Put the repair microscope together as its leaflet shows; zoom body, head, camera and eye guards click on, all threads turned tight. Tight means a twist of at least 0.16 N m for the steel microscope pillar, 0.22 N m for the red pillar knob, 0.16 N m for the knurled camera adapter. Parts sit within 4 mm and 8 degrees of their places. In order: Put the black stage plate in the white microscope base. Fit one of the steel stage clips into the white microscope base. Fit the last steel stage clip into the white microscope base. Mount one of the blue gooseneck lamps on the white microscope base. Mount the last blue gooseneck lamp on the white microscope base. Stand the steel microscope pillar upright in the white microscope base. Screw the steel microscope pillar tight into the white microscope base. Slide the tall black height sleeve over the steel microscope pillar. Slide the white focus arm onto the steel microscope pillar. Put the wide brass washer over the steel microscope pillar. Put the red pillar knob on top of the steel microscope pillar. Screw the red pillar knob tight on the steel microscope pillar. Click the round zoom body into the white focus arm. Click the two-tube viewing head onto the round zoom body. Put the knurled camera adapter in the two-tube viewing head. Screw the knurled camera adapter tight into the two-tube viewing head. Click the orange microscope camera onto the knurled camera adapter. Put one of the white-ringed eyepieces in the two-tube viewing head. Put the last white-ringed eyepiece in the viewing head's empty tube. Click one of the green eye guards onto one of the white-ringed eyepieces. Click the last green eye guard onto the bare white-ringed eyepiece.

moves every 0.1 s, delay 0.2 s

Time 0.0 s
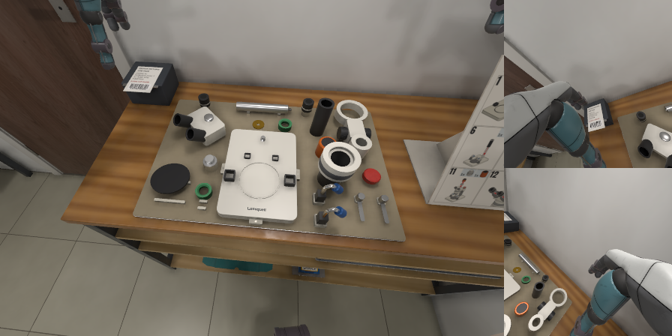C556 R577538350499600500483500599119t521486652i530630654m506630655e666496245 L431559361500600500517500401119t522514652i530370654m506370654e352552270 E491557

hold
B497501498
B488504493
B475508486
B463512479
B452516473
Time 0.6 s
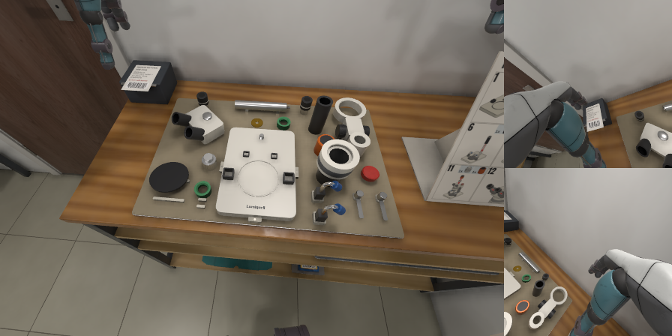C556 R577538350499600499483501599119t521486652i530630654m506630655e666495244 L431560361500600500517500401119t522514652i530370654m506370654e352552268 E491557

B444519468
B439521465
B436522463
B436522463
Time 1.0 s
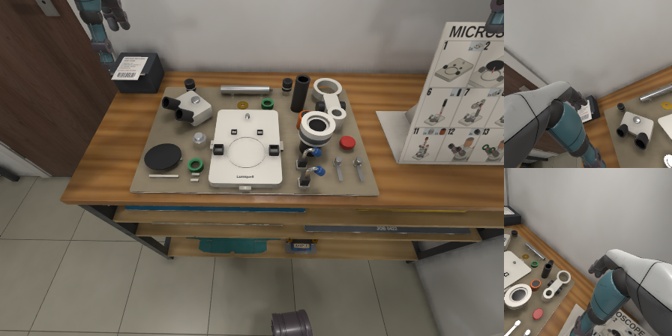C556 R577538350499600500483500599119t521486652i530630654m506630655e666496245 L431559361500600500517500401119t522514652i530370654m506370654e352552270 E491557

B439521464
B444519467
B451516471
B461513477
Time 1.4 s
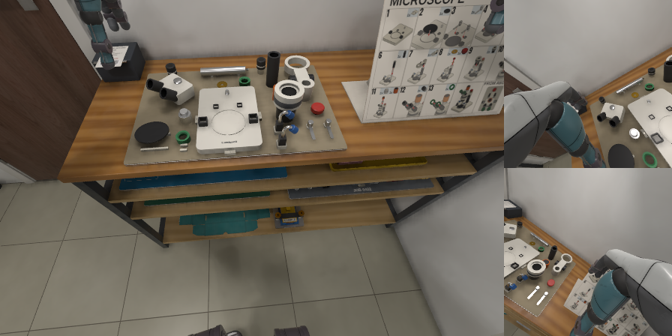C556 R577538350499600500483499599119t521486652i530630654m506630655e666496246 L431559361500600501517501401119t522514652i530370654m506370654e352552271 E491557

B472509484
B485505491
hold
hold
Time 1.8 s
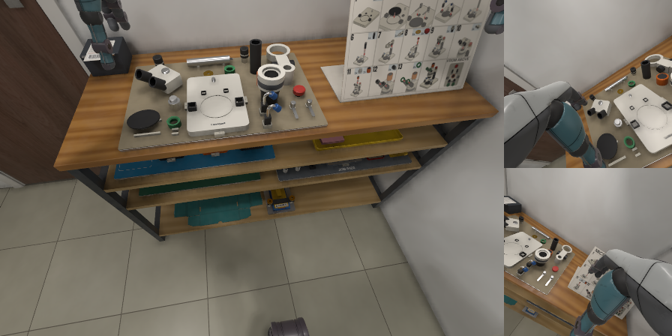C556 R577537350499600501483499599119t521486652i530630654m506630655e666496247 L431559361500600501517501401119t522514652i530370654m506370654e352553271 E491557

hold
hold
hold
hold
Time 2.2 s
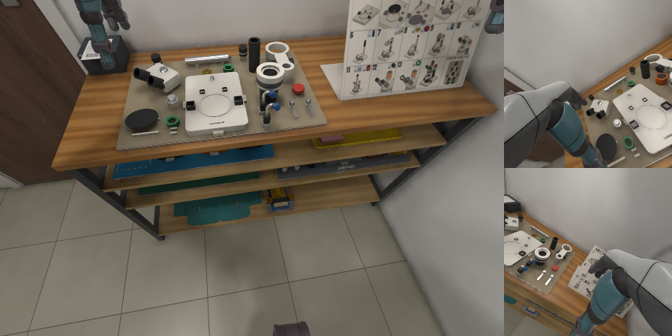C556 R577538350499600500483500599119t521486652i530630654m506630655e666496245 L431560361500600500517500401119t522514652i530370654m506370654e352552270 E491557

hold
hold
hold
hold
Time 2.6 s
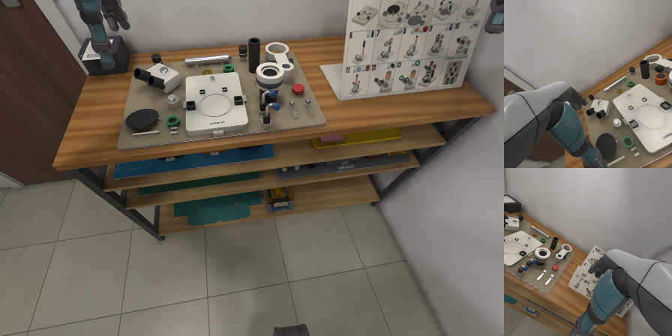C556 R577538350499600500483500599119t521486652i530630654m506630655e666496245 L431559361500600500517500401119t522514652i530370654m506370654e352552270 E491557

E501498
E505481
E512455
E518429
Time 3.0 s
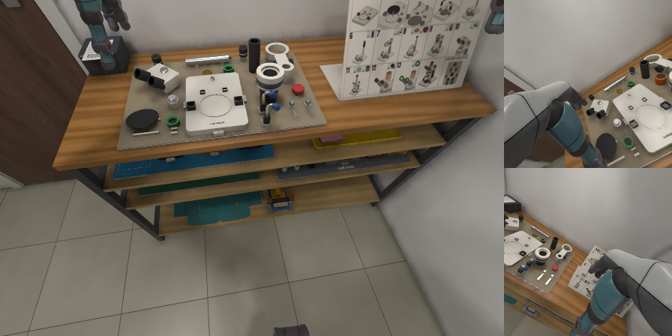C555 R577538349499600500483500599119t521486652i530630654m506630655e666496245 L432559361500600500517500401119t522514652i530370654m506370654e352553271 E491556

E520422
E515438
hold
hold
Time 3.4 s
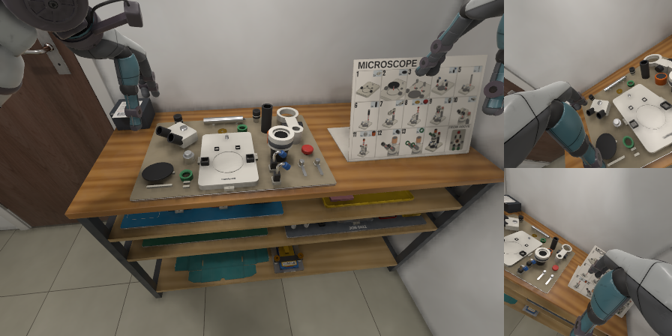C539 R586543341499600500491500600119t521486652i530630654m506630655e667501230 L442565364500600500509500400119t522514652i530370654m506370654e355558279 E495540

hold
hold
hold
hold
hold
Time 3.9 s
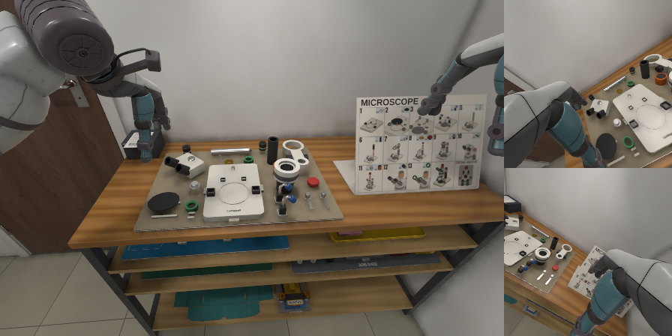C536 R587544339499600500492500600119t521486652i530630654m506630655e667502227 L443566364500600500508500400119t522514652i530370654m506370654e356559281 E496537

hold
R501500500
R502500499
R504500499500501501500
R505500499
R507501499500501501500
R508501498500501501500e504511496
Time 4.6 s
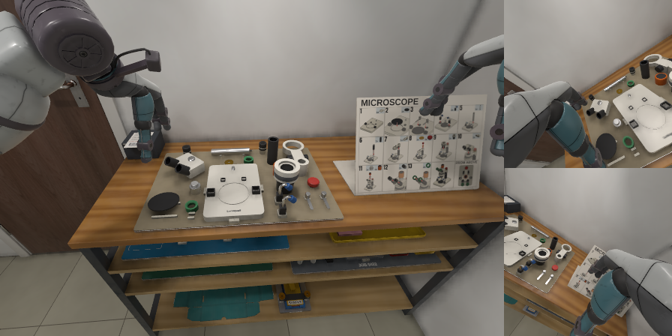C536 R589544339498600500493500600119t521486652i530630654m506630655e668505227 L443566364500600500508500400119t522514652i530370654m506370654e356559281 E496537

R508501498500502502500e504512495
R508501498e505514496
R508502498500501502500e505517497
R508503499500501502500e505518498
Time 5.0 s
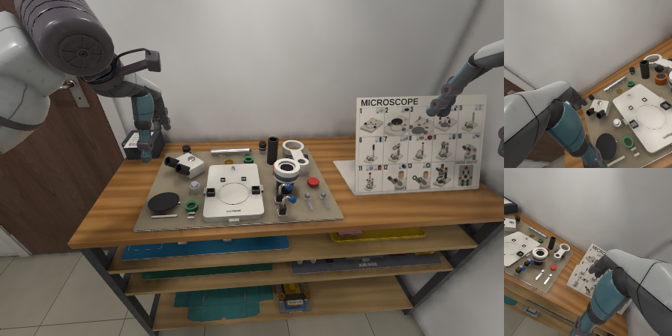C536 R592545338496600500495499600119t521486652i530630654m506630655e669510225 L443566364500600500508500400119t522514652i530370654m506370654e356559281 E496537

R508504499500501502500
R507503499500501502500
R506503499500501502500
R504504499500500502500e504524503
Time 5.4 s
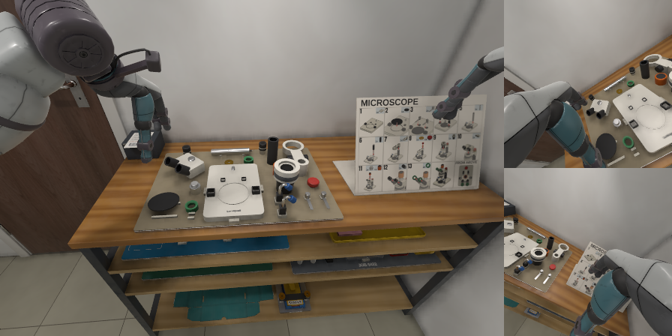C536 R595546338493600501496499600119t521486652i530630654m506630655e672520225 L443566364500600500508500400119t522514652i530370654m506370654e356559281 E496537

R502505500500499502500e503526507
R500505501499499502500e503527510
R498505502499499502500e502526512
R496504503499498502500e501526514
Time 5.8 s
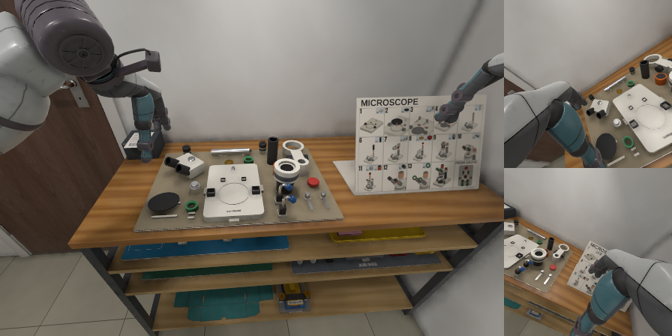C536 R596548338490599500496499600119t521486652i530630654m506630655e673530227 L443566364500600500508500400119t522514652i530370654m506370654e356559281 E496537

R494503503500498502500
R492503504500497501500e498526519
R489502504500497501500e498529525
R487502506499496501500e496525527
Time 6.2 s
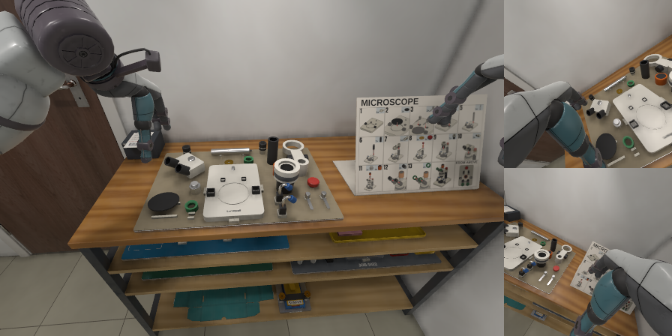C536 R593549339487599500493499600119t521486652i530630654m506630655e673539233 L443566364500600500508500400119t522514652i530370654m506370654e356559281 E496537

R485501506499496500500e495519527
R483498506500495499500e493516529
R482498505500495499500e493513527
R482497506500495499500e493511526
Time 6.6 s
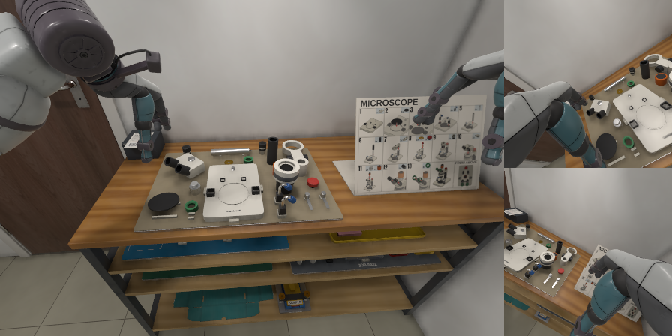C536 R587549341487599498487500599119t521486652i530630654m506630655e671548244 L443566364500600500508500400119t522514652i530370654m506370654e356559281 E496537

R481497505500495498500e492508527
R480496505501495498500e490506528
R480494505501495498500e491502525
R481494505501495498500e490500525
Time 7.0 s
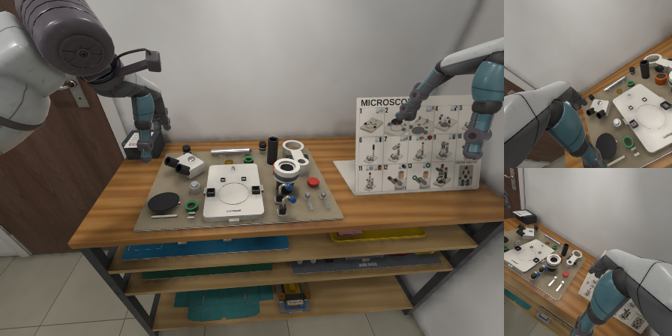C536 R579548343489599498480500598119t521486652i530630654m506630655e667551255 L443566364500600500508500400119t522514652i530370654m506370654e356559281 E496537

R482493504501495497500e491498523
R482494503501496497500e490498523
R483493503501496497500e491497521
R485493502501496497500e491498520
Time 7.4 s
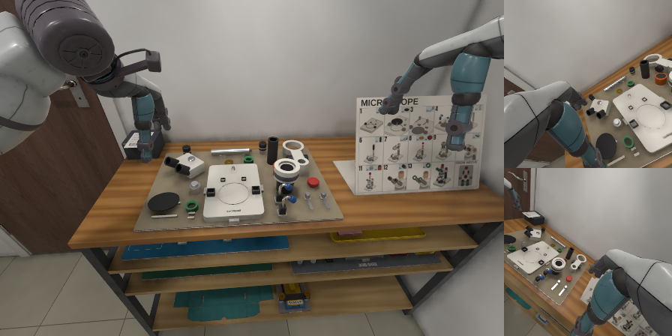C536 R572545345493600498473500596119t521486652i530630654m506630655e663551264 L443566364500600500508500400119t522514652i530370654m506370654e356559281 E496537

R487493502501497497500e492495517
R488494501500497498500e493494514
R490495501500497498500e494495512
R491496501501498498500e495497510
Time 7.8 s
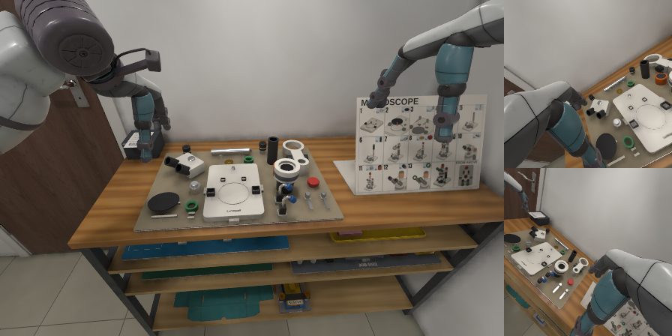C536 R566543346497600499469500595119t521486652i530630654m506630655e660549272 L443566364500600500508500400119t522514652i530370654m506370654e356559281 E496537

R493496501501499498500e496496508
R495497500e497498506
R497498500500499500500e498498503
Re499499501
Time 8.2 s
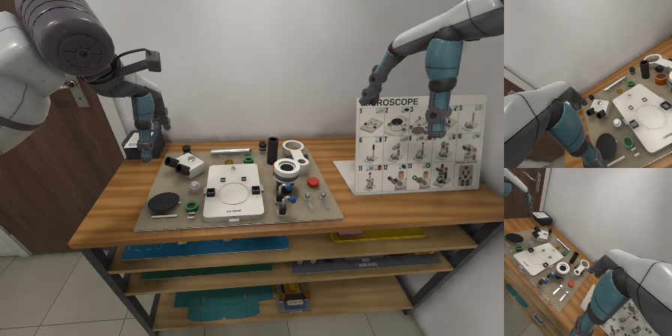C536 R563541346500600500467500594119t521486652i530630654m506630655e658548275 L443566364500600500508500400119t522514652i530370654m506370654e356559281 E496537

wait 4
Li501500500
Li502500500m501500500
Li503500500m502500500
Lm503500500
hold
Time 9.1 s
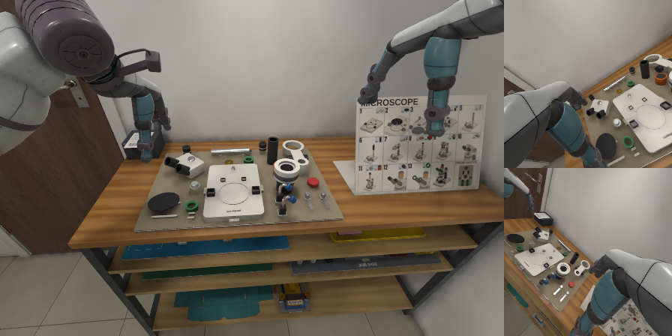C536 R563541346500600500466500594119t521486652i530630654m506630655e658548275 L443566364500600500508500400119t522514652i531371654m506370654e356559281 E496537

hold
Li501500500
hold
L500501500500501500500t500498501i500505501m500502500
L499503500500507500500t500495501i500508501m500506500
L498506501501514500500t500492501i500510500m500509500
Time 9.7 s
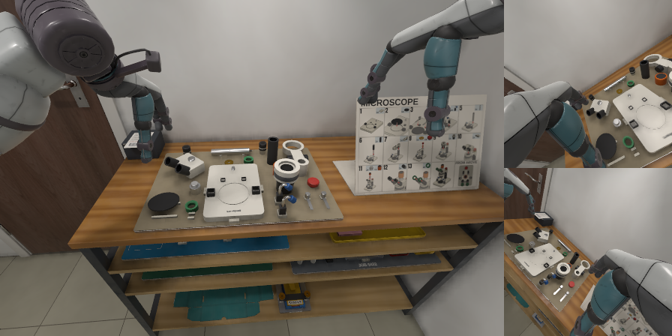C536 R563541346500600500466500594119t521486652i530630654m506630655e658548275 L443566364500600500507500400119t522513652i534372654m509370654e356559281 E496537

L497511501501522499500t500490501i500510500m500510500
L496515502502529499500t500488501i500510500m500510500
L494516502502534498500i500510500m500511500
L495516502502535498500i500505500m500511500
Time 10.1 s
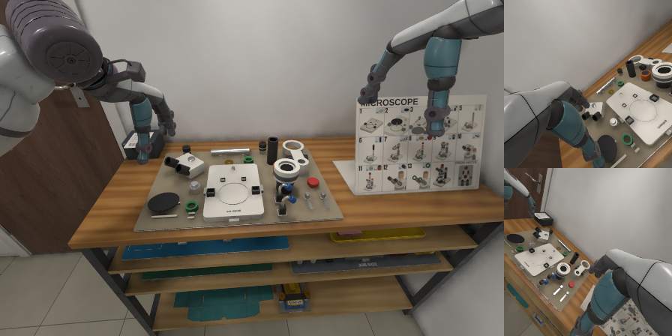C536 R563541346499600500466500594119t521486652i530630654m506630655e658548275 L443570365501600502479502402098t522502655i533386655m509382654e352562275 E496537

L495517503501536498500t499498498i500505500m500505500
L496517503501536498500t500495499m500505500e497511492
L495517503501536497500t500496500i500501500m500501500e501510498
L495517503500535497500t500488500i500508500m500509499
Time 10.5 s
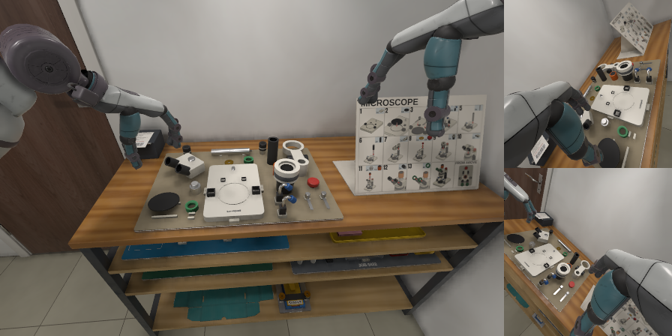C536 R563541346499600500466500594119t521486652i530630654m506630655e658548275 L441577366504600503429505429081t522494653i533393655m509392654e349567269 E496537

L495517503500535497500t500499500i500501500m500501500
L496518503499536498500t500498500
L496517503499536498500
L497517504499536498500m500499500
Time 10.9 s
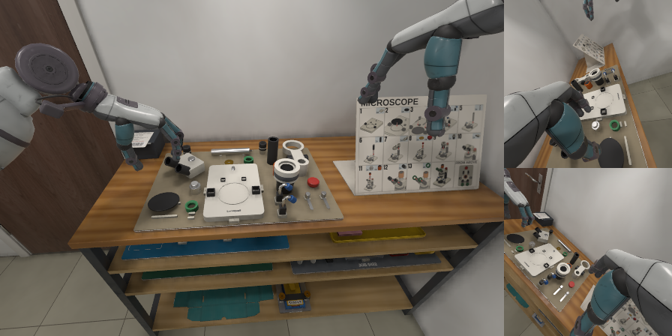C536 R563541346500600500466500594119t521486652i530630654m506630655e658548276 L439583366508600501406508466074t521490654i533396655m509395654e353572273 E496537

L496517503499536498500e525505529
L497517503498536499500
L496516503498536500500
L497517503498536500500e531497532
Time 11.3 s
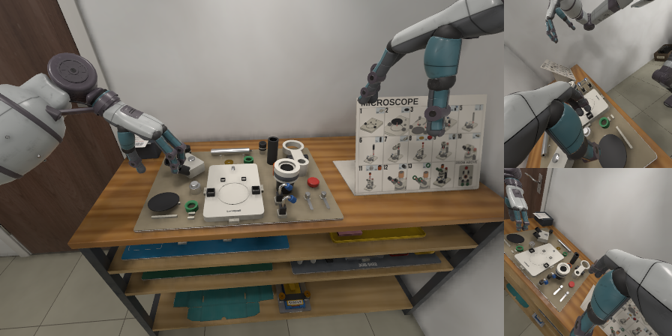C536 R563541346500600500466500594119t521486652i530630654m506630655e658548275 L437590368511599496402511516075t522490654i533395655m509394654e363575283 E496537

L497516503498536500500e526483531
L497515503498535500500e522471530
L497513503498531501500e519469525
L498512503498528501500e517467521
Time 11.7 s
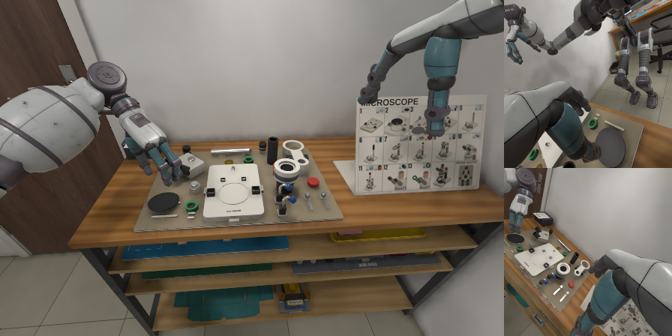C536 R563541346500600500466500594119t521486652i530630654m506630655e658548275 L436597368509599490422514561075t522490654i533395655m509394654e373570295 E496537

L498512502498526501500e515457520
L497513502499526501500e514448518
L497513502499525501500e518447518
L498518500499519501500e517462514
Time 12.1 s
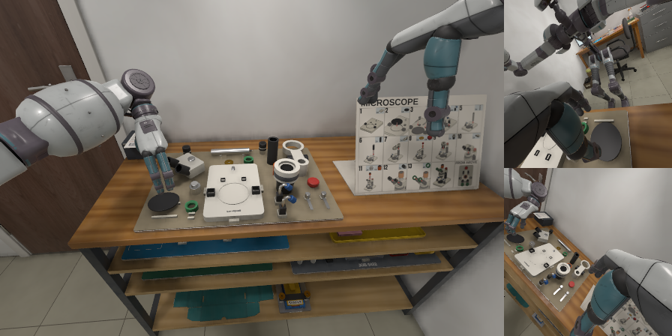C536 R563541346500600500466500594119t521486652i530630654m506630655e658548275 L435602369505599485451516586075t522490654i533395655m509394654e379554303 E496537

L499522498500510501500e510480508
L498518497e502494502
L499508499e500498500
hold
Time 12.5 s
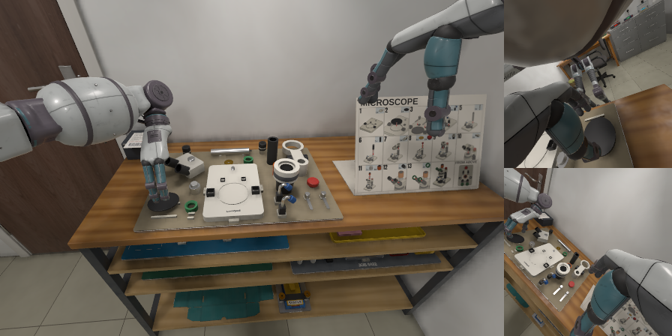C536 R563541346500600500466500594119t521486652i530630654m506630655e658548275 L434610369501599483467516593075t522490654i533395655m509394654e383544307 E496537

hold
hold
hold
L499510498499500501500
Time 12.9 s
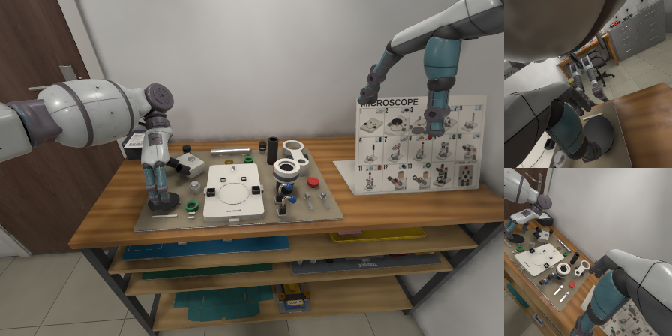C536 R563541346500600500466500594119t521486652i530630654m506630655e658548275 L434610369501599484466516593075t522490654i533395655m509394654e383544307 E496537

L499518497
L500520497
L501513499
L500508499
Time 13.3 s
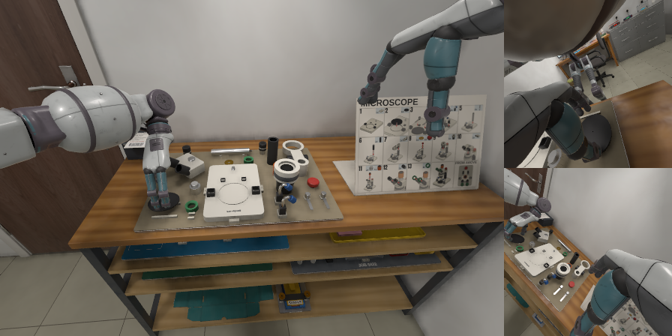C536 R563541346500600500466500594119t521486652i530630654m506630655e658548275 L434616368500598483466516593075t522490654i533395655m509394654e384547307 E496537

hold
hold
hold
Li500502500m500502500
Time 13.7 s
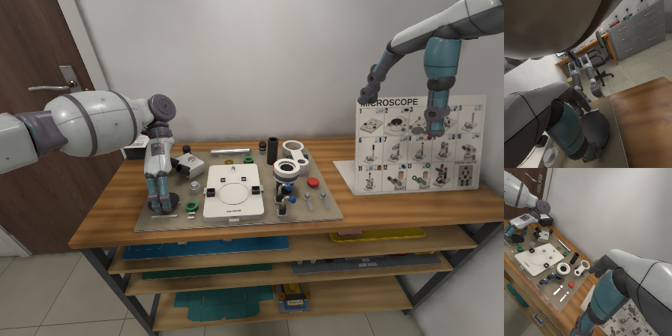C536 R563541346500600500466500594119t521486652i530630654m506630655e658548275 L434617368500599483466516593075t522489654i533395655m509394654e383548307 E496537

Lt500496500i500505500m500505500
hold
Li500505500m500501500
Lt500496500i500499500m500499500
hold
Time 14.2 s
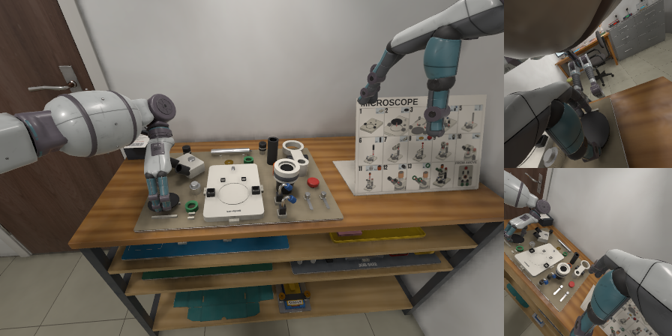C536 R563541346500600500466500594119t521486652i530630654m506630655e658548275 L434617368500599483466516593069t521488653i533399655m509397654e383548307 E496537

Lt500496500m500499500
Lt500495500
Li500499500
hold
Lt500495500
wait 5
Lt500494500i500503500m500503500
Lt501480498i499510500m500510499
Lt502467494i499517498m500516497
Lt503464492i499516498m500518496
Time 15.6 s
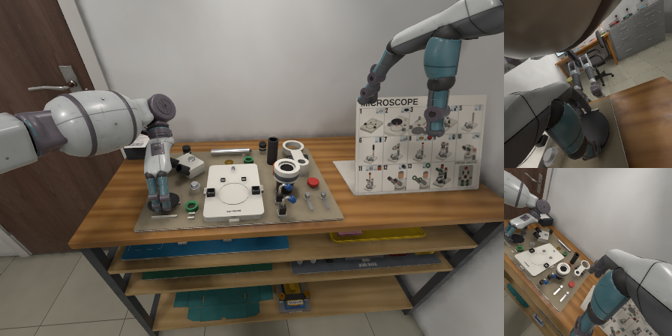C536 R563541346500600500466500594119t521486652i530630654m506630655e658548275 L434617368500599483466516593065t521484653i533400655m509397654e383548307 E496537

hold
hold
hold
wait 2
L501501499
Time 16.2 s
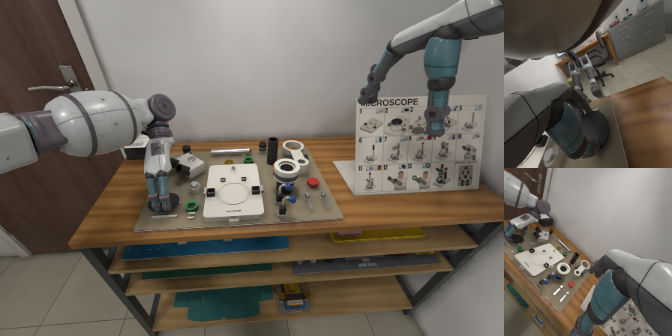C536 R563541346500600500466500594119t521486652i530630654m506630655e658548275 L434617368500599483466516593063t520483653i534402655m510397655e383548307 E496537

hold
L500499500
L500497500
L502489500500501500500e500491500
L506479500501502500500e500486500
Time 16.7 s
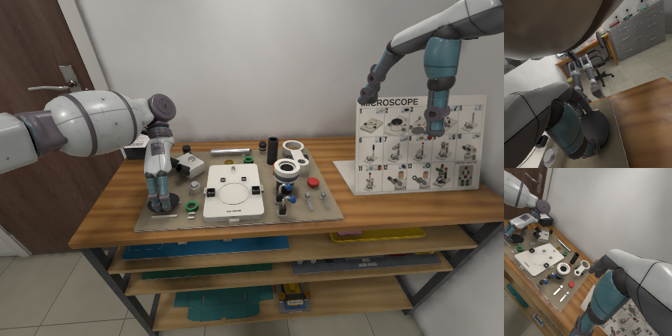C536 R563541346500600500466500594119t521486652i530630654m506630655e658548275 L434617368500599483466516593056t521479653i533411654m509393655e383547307 E496537

L517463502503505500500e505478503
L531454503505508500500e515465509
L551464505506510500500e528466515
L566482507506510500500e539480520
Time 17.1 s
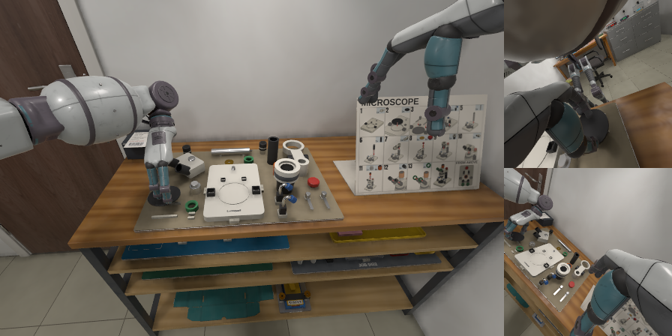C536 R563541346500600500466500594119t521486652i530630654m506630655e658548275 L441604368499599487473512595052t521476653i532416653m510391656e386538308 E496537

L574497507505510500500e547494523
L573501508505509499500e549498522
L568510507504508499500e549503519
L559520506504506499500e544511516
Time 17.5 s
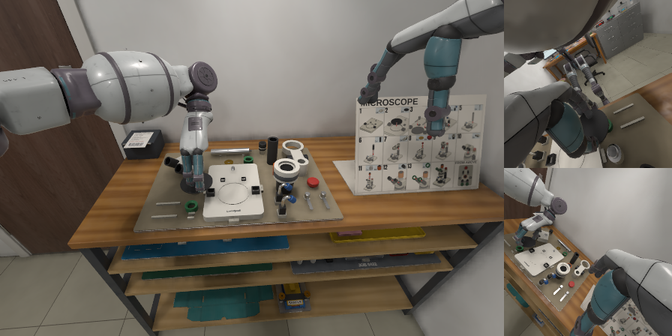C536 R563541346500600500466500594119t521486652i530630654m506630655e658548275 L469599372498600495486505599052t521476653i532416653m510391656e403533317 E496537

L538527504e529514510
L517527502501501499500e514513505
L502518501
hold
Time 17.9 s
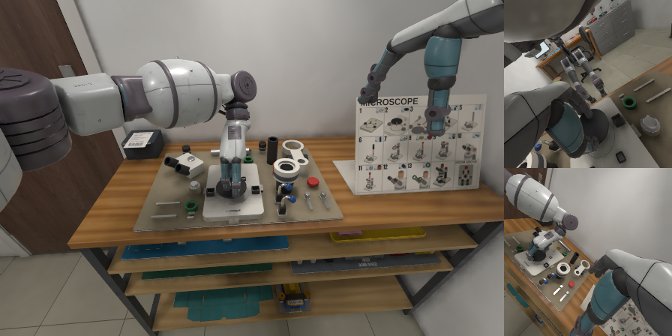C536 R563541346499600500466500594119t521486652i530630654m506630655e658547275 L486608374498600498492502600052t522476653i532416653m509391656e417537322 E496537

hold
hold
L500500504501500500500
L500500508
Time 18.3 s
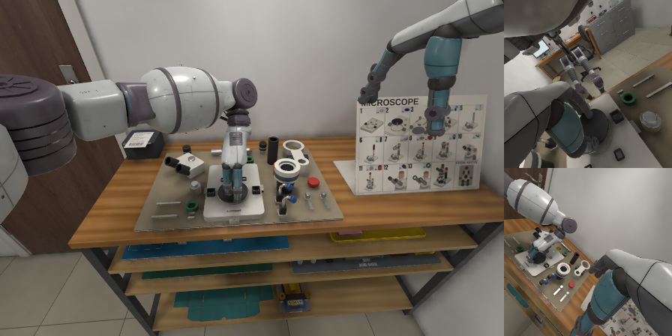C536 R563541346500600500466500594119t521486652i530630654m506630655e658548276 L486610374498600498492502600052t522476653i532416653m509391656e417538322 E496537

L500500507
hold
hold
hold
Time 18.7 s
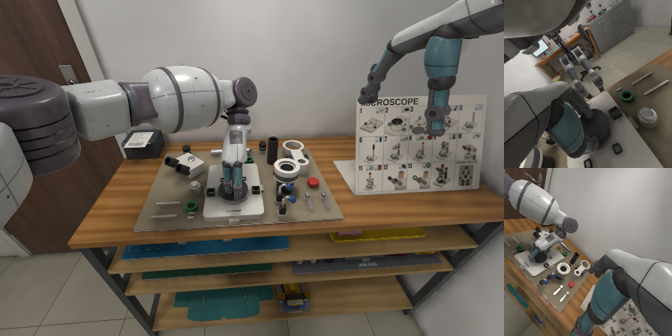C536 R563541346500600500466500594119t521486652i530630654m506630655e658548275 L486610376499600499492501600052t522476653i532416653m509391656e419539323 E496537

L500503499
L499507499
L499507500499500500500
L500505500
L501504500
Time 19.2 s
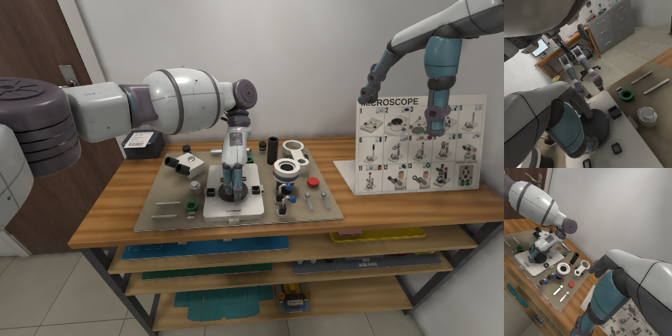C536 R563541346500600500466500594119t521486652i530630654m506630655e658548275 L486612376499600498492502600052t522476653i532416653m509391656e418540323 E496537

L500503500
L499502500
hold
hold
Rm500499500
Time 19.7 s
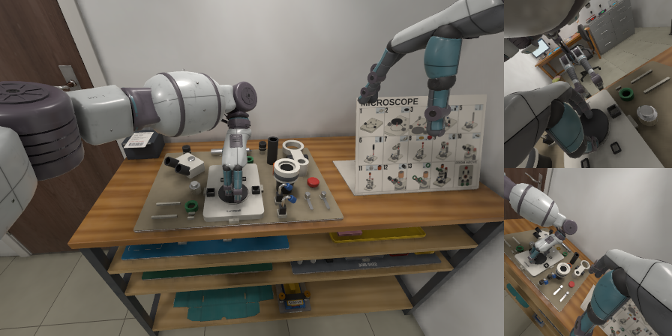C536 R563541346500600500466500594119t521486652i530630654m506630655e658548276 L486613376499600498492502600052t521476653i532416653m509391655e419541323 E496537

Ri497500500m500482500
Ri494500500m500450485
Ri493500499m502433457
Ri495500499m503447443
Rm503475456
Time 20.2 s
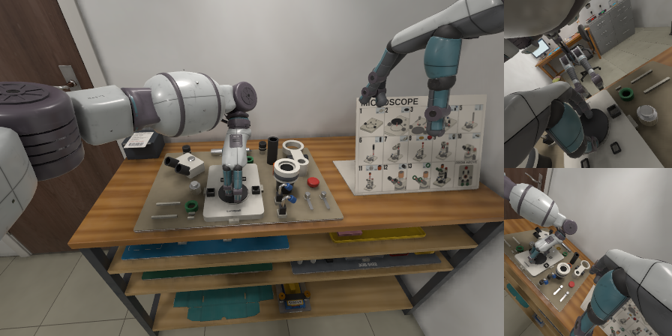C536 R563541346500600500466500594097t521486652i524629653m506579638e658548276 L486613376499600498492502600052t521476653i532416653m509391655e419541323 E496537

hold
Rm500499493
Rm500500498
hold
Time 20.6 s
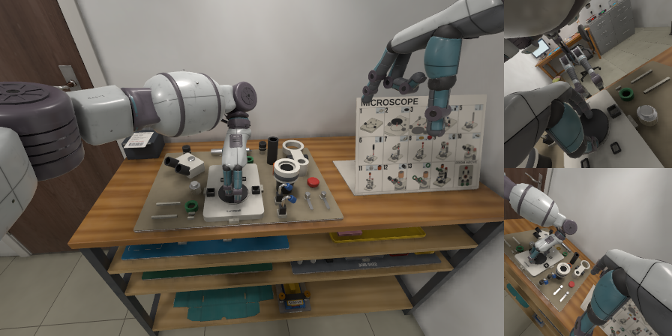C536 R563541346500600500466500594085t521486652i522629653m509554593e658548275 L486613376499600498492502600052t521476653i532416653m509391655e419541323 E496537

R499502501500501499500t500502500i499491502 Lt503473494m499524495
R496510505500506500500t500505501i499488502 Lt502483497i500494501m499519496
R493521510500512500500t500508501i500486501 Lt500502500i501483502m500508498
R488537517500521500500t500509501i500488500 Lt500515501i501477502m500500499
R483549522501528500500t500510500i500489500 Lt500517500i501480500
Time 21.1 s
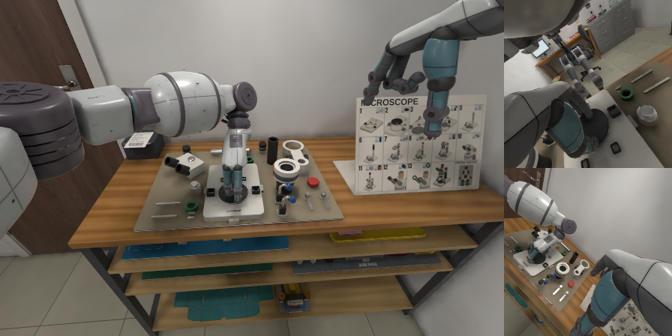C536 R562543347500600500471500596077t522490652i521619654m509555593e657549277 L486613376499600498492502600054t521477653i532413653m509392655e419541323 E496537

R480558526501533500500t500511500i500490500 Lt500516500i501487500m500496500
R479560527500535500500t500511500i500490500e470520537 L500499501t500506500i500496500
R479560527500536499500t500511500i500489500e469506538 L499490499500498500500t500501500i500501500m500497500
R479560527501536499500t500511500i500489500e471491536 L496478497500495500500i500502500
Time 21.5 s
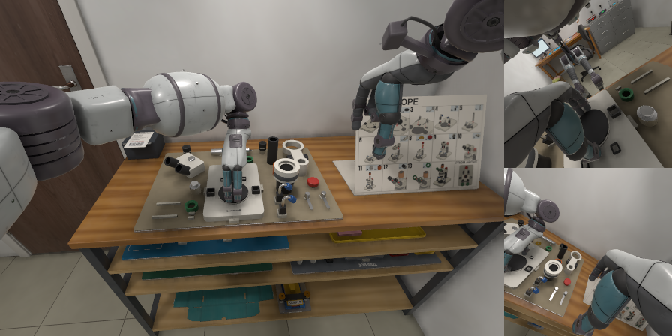C536 R556563356499600500511500599057t522503653i521605654m509555593e648557289 L486613376499600498492502600083t521494653i534389655m509392654e419541323 E496537

R479559527501535499500t500511500i501489500e468483537 L486471492501485499500t500499500e468483490
R479559526501535499500t500511500i501489500e464481538 L476471486501474499500m500501500e449482483
R480558526501533499500t500511500i501489500e461479538 L469471483500466499500e437484474
R482555523501529499500t500510500i500496500e461479534 L467471482499464499500e434487469
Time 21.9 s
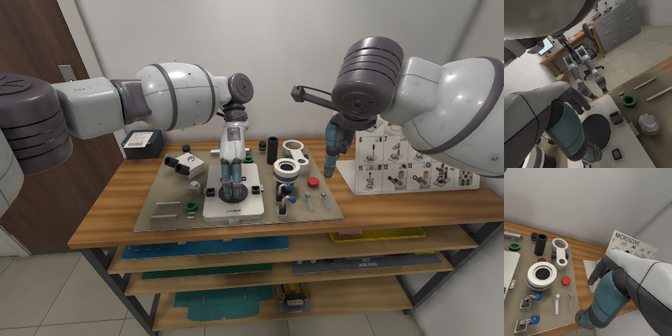C536 R546591368499600499562501578034t522518653i522590654m509554593e635552303 L481603373499600499472501596083t521494653i534391655m509390654e407535319 E496537

R490545515500519499500t500510500i501496500e473483522 L468471482500464499500e433487464
R497531506500508500500t500505500i500501500e487488510 L469470481500464499500e436486459
R501515500501502500500t501509498i502487497m500500498e497493502 L469469481500464498500e438485456
Rt500499500i499500500m499500500 L469469480500464498500e442486452
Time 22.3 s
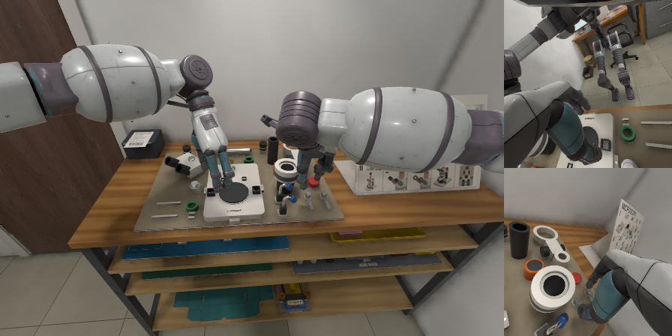C536 R542609375500600500582500558020t522528653i523584654m509554593e624545313 L470593366499600499434500575082t521493653i534391655m509391654e382528304 E496537

Rt500502500i500501501m500500501 L468470481500464499500e447485449
R499500501t500506499i500497500m500499500 L468471482500464499500e451484446
Rt502527493i504475492m500500496 L468471482500464499500e455486444
Rt499500500i499502500m500500499 L469470481500464499500e459486442
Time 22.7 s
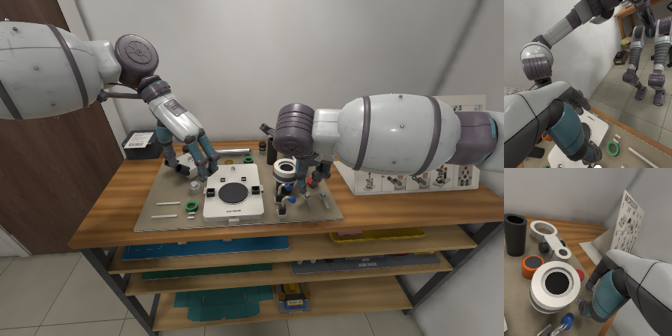C536 R542611375500600501582500557016t522531653i523582655m508554593e624545313 L457581359500600500406500534082t521493653i534391655m509391654e360522285 E496537

Rt499493502m500500501 L469471480500464499500e464491443
L469470481500465499500e467498444
Ri499505501 L469471482500465499500e471505447
R500500500 L469471482500464500500e476512453
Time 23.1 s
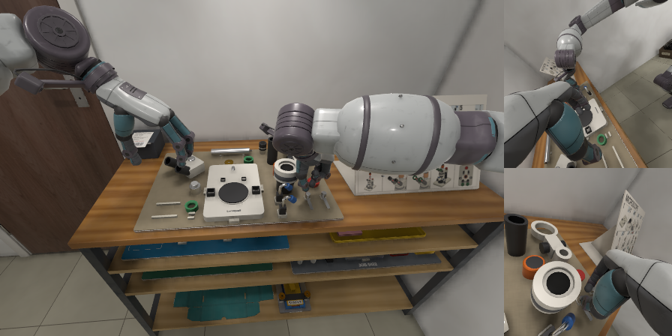C536 R541611375500600501582500557010t521536652i523580654m509554592e623545313 L445569351501600500401501483082t521493653i534391655m509391654e345518261 E496537

L470471482500464500500e479517457
L470471482500465500500e483517462
L469470482500465500500e487513466
L469472481499465501500e490511472
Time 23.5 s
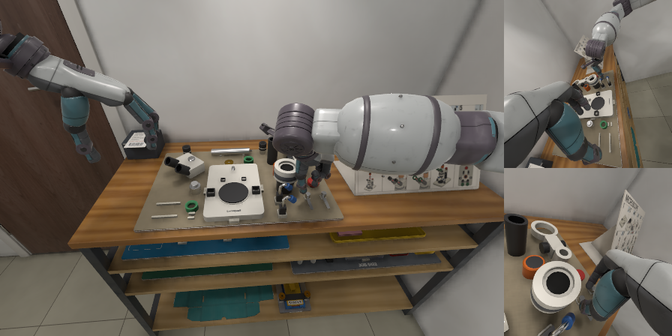C536 R542611375500600500582500557014t521533653i523582655m509554593e624545313 L432557344501600501422502437082t521493653i534391655m509391654e336524243 E496537

L471472482499465501500e493505477
L473474484499468501500e495504484
L479479488500475500500e498503491
L486486492500483500500
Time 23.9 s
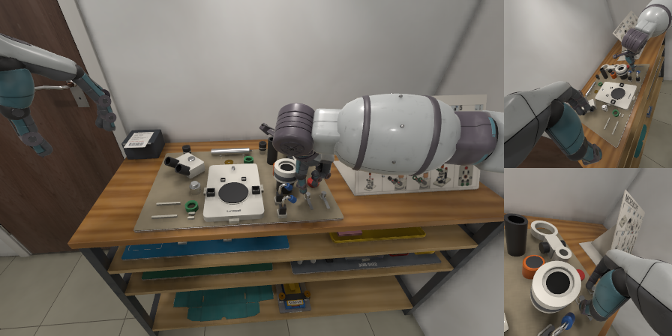C536 R542611375500600500582500557014t521533653i523582655m509554593e624545313 L420546336501600501461501408082t521493653i534391655m509391654e333527232 E496537

L493493496499491501500
hold
hold
hold
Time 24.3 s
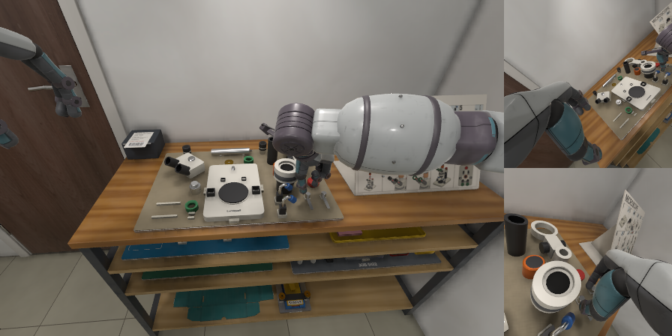C536 R542611375500600500582500557014t521533653i523582655m509554593e624545313 L414540333500600501482501402082t521493653i534391655m509391654e333527231 E496537

R500510501 L500501500500500500500
R501519501499500501500
R501522501
R500516500
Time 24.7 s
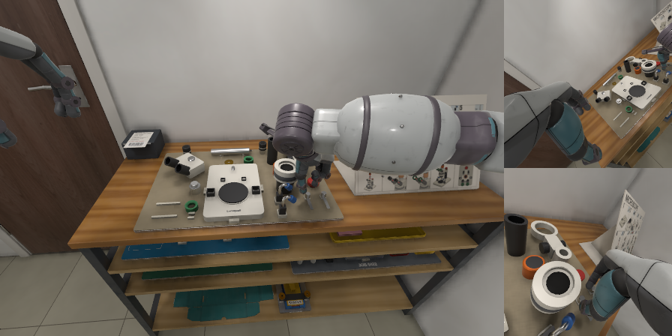C536 R542614375500600500582500557014t521533653i523582655m509554593e623547313 L414541333500600501482501402082t521493653i534391655m509391654e333527231 E496537

R500508500e498500501
R500503499
hold
hold
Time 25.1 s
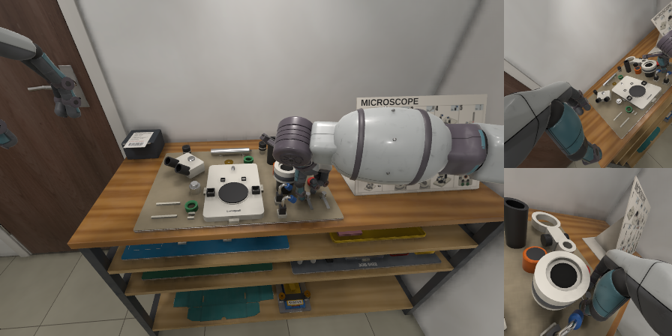C536 R542619375499600500582501557014t521533653i523582655m509554593e623548313 L414541333500600501482501402082t521493653i534391655m509391654e332527231 E496537

Rt500502500i500499500
Rt500505500i500496500
hold
Rt500504500i501496500
Rt500504500i501496500
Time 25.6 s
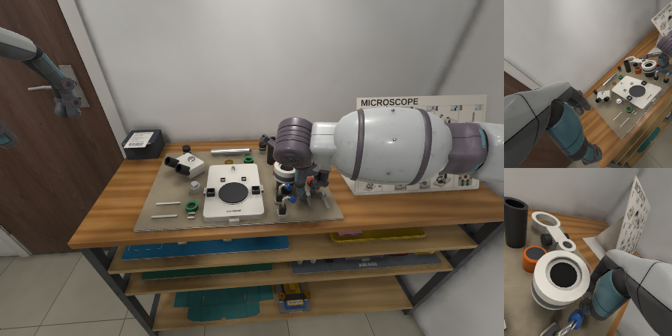C536 R542619375499600500582501557010t521536653i523580655m509554593e623548313 L414541333500600501482501402082t521493653i534391655m509391654e333527231 E496537

Ri501496500
Rt500504500i500496500
Rt500504500i500496500
Rt500499500i500496500
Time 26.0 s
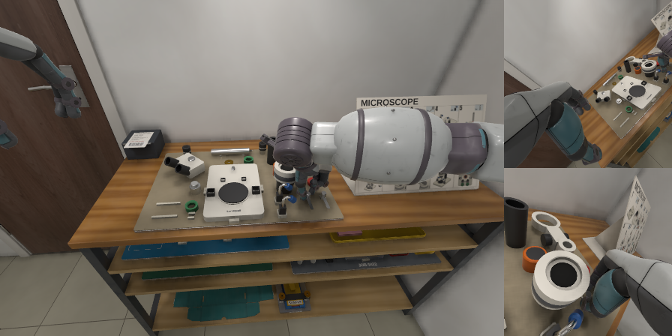C536 R542619375499600500582501557004t522540653i524575655m509554593e623548313 L414541333500600501482501402082t521493653i534391655m509391654e333527231 E496537

Rt500502499i500498499
Rt501506498i501495498m500500497
Rt501511497i501493497m500499496
hold
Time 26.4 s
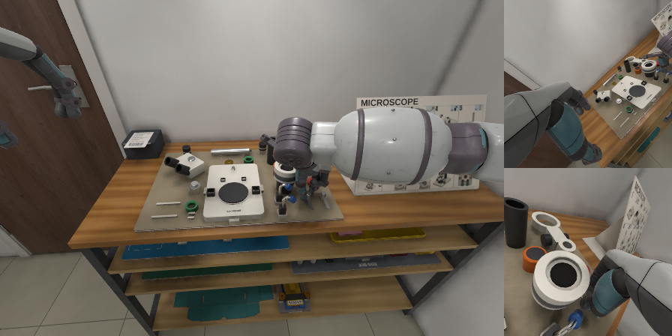C536 R542619375499600500582501557003t522541653i524573655m509554592e623548313 L414541333500600501482501402082t521493653i534391655m509391654e333527231 E496537

Rm500500496
Rm500500496
Rm500500496
Rm500500496
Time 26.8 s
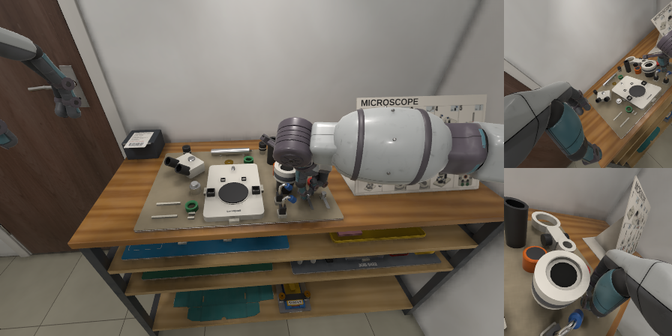C536 R542619375499600500582501557001t521542653i524573654m509554587e623548313 L414541333500600501482501402082t521493653i534391655m509391654e333527231 E496537

R500498500
R499490500m500500496
R499479501e499488501
R496462501t501508498m500501497e498466502
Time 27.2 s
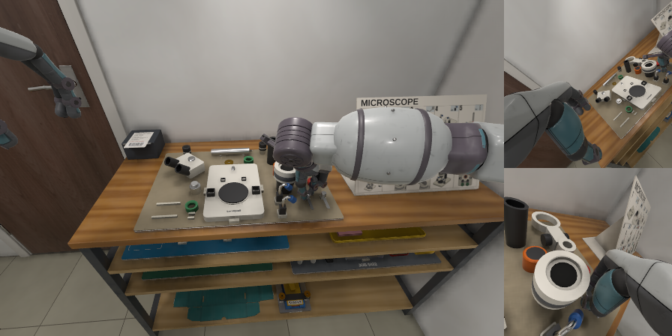C536 R542618375499600500582501557001t521542653i524573654m509554582e623548313 L414541333500600501482501402082t521493653i534391655m509391654e333527231 E496537

R493448502e493447503
R489438502e490448503
R484437504m500501499e486455504
R470447507e470451510
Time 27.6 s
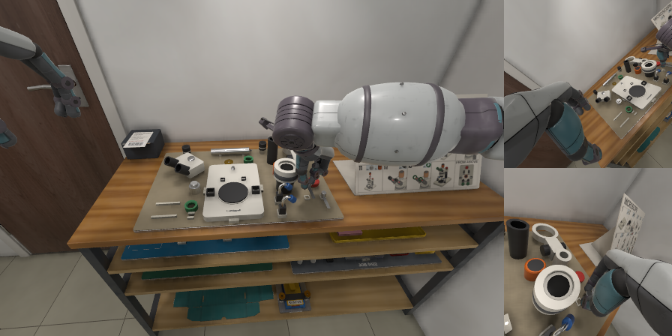C536 R540602376499600500582501557001t521542653i524573654m509555580e621531314 L414541333500600501482501402082t521493653i534391655m509391654e332527231 E496537

R455459511e454441514
R442478513e439449519
R436490515e436469521
R434499516e435490523
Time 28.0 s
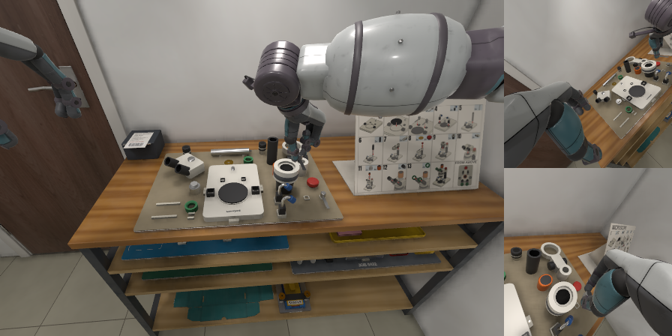C536 R526583379499600500582501557002t521542653i524573654m509556579e604510319 L414541333500600501482501402082t521493653i534391655m509391654e332527231 E496537

R435501516e436502522
R435503516e437506519 L501499500
R437508514e437509516
R445524512e446516513
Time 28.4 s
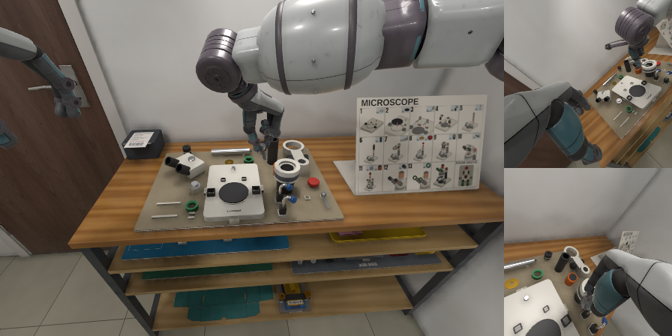C536 R499581385500600499582501557002t521542653i524573654m509556579e578508327 L414541333500600501482501402082t521493653i534391655m509391654e333527231 E496537

R457543509e455526512
R473555507e471532510 Le500500500
R486558504e483534508
R495547502e492525505
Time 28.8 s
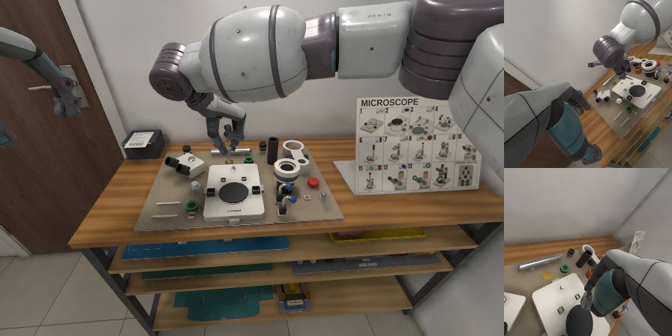C536 R477596389500600499582501557002t521542653i524573654m509556579e559517332 L414541333500600501482501402082t521493653i534391655m509391654e333527231 E496537

R499533501
R500515500
hold
hold
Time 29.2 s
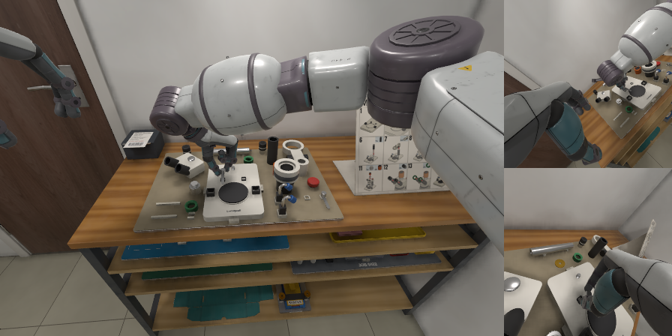C536 R475610390499600499582501557002t521542653i524573654m509556579e556525334 L414541333500600501482501402082t521493653i534391655m509391654e333527231 E496537

R500500500
R500501500
R499504500
R499506499500501501500
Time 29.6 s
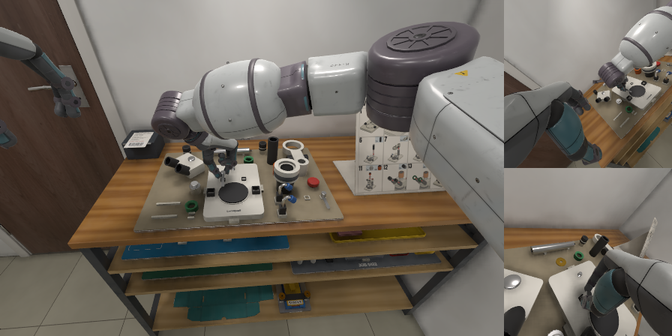C536 R475611390499600500582501557002t521542653i524573654m509556579e556525334 L414541333500600501482501402082t521493653i534391655m509391654e333527231 E496537

R500506499
R500504500
R500504501
R500505500
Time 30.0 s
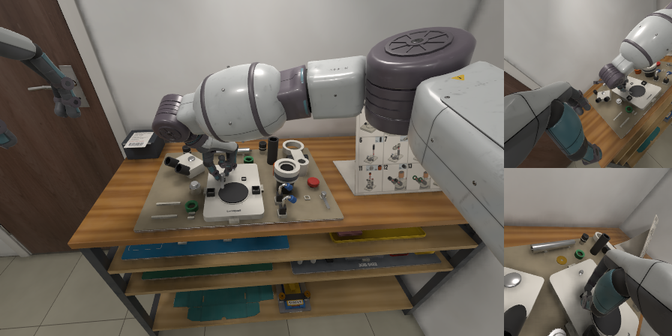C536 R475613390498600500583502556002t521542653i524573654m509556579e556527334 L414541333500600501482501402082t521493653i534391655m509391654e333527231 E496537

R500505500
R500504499
R500504499
hold
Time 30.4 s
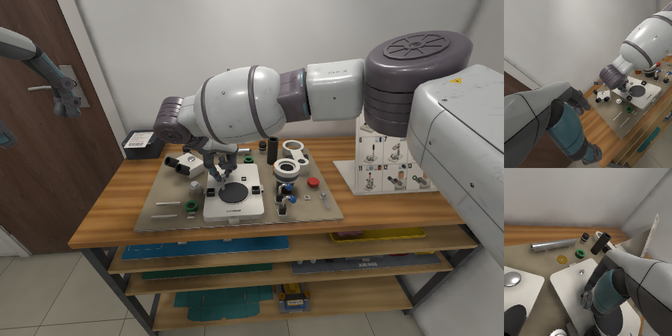C536 R475614390498600500583501556001t521543653i524573654m509556579e556528334 L414541333500600501482501402082t521493653i534391655m509391654e332528231 E496537

hold
hold
Rt500505499i501494499
Rt500502500i500498500
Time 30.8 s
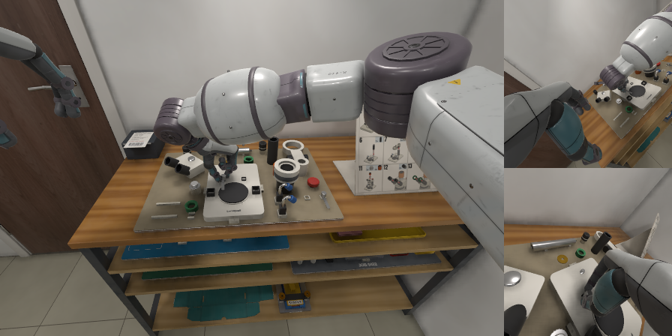C536 R475615390498600500583501556001t522543653i524573654m509556579e556528334 L414541333500600501482501402082t521493653i534391655m509391654e333527231 E496537

Rt500499500i500500499
Ri500500499
Rt500499500i500501500
Rt500499500i500501500
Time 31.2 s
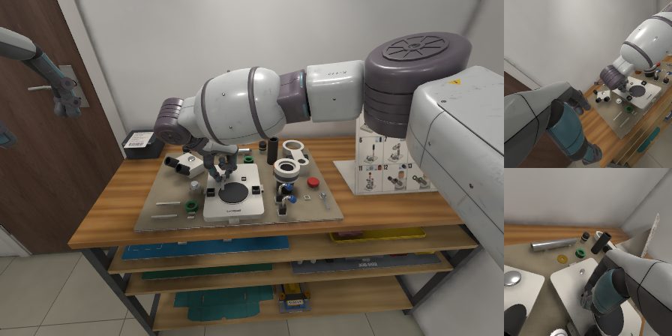C536 R475615390498600500583501556003t522542653i524575654m509556579e556528334 L414541333500600501482501402082t521493653i534391655m509391654e333527231 E496537

Rt500497500i500503500
Rt500496500i499504500
Ri499504500
Ri499504500
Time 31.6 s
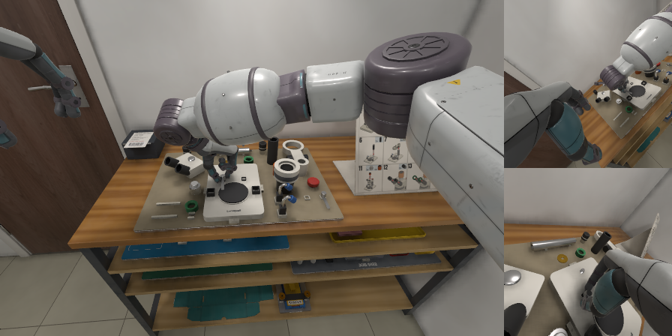C536 R475615389498600500583501556007t522539653i524577654m509556579e556528334 L414541333500600501482501402082t521493653i534391655m509391654e333527231 E496537

hold
hold
hold
R500488501500499500500t500498500i499503501m500499503
R501475500500496500500t500497500i499504501m500499508
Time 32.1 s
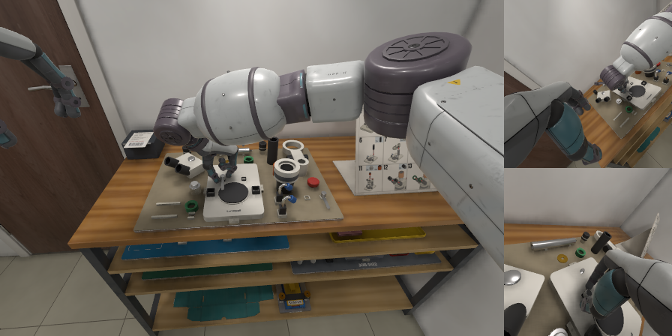C536 R475615389498600500583501556010t522537653i523580654m509556579e556528334 L414541333500600501482501402082t521493653i534391655m509391654e333527231 E496537

R505461499500486500500i500501500m500498509e519471495
R510458498500476500500t500498500i500499500m500500506e533467492
R515460497500468500500e546469489
R520468496500464500500m500500503e555478487
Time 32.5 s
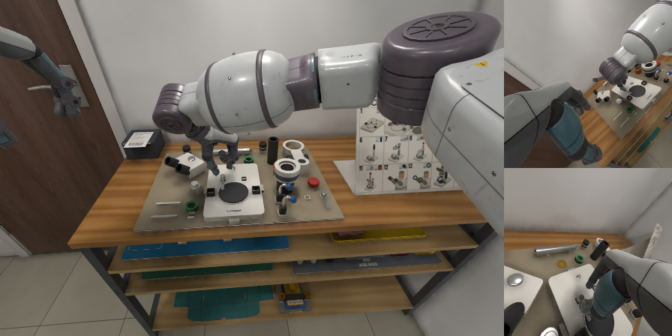C536 R477602389499600500571501570013t522535653i523583655m509554587e563519332 L414541333500600501482501402082t521493653i534391655m509391654e333528231 E496537

R527481495500463500500m500499504e564487484
R533487495500463501500m500500503e570493480
R538495493499463501500m500501502e574501476
R541498492499463501500m500501502e572507473
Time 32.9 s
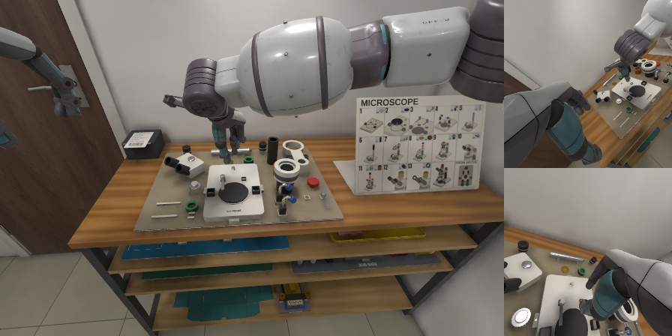C536 R487592388500600500527500596013t522534653i523582655m509553591e588512326 L414541333500600501482501402082t521493653i534391655m509391654e333528231 E496537

R542501492500463501500e571511469
R542501493500463501500e566514467
R541501493499464501500e558514467
R540500493499465501500e550514468
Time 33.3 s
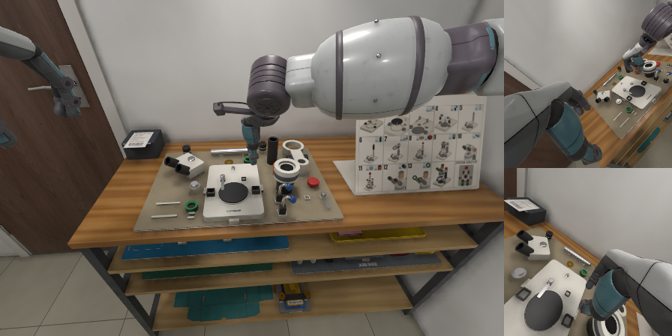C536 R503591385501600500475500597014t522534653i523582655m509554593e615515315 L414540333500600501482501402082t521493653i534391655m509391654e332528231 E496537

R537500493499467501500e542515471
R535502494499469501500e536517474
R534501495499470501500e529518478
R534501495499470501500
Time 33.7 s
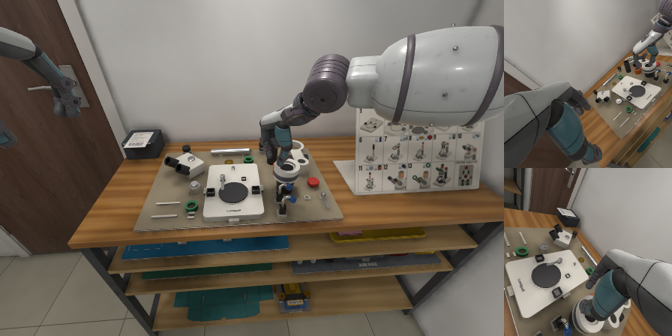C536 R520591382501600500430500572014t522534653i523582655m509554593e633521303 L414540333500600501482501402082t521493653i534391655m509391654e332528231 E496537

R533501495499470501500e520532485
R535501495499469501500e516543490
R538502494499467500500
R542505493498465500500
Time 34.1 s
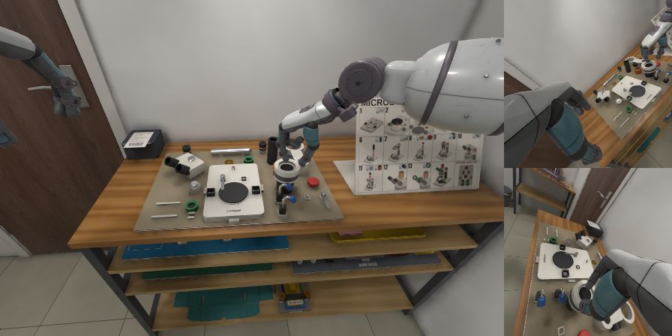C536 R532591380500600501409500541014t522534653i523582655m509554593e642533297 L414541333500600501482501402082t521493653i534391655m509391654e333528231 E496537

R542508493498464500500
R538527493498473500500
R530547495499485500500e505519494
R519551497e504516495
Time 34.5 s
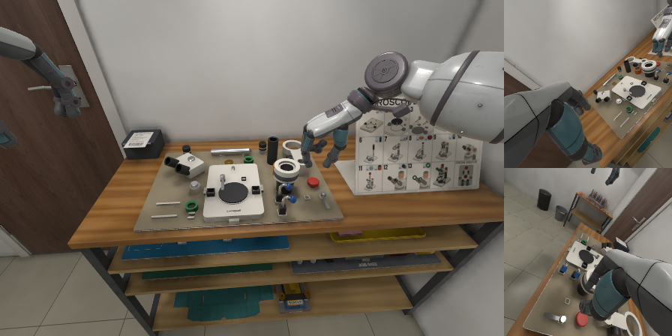C536 R548595377499600501400499497014t522534653i523582655m509554593e645542294 L414541333500600501482501402082t521493653i534391655m509391654e333528231 E496537

R509539499
R502522499499500499500
hold
hold
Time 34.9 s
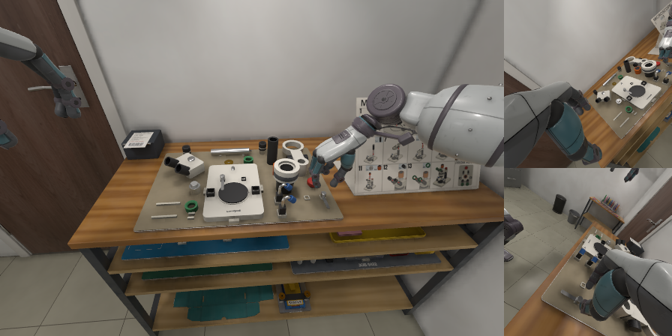C536 R554611376500600500400500492014t522534653i523582655m509554593e646548293 L414541333500600501482501402082t521493653i534391655m509391654e332527231 E496537

R500500500
R500500500
R500494500
R500487500
R499493500
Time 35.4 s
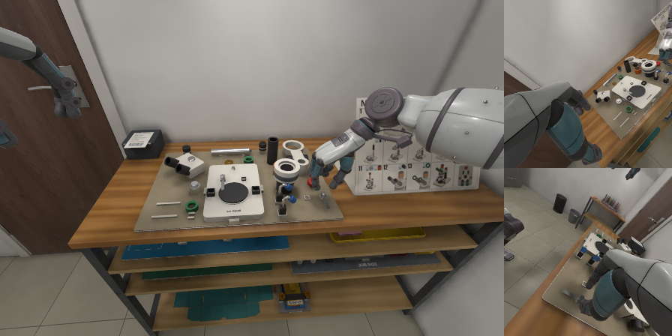C536 R553612376500600500400500492014t522534653i523582655m509554593e645547293 L414541333500600501482501402082t521493653i534391655m509391654e332528231 E496537

R499507500
R500513500
hold
hold
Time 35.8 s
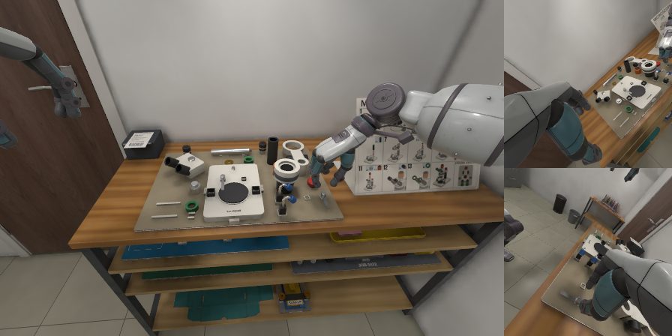C536 R553611376500600500400500492014t522534653i523582655m509554593e645548293 L414541333500600501482501402082t521493653i534391655m509391654e333528231 E496537

hold
R500509499
R500519499e499503501
R500521499
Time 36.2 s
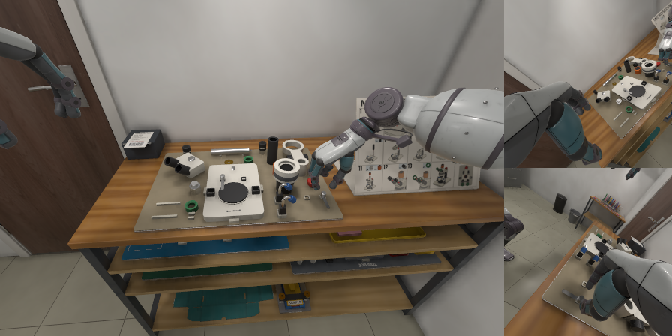C536 R553612376500600500400500492014t522534653i523582655m509554593e645549293 L414541333500600501482501402082t521493653i534391655m509391654e333528231 E496537

R500514500
R500508500
hold
hold
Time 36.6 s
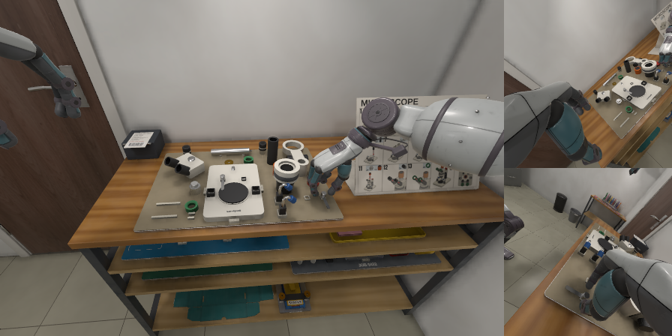C536 R553619376500600500400500492014t522534653i523582655m509554593e645550293 L414541333500600501482501402082t521493653i534391655m509391654e333528231 E496537

hold
Rt500502500i501496500
Rt500504500i501495500
Ri501495500
Rt499503500i500495500
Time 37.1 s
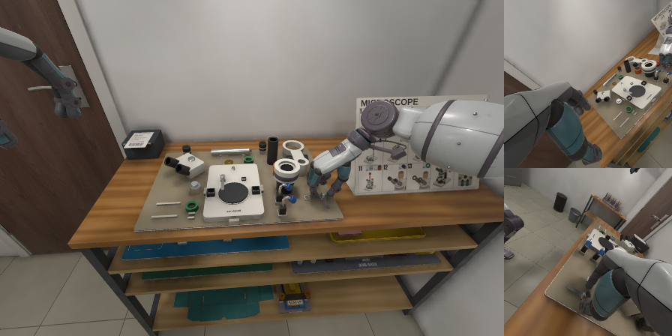C536 R553619376500600500400500492012t522535653i523580655m509554593e645550293 L414541333500600501482501402082t521493653i534391655m509391654e333528231 E496537

Rt499503500i500495500
Rt500503500i500495500
Rt500504500i501495500
Rt501500500i500499500
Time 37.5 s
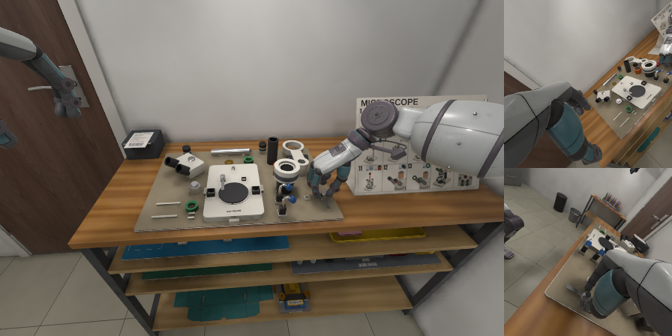C536 R553619376500600500400500492005t521539653i524574655m509554593e645550293 L414541333500600501482501402082t521493653i534391655m509391654e333528231 E496537

Rt501503499i501496498m500500499
Rt501507498i501492497m500499496
Rt500509497i501491497
Rm500500496
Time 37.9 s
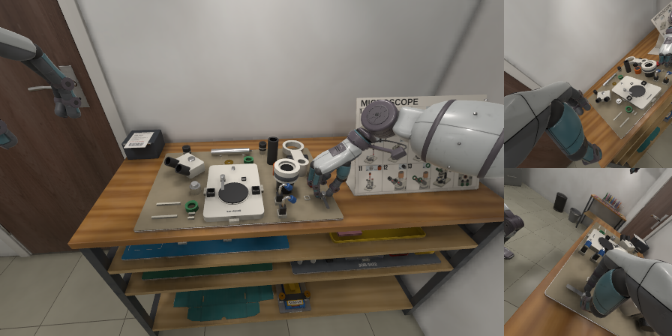C536 R553619376500600500400500492003t522539653i524572655m509554592e645550293 L414541333500600501482501402082t521493653i534391655m509391654e333528231 E496537

Rm500500496
Rt501508498m500500496
Rm500500496
hold
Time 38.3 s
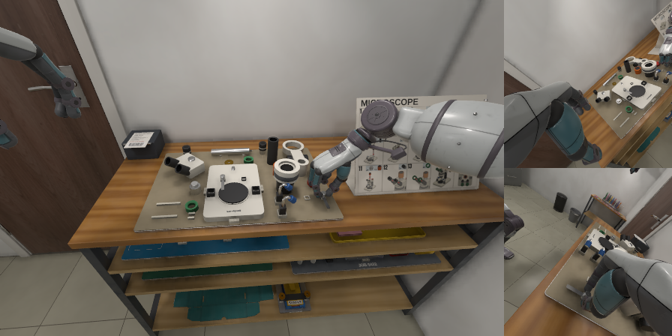C536 R553619376500600500400500492002t521541652i524572655m509554587e645550293 L414541333500600501482501402082t521493653i534391655m509391654e333528231 E496537

Rm500500496
R500495500
R499485500m500500496
R497470501
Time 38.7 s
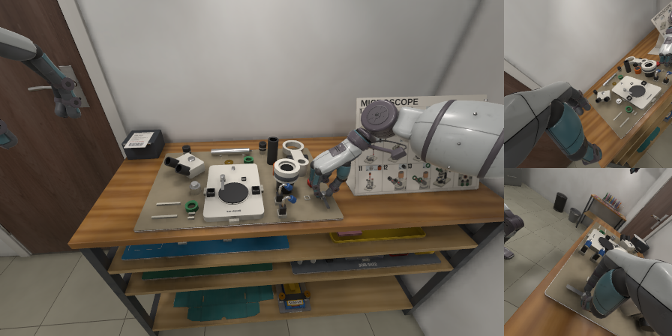C536 R553619376500600500400500492002t521541652i524572655m509554582e645550293 L414541333500600501482501402082t521493653i534391655m509391654e332528231 E496537

R493455501m500501498e499483502
R487444503e494478508
R479440505e489476513
R466449508e480480522
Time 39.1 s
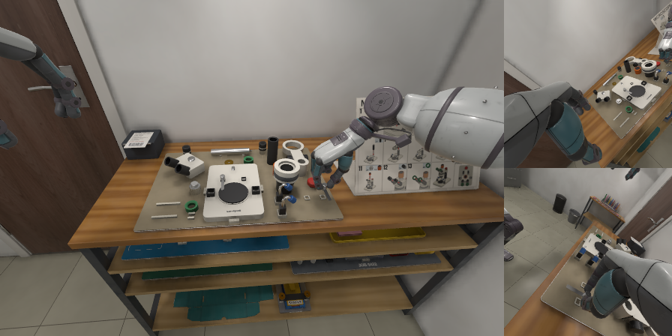C536 R552605376500600500400500492002t521541652i524572655m509555579e644544294 L414541333500600501482501402082t521493653i534391655m509391654e332528231 E496537

R451465513e472485528
R440483516e463492535
R435493517e458493536
R434500517e454496536
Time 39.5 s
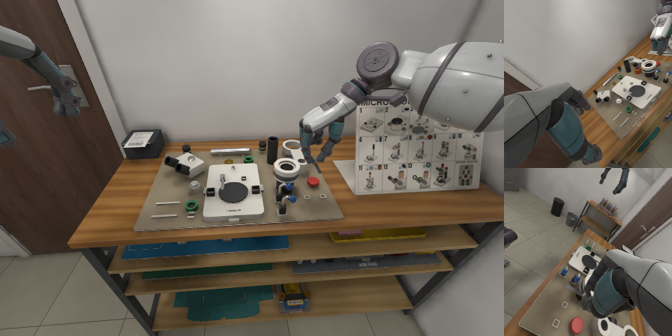C536 R536587380500600500400500492002t521541652i524572655m509555579e634537305 L414540333500600501482501402082t521493653i534391655m509391654e332527231 E496537

R434500517e452496534
R437509515e453503531
R442521514e457509526
R454538512e463516521
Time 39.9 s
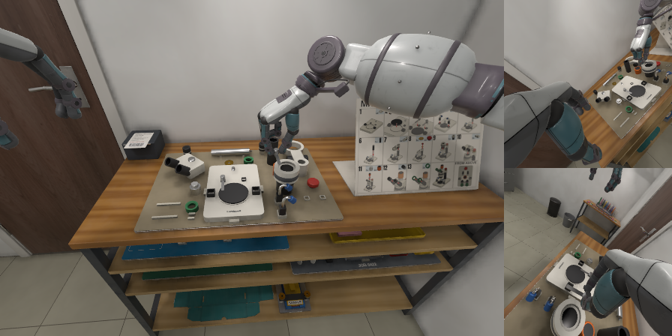C536 R509586387500600499400500492002t521541652i524572655m509555579e614537319 L414541333500600501482501402082t521493653i534391655m509391654e333528231 E496537

R470551509e475522513
R485551505e489524505
R495542501e496521502
R499526500e501513499
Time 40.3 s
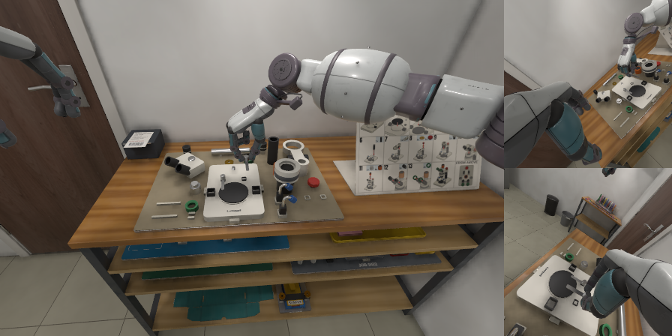C536 R492602391501600499400501492002t521541652i524572655m509555579e603544325 L414541333500600501482501402082t521493653i534391655m509391654e333528231 E496537

hold
hold
R501500500
hold
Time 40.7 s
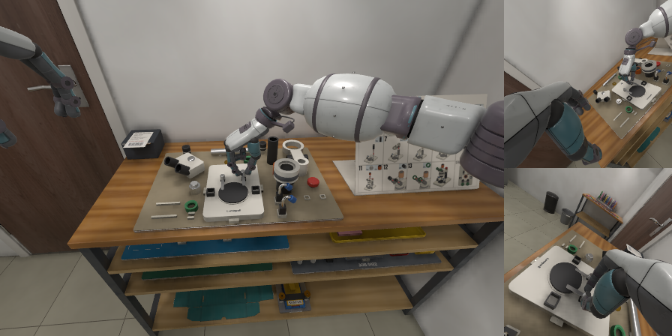C536 R491611391500600500400500492002t521541652i524572655m509555579e602547325 L414540333500600501482501402082t521493653i534391655m509391654e333527231 E496537

hold
R500502500501500500500
R500503500502500499500
R501504500
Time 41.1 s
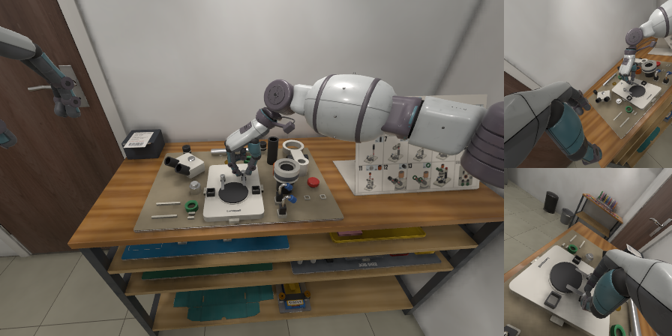C536 R491611391500600500400500492002t521541652i524572655m509555579e603547325 L414541333500600501482501402082t521493653i534391655m509391654e333527231 E496537

R500503500
R500505500
R500505500
R500505500
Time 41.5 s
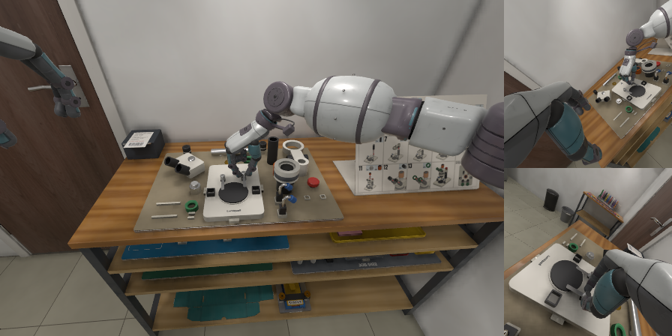C536 R491612391501600502400501492002t521541652i524572655m509555579e603548325 L414540333500600501482501402082t521493653i534391655m509391654e333527231 E496537

R500503500
R500502500
hold
hold
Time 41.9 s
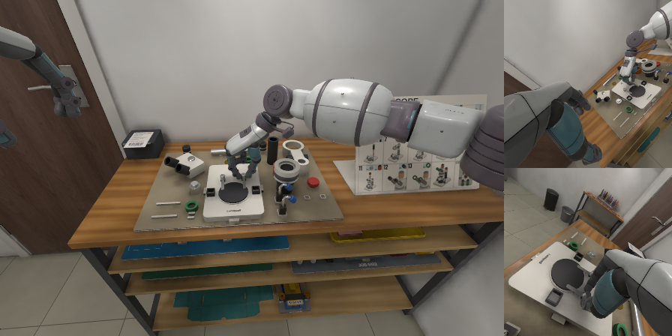C536 R491614391501600502400501492002t521541652i524572655m509555579e602548325 L414540333500600501482501402082t521493653i534391655m509391654e333527231 E496537

hold
Lt500502500i498497500m500506499
Lt500508501i495490501m498526489
Lt500515500i492484500m498549463
Lt500517498i492484498m500545452
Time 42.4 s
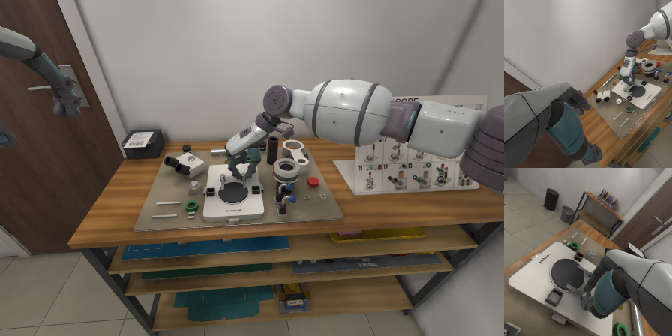C536 R492614391501600502400501492002t521541652i524572655m509555579e603548325 L414540333500600501482501402082t521496654i532386655m508401651e333527231 E496537

Li493491497m501525454
Lt500506498
hold
Lm500500496
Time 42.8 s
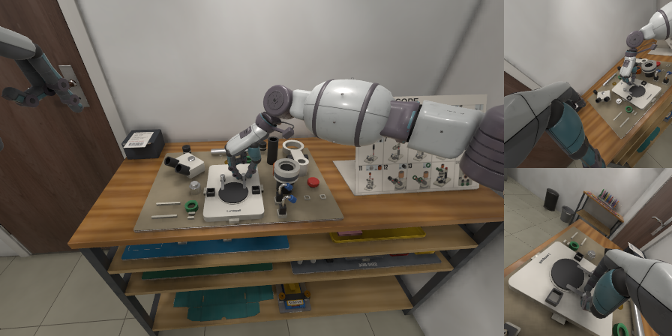C536 R492614391501600502400501492002t521541652i524572655m509555579e603548325 L414540333500600501482501402083t521512652i523374654m508445597e333527231 E496537

Lm500500498
Rt502507499i501493498m500501499 Lt500496501i499501500
Rt501503499i501497499m500501500 Lt500489502i499505500
Rt500500499i500501500m500499500 Lt500487502i499507500
Rt500499500m500499501 Lt500486501i500507499
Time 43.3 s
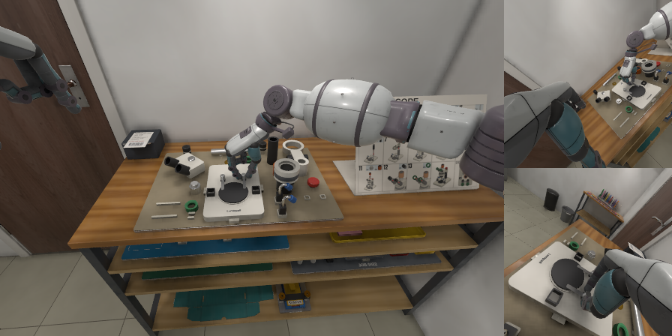C536 R492614391501600502400501492003t521540653i524572655m509555579e603548325 L414540333500600501482501402079t521511652i522378655m508445593e333527231 E496537

Lt500488500i500505498
Rt500499500i500501500 Lt500489500i500506499
Rt500498500i500502500 Lt500490500i500507500
Rt500496500i499505500 Lt500490500i500510500
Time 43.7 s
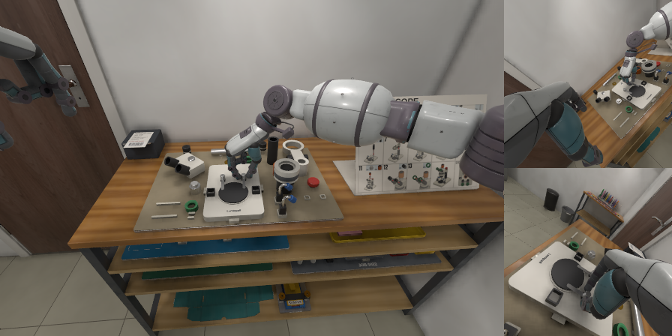C536 R492614391501600502400501492005t521539653i524573655m509555579e603548325 L414540333500600501482501402056t521493653i521388654m508445593e333527231 E496537

Ri499504500 Lt500490500i500511500
Ri499505500m500499503 Lt500491500i500511500
Rm500499509 Lt500491500i500511500
Rt500501500 Lt500491500i501511500
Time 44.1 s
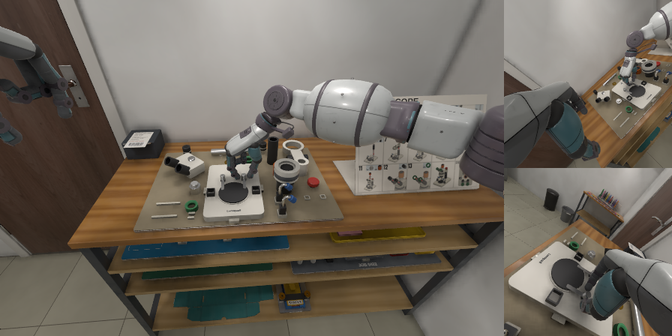C536 R492614391501600502400501492011t521535653i523578655m509555580e603548325 L414540333500600501482501402040t521483653i521400655m508445593e333527231 E496537

Ri500501500m500500504 Lt500491500i501511500
Rm500500503 Lt500491500i501506500
Rm500500503 Lt500497500i500505500
Rt500499500m499501504 Lt500496500i500504500
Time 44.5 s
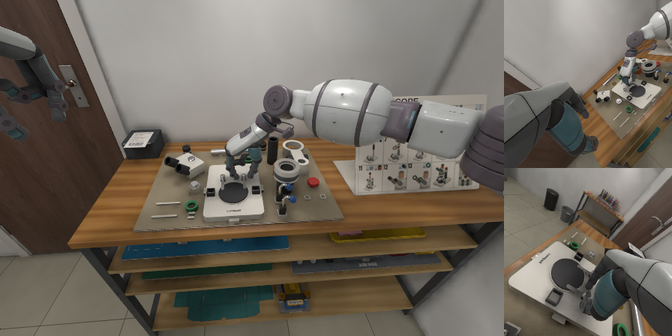C536 R492614391501600502400501492011t521536653i523581655m509553588e603549325 L414540333500600501482501402021t521471654i522414655m508445593e333527231 E496537

Rm499500503 Lt501496499i501505499
Rm500501502 Lt501500500i500501500
Lt500498500i500502500
Rm500501501 L506504503500499499500t501487497i502512497m500500498
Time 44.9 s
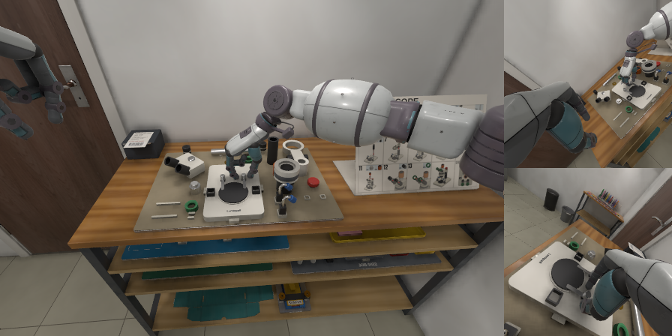C536 R492614391501600502400501492012t521535653i523581655m508554592e603548325 L414540333500600501482501402014t522466653i523418654m508445593e333527231 E496537

L515510506499499497500t500499500i500501500m500500501
L528519511499498494500m500500501e504498515
L540527517498497491500m500500501e505498522
R500492500 L548532520498496489500e508499529
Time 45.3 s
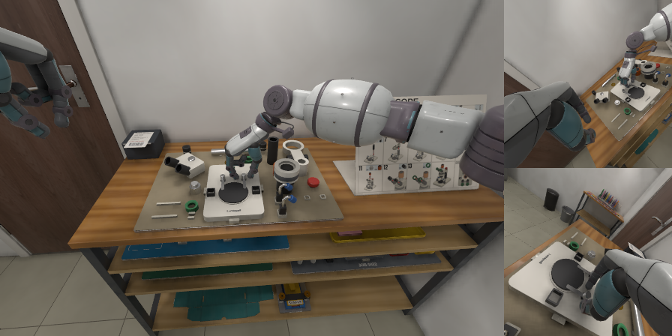C536 R492614391501600502400501492012t521535653i523581655m508555593e603548325 L420544335504600500483501401010t522463653i523421654m508445593e333527235 E496537

R501481500500501500500 L552535521499495488500i500498500e510500532
R510469494500505500500 L553536520499495488500i500499500
R522460486500512500500e534473483 L554535520500495487500
R536456477500519500500e551466471 L554535520500495487500
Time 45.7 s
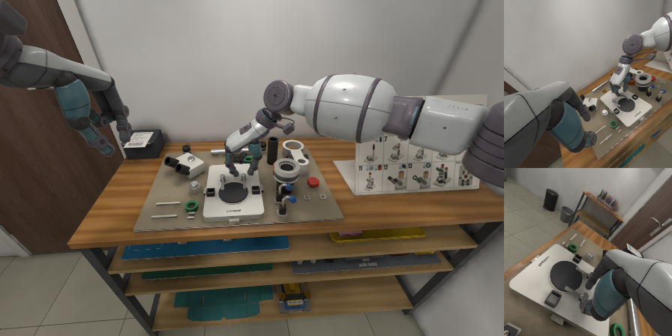C536 R493607390501600502400501495012t521535653i523581655m508555593e605545324 L441558343520598498490500401014t521466653i523418655m508445593e338527248 E496537

R545455471499524501500e557465463 L555535519500496487500
R549455469499525501500e559469456 L554535520500496488500
R550455469499526501500e555470453 L554536520500495488500
R549456469499526500500e550474451 L554537521501495487500
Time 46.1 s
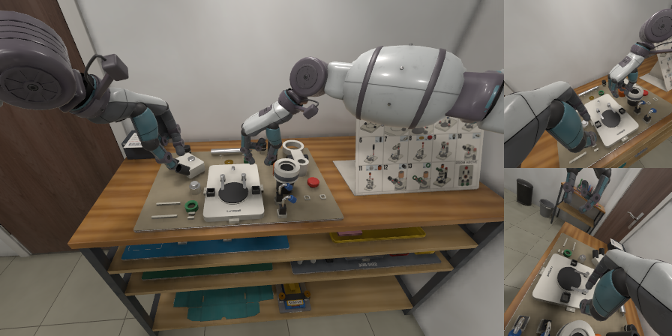C536 R509589380501600501403501525012t521535653i523581655m508555593e627531310 L464572352536593498496500400014t521466653i523418655m508445593e344531264 E496537

R549455468499526500500e544476450 L553537521501495487500
R548455468499526500500 L553537520501495487500
R549455469499526500500 L554536520501495487500
R549455469499526500500 L553536519502495488500e531539534
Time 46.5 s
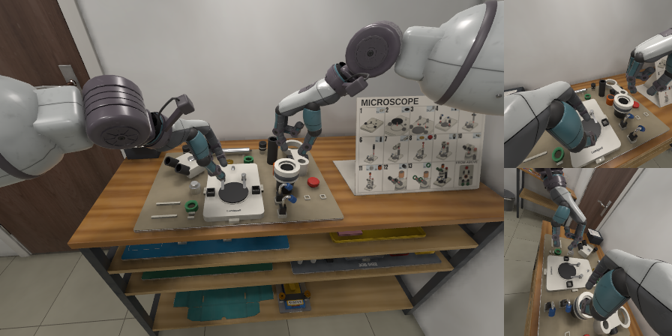C536 R530570367500600501419500559013t521535653i523581655m508555593e646521289 L486586360552585501502500400014t521466653i523418655m508445593e354540281 E496537

R549456469499526500500e529501455 L550535518502495489500e532539530
R548456470500526500500e524509461 L539530513502497492500e527534522
R547458471499525500500e519511467 L527525507501498496500e518526514
R538465476499520499500e514508475 L514515503
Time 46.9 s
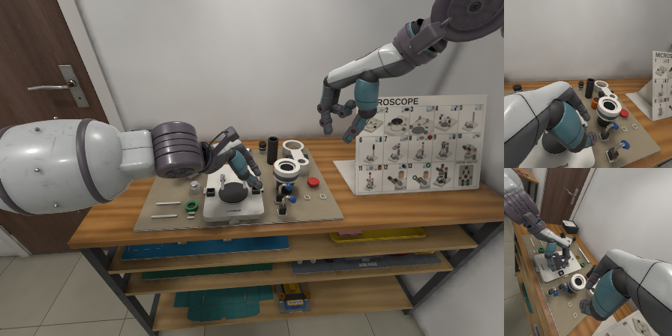C536 R549553354499600501446499584013t521535653i523581655m508555593e659522270 L506600367564577505507500400014t521466653i523418655m508445593e367555293 E496537

R527474482499515499500e507505486 L505507501
R515485491499508499500e502502495 L500501501
R506494498499503499500e501501499
R501500501e498499503
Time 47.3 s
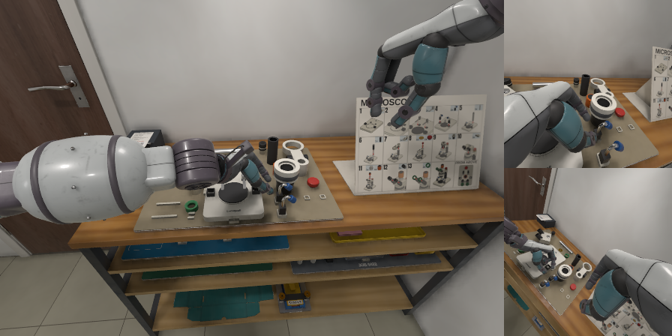C536 R562541347499600501466498594013t521535653i523581655m508555593e663525262 L510604368564576506508500400014t521466653i523418655m508445593e370559295 E496537

Re499501503
hold
hold
L505509501
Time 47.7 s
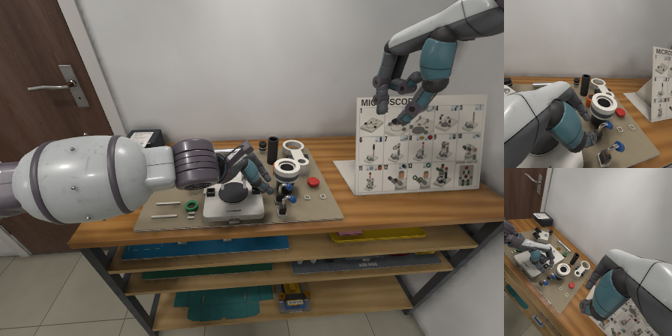C536 R562541347499600500466499594013t521535653i523581655m508555593e663525262 L510604368564576506508500400014t521466653i523418655m508445593e370559295 E496537

L511518503
L517525503
L519524503e516518509
L516520501e514514508
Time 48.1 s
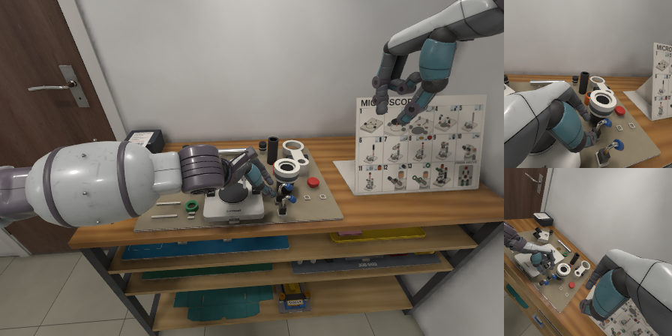C536 R562541347500600500466500594013t521535653i523581655m508555593e663525263 L513609369564576506508500400014t521466653i523418655m508445593e373564297 E496537

L511513501e509509505
L505506500e505505502
L502502500e502501501
hold
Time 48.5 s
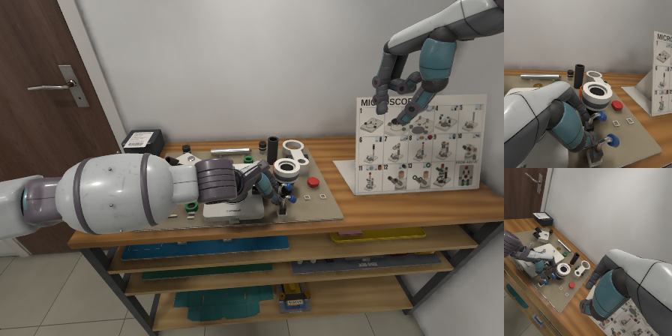C536 R562541347500600500466500594013t521535653i523581655m508555593e663525263 L518616370564576506508500400014t521466653i523418655m508445593e377568300 E496537

hold
hold
Lt500498500
Lt500495500i500504500
Lt500495500
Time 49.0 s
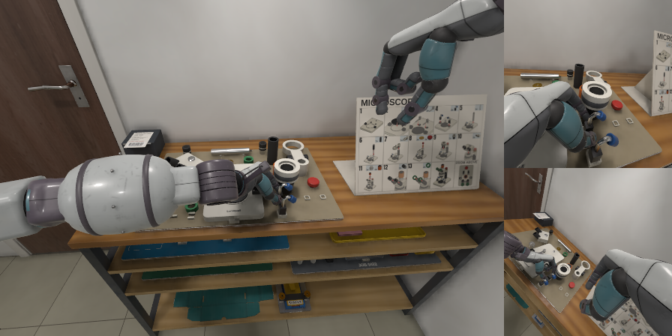C536 R562541347500600500466500594013t521535653i523581655m508555593e663525263 L519616370564576506509500400014t522466653i523418655m508445593e377568300 E496537

Lt500495500i500504500
Lt500496500i501504500
Lt500496500i501504500
Lt500501500i501504500
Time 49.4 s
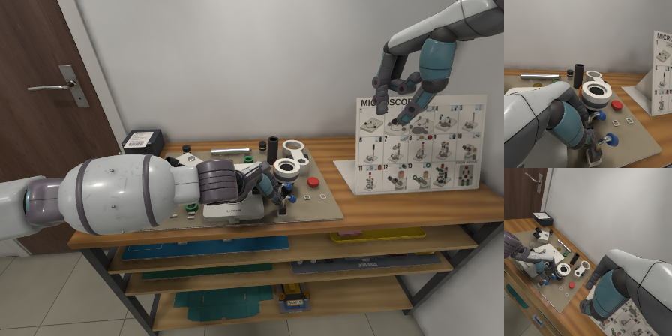C536 R562541347500600500466500594013t521535653i523581655m508555593e663525263 L519616370564576506509500400006t522460653i524423655m508445593e377568300 E496537

Lt500497499i500502499
Lt501491497i501507498m500500497
Lt501484495i501512496m500501496
Lt501483495i502514495
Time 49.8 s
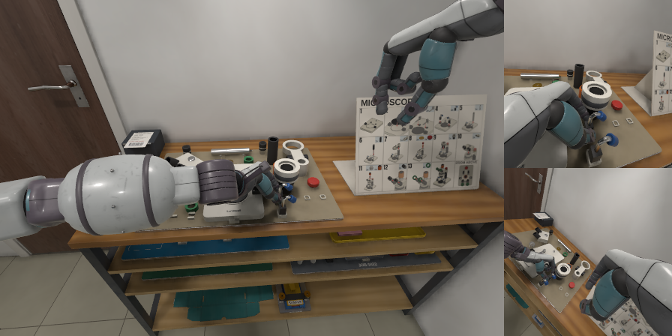C536 R562541347500600500466500594013t521535653i523581655m508555593e663525263 L519616370564576506509500400004t522460653i524425654m508445592e377568300 E496537

Lm500500496
Lm500500496
Lm500500496
Lm500500496
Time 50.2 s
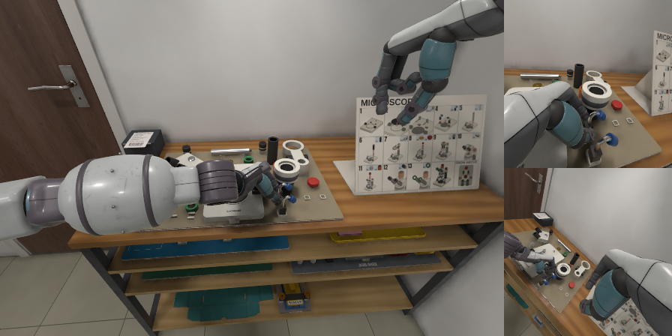C536 R562541347500600500466500594013t521535653i523581655m508555593e663525263 L519616370564576506509500400002t521458653i524425654m509446587e377568300 E496537

L500498501
L499492501m500500496
L497482501
L488468502m500500497e488479496
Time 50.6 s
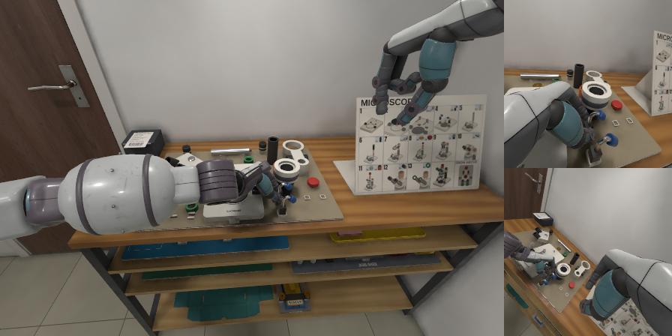C536 R562541347500600500466500594013t521535653i523581655m508555593e663525263 L519615370564576506509500400002t522458653i524425654m509446583e377567300 E496537

L475460502e478471489
L455469503m500499498e465472476
L438485504e457479464
L428496505e454484456
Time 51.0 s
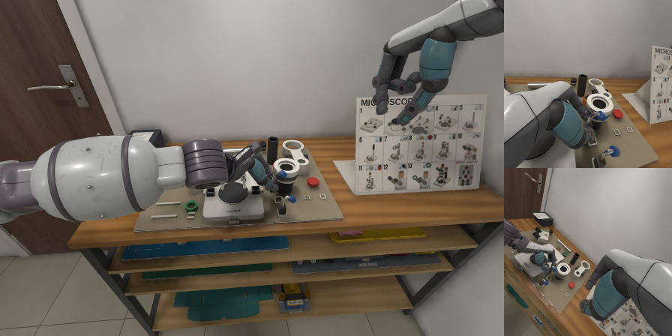C536 R562541347499600500466500594013t521535653i523581655m508555593e663525263 L509602370564576506509501400002t521458653i524425654m509445580e369558295 E496537

L427499505e456486453
L430500505e461486454
L436502504e469488459
L456509503
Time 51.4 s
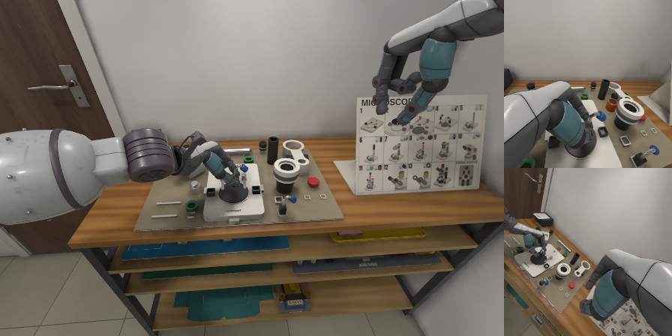C536 R562541347499600500466500594013t521535653i523581655m508555593e663525263 L480601372564576506509501400002t521458653i524425654m509445579e352552277 E496537

L477515502
L493514501t503485496m500499500
hold
hold
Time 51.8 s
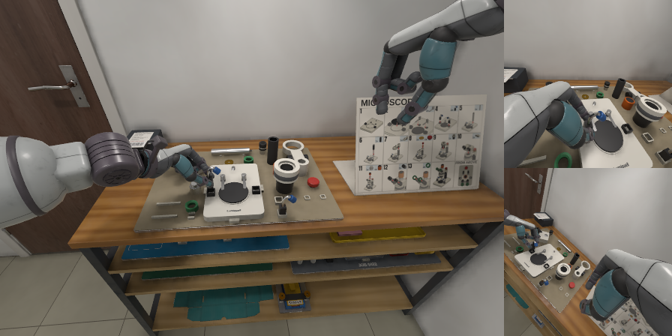C536 R562541347500600500466500594013t521535653i523581655m508555593e663525262 L467605373564576506508501400003t521458653i524425654m509444579e347552269 E496537

L500499499
hold
hold
L501502500498500500500
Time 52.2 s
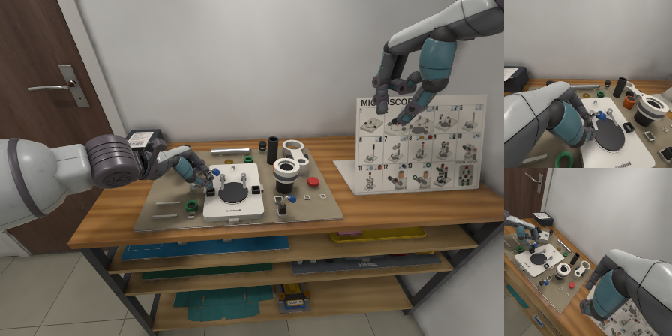C536 R562541347500600500466500594013t521535653i523581655m508555593e663525263 L467605373564576506508501400003t521458653i524425654m509444579e347552269 E496537

L501503499497499500500
L500503499
L500503499
L500504500
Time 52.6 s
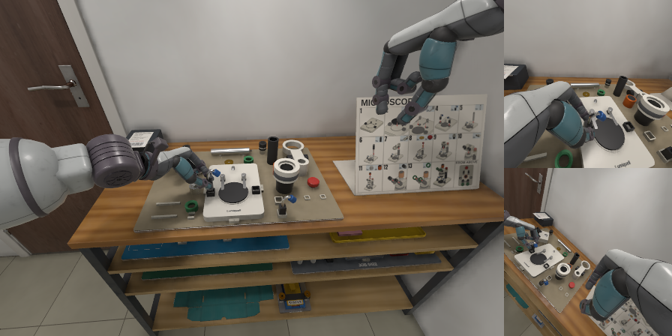C536 R562541347500600500466500594013t521535653i523581655m508555593e663525263 L468606372564576504509498400003t521458653i524425654m509444579e347552269 E496537

L500504500
L500503500t504485495
L500502500
hold
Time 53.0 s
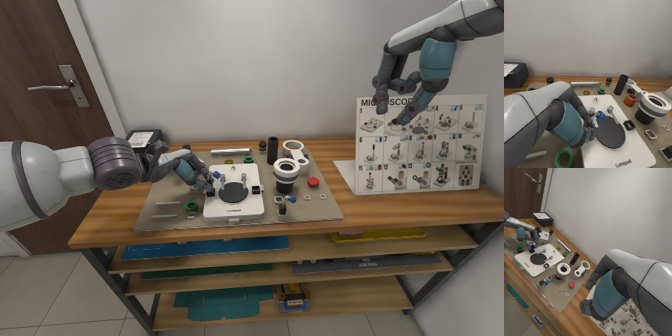C536 R562541347500600500466500594013t521535653i523581655m508555593e663525263 L468608372564576504509498400003t522457653i524425654m509444579e347553269 E496537

L500501500
hold
hold
L500506500
L500510500
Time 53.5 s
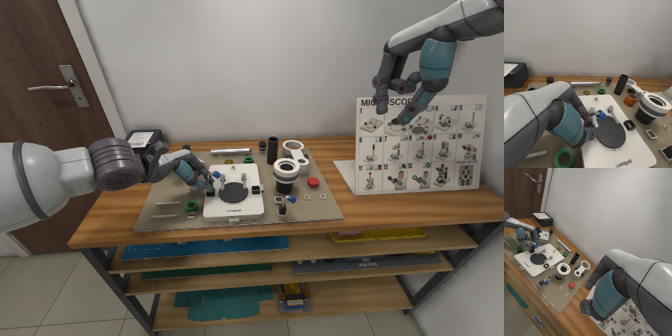C536 R562541347500600500466500594013t521535653i523581655m508555593e663525263 L468608373564576505509498400003t522457653i524425654m509444579e347553269 E496537

L500509500
hold
hold
Lt502489497i502511497
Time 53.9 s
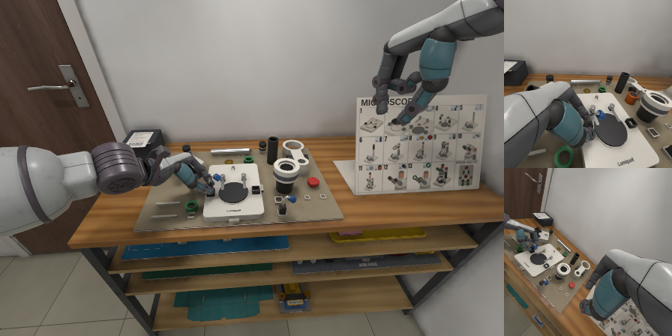C536 R562541347500600500466500594013t521535653i523581655m508555593e663525263 L468611373564576504509498400003t522457653i524425654m509444579e347554269 E496537

Lt501496499i501504499
Lt500501500i500499500
hold
Lt500501500
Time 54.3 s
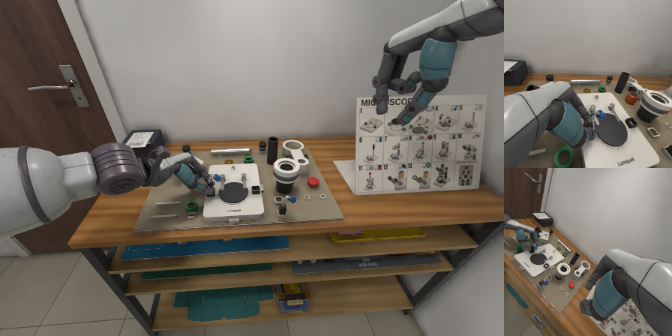C536 R562541347500600500466500594013t521535653i523581655m508555593e663525263 L468611373564576505509498400004t522458653i524424654m509444579e347554270 E496537

Li499499500
Lt500503500i499497500
Li499496500
Li500498500
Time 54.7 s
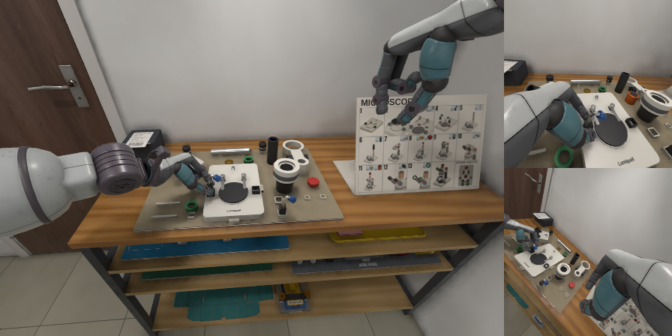C536 R562541347500600500466500594013t521535653i523581655m508555593e663525263 L468611373564576504509498400006t522460653i524422654m509444579e347554270 E496537

Lt500503500m500499504
Lt500503500m500500507
Lm500501505
Li500499500m500502508
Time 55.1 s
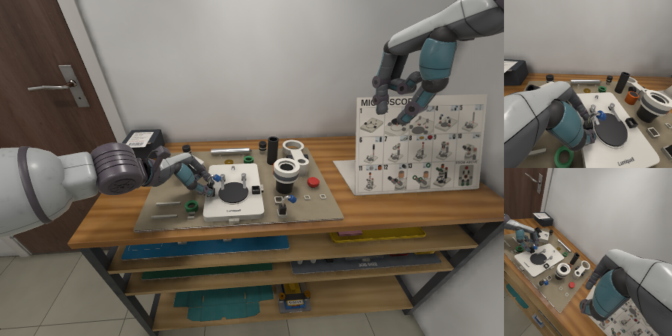C536 R562541347500600500466500594013t521535653i523581655m508555593e663525263 L468611373564576504509498400011t522463653i523420654m509444581e347554270 E496537

Lm500500505
hold
L499498500t500501500i499499500m500500503
L493491499m500501503
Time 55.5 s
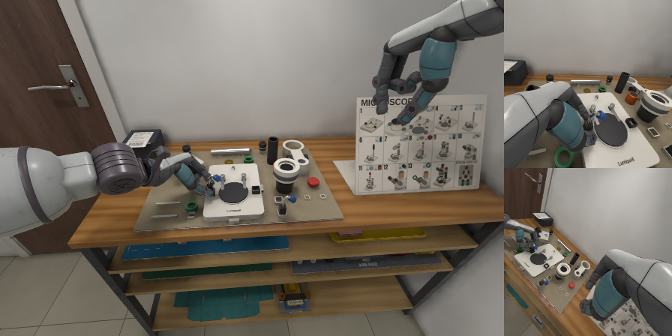C536 R562541347500600500466500594013t521535653i523581655m508555593e663525263 L468611373564576504509498400013t521465653i523419654m509445589e347554270 E496537

L486483499m500500502e492488489
L481475498t500501500m500500502e490482486
L482468497500500502500e491480487
L499459495499500508500e500476502
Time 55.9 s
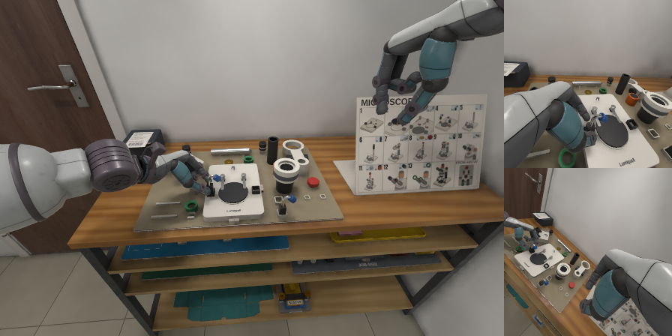C536 R562541347500600500466500594013t521535653i523581655m508555593e663525263 L464606372564576505509498400014t521466653i523418655m509445592e345550266 E496537

L522454493499500515500e513470523
L550467489499501520500e532470548
L567485486498501523500e548470564
L573496485498501523500e561477571
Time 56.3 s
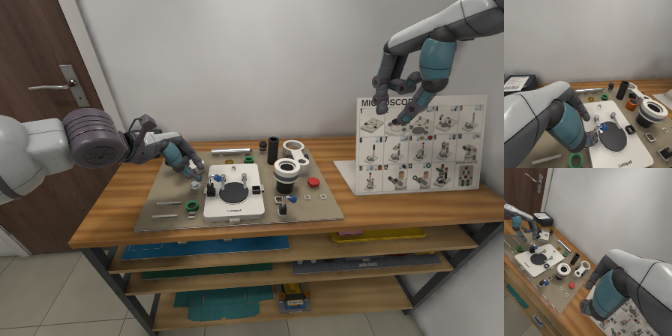C536 R562541347500600500466500594013t521535653i523581655m508555593e663525263 L466590370554584504510499400014t521466653i523418655m509445593e349539273 E496537

L571499485499500522500e568487569
L569501484499501521500
L569499485499501521500e582490560
L566506485499501519500e583499552
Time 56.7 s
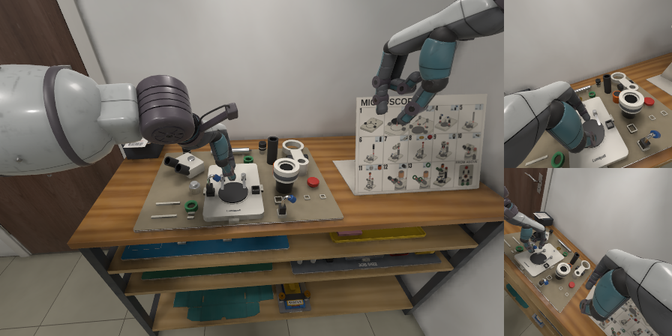C536 R562541347500600500466500594013t521535653i523581655m508555593e663525263 L492589364526596502509499400014t521466653i523418655m509445593e375533300 E496537

R501500500 L563517486500500515500e579504542
L548526489500500510500e560505528
L525528494
L507522498
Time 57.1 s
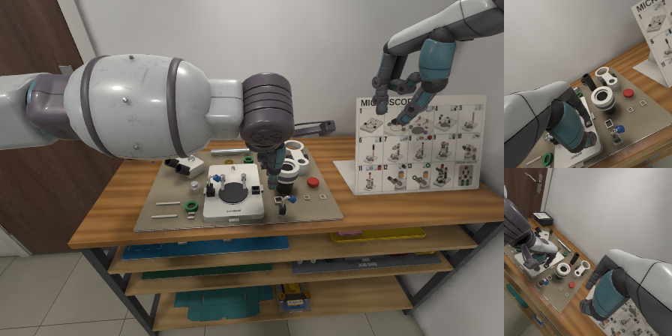C536 R562542347500600500466500594013t521535653i523581655m508555593e663525263 L519595358501600500509500400014t521466653i523418655m509445593e405533318 E496537

L499512500
L499503500
hold
hold
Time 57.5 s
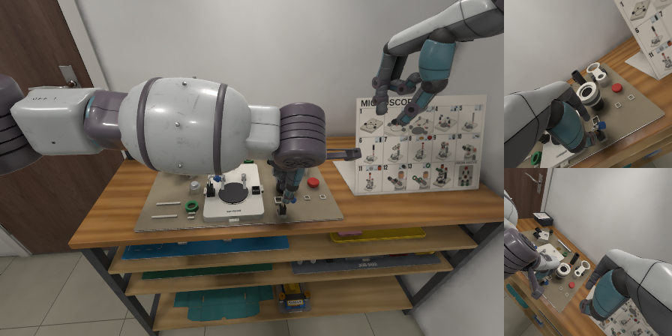C536 R562541347500600500466500594013t521535653i523581655m508555593e663525263 L521601357500600500509500400014t521466653i523418655m509445593e408536319 E496537

hold
L500510500
L501521500
L501530500500501500500e501515501
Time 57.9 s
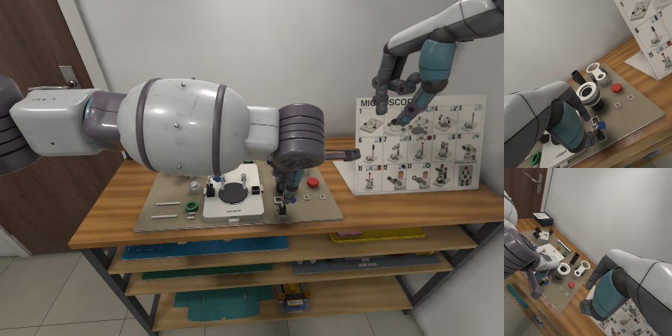C536 R562542347500600500466500594013t521535653i523581655m508555593e663525263 L521601357501600501509500400014t521466653i523418655m509445593e407537319 E496537

L501530501e501514501
L500524500e502512501
L500517499
L500508499
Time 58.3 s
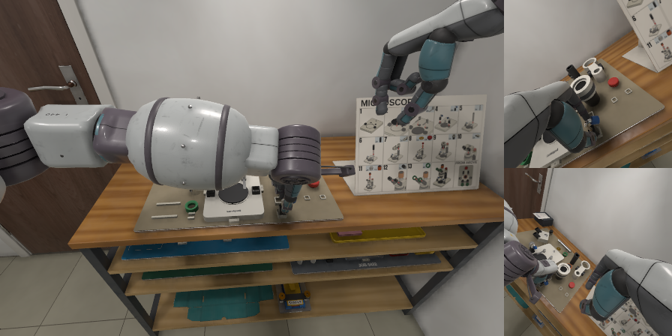C536 R562541347500600500466500594013t521535653i523581655m508555593e663525263 L521612357500600500508500400014t521466653i523418655m509445593e408543320 E496537

hold
hold
L499502500
L499505499
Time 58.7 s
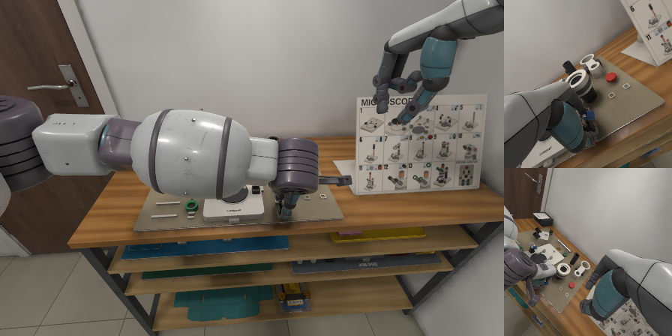C536 R562541347500600500466500594013t521535653i523581655m508555593e663525263 L521615357501600501508500400014t521466653i523418655m509445593e408544320 E496537

hold
hold
hold
Lt500499500
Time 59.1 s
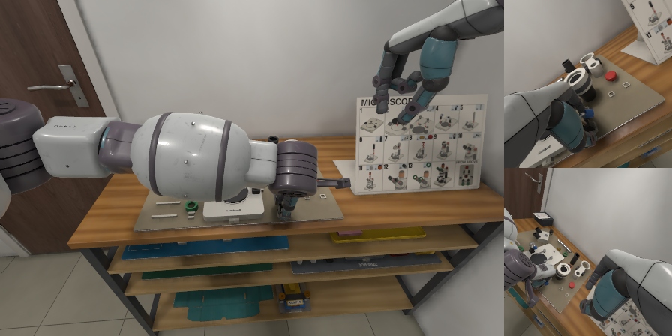C536 R562541347500600500466500594013t521535653i523581655m508555593e663525263 L521616357501600501508500400014t521466653i523418655m509445593e408545319 E496537

Lt500496500i500504500
hold
Lt500496500
Lt500496500i501504500
Li501504500
Lt500497500
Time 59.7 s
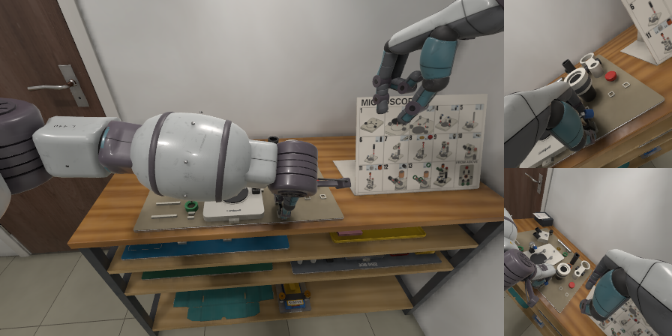C536 R562541347500600500466500594013t521535653i523581655m508555593e663525263 L521616357501600501508500400008t521462653i523422655m509445593e408545319 E496537

Lt500501500i499500500
Lt500495498i500505498m500500498
Lt501488497i501511497m500501496
Lt502484495i503515495
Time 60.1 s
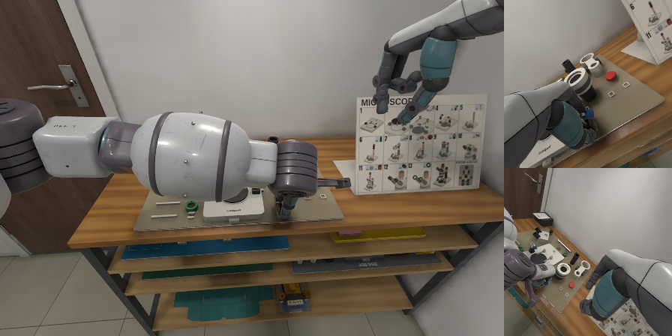C536 R562541347500600500466500594013t521535653i523581655m508555593e663525263 L521616357501600501508500400006t521461653i524424655m509445593e408545319 E496537

Lm500500496
Li502515495m500500496
Lm500500496
Lm500500496
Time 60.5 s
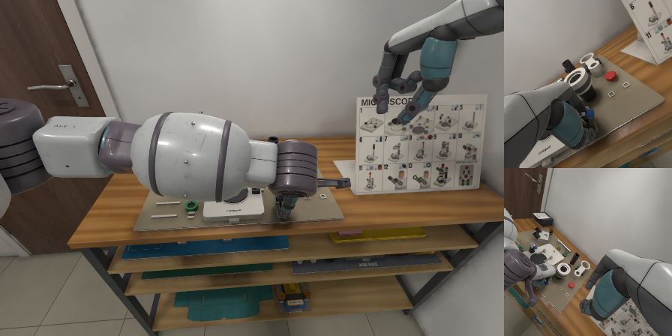C536 R562541347500600500466500594013t521535653i523581655m508555593e663525263 L521616357501600501508500400002t522458652i525425654m509446588e408545319 E496537

L500499500m500500496
L500491500500501500500
L499483500500504500500m500500496
L499478501500513500500e484484494
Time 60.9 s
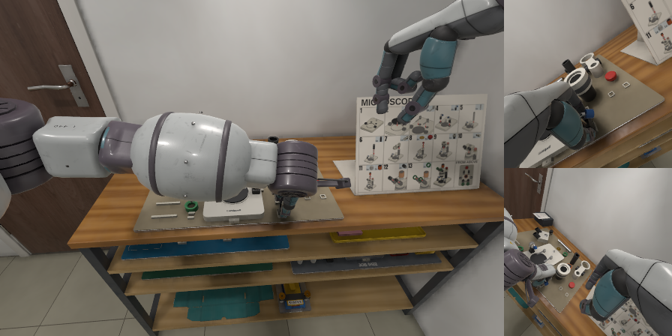C536 R562541347500600500466500594013t521535653i523581655m508555593e663525263 L521615357501600500507500400002t521458652i524425654m509446583e408544319 E496537

L498479501500524500500e476483490
L498479502500532500500m500499498e470485487
L498480502500536499500e468490485
L498479503500537499500e468488484
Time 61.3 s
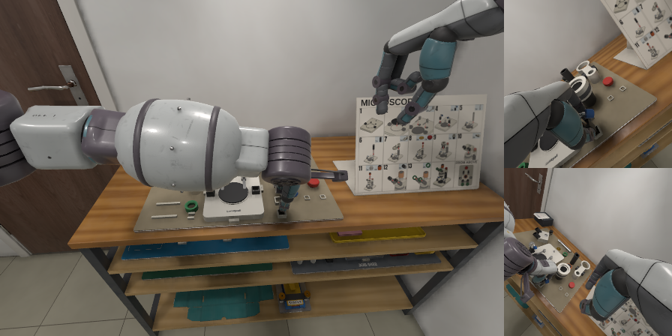C536 R562541347499600500466500594013t521535653i523581655m508555593e663526263 L520608357500600501485501401002t521458652i524425654m509446580e400538316 E496537

L497480503499538499500e472489485
L497481502499537499500e479492488
L497481503499536499500e485493491
L498480503500535499500
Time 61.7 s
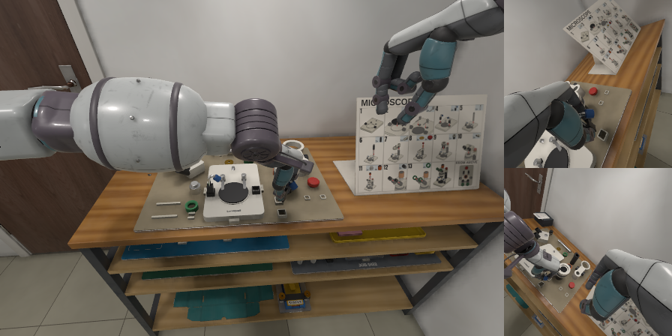C536 R562541347500600500466500594013t521535653i523581655m508555593e663526263 L520600358500600500437500422003t521458652i524425654m509445579e390534311 E496537

L499480503500535499500
L498483502499535499500
L499482503499535499500
L498482503499536500500
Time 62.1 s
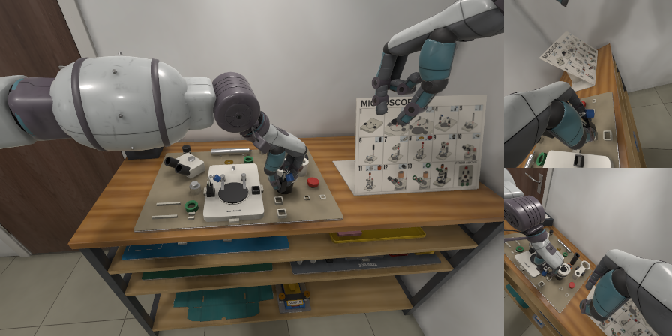C536 R562541347500600500466500594013t521535653i523581655m508555593e663525263 L519592359500600501406501467003t521458652i524425654m509445579e388535310 E496537

L498481503499537500500e521514512
L497483504499538500500e526511514
L496485506499538500500e529508514
L493491508499538501500e535508516
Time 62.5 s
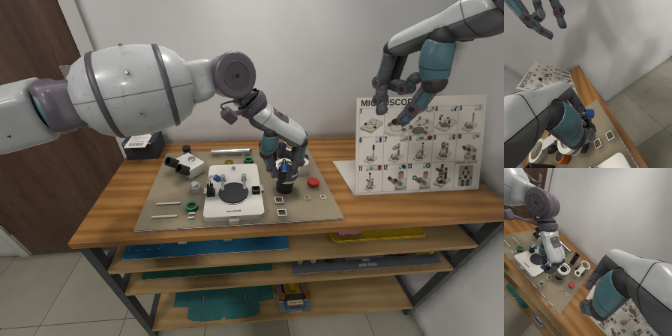C536 R562541347500600500466500594013t521535653i523581655m508555593e663525263 L518585360501600501401501511003t521458652i524425654m509445579e395540314 E496537

L490494511499538501500e535505514
L488498513499538501500e538503514
L487499514500538501500e540499514
L487500514500538501500e541497513
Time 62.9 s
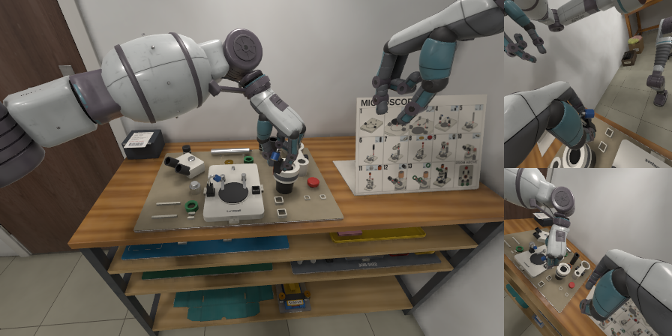C536 R562541347500600500466500594013t521535653i523581655m508555593e663525263 L514581363502600500420501560003t521458652i524425654m509445579e408543319 E496537

L487500514500537502500e540491511
L486505515500537502500e538479509
L485514516500537502500e535470506
L485531515500528502500e525477503
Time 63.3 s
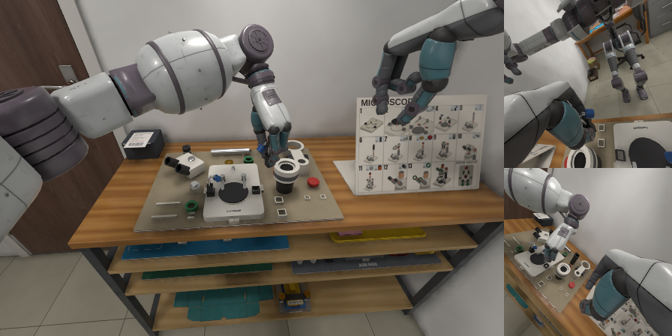C536 R562541347500600500466500594013t521535653i523581655m508555593e663525263 L509581369502600500460501592003t521458652i524425654m509445579e422540323 E496537

L487550513500515502500e514502502
L490555509e506518502
L494546505e502520501
L498525502
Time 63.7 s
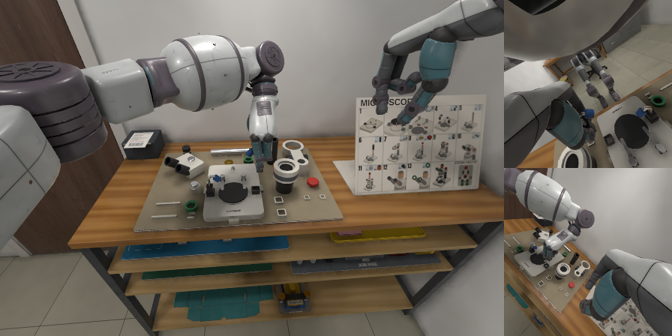C536 R562541347500600500466499594013t521535653i523581655m508555593e663525263 L503596375501600499492501600003t521458652i524425654m509445579e429539325 E496537

hold
L501500499
hold
hold
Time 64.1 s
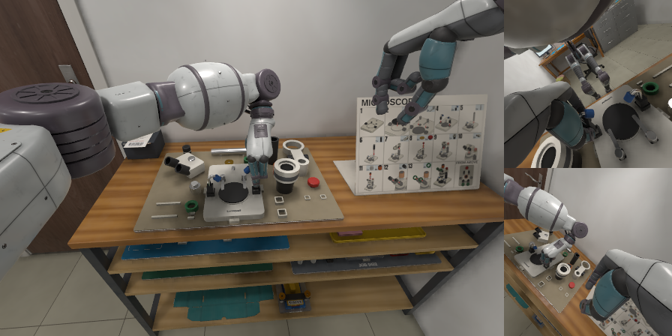C536 R562541347500600500466500594013t521535653i523581655m508555593e663525263 L503605376500600499492501600003t521458652i524425654m509445579e430541325 E496537

L500501501498501499500
L500503501495503497500
L500504501495502497500
L499505501
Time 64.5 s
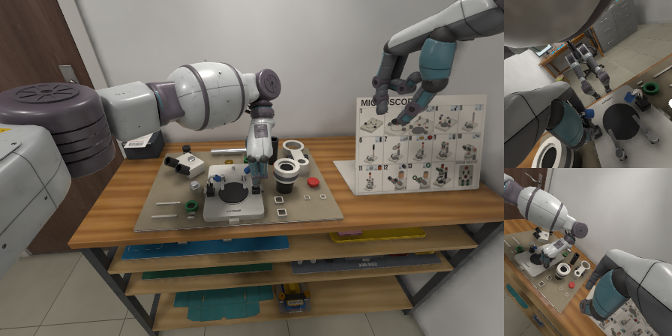C536 R562541347500600500466500594013t521535653i523581655m508555593e663525263 L503605376501600498493503600003t521458652i524425654m509445579e431543325 E496537

L499504501
L500504500
L500503500
L500503500
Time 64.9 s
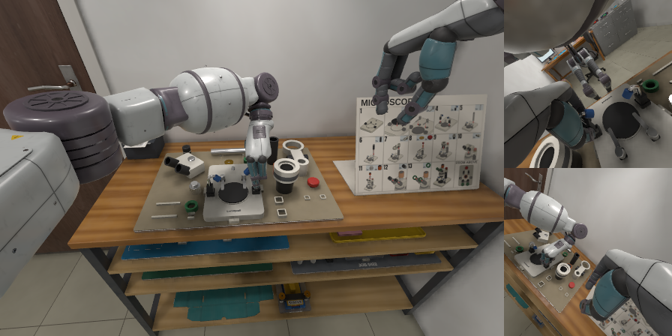C536 R562541347500600500466500594013t521535653i523581655m508555593e663525263 L503607376503600494494506600003t521458652i524425654m509445579e432545325 E496537

L500502500
hold
hold
L500505500
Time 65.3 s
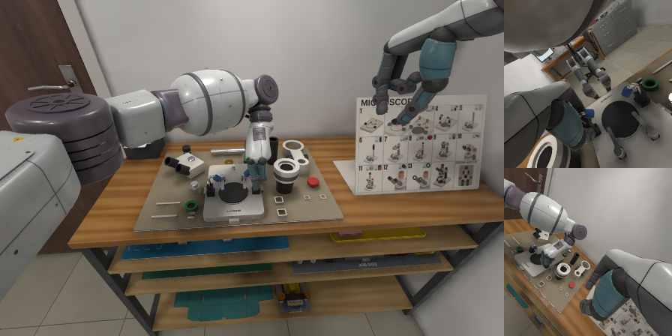C536 R562541347500600500466500594013t521535653i523581655m508555593e663525263 L503608376503600494494506600003t521458652i524425654m509445579e432545325 E496537

L500509500
L500509500
hold
hold
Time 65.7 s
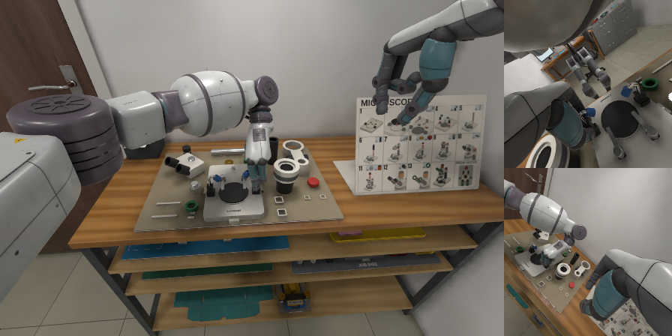C536 R562541347500600500466499594013t521535653i523581655m508555593e663525263 L503610376503600494494506600003t522458652i524425654m509445579e432546326 E496537

hold
L502500500500500502500
L502498500499500504500
L503496500499500508500e515491501
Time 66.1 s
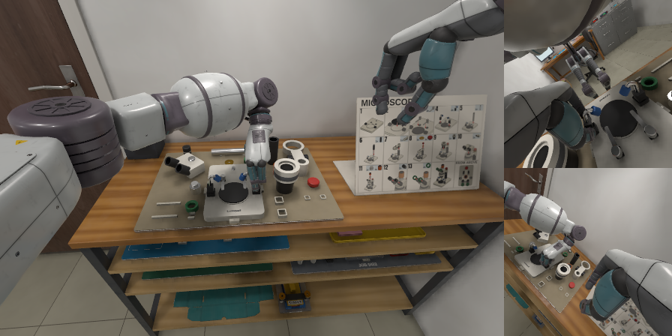C536 R562541347500600500466500594013t521535653i523581655m508555593e663525263 L502610376503600494494506600003t522458652i524425654m509445579e432546325 E496537

L502495500500499511500
L502494501500498512500
L501497501500498512500
L501499500500499510500
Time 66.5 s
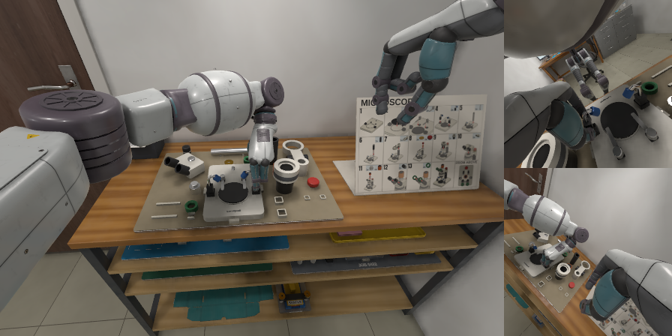C536 R562541347500600500466500594013t521535653i523581655m508555593e663525263 L502609376491599494492506600003t522458652i524425654m509445579e438543326 E496537

L501500500500499507500
hold
L500499500500500502500
hold
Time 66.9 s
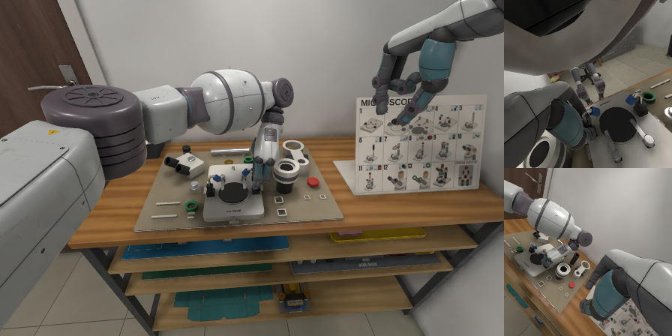C536 R562541347500600500466500594013t521535653i523581655m508555593e663525263 L502608376480598493490505599003t522458652i524425654m509445579e443543326 E496537

hold
L502501500500499502500e505496500
L503502500499499504500e513492500
L503502500499499504500
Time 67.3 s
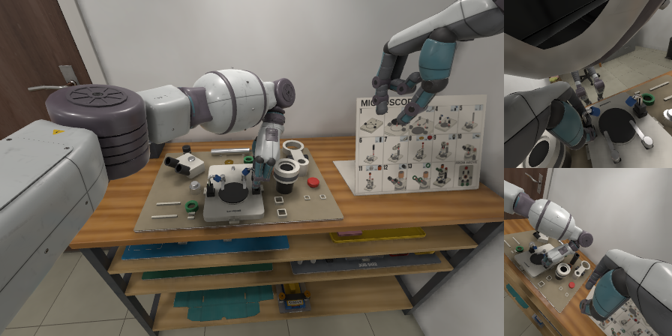C536 R562541347500600500466500594013t521535653i523581655m508555593e663525263 L502608376478597493490505599003t522458652i524425654m509445579e445542327 E496537

L501502500
L500503500
L499504500
L500504500
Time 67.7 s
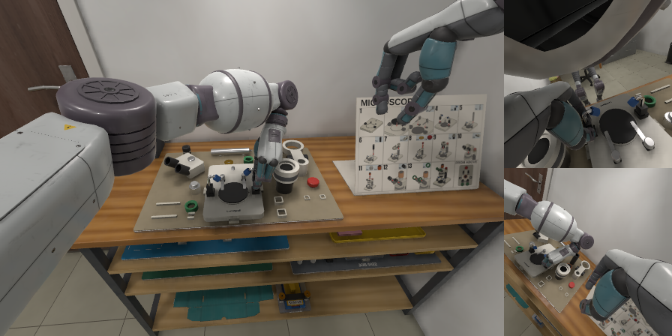C536 R562541347500600500466500594013t521535653i523581655m508555593e663525263 L503609376474596492488505599003t522458652i524425654m509445579e448541327 E496537

L500504500
L500504500
L500504500
hold
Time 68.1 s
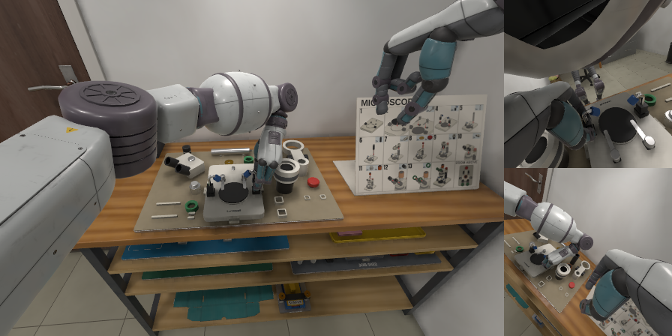C536 R562541347500600500466500594013t521535653i523581655m508555593e663525263 L503611376474596492488505599003t522458652i524425654m509445579e448542327 E496537

L500502500
hold
L500502500
hold
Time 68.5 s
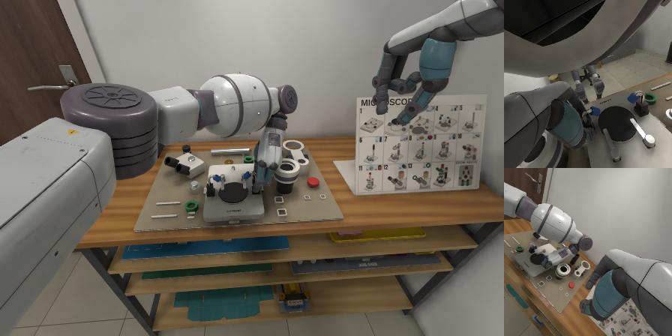C536 R562541347500600500466500594013t521535653i523581655m508555593e663525263 L503612376474596492488505599003t522458652i524425654m509445579e448543327 E496537

hold
hold
L501502500
L501503500
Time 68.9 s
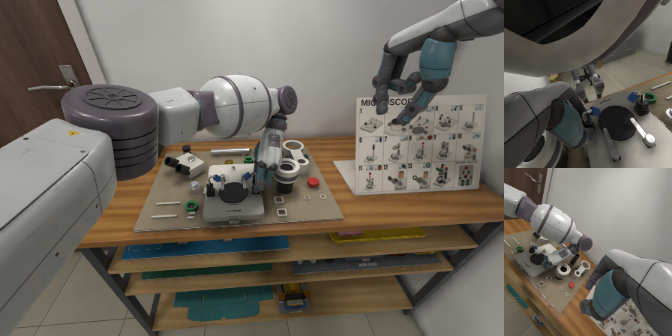C536 R562541347500600500466500594013t521535653i523581655m508555593e663525263 L503612376474596492488505599003t522458652i524425654m509445579e448543327 E496537

hold
hold
Lt500493498i501508498
Lt500499500i500501500
Lt500501500i500499500
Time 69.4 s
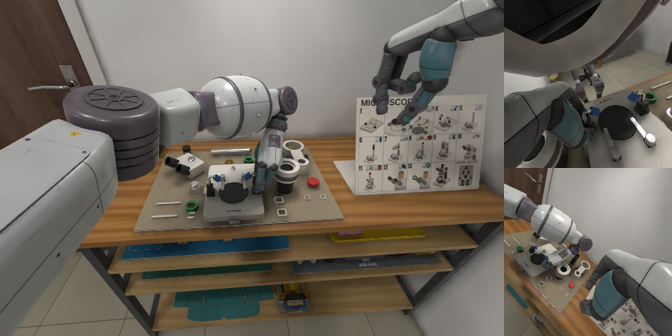C536 R562541347500600500466500594013t521535653i523581655m508555593e663525263 L503612376474596492488505599003t522458652i524425654m509445579e449543327 E496537

hold
Lt500501500i500499500
L500502500
Lt500503500i500497500
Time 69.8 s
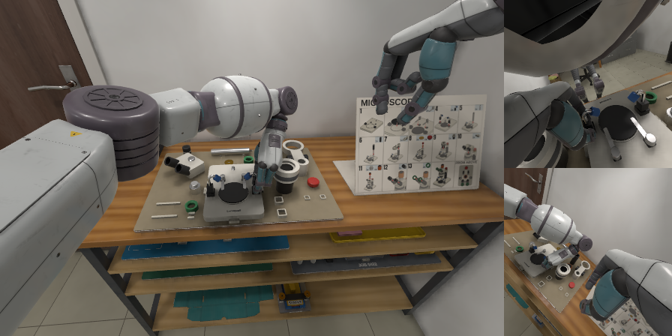C536 R562541347500600500466500594013t521535653i523581655m508555593e663525263 L503612376474596492488505599006t522460653i524424655m509445579e448543327 E496537

hold
hold
hold
hold
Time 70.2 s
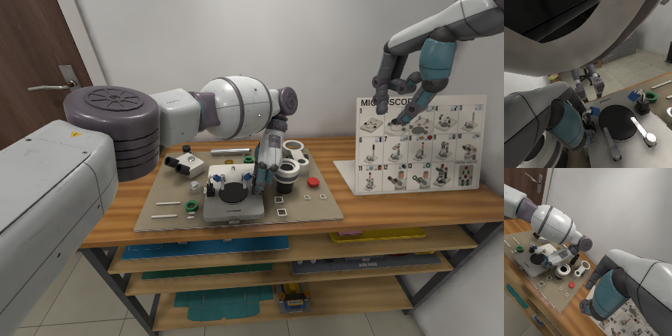C536 R562541347500600500466500594013t521535653i523581655m508555593e663525263 L503613376474596492488505599010t522463653i524421655m509445579e449544327 E496537

hold
Lt500499500i500501500
L500494500t500503500i499497500m500501504
L500483500t500506500i499495500m500500507e499488500
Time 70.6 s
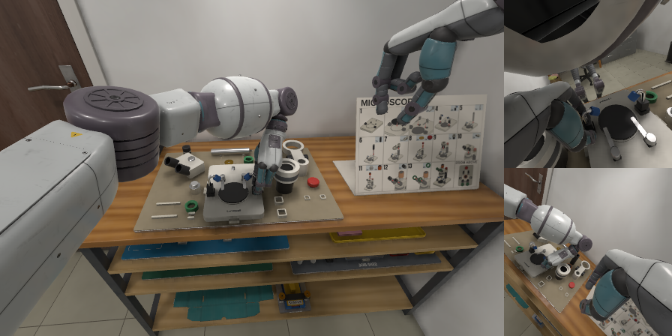C536 R562541347500600500466500594013t521535653i523581655m508555593e663525263 L503613376474596492488505599010t522463653i524421655m509445579e449544327 E496537

L500472500t499506500i499494500m500500507e500478500
L500466500m500503506e501470499
L501464500500499500500m500502505e503467498
L501463501500498500500m500501504e503466496
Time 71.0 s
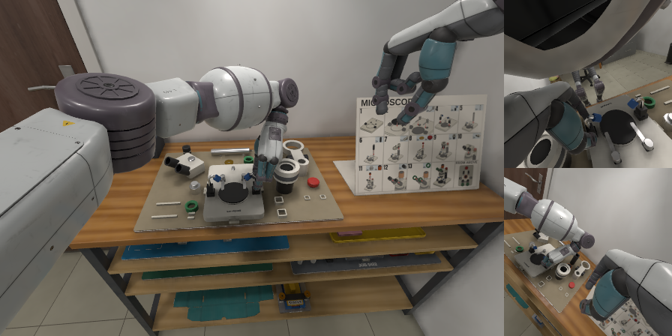C536 R562541347500600500466500594013t521535653i523581655m508555593e663525263 L503603376474596492488505599018t522469653i523415655m509446586e448536326 E496537

L499471507501491500500t500501501m500500503e502475497
L496486515501480498500m500499502e496494500
L494500522501470497500m500499502e489508501
L492506525501465497500
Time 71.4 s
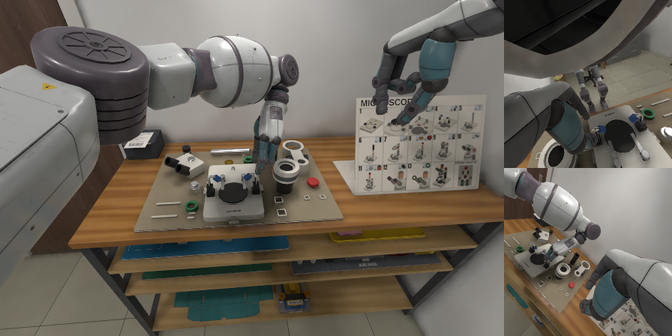C536 R562541347500600500466499594013t521535653i523581655m508555593e663525263 L503592379476597490475504597019t521470653i523414655m509447591e448527326 E496537

L492506526502463497500m499499502
L493506525503463497500
L493506524504463498500e460515499
L493506524504463498500e454519497
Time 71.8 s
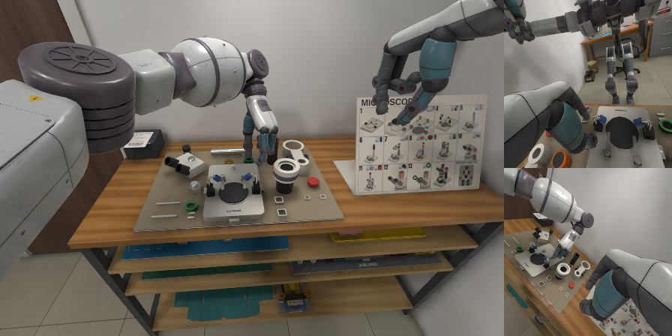C536 R562541347500600500466500594013t521535653i523581655m508555593e663525263 L501594388487597482432504573020t521470654i523414655m508446593e440531326 E496537

L493507525504463498500e452519494
L493506525504463498500
L494506524504463498500
L494505523505463499500
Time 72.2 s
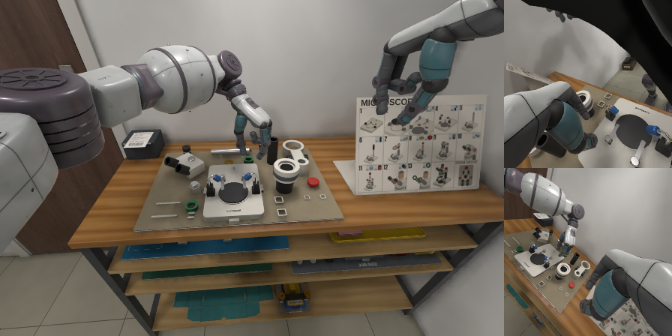C536 R562541347500600500466500594013t521535653i523581655m508555593e663525262 L499597399498598482403502524020t521470654i523414655m508446593e423537324 E496537

L494505523505463499500e459490487
L494504524505463500500e465485487
L494505524505463500500e472481489
L495506523504463501500e480477490
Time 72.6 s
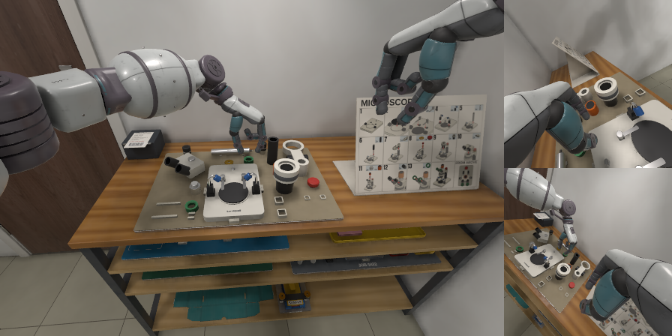C536 R562541347500600500466499594013t521535653i523581655m508555593e663525263 L497599408504599487402501479020t521470654i523414655m508446593e409534319 E496537

L495505523504463501500e490467492
L495505523504463502500
L496505523504464502500
L497504522503465503500e531449498
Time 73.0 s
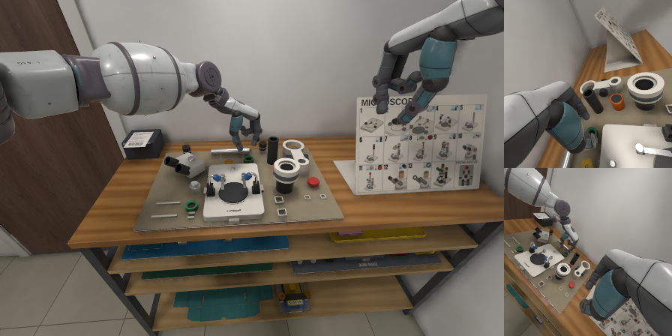C536 R562541347500600500466500594013t521535653i523581655m508555593e663525263 L495601418506600494426500433020t521470654i523414655m508446593e405522316 E496537

L497504521503466503500e547446500
L497503522503466504500e561449500
L496505522502466504500e562466502
L496505523501466504500e553487505
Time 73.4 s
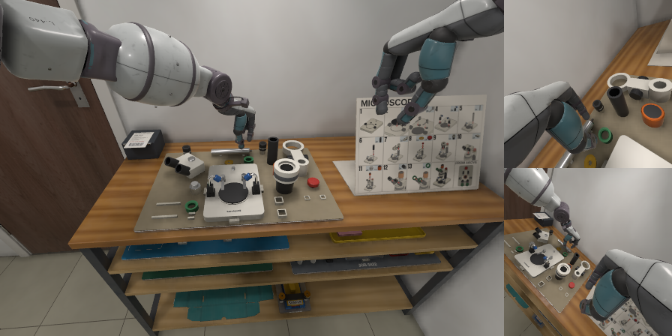C536 R562541347500600500466500594013t521535653i523581655m508555593e663525263 L493603427505600498466500406020t521470654i523414655m508446593e421504317 E496537

L497509521501469504500e537507508
L498519514501480503500e518520509
L499523507501491502500e507521508
L499517502501497501500e501513504
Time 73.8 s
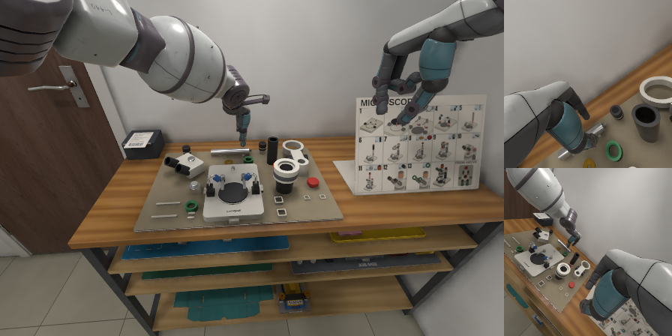C536 R562541347500600500466500594013t521535653i523581655m508555593e663525263 L491608435501600500506499400020t521470654i523414655m508446593e436504319 E496537

hold
hold
hold
hold
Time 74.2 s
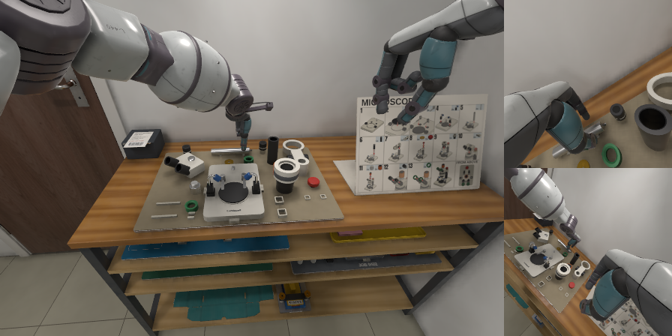C536 R562541347500600500466500594013t521535653i523581655m508555593e663525263 L491610435501600500508500400020t521470654i523414655m508446593e436507320 E496537

L500501500
hold
hold
hold
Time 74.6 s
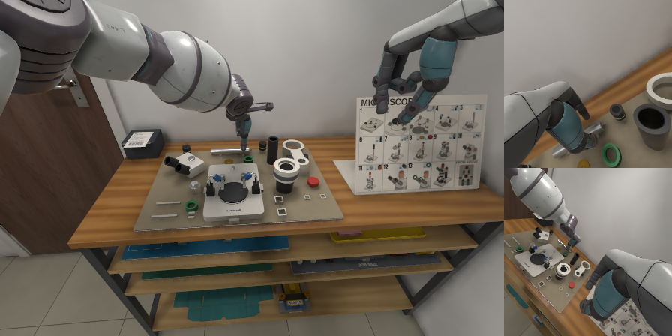C536 R562541347500600500466500594013t521535653i523581655m508555593e663525263 L491611435501600500508500400020t521470654i523414655m508446593e436507320 E496537

hold
Le489510502
L500501500e480520504
Le476524503
L500501500500500500500e477527503
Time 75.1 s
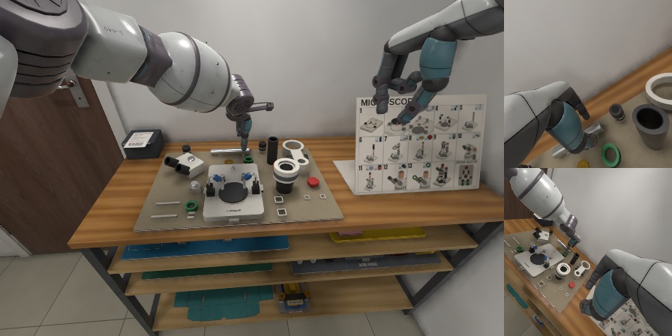C536 R562541347499600500466500594013t521535653i523581655m508555593e663525263 L491611435500600500508500400020t521470654i523414655m508446593e432511321 E496537

Re500500500 Le479529503
Le481529502
Le483531502
Le484532501
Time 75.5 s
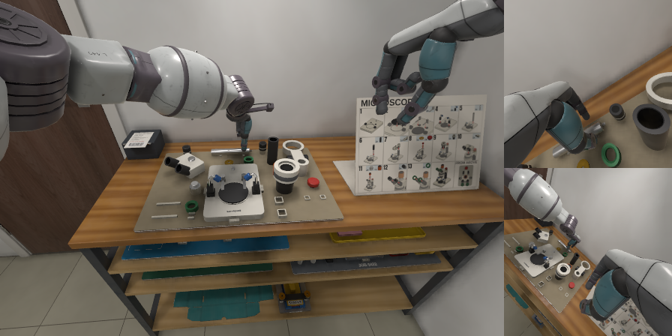C536 R562541347500600500466500594013t521535653i523581655m508555593e663525263 L491611435500600500508500400020t521470654i523414655m508446593e424522322 E496537

L499501500e486534501
Le488534500
L500501500e491533500
Le493534499
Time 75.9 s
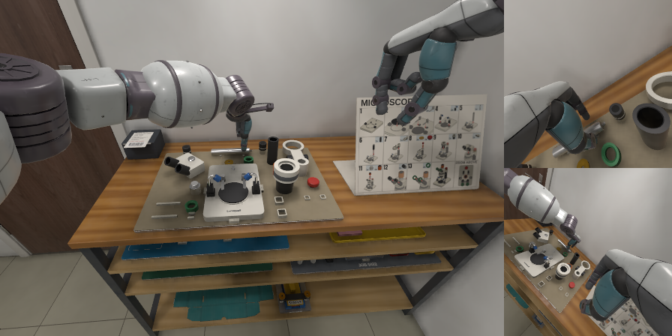C536 R562541347500600500466500594013t521535653i523581655m508555593e663525263 L491611435500600500508500400020t521470654i523414655m508446593e418535322 E496537

Le496534499
Le497534498
L501501499e500534498
L501502499e502535498
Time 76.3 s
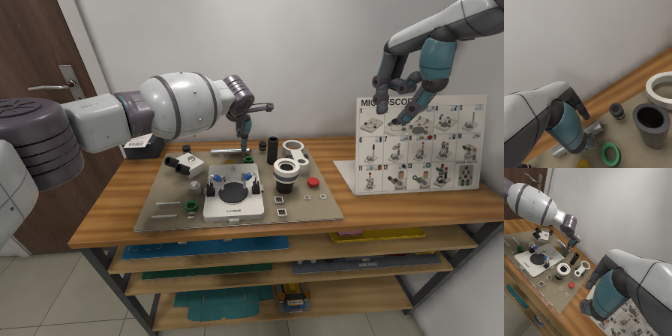C536 R562541347500600500466500594013t521535653i523581655m508555593e663525263 L491610435501600501508501400020t521470654i523414655m508446593e416549322 E496537

Le504533497
Le505525498
hold
hold
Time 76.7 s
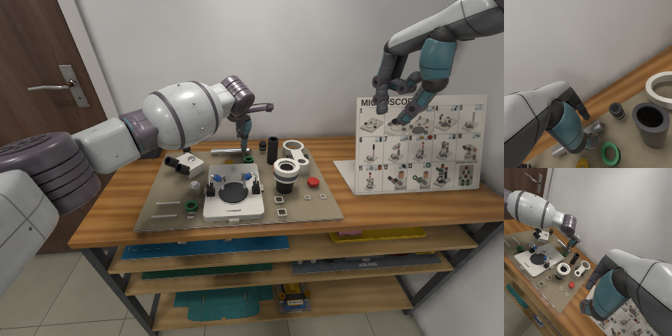C536 R562541347500600500466500594013t521535653i523581655m508555593e663525262 L491611435501600501508501400020t521470654i523414655m508446593e417562321 E496537

hold
L500500500
hold
L500494502
L501485504
L501490504
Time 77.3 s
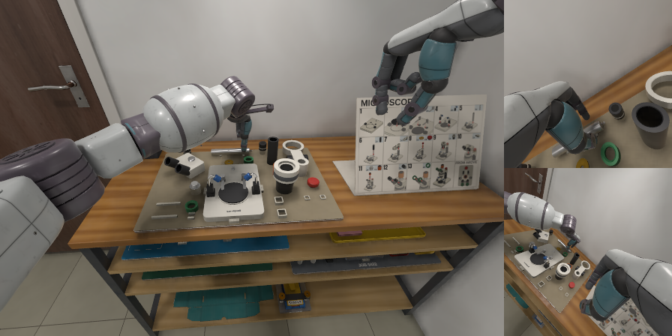C536 R562541347500600500466500594013t521535653i523581655m508555593e663525263 L491611435501600501508501400020t521470654i523414655m508446593e417562321 E496537

L501506502
L500514501
L500508501
hold
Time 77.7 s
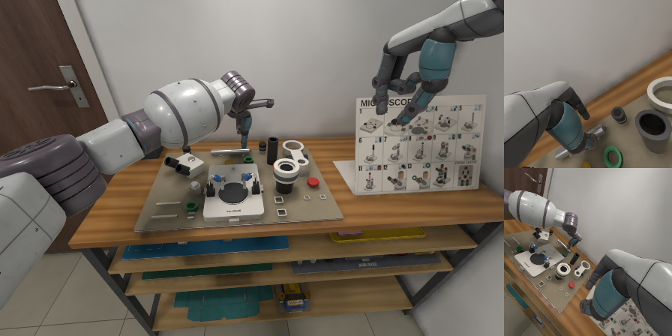C536 R562541347500600500466500594013t521535653i523581655m508555593e663525263 L491610437500600501508501400020t521470654i523414655m508446593e418562321 E496537

hold
hold
hold
L501511500
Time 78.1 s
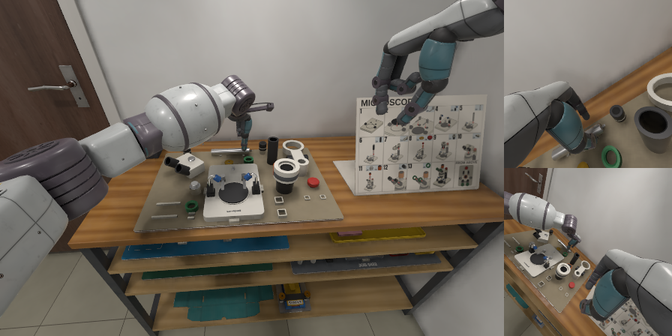C536 R562541347500600500466500594013t521535653i523581655m508555593e663525263 L491611437501600501508501400020t521470654i523414655m508446593e418563321 E496537

L501520500500499499500
L501523499
L500515500
L500508500
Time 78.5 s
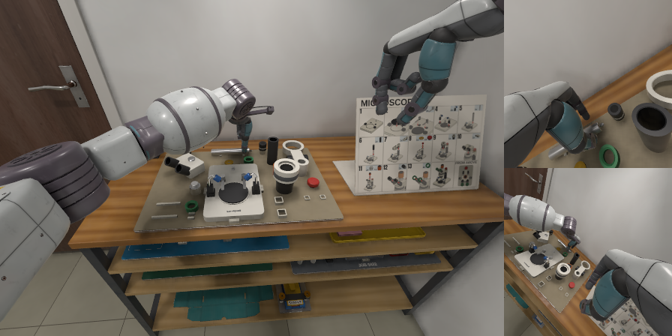C536 R562541347500600500466500594013t521535653i523581655m508555593e663525263 L492616437501600501509501400020t521470654i523414655m508446593e419566321 E496537

L500502500
hold
hold
Lt500497500i500501500
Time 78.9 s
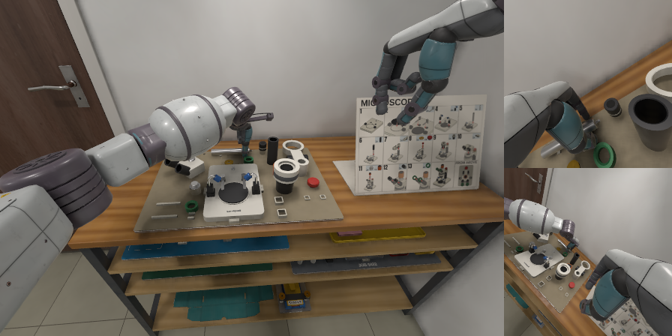C536 R562541347500600500466500594013t521535653i523581655m508555593e663525263 L492619437501600501509501400020t521470654i523414655m508446593e419567320 E496537

Lt500494500i500504500
Lt500494500
L500500500t500495500i500505500
Lt500495500i501505500
Lt500500499i501505500
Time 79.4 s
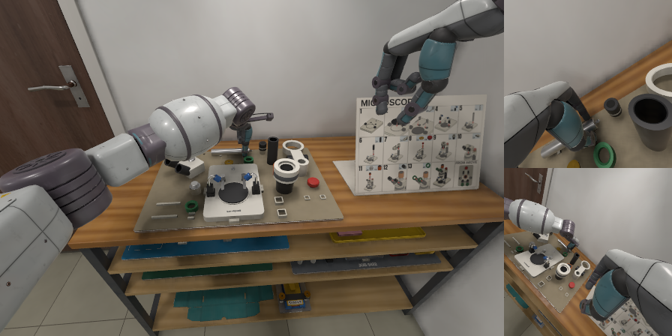C536 R562541347500600500466500594013t521535653i523581655m508555593e663525263 L492619437501600501509501400012t522465654i523418655m508446593e419567320 E496537

Li501505500
Lt500496499i500502500
Lt501489498i501506498m500500497
Lt501484497i501510497m501501496
Lt501483496i501512496
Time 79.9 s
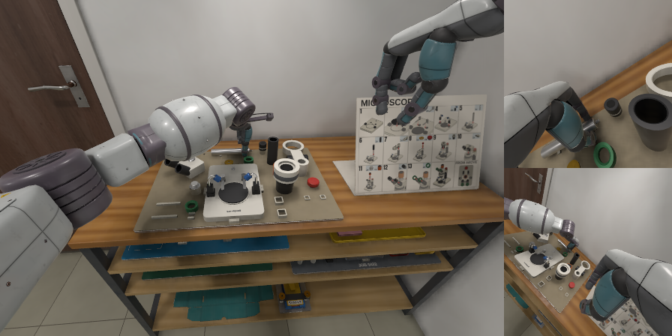C536 R562541347500600500466500594013t521535653i523581655m508555593e663525263 L492619437501600501509501400009t521463653i524422655m508446593e419567320 E496537

Lm500500496
Li502513496m500500496
Lm500500496
Lm500500496
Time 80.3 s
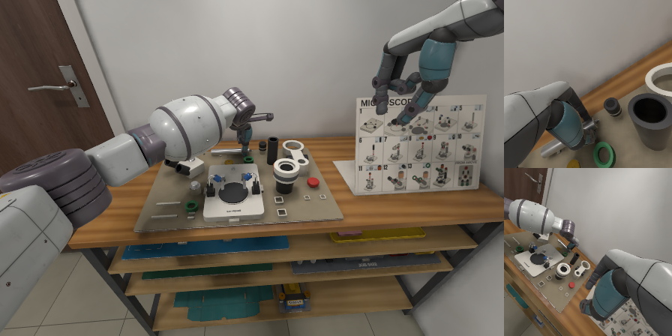C536 R562541347500600500466500594013t521535653i523581655m508555593e663525263 L492619437501600501509501400007t521462653i523423654m509446587e419567320 E496537

L500498500
L497490500m500500496e496492501
L494480501
L487468500m500500497
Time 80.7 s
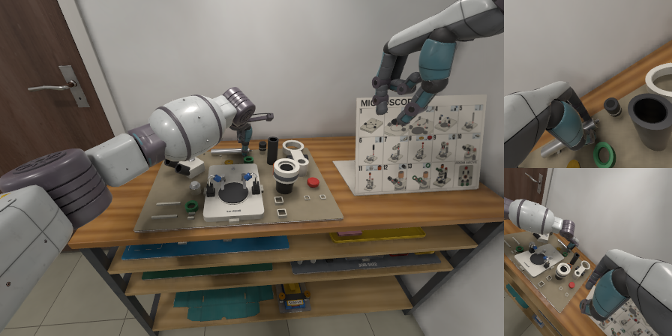C536 R562541347500600500466500594013t521535653i523581655m508555593e663525262 L492618436501600501509501400007t521462653i523422654m509446583e419566320 E496537

L482463498
L475461498t501485496m500499498
L472464498e479482496
L467471497e476484494
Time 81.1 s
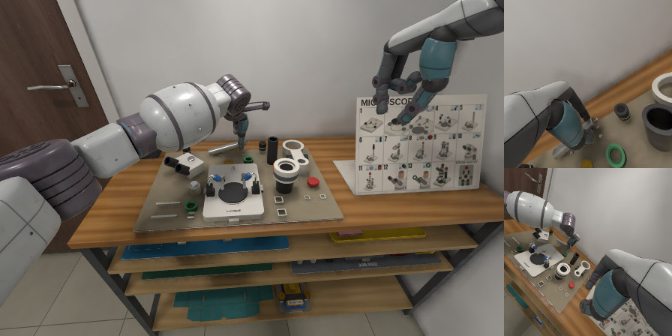C536 R562541347499600500466500594013t521535653i523581655m508555593e663525262 L486606436501600501509501400007t522462653i523422654m509446580e413560320 E496537

L463475497e474488492
L460481497e473491491
L458486497e473493490
L459492497
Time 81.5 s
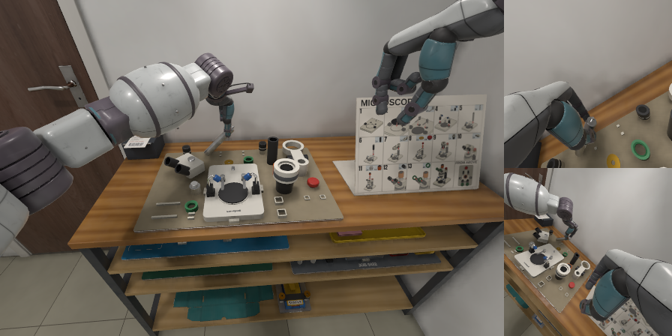C536 R562541347499600500466500594013t521535653i523581655m508555593e663525263 L473594435502600501508501400008t522462653i523422654m509445579e402555317 E496537

L463497498
L470502498
L478504498
L488504499
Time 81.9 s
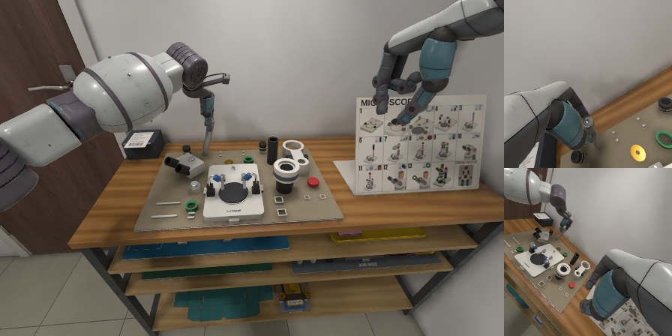C536 R562541347500600500466499594013t521535653i523581655m508555593e663525263 L458590434502600502509501400007t522462653i523422654m509445579e393554312 E496537

hold
hold
hold
L498504500
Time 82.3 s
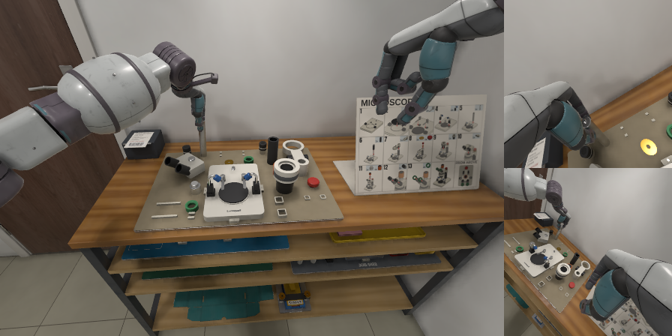C536 R562541347500600500466500594013t521535653i523581655m508555593e663525263 L453590433502600501509501400007t521462653i523422654m509445579e391555311 E496537

L494505500
L492505500
L493505500
hold
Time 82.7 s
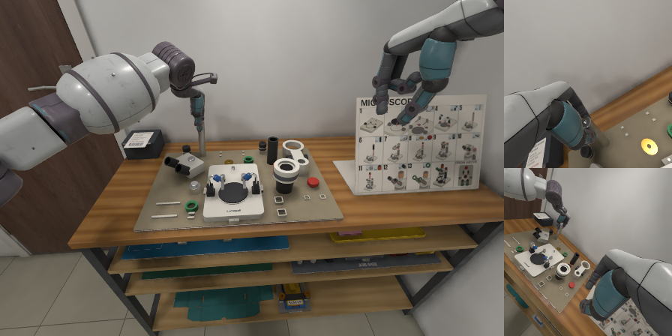C536 R562541347500600500466500594013t521535653i523581655m508555593e663525263 L451590433501600501509501400007t521462653i523422654m509445579e390555311 E496537

hold
hold
L501505500t501493498i501506498
Lt501500500i500501500
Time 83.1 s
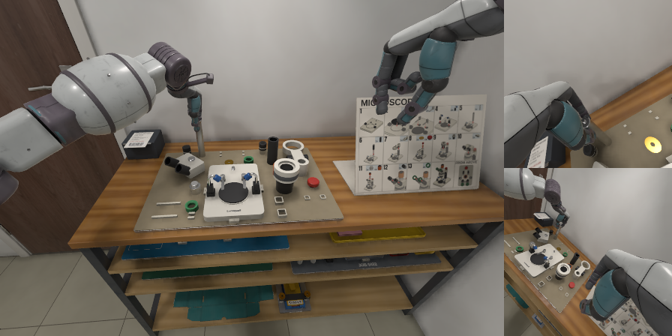C536 R562541347500600500466500594013t521535653i523581655m508555593e663525263 L450590433502600501509501400007t521462653i523422654m509445579e390555310 E496537

Lt500501500i500499500
hold
L501504501t500501500i500499500
Li500499500
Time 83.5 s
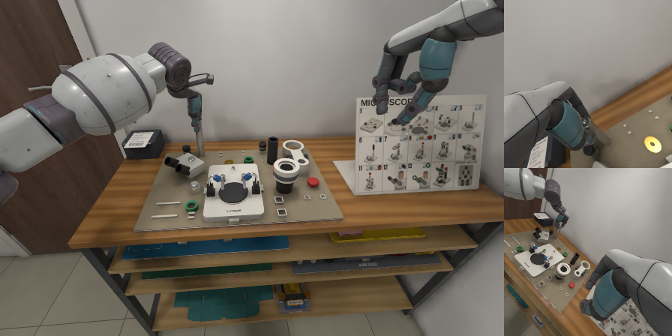C536 R562541347500600500466500594013t521535653i523581655m508555593e663525263 L450590433501600501509501400010t521463654i523421655m509445579e390555310 E496537

Lt500505500i499495500m500500501
Lt500510500i499492500m500501507
Lt501512499i499489500m500500507
Li499493500m500500508
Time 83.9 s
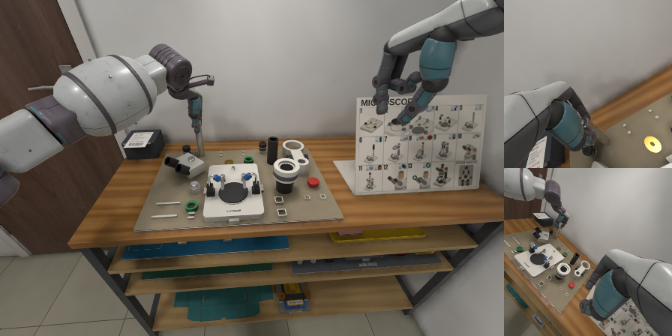C536 R562541347500600500466500594013t521535653i523581655m508555593e663525263 L450591433501600501509501400015t521467654i523418655m509445580e390555310 E496537

L500500500t500503500m500500507
Lm500500506
L500496500m500500503
L500488500t500499500m500500502e500490501
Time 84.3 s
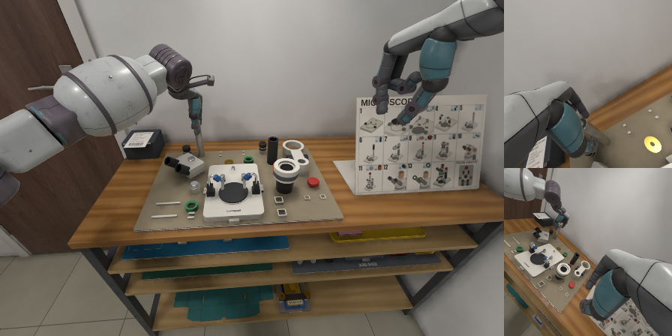C536 R562541347500600500466500594013t521535653i523581655m508555593e663525263 L450591433501600501509501400028t522476653i522409655m509446590e390555310 E496537

L500478500
L500469500
L500470500
L500475500
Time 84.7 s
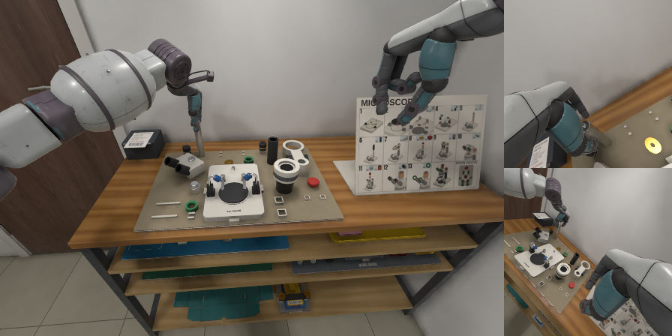C536 R562541347500600500466500594013t521535653i523581655m508555593e663525263 L450585433501600501509501400028t521476653i522409655m509446593e390551311 E496537

L500484500
hold
hold
hold
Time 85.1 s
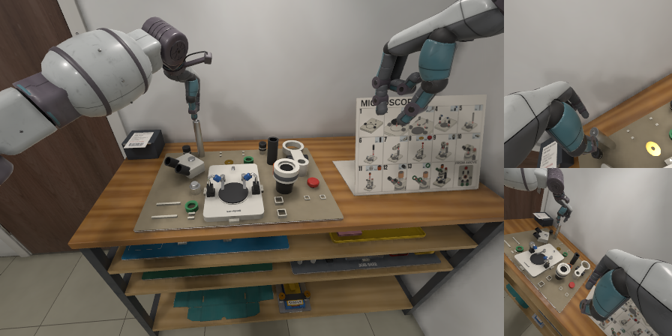C536 R562541347500600500466500594013t521535653i523581655m508555593e663525263 L450576433501600501509501400028t521475653i522409655m509446593e391548312 E496537

hold
Lt500501500i500498500m500500501
Lt500509502i501488502m499498514
Lt500522502i504476502m497483540
Lt500532499i508471500m497455556
Lt500529497i507474497m501431545
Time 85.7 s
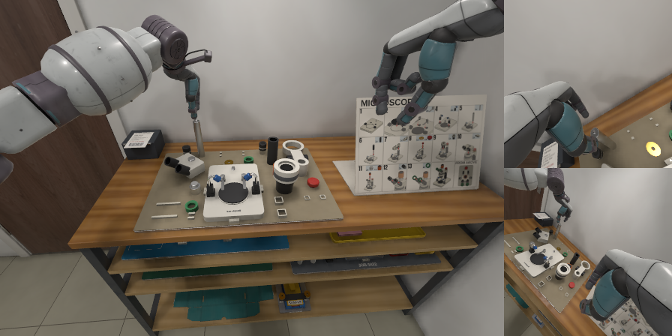C536 R562541347500600500466500594013t521535653i523581655m508555593e663525263 L450576433501600501509501400037t521481654i522401656m508446602e391548312 E496537

Li508485497m503443521
Lm503466503
Lm501487499
hold
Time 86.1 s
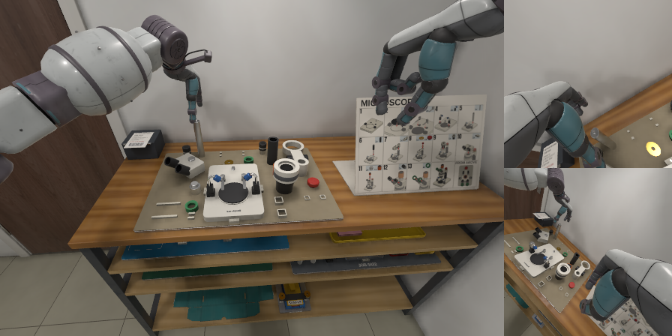C536 R562541347500600500466500594013t521535653i523581655m508555593e663525263 L450576433501600501509501400118t521513652i532371654m508378655e391548311 E496537

L500499500500498500500t500494502i500504501m500502500
L500496500500494501500t500490502i500507501m500507500
L501492499500490501500t500487501i500510500m500510499
L502491499500484500500t500488500i500510500m500511500e509488506
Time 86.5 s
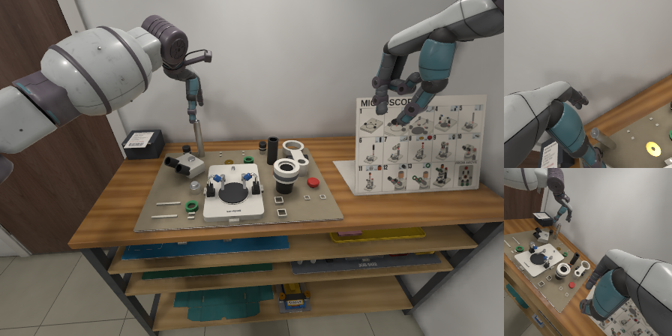C536 R562541347500600500466500594013t521535653i523581655m508555593e663525263 L450576433501600501511501401118t521511653i533373655m509372655e391547312 E496537

L502494499500482500500t500491500i500510500m500511500
L502505499500487501500t500491500i500510500m500511501
L501513500t500490500i500510500m500511500
L500513500t500490500i500510500m500511500
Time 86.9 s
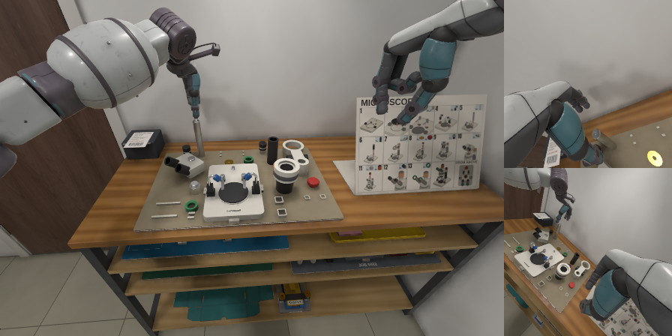C536 R562541347500600500466500594013t521535653i523581655m508555593e663525263 L451573433501600501531501405090t521496654i533387655m509386654e394544314 E496537

L499505500500500500500t500490500i500511500m500511500
Lt500491500i500511500m500511500
Lt500491500i500511500m500511500
Lt500492500i500511500m500511500
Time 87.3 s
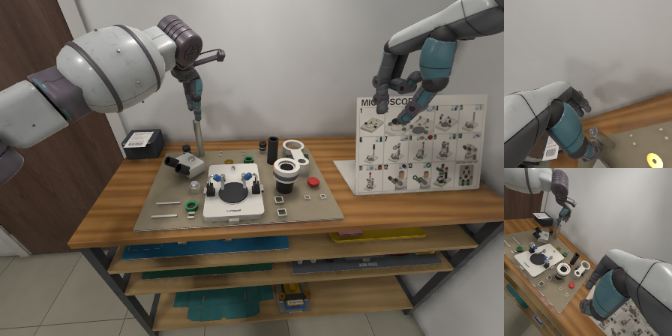C536 R562541347500600500466500594013t521535653i523581655m508555593e663525263 L451577433500600501534501406064t521484654i533400655m509399655e395546313 E496537

Lt500491500i500505500m500505500
Lt500497500i500504500m500504500
Lt500497500
Lt500499499i500503499m500502499
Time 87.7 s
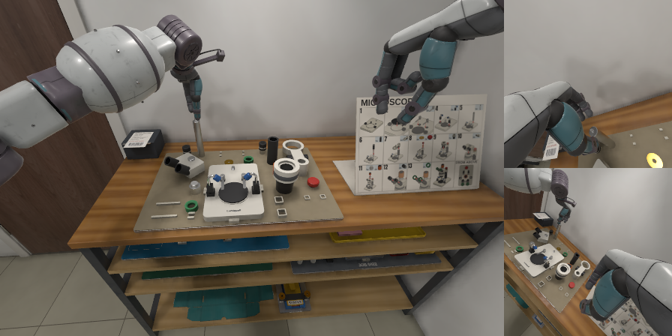C536 R562541347500600500466500594013t521535653i523581655m508555593e663525263 L451577433500600501533501406043t521474654i533411655m509410655e395546313 E496537

Lt500499500i500501500m500501500
Lt500499500
Lt500499500
L499506500
L498514500500500499500t500499500
L498522500
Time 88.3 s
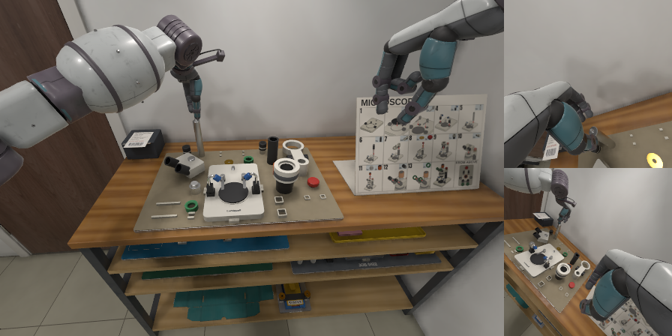C536 R562541347500600500466500594013t521535653i523581655m508555593e663525263 L451577433500600501533501406039t522472653i533413655m509413655e394546313 E496537

L499525500
L500521500
L500515500
L500506500
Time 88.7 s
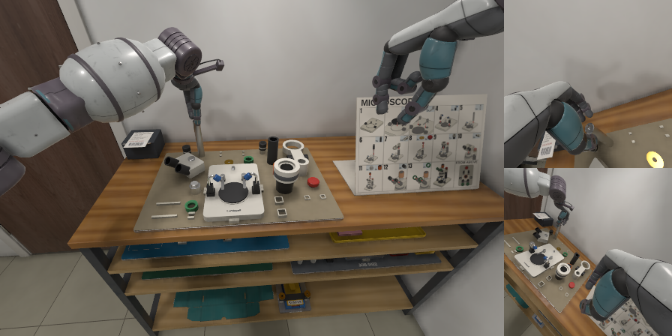C536 R562541347500600500466500594013t521535653i523581655m508555593e663525263 L450586433501600501534500406038t522471653i533413655m509413655e393551313 E496537

hold
hold
L500502500
L500503499
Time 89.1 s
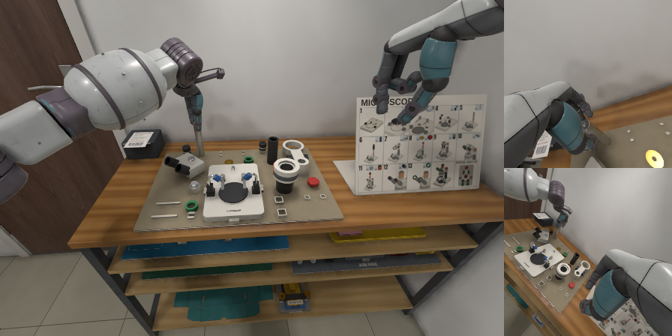C536 R562541347500600500466500594013t521535653i523581655m508555593e663525263 L450588433501600501534501406038t522471653i533413655m509413655e393552313 E496537

L500503499
hold
hold
hold
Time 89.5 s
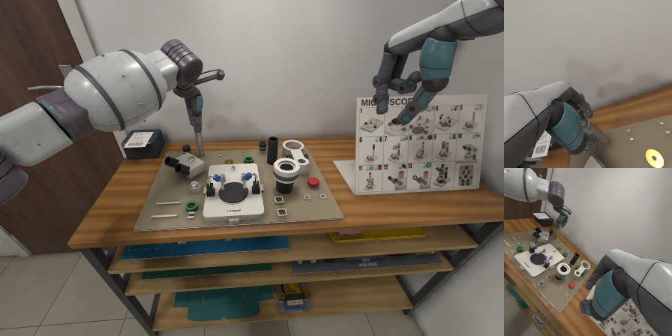C536 R562541347500600500466500594013t521535653i523581655m508555593e663525263 L450589432501600501534501406038t522471653i533413655m509413655e393553312 E496537

Lt500496500i500504500m500504500
Lt500495500i500506500m500505500
Lt500495500m500505500
Lt500495500i500506500m500505500
Lt500496500i500506500m500505500
Lt500496500i500506500m500505500
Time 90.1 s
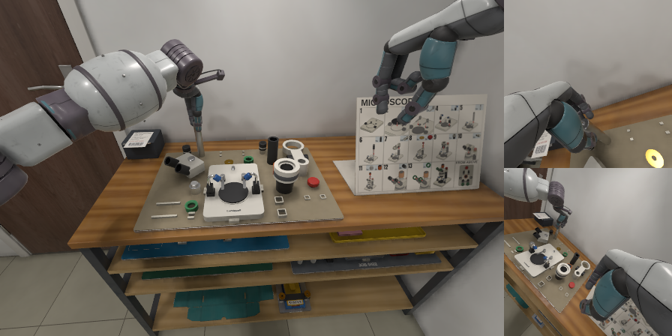C536 R562541347500600500466500594013t521535653i523581655m508555593e663525263 L450589432501600501534501406028t522466653i533419655m509418655e393553312 E496537

Lt500496500i500506500m500506500
Lt499495500i500506500m501505500
Lt499499500i500502500m500501500
Lt500490497i499504498m500504497
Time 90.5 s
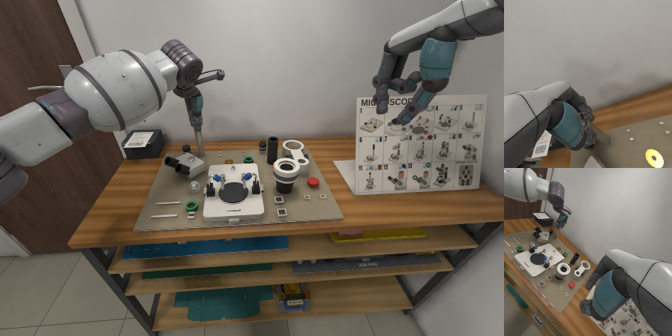C536 R562541347500600500466500594013t521535653i523581655m508555593e663525263 L450589432501600501534501406017t522463654i534426655m509424655e393553312 E496537

Lt502480493i499508496m499509495
Lt503473490i498512495m499513494
Lt503475492
Lt503476492i498512496
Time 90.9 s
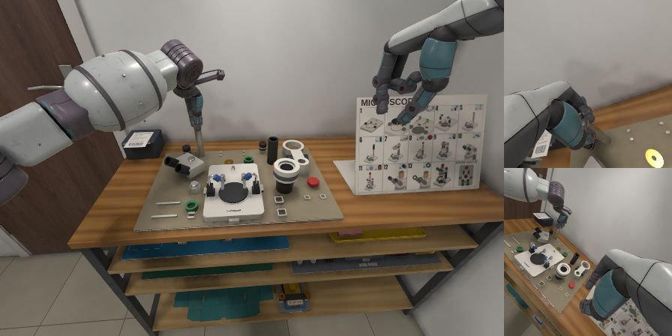C536 R562541347500600500466500594013t521535653i523581655m508555593e663525263 L450589432501600501533501406015t522460653i534427654m509424654e393553312 E496537

hold
hold
L504492497500496500500e503492502
L510485492500491500500t502479493i497510497m500512495
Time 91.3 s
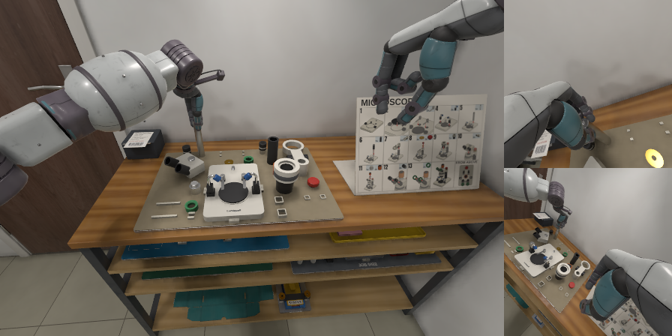C536 R562541347500600500466500594013t521535653i523581655m508555593e663525263 L450589432501600501533501406013t522460653i534428654m508424654e393553312 E496537

L522481482500482500500t501483494i498508497m500510496
L531481473500474501500t502480493i498510496m500512495
L538481469500468501500t502477492i498511496m500513495e533490515
L540482467500466501500t502476492i497511496m499513494e540490517
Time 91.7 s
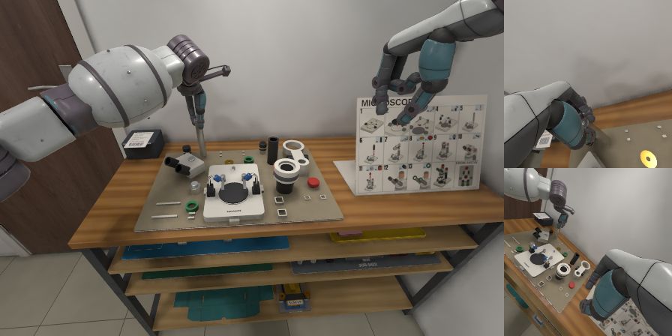C536 R562542347500600500466500594013t521535653i523581655m508555593e663525263 L458585426501600501554500416014t522460653i534428654m509424655e398550315 E496537

L541484466500465501500e544484517
L540484467499465502500e544471514
L537484470499468502500i498512496e542447511
L533485473499471501500e540431506
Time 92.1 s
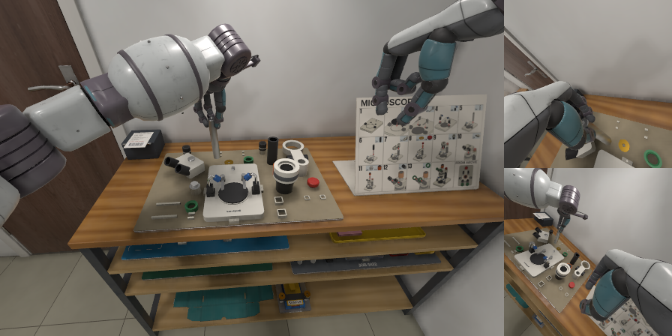C536 R562542347500600500466500594013t521535653i523581655m508555593e663525262 L471580414501600502584501445013t522459653i534428654m508424654e413544321 E496537

L523491479499478501500e531442501
L513503487499486501500e522467500
L505510494499493500500e512488501
L501506499e504496500
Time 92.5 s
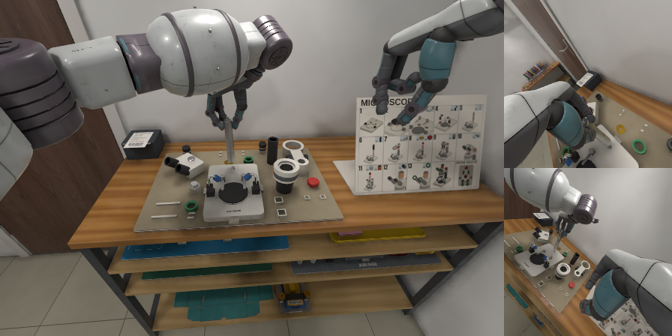C536 R562541347500600500466500594013t521535653i523581655m508555593e663525263 L483577405499600502598502478013t522459653i534428654m508424654e425524323 E496537

Le501498500
hold
hold
hold
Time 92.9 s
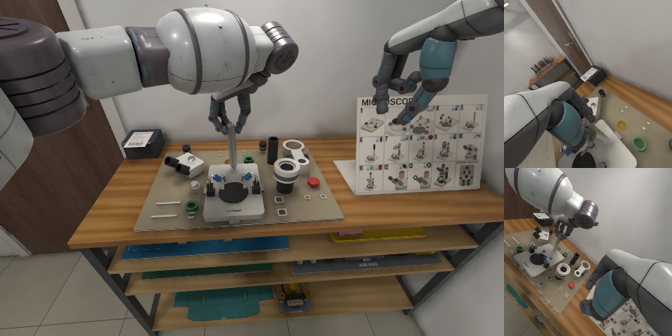C536 R562541347500600500466500594013t521535653i523581655m508555593e663525262 L484579404499600501598501482013t522459653i534428654m508424654e427522322 E496537

hold
L500497500
hold
L500497499
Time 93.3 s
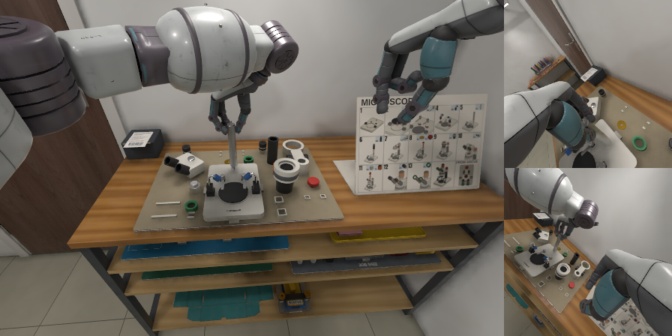C536 R562541347500600500466500594013t521535653i523581655m508555593e663525262 L484579404499600501598501482013t522459653i534428654m508424654e427522322 E496537

hold
hold
L500500501500500501500e502496499
L499501501e503491499
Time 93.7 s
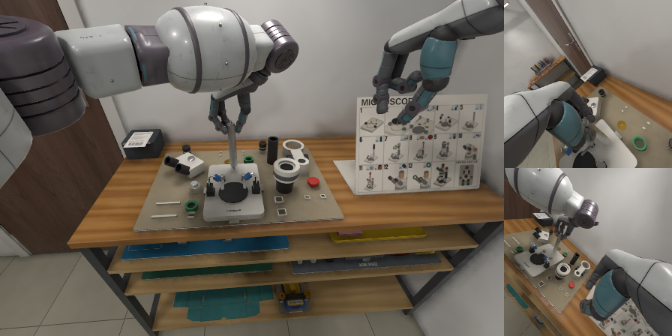C536 R562541347500600500466500594013t521535653i523581655m508555593e663525262 L484579404499600501598501482013t522459653i534428654m508424654e426522322 E496537

L500501501e503491499
L500502499e501493498
L500502500e501492498
L499502500e503491499
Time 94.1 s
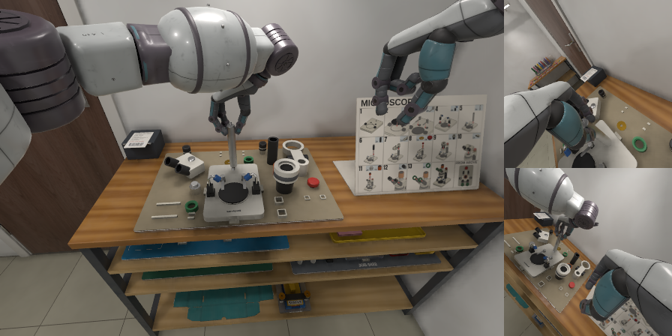C536 R562541347500600500466500594013t521535653i523581655m508555593e663525262 L484580404498600501598502482013t522459653i534428654m508424654e427520322 E496537

L500502499e501492498
L500502499e502493499
Le501495499
hold
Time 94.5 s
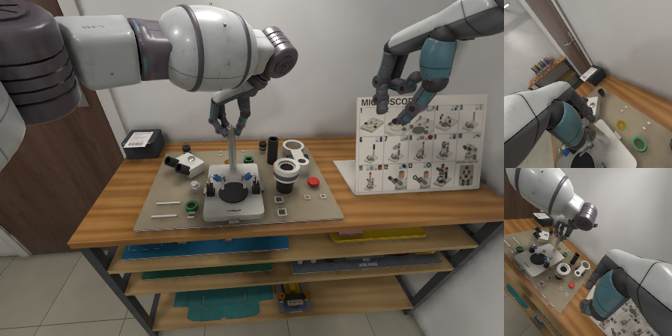C536 R562542347500600500466500594013t521535653i523581655m508555593e663525262 L484583404498600501598502482013t522459653i534428654m508424654e428517322 E496537

hold
hold
L500496500500504500500
L500496500500509500500t501478492m501513494
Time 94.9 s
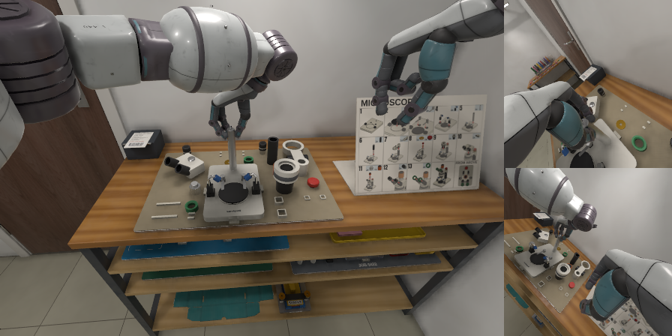C536 R562542347500600500466500594013t521535653i523581655m508555593e663525262 L484583404498600501598502482013t522459653i534428654m508424654e428517322 E496537

L500497499500518500500
L500497499500527500500e473491492
L500497499499540499500e460488487
L500497499499551499500
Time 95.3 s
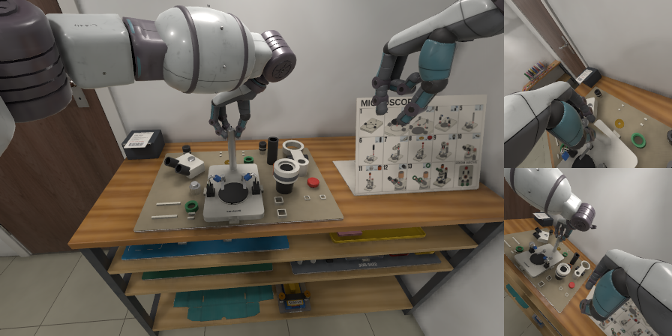C536 R562542347499600500466500594013t521535653i523581655m508555593e663525262 L484583404498600501594502465013t522459653i534429654m509424655e422515320 E496537

L499498498499557498500e439497478
L499498498499558498500
L499498498499555498500e446511478
L499498498500552498500t502478493i497510496m499512495e455508479
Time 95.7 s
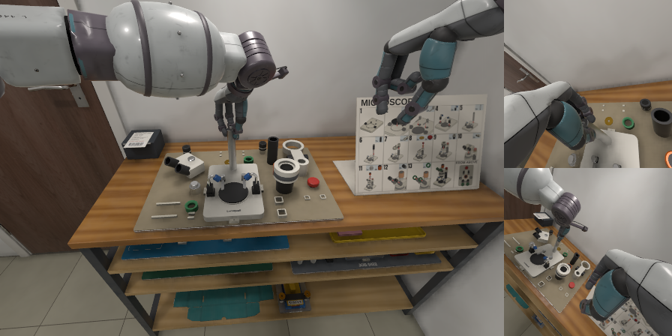C536 R562541347499600500466499594013t521535653i523581655m508555593e663525262 L484583403499600500548501412013t522460653i534429654m509424654e400514312 E496537

L499498499500547498500e466507483
L499497499500541499500
L499497500500537499500e481516492
L499497500499536498500
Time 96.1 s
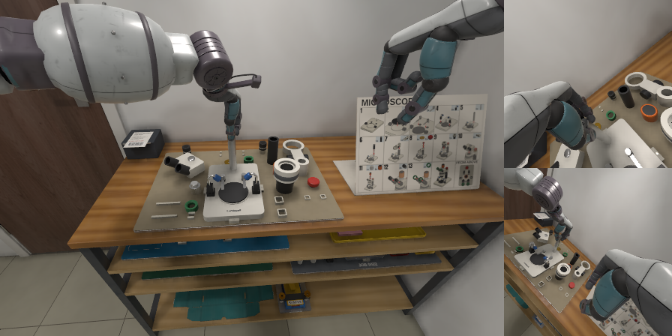C536 R562541347500600500466500594013t521535653i523581655m508555593e663525262 L484583403499600501479500402013t522460653i534428654m509424655e386518306 E496537

L499497500499536498500
L499497500499536499500e498523503
L499497500499536499500e505518506
L499497500499537500500
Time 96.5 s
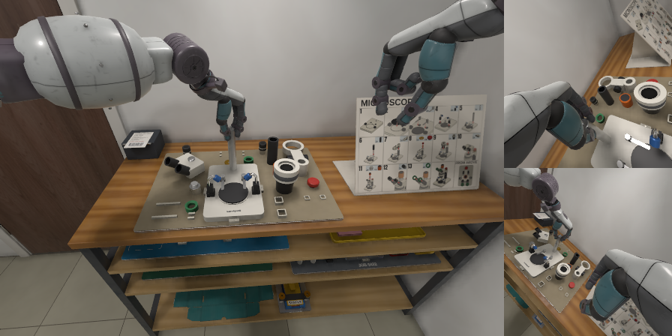C536 R562541347500600500466500594013t521535653i523581655m508555593e663526262 L484583403500600501434501425013t522460653i534428654m509424655e383526305 E496537

L499497500499538499500
L499497500499540499500e526522517
L499497501499544500500
L500497501499547501500
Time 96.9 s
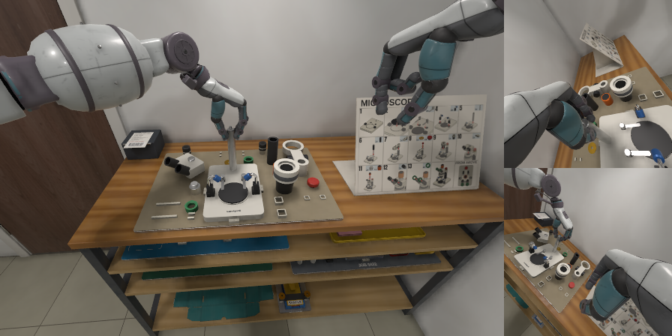C536 R562542347500600500466500594013t521535653i523581655m508555593e663525262 L483583403501600501405501468013t523459653i534428654m509424655e389536310 E496537

L500497501499551501500e562506527
L500497501499556501500
L500497500499555501500e583493525
L501498500499551501500t499480493
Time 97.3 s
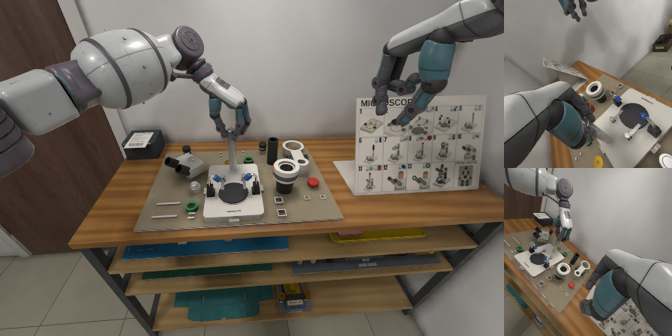C536 R562541347500600500466500594013t521535653i523581655m508555593e663525263 L482583403501600501406500535013t523459653i534427655m509424655e412539320 E496537

L501498500499543502500e577486511
L501497499499526502500
hold
hold
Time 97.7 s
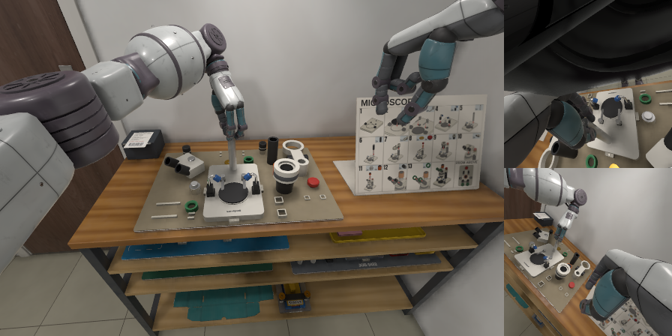C536 R562541347500600500466500594013t521535653i523581655m508555593e663525263 L482583404502600500448501585013t523459653i534427654m509424655e438536326 E496537

hold
L500499499t500486496i498507498m500508497
L500499499500499501500t500497499i500502499m500502499
L500499499500497500500t500501500i500499500m500499500
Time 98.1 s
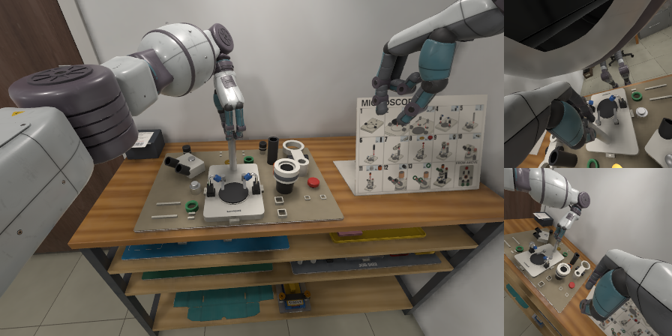C536 R562541347500600500466500594013t521535653i523581655m508555593e663525262 L483583404501600500450500587013t523459653i534428654m509424655e440536326 E496537

L500499499500495500500
L500499500499490500500i500499500m500499500
L500500500499484500500t500500499i500499500m500499500e477500498
L500500500500475500500t500503500i500496500m500496500
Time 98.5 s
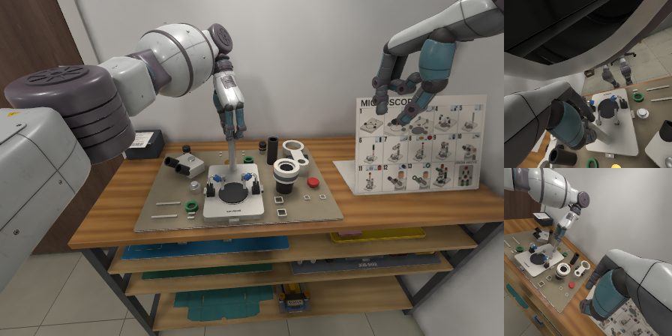C536 R562541347500600500466500594013t521535653i523581655m508555593e663525263 L483583404500600500446500584017t523462653i534426655m509422655e437536326 E496537

L499500500501467500500t500506500i500490500m500494500
L499500500501456499500t499506500i499490500m500496500e429503483
L499501500501448499500t499503500i499495500m500499499
L499500500501446498500t499500500e427497474
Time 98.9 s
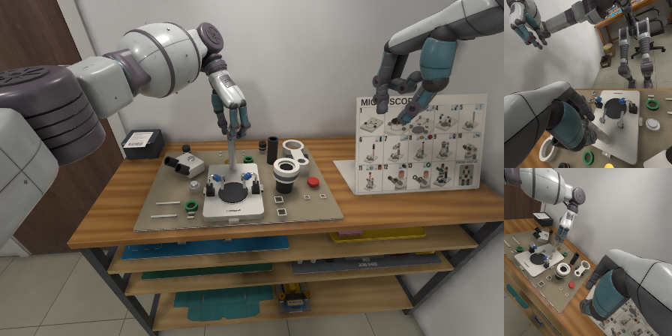C536 R562541347499600500466499594013t521535653i523581655m508555593e663525262 L483582404499600500418499558027t523466653i534419655m509417655e417536322 E496537

L500500499501448497500
L500500499501452497500i500501500e449485475
L500500499501457498500
L500500499501461499500e473474481
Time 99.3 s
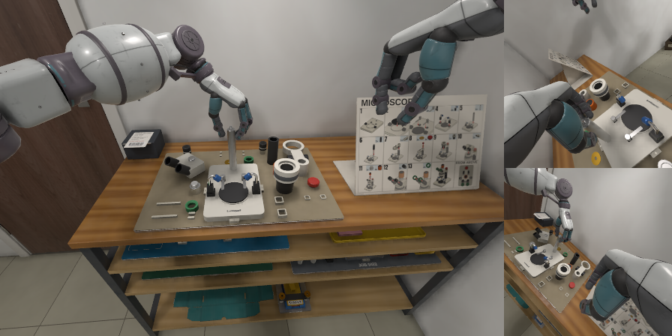C536 R562541347499600500466500594013t521535653i523581655m508555593e663525263 L483583404499600499401499488030t522467653i533417655m509418654e392533312 E496537

L501499499501463499500
L501500499501464499500e490466487
L500499499502465499500
L500499499502466500500e504461492
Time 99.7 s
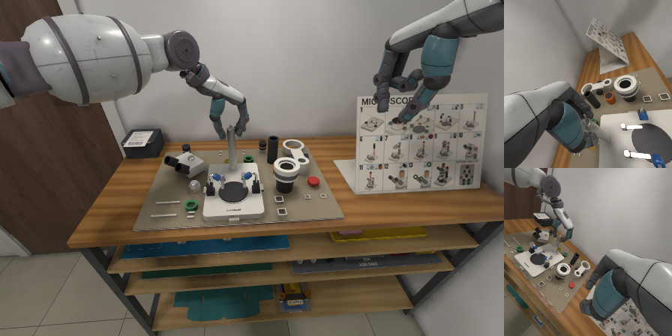C536 R562540346500600500466499594013t521535653i523581655m508555593e663525263 L483582403500600499422499437029t522467653i533417655m509417654e385520305 E496537

L501501498501466500500
L502500500500465500500e509489502
L501501500500465500500e507514509
L500502500500463501500e513513512
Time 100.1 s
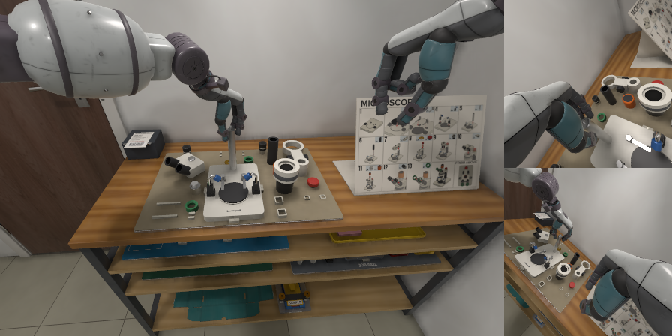C536 R562541347500600500466500594013t521535653i523581655m508555593e663525263 L483583403501600500460500408029t522467653i533417655m509417654e387510304 E496537

L501500500501457501500
L502499500501451502500
L503499501500446502500e551488521
L502500501500442502500e560491523
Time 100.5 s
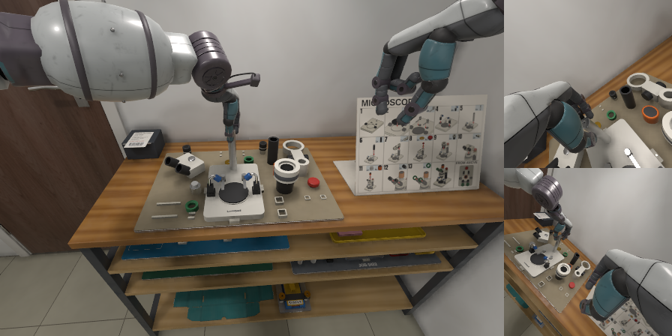C536 R562541347500600500466500594013t521535653i523581655m508555593e663525263 L484583403502600500515500401029t522467653i533417655m509417654e396512309 E496537

L502500501500440502500e565497523
L501500501499439502500e566506522
L501500501499439502500e566512520
L501501501499439502500e567509515
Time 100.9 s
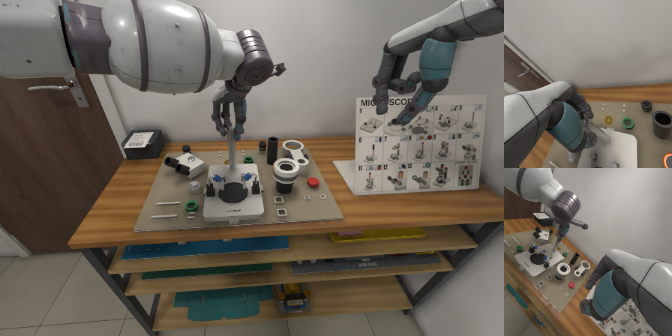C536 R562541347500600500466500594013t521535653i523581655m508555593e663525263 L484582403502600501582499443029t522467653i533417655m509417654e418511318 E496537

L500501501499443502500e565501509
L500499501499447502500e557505505
L500497501500457501500e547506505
L500500500499476501500
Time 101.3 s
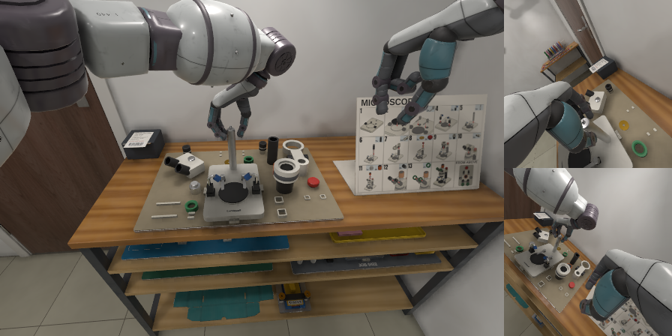C536 R562541347500600500466500594013t521535653i523581655m508555593e663525263 L484583404501600501598499521029t522467653i533417655m509417654e442513322 E496537

L500499500
hold
hold
hold
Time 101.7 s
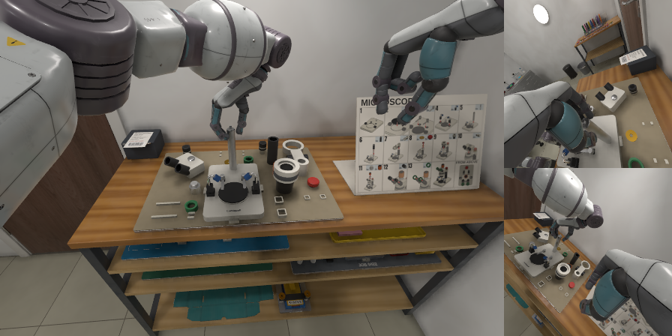C536 R562541347500600500466500594013t521535653i523581655m508555593e663525263 L484582404500600500587500550029t522467653i533417655m509417654e449515323 E496537

hold
L500501501
hold
L500501500
hold
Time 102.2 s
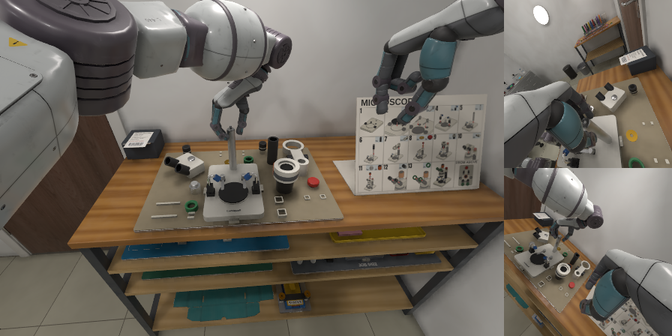C536 R562541347500600500466500594013t521535653i523581655m508555593e663525263 L484583404500600500587500549029t522467653i533417655m509417654e449515323 E496537

hold
Lt500499500i500501500
Lt500495500i500504500m500504500
L499500500500501500500i500505500
L499500500500503500500t500495500i500505500m500504500
L500500500500504500500t500495500i500505500m500504500
L501500500500505500500t500496500i500505500m500504500
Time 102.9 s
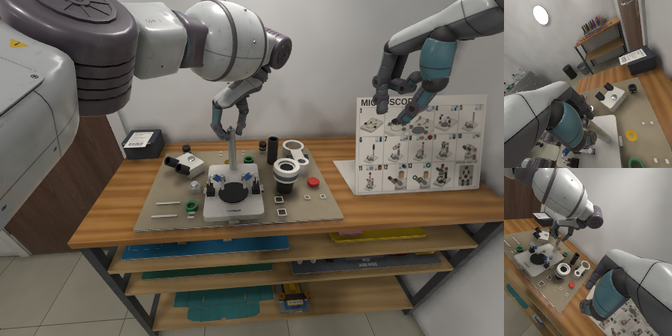C536 R562541347500600500466500594013t521535653i523581655m508555593e663525263 L484583404500600500587500548022t522463653i533421655m509421654e448515323 E496537

L501500500500506500500t500497499i500502499m500501499
L500500500500510500500t500489497i499506498m500504498
L500500500500517500500t501480493i498510496m500508496e489487497
L500500500500525500500t502478492i498511496m500510496
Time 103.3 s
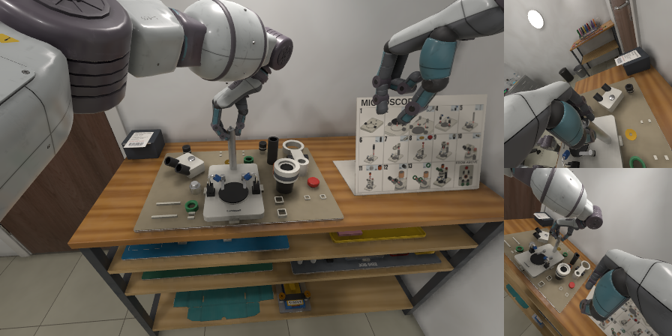C536 R562541347500600500466500594013t521535653i523581655m508555593e663525263 L484583404500600500591500541018t522461653i534423655m509423654e447513323 E496537

L499500499500537500500t502478493i498512496m500511496e470476491
L499500499500549499500e458471487
L499501499500555499500
L499501499500556499500e438493486
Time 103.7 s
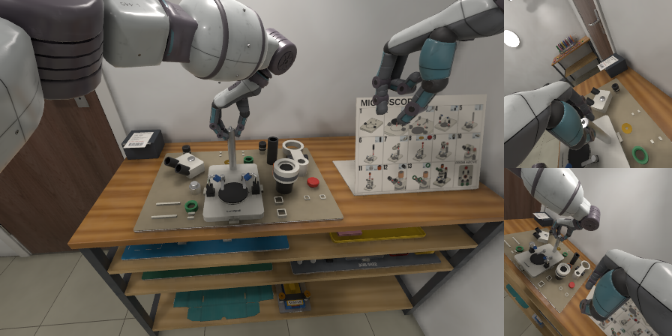C536 R562541347499600500466500594013t521535653i523581655m508555593e663525263 L484583404500600500600500490015t522459653i533425654m509423654e436504319 E496537

L498501500501556499500
L498501500501557499500e435502482
L498501500500557499500
L498501500500556499500e443509480
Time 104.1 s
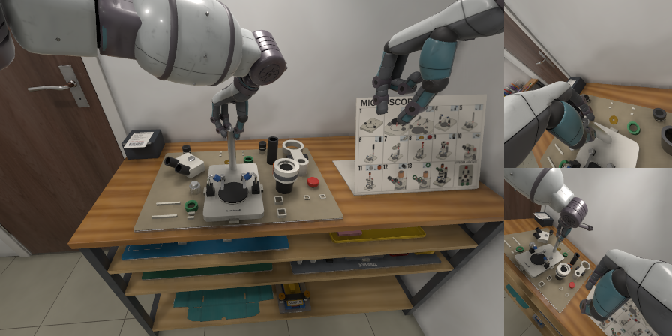C536 R562541347499600500466499594013t521535653i523581655m508555593e663525263 L484583403499600500570501429015t522459653i533425654m509424654e412502313 E496537

L498500501500551498500
L498500501500546498500
L498500502500542498500e469520490
L499500502500538498500
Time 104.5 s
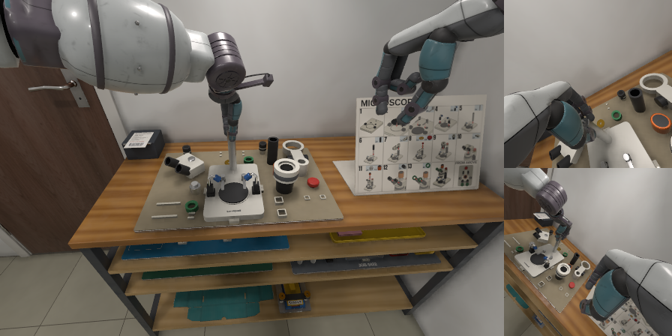C536 R562541347499600500466499594013t521535653i523581655m508555593e663525263 L484583403499600500502500400015t522459653i534425654m509424654e392507306 E496537

L499500502500535499500
L499500502500534499500
L499500503499534499500
L499500503499534498500
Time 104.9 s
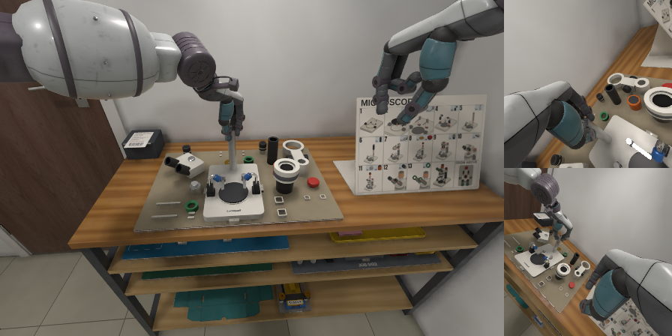C536 R562541347500600500466499594013t521535653i523581655m508555593e663525263 L483583403499600501450500413015t523459653i534425654m509424654e385516304 E496537

L499500502499534499500
L500500502499535499500
L500500502499538499500t499478492m499509496
L500500502499541499500e529524519
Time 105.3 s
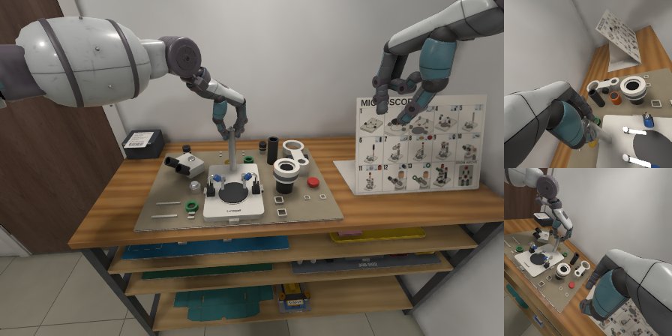C536 R562541347500600500466499594013t521535653i523581655m508555593e663525263 L483583403500600501416500446014t523459653i534425654m509424654e385529307 E496537

L500500502499545500500
L501500503499548501500
L501500503498552501500e570506529
L502500502498555501500
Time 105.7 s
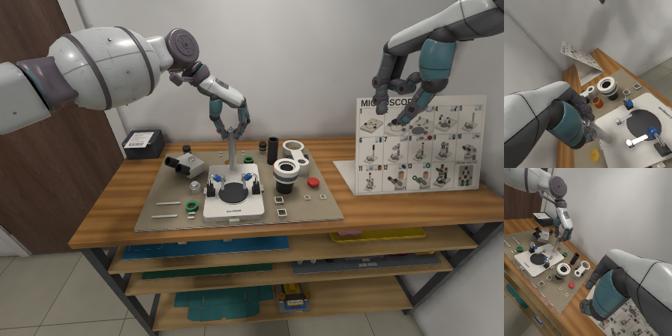C536 R562541347500600500466500594013t521535653i523581655m508555593e663525263 L483583404501600502400501503014t523459653i534424654m508424654e400538316 E496537

L502500501499553501500
L502501501499549501500e585491516
L502501500499539502500
L502500500499522502500
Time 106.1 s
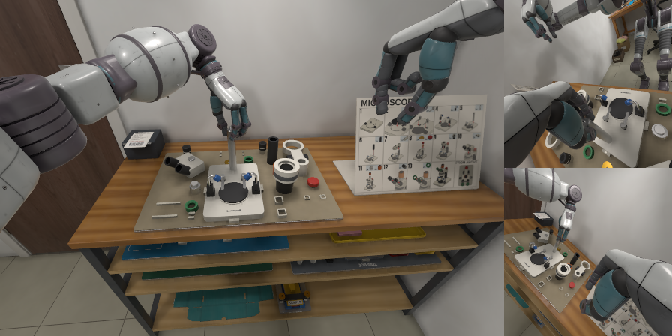C536 R562541347500600500466500594013t521535653i523581655m508555593e663525263 L483583404502600501428501570014t523459653i534424654m508424654e430537325 E496537

Lt498479492
hold
hold
Lt499487496i499507498m500506498
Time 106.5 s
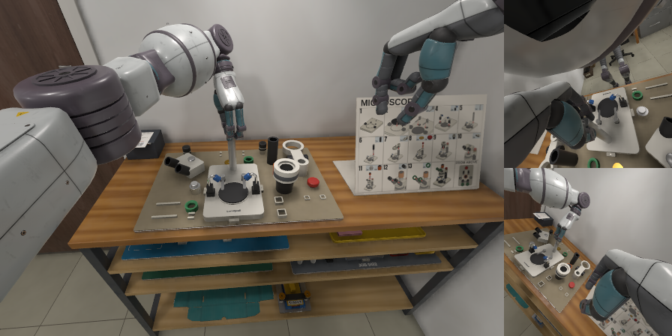C536 R562541347500600500466500594013t521535653i523581655m508555593e663525263 L483583404501600500450500587014t523459653i534424654m508424654e441536326 E496537

L501500500499499501500t500498500i500501500m500501500
L501500500499497501500t501500500i500499500m500499500e499496499
L501500500500495500500t501500500e491497499
L500500500500490500500t500500499i500499500m500499500e481500498
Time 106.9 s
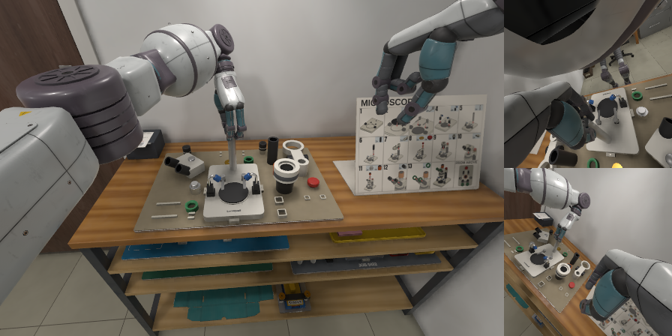C536 R562541347500600500466500594013t521535653i523581655m508555593e663525263 L483583404500600499449500586017t523461653i534423655m508424654e442535326 E496537

L500501500500484500500i500499500m500499500
L499502499500475500500t499503500i499496500m500496500
L499500500500467499500t499505500i499494500m500495500e442502489
L498500499500456499500t498506500i500496500
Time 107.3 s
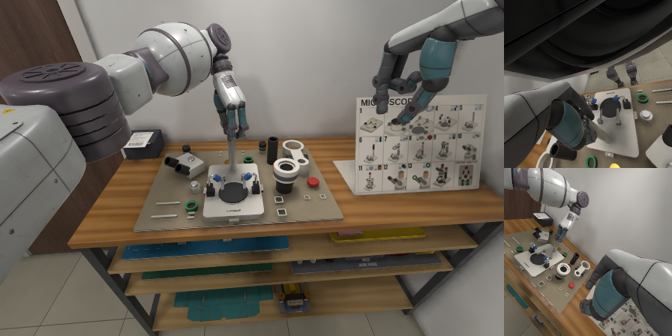C536 R562541347500600500466500594013t521535653i523581655m508555593e663525263 L483583404499600500436500577020t523462653i534422655m508422654e431536325 E496537

L498499499501447499500t498503500m501498500e419499476
L498500498501445498500t499501500
L498499499501448497500e435489472
L499499499501453497500
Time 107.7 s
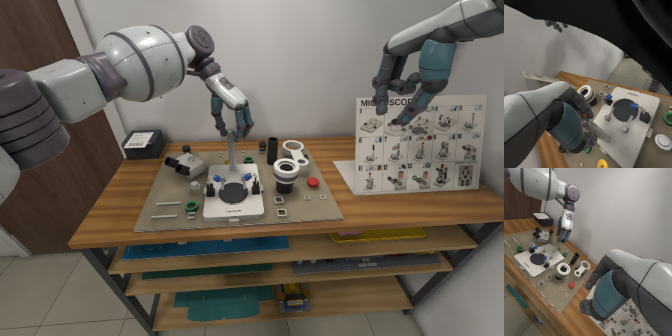C536 R562541347499600500466500594013t521535653i523581655m508555593e663525262 L483584404498600500403498523030t522467653i534417655m509418654e402535317 E496537

L500499499501457498500e462476477
L501500498501460499500
L500500499501462499500
L500499499501464499500e492463487
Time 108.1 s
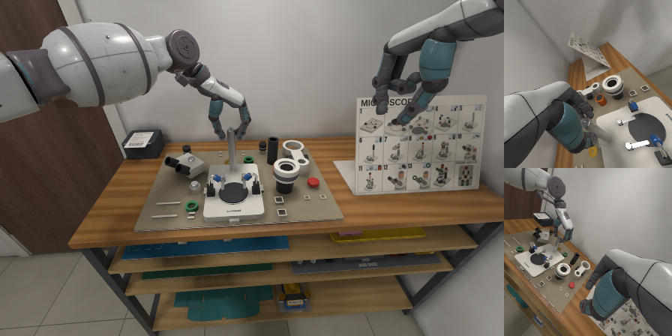C536 R562541347499600500466500594013t521535653i523581655m508555593e663525263 L483583404499600499412499453030t521467653i534417655m509418654e387525308 E496537

L500499500501466499500
L501498500501466500500
L501500499501466500500e508472496
L501499500501465500500e508493503
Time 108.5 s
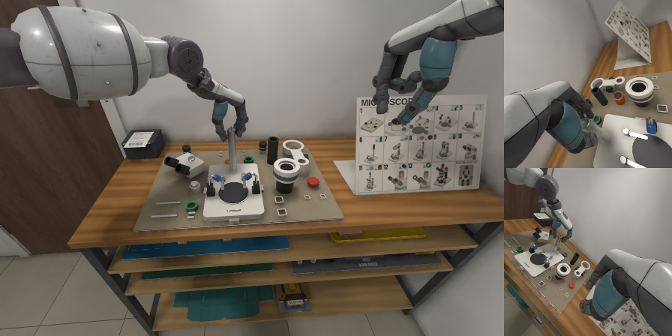C536 R562541347500600500466500594013t521535653i523581655m508555593e663525263 L483583403501600499444500417030t521467653i534417655m509418654e386511304 E496537

L500500500501464500500e506510507
L500501501500462501500
L501500501500457501500
L502498501500452501500e541483516
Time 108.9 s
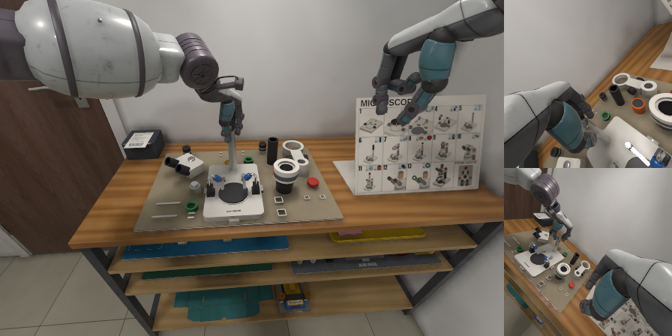C536 R562541347500600500466500594013t521535653i523581655m508555593e663525263 L483583403502600500484500401030t521467653i534417655m509418654e390511306 E496537

L502499500500446502500
L502499501500442502500e560491522
L502501501500439502500
L501500502500439502500e567505522
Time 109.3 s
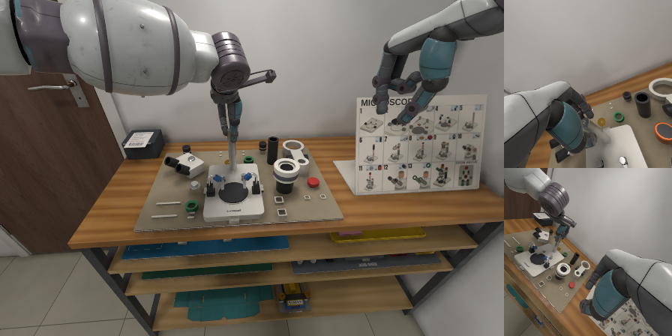C536 R562541347500600500466500594013t521535653i523581655m508555593e663525263 L484583403502600500560499420030t521467653i534417655m509418654e407506313 E496537

L501499502499439502500
L501498501499439502500e562520517
L500501500498442502500e561516512
L500500501499447502500e556513508
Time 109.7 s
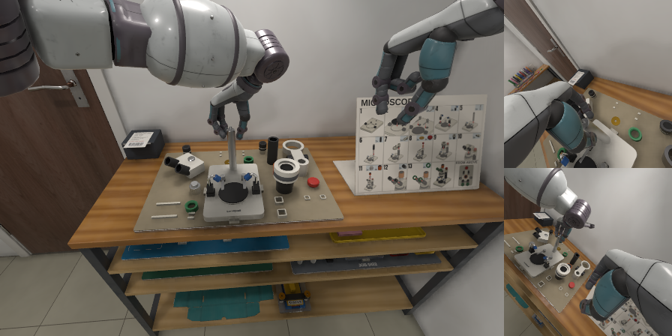C536 R562541347500600500466500594013t521535653i523581655m508555593e663525263 L484583404502600501600498493030t521467653i534417655m509418654e431511321 E496537

L500498501499457502500e547509504
L500500500499476501500
L500499500
hold
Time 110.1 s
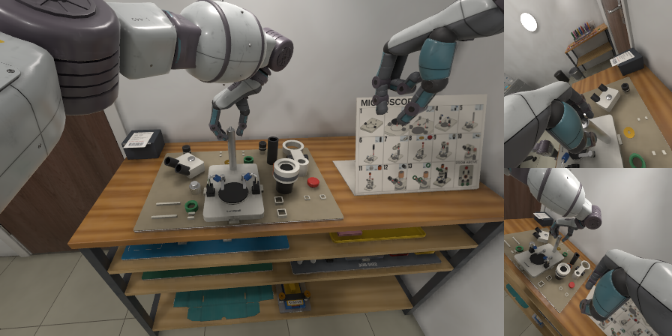C536 R562542347500600500466500594013t521535653i523581655m508555593e663525262 L484584404500600500588500548030t521467653i534417655m509418654e448515323 E496537

hold
hold
Lt500499500i500502500
L500500500500501500500t500496500i500505500m500504500
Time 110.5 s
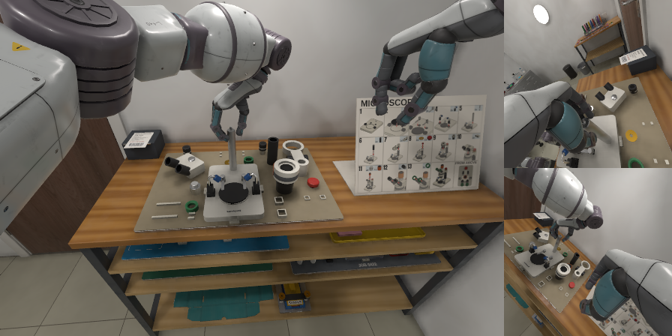C536 R562542347500600500466500594013t521535653i523581655m508555593e663525263 L484584404500600500587500550030t521467653i534417655m509418654e449516324 E496537

L500500500500502500500t500495500i500506500
L500500500500502500500i500506500m500504500
L500500500500503500500t500496500i500506500m500501500
L500500500500505500500t500497500i500501499m500499500
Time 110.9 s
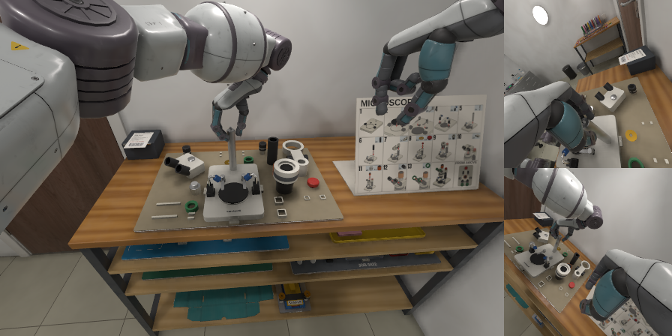C536 R562542347500600500466500594013t521535653i523581655m508555593e663525263 L484584404500600500588500548022t522463653i534422655m509420654e449515323 E496537

L500500500500507500500t500496500i500500499
L500500499500510500500t500497499i499504499m500502499
L501500499500516500500t501489497i498509498m499507498e489487496
L500500499500525500500t501481493i498513496m499511496
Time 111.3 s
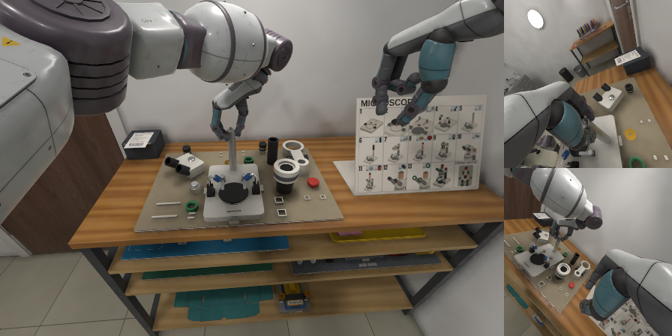C536 R562542347500600500466500594013t521535653i523581655m508555593e663525263 L484584404500600500592500539018t522460653i534424654m509420654e446514323 E496537

L500500499500538500500t501479493i498514496e471475491
L500500499500549500500m500509497
L499500498500555499500
L499501498500557499500e438492486
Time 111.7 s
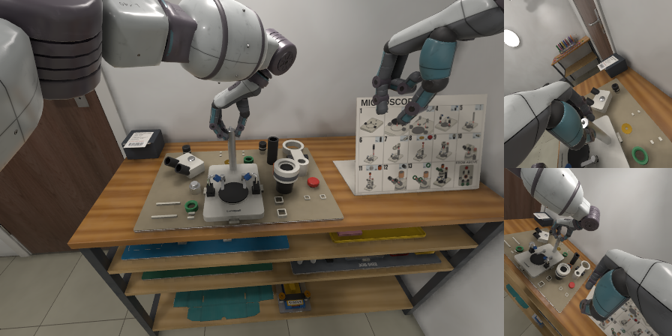C536 R562541347499600500466500594013t521535653i523581655m508555593e663525262 L484584404499600500600501500014t522459653i534426654m509423653e436505319 E496537

L499501499500557499500
L498501499500557499500
L498500499500557499500e439503480
L498500500500556499500
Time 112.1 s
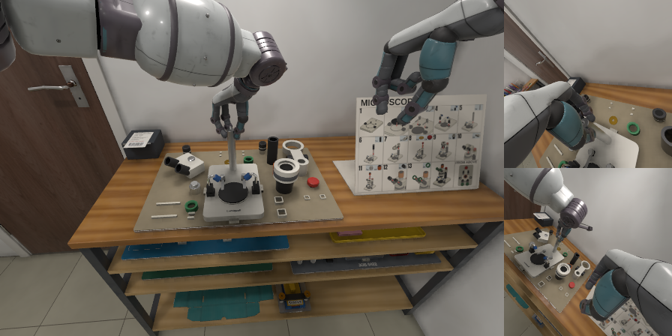C536 R562541347499600500466499594013t521535653i523581655m508555593e663525263 L484583404499600500570501429014t522459653i534427655m509423654e412502313 E496537

L498500500500551498500e450512481
L497500501500546498500
L498500501500542498500
L498500502500539499500e474522492
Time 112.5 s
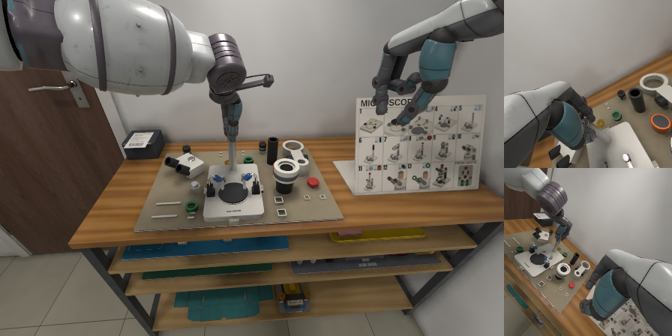C536 R562541347500600500466499594013t521535653i523581655m508555593e663525263 L484583403499600500495500400014t522459653i534427655m509423654e393506306 E496537

L498500502500536499500
L498500502500534499500
L498500502499534499500
L498500503499534499500
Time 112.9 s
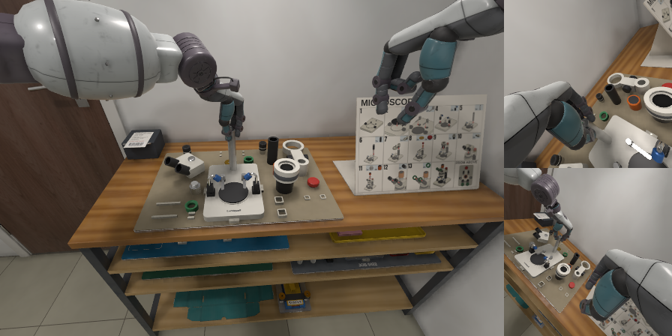C536 R562541347500600500466499594013t521535653i523581655m508555593e663525263 L483583403499600501446500416014t522460653i534427655m509424654e385516304 E496537

L498500503499534499500
L499500503499536499500
L499500503499539499500
L499500503499541500500e529523518
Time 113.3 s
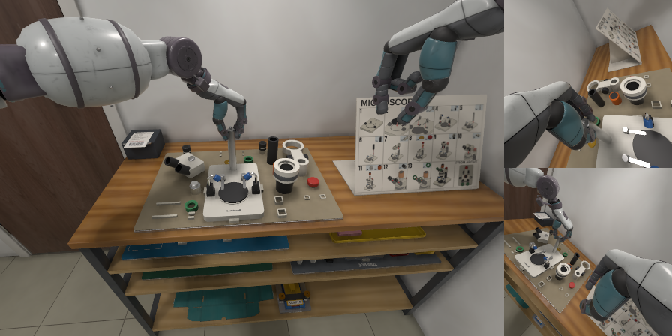C536 R562541347500600500466499594013t521535653i523581655m508555593e663525263 L483583403500600501416500446014t523460653i534427655m509424654e385530308 E496537

L500500503499544500500
L500500503499548500500
L500500503499553500500e567506527
L501500503500555501500
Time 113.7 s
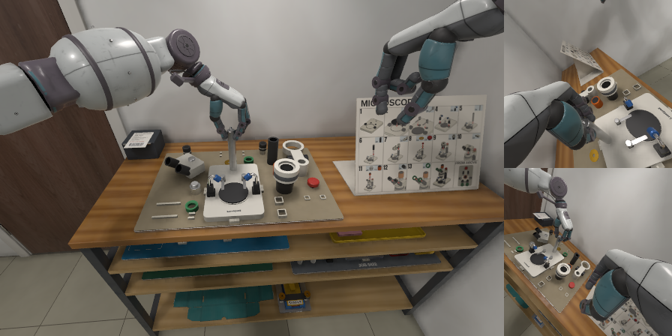C536 R562541347500600500466500594013t521535653i523581655m508555593e663525263 L483584404501600501400501502014t523460653i535427655m509424654e400539316 E496537

L502500502500553501500
L502501502499549502500t499479493
L502500501499540502500e575487510
L502500501499522502500
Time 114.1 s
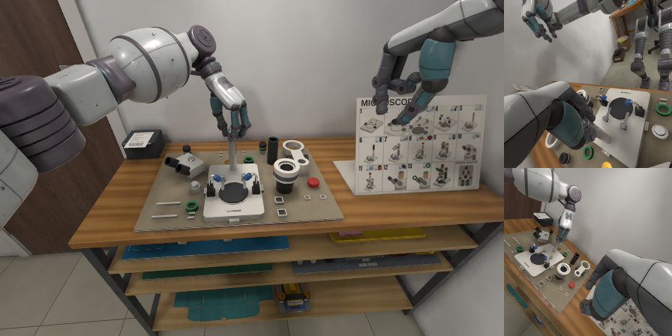C536 R562541347500600500466500594013t521535653i523581655m508555593e663525263 L483583404502600501428501570014t523459653i535427655m509424654e430538325 E496537

L502500500500508502500
L501500500
L501500500500500501500
Lt499488496i498507498m500505498
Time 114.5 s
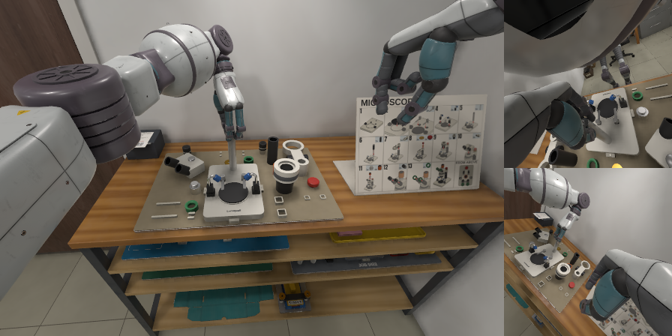C536 R562541347500600500466500594013t521535653i523581655m508555593e663525263 L483583404501600500451500587014t523459653i535427655m509423654e441535326 E496537

Lt500498500i500501500m500501500
L502500501500498500500t500501500i500499500m500499500
L501500501500496500500
L501501500500493500500t500500499i500499500m500499500
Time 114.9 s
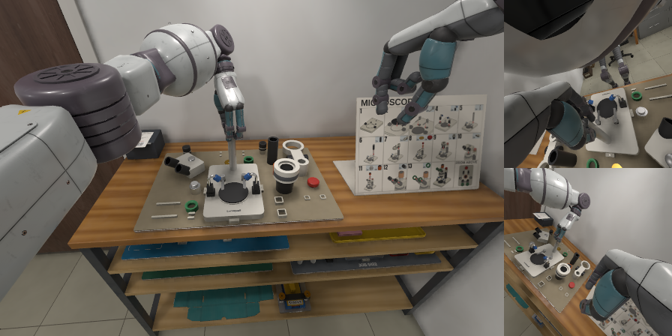C536 R562541347500600500466500594013t521535653i523581655m508555593e663525263 L483583404500600500450500587016t523461653i535426655m509423654e441535326 E496537

L500501500500489500500t500501500m500499500
L500500500500482500500t500503500i500497500m500496500
L499500500500473500500t499506500i499491499m500495500e454501493
L498501500500463499500
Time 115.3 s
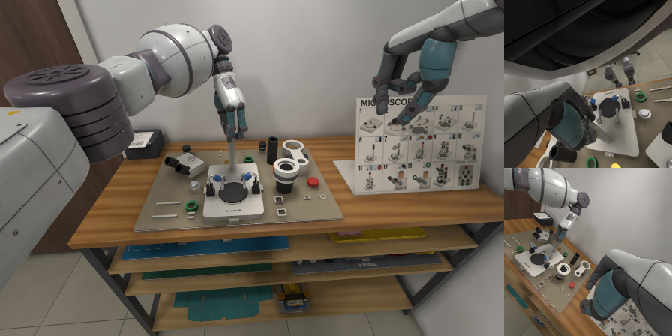C536 R562541347500600500466500594013t521535653i523581655m508555593e663525263 L483584404500600500440500580019t523462653i535424655m509421654e433536325 E496537

L497501500500453499500t499502500i499495499m500499500e425502481
L498500499500446498500i499500500
L498499498501446498500e427493473
L499499498501449498500
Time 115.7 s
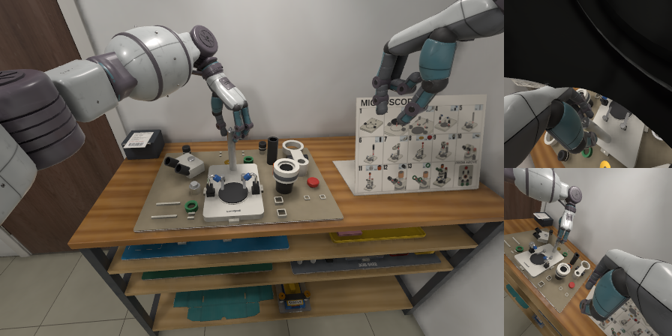C536 R562541347499600500466500594013t521535653i523581655m508555593e663525262 L483584404498600499407499536030t522467653i534416654m509417654e407536319 E496537

L500499498501454498500e453482475
L501500499501459498500
L500500500502461498500e476469482
L500499500502463499500
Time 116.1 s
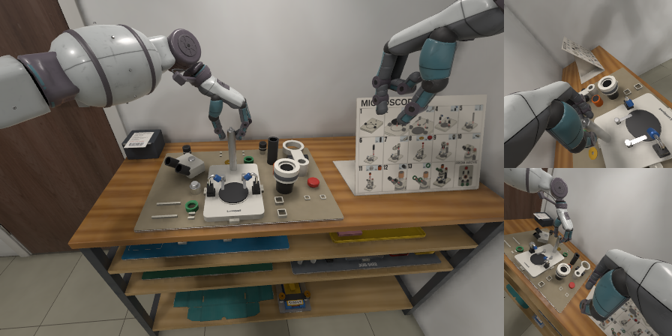C536 R562541347499600500466499594013t521535653i523581655m508555593e663525263 L483583404499600499405499469029t522467653i533417655m509417654e388529309 E496537

L500499499501465499500
L500500498501466499500
L500500500501466500500
L500499500501465500500e509478499
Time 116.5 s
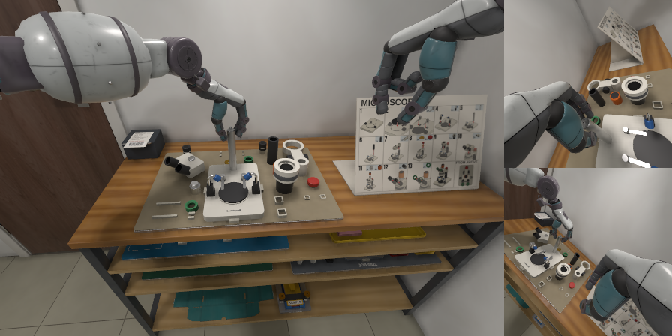C536 R562541347500600500466500594013t521535653i523581655m508555593e663525263 L483584403501600499433500426029t522467653i533417655m509417654e385515304 E496537

L501500500500465501500e508500505
L501500500500464501500e510509509
L501500501500461501500
L501500501501455501500
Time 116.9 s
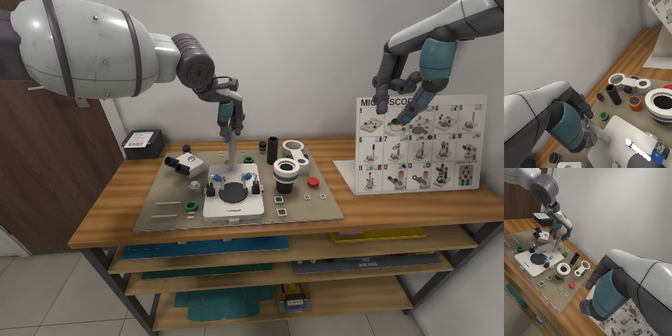C536 R562541347500600500466500594013t521535653i523581655m508555593e663525263 L483583403501600500475500403029t522467653i533417655m509417654e388512306 E496537

L502499500501450501500e544485518
L502499501500445502500
L501499502500441502500e563492523
L501501501499439502500
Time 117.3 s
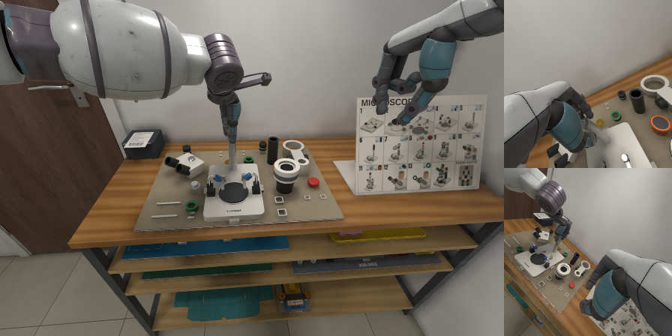C536 R562541347500600500466500594013t521535653i523581655m508555593e663525263 L484584403502600500538500408029t522467653i533417655m509417654e403509312 E496537

L501500501499439502500e567506521
L501500501499439502500
L500499501499439502500e566514516
L500501500498439502500e566513511
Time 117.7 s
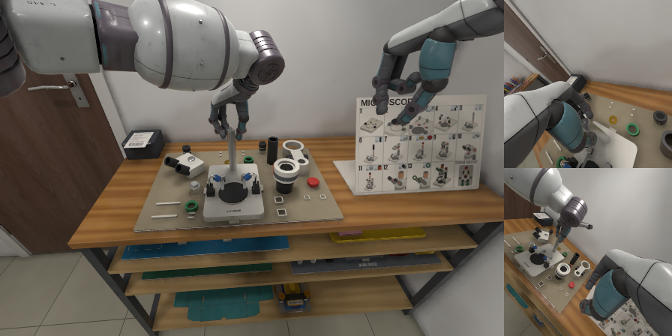C536 R562541347500600500466500594013t521535653i523581655m508555593e663525263 L484584404502600501595498468029t522467653i533417655m509417654e427511320 E496537

L500499501499444502500e561507505
L501498500499465501500
hold
L499499499499498501500
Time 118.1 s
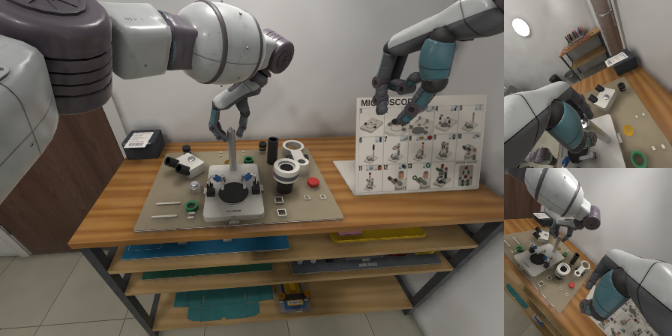C536 R562541347500600500466500594013t521535653i523581655m508555593e663525263 L484584404500600501589499546029t522467653i533417655m509417654e448515323 E496537

hold
L500501501500500500500
Lt500498500i500502500m500502500
Lt500495500i500505500m500505500
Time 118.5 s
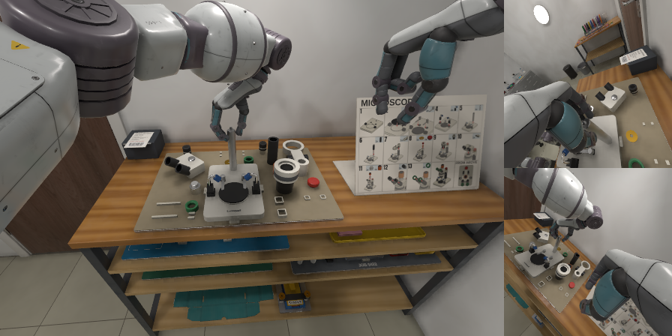C536 R562541347500600500466500594013t521535653i523581655m508555593e663525263 L484583404500600500587500550029t522467653i533417655m509417654e449515323 E496537

L500500499500501500500
L500500499500502500500t499496500i500505500m500505500
L500500500500503500500t499496500i500505500m500499500
L500500500500503500500i500505500m500499500
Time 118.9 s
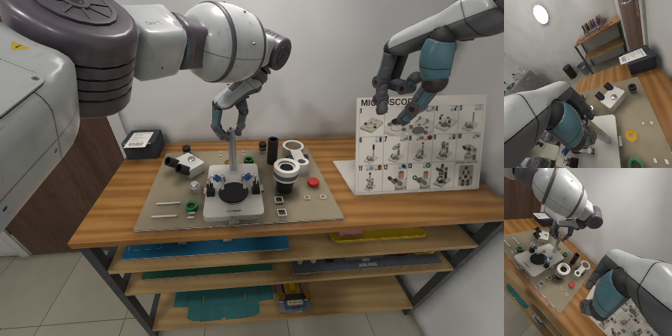C536 R562541347500600500466500594013t521535653i523581655m508555593e663525263 L484584404500600500587500549020t522462653i533422655m509422655e448515323 E496537

L500500500500505500500t500496499i500502499m500503499
L500500500500507500500t501489497i499505498m499508498
L501500500500510500500t501488496
L501500500500517500500t501486496i499507498m500507498
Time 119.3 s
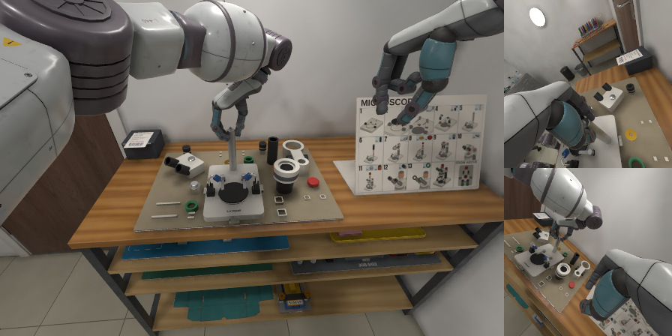C536 R562541347500600500466500594013t521535653i523581655m508555593e663525263 L484584404500600500590500544018t521461653i534424655m509422654e447514323 E496537

L500500499500526500500t501486495m500507497e481481494
L499500499500539500500t501485495i499508497m500508497
L499500499500550500500t501483494i498509497m500509496e458470486
L499500499500555499500t501481494i498509497
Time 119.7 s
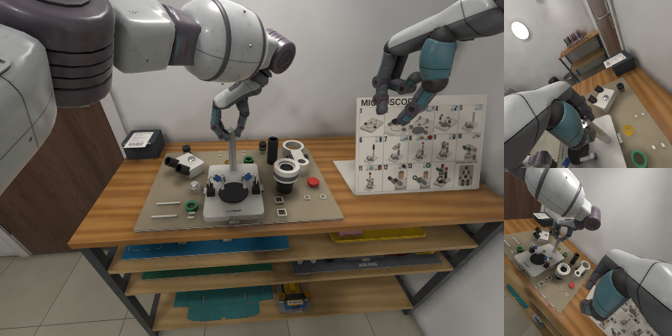C536 R562541347499600500466500594013t521535653i523581655m508555593e663525263 L484584404499600500600501508015t522459653i534425654m509423654e439507321 E496537

L499500499500556499500t501479493i498509497m500510496e438493486
L499500500500557499500
L498500500500557499500t501480493e436502482
L498500500501557498500
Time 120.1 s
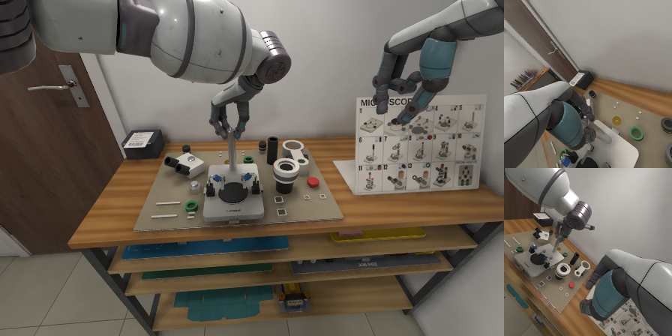C536 R562541347499600500466499594013t521535653i523581655m508555593e663525263 L484584404499600500582500443015t522459653i534425654m509424654e417503315 E496537

L498500500500555498500e442511480
L498500501500551498500
L498500501500546498500e460517485
L498500501500542498500
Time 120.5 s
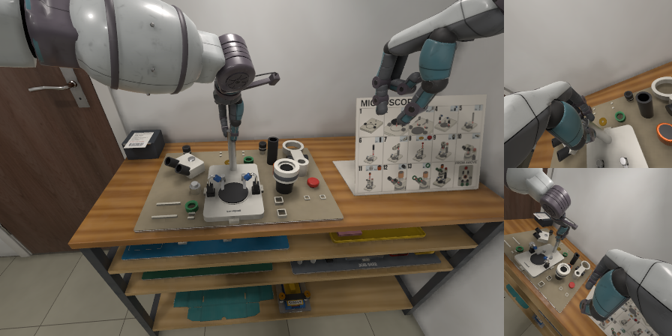C536 R562541347499600500466499594013t521535653i523581655m508555593e663525263 L484584403499600500517500401015t523459653i534425654m509424654e396506308 E496537

L499500502500538499500
L499499502500535499500e482523496
L499500502500534498500
L499499502499534498500
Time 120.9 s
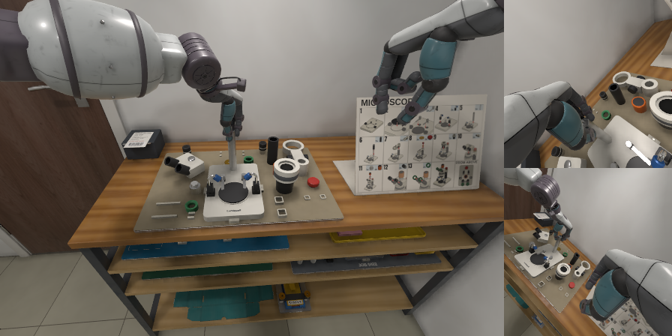C536 R562541347500600500466499594013t521535653i523581655m508555593e663525263 L483583403499600501460500408015t523459653i534425654m509424654e386514304 E496537

L499499502499534499500
L500500503499534499500
L500500502499536499500t499480493
L500500502499538499500
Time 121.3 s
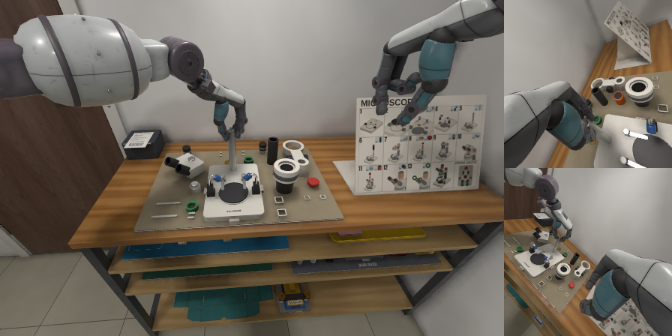C536 R562541347500600500466500594013t521535653i523581655m508555593e663525263 L483584403500600501422500437015t523459653i534425654m509424654e384527306 E496537

L500500502499541500500e530524519
L500500502499545500500
L501500502499549500500e556511528
L501500502499553500500
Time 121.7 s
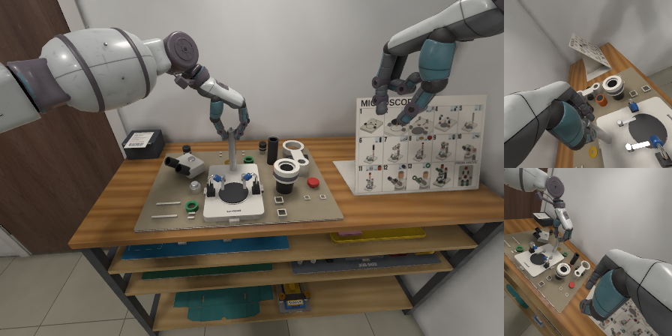C536 R562541347500600500466500594013t521535653i523581655m508555593e663525263 L483584404500600501401500487015t523459653i534425654m509424654e395537314 E496537

L501500502499555501500
L502500501499553501500e586493523
L502501501499550502500
L502500500499538502500
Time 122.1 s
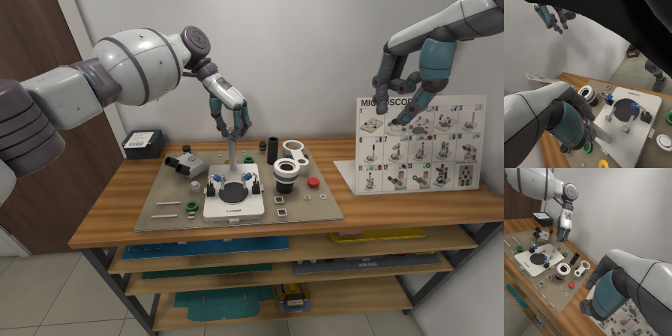C536 R562541347500600500466500594013t521535653i523581655m508555593e663525263 L483584404502600501424501565014t523459652i534424654m509424654e423539324 E496537

L501500500499520502500t497481493i498510497e542493504
hold
hold
hold
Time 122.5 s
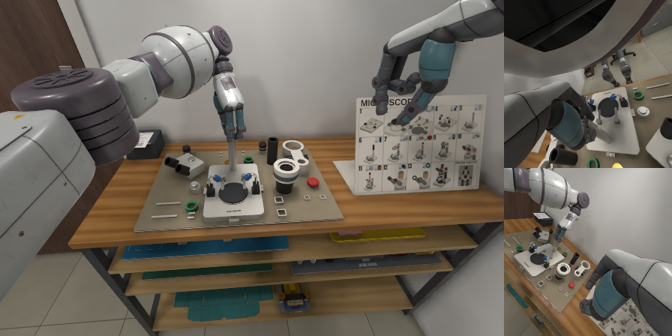C536 R562541347500600500466500594013t521535653i523581655m508555593e663525263 L483584404502600500451501587014t523459652i534424654m509424654e441536326 E496537

L501500500500499501500t499490497i499505498m500505498
L501500500500498501500t501500500i500499500m500501500
L501500500500497500500m500499500
L501500500500495500500t500501500i500499500
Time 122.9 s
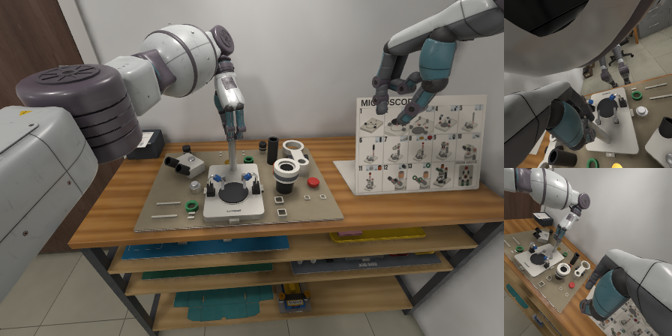C536 R562541347500600500466500594013t521535653i523581655m508555593e663525263 L483584404500600500450500587015t522460652i534425654m509424654e441536326 E496537

L500500500499491500500i500499500m500499500
L500500500500485500500i500499500m500498500
L499501500500475500500t500503500i500496500m500496500
L498501500500466500500i500496500e442502490
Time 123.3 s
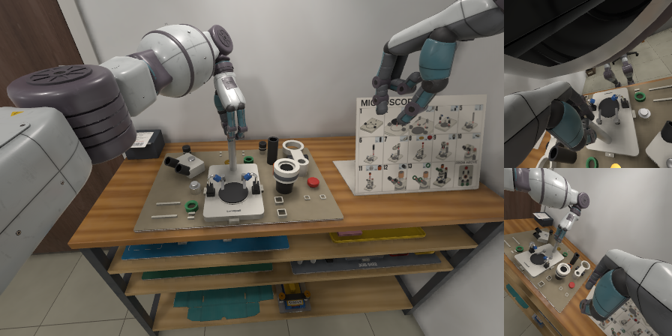C536 R562541347499600500466500594013t521535653i523581655m508555593e663525263 L483584404500600500439500579020t523462653i534422654m509422654e435536326 E496537

L497501500500456499500t500503499
L498500499501448499500t499501500m500498500e419500476
L498500498501446498500t499501500
L499499498501448498500t499501501e435491472
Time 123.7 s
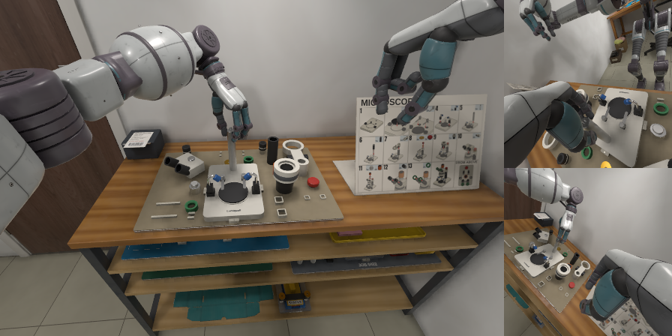C536 R562541347499600500466500594013t521535653i523581655m508555593e663525262 L483584404498600499409499542026t523465652i534418654m509419654e410537320 E496537

L499500499501452498500i500499500e449483474
L500499499501457498500
L500500499502461498500e472474481
L500500499502463498500
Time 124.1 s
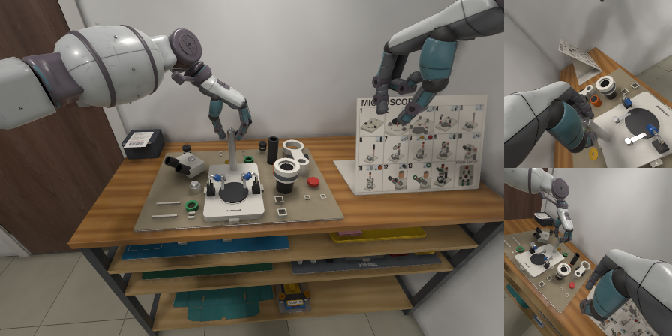C536 R562541347499600500466500594013t521535653i523581655m508555593e663525263 L483584404499600499404498473028t522466653i534418654m509417654e389530310 E496537

L500500499501464499500
L501498499501465499500e499460490
L501499499501466500500
L501499499501466500500e508475498
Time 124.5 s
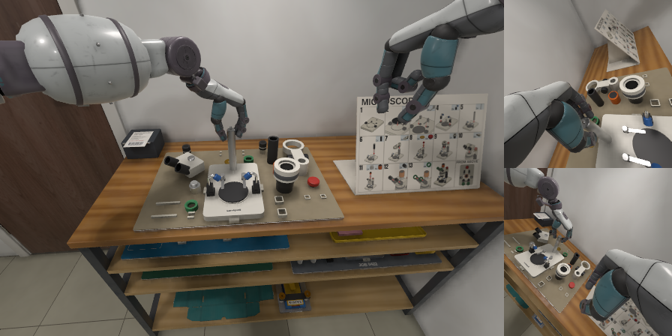C536 R562540346500600500466500594013t521535653i523581655m508555593e663525263 L483583403501600499430500428029t522466653i534417654m509417654e385516304 E496537

L500502499500465500500e505500503
L500501501501464501500e508513509
L500500501501462501500
L502499501501457501500
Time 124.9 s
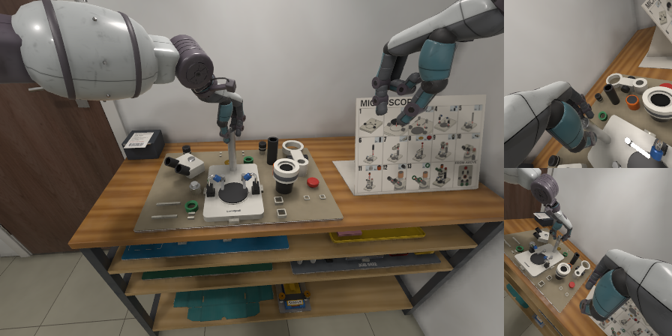C536 R562541347500600500466500594013t521535653i523581655m508555593e663525263 L483584403502600499472500404029t522466653i534417654m509417654e387514305 E496537

L502499500500452501500e540486517
L503500500500446502500e552487521
L502500501500442502500e560489522
L501500502500440502500
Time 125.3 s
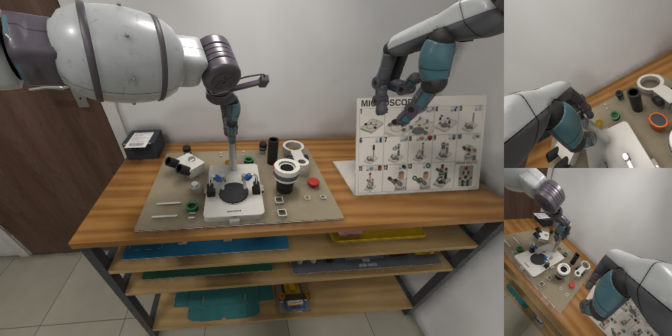C536 R562541347500600500466500594013t521535653i523581655m508555593e663525263 L484584403502600500542499409029t522466653i534417654m509417654e401510312 E496537

L500499502500439502500e565507522
L501500501499438502500e565515520
L501500501499439502500e567509515
L501501501498442502500e566504509
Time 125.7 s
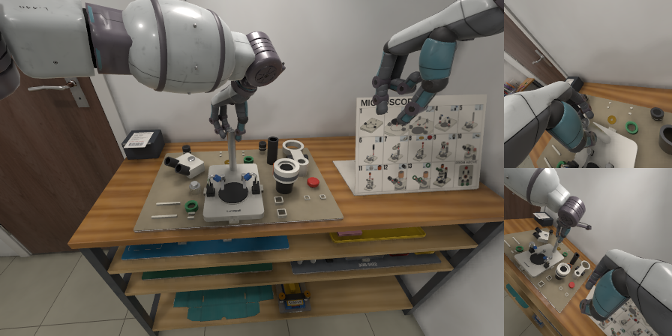C536 R562541347500600500466500594013t521535653i523581655m508555593e663525263 L484584404502600501592499462029t522466653i534417654m509417654e424512320 E496537

L500499501499446502500e559506506
L500498501499457501500e547507504
L500498500500477501500
L499499500500493501500
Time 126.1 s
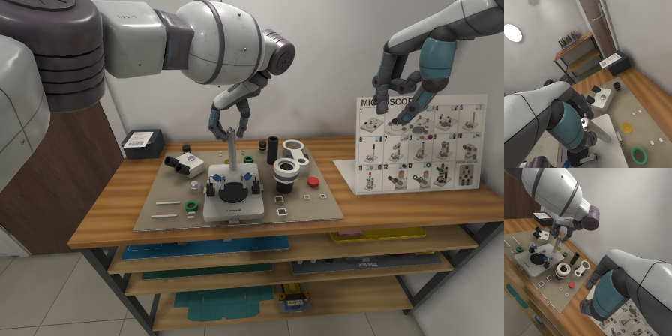C536 R562541347500600500466500594013t521535653i523581655m508555593e663525263 L484584404501600500592499539029t522466653i534417654m509417654e446515323 E496537

L499500499
hold
Lt500497500i500502500m500503500
Lt500495500i500504500m500505500
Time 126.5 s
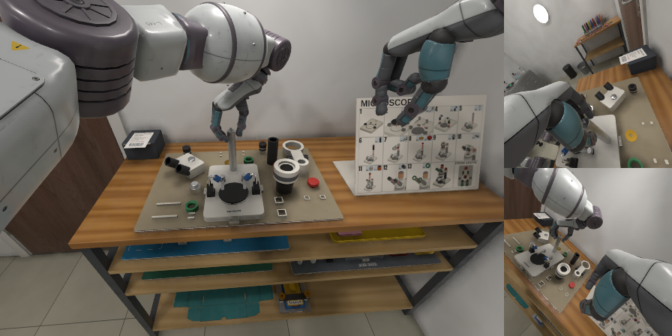C536 R562542347500600500466500594013t521535653i523581655m508555593e663525263 L484584404500600500587500550029t522466653i534417654m509417654e449515323 E496537

L500500500500501500500t500495500i500504500
L500500500500502500500t500495500i500504500m500505500
L500500500500503500500t500496500i500504500m500499500
L500500500500504500500t500501500i500504500m500499500
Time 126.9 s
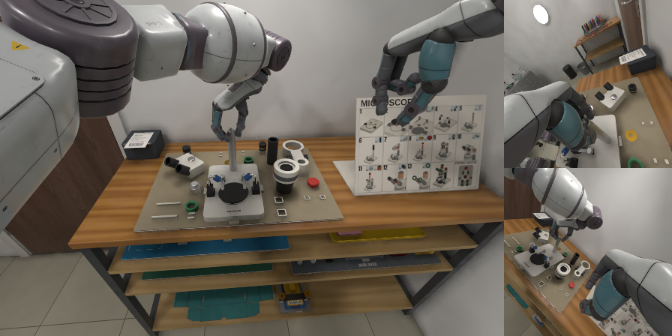C536 R562542347500600500466500594013t521535653i523581655m508555593e663525263 L484584404500600500587500549020t522462653i534421654m509421654e449515323 E496537

L500500500500506500500t500499500i499500500m500501500
L500500500500508500500t500491497i499503499m499506498
L501500500500512500500t501483495i499506498m499509497
L500500500500519500500t501483495i499507498
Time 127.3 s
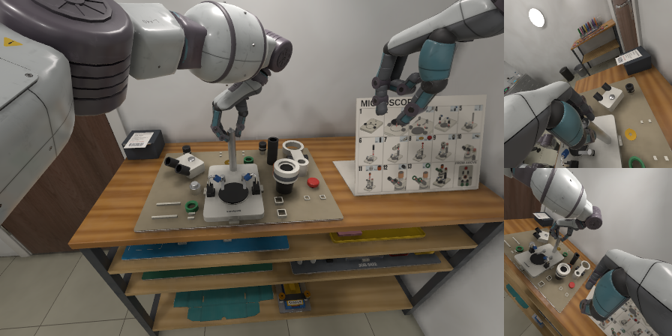C536 R562542347500600500466500594013t521535653i523581655m508555593e663525263 L484584404500600500590500543019t522461654i534423655m509421655e447514323 E496537

L500500499500529500500i499507498m500508497
L499500499500542500500t500483495i498508498m500509497e466473489
L499500499500552500500t501481494i498509497m500510496
L499501499500556499500t501479493i498509497m500511496e443484486
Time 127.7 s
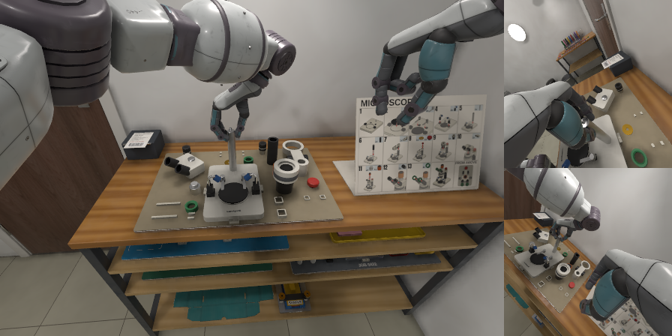C536 R562542347499600500466500594013t521535653i523581655m508555593e663526263 L484584404500600500599500511015t522458653i534424654m509423654e438507321 E496537

L498501499500557499500t501478492
L498501500500557499500
L498501500500556499500i499509497
L498501500500556499500e440507480
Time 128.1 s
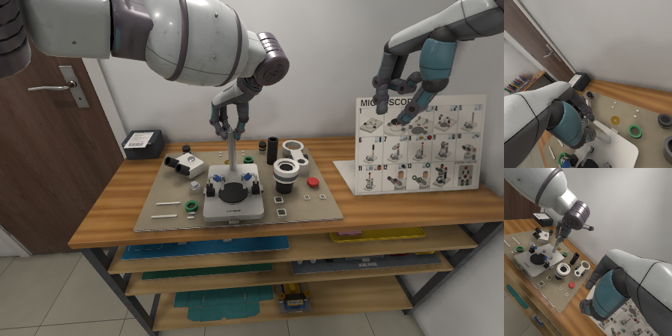C536 R562541347499600500466499594013t521535653i523581655m508555593e663525263 L484584403499600500578501437014t522459653i533424654m509423654e416502315 E496537

L498501501500554498500
L498500501500549498500e453516483
L498500502500545498500
L498500502500541498500e471519490
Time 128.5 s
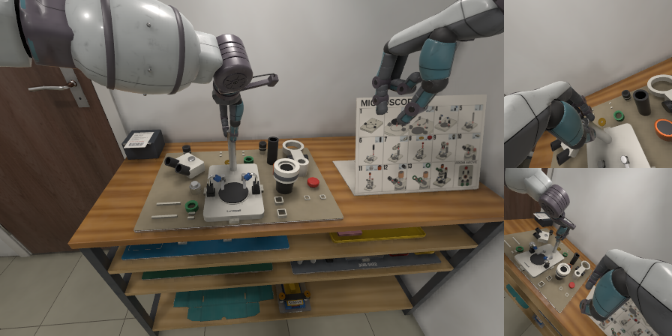C536 R562541347499600500466499594013t521535653i523581655m508555593e663525263 L484584403499600500504500400014t523459653i534425654m509423654e395506307 E496537

L498500502500537498500
L499500503500534499500
L499500503499534499500
L499500503499534499500
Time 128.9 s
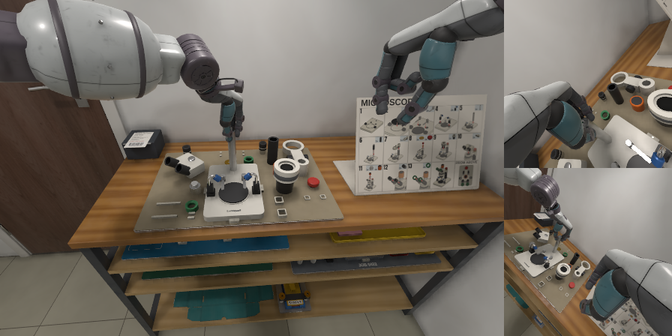C536 R562541347500600500466499594013t521535653i523581655m508555593e663525263 L483584403499600501457500410014t523459653i534425654m509423654e385514304 E496537

L499500503499534498500
L499500502499534499500t499478492
L500500503499537499500
L500500503499539499500
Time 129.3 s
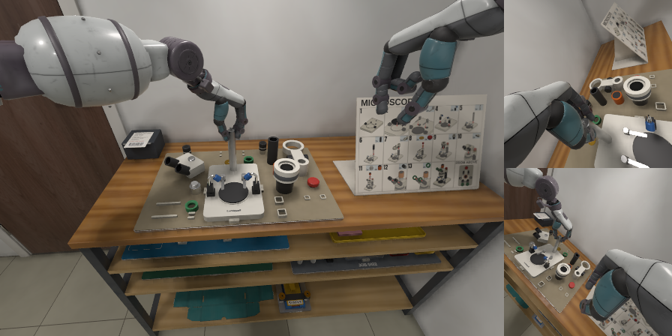C536 R562541347500600500466499594013t521535653i523581655m508555593e663525263 L483584403500600501420501440014t523459653i534425654m509424654e384528307 E496537

L500500503499542499500e534522521
L501500503499546500500
L501500502499550501500
L501500502499554501500e573503528
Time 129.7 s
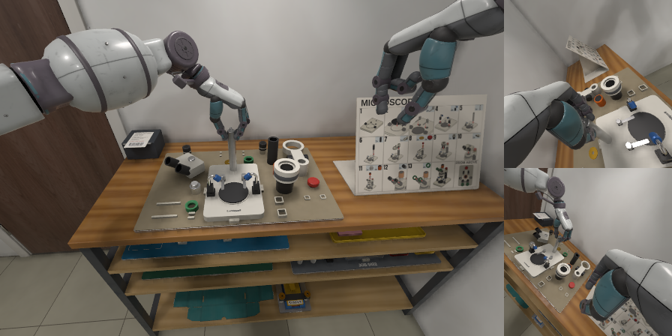C536 R562541347500600500466500594013t521535653i523581655m508555593e663525263 L483584404501600501400501492014t523459653i534424654m509424654e396538314 E496537

L502500502499555501500
L502500501498552501500
L502501501498548502500t498479493e589489514
L502500500499533502500
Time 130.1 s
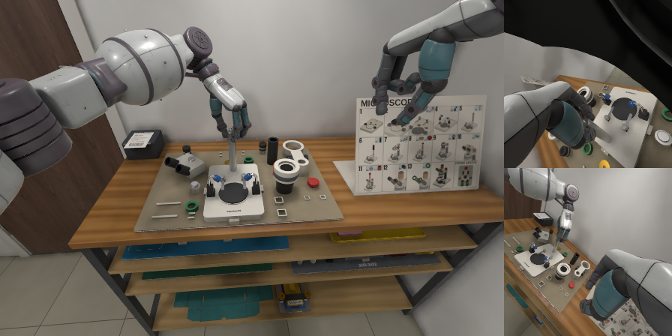C536 R562542347500600500466500594013t521535653i523581655m508555593e663525263 L483584404502600501427501569014t523458653i534424654m509423654e425539324 E496537

hold
hold
hold
hold
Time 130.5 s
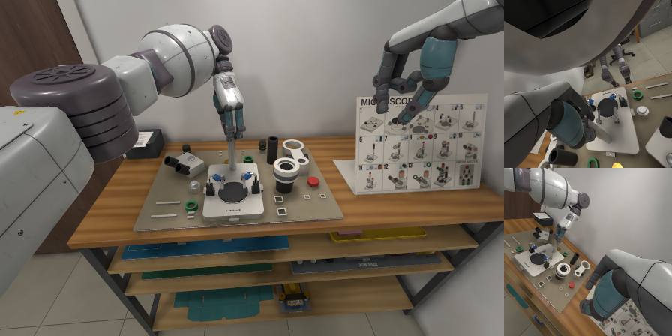C536 R562541347500600500466500594013t521535653i523581655m508555593e663525263 L483584404501600500450501587014t523458653i534424654m509423654e441535326 E496537

hold
Lt498487496i499505498m500507497
L501500500500499501500t500498500i500501500m500501500
L501500500500497501500t500501500i500499500m500499500
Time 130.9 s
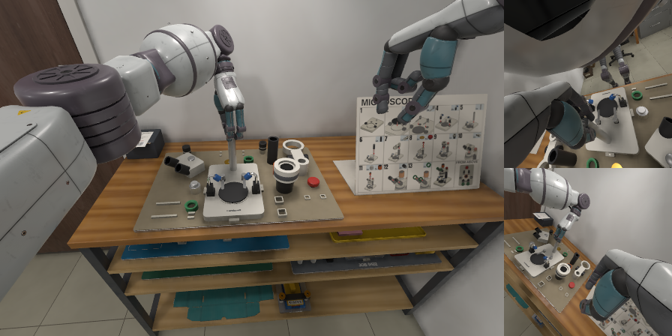C536 R562541347500600500466500594013t521535653i523581655m508555593e663525263 L483584404501600500450500587014t523459653i534425654m509423654e441535326 E496537

L501500500500495500500
L500501500500491499500i500499500m500499500
L500501500500485500500t500500499i500499500m500499500
L499500500500475500500t500503500i500496500m500496500e458502495
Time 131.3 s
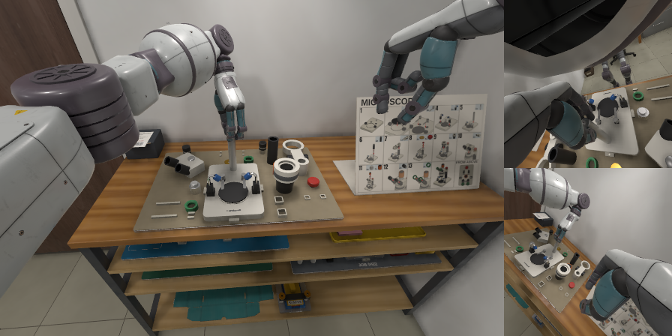C536 R562541347500600500466500594013t521535653i523581655m508555593e663525263 L483584404500600500446500584019t523461653i534423654m509422655e438536326 E496537

L499500500500466499500t499506500i499494500m500495500
L497500499500455499500t499506500e427502484
L497501499500448499500t499503500i500498500
L498500498501446498500e423496472
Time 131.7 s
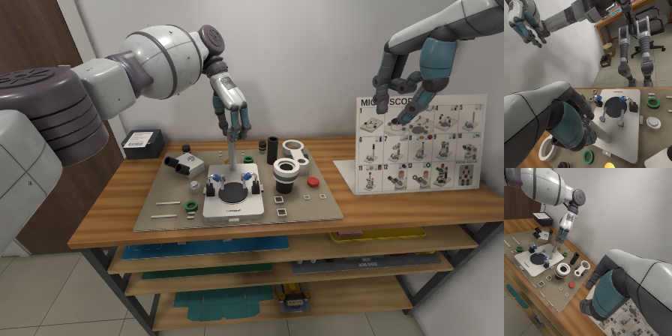C536 R562541347499600500466500594013t521535653i523581655m508555593e663525262 L483584404499600500418499557027t522465653i534418654m509418655e417537322 E496537

L499500498501448498500
L499499498501453498500e448484473
L500500499501458498500
L500500499502461498500e472474481
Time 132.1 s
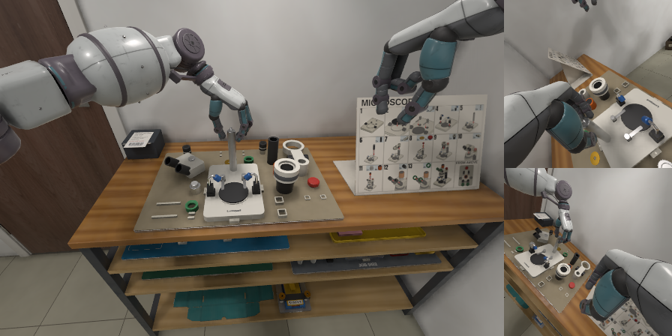C536 R562541347499600500466500594013t521535653i523581655m508555593e663525263 L483584404498600499401498487030t522467653i534417654m509417655e392533312 E496537

L500500499502463499500
Re500500500 L500499499501465499500m500501500e490464487
L500500499501466499500
L501499500501466500500
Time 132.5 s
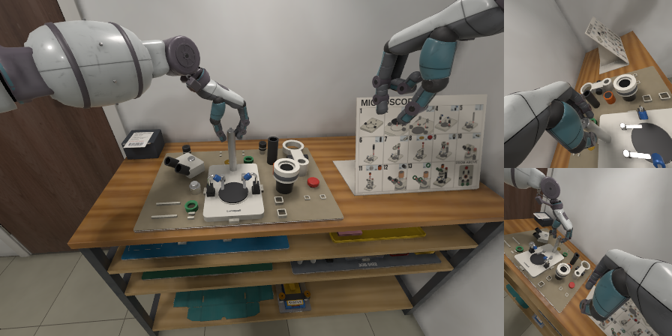C536 R562541347500600500466500594013t521535653i523581655m508555593e663525263 L483584403500600500422500438030t522467653i534417654m509417655e385521305 E496537

L501499500501466500500e508475498
L501499500501466500500e507495503
L500501500501465501500e507512508
L500501501500463501500
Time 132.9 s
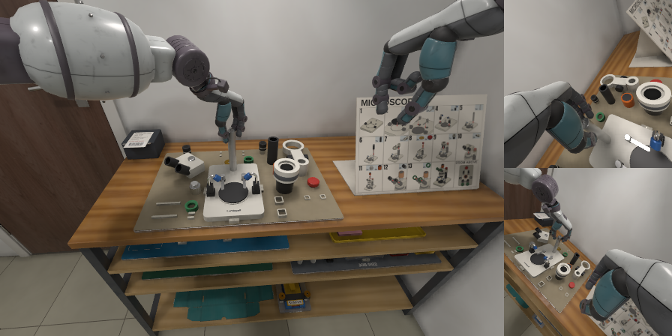C536 R562541347500600500466500594013t521535653i523581655m508555593e663525263 L483584403501600500459500409030t522467653i534417654m509418655e386512304 E496537

L501499501500457501500
L502499501500452501500e540485517
L503500500500447502500
L502499501500443502500e557492522
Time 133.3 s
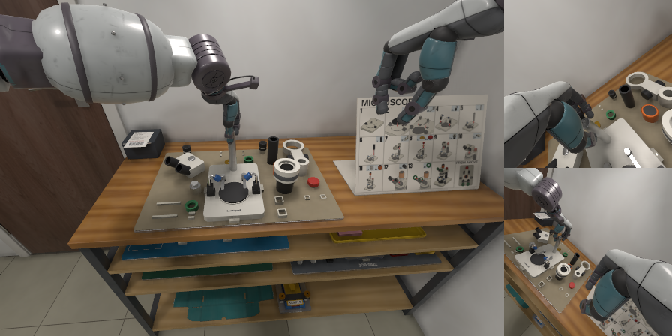C536 R562541347500600500466500594013t521535653i523581655m508555593e663525263 L484584403502600500514499401030t522467653i534417654m509418655e396512309 E496537

L501500501500440502500e564497523
L500500502500439502500
L501499502499439502500e565513520
L501500501498439502500e566513516
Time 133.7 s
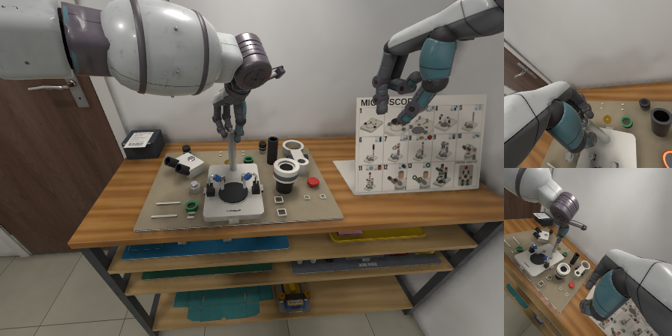C536 R562541347500600500466500594013t521535653i523581655m508555593e663525263 L484584403502600501581499441030t522467653i534417654m509418655e418511318 E496537

L500500500498441502500e567504511
L500499500499445502500e560507508
L500498500499456502500e548508504
L500500500499475501500
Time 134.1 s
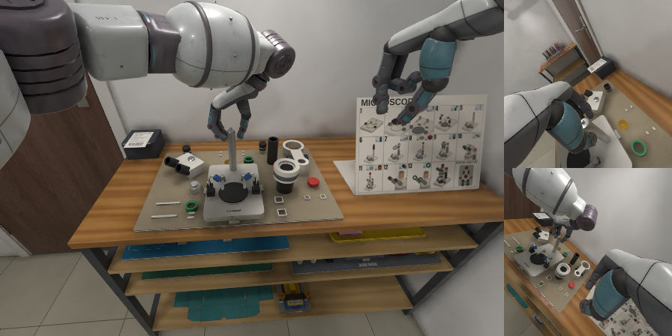C536 R562541347500600500466500594013t521535653i523581655m508555593e663525263 L484585404501600501598499521030t522467653i534417654m509418655e442514323 E496537

hold
L500500500
hold
hold
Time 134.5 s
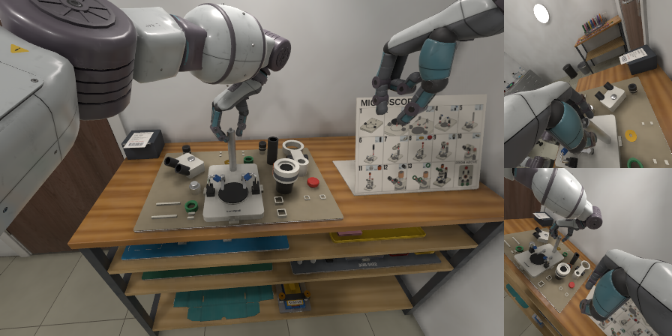C536 R562541347500600500466500594013t521535653i523581655m508555593e663525263 L484584404500600500587500550030t522467653i534417654m509418655e448516324 E496537

Lt500497500i500502500m500503500
L500500500500501500500t500495500i500504500m500505500
L500500500500502500500i500504500m500506500
L500500500500503500500t500496500i500504500m500506500
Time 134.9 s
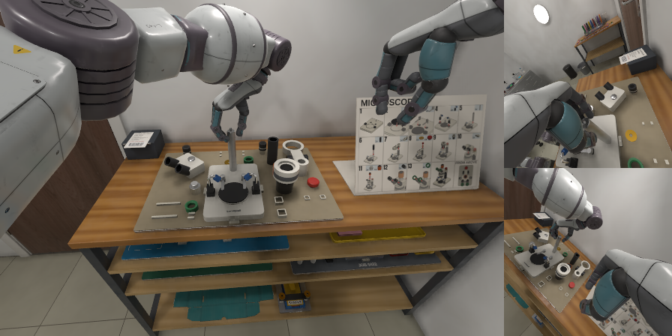C536 R562541347500600500466500594013t521535653i523581655m508555593e663525263 L484584404500600500587500550027t522466653i534418654m509419655e449516324 E496537

L500500500500504500500t500496500i500505500m500500499
L500500500500505500500t500496500
L500501500500506500500t499501500i500505500m500499499
L500501500500509500500t500496499i499502499m500505499e494491497
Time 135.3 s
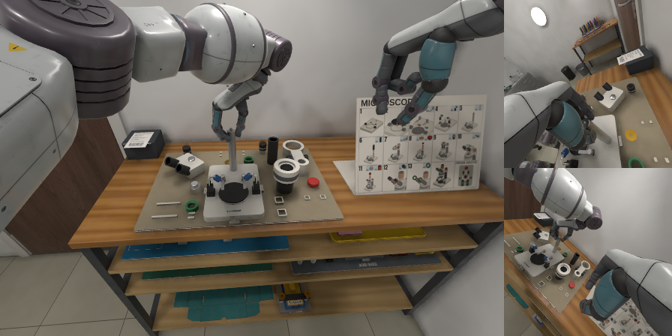C536 R562541347500600500466500594013t521535653i523581655m508555593e663525263 L484584404500600500589500546018t522461653i534423655m509422655e447515323 E496537

L500501499500516500500t501487496i498505498m499509498
L501500500500525500500t501483495i498506497m499510497
L500500500500538500500e470478492
L500500499500549500500t500482495i499508498
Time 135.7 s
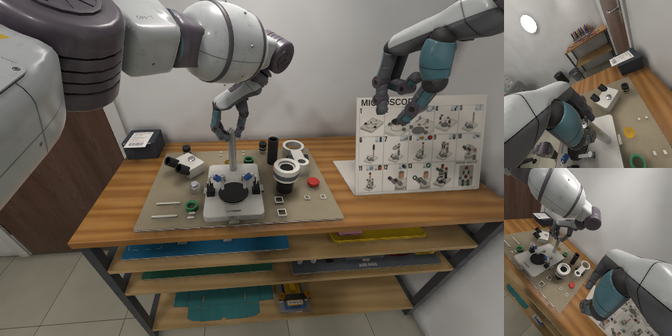C536 R562541347500600500466500594013t521535653i523581655m508555593e663525263 L484584404500600500596500529016t523460653i533424654m509424654e443511322 E496537

L499500499500555499500t501481493i499509497m500510496
L499501499500556499500t501478493i499510497m500511496e439491486
L498501499500556499500
L498500500500556499500t500479493i498509497e437499481
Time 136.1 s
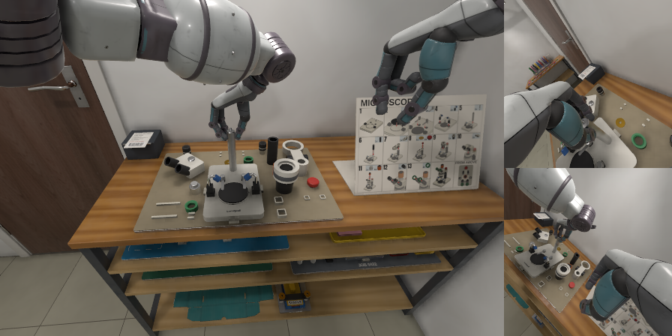C536 R562541347499600500466499594013t521535653i523581655m508555593e663525263 L484585404499600500592501462014t523459653i534425654m508424654e424503317 E496537

L498500500500556498500
L498500500500556498500e441510479
L498500500500552498500
L498500501500547498500e458517484
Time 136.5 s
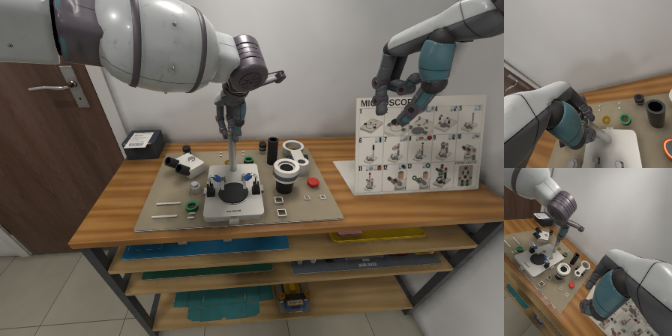C536 R562542347499600500466499594013t521535653i523581655m508555593e663526263 L484585403499600500537500407014t523459653i534426654m509424654e400505310 E496537

L498500501500542498500
L498500502500538498500
L498500502500535498500e482522496
L499500502500533499500
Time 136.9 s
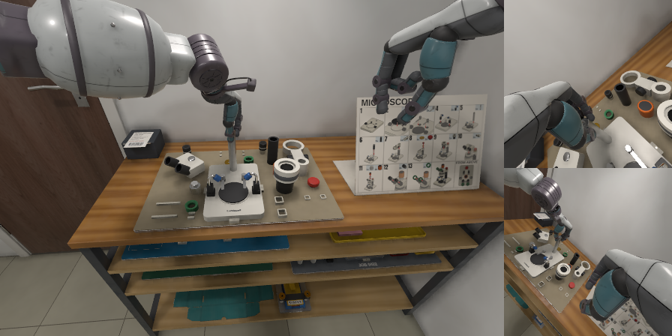C536 R562541347499600500466499594013t521535653i523581655m508555593e663525263 L484584403499600501473500404014t523459653i534425654m509424654e387512305 E496537

L499500502499533499500
L499500502499534499500
L499500502499534499500
L499500502499536499500t498478492
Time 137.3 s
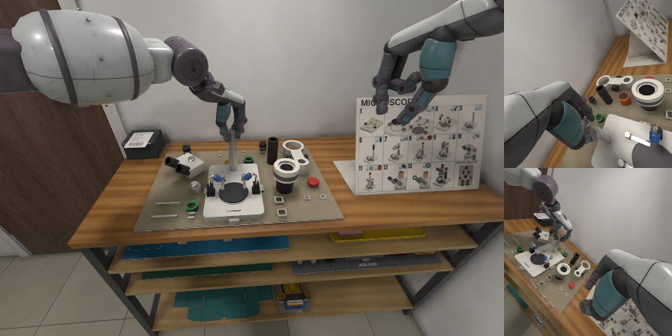C536 R562541347500600500466499594013t521535653i523581655m508555593e663525263 L483584403500600501432500427014t523459653i534425654m509424654e384523305 E496537

L500500502498539499500
L500500501498541500500t494479492m500508496
L500500501499545500500e540519522
L500500501499549500500
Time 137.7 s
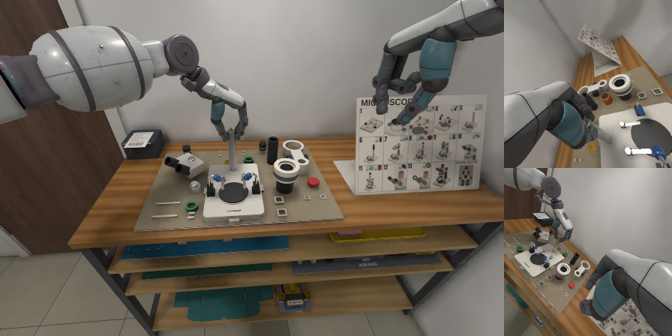C536 R562541347500600500466500594013t521535653i523581655m508555593e663525263 L483584404500600501404501471013t528459653i534424654m508426654e390536311 E496537

L501500501498553500500t490481493i498511496
L501500501498556501500e582499528
L502500499498555502500t490482493i498514495
L501500497499551502500i498516495m501503498
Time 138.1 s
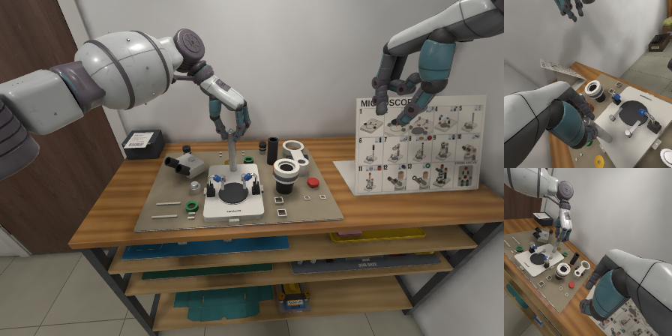C536 R562542347500600500466500594013t521535653i523581655m508555593e663525263 L483585405502600501408501538013t527458652i534421655m508428653e414540321 E496537

L500499496499540502500e570490509
L498498496499522502500t503482494i497518495m500499501
hold
Lt508483495m500500501
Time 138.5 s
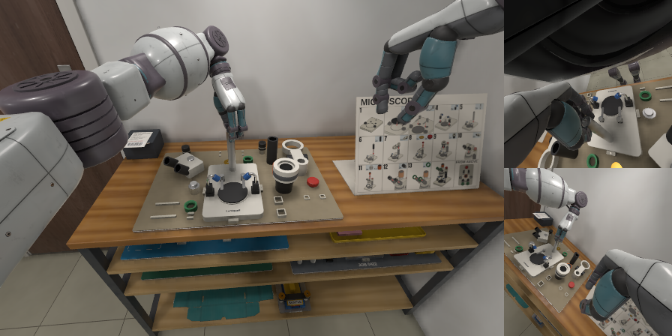C536 R562541347499600500466500594013t521535653i523581655m508555593e662525262 L483585404502600500449501586008t513455651i534422655m509432651e440536326 E496537

hold
Lt506490498i499509497
Lt500499500i500501500
Lt500500499i500499500m500499500
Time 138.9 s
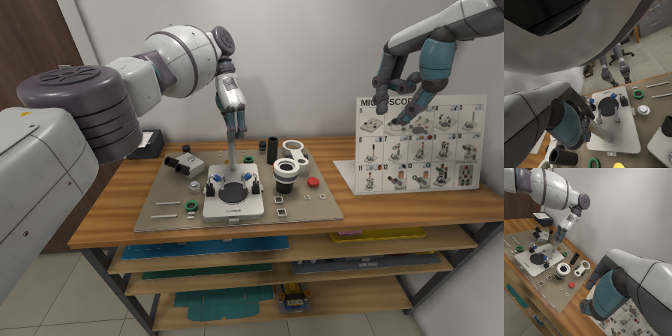C536 R562541347500600500466500594013t521535653i523581655m508555593e663525262 L484585404501600500450500587008t513456651i534423655m508431652e441536326 E496537

Lt500500499
Lt501500500i500499500m500498500
Lt501501500i500499500m500498500
Lt501504500i500495500m500494500
Lt506509501i499494499m501487501
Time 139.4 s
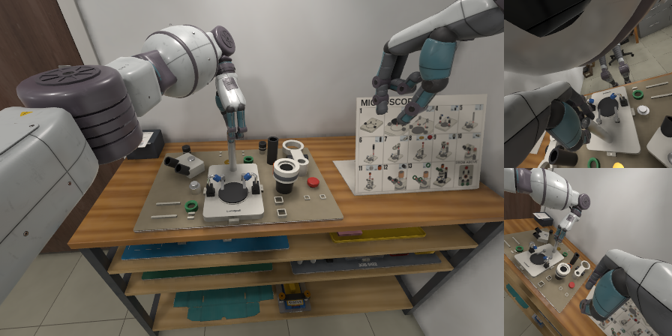C536 R562541347500600500466500594013t521535653i523581655m508555593e663525262 L484584404501600500450500587012t511458651i535421655m508430652e441536326 E496537

Lt509510502i499496500m501486502
Lt507506502m501488502
Lt504502501m500497501
Lm500502501
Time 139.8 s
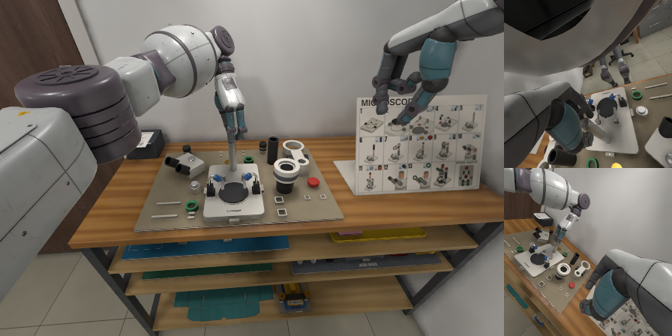C536 R562541347500600500466500594013t521535653i523581655m508555593e663525263 L483584404500600500450500587031t519467652i534416655m509416654e441536326 E496537

Lm500503500
hold
hold
L500489500t501504500i500497499m500497500e503489500
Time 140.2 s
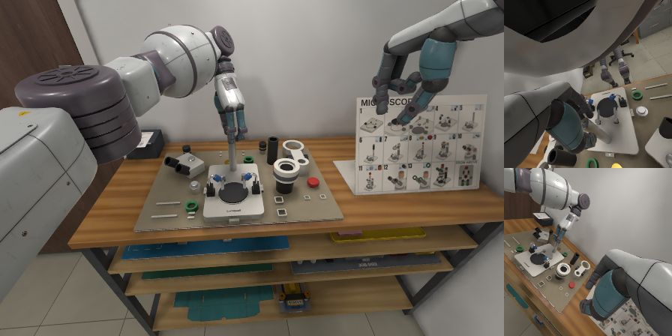C536 R562541347500600500466500594013t521535653i523581655m508555593e663525263 L483584404500600500450500587031t521468653i534416655m509416654e441536326 E496537

L500476500t501507500i500494499m500493500e506478499
L501465501500499500500t500510500i500491499m500490500e511470496
L504467501500495500500i500493500e512471497
L514482507500484500500
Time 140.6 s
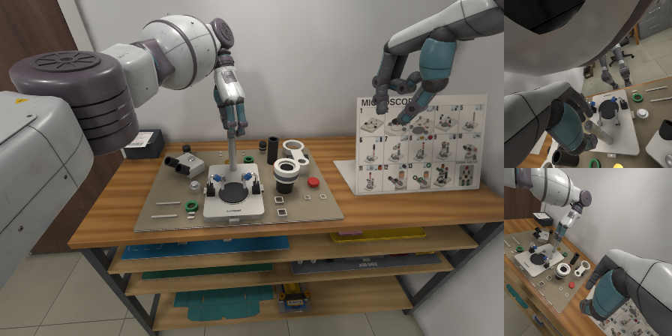C536 R562541347500600500466500594013t521535653i523581655m508555593e663525263 L483576404500600499450501586044t521474653i534410654m509410654e443528326 E496537

L525500513500473500500
L532516516500465500500
L533518518500461500500
L534517517501460499500e465510500
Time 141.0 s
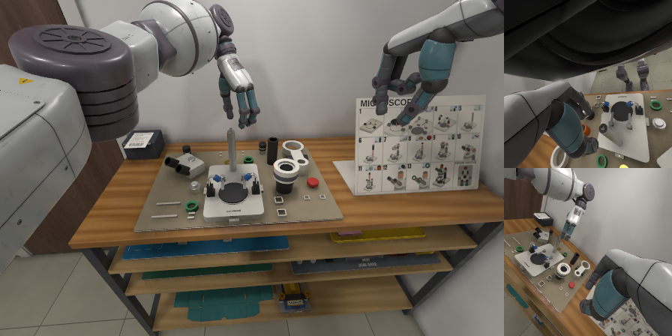C536 R562542347500600500466500594013t521535653i523581655m508555593e663525263 L492574408499600499425500566051t521478653i534406654m509406654e444526325 E496537

L534516517501461499500
L535515517502461498500
L536516517502461498500
L534517517502461498500e481494498
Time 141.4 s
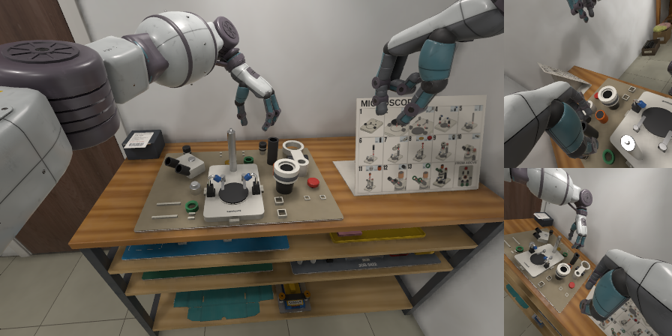C536 R562542347500600500466500594013t521535653i523581655m508555593e663525263 L506581415499600499401499516052t521478653i534406654m509405654e434529325 E496537

L532518515501465498500e492490498
L521522510501476499500
L511525505502488499500
L502519502
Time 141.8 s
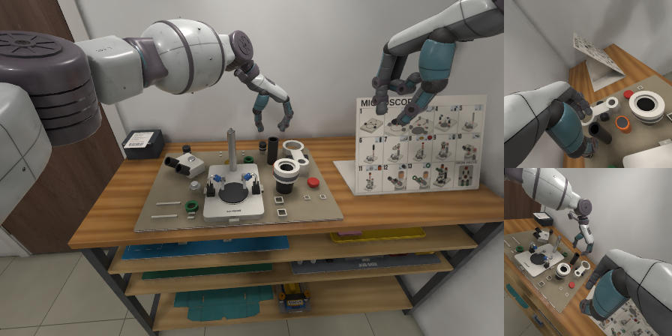C536 R562541347500600500466500594013t521535653i523581655m508555593e663525263 L518588421500600498405499470052t521478653i534406654m509405654e431526324 E496537

hold
hold
L501500499
hold
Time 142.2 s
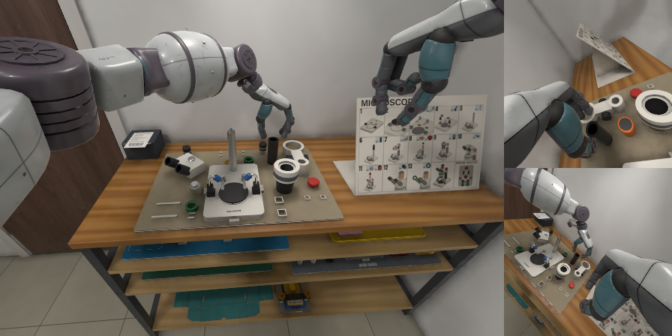C536 R562542347500600500466500594013t521535653i523581655m508555593e663525263 L518593422501600500406500467052t521478653i534406654m509405654e430528324 E496537

hold
L501510500
L501518499
L501521499
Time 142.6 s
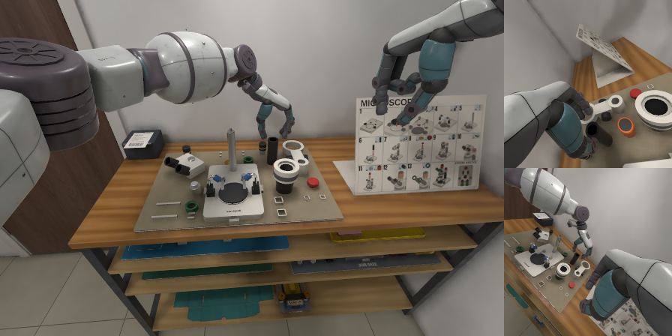C536 R562542347500600500466500594013t521535653i523581655m508555593e663525263 L519594422501600500406501467052t521478653i534406654m509405654e429529324 E496537

L501514500
L501507499
L500502499
hold
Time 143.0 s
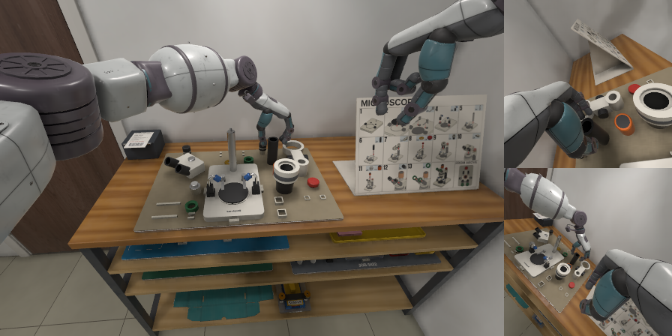C536 R562542347500600500466500594013t521535653i523581655m508555593e663525263 L519600421501600500406501467052t521478653i534406654m509405654e429533324 E496537

L500500500
Lt501498500i500501500m500502500
Lt501494500i500504500m500505500
hold
L500500500i500504500m500505500
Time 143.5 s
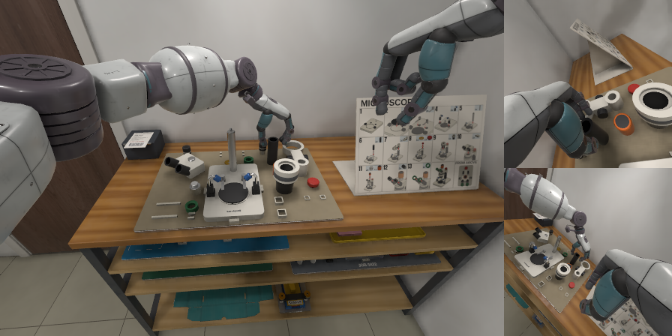C536 R562542347500600500466500594013t521535653i523581655m508555593e663525263 L519600421501600500406501467048t521476653i534408654m509407654e429533325 E496537

Lt500497500i500504500m500505500
Li500504500m500505500
Lt499497500i500504500m500505500
Lt499497500i500504500m500505500
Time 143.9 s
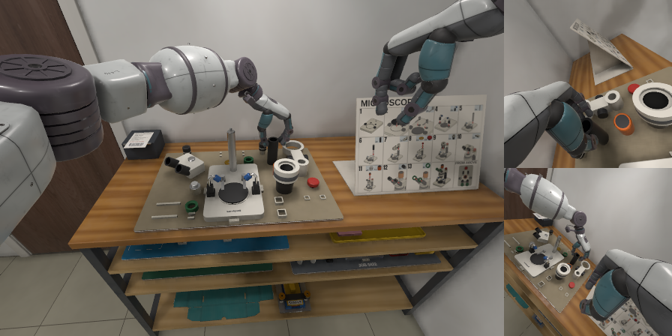C536 R562542347500600500466500594013t521535653i523581655m508555593e663525263 L519600421501600500406501467038t522471653i534413654m509414654e429533325 E496537

Lt500497500i500504500m500505500
Lt500502500i500504500m500499500
Li500504500
Li500504500
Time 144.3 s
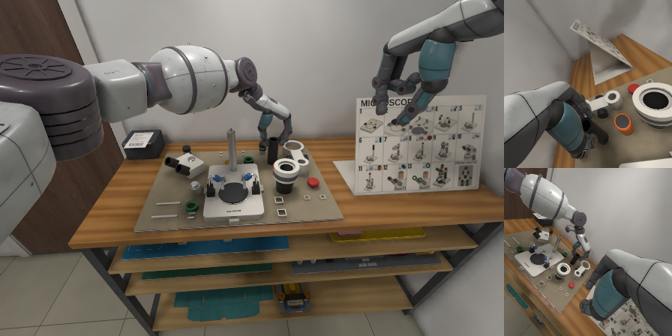C536 R562542347500600500466500594013t521535653i523581655m508555593e663525263 L519600421501600500406501467033t522471653i534418654m509417655e429533325 E496537

Li500504500
Li500504500
Lt500495500i500501500m500502500
Lt501489499i499502499m500505499
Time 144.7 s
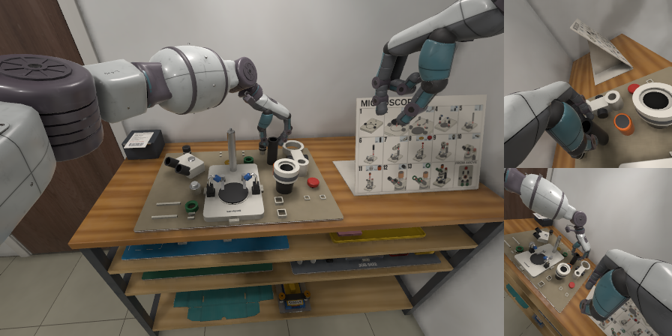C536 R562542347500600500466500594013t521535653i523581655m508555593e663525263 L519600421501600500406501467034t521473653i534422655m509415655e429533325 E496537

Lt501489498
Li499504498m500504498
Lt501489498i499506498m500505498
Lt501488497i499507498m499506498
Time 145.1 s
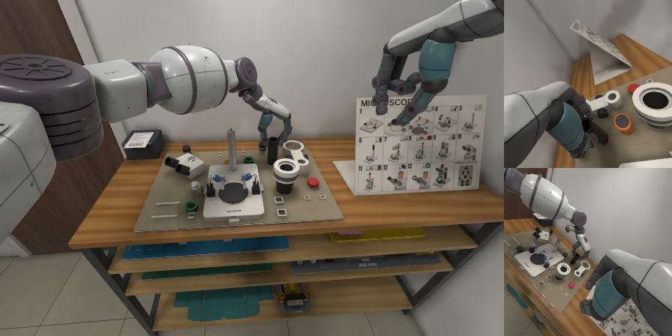C536 R562542347500600500466500594013t521535653i523581655m508555593e663525263 L519600421501600500406501467030t521469653i533421654m509417654e429533325 E496537

hold
L500498500t501486497i499508498m500507498
L499489500m500507498e500490499
L498477499500501500500
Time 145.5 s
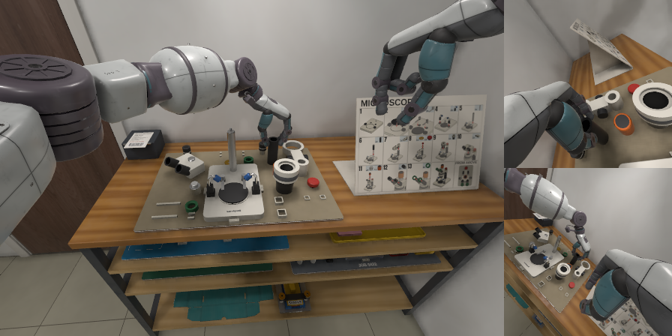C536 R562542347500600500466500594013t521535653i523581655m508555593e663525263 L519600421501600500406501467029t522469653i533421654m509418654e429533325 E496537

L496459498500503500500t501485497i499508498
L494446496500505500500e498478497
L491437495500506500500t501483496i499509497m500508497e499471496
L486436493500507500500t501481495i499510497m500509497e496470494
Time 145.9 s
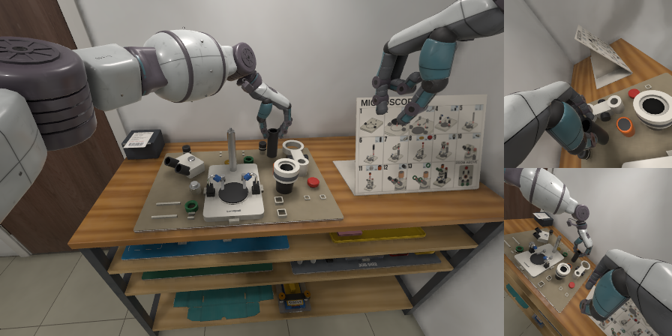C536 R562541347500600500466500594013t521535653i523581655m508555593e663525263 L517583420501600500404501472029t521469653i534421654m509418654e428526323 E496537

L476441489500508500500t501480495i499511497m500510497e486474492
L465450483499508500500e473477488
L454461477499507500500i498510497e459480485
L448468474499507500500e452485482
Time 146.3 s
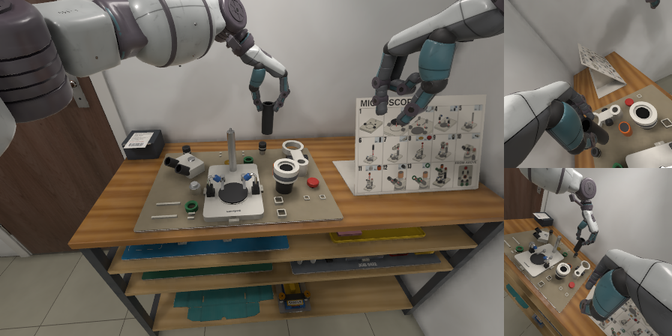C536 R562541347499600500466500594013t521535653i523581655m508555593e663525263 L508562416501600501402501481028t521469653i534422654m509418654e422514320 E496537

L446476472499507500500e451491481
L451482475499506500500e457494482
L467495483499504500500e471498488
L483509491
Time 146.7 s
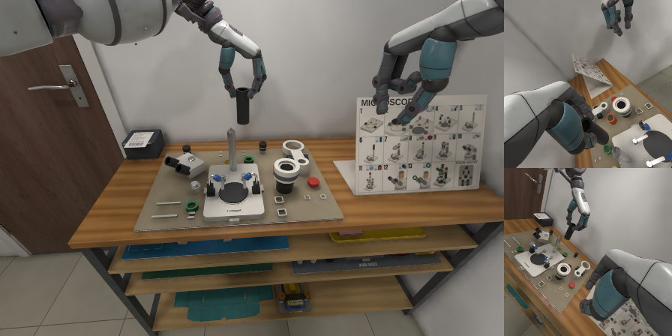C536 R562541347500600500466499594013t521535653i523581655m508555593e663525263 L488551405501600501401501490028t521469653i534422654m509418655e403509312 E496537

L495513497498501501500
hold
hold
L500499499500500500500
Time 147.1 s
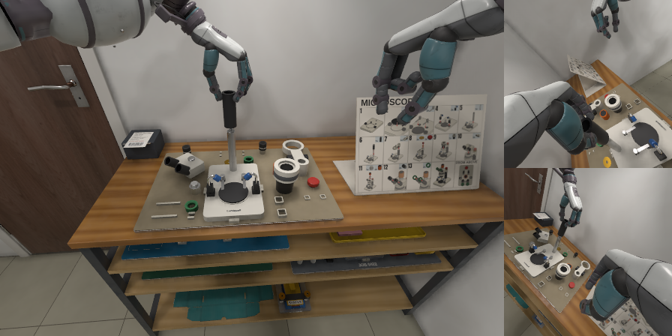C536 R562541347500600500466500594013t521535653i523581655m508555593e663525262 L484553402500600500400500492028t521469653i534422654m509418655e399510310 E496537

L499500499
L499503499501500499500
L498507499
L498510499
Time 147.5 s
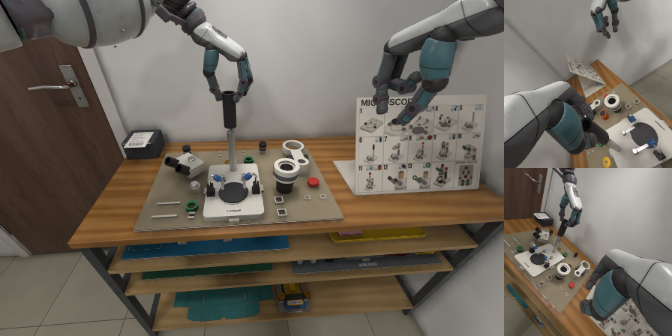C536 R562541347500600500466500594013t521535653i523581655m508555593e663525263 L484554402501600500400501492028t521469653i534422654m509418655e398511310 E496537

L499511499
L500509500
L500506500
L500504500
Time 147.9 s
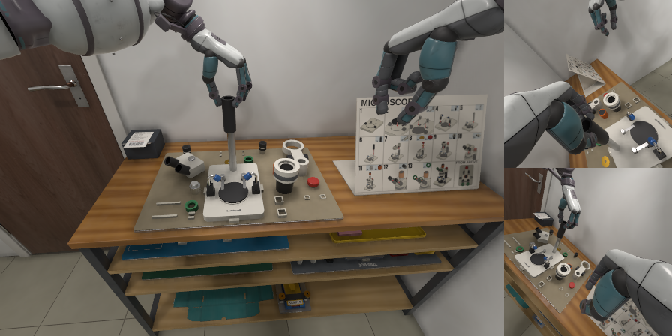C536 R562541347500600500466500594013t521535653i523581655m508555593e663525263 L483558402501600500400501492028t521469653i534422654m509418654e396513310 E496537

L500505501
hold
L500505501500500500500
hold
hold
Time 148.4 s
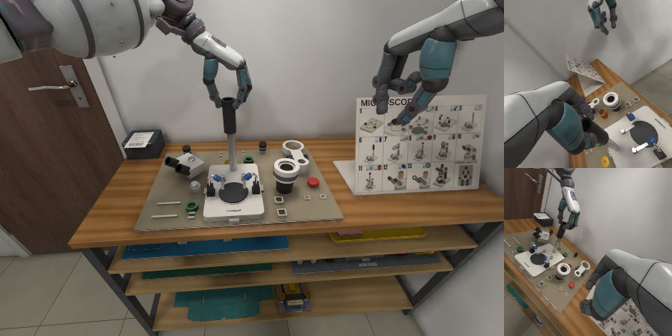C536 R562541347500600500466499594013t521535653i523581655m508555593e663525263 L483558402501600501400501492028t521469653i534422654m509418654e396513311 E496537

L500503502t503480495
L500502503
L499502502
hold
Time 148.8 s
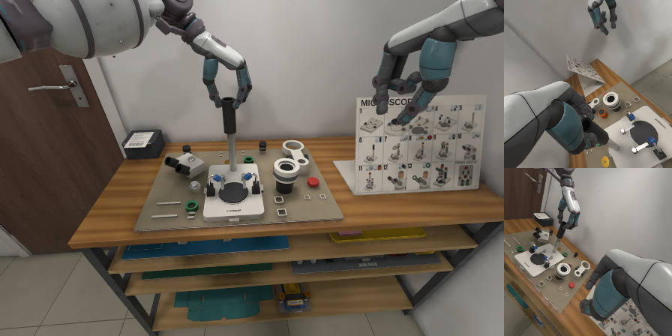C536 R562541347500600500466500594013t521535653i523581655m508555593e663525263 L483558402501600501400501492028t522469653i534422654m509418654e396513311 E496537

L499503499
L500503499e498496497
Le500496499
L501502500
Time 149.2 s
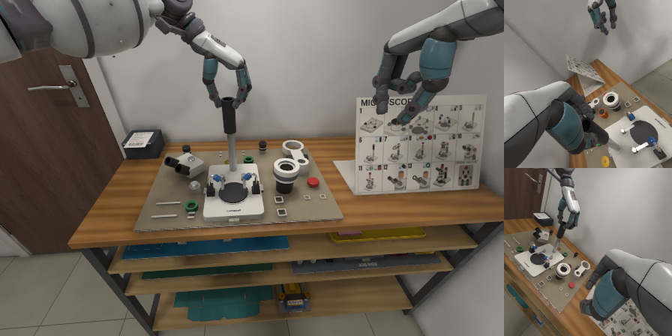C536 R562541347500600500466500594013t521535653i523581655m508555593e663525263 L483558402501600501400501492028t522469653i534422654m509418654e396513310 E496537

L502502501
hold
L501502502
L500502502
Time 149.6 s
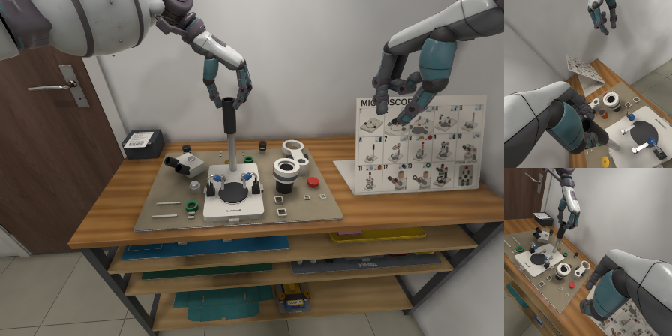C536 R562541347500600500466500594013t521535653i523581655m508555593e663525263 L483558402501600501400501492028t522469653i534422654m509419654e397512310 E496537

L499503502
hold
L499504500
L500505500
L500505500
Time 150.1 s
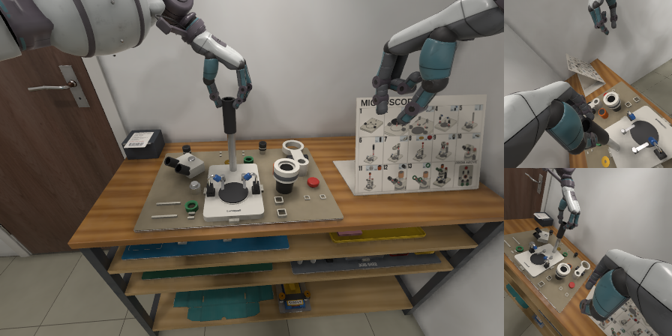C536 R562541347500600500466499594013t521535653i523581655m508555593e663525263 L483558402501600501400501492028t522469653i534422654m509419654e397513310 E496537

hold
hold
hold
L499503503
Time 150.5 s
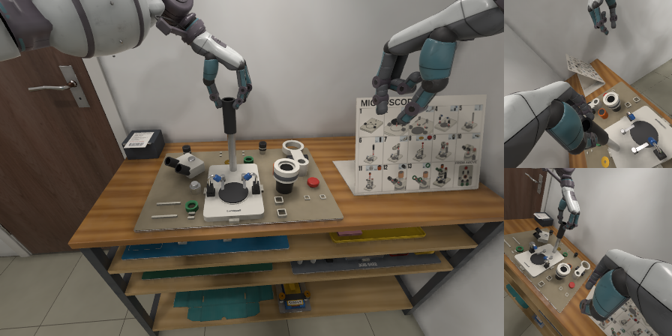C536 R562541347500600500466499594013t521535653i523581655m508555593e663525263 L483558402501600501400501492028t522469653i534422654m509419654e396513310 E496537

L499502504t501480495
L498502502
L498503499
L498503497
L500502497
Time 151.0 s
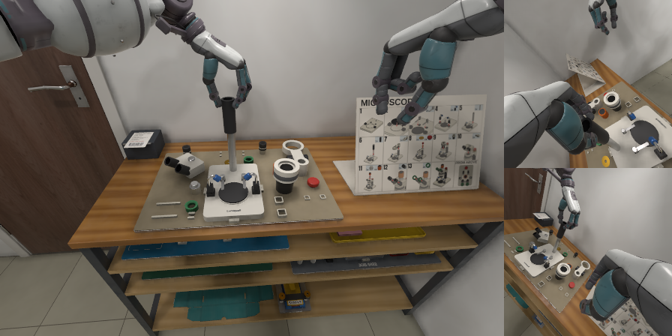C536 R562541347500600500466500594013t521535653i523581655m508555593e663525263 L483558402501600501400501492028t522469653i534422654m509419654e396513310 E496537

L502502499
L503502500
L503502501
L503502502
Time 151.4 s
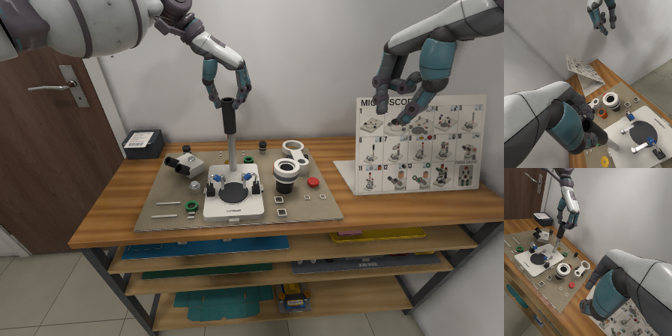C536 R562541347500600500466500594013t521535653i523581655m508555593e663525263 L483558402502600501400502492028t522469653i534422654m509419654e396513310 E496537

L501502503
L500502504
L498500503
L497499501
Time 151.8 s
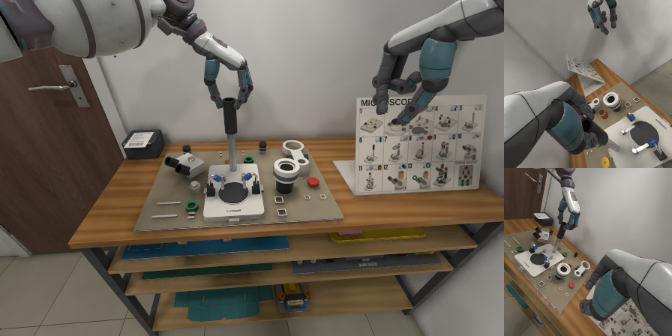C536 R562541347500600500466500594013t521535653i523581655m508555593e663525263 L484559402501600501400501492028t522469653i534422654m509419654e397513311 E496537

L498500499
L500501497
L501502498
hold
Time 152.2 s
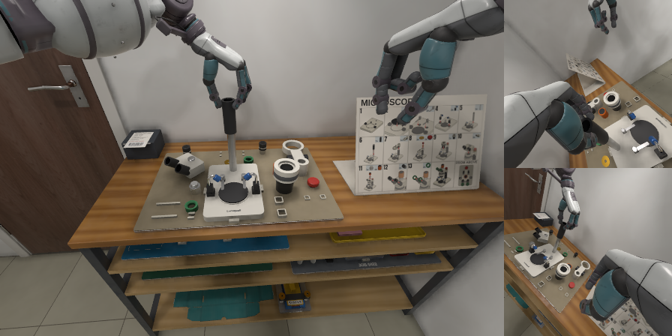C536 R562541347500600500466500594013t521535653i523581655m508555593e663525263 L483559403501600501400501492028t522469653i534422654m509419654e396514310 E496537

hold
hold
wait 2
L500510500
L500522500e497507500
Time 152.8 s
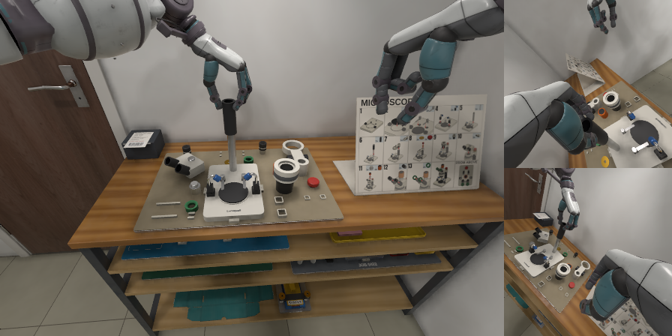C536 R562541347500600500466500594013t521535653i523581655m508555593e663525263 L483559402501600501400501492028t522469653i534422654m509419654e396514310 E496537

L499532500e495512500
L499534500e495515501
L500536499t500480495e495517501
L500536500t500482496i499508498m499508497e497517502
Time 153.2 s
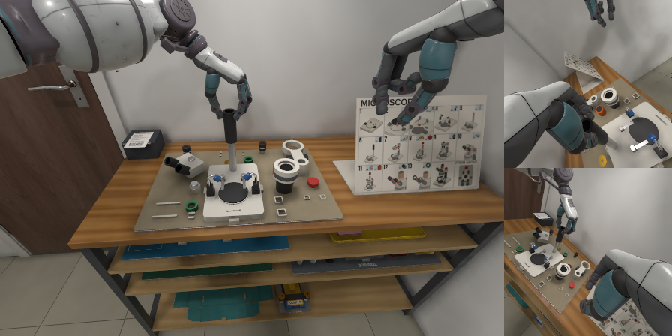C536 R562541347500600500466500594013t521535653i523581655m508555593e663525263 L483570402501600501400501492028t521469653i534422654m509418654e395518311 E496537

L500536499t501480495i499509497m499509496e497515501
L499536500e497517501
L500534500m500510496e498516501
L500533499t503480495e498516501
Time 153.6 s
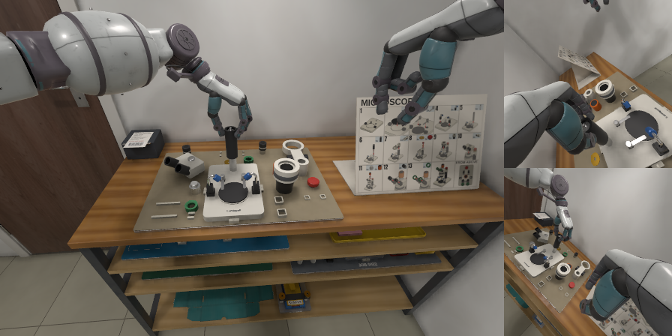C536 R562541347500600500466499594013t521535653i523581655m508555593e663525262 L483585402501600501400501492028t520468653i534423654m508418654e394525311 E496537

L500525499e499511501
L500515500
L500507500
L500502499
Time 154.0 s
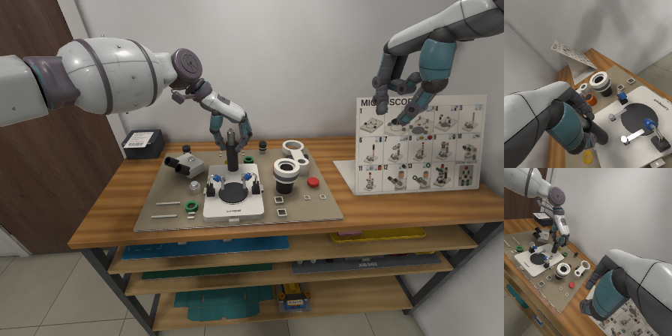C536 R562541347500600500466500594013t521535653i523581655m508555593e663525262 L483595402501600501400501492028t520468653i534423654m509418654e393530312 E496537

hold
hold
hold
Rt500495502i500507502m500500505
Rt500481503i501522503m499503524
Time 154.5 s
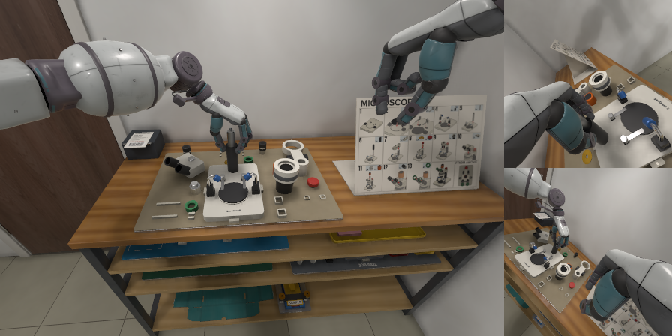C536 R562541347500600500466500594013t521535653i523581655m508555593e663525263 L483595402501600501400501492028t520468653i534423654m509418654e393530312 E496537

Rt500464502i504536501m498528550
Rt500459498i508537498m500566554
Rt501470496i507527496m502564535 Lt504480495
Ri507514497m503547510
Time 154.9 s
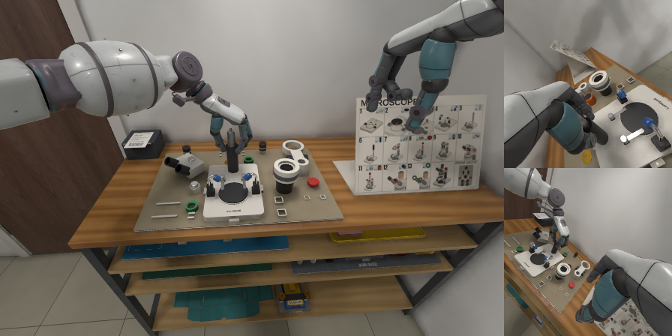C536 R562541347500600500466500594077t521501656i527616657m506581644e663525263 L483595402501600501400501492028t520468653i534423654m509418654e393530312 E496537

Rm501521500
hold
Rt500502501i500497501m500497500 Lt503485496i498507498m500508497
Rt500506501i500493501m500491500 Lt501495499i499502499m500503499
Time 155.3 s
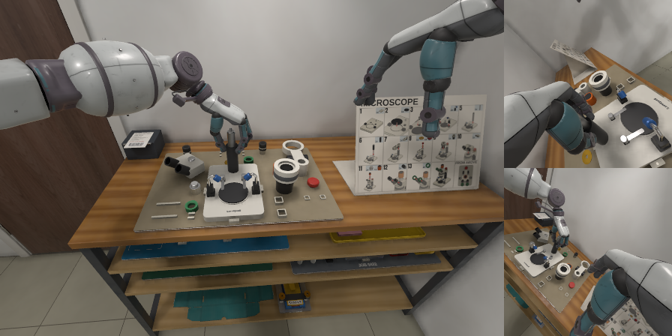C536 R562541347500600500466500594119t522487652i534630654m509630655e663525263 L483595402501600501400501492028t520468653i534423654m509418654e393530312 E496537

Rt500509501i500490501m500489500 Lt500501500i500499500m500499500
Rt500511501i500489500m500491500
Rt500510501i500497500m500496500 Lt500501500m500499500
Ri500497500m500497500 Li500499500
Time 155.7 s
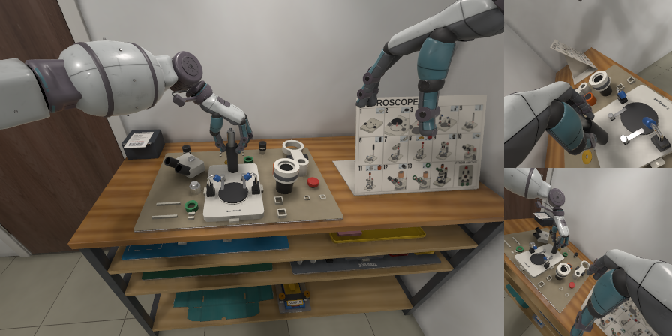C536 R562541347500600500466500594104t522495653i534619655m509618655e663525263 L483595402501600501400501492031t520470653i534421654m509416654e393530312 E496537

Rt499495499i500501500m500499500 Lt500503500i500497500m500497500
Rt499490498 Lt501507500i500490500m500493500
Rt500495499i500498500m500499500 Lt501506500i500490500m500492500
Rt500502500 Lt501503500m500496500
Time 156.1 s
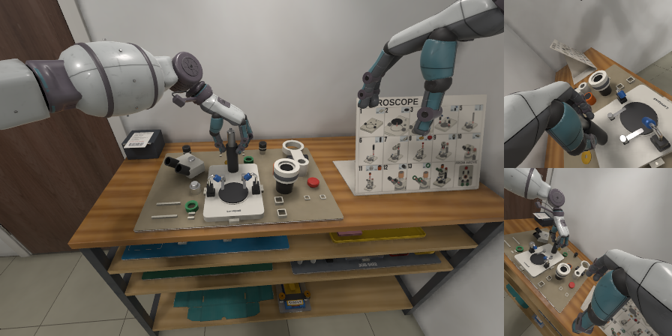C536 R562541347500600500466500594101t521495654i534617655m509616655e663525263 L483596402501600501400501492038t520473653i534417654m509413654e393530312 E496537

Rt500503500 Lt501499500
Rt500503500 Lm500501500
Rt500502500 Lm500501500
Rt500503500
hold
Rt500501500m500498500
Rt500498500m500500499
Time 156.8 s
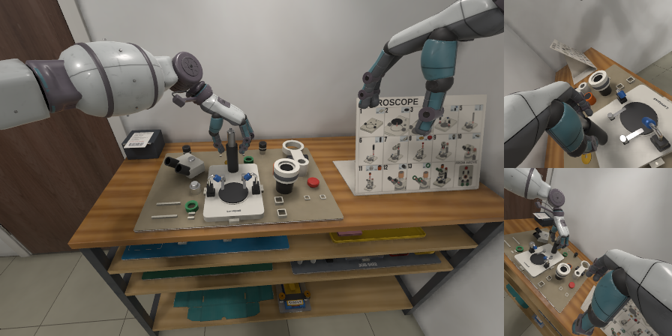C536 R562541347500600500466500594096t521498654i534615655m509615654e663525263 L483596402501600501400501492045t522475653i534410654m509409654e393530312 E496537

Ri500501500
Rt500502500i500499500m500499500
Rt500507500i500497500m500496500
Rt500509500i500496500m500495500
Rt500497499i500501499m500502500
Rt500497500i500502500
Rt500496500i500503500
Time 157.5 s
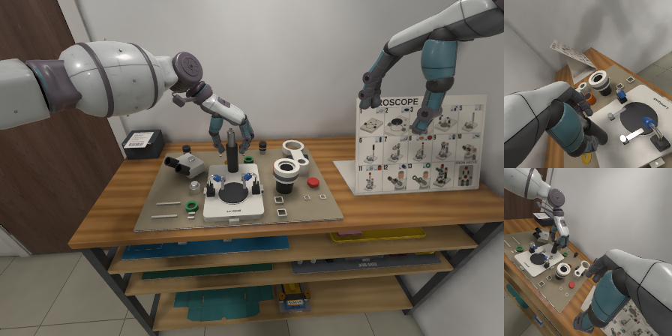C536 R562541347500600500466500594087t521505654i533612655m509611654e663525263 L483596402501600501400501492045t522475653i534410654m509409654e393530312 E496537

Rt500499500
hold
L500498500
L500488500
R500501501500501500500 L499474500500499500500
R498506508500506500500 L499457499500495500500e496475494
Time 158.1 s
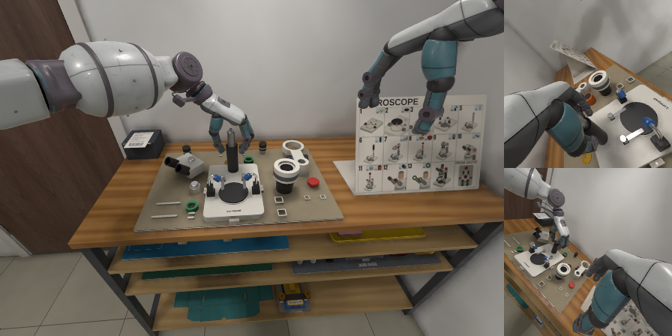C536 R562541347500600500466500594094t521501654i534615655m509615654e663525263 L483595402501600501400501492045t522475653i534410654m509409654e393530312 E496537

R495513517500513500500 L498444498500491500500e494464490
R490524530500522500500 L497433498500487500500e492458486
R487532540500528500500 L496429497500484500500e492456484
R485538547500533499500 L496426497500482500500e493455482
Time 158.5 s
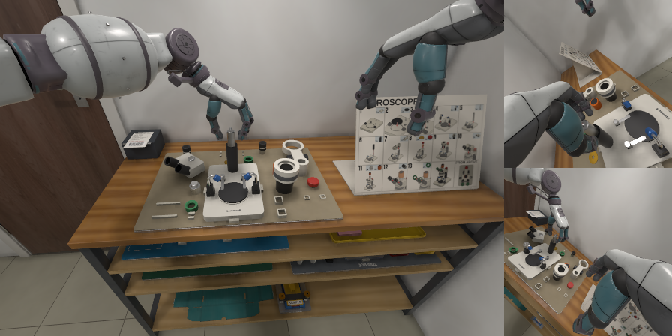C536 R561544351499600500478500597094t521501653i534615655m509615654e660524269 L483576402501600501401501484045t522475653i534410654m509409654e391517309 E496537

R485540549500535499500 L496427497500482500500e497454481
R485541550501535499500 L496427496500482500500e500454480
R485539550501535499500 L493427493500481500500e496464481
R485539550501536499500 L483436483500480500500e481480477
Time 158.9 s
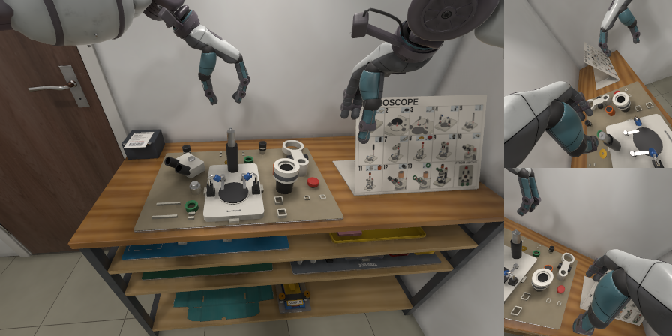C536 R555560370499600499524501597094t521501653i534615655m509615654e647522289 L481547400501600501408501460045t522475653i534410654m509409654e390498301 E496537

R484540550501536499500 L470450471500478500500e465496473
R483541550501535499500 L457471459500479499500e450514469
R483540550501535498500 L450487452500480499500e443530467
R484540550501536498500e435512544 L446498449499481500500e444531462
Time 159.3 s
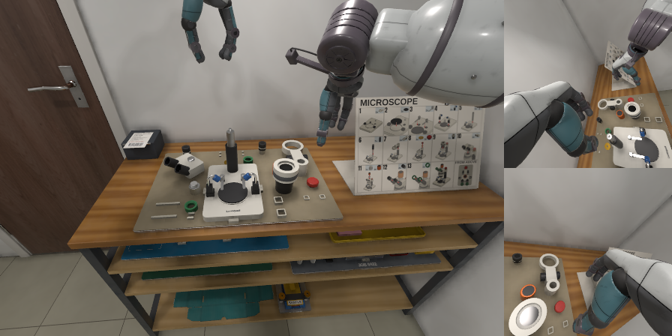C536 R549576390499600499567502574094t521501653i534615655m509615654e625524310 L473522392500600501424501435045t522475653i534410654m509409654e377495290 E496537

R485541550501535499500e431508539 L447500448499482500500e449529459
R486541547501534499500e429505534 L448500447499483500500e454521454
R488539541501530499500e431508528 L449501447498483500500e459524455
R492534527501519499500e453513518 L448501447498482500500e464520453
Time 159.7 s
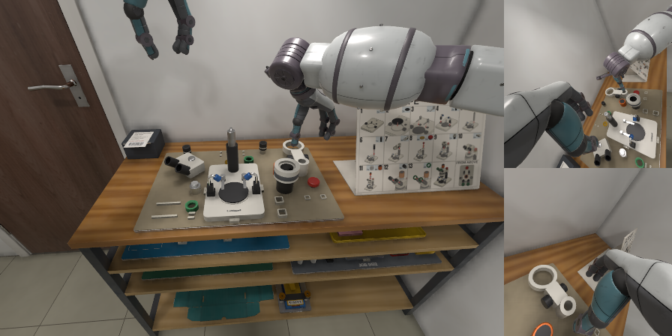C536 R543592410499600499594501533094t521501653i534615655m509615654e599528326 L452521371501600502444502417045t522475653i534410654m509409654e356507272 E496537

R497527513501509499500e478514508 L448503448498482500500e466524452
R501517502e495509502 L449505447499483501500e469525450
R501505500 L452512449498484501500
L460529459498488501500
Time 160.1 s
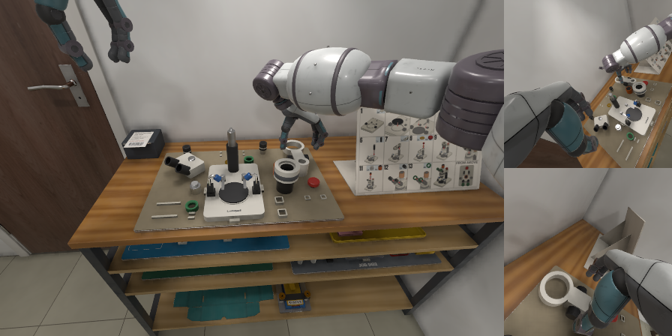C536 R540605420500600499600500509094t521501653i534615655m509615654e586533330 L430521349501600502467502406045t522475653i534410654m509409654e341517252 E496537

L470546471498493500500
L482548484
L491537492
L498519497
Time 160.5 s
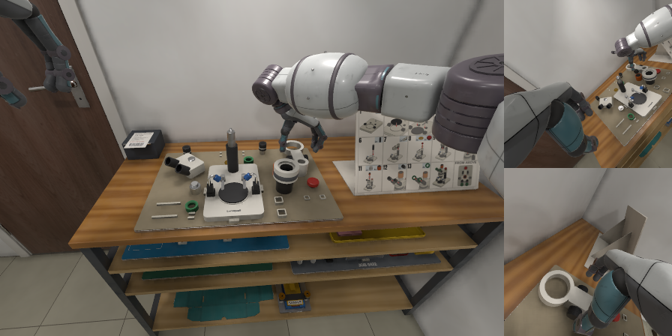C536 R540606420500600500600500510094t521501653i534615655m509615654e586533331 L415534334501600502482502402045t522475653i534410654m509409654e333528234 E496537

hold
hold
hold
R500508500 L500501500
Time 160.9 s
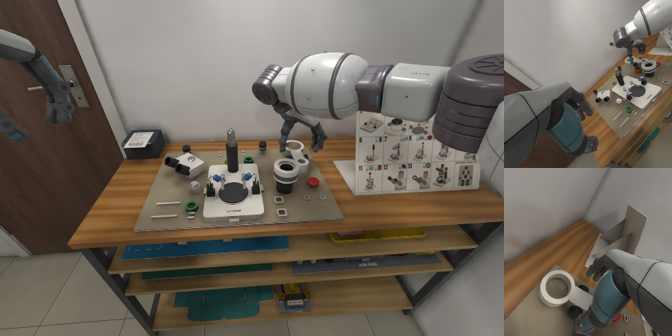C536 R540606420500600500600500510094t521501653i534615655m509615654e585533331 L414541333500600501482501402045t522475653i534410654m509409654e332529232 E496537

R500517499501500500500
R501524499
R501524500
R500519500
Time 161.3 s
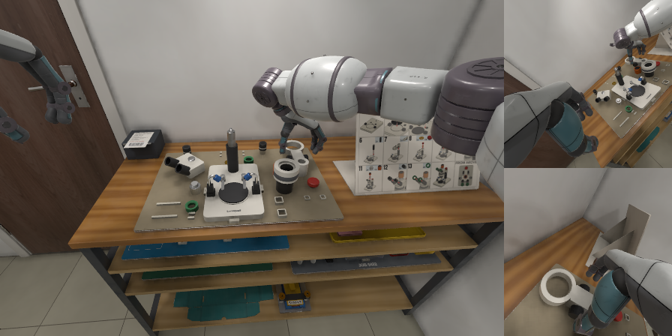C536 R540610420500600500600500510094t521501653i534615655m509615654e586536331 L414541333500600501482501402045t522475653i534410654m509409654e332530232 E496537

R499513500
hold
R500501500
hold
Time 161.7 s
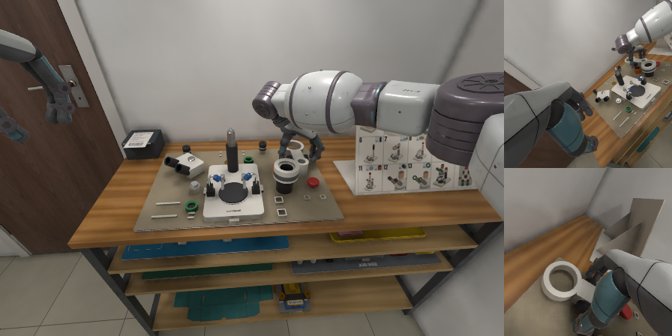C536 R540617420500600501600500510094t521501653i534615655m509615654e585540331 L414541333500600501482501402045t522475653i534410654m509409654e332529231 E496537

hold
Rt500502500i500497500m500496500
Rt500504500i500496500m500495500
Ri500496500m500495500
Rt500504500i500496500m500495500
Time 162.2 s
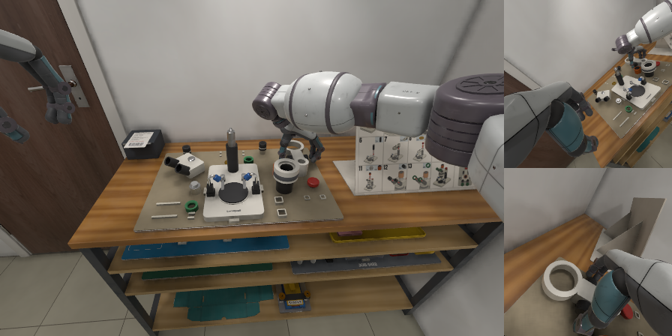C536 R540617420500600501600500510092t521502653i533614655m509613654e585540331 L414541333500600501482501402045t522475653i534410654m509409654e332529232 E496537

Rt500504500i500496500m500495500
Ri500496500m500495500
Rt500504500i500495500m500495500
Rt500504500i500495500m500495500
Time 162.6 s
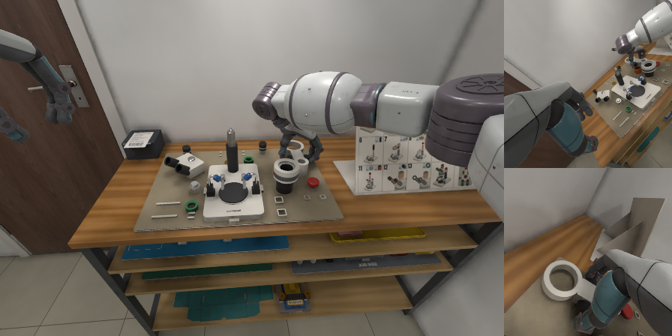C536 R540617420500600501600500510081t521506653i533609655m509607654e585540331 L414541333500600501482501402045t522475653i534410654m509409654e332529232 E496537

Rt500504500i500495500m500495500
Rt500499500i500495500m500501500
Ri501500500
Rt500511500i500496500m500495499
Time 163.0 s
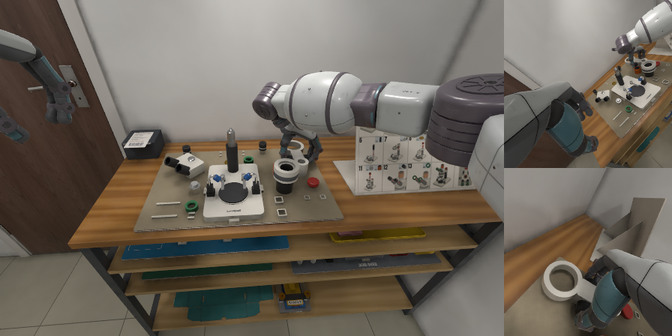C536 R540617420500600501600500510075t521508653i533603655m509604654e585540331 L414541333500600501482501402045t522475653i534410654m509409654e332529232 E496537

Rt501523498i499491499m500489498
Rt502531496i499485498m500485497
hold
Rt502530496i499483498m500483497
Rt502530496
hold
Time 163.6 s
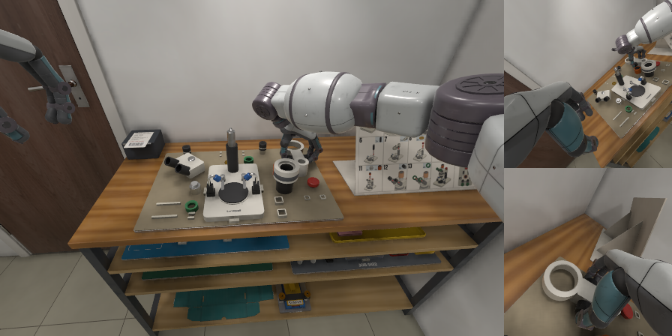C536 R540617420500600501600500510070t521512653i534602654m509602654e585540331 L414541333500600501482501402045t522475653i534410654m509409654e332529232 E496537

R500500500
R500495500500498500500e502493499
R499485500500494500500e506488498
R498474499500486500500e514480495 Le500497499
R497466497500476500500e525475490
R496461496500469500500e531473487
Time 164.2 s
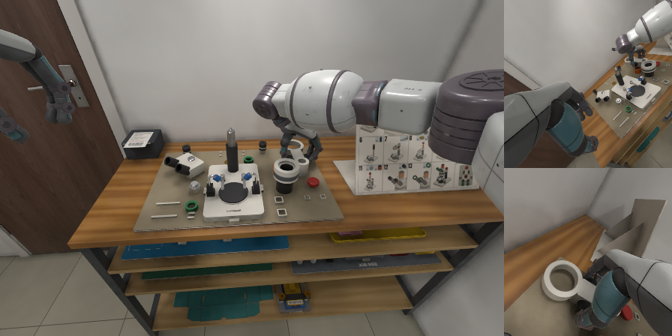C536 R540613419500600500598500519070t522511653i534602654m509602654e588535329 L414541333500600500482500402045t522475653i534410654m509409654e332529231 E496537

R495460496500466501500e535476484
R494460497500465501500e536478482
R494461497500464501500e535478482
R493464496500464501500e531482482
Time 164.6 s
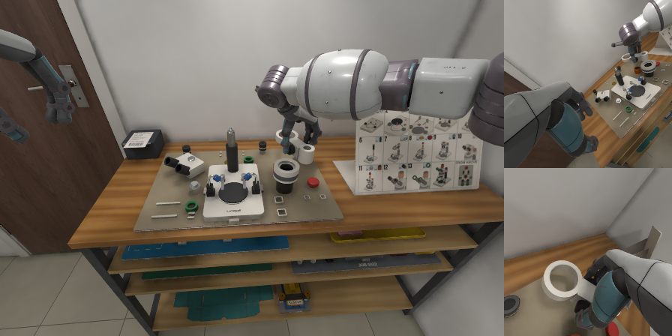C536 R538600419500600500583500556070t522511653i534602654m509602654e601526324 L414541333500600501482501402045t522475653i534410654m509409654e332529231 E496537

R490465494500464501500e531486481
R485472491500464501500e526492484
R478476490501464501500e522494486
R473482487500465501500e516499490
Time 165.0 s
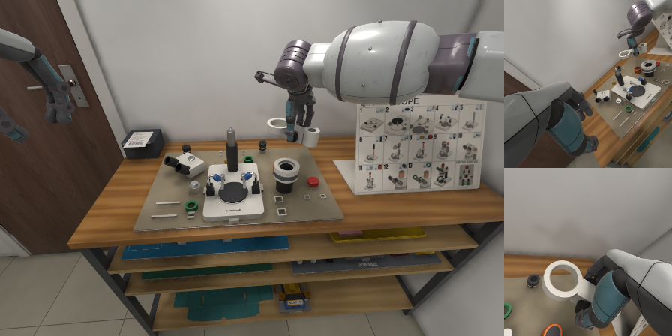C536 R535586416500600500545500589070t522511653i534602654m509602654e613520317 L414541333500600501482501402045t522475653i534410654m509409654e332529231 E496537

R470484486500465501500e513501492
R469487485500464501500e509503495
R468486486500464501500e506503497
R468487485499464501500e502506500
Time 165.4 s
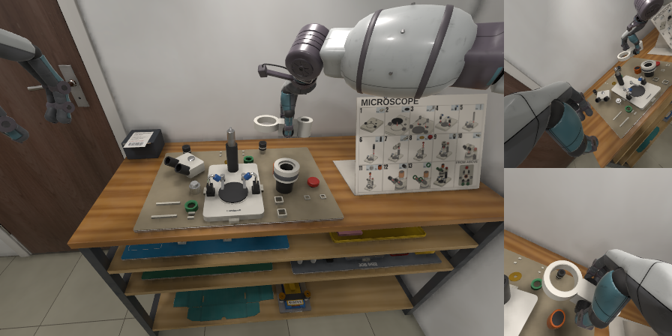C536 R524580411501600500497500600070t522511653i534602654m509602654e618519314 L414541333500600500482501402045t522475653i534410654m509409654e332529231 E496537

R468487485499464502500e498507503
R468487485499464502500e495509505
R468486485500464501500e490509508
R467487485499464501500e486513511
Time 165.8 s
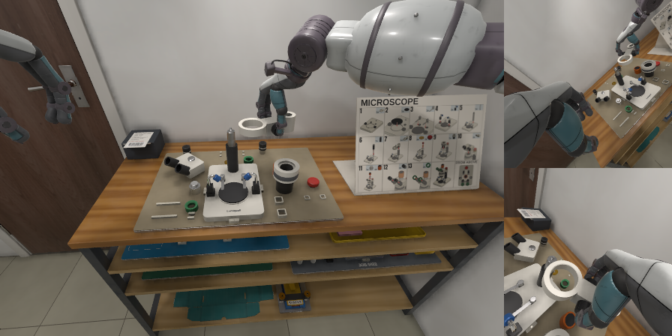C536 R511576405500600500448500585070t522511653i534602654m509602654e617522315 L414541333500600501482501402045t522475653i534410654m509409654e332529231 E496537

R467487485499464501500e480512514
R467487485499464501500e475513516
R467486485499464501500e469512518
R468487485499465501500e465512519
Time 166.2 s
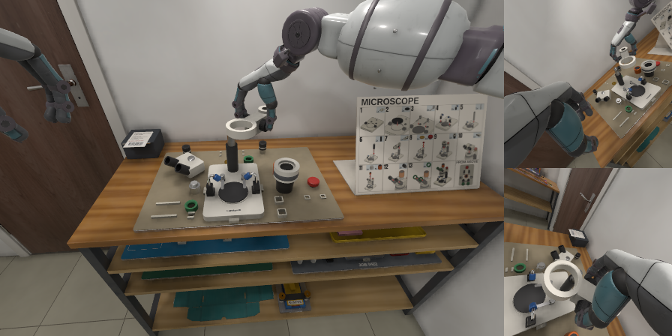C536 R498571399500600500413500549070t522511653i534602654m509602654e610526320 L414541333500600501482501402045t522475653i534410654m509409654e332528231 E496537

R468488486499466501500e461510519
R474495489499473500500e465510516
R483505493499483500500e477508510
R493511496499492500500
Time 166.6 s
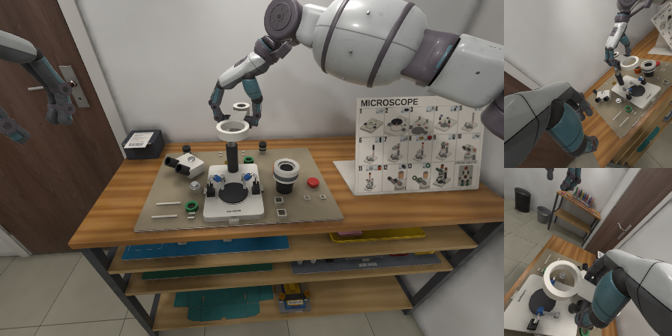C536 R486567393499600500400499503070t522511653i534602654m509602654e596531327 L414541333500600500482501402045t522475653i534410654m509409654e332529231 E496537

hold
R500499499
hold
hold
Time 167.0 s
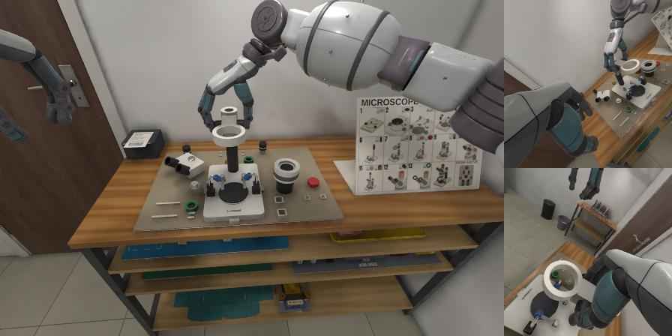C536 R483570392500600500400500492070t522511653i534602654m509602654e594533328 L414541333500600500482501402045t522475653i534410654m509409654e332529231 E496537

hold
R501502499501500500500
R502505498
R502507498
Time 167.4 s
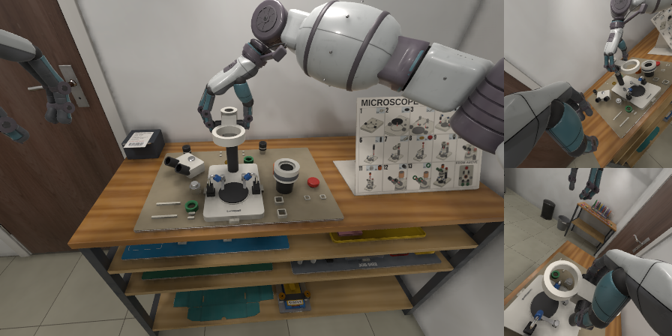C536 R483570392500600499400500492070t522511653i534602654m509602654e594533328 L414541333500600501482501402045t522475653i534410654m509409654e332529231 E496537

R500507499
R499506499
R499503499
R500500499
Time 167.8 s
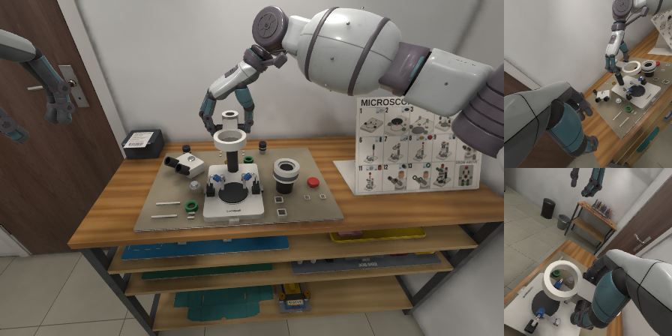C536 R483574391500600500400500492070t522511653i534602654m509602654e595536328 L414541333500600501482501402045t522475653i534410654m509409654e332529231 E496537

R500500500
hold
hold
hold
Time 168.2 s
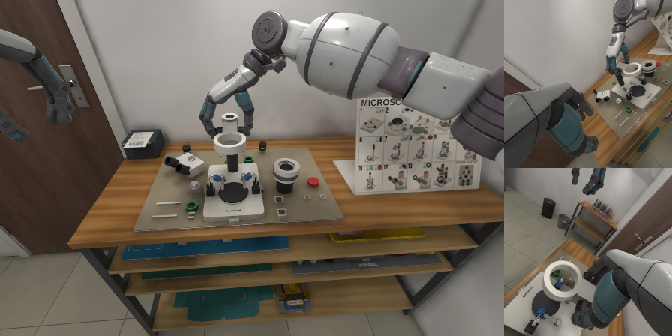C536 R483576391500600500400500492070t522511653i534602654m509602654e595536328 L414541333500600501482501402045t522475653i534410654m509409654e332529231 E496537

hold
hold
hold
R500497499
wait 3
R500506499
R500515499e504506498
R501523499e505510498
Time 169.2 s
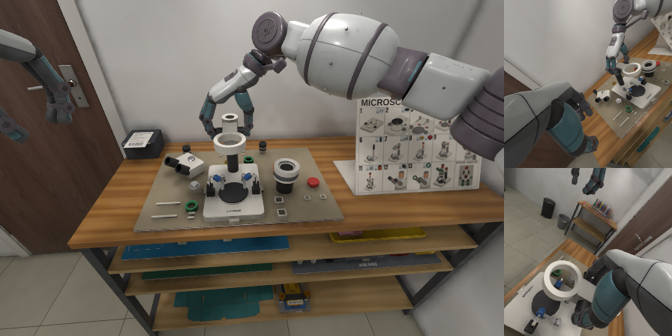C536 R483576391500600500400500492070t522511653i534602654m509602654e595537328 L414541333500600501482501402045t522475653i534410654m509409654e332529231 E496537

R500523499e503511499
R500518499500500500500e501509500
R500510499e500505500
R500503499e500502500
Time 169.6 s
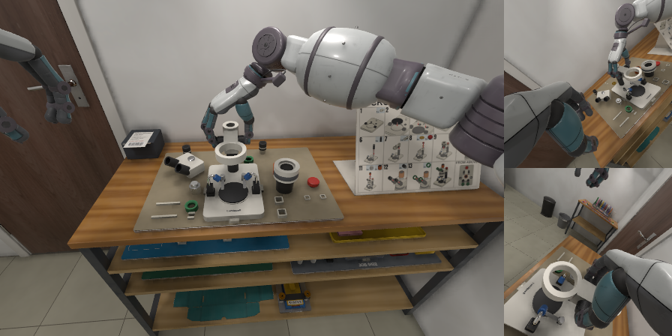C536 R483585391500600500400500492070t521511653i534601654m509602654e596541327 L414541333500600500482501402045t522475653i534410654m509409654e332529231 E496537

Re500500500
hold
hold
Li500499501
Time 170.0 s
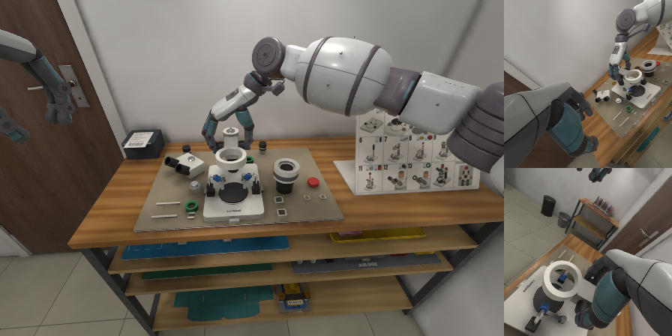C536 R483587391500600501400500492070t521511653i534601654m509602654e596542327 L414541333500600501482501402045t522475653i534410654m509409654e332529231 E496537

Lt500504501i499493502m500505498
Lt499516503i495481503m498521485
Lt500529501i493471500m498535460
Lt500532498i489470497m500528450
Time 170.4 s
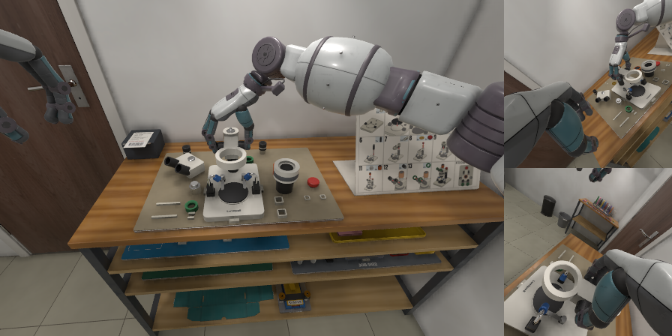C536 R483587391500600501400500492070t521511653i534601654m509602654e596542327 L414541333500600501482501402051t521480654i533401657m508417650e332529231 E496537

Lt500523497i492480496m501514458
Lt500512497m501503482
Lm501501492
Lm500500496
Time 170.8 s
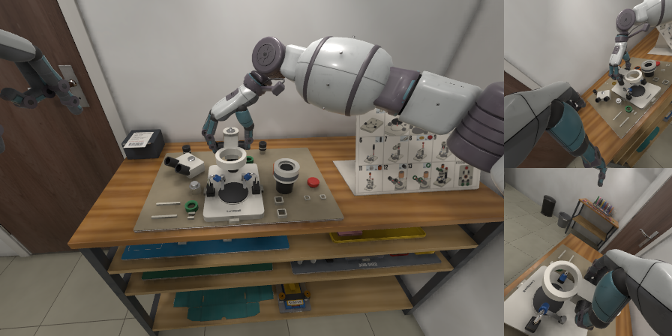C536 R483587391500600501400500492070t521511653i534601654m509602654e596542327 L414541333500600501482501402084t521513652i522371653m508446597e332529231 E496537

R500500499t501524498i499488499m499488498 Lt500495501i499502500
Rt500508500i500496500m500496500 Lt500492501i499505501
Rt500499500i500501500m501500500 Lt500489501i499507501
Rm500501500 Lt500489501i500506500
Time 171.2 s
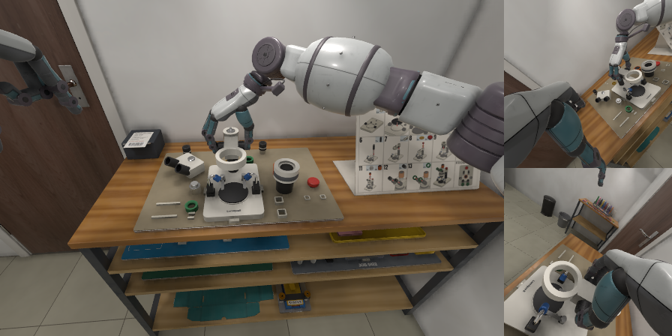C536 R483587391499600501400500492071t521510653i534602654m509602655e596542327 L414541333500600501482501402074t521507653i521379655m508446593e332529231 E496537

Rt501500500i500501500m500501500 Lt500490500i500506499
Rt501500500i500501500m500501500 Lt500490500i500503498
Rt501498500i500503500m500503500 Lt500490500
Rt501495500i500508500m500508500 Lt501491497i500503499
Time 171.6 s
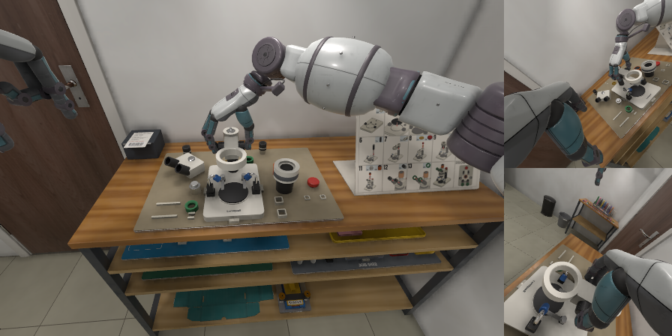C536 R483587391499600501400500492075t521508653i534603654m509604655e596542327 L414541333500600501482501402058t521495653i522388656m508446593e332529231 E496537

Rt500494500 Lt501490490i500507500
Rt500497500 Lt502490485i500510496
Rt499500500 Lt502491483i501510490
Rt500501500 Lt501496490i502510485
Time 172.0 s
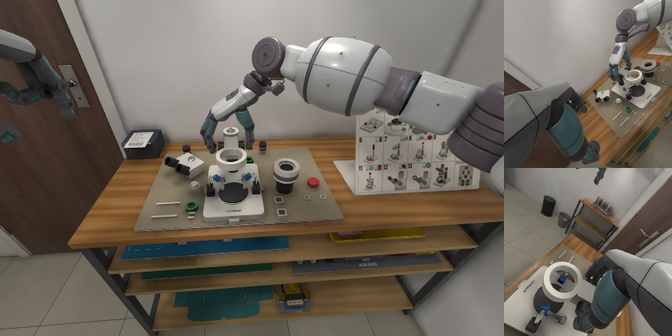C536 R483587391500600501400500492087t521503653i534611654m509611655e596542327 L414541333500600501482501402040t523481645i522395654m508446593e332529231 E496537

Rt500501500 Lt501496495i503509485
Lt500496498i499501501
Lt500492497i499502505m500500497
Lt500500499i501501496m501500500
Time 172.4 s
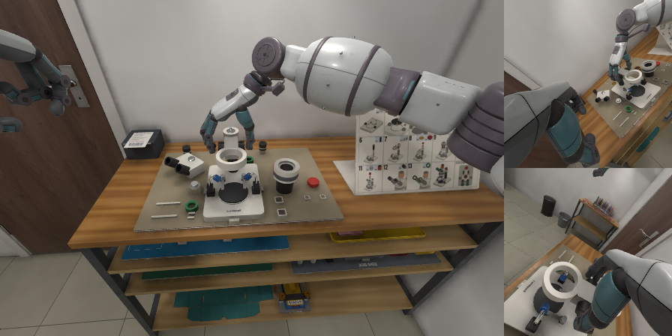C536 R483587391500600501400500492087t521504653i534611654m509611655e596542327 L414541333500600501482501402028t524475634i524407639m508446593e332529231 E496537

Li501502492
Li501500493m500500501
Lt500499500i500499501
Lt500494499i500505501m500500497
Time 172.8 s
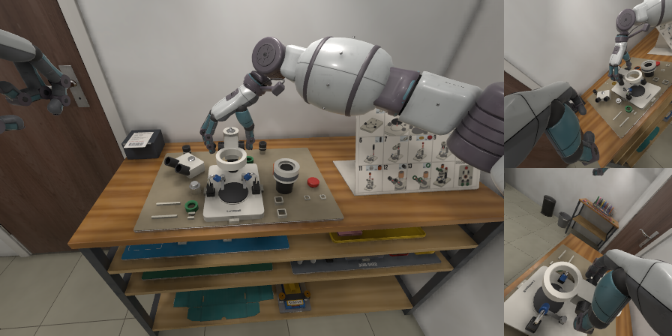C536 R483587391500600501400500492087t521504653i534611654m509611655e596542327 L414541333500600501482501402027t524474633i524408636m509446593e332529231 E496537

Lt500501500i501502499m500499500
Lt500497500i500503498m500500499
R500498500 L501501502t500503501i500497499m500500502
R500488500 L507505509500502500500t500501500i500500499
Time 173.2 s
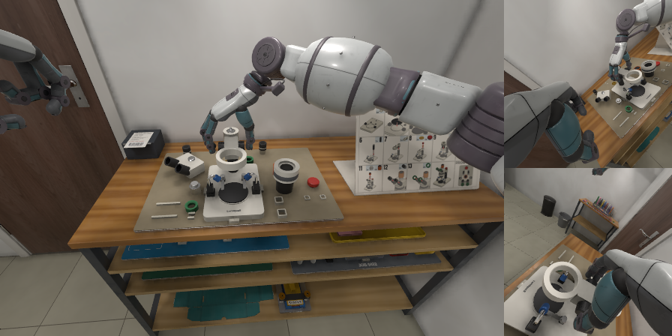C536 R483587391500600501400500492087t521504653i534611654m509611655e596542327 L414541333500600501482501402023t524471633i525411636m509445592e332529231 E496537

R500477500 L514510519500506500500t500503500i500499499
R502468499500501500500e501482499 L524517533500510501500
R508465496500504500500e510480495 L532523545500513500500
R526466486500512500500e534478484 L538528552500515500500
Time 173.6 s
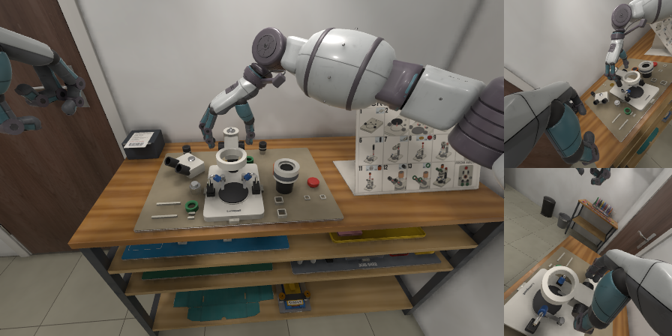C536 R483579391500600500400500493087t521504653i534611654m509611655e596538328 L419545340500600500474500403026t524474633i525410635m509446593e334528239 E496537

R546472475500521500500e559480470 L540529554501516500500
R559474467500527501500e572478458 L541528553501516500500
R562475464500528501500e572480451 L541528552501516500500
R561475464499528501500e565481448 L539528554501516500500
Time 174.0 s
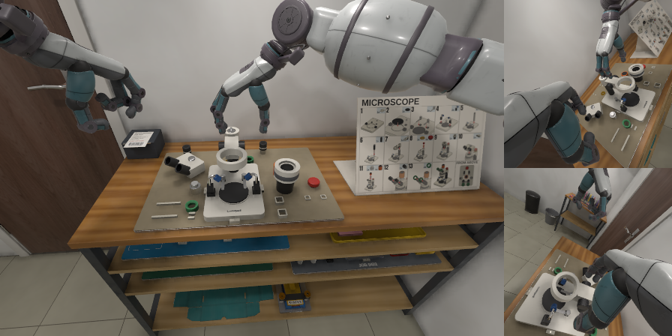C536 R499567383500600501402500518087t521504653i534611654m509611655e616529317 L435556361500600499454499411026t524474633i525409635m509446593e343529260 E496537

R560476465499529500500 L538529555501516499500
R560475466499529500500 L538529555501516499500e537510550
R560475465499529500500 L540529554501516500500e540511548
R560475464499528500500 L540528554502516500500e545514548
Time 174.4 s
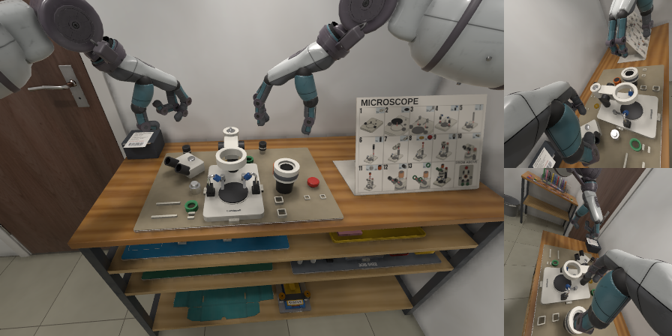C536 R524557368500600501417499556087t521504653i534611654m509611655e642522295 L450568383501600499435500424026t524474633i525409635m509446593e357532282 E496537

R560476465499528500500 L540530553501516500500e550520548
R558475467499528500500 L538530554501515500500e554519545
R555478469499527499500 L537536551501514500500e557522542
R544481475499521499500e517510469 L531545543502511500500e550525533
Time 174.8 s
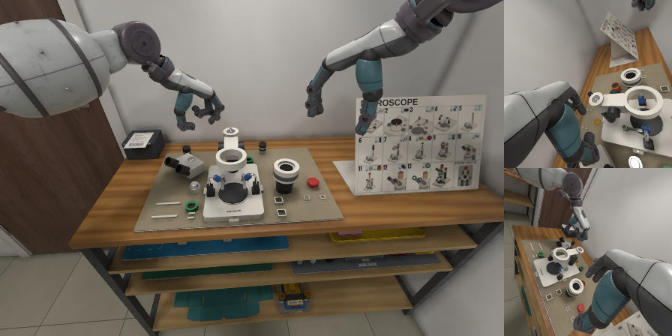C536 R548547354499600501446499584087t521504653i534611654m509611655e658522272 L466579405500600499420500440026t524474633i525409635m509446593e377539303 E496537

R530487483499514499500 L523555533502508500500e540530523
R514495492498507499500 L514564522501504500500e527533513
R504497498 L508563514e518531507
R499500500 L503552507e509525502
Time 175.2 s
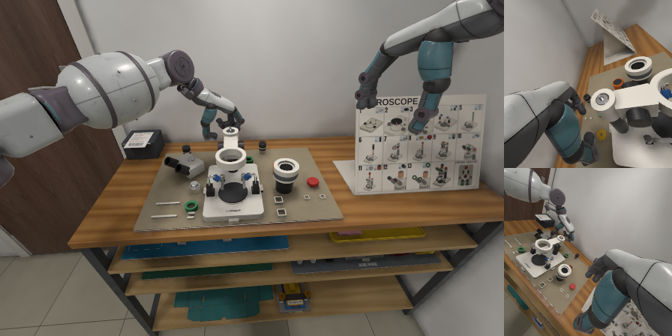C536 R562541346499600500467499594087t521504653i534611654m509611655e663525262 L477603420501600499413500451026t524474633i525409635m509446593e394550313 E496537

L501535503e503519498
L501517500e500509498
hold
hold
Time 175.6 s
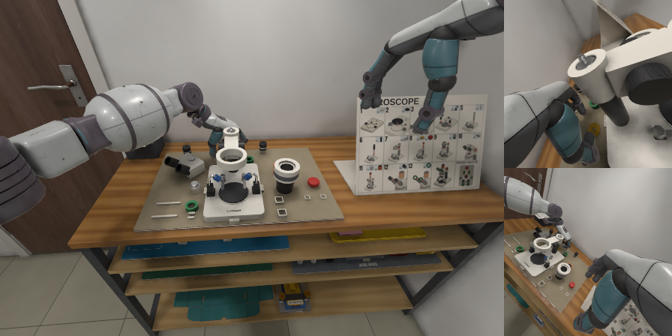C536 R562541346500600500466500594087t521504653i534611654m509611655e663524262 L478616421501600500413501451026t524474633i525409635m509446593e398558314 E496537

L499500500
hold
hold
R500500501
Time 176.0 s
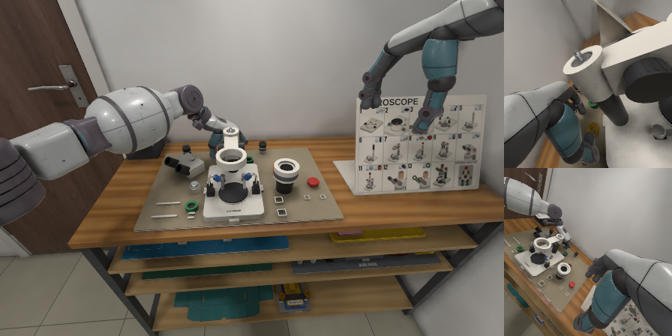C536 R562541346500600500466500594087t521504653i534611654m509611655e663524262 L478616421501600500413501451026t524474633i525409635m509446593e397558314 E496537

hold
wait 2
L500511500
L500520500
L500523500
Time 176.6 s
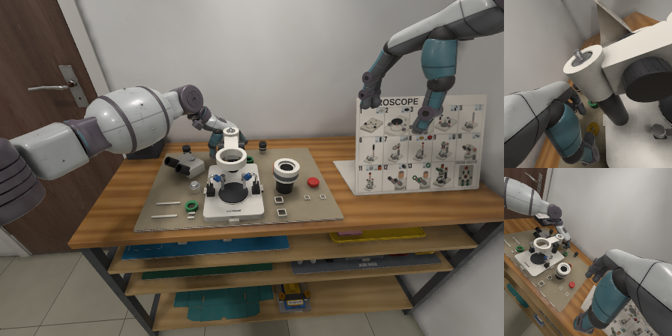C536 R562541347500600500466500594087t521504653i534611654m509611655e663524263 L478617421501600500413501451026t524474633i525409635m509446593e397559314 E496537

R500501501 L500515501
L500508500
L500503499
Li500500501
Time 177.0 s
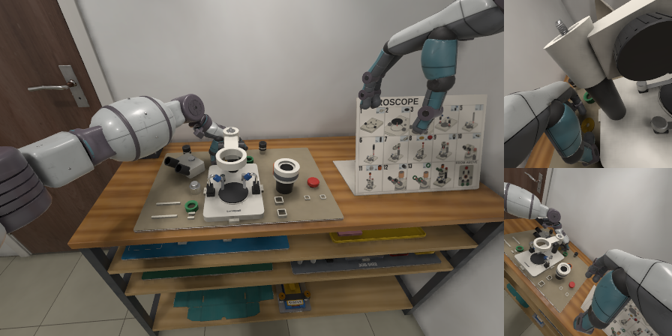C536 R562541347500600500466500594087t521504653i534611654m509611655e663524263 L478624422501600500413501451026t524474633i525410634m509446593e398563313 E496537

L500502499500501500500i500500501
hold
Li500500501
Lt500499500i500501501
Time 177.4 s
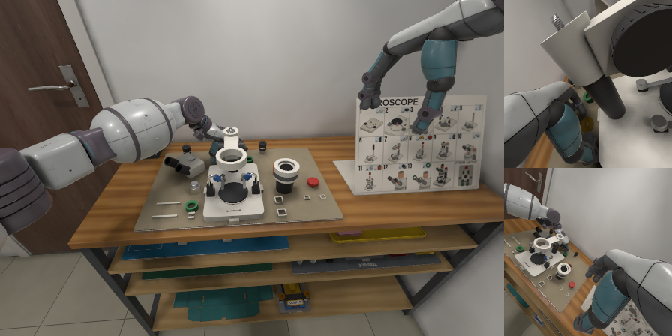C536 R562541347500600500466500594087t521504653i534611654m509611655e663525263 L478624422501600501413501451026t524474633i525409634m509446593e398563314 E496537

Lt500495501i501504501
Lt500495500i501505500
Lt500496500
Lt500498500i500505500
Lt500498500
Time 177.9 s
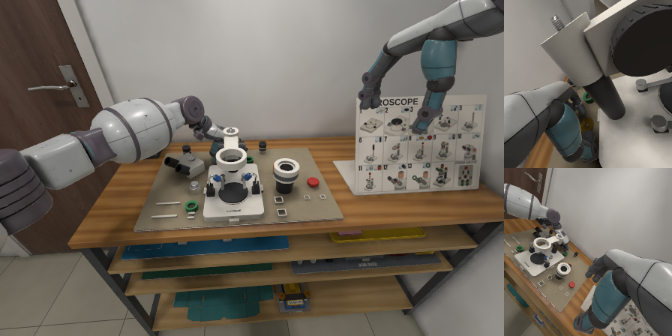C536 R562541347500600500466500594087t521504653i534611654m509611655e663525263 L478624422501600501413501451020t524470633i525413635m509446593e398563314 E496537

Li501504501
L499502500t500498500i501505501
Lt500497500
Li500505500
Lt499497500i500506500
Lt500497500
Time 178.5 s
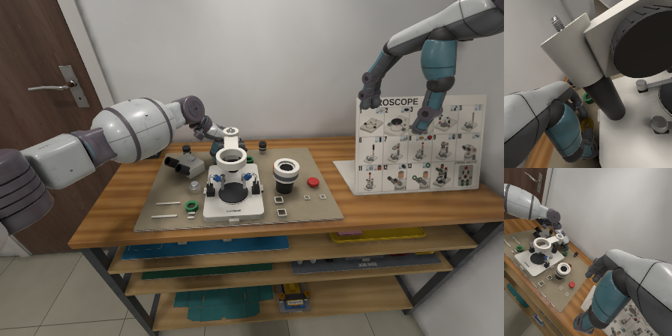C536 R562541347500600500466500594087t521504653i534611654m509611655e663525263 L478624422501600501413501451014t524466633i526417636m509446593e398563314 E496537

Lt500502500i500501500
Lt500500498i500503498m500500498
Lt501497498i501505498m500501496
Lt500495498i501506498
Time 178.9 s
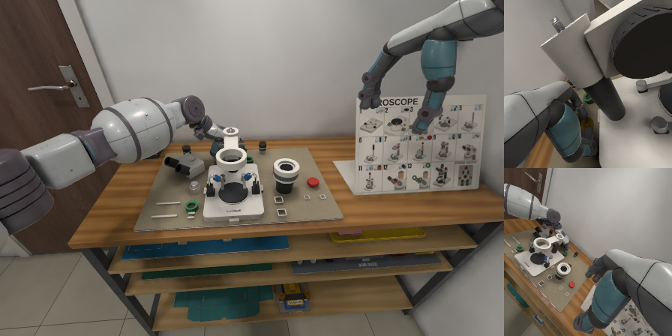C536 R562541347500600500466500594087t521504653i534611654m509611655e663525263 L478624422501600501413501451013t524466634i526419636m509446593e398563314 E496537

Lm500500496
Lm500500496
Lm500500496
Lm500500496
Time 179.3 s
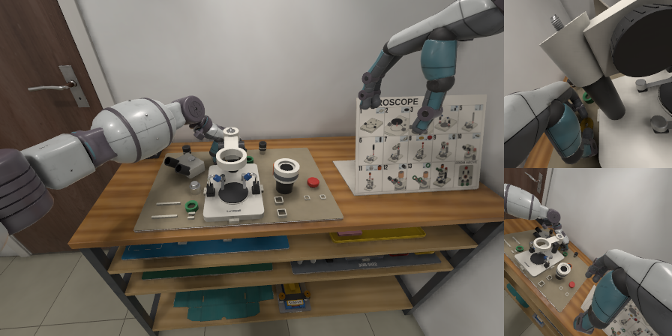C536 R562541347500600500466500594087t521504653i534611654m509611655e663525263 L478624422501600500413501451012t524466633i526420635m509446588e398563314 E496537

hold
L499500500m500500496
L499491499500501500500
L499478499500502500500t501495498m500500497e498487502
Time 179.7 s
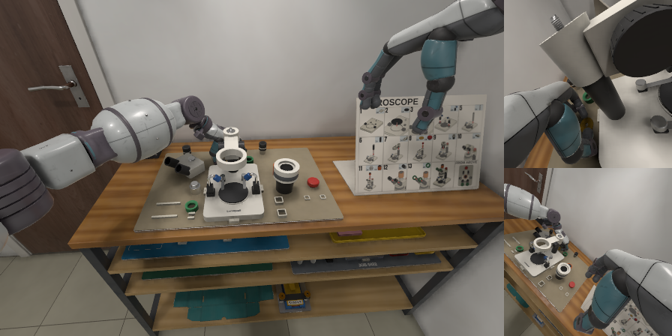C536 R562541347500600500466500594087t521504653i534611654m509611655e663525263 L478624422501600500413501451012t524466633i526420635m509446584e398563314 E496537

L500456499500506500500m500499498e499478502
L501440497500510500500e503472505
L502430496500513500500m500498498e507468507
L502428496500514500500e511467508
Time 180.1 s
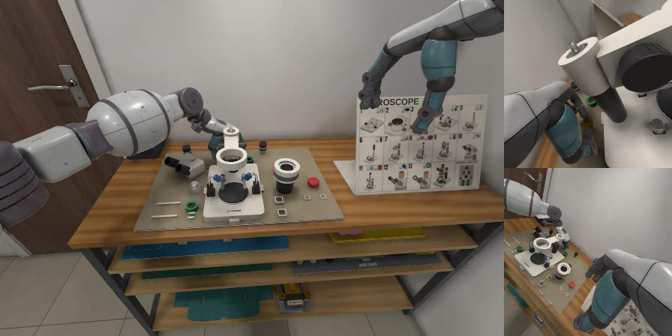C536 R562541347500600500466500594087t521504653i534611654m509611655e663524262 L478612421501600501410501456013t525466633i526420635m509446580e398556314 E496537

R500500500 L502427495499514500500e515466509
L503430491499515500500e514467506
L509450473499515501500e500477500
L514475456499515501500e484492492
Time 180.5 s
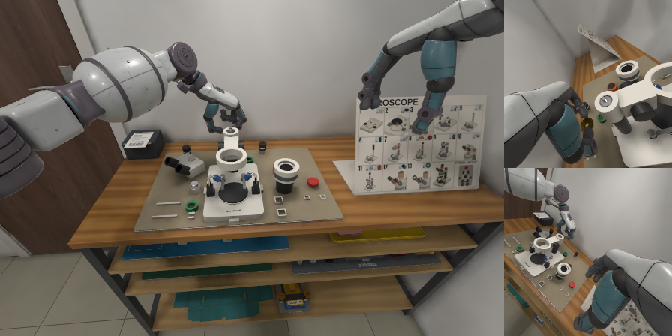C536 R562541347500600500466500594087t521504653i534611654m509611655e663524263 L479580418501600501403502477013t525466633i526420635m509444578e402542317 E496537

L511501460499510500500
L506514477499506500500
L502515492499502500500
hold
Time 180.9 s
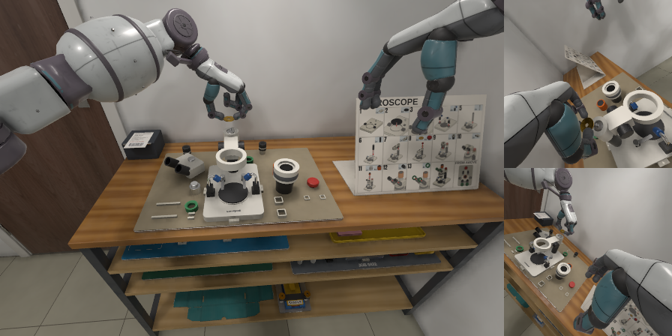C536 R562541347500600500466500594087t521504653i534611654m509611655e663525263 L482575405501600501400501491013t525466633i526420635m509444578e396542315 E496537

L500501500
hold
hold
hold
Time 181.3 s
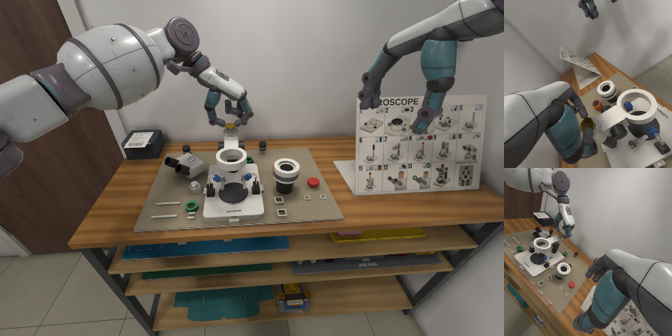C536 R562541347500600500466500594087t521504653i534611654m509611655e663525263 L483578404501600500400501492013t525466633i526420635m509444578e396543314 E496537

L501502500499500499500
L502503500
L501503500
L501502500
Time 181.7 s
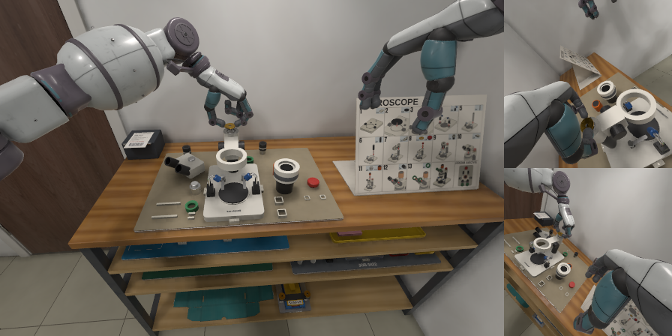C536 R562541347500600500466500594087t521504653i534611654m509611655e663525263 L483578404501600500400501492013t525466633i526420635m509444578e396544314 E496537

L500503500
L500504500
L500504500
hold
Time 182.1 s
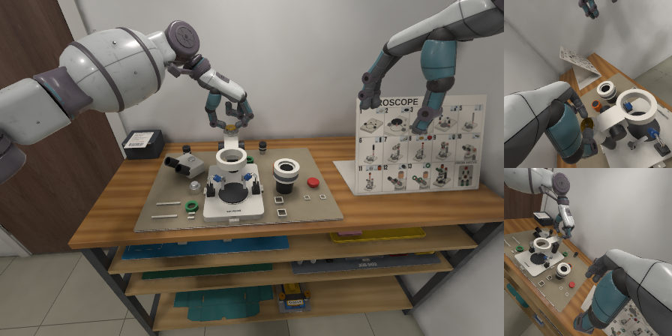C536 R562541347500600500466500594087t521504653i534611654m509611655e663525263 L483580404501600500400501492013t525466633i526420635m509444578e396545314 E496537

hold
hold
hold
L500504500
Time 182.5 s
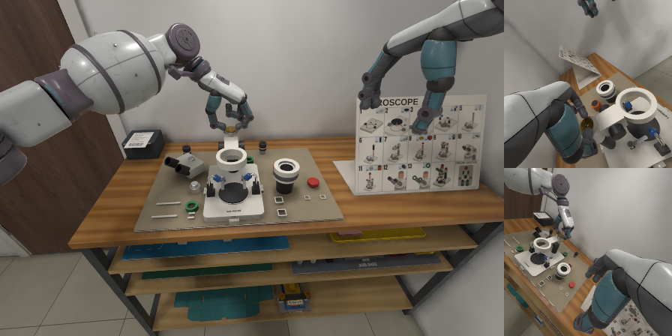C536 R562541347500600500466500594087t521504653i534611654m509611655e663525263 L483580404501600500400501492013t525466633i526420635m509444578e396545314 E496537

L500507500
hold
L500502500
hold
hold
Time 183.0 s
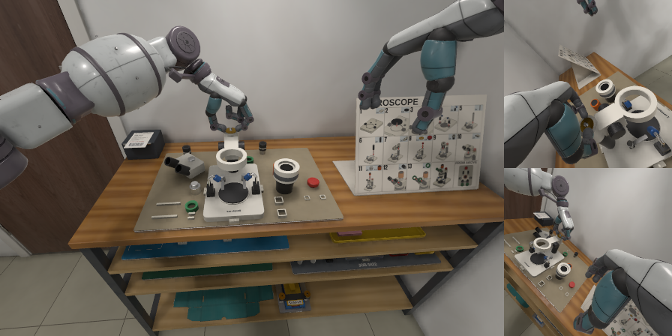C536 R562541347500600500466500594087t521504653i534611654m509611655e663525263 L483582404502600500400501492013t525466633i526420635m509444578e396546314 E496537

R498510507500498500500t500503500i500496500m500497500 Lt500497499i501503499
R495522515500495500500t500506500i500492500m500493500 Lt499500500i500501500
R492538526500491500500t500509500i500490500m500490500 Lt500501500i500499500
R490549534500488500500t500511500i500489500m500489500
R488557539500487500500t500511500i500489500m500489500 Lt501502500i500498500
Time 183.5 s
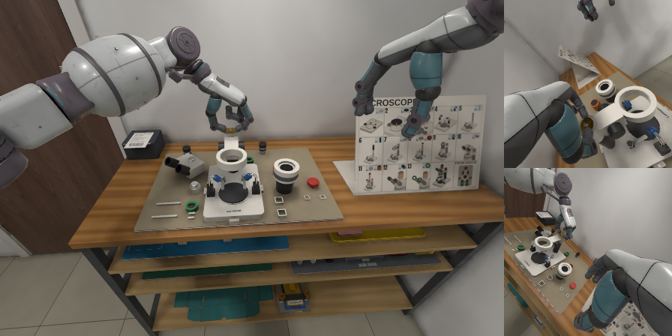C536 R560549352500600500460500592075t521509653i534604654m509605655e662527265 L483582404502600500400501492014t524466633i526420635m509444578e396546314 E496537

R487559540501486501500t500510500i500495500m500495500e490515522 L500499500i499497500
R487560540501486501500t500502500i500496500m500495500e489514523 L500489500t501506501i499493500m500500501
R488559540501486501500t500502500e488515527 L498478498500499500500t500507500i499491500m500501506e498487499
R488559540501486500500m500498500e484517529 L490469490500495500500t499504500i499494500m500500507e483482491
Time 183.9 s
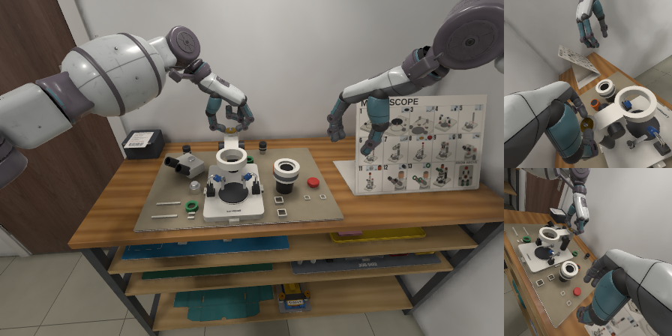C536 R555573368500600499443501582054t522521653i534595655m509595655e658532274 L483581403501600499400501492018t525469634i526416635m509444578e396545314 E496537

R488559540501486500500t501511498i499494499m500495498e481518531 L479469479500489500500i500498500m500500507e464482480
R487559538501487500500t500502500i499500500m500500499e481520529 L464473466500482500500m500500507
R488554534501489501500i500501500m500501500e480520528 L454475456500476500500t500499500m500501506
R492545521501493500500e486518518 L449477449500473500500m500501505
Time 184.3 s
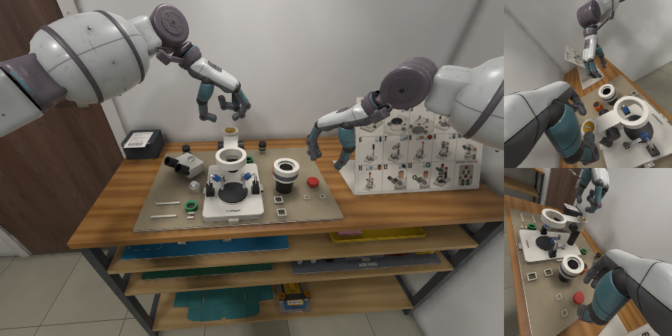C536 R550597384500600499428501570044t522526653i533590654m509591653e650540287 L476569396501600500402501478025t524473633i525411635m509444587e383538307 E496537

R497533509501497500500m500501501e493513509 L450477447500473500500m500501503
R500516502 L451475448500473499500
R501507499 L451478448499473499500
L450477450499474500500
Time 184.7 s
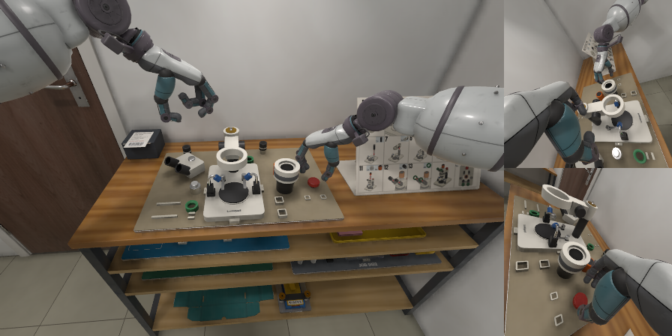C536 R548611390500600499424500565050t522523653i534593654m509593654e646545292 L456559375500600501418501443024t524472633i525411635m509446592e357532283 E496537

R499500500 L450478450499474500500e464490439
L450478450499473500500e468491438
L450477450499473500500e473493439
L451478451499474500500
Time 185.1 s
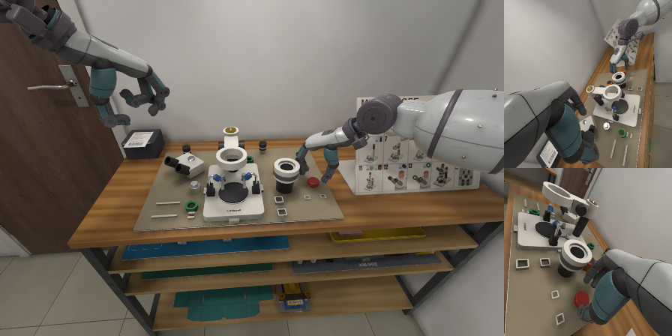C536 R548611390500600500424500565050t522523653i534593654m509593655e647545292 L436551354501600502445502416024t524472633i525411635m509446593e341529256 E496537

L455480455499476501500
L464484465498481501500
L475488476498486501500
L487494488
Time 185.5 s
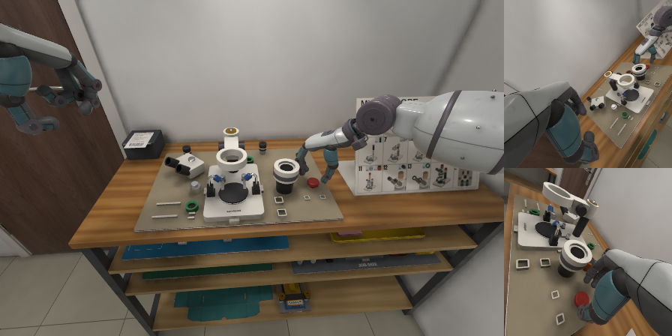C536 R548612390500600500424500565050t522523653i534593654m509593655e647545292 L418543336501600502476502403024t524472633i525411635m509446593e333530235 E496537

L496498497499498501500
hold
hold
R500509500
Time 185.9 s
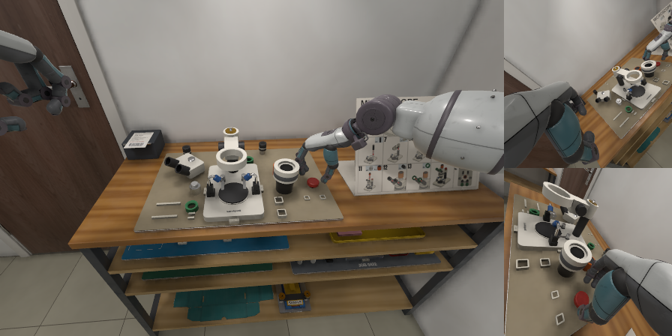C536 R548612390500600500424500565050t522523653i534593654m509593655e647545292 L414541333500600501482501402024t524472633i525411635m509446593e332530232 E496537

R500518500500499500500
R501521500
R501515501
hold
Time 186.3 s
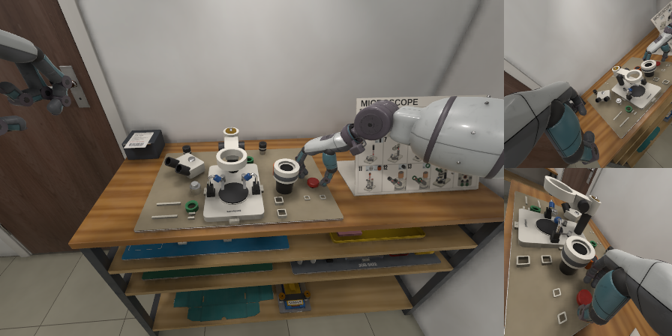C536 R548617390500600500423500564050t522523653i534593654m509593655e646547292 L414541333500600501482501402024t524472633i525411635m509446593e332530232 E496537

hold
hold
R500500500
Rt500502500i500499500m500498500
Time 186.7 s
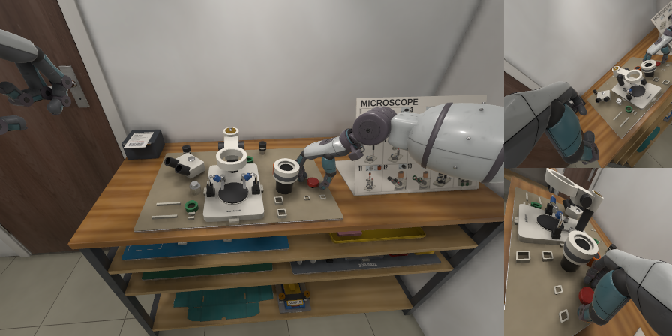C536 R548619390500600500423500564050t522523653i534593654m509593655e646548292 L414541333500600501482501402024t524472633i525411635m509446593e333530232 E496537

Rt500506500i500496500m500495500 L500500500
Rm500495500
Rt500505500i500496500m500495500
Rt500504500i500496500m500495500
Rt500504500i500496500m500495500
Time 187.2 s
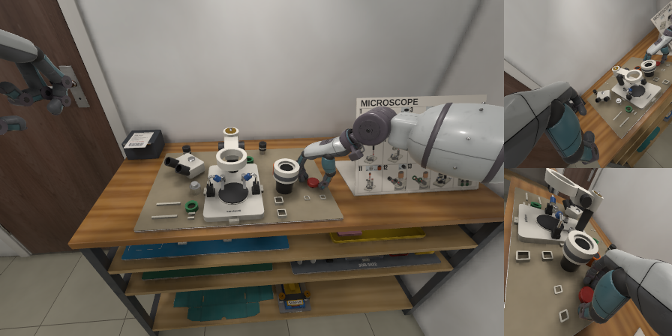C536 R548619390500600500423500564041t522528653i534589654m509589655e646548292 L414541333500600501482501402024t524472633i525411635m509446593e332530232 E496537

Rt500504500i500496500m500495500
Rt500501500i500496500m500495500
Rt499500500i500496501m500500499
Ri500496500m500501499
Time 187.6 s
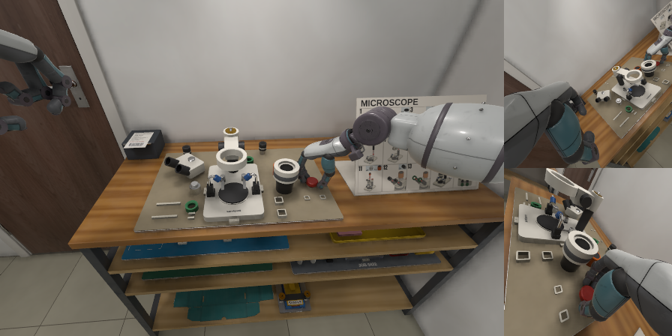C536 R548619390500600500423500564033t522531654i534585654m509584655e646548292 L414541333500600501482501402024t524472633i525411635m509446593e332530232 E496537

Rt500502500i500499500m500499500
Rt501508498i500498499m500495499
Rt501513498i499496499m500493499
Rt501512497
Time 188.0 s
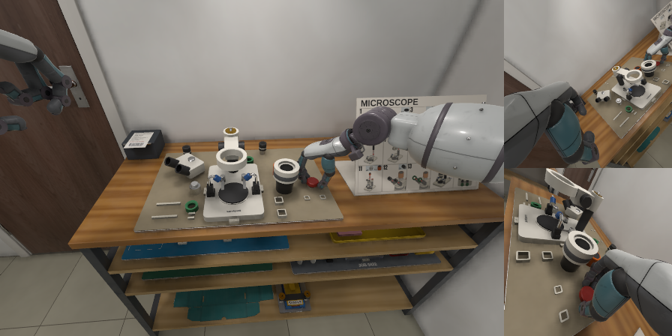C536 R548619390500600500423500564033t521530654i534582655m509584655e646548292 L414541333500600501482501402024t524472633i525411635m509446593e332530232 E496537

Ri499495498
hold
Rt501511498i499494499m500493498
Rt501512498
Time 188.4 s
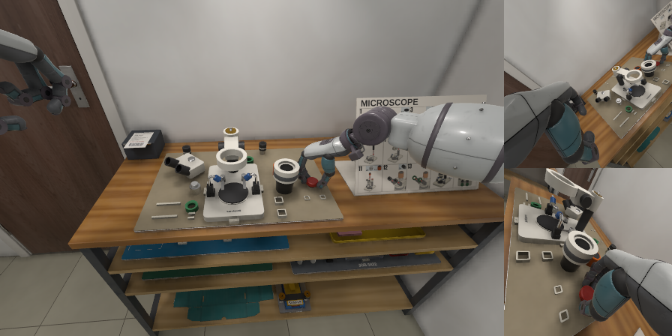C536 R548619390500600500423500564030t522532653i534582654m509583655e646548292 L414541333500600501482501402024t524472633i525411635m509446593e332530232 E496537

hold
R500498500t501513497
R500489500i499494498
R499475500500498500500m499493497
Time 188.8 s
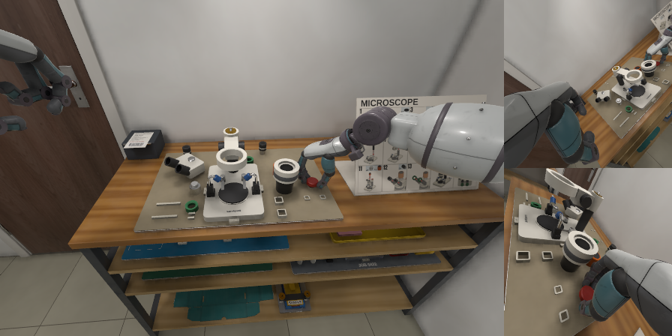C536 R548619390500600500423500564030t522532653i534582655m509582655e646548292 L414541333500600501482501402024t524472633i525411635m509446593e332530232 E496537

R498456500500496500500t501513497e500485501
R497442501500494500500t501514497e498480503
R496432501500493500500t501515497e497476503
R496429501500492500500i499493498e495478505
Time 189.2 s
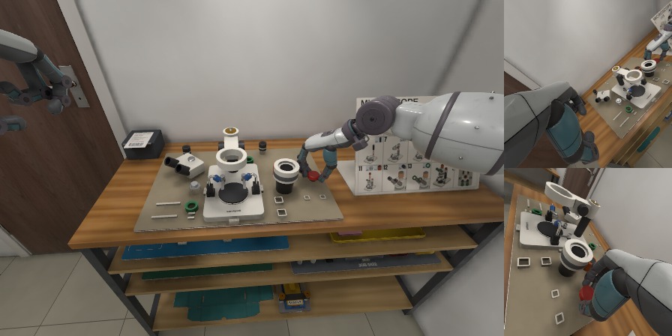C536 R548606390500600500421500562030t522532653i533582654m509582654e646543292 L414541333500600501482501402024t524472633i525411635m509446593e332530232 E496537

R496429501500492500500e493479507
R496430501499492500500m500492497e490479510
R496428502499492500500e488474510 Le500498499
R496430501499492499500e486475511
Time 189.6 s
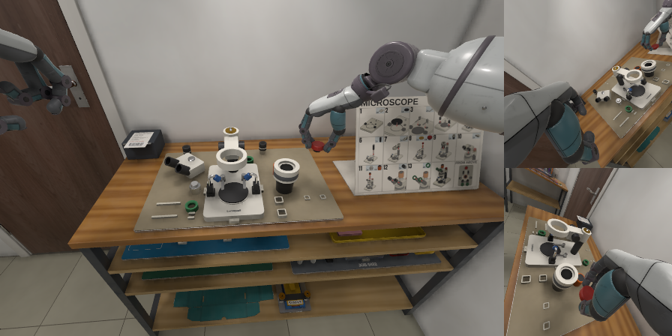C536 R546577390499600501415499553030t522532653i533582654m509582654e644534295 L414541333500600501482501402024t524472633i525411635m509446593e332530232 E496537

R496428501500493499500e484473512
R495431499500493500500e482472513
R491432493500492500500e484473509
R486440482499491500500e486477507
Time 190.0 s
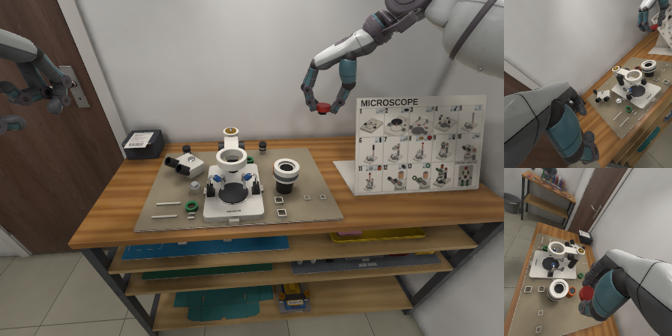C536 R545549391500600500410500543030t522532654i533582654m509582654e638524299 L414542333500600501482501402024t524472633i525411635m509446593e332530232 E496537

R477457464500490499500e494481500
R470476449500491499500
R465492441500491500500
R461498444499491500500e502496497
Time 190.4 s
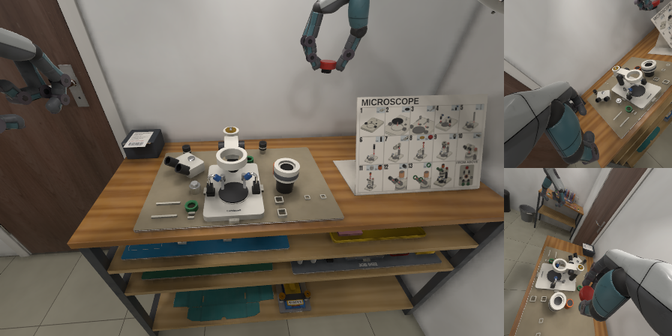C536 R536526377500600501404500530030t522532654i533582654m509582654e635515299 L414541333500600501482501402024t524472633i525411635m509446593e333529232 E496537

R452502462499489500500e488495510
R444502485499488500500e470493525
R445503518498488501500e454495537
R452501545499490501500e446497540
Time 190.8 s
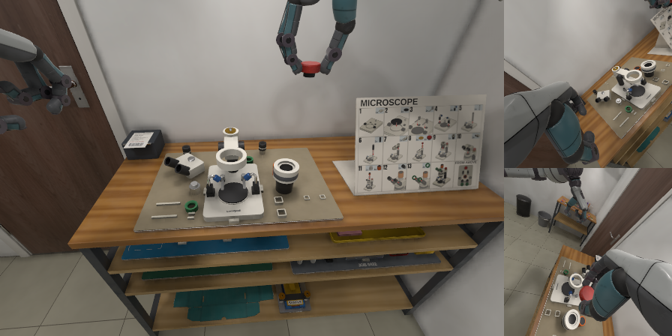C536 R520526361500600501401500517030t522532654i533582654m509582654e630513304 L414541333500600501482501402024t524472633i525411635m509446593e332530232 E496537

R460501559499491501500e440500540
R464502562500492500500e436500537
R465503562501493500500e433499533
R465509560501493500500e432501528
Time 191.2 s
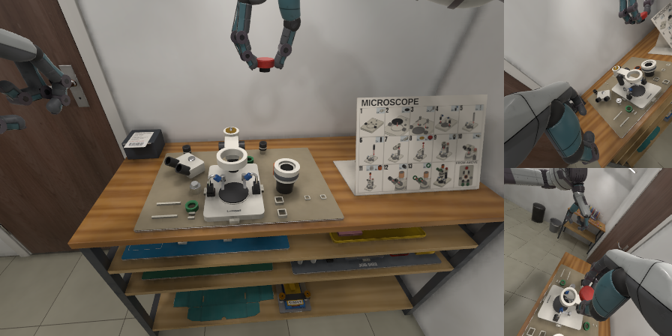C536 R502526378500600499400500503030t522532654i533582654m509582654e606512319 L414541333500600501482501402024t524472633i525411635m509446593e333529232 E496537

R469527551501494500500e443508522
R475546539501496500500
R484562523
R490567510e501532507
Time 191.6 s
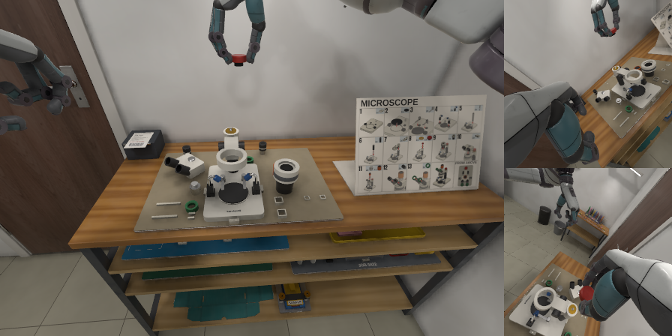C536 R488533400500600499400499493030t522532654i533582654m509582654e583516329 L414541333500600501482501402024t524472633i525411635m509446593e333530232 E496537

R493568503e510534503
R494563501501500500500e507531503
R496553501e505527502
R497533502
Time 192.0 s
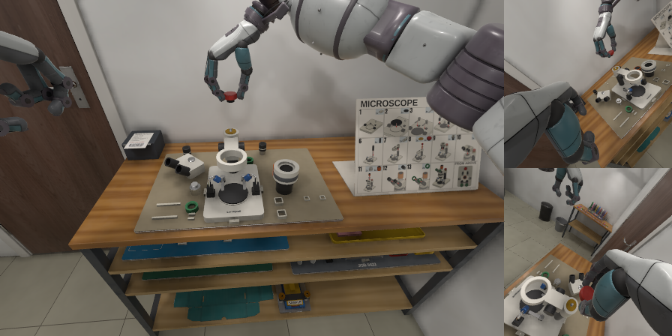C536 R483559404500600499400500492030t522532654i533582654m509582654e583530331 L414542333500600501482501402024t524472633i525411635m509446593e332530232 E496537

R500517500
hold
hold
hold
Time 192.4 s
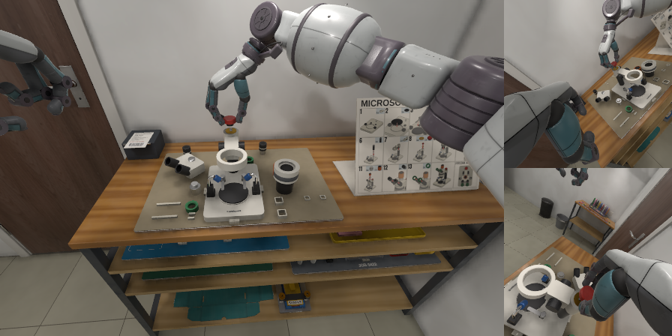C536 R482572404500600499400500492030t522532654i533582654m509582654e584534331 L414542333500600501482501402024t524472633i525411635m509446593e332530232 E496537

R501503499501500500500
R503505498
R503506499
R501504500
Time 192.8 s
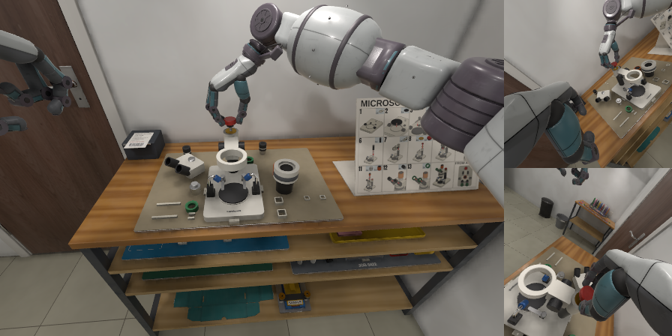C536 R483573404500600500400500492030t522532654i533582654m509582654e586535331 L414542333500600501482501402024t524472633i525411635m509446593e333530232 E496537

R500504500
R499503500
R500503500
R500504500
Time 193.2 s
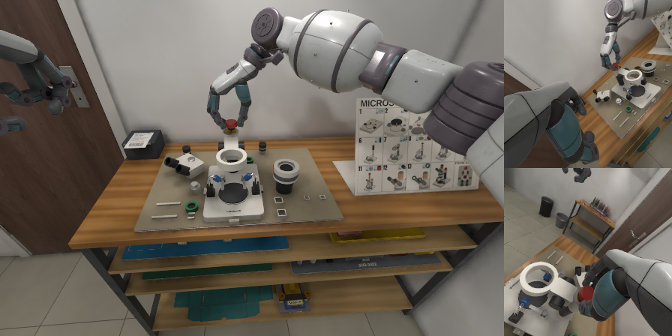C536 R483574404500600501400500492030t522532654i533581654m509582654e586536331 L414542333500600501482501402024t524472633i525411635m509446593e332530232 E496537

hold
hold
R500504501
R499503502
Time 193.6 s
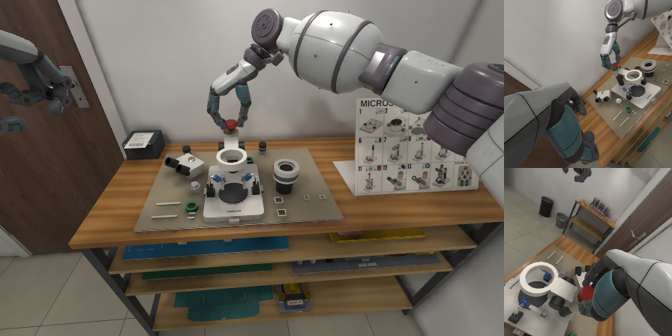C536 R483575404500600501400500492030t522532654i533581654m509581654e586536331 L414542333500600501482501402024t524472633i525411635m509446593e332530232 E496537

R499503501
R499503500
R499503499
R500503499
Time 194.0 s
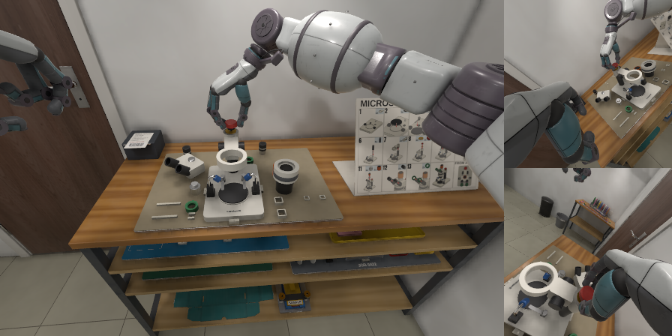C536 R483575404500600501400500492030t522531654i533581654m509581654e586536331 L414542333500600501482501402024t524472633i525411635m509446593e332530232 E496537

R501503499
hold
R502503500
R502503501
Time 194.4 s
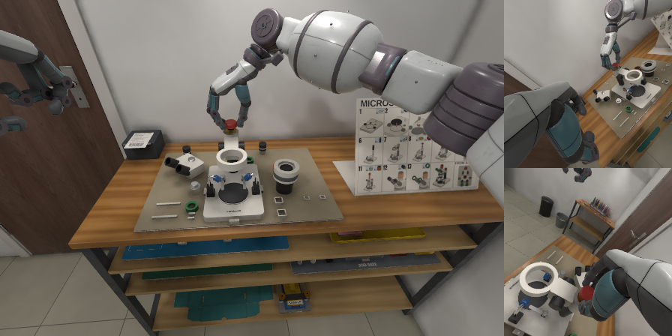C536 R483575404500600501400500492030t522531654i533581654m509581654e586536331 L414542333500600501482501402024t524472633i525411635m509446593e332530232 E496537

hold
R501503502
R500503502
hold
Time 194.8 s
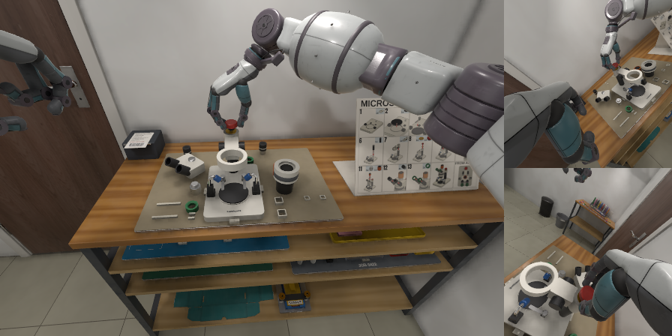C536 R483575404500600501400500492030t522532654i533581654m509582654e586536331 L414542333500600501482501402024t524472633i525411635m509446593e333530232 E496537

R500504500
hold
R501502499
hold
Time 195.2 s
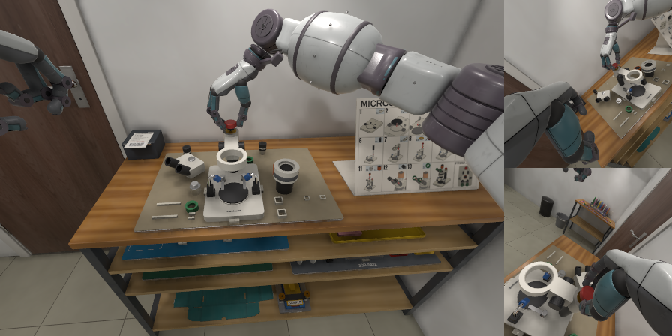C536 R483575404500600501400500492029t521533653i534582654m509583654e586536331 L414542333500600501482501402024t524472633i525411635m509446593e333530232 E496537

hold
R501502499500504500500t502521494i499491498m500488496
R501502499500509500500t502523493i499489497m500487495e512496496
R501502500500517500500
R500502500500525501500e521486493
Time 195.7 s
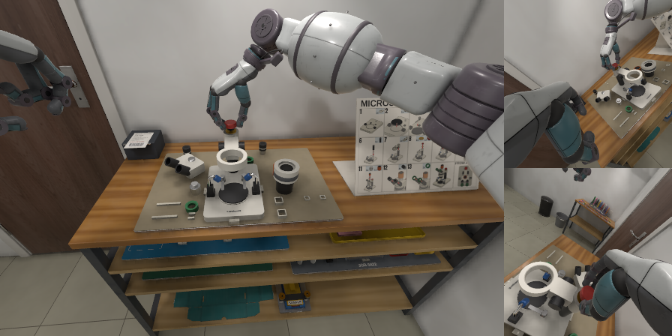C536 R483575404500600501400500496029t521533653i534582654m509583654e587535330 L414542333500600501482501402024t524472633i525411635m509446593e333530232 E496537

R499502500500532501500m499486495e526476488
R500501500500536501500
R499501501500538501500
R499501501500538501500e508468491
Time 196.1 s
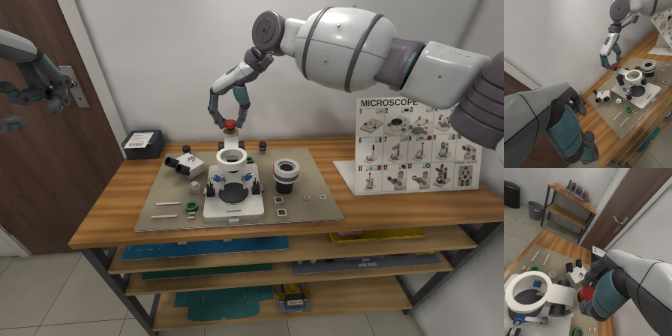C536 R482575404500600500405500532028t520533653i534581654m509583654e596527327 L414541333500600501482501402024t524472633i525411635m509446593e332530232 E496537

R499501501500537500500
R499501501501537500500t504524494
R499501501501539500500e491483499
R499501501501541500500
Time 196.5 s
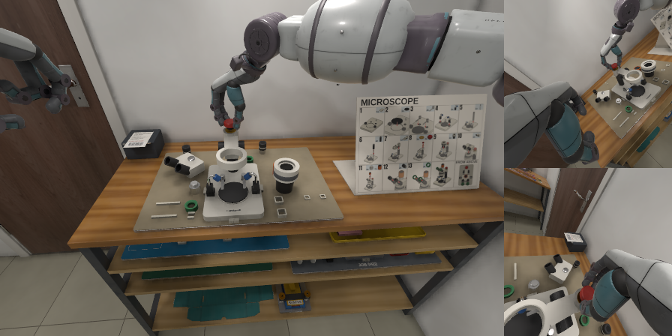C536 R482574404500600499434501575028t521533653i534581654m509582654e596514324 L414540333500600501482501402024t524472633i525411635m509446593e332529232 E496537

R498501502500543500500
R498501502500548499500
R499501502500552499500e453483508
R499501501501555499500
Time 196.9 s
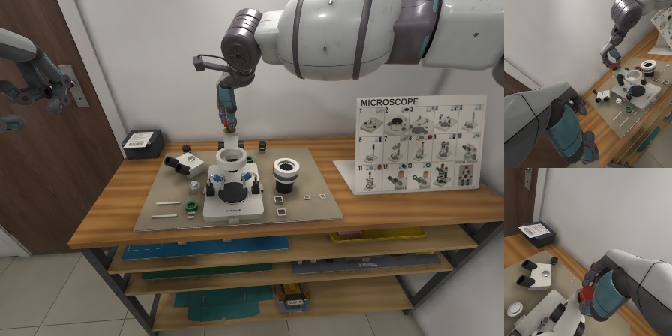C536 R482574405499600499487501599028t521532653i534580654m509582654e587509325 L414541333500600501482501402024t524472633i525411635m509446593e332529232 E496537

R499501501501556498500e439492509
R500502502500557498500e434499509
R500501501499558498500
R500501501500558498500e438515506
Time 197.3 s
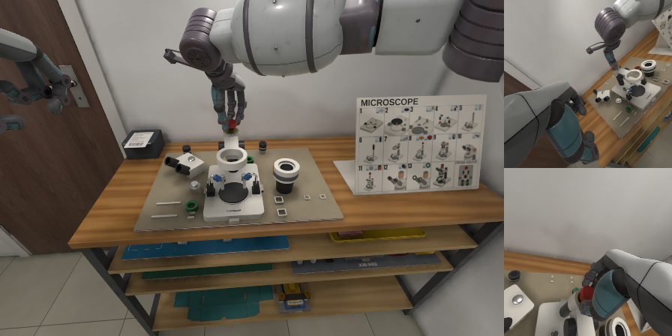C536 R482574405498600500560501580028t521532653i534580654m509582654e565505329 L414541333500600501482501402024t524472633i525411635m509446593e332530232 E496537

R500502501499557498500e436512502
R501503501499557498500e433507497
R501502500499552498500e437502492
R500498500500532499500
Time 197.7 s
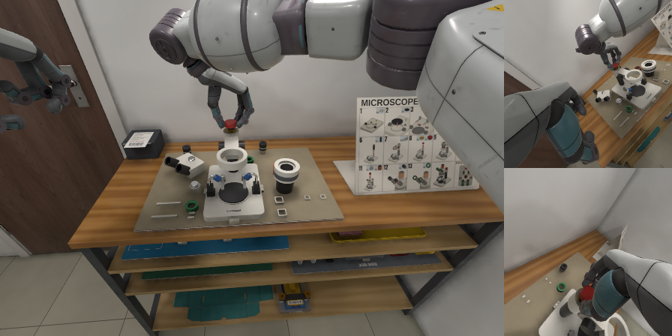C536 R482575405498600500599501512028t521532653i534580654m508582654e540509330 L414541333500600501482501402024t524472633i525411635m509446593e332529232 E496537

R500496501500512499500e480497496
R501496501499502500500
R500496500t505524493
hold
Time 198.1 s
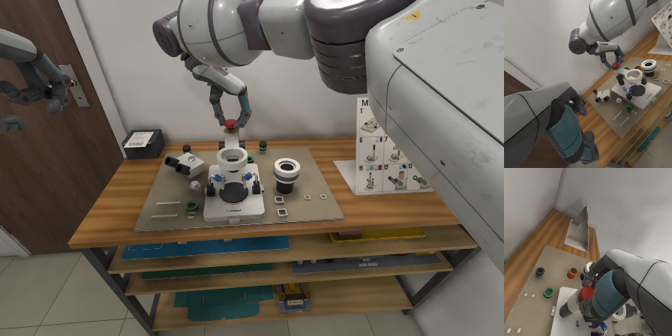C536 R482574405500600501596501474028t520533653i534580654m508582655e530509327 L414541333500600501482501402024t524472633i525411635m509446593e332529232 E496537

hold
Rt503517496i498493498m500490496
R501496500500499500500t501505499i499498499m500497499
R501496500500497500500t500499500i500501500m500501500
R500497500500494500500e507501502
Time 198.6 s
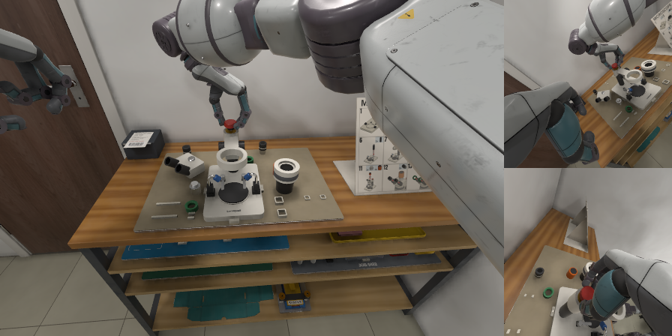C536 R482574405500600500596500474029t521533653i534581654m508582655e530509327 L414541333500600501482501402024t524472633i525411635m509446593e333529232 E496537

R500498500499490500500i500501500m500501500
R499500499499484500500t500500499i500501500m500501500
R499500499500475500500t500497500i500504500m500503500
R499501498500466500500t499495499i500506500m500506499
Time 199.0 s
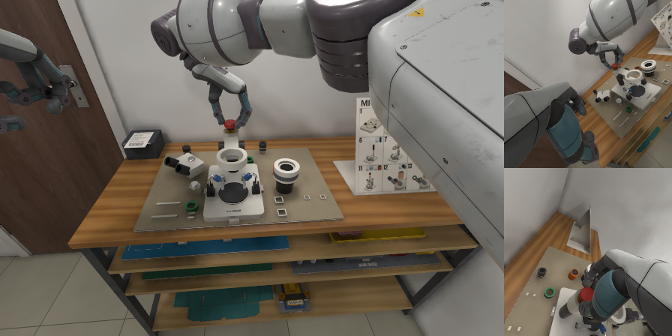C536 R482573405500600500599500484033t521530654i534582654m508584655e534508328 L414541333500600501482501402024t524472633i525411635m509446593e332529232 E496537

R500501499500456501500t500496500m500504499
R499502499500448501500t500498500m501502500
R499501499500443501500i500502500
R499502498500442501500t500501500
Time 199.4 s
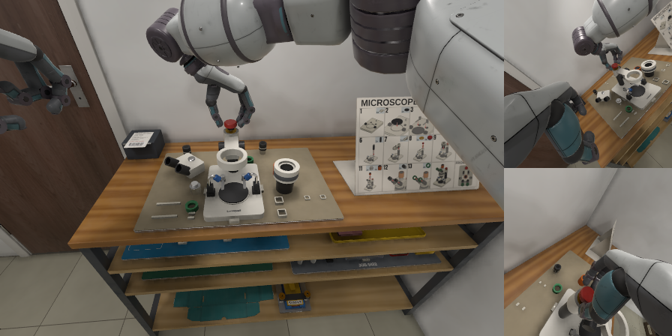C536 R482574405500600500594500535042t521526653i534588654m508589654e550500327 L414541333500600501482501402024t524472633i525411635m509446593e333530232 E496537

R500500498500442501500e565497493
R501501499500442501500
R501500499500444501500e561511492
R501501500499447502500
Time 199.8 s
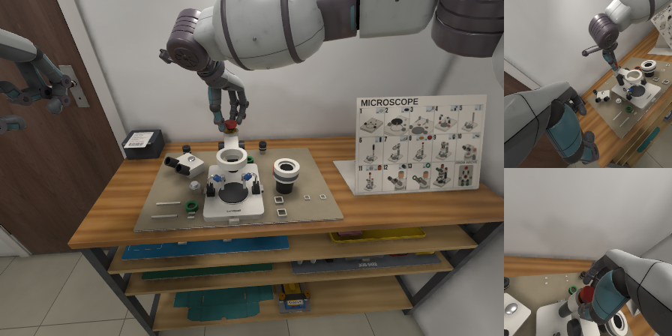C536 R482574404501600500539499592043t521526653i534589654m509589655e575499325 L414541333500600501482501402024t524472633i525411635m509446593e332530232 E496537

R501500501499452502500e545521494
R502500501500457502500
R501500501500461502500
R501500501499462502500e520528501
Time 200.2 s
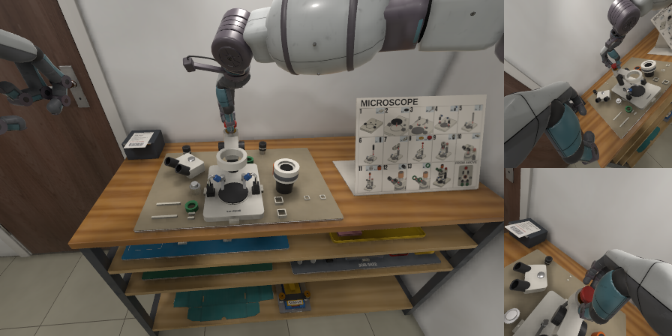C536 R482574404501600500468500595042t521527653i534589654m509589655e592506323 L414541333500600501482501402024t524472633i525411635m509446593e332530232 E496537

R501501501499463501500
R501500501499464501500e505539508
R501502501499464501500
R501502502499462501500
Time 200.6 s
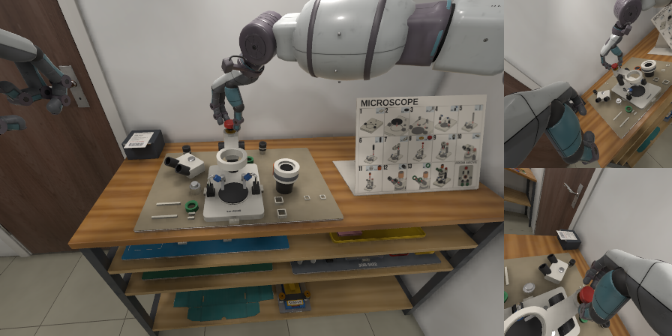C536 R482574404501600501424500565042t521527653i534589654m509589655e597519324 L414541333500600501482501402024t524472633i525411635m509446593e332530232 E496537

R500501502499461501500e481529511
R500501501498459500500
R499501500498456500500
R499501500499452500500e446513516
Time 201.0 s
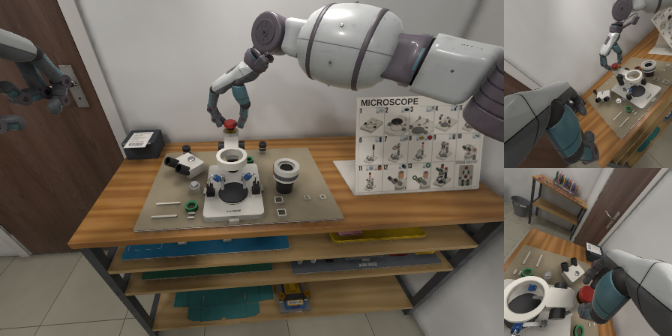C536 R482574404500600501402499518042t521527653i534589654m509589655e591531329 L414541333500600501482501402024t524472633i525411635m509446593e332529232 E496537

R499502501499448499500
R499500501499446499500
R498501500498449499500e412493506
R498501500499454498500
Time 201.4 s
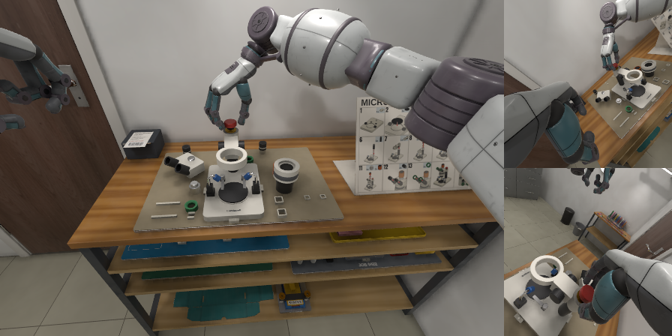C536 R483574405499600501413500451042t521527653i534589654m509589655e566535334 L414541333500600501482501402024t524472633i525411635m509446593e332529232 E496537

R498499499499463498500
R499500498499478498500
hold
hold
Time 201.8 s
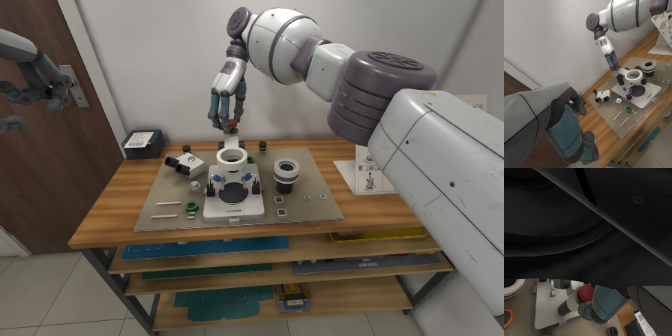C536 R482575405498600500456499410042t521527653i534589654m509589655e538532333 L414541333500600501482501402024t524472633i525411635m509446593e333529232 E496537

hold
hold
hold
R498500499e501496499
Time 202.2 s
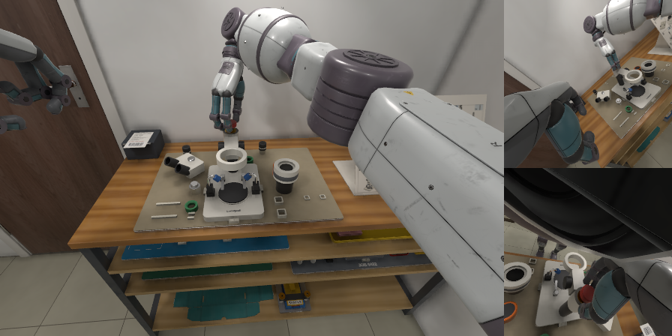C536 R483575405500600500457500410042t521527653i534589654m509589655e536532333 L414541333500600501482501402024t524472633i525411635m509446593e332529232 E496537

hold
R500499500
hold
hold
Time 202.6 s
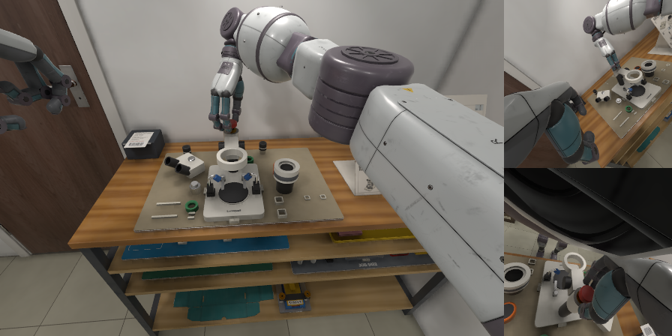C536 R482575404500600500457500410042t521527653i534589654m509589655e537531333 L414541333500600501482501402024t524472633i525411635m509446593e332529232 E496537

Rt500501500m500498499
R500500500500501500500t500504500i500497500m500495499
R500500500500502500500t500505500i500496500m500495500
R500500500500503500500m500496500
R500500500500503500500t500504500i500496500m500496500
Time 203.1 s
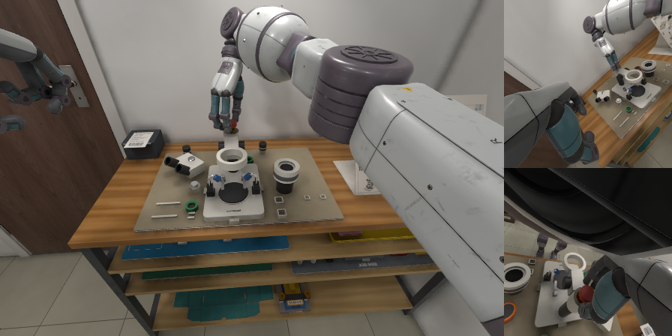C536 R482575404500600500456500410038t521529653i534588654m509586654e537531333 L414541333500600501482501402024t524472633i525411635m509446593e333529232 E496537

R500500500500505500500t500499500i500496500m500495500
R500500499500507500500m499500500
R500500500500510500500t501504499i499500500m500499499
R501500500500516501500t502515497i499497499m500496498
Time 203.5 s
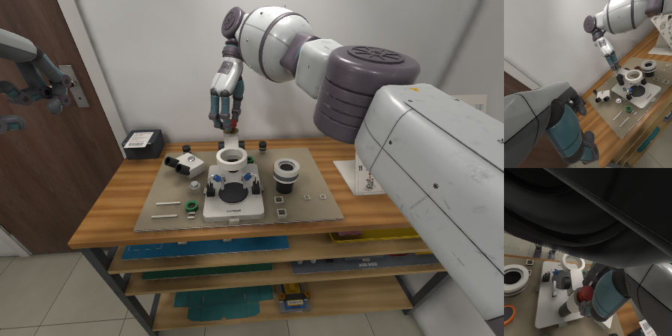C536 R482575404500600500451500413033t521530653i534583654m509582655e542531334 L414541333500600501482501402024t524472633i525411635m509446593e333529232 E496537

R500500500500524501500t502523495i499493498m500491497
R501500500501538501500i499492498e571503499
R500500499501550501500t503523494i499490498m499490497
R500499498500554502500m499491497e583497488
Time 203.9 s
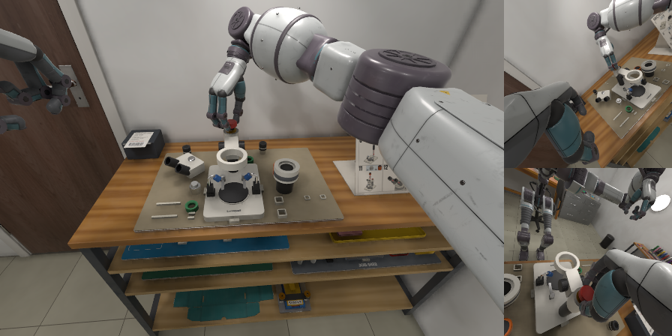C536 R482575404501600500430501429029t521533653i534583654m509581654e559532334 L414541333500600501482501402024t524472633i525411635m509446593e333530232 E496537

R499500498500552502500
R498500498500548502500e556485484
R498500498501544502500
R498500498501541502500e533473485
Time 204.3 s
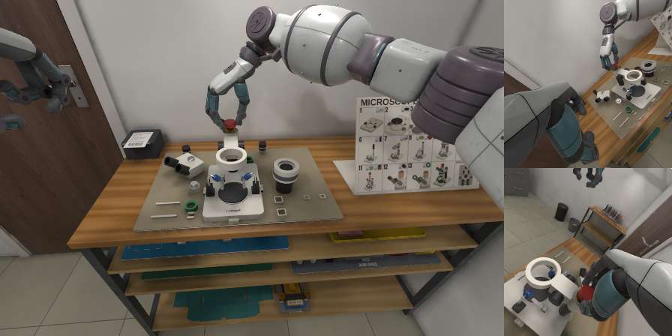C536 R482574405502600500400502494029t520533653i534583654m508581654e586529330 L414541333500600501482501402024t524472633i525411635m509446593e332529232 E496537

R497500498501539502500
R497500498501537501500e511463488
R497500498501535501500
R496500498501535500500e494461491
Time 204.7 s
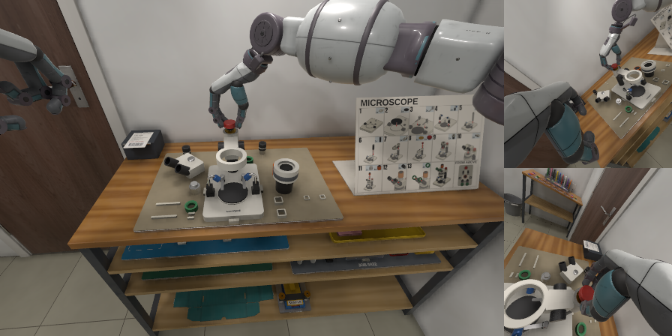C536 R482575405500600500413500549028t519533653i534582654m508581654e596517324 L414541333500600501482501402024t524472633i525411635m509446593e332530232 E496537

R497500499501535500500t506523494e489468494
R496501499501536500500e489488500
R496500499501537500500e487506507
R496501500500541500500e478504509
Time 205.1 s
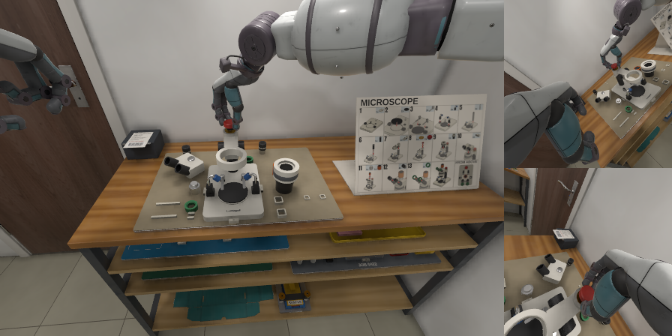C536 R482574404500600500447500585028t519533653i534582654m508581654e594506322 L414541333500600501482501402024t524472633i525411635m509446593e332529232 E496537

R496501500500545499500
R496501500500550499500
R496501500500556498500e441488510
R496501501500559498500e434491509
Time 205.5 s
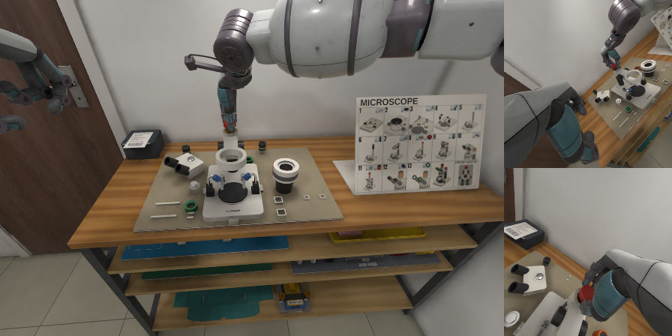C536 R482575404499600499503501600028t520533653i534583654m508581654e582505325 L414541333500600501482501402024t524472633i525411635m509446593e332529232 E496537

R496501501500560498500e430499509
R497501501500560498500e431508508
R497501502500560498500t507522494i498490497
R498502501500558498500e435516503
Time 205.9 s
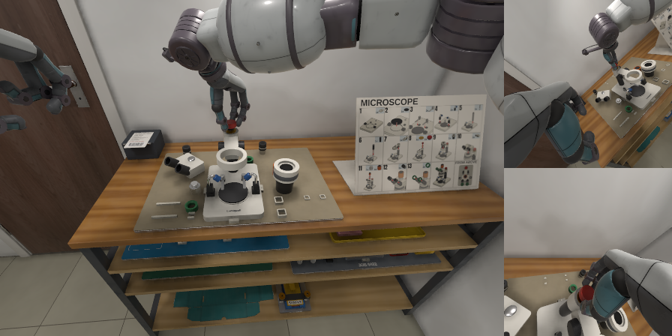C536 R482575404498600500576502566028t520533653i534583654m508581654e558505329 L414541333500600501482501402024t524472633i525411635m509446593e332529232 E496537

R498502501499553498500e440515499
R499502502499547498500e443509495
R499501502500532499500e459502494
hold
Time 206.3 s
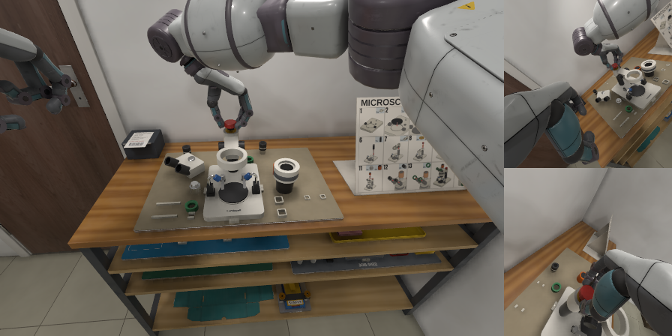C536 R482575404499600500600501494028t522534653i534584654m508581654e535510329 L414541333500600501482501402024t524472633i525411635m509446593e333529232 E496537

R500501502500503500500
Rt503521494i498488497
hold
Rt502518495i498490497m500492497
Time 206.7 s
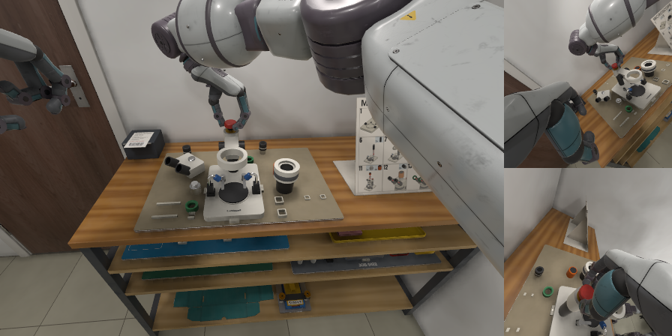C536 R482575404499600500596501473028t522534653i534584654m508581654e530510328 L414541333500600501482501402024t524472633i525411635m509446593e332529232 E496537

Rt501507498i499496499m500497499
R500501501500499500500t501500500i501500500m501500500
R500501501500497500500t500499500i500501500m500501500
R500501501500495500500i500501500e506503503
R500501501500491500500t500499500i500501500m500501500e510503504
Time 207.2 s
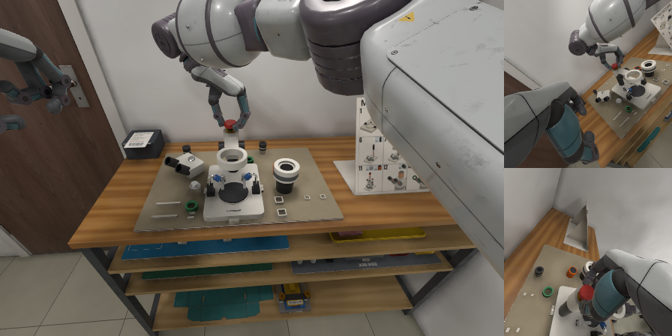C536 R482575404500600500597501474031t522532653i534585654m508582654e531509328 L414541333500600501482501402024t524472633i525411635m509446593e332529232 E496537

R500501501500486500500t500498500i500502500m500502500
R500500501500477500500t500494500i500505500m500506500
R499499500500469500500t500495500i500504500m501506500
R500499499500458500500i500501500m501505500
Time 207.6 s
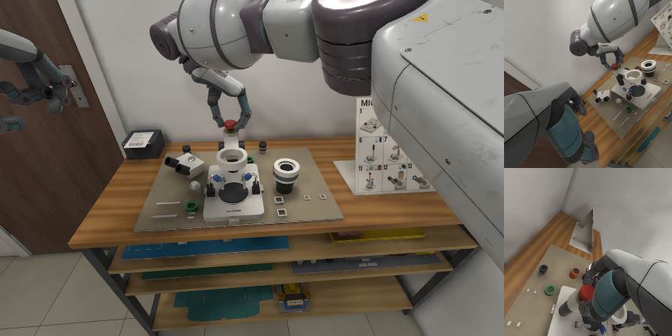C536 R482575404500600500599500489035t522531653i534587654m508585654e536508328 L414541333500600501482501402024t524472633i525411635m509446593e332529232 E496537

R500499499500448500500m501501500
R500499499500443501500
R500499499500442501500e562486493
R501499499500442501500
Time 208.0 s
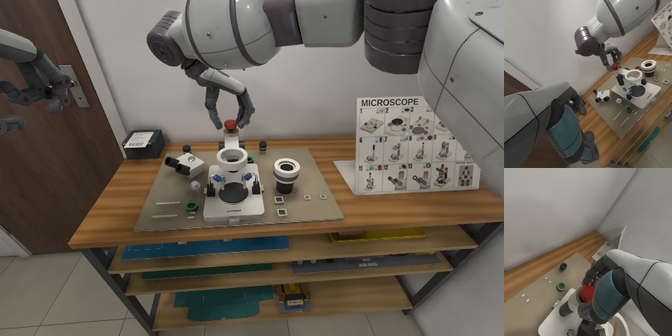C536 R481575404501600500581500559043t522527653i534589654m509590654e555501327 L414541333500600501482501402024t524472633i525411635m509446593e333530232 E496537

R501499499500442501500e566501491
R501500500500444502500
R501500500500447502500e555517493
R502500500500452502500
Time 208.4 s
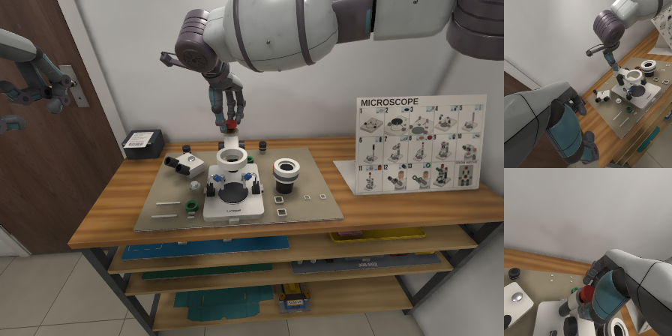C536 R481575404502600500522500597043t522527653i534589654m509590654e579501325 L414541333500600501482501402024t524472633i525411635m509446593e332529232 E496537

R501500501500457502500e535521496
R501500501499460502500
R501500502499462501500
R502501501499463501500e513529503
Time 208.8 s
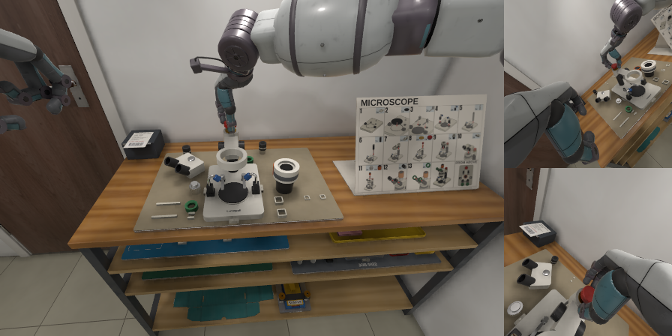C536 R481575404501600501458500591043t522527653i534589654m509590654e594509323 L414541333500600501482501402024t524472633i525411635m509446593e332529232 E496537

R501501502499464501500e507536506
R501501502499464501500
R501501501499463501500
R501501501499462501500
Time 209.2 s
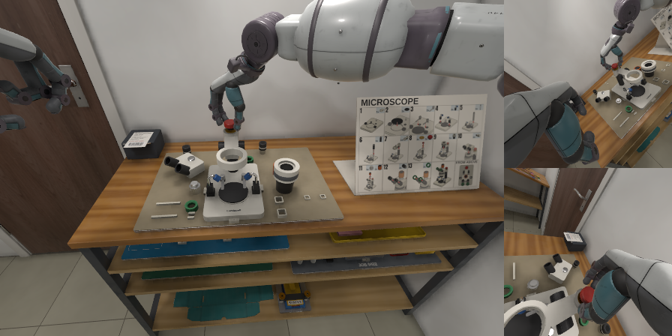C536 R482574404501600501418500557043t522526653i534589654m509590654e597522325 L414541333500600501482501402024t524472633i525411635m509446593e332529232 E496537

R500501501498460500500e471525513
R500501501498456500500
R499501501499452500500
R499503501499449499500e433509516
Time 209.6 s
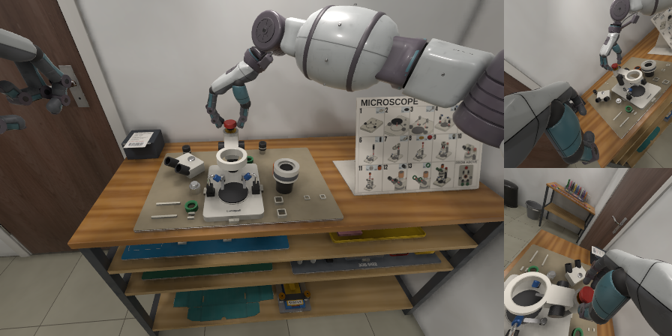C536 R482575404500600501400500506043t522526653i534589654m509590654e587533330 L414541333500600501482501402024t524472633i525411635m509446593e332529232 E496537

R499502501498447499500
R499500500498449499500
R498500499499453498500
R498500499500459498500e418484496
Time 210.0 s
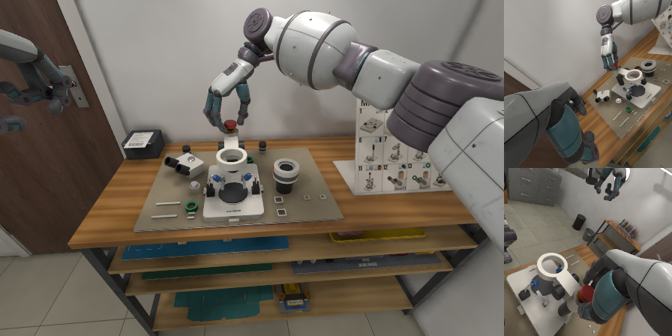C536 R482575405498600500426499432043t522526653i534589654m509589654e559536335 L414541333500600501482501402024t524472633i525411635m509446593e333529232 E496537

R499499499500475498500
R500498499
hold
hold
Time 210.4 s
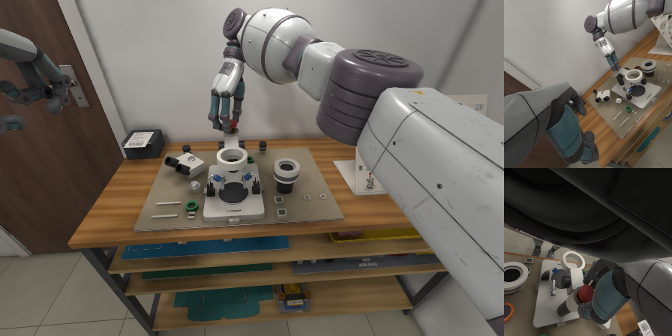C536 R482575405498600501457500410043t522526653i534589654m509589654e539531333 L414541333500600501482501402024t524472633i525411635m509446593e333529232 E496537

R500500500499500499500
hold
Rt500503500i500497500m500497500
Rt500505500i500495500m500495500
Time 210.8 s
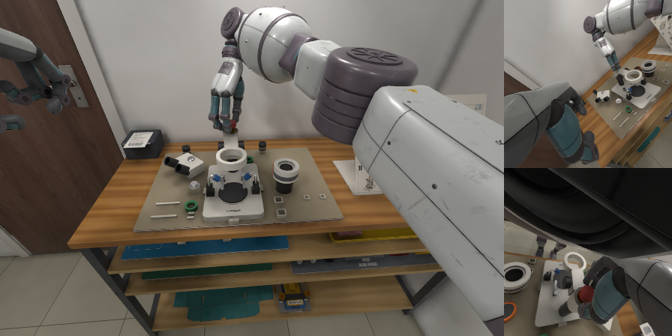C536 R482575404500600500457500410042t522526653i534589654m509590654e537531333 L414541333500600501482501402024t524472633i525411635m509446593e332529232 E496537

R501500500501501500500
R500500500501502500500t500504500i500495500m500495500
R500500500500503500500t500499500i500495500m500495500
R500500499499504500500i499500500
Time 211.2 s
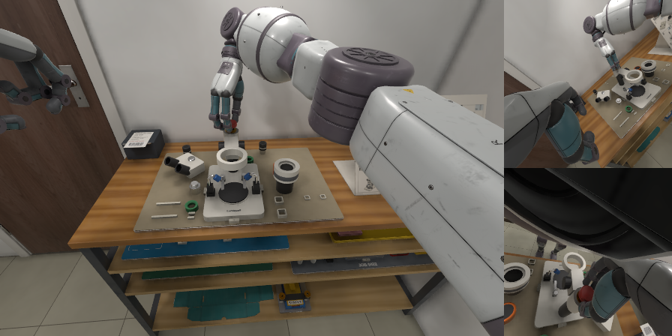C536 R482575404500600501456501410034t522530653i534585655m509585654e539531333 L414541333500600501482501402024t524472633i525411635m509446593e332529232 E496537

R500500500500506500500t500504499i499498499m500499499
R500500501500509500500t501515497i499495498m500496498
R501500500500514500500t502522495i499490498m499493497
R500500500500521501500t502516496i499492498m499494498
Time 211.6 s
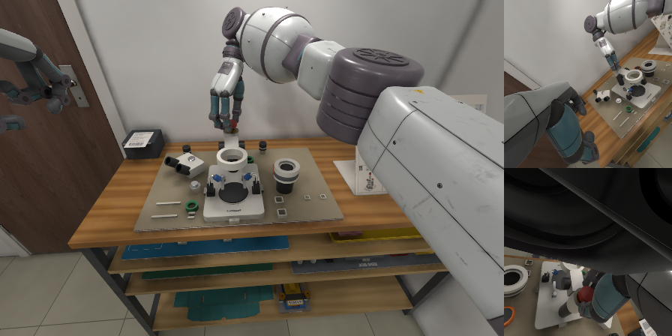C536 R482575404500600500450501413032t521530653i533583654m509582654e543532334 L414541333500600501482501402024t524472633i525411635m509446593e333529232 E496537

R500500499500532501500e559504501
R500500499500544501500t503518496i499491498m500493498
R500500499500551501500t503521494i499489497m500492497e580500491
R500500499501552502500t503523494
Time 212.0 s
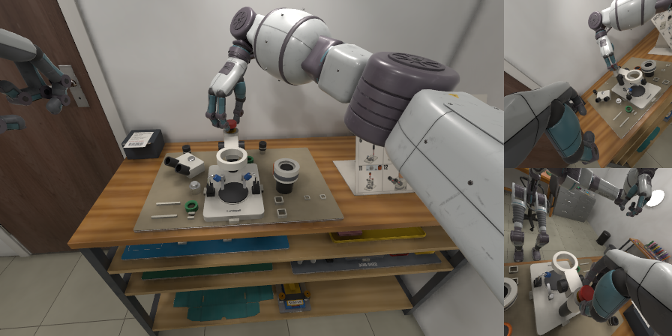C536 R482575404501600500423501436029t521532653i533582654m508581654e564533334 L414541333500600501482501402024t524472633i525411635m509446593e333529232 E496537

R499500498501550502500m500492497e565490484
R499500498501546502500
R498500498501542502500e538477485
R498500498501540502500
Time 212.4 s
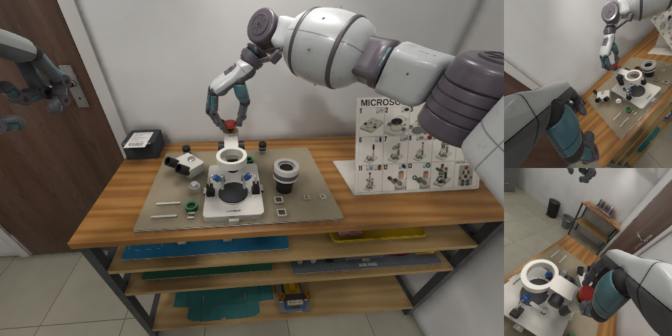C536 R482575405502600500400502503029t520532653i534581654m509581654e589529329 L414541333500600501482501402024t524472633i525411635m509446593e332529232 E496537

R498500498501538502500e518465487
R498500499501537501500
R497500499501536500500t506523494
R497500499500536500500
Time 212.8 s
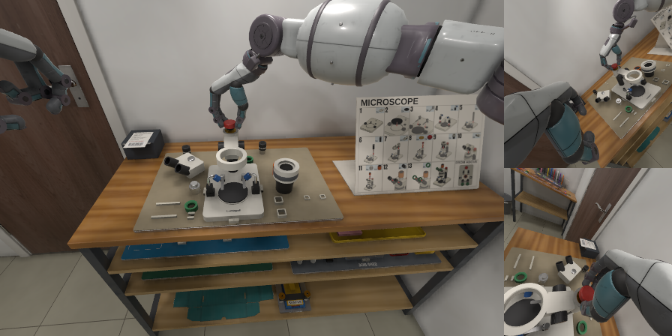C536 R482576405500600500420500560028t519532653i534581654m509581654e596517324 L414542333500600501482501402024t524472633i525411635m509446593e332530232 E496537

R497500499500537500500e490482498
R497500499501537500500e488502505
R497500499501540500500t508523494e483510509
R497500500501545499500
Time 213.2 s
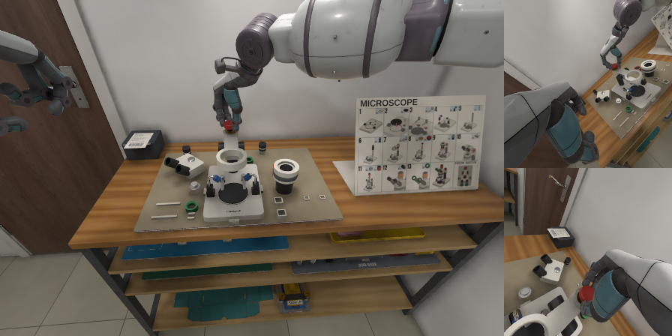C536 R482575405499600499454500589028t519533653i534581654m509581654e594510323 L414541333500600501482501402024t524472633i525411635m509446593e332530232 E496537

R496500500500550499500e456486509
R496500500500554499500e445485510
R496501500500558498500e437490510
R496501501500560498500e431498510
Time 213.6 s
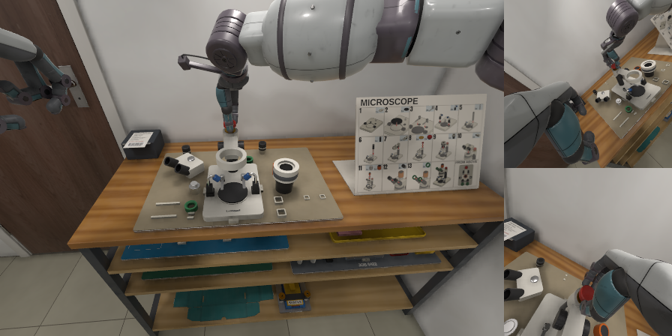C536 R482575404498600499517501599028t520533653i534582654m509581654e580508327 L414541333500600501482501402024t524472633i525411635m509446593e332529232 E496537

R496501501500560498500e430506509
R497501501500560498500e432513507
R498502501499559498500e429506502
R498501501499554498500e435501496
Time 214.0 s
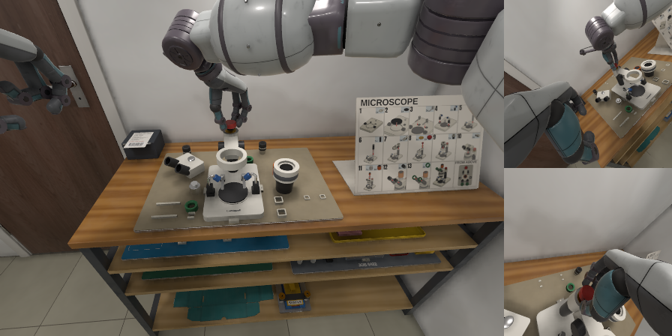C536 R482575404498600500584502553028t520533653i534582654m509582654e555509330 L414541333500600501482501402024t524472633i525411635m509446593e332529232 E496537

R498501501499549498500e439503494
R499501502500537498500t507521494i497487497e454504493
R499501502500519499500
hold
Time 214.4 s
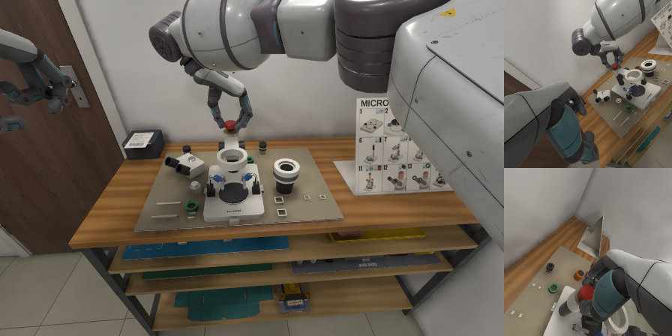C536 R482575404499600500599501483028t522534653i534583654m509582654e532510329 L414541333500600501482501402024t524472633i525411635m509446593e333530232 E496537

hold
hold
Rt502511498i499493499m500495499
R500501501500499500500t499500500i501500500m500500501
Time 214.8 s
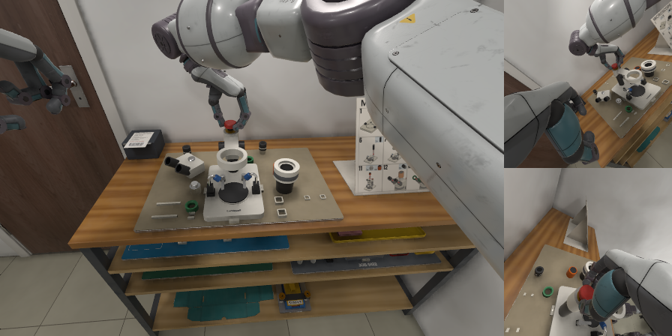C536 R482575404500600501596500474029t523534653i533583655m509582654e530510328 L414541333500600501482501402024t524472633i525411635m509446593e332530232 E496537

R500501501500497500500t500499500i500501500m500501500
R500501502500495500500e506503502
R500501501499490500500t501500500i499501500m500501499e510501502
R500501500499484500500t500499500i500501500
R499500500500475500500t500495500i500505500m500505500
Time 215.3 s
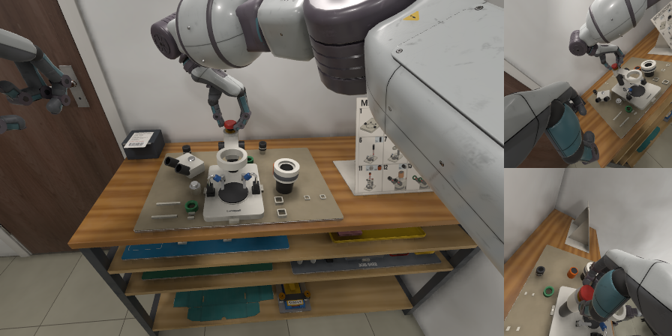C536 R482575404500600500598500481033t523532653i533585655m509584654e533510328 L414541333500600501482501402024t524472633i525411635m509446593e332529232 E496537

R499499499501467500500t499494500m500506500
R500499499500456500500t499496500i500503499m500506500
R500499499500447501500t499499500m500502500
R500500499500443501500i500499500
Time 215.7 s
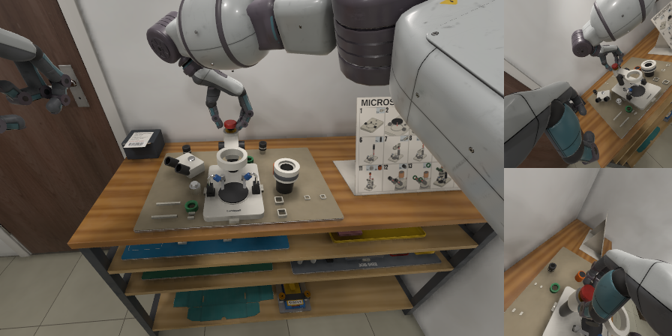C536 R482575404500600500598500517042t522527653i533590655m509589654e545503328 L414541333500600501482501402024t524472633i525411635m509446593e333529232 E496537

R501499499500442501500e565489493
R501499499500442501500
R501499499500442501500e566503491
R501500500500445502500
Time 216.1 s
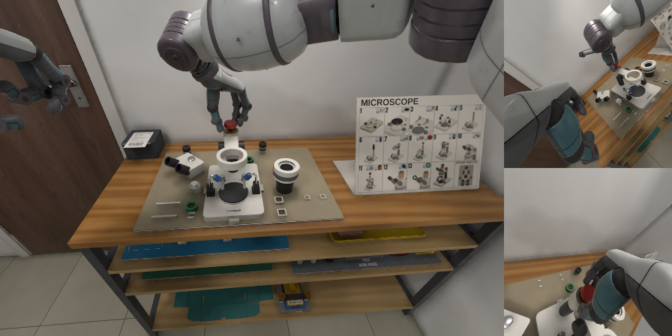C536 R481575404501600500547500588043t522526653i533589655m509590654e569499326 L414541333500600501482501402024t524472633i525411635m509446593e332529232 E496537

R501500500500448502500e553515492
R502500501500452502500
R501499501500457502500
R501500502499461502500e526526499
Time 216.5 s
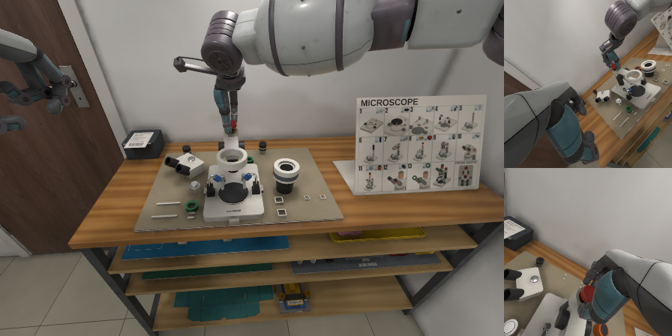C536 R481575404501600501475500597043t522526653i533589655m509590654e589504323 L414541333500600501482501402024t524472633i525411635m509446593e332530232 E496537

R501500502499463501500
R501500502499464501500
R501501501499465501500e504526505
R501501501499464501500
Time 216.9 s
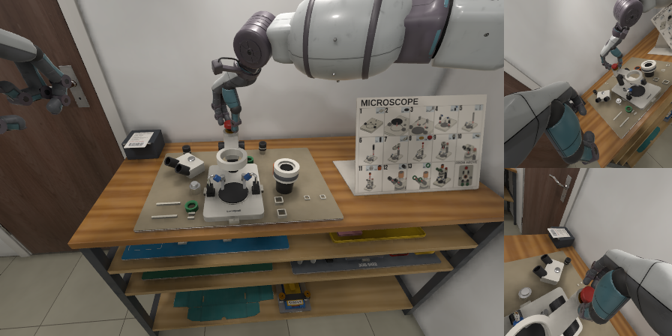C536 R482575404501600501433500575043t522527653i533589655m509590654e597515324 L414541333500600501482501402024t524472633i525411635m509446593e332530232 E496537

R501501501499463501500e490529510
R501501502499462501500
R500501502499460500500
R499501501498456500500e458523516
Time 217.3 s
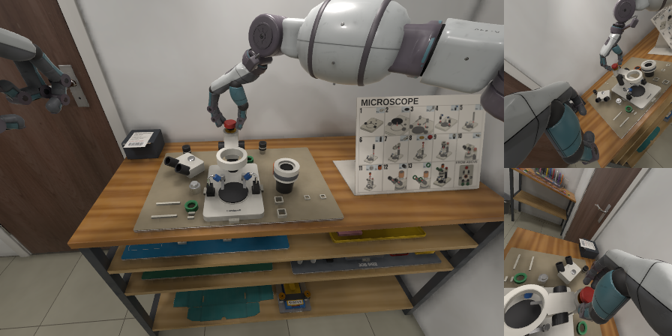C536 R482575404500600501405500532043t522527653i533589655m509590654e594526327 L414541333500600501482501402024t524472633i525411635m509446593e332529232 E496537

R499501501498452500500
R499501501499449499500
R499502500499446499500e420502512
R498501500499448499500
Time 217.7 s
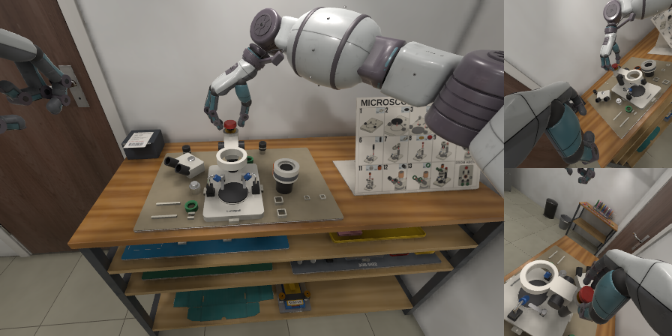C536 R482575405499600501408500462042t522527653i533589655m509590654e575534333 L414541333500600501482501402024t524472633i525411635m509446593e332529232 E496537

R498499500499451498500
R498500499499461498500
R498499498499478498500
hold
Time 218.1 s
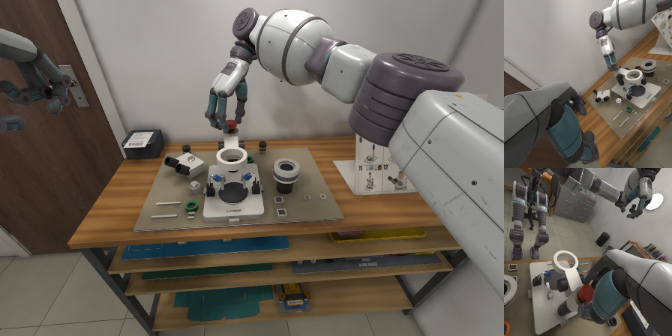C536 R482575405498600501447500415042t522527653i533589655m509590654e542532334 L414541333500600501482501402024t524472633i525411635m509446593e333529232 E496537

hold
hold
hold
Rt500501500i500498500
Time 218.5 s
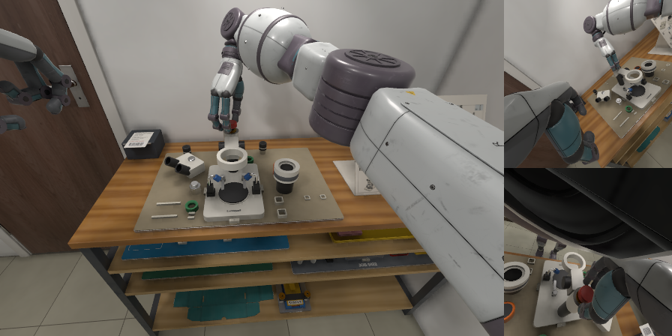C536 R482575404499600500457500410042t522527653i533589655m509590654e537532333 L414541333500600501482501402024t524472633i525411635m509446593e332529232 E496537

R500500500500501499500t500504500i500495500m500496500
R500500500500502500500i500495500
R500500500500503500500t500504500i500495500m500496500
R500500500500503500500t499500500i500494500m500496500
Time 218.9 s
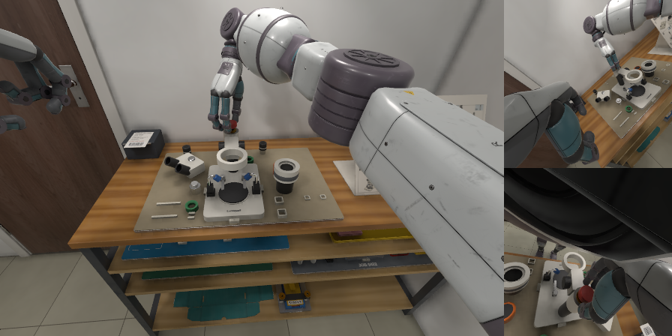C536 R482575404500600500456500410038t522529653i533586655m509588654e538532333 L414541333500600501482501402024t524472633i525411635m509446593e333529232 E496537

R500500499500504500500t500499500i500499500m500496501
R500500500500507500500m500496500
R501501500500510500500m500496500e521499502
R501500500500516501500m500495500
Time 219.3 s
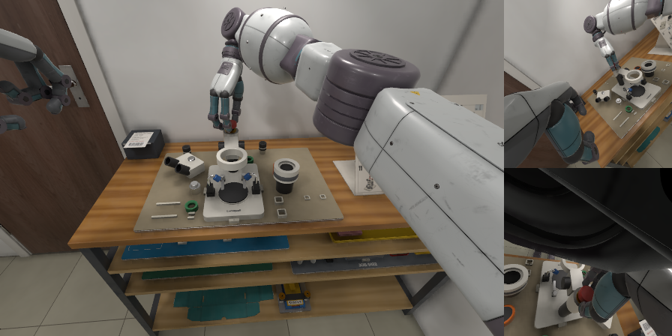C536 R482575404500600500450500413034t521528653i534583655m509582655e542532334 L414541333500600501482501402024t524472633i525411635m509446593e333529232 E496537

R500500500500525501500t500501500i500498500m501500500
R501500500500538501500t501509499i500494499m500497499e569505498
R501500500500549501500t501518496i499490497m500493496
R502499499500553502500t503525494i498488497m499490496e582499489
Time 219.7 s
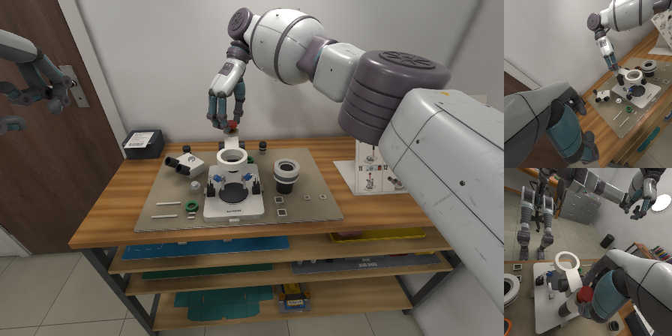C536 R482575404501600500429501429033t521528653i534583655m509581655e559533335 L414541333500600501482501402024t524472633i525411635m509446593e333530232 E496537

R501499498501552502500t504523494i498488496
R500499498501549502500t505523494i498487496m499490496e558484484
R499499498501545502500
R499499498501541502500
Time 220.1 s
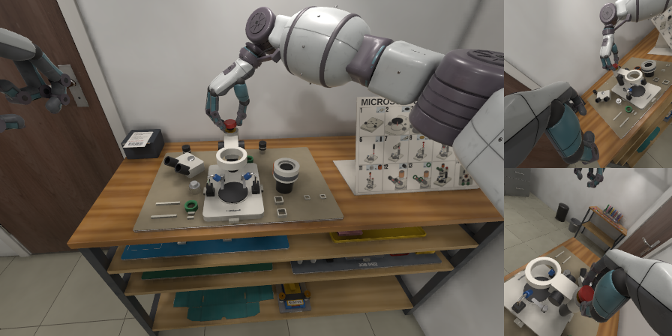C536 R482575404502600500400502494028t519532653i533581655m508579654e586529330 L414541333500600501482501402024t524472633i525411635m509446593e332529232 E496537

R499499498501539502500e523470487 Le500501500
R498499497501538502500
R498499497501537501500
R498499498501536501500e496464492
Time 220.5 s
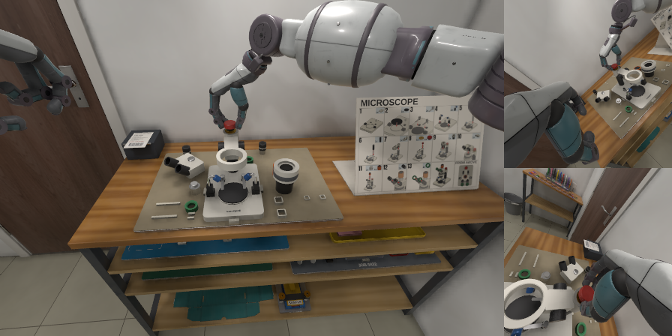C536 R482575405501600500413501549028t519532653i533581654m508579654e596518324 L414541333500600501482501402024t524472633i525411635m509446593e332529232 E496537

R498499498501536501500
R497499497501536500500e489489501
R497499498500537500500e488511508
R497499498500541500500
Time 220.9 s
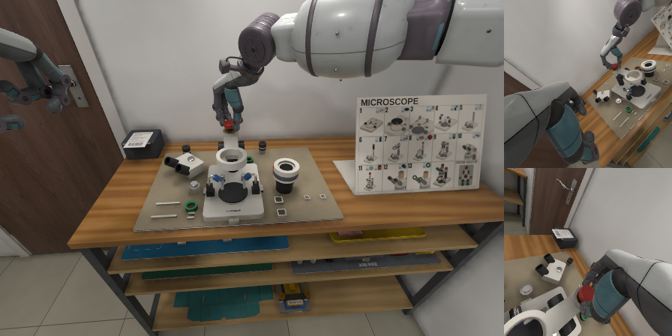C536 R482575405500600500448500586028t519532653i533582655m508579654e594508323 L414541333500600501482501402024t524472633i525411635m509446593e332529232 E496537

R496499498501546500500t507522494
R496499498501551499500
R496500499500556499500e442488510
R496500499500559498500e434493510
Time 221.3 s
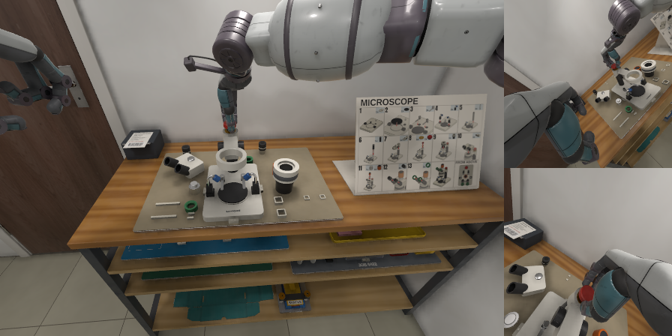C536 R482575404498600500506500600028t519532653i534582655m508580654e583508326 L414541333500600501482501402024t524472633i525411635m509446593e332529232 E496537

R496500499500560498500e431499509
R496500500500560498500e430507508
R496500500500560498500e431511505
R497501500499557498500e432507500
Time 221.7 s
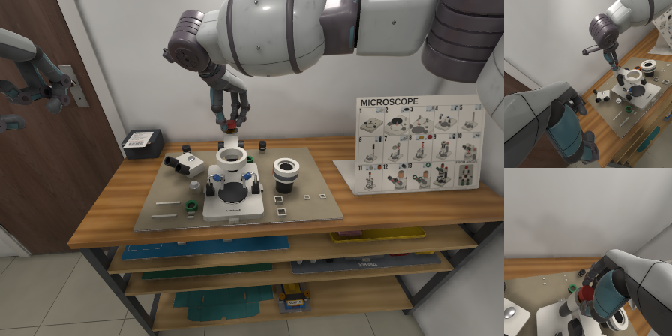C536 R482575404498600500577502564028t520532653i534582655m508579654e558507330 L414541333500600501482501402024t524472633i525411635m509446593e332529232 E496537

R497500501499552498500e437504495
R497500501500546498500e443504493
R498500501500530499500e462503495
R498500501500513500500
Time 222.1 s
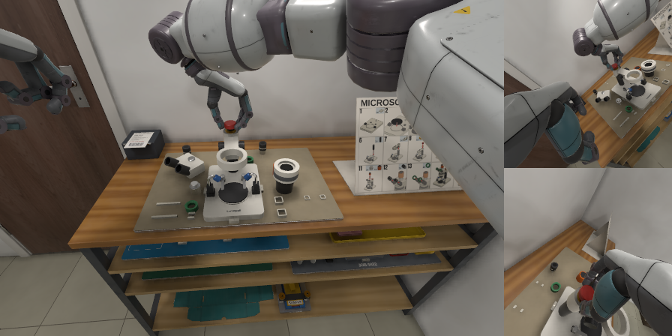C536 R482575404499600500599501485028t521533653i534582655m508579654e535510329 L414541333500600501482501402024t524472633i525411635m509446593e333529232 E496537

Ri498484496m500490497
hold
hold
Lt500502504i500497506m500500504
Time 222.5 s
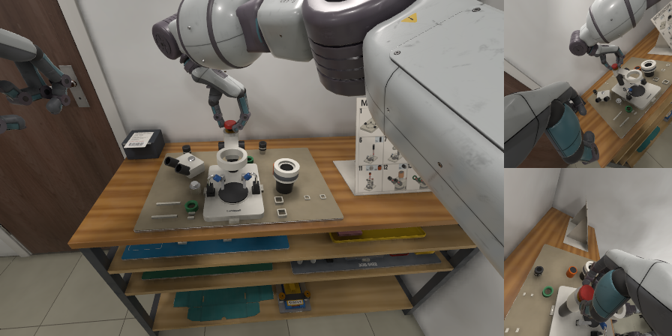C536 R482575404499600501596501473028t521533653i534583655m508580654e531510328 L414541333500600501482501402024t524472633i525411635m509446593e332529232 E496537

Lt500511514i501485516m499496524
Lt501528519i504470519m498471550
Lt499536513i507466511m499441554
Lt498529504i506480503m501431535
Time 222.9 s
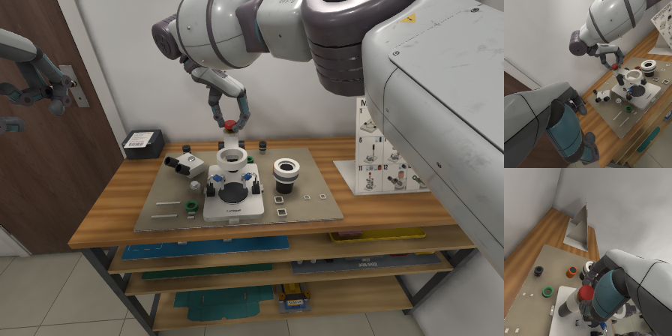C536 R482575404500600500596500473028t521533653i534582655m508579654e531510328 L414541333500600501482501402036t524479643i525400648m508445608e332529232 E496537

Lt497515499i505491498m503457511
Li503497499m502477500
Lt499502500
Lm500494500
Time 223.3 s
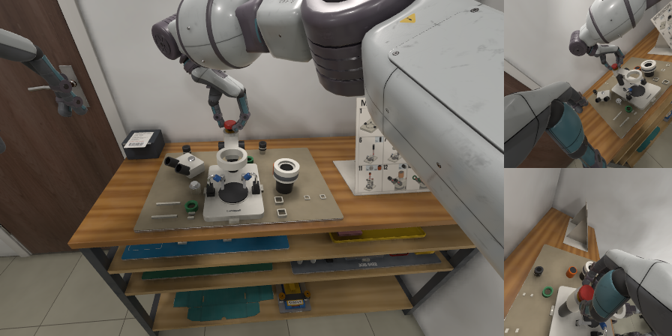C536 R482575404500600500596500474028t521533653i534582655m508579654e531510328 L414541333500600501482501402118t522513652i533374655m509376654e332529232 E496537

hold
Rt503513497i498490498m500494498 L503502502500502501500t500492501i500501500m500504500
R499500501500499500500t500502500i500498500m500499500 L511506505501506504500t500491501i500504500m500505500
R499501501500498500500t500499500i500501500m500501500 L524511510502512508500t500492501i500502500m500505500
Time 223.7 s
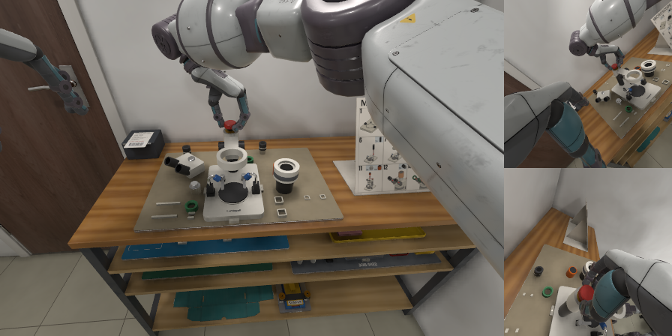C536 R482575404500600500596500474028t521533653i534583655m508579654e531510328 L414541333500600501482501402119t521514652i534373655m509370654e332529232 E496537

R499501501500497500500 L538518515504519512500m500506500
R499501501500494500500t500499500m500501500e506501502 L548522519506524515500e515493542
R499501501500489500500i500500499m500501500 L552525521508527516500i501495498m500504500e518492545
R500501501500481500500t500496500i500503500m500504500 L554526520510528516500t500497501i500492498m500501501
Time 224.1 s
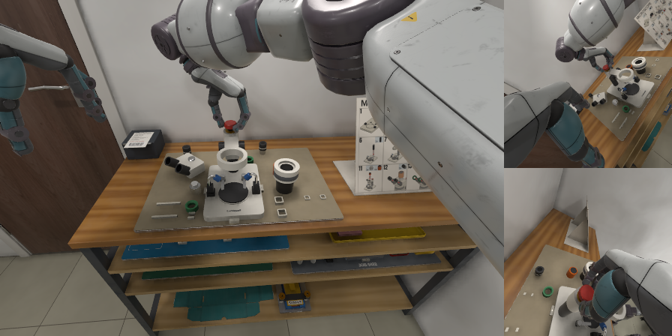C536 R482575404500600501597500476032t521531653i534585655m508581654e532510328 L425546337488599506462501407105t522504653i533382657m509377654e336527245 E496537

R500499500500472501500t500495500i500506499m500508499 L554527519512529515500t500490502i500495499m500504501
R499499499500463501500t500497500i500505499m501508499e534477497 L553527519514529514500t500501500i500494498m500501500
R500499499500453500500i500502500m501505500 L552527519515529512500i500500499e516508533
R500500499500446500500m501501500 L552527519516529510500i500501499m500498500
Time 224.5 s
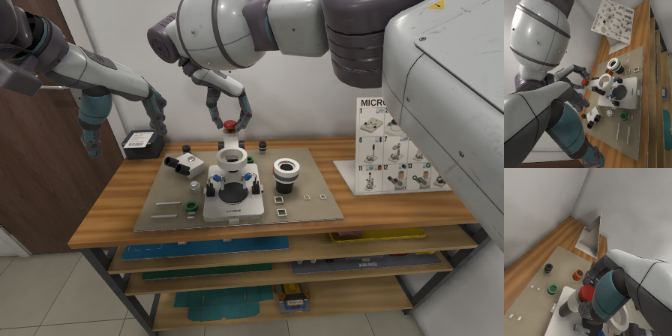C536 R482576404500600500600500507041t521527653i534589655m508588654e541504328 L446557347472592528429500429100t522499655i533376656m509381655e344527263 E496537

R500499499500442501500e566494498 L551527519518529508500t500502499i500503499m500499500e515515526
R501499500500442501500i500499500m500499500 L551529519518529507500t500496500i500501500m500502500e514517524
R502500500500442501500 L550529520519529505500t500486502i500504502m500507500
R501499500500443501500e565508492 L544530521516525503500t500501500i500501500m500499500
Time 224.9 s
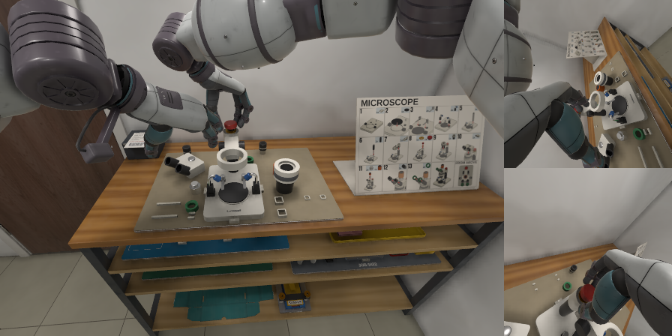C536 R481576404501600500567500574043t521527653i534590655m509590654e564499327 L467567356477578558407500463104t521504653i533379655m509380655e351532275 E496537

R501499499500446502500 L533533523510516501500m500497500
R501499500500449502500e550517493 L523533524505507500500
R502500501500454502500 L512527521
R501500502500458502500 L503517516
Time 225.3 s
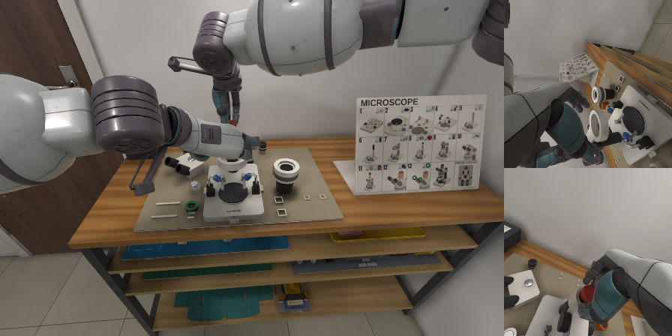C536 R481575404501600500495500600042t521527653i534590655m509590654e587504324 L485579366493565576400500491101t521502654i533380655m509380655e357542284 E496537

R501500501499461502500 L497511513
R501500501499463501500e515527502 L498506508
R501500501499464501500
R501500501499465501500e502525505 L500500500
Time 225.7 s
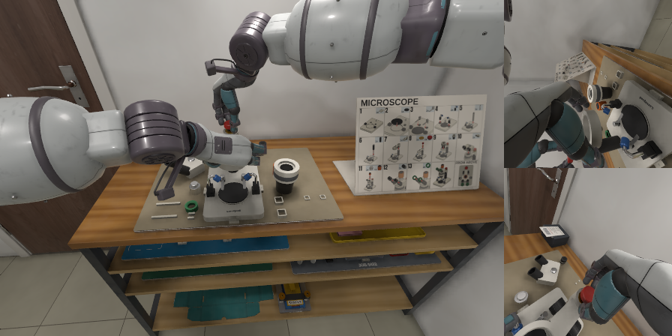C536 R482575404501600501435500576042t521527653i534589655m509590654e597514324 L486586372494564576400500492103t521504653i533380655m509380655e359545286 E496537

R501501502499464501500e494526508
R501500502499463501500
R500501501499461501500
R500503501499458500500e469528514
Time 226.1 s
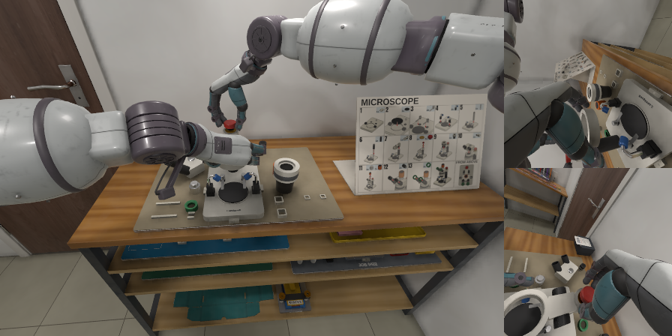C536 R482575404500600501409500541042t521527653i534589655m509590654e595524326 L486586372494564577400500492103t521504653i533380655m509380655e359545286 E496537

R500502501499455499500 L500500501500501500500
R499500501498452499500e443513515
R499501500498448499500
R498500500499446499500e417499511
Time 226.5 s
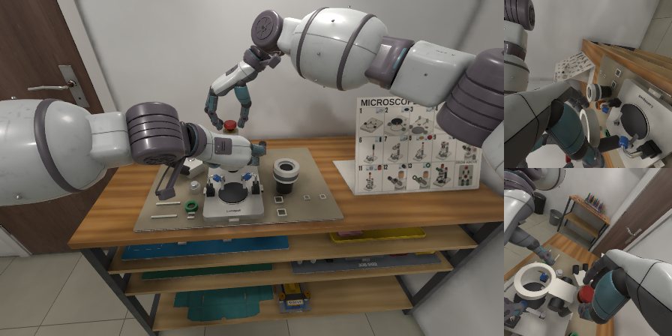C536 R482575404500600502402500483042t521527653i534589655m509590654e580533332 L486586372494564576400500492103t521504653i533380655m509380655e359545286 E496537

R498501500499448499500
R498500500499452498500
R499501499499466498500
R499499498499484498500
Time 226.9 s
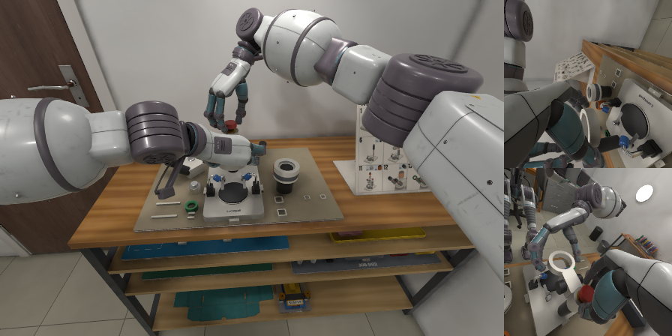C536 R482575405498600501438499421042t521527653i534589655m509590654e547533334 L486586372494564576400500492103t521504653i533380655m509380655e359545286 E496537

hold
hold
L500500500
R499501500500500499500
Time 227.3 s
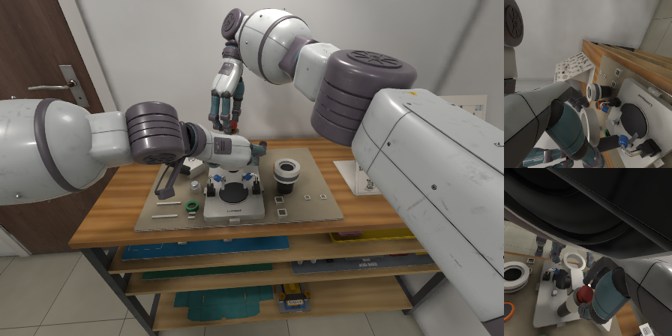C536 R482575404499600500457499410042t521527653i534589655m509590654e538532333 L486586372494564576400500492104t521504653i533380655m509380655e359545286 E496537

hold
R500500500 L499500500
L499500500
hold
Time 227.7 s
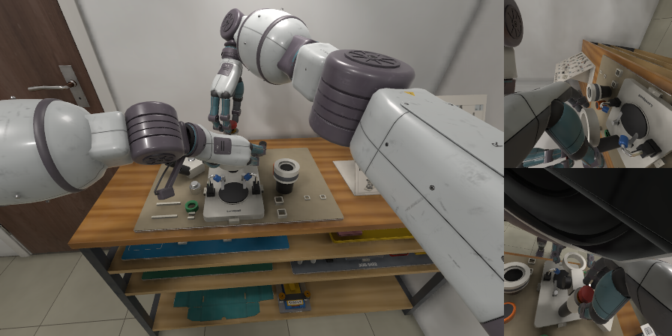C536 R482576404500600500457500410042t521527653i534589655m509590654e538532333 L486586372494564576400500493104t521504653i533380655m509380655e359545286 E496537

hold
Ri500499500 Li500501500
R500500500500501500500t500503501i500495500m500497501 Lt500496500i500504500m500504500
R500500500500502500500t500504501i500494500m500496501 Li500505500m500505500
R500500500500502500500t500505500i500494500m500495500 Lt500496500i500505500
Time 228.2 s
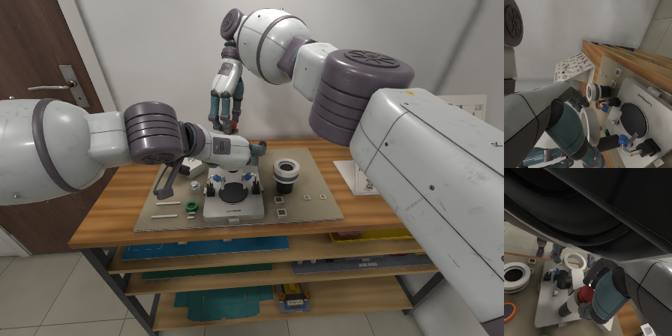C536 R482575404500600500457500410041t521527653i534588655m509589654e538532333 L486586372494564576400500493102t521503653i533381655m509380655e359545286 E496537

R500500500500503500500t500506500i500494500m500494500 Lt500496500i500505500m500505500
R500500500500505500500t500501500i499494500m500494500 Lt500496500i500505500m500505500
R500500500500507500500i499499500m500495500 Lt500496500i501505500m500505500
R500500500500510500500t501504499i499497499m500499499e521499501 Lt500496500i501505500m500505500
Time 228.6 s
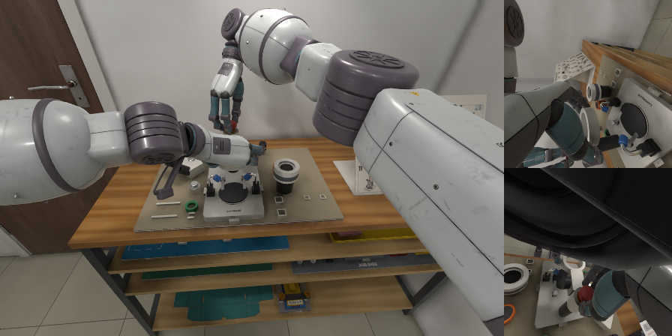C536 R482575404500600500452500412032t521531654i534582655m509583655e540532334 L486586372494564577400500493089t522497653i533388655m509387655e359545286 E496537

R500501500500516501500t502513497i499493498m500496498 L500500500t500496500i500505500m500505500
R500500500500525501500t502522495i499489497m500493497 Lt500496500i500505500m500505500
R500500500500538501500t503527492i498487496m499489496e568505498 Lt500496500i499500500m500505500
R500500500500549501500i498487496m499490496 Lt500501500i500499500m500505500
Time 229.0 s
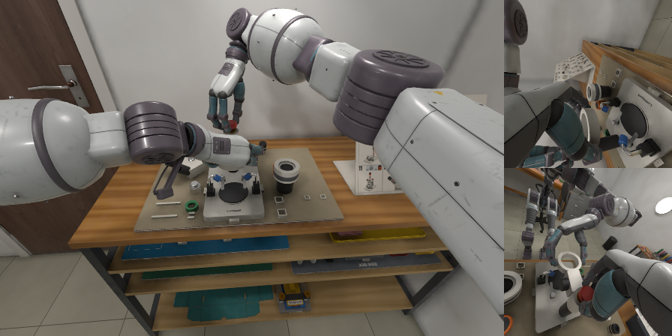C536 R482575404501600500434501425030t521531653i534581655m509581654e553533335 L486586372495564577400500493079t522493653i534394655m509393655e359545286 E496537

R500500499500553501500e580499488 Lt500497500i500503500m500502500
R500500499501552502500i498486496 Lt500487500i500508500m500505499
R499499498501549502500t504525493e559486484 Lt501477499i499512500m500509498
R499499498501545502500 Lt501475498i499511499m500511498
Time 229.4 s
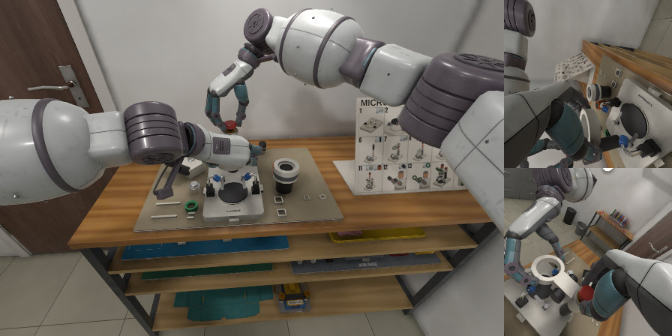C536 R482576405502600500401502485028t520532653i534581655m508581654e581532331 L486586372495564577400500493077t522492653i534395655m509395655e358545286 E496537

R498500499501541502500e533473485 Lt501475498i499513499m500512498
R498500499501539502500 Lt501475498
R498500498501537501500
R498500498501537501500e504463490
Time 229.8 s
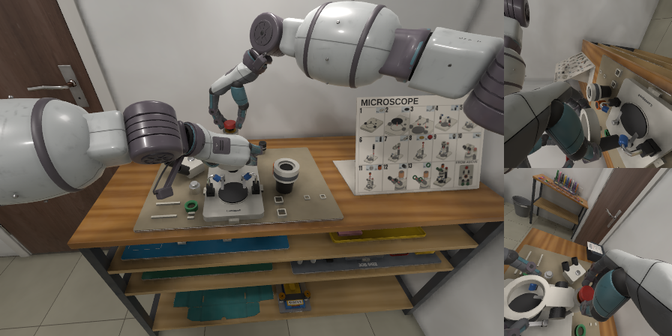C536 R482575405500600500410501544028t519532653i534580655m508581654e595522326 L486586372494564576400500492075t522491653i534396654m509395654e358545286 E496537

R498500499501537501500
R498500499501537500500t507525493
R498500499500537500500e489493502
R497500499500538500500e487511508
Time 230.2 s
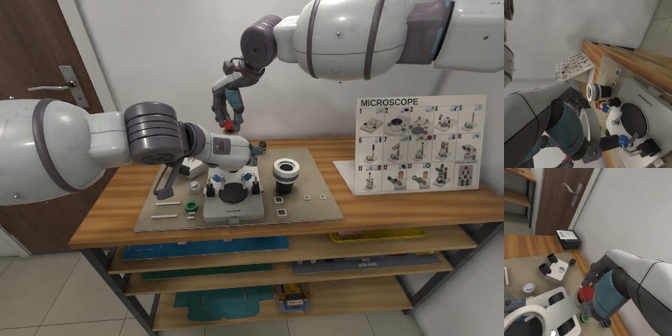C536 R482576405499600500443500582028t518532653i534580655m508581654e595509323 L486586373494564576400500492075t522491653i534396654m509395654e359545286 E496537

R498500499501542500500
R497500499501547499500
R497500499500552499500t508525493
R497500499500556499500e441489511
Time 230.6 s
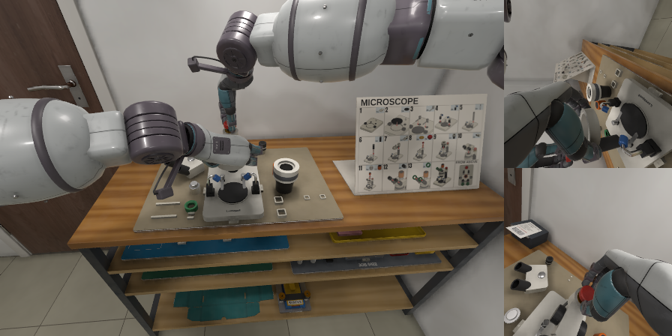C536 R482575404498600500498500600028t519533653i534581655m508581654e587509325 L486586372494564576400500492075t522491653i534396654m509396654e358545286 E496537

R497500499500559498500
R497500499500560498500e430501510
R497501500500560498500
R497501500499560498500e430509504
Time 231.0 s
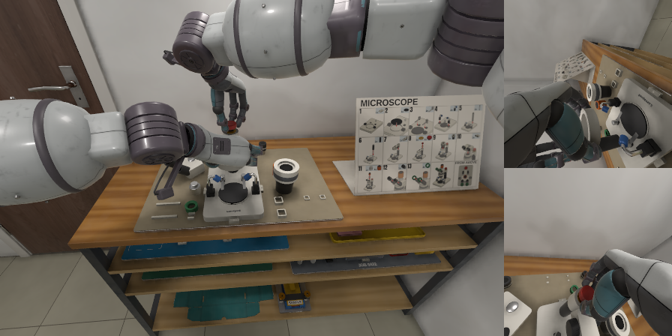C536 R482576404498600500578501562028t520533653i534581655m508581654e564508329 L486586372494564576400500492075t522491653i534396654m509395654e359545286 E496537

R498501500499557498500e431503499
R498501500499552498500e438503495
R498501500500545499500e446503494
R498501500500528499500
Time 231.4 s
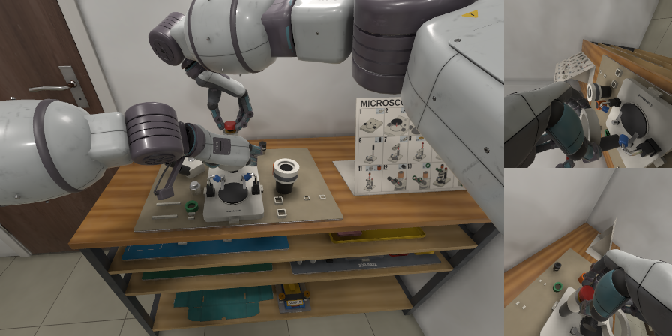C536 R482576404499600500600501499028t521533653i534581655m508581654e540510330 L486586373494564576400500492075t521491653i534396654m509395654e359545286 E496537

R499500500500511499500e482500498
hold
hold
Rt504518496i498488497m500493498
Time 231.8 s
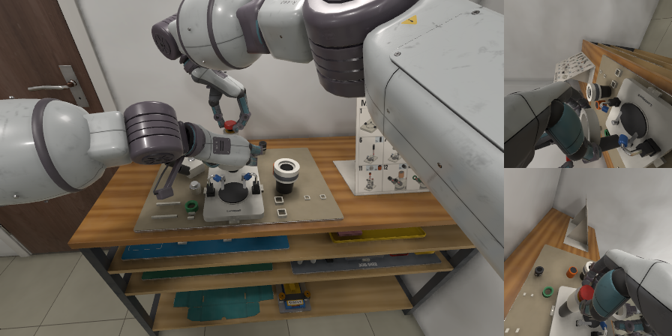C536 R482576404500600501597500474028t521533653i535582655m508581654e531510328 L486586372494564576400500492075t521491653i534396654m509395654e359545286 E496537

hold
Rt504520495i497487497m500492498 L501499500
R499501501t505523494i497486496m500491497 L502499500
Rt505525493i497484495m500490496
L501500499
hold
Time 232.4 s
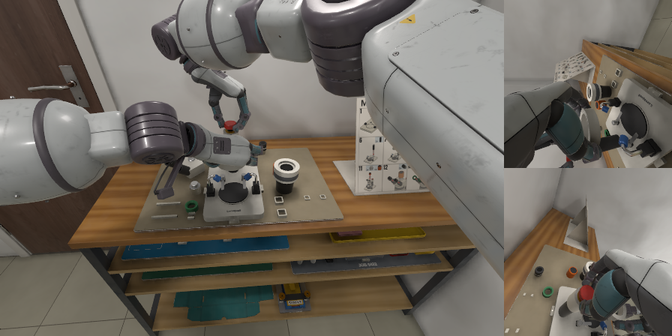C536 R482576404500600501597500474028t521533653i534582655m508581654e530510328 L486586373494564576400500492075t522491653i534396654m509396654e359545286 E496537

hold
Rt502512497i499492498m500495498
R500501500500499500500t500501500i500499500m500499500
R499501500500497500500t500499500i500501500m500501500
R499501501500495500500e506502501
R499501501500491500500t500499500i499500500m500501500e510500501
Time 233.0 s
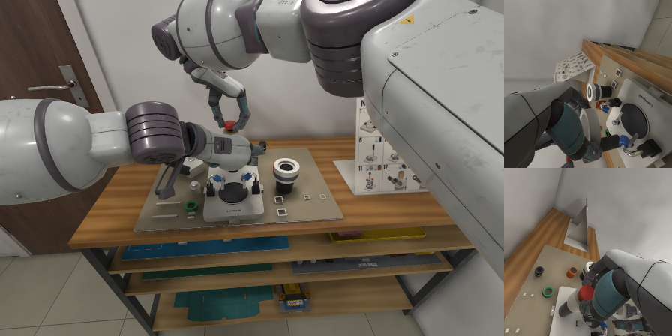C536 R482576404500600501597500475030t521532653i535583655m508582654e531510328 L486586372494564576400500492075t522491653i534396654m509396654e359545286 E496537

R500501500500485501500i499500500
R500500500500475501500t500495500i500504500m500504500
R500500500500466500500t500494500i500506499m500507500e529479497
R500500500500455500500t500496500i500505499m501507500
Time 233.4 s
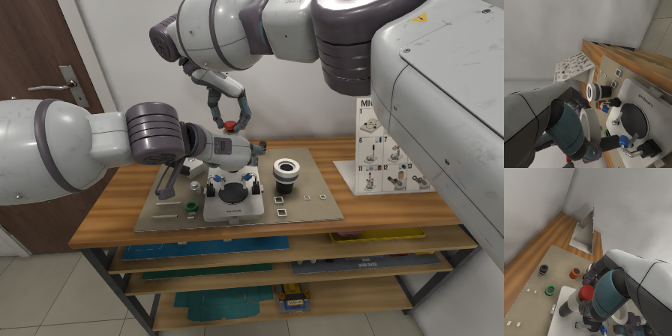C536 R482576404500600500600500491034t521531653i534586656m508584655e537508328 L486586372494564576400500492075t522491653i534396654m509396654e359545286 E496537

R500499500500447500500i500502500m501503500e550473493
R500498499500443501500i500499500e563487496
R501498499500442501500m500499500
R501499500500442501500m500499500
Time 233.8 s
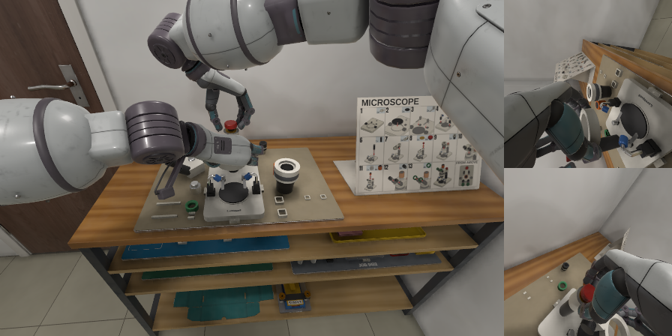C536 R481576404501600500578499562044t521526653i534590655m509591655e555499327 L486586372494564576400500492075t522491653i534396654m509396655e359545286 E496537

R501499500500442501500t500501500e565507493
R501499499500445502500
R502499499500448502500e554518493
R502499500500453502500
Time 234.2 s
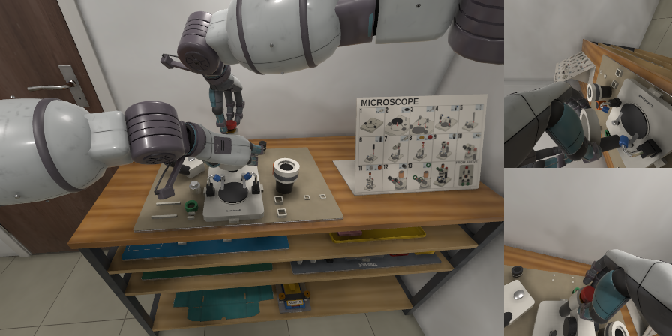C536 R481576404502600500509500600043t521527653i534589655m509590655e581502325 L486586372494564576400500492075t522491653i534396654m509396654e359545286 E496537

R501500500499458502500e535521495
R501500501499461502500
R501500501499462502500
R502500502499464502500e512528503
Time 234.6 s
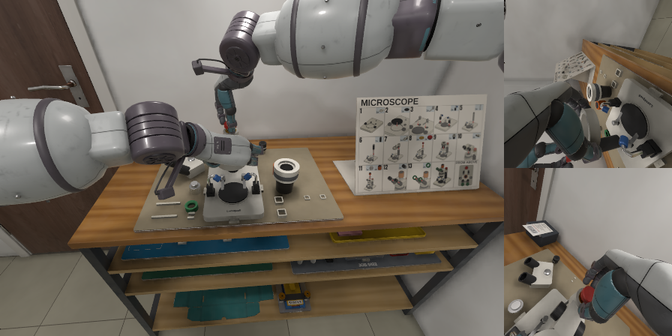C536 R481575404501600500455500589042t521527653i534589655m509590655e594510323 L486586372494564576400500492075t522491653i534396654m509396654e359545286 E496537

R502500502499465501500e504524504
R501499501499465501500
R501502500499463501500e492531509
R501500501499462501500
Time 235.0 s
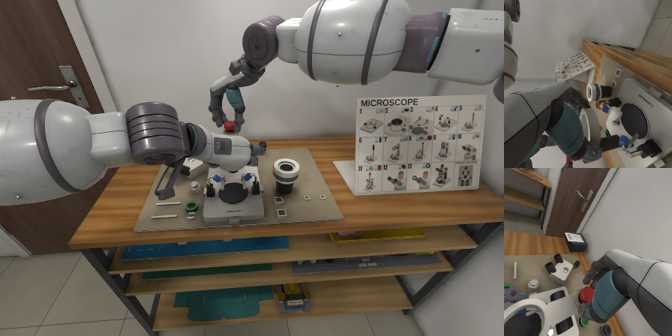C536 R482575404501600501417500556042t521527653i534589655m509590655e596521325 L486586372494564576400500492075t522491653i534396654m509396654e359545286 E496537

R501500501499460500500
R500500500499456500500e459522516
R500501501498452500500
R500501501498449499500
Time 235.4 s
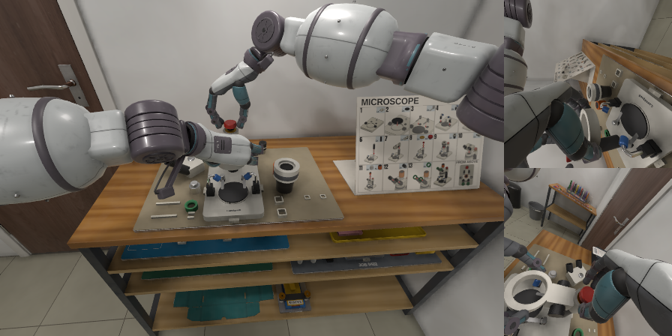C536 R482575404500600501400500504042t521527653i534589655m509590655e587531330 L486585372494564576400500492075t522491653i534396654m509396654e359545286 E496537

R499502500499447499500e421504513
R499501500499448499500
R499499500499451498500
R499499499499461498500
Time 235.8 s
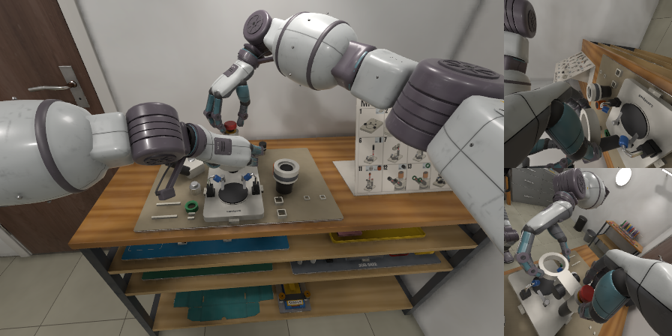C536 R482576404498600501422499437042t521527653i534589655m509590655e559534334 L486586372494564576400500492075t522491653i534396654m509396654e359545286 E496537

R499499498499479498500
R501499498500493497500
hold
hold
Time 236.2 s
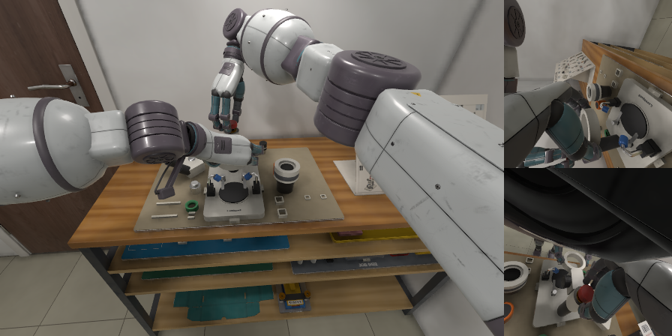C536 R482575404499600500457500410042t521527653i534589655m509590655e538532333 L486586372494564576400500492075t522491653i534396654m509396654e359545286 E496537

R499500500500501500500t500501500i500498500m500498500
R499500500t500505500i500495500m500495500
R501500500500502500500i500494500m500494500
R501500499500503500500t500505500i500494500m500494500
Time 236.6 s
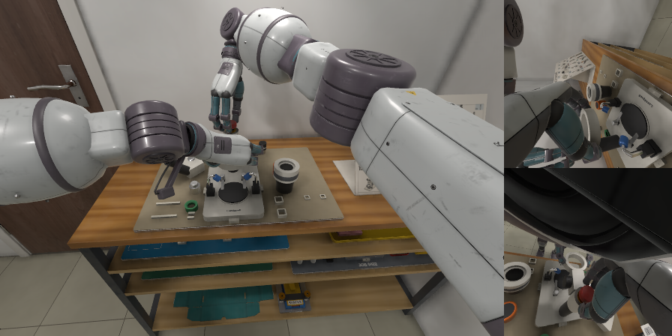C536 R482575404500600501457500410041t521527653i534588655m509589655e538532333 L486586372494564576400500492075t522491653i534396654m509396654e359545286 E496537

R500500499500504500500t500500499i500494500m500494500
R500500499500504500500i500499500m500494500e508497501
R500500500500506500500t501506499i499497499m500498499
R501500500500510500500t502517497i499494498m499496497
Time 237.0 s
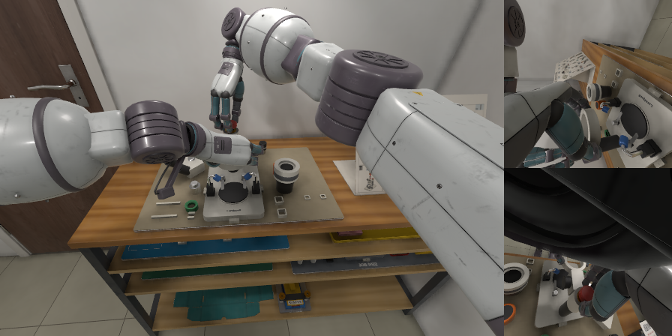C536 R482575404500600500453500412032t521530653i534583655m509582655e541532334 L486586372494564576400500492075t522491653i534396654m509396654e359545286 E496537

R501501500500517500500t503525495i498489497m499492496
R500500500500525501500t503525494i498488497m499490496
R500500500500538501500m500489496e566505499
R500500499500549501500t504524493
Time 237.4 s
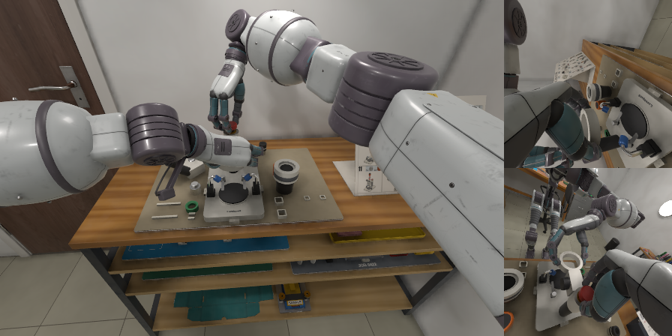C536 R482576404501600501438501422029t520533653i534582655m509581654e553534335 L486587372494564576400500492075t522491653i534396654m509396654e359545286 E496537

R500500498500553502500i498487496e581499489
R499500499500552503500
R498500498501548502500e557486484
R498500498501544502500
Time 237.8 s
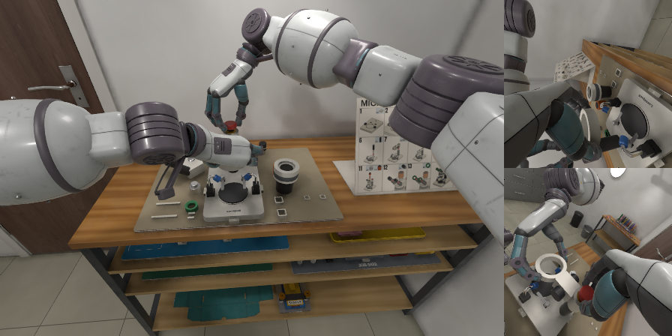C536 R482575404502600500403502477029t520532653i534582655m509581654e582532331 L486586372494564576400500492075t522491653i534396654m509396654e359545286 E496537

R498500498501541502500e532473486
R498500499501539502500
R498500499501537501500
R498500499501537501500e504464490
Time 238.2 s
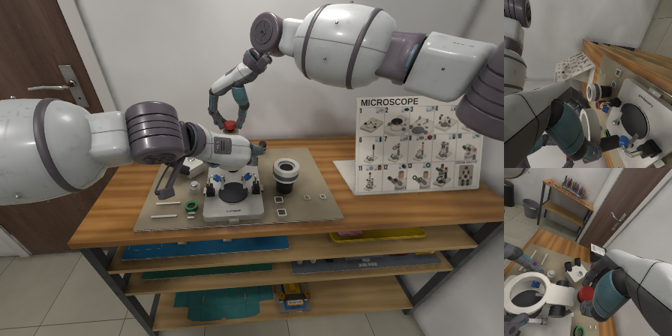C536 R482576405501600500407501537029t519532653i534581654m509581654e595522326 L486586372494564576400500492075t522491653i534396654m509396655e359545286 E496537

R497500499501536501500
R497500499501536501500
R497500499501536500500e489492502
R497500499501537500500t507524493i498489497e488511508
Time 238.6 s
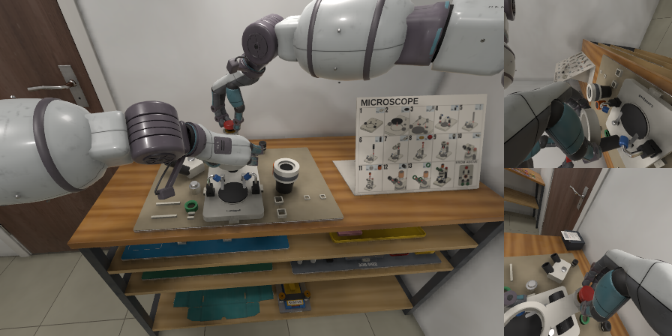C536 R482575404500600500437500578029t518532653i534581654m509581654e595509323 L486586372494564576400500492075t522491653i534396654m509396655e359545286 E496537

R497500500501541500500
R497501500501546500500
R496501500500552499500
R497501500500556499500e442487510
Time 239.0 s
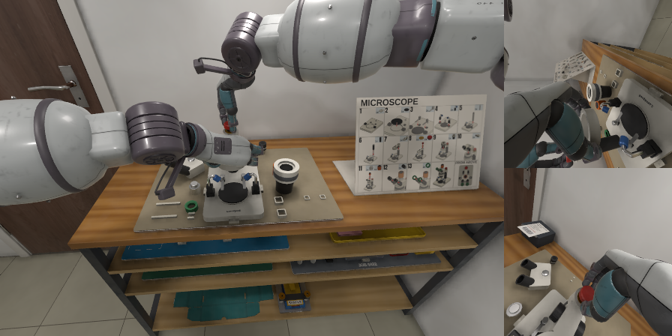C536 R482576404499600500487500599029t519532653i533581654m509581654e587510325 L486586372494564576400500492075t522491653i534396654m509396655e359545286 E496537

R497501501500559498500
R497501501500560498500e432500509
R497501501500560498500
R498501501500560498500t508524494e432511505
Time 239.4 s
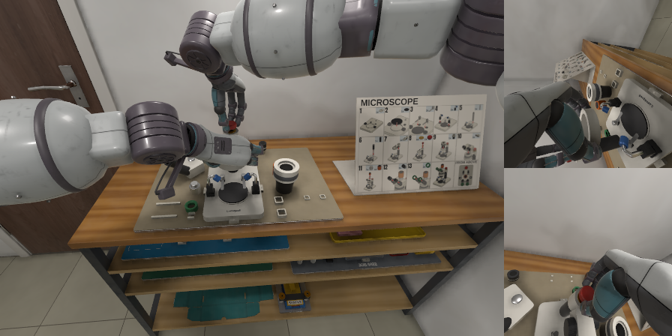C536 R482576405498600500570502572029t519532653i533581654m509581654e565508329 L486586373494564576400500492075t522491653i534396654m509396655e359545286 E496537

R498502501499558498500e431505499
R498501501499552498500e437504496
R499501501499546498500e442504494
R499501501500530499500e461501495
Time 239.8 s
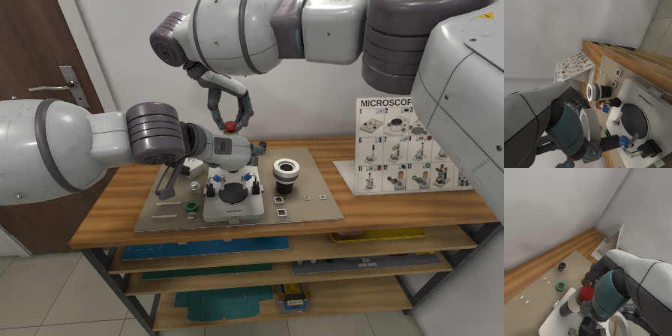C536 R482576404498600500600502509029t520533653i533582655m509581654e540510330 L486586373494564576400500492075t522491653i534396654m509396655e359545286 E496537

R499501501500513499500
hold
hold
Rt504519495i499489497m499491497
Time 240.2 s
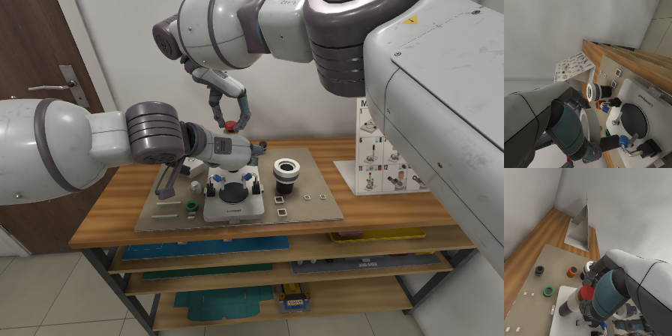C536 R482576404500600500596501474029t521533653i534583655m509582654e531511328 L486586373494564576400500492075t522491653i534396654m509396655e359545286 E496537

R500501501500499500500t502507499i500496499m500497499
R500501501500497500500t500499500i500501500m501500500
R500501501500495500500m500501500e505502502
R500501501500490500500t500499500i499501500e511502503
R499501501500484500500m500501500
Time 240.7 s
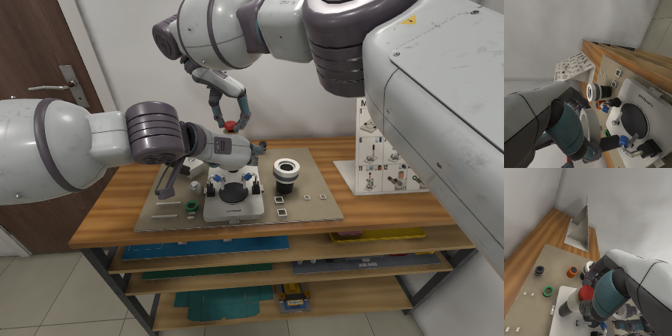C536 R482576404499600500597501476031t521532653i534584655m509583655e532510328 L486586373494564576400500492075t522491653i534396654m509396655e359545286 E496537

R499500500500475500500t500498500i500502500m500502500
R499499500500466500500t500495500i500506500m500506500
R500499500500456500500m500506499
R500499499500448500500t500497500i500503500
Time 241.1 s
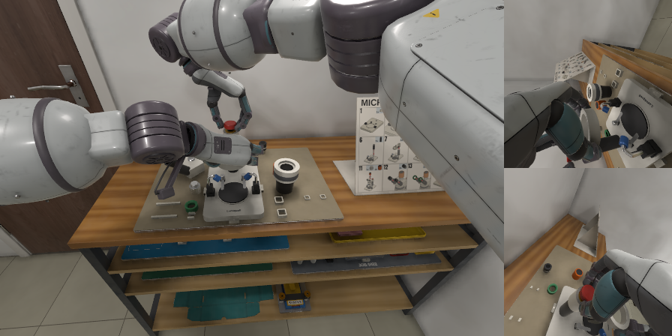C536 R482576404500600500600500503035t521530653i533586655m509586655e540507328 L486586372494564576400500492075t522491653i534396654m509396655e359545286 E496537

R500499498500443501500m500501500
R500499499500441501500i500499500e564488493
R501499499500442501500m500499500
R501499499500443501500m500499500e565503491
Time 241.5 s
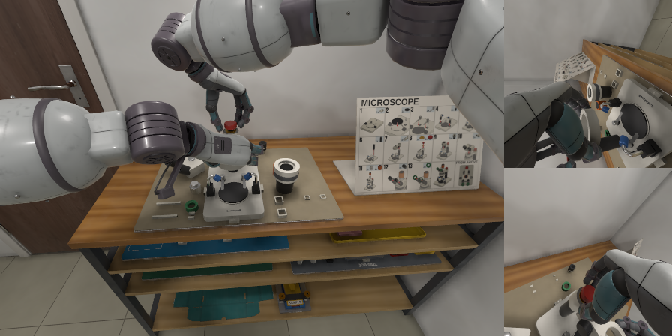C536 R481576404501600500572500570044t521526653i533590655m509591654e563500327 L486586372494564576400500492075t522491653i534396654m509396655e359545286 E496537

R501499499500445502500e561510491
R502499500500447502500
R502500500500452502500e544519494
R502500501500458502500
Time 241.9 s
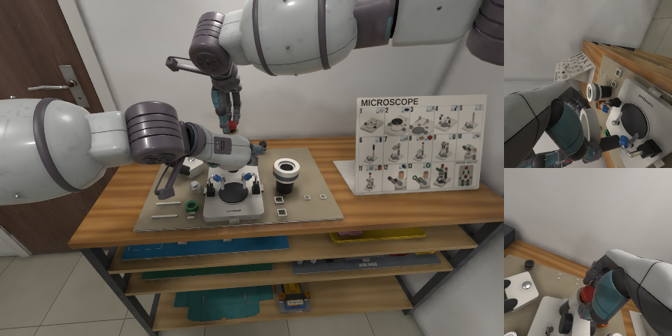C536 R481575404501600500500500600043t521526653i533589655m509590654e585503324 L486586372494564576400500492075t522491653i534396654m509396655e359545286 E496537

R501499501499461502500
R501501501499463501500
R501501502499464501500e510529504
R501501502499465501500e503525505
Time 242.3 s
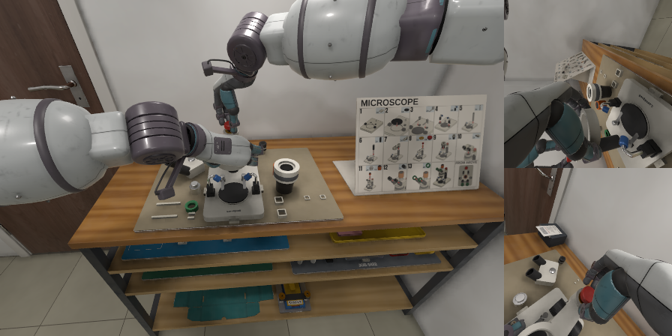C536 R482575404501600501443500582043t521526653i533589655m509589654e596513324 L486586372494564576400500492075t522491653i534396654m509396655e359545286 E496537

R501500502499464501500e498526507
R501500501499463501500
R501500501499462501500
R501502501498460500500e471527514
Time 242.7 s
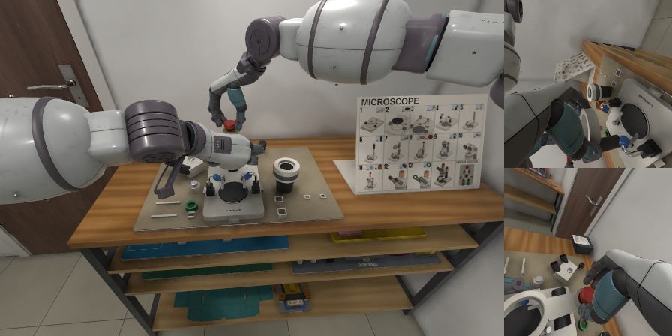C536 R482575404501600501410500545043t521526653i533589655m509589654e596523326 L486585372494564576400500492075t522491653i534396654m509396655e359545286 E496537

R500501501498456500500
R499500500498452500500
R499502500499449499500e433510516
R499501501499447499500
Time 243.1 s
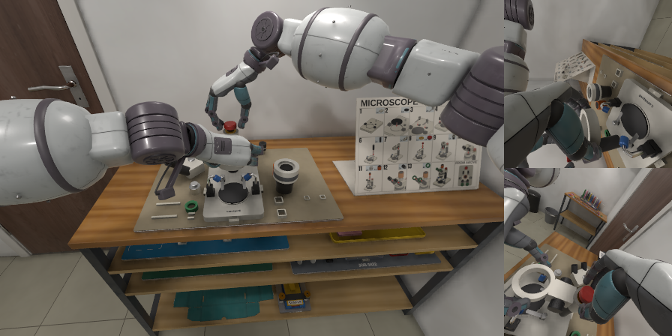C536 R482576404499600501401500487043t521526653i533589655m509589654e581534332 L486586372494564576400500492075t522491653i534396654m509396655e359545286 E496537

R499500500499448499500
R499501500499450498500
R499500499499461498500 Lt500475497
R498499498499479497500
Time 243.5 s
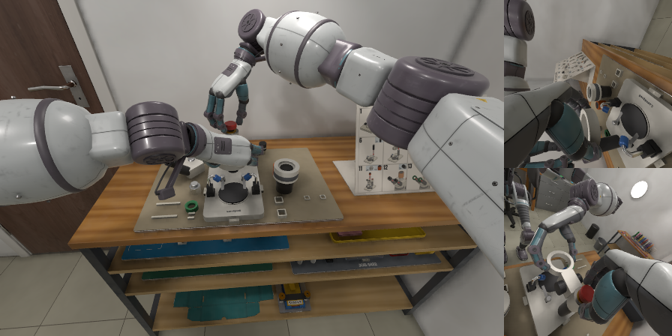C536 R482576405498600501434499425043t521526653i533589655m509589654e550534335 L486586372494564576400500492075t522491653i534396654m509396654e359545286 E496537

hold
R502500499500499498500
hold
hold
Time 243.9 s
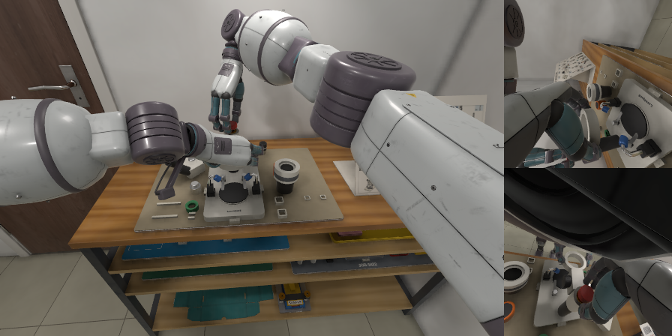C536 R482576404500600500457500410043t521526653i533589655m509589654e538533333 L486586372494564576400500492075t521491653i534396654m509396654e359545286 E496537

Rt501503500i500496500m500497500
R500500500500501500500t501505500i500494500m500495500
R500500500500502500500i500494500
R501500500500503500500t500504500i500494500m500495500
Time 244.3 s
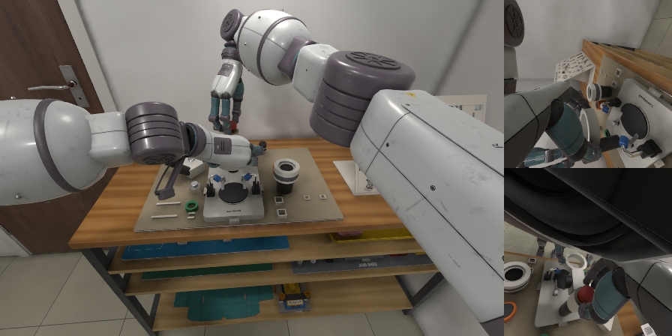C536 R482576404500600500457500410040t521527653i533587655m509588654e538533333 L486586372494564576400501492075t521491653i534396654m509396654e359545286 E496537

R500500499500503500500t500504500i500499499m500495500e507497502
R500500500500504500500t500499500m500495500
R500500500500507500500t501504499i500495499m500499499
R501500500500510501500t501512497i499491498m500496498
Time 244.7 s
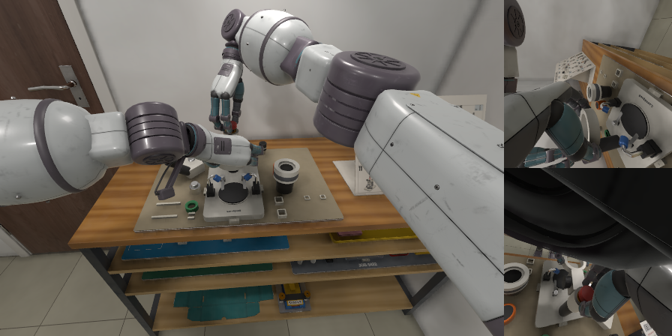C536 R482576404500600500454501411032t521531653i534584655m509582655e541532334 L486586372494564576400501492075t521491653i534396654m509396654e359545286 E496537

R501500500500517501500t502518496i499489498m500495498
R500500500500525501500t503519496i498489498m500493498
R500500500500538501500t504521495i498488497m499492497e564504500
R500500499500549501500t504523494i498487497m499492497
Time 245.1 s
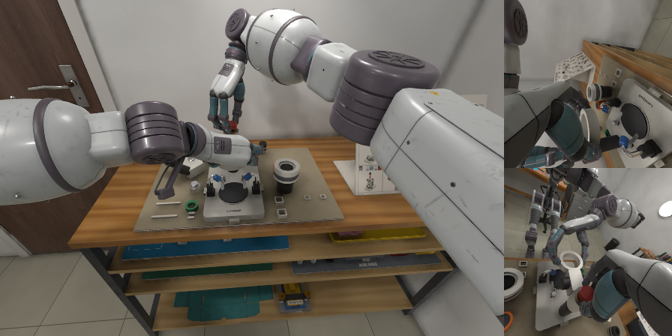C536 R482576404500600500438501422030t520532653i534582655m509581654e553533335 L486586372494564576400501492075t521491653i534396654m509396654e359545286 E496537

R500500499500554501500e581499488
R500500499500552502500
R499500499501548502500e557484484
R499500499501544502500
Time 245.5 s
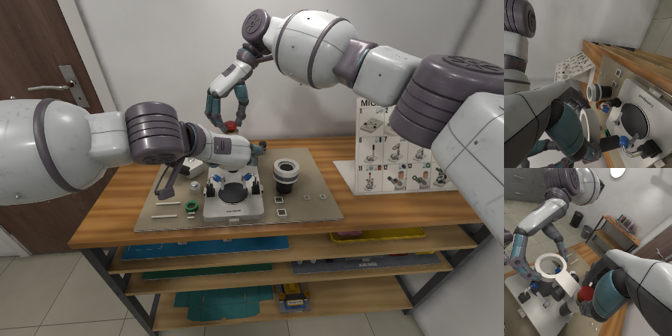C536 R482576405502600500403502477029t519532653i534581655m509580654e581532331 L486586372494564576400500492075t521491653i533396654m509396654e359545286 E496537

R499500498501542502500
R498500498501540502500t506524493e523470486
R498500499501538501500
R498500499501536500500
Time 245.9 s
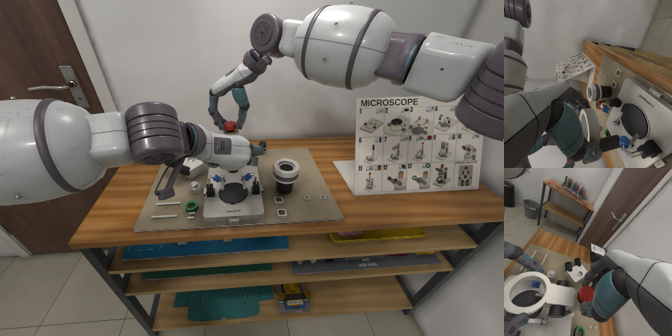C536 R482576405500600499410500544029t518532653i534581655m509580654e595522326 L486586372494564576400501492075t521491653i533396654m509396654e359545286 E496537

R497500499501536500500e495463492
R497500499501536500500t508523494
R497500499501536500500e488488501
R497500499501537500500e488511508
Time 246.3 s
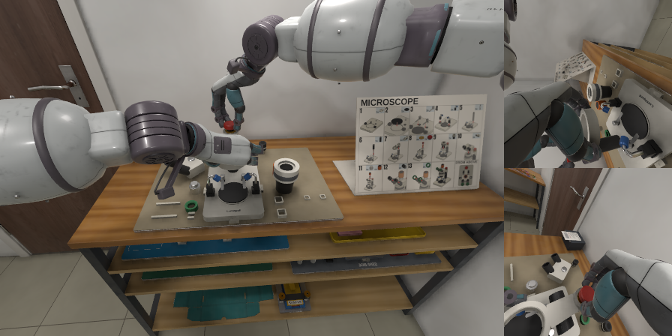C536 R482576405500600500443500582029t518532653i534581655m508581654e595508323 L486585372494564576400501492075t521491653i533396654m509396655e359545286 E496537

R498500500500542500500
R497500500500547499500t509524494i498488496
R496500499500552498500
R497500500501556498500e442488510
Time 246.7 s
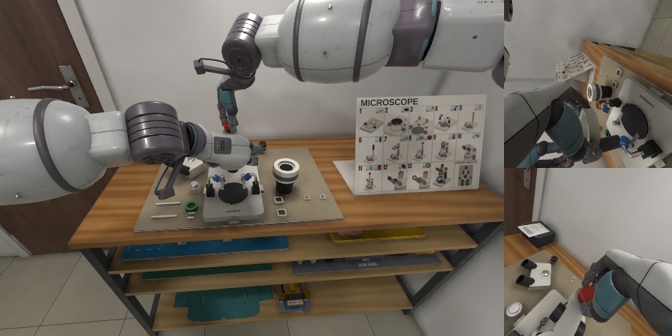C536 R482576404498600499488501599029t519532653i534581655m508581654e587510325 L486586372494564576400500492075t521491653i533396654m509396655e358545286 E496537

R497500501501559499500
R497500501500560499500e432500509
R498500501500561498500
R498501501499561498500t511523494m500491497e429510505
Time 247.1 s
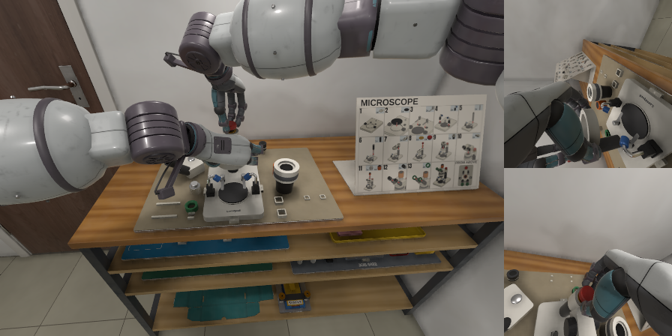C536 R482576404498600500561501579029t518532653i534581655m508581654e565507329 L486586373494564577400501492075t521491653i533396654m509396655e359545286 E496537

R498501500499558498500e431506500
R499501500499552498500e438504496
R499501500500546498500e445505494
R499500500500531499500e462503495
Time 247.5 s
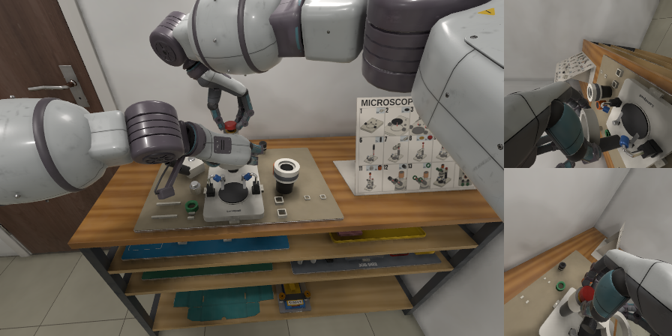C536 R482576404499600500600501509028t519533653i534581654m509582654e540510329 L486585372494564576400501492075t521491653i533396654m508396655e359545286 E496537

hold
R499500500500504500500 Lt502475498
hold
Rt511523494
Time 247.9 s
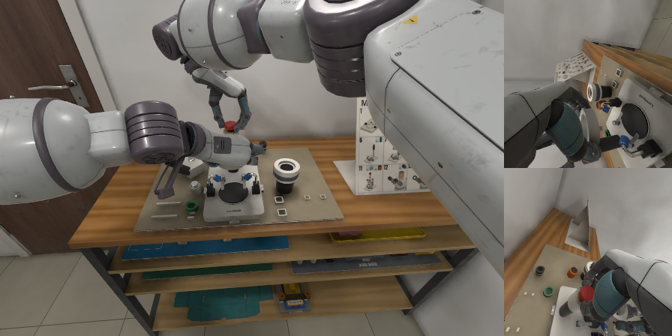C536 R482576404500600500597500475028t519533653i534581654m509582654e531510328 L486585372495564576400501492075t521491653i533396654m509396655e359545286 E496537

Rt509519495i498490497m499491497
R499500500500500500500t504507499i499496499m500497499
Rt500499500i500501500m501500500
R500500500500498500500m500501500
R499501500500496500500t500499500
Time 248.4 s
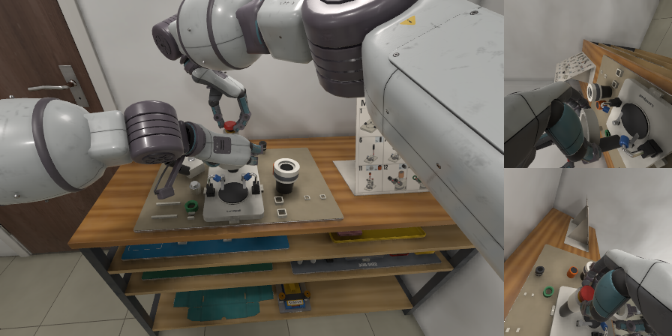C536 R482576404500600500597500475030t519532653i535582655m509583654e531510328 L486585372495564576400501492075t521491653i533396654m509396655e359545286 E496537

R499500500500491500500t500499500i499500500m500501500e507497501
R499500500500486500500t500497500i500502500m500502500
R500500500500477500500t501495500i500506500m500506500
R500500499500468500500t502496500i499507499
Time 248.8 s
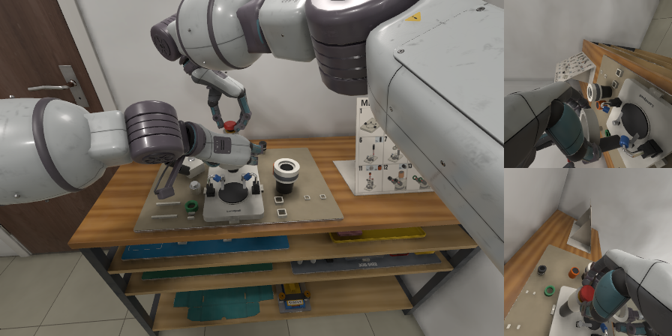C536 R482576404500600500599500487034t519530653i534584655m509585655e534509328 L486585372494564577400501492075t521491653i533396654m509396655e359545286 E496537

R500500499500456500500i499505500e540475496
R500499499500448501500i499501500m500501500
R500499498500443501500t501500500m500499500
R501499499500442501500e569498497
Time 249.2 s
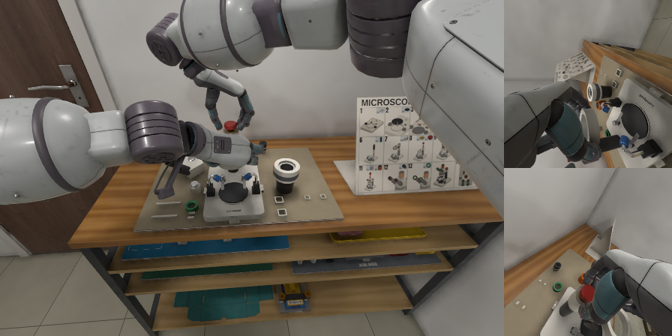C536 R482576404501600500594499534044t520526653i534591654m509590655e549500327 L486585372495564577400501492075t521491653i533396654m509396655e359545286 E496537

R501499499500442501500
R501500500500442502500e568510494
R501499500500444502500
R502499500500448502500e555517492
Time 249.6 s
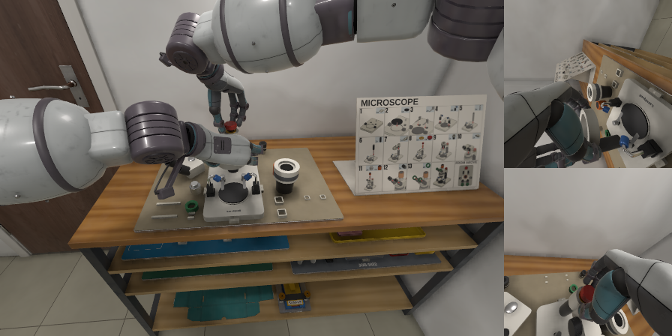C536 R481576404501600500539500592043t521526653i533590655m509589655e575501325 L486586372495564576400501492075t521491653i533396654m509396655e359545286 E496537

R502500501500453502500
R502501501500457502500e535523496
R501500502500460502500
R501500501499462501500
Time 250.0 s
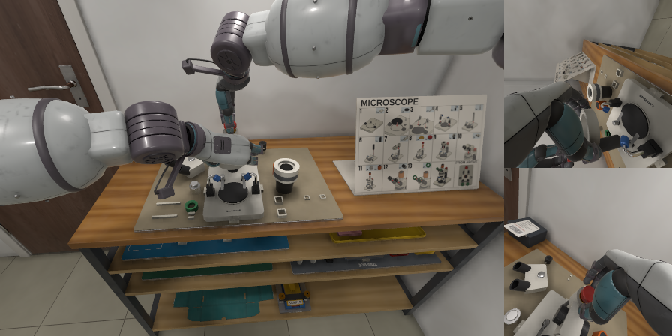C536 R482576404501600501462500593043t521526653i533590655m509589655e592508323 L486585372494564577400501492075t521491653i533396654m509396655e359545286 E496537

R501500501499464501500e511527503
R501501502499465501500e504523504
R502500502499465501500
R501501501499464501500e492530509
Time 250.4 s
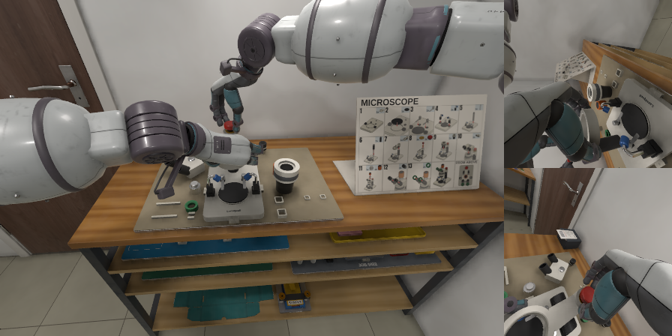C536 R482576404501600501425500566043t521526653i533590655m509589655e597518324 L486586372494564576400501492075t521491653i533396654m509396655e359545286 E496537

R501502501498462501500
R500501502498460500500
R500501502499456500500e461524515
R500501501499453500500
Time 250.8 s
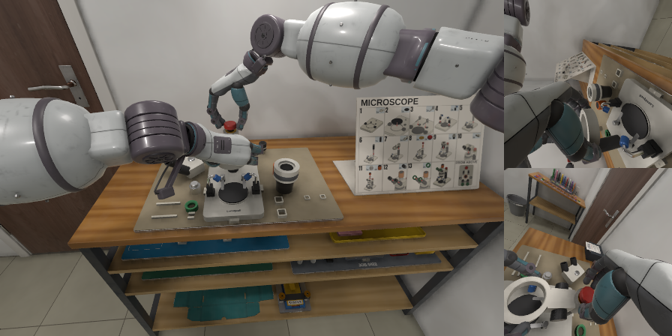C536 R482575404500600501402500520043t521526653i533590655m509589655e591530328 L486585372494564577400501492075t521491653i533396654m509396655e359545286 E496537

R500501500498450499500e433508516
R499501500498447499500
R498501500499447499500
R498502500499450498500
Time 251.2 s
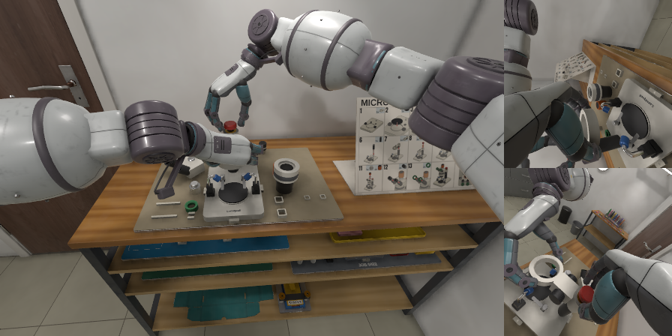C536 R482576404499600501411500455043t521526653i533590655m509589655e568535334 L486586372494564576400501492075t521491653i533396654m509396655e359545286 E496537

R499500500499460498500 Lt503474498
R499499498499477498500
hold
R502500499
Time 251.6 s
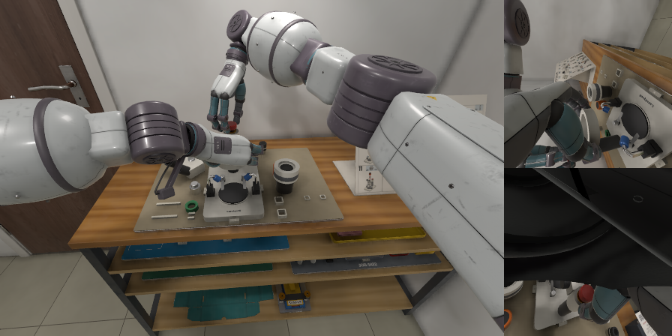C536 R482576405498600500455499411043t521526653i533590655m509589655e539533334 L486586372494564577400501492075t521491653i533396654m509396655e359545286 E496537

hold
Rt500502500i500497500m500497500
Rt500504500i500495500m500495500
R500500500501501499500t500504500m500495500
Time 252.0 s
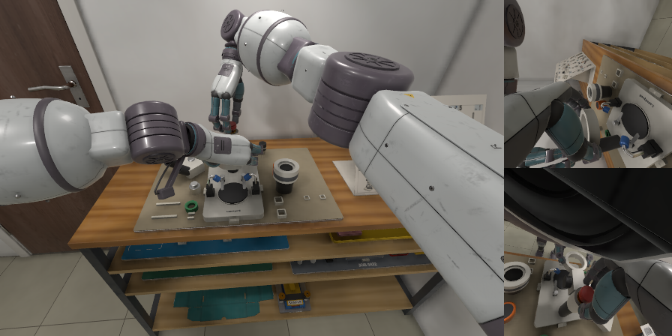C536 R482576404499600500457499410043t521526653i533590655m509589655e537533333 L486586372494564577400500492075t522491653i533396654m509396655e359545286 E496537

R500500500501502500500t500504500i500495500m500495500
R500500500500503500500t500503500i500495500m500495500
R501500500499504500500t500498500i500499500m500495500e507497500
R500500500500505500500t500502500i500498500m500499500
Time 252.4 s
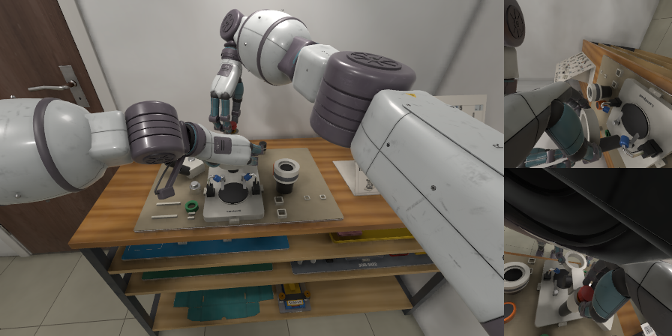C536 R482576404500600501455501410033t521530653i534584655m509583655e539533334 L486586372494564577400500492075t522491653i533396654m509396655e359545286 E496537

R501500500500508500500t501512498i499495499m500496498
R501500500500512501500t502520495i499490497m499492496
R501500500500518501500t503523494i499489497m499489496
R500499500500527501500m499489496
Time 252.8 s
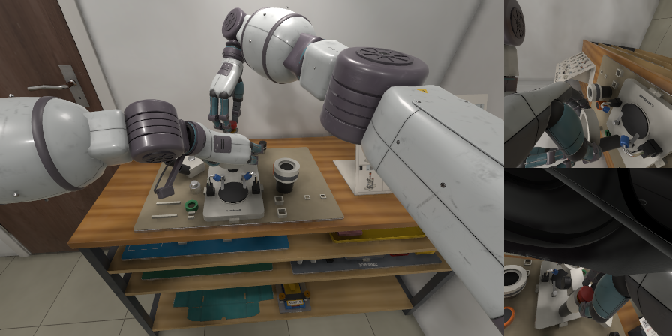C536 R482575404500600500447500415030t520531653i534583655m509581655e546532334 L486585372494564577400501492075t521491653i533396654m509396655e359544286 E496537

R500499500500539501500t505523494i498488497m500488496e566504498
R500499500500548501500t507523494
R501499499500553501500t510522494e578498488
R501499498501552502500t513522495m499491497
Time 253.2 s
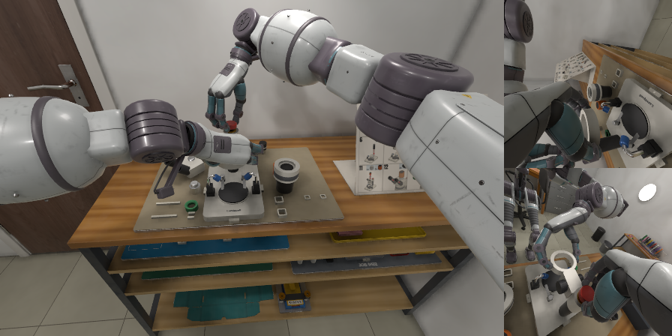C536 R482576405502600500412501452026t514534652i535581654m509578654e568534334 L486586372495564576400501492075t522491653i533396654m509396655e359545286 E496537

R501499497501548502500t516522495m499492497e558484484
R500498496501545502500t513520495i498490497
R499498495501542502500
R499499495501540502500e524469486
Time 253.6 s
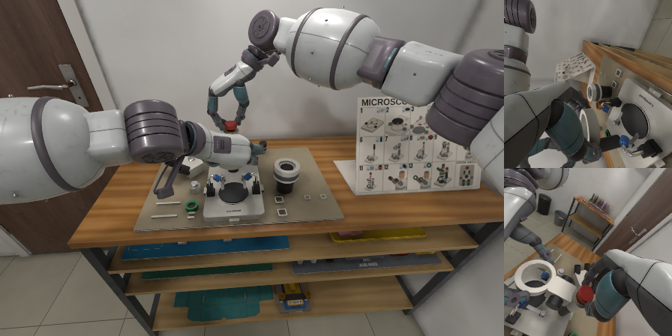C536 R482576405501600500401501510022t509536651i535581654m508576653e590528328 L486585372495564576400501493075t522491653i533396654m509396654e359545285 E496537

R498498495501538501500e514462487
R498498494501537501500e505460489
R497498494501537500500e496461491
R496497493500537500500e490469495
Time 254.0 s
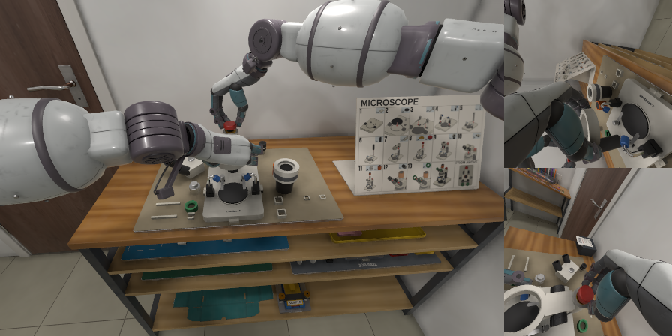C536 R483577406500600500424500565014t505543649i535580654m508574652e597516324 L486586372494564576400500492075t522491653i533396654m509396654e359545285 E496537

R495497493501539500500t518513498i497486497m500493498e487490502
R494496493501541499500e485512509
R493496493501531499500e485516510
R491496493501515499500t518510500i498484496m500494499e490509506
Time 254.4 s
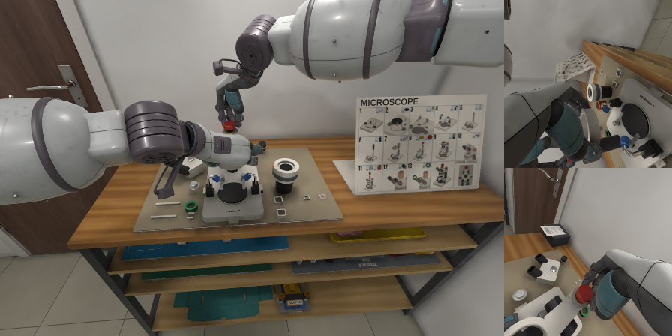C536 R483577405499600500462500592005t504550647i534580655m508570651e593512324 L486585372494564576400500492075t522491653i533396654m509396654e359544285 E496537

Rt518509499e493499502
Rt518510499i498484496m500494499
Rt518511498i497483495m500493497 Lt500474498
Rt517511498m500493497
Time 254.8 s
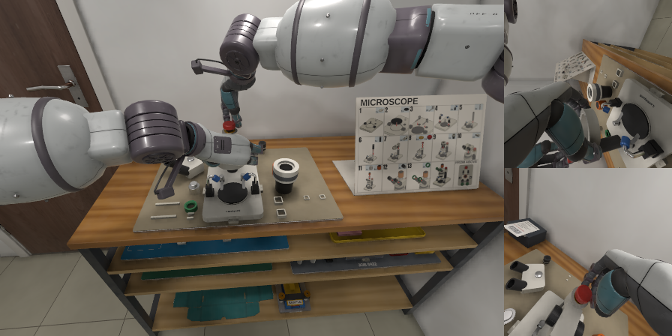C536 R484576405499600500482500598001t505552647i535579655m509568652e592514325 L486585372494564576400500492075t522491653i533396654m508396654e358544286 E496537

Rt516506500i497487496m500498499
Rt516491504i498499498m500509501
R490497493t515478505i500509499m501520502
Rt515474505i500512499m500522502
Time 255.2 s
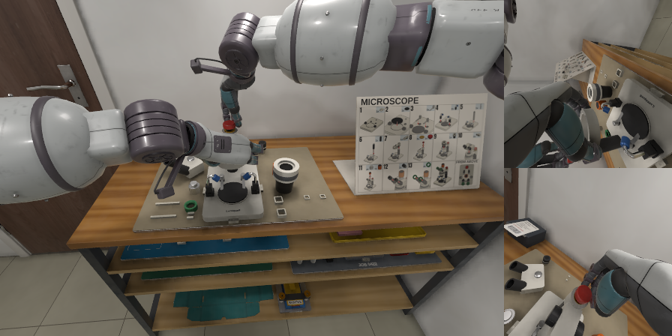C536 R484576405499600500482499598002t504551647i534579655m509569652e592514325 L486585372494564576400500492075t522491653i533396654m508396654e358544286 E496537

Rt519476505i500511500
Rt515487502i499506500
Rt504497501i499501500m500501500
Rt499503500i500499500
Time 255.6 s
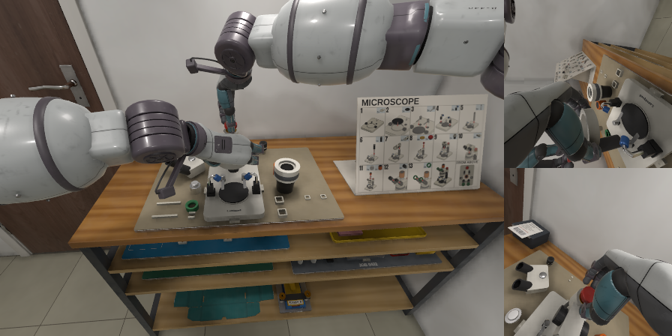C536 R481575404500600500481500598050t525521654i534592655m509591654e591513325 L487585372494564577400501492075t521490653i533395654m508395655e359545286 E496537

hold
Rt498503499
R500500500t499501500
hold
hold
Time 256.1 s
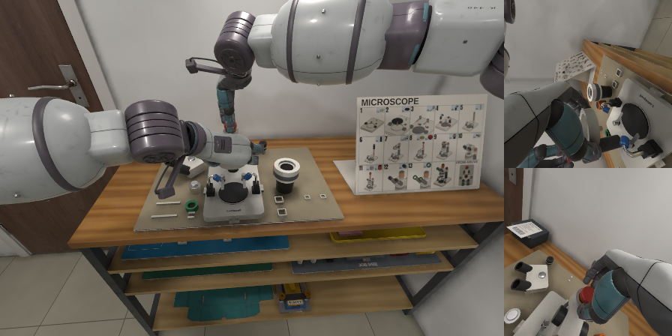C536 R482575404500600500481500598045t522525654i534590655m509591654e591513325 L486585372494564577400501492075t521490653i533395654m508395655e359545286 E496537

hold
hold
R501500500
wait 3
L499501500
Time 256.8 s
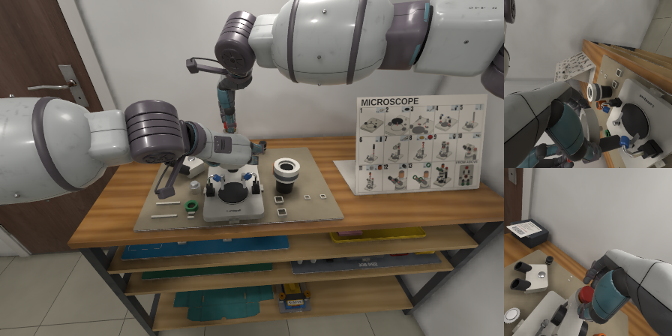C536 R482575404500600500481500598045t522525654i534590655m509591654e591513325 L486585372494564576400501492075t521490653i533395654m508395655e359545286 E496537

L498501500
L496501499
L494501499
hold
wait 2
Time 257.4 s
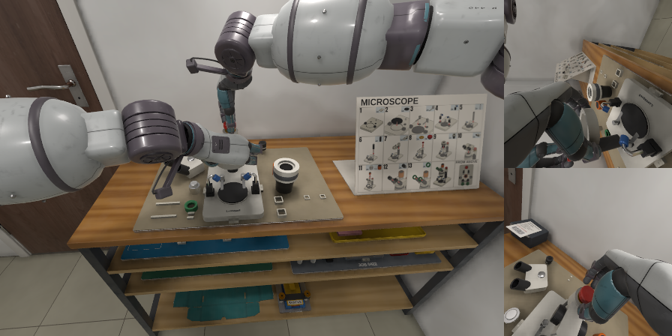C536 R482575404500600500481500598045t522525654i534590655m509591654e591513325 L485585372495564577400501492075t521489653i533394654m509394655e358545285 E496537

hold
Lt501478498i500515499m500515497
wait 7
L498501500
L500501500
hold
hold
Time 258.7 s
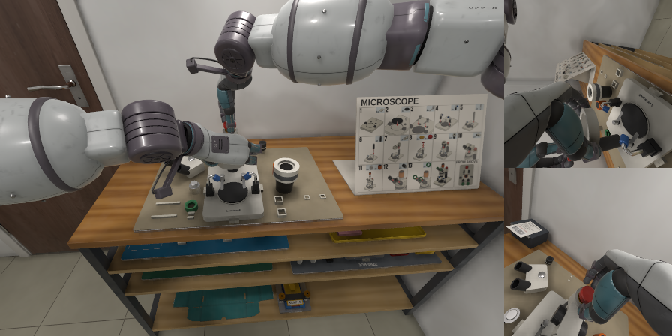C536 R482575404500600500481500598045t522525654i534590655m509591654e591513325 L486585372494564576400501492075t521489653i534395654m508394654e358545285 E496537

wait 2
L497501499
L494501499
L491501499
L491501499
R499500500
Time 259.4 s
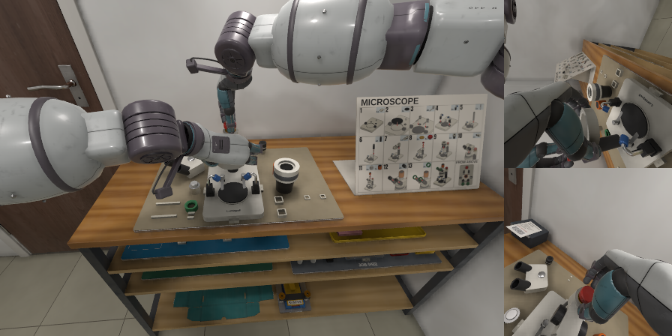C536 R482575404500600500481500598045t522525654i534590655m509591654e591513325 L485585372495564577400501492075t521489653i534394654m509394654e358545284 E496537

hold
hold
hold
Lt503478499m500515498
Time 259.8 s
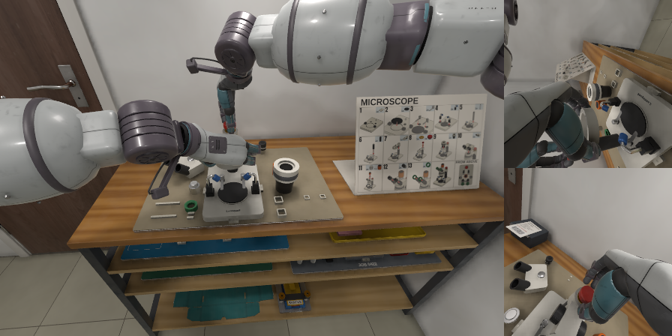C536 R482575404500600500481500598045t522525654i534590655m509591654e591513325 L484585372496564577400501493075t521488653i534394654m509393655e357545284 E496537

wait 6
L499501500
L502501500e504497504
L502501500
hold
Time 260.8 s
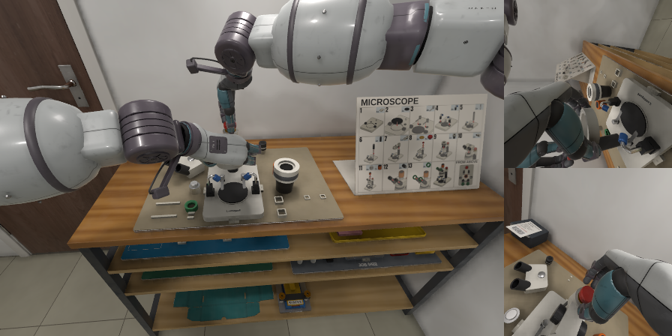C536 R482575404500600500481500598045t522525654i534590655m509591654e591513325 L485585372495564577400501493075t521489654i534394654m509394655e358544285 E496537

hold
hold
Rt500498500i500502500m500502500 Lt502482499i499511500m500510499
Rt500495500i500505500m500505500 Lt501494500i500503500m500503500
Rt500492500i500508500m500508500 Lt500501500i500499500m500499500
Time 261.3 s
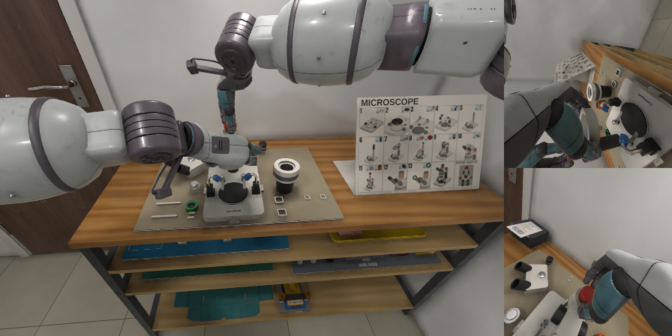C536 R482576404500600500481500598045t522525654i534591655m509591654e591513325 L485585372495564577400501493075t521490654i534395654m509395655e358544285 E496537

Rt500490500i500510500m500510500
Rt500489500i500511500m500511500 Li500499500m500499500
Rt500488500i500511500m500511500 Lt501500500i500499500m500499500
Rt500488500i500511500m500511500 Lt500503500i500497500m500497500
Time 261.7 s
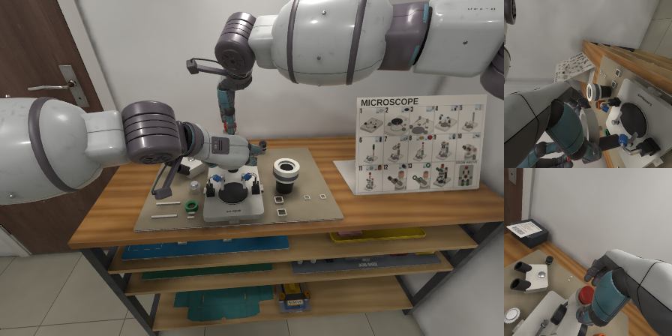C536 R482576404500600500481500598067t522515654i534602655m509602654e591513325 L485586372495564576400500493079t521492654i534393654m509393655e358544285 E496537

Rt500491500i500509500m500509500 Lt500507500i500492500m500493500
Ri500505500 Lt500510500i500490500m500490500
hold
hold
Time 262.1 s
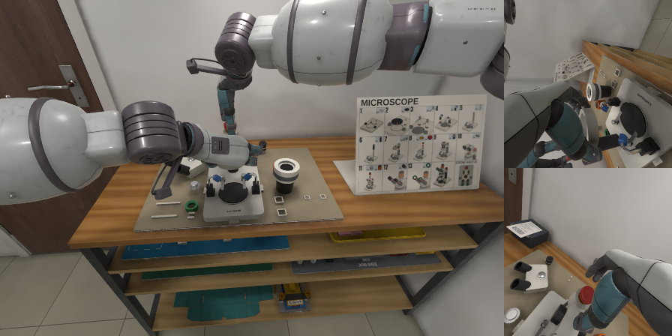C536 R482576404500600500481500598091t522503654i534614655m509614654e591513325 L485586372494564576400500493092t521498654i534385654m509386655e358544285 E496537

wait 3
R500499500
R500490500
R502480499 L500499499
R511475495500501500500 L501493492
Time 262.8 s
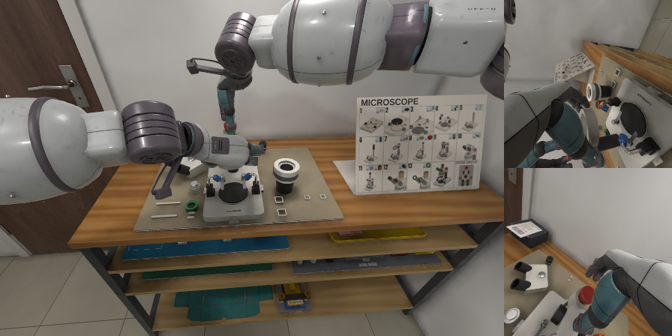C536 R482575404500600500481500598092t521502654i534614655m509614654e591513325 L485586372494564576400500493100t521502654i534382654m509382655e358544285 E496537

R523479489500502500500 L501486483
R540488482500503500500e537494483 L502480476
R554497476500504500500e549495476 L500477473499498500500
R562504473499505500500e555501472 L486474474493490499500
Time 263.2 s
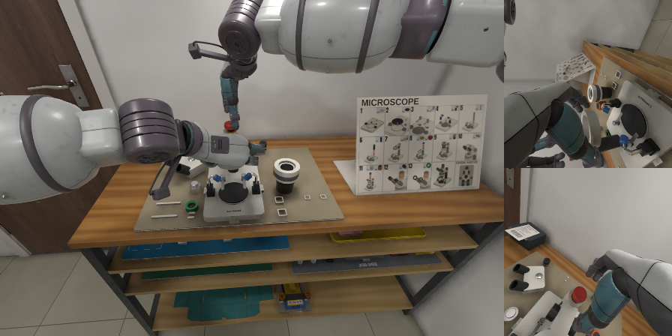C536 R488567401500600501483499599092t522502654i534614655m509615654e600510321 L486582368495564577400500493100t521502654i534382654m509382655e357542283 E496537

R562507472499505500500e554505470 L469471477488481498500
R555521475499505500500e549512472 L454469480483474496500
R546536479e540520477 L446470481481471494500
R531551486e527523486 L443469482481470492500
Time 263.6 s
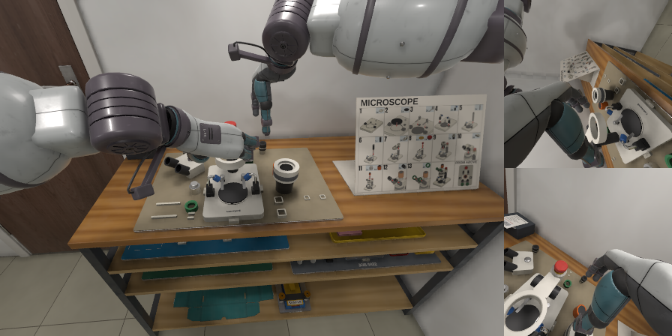C536 R512568391499600501490499599092t522502654i534614655m509615654e621512309 L477572357484572568403501476100t521502654i534382654m509382655e352535277 E496537

R518556492499501499500 L442470482482469490500
R507546497 L441469482483469488500e481485463
R502534498 L439471482484469486500e480490459
R500516500 L439470481486469485500e480494456
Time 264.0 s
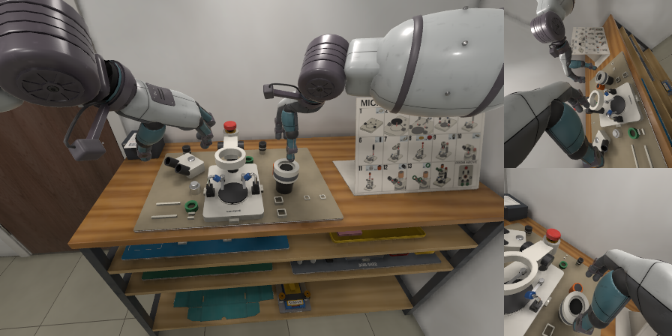C536 R524590386500600500492500600092t522502654i534614655m509615654e629521306 L451559347473590534425502434100t521502654i534382654m509382655e344528263 E496537

L439470480487469484500
R500500500 L440471481489470483500
L444474482492472483500
L455480485494477487500
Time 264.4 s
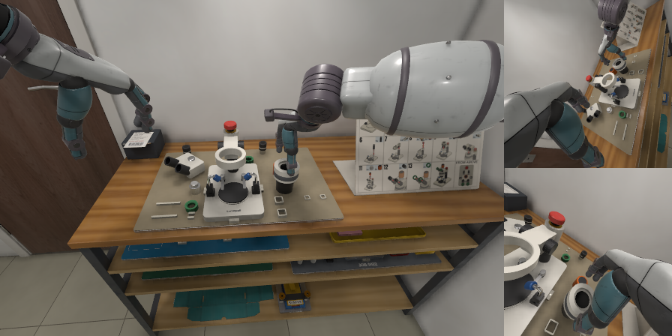C536 R524594386500600500492500600092t522502654i534614655m509615654e630523306 L428547338486599508458501409100t521502654i534382654m509382655e336528244 E496537

L469486489496484491500
L484493495498492495500
hold
hold
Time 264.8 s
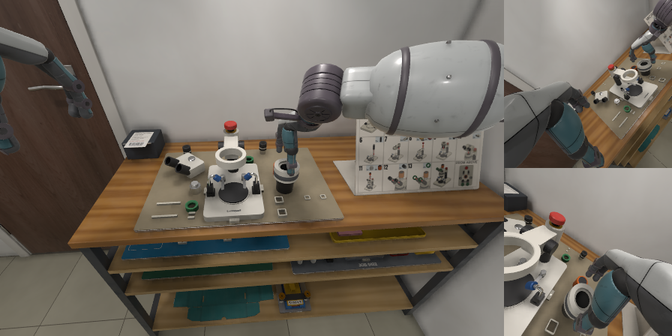C536 R524594386500600500492500600092t522502654i534614655m509615654e630523307 L415541333500600501481501402100t521502654i534382654m509382655e333530232 E496537

hold
R500511500
R501521500
R501524500e500509502
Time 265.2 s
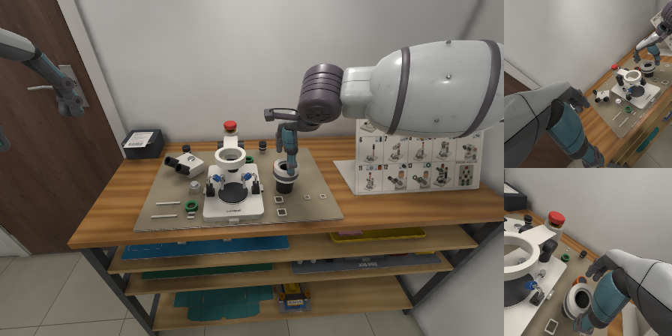C536 R524595386500600501492499600092t522502654i534614655m509615654e630524307 L414541332501600501482501402100t521502654i534382654m509382655e332530232 E496537

R501516501e500503501
R500508500e500501500
hold
hold
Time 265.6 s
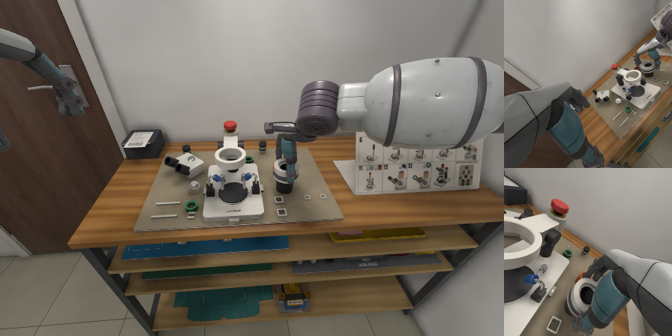C536 R525602386500600500492500600092t522502654i534614655m509615654e629526307 L414541332500600500482501402100t521502654i534382654m509382655e332530232 E496537

R500501500
hold
hold
Rt500502500i500497500m500496500
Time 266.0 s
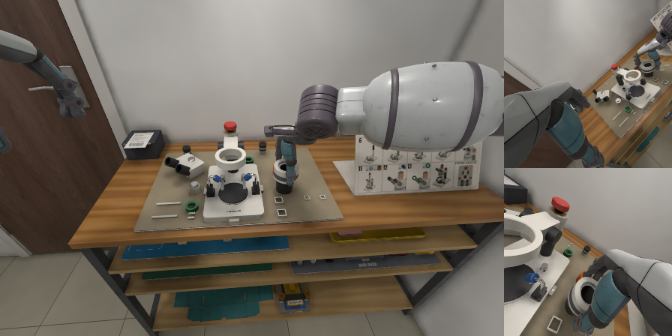C536 R525603386500600500492500600092t522502654i534614655m509615654e629527307 L414541333500600500482501402100t521502654i534382654m509382655e332530232 E496537

Rt500504500i500496500m500495500
Ri500496500m500495500
Rt500503500i500495500m500495500
Rt500503500i500495500m500495500
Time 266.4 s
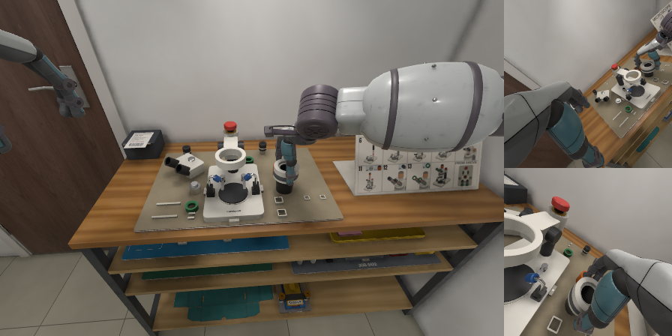C536 R525603386500600500492500600085t522505654i534610655m509610654e629527308 L414541333500600501482501402100t521502654i534382654m509382655e332530232 E496537

Rt500503500i500495500m500495500
Rt500503500i500495500m500495500
Rt500503500i500495500m500495500
Rt500504500i500495500m500495500
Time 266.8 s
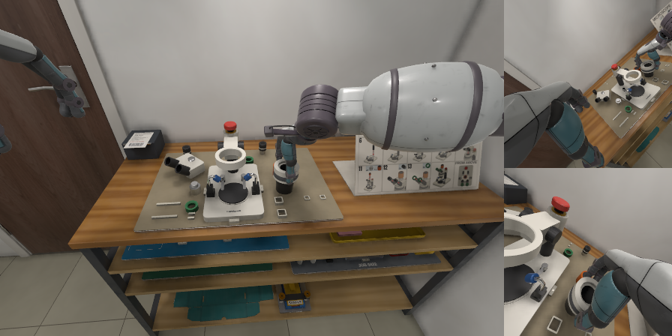C536 R525603386500600500492500600076t522508654i534604655m509604654e629527307 L414541333500600501482501402100t521502654i534382654m509382655e332530232 E496537

Ri500495500m500495500
Rt500499500i500499500m499500500
Rt500512500i499495500m500495499
Rt501526498i499488499m500488498
Rt502537494i498483497m500483496
hold
Rt502537494i498481497m499481496
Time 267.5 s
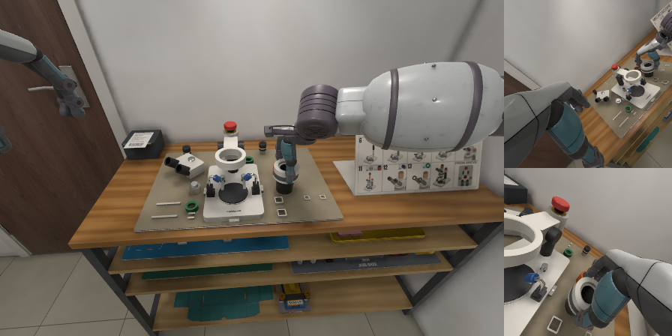C536 R525603386500600500492500600068t522512654i534599655m509600654e629527308 L414541333500600501482501402100t521502654i534382654m509382655e332530232 E496537

hold
hold
hold
R500488499500501500500
R499475499500504500500
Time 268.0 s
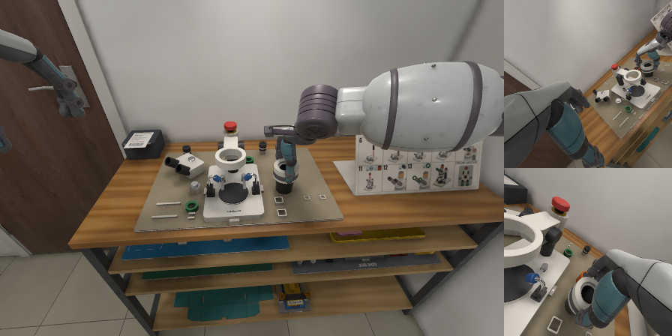C536 R525603386500600500492500600067t522512654i534599654m508599654e629527308 L414541333501600501482501402100t521502654i534382654m509382655e332530232 E496537

R495455500500510500500e492478502
R492440498500515500500e486469504
R490430498500519500500e479462506
R487429497500521500500e474462508
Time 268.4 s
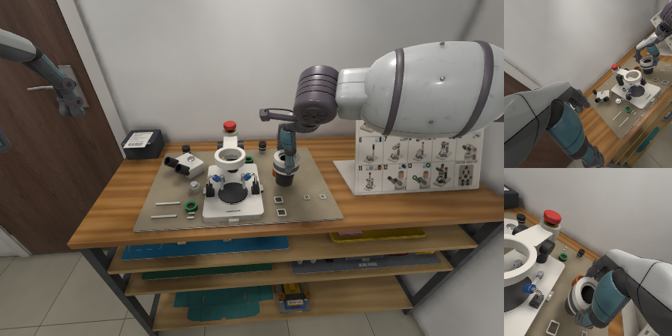C536 R523588385500600500504500600067t522512654i533599654m508599655e626519308 L414541332500600500482500402100t521502654i534382654m509382655e332530232 E496537

R476435494500523499500e462462514
R463445491500524499500e449462519
R448461487500523499500e436465523 L499500500
R438475485500522499500e427473525
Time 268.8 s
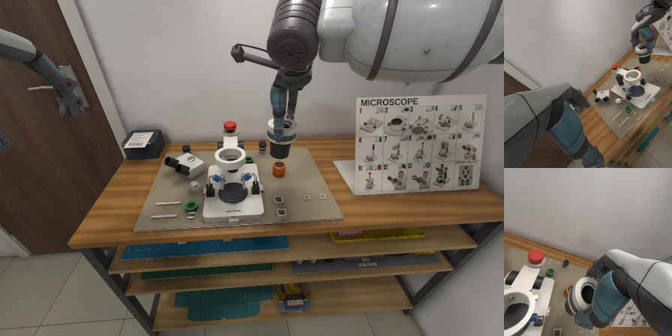C536 R512561383499600500539500592067t522512654i533599654m508599655e612505313 L414541332500600500482500402100t521502654i534382654m509382655e332530232 E496537

R435487484500520499500e424482524
R440491486500518499500e428486519
R459501489500513499500e449495513
R479510494500507500500e474503508
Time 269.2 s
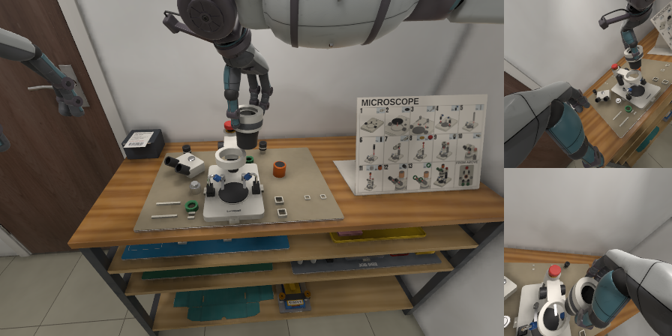C536 R490557377500600500560500580067t522512654i533599654m508599655e584496321 L414541332500600500482500402100t521502654i534382654m509382655e333530232 E496537

R495511498e491505504
R500503500t500537493
hold
hold
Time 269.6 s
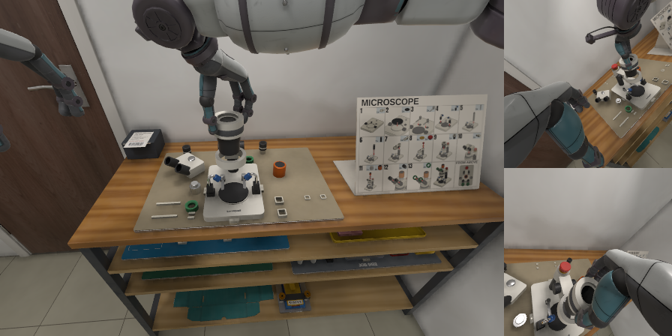C536 R484560375500600500565500576067t522512654i533599654m508599655e577497323 L414541332500600500482500402100t521502654i534382654m509382655e332530232 E496537

hold
hold
R500501499499500499500
R500503499498500498500
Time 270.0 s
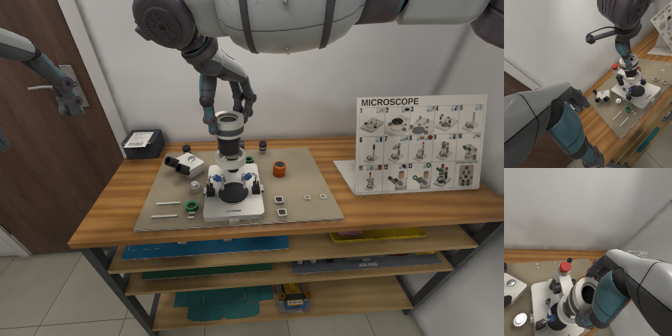C536 R484560375500600500565500576067t521512653i533599654m508599655e577497324 L414541332501600500482501402100t521502654i534382654m509382655e333530232 E496537

R500503499
R500502500
R500502499
R501502499
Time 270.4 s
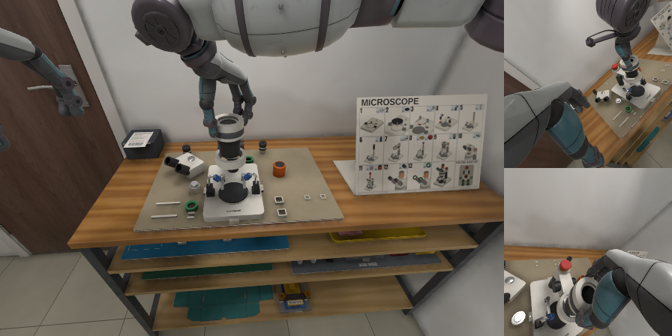C536 R484562375502600498565500576067t521512653i533599654m508599655e576498324 L414541332501600500482501402100t521502654i534382654m509382655e333530232 E496537

R501501500
R500500500
hold
hold
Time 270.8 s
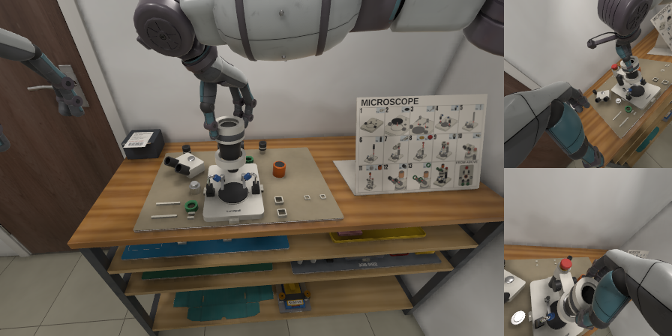C536 R484563375501600498565500576067t521512653i533599654m508599655e576499324 L414541332500600500482501402100t521502654i534382654m509382655e332530232 E496537

hold
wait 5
R501507499
R501517499
R500525500e500510504
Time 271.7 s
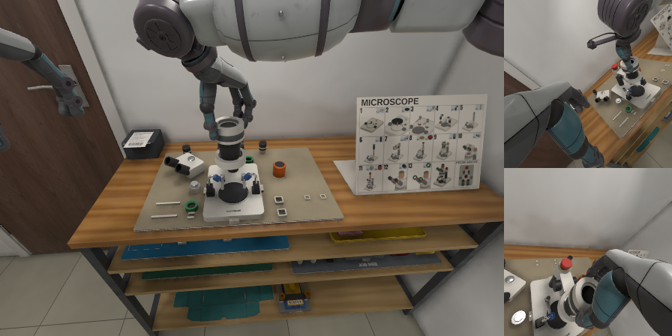C536 R484564375501600499565500576067t521512653i533599654m508599655e576500325 L414541332501600500482501402100t521502654i534382654m509382655e332530232 E496537

R500525500e499510504
R499518500e499508503
R500510499t502537494m500481495e500506502
R500503499e499502501
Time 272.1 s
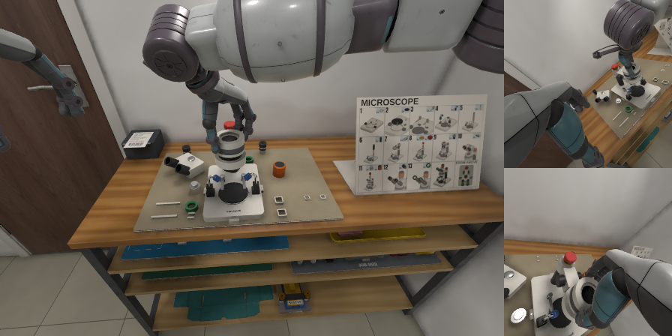C536 R484575375502600498565500576067t521512653i533599654m508599655e576504326 L414541332500600500482500402100t521502654i534382654m509382655e332530232 E496537

hold
hold
hold
R500501499t503543492i498478497m500478494
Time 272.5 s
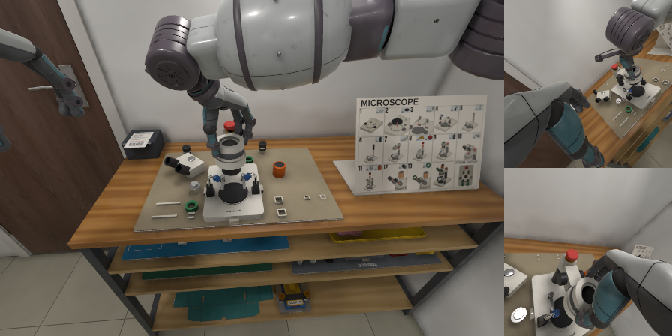C536 R484576375502600499565500576067t521512653i534599654m509599655e576505327 L414541333500600500482501402100t521502654i534382654m509382655e332530232 E496537

R500504499t504552487i498474495m500474492
R500508500t504553486i498473495
R500512500
R500516500m499474492
R500520500
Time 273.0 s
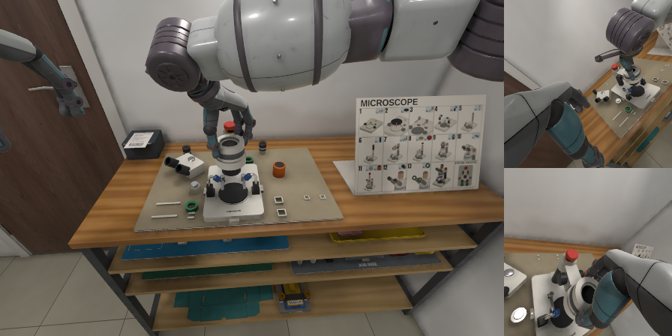C536 R484577376501600499565500576066t521512653i534599654m509599654e576506328 L414541333500600501482501402100t521502654i534382654m509382655e332531233 E496537

R500522500
R500523500
R500524500
Re499506502
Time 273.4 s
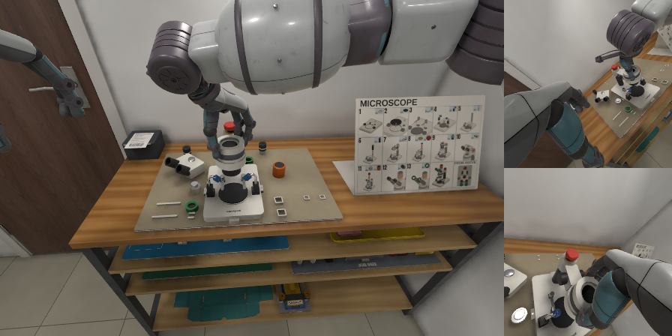C536 R484577376501600500565500576066t521513653i535599654m509600653e576507328 L414541333500600501482501402100t521502654i534382654m509382655e332531233 E496537

hold
hold
R500513500t505550487i497475495m499475494
R500504500t504546490i497477496m499477495
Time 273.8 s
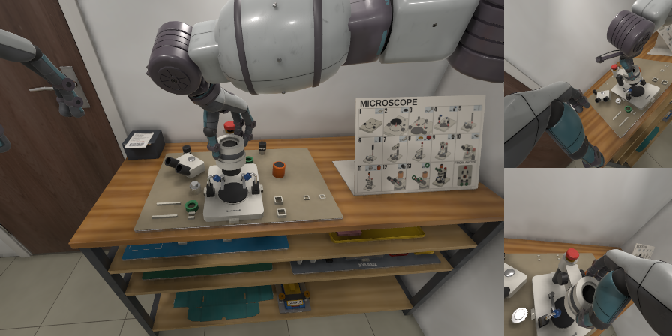C536 R484577376501600500565500576066t520513653i535599654m509600653e576506328 L414541333500600501482501402100t521502654i534382654m509382655e332531233 E496537

R500499500t504544491i497478496m499478495
R500496500t504542492i497479497m500479496
R500495499t504540493i498480497m500480496
R500494499t503539493
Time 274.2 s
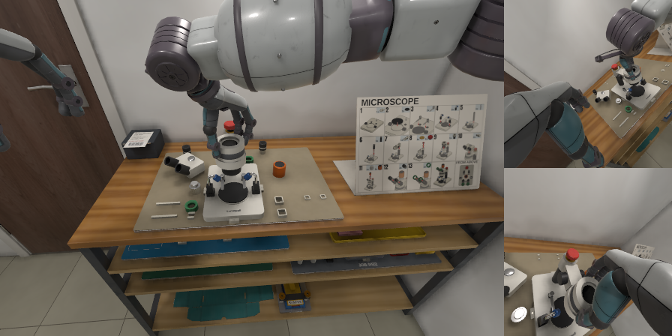C536 R484576375502600499565500576067t521512653i534599654m508600654e576505327 L414541332501600500482501402100t521502654i534382654m509382655e332530232 E496537

Ri498481497m500481496
Rt503538493
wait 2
R500496499t501519498i499491499m500490498 L504507509500502500500t500499500i499505501m500503500
Rt499500500i500499500m500499500 L509515521500504500500t500495500i499507501m500504500e504498515
Rt500499500i500501500m500501500 L515526537500507500500t500492499i500506500m500504499e508499528
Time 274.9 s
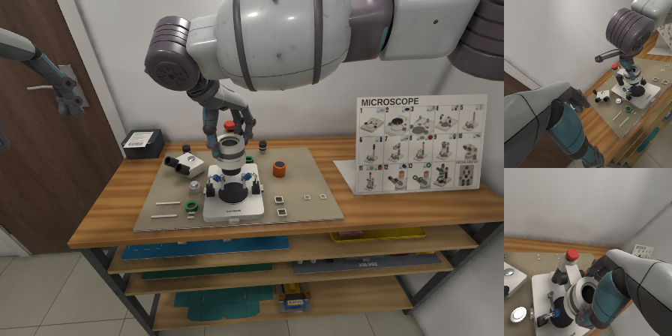C536 R484576375502600499565500576067t521512653i535599655m509600654e576505327 L414541333501600500481501402100t521502654i534382654m509382655e333530233 E496537

L519533548501509500500t500497500m500504500e511501536
Rt501500500i500501500 L523540555501511500500t500497500i500501500m500504500
R500500500t500499500m500501500 L524541558501512500500t500497500i500501500m500502500
R500490500t500496500i499504500m500504500 L524542558501512500500t500489500i500505500m500505499
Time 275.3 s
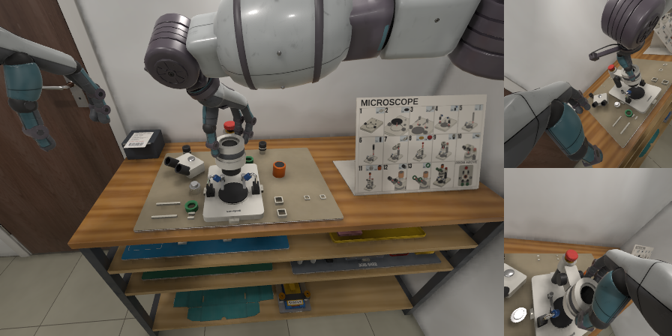C536 R484575375502600499565500576071t521510653i535601655m509602654e576505327 L421552349500600500471500404088t521497653i534389655m509387654e337531247 E496537

R502478500500499500500t500494500i499508500m500509500e503487495 L523541558501511500500t500499500i500501500m500501500e521510548
R508466497500496500500t500494500i498511500m500510500e512481490 L523541558501511500500i500499500e525510547
R518461492500492500500t500497500i499506500m500506500e527480486 L524540558501512500500e527513548
R538465485500484501500t501500500m500501500e554486478 L525541558501512500500e531517547
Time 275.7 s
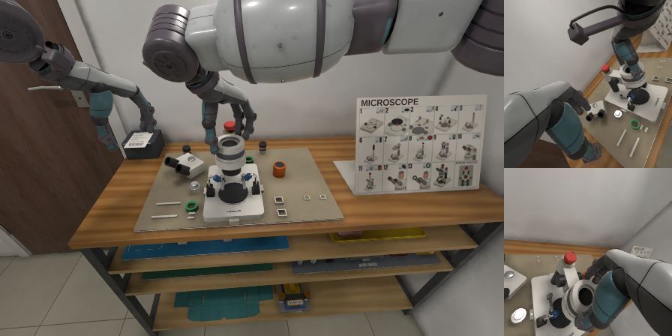C536 R485570375502600499564500576082t521506653i535607655m509608655e578501325 L430569372500600499456500410080t521491654i534392655m509390654e346535267 E496537

R556473479500478501500i500499500e578494469 L525540558502511500500e534518545
R567481476500475501500t500501500e590503461 L524540556502511500500e535520542
R567483475500475501500t500501500e589510455 L522538550502510500500e536520539
R565484475500475500500e585516450 L513535533501507500500e525518526
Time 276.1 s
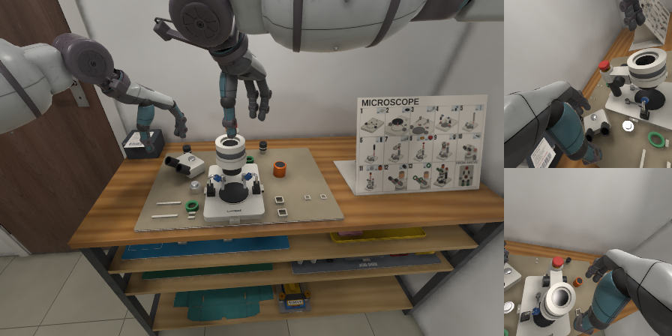C536 R502556369501600500544499590087t522504653i534611655m509611655e606497313 L440585396500600499442500419084t521494654i534390655m509390655e359542286 E496537

R564485475499475500500e581522444 L505530516e512515511
R564484474499476501500e576527439 L500519504e502509502
R565483474499476501500e568531436
R565484475499476501500e561543438
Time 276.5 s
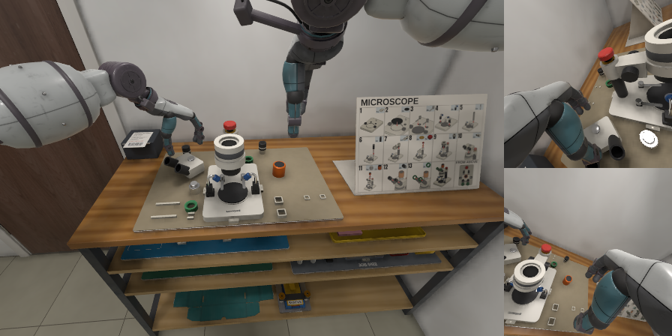C536 R528550359501600501510499599086t521505653i534611655m509611655e639505291 L444599408500600500435500424084t521494654i534390655m509390655e366548293 E496537

R564485477499476501500e551552443
R554488481499480500500 L500501501
R540491487499485500500
R521494492499491500500
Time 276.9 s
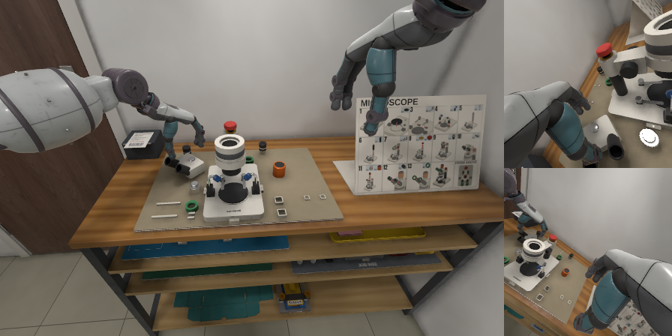C536 R554543349500600501477499597086t521505653i534611655m509611655e660523268 L444599408500600500435501424084t521494654i534390655m509390655e366548293 E496537

R508498497
hold
hold
hold
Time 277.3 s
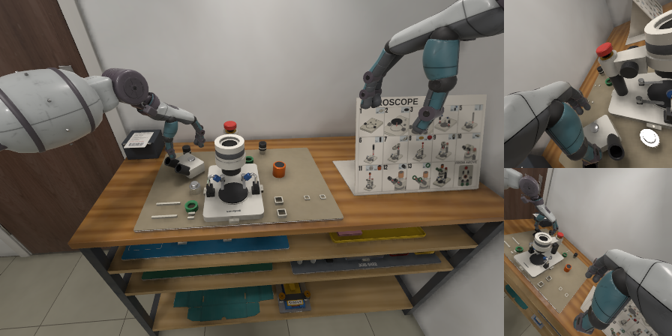C536 R562541346500600501466499594086t521505653i534611655m509611655e663525262 L444599408500600500435501424084t521494654i534390655m509390655e366548293 E496537

hold
L500510500
L500522501
L499532501500500499500
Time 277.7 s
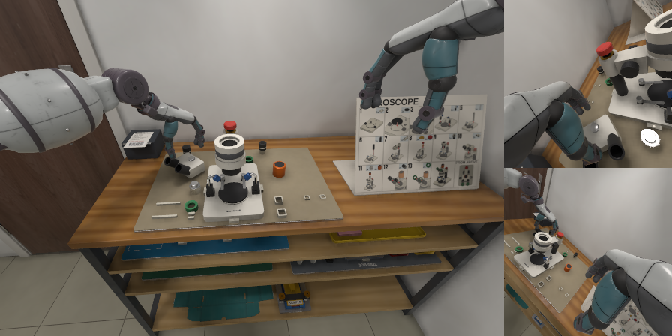C536 R562541346500600501466499594086t521505653i534611655m509611655e663525263 L444599408500600500435501424084t521494654i534390655m509390655e366549293 E496537

L499533501
L500527499e500510499
L501518499
L501507500
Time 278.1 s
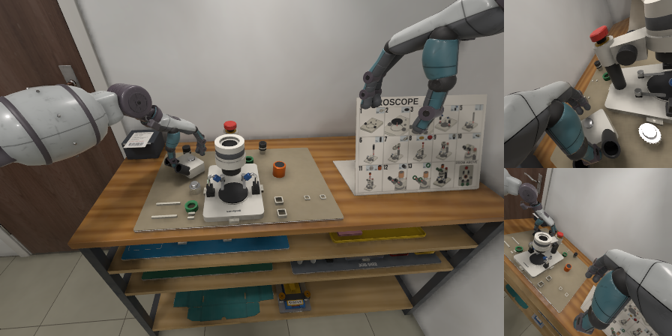C536 R562541346500600501466499594086t521505653i534611655m509611655e663525262 L444612408501600500435501424084t521494654i534390655m509390655e366555293 E496537

L500503500
hold
hold
L500502499
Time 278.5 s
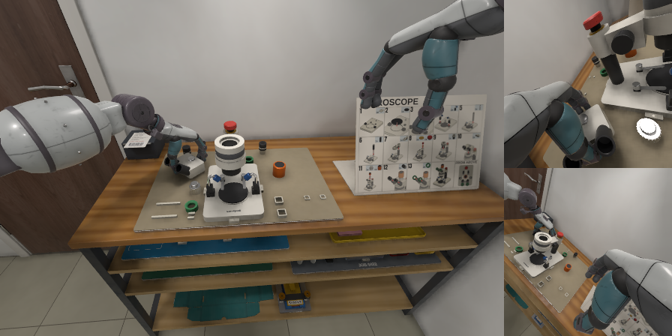C536 R562541346500600501466499594086t521505653i534611655m509611655e663525263 L444615408501600501435501424084t521494654i534390655m509390655e367555293 E496537

L500503499
hold
L500501500
hold
hold
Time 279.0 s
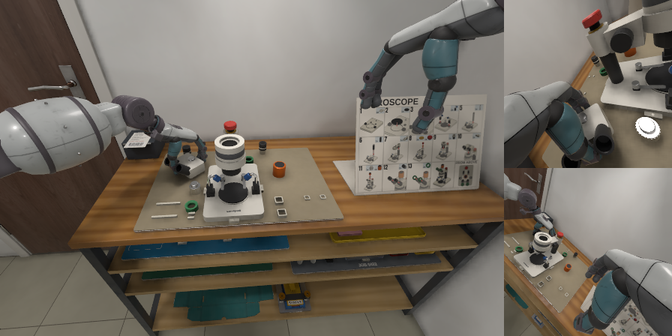C536 R562541346500600501466499594086t521505653i534611655m509611655e663525263 L444616408501600501435501424084t521494654i534390655m509390655e366556293 E496537

Lt500498500i500503500m500503500
Lt500496500i500505500m500505500
hold
Lt500496500i500505500m501505500
Lt500497500i500505500m501505500
Lt500497500i500505500m500505500
Lt500497500i500505500m500505500
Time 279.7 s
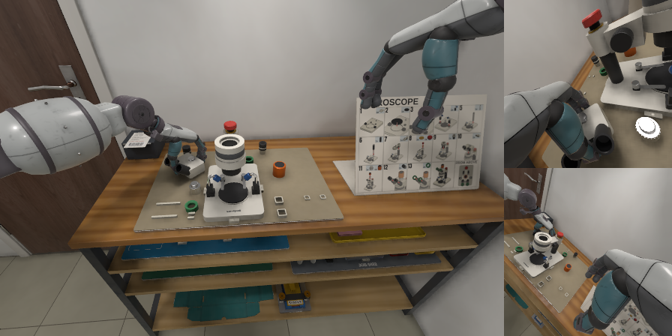C536 R562541346500600501466499594086t521505653i534611655m509611655e663525263 L444616408501600501435501424073t521490654i534396655m509396655e366556293 E496537

Lt500496500i500505500m500505500
Li500499500m500500499
Lt500496500i500499500m500499500
Lt501487499i499507500m500507499
Lt502472496i499517498m499516497
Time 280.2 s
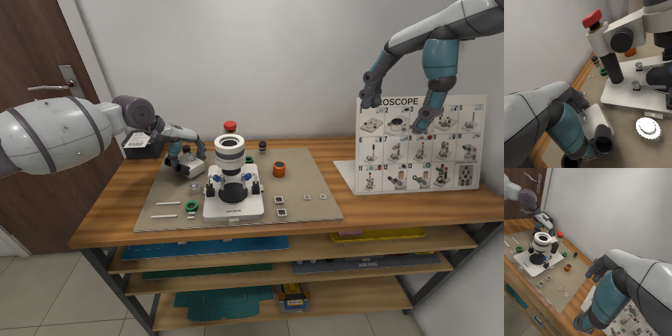C536 R562541346500600501466499594086t521505653i534611655m509611655e663525263 L444616408501600501435501424066t521485653i534399655m509399654e366556293 E496537

Lt503460491i498523496m499522494
hold
Lt503459490i498523496m499523494
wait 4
L500487499500499500500
L501472499500496500500
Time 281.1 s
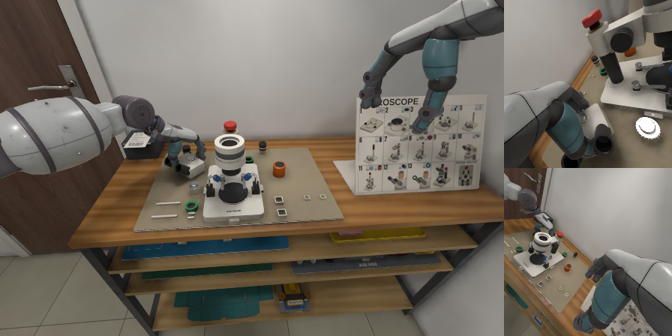C536 R562541346500600501466499594086t521505653i534611655m509611655e663525263 L444616408501600500435501424061t521483653i533401655m509402654e366556293 E496537

L503450498501491500500e495474498
L505434496500487500500e496465499
L507424495500485500500e497461498
L507424494500484500500e501462501
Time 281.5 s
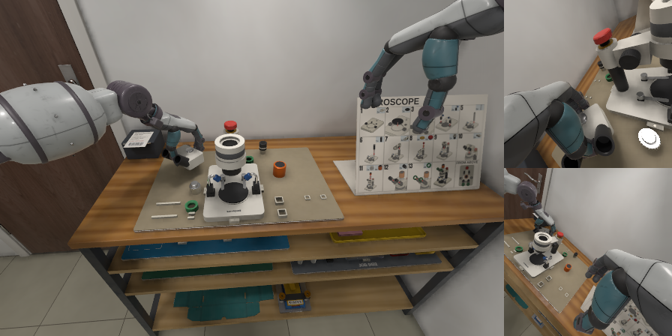C536 R562541346500600500466500594086t521505653i534611655m509611655e663525262 L445599407501600501444501417061t521484653i533402655m509402654e365547292 E496537

L511427491500482500500e503462501
L517432486500481500500e505463501
L532446475500481500500e508466503
L546463463500481501500e512471507
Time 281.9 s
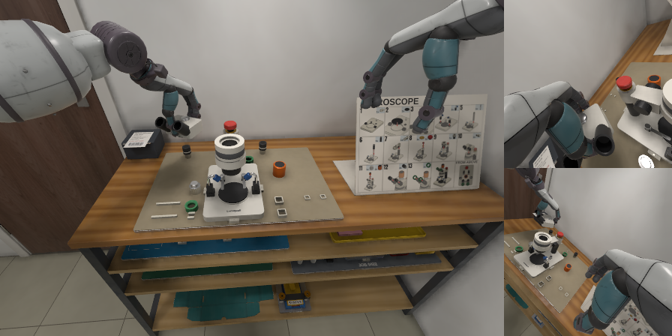C536 R562541346500600500466500594086t521505653i534611655m509611655e663525262 L450570403502600501466502406061t521484653i533402655m509402654e366532292 E496537

L555481455499482501500e517477511
L558487455499483500500e521479514
L556491455499484500500e526479517
L552495458499486500500e528482518
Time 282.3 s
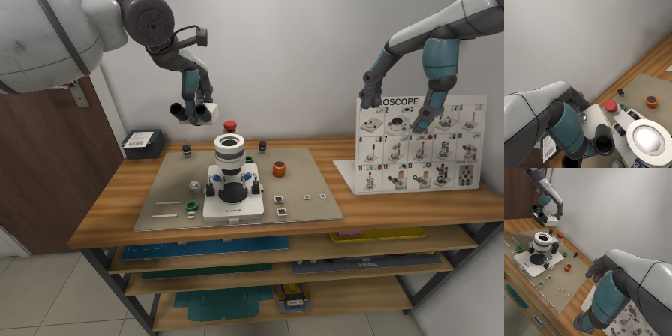C536 R562541346500600500466499594086t521505653i534611655m509611655e663525263 L470560387502600501492502400061t521484653i533402655m509402654e371522295 E496537

L537503470500490501500e524488515
L521514483499495501500e514499510
L507511494499498500500
hold
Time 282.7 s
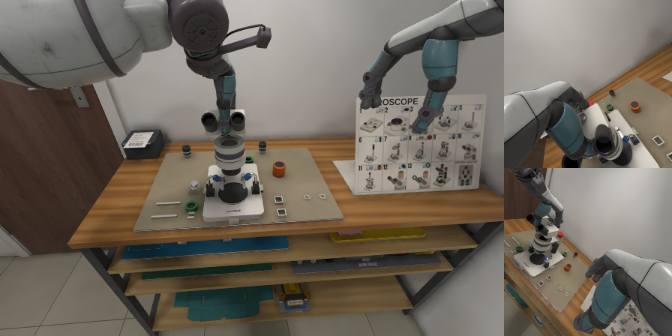C536 R562541346500600501466499594086t521505653i534611655m509611655e663525263 L485561375501600502507502400061t522484653i533402655m509402654e380517301 E496537

hold
hold
hold
hold
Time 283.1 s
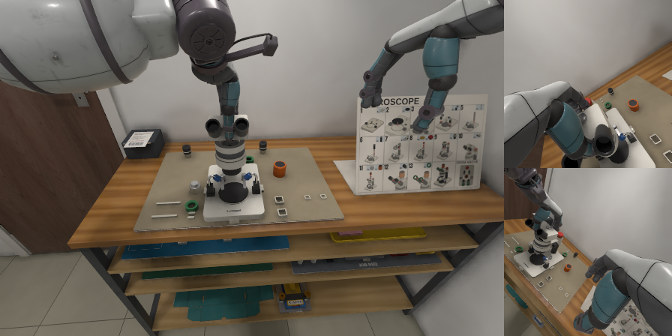C536 R562541346500600501466499594086t521505653i534611655m509611655e663525263 L486562374501600501507501400061t522484653i533402655m509402654e380518302 E496537

L501502500500501501500
L501504500500502501500
L501505499
L500503499t502458490m500521495
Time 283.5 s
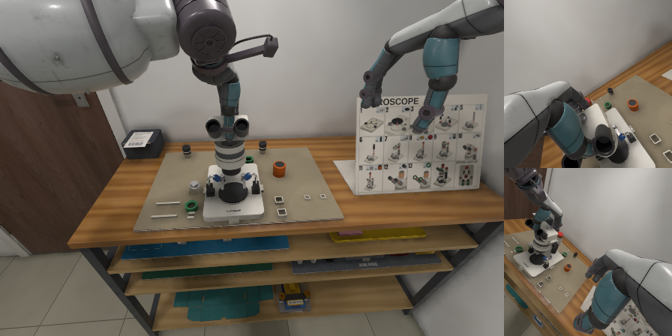C536 R562541346500600501466499594086t521505653i534611655m509611655e663525262 L486563374500600501506501400061t522484653i533402655m509402654e380518302 E496537

L500503499
L500502500
L500502500
L500501500
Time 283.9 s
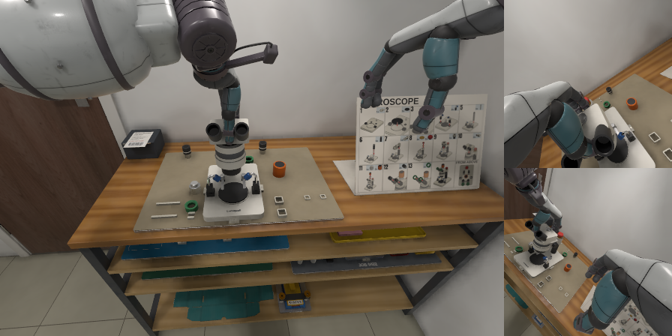C536 R562541346500600501466499594086t521505653i534611655m509611655e663525263 L486565374500600501506501400061t521484653i534402655m510402655e380519302 E496537

hold
hold
L500501499
L500502499
hold
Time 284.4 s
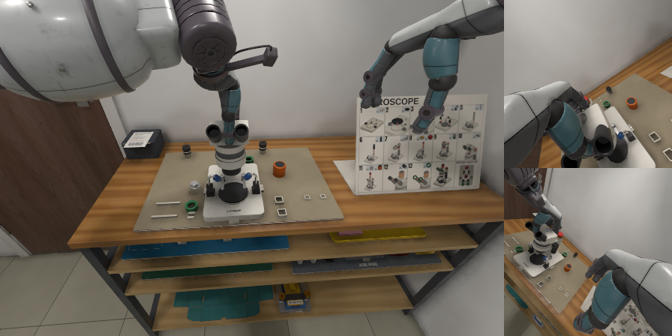C536 R562541346500600501466499594086t521505653i534611655m509611655e663525263 L486566374500600501506501400061t521484653i534402655m510402655e380520302 E496537

L501500500
hold
hold
L500498499500499500500t505453487i498525495m498525493
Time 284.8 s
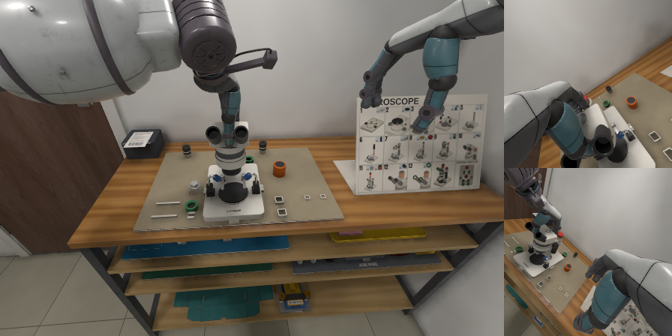C536 R562541346500600500466499594086t521505653i534611655m509611655e663525262 L486567374500600501506501400061t520484653i534402655m510402655e380520302 E496537

L500497499t505449485i498527495m498527492
L501497499500499500500t505448484i498528494
L501498500
L500501500t506448484
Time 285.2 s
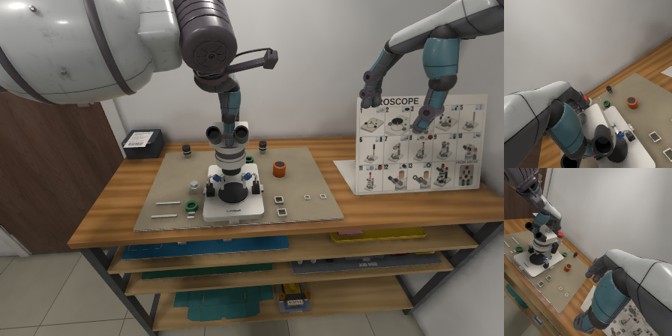C536 R562541346500600500466499594086t521505653i534611655m509611655e663525262 L486567374500600501507501400061t520483653i534402655m509402655e380520302 E496537

L500505499
L500508499
L500512500e501503501
L500516500e500504501
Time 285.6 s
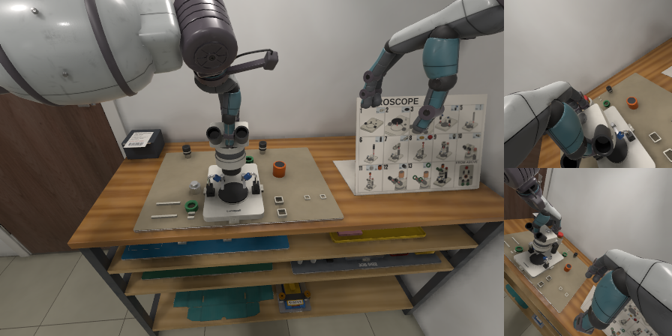C536 R562541346500600501466499594086t521505653i534611655m509611655e663525263 L486567375500600502507502400061t520483653i534402655m509402655e380521303 E496537

L500519500e500506501
L500521500
L501524500
hold
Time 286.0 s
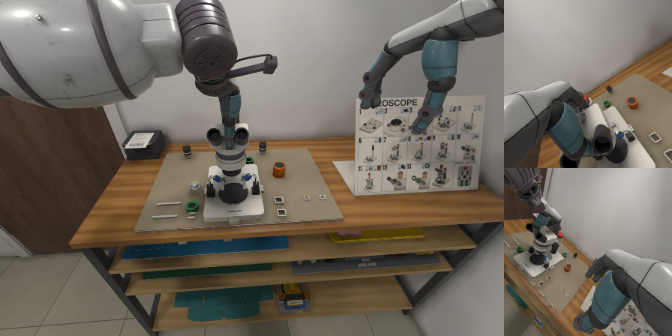C536 R562541347500600501466499594086t521505653i534611655m509611655e663526264 L486568375501600502507502400061t520483653i534402655m509401654e380521303 E496537

hold
L500523500498500501500
hold
hold
L500513500t506449486i498526495m499526493
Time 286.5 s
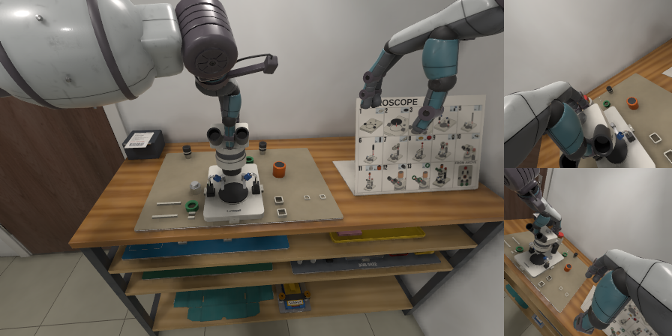C536 R562541347500600501466499594086t521505653i534611655m509611655e663525264 L486568375501600502508502400061t520483653i534402654m509402654e380521303 E496537

L500504500t506452487i498525495m499525493
L500500500t505454488i498524496m499524494
L500496499t505455488i498523496m499523494
L500495499t505456489m500522494
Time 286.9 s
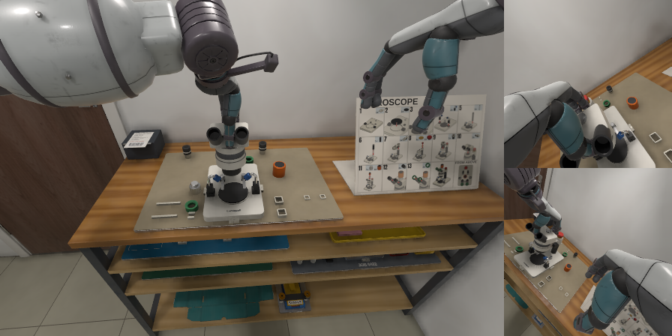C536 R562541346500600500466499594086t521505653i534611655m509611655e663525262 L486567374500600501507501400061t520484653i534403654m509402654e381520302 E496537

L501494499i498523496
hold
Lt504457490i498522496m499522494
hold
Lt504458490
L500496499t503467494i499517498m499516496
Lt501489499i500506500m500506499
Lt500501500i500499500m500499500
hold
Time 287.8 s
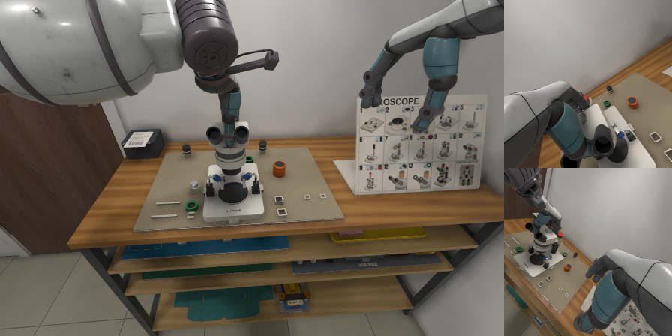C536 R562541346500600500466499594086t521505653i534611655m509611655e663525262 L486567374500600501507501400062t521485653i534402655m509402655e381520302 E496537

Li500499500
Lt500500499m500499500
Lt500502500i500498500m500498500
Lt501506500i500494500m500494500
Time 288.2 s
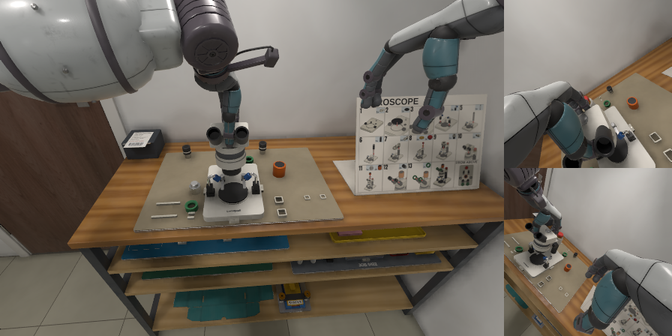C536 R562541346500600501466499594086t521505653i534611655m509611655e663525263 L486566375500600501507501400067t520486653i534399655m509399655e381520303 E496537

Lt501509500i500490499m500491499
Lt501506500i500492500
Li500497500m500497500
Li500501500m500501500
L501499500t501500500i500502500
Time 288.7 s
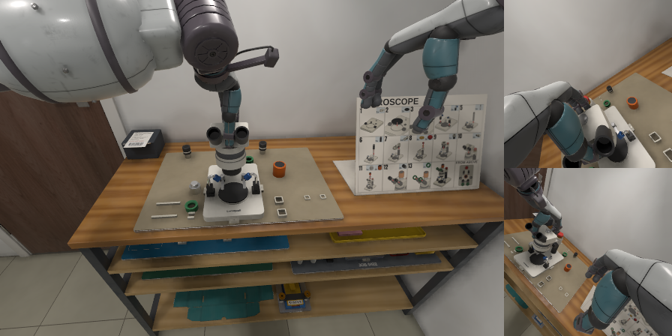C536 R562541346500600501466499594086t521505653i534611655m509611655e663525263 L486566374500600501507501400083t521494653i534390655m509390654e381520303 E496537

L501490500t502499500i500502500e500491498
L500479499t502498500
L500468499
L500462500t500498500
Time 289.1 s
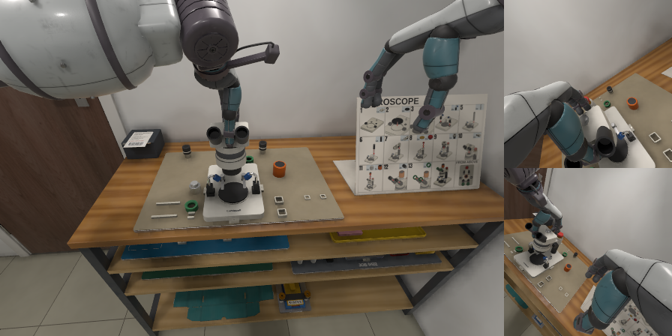C536 R562540346500600500466499594086t521505653i534611655m509611655e663525263 L486562374500600501507501400081t522493653i534392655m509392654e381517302 E496537

L500466500t499499500e505482498
L500474500
L500486500
hold
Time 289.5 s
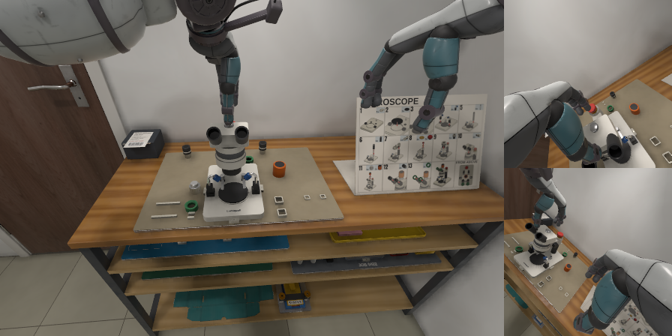C536 R562541347500600501466499594086t521505653i534611655m509611655e663525263 L486549374500600501507501400079t522492653i534392655m509392654e382511301 E496537

L500500501
hold
L498500500t500497500i500501500m500502500
L489501502500503500500t500494500i500505500m500505500
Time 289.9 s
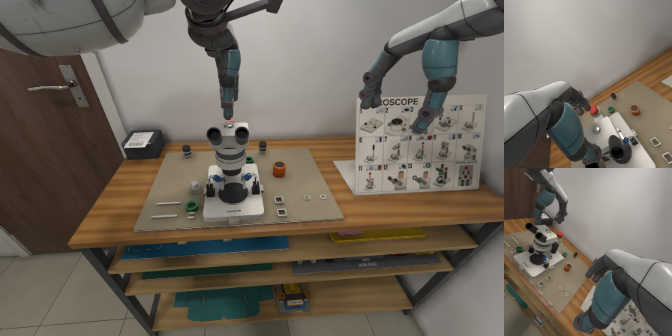C536 R562541347500600500466499594086t521505653i534611655m509611655e663525263 L486548374500600501507501400079t521492653i534392655m509392654e383511301 E496537

L476504505500507500500t500491500i500508500m500508500
L459508509500511499500t500489500i500510500m500510500e465516478
L446515512500514499500t500489500i500511500m500511500e456522470
R499500500 L445528512500514499500t500497500i500502500m500501500e458528470
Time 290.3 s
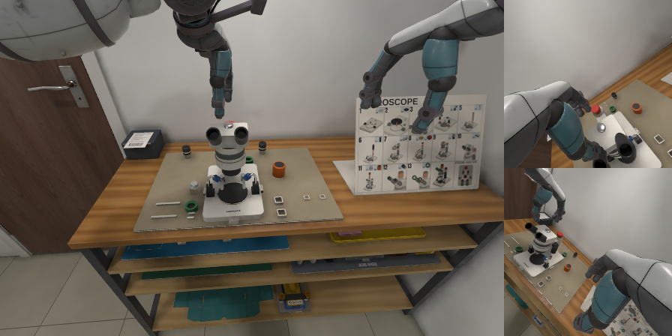C536 R562541347499600501466499594086t521505653i534611655m509611655e663525263 L477550376500600501498501400063t522483653i534400655m509400654e375514297 E496537

L454544510500512500500t501485498i499508499m499507499e465533475
L471558507500507500500t500501500i500503500m500502500e476534483
L485565504t500499500m500505500e485531490
L493569501t500493499i500505499m500504499e491531495
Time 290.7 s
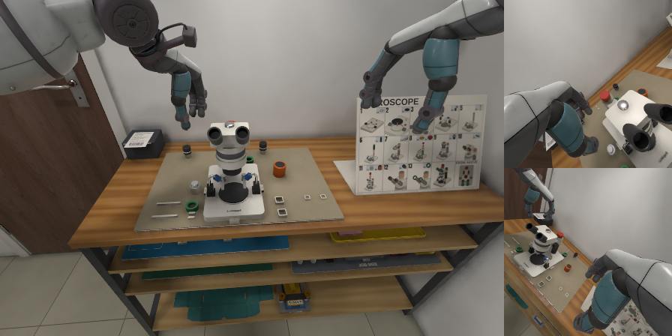C536 R562541347500600501466499594086t521505653i534611655m509611655e663525263 L459566380500600501482501402043t522472652i533409654m509407654e361527287 E496537

L494569501500500500500t501477495i499511498m499510497e493530496
L494566501t500500501i500501500m500500501e495530497
L495562501t499510502i500495501e497527498
L497548501e500521500
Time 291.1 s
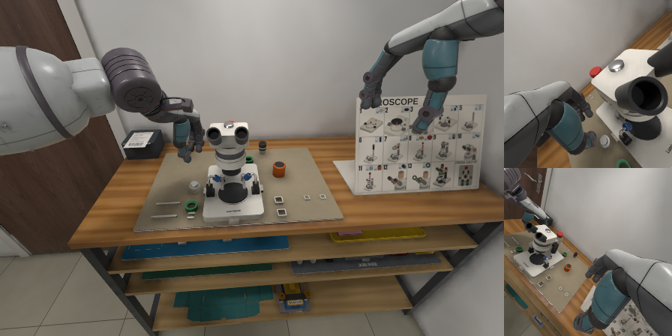C536 R562541346500600501466499594086t521505653i534611655m509611655e663525262 L456593381500600501482501402026t522461650i533416653m509414653e358539285 E496537

L499533500m500498500e500514500
L500515500
L500506499
hold
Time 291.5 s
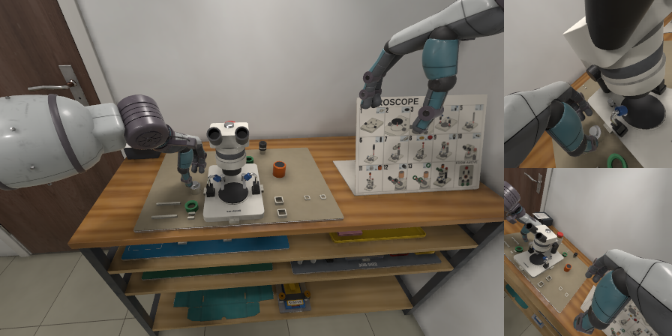C536 R562541346500600501466499594086t521505653i534611655m509611655e663525263 L455608381501600501482501402046t521475653i533409654m509409654e358545285 E496537

hold
L500512500
L500523500
L500526499
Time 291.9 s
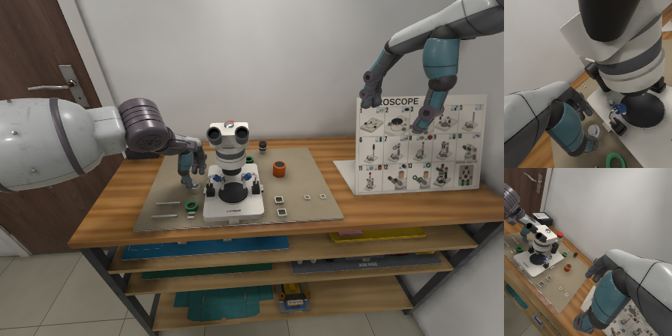C536 R562541346500600501466499594086t521505653i534611655m509611655e663525263 L455609381501600501482501402046t521475653i533409654m509409654e358546285 E496537

L500518500
L500510500
hold
L500500500
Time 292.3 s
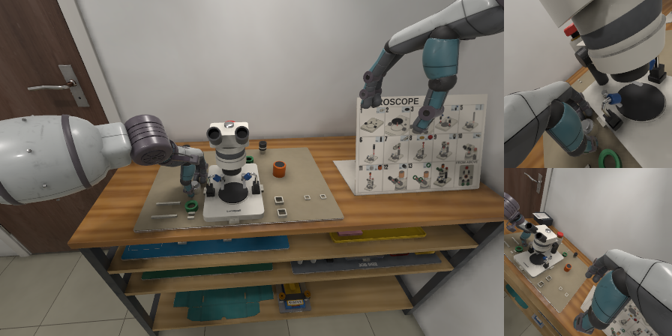C536 R562541346500600501466499594086t521505653i534611655m509611655e663525263 L455617381501600501482501402046t521475653i533409654m509409654e358550285 E496537

hold
Lt500497500i500501500m500501500
Lt500494500i500504500m500505500
hold
Lt500495500i500505500m500505500
Lt500496500i500504500m500505500
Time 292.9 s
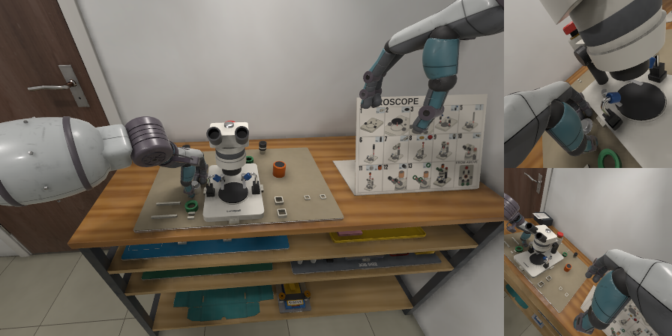C536 R562541346500600501466499594086t521505653i534611655m509611655e663525263 L455618381501600501482501402038t521471653i533412654m509413654e358550285 E496537

Lt500496500i500504500m500505500
Lt500496500i500504500m500505500
Lt500501500i500504500m500501500
Lt500501500i500505500m500499500
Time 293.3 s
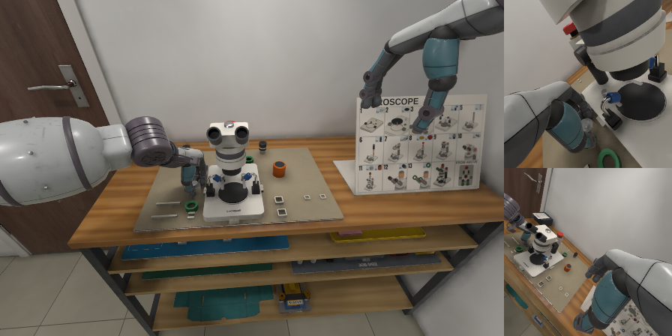C536 R562541346500600501466499594086t521505653i534611655m509611655e663525263 L455617381501600501482501402030t521467653i533417654m509417655e358550285 E496537

Li500505500
Li500505500
Lt500495499i500500499m500502499
Lt501491498i500501499m500504499
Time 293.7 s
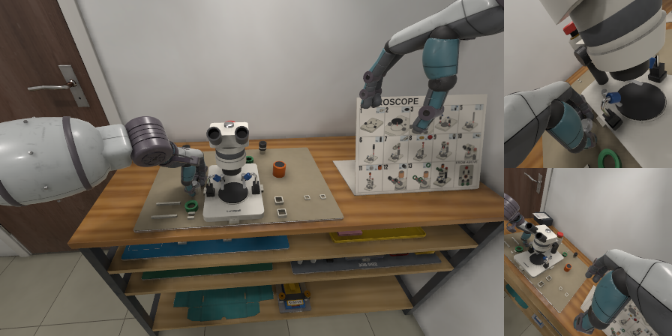C536 R562541346500600501466499594086t521505653i534611655m509611655e663525263 L455617381501600501482501402029t521469654i533422655m509417655e358550285 E496537

hold
hold
Lt501493499i499504499m500504499
Lt501491498m500505498
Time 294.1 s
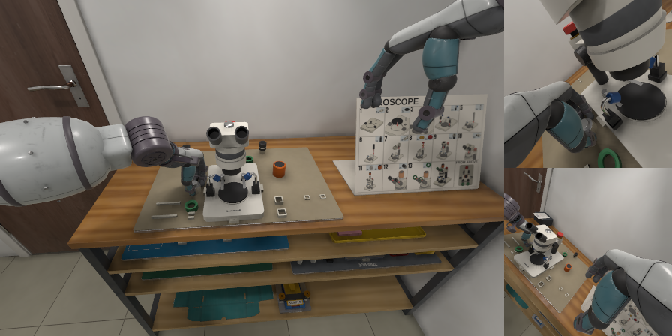C536 R562541346500600501466499594086t521505653i534611655m509611655e663525263 L455618381501600501482501402026t521466653i534421654m509418654e358550285 E496537

hold
Li500505499
L500498500
L500488500500499500500e501492501
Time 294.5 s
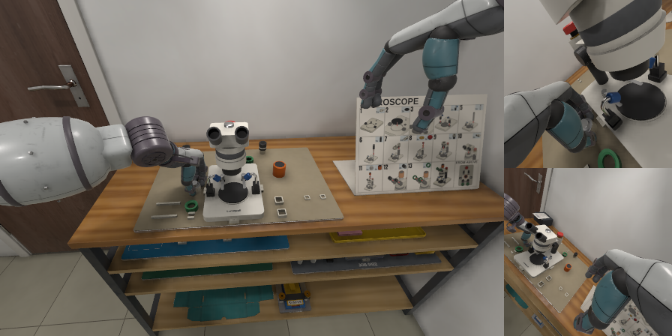C536 R562541346500600501466499594086t521505653i534611655m509611655e663525263 L455618381501600501482501402026t522466653i533421654m509418654e358550285 E496537

L501475500500497500500e500486501
L502456500500494500500t501490498i499504499m500505499e502479503
L503443500500490500500t501491498e505475506
L504432500500487500500t501490498e508468508
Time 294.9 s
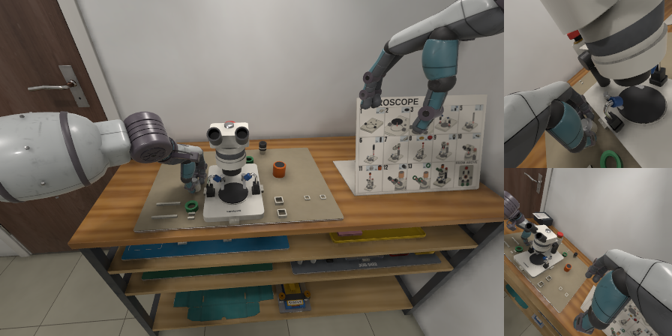C536 R562541347500600500466499594086t521505653i534611655m509611655e663525263 L455611381501600501485501401025t521466653i534422654m509418654e358546285 E496537

L505430499500486500500t501489498i499505499m499506498e511468510
L504428500500486500500t501487497i499506498m499507497e511466509
L504429500499487501500e515465511
Re500498499 L504429500499487501500e517463510
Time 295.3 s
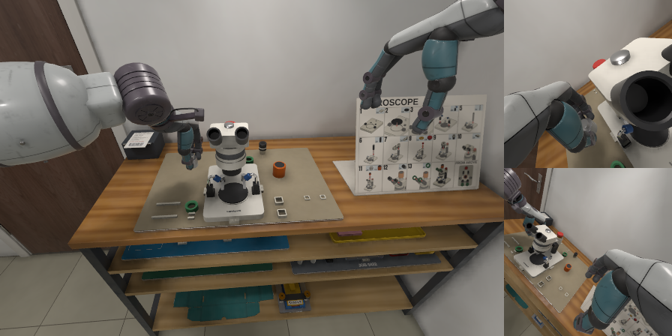C536 R562541346500600501466499594086t521505653i534611655m509611655e663525263 L457581381501600502505501400025t522465653i534421654m509418654e361533288 E496537

L504428500500486501500e518463510
L504430499500486501500e519464509
L505428499500486500500e521461508
L506432493499485500500e523460507
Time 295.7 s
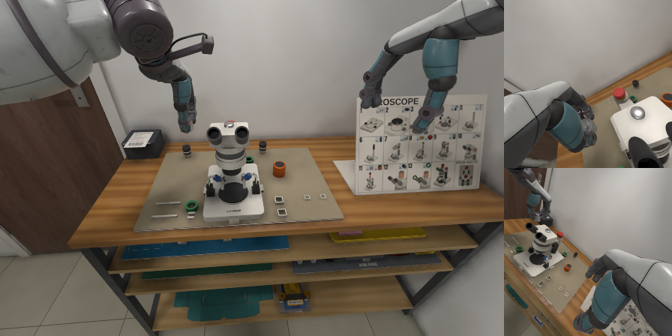C536 R562541346500600500466499594086t521505653i534611655m509611655e663525262 L458556381501600501521501402025t521465653i534422654m509419654e368519292 E496537

L508436483500484501500e522460504
L513453463500484501500e517466500
L518472446500484501500e512474498
L520488435499485501500e509479497
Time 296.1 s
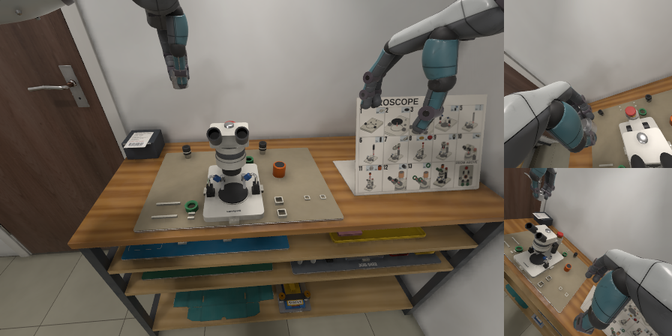C536 R562541347500600500466499594086t521505653i534611655m509611655e663525262 L462528373501600501544501410025t521465653i534422654m509419654e376504293 E496537

L521496435499485501500e510469492
L525500446499480500500e522462496
L529500466499475500500e536456501
L526500507498476501500e545465510
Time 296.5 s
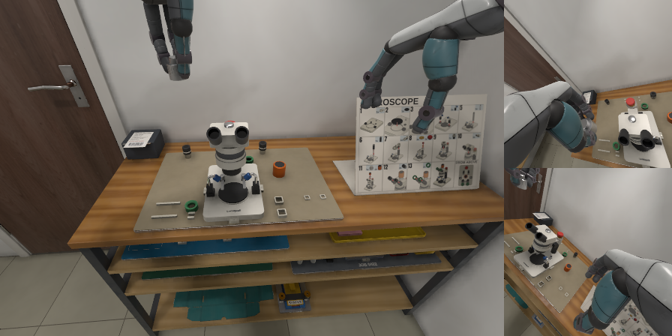C536 R562541346500600500466499594086t521505653i534611655m509611655e663525262 L469525351500600502560501420025t521465653i534422654m509419654e381492291 E496537

L520501545498480501500e548480518
L513504568499483500500e547496525
L510509569500486500500e544505527
L511526556500489500500e537508523
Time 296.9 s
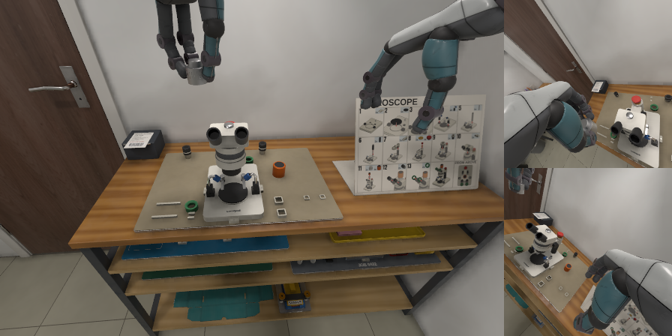C536 R562541346500600501466499594086t521505653i534611655m509611655e663525262 L479525361500600500584500446025t521465653i534422654m509419654e399483297 E496537

L513544539501492500500e531506517
L513558521e518512514
L511559507e507520514
L506551500e501521512
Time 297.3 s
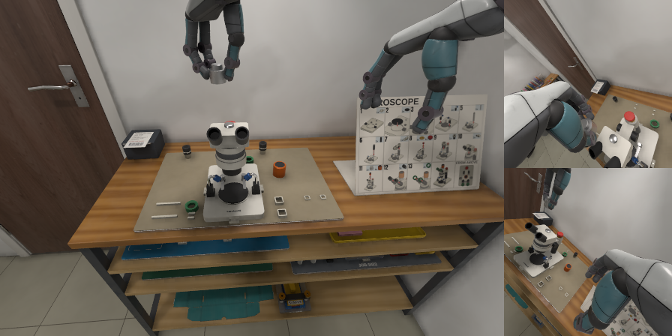C536 R562541346500600501466499594086t521505653i534611655m509611655e663525262 L483537377500600499590500456025t522465653i534422654m509419654e412486305 E496537

L502536499501500500500
L501517499t500488497i499505499m500506498
Lt500491498i499504499m500505499
L501499500
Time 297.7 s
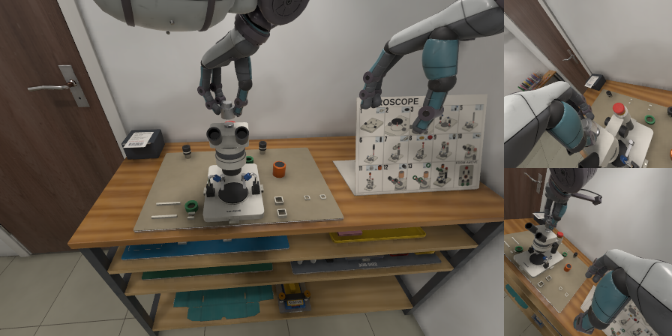C536 R562541346500600500466499594086t521505653i534611655m509611655e663525262 L486555378499600500590501456025t521465653i534422654m509419654e412493309 E496537

hold
hold
L500502501
L501504501
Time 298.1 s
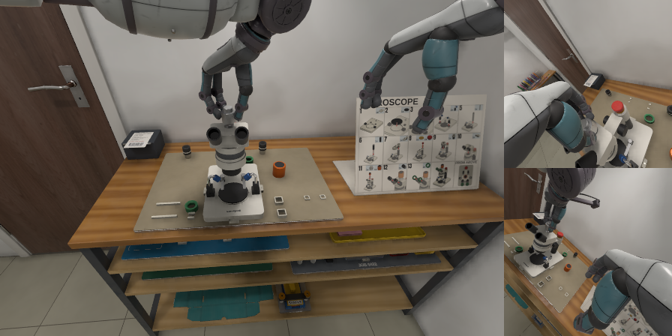C536 R562541347500600501466499594086t521505653i534611655m509611655e663525262 L486556378500600501590501456025t521466653i534422654m509418655e412493309 E496537

L501504500
L500504500
L500504500
L500504500
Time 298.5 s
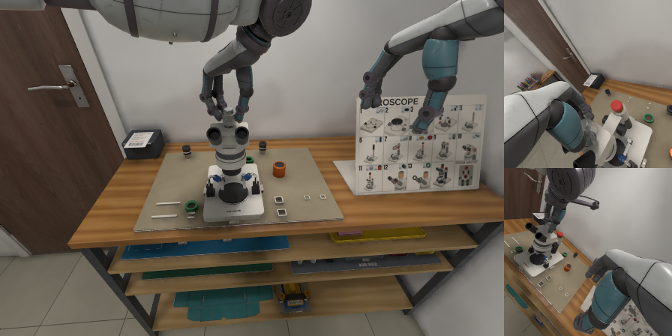C536 R562541347500600501466499594086t521505653i534611655m509611655e663525262 L486557378500600501590501456025t521466653i534422654m509418655e412493309 E496537

L500504500
hold
L500503500t500490498m500506498
Lt500492498
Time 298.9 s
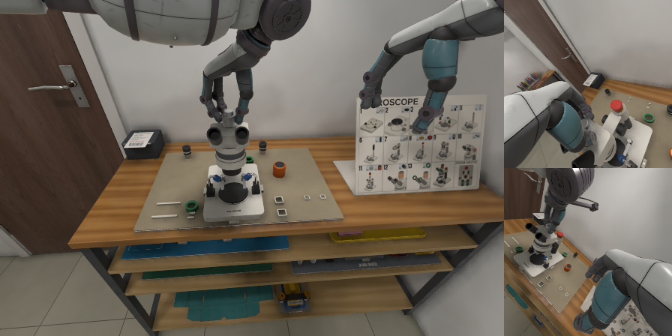C536 R562541347500600501466499594086t521505653i534611655m509611655e663525262 L486559379499600501590501456025t521465653i534421654m509418655e412494310 E496537

Lt501490498
Lt501489497i499505498m500507497
L501501500500501500500t501485496i499507498m500509496
L501501500500504500500t502479494i498510497m500512495
L500500500500509500500
L500500500500517500500
L500500500500526500500t501482495i499509498m500511496e475500490
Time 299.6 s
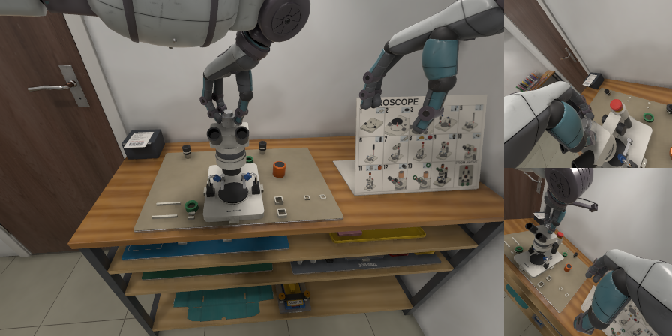C536 R562541347500600501466499594086t521505653i534611655m509611655e663525262 L486559378499600501588501453024t521465653i533422654m509418654e410494309 E496537

L500500499500539499500t501486496i499507498m500509497e462502484
L499500499500549499500
L498500499500554499500t502483496i499508498e445517478
L498500499500554499500t502480495i499509498m499511496
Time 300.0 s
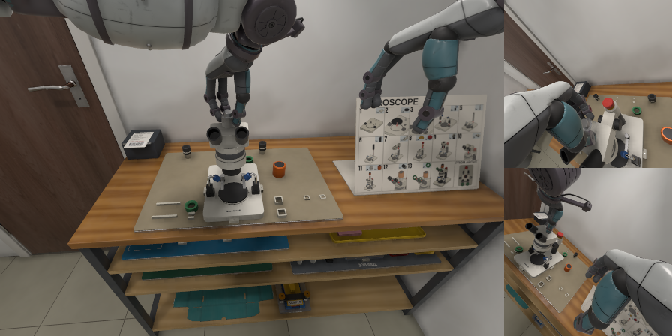C536 R562541346499600501466499594086t521505653i534611655m509611655e663525262 L486559378499600501560501420024t521465653i533422654m509418654e396496304 E496537

L498499499500552499500t502478493i499510497m499511495e454524480
L498500500500548499500
L499499500500545499500i498510497e471525488
L498499501499543498500t501478494m500511496
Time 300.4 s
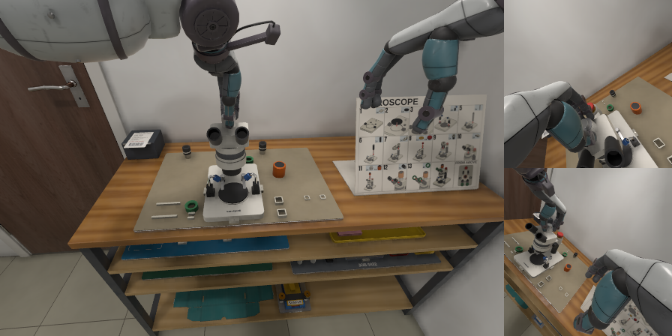C536 R562541347500600501466499594086t521505653i534611655m509611655e663525262 L486559378499600501490501401024t522465653i534422654m508419654e379505296 E496537

L498499501499541498500
L499499501499540499500e492526502
L499499501499540499500
L499499501499540499500
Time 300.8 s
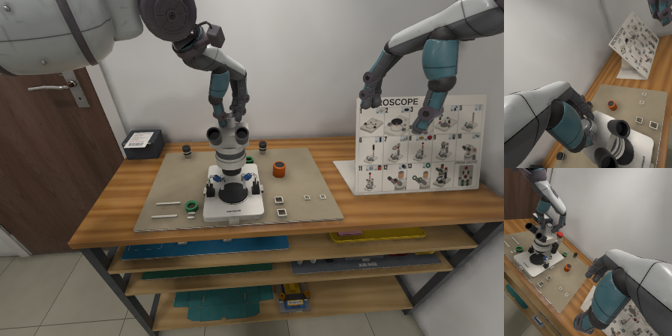C536 R562541347500600501466499594086t521505653i534611655m509611655e663525262 L486559377500600501435501424024t522465653i534422654m509419654e373515295 E496537

L499499501499541499500e513527517
L500499501499543500500
L500499501499547500500e531519526
L500499501499551500500
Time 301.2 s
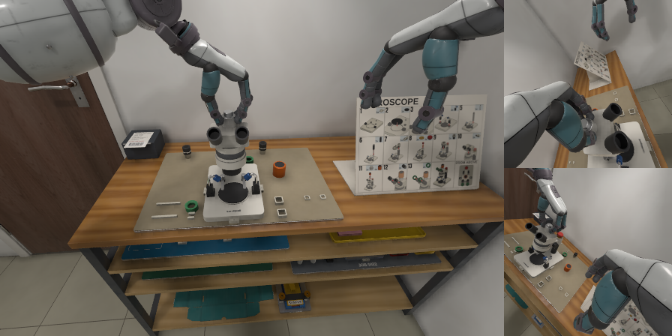C536 R562541347500600501466499594086t521505653i534611655m509611655e663525262 L485558377500600501404501471024t522465653i534422654m509419654e377526301 E496537

L500499501499554501500e550508532
L501499501499556501500
L501499501499556501500e561498530
L502500500498556502500e562493525
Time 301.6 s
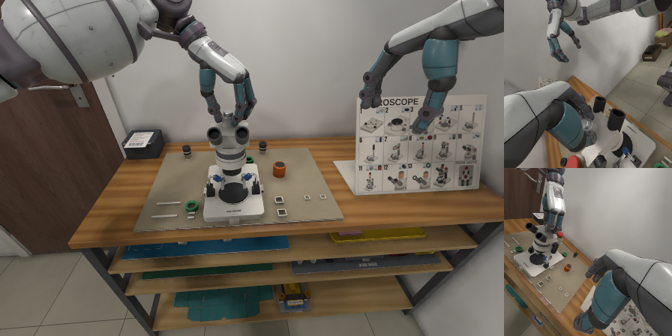C536 R562541347500600501466499594086t521505653i534611655m509611655e663525262 L485559377501600501409500542024t522465653i534422654m509419654e394531313 E496537

Re500503502 L502500500499550502500e552479518
L503500500499540502500e540460508
L502500499500533502500e533442499
L501499499500529502500e533437494
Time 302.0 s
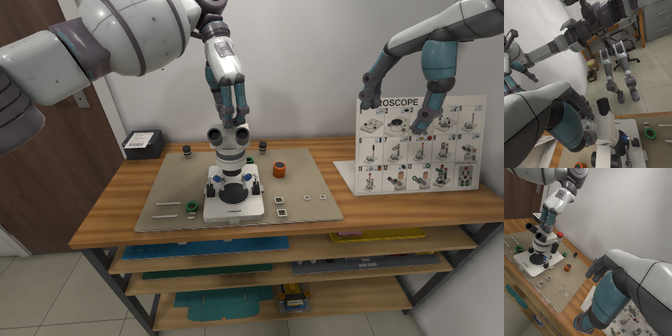C536 R562541347500600500466500594086t521505653i534611655m509611655e663526263 L484559378502600500460500592024t522465653i534422654m509419654e413524319 E496537

L501496499500519502500e526452493
L501493500499508501500e517474496
hold
hold
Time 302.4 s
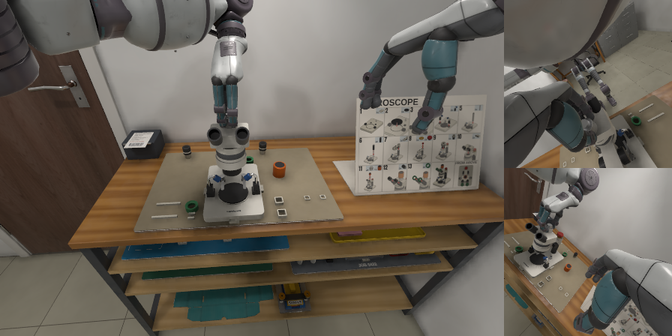C536 R562541347500600500466499594086t521505653i534611655m509611655e663525263 L484559378500600500492500600024t522465653i534422654m509419654e422505317 E496537

hold
L501494498
Lt499482495i499508497m500509496
Lt500493498i499503499m500503498
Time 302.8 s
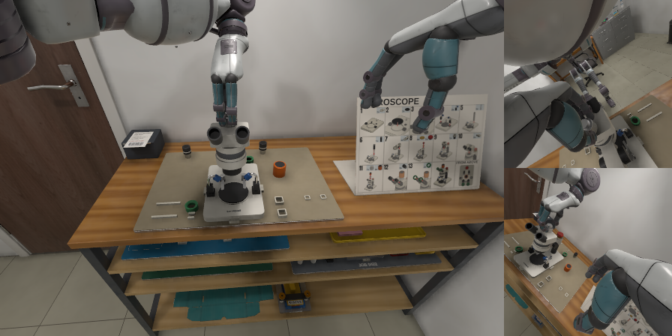C536 R562541346500600500466499594086t521505653i534611655m509611655e663525262 L485558378500600499493501600024t522465653i534422654m509419654e423505317 E496537

L501494498500499500500t500501500i500499500m500499500
L501494499500497500500
L500497499500495500500i500499500m500499500
L500501500500491500500t500499500i500499500m500499500
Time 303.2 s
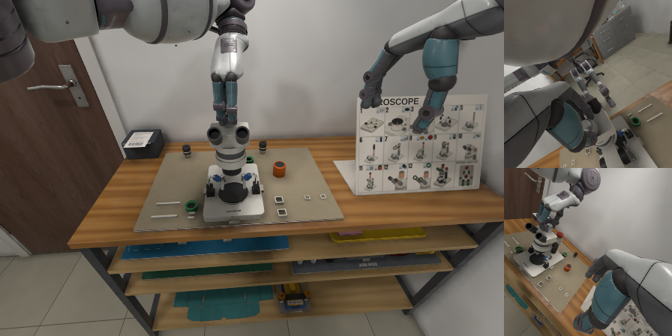C536 R562541346500600501466499594086t521505653i534611655m509611655e663525263 L485557378500600500491500600028t522468654i534421655m509418654e423504317 E496537

L500502500500486500500t500501500i500497500m500497500
L500502500500477500500t500505499i500492500m500494500e482497494
L499501500500468500500i500492500m500496500
L498501501500457500500i500495500e456506487
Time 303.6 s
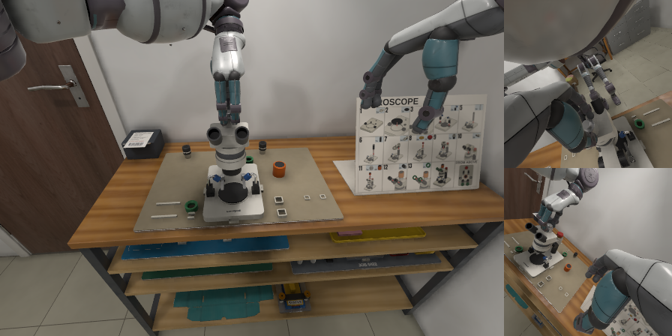C536 R562541346500600500466499594086t521505653i534611655m509611655e663525262 L485557378500600500471500596033t522469654i534417655m509415654e419504316 E496537

L498503501500448499500t499500500i500499500e441517484
L498503501500444499500
L498502501501443498500e441495470
L500500499501443498500t500499500e447480463
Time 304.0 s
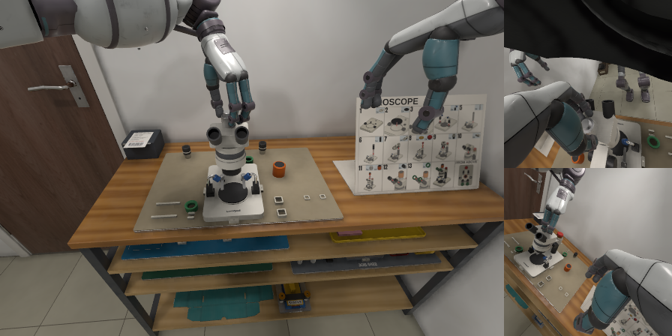C536 R562541346500600501466499594086t521505653i534611655m509611655e663525262 L485558378498600499418499557039t521472653i534412655m509413654e400507310 E496537

L500499498501443498500e456469459
L500499498502447498500
L500499499502451499500e485454463
L500499499501457499500e501447467
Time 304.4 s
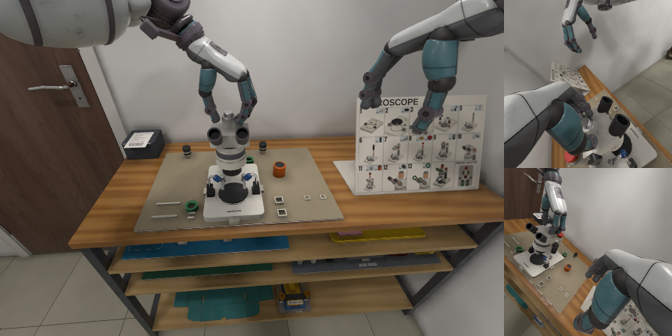C536 R562541347500600501466499594086t521505653i534611655m509611655e663525263 L485558378499600499404499474038t521471653i534412655m509413654e383496295 E496537

L500499500501465499500
L500499499502470499500e516456478
L500500500501473500500e510473485
L499500500501473500500e503489493
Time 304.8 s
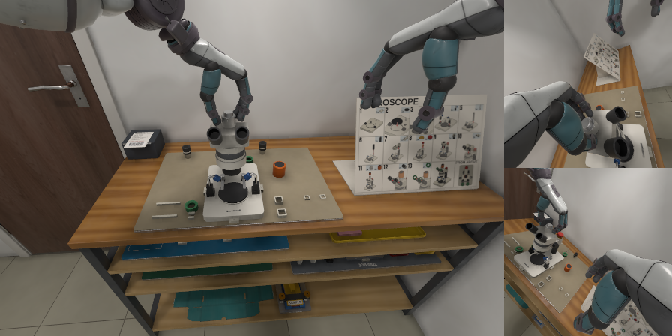C536 R562541347500600501466499594086t521505653i534611655m509611655e663525263 L485558378501600499424500435038t521471653i534412655m509413654e386476284 E496537

L499502500501472501500e501497498
L500500500501471501500e504496500
L501499500501471500500e508496502
L501499500501469500500e510499506
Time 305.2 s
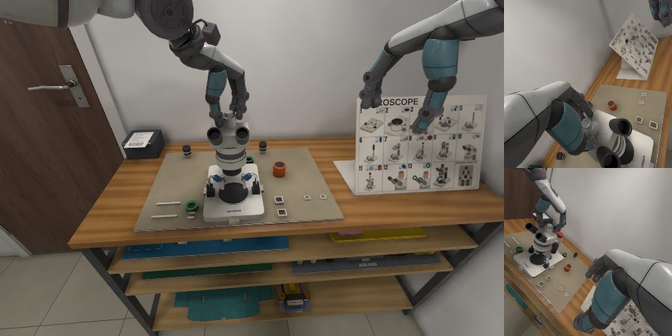C536 R562541347500600500466499594086t521505653i534611655m509611655e663525263 L485558378501600500455500411038t521471653i534412655m509413654e388473283 E496537

L501500500500464501500e512506514
L501501500500459501500e515514523
L501501501500453501500e520523532
L502501501500448501500e526534541
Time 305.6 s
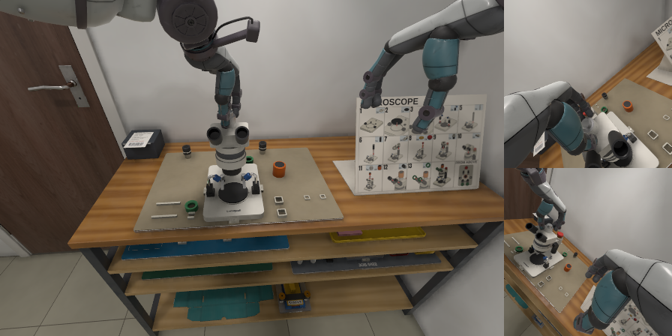C536 R562541347500600501466499594086t521505653i534611655m509611655e663525263 L485558378501600500503500400038t521471653i534412655m509413654e391476288 E496537

L502501500500444502500e536534543
L501502500499443502500
L502501500499443502500e557500525
L502500500499443502500e560493518
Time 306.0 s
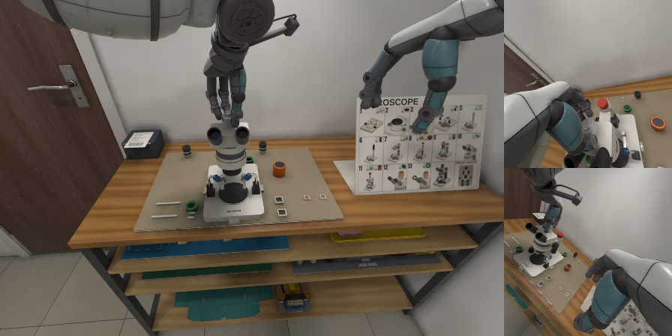C536 R562541346500600500466500594086t521505653i534611655m509611655e663525262 L485559378502600501578499438038t521471653i534412655m509413654e404487303 E496537

L501499499499443502500
L500501500499443502500e547509517
L499501501498443501500e543507514
L500501501498444501500e543498507
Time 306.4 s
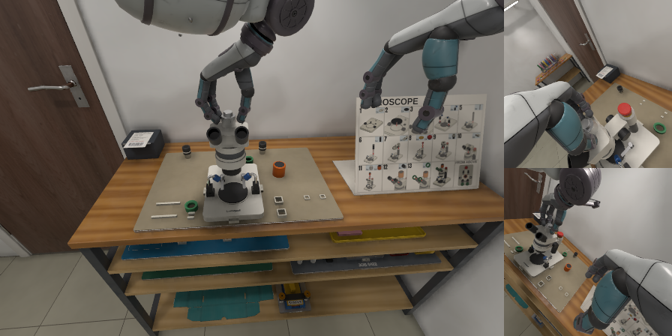C536 R562541346500600501466499594086t521505653i534611655m509611655e663525263 L485558378501600502600499503038t521471653i534412655m509413654e424487310 E496537

L500499501499459501500e531495502
L501499500499481501500
hold
hold
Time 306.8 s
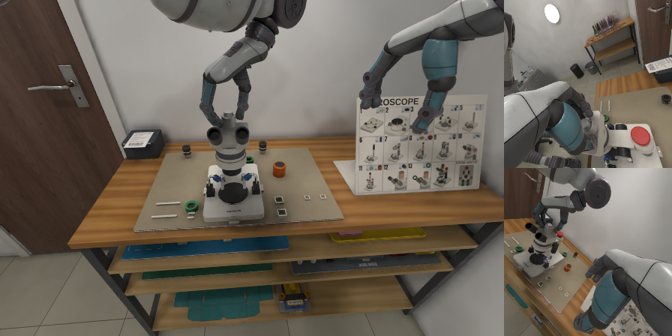C536 R562541346500600500466499594086t521505653i534611655m509611655e663525263 L485559378499600501583500556038t521471653i534412655m509413654e435487312 E496537

L500500500
hold
Lt500498500i500502500m500502500
Lt500496500i500505500m500505500
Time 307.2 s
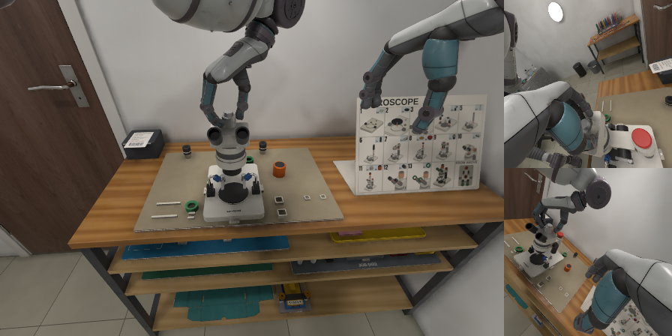C536 R562541346500600501466499594086t521505653i534611655m509611655e663525263 L485559378499600500583501556038t521471653i534412655m509413654e436487312 E496537

L500500500500501500500i500505500
L500500500500502500500t500496500i500505500m500505500
L500500500500503500500t500497500i500505500m500505500
L500500500500504500500t500497500i500505500m500499500
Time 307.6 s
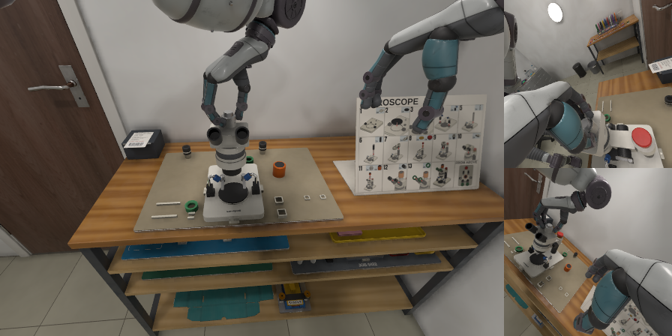C536 R562541347500600501466499594086t521505653i534611655m509611655e663525263 L485559378499600500583501555029t521467653i534418655m509417654e436487312 E496537

L500500500500505500500t500499500i500501500m500501500
L500500500500507500500t501490498i499504499m500505498
L500500500500511500500t501484496i498507498m500509497
L500500500500518500500e494491494
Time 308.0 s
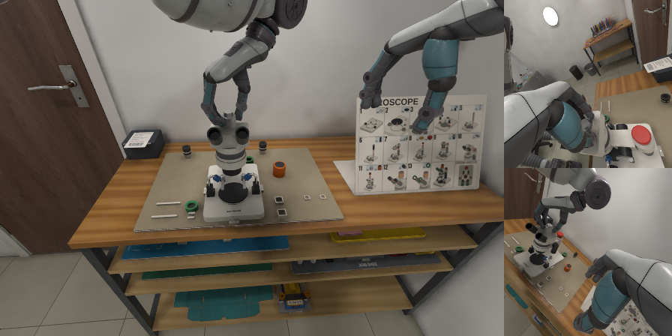C536 R562541347500600501466499594086t521505653i534611655m509611655e663525263 L485559378499600500587501549027t522466653i534420655m509418655e435486311 E496537

L500500500500527500500t500484496i499509497m500509497
L500500499501541500500
L499500499501552499500e466484484
L499499499500557499500t501482495i499509498m499510497
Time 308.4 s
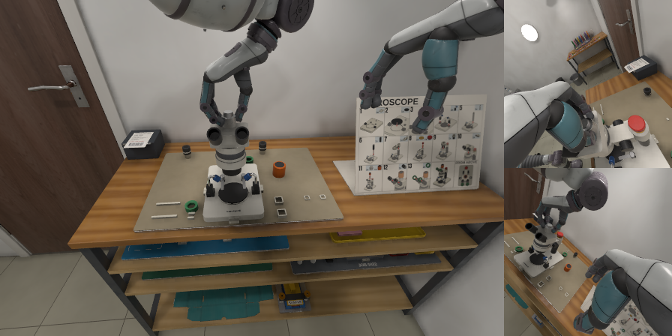C536 R562541347500600501466499594086t521505653i534611655m509611655e663525263 L485559378499600500599501513025t522465653i534421654m509419654e430483309 E496537

L499500499500557500500t502479494i498510497m499511496e446501485
L499500499500558500500t502477493m499512496e433525492
L499500499500558499500t501477493e425545495
L498500500500558498500i498511497
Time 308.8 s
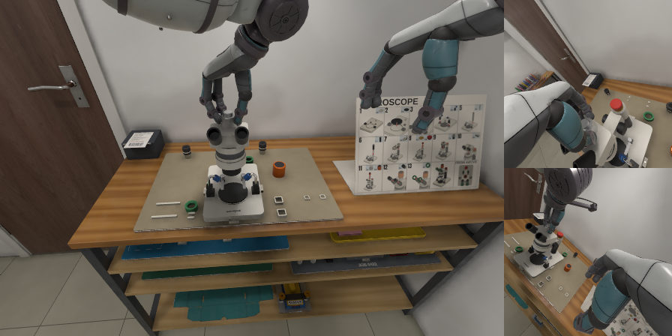C536 R562541347499600501466499594086t521505653i534611655m509611655e663525263 L485559378499600500578501437024t522465653i534421654m508420654e410483303 E496537

L498500500500556498500
L498500500500554499500
L498500501500551499500e454531483
L498500501500547498500
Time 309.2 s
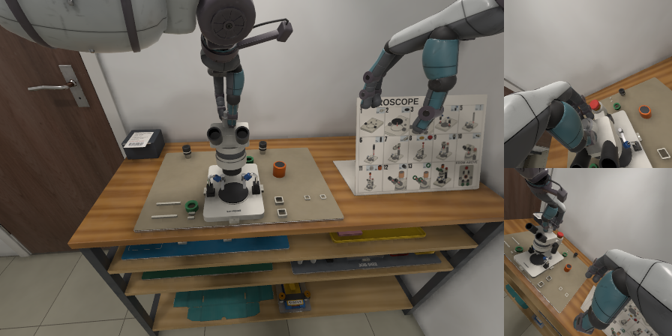C536 R562541346499600501466499594086t521505653i534611655m509611655e663525263 L485558378498600500500500400024t523465653i533421655m508420655e385498298 E496537

L498500501499544498500e472528490
L498500501499542498500
L498500502499541498500e488527500
L498500502499540498500
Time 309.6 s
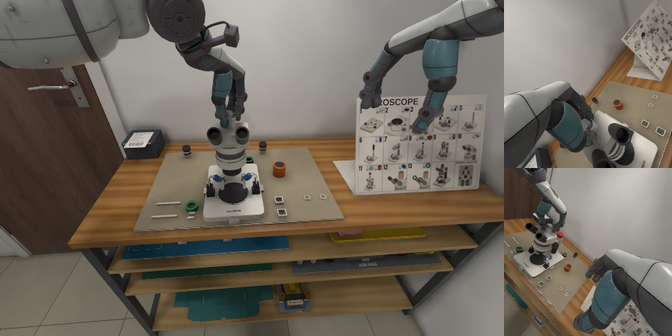C536 R562541346500600501466499594086t521505653i534611655m509611655e663525263 L485558377499600501441500419024t523465653i533421655m508420655e374509294 E496537

L498500502499540499500t499477493
L499500502499541499500e509528515
L499500502498542500500
L499500502498544500500
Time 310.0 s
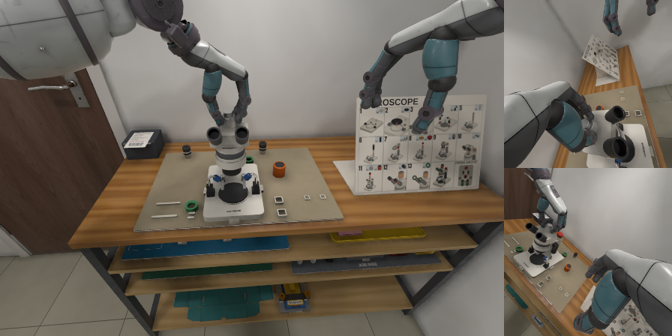C536 R562541347500600501466499594086t521505653i534611655m509611655e663525263 L485558378500600502410501457024t523465653i534421655m508420655e374521298 E496537

L500500502498548500500e536520529
L500500502499552500500
L500500502499554501500e553506532
L501500502498555501500t498478493e558495529
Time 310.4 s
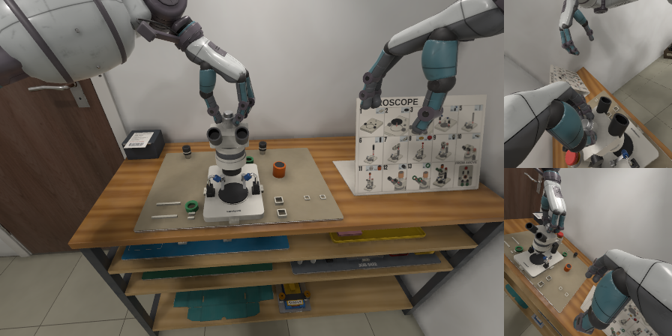C536 R562541347500600501466499594086t521505653i534611655m509611655e663525263 L485558378501600501403500522024t523465653i534421655m508420655e386529308 E496537

L501500502498557502500
L502501501499555502500e560494523
L502501501499545502500e548480514
Re500499499 L502501501499535502500e536458504
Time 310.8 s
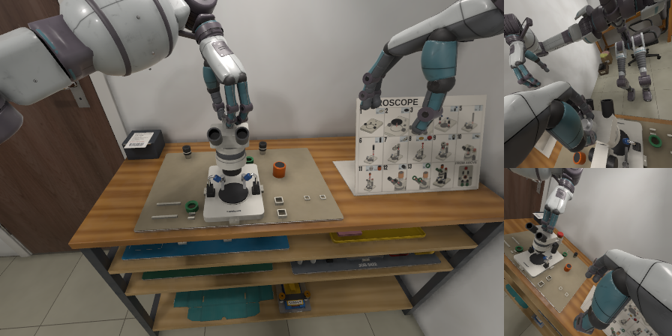C536 R562541346500600501466499594086t521505653i534611655m509611655e663525263 L485558378502600501454500589024t522465653i534421655m508420655e408528318 E496537

L502500500500530502500e532441496
L501500500500525502500e531443493
L501500501500515501500
Le510487499
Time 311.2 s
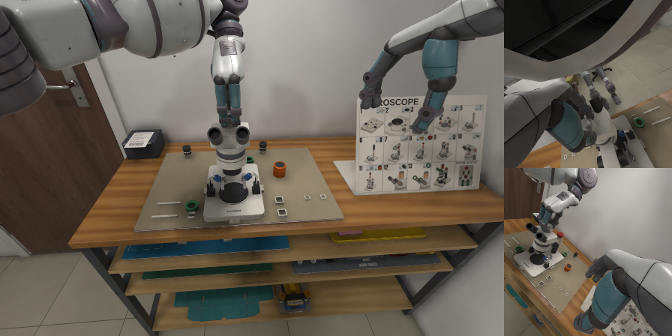C536 R562541347500600501466499594086t521505653i534611655m509611655e663525263 L485559378501600500488500599024t522465653i534421655m508420655e421509318 E496537

hold
hold
L501500500500499501500t499486496i499507498m500508497
L501500500500498501500t500497499i500502499m500502499
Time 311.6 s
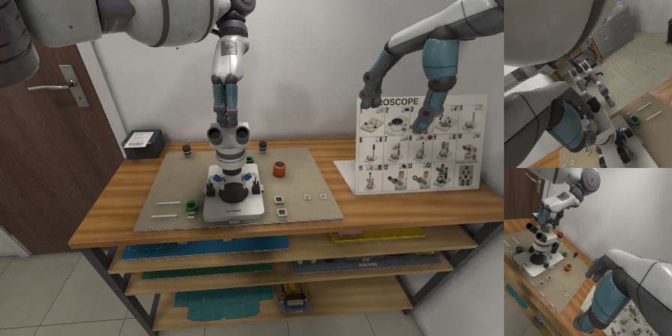C536 R562541346500600501466499594086t521505653i534611655m509611655e663525262 L485559378500600500493500600024t521465653i534421655m508420655e423506318 E496537

L501500501500497500500t501500500i500499500m500499500
L501500501500495500500t500501500
L501500500500490500500i499499500
L500500500500484500500t500501500m500499500e489499498
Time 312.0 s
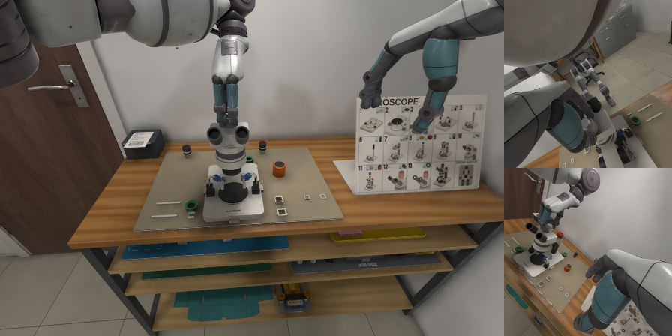C536 R562541346500600501466499594086t521505653i534611655m509611655e663525262 L485558378500600500490500599027t522466653i534419655m508418655e423506318 E496537

L500500500500475500500t500503500i500497500m500497500
L499500500500467499500t500506500i500493500m500494500e470496490
L499500500500456499500t500505500e455501485
L498500500500448499500t500502500i500496500m501498500e442513483
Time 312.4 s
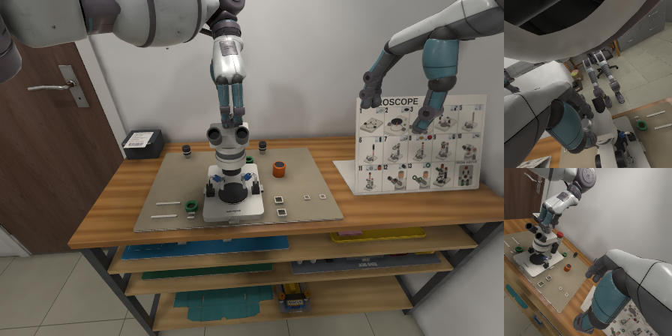C536 R562541346500600501466499594086t521505653i534611655m509611655e663525262 L485559378499600500452500588037t521471653i534414655m508414655e415505315 E496537

L498500500500444499500i500500499
L498499500501443498500e440496469
L499498499501443498500i500501500e447481463
L500498498501444498500e457470460
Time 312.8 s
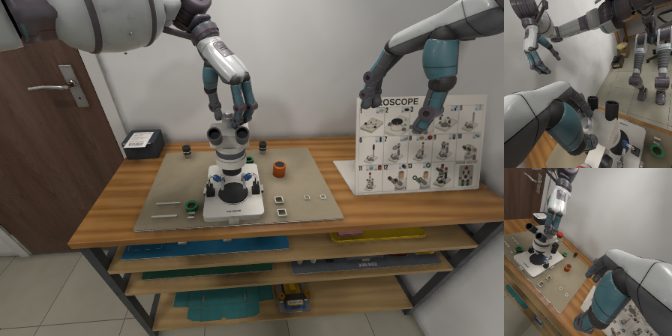C536 R562541346500600500466499594086t521505653i534611655m509611655e664525262 L485559378498600500407499537039t521472653i533413654m509413655e394506306 E496537

L500498498501448498500
L500499498501453498500e485454464
L500499499501459498500
L500499500502466499500
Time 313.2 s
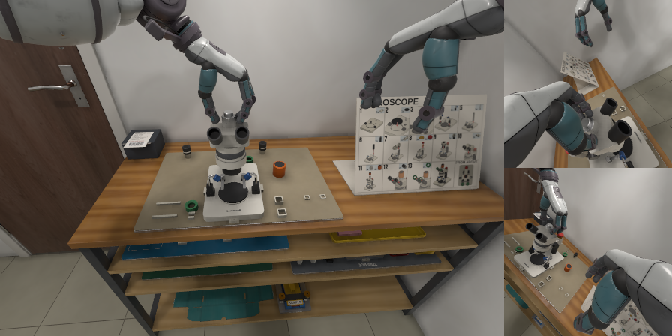C536 R562541346500600501466499594086t521505653i534611655m509611655e663525262 L485559378500600499406499466038t521472653i534413655m509413655e382492292 E496537

L500500500501471500500
L500500499501473500500e515466484
L500500499501473500500e507483491
L500500500501472500500e502494496
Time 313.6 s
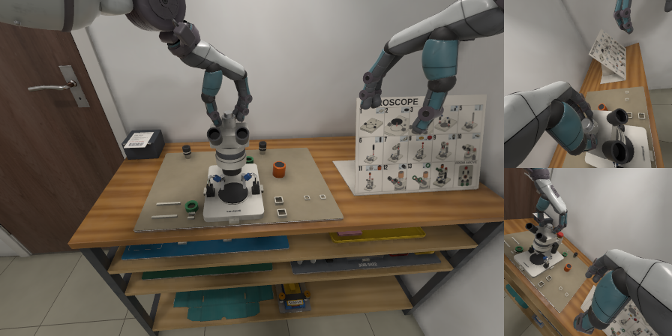C536 R562541347500600501466499594086t521505653i534611655m509611655e663525262 L485559378501600499430500429038t521472653i534413655m509413655e387475284 E496537

L499500501500471501500e504497500
L501500500500471501500e508496502
L501500500501470501500e509499506
L502500500501464501500e511505513
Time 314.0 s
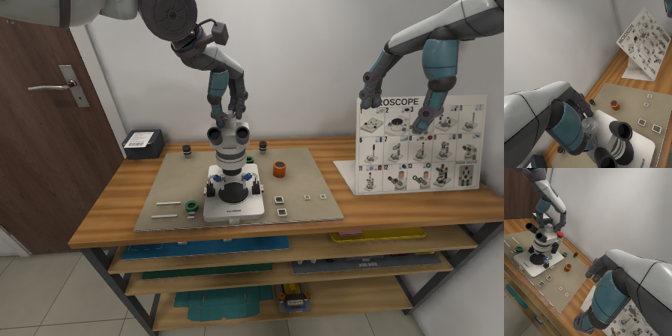C536 R562541346500600501466499594086t521505653i534611655m509611655e663525262 L485558378501600499463500407038t521472653i534413655m509413655e389473283 E496537

L501500500501459501500e514513521
L501501500500453501500e519521530
L501501501500448501500e525533540
L501501501500444501500e532540545
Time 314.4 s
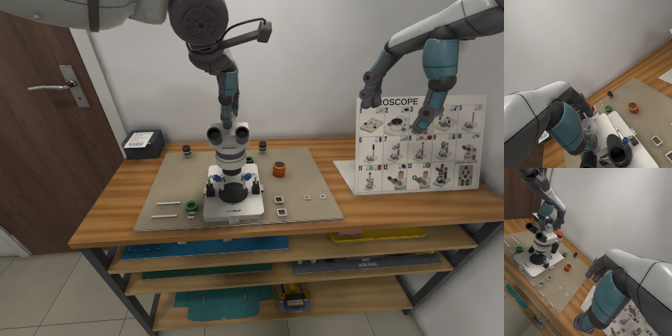C536 R562541346500600501466499594086t521505653i534611655m509611655e663525263 L485558378501600500518500402038t521472653i534413655m509413655e393478291 E496537

L501502500499443501500
L502501500499443502500
L502500500499443502500
L502501499498443502500e557497517
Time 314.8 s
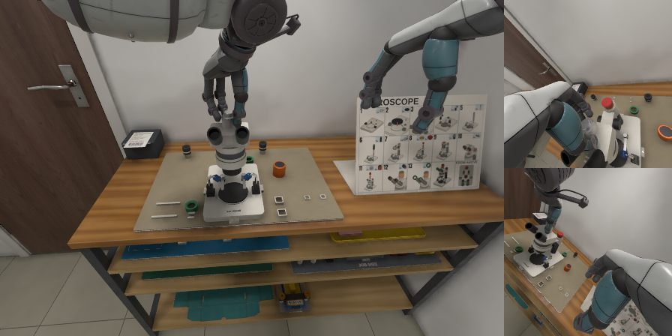C536 R562541346500600500466500594086t521505653i534611655m509611655e663525262 L485558378502600501583499444038t521472653i534413655m509413655e408488305 E496537

L500501500498443501500e551496512
L500499501499443501500e547498510
L499501500498444501500e543498507
L500500500498457501500e534494502
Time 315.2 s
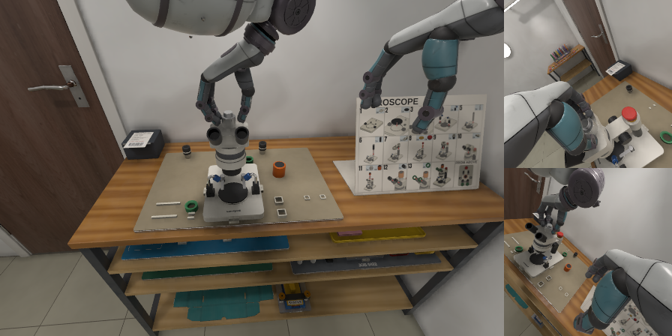C536 R562541347500600501466499594086t521505653i534611655m509611655e663525262 L485559378501600502598499521038t521472653i534413655m509413655e427488311 E496537

L501498500499479501500
hold
L500500499499500500500
Lm500501500
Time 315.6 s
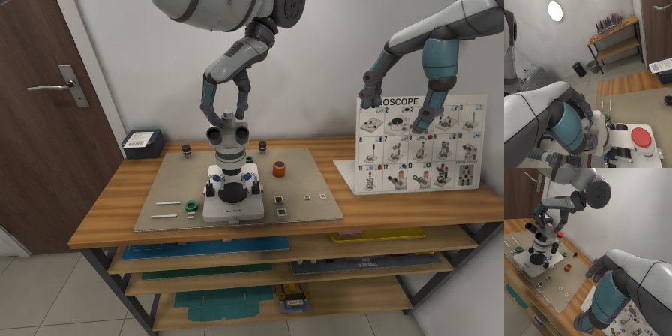C536 R562541346500600501466499594086t521505653i534611655m509611655e663525262 L485559378499600501583500556038t521472653i534413655m509413655e436487312 E496537

Lt500497500i500504500m500505500
L500500501500501500500t500495500i500505500m500506500
L500500500i500505500m500506500
L500500500500502500500t500496500i500505500m500502500
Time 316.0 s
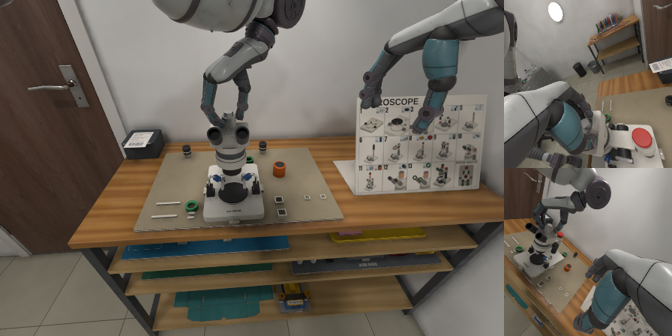C536 R562541346500600501466499594086t521505653i534611655m509611655e663525262 L485559378499600500583500556033t522469653i534416655m509417655e436487312 E496537

L500500500500503500500t500496500i500505500m500500499
L500500500500504500500t500501500i500502500m500500499
L500500500500506500500t500492498i499504499m500507498
L500500500500508500500t501486496i499507497m499510497
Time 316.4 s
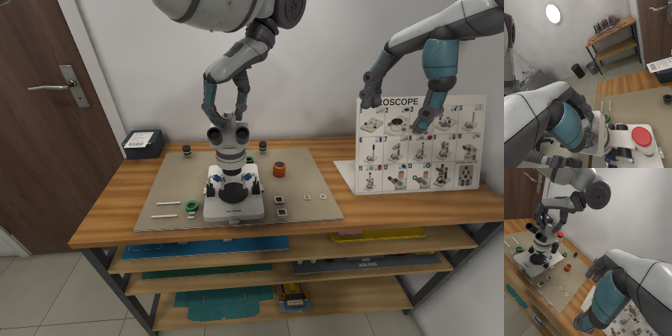C536 R562541346500600501466499594086t521505653i534611655m509611655e663525262 L485559378499600500585500553028t522467653i534420655m509417655e436487312 E496537

L501499500500514500500t501484496
L501499500500521500500t501484496i499508498m500509497
L500499499500533500500t500485496e485486490
L500499499501546500500t500483496i499508498m500510497
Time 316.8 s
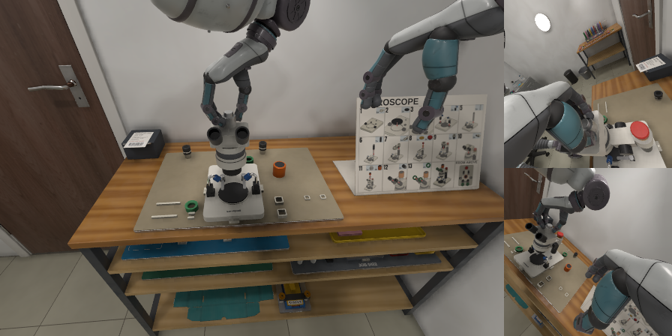C536 R562541346500600500466499594086t521505653i534611655m509611655e663525262 L485559378499600500594501535025t522465653i534421654m509420654e434485310 E496537

L499499499501555500500t500480494i499509497m499511496e463483482
L499499499500557499500t501478494i498510497m499512496
L499500499500558499500t501478493e439511488
L499500499500558499500e427535494
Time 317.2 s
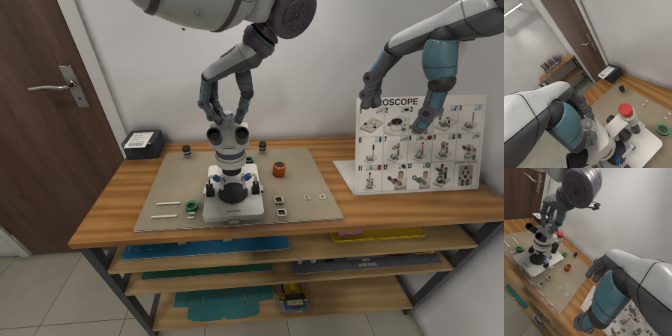C536 R562541347499600501466499594086t521505653i534611655m509611655e663525262 L485559378499600500594501465024t522465653i534421654m508420655e420479304 E496537

L498500499500558499500t500478493e424549494
L498499500500558499500
L498499500500556498500
L498499500500553498500e449528480
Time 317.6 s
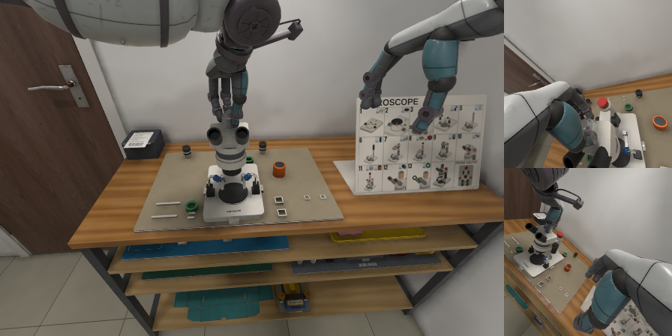C536 R562541346500600501466499594086t521505653i534611655m509611655e663525262 L486559378499600500539500408024t523465653i533421654m508420655e393494301 E496537

L498499501500549498500
L498499501500546498500
L498499501499543498500e476527492
L498499501499541498500
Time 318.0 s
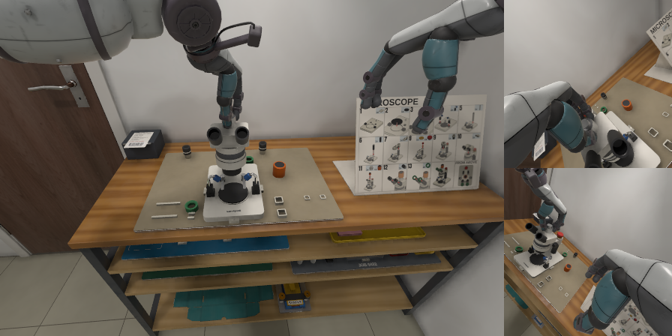C536 R562541347500600501466499594086t521505653i534611655m509611655e663525262 L485559378499600501469500405024t523465653i533421654m508420655e377506295 E496537

L498499502499540499500
L498499502499540499500t498478493i499510497
L499499502499540499500e505527512
L499499502499541499500
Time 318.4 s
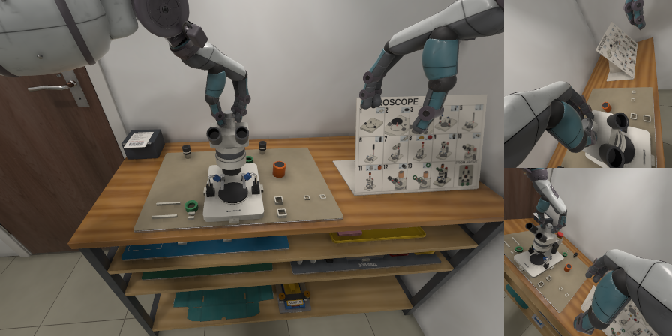C536 R562541347500600501466499594086t521505653i534611655m509611655e663525262 L485559378499600501422500437024t523465653i533421654m508420655e373516295 E496537

L499499502498543499500
L499499502498547500500e530521526
L500500502498550500500
L500499502499553501500e548510531
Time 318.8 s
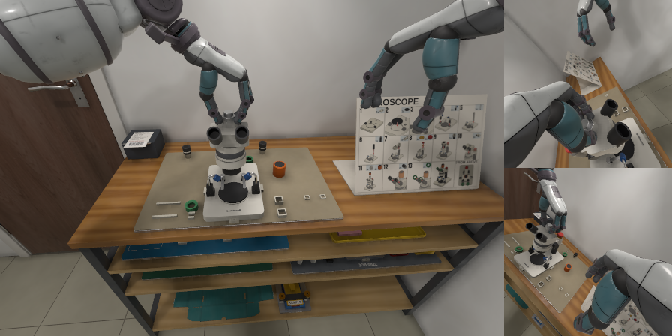C536 R562541346500600501466499594086t521505653i534611655m509611655e663525262 L485559378501600501400501493024t523465653i534421654m508420655e380527303 E496537

L500500502499554501500e554504531
L501500502499556501500e560493529
L501500502499557502500
L502500501499551502500e557488520
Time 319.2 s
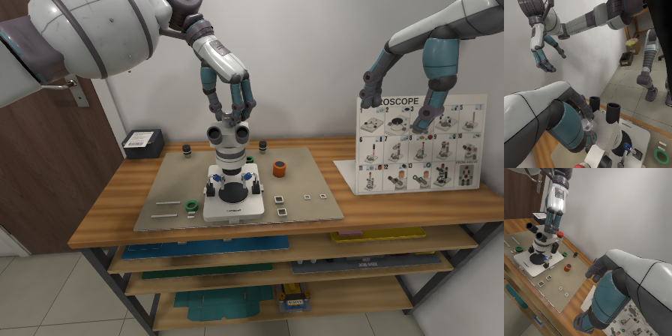C536 R562541346500600500466500594086t521505653i534611655m509611655e663525262 L485558378502600501423501564024t523465653i534421654m508420655e399529315 E496537

Re499503502 L502501500499541502500e543473511
L502500501499533502500e535448500
L502500500500529502500e535436495
L501500501500521502500e528452494
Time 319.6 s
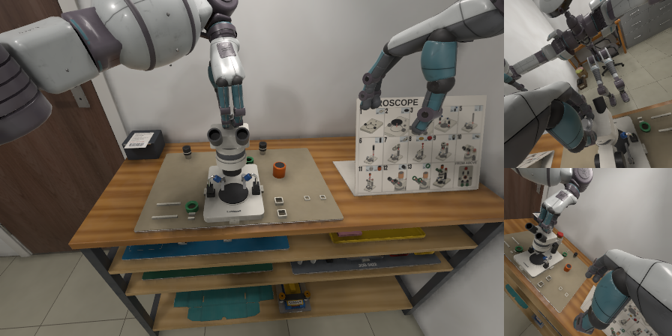C536 R562542347500600500466500594086t521505653i534611655m509611655e663525263 L485559378502600500474501597024t522465653i534421654m508420655e417519319 E496537

hold
hold
Lt497478493
L501500500t498481494i498509497m500510496
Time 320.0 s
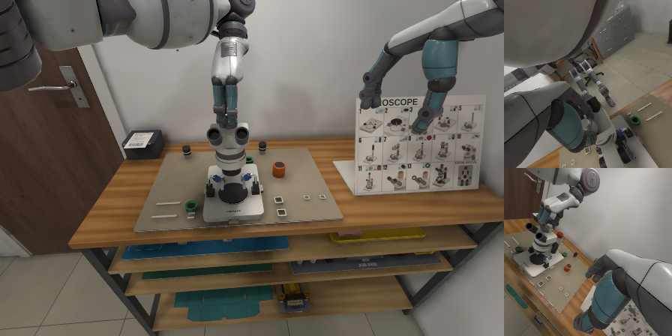C536 R562541347500600501466499594086t521505653i534611655m509611655e663526263 L485559378500600500493500600024t522465653i534421654m508420655e423507318 E496537

Lt499491498i499504499m500505498
Lt501500500i500499500m500501500
L501500500500497500500t501500500m500499500
L501500500500495500500t500501500i500499500
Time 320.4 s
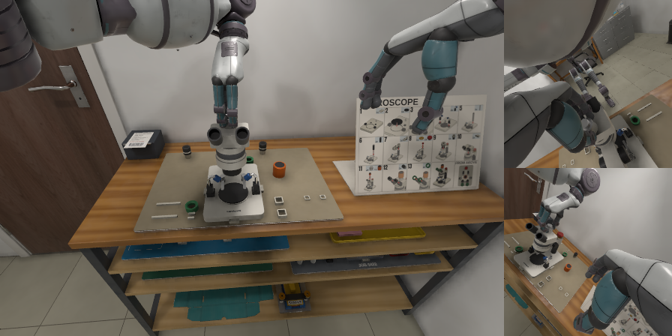C536 R562541347500600501466499594086t521505653i534611655m509611655e663525263 L485559378500600500493500600025t522466653i534421654m508419655e423507318 E496537

L500500500500491500500m500499500
L500500500500487500500t500501500i500499500m500499500e491498497
L500500500500478500500t500505500i500494500m500494500
L499500500500470500500t500506500i499493500e475496492
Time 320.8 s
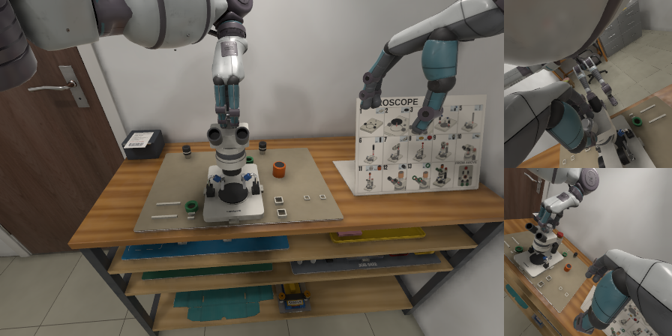C536 R562541347500600501466499594086t521505653i534611655m509611655e663525263 L485559378500600500481500598029t522467653i534419655m508417655e421506317 E496537

L498500500500459500500t499504500m500496499
L498500500500450499500t499500500i500499500e445511484
L498499499500444498500
L498499500501443498500t500499500i500501500
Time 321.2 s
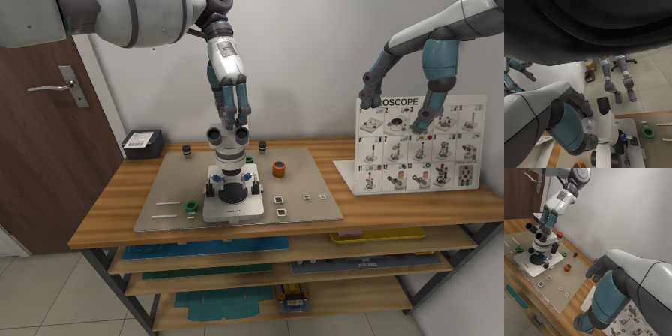C536 R562541347499600501466499594086t521505653i534611655m509611655e663525263 L485559378498600500433499575040t521472653i533412655m508412654e406507313 E496537

L499498499501444498500e446485465
L500498498501445498500
L500498498501448498500e467467463
L500498499501452498500
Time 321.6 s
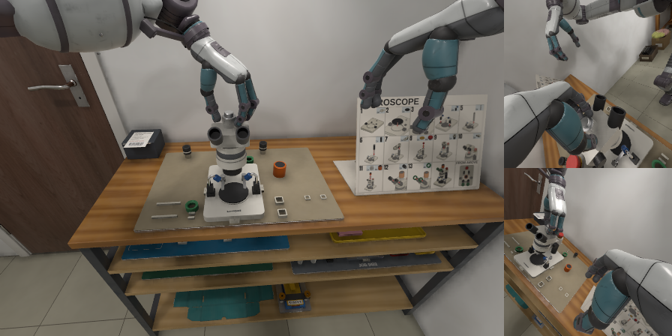C536 R562541346500600501466499594086t521505653i534611655m509611655e663525263 L485559378499600499400499496038t521471653i534413655m508412654e386502300 E496537

L500499499501456498500e495450467
L500499499501463499500
L501498500502469500500
L500499500501473500500e517461482
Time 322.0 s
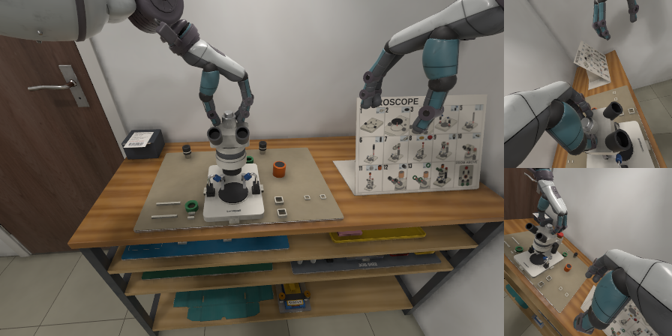C536 R562541346500600500466499594086t521505653i534611655m509611655e663525263 L485559378500600499416500446038t521471653i534413655m508412654e383484288 E496537

L500500500501474500500e509477488
L499501500501473500500e503491495
L500501500501472500500e503496499
L501499500501471500500e507496501
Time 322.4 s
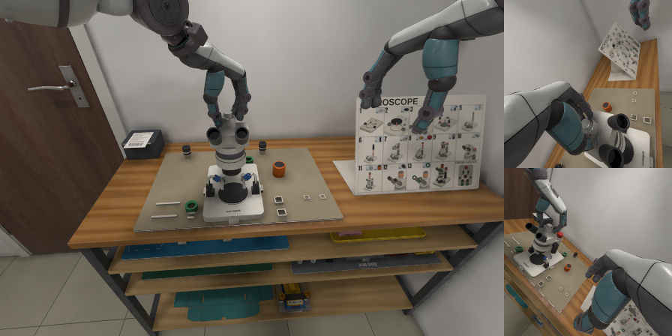C536 R562541347500600501466499594086t521505653i534611655m509611655e663525263 L485559378501600500442500419038t521471653i534413655m508412654e387474283 E496537

L501499500500470501500e509497504
L501500500500466501500e511502510
L501500500500461501500e513510518
L501501501501456501500e516519527
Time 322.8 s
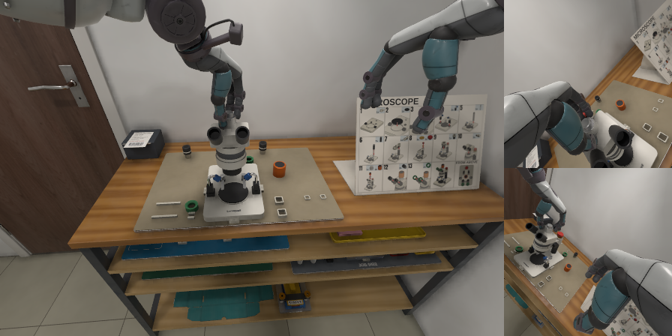C536 R562541347500600501466499594086t521505653i534611655m509611655e663525263 L485559377501600500481500402038t521471653i534413655m508412654e390473285 E496537

L501500501500450501500e522529537
L501501501500446501500e531537544
L502501500499444502500e543527540
L502502500499443502500
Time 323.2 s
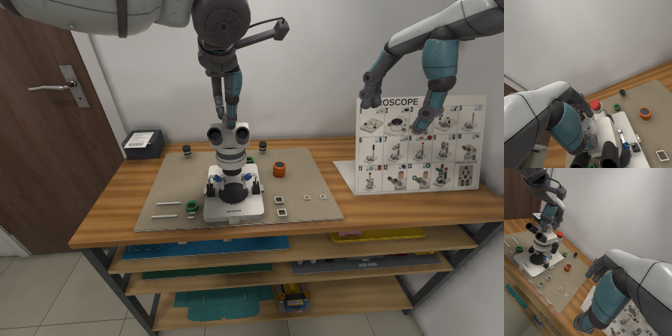C536 R562541347500600501466499594086t521505653i534611655m509611655e663525263 L485559378502600501548500412038t521471653i534413655m508412654e397484298 E496537

L502500500499443502500m501501500e560494521
L501500500499443502500e558495517
L500498500499443502500
L500501500499443501500e543512517
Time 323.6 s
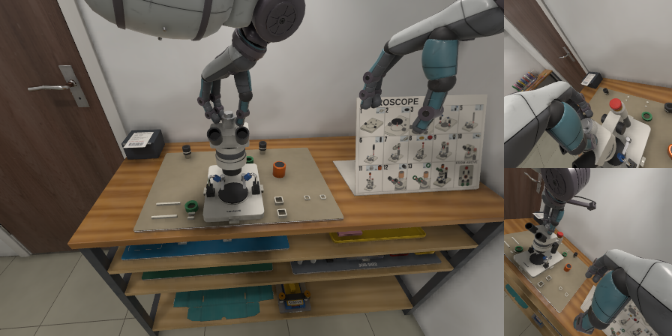C536 R562541347500600501466499594086t521505653i534611655m509611655e663525263 L485559378501600501596499473038t521471653i534413655m509413654e418486307 E496537

L499501501498443501500e541504510
L500501501498450501500e538496504
L501498500499470501500
hold
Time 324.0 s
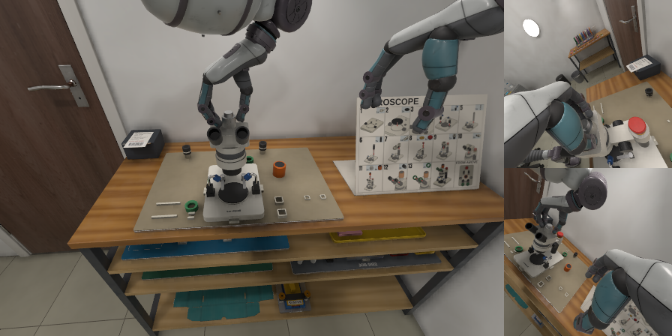C536 R562541346500600500466500594086t521505653i534611655m509611655e663525262 L485559378500600501588500548038t521471653i534413655m509413654e433487311 E496537

hold
L499501500499500500500
hold
hold
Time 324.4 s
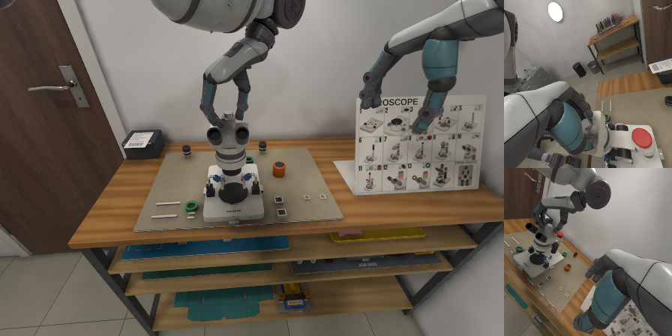C536 R562541347500600501466499594086t521505653i534611655m509611655e663525263 L485559378499600500583500556038t521471653i534413655m509413654e436487312 E496537

hold
hold
L500500500500501500500t500496500i500504500m500504500
L500500500500502500500t500495500i500505500
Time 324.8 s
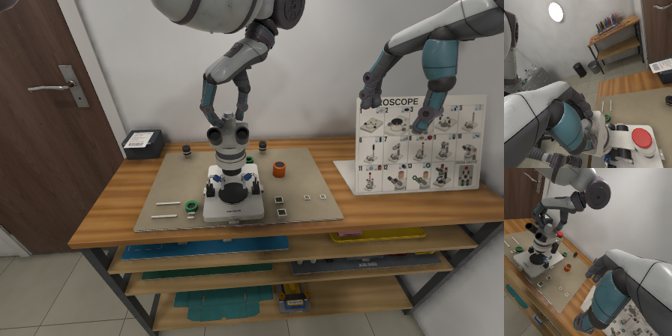C536 R562541347500600501466499594086t521505653i534611655m509611655e663525263 L485559378499600500583501556038t521471653i534413655m509413654e436488312 E496537

L500500500500503500500i500505500m500504500
L500500500500503500500t500496500i500505500m500504500
L500500500500504500500t500501500i500505500m500504500
L500500500500507500500i500505500m500499500
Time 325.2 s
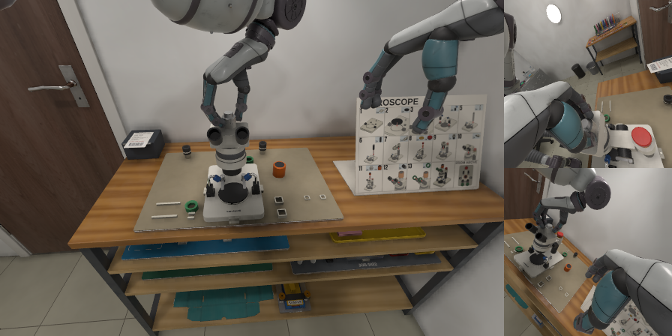C536 R562541347500600501466499594086t521505653i534611655m509611655e663525263 L485559378499600500585501553029t522467653i534419655m509417654e435487312 E496537

L500500500500510500500t500492498i500503499m499503499e497493495
L500500500500516499500t501482496i499506498m499506498
L501499499500525500500t501482495m499508497
L500499499500539500500i499507498e481486489
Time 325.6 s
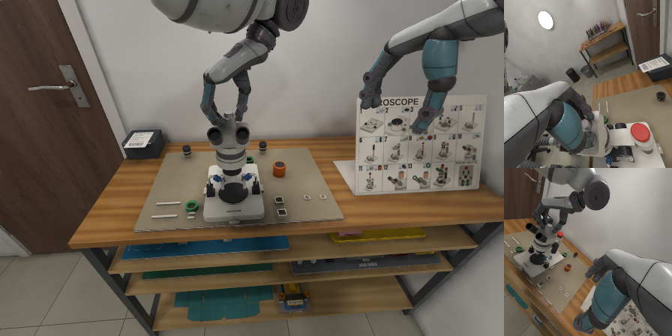C536 R562541347500600501466499594086t521505653i534611655m509611655e663525263 L485559378500600500591501541026t522466653i534421655m509419654e434485311 E496537

L500499499501550500500t501482495i499508497m500509497
L499499498501556499500t501480495i498510497m500510497e459484481
L499500498500558499500t501479494m500510496e446498484
L499500499500559500500t500479494e433522491
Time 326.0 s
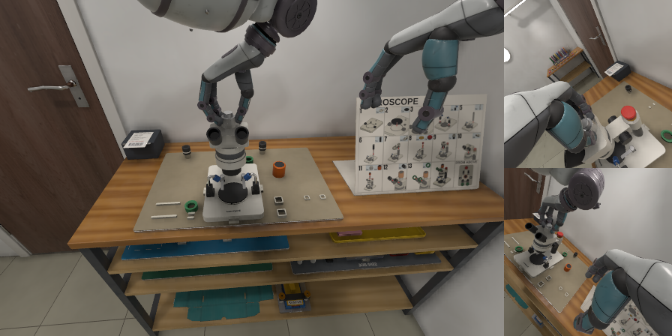C536 R562541347499600501466499594086t521505653i534611655m509611655e663525263 L485559378500600500595500468024t523465653i534421654m509419654e423480306 E496537

L499500499500559499500e424544495
L498500500500558499500e426547491
L498499500501557499500
L498499500501555499500e443530480
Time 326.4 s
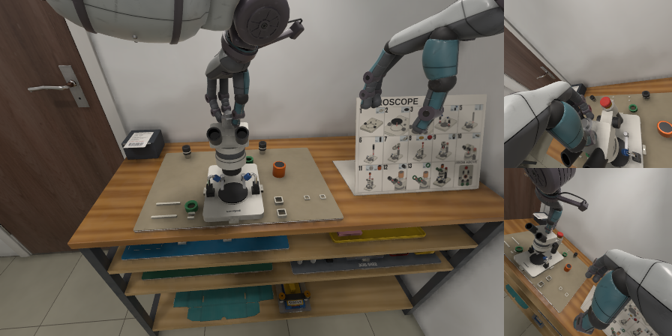C536 R562541346500600501466499594086t521505653i534611655m509611655e663525262 L486559378499600499550500413024t523465653i533421654m509419654e397492302 E496537

L498499500500553498500
L498499501500549498500e462527484
L497499501500545498500
L498499501500542499500
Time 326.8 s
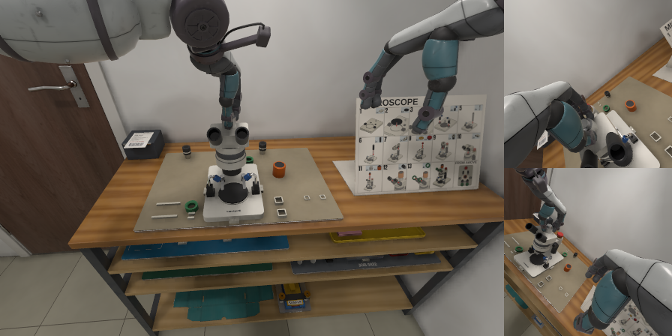C536 R562541347500600501466499594086t521505653i534611655m509611655e663525263 L486559378499600500478500402024t523465653i533421654m509419654e379504295 E496537

L498499502500541499500e486528499
L498499502500540499500
L498499502499540499500t498479494
L499499502499541499500e508527514
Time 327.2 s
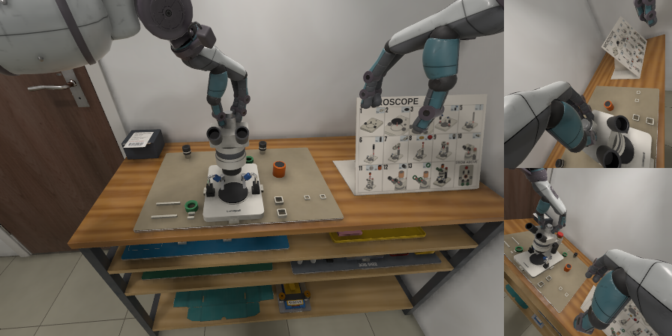C536 R562541346500600501466499594086t521505653i534611655m509611655e663525263 L485559377499600501428500430024t523464653i533421654m509419654e373514295 E496537

L499499502499543499500
L499499502499545499500
L500499502499548500500e533519527
L500499502499551500500
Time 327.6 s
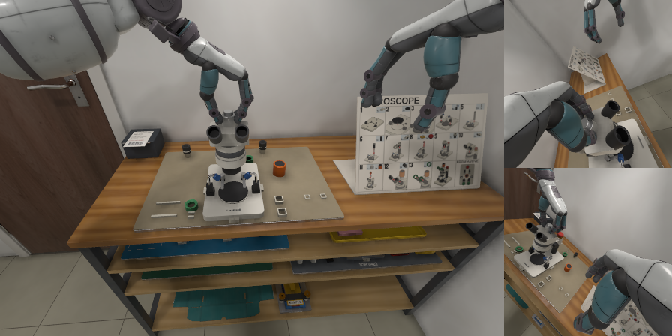C536 R562540346500600501466499594086t521505653i534611655m509611655e663525263 L485558377500600501401500483024t522464653i533421654m509419654e378525301 E496537

L501499502499554500500e551507531
L501499502499556501500e557500530
L502499501500557501500e561491528
L502500501499556501500
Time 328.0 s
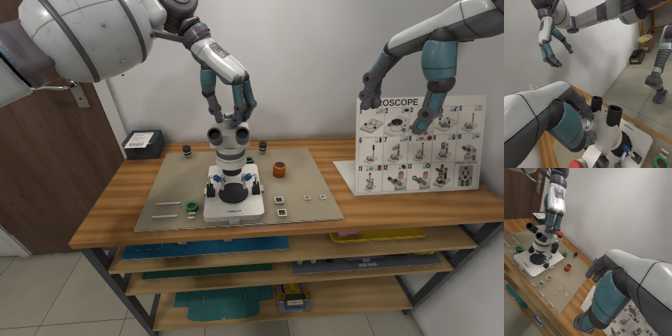C536 R562541347500600501466499594086t521505653i534611655m509611655e663525263 L485559378501600501416501554024t523464653i533421655m509419654e396529313 E496537

L502500500499548501500t496480494e550486516
Re500506502 L502500499499538502500e539464506
Re500499500 L502500500500532502500t491480493i499511496m501508497e534442497
L502499500500528502500e534439494
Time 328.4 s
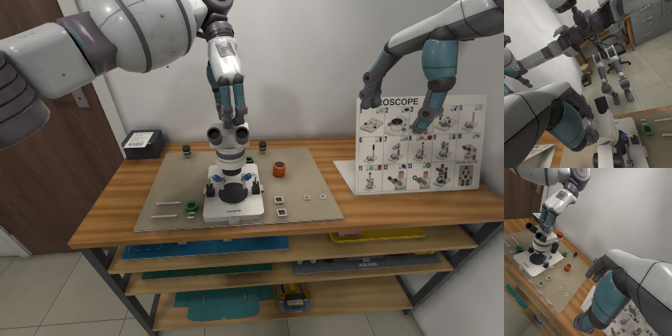C536 R562541346500600500466499594086t521505653i534611655m509611655e663526263 L485558378501600500472500596023t528464653i533421654m508420653e414522319 E496537

L500499500500518501500t489480493i499510497e522463495
hold
hold
hold
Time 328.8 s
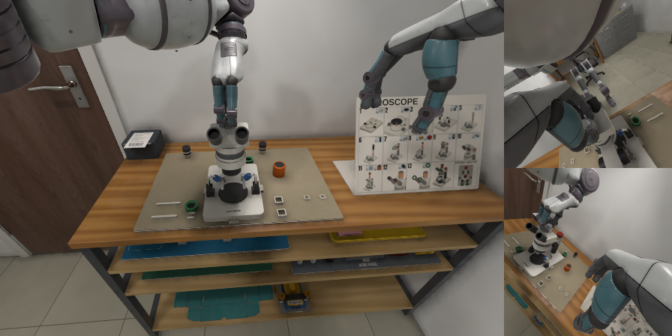C536 R562541347500600501466499594086t521505653i534611655m509611655e663525263 L484559378500600500492500600023t527464653i534422654m509419654e422507318 E496537

Lt492486496i499505499m500507498
L503500500500500501500t498496499i500501499m500502499
L503500500500498500500t501500500i500499500m500501500
L502500500500496500500t500501500i500499500m500500499
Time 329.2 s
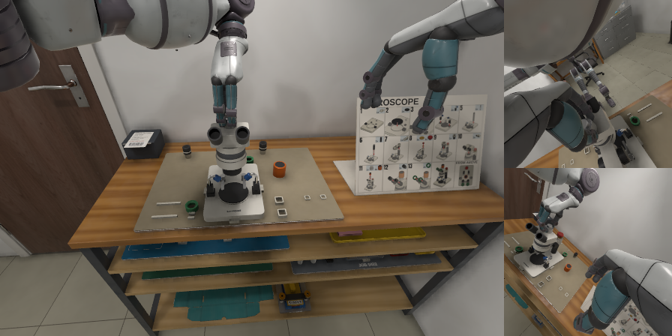C536 R562541346500600501466499594086t521505653i534611655m509611655e663525263 L484559378500600499491501600023t526464653i534422654m509418654e423507318 E496537

L502500500500491500500i500499500m500499500e495498498
L501500500500485500500t499501500i500499500
L501499500500475500500t499503500i500497500m500497500e480498494
L499500500500466500500t497505500i499494500m500495500
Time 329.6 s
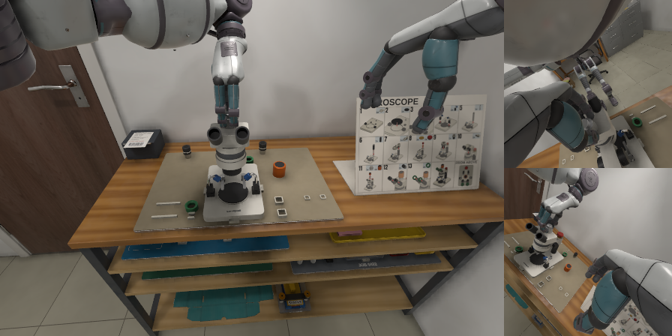C536 R562541346500600501466499594086t521505653i534611655m509611655e663525263 L485559378500600500479500598028t527466653i534420654m509417654e420506317 E496537

L498500500501456499500t495505499i499493500m500496500e454506488
L498501500501450499500t496503500e441520484
L498500500500446498500i500498500e437523480
L498499500500445498500
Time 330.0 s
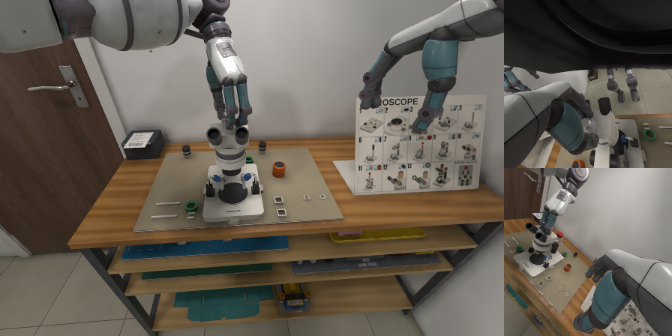C536 R562541347499600501466499594086t521505653i534611655m509611655e663525262 L485559378498600500430499571038t523471653i533413654m509413654e404509313 E496537

L499498499501445498500t499499500e447489467
L500498498501446498500m500500501
L500498498501450498500e466470465
L500499499501454498500
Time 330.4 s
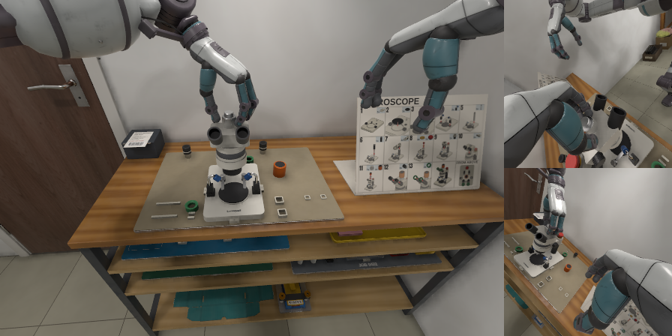C536 R562541346500600501466499594086t521505653i534611655m509611655e663525262 L485559378499600499400499502038t522471653i533412654m509412654e384507301 E496537

L500498500501458499500e491455470
L500499499501461499500
L501498499502463500500e515442474
L501499499501465500500
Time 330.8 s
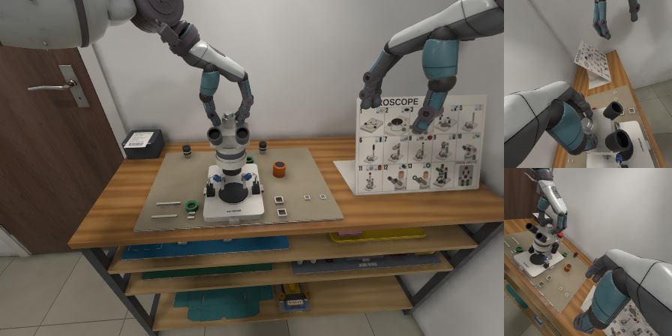C536 R562541346500600500466499594086t521505653i534611655m509611655e663525262 L485559378500600499417500445038t522471653i533412654m509412655e380490289 E496537

L500499499501467500500e523456483
L499500500501469500500e514478492
L499500501501469500500e510491499
L500499501501467500500e511497505
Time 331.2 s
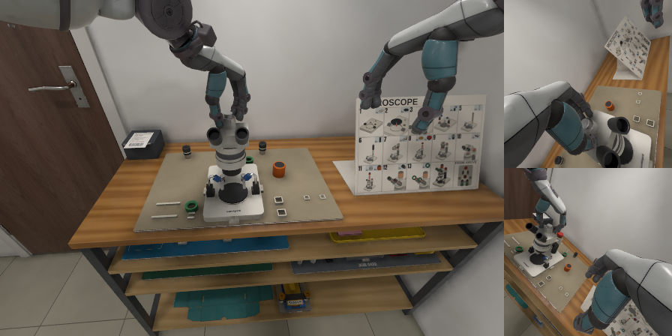C536 R562541347500600501466499594086t521505653i534611655m509611655e663525263 L485559377501600499451500413038t522471653i533412654m509412655e387474283 E496537

L501500500501464501500e512504512
L502500500501460501500e513512520
L501500501500454501500e517524531
L501500501500454501500e521530536
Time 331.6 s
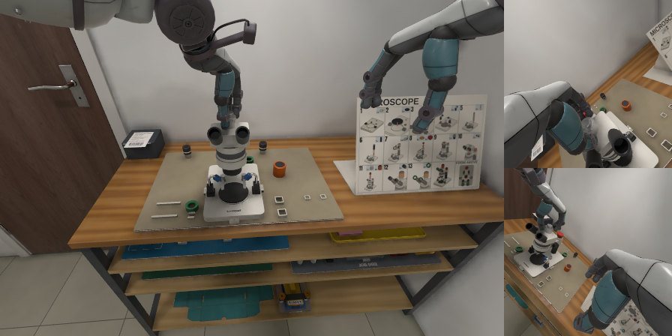C536 R562541347500600501466499594086t521505653i534611655m509611655e663525263 L485559377501600500498500400038t522471653i533412654m509412655e391475287 E496537

L500501501500469502500e516522526
hold
L500499500
L500498499
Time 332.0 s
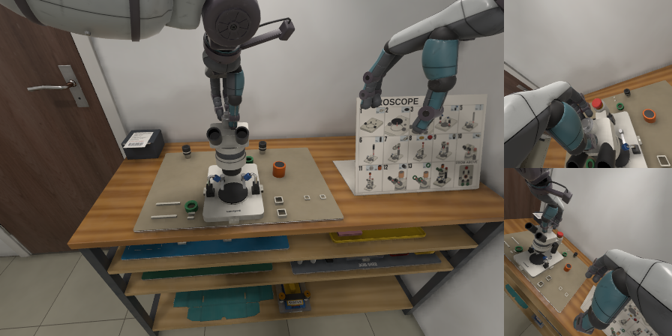C536 R562541346500600500466500594086t521505653i534611655m509611655e663525262 L485559377501600500541500409038t522471653i533412654m509412655e396484296 E496537

hold
hold
L500501501
L500501501
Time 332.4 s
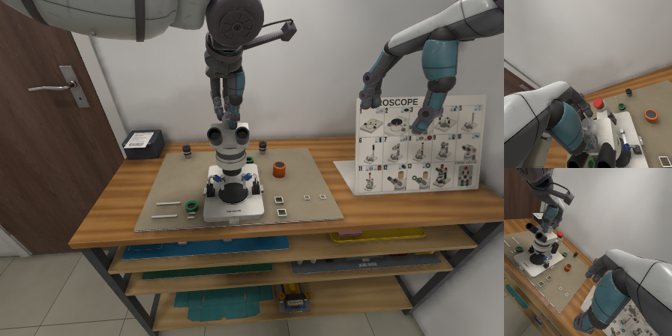C536 R562541347500600501466499594086t521505653i534611655m509611655e663525262 L485559378500600500541500409038t522471653i533412654m509412655e397484297 E496537

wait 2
Li500499500m500501499
Lt500497500i500502500m500505499e497505501
L500500500500501500500t500496500i500503500m500505500e494510503
L499500500500502500500t500496500m500504500e492512503
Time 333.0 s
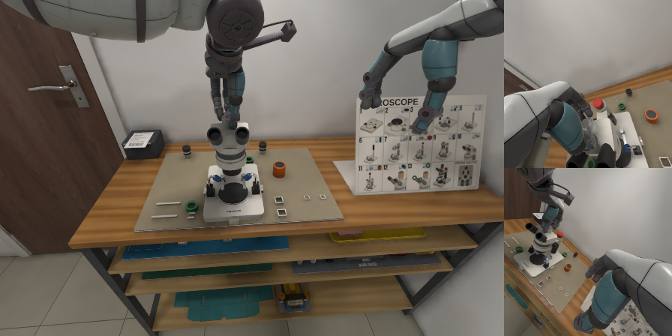C536 R562541347500600501466499594086t521505653i534611655m509611655e663525263 L485559378500600500541500409038t522471653i533412654m509413654e396484297 E496537

L499500500500502500500t500496500i500503500m500504500e492512503
L500501500500503500500t500501500i500503500m500505500e492513503
L500501500500505500500i500503500e491513502
L500501500500507500500i500503500m500499500e489514501
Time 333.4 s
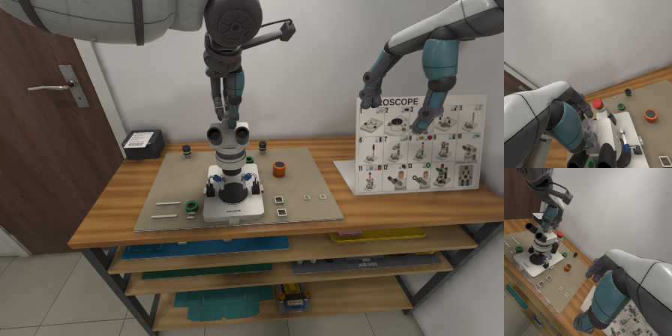C536 R562541347500600501466499594086t521505653i534611655m509611655e663525263 L485559378500600501538501407029t522468653i533416654m509419654e394489299 E496537

L500500500500510500500i500503501
L500500500500516500500i500504500
L500500500500524499500t500495499i500500499m500503499
L499500500500534499500t501487497i499503498m499507498
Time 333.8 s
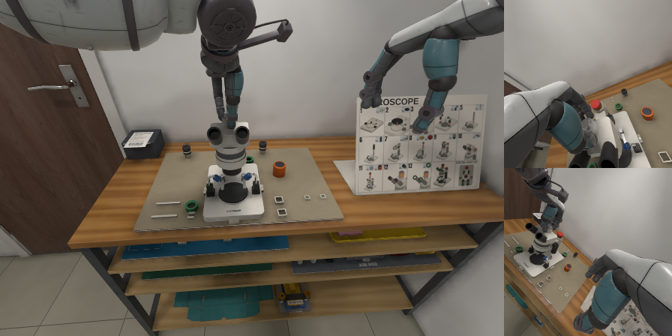C536 R562541346500600501466499594086t521505653i534611655m509611655e663525262 L485559378500600501527501404030t522469653i534419655m509419654e389494298 E496537

L499501500499543499500t501480495i499507498m499511497
L499500500500545499500t501478494i499510497m499511496e470526489
L499500501500543499500t498479494i499511497
L500500501500541499500t493480494
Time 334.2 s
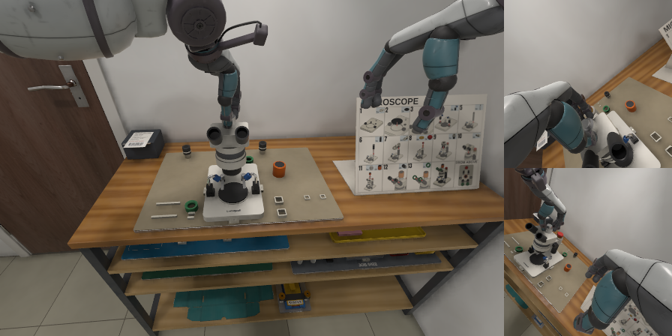C536 R562541346500600501466499594086t521505653i534611655m509611655e663525263 L485559378499600500478500403024t526465653i533419654m508422654e377503294 E496537

L501500501499540499500t492481494i498513497m501507497
L501500500500540499500e498528508
L501500500500541499500
L502500499499542499500t492481494m501505498
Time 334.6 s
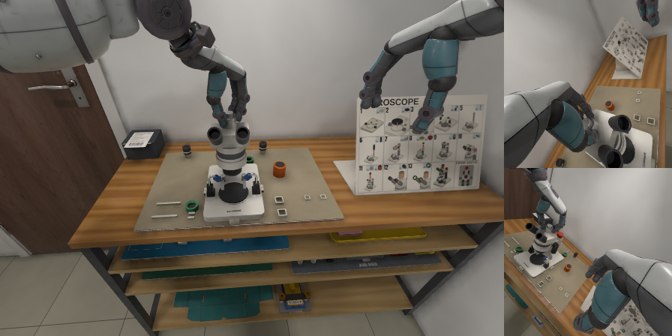C536 R562541346500600501466499594086t521505653i534611655m509611655e663525262 L484559378500600501424500434023t527464653i533418655m508425653e373514295 E496537

L503500497499536500500e514523517
L503500496499521500500t498481494i499518495m500504499
L503499494
Lt505482495m500501500
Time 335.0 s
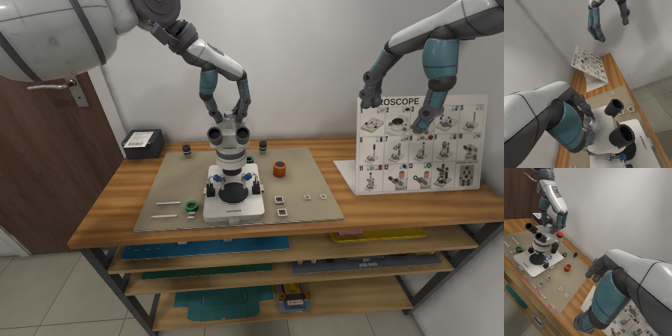C536 R562542347500600500466500594086t521505653i534611655m509611655e663525262 L485559379501600501403501474018t516462651i533418655m508429652e376524299 E496537

hold
L502499494499505501500
L502499494499514501500t507482495i497517495
L502500494499527501500e518511515
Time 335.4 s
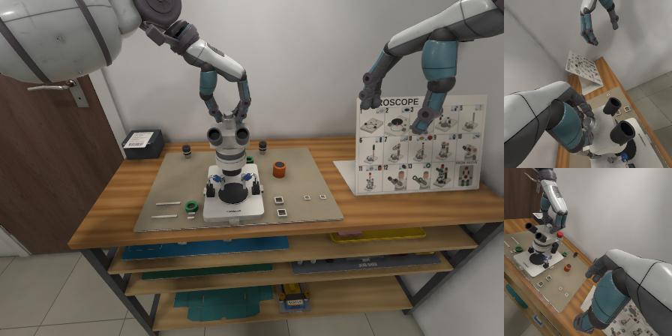C536 R562542347500600500466500594086t521505653i534611655m509611655e663525262 L485559379501600501403501475018t516461652i534418655m508429652e377524300 E496537

L502500494499541501500e531513523
L501500494499551501500e543509528
L501500494499556502500t502481494i499515496m501502499e552505529
L501500493500557502500e558503530
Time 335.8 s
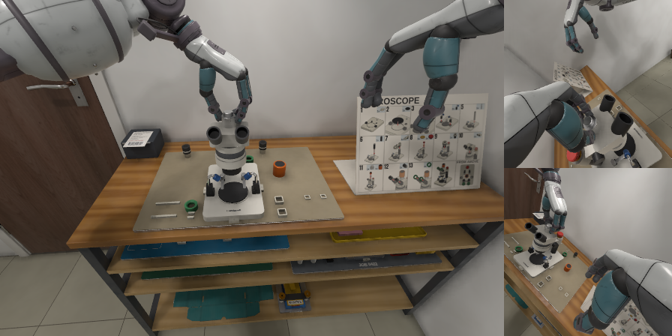C536 R562541346500600500466499594086t521505653i534611655m509611655e663524262 L485558379502600501401501516018t522462652i533416655m508431651e388528308 E496537

L500500493499558502500e560499526
L498500493499554503500t501479494i499518495m501500500e555486520
Re500498499 L497498493500545503500e542472510
Re500499499 L496498494500536503500e532454501
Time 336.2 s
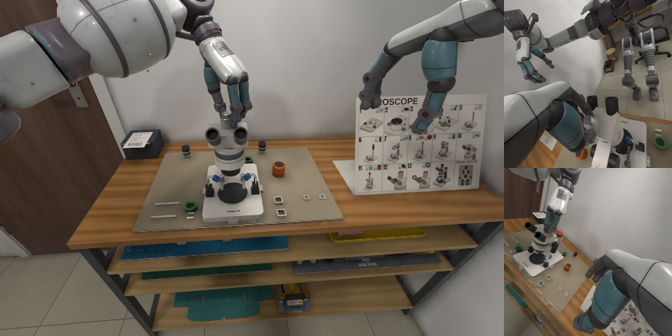C536 R562541346500600500466500594086t521505653i534611655m509611655e663525262 L486559379503600500441502581014t522461652i533415655m508438648e409528318 E496537

L494498495500532503500e531441495
L493498496500524503500e525447492
L492498498t504479494i498518496m500496503e513470494
L492498498500504502500
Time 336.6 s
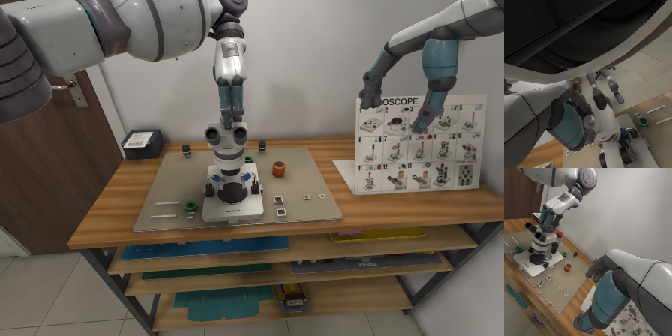C536 R562541346500600500466499594086t521505653i534611655m509611655e663525262 L487560379502600499487501599013t520461652i534416655m508439648e422509318 E496537

hold
hold
Lt503483495i499514496m500498501
L493499499501499502500t501494499i500505499m500499500
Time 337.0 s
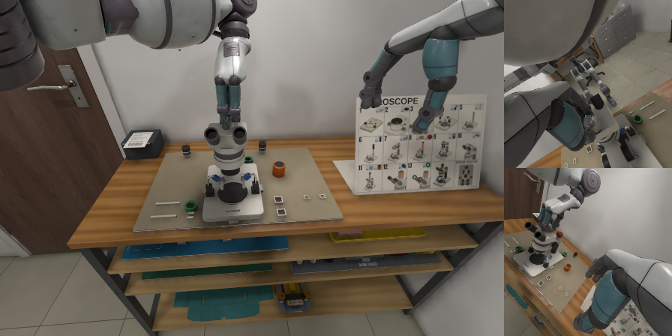C536 R562541346500600500466499594086t521505653i534611655m509611655e663525262 L486559378501600499492501600013t521461653i534416656m508439648e424507318 E496537

L493499499501497502500t500501500i500499500
L493499499500495501500
L492499499500491501500t501501500i500499500m500498501
L492499499500485501500i500499500m500497501
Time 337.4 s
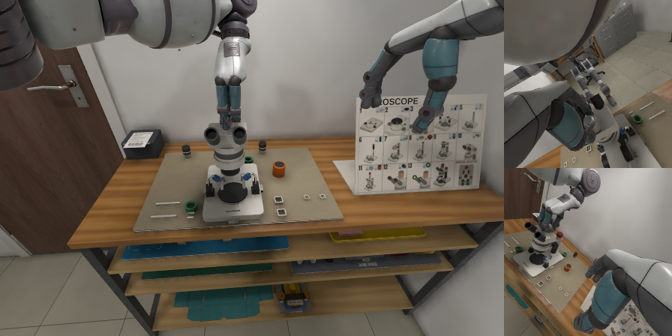C536 R562541346499600501466499594086t521505653i534611655m509611655e663525262 L486559378501600500490500599015t520463653i534415656m508439648e423507318 E496537

L493499499500475501500t501502500i500497500m500495501e477497493
L493499499500466501500t502506500i500495500m501485503e468494488
L492500498500456501500t502509500i500495499m502474505e452505486
L493500497500449500500t502508500i500499499m502471505e438521484
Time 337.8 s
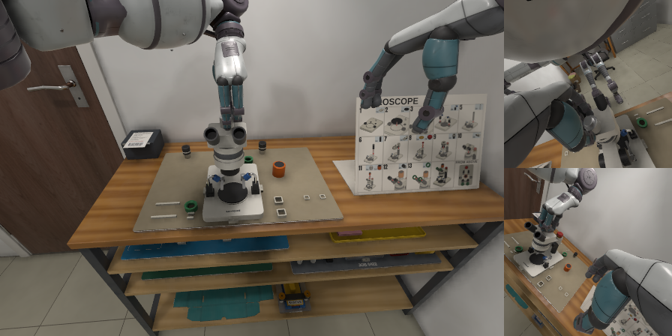C536 R562541346499600500466499594086t521505653i534611655m509611655e663525262 L486559378500600500465500594021t520466653i534413656m507436649e415506316 E496537

L495500498500445499500t500503500i500502499m502477503e434522479
L497500499500445499500t500499500i500503499m500496501e440506472
L500499499500445499500m500505501
L501499498500445499500m499508500e456479465
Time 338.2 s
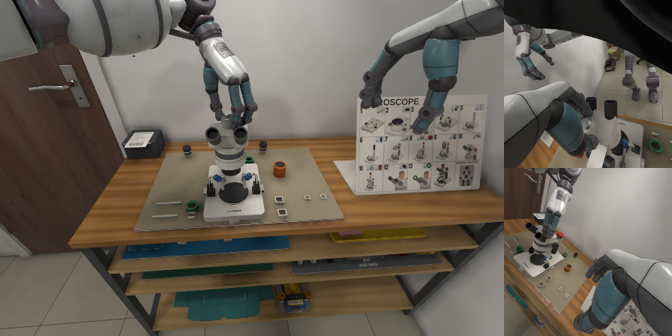C536 R562541347500600501466499594086t521505653i534611655m509611655e664525262 L485560378499600500408499540044t522473653i534412655m510405654e393511308 E496537

L500498498501449499500e466468464
L499498499501453499500m500502500
L500498499501457499500e490455469
L500499499501461499500
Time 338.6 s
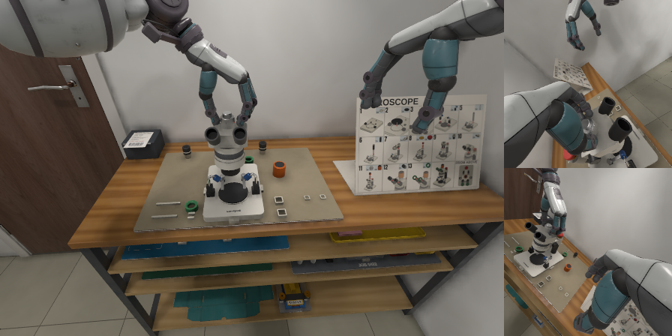C536 R562541347500600501466499594086t521505653i534611655m509611655e663525262 L485559378499600499402499478039t522472653i534413654m509412654e380500295 E496537

L500499499501463499500e514442473
L500499499501465500500
L500498499501467501500e523456483
L500500499501469501500e513480493
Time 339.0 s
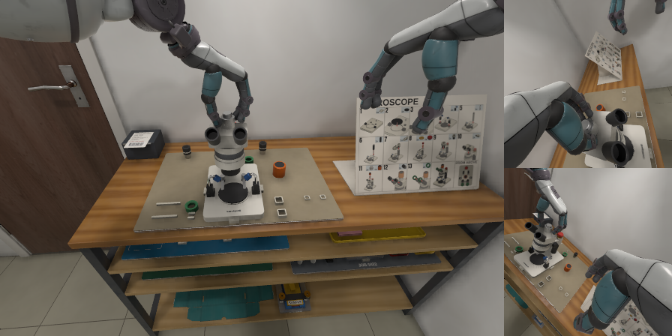C536 R562541347500600500466499594086t521505653i534611655m509611655e663525262 L485560378501600499428500430039t522472653i534413654m509413655e385478285 E496537

L499501501501469500500e508492499
L499500502501467500500e511495503
L500499501501464501500e512502510
L501499500501461501500e512511518
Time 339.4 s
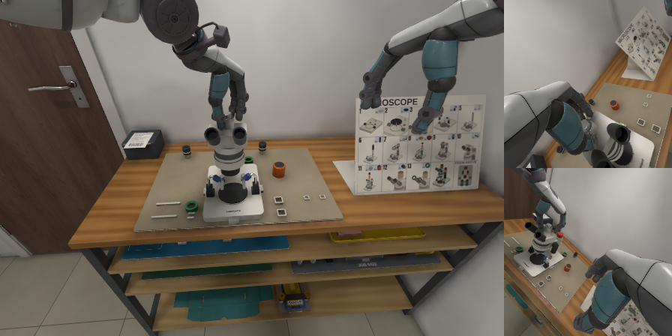C536 R562541347500600501466499594086t521505653i534611655m509611655e663525262 L485559378501600500464500407038t522472653i534413654m509413655e389473284 E496537

L501499501501455501500e516522529
L501501501500452501500e520530536
L500501501500467501500e517523527
L500501501500486501500
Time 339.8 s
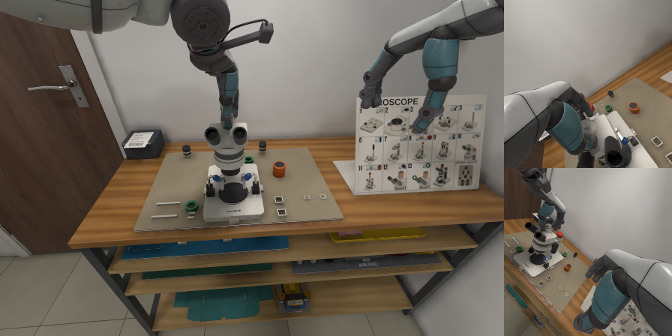C536 R562541347500600501466499594086t521505653i534611655m509611655e663525263 L485559378501600500521500402038t522472653i534413654m509413655e394481294 E496537

L499499500
hold
L500499499501500501500
hold
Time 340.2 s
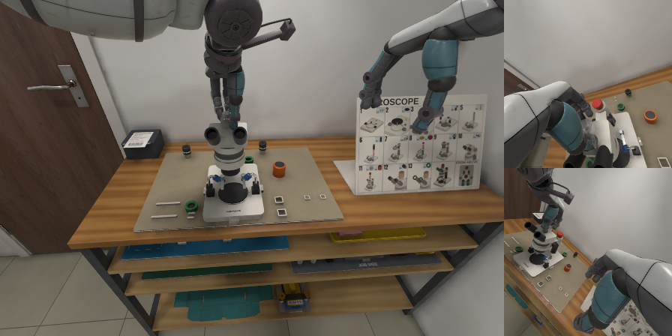C536 R562541347500600501466499594086t521505653i534611655m509611655e663525262 L485559378501600500541500409038t522472653i534413654m509413655e396484297 E496537

Lt500497500i500503500m500504500
Lt500495500i500504500m500505500e496508503
L499500500500501500500i500504500m500505500e494512504
L499501500499502500500t500496500i500504500m500501500e493513504
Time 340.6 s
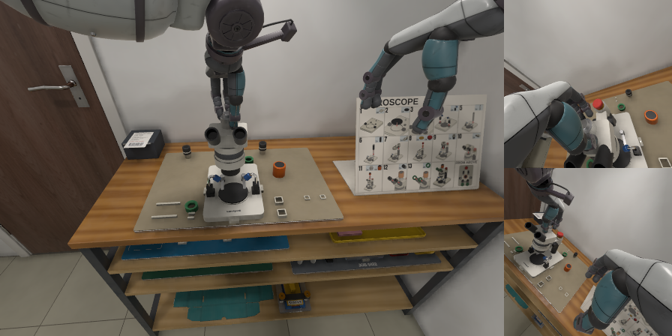C536 R562541347500600501466499594086t521505653i534611655m509611655e663525262 L485559378500600501541501409035t522470653i534414654m509415655e396484297 E496537

L500501500499503500500t500496500i500504500e493513504
L501500500500504500500t500501500i500504500e492513503
L500500500500506500500i500504501e490514502
L500500500500508500500i500504501e488515501
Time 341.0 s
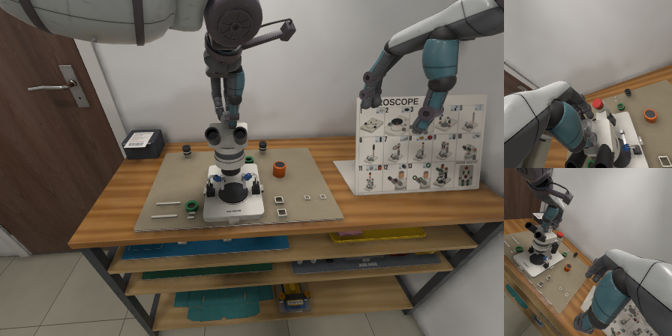C536 R562541347500600501466499594086t521505653i534611655m509611655e663525262 L485559378500600500538500407028t522467654i534419654m509416655e393490299 E496537

L500500500500513500500i500505500
L500501500500520500500t500491498i499504498m500505498
L499500500500529500500t501483496i499506497m499508497
L499501499500539499500t502476493i498509496m499511496e468522488
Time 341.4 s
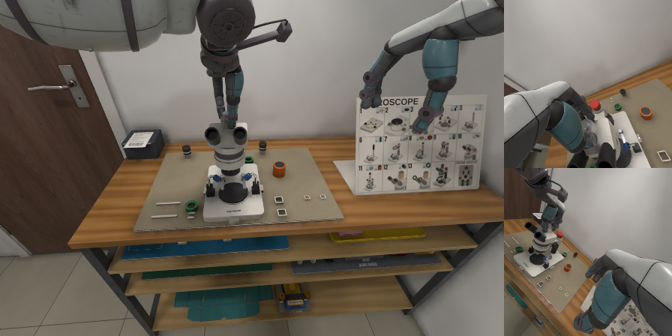C536 R562541346500600501466499594086t521505653i534611655m509611655e663525262 L486559378500600501524501403028t522468653i534423655m509416655e388495298 E496537

L498500500500544499500
L498500501500544499500t498478493i498509497
L497500502500542499500t495480494m500511497e479529495
L497500502499540499500t492481494i499508498
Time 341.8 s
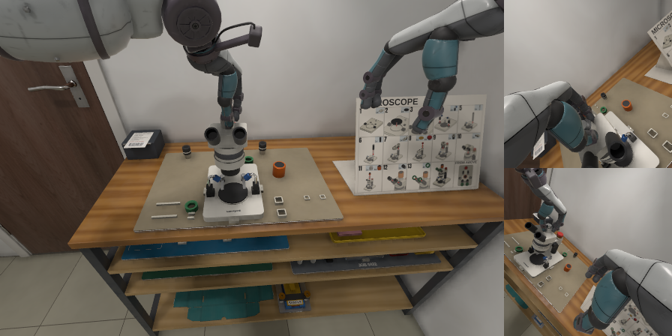C536 R562541347500600501466499594086t521505653i534611655m509611655e663525262 L486559378499600501470500404020t528463652i533425653m508419654e376505294 E496537

L496500502499539499500
L496500503499540499500t489483494i500504499m500510496e499530509
L495500505500541499500e506527513
L495500506500540499500t493485495i499502499m500508496e511527516
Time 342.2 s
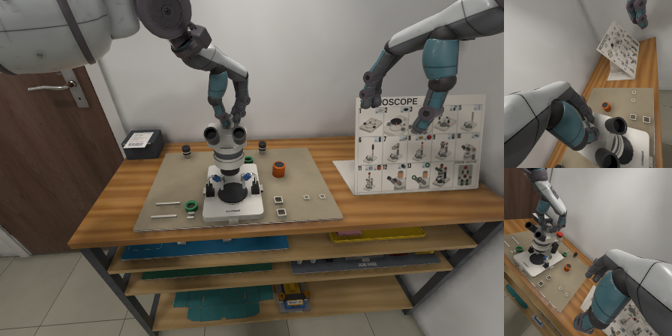C536 R562541347500600501466499594086t521505653i534611655m509611655e663525263 L486559377499600500420500441012t531458652i533430652m508420654e373516296 E496537

L496499506499527499500t491484495i499505499m500510497e511519513
L497500506499512499500e506509507
Lm500510497e503500502
Lt489486495i499506498m500511496
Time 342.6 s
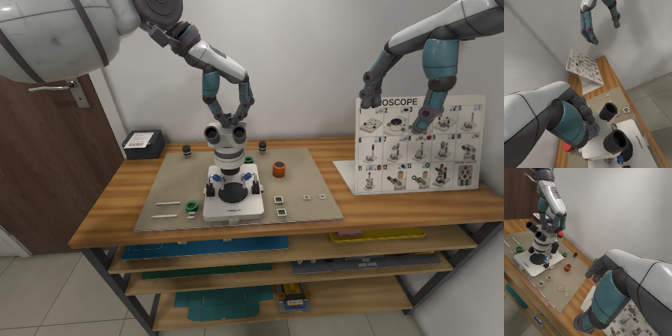C536 R562541347500600501466499594086t521505653i534611655m509611655e663525263 L486559377501600500403501475006t536453650i532431652m508421653e376523300 E496537

hold
hold
L497499506t490486495
Lt489492498i500500499m500507498
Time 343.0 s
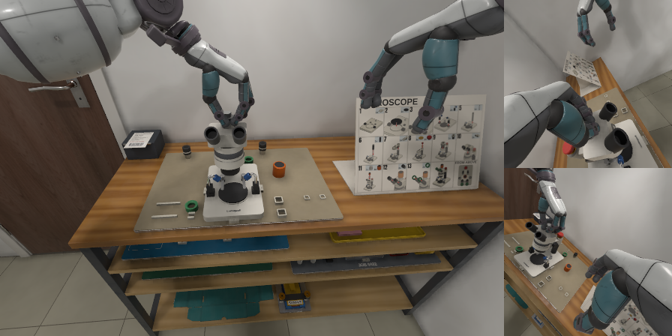C536 R562541347500600501466499594086t521505653i534611655m509611655e663525263 L486559377501600500403501476006t536453651i533432652m509422654e376523300 E496537

Lt490507501i501489501m500497499
Lt488518502i501481502m500491500
Lt487520502i501481502m500489500
Lt485519502i500489501m500492501
Lt487510500i500497500
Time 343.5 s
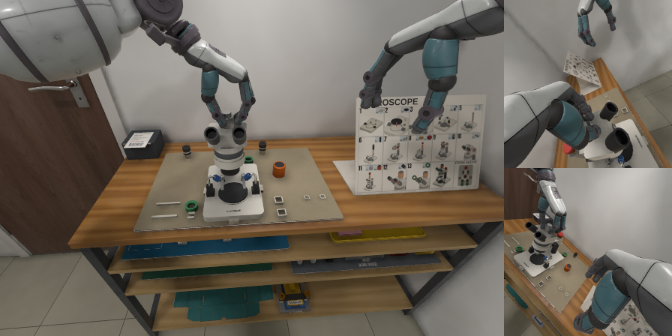C536 R562541347500600501466499594086t521505653i534611655m509611655e663525263 L485558377501600501403501475033t529468653i534415654m509415654e376523300 E496537

Lt495502500
Lt500497500
hold
Lt502497500
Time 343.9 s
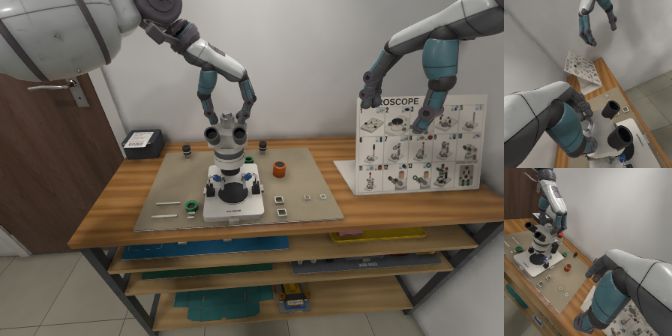C536 R562541346500600501466499594086t521505653i534611655m509611655e663525262 L485558378501600500403501475043t519475653i534412654m509411654e376523300 E496537

hold
Lt501499500
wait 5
R495508508t500504500i500498500m500497500 L500488499
R489517517t500507500i500494500m500493500 L498477499
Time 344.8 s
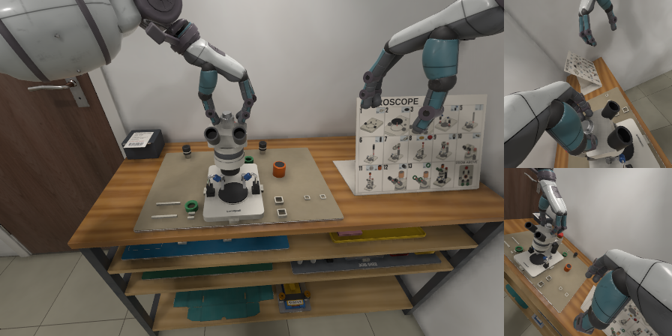C536 R562541346500600501466499594086t521505653i534611655m509611655e663525262 L485559378501600500403501475041t521472653i534412654m509411654e376523300 E496537

R480530529t500510500i500491500m500491500 L492470496500497500500
R474539538t500511500i500490500m500489500 L483473490500492500500e485484484
R469545543t500503500i500499500m500498500 L464479478500484500500e466482466
R468545545t500514499i500495500m500494499 L447488468500477500500e450488449
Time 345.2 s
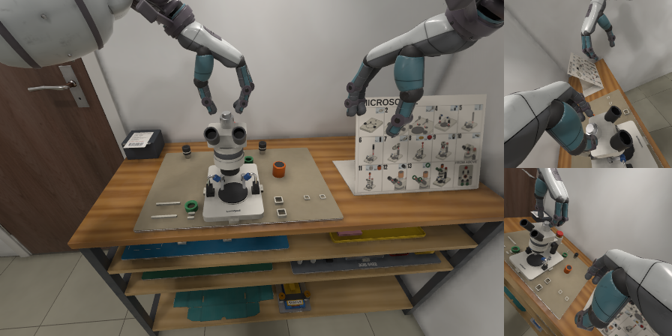C536 R555552357500600500466500594067t522514653i534602655m509602655e658526272 L482548376501600500404501471040t521472653i534412654m509411654e374518297 E496537

R468545545t499500500i500498500m500498500 L438494461500472500500e445494439
R468546545t500501500i500499500m500499500 L437495460500471500500e449497436
R469547546i500498499m500499500 L439494461500472500500e454501435
R470548546i500498500 L439495462499472500500e461504437
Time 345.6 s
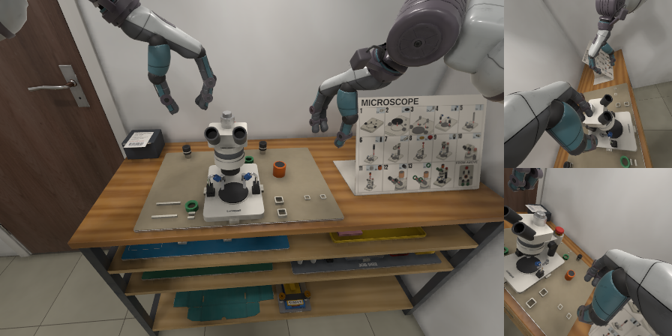C536 R543570375500600500466500594059t521519653i534599655m509598654e649528288 L459545361500600501421501438040t521472653i534412654m509411654e354515274 E496537

R469548546 L439495461499472500500e465515440
R469546546 L438494462499472500500e470520443
R470546544501500500500 L440495462499472500500e475522446
R474545539 L444495465499474500500e481521452
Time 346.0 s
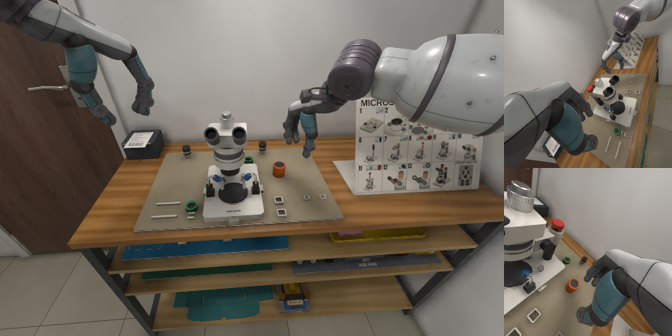C536 R528592396500600499466501594058t521519653i534597655m509597654e635534304 L431542343501600501456502410040t521472653i534412654m509411654e339520248 E496537

R483539526 L456496472499480501500
R493530512 L469497481499486501500
R500517503 L485498490499493501500
R501506500
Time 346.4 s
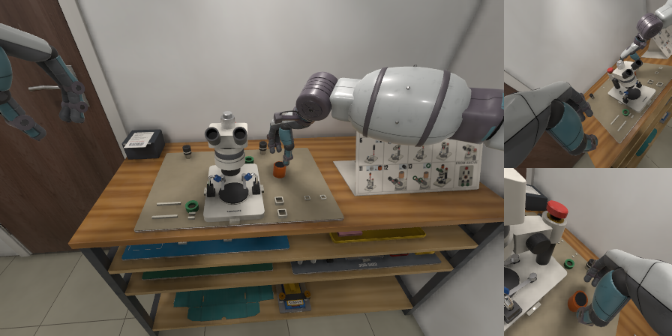C536 R522606405500600499466501594058t521519653i534597655m509597654e625541312 L416541333501600501480502402040t521472653i534412654m509411654e333527231 E496537

L500500501499500501500
hold
hold
R500500500
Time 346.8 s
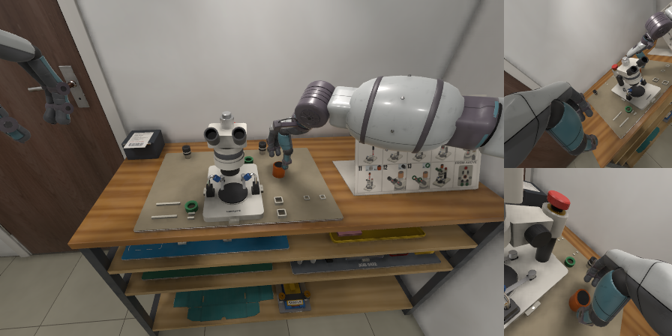C536 R522608405500600500466500594058t521519653i534597655m509597654e625542312 L414541333500600501482501402040t521472653i534412654m509411654e332528230 E496537

R500506500
R499516500
R499523500
R499521500e500507500 L500500500
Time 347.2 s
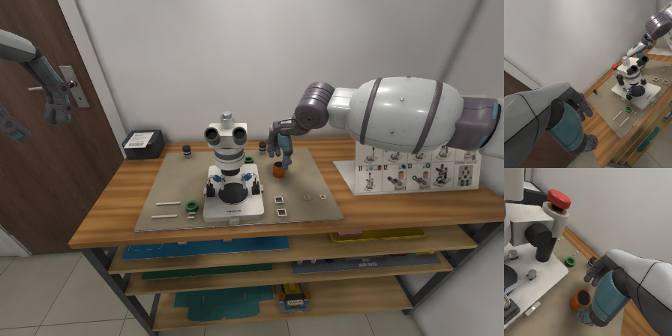C536 R522612405500600500466500594058t521519653i534597655m509597654e625544313 L414541333500600501482501402040t521472653i534412654m509411654e332528231 E496537

R500513500e500502500
hold
hold
hold
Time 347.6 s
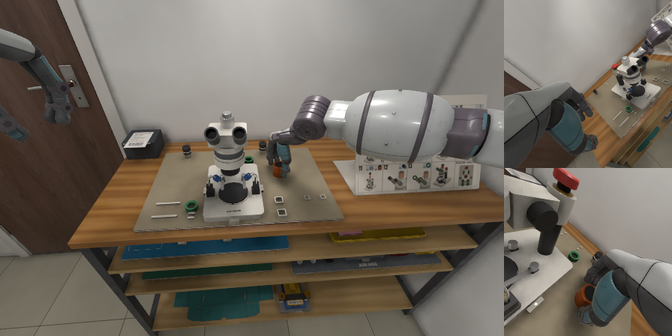C536 R522616405500600500466500594058t521519653i534597655m509597654e624546313 L414541332500600500482501402040t521472653i534412654m509411654e332527230 E496537

hold
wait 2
R500500501
hold
hold
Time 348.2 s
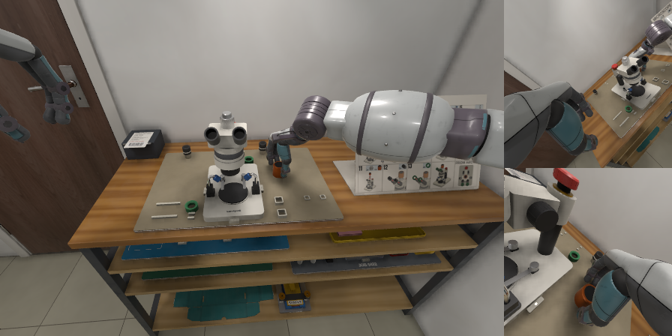C536 R522616405500600500466500594058t521519653i534597655m509597654e624546313 L414541333500600500482501402040t521472653i534412654m509411654e332527231 E496537

hold
Rt500501500i500498500m500499500
Rt500504500i500495500m500496500
Ri500495500m500496500
Rt500504500i500494499m500496500
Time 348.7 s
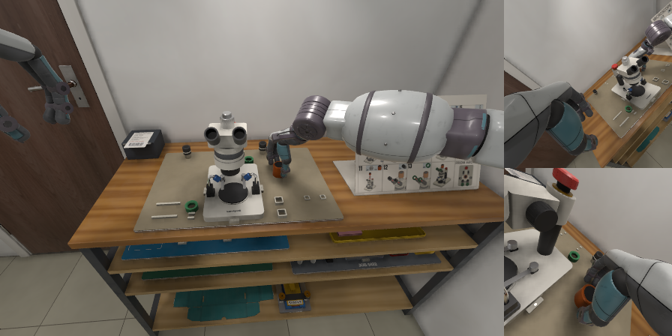C536 R522616405500600500466500594055t522520653i534595655m509596654e624546313 L414541332500600500482501402040t521472653i534412654m509411654e332527230 E496537

Rt500504500i500494499m500496500
Ri500495500m500496500
Rt500504500i500496500m500496500
Rt500504500i500496500m500496500
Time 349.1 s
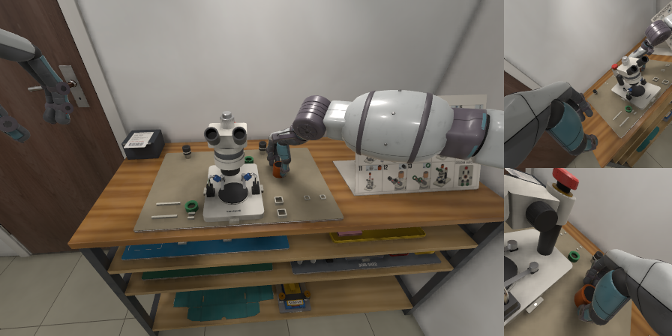C536 R522616405500600500466500594043t522525653i534587654m509590654e624546313 L414541332500600500482501402040t521472653i534412654m509411654e332527230 E496537

Rt500504500i500496500m500496500
Rt500498500i500496500m500496500
Ri500501500m500496500
Rt500506499i500498499m500499499
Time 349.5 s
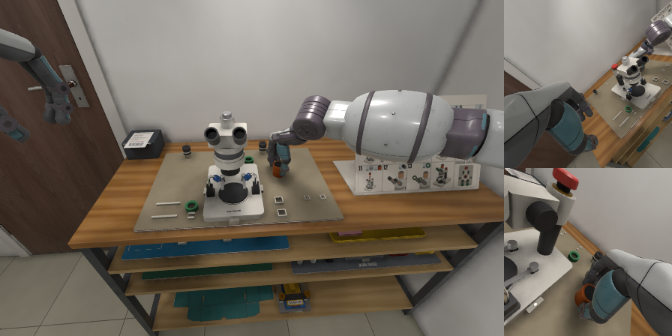C536 R522616405500600500466500594039t522525653i534584655m509585654e624546313 L414541332500600500482501402040t521472653i534412654m509411654e332527230 E496537

Rt501518497i499493498m500495498
Rt501523495i499490498m500492497
Rm500491497
Ri499490498m500490497
Rt502519496
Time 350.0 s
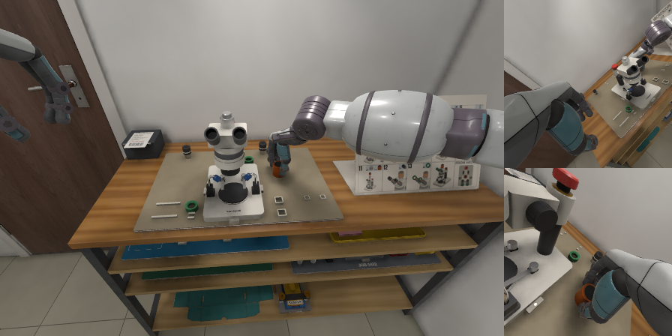C536 R522616405500600500466500594035t521529653i534584654m509585654e624546313 L414541332500600500482501402040t521472653i534412654m509411654e332527230 E496537

hold
hold
R499490500500502500500
R499476499500504500500
R497457498500510500500t502521495i498489497e497480502
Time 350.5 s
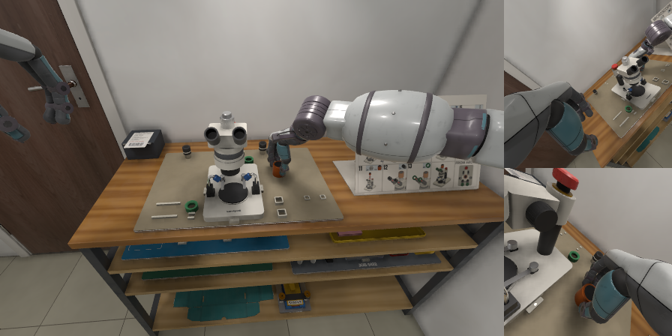C536 R522615405500600500467500594035t521529653i534583654m509585654e624545313 L414541332500600500482500402040t521472653i534412654m509411654e332527230 E496537

R496444497500515500500e495473503
R495435497500519500500t503524494i498488497m499488496e491468505
R495433497500521500500t503527493i498486497m499487496e486467507
R494431498500521499500t503528492i498486496m499487495e482465508
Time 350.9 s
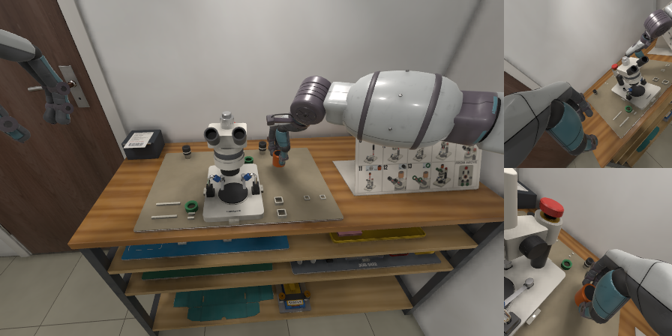C536 R521598404499600500482500598035t521529653i534583654m509585654e622536314 L414541333500600500482500402040t521472653i534412654m509411654e332528231 E496537

R494431497500521499500e479463509
R490433494499522499500e474462509
R484435490499523500500e468460510
R471445482499523499500
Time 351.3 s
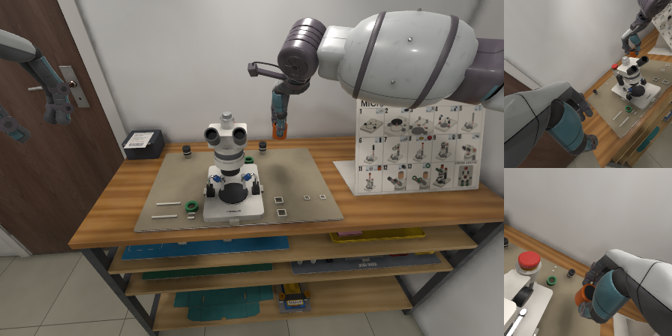C536 R519571403499600501512500599034t521529653i533583654m508584654e615522317 L414542333500600500482500402040t521472653i534412654m509411654e332528231 E496537

R459455474500523499500
R449469467500523499500e444471516
R445477465500522499500e440466512
R446482465499520498500e440459505 L500500500
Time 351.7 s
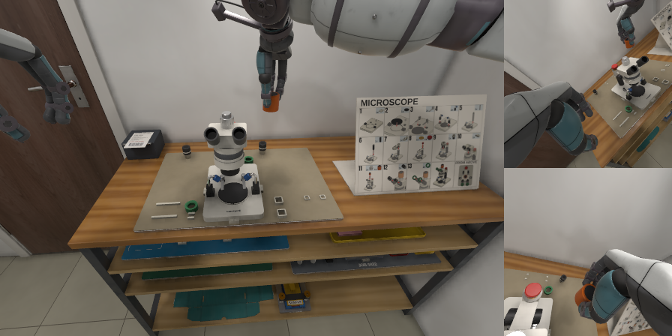C536 R506550395498600500543500590034t521529653i533583654m508584654e597509322 L414541333500600500482500402040t521472653i534412654m509411654e332527231 E496537

R451485468499518499500e442454498
R466497478499513499500e458471498
R482508488500507499500e478492501
R495512497e493504503
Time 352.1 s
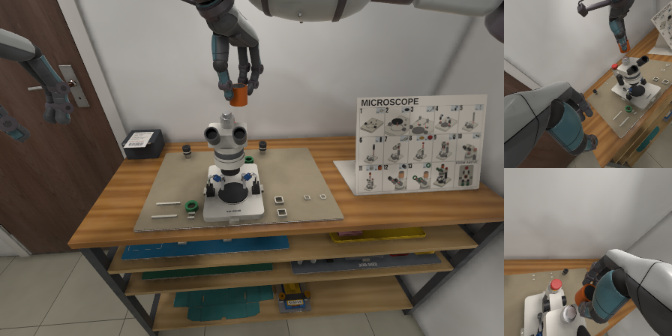C536 R486543381499600500566500576034t521529653i533583654m508584654e576494322 L414541333500600500482500402040t521472653i534412654m509411654e333527231 E496537

Re499502501
hold
hold
hold
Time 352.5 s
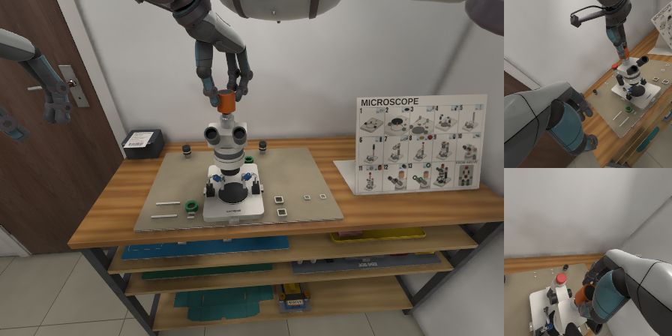C536 R483546379500600500568500573034t521529653i533583654m508584654e574494323 L414541332500600500482500402040t521472653i534412654m509411654e332527230 E496537

R500500500
R501501500
R501503499500500501500
R501503499
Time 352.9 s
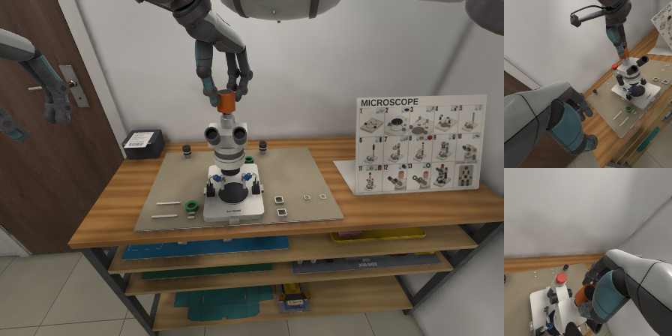C536 R483546379500600500568500573034t521529653i533583654m508584654e574494323 L414541332500600500482501402040t521472653i534412654m509411654e332527231 E496537

R500503499
R500503500
R500504500
R500504500
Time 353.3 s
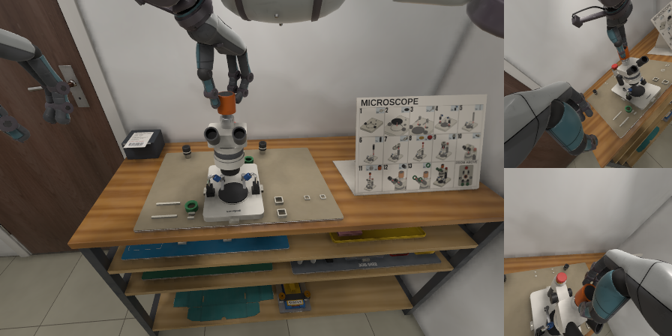C536 R483548379499600500568501573034t521529653i533583654m508584654e575495323 L414541332500600500482501402040t521472653i534412654m509411654e332527231 E496537

R500503500
R500502500
hold
hold
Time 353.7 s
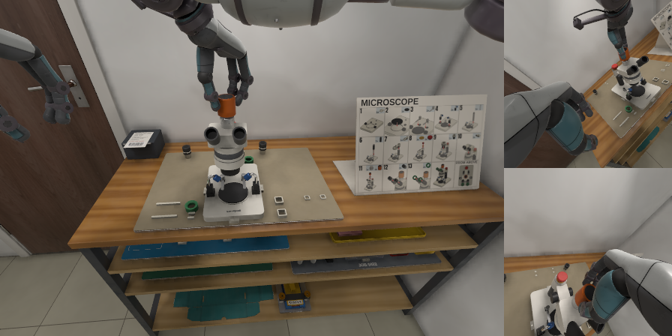C536 R483549379499600500568501573034t521529653i533583654m508584654e575496324 L414541332500600500482500402040t521472653i534412654m509411654e332527230 E496537

hold
R500502500
R500504500
R500504500
hold
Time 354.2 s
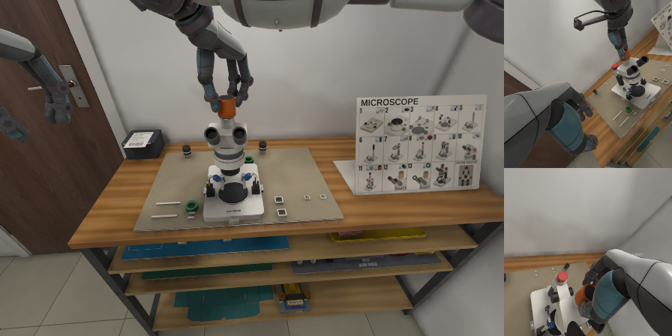C536 R483550379499600500568501573034t521529653i533583654m508584654e575497324 L414541332500600500482501402040t521472653i534412654m509411654e332527231 E496537

hold
R500503500t504536488i498481494m500484494
R500506500t504538487i498480494m500483494
R500510500t504539487
R500514500
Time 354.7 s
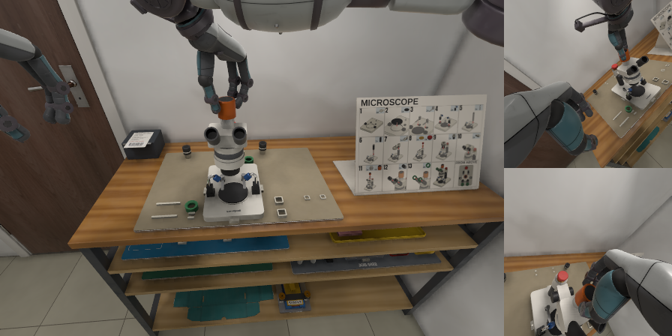C536 R483551379499600501568500573034t521529653i534583654m509584654e575497324 L414541333500600501482501402040t521472653i534412654m509411654e332527231 E496537

R500518501
R500521501e501506502
R500524501
R500525501
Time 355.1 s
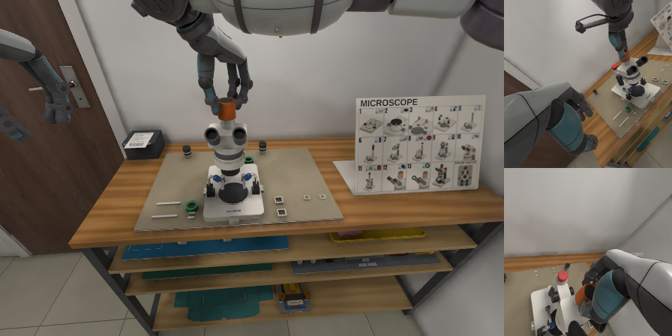C536 R483551380499600502568500573033t521530653i535583654m509584653e575498325 L414541333500600501482501402040t521472653i534412654m509411654e332528231 E496537

hold
hold
hold
R500512502t504536488i496483495m500485495
R500505502t503534489i496484495m500486495
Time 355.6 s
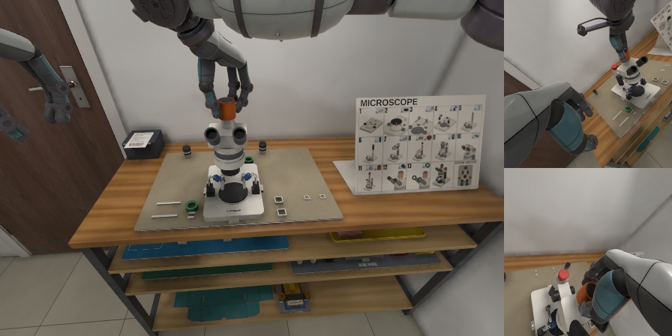C536 R483553379499600502568500573033t521530653i535583654m508584653e575498325 L414541333500600501482501402040t521472653i534412654m509411654e332528231 E496537

R500501501t503532490i497485496
R500498501t503531491m500487496
R500497500i497486496
R500496500t503530491i497486496
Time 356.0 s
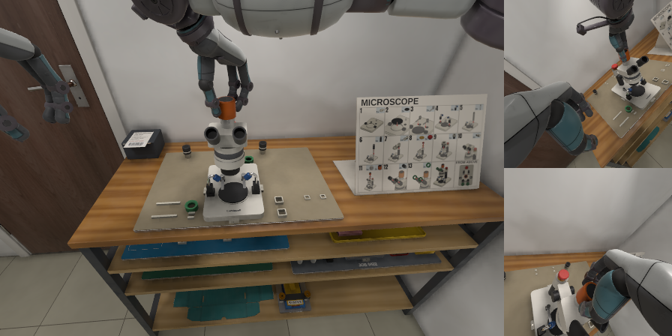C536 R483552379499600500568500573034t521529653i535583654m508584653e575497324 L414541332500600500482500402040t521472653i534412654m509411654e332527230 E496537

hold
Rt503529492m500487496
hold
Ri498486496
R501497500
R502497500
R504497500
R506497500
R508497501
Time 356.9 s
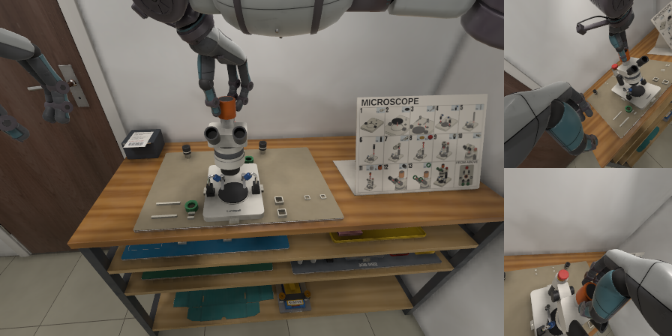C536 R484552379499600500568500573034t522529653i535583654m509584654e575497324 L414541332500600500482500402040t521472653i534412654m509411654e333527230 E496537

R508497501
hold
Rt501530491i497488497m499490496
hold
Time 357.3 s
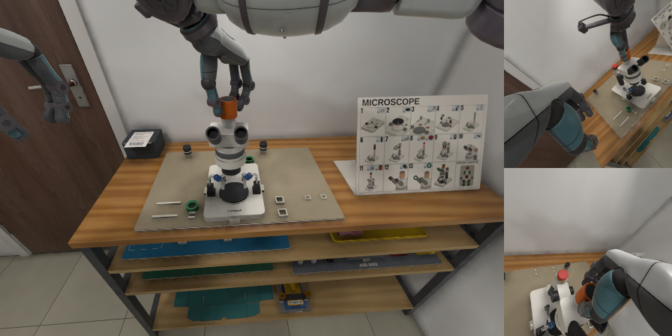C536 R485552379499600500568501574034t523528654i535582654m509583654e577498324 L414541332500600500482501402040t521472653i534412654m509411654e333527230 E496537

hold
hold
hold
hold
hold
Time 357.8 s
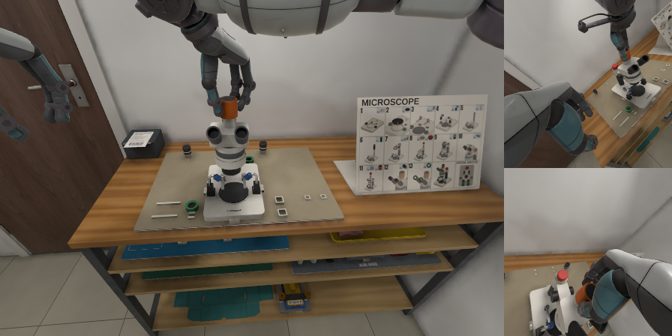C536 R485552379499600500568501574034t522528653i534582655m508583654e577498324 L414541332500600500482500402040t521472653i534412654m509411654e333527230 E496537

R504497500
R502497500
R500498500
R501497500
hold
R502497500
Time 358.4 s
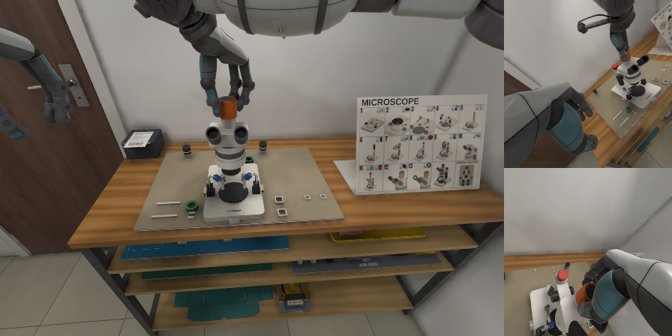C536 R484552379499600500568500573034t522528653i534582655m508583654e576498324 L414541332500600500482500402040t521472653i534412654m509411654e333527230 E496537

hold
Rt501530491
R503497500e502496498
R505497500e503496498
R508497500e506498498
R511497500e509500498
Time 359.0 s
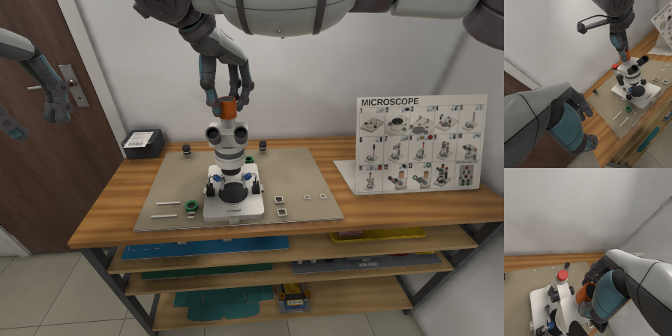C536 R484552379499600500568500573034t522528653i534582655m508583654e576497324 L414541332500600500482500402040t521472653i534412654m509411654e333527230 E496537

Re507499498
R508498501
hold
Rt500530491
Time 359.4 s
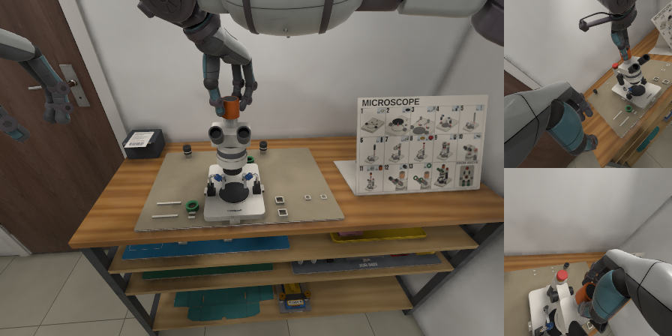C536 R486552379499600500568501573034t522528653i534582655m508583654e578497323 L414541332500600500482501402040t521472653i534412654m509411654e333527230 E496537

hold
R505499500
hold
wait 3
R501498500
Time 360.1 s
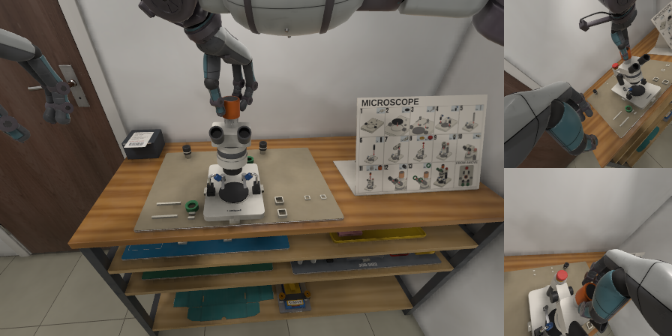C536 R486552379499600500568501573034t522528653i534582655m508583654e578497323 L414541332500600500482500402040t521472653i534412654m509411654e333527230 E496537

R498498499
R498498499
hold
hold
R503497500
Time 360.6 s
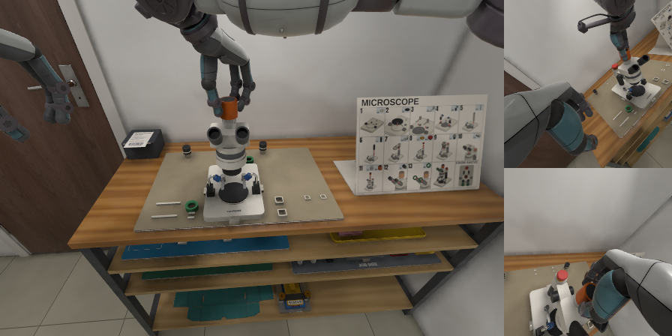C536 R485552379499600500568500573034t521528653i534582655m508583654e576497324 L414541332500600500482500402040t521472653i534412654m509411654e333527230 E496537

Rt499523494i499491497m500492497 L501500501t500501500i500499500
Rt500508499i500497499m500497499 L503505509500502500500
Rt500499500i500501500m500501500 L506512519500505500500
L509521534500508500500
Ri499501500m500501500 L512528546500511500500e508499530
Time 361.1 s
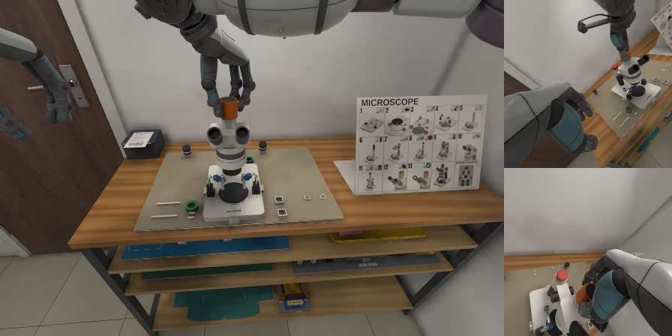C536 R485552379499600500568500573036t521527654i535583655m508584654e576497324 L415542335500600500480500402042t521473653i534411654m509411654e333528233 E496537

Rt500500499i500501500m500501500 L514533554500512500500
R500500501t500499500i500503500m500503500 L514534558501513500500
R500490500t500496500i500508500m500507500 L514535559501513500500
R501478500t500495500i500509500m501508500 L514535558501514500500e519506544
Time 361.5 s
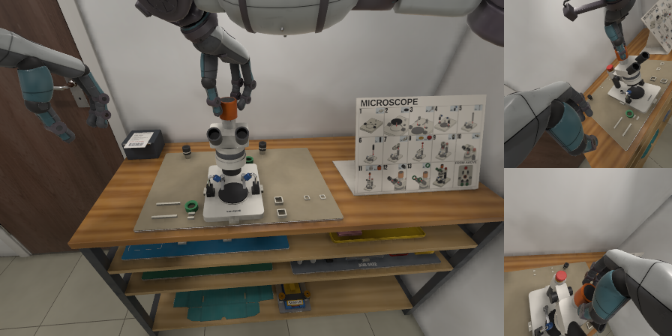C536 R485552379499600500568500573040t521524653i534585655m508585654e576497324 L419554354500600499465499406042t521473653i534411654m509411654e337528248 E496537

R506469497500498500500t500497500 L515535557501514500500e521505544
R515470493500494500500t500500499 L514534557502513500500
R535480484500486500500t500502500e549493483 L515534558502513500500
R555495477500478500500i499500500e577503475 L515535558501513500500
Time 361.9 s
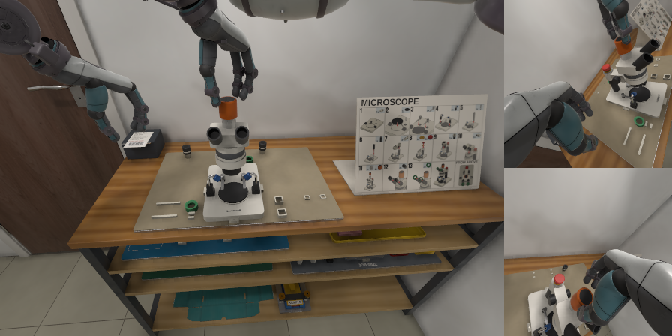C536 R487542378499600500567500574053t521520653i534594655m509593654e580493321 L425568377500600499448499415042t521473653i534411654m509411654e346530267 E496537

R567501473500474500500e592512467 L516534557501513500500
R569503471499473501500e591520461 L516532556501513500500
R566502471499473500500e586525456 L514532555502513500500
R565503471499473500500e582530450 L512533555501513500500
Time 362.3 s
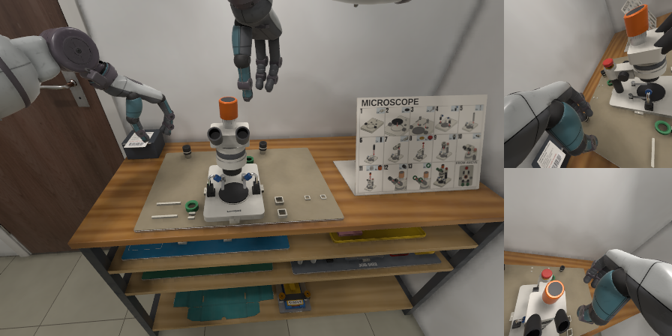C536 R511540368499600501537500593051t521522653i533594655m509593654e612496309 L431583403501600499431500428042t521473653i534411654m509411654e360537287 E496537

R564502472499473500500e578540447 L512533552501512500500
R565503471499473500500e571556448 L513533548501511500500
R566504472499474500500e563557444 L510532534501508501500
R566503473499474500500 L505528517
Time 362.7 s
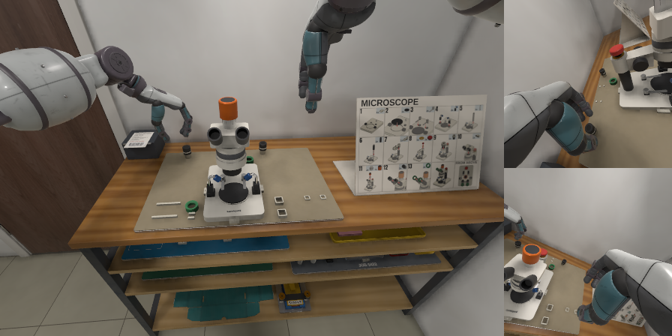C536 R538540357500600501500499600051t521522653i533594655m509593654e644512289 L436597425502600499419501441042t521473653i534411654m509411654e381546305 E496537

R554501476499478500500 L500518504
R538500481499484500500 L498506500
R521500489499491500500
hold
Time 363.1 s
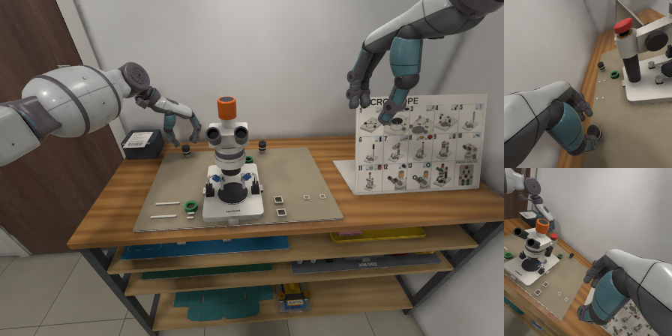C536 R558541348500600501472499596051t521522653i533594655m509593654e661527267 L438604429501600500418500443042t521473653i534411654m509411654e386550309 E496537

R502502501499499500500
hold
hold
hold
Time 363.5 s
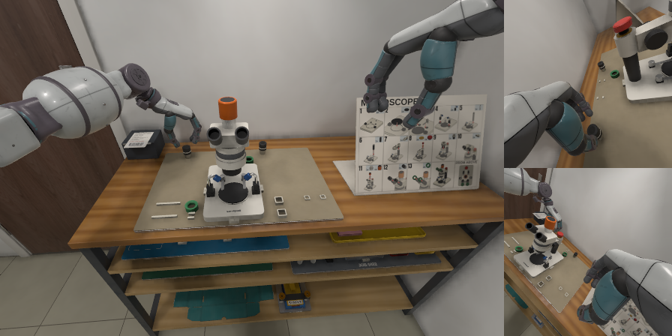C536 R562542347500600500466500594051t521522653i533594655m509593654e663528264 L438605429501600500418500443042t521473653i534411654m509411654e387550309 E496537

hold
L500509500
L500518500501500499500
L500521500
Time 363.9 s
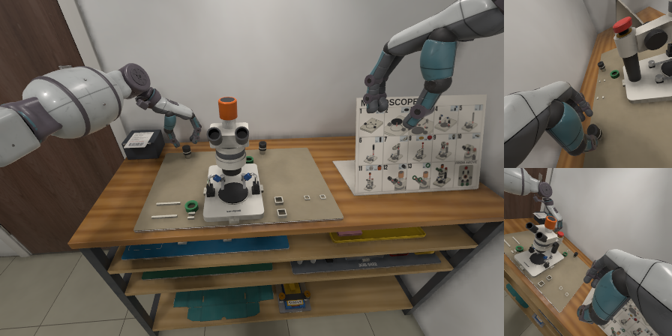C536 R562541347500600500466500594051t521522653i533594655m509593654e663528264 L438605429501600500418500443042t521473653i534411654m509411654e387551309 E496537

L499514500
L500506500
hold
hold
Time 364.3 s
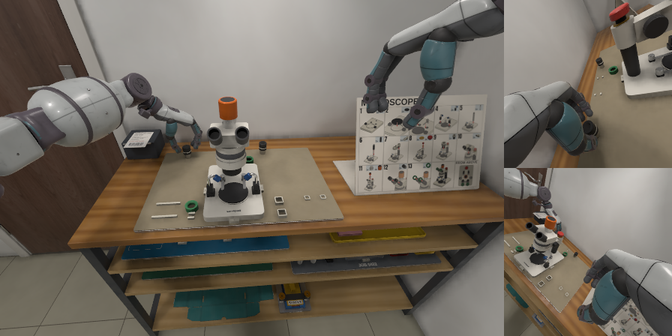C536 R562541347500600500466500594051t521522653i533594655m509593654e663528264 L438611429502600501418502443042t521473653i534411654m509411654e387554308 E496537

hold
Lt500498500i500501500m500501500
Lt500495500i500504500m500504500
hold
Lt500495500i500504500m500504500
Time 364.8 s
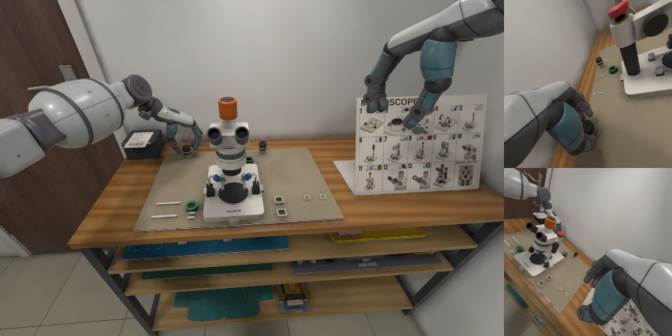C536 R562541347500600500466500594051t521522653i533594655m509593654e663528264 L438612429501600501418502443039t521471653i534412654m509413654e386555308 E496537

Lt500496500i500504500m500504500
Lt500496500i500504500m500504500
Lt500496500i500504500m500504500
Lt500496500i500504500m500504500
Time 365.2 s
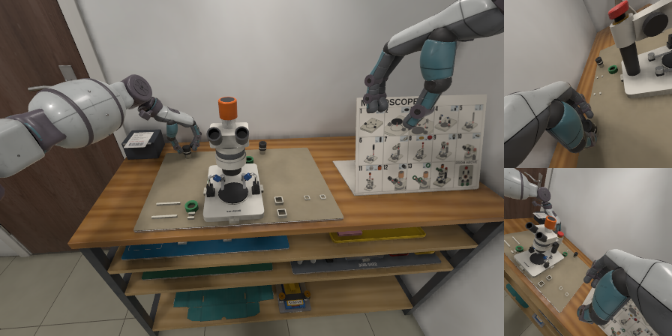C536 R562541347500600500466500594051t521522653i533594655m509593654e663528264 L438612429501600501418502443028t521466653i534417654m509418654e386554308 E496537

Lt500501500i500504500m500499500
Lt500501500i500504500m500499500
L500501500i500504500
Lt500497499i499500500m500501500
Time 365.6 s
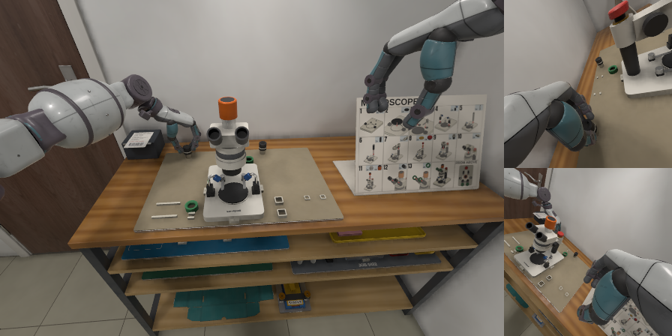C536 R562541347500600500466500594051t521522653i533594655m509593654e663528264 L438612429501600501418502443025t521466653i534422655m509418654e386554308 E496537

Lt500492498i499501499m500503499
Lt501491498i499502499m500504499
Lt501491498i500504499m500505498
Lt501490498i500505499m500506498
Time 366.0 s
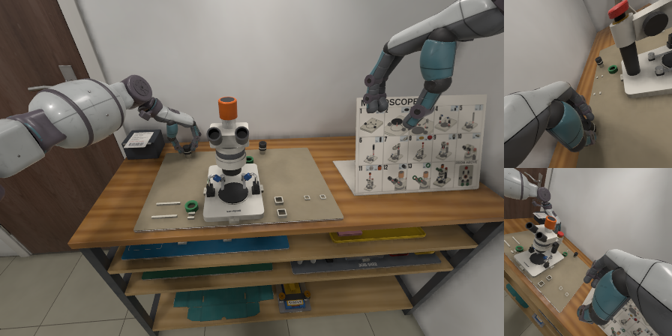C536 R562541347500600500466500594051t521522653i533594655m509593654e663528264 L438612429501600501418502443022t522463653i533423654m509419654e386555308 E496537

Lt500490498
Lt500489497i499505498m500507498
Lt500488497i499506498
L500497500
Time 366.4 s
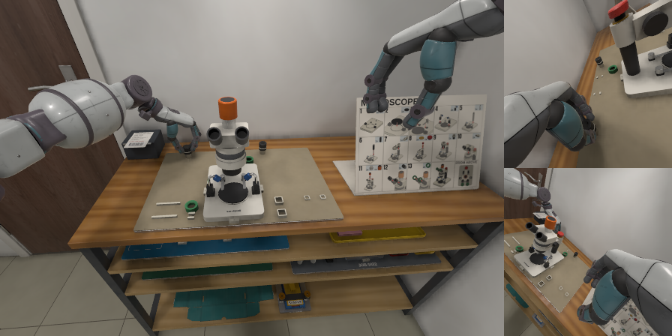C536 R562541347500600500466500594051t521522653i533594655m509593654e663528264 L438612429501600501418502443021t522462653i534424654m509419654e386555308 E496537

L500487499501501501500t501487497m500507498
L501472499502501501500e494484497
L502452497505502502500m499508497e488474494
L502437495508503503500t501486496e483469490
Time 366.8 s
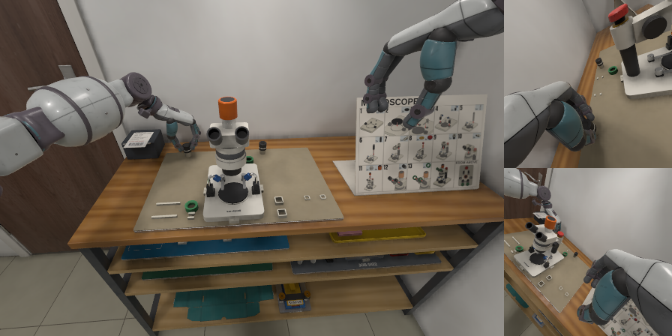C536 R562541347500600500466500594051t521522653i533594655m509593654e663528264 L438607429501600502417502444020t522462653i534424654m509419655e385552308 E496537

L502428493510504503500m499509497e482469488
L502427493510504503500t501484495i499507498e484468487
L503426493510504503500e489468491
L503427493510504503500m500509496e490470489
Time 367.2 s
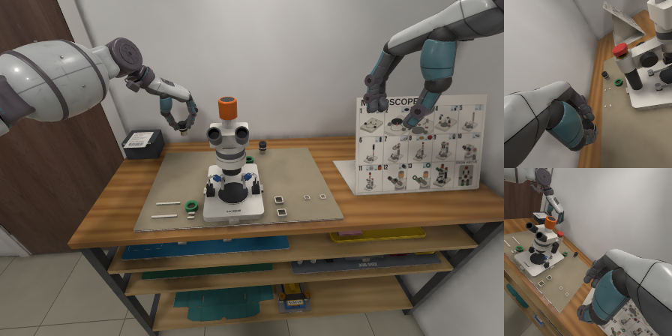C536 R562541347500600500466500594051t521522653i533594655m509593654e663528264 L438580427497599515414505448020t522462653i534424654m508419655e379539304 E496537

L505427491511504502500m500510496e490469489
R500500500 L506431485511504502500
L514444468512505502500
L524460451513505503500e468486469
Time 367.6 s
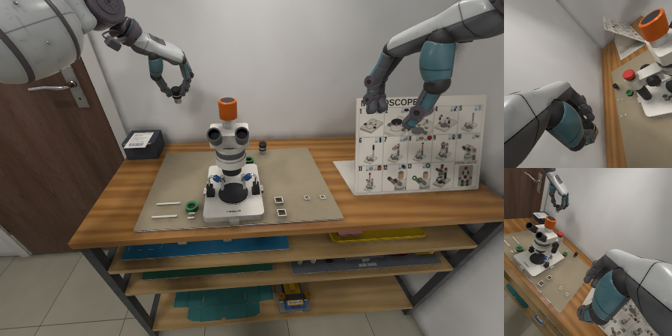C536 R562542347500600500466500594051t521522653i533594655m509593654e663528264 L440550424494595531412509454019t522462653i534424654m508420654e374527299 E496537

Re500500500 L529481439512504503500e463493464
L532494433511504502500e465497463
Re501498498 L533502431510505501500e469502466
L534505431510505501500e474504470
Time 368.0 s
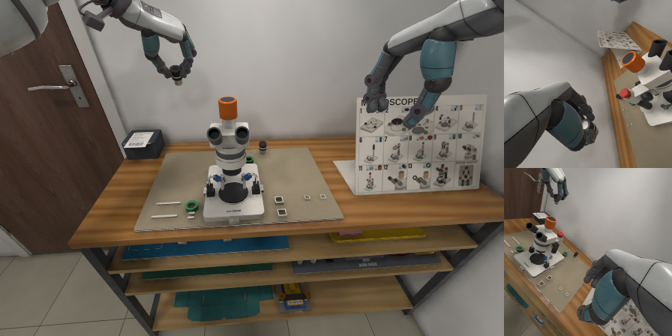C536 R562541347500600500466500594051t521522653i533594655m509593654e663528265 L451538402492588548409513461019t522462653i534424654m508420654e361523286 E496537

L534502432510505500500e478501472
L534503431510504500500e482499475
L534503431510504501500
L534504433509505501500
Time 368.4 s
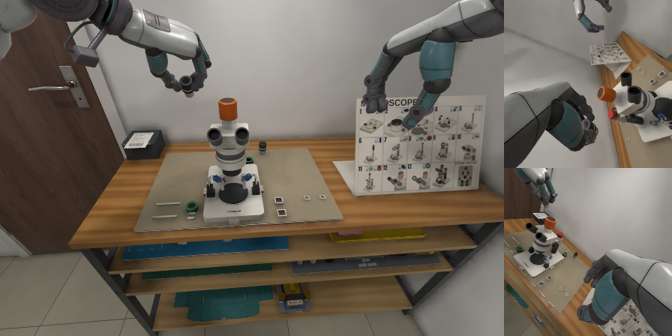C536 R562541347500600500466500594051t521522653i533594655m509593654e663527264 L467540371494578563406517470019t522462653i534424654m508420654e351523273 E496537

L530515440507504500500
L525526450505503500500e497508496
L515531474
L507527496501501500500
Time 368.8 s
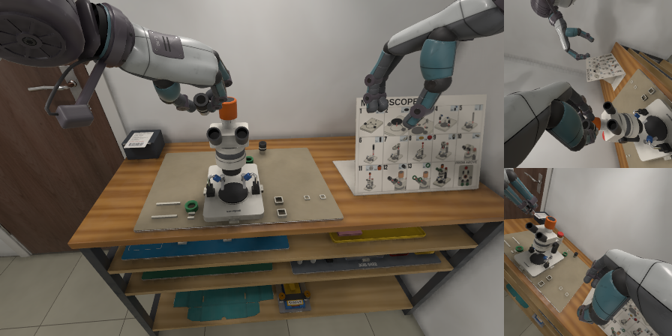C536 R562541347500600500466500594051t521522653i533594655m509593654e663527264 L478546348496570571405519476019t522462653i534424654m508420654e348525269 E496537

L502517506
hold
hold
L500499499t500485496
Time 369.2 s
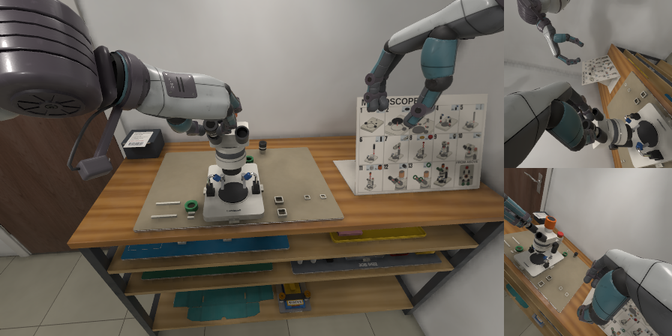C536 R562541347500600500466500594051t521522653i533594655m509593654e663527264 L479551349497570571405519477019t522462653i534424654m508420654e348529270 E496537

L500500500
L499503502
L498505503499500500500
L499505503
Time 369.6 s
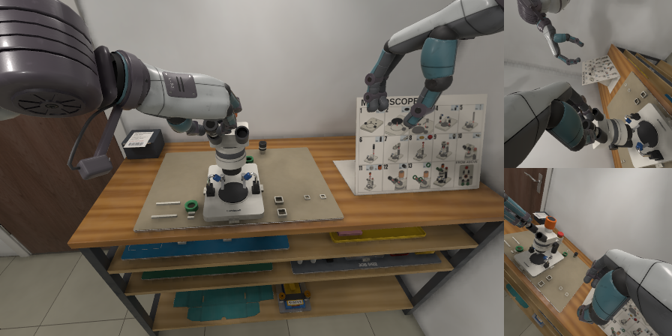C536 R562541347500600500466500594051t521522653i533594655m509593654e663527264 L479552349497570571405519477019t522462653i534425654m508420654e348529270 E496537

L500503502
L500502502
L500503503
L499503503
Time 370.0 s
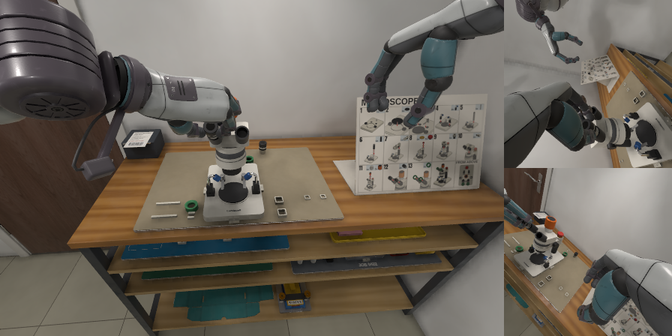C536 R562541347500600500466500594051t521522653i533594655m509593654e663527264 L479553350497571570405519477019t521462653i534425654m508420654e348530270 E496537

hold
hold
L500501501
hold
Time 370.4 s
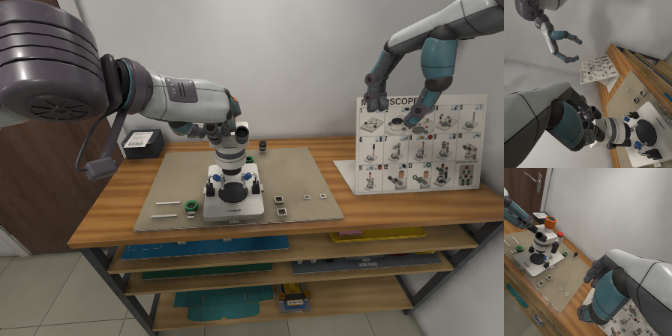C536 R562541347500600500466500594051t521522653i533594655m509593654e663527264 L479554351497571571405519477019t521462653i534425654m508420654e348530270 E496537

hold
L499504504
L499508507
L499509508
L500506506
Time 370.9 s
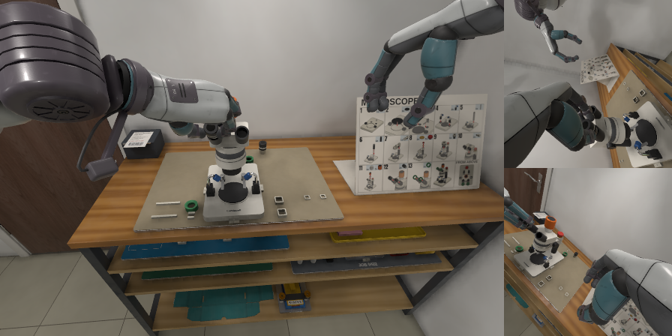C536 R562541347500600500466500594051t521522653i533594655m509593654e663527264 L479555352497571571405519477019t521462653i534425654m508420654e348531271 E496537

hold
hold
hold
hold
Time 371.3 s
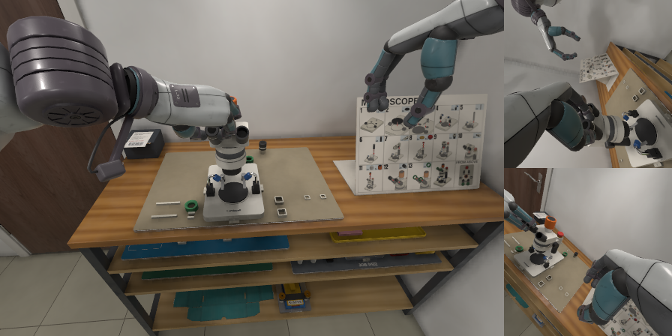C536 R562541347500600500466500594051t521522653i533594655m509593654e663527264 L479557354497571571405519477019t521462653i534425654m508420654e349532272 E496537

R495506509500501500500t500504500i500496500m500497500 Lt500492498i499503499m500505498
R489513520500503500500i500498500m500499500 Lt500499500i500501500m500501500
R480522535500506500500t501512498i500494499m500495499 Lt500501500i500499500m500499500
R473529546500508500500t500501500i500498500m500498500e479497539
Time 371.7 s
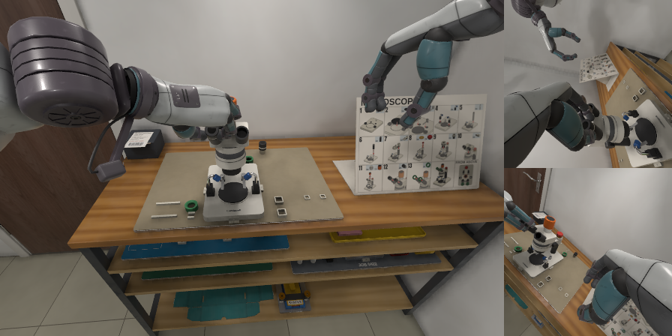C536 R560543350500600500468500595046t521525653i533591655m509592654e661527267 L479557354497571571405519477021t521463653i534425654m508419654e349532272 E496537

R470533552500508500500t500505499i500496500m500497500 Lt500500499i500499500m500499500
R469534554501508500500t499496501i500501501m500500501 L499500499t500501500i500498500m500499500
R468534555501509500500i500501500 L500492492t500505500i500494500m500495500
R468534555501509500500e464504545 L498484485499499500500t500508500i500489500m500492500e498489494
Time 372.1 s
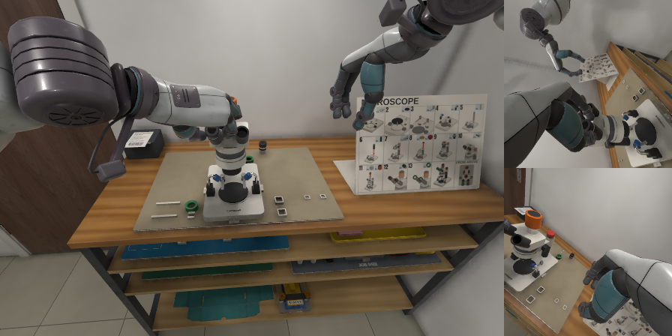C536 R549556370500600499479501598038t522530653i533588655m509589654e651527284 L479557354496571570405519477024t521465653i534423654m508418654e349532272 E496537

R468534554501509500500e462504543 L485480481495492499500t500506500i500492500m500494500e494483486
R469534554502509500500e459506542 L469480481489484498500m501498500
R468535554502509500500e458510540 L453483484483477496500m501502500
R468534555502509500500e453510540 L444485488480472494500i500500501
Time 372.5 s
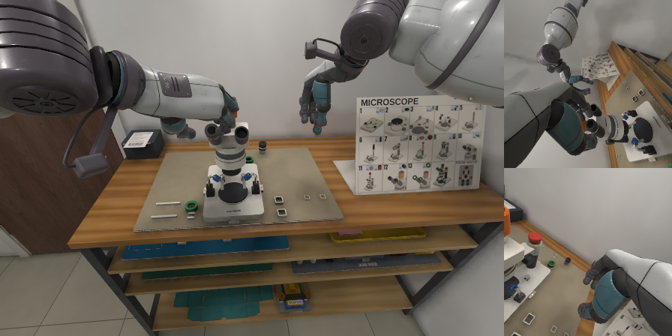C536 R536570392500600498491501600042t521527653i533589655m509589655e635529303 L472551347490576564408518465039t521471653i534413654m509411654e346527267 E496537

R468536555501509500500e451513538 L438489489479470492500
R468535556502509500500e449512535 L436488489480470490500
R468534556502509500500 L435488489481469488500
R469534554502509500500 L435488489482469486500
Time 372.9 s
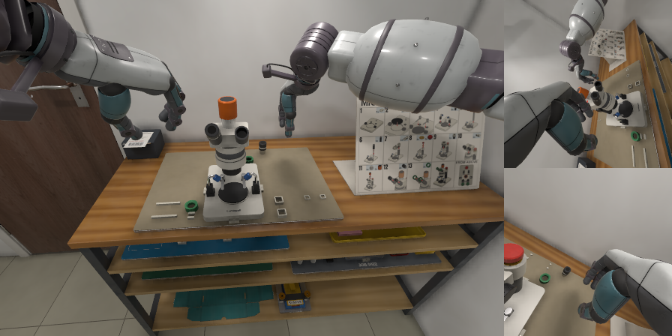C536 R523584414499600499504501600042t521527653i533590655m509589655e615534318 L448546340480592535431512429038t521472653i534413655m509413654e340524254 E496537

R470535552502509500500 L435490489484470485500
R473535547502508499500e443516523 L438491490487472485500
R482532531501505499500e460513514 L450493491490478487500
R492526514502502500500e484511505 L466495493494485491500
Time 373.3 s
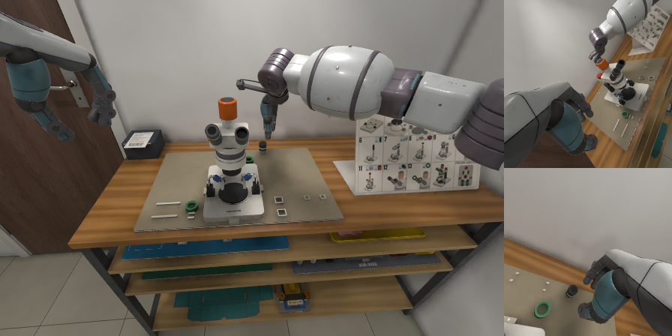C536 R510600436500600499517501599042t521527653i533590655m509589655e592541329 L420542334494600505472503404038t521472653i534413655m509413654e334528238 E496537

R500516503 L484497496497492496500
R502507500 L496498499
hold
R500500500
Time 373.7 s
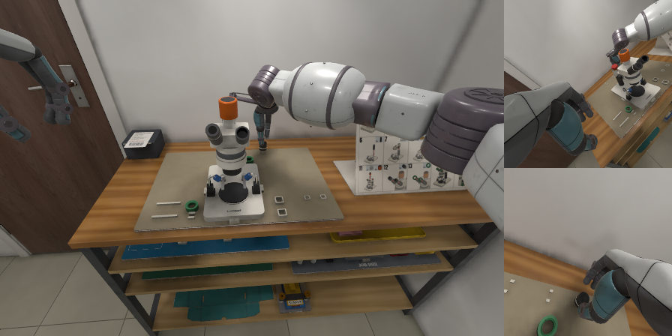C536 R508606438500600500518500598042t521527653i533590655m509589655e587544331 L414541332500600501482501402038t521472653i534413655m509413654e332529231 E496537

hold
hold
R500499500
hold
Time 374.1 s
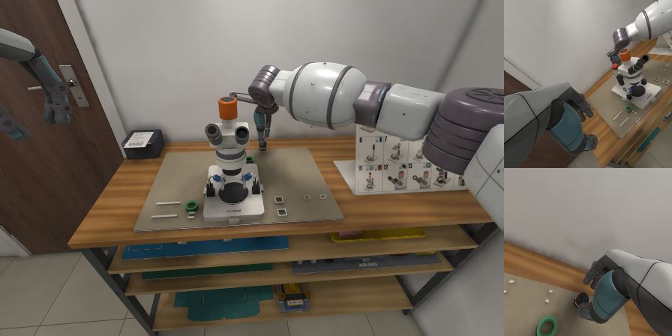C536 R509606438500600500518500598042t521527653i533590655m509589655e588544330 L414541332500600501482501402038t521472653i534413655m509413654e333529232 E496537

hold
hold
R500509499
R501518499500501500500
R501521500
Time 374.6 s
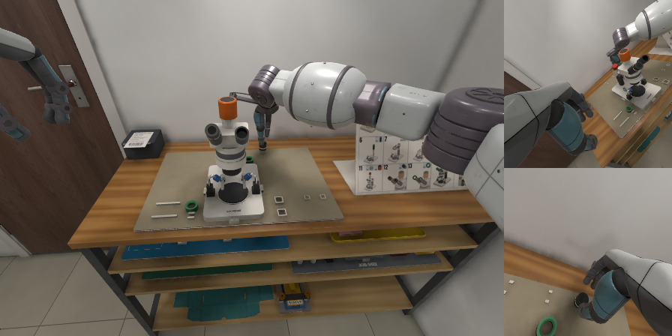C536 R509606438500600500518500598042t521527653i533590655m509589655e587544330 L414541333500600501482501402038t521472653i534413655m509413654e332529232 E496537

R500515500
R500508500
hold
hold
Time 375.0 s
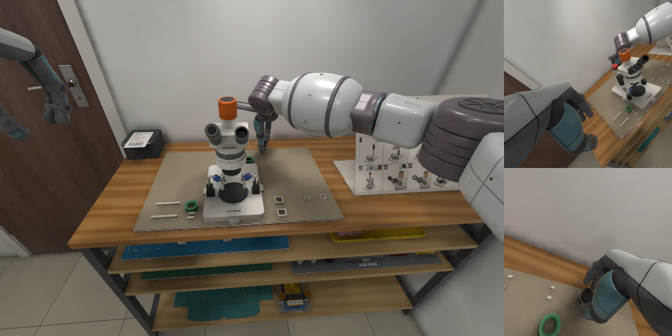C536 R509613438500600500518500598042t521527653i533590655m509589655e587548330 L414541332500600501482501402038t521472653i534413655m509413654e332529232 E496537

hold
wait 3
R500501500
hold
hold
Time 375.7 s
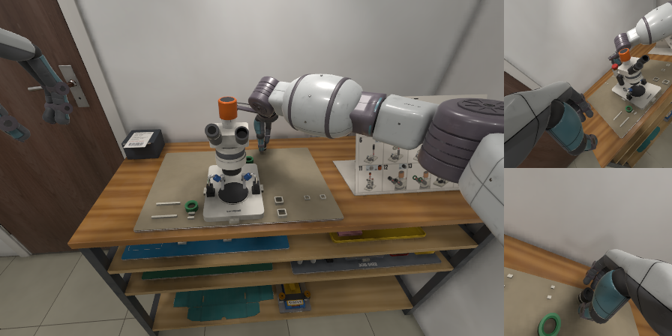C536 R509613438500600500518500598042t521527653i533590655m509589655e587548330 L414541333500600501482501402038t521472653i534413655m509413654e332529232 E496537

hold
Rt500503500i500498500m500498500
Rt500506500i500495500m500495500
Rm500495500
Rt500505500i500495500m500495500
Rt500505500i500495500m500495500
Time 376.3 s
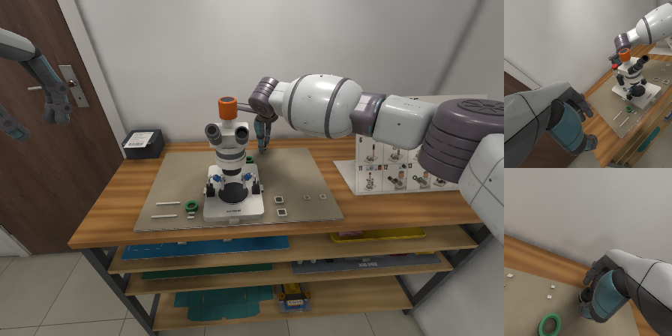C536 R509613438500600500518500598035t521530653i533586655m509586655e587548330 L414541333500600501482501402038t521472653i534413655m509413654e332529232 E496537

Ri500495500m500495500
Rt500504500i500495500m500495500
Rt500500499i500495500m500495500
Rt500501500i500499500m500499500
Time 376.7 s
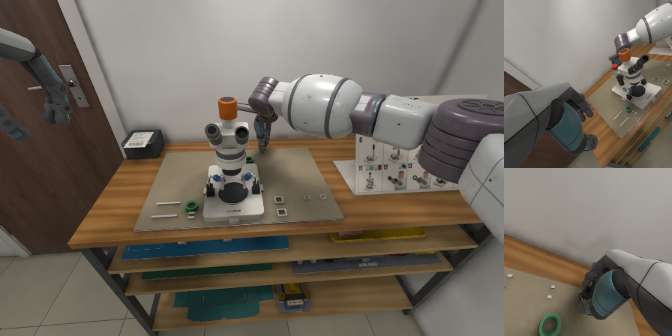C536 R509613438500600500518500598025t521535654i533581655m509580655e587548330 L414541333500600501482501402038t521472653i534413655m509413654e332529232 E496537

Rt500508498i500498499m500497498
Rt501516496i499496498m500495497
Rt502520495i499493498m500492497
Ri499492498
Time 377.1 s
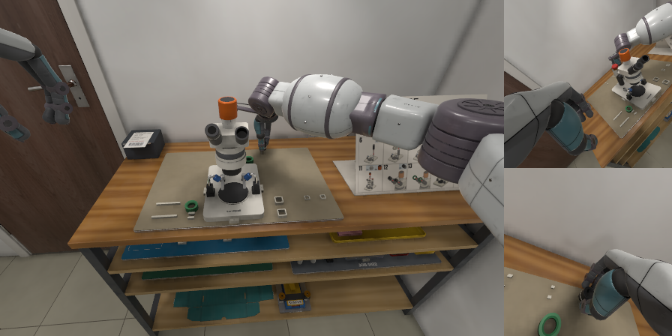C536 R509613438500600500518500598022t522537653i534579654m509579654e587548330 L414541333500600501482501402038t521472653i534413655m509413654e332529232 E496537

Rt501517495
Rm499491496
hold
hold
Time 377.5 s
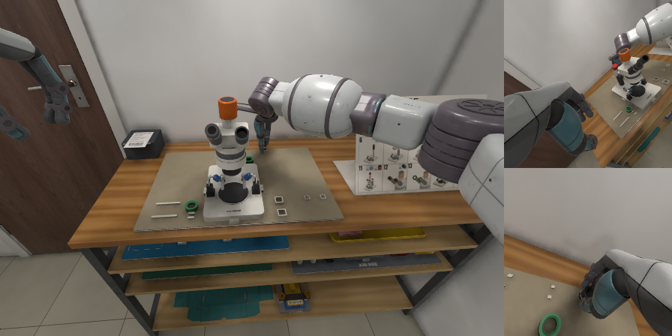C536 R509613438500600500518500598021t522538653i534579655m509579655e587548330 L414541333500600501482501402038t521472653i534413655m509413654e332529232 E496537

R500487499501500500500
R500472498502500500500e505484499
R500451496506500500500e511475497
R499437494508500500500e514470495
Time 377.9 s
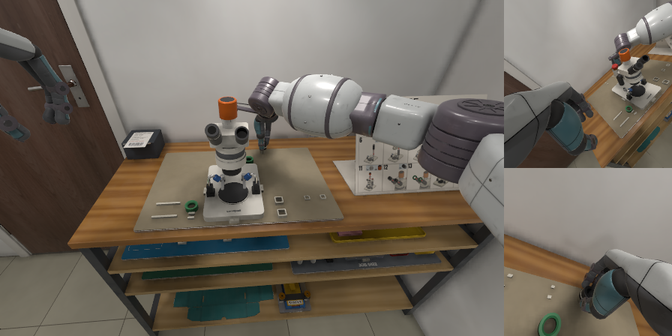C536 R509608438500600502518498598020t522538653i534578654m509579654e588546330 L414541332500600501482501402038t521472653i534413655m509413654e332529231 E496537

R499429493510500501500e517470493
R499427493511500501500e515469493
R499428493511500501500e513471493
R499428492510500501500e510470493
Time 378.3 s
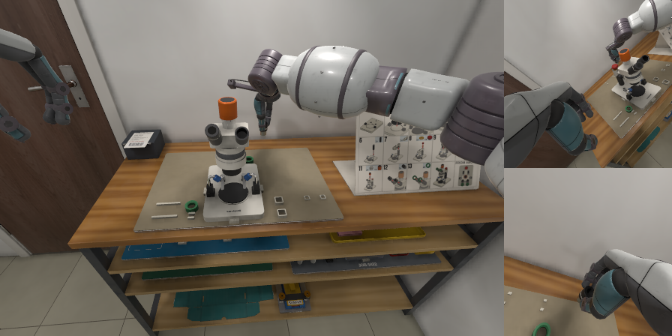C536 R508585436499599513518487597020t522538653i534578654m509579654e595534328 L414541333500600501482501402038t521472653i534413655m509413654e332529232 E496537

R498428490511500501500e510471492
R498429484512501501500e512471490
R495444467512500501500e518478488
R491459449513500501500e523484486
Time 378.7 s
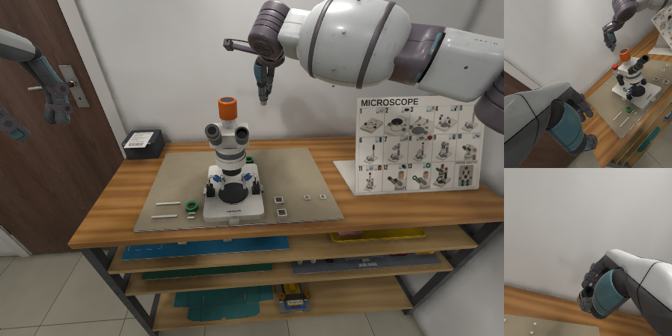C536 R508555433497596529519472594020t522538653i534578654m509579654e600522324 L414541333500600501482501402038t521472653i534413655m509413654e332529232 E496537

R489480434512500500500e525492486
R488494428511500500500e522497488
R487501426510500500500e516498491
R487504425510501501500e511499494
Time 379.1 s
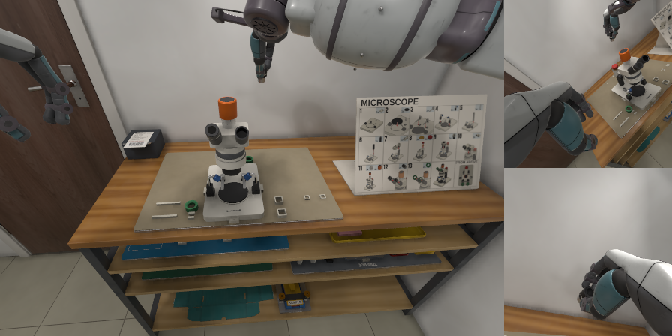C536 R505540412496589546520455587020t522538653i534578654m509579654e609517319 L414541332500600501482501402038t521472653i534413655m509413654e332529232 E496537

R487504425510501501500e503497498 Le500498498
R487504425510500500500e496497501
R486504426510500500500e488494505
R486507427509501500500e480494510
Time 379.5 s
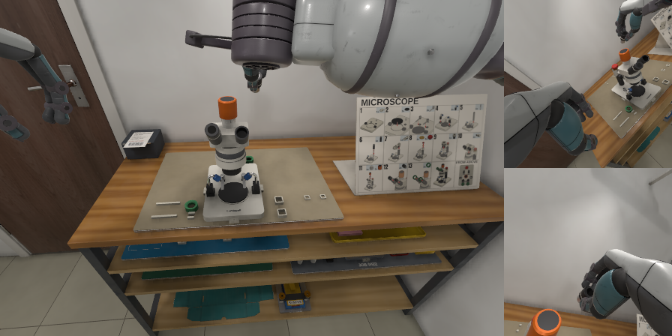C536 R500540383495580560521442579020t522538653i534578654m509579654e612516317 L414541332500600501482501402038t521472653i534413655m509413654e332529231 E496537

R488516434507501500500e474498513
R489528446504501499500e471500515
R493532472502501499500e478503512
R496527495e487504507
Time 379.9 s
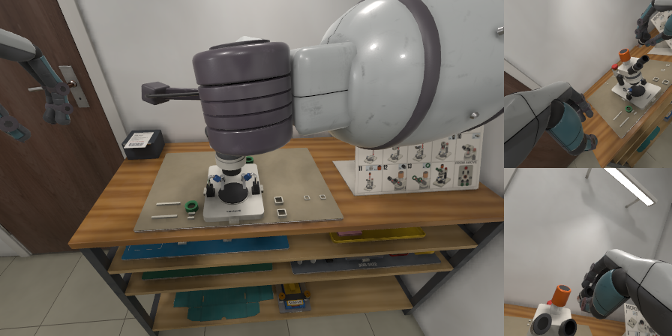C536 R495545353494571571522432570020t522538653i534578654m509579654e603516321 L414541333500600501482501402038t521472653i534413655m509413654e332529231 E496537

R499518505
R500508503
hold
hold
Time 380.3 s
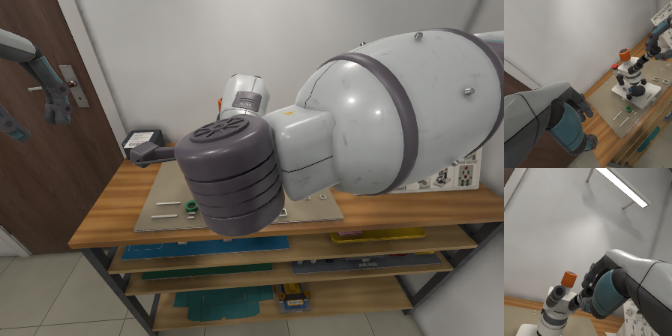C536 R494552351495570571522431569020t522538653i534578654m509579654e600517323 L414541332500600501482501402038t521472653i534413655m509413654e332529231 E496537

hold
hold
R499502502
R499502503499499500500
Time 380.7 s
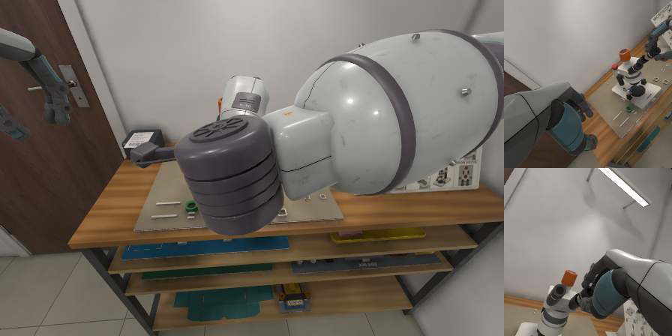C536 R494552351495570571522432570020t522538653i534578654m509579654e600517323 L414541333500600501482501402038t521472653i534413655m509413654e332529231 E496537

R499503503t500516495i498492497m500492497
R500502502
R500503502
R500502503
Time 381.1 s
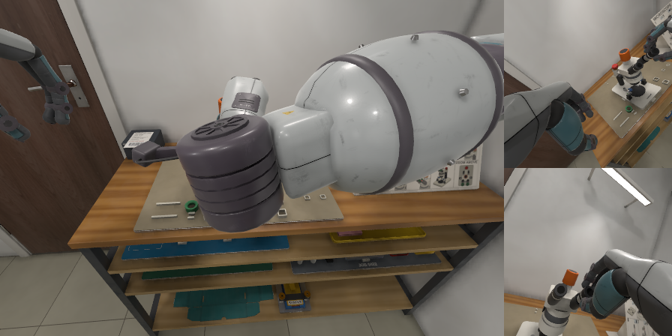C536 R493553352495571570521432570020t522538653i533578654m509579654e600518323 L414541333500600501482501402038t521472653i534413655m509413654e332529231 E496537

R500502503
R500502502
hold
hold
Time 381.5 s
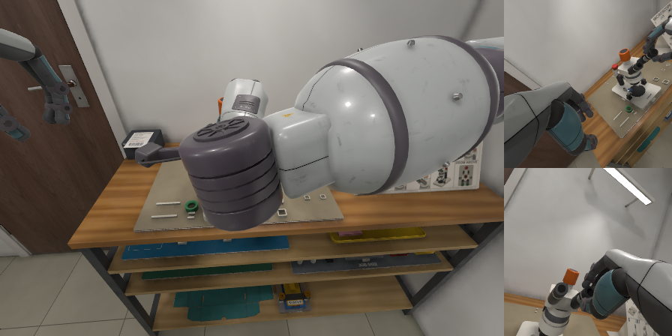C536 R493554353495571570521432570020t521538653i533578654m509579654e601519323 L414541333500600501482501402038t521472653i534413655m509413654e332529231 E496537

hold
R499506505
R499509509
R499510510
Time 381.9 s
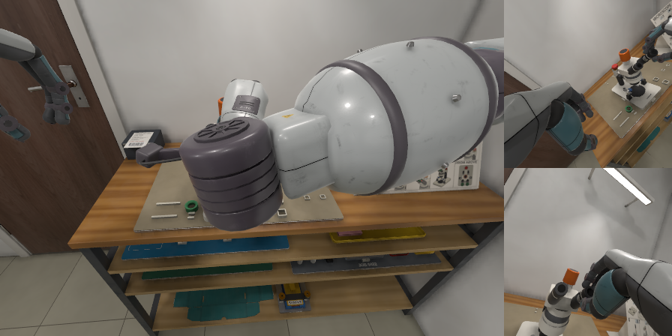C536 R493555354495571570521432570020t521538653i533578654m509579654e601519323 L414541333500600501482501402038t521472653i534413655m509413654e332529231 E496537

R500507506
R500503502
hold
hold
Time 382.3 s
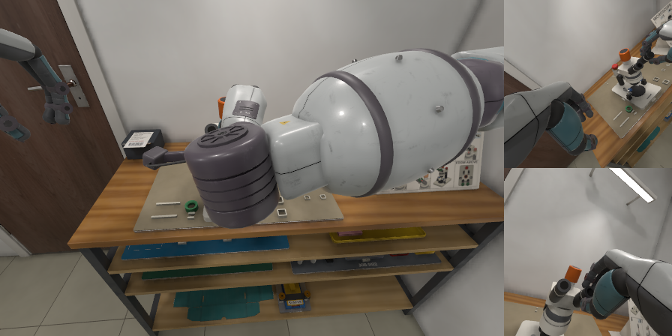C536 R493558356495571570521432570020t521538653i533578654m509579654e601521323 L414541332500600501482501402038t521472653i534413655m509413654e332529231 E496537

hold
Rt500512497i499494499m500493498
Rt500504499i500498499m500498499
Rt500499500i500501500m500501500
hold
Ri500501500m500501500
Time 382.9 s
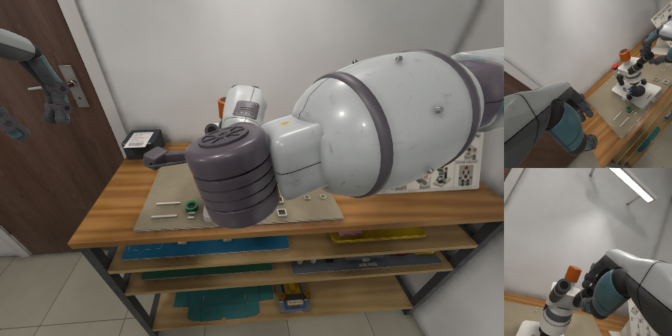C536 R493558357495571570521432570023t521537653i534579654m509580654e601521323 L414541333500600501482501402038t521472653i534413655m509413654e332529231 E496537

Rt500499500i500501500
Rt500497500i500503500m500503500
Rt500492500i500507500m500506500
Rt500493500m500506500
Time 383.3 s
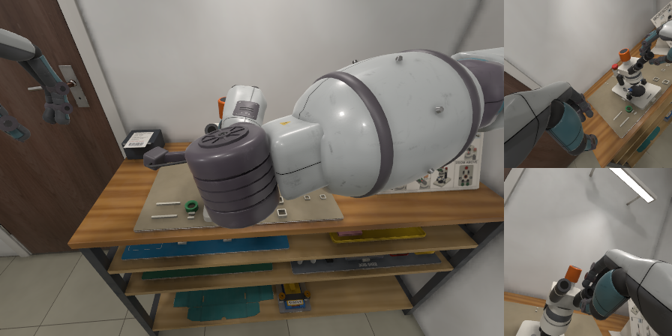C536 R493558356495571570521432570026t521535653i534581654m509582655e601521323 L414541333500600501482501402038t521472653i534413655m509413654e332529231 E496537

Rt500496500i500504500m500503500
hold
hold
R500491492500499500500t500498500i500502500m500502500e501492498
R501479486499497499500t500495500i500505500m500505500e507484494
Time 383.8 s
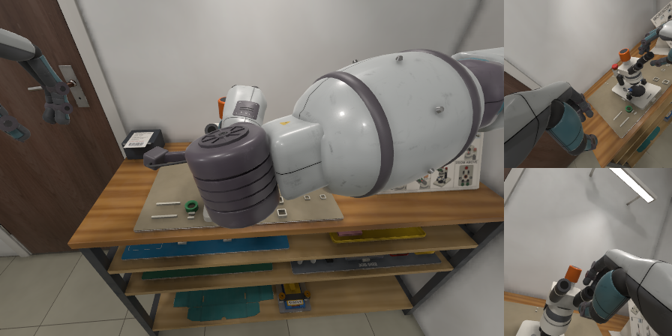C536 R493558356495571570521432570038t521529653i534587654m509587655e601521323 L414541333500600501482501402038t521472653i534413655m509413654e332529231 E496537

R503463491494489499500e532478479
R504453502489479498500e557483464
R506457519485471496500e569507459
R505468535485467495500e561531466
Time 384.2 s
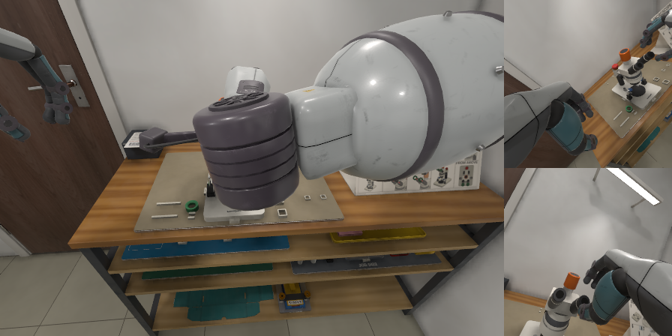C536 R493545354487576563509437578047t521524653i534592654m509592655e613514316 L414541333500600501482501402038t521472653i534413655m509413654e333529231 E496537

R505483549485467494500e544533475
R503492555487468493500e525518484
R502496554489470493500e510505493
R501497550491472493500e496499503
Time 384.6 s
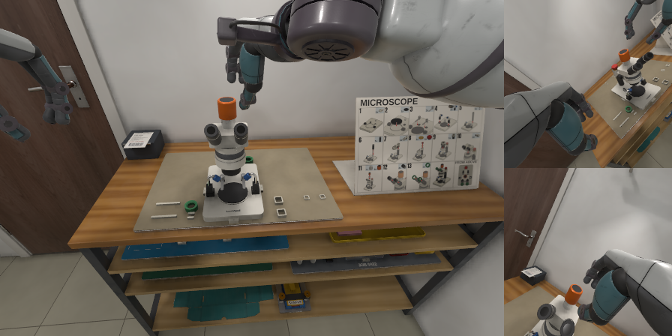C536 R494537369474590536467457584048t521524653i534592654m509592655e629522306 L414541332500600501482501402038t521472653i534413655m509413654e332529231 E496537

R502498547492474493500
R501500547493475491500
R500500548494475491500
R498499547495475490500e452513534
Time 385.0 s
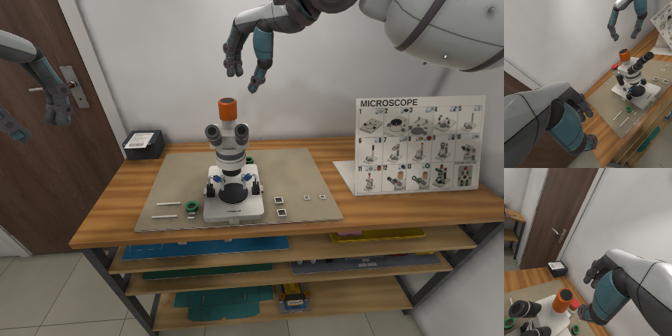C536 R495537388476596515433472569048t521524653i534592654m509592655e624522311 L414541333500600501482501402038t521472653i534413655m509413654e332529232 E496537

R499500547496474488500e443512535 Le500501500
R498503547497473487500e434503534 Le500500500
R498517546499474487500e434499528
R498536544500476488500e435503524
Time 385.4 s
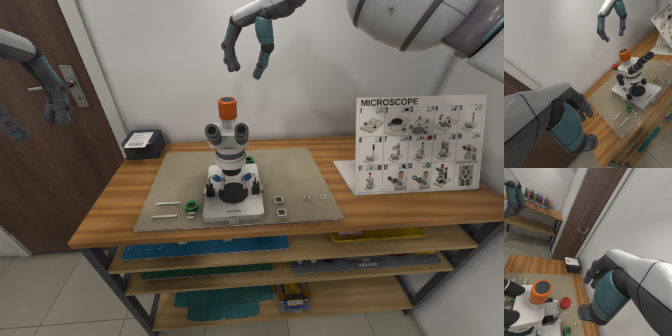C536 R495537408490599501407490537048t521524653i534592654m509592655e602525324 L414541332500600501482501402038t521472653i534413655m509413654e332528231 E496537

R500558532500484491500e459517515
R500567518501493495500
R503576508
R503575505e509539500
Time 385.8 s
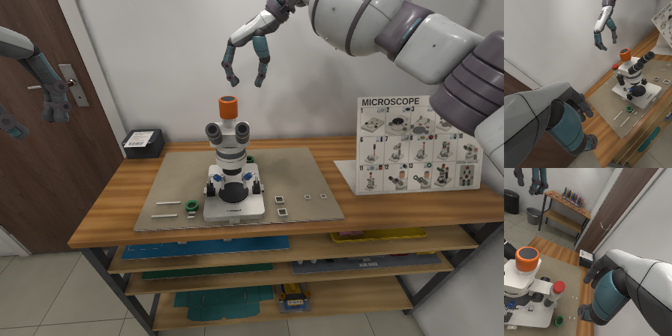C536 R495557419499600499402500518048t521524653i534592654m509592655e585531331 L414541333500600501482501402038t521472653i534413655m509413654e333528231 E496537

R501574505e507537499
R499574506e504535498
R500574505e501537498 L499501500
R501569505e498535498
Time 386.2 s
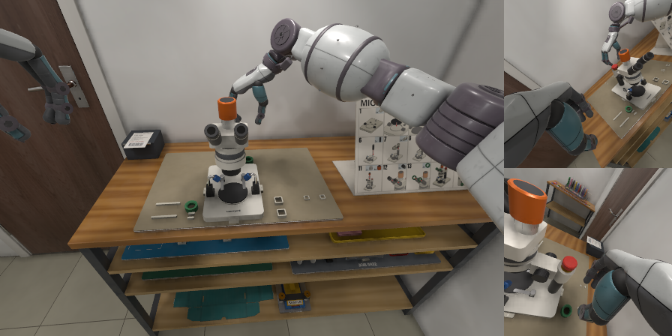C536 R495591422500600500402500518048t521524653i534592654m509592655e586547331 L414541332500600501482501402038t521472653i534413655m509413654e332528231 E496537

R501555503e498529497
R500539501e499519498
R499519500
hold
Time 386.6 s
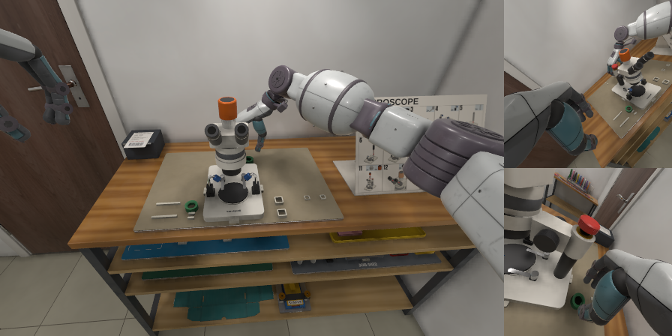C536 R495611423500600500402500519048t521524653i534592654m509592655e585559330 L414541332500600501482501402038t521472653i534413655m509413654e332528231 E496537

hold
R500499500
R500501500
R500509500500499501500
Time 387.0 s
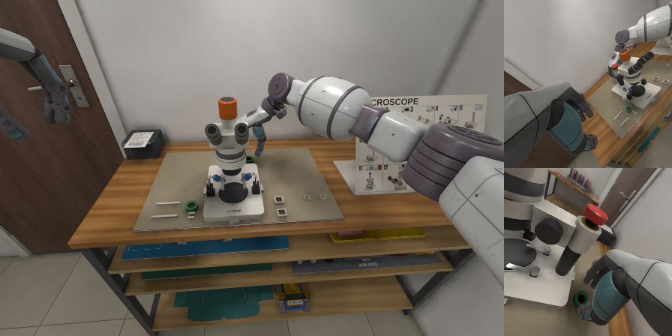C536 R495612423500600500402500518048t521524653i534592654m509592655e585559330 L414541332500600501482501402038t521472653i534413655m509413654e332529231 E496537

R499518499
R500521499
R500517499
R500509500
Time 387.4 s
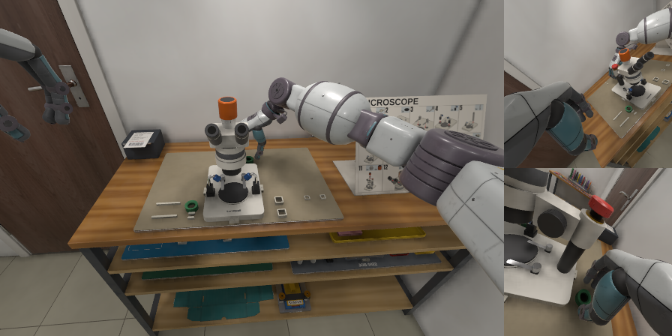C536 R495619422499600500402499518048t521524653i534592654m509592655e585563329 L414541332500600501482501402038t521472653i534413655m509413654e332528231 E496537

hold
hold
Rt501500500
Rt501502500m500498500
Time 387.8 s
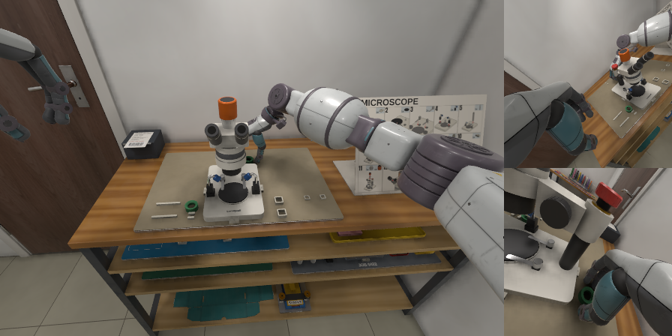C536 R495620422500600500402500518048t521524653i534592654m509592655e585564329 L414541332500600501482501402038t521472653i534413655m509413654e332529231 E496537

Rt501506500i500496500m500495500
Rt501505500
Rm500495500
Rt500505500i500496500m500495500
Rm500495500
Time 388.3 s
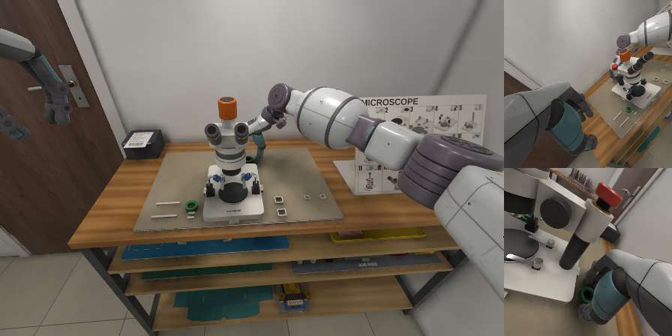C536 R495620422500600500402500518042t521525653i534588654m509587655e585564329 L414541332500600501482501402038t521472653i534413655m509413654e332529231 E496537

Rt500505500i500496500m500495500
Rt500506500i500496501m500495500
Rt501507500m500495500
Rt501508499i500495500m500495500
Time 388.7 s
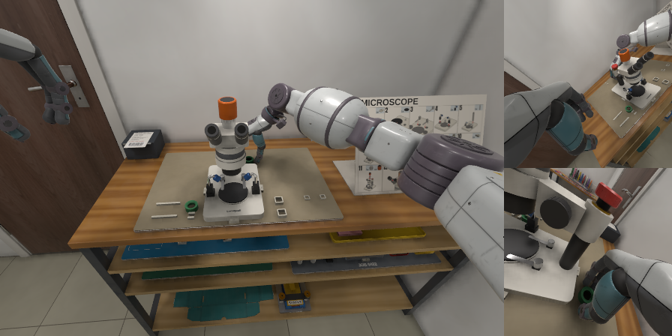C536 R495620422500600500402500518037t521525654i534584654m509581655e585564329 L414541332500600501482501402038t521472653i534413655m509413654e332529231 E496537

Rt501509500i500493500m500495500
Rt500505499m500500499
Ri500494500
Rt501509498i500498499m500496499
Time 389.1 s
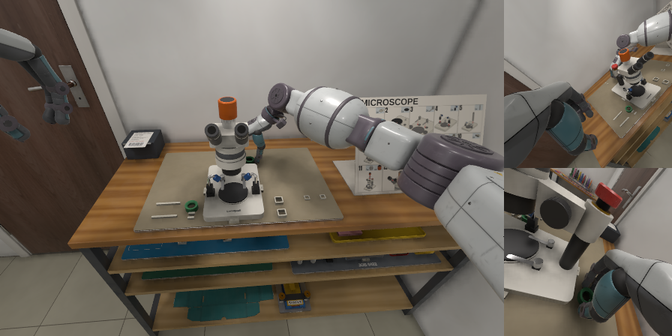C536 R495620422500600500402500518031t521527654i534578655m509578655e585564329 L414541332500600501482501402038t521472653i534413655m509413654e332529231 E496537

Rt502516497i499496498m500493498
Rt502523495i499493497m500491497
Rt503524495i498491497m500491497
hold
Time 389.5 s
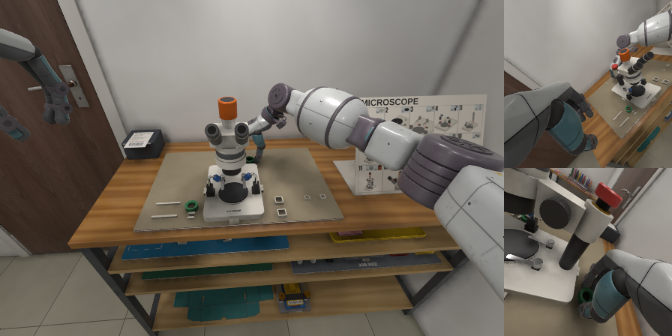C536 R495620422500600500402500518028t521528654i534577654m509577654e585564329 L414541332500600501482501402038t521472653i534413655m509413654e332529231 E496537

hold
Rm499491496
hold
Rt502518496i499493498m499493497
Rt501507499i500497499m500497499
Rt500499500i500501500m501500500
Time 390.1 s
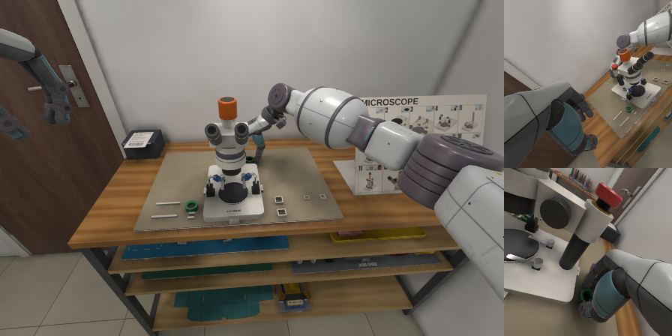C536 R495620422500600500402500518028t521528654i533577654m509576654e585564329 L414541332500600501482501402038t521472653i534413655m509413654e332529231 E496537

Rm501501500
Rt500499500i500501500m500501500
Ri500501500m500501500
Rt500498500i500503500m500503500
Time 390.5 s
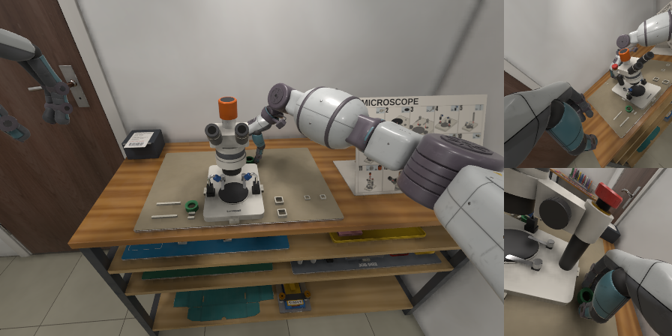C536 R495620422500600500402500518032t520526654i534579655m509578655e585564329 L414541332500600501482501402038t521472653i534413655m509413654e332529231 E496537

Rt501495500i500509500m500509500
Rt501492500i500512500m500515500
Rt501490500i500510500m500512500
Rt501490500m500506500
Rt501492499
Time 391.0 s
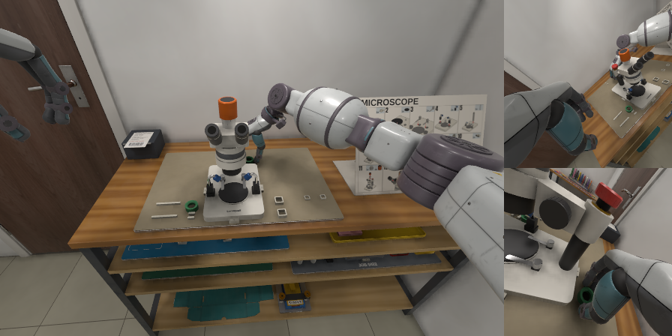C536 R495620422500600500402500518045t521524653i534589655m509590655e585564329 L414541332500600501482501402038t521472653i534413655m509413654e332529231 E496537

R501501500i500501500
R501495500t501498500m500499500
R501487500t500504501
R500481500t500506501e503489500
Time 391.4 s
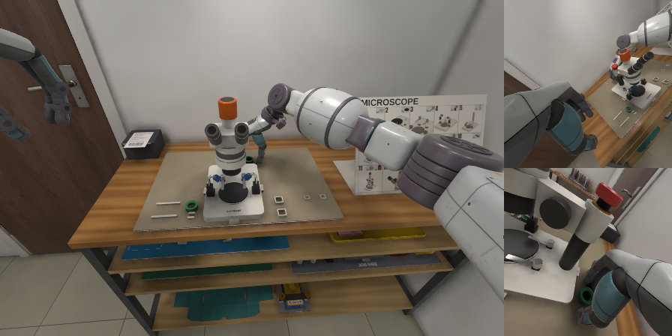C536 R495620422499600500402499518057t522516653i534592655m509593655e585564329 L414541332500600501482501402038t521472653i534413655m509413654e332529231 E496537

R500482500t499507500e502488501
R500488500
hold
hold
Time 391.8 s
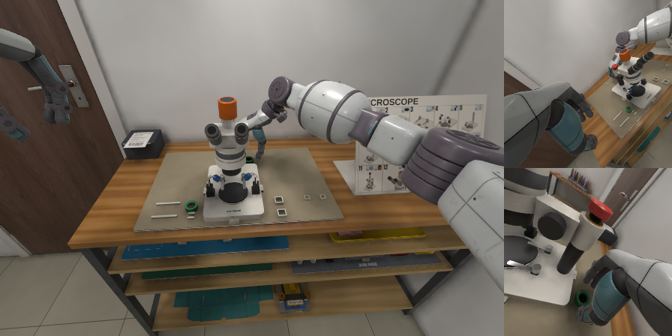C536 R495613422499600501402499518050t521522653i534592655m509592655e586560330 L414541333500600501482501402038t521472653i534413655m509413654e332529231 E496537

Rt500501500
R500499500
R500491500
R500485500
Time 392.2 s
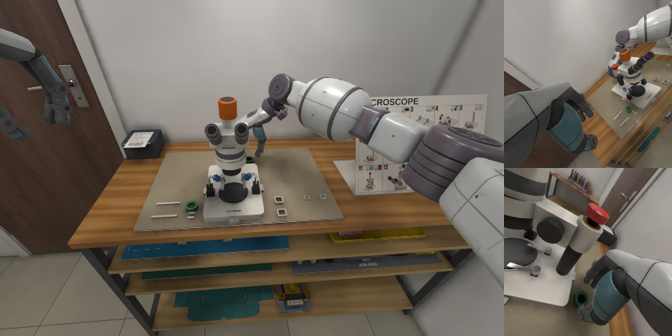C536 R495613422499600500402499518049t521523653i534592655m509592655e586560330 L414541332500600501482501402038t521472653i534413655m509413654e332529231 E496537

R500493501500501500500
R500509500
R501514500
hold
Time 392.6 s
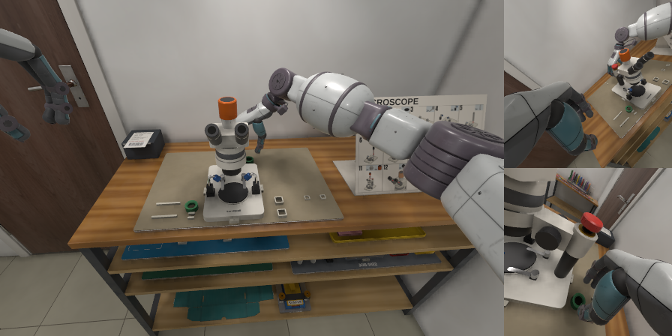C536 R495611423499600500402499518048t521523653i534592655m509592655e586559330 L414541333500600501482501402038t521472653i534413655m509413654e332529231 E496537

R500500501
hold
R500501500
R500509499
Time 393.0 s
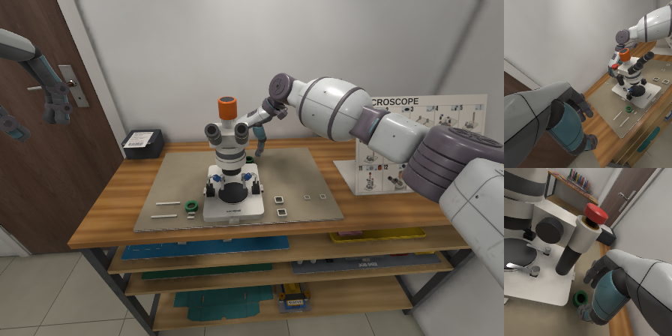C536 R495613423499600500402499518048t521523653i534592655m509592655e585560330 L414541332500600501482501402038t521472653i534413655m509413654e332529231 E496537

R501518499
R501520499
R501515500e499505500
R500508500500499500500e498500501
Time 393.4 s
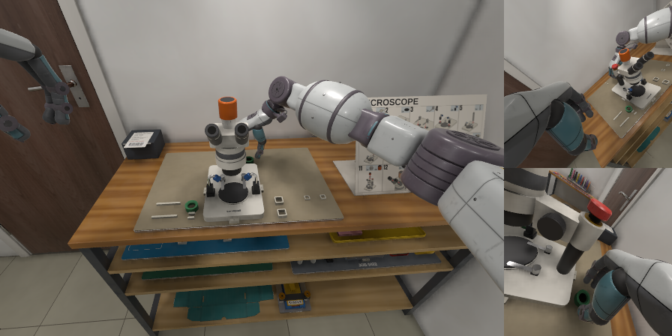C536 R495617422499600500402499518048t521523653i534592655m509592655e586563329 L414541332500600501482501402038t521472653i534413655m509413654e332529231 E496537

hold
hold
hold
Rt500501500i500498500m500498500
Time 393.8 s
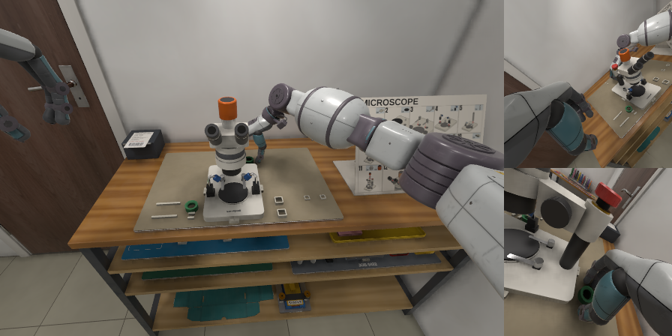C536 R495620422500600500402500518048t521523653i534592655m509592655e585563329 L414541332500600501482501402038t521472653i534413655m509413654e332529231 E496537

Rt500505500i500495500m500495500
hold
Ri500495500m500494500
Rt500505500i500495500m500495500
Rt500505500i500495500m500495500
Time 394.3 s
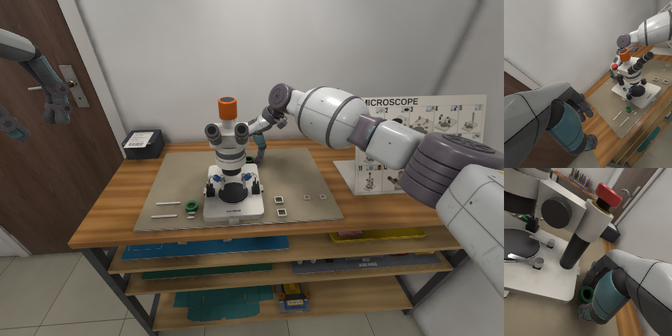C536 R496620422500600500402500518042t521525653i534587655m509587655e585563329 L414541332500600501482501402038t521472653i534413655m509413654e332529231 E496537

R499501500500500500500t500506500i500495500m500494500
Rt500507500i500495500m500494500
Rt500507500i500495500m500494500
Rt500504500i500495500m500494500
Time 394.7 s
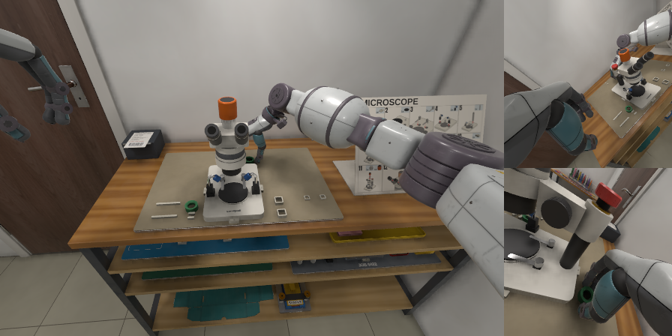C536 R496620422500600500402500518032t521528654i534581655m509580655e585563329 L414541332500600501482501402038t521472653i534413655m509413654e332529231 E496537

Rt500506499i500499500m500498499
Rt501513497i499496499m499496498
Rt502520495i499494497m499494496
Rt502522494i499492497m499491496
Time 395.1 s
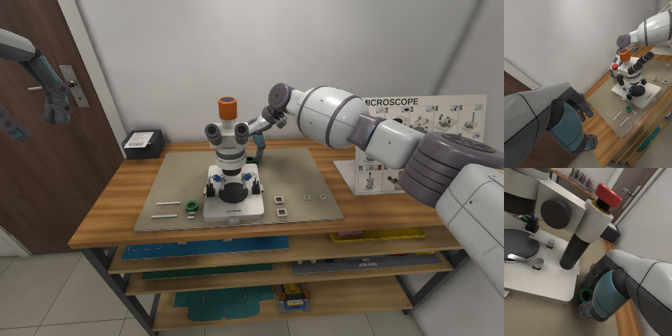C536 R496620422500600500402500518029t521528654i534578655m509578655e585563329 L414541332500600501482501402038t521472653i534413655m509413654e332529231 E496537

Rt502521495i499490497m500490496
hold
hold
R499489500501500500500
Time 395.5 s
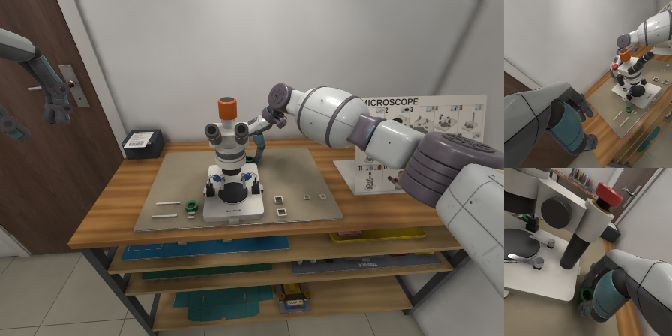C536 R496620422500600500402500518027t521530653i534578654m509578654e585563329 L414541332500600501482501402038t521472653i534413655m509413654e332529231 E496537

R499474499503500501500
R499452497506501501500
R501439494508501501500e523473496
R500430493510500501500e523466496
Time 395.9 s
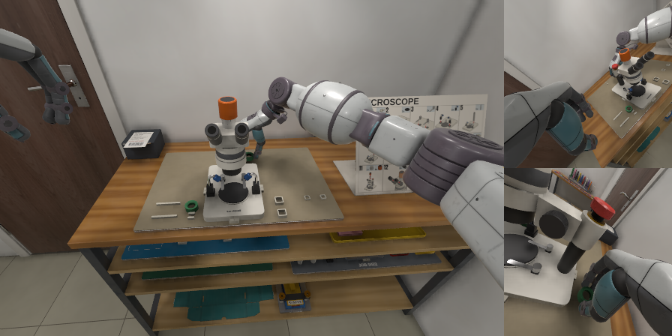C536 R495610422500600504402499518027t521530653i534578655m509578654e589559329 L414541332500600501482501402038t521472653i534413655m509413654e333528231 E496537

R500428493511500501500e522465495
R499429493511500501500e518468495
R499428494511500501500e513468496
R499428494511500501500e510468496
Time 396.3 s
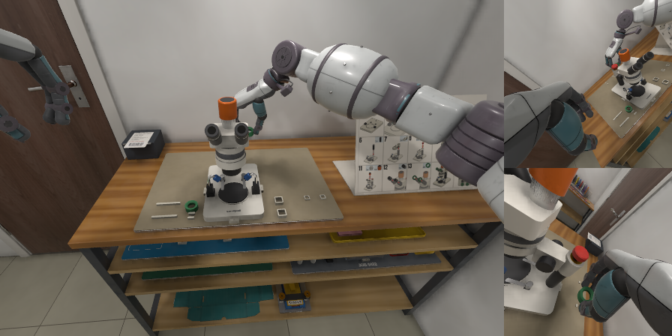C536 R495581420498598519402495518027t521530653i534578655m509578654e598546327 L414541332500600501482501402038t521472653i534413655m509413654e332529231 E496537

R498428493511500501500e509468495
R498430487512501501500e512470493
R496435478512501501500e516472490
R491453460513500501500e524479486
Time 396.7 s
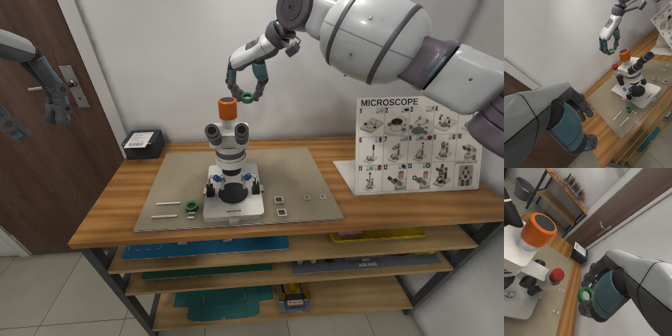C536 R494552417497594535402491517027t521530653i534578655m509578654e602533325 L414541332500600501482501402038t521472653i534413655m509413654e332529231 E496537

R487471443513500501500e531486482
R484489431512500501500e532491481
R484498428511500501500
R483503428510500501500
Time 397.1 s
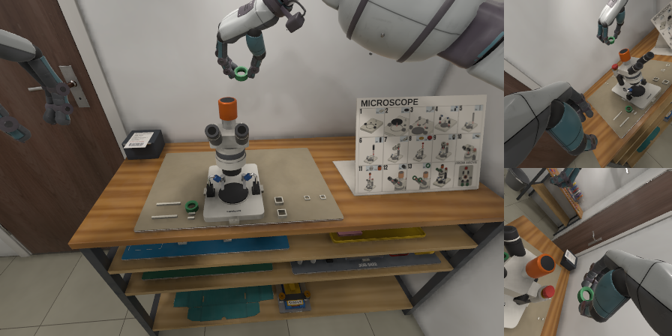C536 R490537397497586552402486516027t521530653i534578655m509578654e613526318 L414541333500600501482501402038t521472653i534413655m509413654e332529231 E496537

R483502428510500501500e515496490
R482503428510500500500e508494494
R483505429510500500500e503496498
R485520440508500500500e499505502 Le500500500
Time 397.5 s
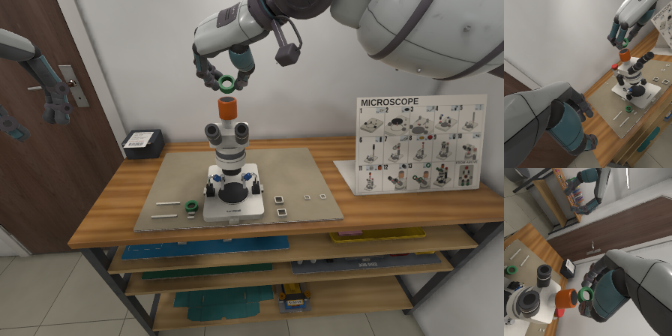C536 R483537368496576564402483514027t521530653i534578655m509578654e620524314 L414541332500600501482501402038t521472653i534413655m509413654e332529231 E496537

R489534455505500500500e496514505
R493538479e498517505
R496530499
R498515506
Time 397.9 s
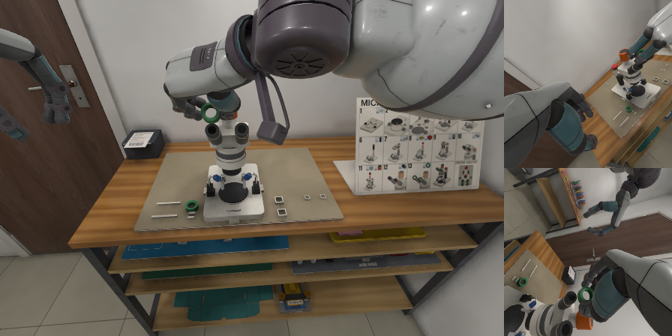C536 R478548349496570571403482513027t521530653i534578655m509578654e619528315 L414541332500600501482501402038t521472653i534413655m509413654e332528231 E496537

R500507503
hold
hold
R500502502
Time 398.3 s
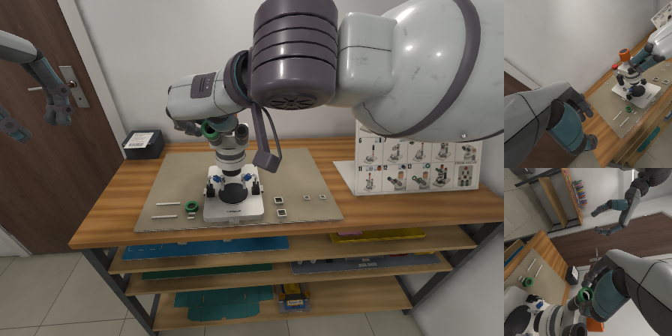C536 R478552351496571570402482513027t521530653i534578655m509578654e619531315 L414542333500600501482501402038t521472653i534413655m509413654e332529231 E496537

R500504504499499501500
R500504504
R500503503
R500503503
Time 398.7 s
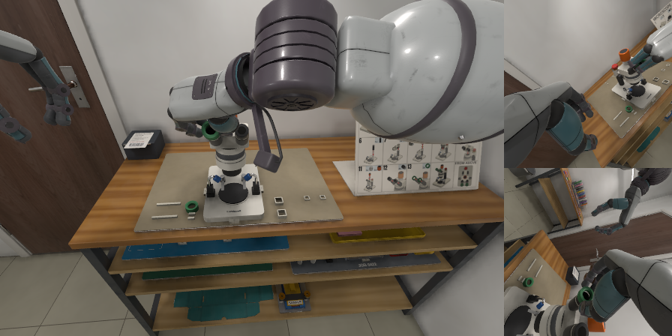C536 R478554352495571570403481512027t521530653i534578655m509578654e620532315 L414542333500600501482501402038t521472653i534413655m509413654e332529231 E496537

R500504503
R500503503
R500503504
hold
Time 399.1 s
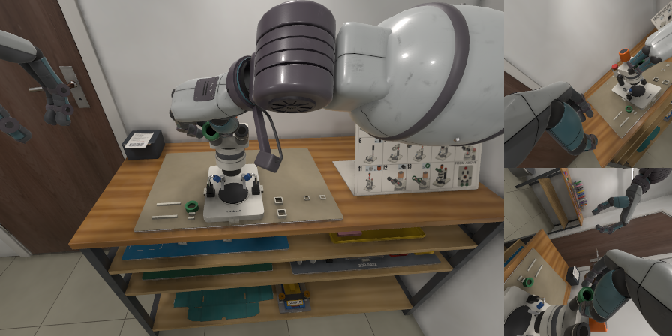C536 R478554353495571570403481512027t521530653i534578655m509578654e620533316 L414541333500600501482501402038t521472653i534413655m509413654e332529231 E496537

hold
R500502501
hold
Rt504525494i497488496m499489496
R500503502t505538487i496481493m499482492
R501504503t506545483i496478492m498479491
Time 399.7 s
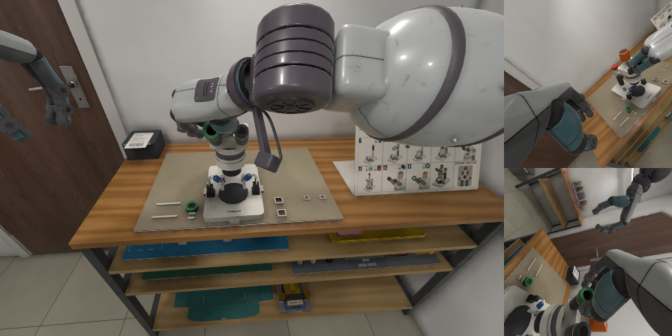C536 R478555353495571570403481512027t521531653i534578654m509578654e620534316 L414541333500600501482501402038t521472653i534413655m509413654e332529231 E496537

R501506505m498479490
R501508507i497477491
R501509510
R501512512
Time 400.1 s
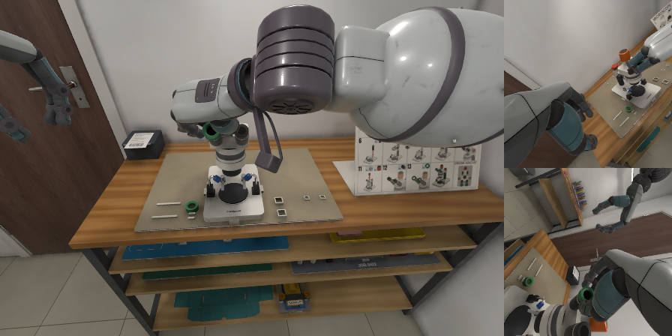C536 R478555354495571570403481512025t521532653i534578654m507577654e620534316 L414541333500600501482501402038t521472653i534413655m509413654e332529232 E496537

R501514514t505544482i496479492
R501515515
R501514514
R501513512
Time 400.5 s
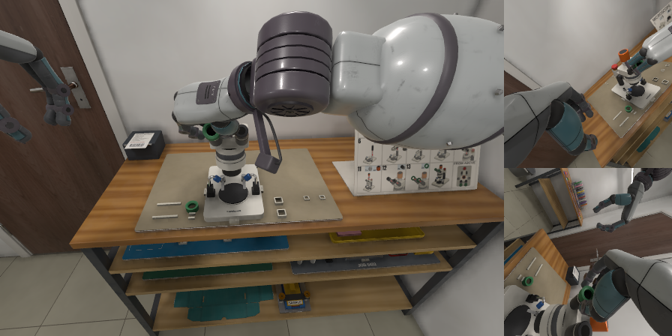C536 R478556355494571570403481511024t521532653i535577654m507576653e620536316 L414541333500600501482501402038t521472653i534413655m509413654e332529232 E496537

R501510509
R502507507
R501507507
R501507507
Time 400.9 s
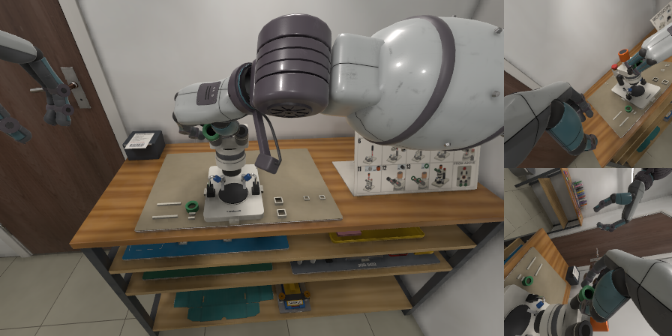C536 R478556355494571570403481512024t521532653i535577654m507576653e620535316 L414541333500600501482501402038t521472653i534413655m509413654e332529232 E496537

hold
hold
R502505505t505541484i495481493m501481492
R502503502t504535488i496484495m501484494
R501501500t503530491i497486496m501486495
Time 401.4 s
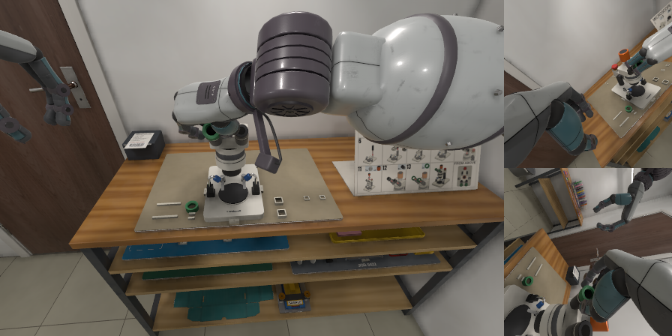C536 R478556355494571570403481512024t521532653i535578654m507577654e620535316 L414541333500600501482501402038t521472653i534413655m509413654e332529232 E496537

R501499498t502524494i498488497m501489496e499495500
R501497497t501518496i498491498m501491497e501492499
R501497496i497490497e500494499
R501496497e500496499
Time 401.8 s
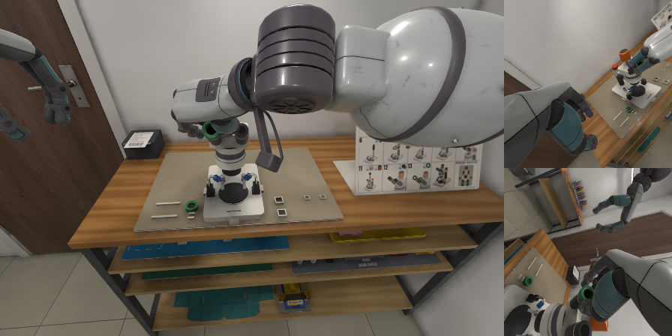C536 R478554353495571570403481512026t521532653i535579655m508578655e620533315 L414541332500600501482501402038t521472653i534413655m509413654e332528231 E496537

hold
hold
hold
R501502501
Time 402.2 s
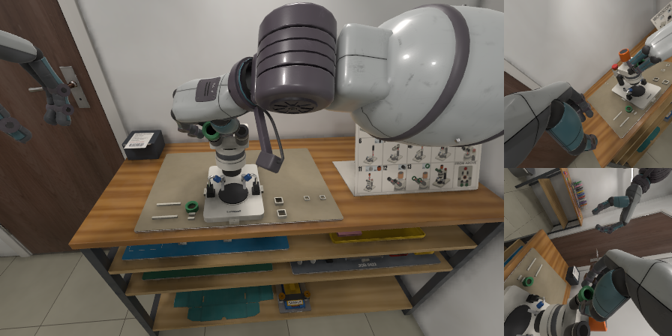C536 R478555353495571570403481512026t521532653i535579655m508578655e620533315 L414542333500600501482501402038t521472653i534413655m509413654e332529231 E496537

R501503503
R501504504
R500504504
R500504503
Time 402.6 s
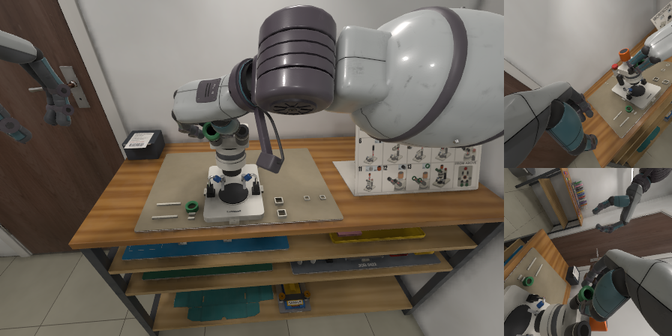C536 R478555354495571570403481512026t521532653i535579655m508578655e620534315 L414542333500600501482501402038t521472653i534413655m509413654e332529231 E496537

R501504503
hold
hold
hold
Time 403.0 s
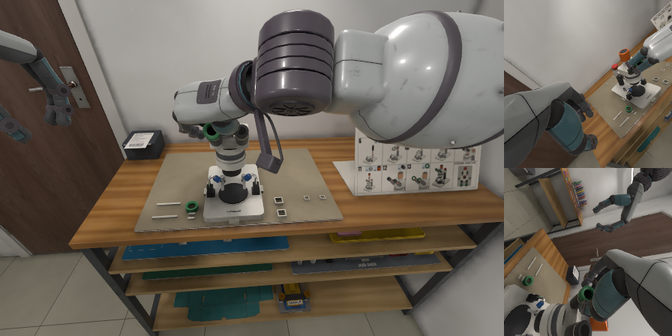C536 R478556354494571570403481512026t521532653i535578655m508578654e620534315 L414542333500600501482501402038t521472653i534413655m509413654e332529231 E496537

R501502501t501510498i499496499m500495498
R501501500t500501500i500500501m500499500
Rt500499500i500501500m500501500
hold
R500501500t500499500i500500499m500501500
R500499498t500499500i500501500m500501500
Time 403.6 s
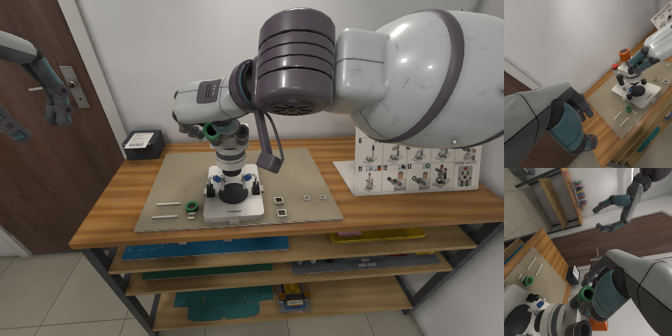C536 R478556354495571570403481512030t521530654i535580655m508580655e620534315 L414542333500600501482501402038t521472653i534413655m509413654e332529231 E496537

R501494493t500495500i500505500m500505500
R501489489t500493499i499511499m501511499
R501488488t500493499m501511499
R501490489t500498500i499506500m501507500
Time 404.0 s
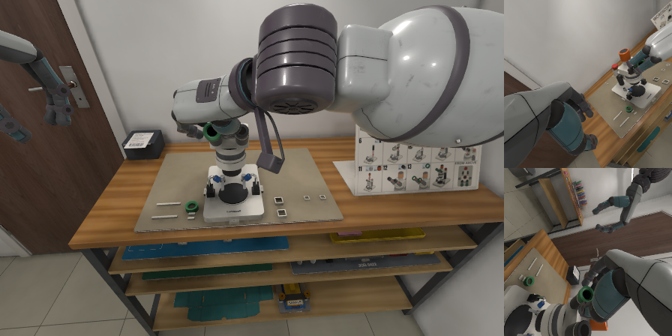C536 R478554351495571570403481512039t521526654i535586655m508585655e620533315 L414542333500600501482501402038t521472653i534413655m509413654e332529231 E496537

R501494494t500501500
hold
hold
Rt500501500m500499500
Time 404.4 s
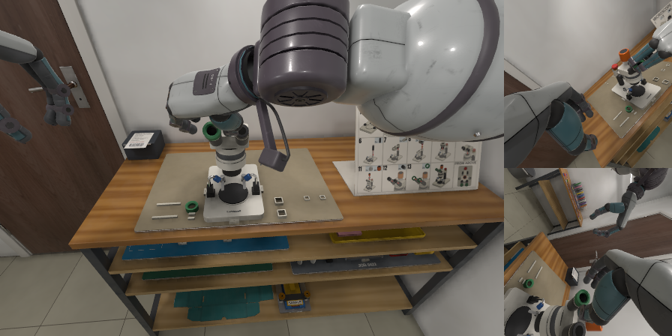C536 R479551349495571570403481512048t521524653i534592655m509592654e620531315 L414542333500600501482501402038t521472653i534413655m509413654e332529231 E496537

Rt500502500i500498500m500498500
Rt500505500i500494500m500495500
Rt500508500i500491500m500492500
Rt500510500i500490500m500490500
Rt500510500i500489500m500489500
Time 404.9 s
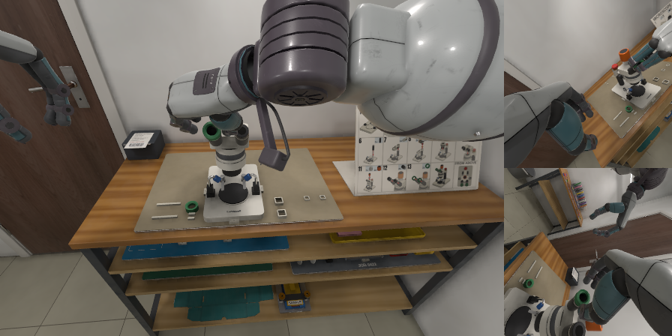C536 R479551349495571570403481512041t521527653i534588655m509588655e620531315 L414542333500600501482501402038t521472653i534413655m509413654e332529231 E496537

Rt500510500m500489500
Rt500509500i500494500m500495500
Rt500503500i500496500m500496500
Rt500503500i500497500
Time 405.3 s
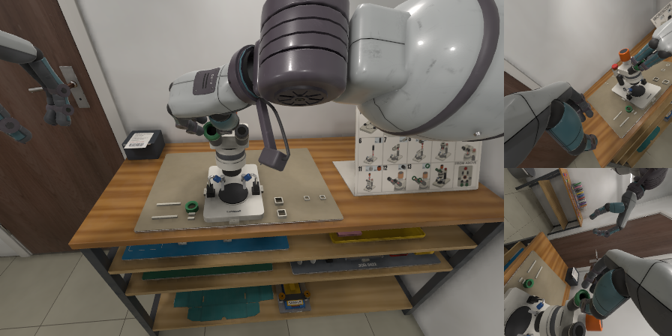C536 R479551349495571570403481512016t521539653i534576655m509575655e620531315 L414542333500600501482501402038t521472653i534413655m509413654e332529231 E496537

Rt501508498i499494498m500494498
Rt500501500i500499500m500499500
hold
Rt499497501
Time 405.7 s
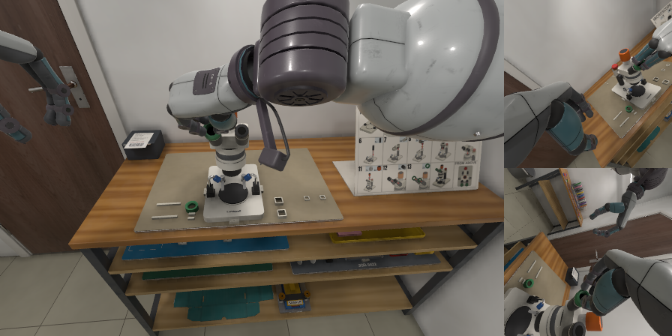C536 R479551349495571570403481512004t522546652i533570654m509571654e620531315 L414542333500600501482501402038t521472653i534413655m509413654e332529231 E496537

hold
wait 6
R500503502501500500500
R500505504
R501506505
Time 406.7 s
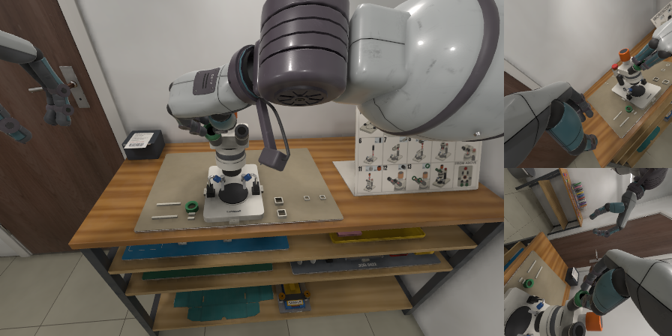C536 R479551349495571570403481512008t521543653i534572655m509572655e620531315 L414542333500600501482501402038t521472653i534413655m509413654e332529231 E496537

R501505505
R500506506
R501509509
R501512512500501499500i500501500
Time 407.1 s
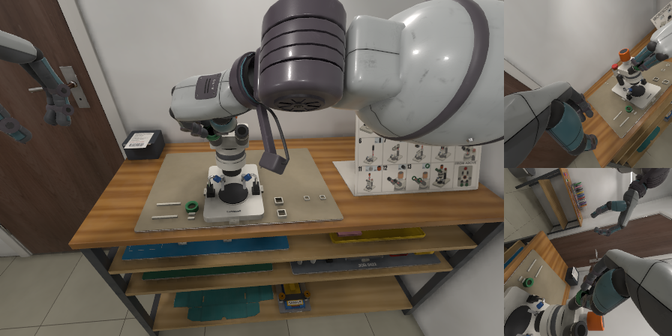C536 R479553351494571571403481511008t521543653i534571655m509572654e621533315 L414542333500600501482501402038t521472653i534413655m509413654e332529231 E496537

R502515515
R502517518e500506501
R503519520i500503501m500502501e502504500
Rm500503501e499505501
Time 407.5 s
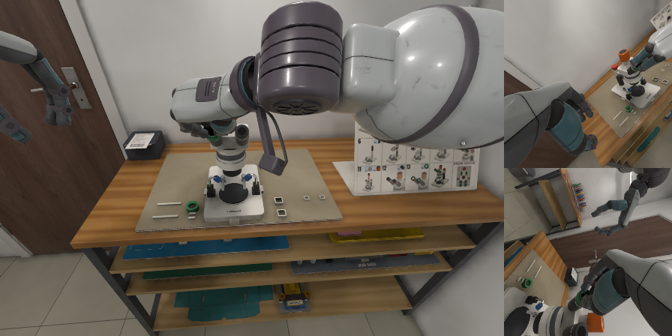C535 R478553352493570571403480510007t521542653i533570653m509570654e621534316 L414541333500600501482501402038t521472653i534413655m509413654e332529233 E496537

Rt501502500i501504502
Ri501504502m500503502
Rm501504502
R504518519t501500500i501507503m501506502
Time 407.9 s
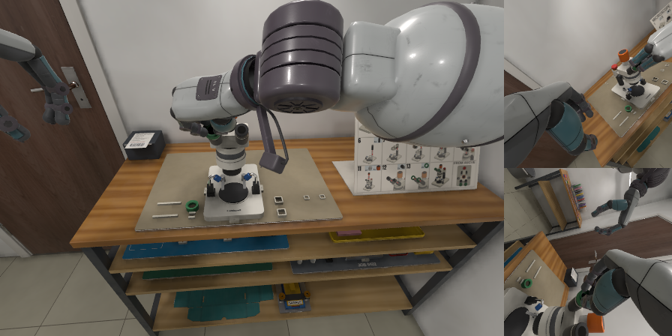C535 R478552352493570571403480510008t521543654i533571653m509571654e621533316 L414540333500600501482501402038t521472653i534413655m509413654e332529233 E496537

R503513514t501495500i501512503m501511502
R503508508t501490499i501517502m500515501
R501502503t501487499i501519501m500517501
R500496498t500492500i501519501m500514501
R499491492t500497500i500514501m500509501
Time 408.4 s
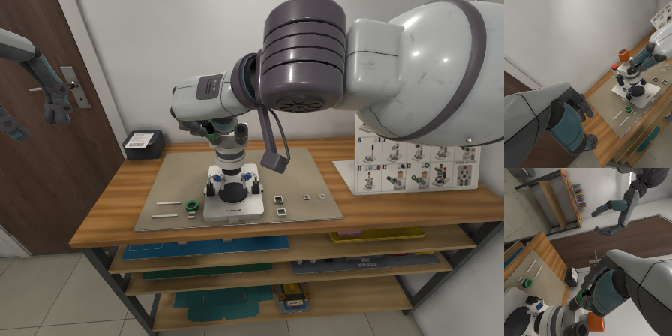C536 R479552351494570571403480511022t522537653i533578654m509581654e621532315 L414541333500600501482501402038t521472653i534413655m509413654e332529232 E496537

R500488487i500498500m500501501
R501490490i500491500m500494500
R501496496m500492499
Ri500495499m500494499
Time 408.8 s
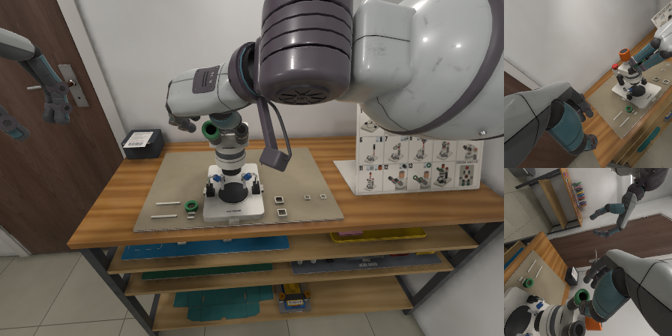C536 R479548347495571571402481512037t522532653i534588655m509590655e621529315 L414541332500600501482501402038t521472653i534413655m509413654e333528231 E496537

hold
hold
hold
Rt499495500i500505500m500505500
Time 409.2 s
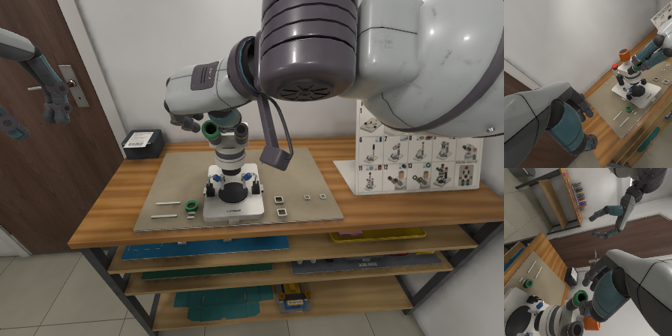C536 R479548346495571571402481512031t522532653i534583654m509584654e620529314 L414541332500600501482501402038t521472653i534413655m509413654e332528231 E496537

Rt499493500i500508500m500508500
hold
Rm500503500
hold
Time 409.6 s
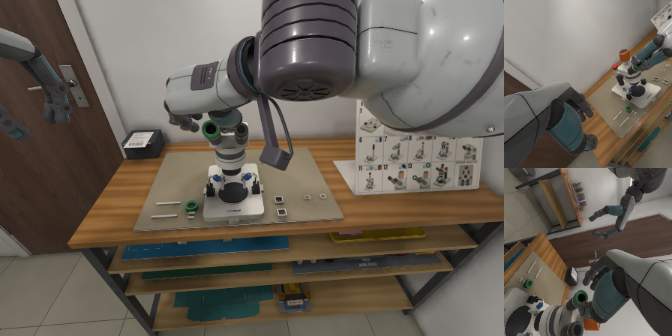C536 R479548346495571571402481512042t521527653i534589654m509590654e620529314 L414541332500600501482501402038t521472653i534413655m509413654e332528231 E496537

hold
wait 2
R499502503
R498507507
R498511511e498504501
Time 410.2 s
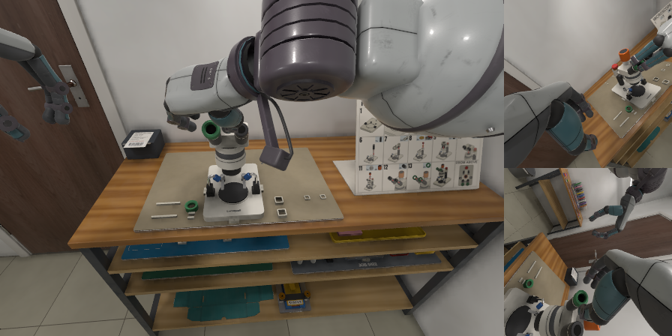C536 R479548347495571571402481512046t521525653i534591654m509591654e620529314 L414541332500600501482501402038t521472653i534413655m509413654e332528231 E496537

R497513514
R498511513
R498511509
R499506506
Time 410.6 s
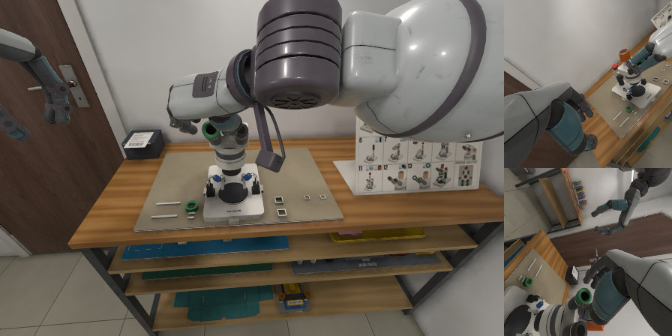C536 R478553352496571570402482512046t521525653i534591654m509591654e620532315 L414541333500600501482501402038t521472653i534413655m509413654e332529231 E496537

hold
R500500500
hold
hold
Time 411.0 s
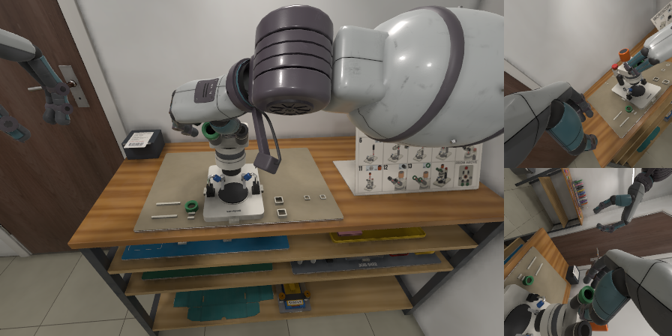C536 R478555353495571571402482512046t521525653i534591654m509591654e619533315 L414541333500600501482501402038t521472653i534413655m509413654e332529231 E496537

Rt500503500i500497500m500497500
Rt500505500i500496500m500495500
Ri500496500m500495500
Rt500503500i500496500m500495500
Rt500503500i500496500m500495500
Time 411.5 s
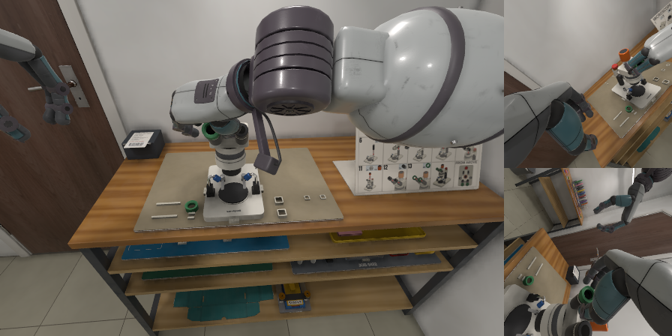C536 R478555353495571571402481512039t521528653i534588654m509588654e620533315 L414541333500600501482501402038t521472653i534413655m509413654e332528231 E496537

Ri500496500m500495500
Rt500503500i500496500m500495500
Rt500498500i500496500m499500500
Ri500496500
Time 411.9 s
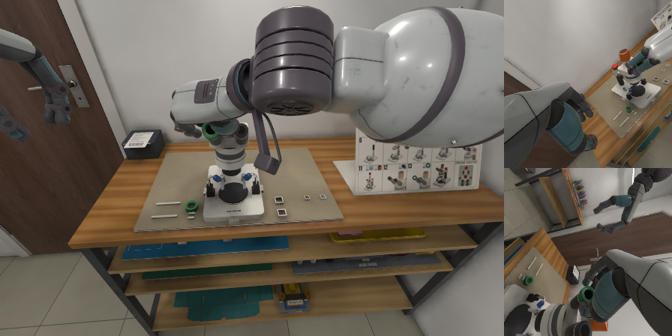C536 R478555353495571571402481512032t521531653i534583654m509583655e620533315 L414541333500600501482501402038t521472653i534413655m509413654e332529231 E496537

Ri500496500m500501499
Rt500501500i500501500m501499499
Rt501506499i499499499m500497499
Rt501509499i499498499m500496499
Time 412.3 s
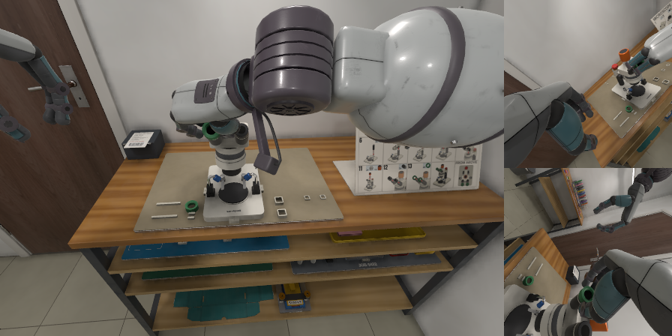C536 R478555353495571571402481512032t521529653i534580655m509583654e620533315 L414541333500600501482501402038t521472653i534413655m509413654e332529231 E496537

hold
Rt501508499i499496500m500495499
Rt501510498i499495499
Ri499494499m500494498
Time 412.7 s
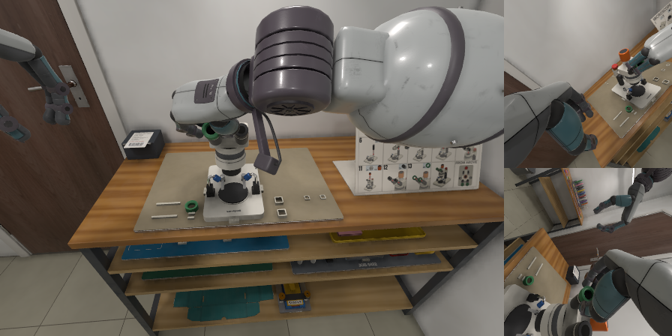C536 R478555353495571571402482512029t521532653i533580655m509582654e620533315 L414541333500600501482501402038t521472653i534413655m509413654e332529231 E496537

Rt501512497i499493498m500493498
Rt500513497
R500501501m499492498
R500502503
R500502502t501514497
R500499499t501516497i499492498m500492497
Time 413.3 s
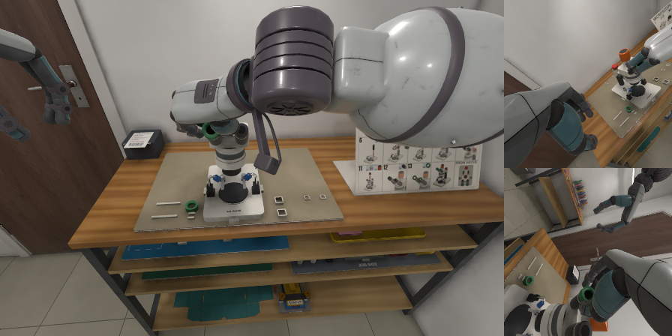C536 R478555353495571571402481512028t521532653i533579654m509581654e620534315 L414541333500600501482501402038t521472653i534413655m509413654e332529231 E496537

R500497498t501517496m500491497
R500496496
R501497496
hold
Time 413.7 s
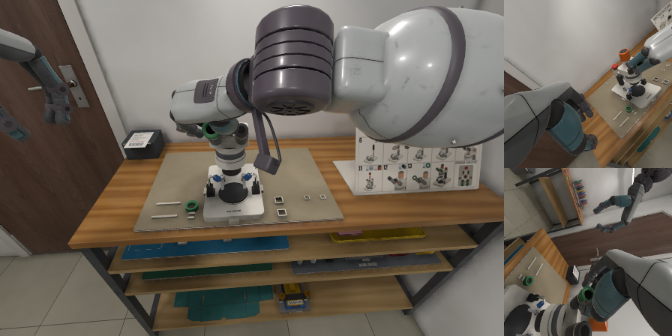C536 R478554353495571571402481512028t521532653i533579654m509581654e619533315 L414541332500600501482501402038t521472653i534413655m509413654e332528231 E496537

R500499500
hold
hold
hold
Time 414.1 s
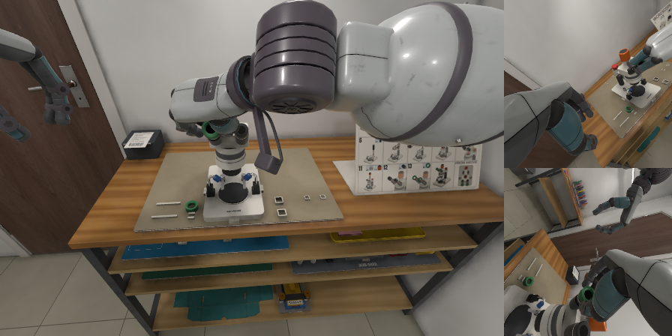C536 R478554352495571571402481512028t521532653i533579654m509581655e619533315 L414541333500600501482501402038t521472653i534413655m509413654e332529231 E496537

hold
R500501501
R500503503
R500504504
R500504504
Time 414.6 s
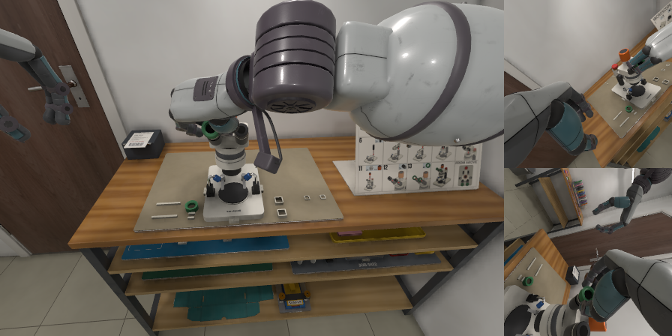C536 R478554353495571571402482512028t521532653i533579654m509581655e619533315 L414541333500600501482501402038t521472653i534413655m509413654e332529231 E496537

R500503503
hold
R500503503
hold
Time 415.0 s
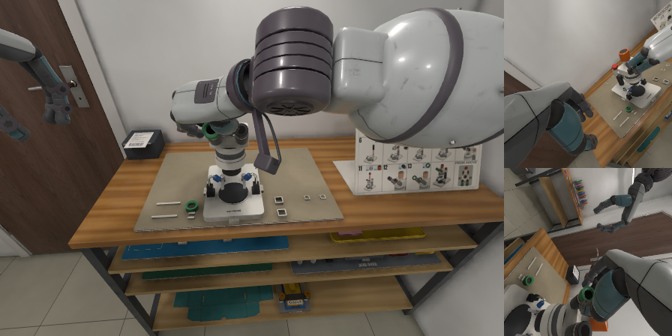C536 R478555354495571571402481512027t521532653i533579654m509581654e619534316 L414541333500600501482501402038t521472653i534413655m509413654e332529231 E496537

hold
Rt501513497i499494498m500493497 Lt500501500i500498500m500498500
Rt500504499i500498499m500498499 Lt500505500i500495500m500495500
Rt500499500i500501500m500501500
hold
Ri500501500m500501500
Rt500499500i500501500m500501500
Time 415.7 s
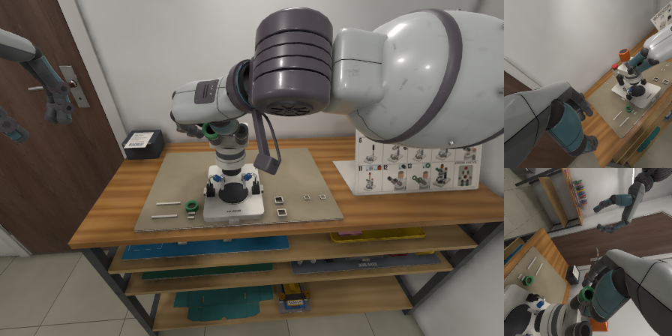C536 R478555354495571571402481512030t521530653i534580654m509582654e619534316 L414541333500600501482501402047t521476653i534409655m509408654e332529231 E496537

Rt500497500i500503500m500503500
R500500500t500493500i500509500m500508500
Rt501493500i500510500m500509500 Lt501500500
Rt501497500i500507500m500506500
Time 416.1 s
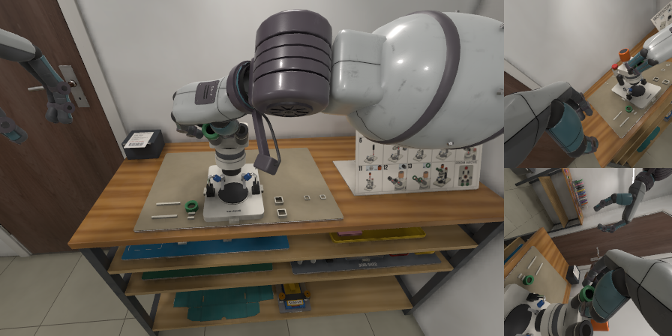C536 R478556354495571571402482512035t521529653i534583654m509584654e619534316 L414541333500600501482501402048t521476653i534408655m509408654e332529231 E496537

hold
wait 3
L501502501
L507511505
R500499499 L514522510
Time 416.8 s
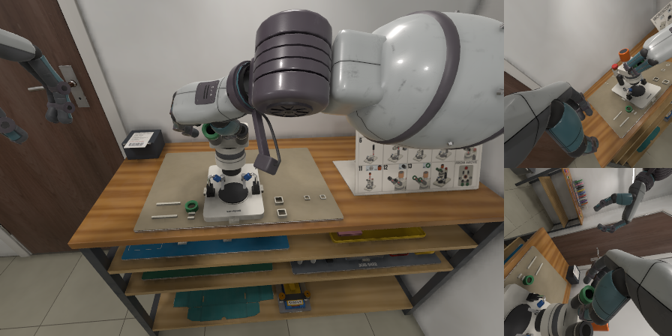C536 R478556354495571571402482512047t521524653i534591654m509592654e619534316 L414541333500600501482501402048t521477653i534408655m509408654e332529231 E496537

R501493493 L524538518
R504486487499501500500e503486497 L533549524
R518483486495506500500 L538557526
R536484489490513500500 L539559526e512509538
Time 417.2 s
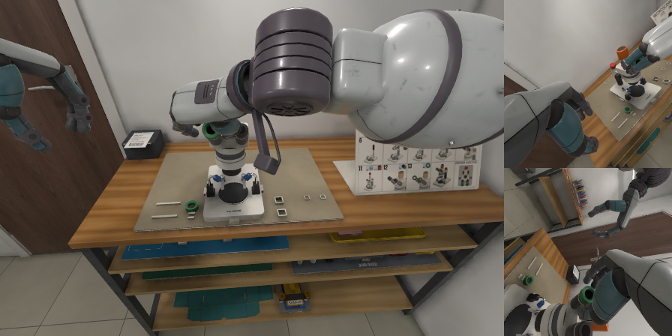C536 R478554352495571571403481512047t521524653i534591654m509592654e620532315 L421552338500600500482500402048t521477653i534408655m509408654e334530239 E496537

R553487494486519501500 L540559527e515508541
R562489498483523502500 L540559527
R568491501482524504500e536492467 L540559528
R569492502481525505500e537496465 L539560528
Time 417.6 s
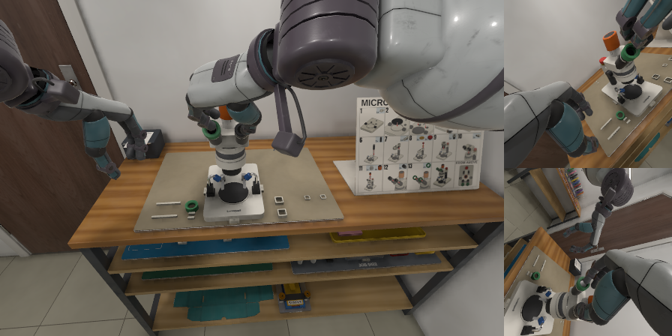C536 R494548348507580559407484533047t521524653i534591654m509592654e630526307 L437576349500600500482500402048t521476653i534408655m509408654e340534256 E496537

R569492502482525507500e536498462 L537559527
R569491502482525508500e536501460 L534555523
R571492501484525509500e536504456 L522546515
R571493500485524510500e535509454 L510536507
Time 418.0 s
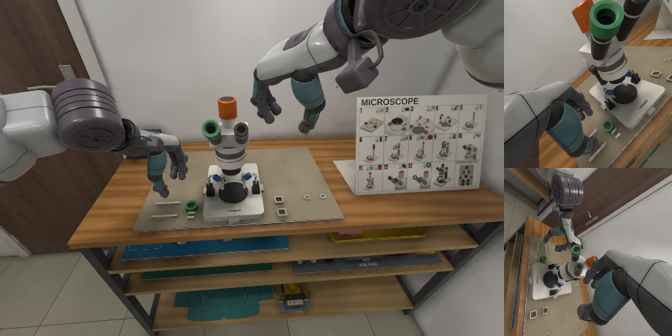C536 R522546347516593533426489566047t521524653i534591654m509592654e645526291 L452600360500600500482500402048t521476653i534408655m509408654e350542274 E496537

R568492500486523512500e533510452 L502518502
R563493500488522512500 L501507500
R550495501491517509500 L500500500
R535497501494512506500
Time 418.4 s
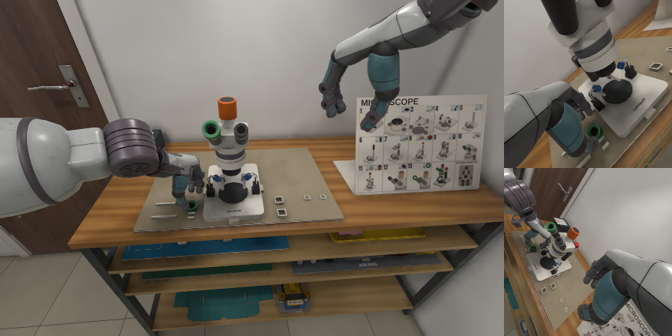C536 R550543347507599508452496588047t521524653i534591654m509592654e659530272 L456612363500600500482500402048t522476653i534408655m509408654e352546277 E496537

R516499501497506503500
R505500501
hold
hold
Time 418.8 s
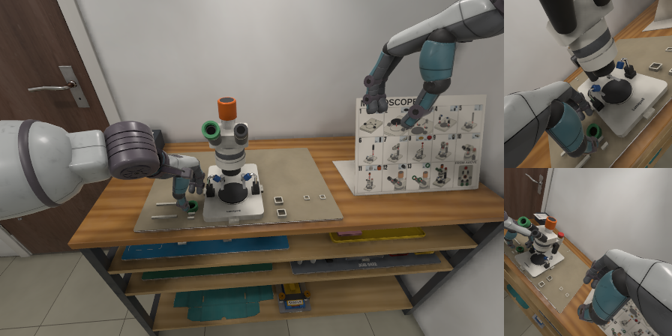C536 R562542347499600500466499594047t521524653i534591654m509592654e662532266 L456612363500600501482501402048t522476653i534408655m509408654e352547277 E496537

L499509500
L499518500500500499500
L499521500
R499500500 L499515500
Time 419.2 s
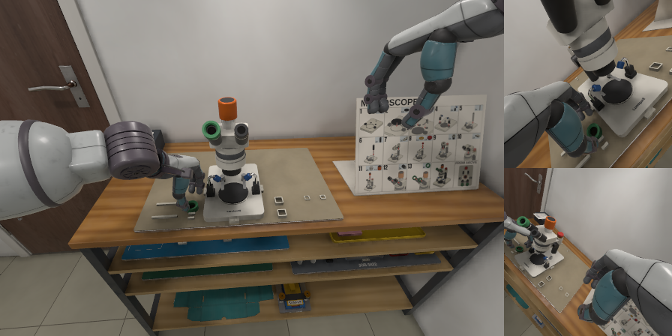C536 R562542347499600500466500594047t521524653i534591654m509592654e662532266 L456614363500600501482501402048t522476653i534408655m509408654e352548277 E496537

L500508500
hold
hold
hold
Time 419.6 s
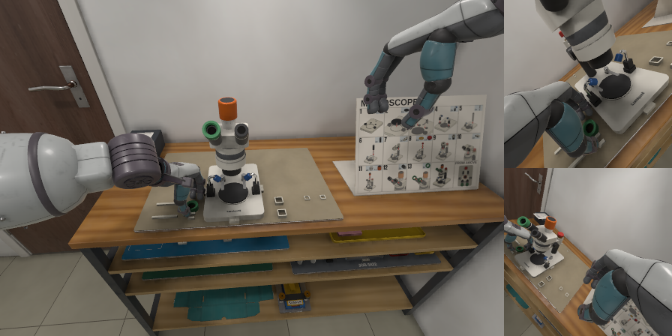C536 R562542347499600500466499594047t521524653i534591654m509592654e662532266 L456618363501600500482501402048t521476653i534408655m509408654e352550277 E496537

L499509500
L500511500t500500501
L500512500
Lt501500501
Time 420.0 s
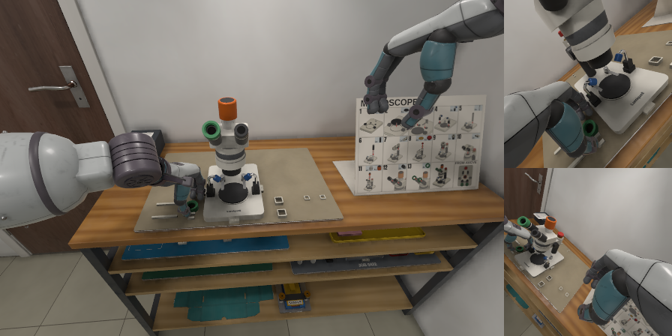C536 R562542347499600500466499594047t521524653i534591654m509592654e662532266 L456618363501600500482500402048t521476653i534408655m509408654e352550277 E496537

hold
hold
Lt502500501
hold
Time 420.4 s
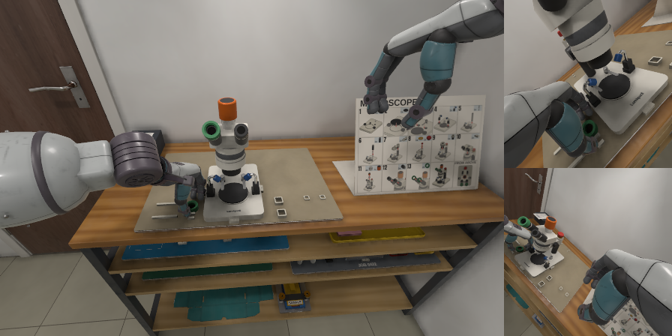C536 R562542347499600500466499594047t521524653i534591654m509592654e662532266 L456618364501600499482499402048t520476653i534408655m509408654e352550278 E496537

L499511499
L499503499t502500501e499500498
L499494500e497495497
L499486500t502501500e496492496
L499480500t500500499
L500485499
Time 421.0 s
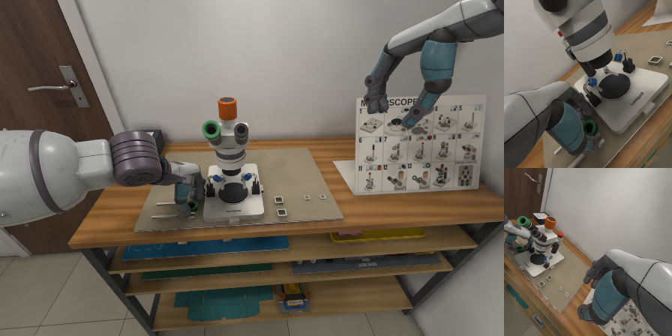C536 R562542347499600500466500594047t521524653i534591654m509592654e662531266 L456616363501600500482500402048t522476654i534408655m509408654e352548276 E496537

hold
hold
hold
hold
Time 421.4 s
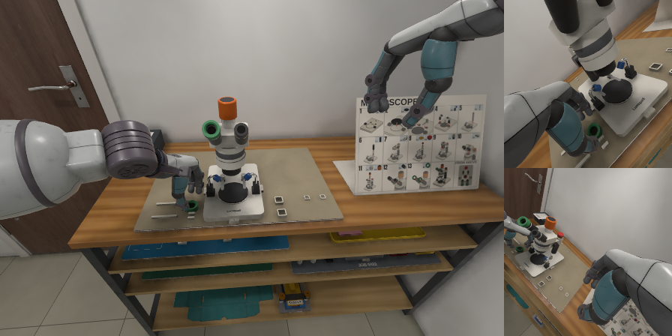C536 R562541347499600500466499594047t521524653i534591654m509592654e662532266 L456611363501600501482501402047t522476653i534408655m509408654e351546276 E496537

hold
L500502501500494500500
L500504501500487500500
L501507501500481500500
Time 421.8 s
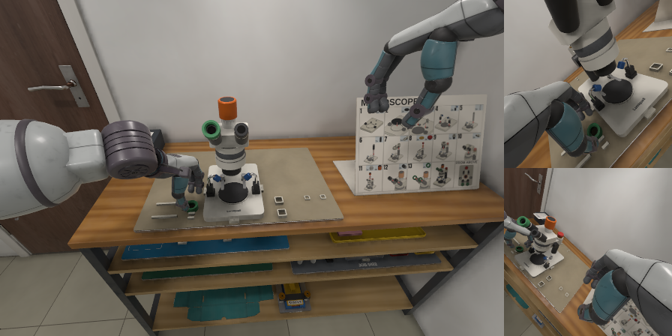C536 R562541347499600500466500594047t521524653i534591654m509592654e662532266 L456611363501600501482501402047t522476653i534408655m509408654e352547277 E496537

L501508500500480501500
L501510500500485501500e509503512
L500511501
L499509504500498500500
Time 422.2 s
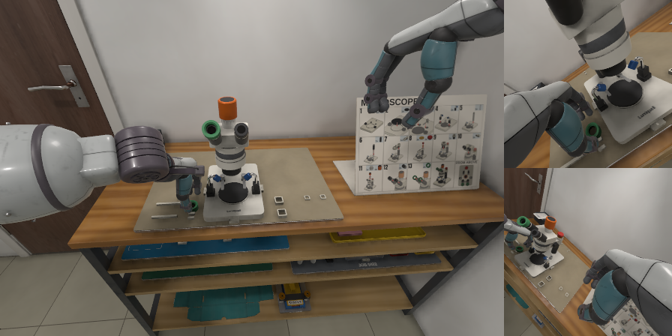C536 R562541347499600500466500594047t521524653i534591654m509592654e662531266 L456615363501600501509501400047t522476653i534408655m509408654e355549282 E496537

L499506507
L499502511
L499501512
L499500512
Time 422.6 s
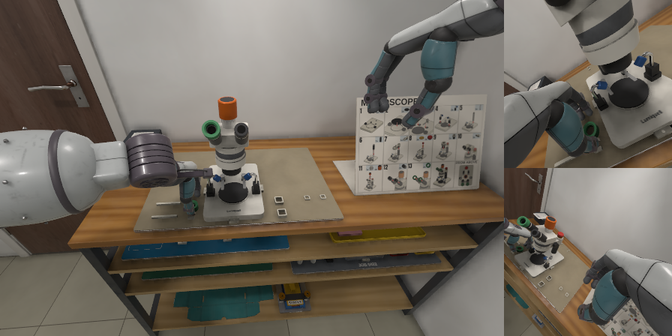C536 R562541347499600500466500594047t521524653i534591654m509592654e663531266 L456617365501600501511501401048t522476653i534408655m509408654e357550283 E496537

L498500511t499500500
L498500507
hold
hold
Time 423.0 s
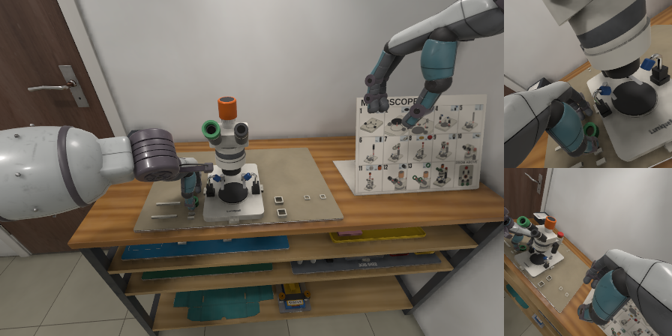C536 R562541347499600500466500594047t521524653i534591654m509592654e662531266 L455617370501600501511500401048t522476653i534408655m509408654e358550284 E496537

hold
L500501498
L500502497
L500504497
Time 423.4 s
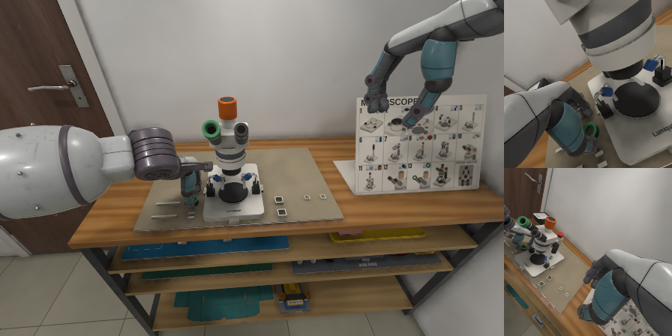C536 R562541347499600500466500594047t521524653i534591654m509592654e662531266 L455617370501600501511501401048t521476653i534408655m509408654e358550284 E496537

L500504498
L500503499
hold
hold
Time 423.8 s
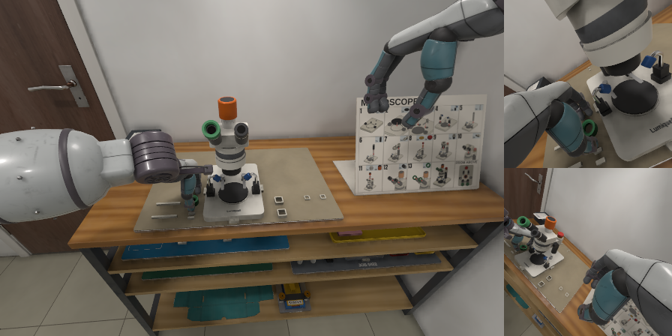C536 R562541347499600500466500594047t521524653i534591654m509592654e662531266 L455619369501600501511501401048t521476653i534408655m509408654e357551284 E496537

Lt500498500i500503500m500502500
Lt500495500i500506500m500505500
Li500506500
Lt500496500i500506500m500505500
Lt500496500i500506500m500505500
Lt500496500i500506500m500505500
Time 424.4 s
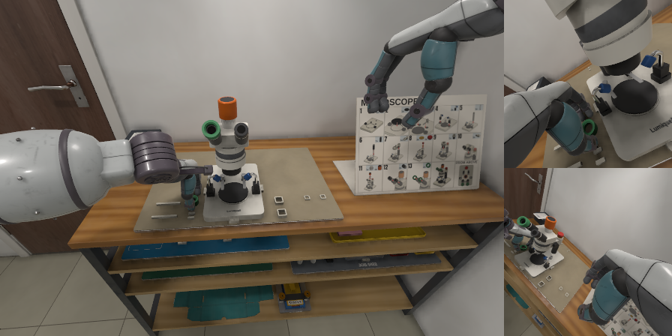C536 R562541347499600500466500594047t521524653i534591654m509592654e662532266 L455619369501600501511501401037t521472653i534415655m509413654e357551284 E496537

Lt500496500i500507500m500505500
Lt500501500i500504500m500505500
Lt500495499i499503499m500502499
Lt501488497i499504498m499503498
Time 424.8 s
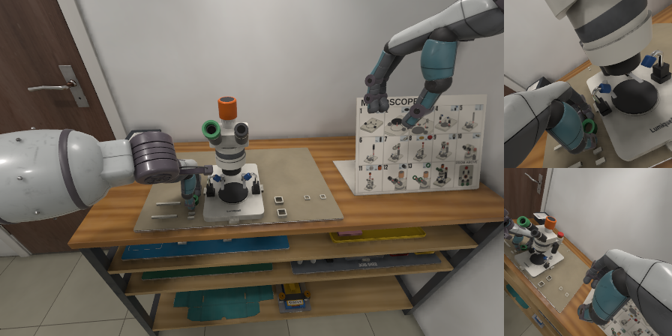C536 R562541347499600500466500594047t521524653i534591654m509592654e662531266 L455619369501600501511501401030t521470654i534420655m509418655e357551284 E496537

Lt502481496i499506498m499505498
Li499507498m499506498
Li499509497m500508497
Lt501484496m500509497
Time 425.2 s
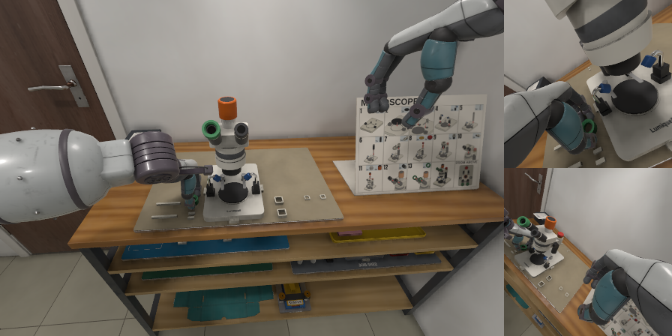C536 R562541347499600500466500594047t521524653i534591654m509592654e662531266 L455619369501600501511501401028t522467653i534421655m509418654e357551284 E496537

hold
Lt501483496
hold
L500498499
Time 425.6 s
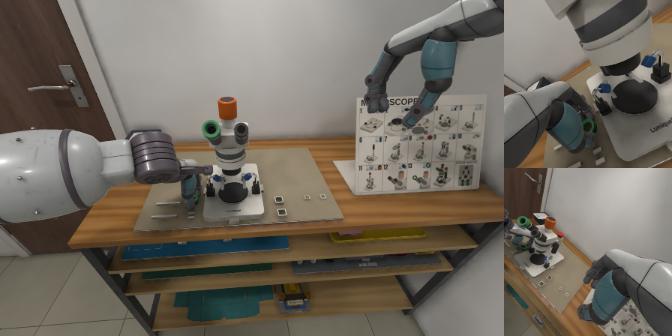C536 R562541347499600500466500594047t521524653i534591654m509592654e662532266 L455619369501600501511501401027t521467653i534422654m509418654e357551284 E496537

L501488499501501502500e500490501
L502473499501504503500e501483502
L504453499503509506500e500474501
L504439498505514509500e498469498
L505429497507518511500e496464495
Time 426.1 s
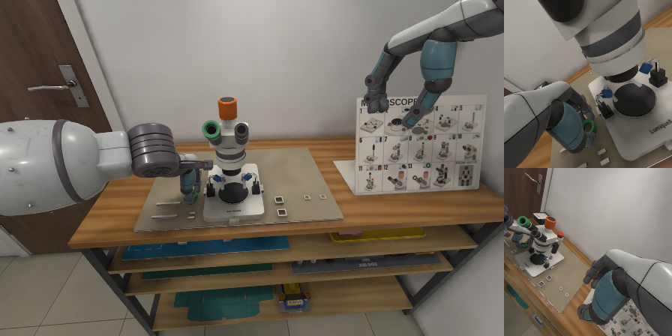C536 R562542347499600500466500594047t521524653i534591654m509592654e662531266 L456609368497600503505503400027t521467653i534422654m509418654e357545284 E496537

L505428496507518511500e498465495
Re500500500 L505428495507518510500e496467492
L505427496508518509500e495468490
L504428496509519509500e495469487
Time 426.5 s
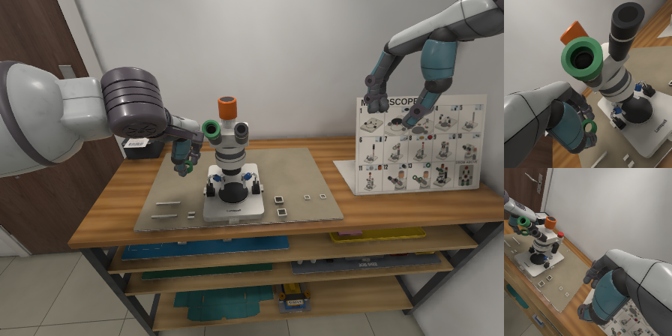C536 R562541347499600500466500594047t521524653i534591654m509592654e662531266 L457579368484597516479512403027t521467653i534422654m509418654e356531282 E496537

L504428495510519508500e494472485
L504429495510519508500e493475484
L506428494511519507500e494478485
L516435488513520506500e496482488
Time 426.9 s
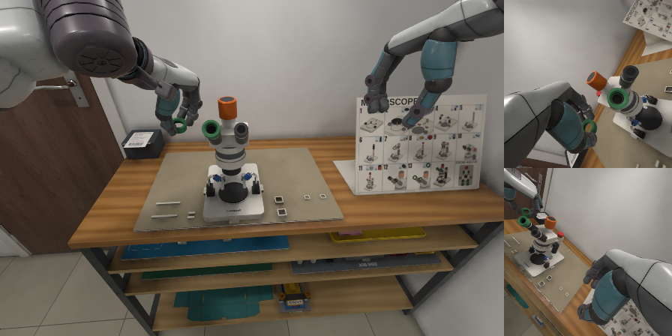C536 R562541347499600500466500594047t521524653i534591654m509592654e662531266 L459546366479590537449522417027t521467653i534422654m509418654e354519276 E496537

L529446481515522506500e499484492
L546467473515522505500
L557488468514520503500
L560512467512518502500e512505518
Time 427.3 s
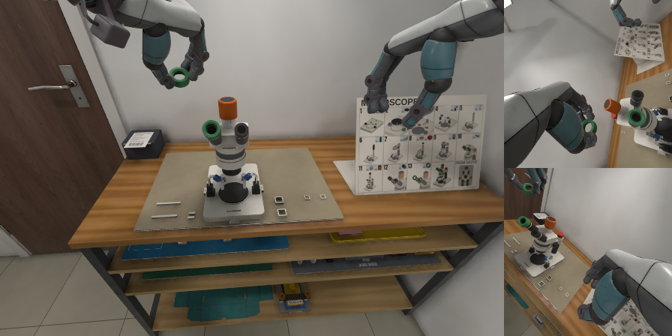C536 R562541347499600500466500594047t521524653i534591654m509592654e663531266 L470527360484580557427530438027t521467653i534422654m509418654e354513273 E496537

L554529470510515501500e514511521
L539547478506509500500e511520521
L524557487502504499500
L511551499
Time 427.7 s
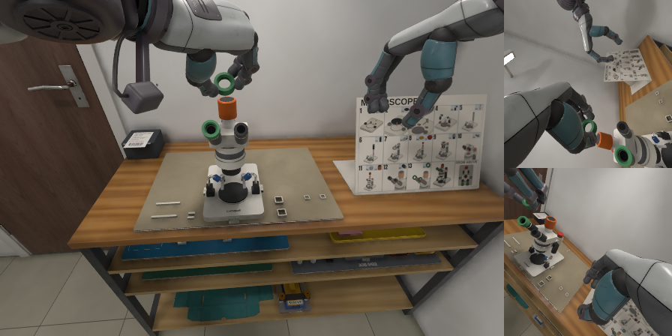C536 R562541347499600500466500594047t521524653i534591654m509592654e662531266 L492536349495571570416535459027t521467653i534422654m509418654e359517281 E496537

L504536508500501500500
L501517508
hold
hold
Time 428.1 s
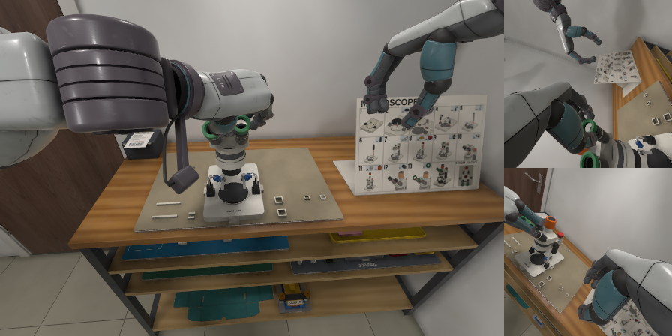C536 R562542347499600500466500594047t521524653i534591654m509592654e663531266 L495552350497571571415536460027t521467653i534422654m509418654e360527285 E496537

hold
L500503502499500500500
L500505504
L500505504499500500500
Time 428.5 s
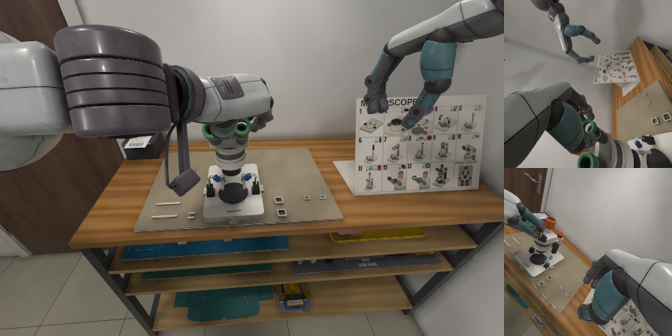C536 R562542347499600500466500594047t521524653i534591654m509592654e663531266 L495552350497571570415536460027t521467653i534422654m509418654e360527286 E496537

L500504503
L500503502
L500504503
L500503503
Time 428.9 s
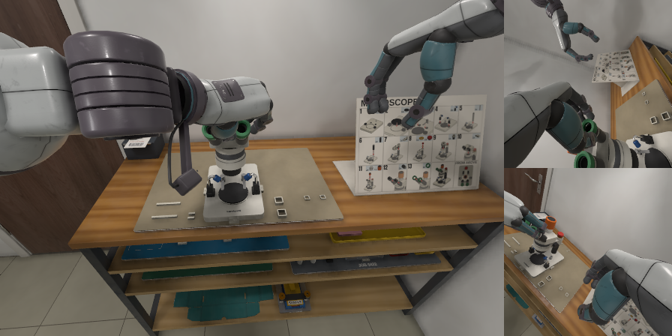C536 R562542347499600500466500594047t521524653i534591654m509592654e663531266 L495554351497572570415535460027t521467653i534422654m509418654e360528286 E496537

L500503503e500499500
Le499496499
hold
hold
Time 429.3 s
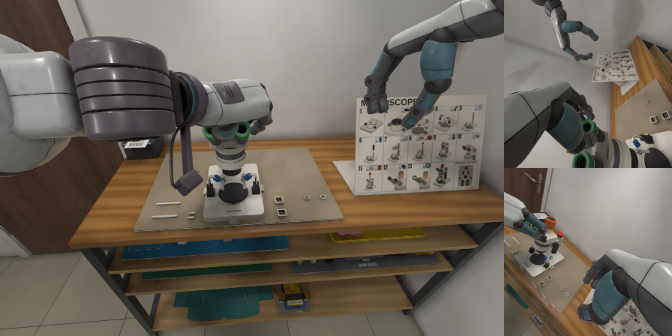C536 R562541347499600500466499594047t521524653i534591654m509592654e663531266 L495554352497571570415535460027t521467653i534422654m509418654e360527286 E496537

hold
L500502503t502472491i497513496m500514494
L500504504t504459484i496520493m499520491
L500505505t505458483m499521491
L500507507t505458483i497520493
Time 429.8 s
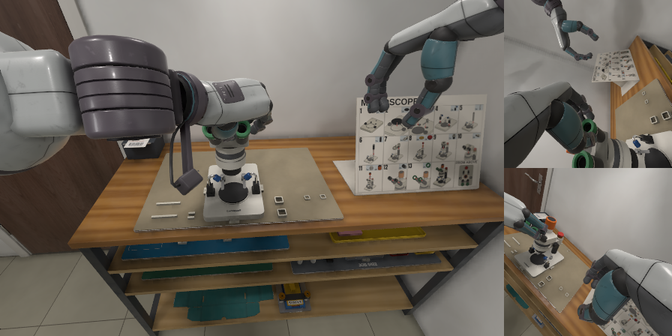C536 R562541347499600500466499594047t521524653i534591654m509592654e662531266 L495554353497571570415535460025t521467653i534423654m509419653e360527286 E496537

L500509509
L500511512
L500513514
L500513514
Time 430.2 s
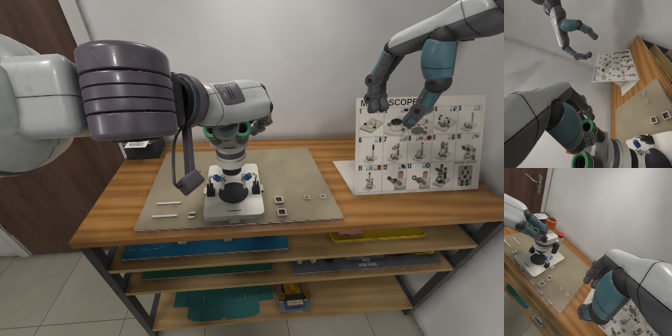C536 R562541347499600501466499594047t521524653i534591654m509592654e663531267 L495555354497571570415536460022t523465653i534427653m509418654e361529288 E496537

Lt496469487i498507498m498525490
L495500506t497475488i498511496m498517494
L493497502t497475488i498513495m499515495
L493495500t498474487i498515494m500515494
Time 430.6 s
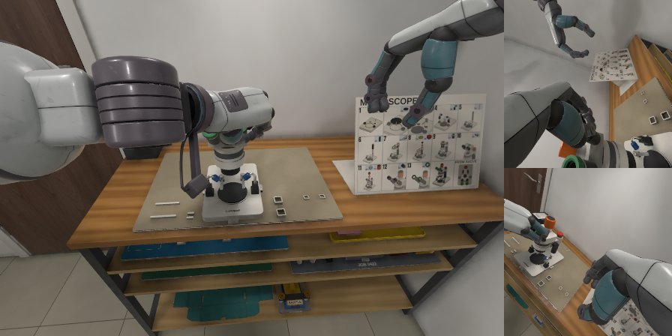C536 R562541347499600500466499594047t521524653i534591654m509592654e662531266 L496558355497571570415535461000t529448648i532433652m508428651e361530288 E496537

L494495500t498474487i497516494m500516494
Lt498473487i497517494m499516493
Li496519493m499515493
Lt498472486i496520492m498516492
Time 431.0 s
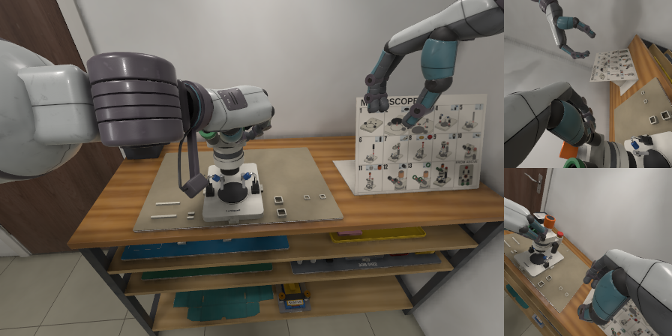C536 R562541347499600500466500594047t521524653i534591654m509592654e662531266 L496557354497571570415535460000t530446649i533432653m509432652e361530287 E496537

Li496521492
Lt498472485i498522491m499515493
Lt499472485i497523491
Lt499474486m501513494
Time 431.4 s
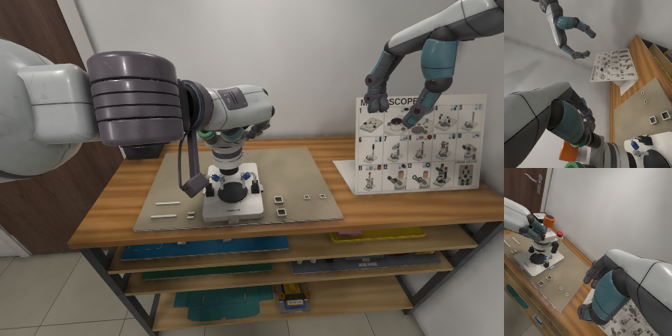C536 R562541347499600500466499594047t521524653i534591654m509592654e662531266 L496557354497571570415535460000t528442648i537432654m506436650e361530288 E496537

Lt502483491i490517493m499514494
Lt502483491i491518492m498515492
Lt502482490i493523490
Lm499515492
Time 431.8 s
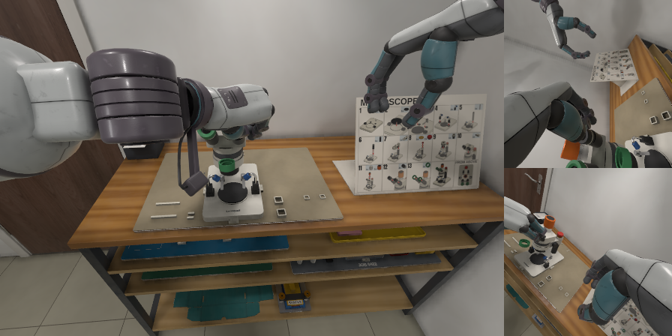C536 R562541347499600500466499594047t521524653i534591654m509592654e662531266 L496557355497571570415535461000t522434645i533433655m508436651e361529288 E496537

Li494516492m504514493
Lt506486492i496517492
Lt505490495i497516493m501514493
Lt505496498i500512495m504509496
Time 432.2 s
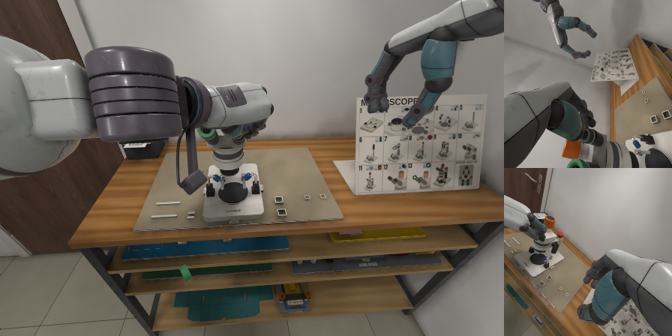C536 R562541347499600500466500594047t521524653i534591654m509592654e662531266 L496556355497571570415535460000t518430643i531439653m503437652e361529287 E496537

Lt504502501i502509497m504506498
Lt505494497i500514494m503511495
Lt504486491i494515492m501516491
hold
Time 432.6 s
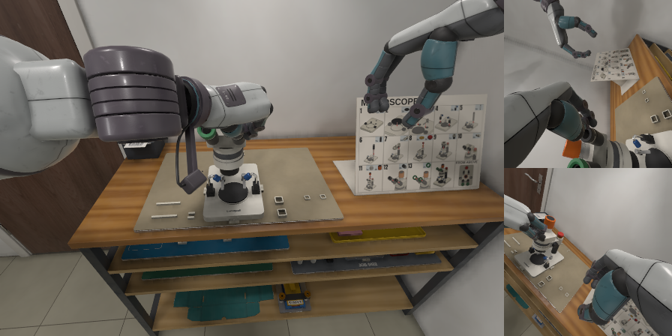C536 R562541347499600500466500594047t521524653i534591654m509592654e662531266 L495556355497571570415535460000t522431644i535441653m506436653e361529287 E496537

Lt504485491
Lt504485492i495517492m499516490
hold
hold
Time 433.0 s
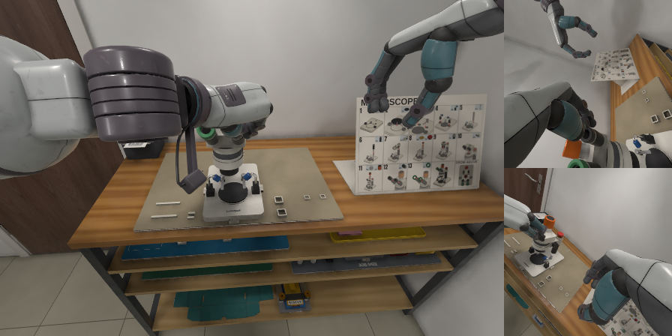C536 R562541347499600500466500594047t521524653i534591654m509592654e662531266 L495556355497571570415535460000t522430644i533440653m508437653e361529287 E496537

hold
Lt505485491
Lt504486492i495516491m500515491
L500502499t502492496i496513493m500512493
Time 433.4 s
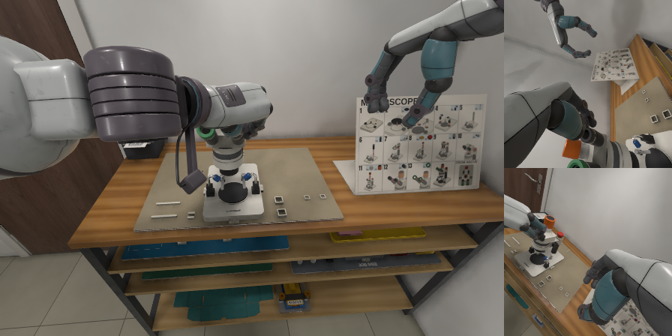C536 R562541347499600500466500594047t521524653i534591654m509592654e662531266 L495556355497571570415535460000t522430644i534440653m507437653e361529287 E496537

L501503499t501499500i498510495m500509496
L501503499t500505503i499506497m500506498
L500502499t499511506i499500500m502502500
Lt497517507i500497501m501499501
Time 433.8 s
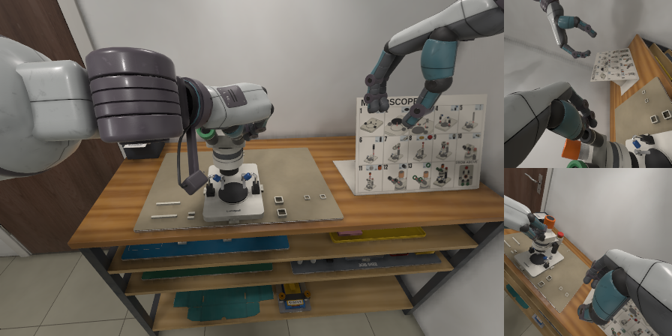C536 R562541347499600500466500594047t521524653i534591654m509592654e662531266 L496557355497571570415535460000t522430644i535442652m506437653e361529288 E496537

L500500500500500500500t496521508i501496502m501498502
Lt496521507i501497502
Lt495521507i502497502m500498501
Lt495520506i502498501
Lt494520506i502498501
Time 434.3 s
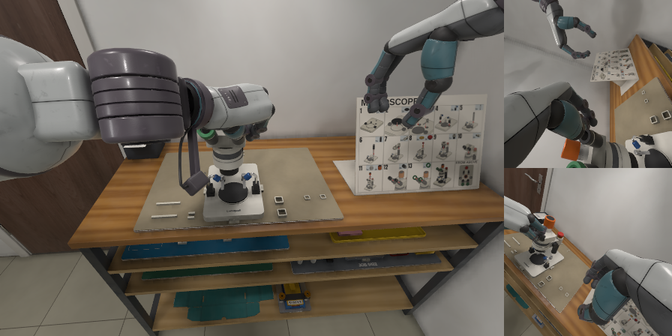C536 R562541347499600500466500594047t521524653i534591654m509592654e662531266 L496557355497571570415535460000t522433645i536439654m507436655e362529288 E496537

Li503497502
L501500499t494522506i503492503m500494502
L503499496t493524506i504488502m500490502
L503497494t493523506i501490501m500489503
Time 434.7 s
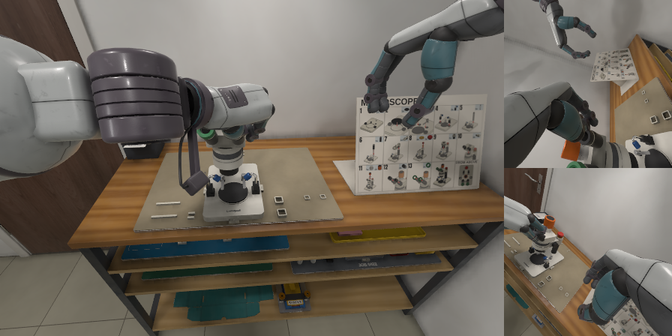C536 R562541347499600500466500594047t521524653i534591654m509592654e662531266 L496556355497571570415535460000t522436646i539437655m507437654e362529288 E496537

L501493492t494520505i501489502
L498487487t497517505i500490501m501498500
L497485486t499517505i500491501m501500499
L497491491t501513505i499497499
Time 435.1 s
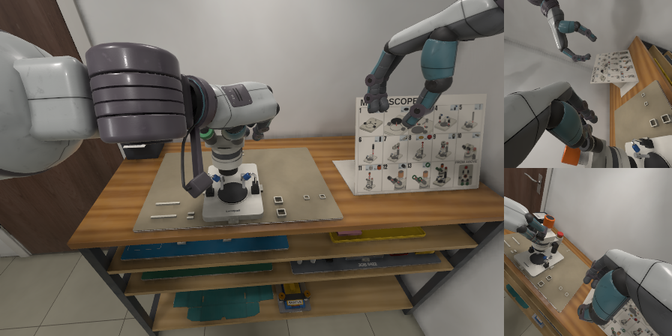C536 R562541347499600500466500594047t521524653i534591654m509592654e662531266 L498554351497571570415535460005t518453651i538429657m507426657e362527288 E496537

Lt502499500i499498498
Lt501494499i498499498m501500499
Lt501493498i498500498m501501499
Lt501496499
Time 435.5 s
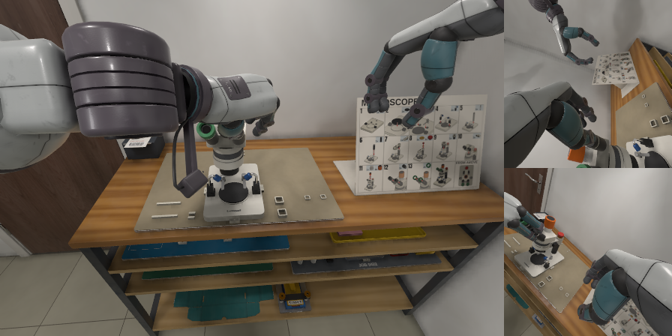C536 R562541347499600500466500594047t521524653i534591654m509592654e662531266 L497551349497571570415535460014t519461654i536427656m508427656e362526288 E496537

L500498499
L498490497499502498500i499500500
Re500501500 L494481495497504494500t501499500e486493483
L483474502492509487500
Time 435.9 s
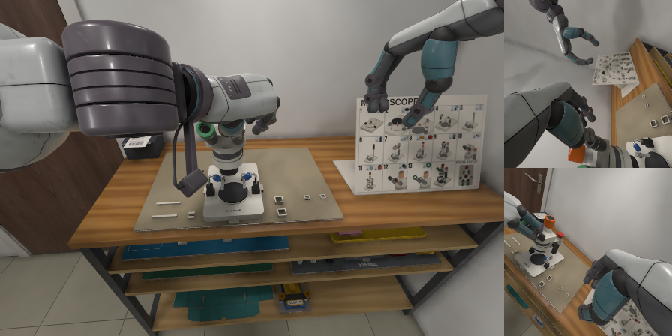C536 R562541347499600500466500594047t521524653i534591654m509592654e662531266 L497550348498572570415536461010t520458653i535427655m509427655e361526287 E496537

L472472512488513481500
L467479518488513479500
L470490518490511482500
L475499517491510486500
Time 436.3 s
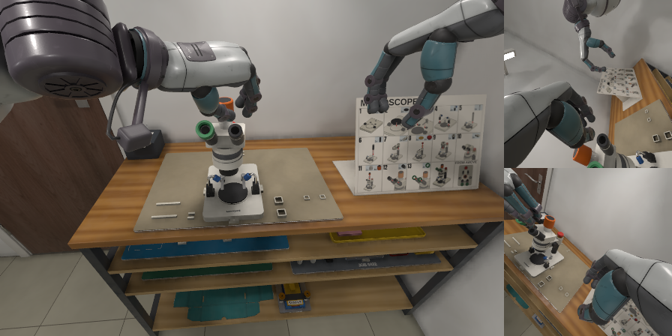C536 R562542347499600500466499594047t521524653i534591654m509592654e663532266 L489540351524578558419549467009t521457653i534427655m509427655e349527271 E496537

L477500517492509487500e488519483
L476500517493508487500e492530490
L475502517492508487500e494541495
L475502516492508488500e498543499
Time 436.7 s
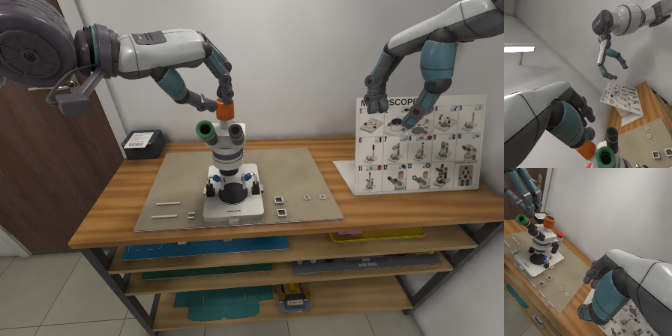C536 R562542347499600500466499594047t521524653i534591654m509592654e662532266 L480540357545577545425560471009t521457653i534427655m509427655e343535263 E496537

L477502516492508488500e502541503
L477501516492509487500e503538502
L473507519490510485500
L468512522489512484500
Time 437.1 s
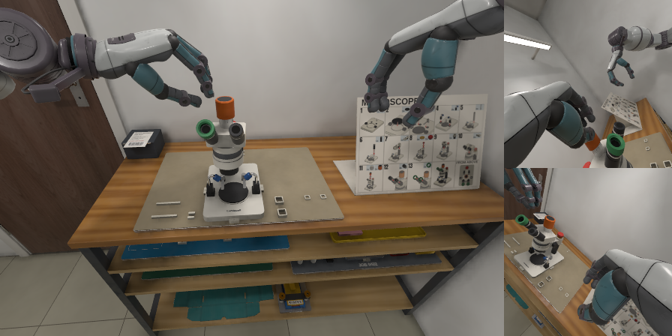C536 R562541347499600500466500594047t521524653i534591654m509592654e662532266 L471539362562572530434569472009t521457653i534427655m509427655e344551263 E496537

L466522523489512484500
L471539520491509487500e512542506
L478556515494506491500e511541501
L489563510e513546498
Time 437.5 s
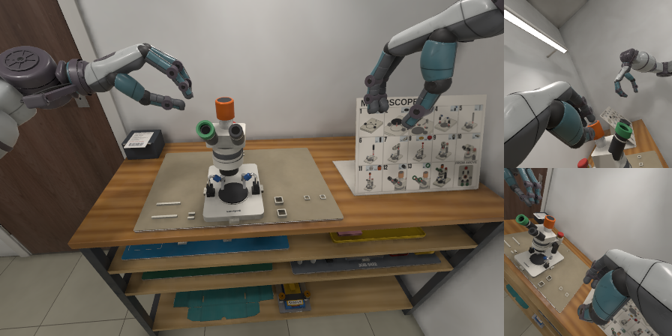C536 R562541347499600500466500594047t521524653i534591654m509592654e663532266 L458547370580560511445579471009t521457653i534427655m509427655e348569266 E496537

L500556506499502499500e518549500
L514537504e519540504
L521516503e517526507
L516502501e510511506
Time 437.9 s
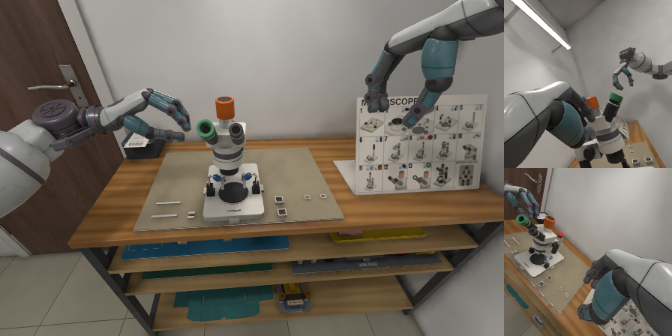C536 R562541347499600500466500594047t521524653i534591654m509592654e663532266 L457568373582556507448580471009t521457653i534427655m509428655e355587266 E496537

hold
hold
hold
L506501500499499500500
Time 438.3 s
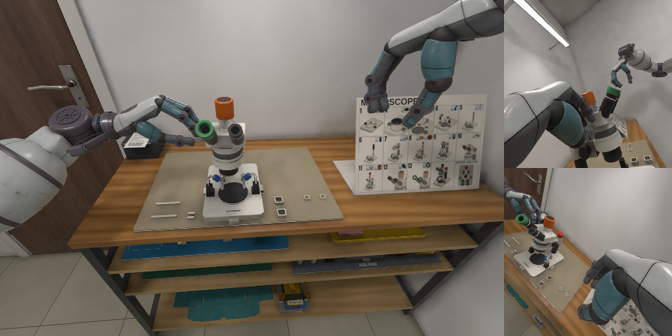C536 R562541347499600500466500594047t521524653i534591654m509592654e662532266 L461569374582557507447580471009t521457653i534427655m509428655e357590268 E496537

L512501500
L515500500
L513500501
L512500501
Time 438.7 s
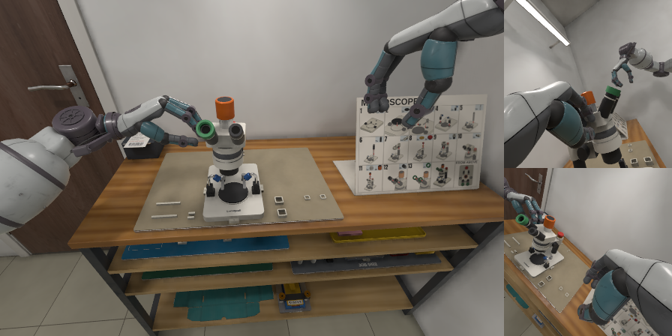C536 R562541347499600500466500594047t521524653i534591654m509592654e662532266 L464569374582557507447579470008t521457653i534429654m509428655e358590269 E496537

L512502501
L511503501500500500500i501494502
Li501491503m501499500
Li501489504
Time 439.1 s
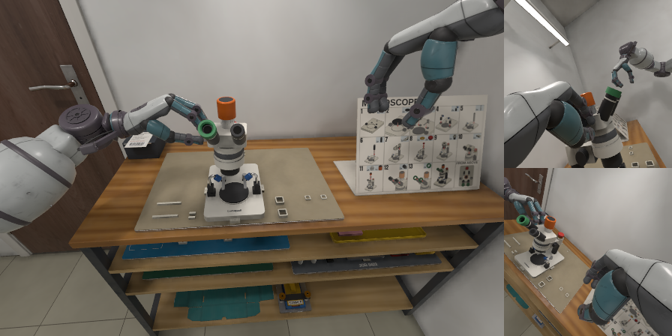C536 R562541347500600500466500594047t521524653i534591654m509592654e663532266 L467568374582556507448580470004t521457653i533435652m508430654e360591270 E496537

Li501487505
Li502486505m500497501
Li502484505m500497501
Li503483505m500497501
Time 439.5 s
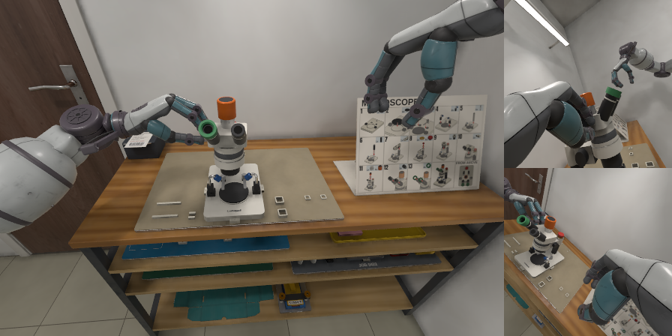C536 R562541347499600500466500594047t521524653i534591654m509592654e663532266 L467568374582556507448580470005t521457653i532435652m509429654e360591271 E496537

Li503482505
Li503481505
Li503480505
Li503479505m500498501
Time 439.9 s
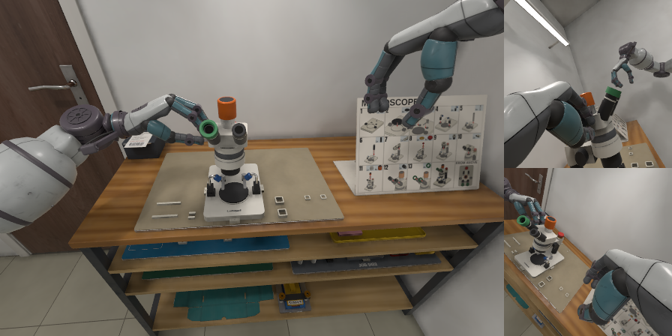C536 R562541347499600500466500594047t521524653i534591654m509592654e663532266 L467568374582556507448580470006t521457653i533433653m509427654e360591271 E496537

Li503478505
Li503478505
Li503477505m500499501
Li503477505
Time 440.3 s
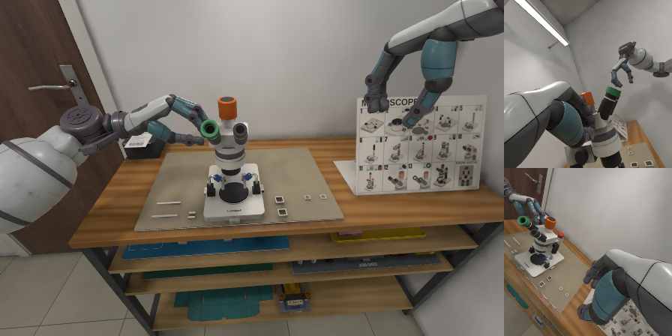C536 R562541347499600500466500594047t521524653i534591654m509592654e663532266 L467569374582556507448580470007t521457653i533432653m509426655e360591270 E496537

Li503476505
Lm500500501
Li503475505m500501500
hold
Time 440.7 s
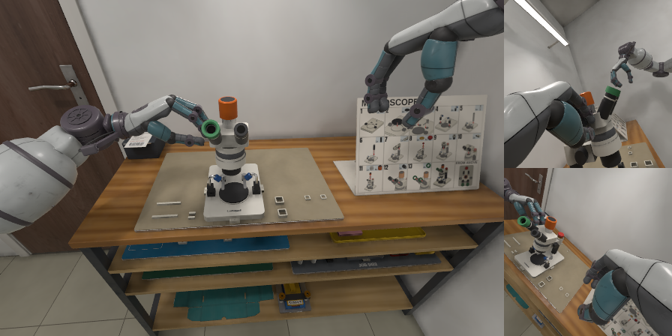C536 R562541347499600500466500594047t521524653i534591654m509592654e663532266 L467569374582556506448580470008t521457653i533431654m509426655e360591271 E496537

Li504475505m500501499
L507501502i504474505
hold
hold
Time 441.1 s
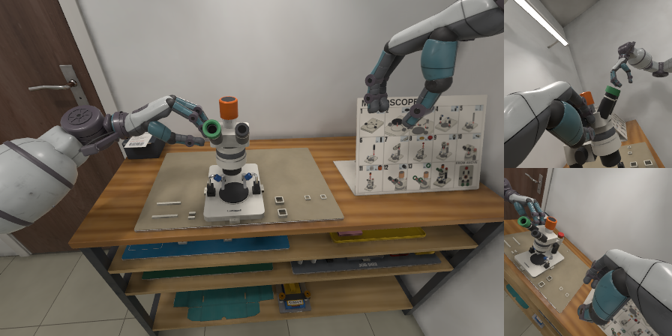C536 R562541347499600500466500594047t521524653i534591654m509592654e663532266 L467569374582557506447580471008t521457653i534429654m509428655e360591270 E496537

Li503476504
hold
Li502477504
hold
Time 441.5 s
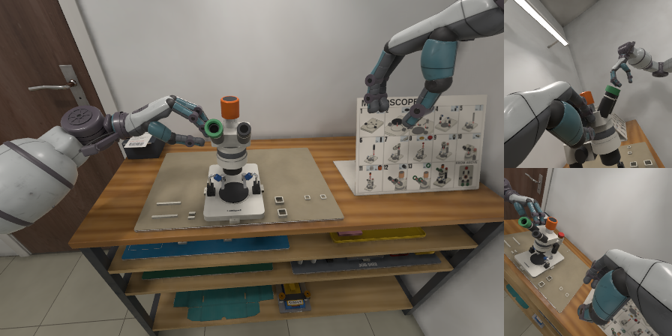C536 R562541347499600500466500594047t521524653i534591654m509592654e663532266 L467569374582557506447580471009t521457653i534427655m509428655e360591270 E496537

hold
Li502479503
L505500502
L502500502i502480503
L498500501i502480503
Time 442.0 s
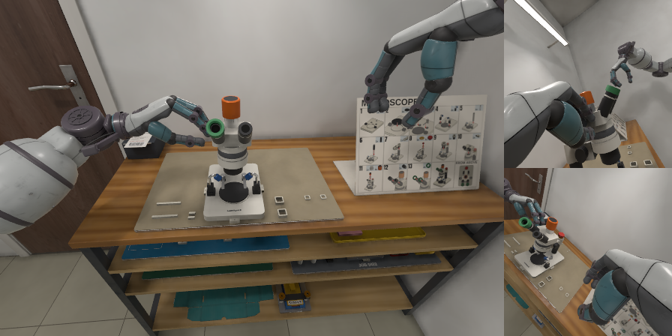C536 R562541347499600500466500594047t521524653i534591654m509592654e663532266 L467569374582557506447580471010t521457653i534425656m509428655e360591270 E496537

L496499501i502481503e496497497
L496499500i502483502e496496497
L497499500i501487501
Li501492500
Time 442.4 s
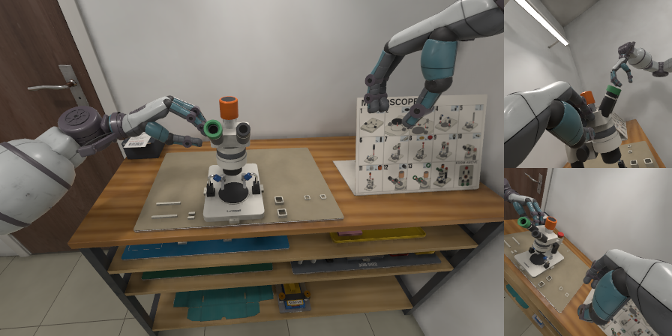C536 R562541347499600500466500594047t521524653i534591654m509592654e663532266 L465569374582557507448580470014t521457653i535418657m509428655e358590269 E496537

Li501497500
Li500501500
Li500504500
L503500499i500506499
L504500498i499508499
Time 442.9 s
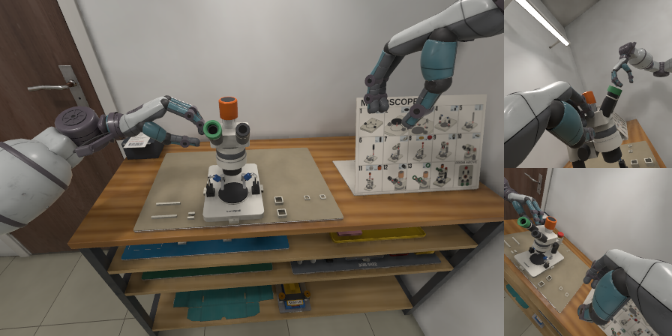C536 R562541347499600500466500594047t521524653i534591654m509592654e662532266 L464569374582557507448580470015t521457653i535415657m509428655e358590269 E496537

L507500499i499509498
L508500500
L509500500i499504499
L508500500i500501500
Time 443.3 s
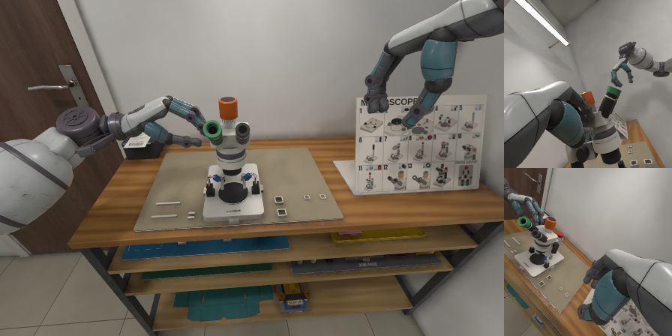C536 R562541347499600500466500594047t521524653i534591654m509592654e662532266 L466569374582557507448580470010t521457653i534426655m509428655e359591269 E496537

L506501500
hold
Li501496502
Li501495502
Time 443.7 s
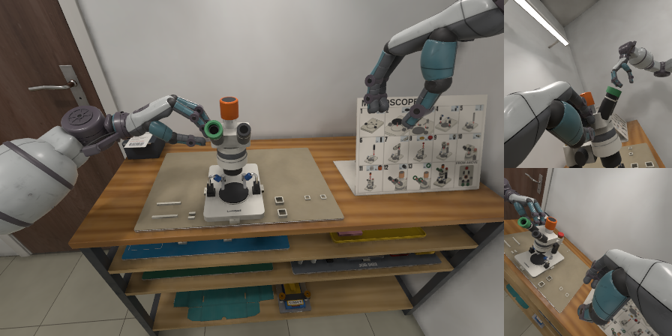C536 R562541347499600500466500594047t521524653i534591654m509592654e663532266 L468569374582556507448580470007t521457653i533432653m509428655e359591270 E496537

Li501494502
Li501493502
Li501492502
Li501491502
Li502491502
Li502490503
hold
Li502490503
Li502490503
Li502489503
hold
Li502488503
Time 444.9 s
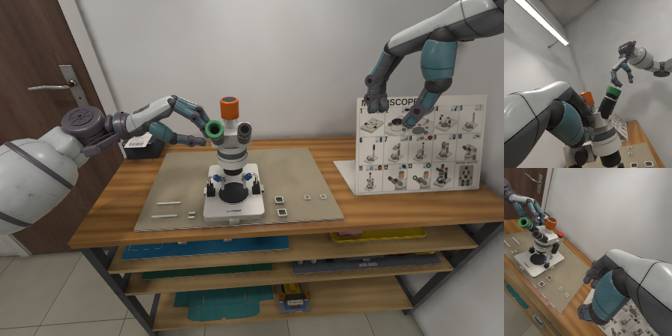C536 R562541347499600500466500594047t521524653i534591654m509592654e663532266 L468569374582556507448580470008t521457653i534430654m509428655e359591270 E496537

L499501500
L494501500
L491500499i501489503
L491499499
Li500497501
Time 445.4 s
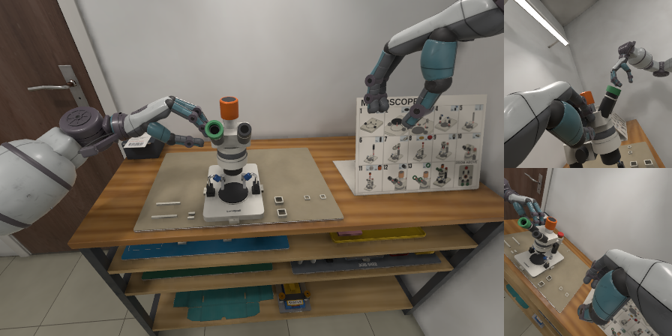C536 R562541347499600500466500594047t521524653i534591654m509592654e662532266 L466569373582557507448580470012t521457653i535421656m509428655e358591269 E496537

Li499506499e498497500
Li499509498
L499500500i499508498
hold
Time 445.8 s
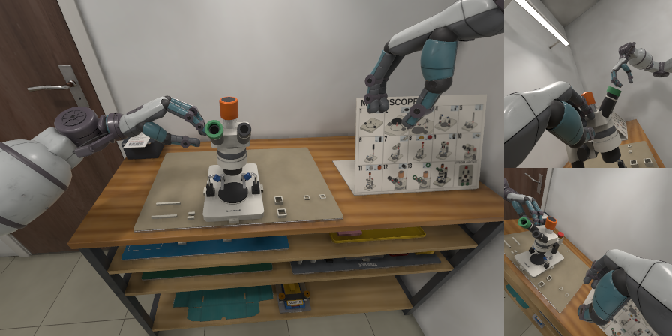C536 R562541347499600500466500594047t521524653i534591654m509592654e662532266 L464569373582557507448580470011t521457653i534423656m509428655e358590268 E496537

Li500502499
hold
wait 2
L490500499t501504501i500495500m500496500e500505496
L479499497500499501500t501507501i500492500m500492500e497506490
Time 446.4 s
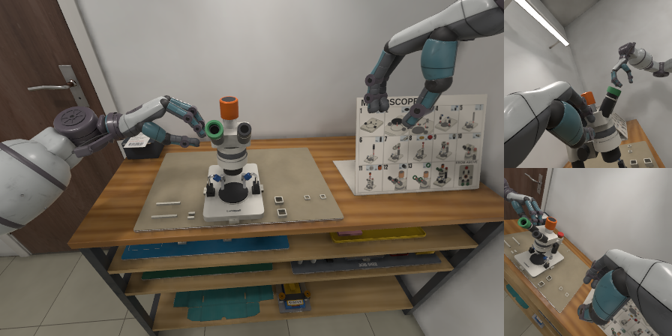C536 R562541347499600500466500594047t521524653i534591654m509592654e662532266 L464569373582557507448580470009t521457653i534428655m509428655e357590268 E496537

L470493489499493506500t500510500i500489500m500489500
L467485479498487512500t500511500i500489500m500489500
L465477469496481518500t500512500i500489500m500489500e454450451
L466474465494477521500t500512500i500489500m500489500e458445449
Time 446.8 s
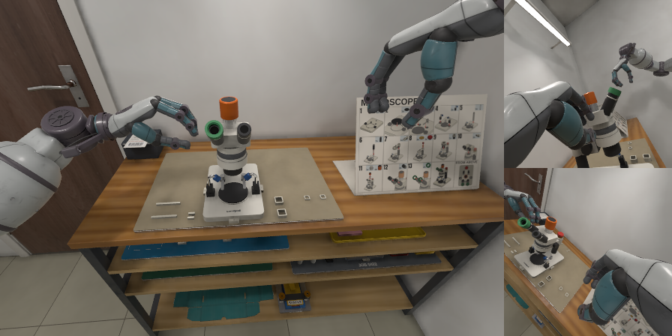C536 R562542347499600500466500594047t521524653i534591654m509592654e662532266 L456568370578561511446576466026t521465653i534419654m509418655e350586259 E496537

L468472465493476521500t500512500i500489500m500489500e464438451
L469472466491476521500t500512500i500489500m500489500e472437457
L469474467489476520500t500511500i500489500m500489500
L468475468487475519500t500511500i500489500m500489500
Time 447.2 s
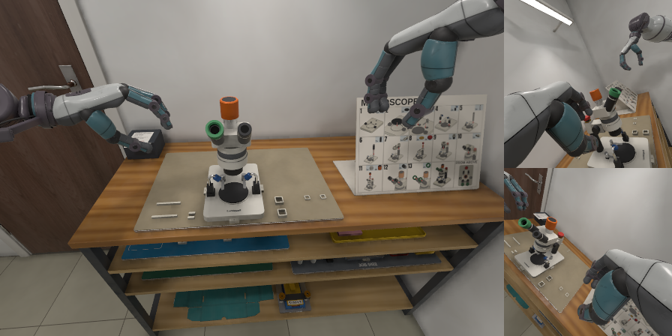C536 R562541347499600500466500594047t521524653i534591654m509592654e662532266 L441559358552582526441556442054t521479653i534405655m509405655e335561239 E496537

L467475470485475517500t500511500i500489500m500489500
L467474471484475516500t500510500i500491500m500491500
L469476472483476514500
L472478474483478513500
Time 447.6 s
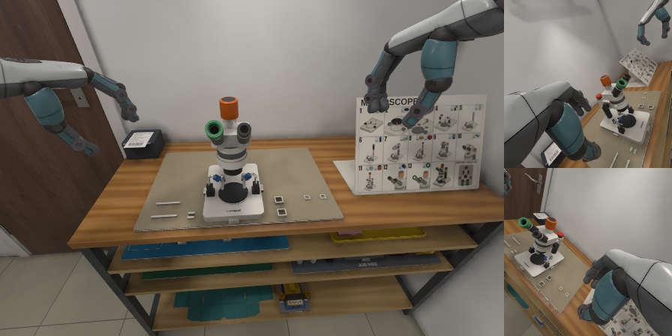C536 R562541347499600500466500594047t521524653i534591654m509592654e662532266 L427549344521595521456529415082t521493653i534391655m509391655e332549233 E496537

L478483480485483510500
L485488487489489506500
L493495494494495503500
hold
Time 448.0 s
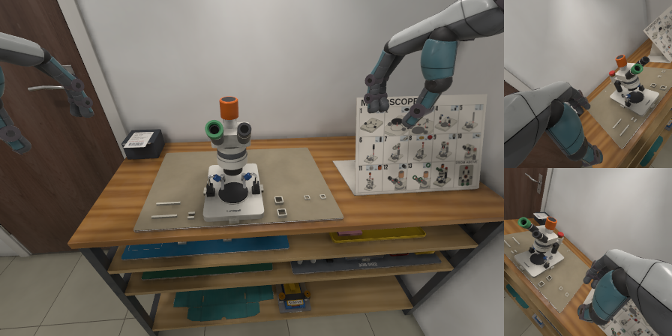C536 R562541347499600500466500594047t521524653i534591654m509592654e662532266 L415542334502600505480505402090t521498653i534387655m509387655e333544239 E496537

hold
hold
L500500500
B499500500
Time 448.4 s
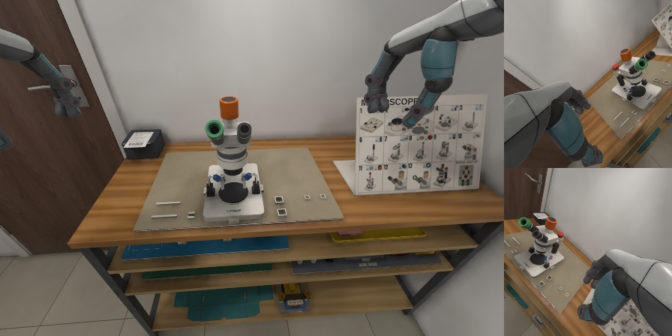C536 R562541347499600500466500594047t521524653i534591654m509592654e662532266 L414541332501600501482501402090t521498653i534387655m509387655e334544240 E496537

B493500500
B481500500
B466500500
B453500500
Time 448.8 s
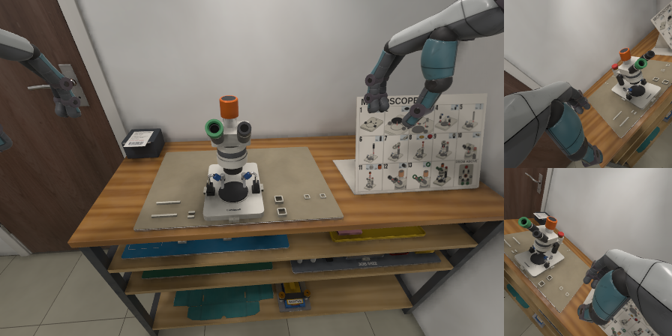C536 R562542346499600499466500594047t521524653i534591654m509592654e662531266 L414541332501600500482501402090t521498653i534387655m509387655e334543240 E496537

B443500500
B437500500
B434500500
B436500500
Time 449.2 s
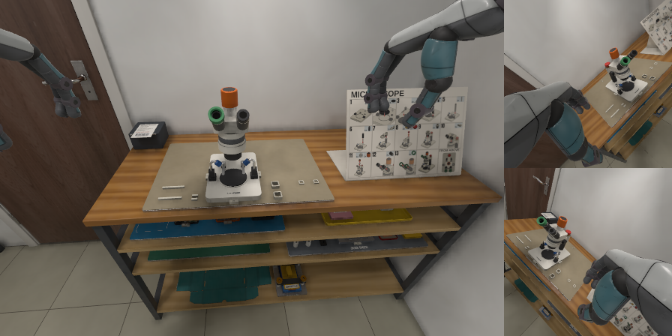C536 R562541347499600500466500594047t521524653i534591654m509592654e662532266 L414541332500600501482501402090t521498653i534387655m509387655e334544240 E496537

B441500500
B449500500
B460500500
L500502503499500500500 B474500500
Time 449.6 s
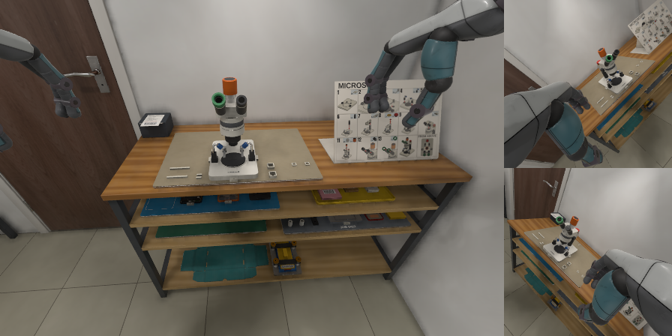C536 R562541347499600501466499594047t521524653i534591654m509592654e662532269 L414541333500600502482502402090t521498653i534387655m509387655e333544243 E496537

L500502504 B488500500
hold
hold
hold
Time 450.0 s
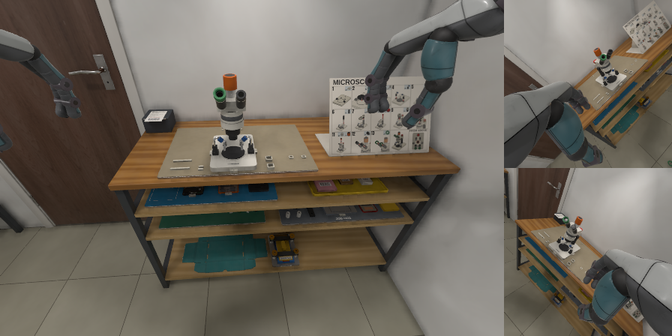C536 R562541347499600501466499594047t521524653i534591654m509592654e662532266 L414541332500600501482501402090t521498653i534387655m509387655e334544241 E496537

hold
hold
hold
hold
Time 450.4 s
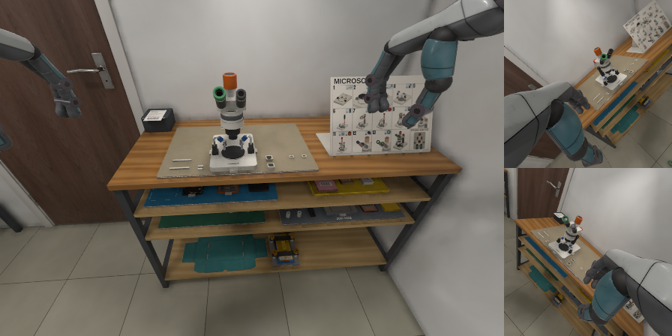C536 R562541347499600500466499594047t521524653i534591654m509592654e662532266 L414541332500600501482501402090t521498653i534387655m509387655e334544241 E496537

hold
hold
hold
R500502500e499505502 L500502500e501503502
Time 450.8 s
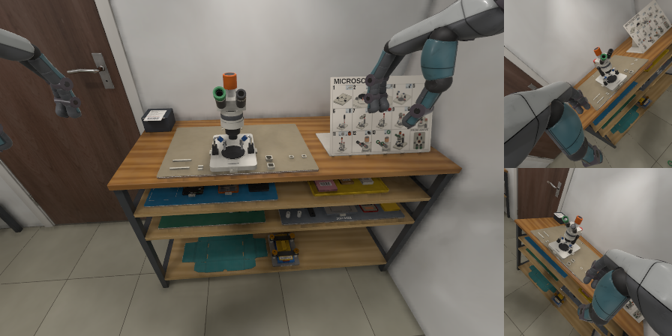C536 R562541347499600500466500594047t521524653i534591654m509592654e662532266 L414541332500600501482501402090t521498653i534387655m509387655e334544240 E496537

R500509501e498519507 L500510501e502517507
R500519502e497534512 L500519502e502531511
R500526502e497543514 L500526502499500500500e503538513
R500526501e497542513 L500525501e502537512
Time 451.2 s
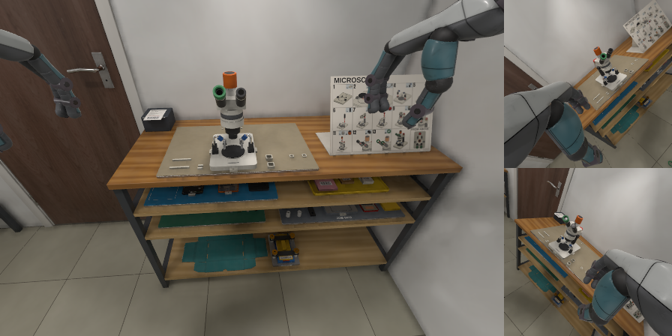C536 R562541346499600500466499594047t521524653i534591654m509592654e662535268 L414541332501600501482501402090t521498653i534387655m509387655e334546242 E496537

R500521499e497535512 L500521499e502532510
R500513498e497524509 L500513498e501523507
R500503498e498511505 L500504498e500510503
R500500499 L500500499e500502501
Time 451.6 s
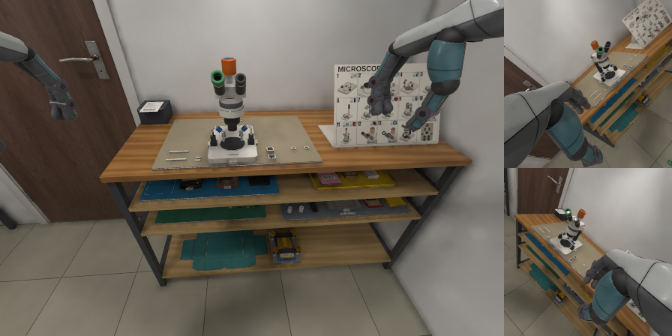C536 R563541343499600500466499594047t521524653i534591654m509592654e661540269 L414540329501600500482501402090t521498653i534387655m509387655e335550242 E496537

L500501499e501502502
R500504500 L500503500500500500500
R500504501 L500504501
R500505501e499506502 L500505501e500505501
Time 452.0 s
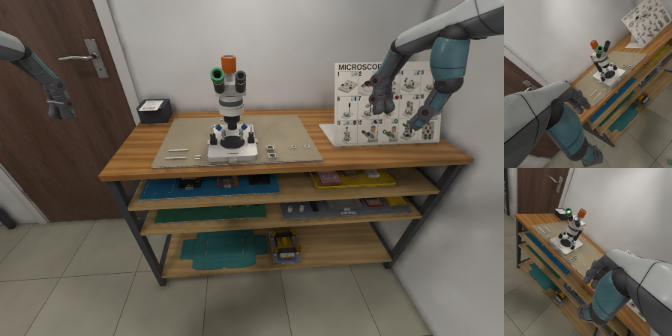C536 R563540343499600500466499594047t521524653i534591654m509592654e661541269 L414540329501600501482501402090t521498653i534387655m509387655e335551243 E496537

R500504500e499508504 L500505500e500508502
R500505500e499509504 L500505500e500507502
R500504500e499507503 L500504500e500506502
R500505500e499507502 L500505500e500506502
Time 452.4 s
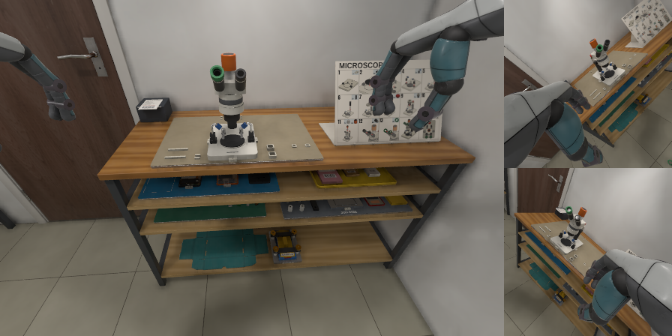C536 R563540342499600500466500594047t521524653i534591654m509592654e661541269 L414540328501600501482501402090t521498653i534387655m509387655e335550242 E496537

R500505500e499507502 L501505500e500507502
R500505500e499506502 L500505500e500506501
R500505500e500506502 L500505500e500507501
R500504500e500505502 L500504500e500505501
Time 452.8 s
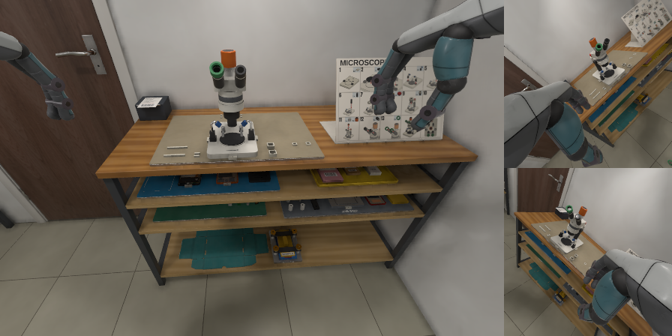C536 R563540342499600500466499594047t521524653i534591654m509592654e661542269 L414540327501600501482501402090t521498653i534387655m509387655e335551243 E496537

Re499504502 L500502500e500503502
R500502500 L500501500e500502501
R500501500 L500501500e499502499
Le500501500
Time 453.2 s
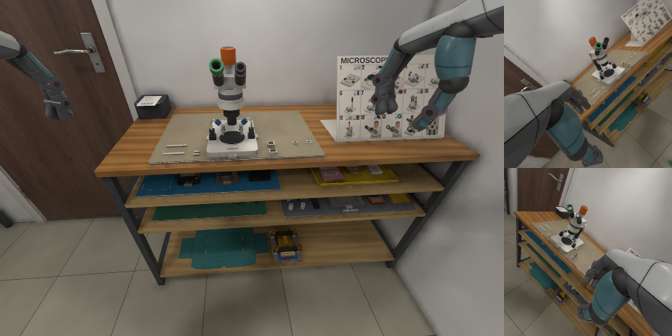C536 R563540341499600500466500594047t521524653i534591654m509592654e661542269 L414539327501600501482501402090t521498653i534387655m509387655e335551243 E496537

hold
hold
E499500
E485500
E460499
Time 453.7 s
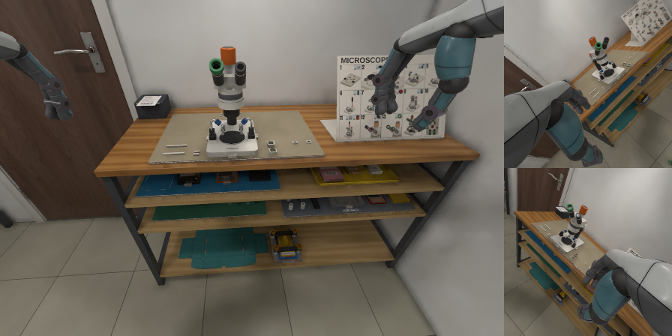C536 R563540341499600500466500594047t521524653i534591654m509592654e661542269 L414539327501600501482501402090t521498653i534387655m509387655e336551243 E496537

E426498
E393497
E366497
E348496
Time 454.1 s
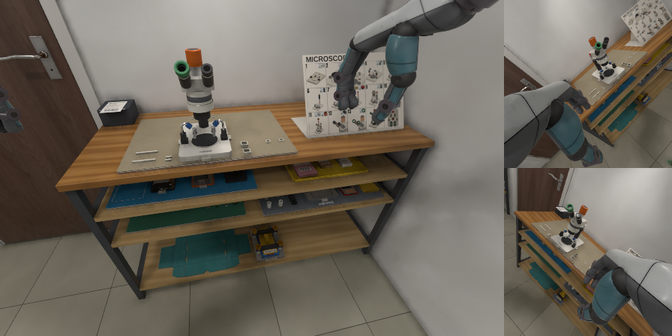C535 R527540355499600500439500580047t521524653i534591654m509592654e642542315 L389540297500600501512501401090t521498653i534387655m509387655e339551193 E479537

E340496
E343496
E357496
E382497
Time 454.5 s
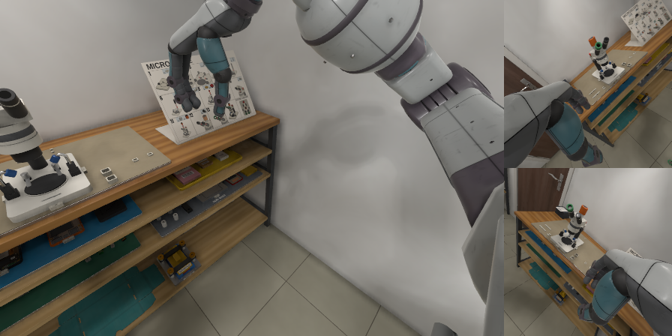C534 R456540349499600500406500534047t521524653i534591654m509592654e574543378 L371540227500600501564501423090t521498653i534387655m509387655e385552112 E446536

E415498
E450499
hold
hold
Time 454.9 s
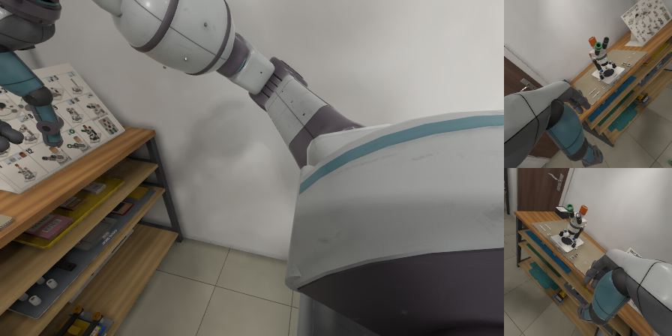C534 R411540321500600499400500493047t521524653i534591654m509592654e506543395 L384540174500600501590501456090t521498653i534387655m509387655e443552075 E422535

hold
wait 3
E502500
E512499
E530499
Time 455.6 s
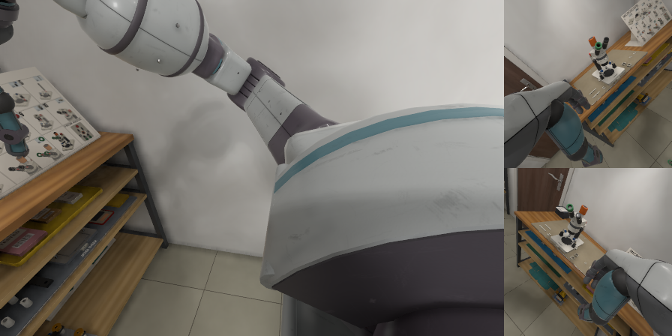C534 R408541318500600499401500490047t521524653i534591654m509592654e502543396 L386540171500600501591501458090t521498653i534387655m509387655e448552074 E420535

E554498
E579498
E603497
E625496
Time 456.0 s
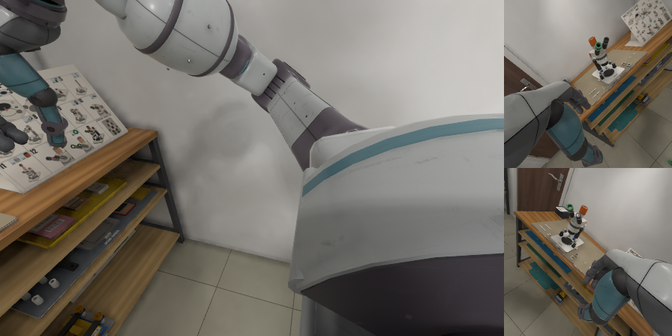C533 R425541333500600499400500507047t521524653i534591654m509592654e530543393 L377540191500600501582501443090t521498653i534387655m509387655e422552085 E430535

E645495
E662495
E675495
E685494
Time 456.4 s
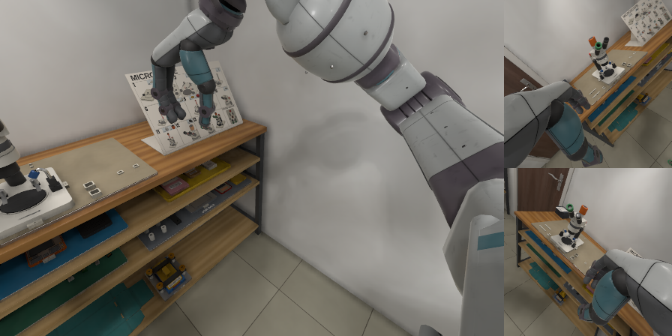C532 R490541357499600500419500559047t521524653i534591654m509592654e612543352 L375541262500600501540501408090t521498653i534387655m509387655e357552148 E462534

E690494
E692494
E689494
E683494
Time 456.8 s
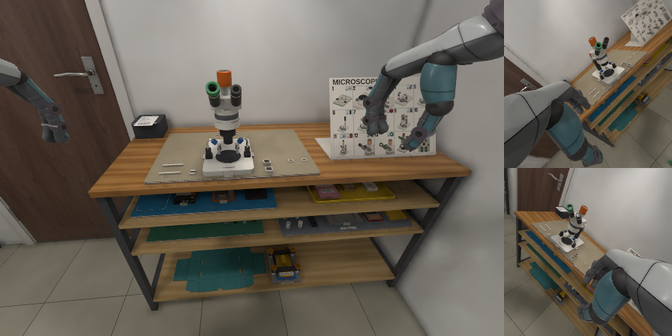C531 R582541327499600500484500599047t521524653i534591654m509592654e665544239 L433541341501600500464501407090t521498653i534387655m509387655e341553272 E506532

E673495
E659495
E642496
E621496
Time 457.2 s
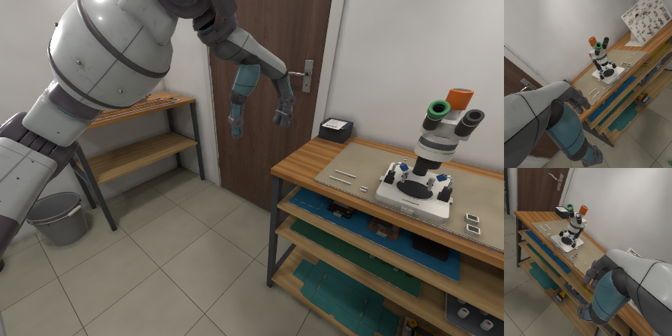C530 R626542247500600501554500584047t521524653i534591654m509592654e628544125 L525541357501600500411501455090t521498653i534387655m509387655e411553369 E549531

E599497
E574498
E547499
hold
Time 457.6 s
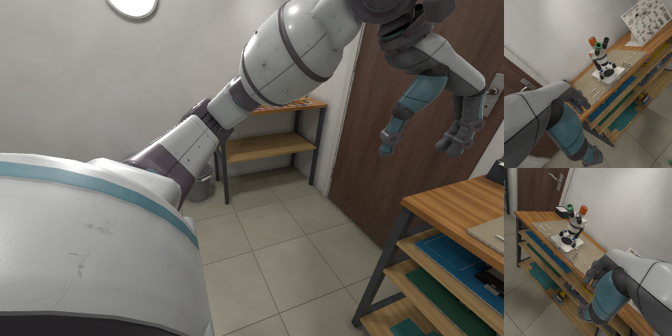C529 R619542186500600501587500548047t521524653i534591654m509592654e564545077 L582542330501600499400501502090t521498653i534387655m509387655e486554394 E577530

hold
hold
hold
hold
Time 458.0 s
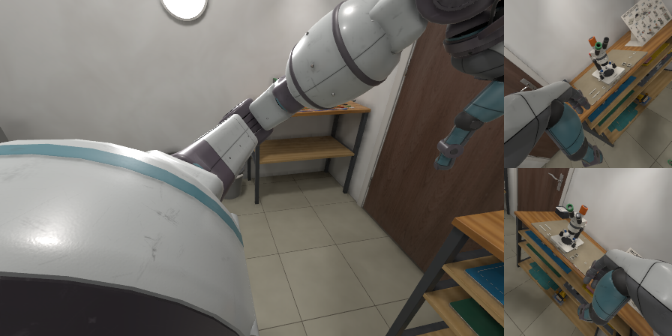C529 R617542179500600501590500544047t521524653i534591654m509592654e555545074 L587542325501600499400501508090t521498653i534387655m509387655e496554395 E580530

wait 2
E493502
E472507
E442514
E408523
E378530
E355536
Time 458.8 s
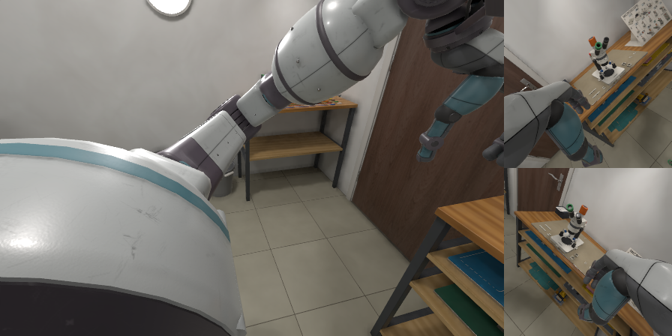C531 R622542194500600501584500555047t521524653i534591654m509592654e575544083 L574541336501600500400501495090t521498653i534387655m509387655e474553393 E573532

E341540
E337541
E344539
E361535
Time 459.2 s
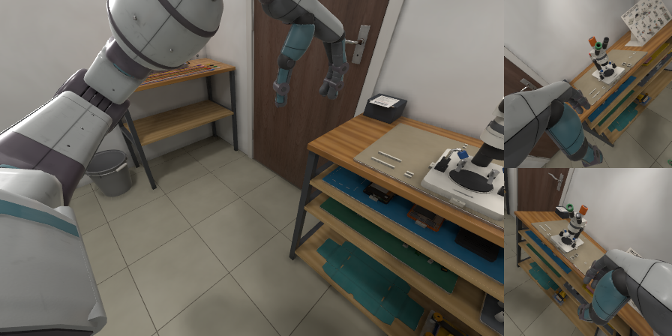C539 R621539269500600501539500592047t521524653i534591654m509592654e644541150 L503538360501600500420501440090t521498653i534387655m509387655e388550352 E539540

E387528
E420520
hold
hold
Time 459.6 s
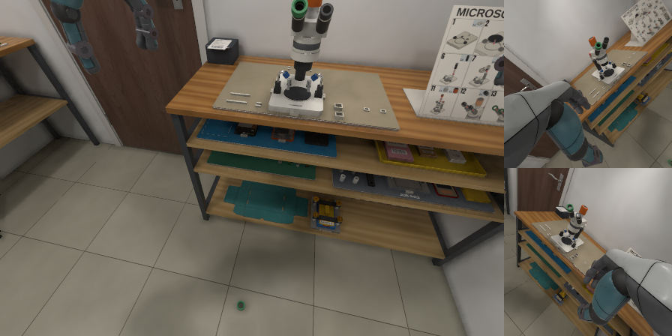C547 R582536330499600500483500599047t521524653i534591654m509592654e665538241 L433536342501600500465501406090t521498653i534387655m509387655e340547273 E506548

hold
hold
hold
hold
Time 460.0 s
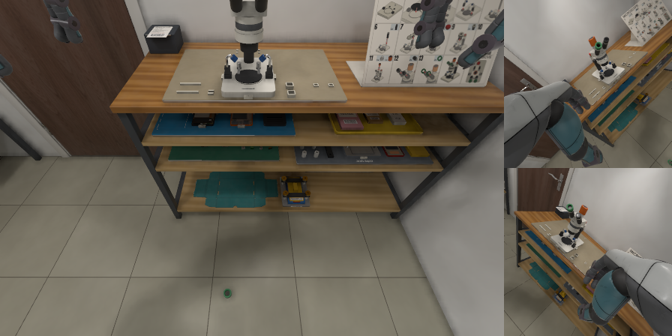C549 R570536338499600500472500596047t521524653i534591654m509592654e663538260 L421535334501600501475501403090t521498653i534387655m509387655e337547256 E500550

hold
B501501500
B503507500
B507515500
B511523500
B515529500
B516532500
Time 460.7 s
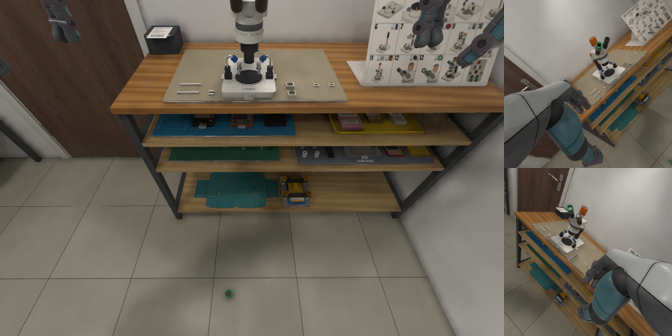C549 R570536338499600500472499596047t521524653i534591654m509592654e661538261 L421535334500600501475501403090t521498653i534387655m509387655e335547257 E500550

B515531500
B513526500
B510519500
B506511500
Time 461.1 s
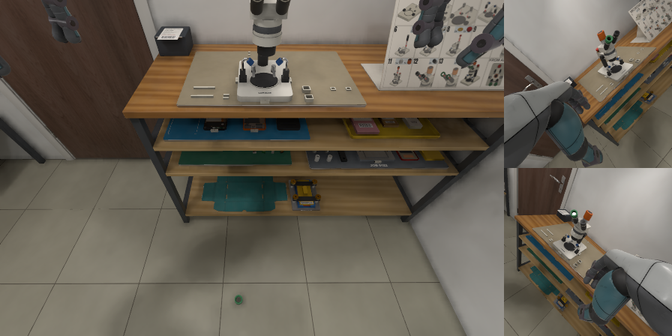C549 R570536338499600500472500596047t521524653i534591654m509592654e662538260 L421535334501600500475501403090t521498653i534387655m509387655e336547256 E500550

hold
hold
hold
hold
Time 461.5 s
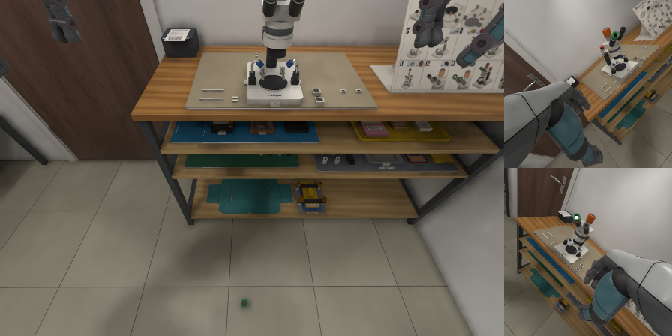C549 R570536338499600500472500596047t521524653i534591654m509592654e663538260 L421535334501600500475501403090t521498653i534387655m509387655e337547255 E500550

hold
hold
hold
hold
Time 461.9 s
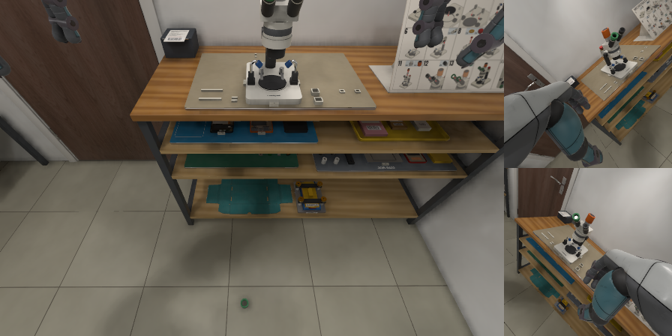C549 R570536338499600500472500596047t521524653i534591654m509592654e663538260 L421535334501600501475501403090t521498653i534387655m509387655e337547256 E500550

R500501500 L500501500
R500505501e498513506 L500506501e502510505
R500513501e495528513 L500514501e504523510
R500523502499500500500e494541517 L500523502499500500500e505534513
R500529502e495543515 L500528503e503535511
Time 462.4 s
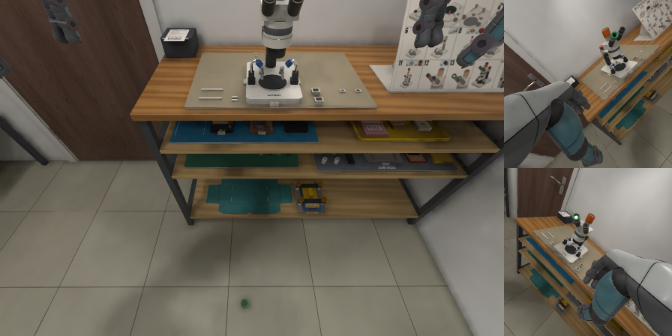C549 R570535338499600500472499596047t521524653i534591654m509592654e662541262 L421535334501600501475501403090t521498653i534387655m509387655e337549257 E500550

R500531501e496543514 L500530502e502535509
R500527500e496540514 L500527500e502533509
R500523500e496536514 L500523499e502531510
R500521500e496533514 L500521499e502529510
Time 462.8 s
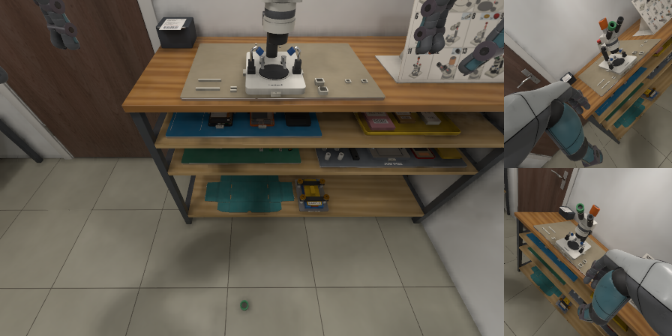C549 R570537334499600500472500596047t521524653i534591654m509592654e661547263 L421536331501600500475500403090t521498653i534387655m509387655e338552256 E500550

R500521500e496532514 L501520500e502527510
R500520499e496531513 L500519500e501526509
R500516498e495529515 L500515499e502524511
Re494523516 L500509498500500500500e502519512
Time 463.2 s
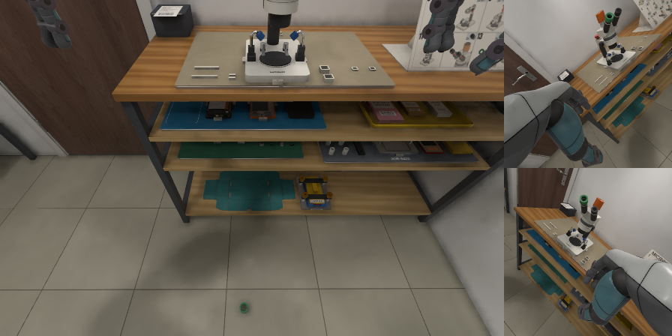C549 R570534331499600500473500596047t521524653i534591654m509592654e659550264 L421534327501600500475500403090t521498653i534387655m509387655e339553256 E500550

R500501499 L500501498e502509508
hold
L500499499
hold
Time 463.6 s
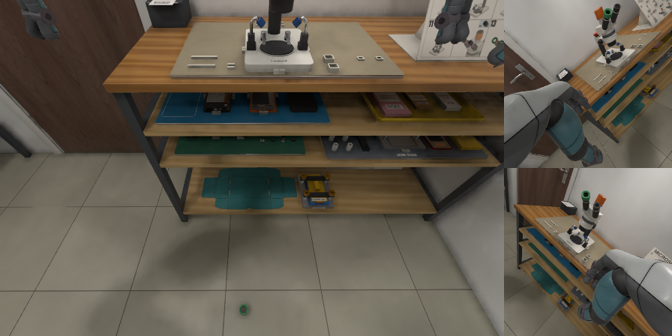C549 R570530328499600500473500596047t521524653i534591654m509592654e658550266 L421530324501600500475501403090t521498653i534387655m509387655e339552257 E500550

R499502501500500500500
L501508501e495497491
L501520499e488492475
L502537497e484496462
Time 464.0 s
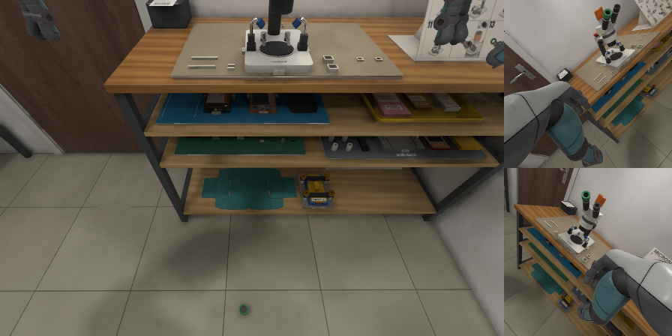C549 R570531328499600500472500596047t521524653i534591654m509592654e658550267 L422531324501600500475500403090t521498653i534387655m509387655e339552256 E500550

L503555497501499500500e484502455
L505568497e485502451
L505574497500499500500e485497451
L505575496
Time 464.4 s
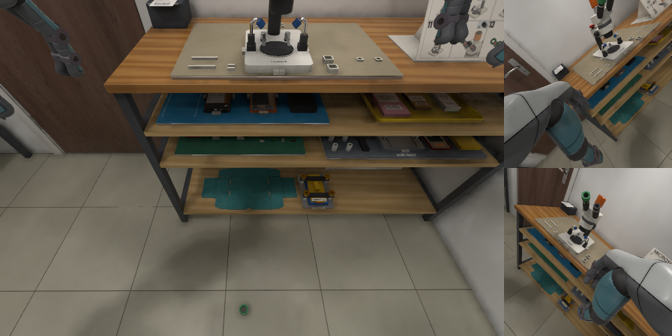C549 R570531328499600500472500596047t521524653i534591654m509592654e658550267 L423555323500600500476500403090t521498653i534387655m509387655e333551240 E500550

L505575496500499500500
L505575496
L506576496501499499500
L507576495
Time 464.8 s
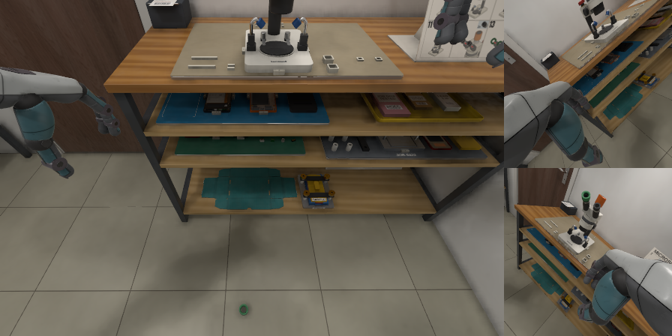C549 R570531328499600500472500596047t521524653i534591654m509592654e658550267 L425581322500600500477500403090t521498653i534387655m509387655e330550227 E500550

L509575494501499500500
L511574493
L514574491500499500500e507537500
L517574489500499500500e510542501
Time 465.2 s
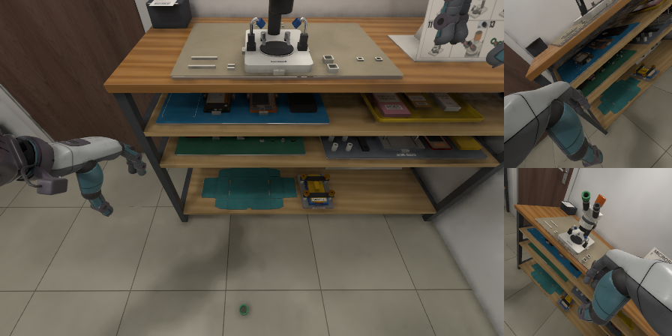C549 R570531328499600500472500596047t521524653i534591654m509592654e658550267 L428612320500600500479500402090t521498653i534387655m509387655e331557224 E500550

L520572487
L523571485501499500500
L526569484
L529568482500499501500
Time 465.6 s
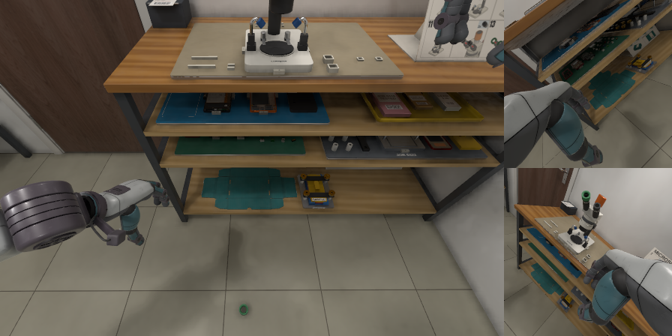C549 R570531328499600500472500596047t521524653i534591654m509592654e658550267 L437644315501600500480500402090t521498653i534387655m509387655e336576223 E500550

L530566481500499501500e527555491
L531565481e528551489
L531565481e530549487
L532565480500499500500e533549484
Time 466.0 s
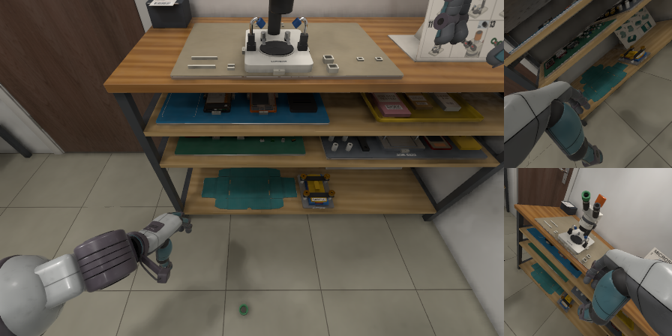C549 R570531328499600500472500596047t521524653i534591654m509592654e658550267 L448668309500600500481500402090t521498653i534387655m509387655e346599220 E500550

L532564480e537549478
L532564480
L532565479501499500500
L531564480
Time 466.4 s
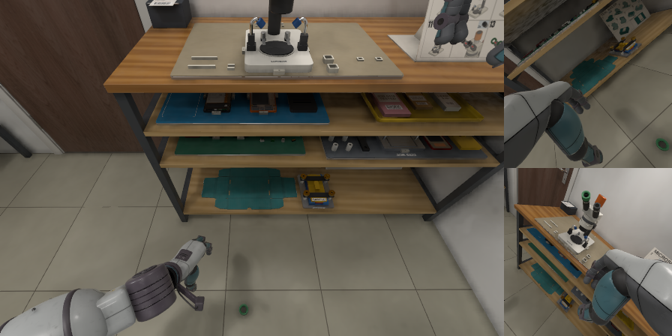C549 R570531328499600500472500596047t521524653i534591654m509592654e658550267 L463698300500600500482500402090t521498653i534387655m509387655e361618212 E500550

L530562481500499500500e538532484
L526553484e533525489
L519539488e525518492
L512524492e516511493
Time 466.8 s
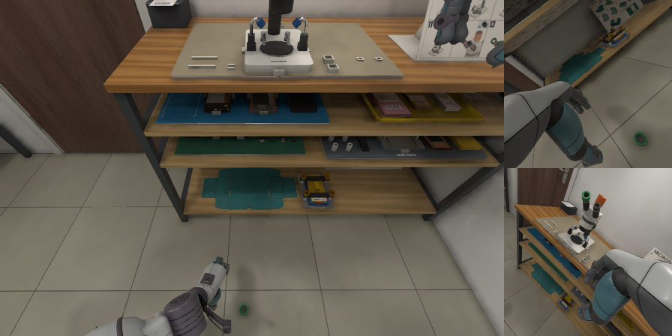C549 R570531328499600500472500596047t521524653i534591654m509592654e658550267 L473719293500600499484499401090t521498653i534387655m509387655e377632205 E500550

Le507505497
hold
hold
hold
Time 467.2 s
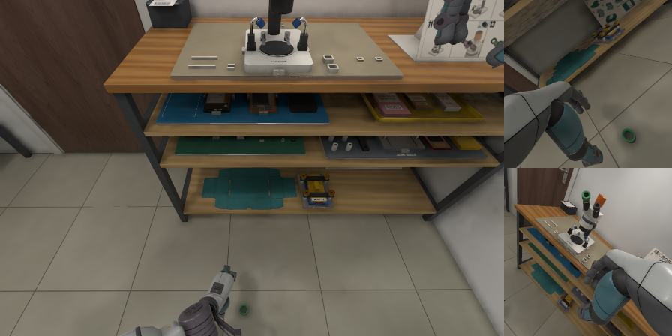C549 R570531328499600500472500596047t521524653i534591654m509592654e658550267 L477725291500600500484500401090t521498653i534387655m509387655e381635203 E500550

hold
hold
L501500501
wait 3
L507509496
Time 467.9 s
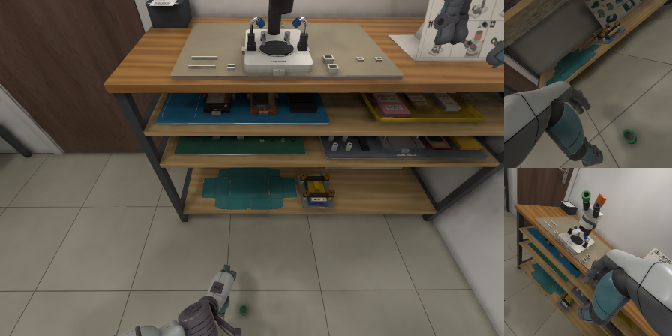C549 R570531328499600500472500596047t521524653i534591654m509592654e658550267 L477725292500600500484500401090t521498653i534387655m509387655e381635204 E500550

L516519490
L527531483e528517490
L532536480e534519489
L529533482e531516490
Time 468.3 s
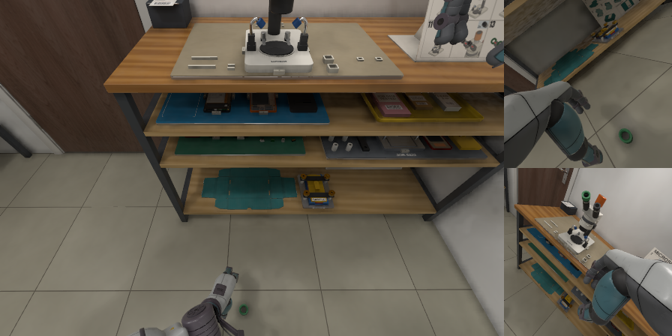C549 R570531328499600500472500596047t521524653i534591654m509592654e658550267 L481730289500600500484500401090t521498653i534387655m509387655e387639201 E500550

L521524486e524511492
L511512494e512505496
Le504502499
L500500501
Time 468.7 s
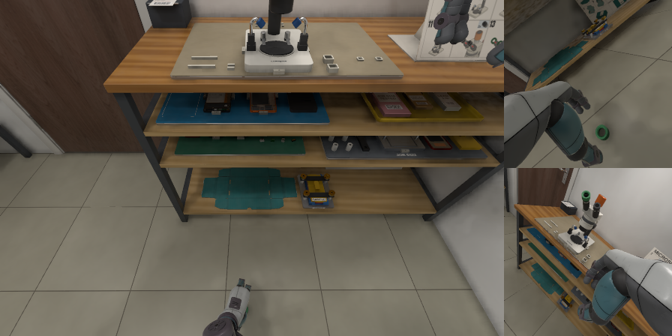C549 R570531328499600500472500596047t521524653i534591654m509592654e658550267 L491743283500600499484499401090t521498653i534387655m509387655e397644198 E500550

hold
L500501500t500499500i500502500m500502500
L501509502501500500500t500496500i500505500m500505500
L501518504t500492500i500508500m500508500
L501523505501500499500t500490500i500510500m500510500
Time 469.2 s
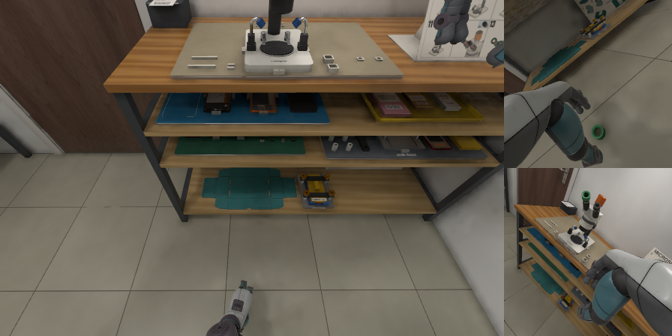C549 R570531328499600500472500596047t521524653i534591654m509592654e658550267 L492743283500600500484500401089t521497653i534388655m509388655e398644198 E500550

L501521506t500489500i500511500m500511500e509504506
L501513503t500490500i500511500m500511500
Lt500490500i500505500m500505500
Lt500492500i500505500m500505500
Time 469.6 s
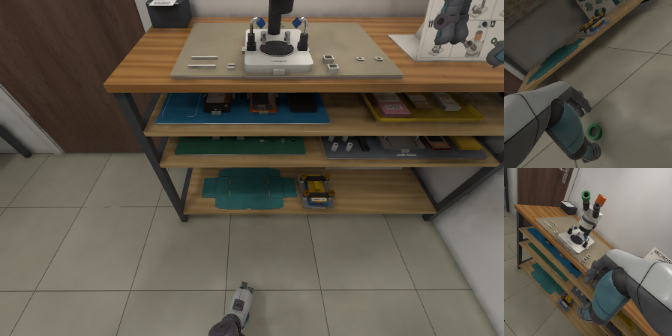C549 R570531328499600500472500596047t521524653i534591654m509592654e658550267 L492752285501600501484501401065t521486653i534400655m509400655e402646200 E500550

Lt500498500
L500500500t500502500i500501500m500501500
Lt500499500i500502500m500502500
Lt501491499i499505500m500505499
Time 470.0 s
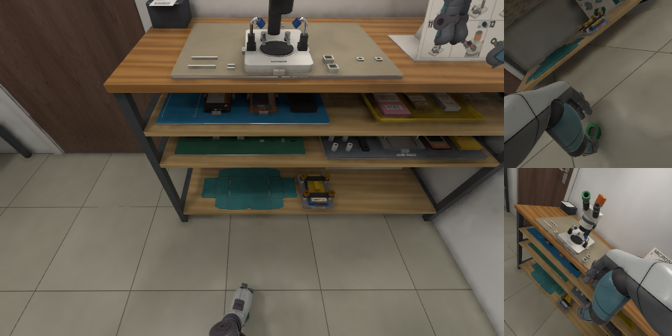C549 R570531328499600500472500596047t521524653i534591654m509592654e658550267 L492752285501600501484501401052t521479653i534407655m509406655e402646200 E500550

Lt500499500i500501500m500501500
Lt500499500
Lt500502500
hold
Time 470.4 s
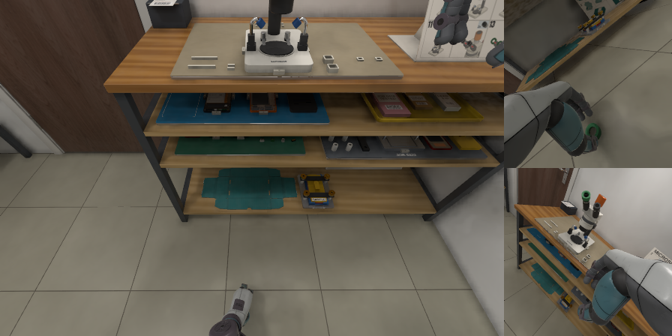C549 R570531328499600500472500596047t521524653i534591654m509592654e658550267 L492752285501600501484501401048t522476653i534408655m509408655e402646200 E500550

hold
L499507501
L498516502
L498520502
L498518502500499500500
L499512501
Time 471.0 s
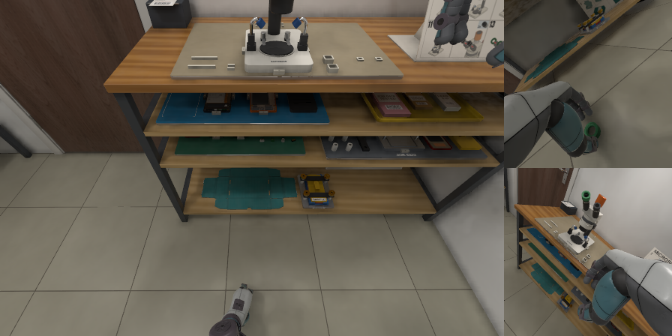C549 R570531328499600500472500596047t521524653i534591654m509592654e658550267 L492756286501600501484501401048t522476653i534408655m509408655e404647201 E500550

hold
hold
hold
L498505498t502497500
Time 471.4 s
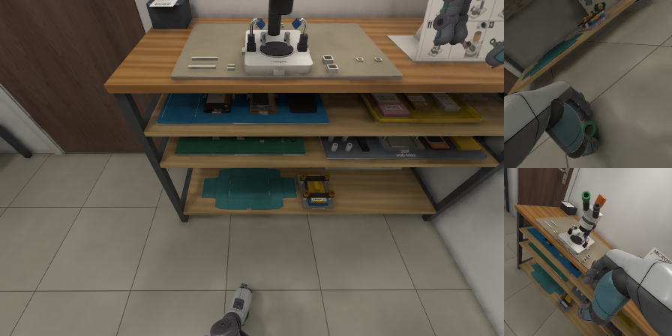C549 R570531328499600500472500596047t521524653i534591654m509592654e658550267 L492758287501600500485501401049t520478653i534408654m509408654e405647201 E500550

L498501498e497499501
L498500499e497499501
Lt502498501e499499500
L500500500500500500500
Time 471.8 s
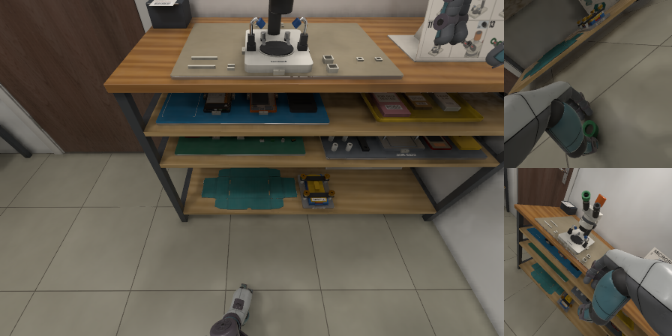C549 R570531328499600500472500596047t521524653i534591654m509592654e658550267 L492758286501600501485501401049t522476653i534407655m509407655e404647201 E500550

Lt500498501
hold
Lt500496500i500502500m500502500
Lt500494499i500505500m500505500
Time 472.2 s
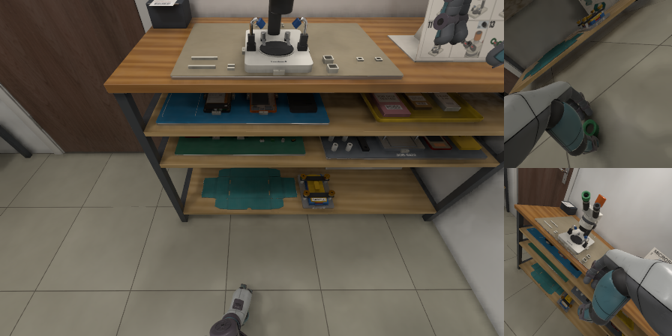C549 R570531328499600500472500596047t521524653i534591654m509592654e658550267 L492758286501600500485500401047t522475654i534407655m509407655e404647202 E500550

Lt500493499i500505500m500505500
Li500505500m500505500
Lt499495500i500505500m500505500
Lt499496500i500505500m500505500
Lt500495500i500505500m500505500
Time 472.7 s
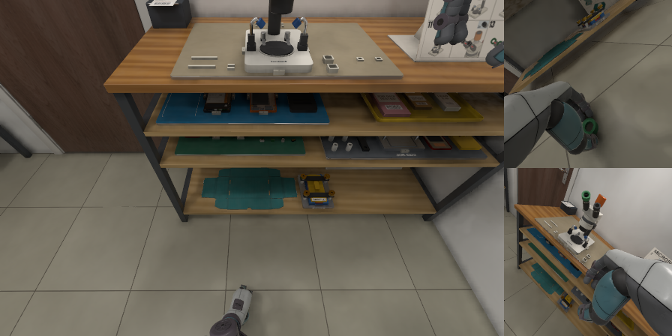C549 R570531328499600500472500596047t521524653i534591654m509592654e658550267 L492758286501600500485500401037t522470653i534413655m509413655e404647201 E500550

Lt500494500i500505500m500505500
Lt500499500i499500500m500506500
Lt500494498i499502499m500502499
Lt501487497i499505499m500504498
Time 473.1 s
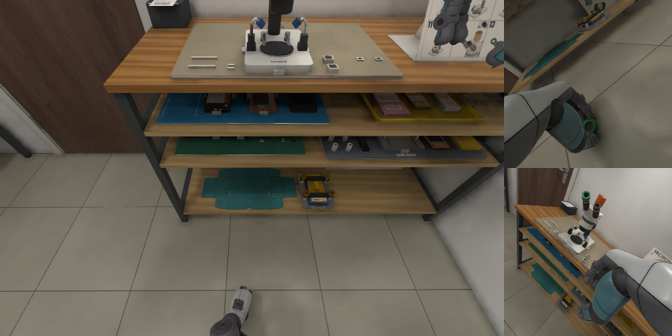C549 R570531328499600500472500596047t521524653i534591654m509592654e658550267 L492758286501600500485500401031t522469654i534418655m509419655e404647202 E500550

Lt501480495i499509498m499506497
Lt501482496
Lt501482495m500507497
Li499509497
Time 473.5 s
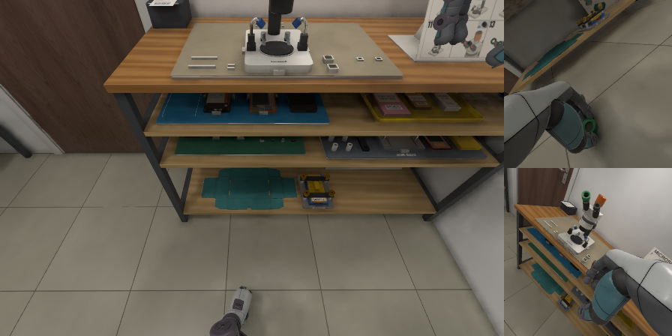C549 R570531328499600500472500596047t521524653i534591654m509592654e658550267 L492758286501600500485501401028t522467653i533418655m509419655e404647201 E500550

hold
hold
L500491500
L500482500
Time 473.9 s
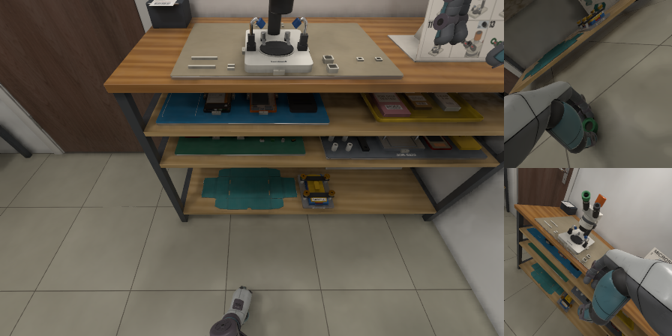C549 R570531328499600500472500596047t521524653i534591654m509592654e658550267 L492758286501600501485501401028t522467653i534418654m509419654e404647201 E500550

L500474501
L500473500
L500474500
L500479499e489496501
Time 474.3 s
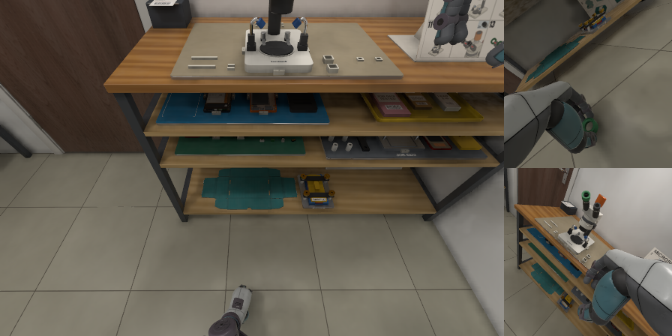C549 R570531328499600500472500596047t521524653i534591654m509592654e658550267 L492750286501600501485501401028t522467653i534418654m509419654e400645200 E500550

L500487500
hold
hold
hold
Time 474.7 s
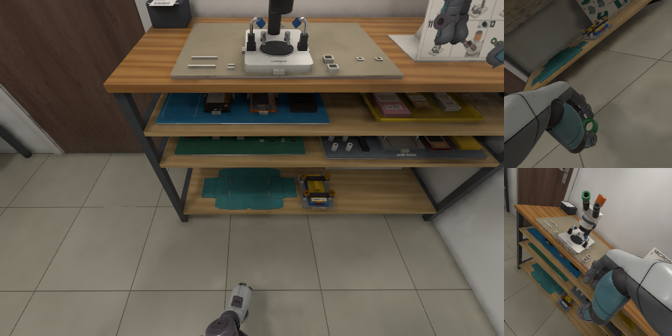C549 R570531328499600500472500596047t521524653i534591654m509592654e658550267 L492742286501600501485501401028t522467653i534418654m509419654e397644200 E500550

hold
L500488500
L499474501
L495458503e481490502
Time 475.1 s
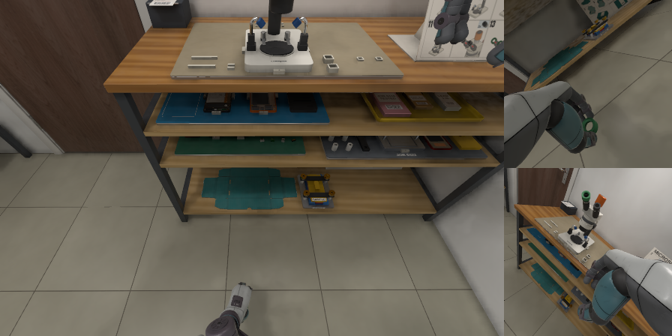C549 R570531328499600500472500596047t521524653i534591654m509592654e658550267 L491741286501600501485501401028t522467653i534418654m509419654e397644200 E500550

L489449506e474486506
L479443513e466481510
L471441517500501500500e462478513
L465440520e458474516
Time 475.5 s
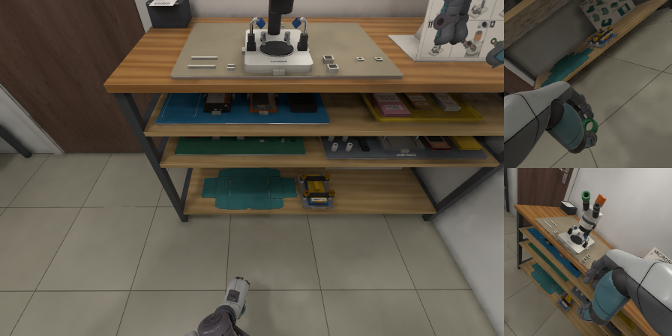C549 R570531328499600500472500596047t521524653i534591654m509592654e658550267 L487722289501600501485501401028t522467653i534418654m509419654e387639202 E500550

L463440521499501500500e458470518
L462440522e459467520
L462440523e460464520
L462441522500501500500t500483496m499508497e461462520
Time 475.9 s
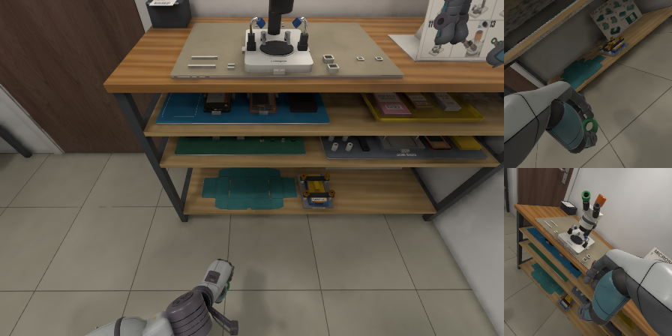C549 R570531328499600500472500596047t521524653i534591654m509592654e658550267 L472697296501600501483501401028t522467653i534418654m509419654e370627208 E500550

L462440522e462459520
L462440522500501501500e463456519
L463440523e465452519
L463440522499501500500
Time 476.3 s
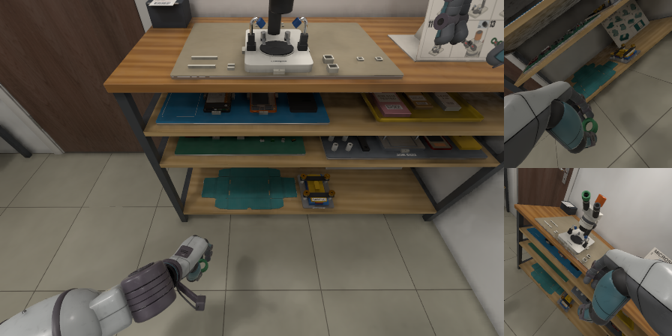C549 R570531328499600500472500596047t521524653i534591654m509592654e658550267 L455670306501600501481501402028t521467653i534418654m509419654e354610215 E500550

L463440521
L465438520
L468436519500501500500
L471434517
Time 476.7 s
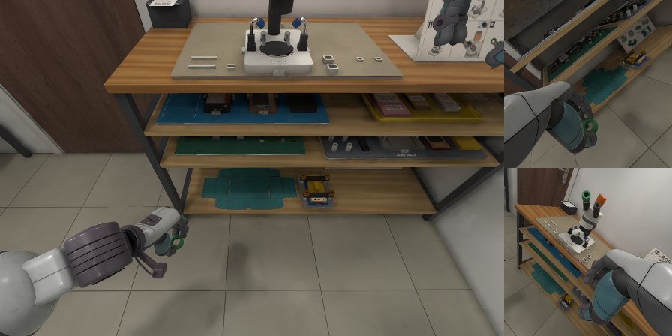C549 R570531328499600500472500596047t521524653i534591654m509592654e658550267 L442648313501600501481501402028t521467653i534418654m508419654e341588221 E500550

L474433515e480442506
L478432513500501500500
L481430512
L484429510
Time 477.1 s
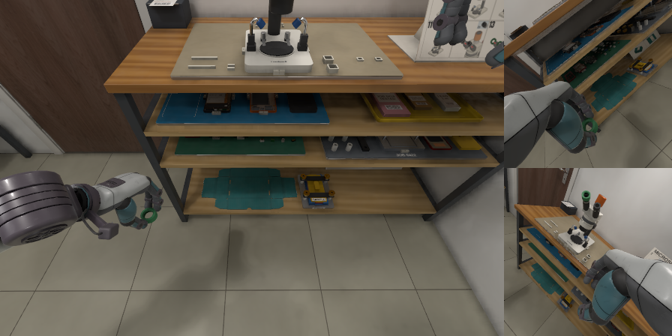C549 R570531328499600500472500596047t521524653i534591654m509592654e658550267 L431621319501600501479501402028t521467653i534418654m508419654e332565223 E500550

L487428508
L491428506499501500500
L493427505
L495427504500501500500
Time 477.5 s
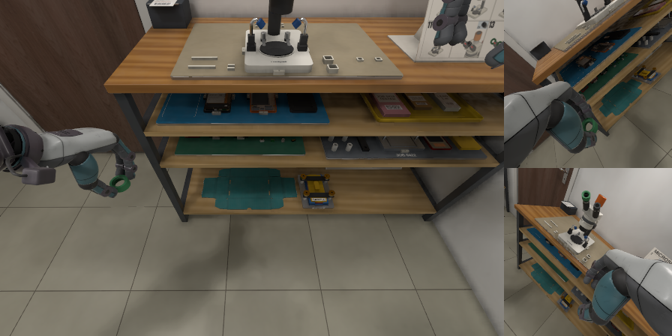C549 R570531329499600500472500596047t521524653i534591654m509592654e658550267 L426591322501600501478501402028t521467653i534418654m508419654e330552224 E500550

L495428504500501500500e506504528
L495430504e508506535
L495432505499501500500
L496433504
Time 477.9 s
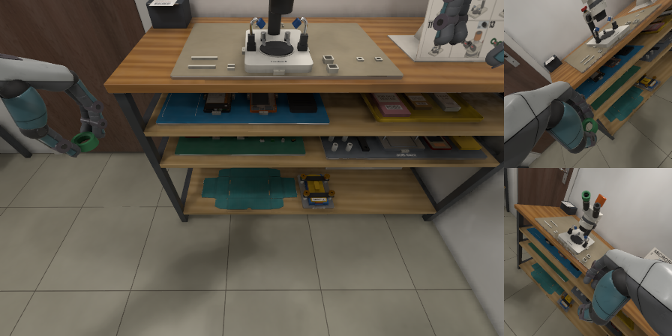C549 R570531328499600500473500596047t521524653i534591654m509592654e658550267 L424562323501600501477501403028t521467653i534418654m508419654e331552234 E500550

L496435504
L497445504
L498460503499501501500e509485528
L499479502e503487512
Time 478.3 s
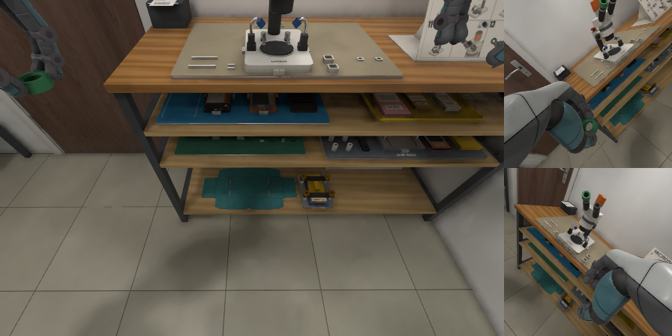C549 R570531328499600500473500596047t521524653i534591654m509592654e658550267 L422536324501600501476501403028t521467653i534418654m508419654e337552252 E500550

L499492501500500500500
hold
hold
hold
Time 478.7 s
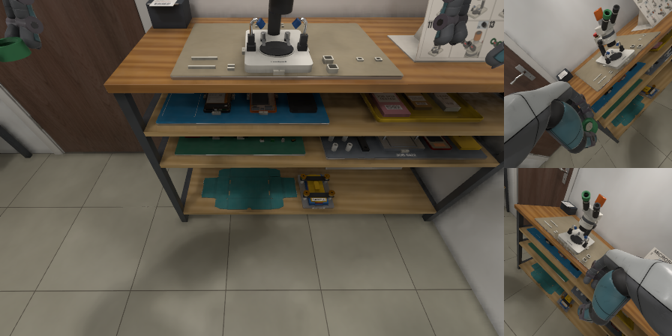C549 R570531328499600500472500596047t521524653i534591654m509592654e658550267 L421530324501600500475501403028t521467653i534418654m508419654e338548254 E500550

hold
R500497499 L500497500
R500491499501500500500e498496501 L500492499e502495502
R500485499e497489500 L500485499e503489501
R500478499e497482498 L500478499e503483500
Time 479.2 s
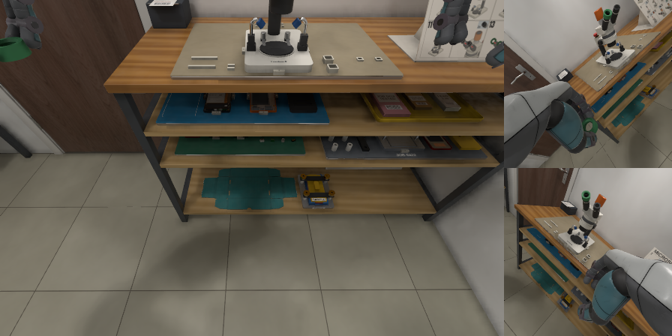C549 R570530328499600500472500596047t521524653i534591654m509592654e658550267 L421530324501600500475501403028t521467653i534418654m508419654e338548255 E500550

R501474498e496478499 L500474499501500500500e504479501
R500473499e496477500 L500473499e504479501
R500476500e497479499 L500476500e504479500
R500478500e497479497 L500478500e503479498
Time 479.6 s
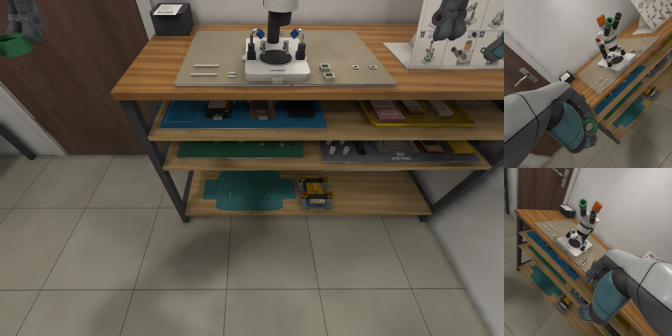C549 R570530331499600501472499596047t521524653i534591654m509592654e656550270 L421529327501600501475501403028t521467653i534418654m508419654e339549259 E500550

R500479500e498479495 L500479500e502478496
R500478500e499477495 L500478500e502478496
R500479500e499479495 L500480500e502479496
R500480500e498479495 L500480500e502479497
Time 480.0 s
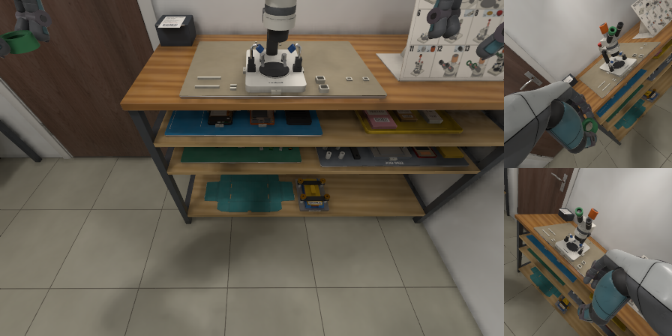C549 R570531334499600501472499596047t521524653i534591654m509592654e655552272 L421531330501600501475501403028t521467653i534418654m508419654e340551261 E500550

R500479501e498479496 L500479500e502478497
R500478500e498479496 L500478500e502478498
R500479500e498479496 L500479500e502479498
R500478500e498479497 L500479501t499483496m500508497e502479498
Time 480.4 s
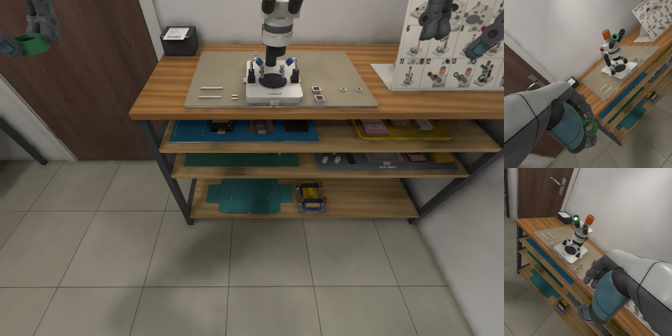C549 R570533338499600501472499596047t521524653i534591654m509592654e654554274 L421532334501600501475501403028t521467653i534418654m508419654e341553263 E500550

R500480501e498480497 L500480501e502480498
R500480501e498481498 L500479501e503480499
R500481501e498481498 L500480501e503481499
R500480501e498481499 L500481501e503481499
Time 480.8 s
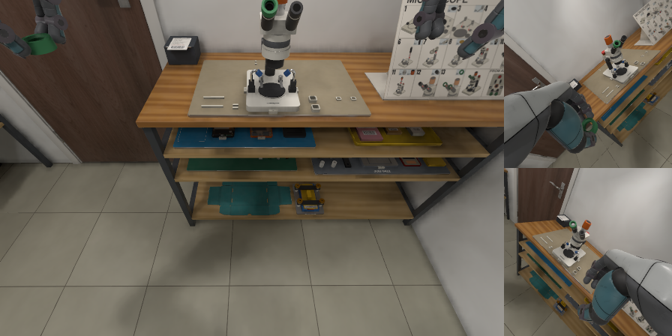C549 R570534341499600501473499596047t521524653i534591654m509592654e653555276 L421534337501600501475501403028t520467653i534419654m509419654e342554266 E500550

R500484501e498483498 L500484500e502483498
R500489501e499487496 L500489500e501486497
Re498494498 L500495501500500500500
R500499500500500500500
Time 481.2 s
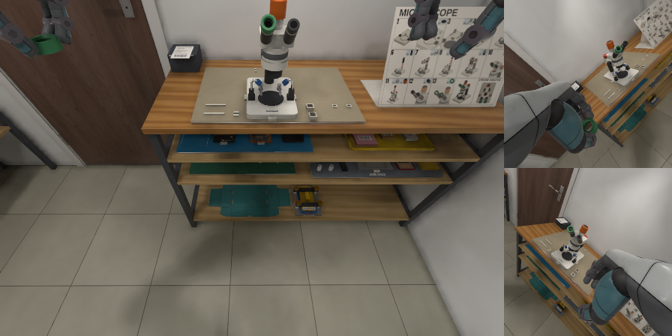C549 R570536344499600500472499596047t521524653i534591654m509592654e653557277 L421535340501600501475501403028t520467653i534419654m509419654e343556267 E500550

hold
Lt502483496
hold
E500499
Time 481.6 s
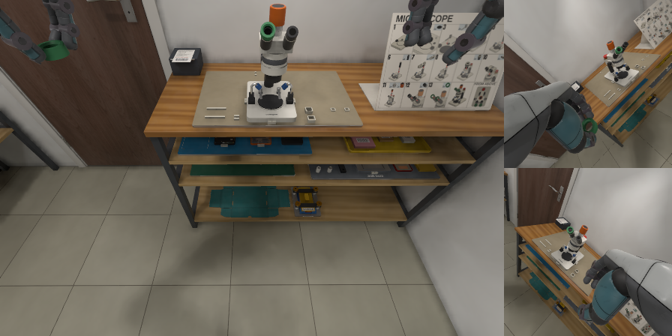C549 R570538344499600500472499596047t521524653i534591654m509592654e652560278 L421537341501600501475501403028t520467653i534419654m509419654e343558267 E500550

E496487
E490466
E484448
E483447
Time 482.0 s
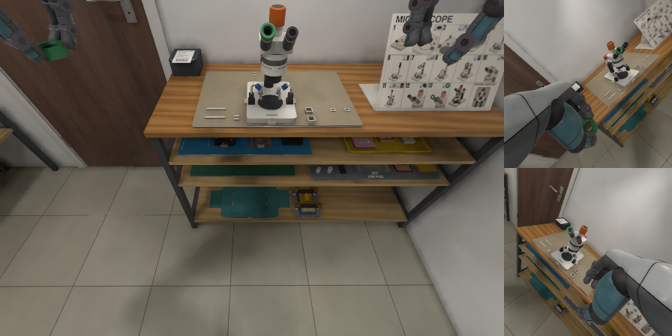C548 R569538345499600500472499596047t521524653i534591654m509592654e652560279 L421537340501600501476501403028t521467653i534419654m509419654e343558266 E500549

hold
hold
hold
hold
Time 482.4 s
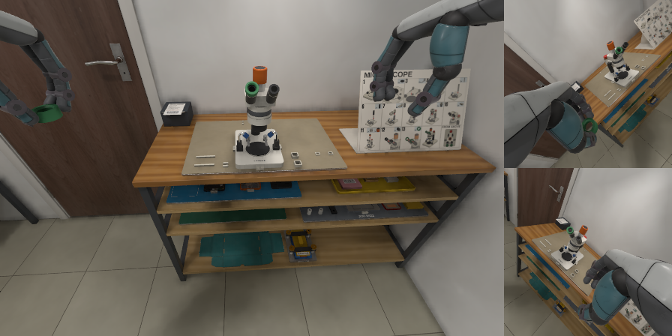C537 R563541347499600500466499594047t521524653i534591654m509592654e649564286 L414541334501600501481501402028t521467653i534419654m509419654e341562256 E496538

hold
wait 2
B502499500
B510495500
L501500501499500500500 B523490500
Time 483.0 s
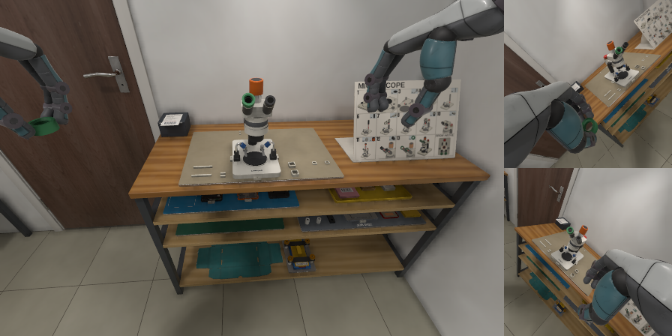C536 R562541347499600500466499594047t521524653i534591654m509592654e649564287 L414541333501600501482501402028t521467653i534419654m509419654e341562255 E496537

B536484500
L502503506 B548479500
B555476500
B559474500
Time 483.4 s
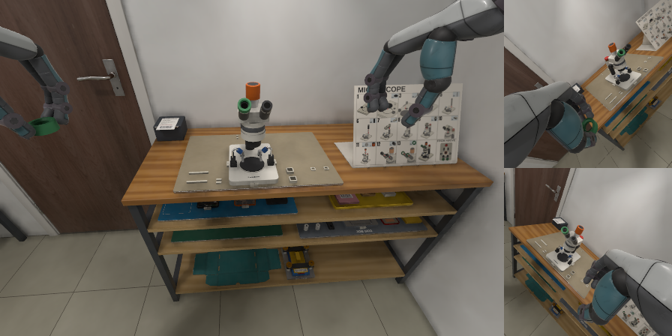C536 R562541347499600501466499594047t521524653i534591654m509592654e649564287 L414541333501600501482501402028t521467653i534419654m509419654e341562256 E496537

B558475500
B553476500
B545480500
B534485500
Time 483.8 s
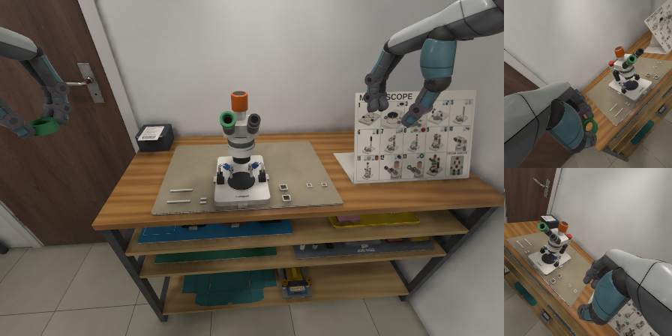C536 R562542347499600500466500594047t521524653i534591654m509592654e649564286 L414541333501600500482500402028t521467653i534419654m509419654e341562255 E496537

B521491501
hold
hold
L499498496501500500500
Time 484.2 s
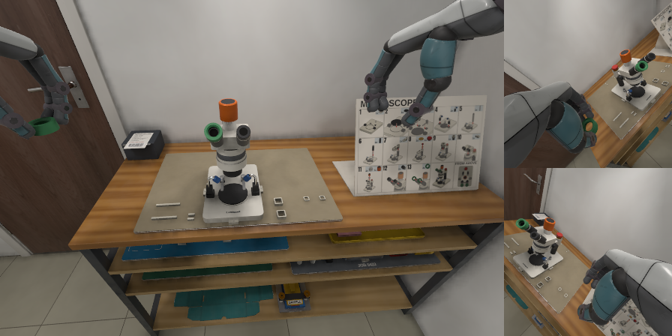C536 R562542347499600500466500594047t521524653i534591654m509592654e648564285 L414541333501600500482500402028t521467653i534419654m509419654e341562254 E496537

R500499499
hold
hold
hold
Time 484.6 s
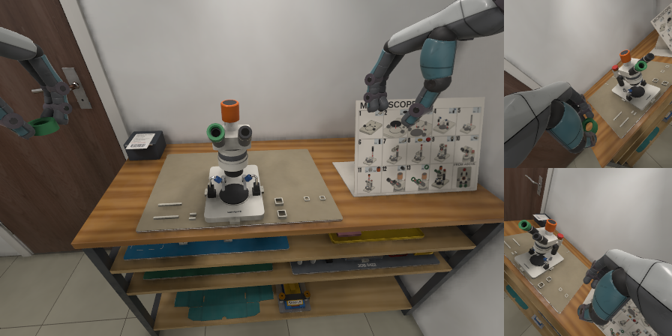C536 R562541347499600500466499594047t521524653i534591654m509592654e649564287 L414541333501600501482501402028t521467653i534419654m509419654e341562255 E496537

hold
hold
hold
L507495502501502501500e500492503
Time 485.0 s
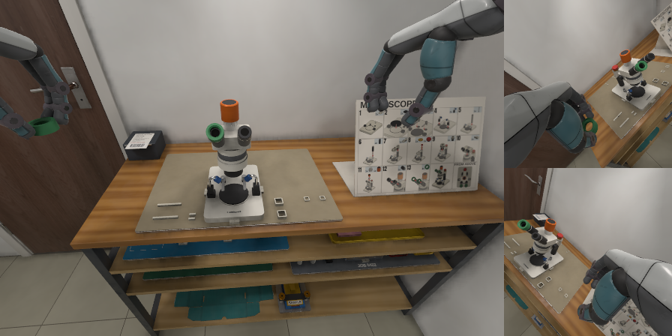C536 R562541347499600500466499594047t521524653i534591654m509592654e649564287 L414541333501600501482501402028t521467653i534419654m509419654e341562255 E496537

L517492503503504503500e502485509
L536495504507509507500e509490522
L552504506510513510500e519499535
L563509509512517511500
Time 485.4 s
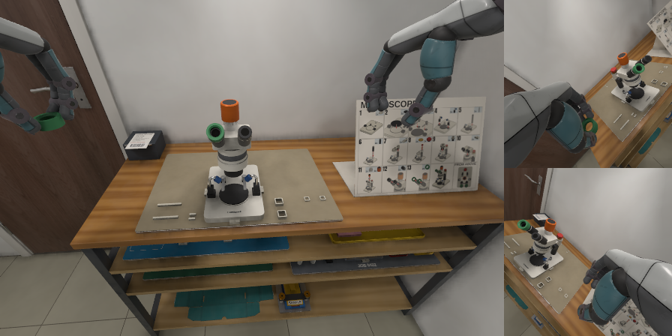C536 R562541347499600500466499594047t521524653i534591654m509592654e649564287 L421539335496600505476504403028t521467653i534419654m509419654e342558259 E496537

L566510510514517511500
L566510508515518510500
L566510507515518509500
L565511508516518508500
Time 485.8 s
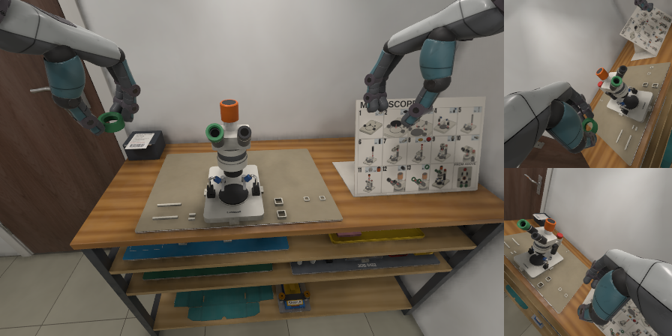C536 R562542347499600500466500594047t521524653i534591654m509592654e649564286 L449543339483594529449517415028t521467653i534419654m509419654e353561277 E496537

L565511508517518507500
L564511508517518505500e529515526
L563512508517518504500e532523524
L560512509517517503500e533529520
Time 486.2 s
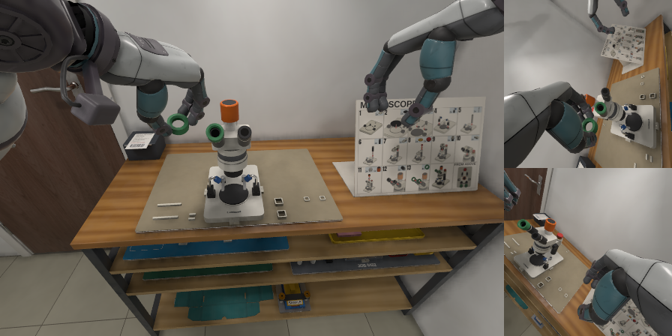C536 R562542347499600500466499594047t521524653i534591654m509592654e649564287 L473546343483585551431526433028t521467653i534419654m509419654e367566291 E496537

L554512509515516502500
L536513512511511501500t502482496
L516515514506506500500
L503511511
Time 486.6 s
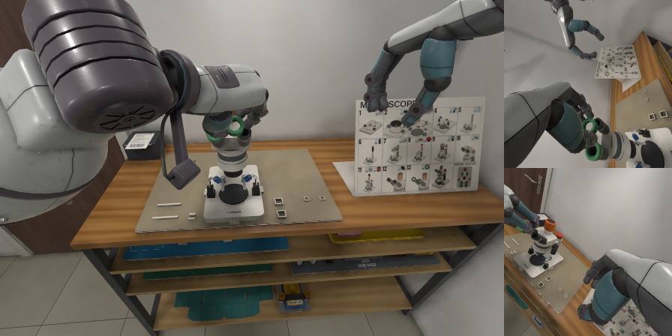C536 R562542347499600500466499594047t521524653i534591654m509592654e648564286 L495550348492572569418534455028t521467653i534419654m509419654e378576298 E496537

hold
hold
hold
L500503502500501499500
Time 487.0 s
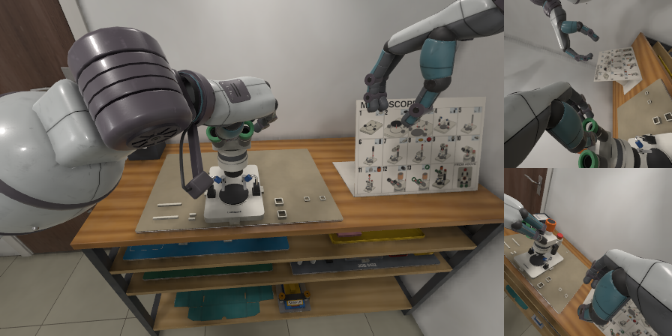C536 R562542347499600500466499594047t521524653i534591654m509592654e649564286 L496553351494571571417535457028t522467653i534419654m509419654e378579297 E496537

L499505504
L499506505500501499500
L499504505
L500504504
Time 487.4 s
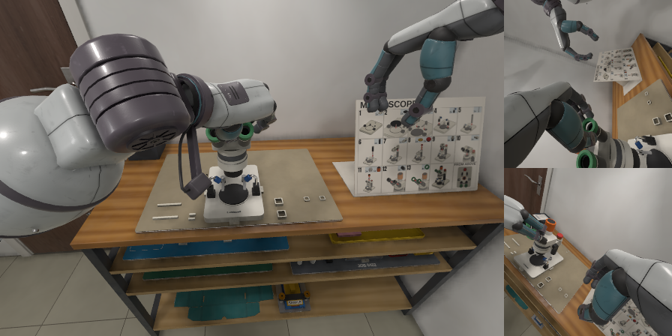C536 R562542347499600500466499594047t521524653i534591654m509592654e649564286 L496554352495571571417536458028t522467653i534419654m509419654e377580295 E496537

L500503504
L500503503
L500502502
hold
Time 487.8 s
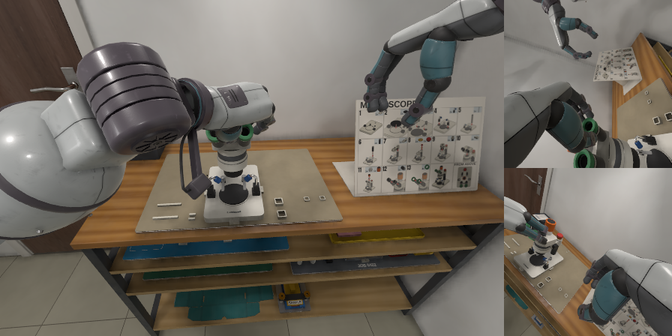C536 R562542347499600500466499594047t521524653i534591654m509592654e649564286 L495555354495571571417537458028t522467653i534418654m509419654e377581295 E496537

L500502502
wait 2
L500502501t501487497i499507499m500506498
L500501500t500496499i500502499m500502499
Lt500501500i500500499m500499500
Li500499500
Lm500499500
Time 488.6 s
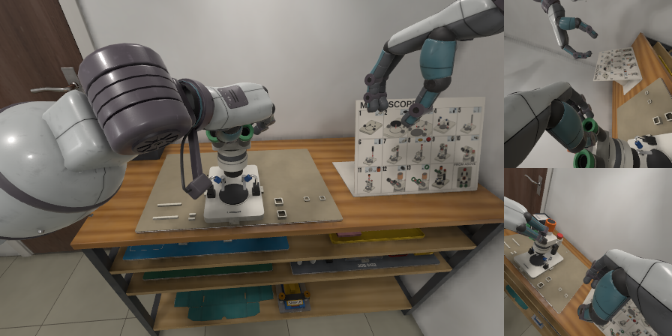C536 R562542347499600500466499594047t521524653i534591654m509592654e649564287 L496556354495571571417537458029t522468653i534418654m509419654e377581295 E496537

Lt500501500i500499500m500499500
L500500500t500503500i500497500m500497500
L500499498t500507500i500493500m500492500
L501496495t500507500i500492500m500492500
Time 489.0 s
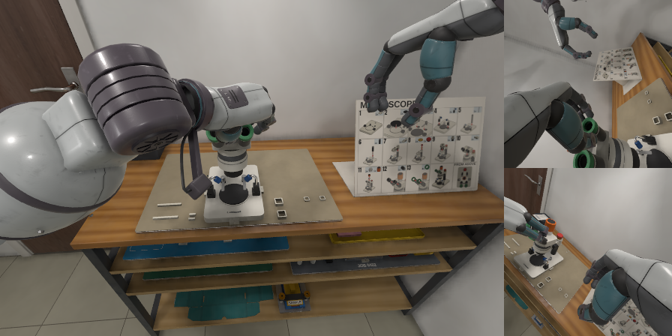C536 R562542347499600500466499594047t521524653i534591654m509592654e649564286 L496556354495571571417537458033t521470654i534416654m509416654e377581295 E496537

L502493491t500504500i500496500
L502491490
L501491491
L500494495
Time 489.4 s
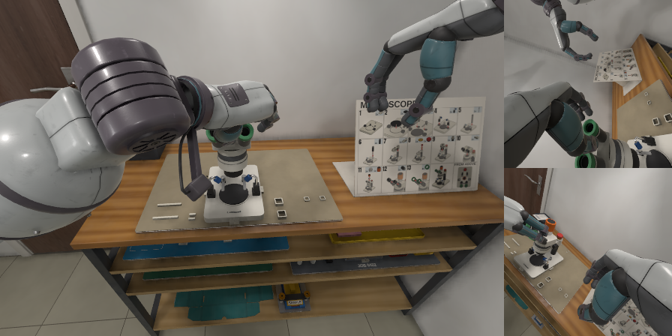C536 R562542347499600500466499594047t521524653i534591654m509592654e649564287 L496553350495571571417537458046t521476653i534409654m509409654e377580296 E496537

L500498498
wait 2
Lt500494500i500503500m500503500
Lt500491500i500506500m500506500
Lt500488500i500509500m500509500
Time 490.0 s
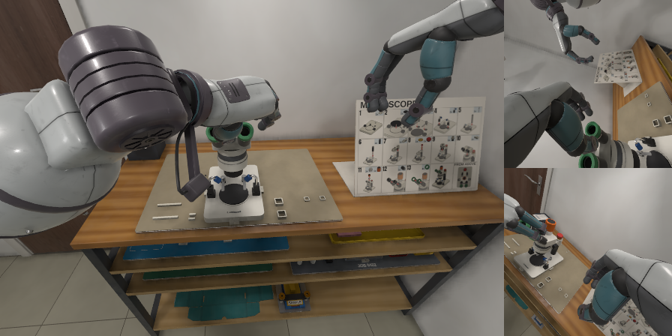C536 R562542347499600500466499594047t521524653i534591654m509592654e649564286 L496552349495571571417537458046t521476654i534409654m509409654e378579296 E496537

Lt500488500i500511500m500511500
Lt500489500i500511500m500511500
Lt500500499i499501500m500501500
Lt501489496i499505498m500505498
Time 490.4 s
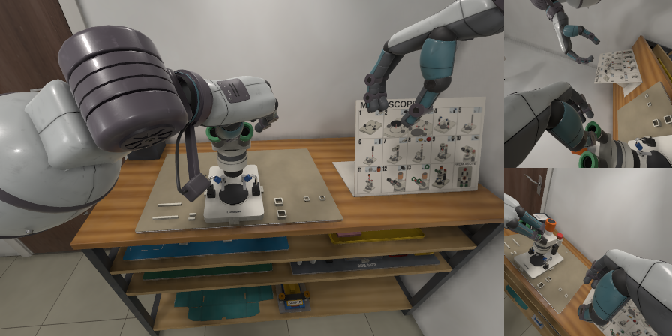C536 R562542347499600500466499594047t521524653i534591654m509592654e649564286 L496552349495571571417537458022t521462654i534420655m509420654e378579296 E496537

Lt500499500i500501500m500501500
Li500503501m500504501
Lt499502502i500502501m500503501
Lt500495499i499503499m500503499
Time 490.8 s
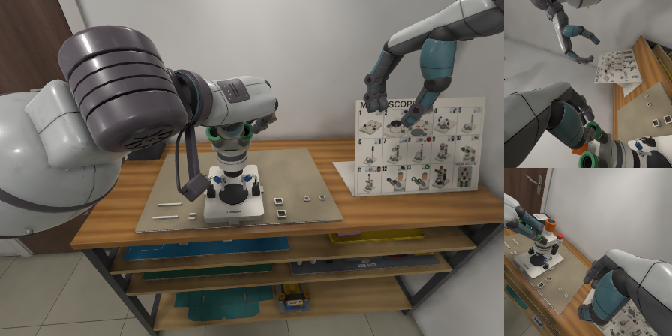C536 R562542347499600500466499594047t521524653i534591654m509592654e649564286 L496552349495571571417537458011t522456652i534425654m509424654e378579296 E496537

Lt502477492i498511496m499511495
Lt500496499i500502500m500502500
Lt501489496i500505498m500505498
Lt499511504i501497502m501496503
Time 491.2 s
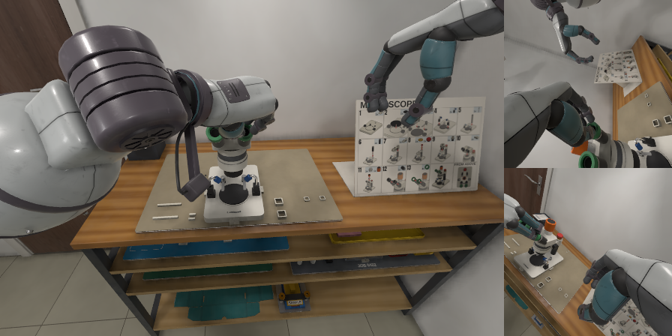C536 R562542347499600500466499594047t521524653i534591654m509592654e649564286 L496552349495571571417537458000t522446650i532431653m508432652e378579296 E496537

hold
hold
Li500499500
Lt500501500m500499500
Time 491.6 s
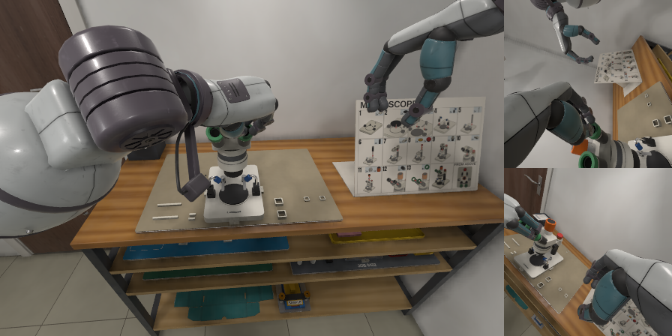C536 R562542347499600500466499594047t521524653i534591654m509592654e649564286 L496552349495571571417537458005t521454653i534428655m509429655e378579296 E496537

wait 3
L499501501
L499503503500499501500
L499505505
L500506505
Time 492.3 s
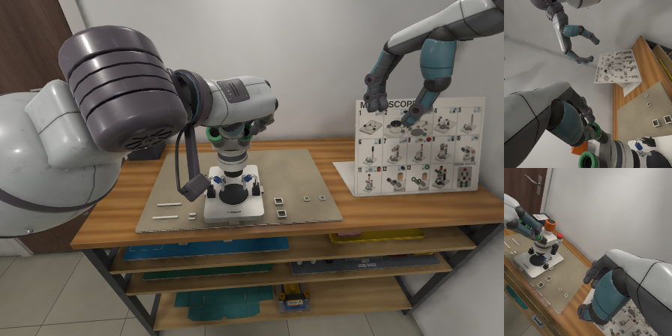C536 R562542347499600500466499594047t521524653i534591654m509592654e649564286 L496552350495571571417536458008t521456653i533428654m509428655e378579296 E496537

L499507506
L498510509
L497513512
L496516514
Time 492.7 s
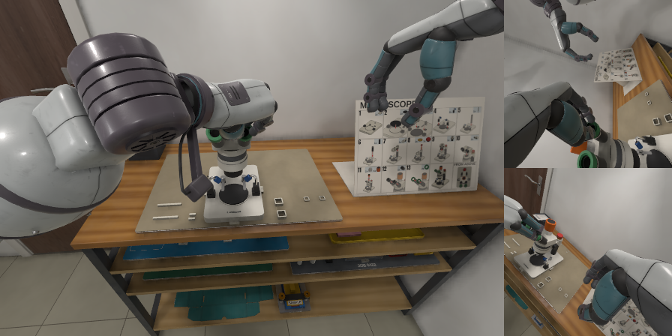C536 R562541347499600501466499594047t521524653i534591654m509592654e649564287 L496553351495570571417537458007t521456653i533429654m509428654e377581296 E496537

L495518517
L495520518i501498501
L495520518t501500500i501497502
Lm500498502
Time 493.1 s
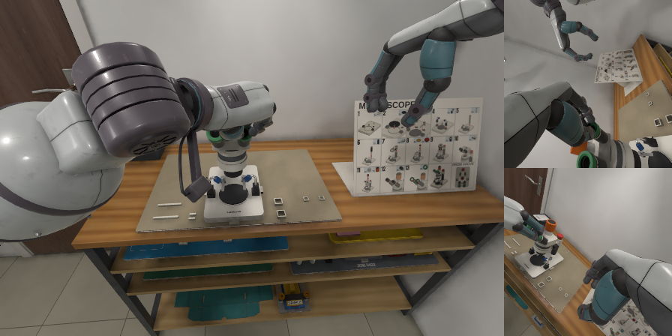C536 R562541348499600501466499594047t521524653i534591654m509592654e648564288 L496554353496569572417538460007t521457654i533429653m509429654e376582296 E496537

hold
Lt501500499i501496502m500497501
L495519518t501501499i501494502m500495502
L496514513t501505499i501489502m500491501
L497508507t501510500i501484502m500486502
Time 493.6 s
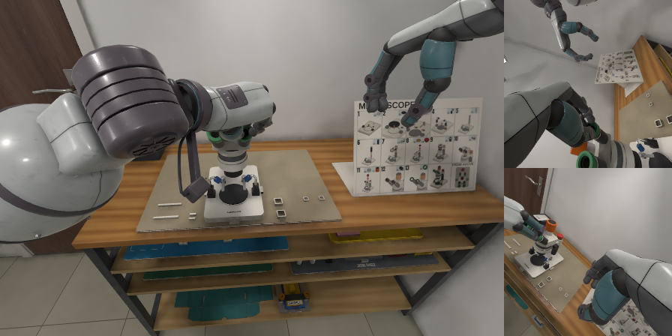C535 R562541348499600501466499594047t521524653i534591654m509592654e648564288 L496554353497569572417538460007t521457653i533429654m509429654e376582296 E496537

L499502502t500510501i501481502m501483502
L501496497i501482502m501485502e503489507
L502491492i501490501m501489501
L502487488i500503499m500497500
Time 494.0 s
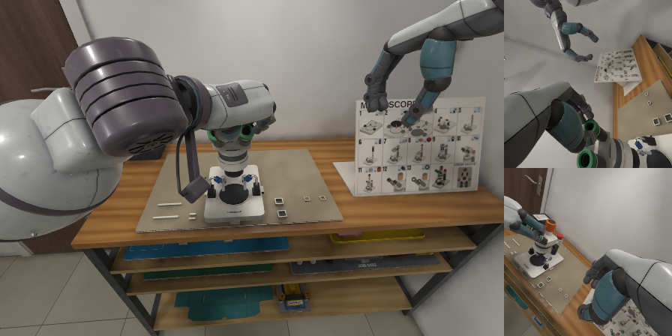C536 R562542347499600500466499594047t521524653i534591654m509592654e649564286 L496553350495570571417536458037t521467653i534409656m509411655e377580295 E496537

L501491490i499508499m500505499
Lt500499500m499508499
hold
hold
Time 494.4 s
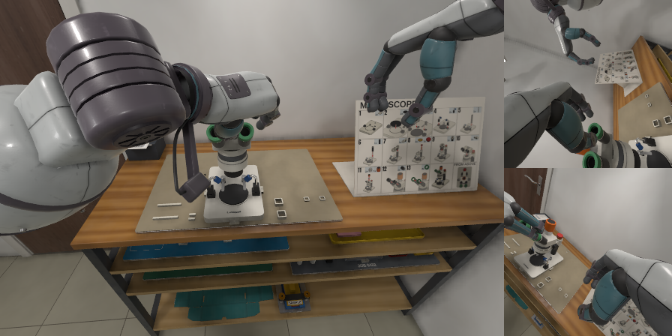C536 R562541347499600500466499594047t521524653i534591654m509592654e649564287 L496550347494570571417536458033t521468653i534416655m509413655e378577298 E496537

L500500500t500502500i500498500m500499500
Lt500506500i500495500m500495500
Lt500508500i500493500m500493500
hold
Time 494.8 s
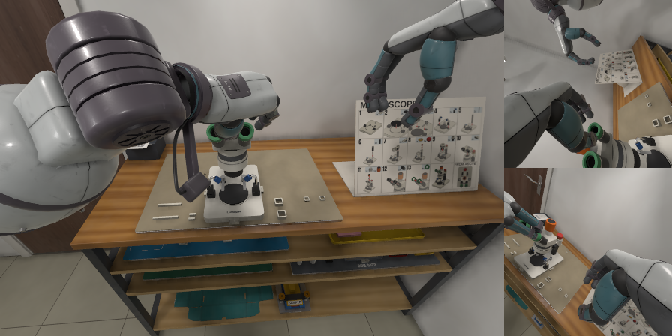C536 R562542347499600500466499594047t521524653i534591654m509592654e649564286 L496550347494571571417536457034t521469653i533414655m509414654e378577298 E496537

hold
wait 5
L500501501
L500504505
L501508510
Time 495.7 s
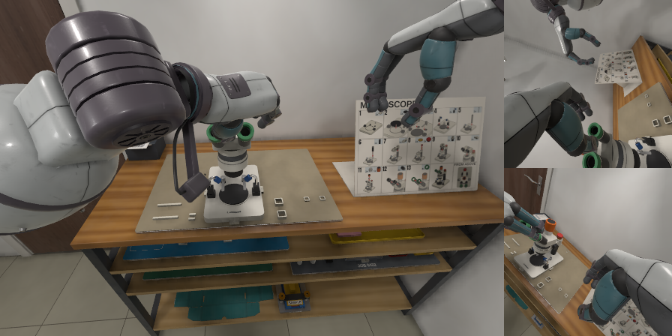C536 R562542347499600500466499594047t521524653i534591654m509592654e649564286 L496550347494571571417536457046t521475653i533409655m509409654e378577298 E496537

L501511514
L501512514
L500511511
L500508508
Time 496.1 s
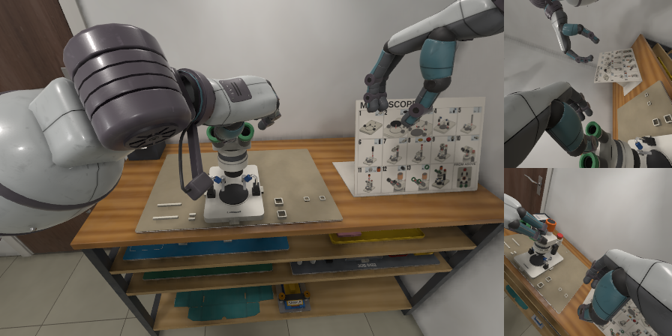C536 R562542347499600500466499594047t521524653i534591654m509592654e649564286 L496553351494571571417536457046t521475653i533409655m509409654e378580297 E496537

L500504504
hold
L500500500
hold
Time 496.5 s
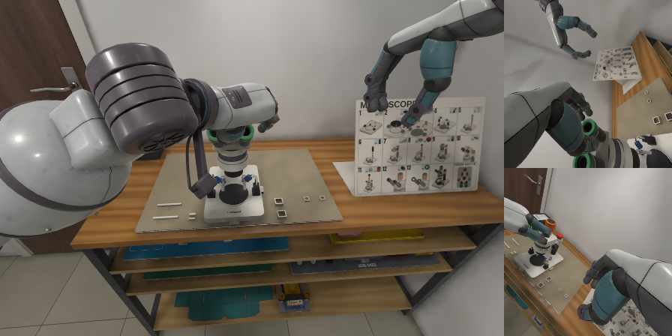C536 R562542347499600500466499594047t521524653i534591654m509592654e649564286 L496556354494571571417536457046t521475653i533409655m509409654e378581296 E496537

Lt500496500i500503500m500502500
Lt500493500i500506500m500505500
Lt500493500i500506500
Lt500495500i500506500m500505500
Lt500501500i500506500m500505500
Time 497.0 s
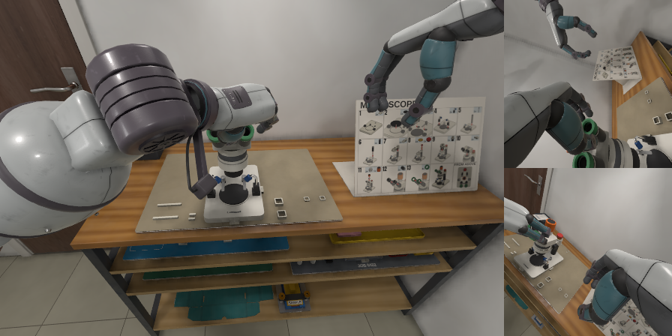C536 R562542347499600500466499594047t521524653i534591654m509592654e649564286 L496556354494571571417536457035t521469654i533415655m509414654e378581296 E496537

Li500506500m500505500
Li500501500m500505500
Lm500505500
Lt500498500i500502500m501500500
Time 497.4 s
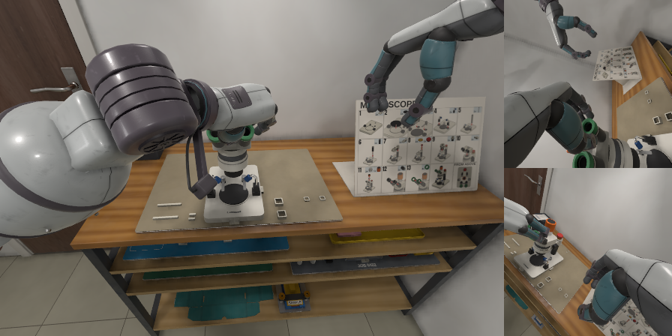C536 R562542347499600500466499594047t521524653i534591654m509592654e649564286 L496556354494571571417536457032t521471654i534419655m509419655e378581296 E496537

Lt501491499i500506499m500502499
Lt501485497i499508498m500504498
Lt501485497i499507498m499506498
Lt501487497i499507498
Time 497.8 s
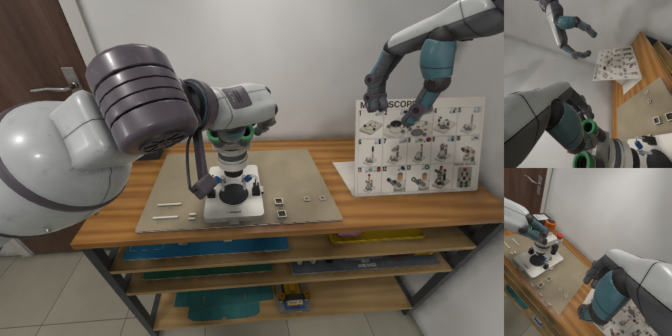C536 R562542347499600500466499594047t521524653i534591654m509592654e649564286 L496556354494571571417536457029t522469654i534421655m509419655e378581296 E496537

Lm500506498
hold
hold
L500501502
L500502502
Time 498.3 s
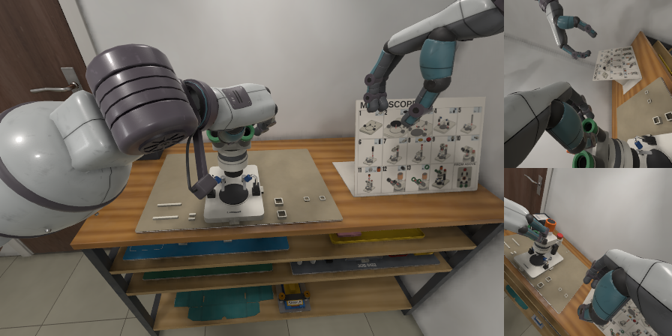C536 R562542347499600500466499594047t521524653i534591654m509592654e649564286 L496556354494571571417536457028t522469653i534421655m509420654e378581296 E496537

L500500500
L500498498t501486497i499507498
L501496496t501488497
L501496496
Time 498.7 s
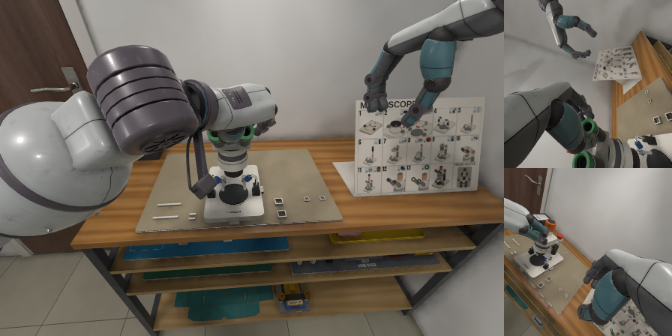C536 R562542347499600500466499594047t521524653i534591654m509592654e649564286 L496556354494571571417536457028t522469653i534421655m509420654e378581296 E496537

L500497497
hold
hold
L500500500
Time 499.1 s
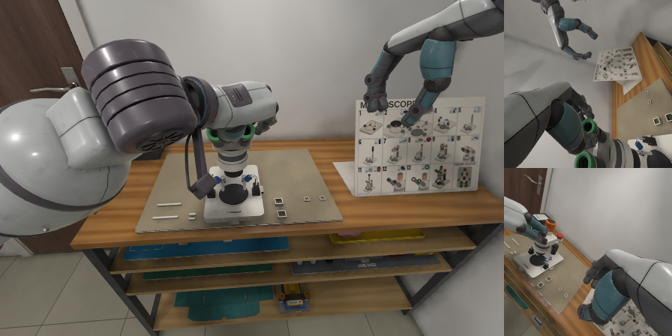C536 R562542347499600500466499594047t521524653i534591654m509592654e649564286 L497555353494570571417536457028t522469653i534421655m509420654e378581296 E496537

hold
L500501501
L500503503
L500504504
L500504504
L500503503
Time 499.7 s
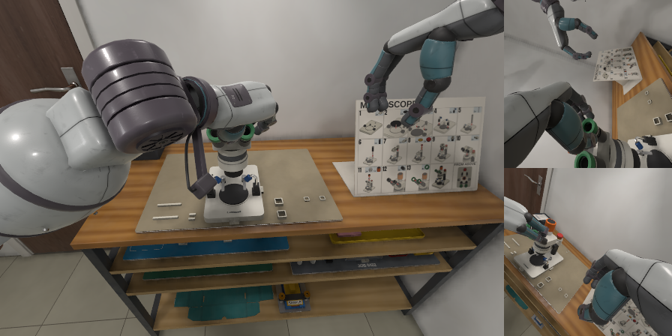C536 R562542347499600500466499594047t521524653i534591654m509592654e649564286 L497556354494571571417536457028t522469653i534421655m509420654e378581296 E496537

L500502502
Lt501485497
Lt501483497i499508498m499506498
Lt501482496m499507497
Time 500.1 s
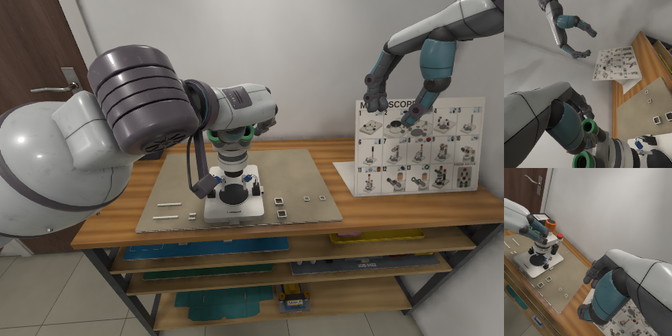C536 R562542347499600500466499594047t521524653i534591654m509592654e649564287 L496556355494570571417536457027t521469653i534422655m508420654e378582296 E496537

hold
L499502502i498509497
L497502501
L495502501
L494501501
L494502502
L495502502
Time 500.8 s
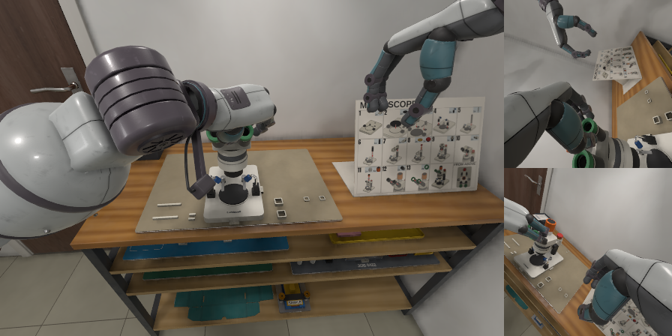C536 R562542347499600500466499594047t521524653i534591654m509592654e649564287 L495556354494570571417536458027t521468653i534421655m508420654e377582295 E496537

hold
hold
hold
hold
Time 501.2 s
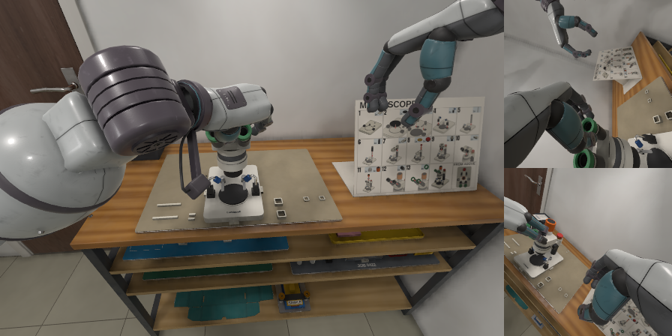C536 R562542347499600500466499594047t521524653i534591654m509592654e649564287 L495556354495570571417536458027t522467653i534420655m508419654e376582294 E496537

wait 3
L499503502
L500503502
hold
L499502502
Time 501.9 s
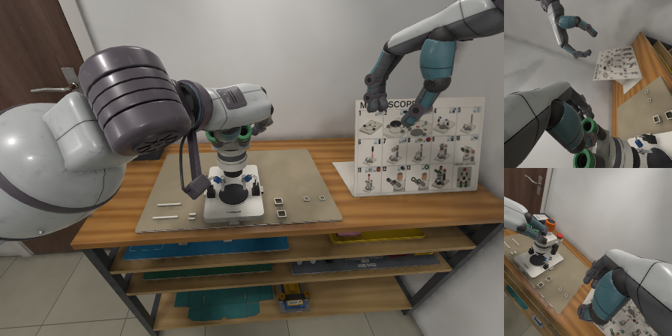C536 R562542347499600500466499594047t521524653i534591654m509592654e649564287 L495556354495570571417536458027t522467653i534420655m508419654e377582295 E496537

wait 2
L497502502
L496502501
L495502501
L494502502
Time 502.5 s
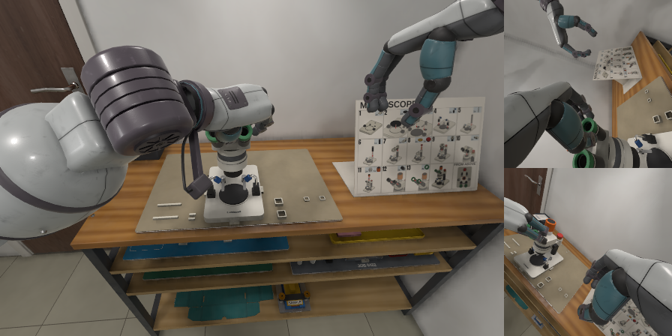C536 R562542347499600500466499594047t521524653i534591654m509592654e649564287 L495556354495570571417536458027t522467653i534420655m508419654e376582295 E496537

hold
hold
hold
hold
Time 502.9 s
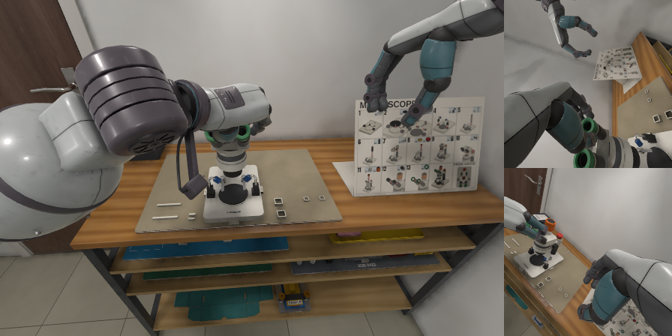C536 R562542347499600500466499594047t521524653i534591654m509592654e648564287 L494556354495570571417536458027t522467653i534420655m508419654e375582294 E496537

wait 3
L497503502
L500503502
L503503503
hold
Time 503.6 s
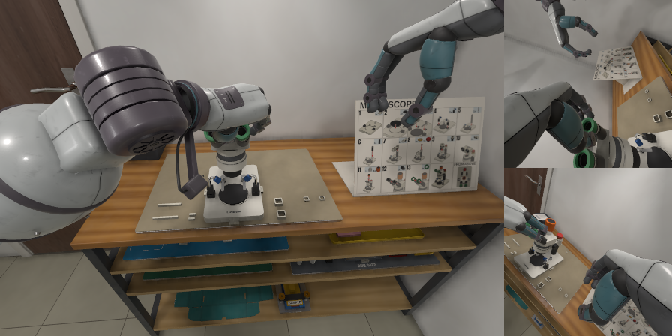C536 R562542347499600500466499594047t521524653i534591654m509592654e649564287 L494556354495570571417536458027t522467653i534420655m508419654e376582294 E496537

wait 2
L500503502t500488497i499508498m500506498
Lt500496499i500503499m500502499
Lt500501500i500499500m500499500
hold
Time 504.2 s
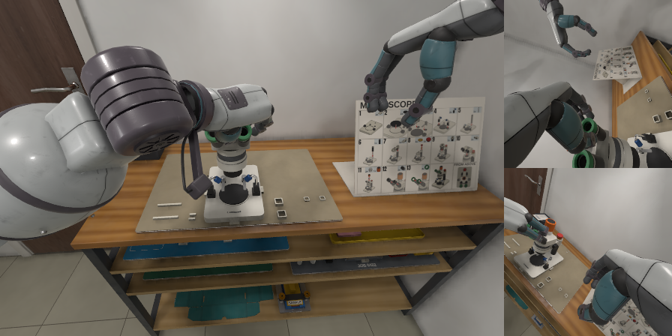C536 R562542347499600500466499594047t521524653i534591654m509592654e649564287 L495556355494570571417536458028t521469653i534421654m508420654e377582295 E496537

L500502502i500499500m500499500
Lt500501500i500499500m500499500
Lt500503500i500497500m500497500
Lt500506500i499490500m500492500
Lt500507500m500492501
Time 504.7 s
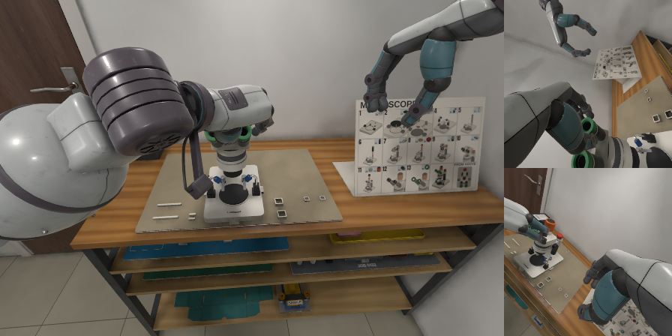C536 R562542347499600500466499594047t521524653i534591654m509592654e649564286 L495557355494571571417536457032t521471653i534419654m508418654e377582295 E496537

Lt500503500i500493500
Lm501497500
Lm501499500
hold
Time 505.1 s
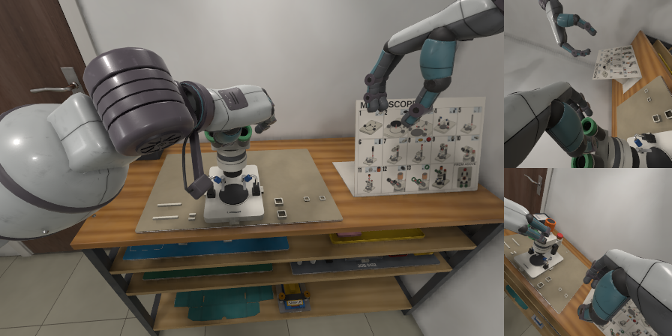C536 R562542347499600500466499594047t521524653i534591654m509592654e649564286 L495557355494571571417536457047t521476653i534409655m508409654e377582295 E496537

hold
L501493493t500501500i500498500m500498500
L499484485499499500500t500505500i500495500m500495500e501486507
L489473482495495500500t500508500i500492500m500491500e498474510
L473468484491490499500t500511500i500490500m500490500
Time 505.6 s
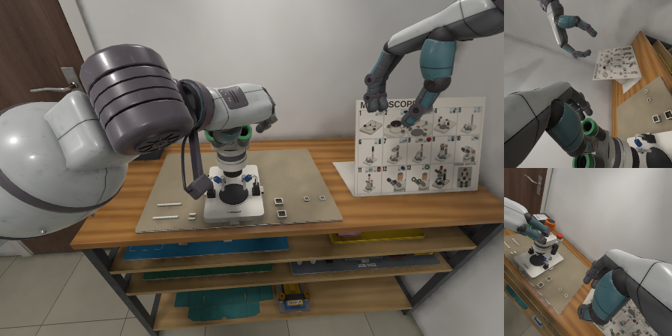C536 R562542347499600500466499594047t521524653i534591654m509592654e649564286 L495554352494571570417536457050t521477653i534406655m509407654e377580296 E496537

L454474486486486497500t500511500i500489500m500489500
L440487488483483496500t500512500i500489500m500489500
L431495490482482495500t500511500i500490500m500490500
L430496491482481494500e464487469
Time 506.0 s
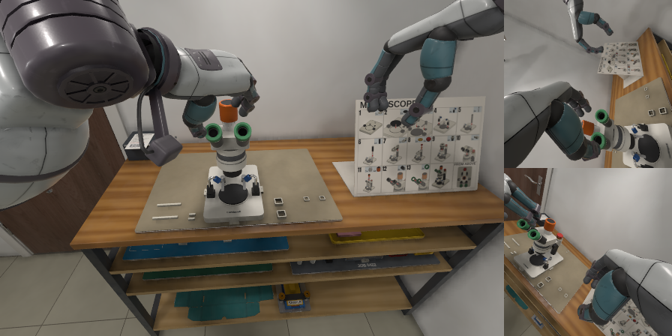C536 R562542347499600500466499594047t521524653i534591654m509592654e648564286 L478545345486582556427530438076t521490653i534393655m509393655e371570294 E496537

L430496491482481493500e463488465
L430496490482481492500e463490461
L429497490483481491500
L428497490484481490500
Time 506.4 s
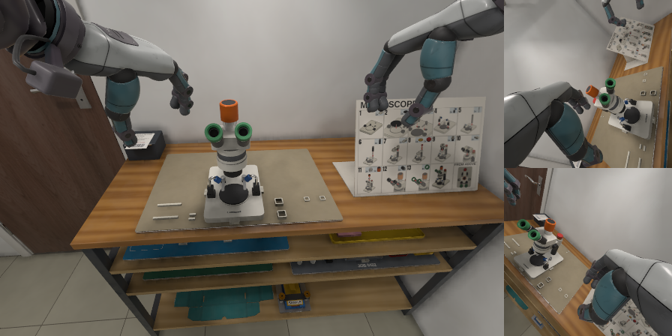C536 R562542347499600500466499594047t521524653i534591654m509592654e649564286 L450544340484594530449518416090t521497653i534387655m509387654e356565280 E496537

L430497490485482489500
L435498491487483489500
L449498493490487491500e474487454
L465499495494491494500e480480462
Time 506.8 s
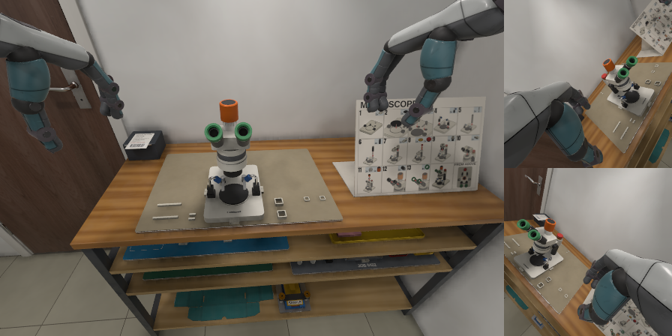C536 R562541347499600500466499594047t521524653i534591654m509592654e649564286 L423543335495600507473506404090t521498653i534387655m509387654e344564260 E496537

L482499497497495498500e488486478
Le497495494
hold
L501500501500500500500
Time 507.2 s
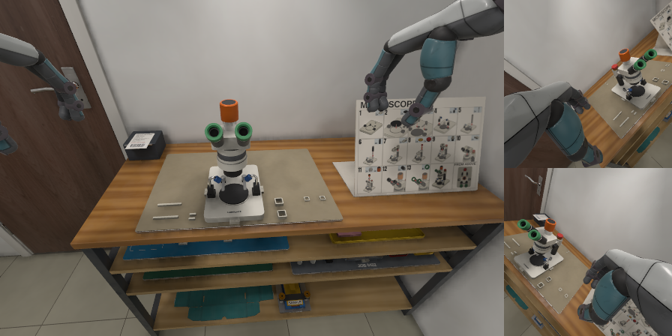C536 R562541347499600500466499594047t521524653i534591654m509592654e649564287 L414543333500600501482501402090t521498653i534387655m509387654e338558250 E496537

hold
hold
hold
hold
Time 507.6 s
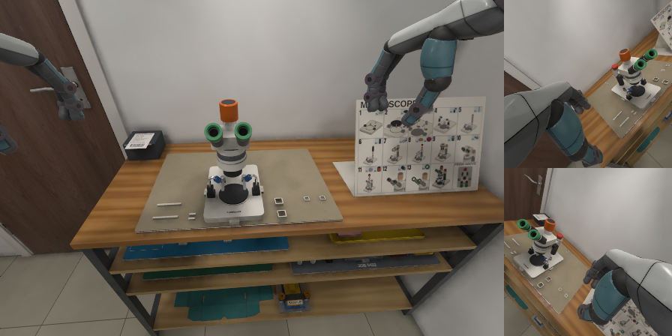C536 R562541347499600500466499594047t521524653i534591654m509592654e649564287 L414543333500600501482501402090t521498653i534387655m509387654e338559250 E496537

hold
hold
hold
hold
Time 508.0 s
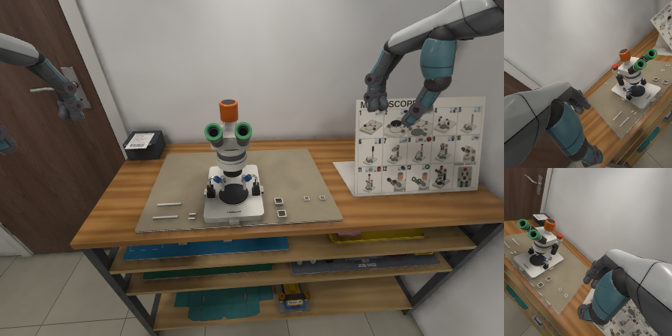C536 R562541347499600500466499594047t521524653i534591654m509592654e649564287 L414543333500600501482501402090t521498653i534387655m509387654e338559250 E496537

hold
hold
hold
hold
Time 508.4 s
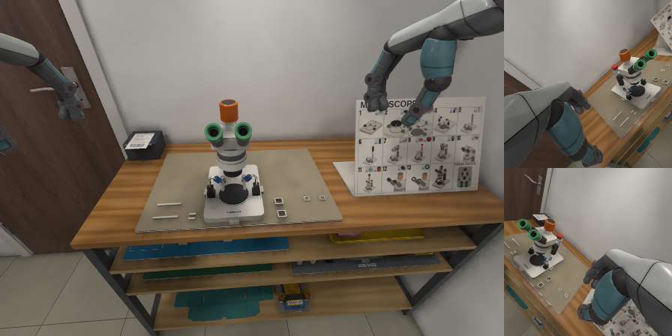C536 R562541347499600500466499594047t521524653i534591654m509592654e649564287 L414543333500600501482501402090t521498653i534387655m509387654e338559250 E496537

done
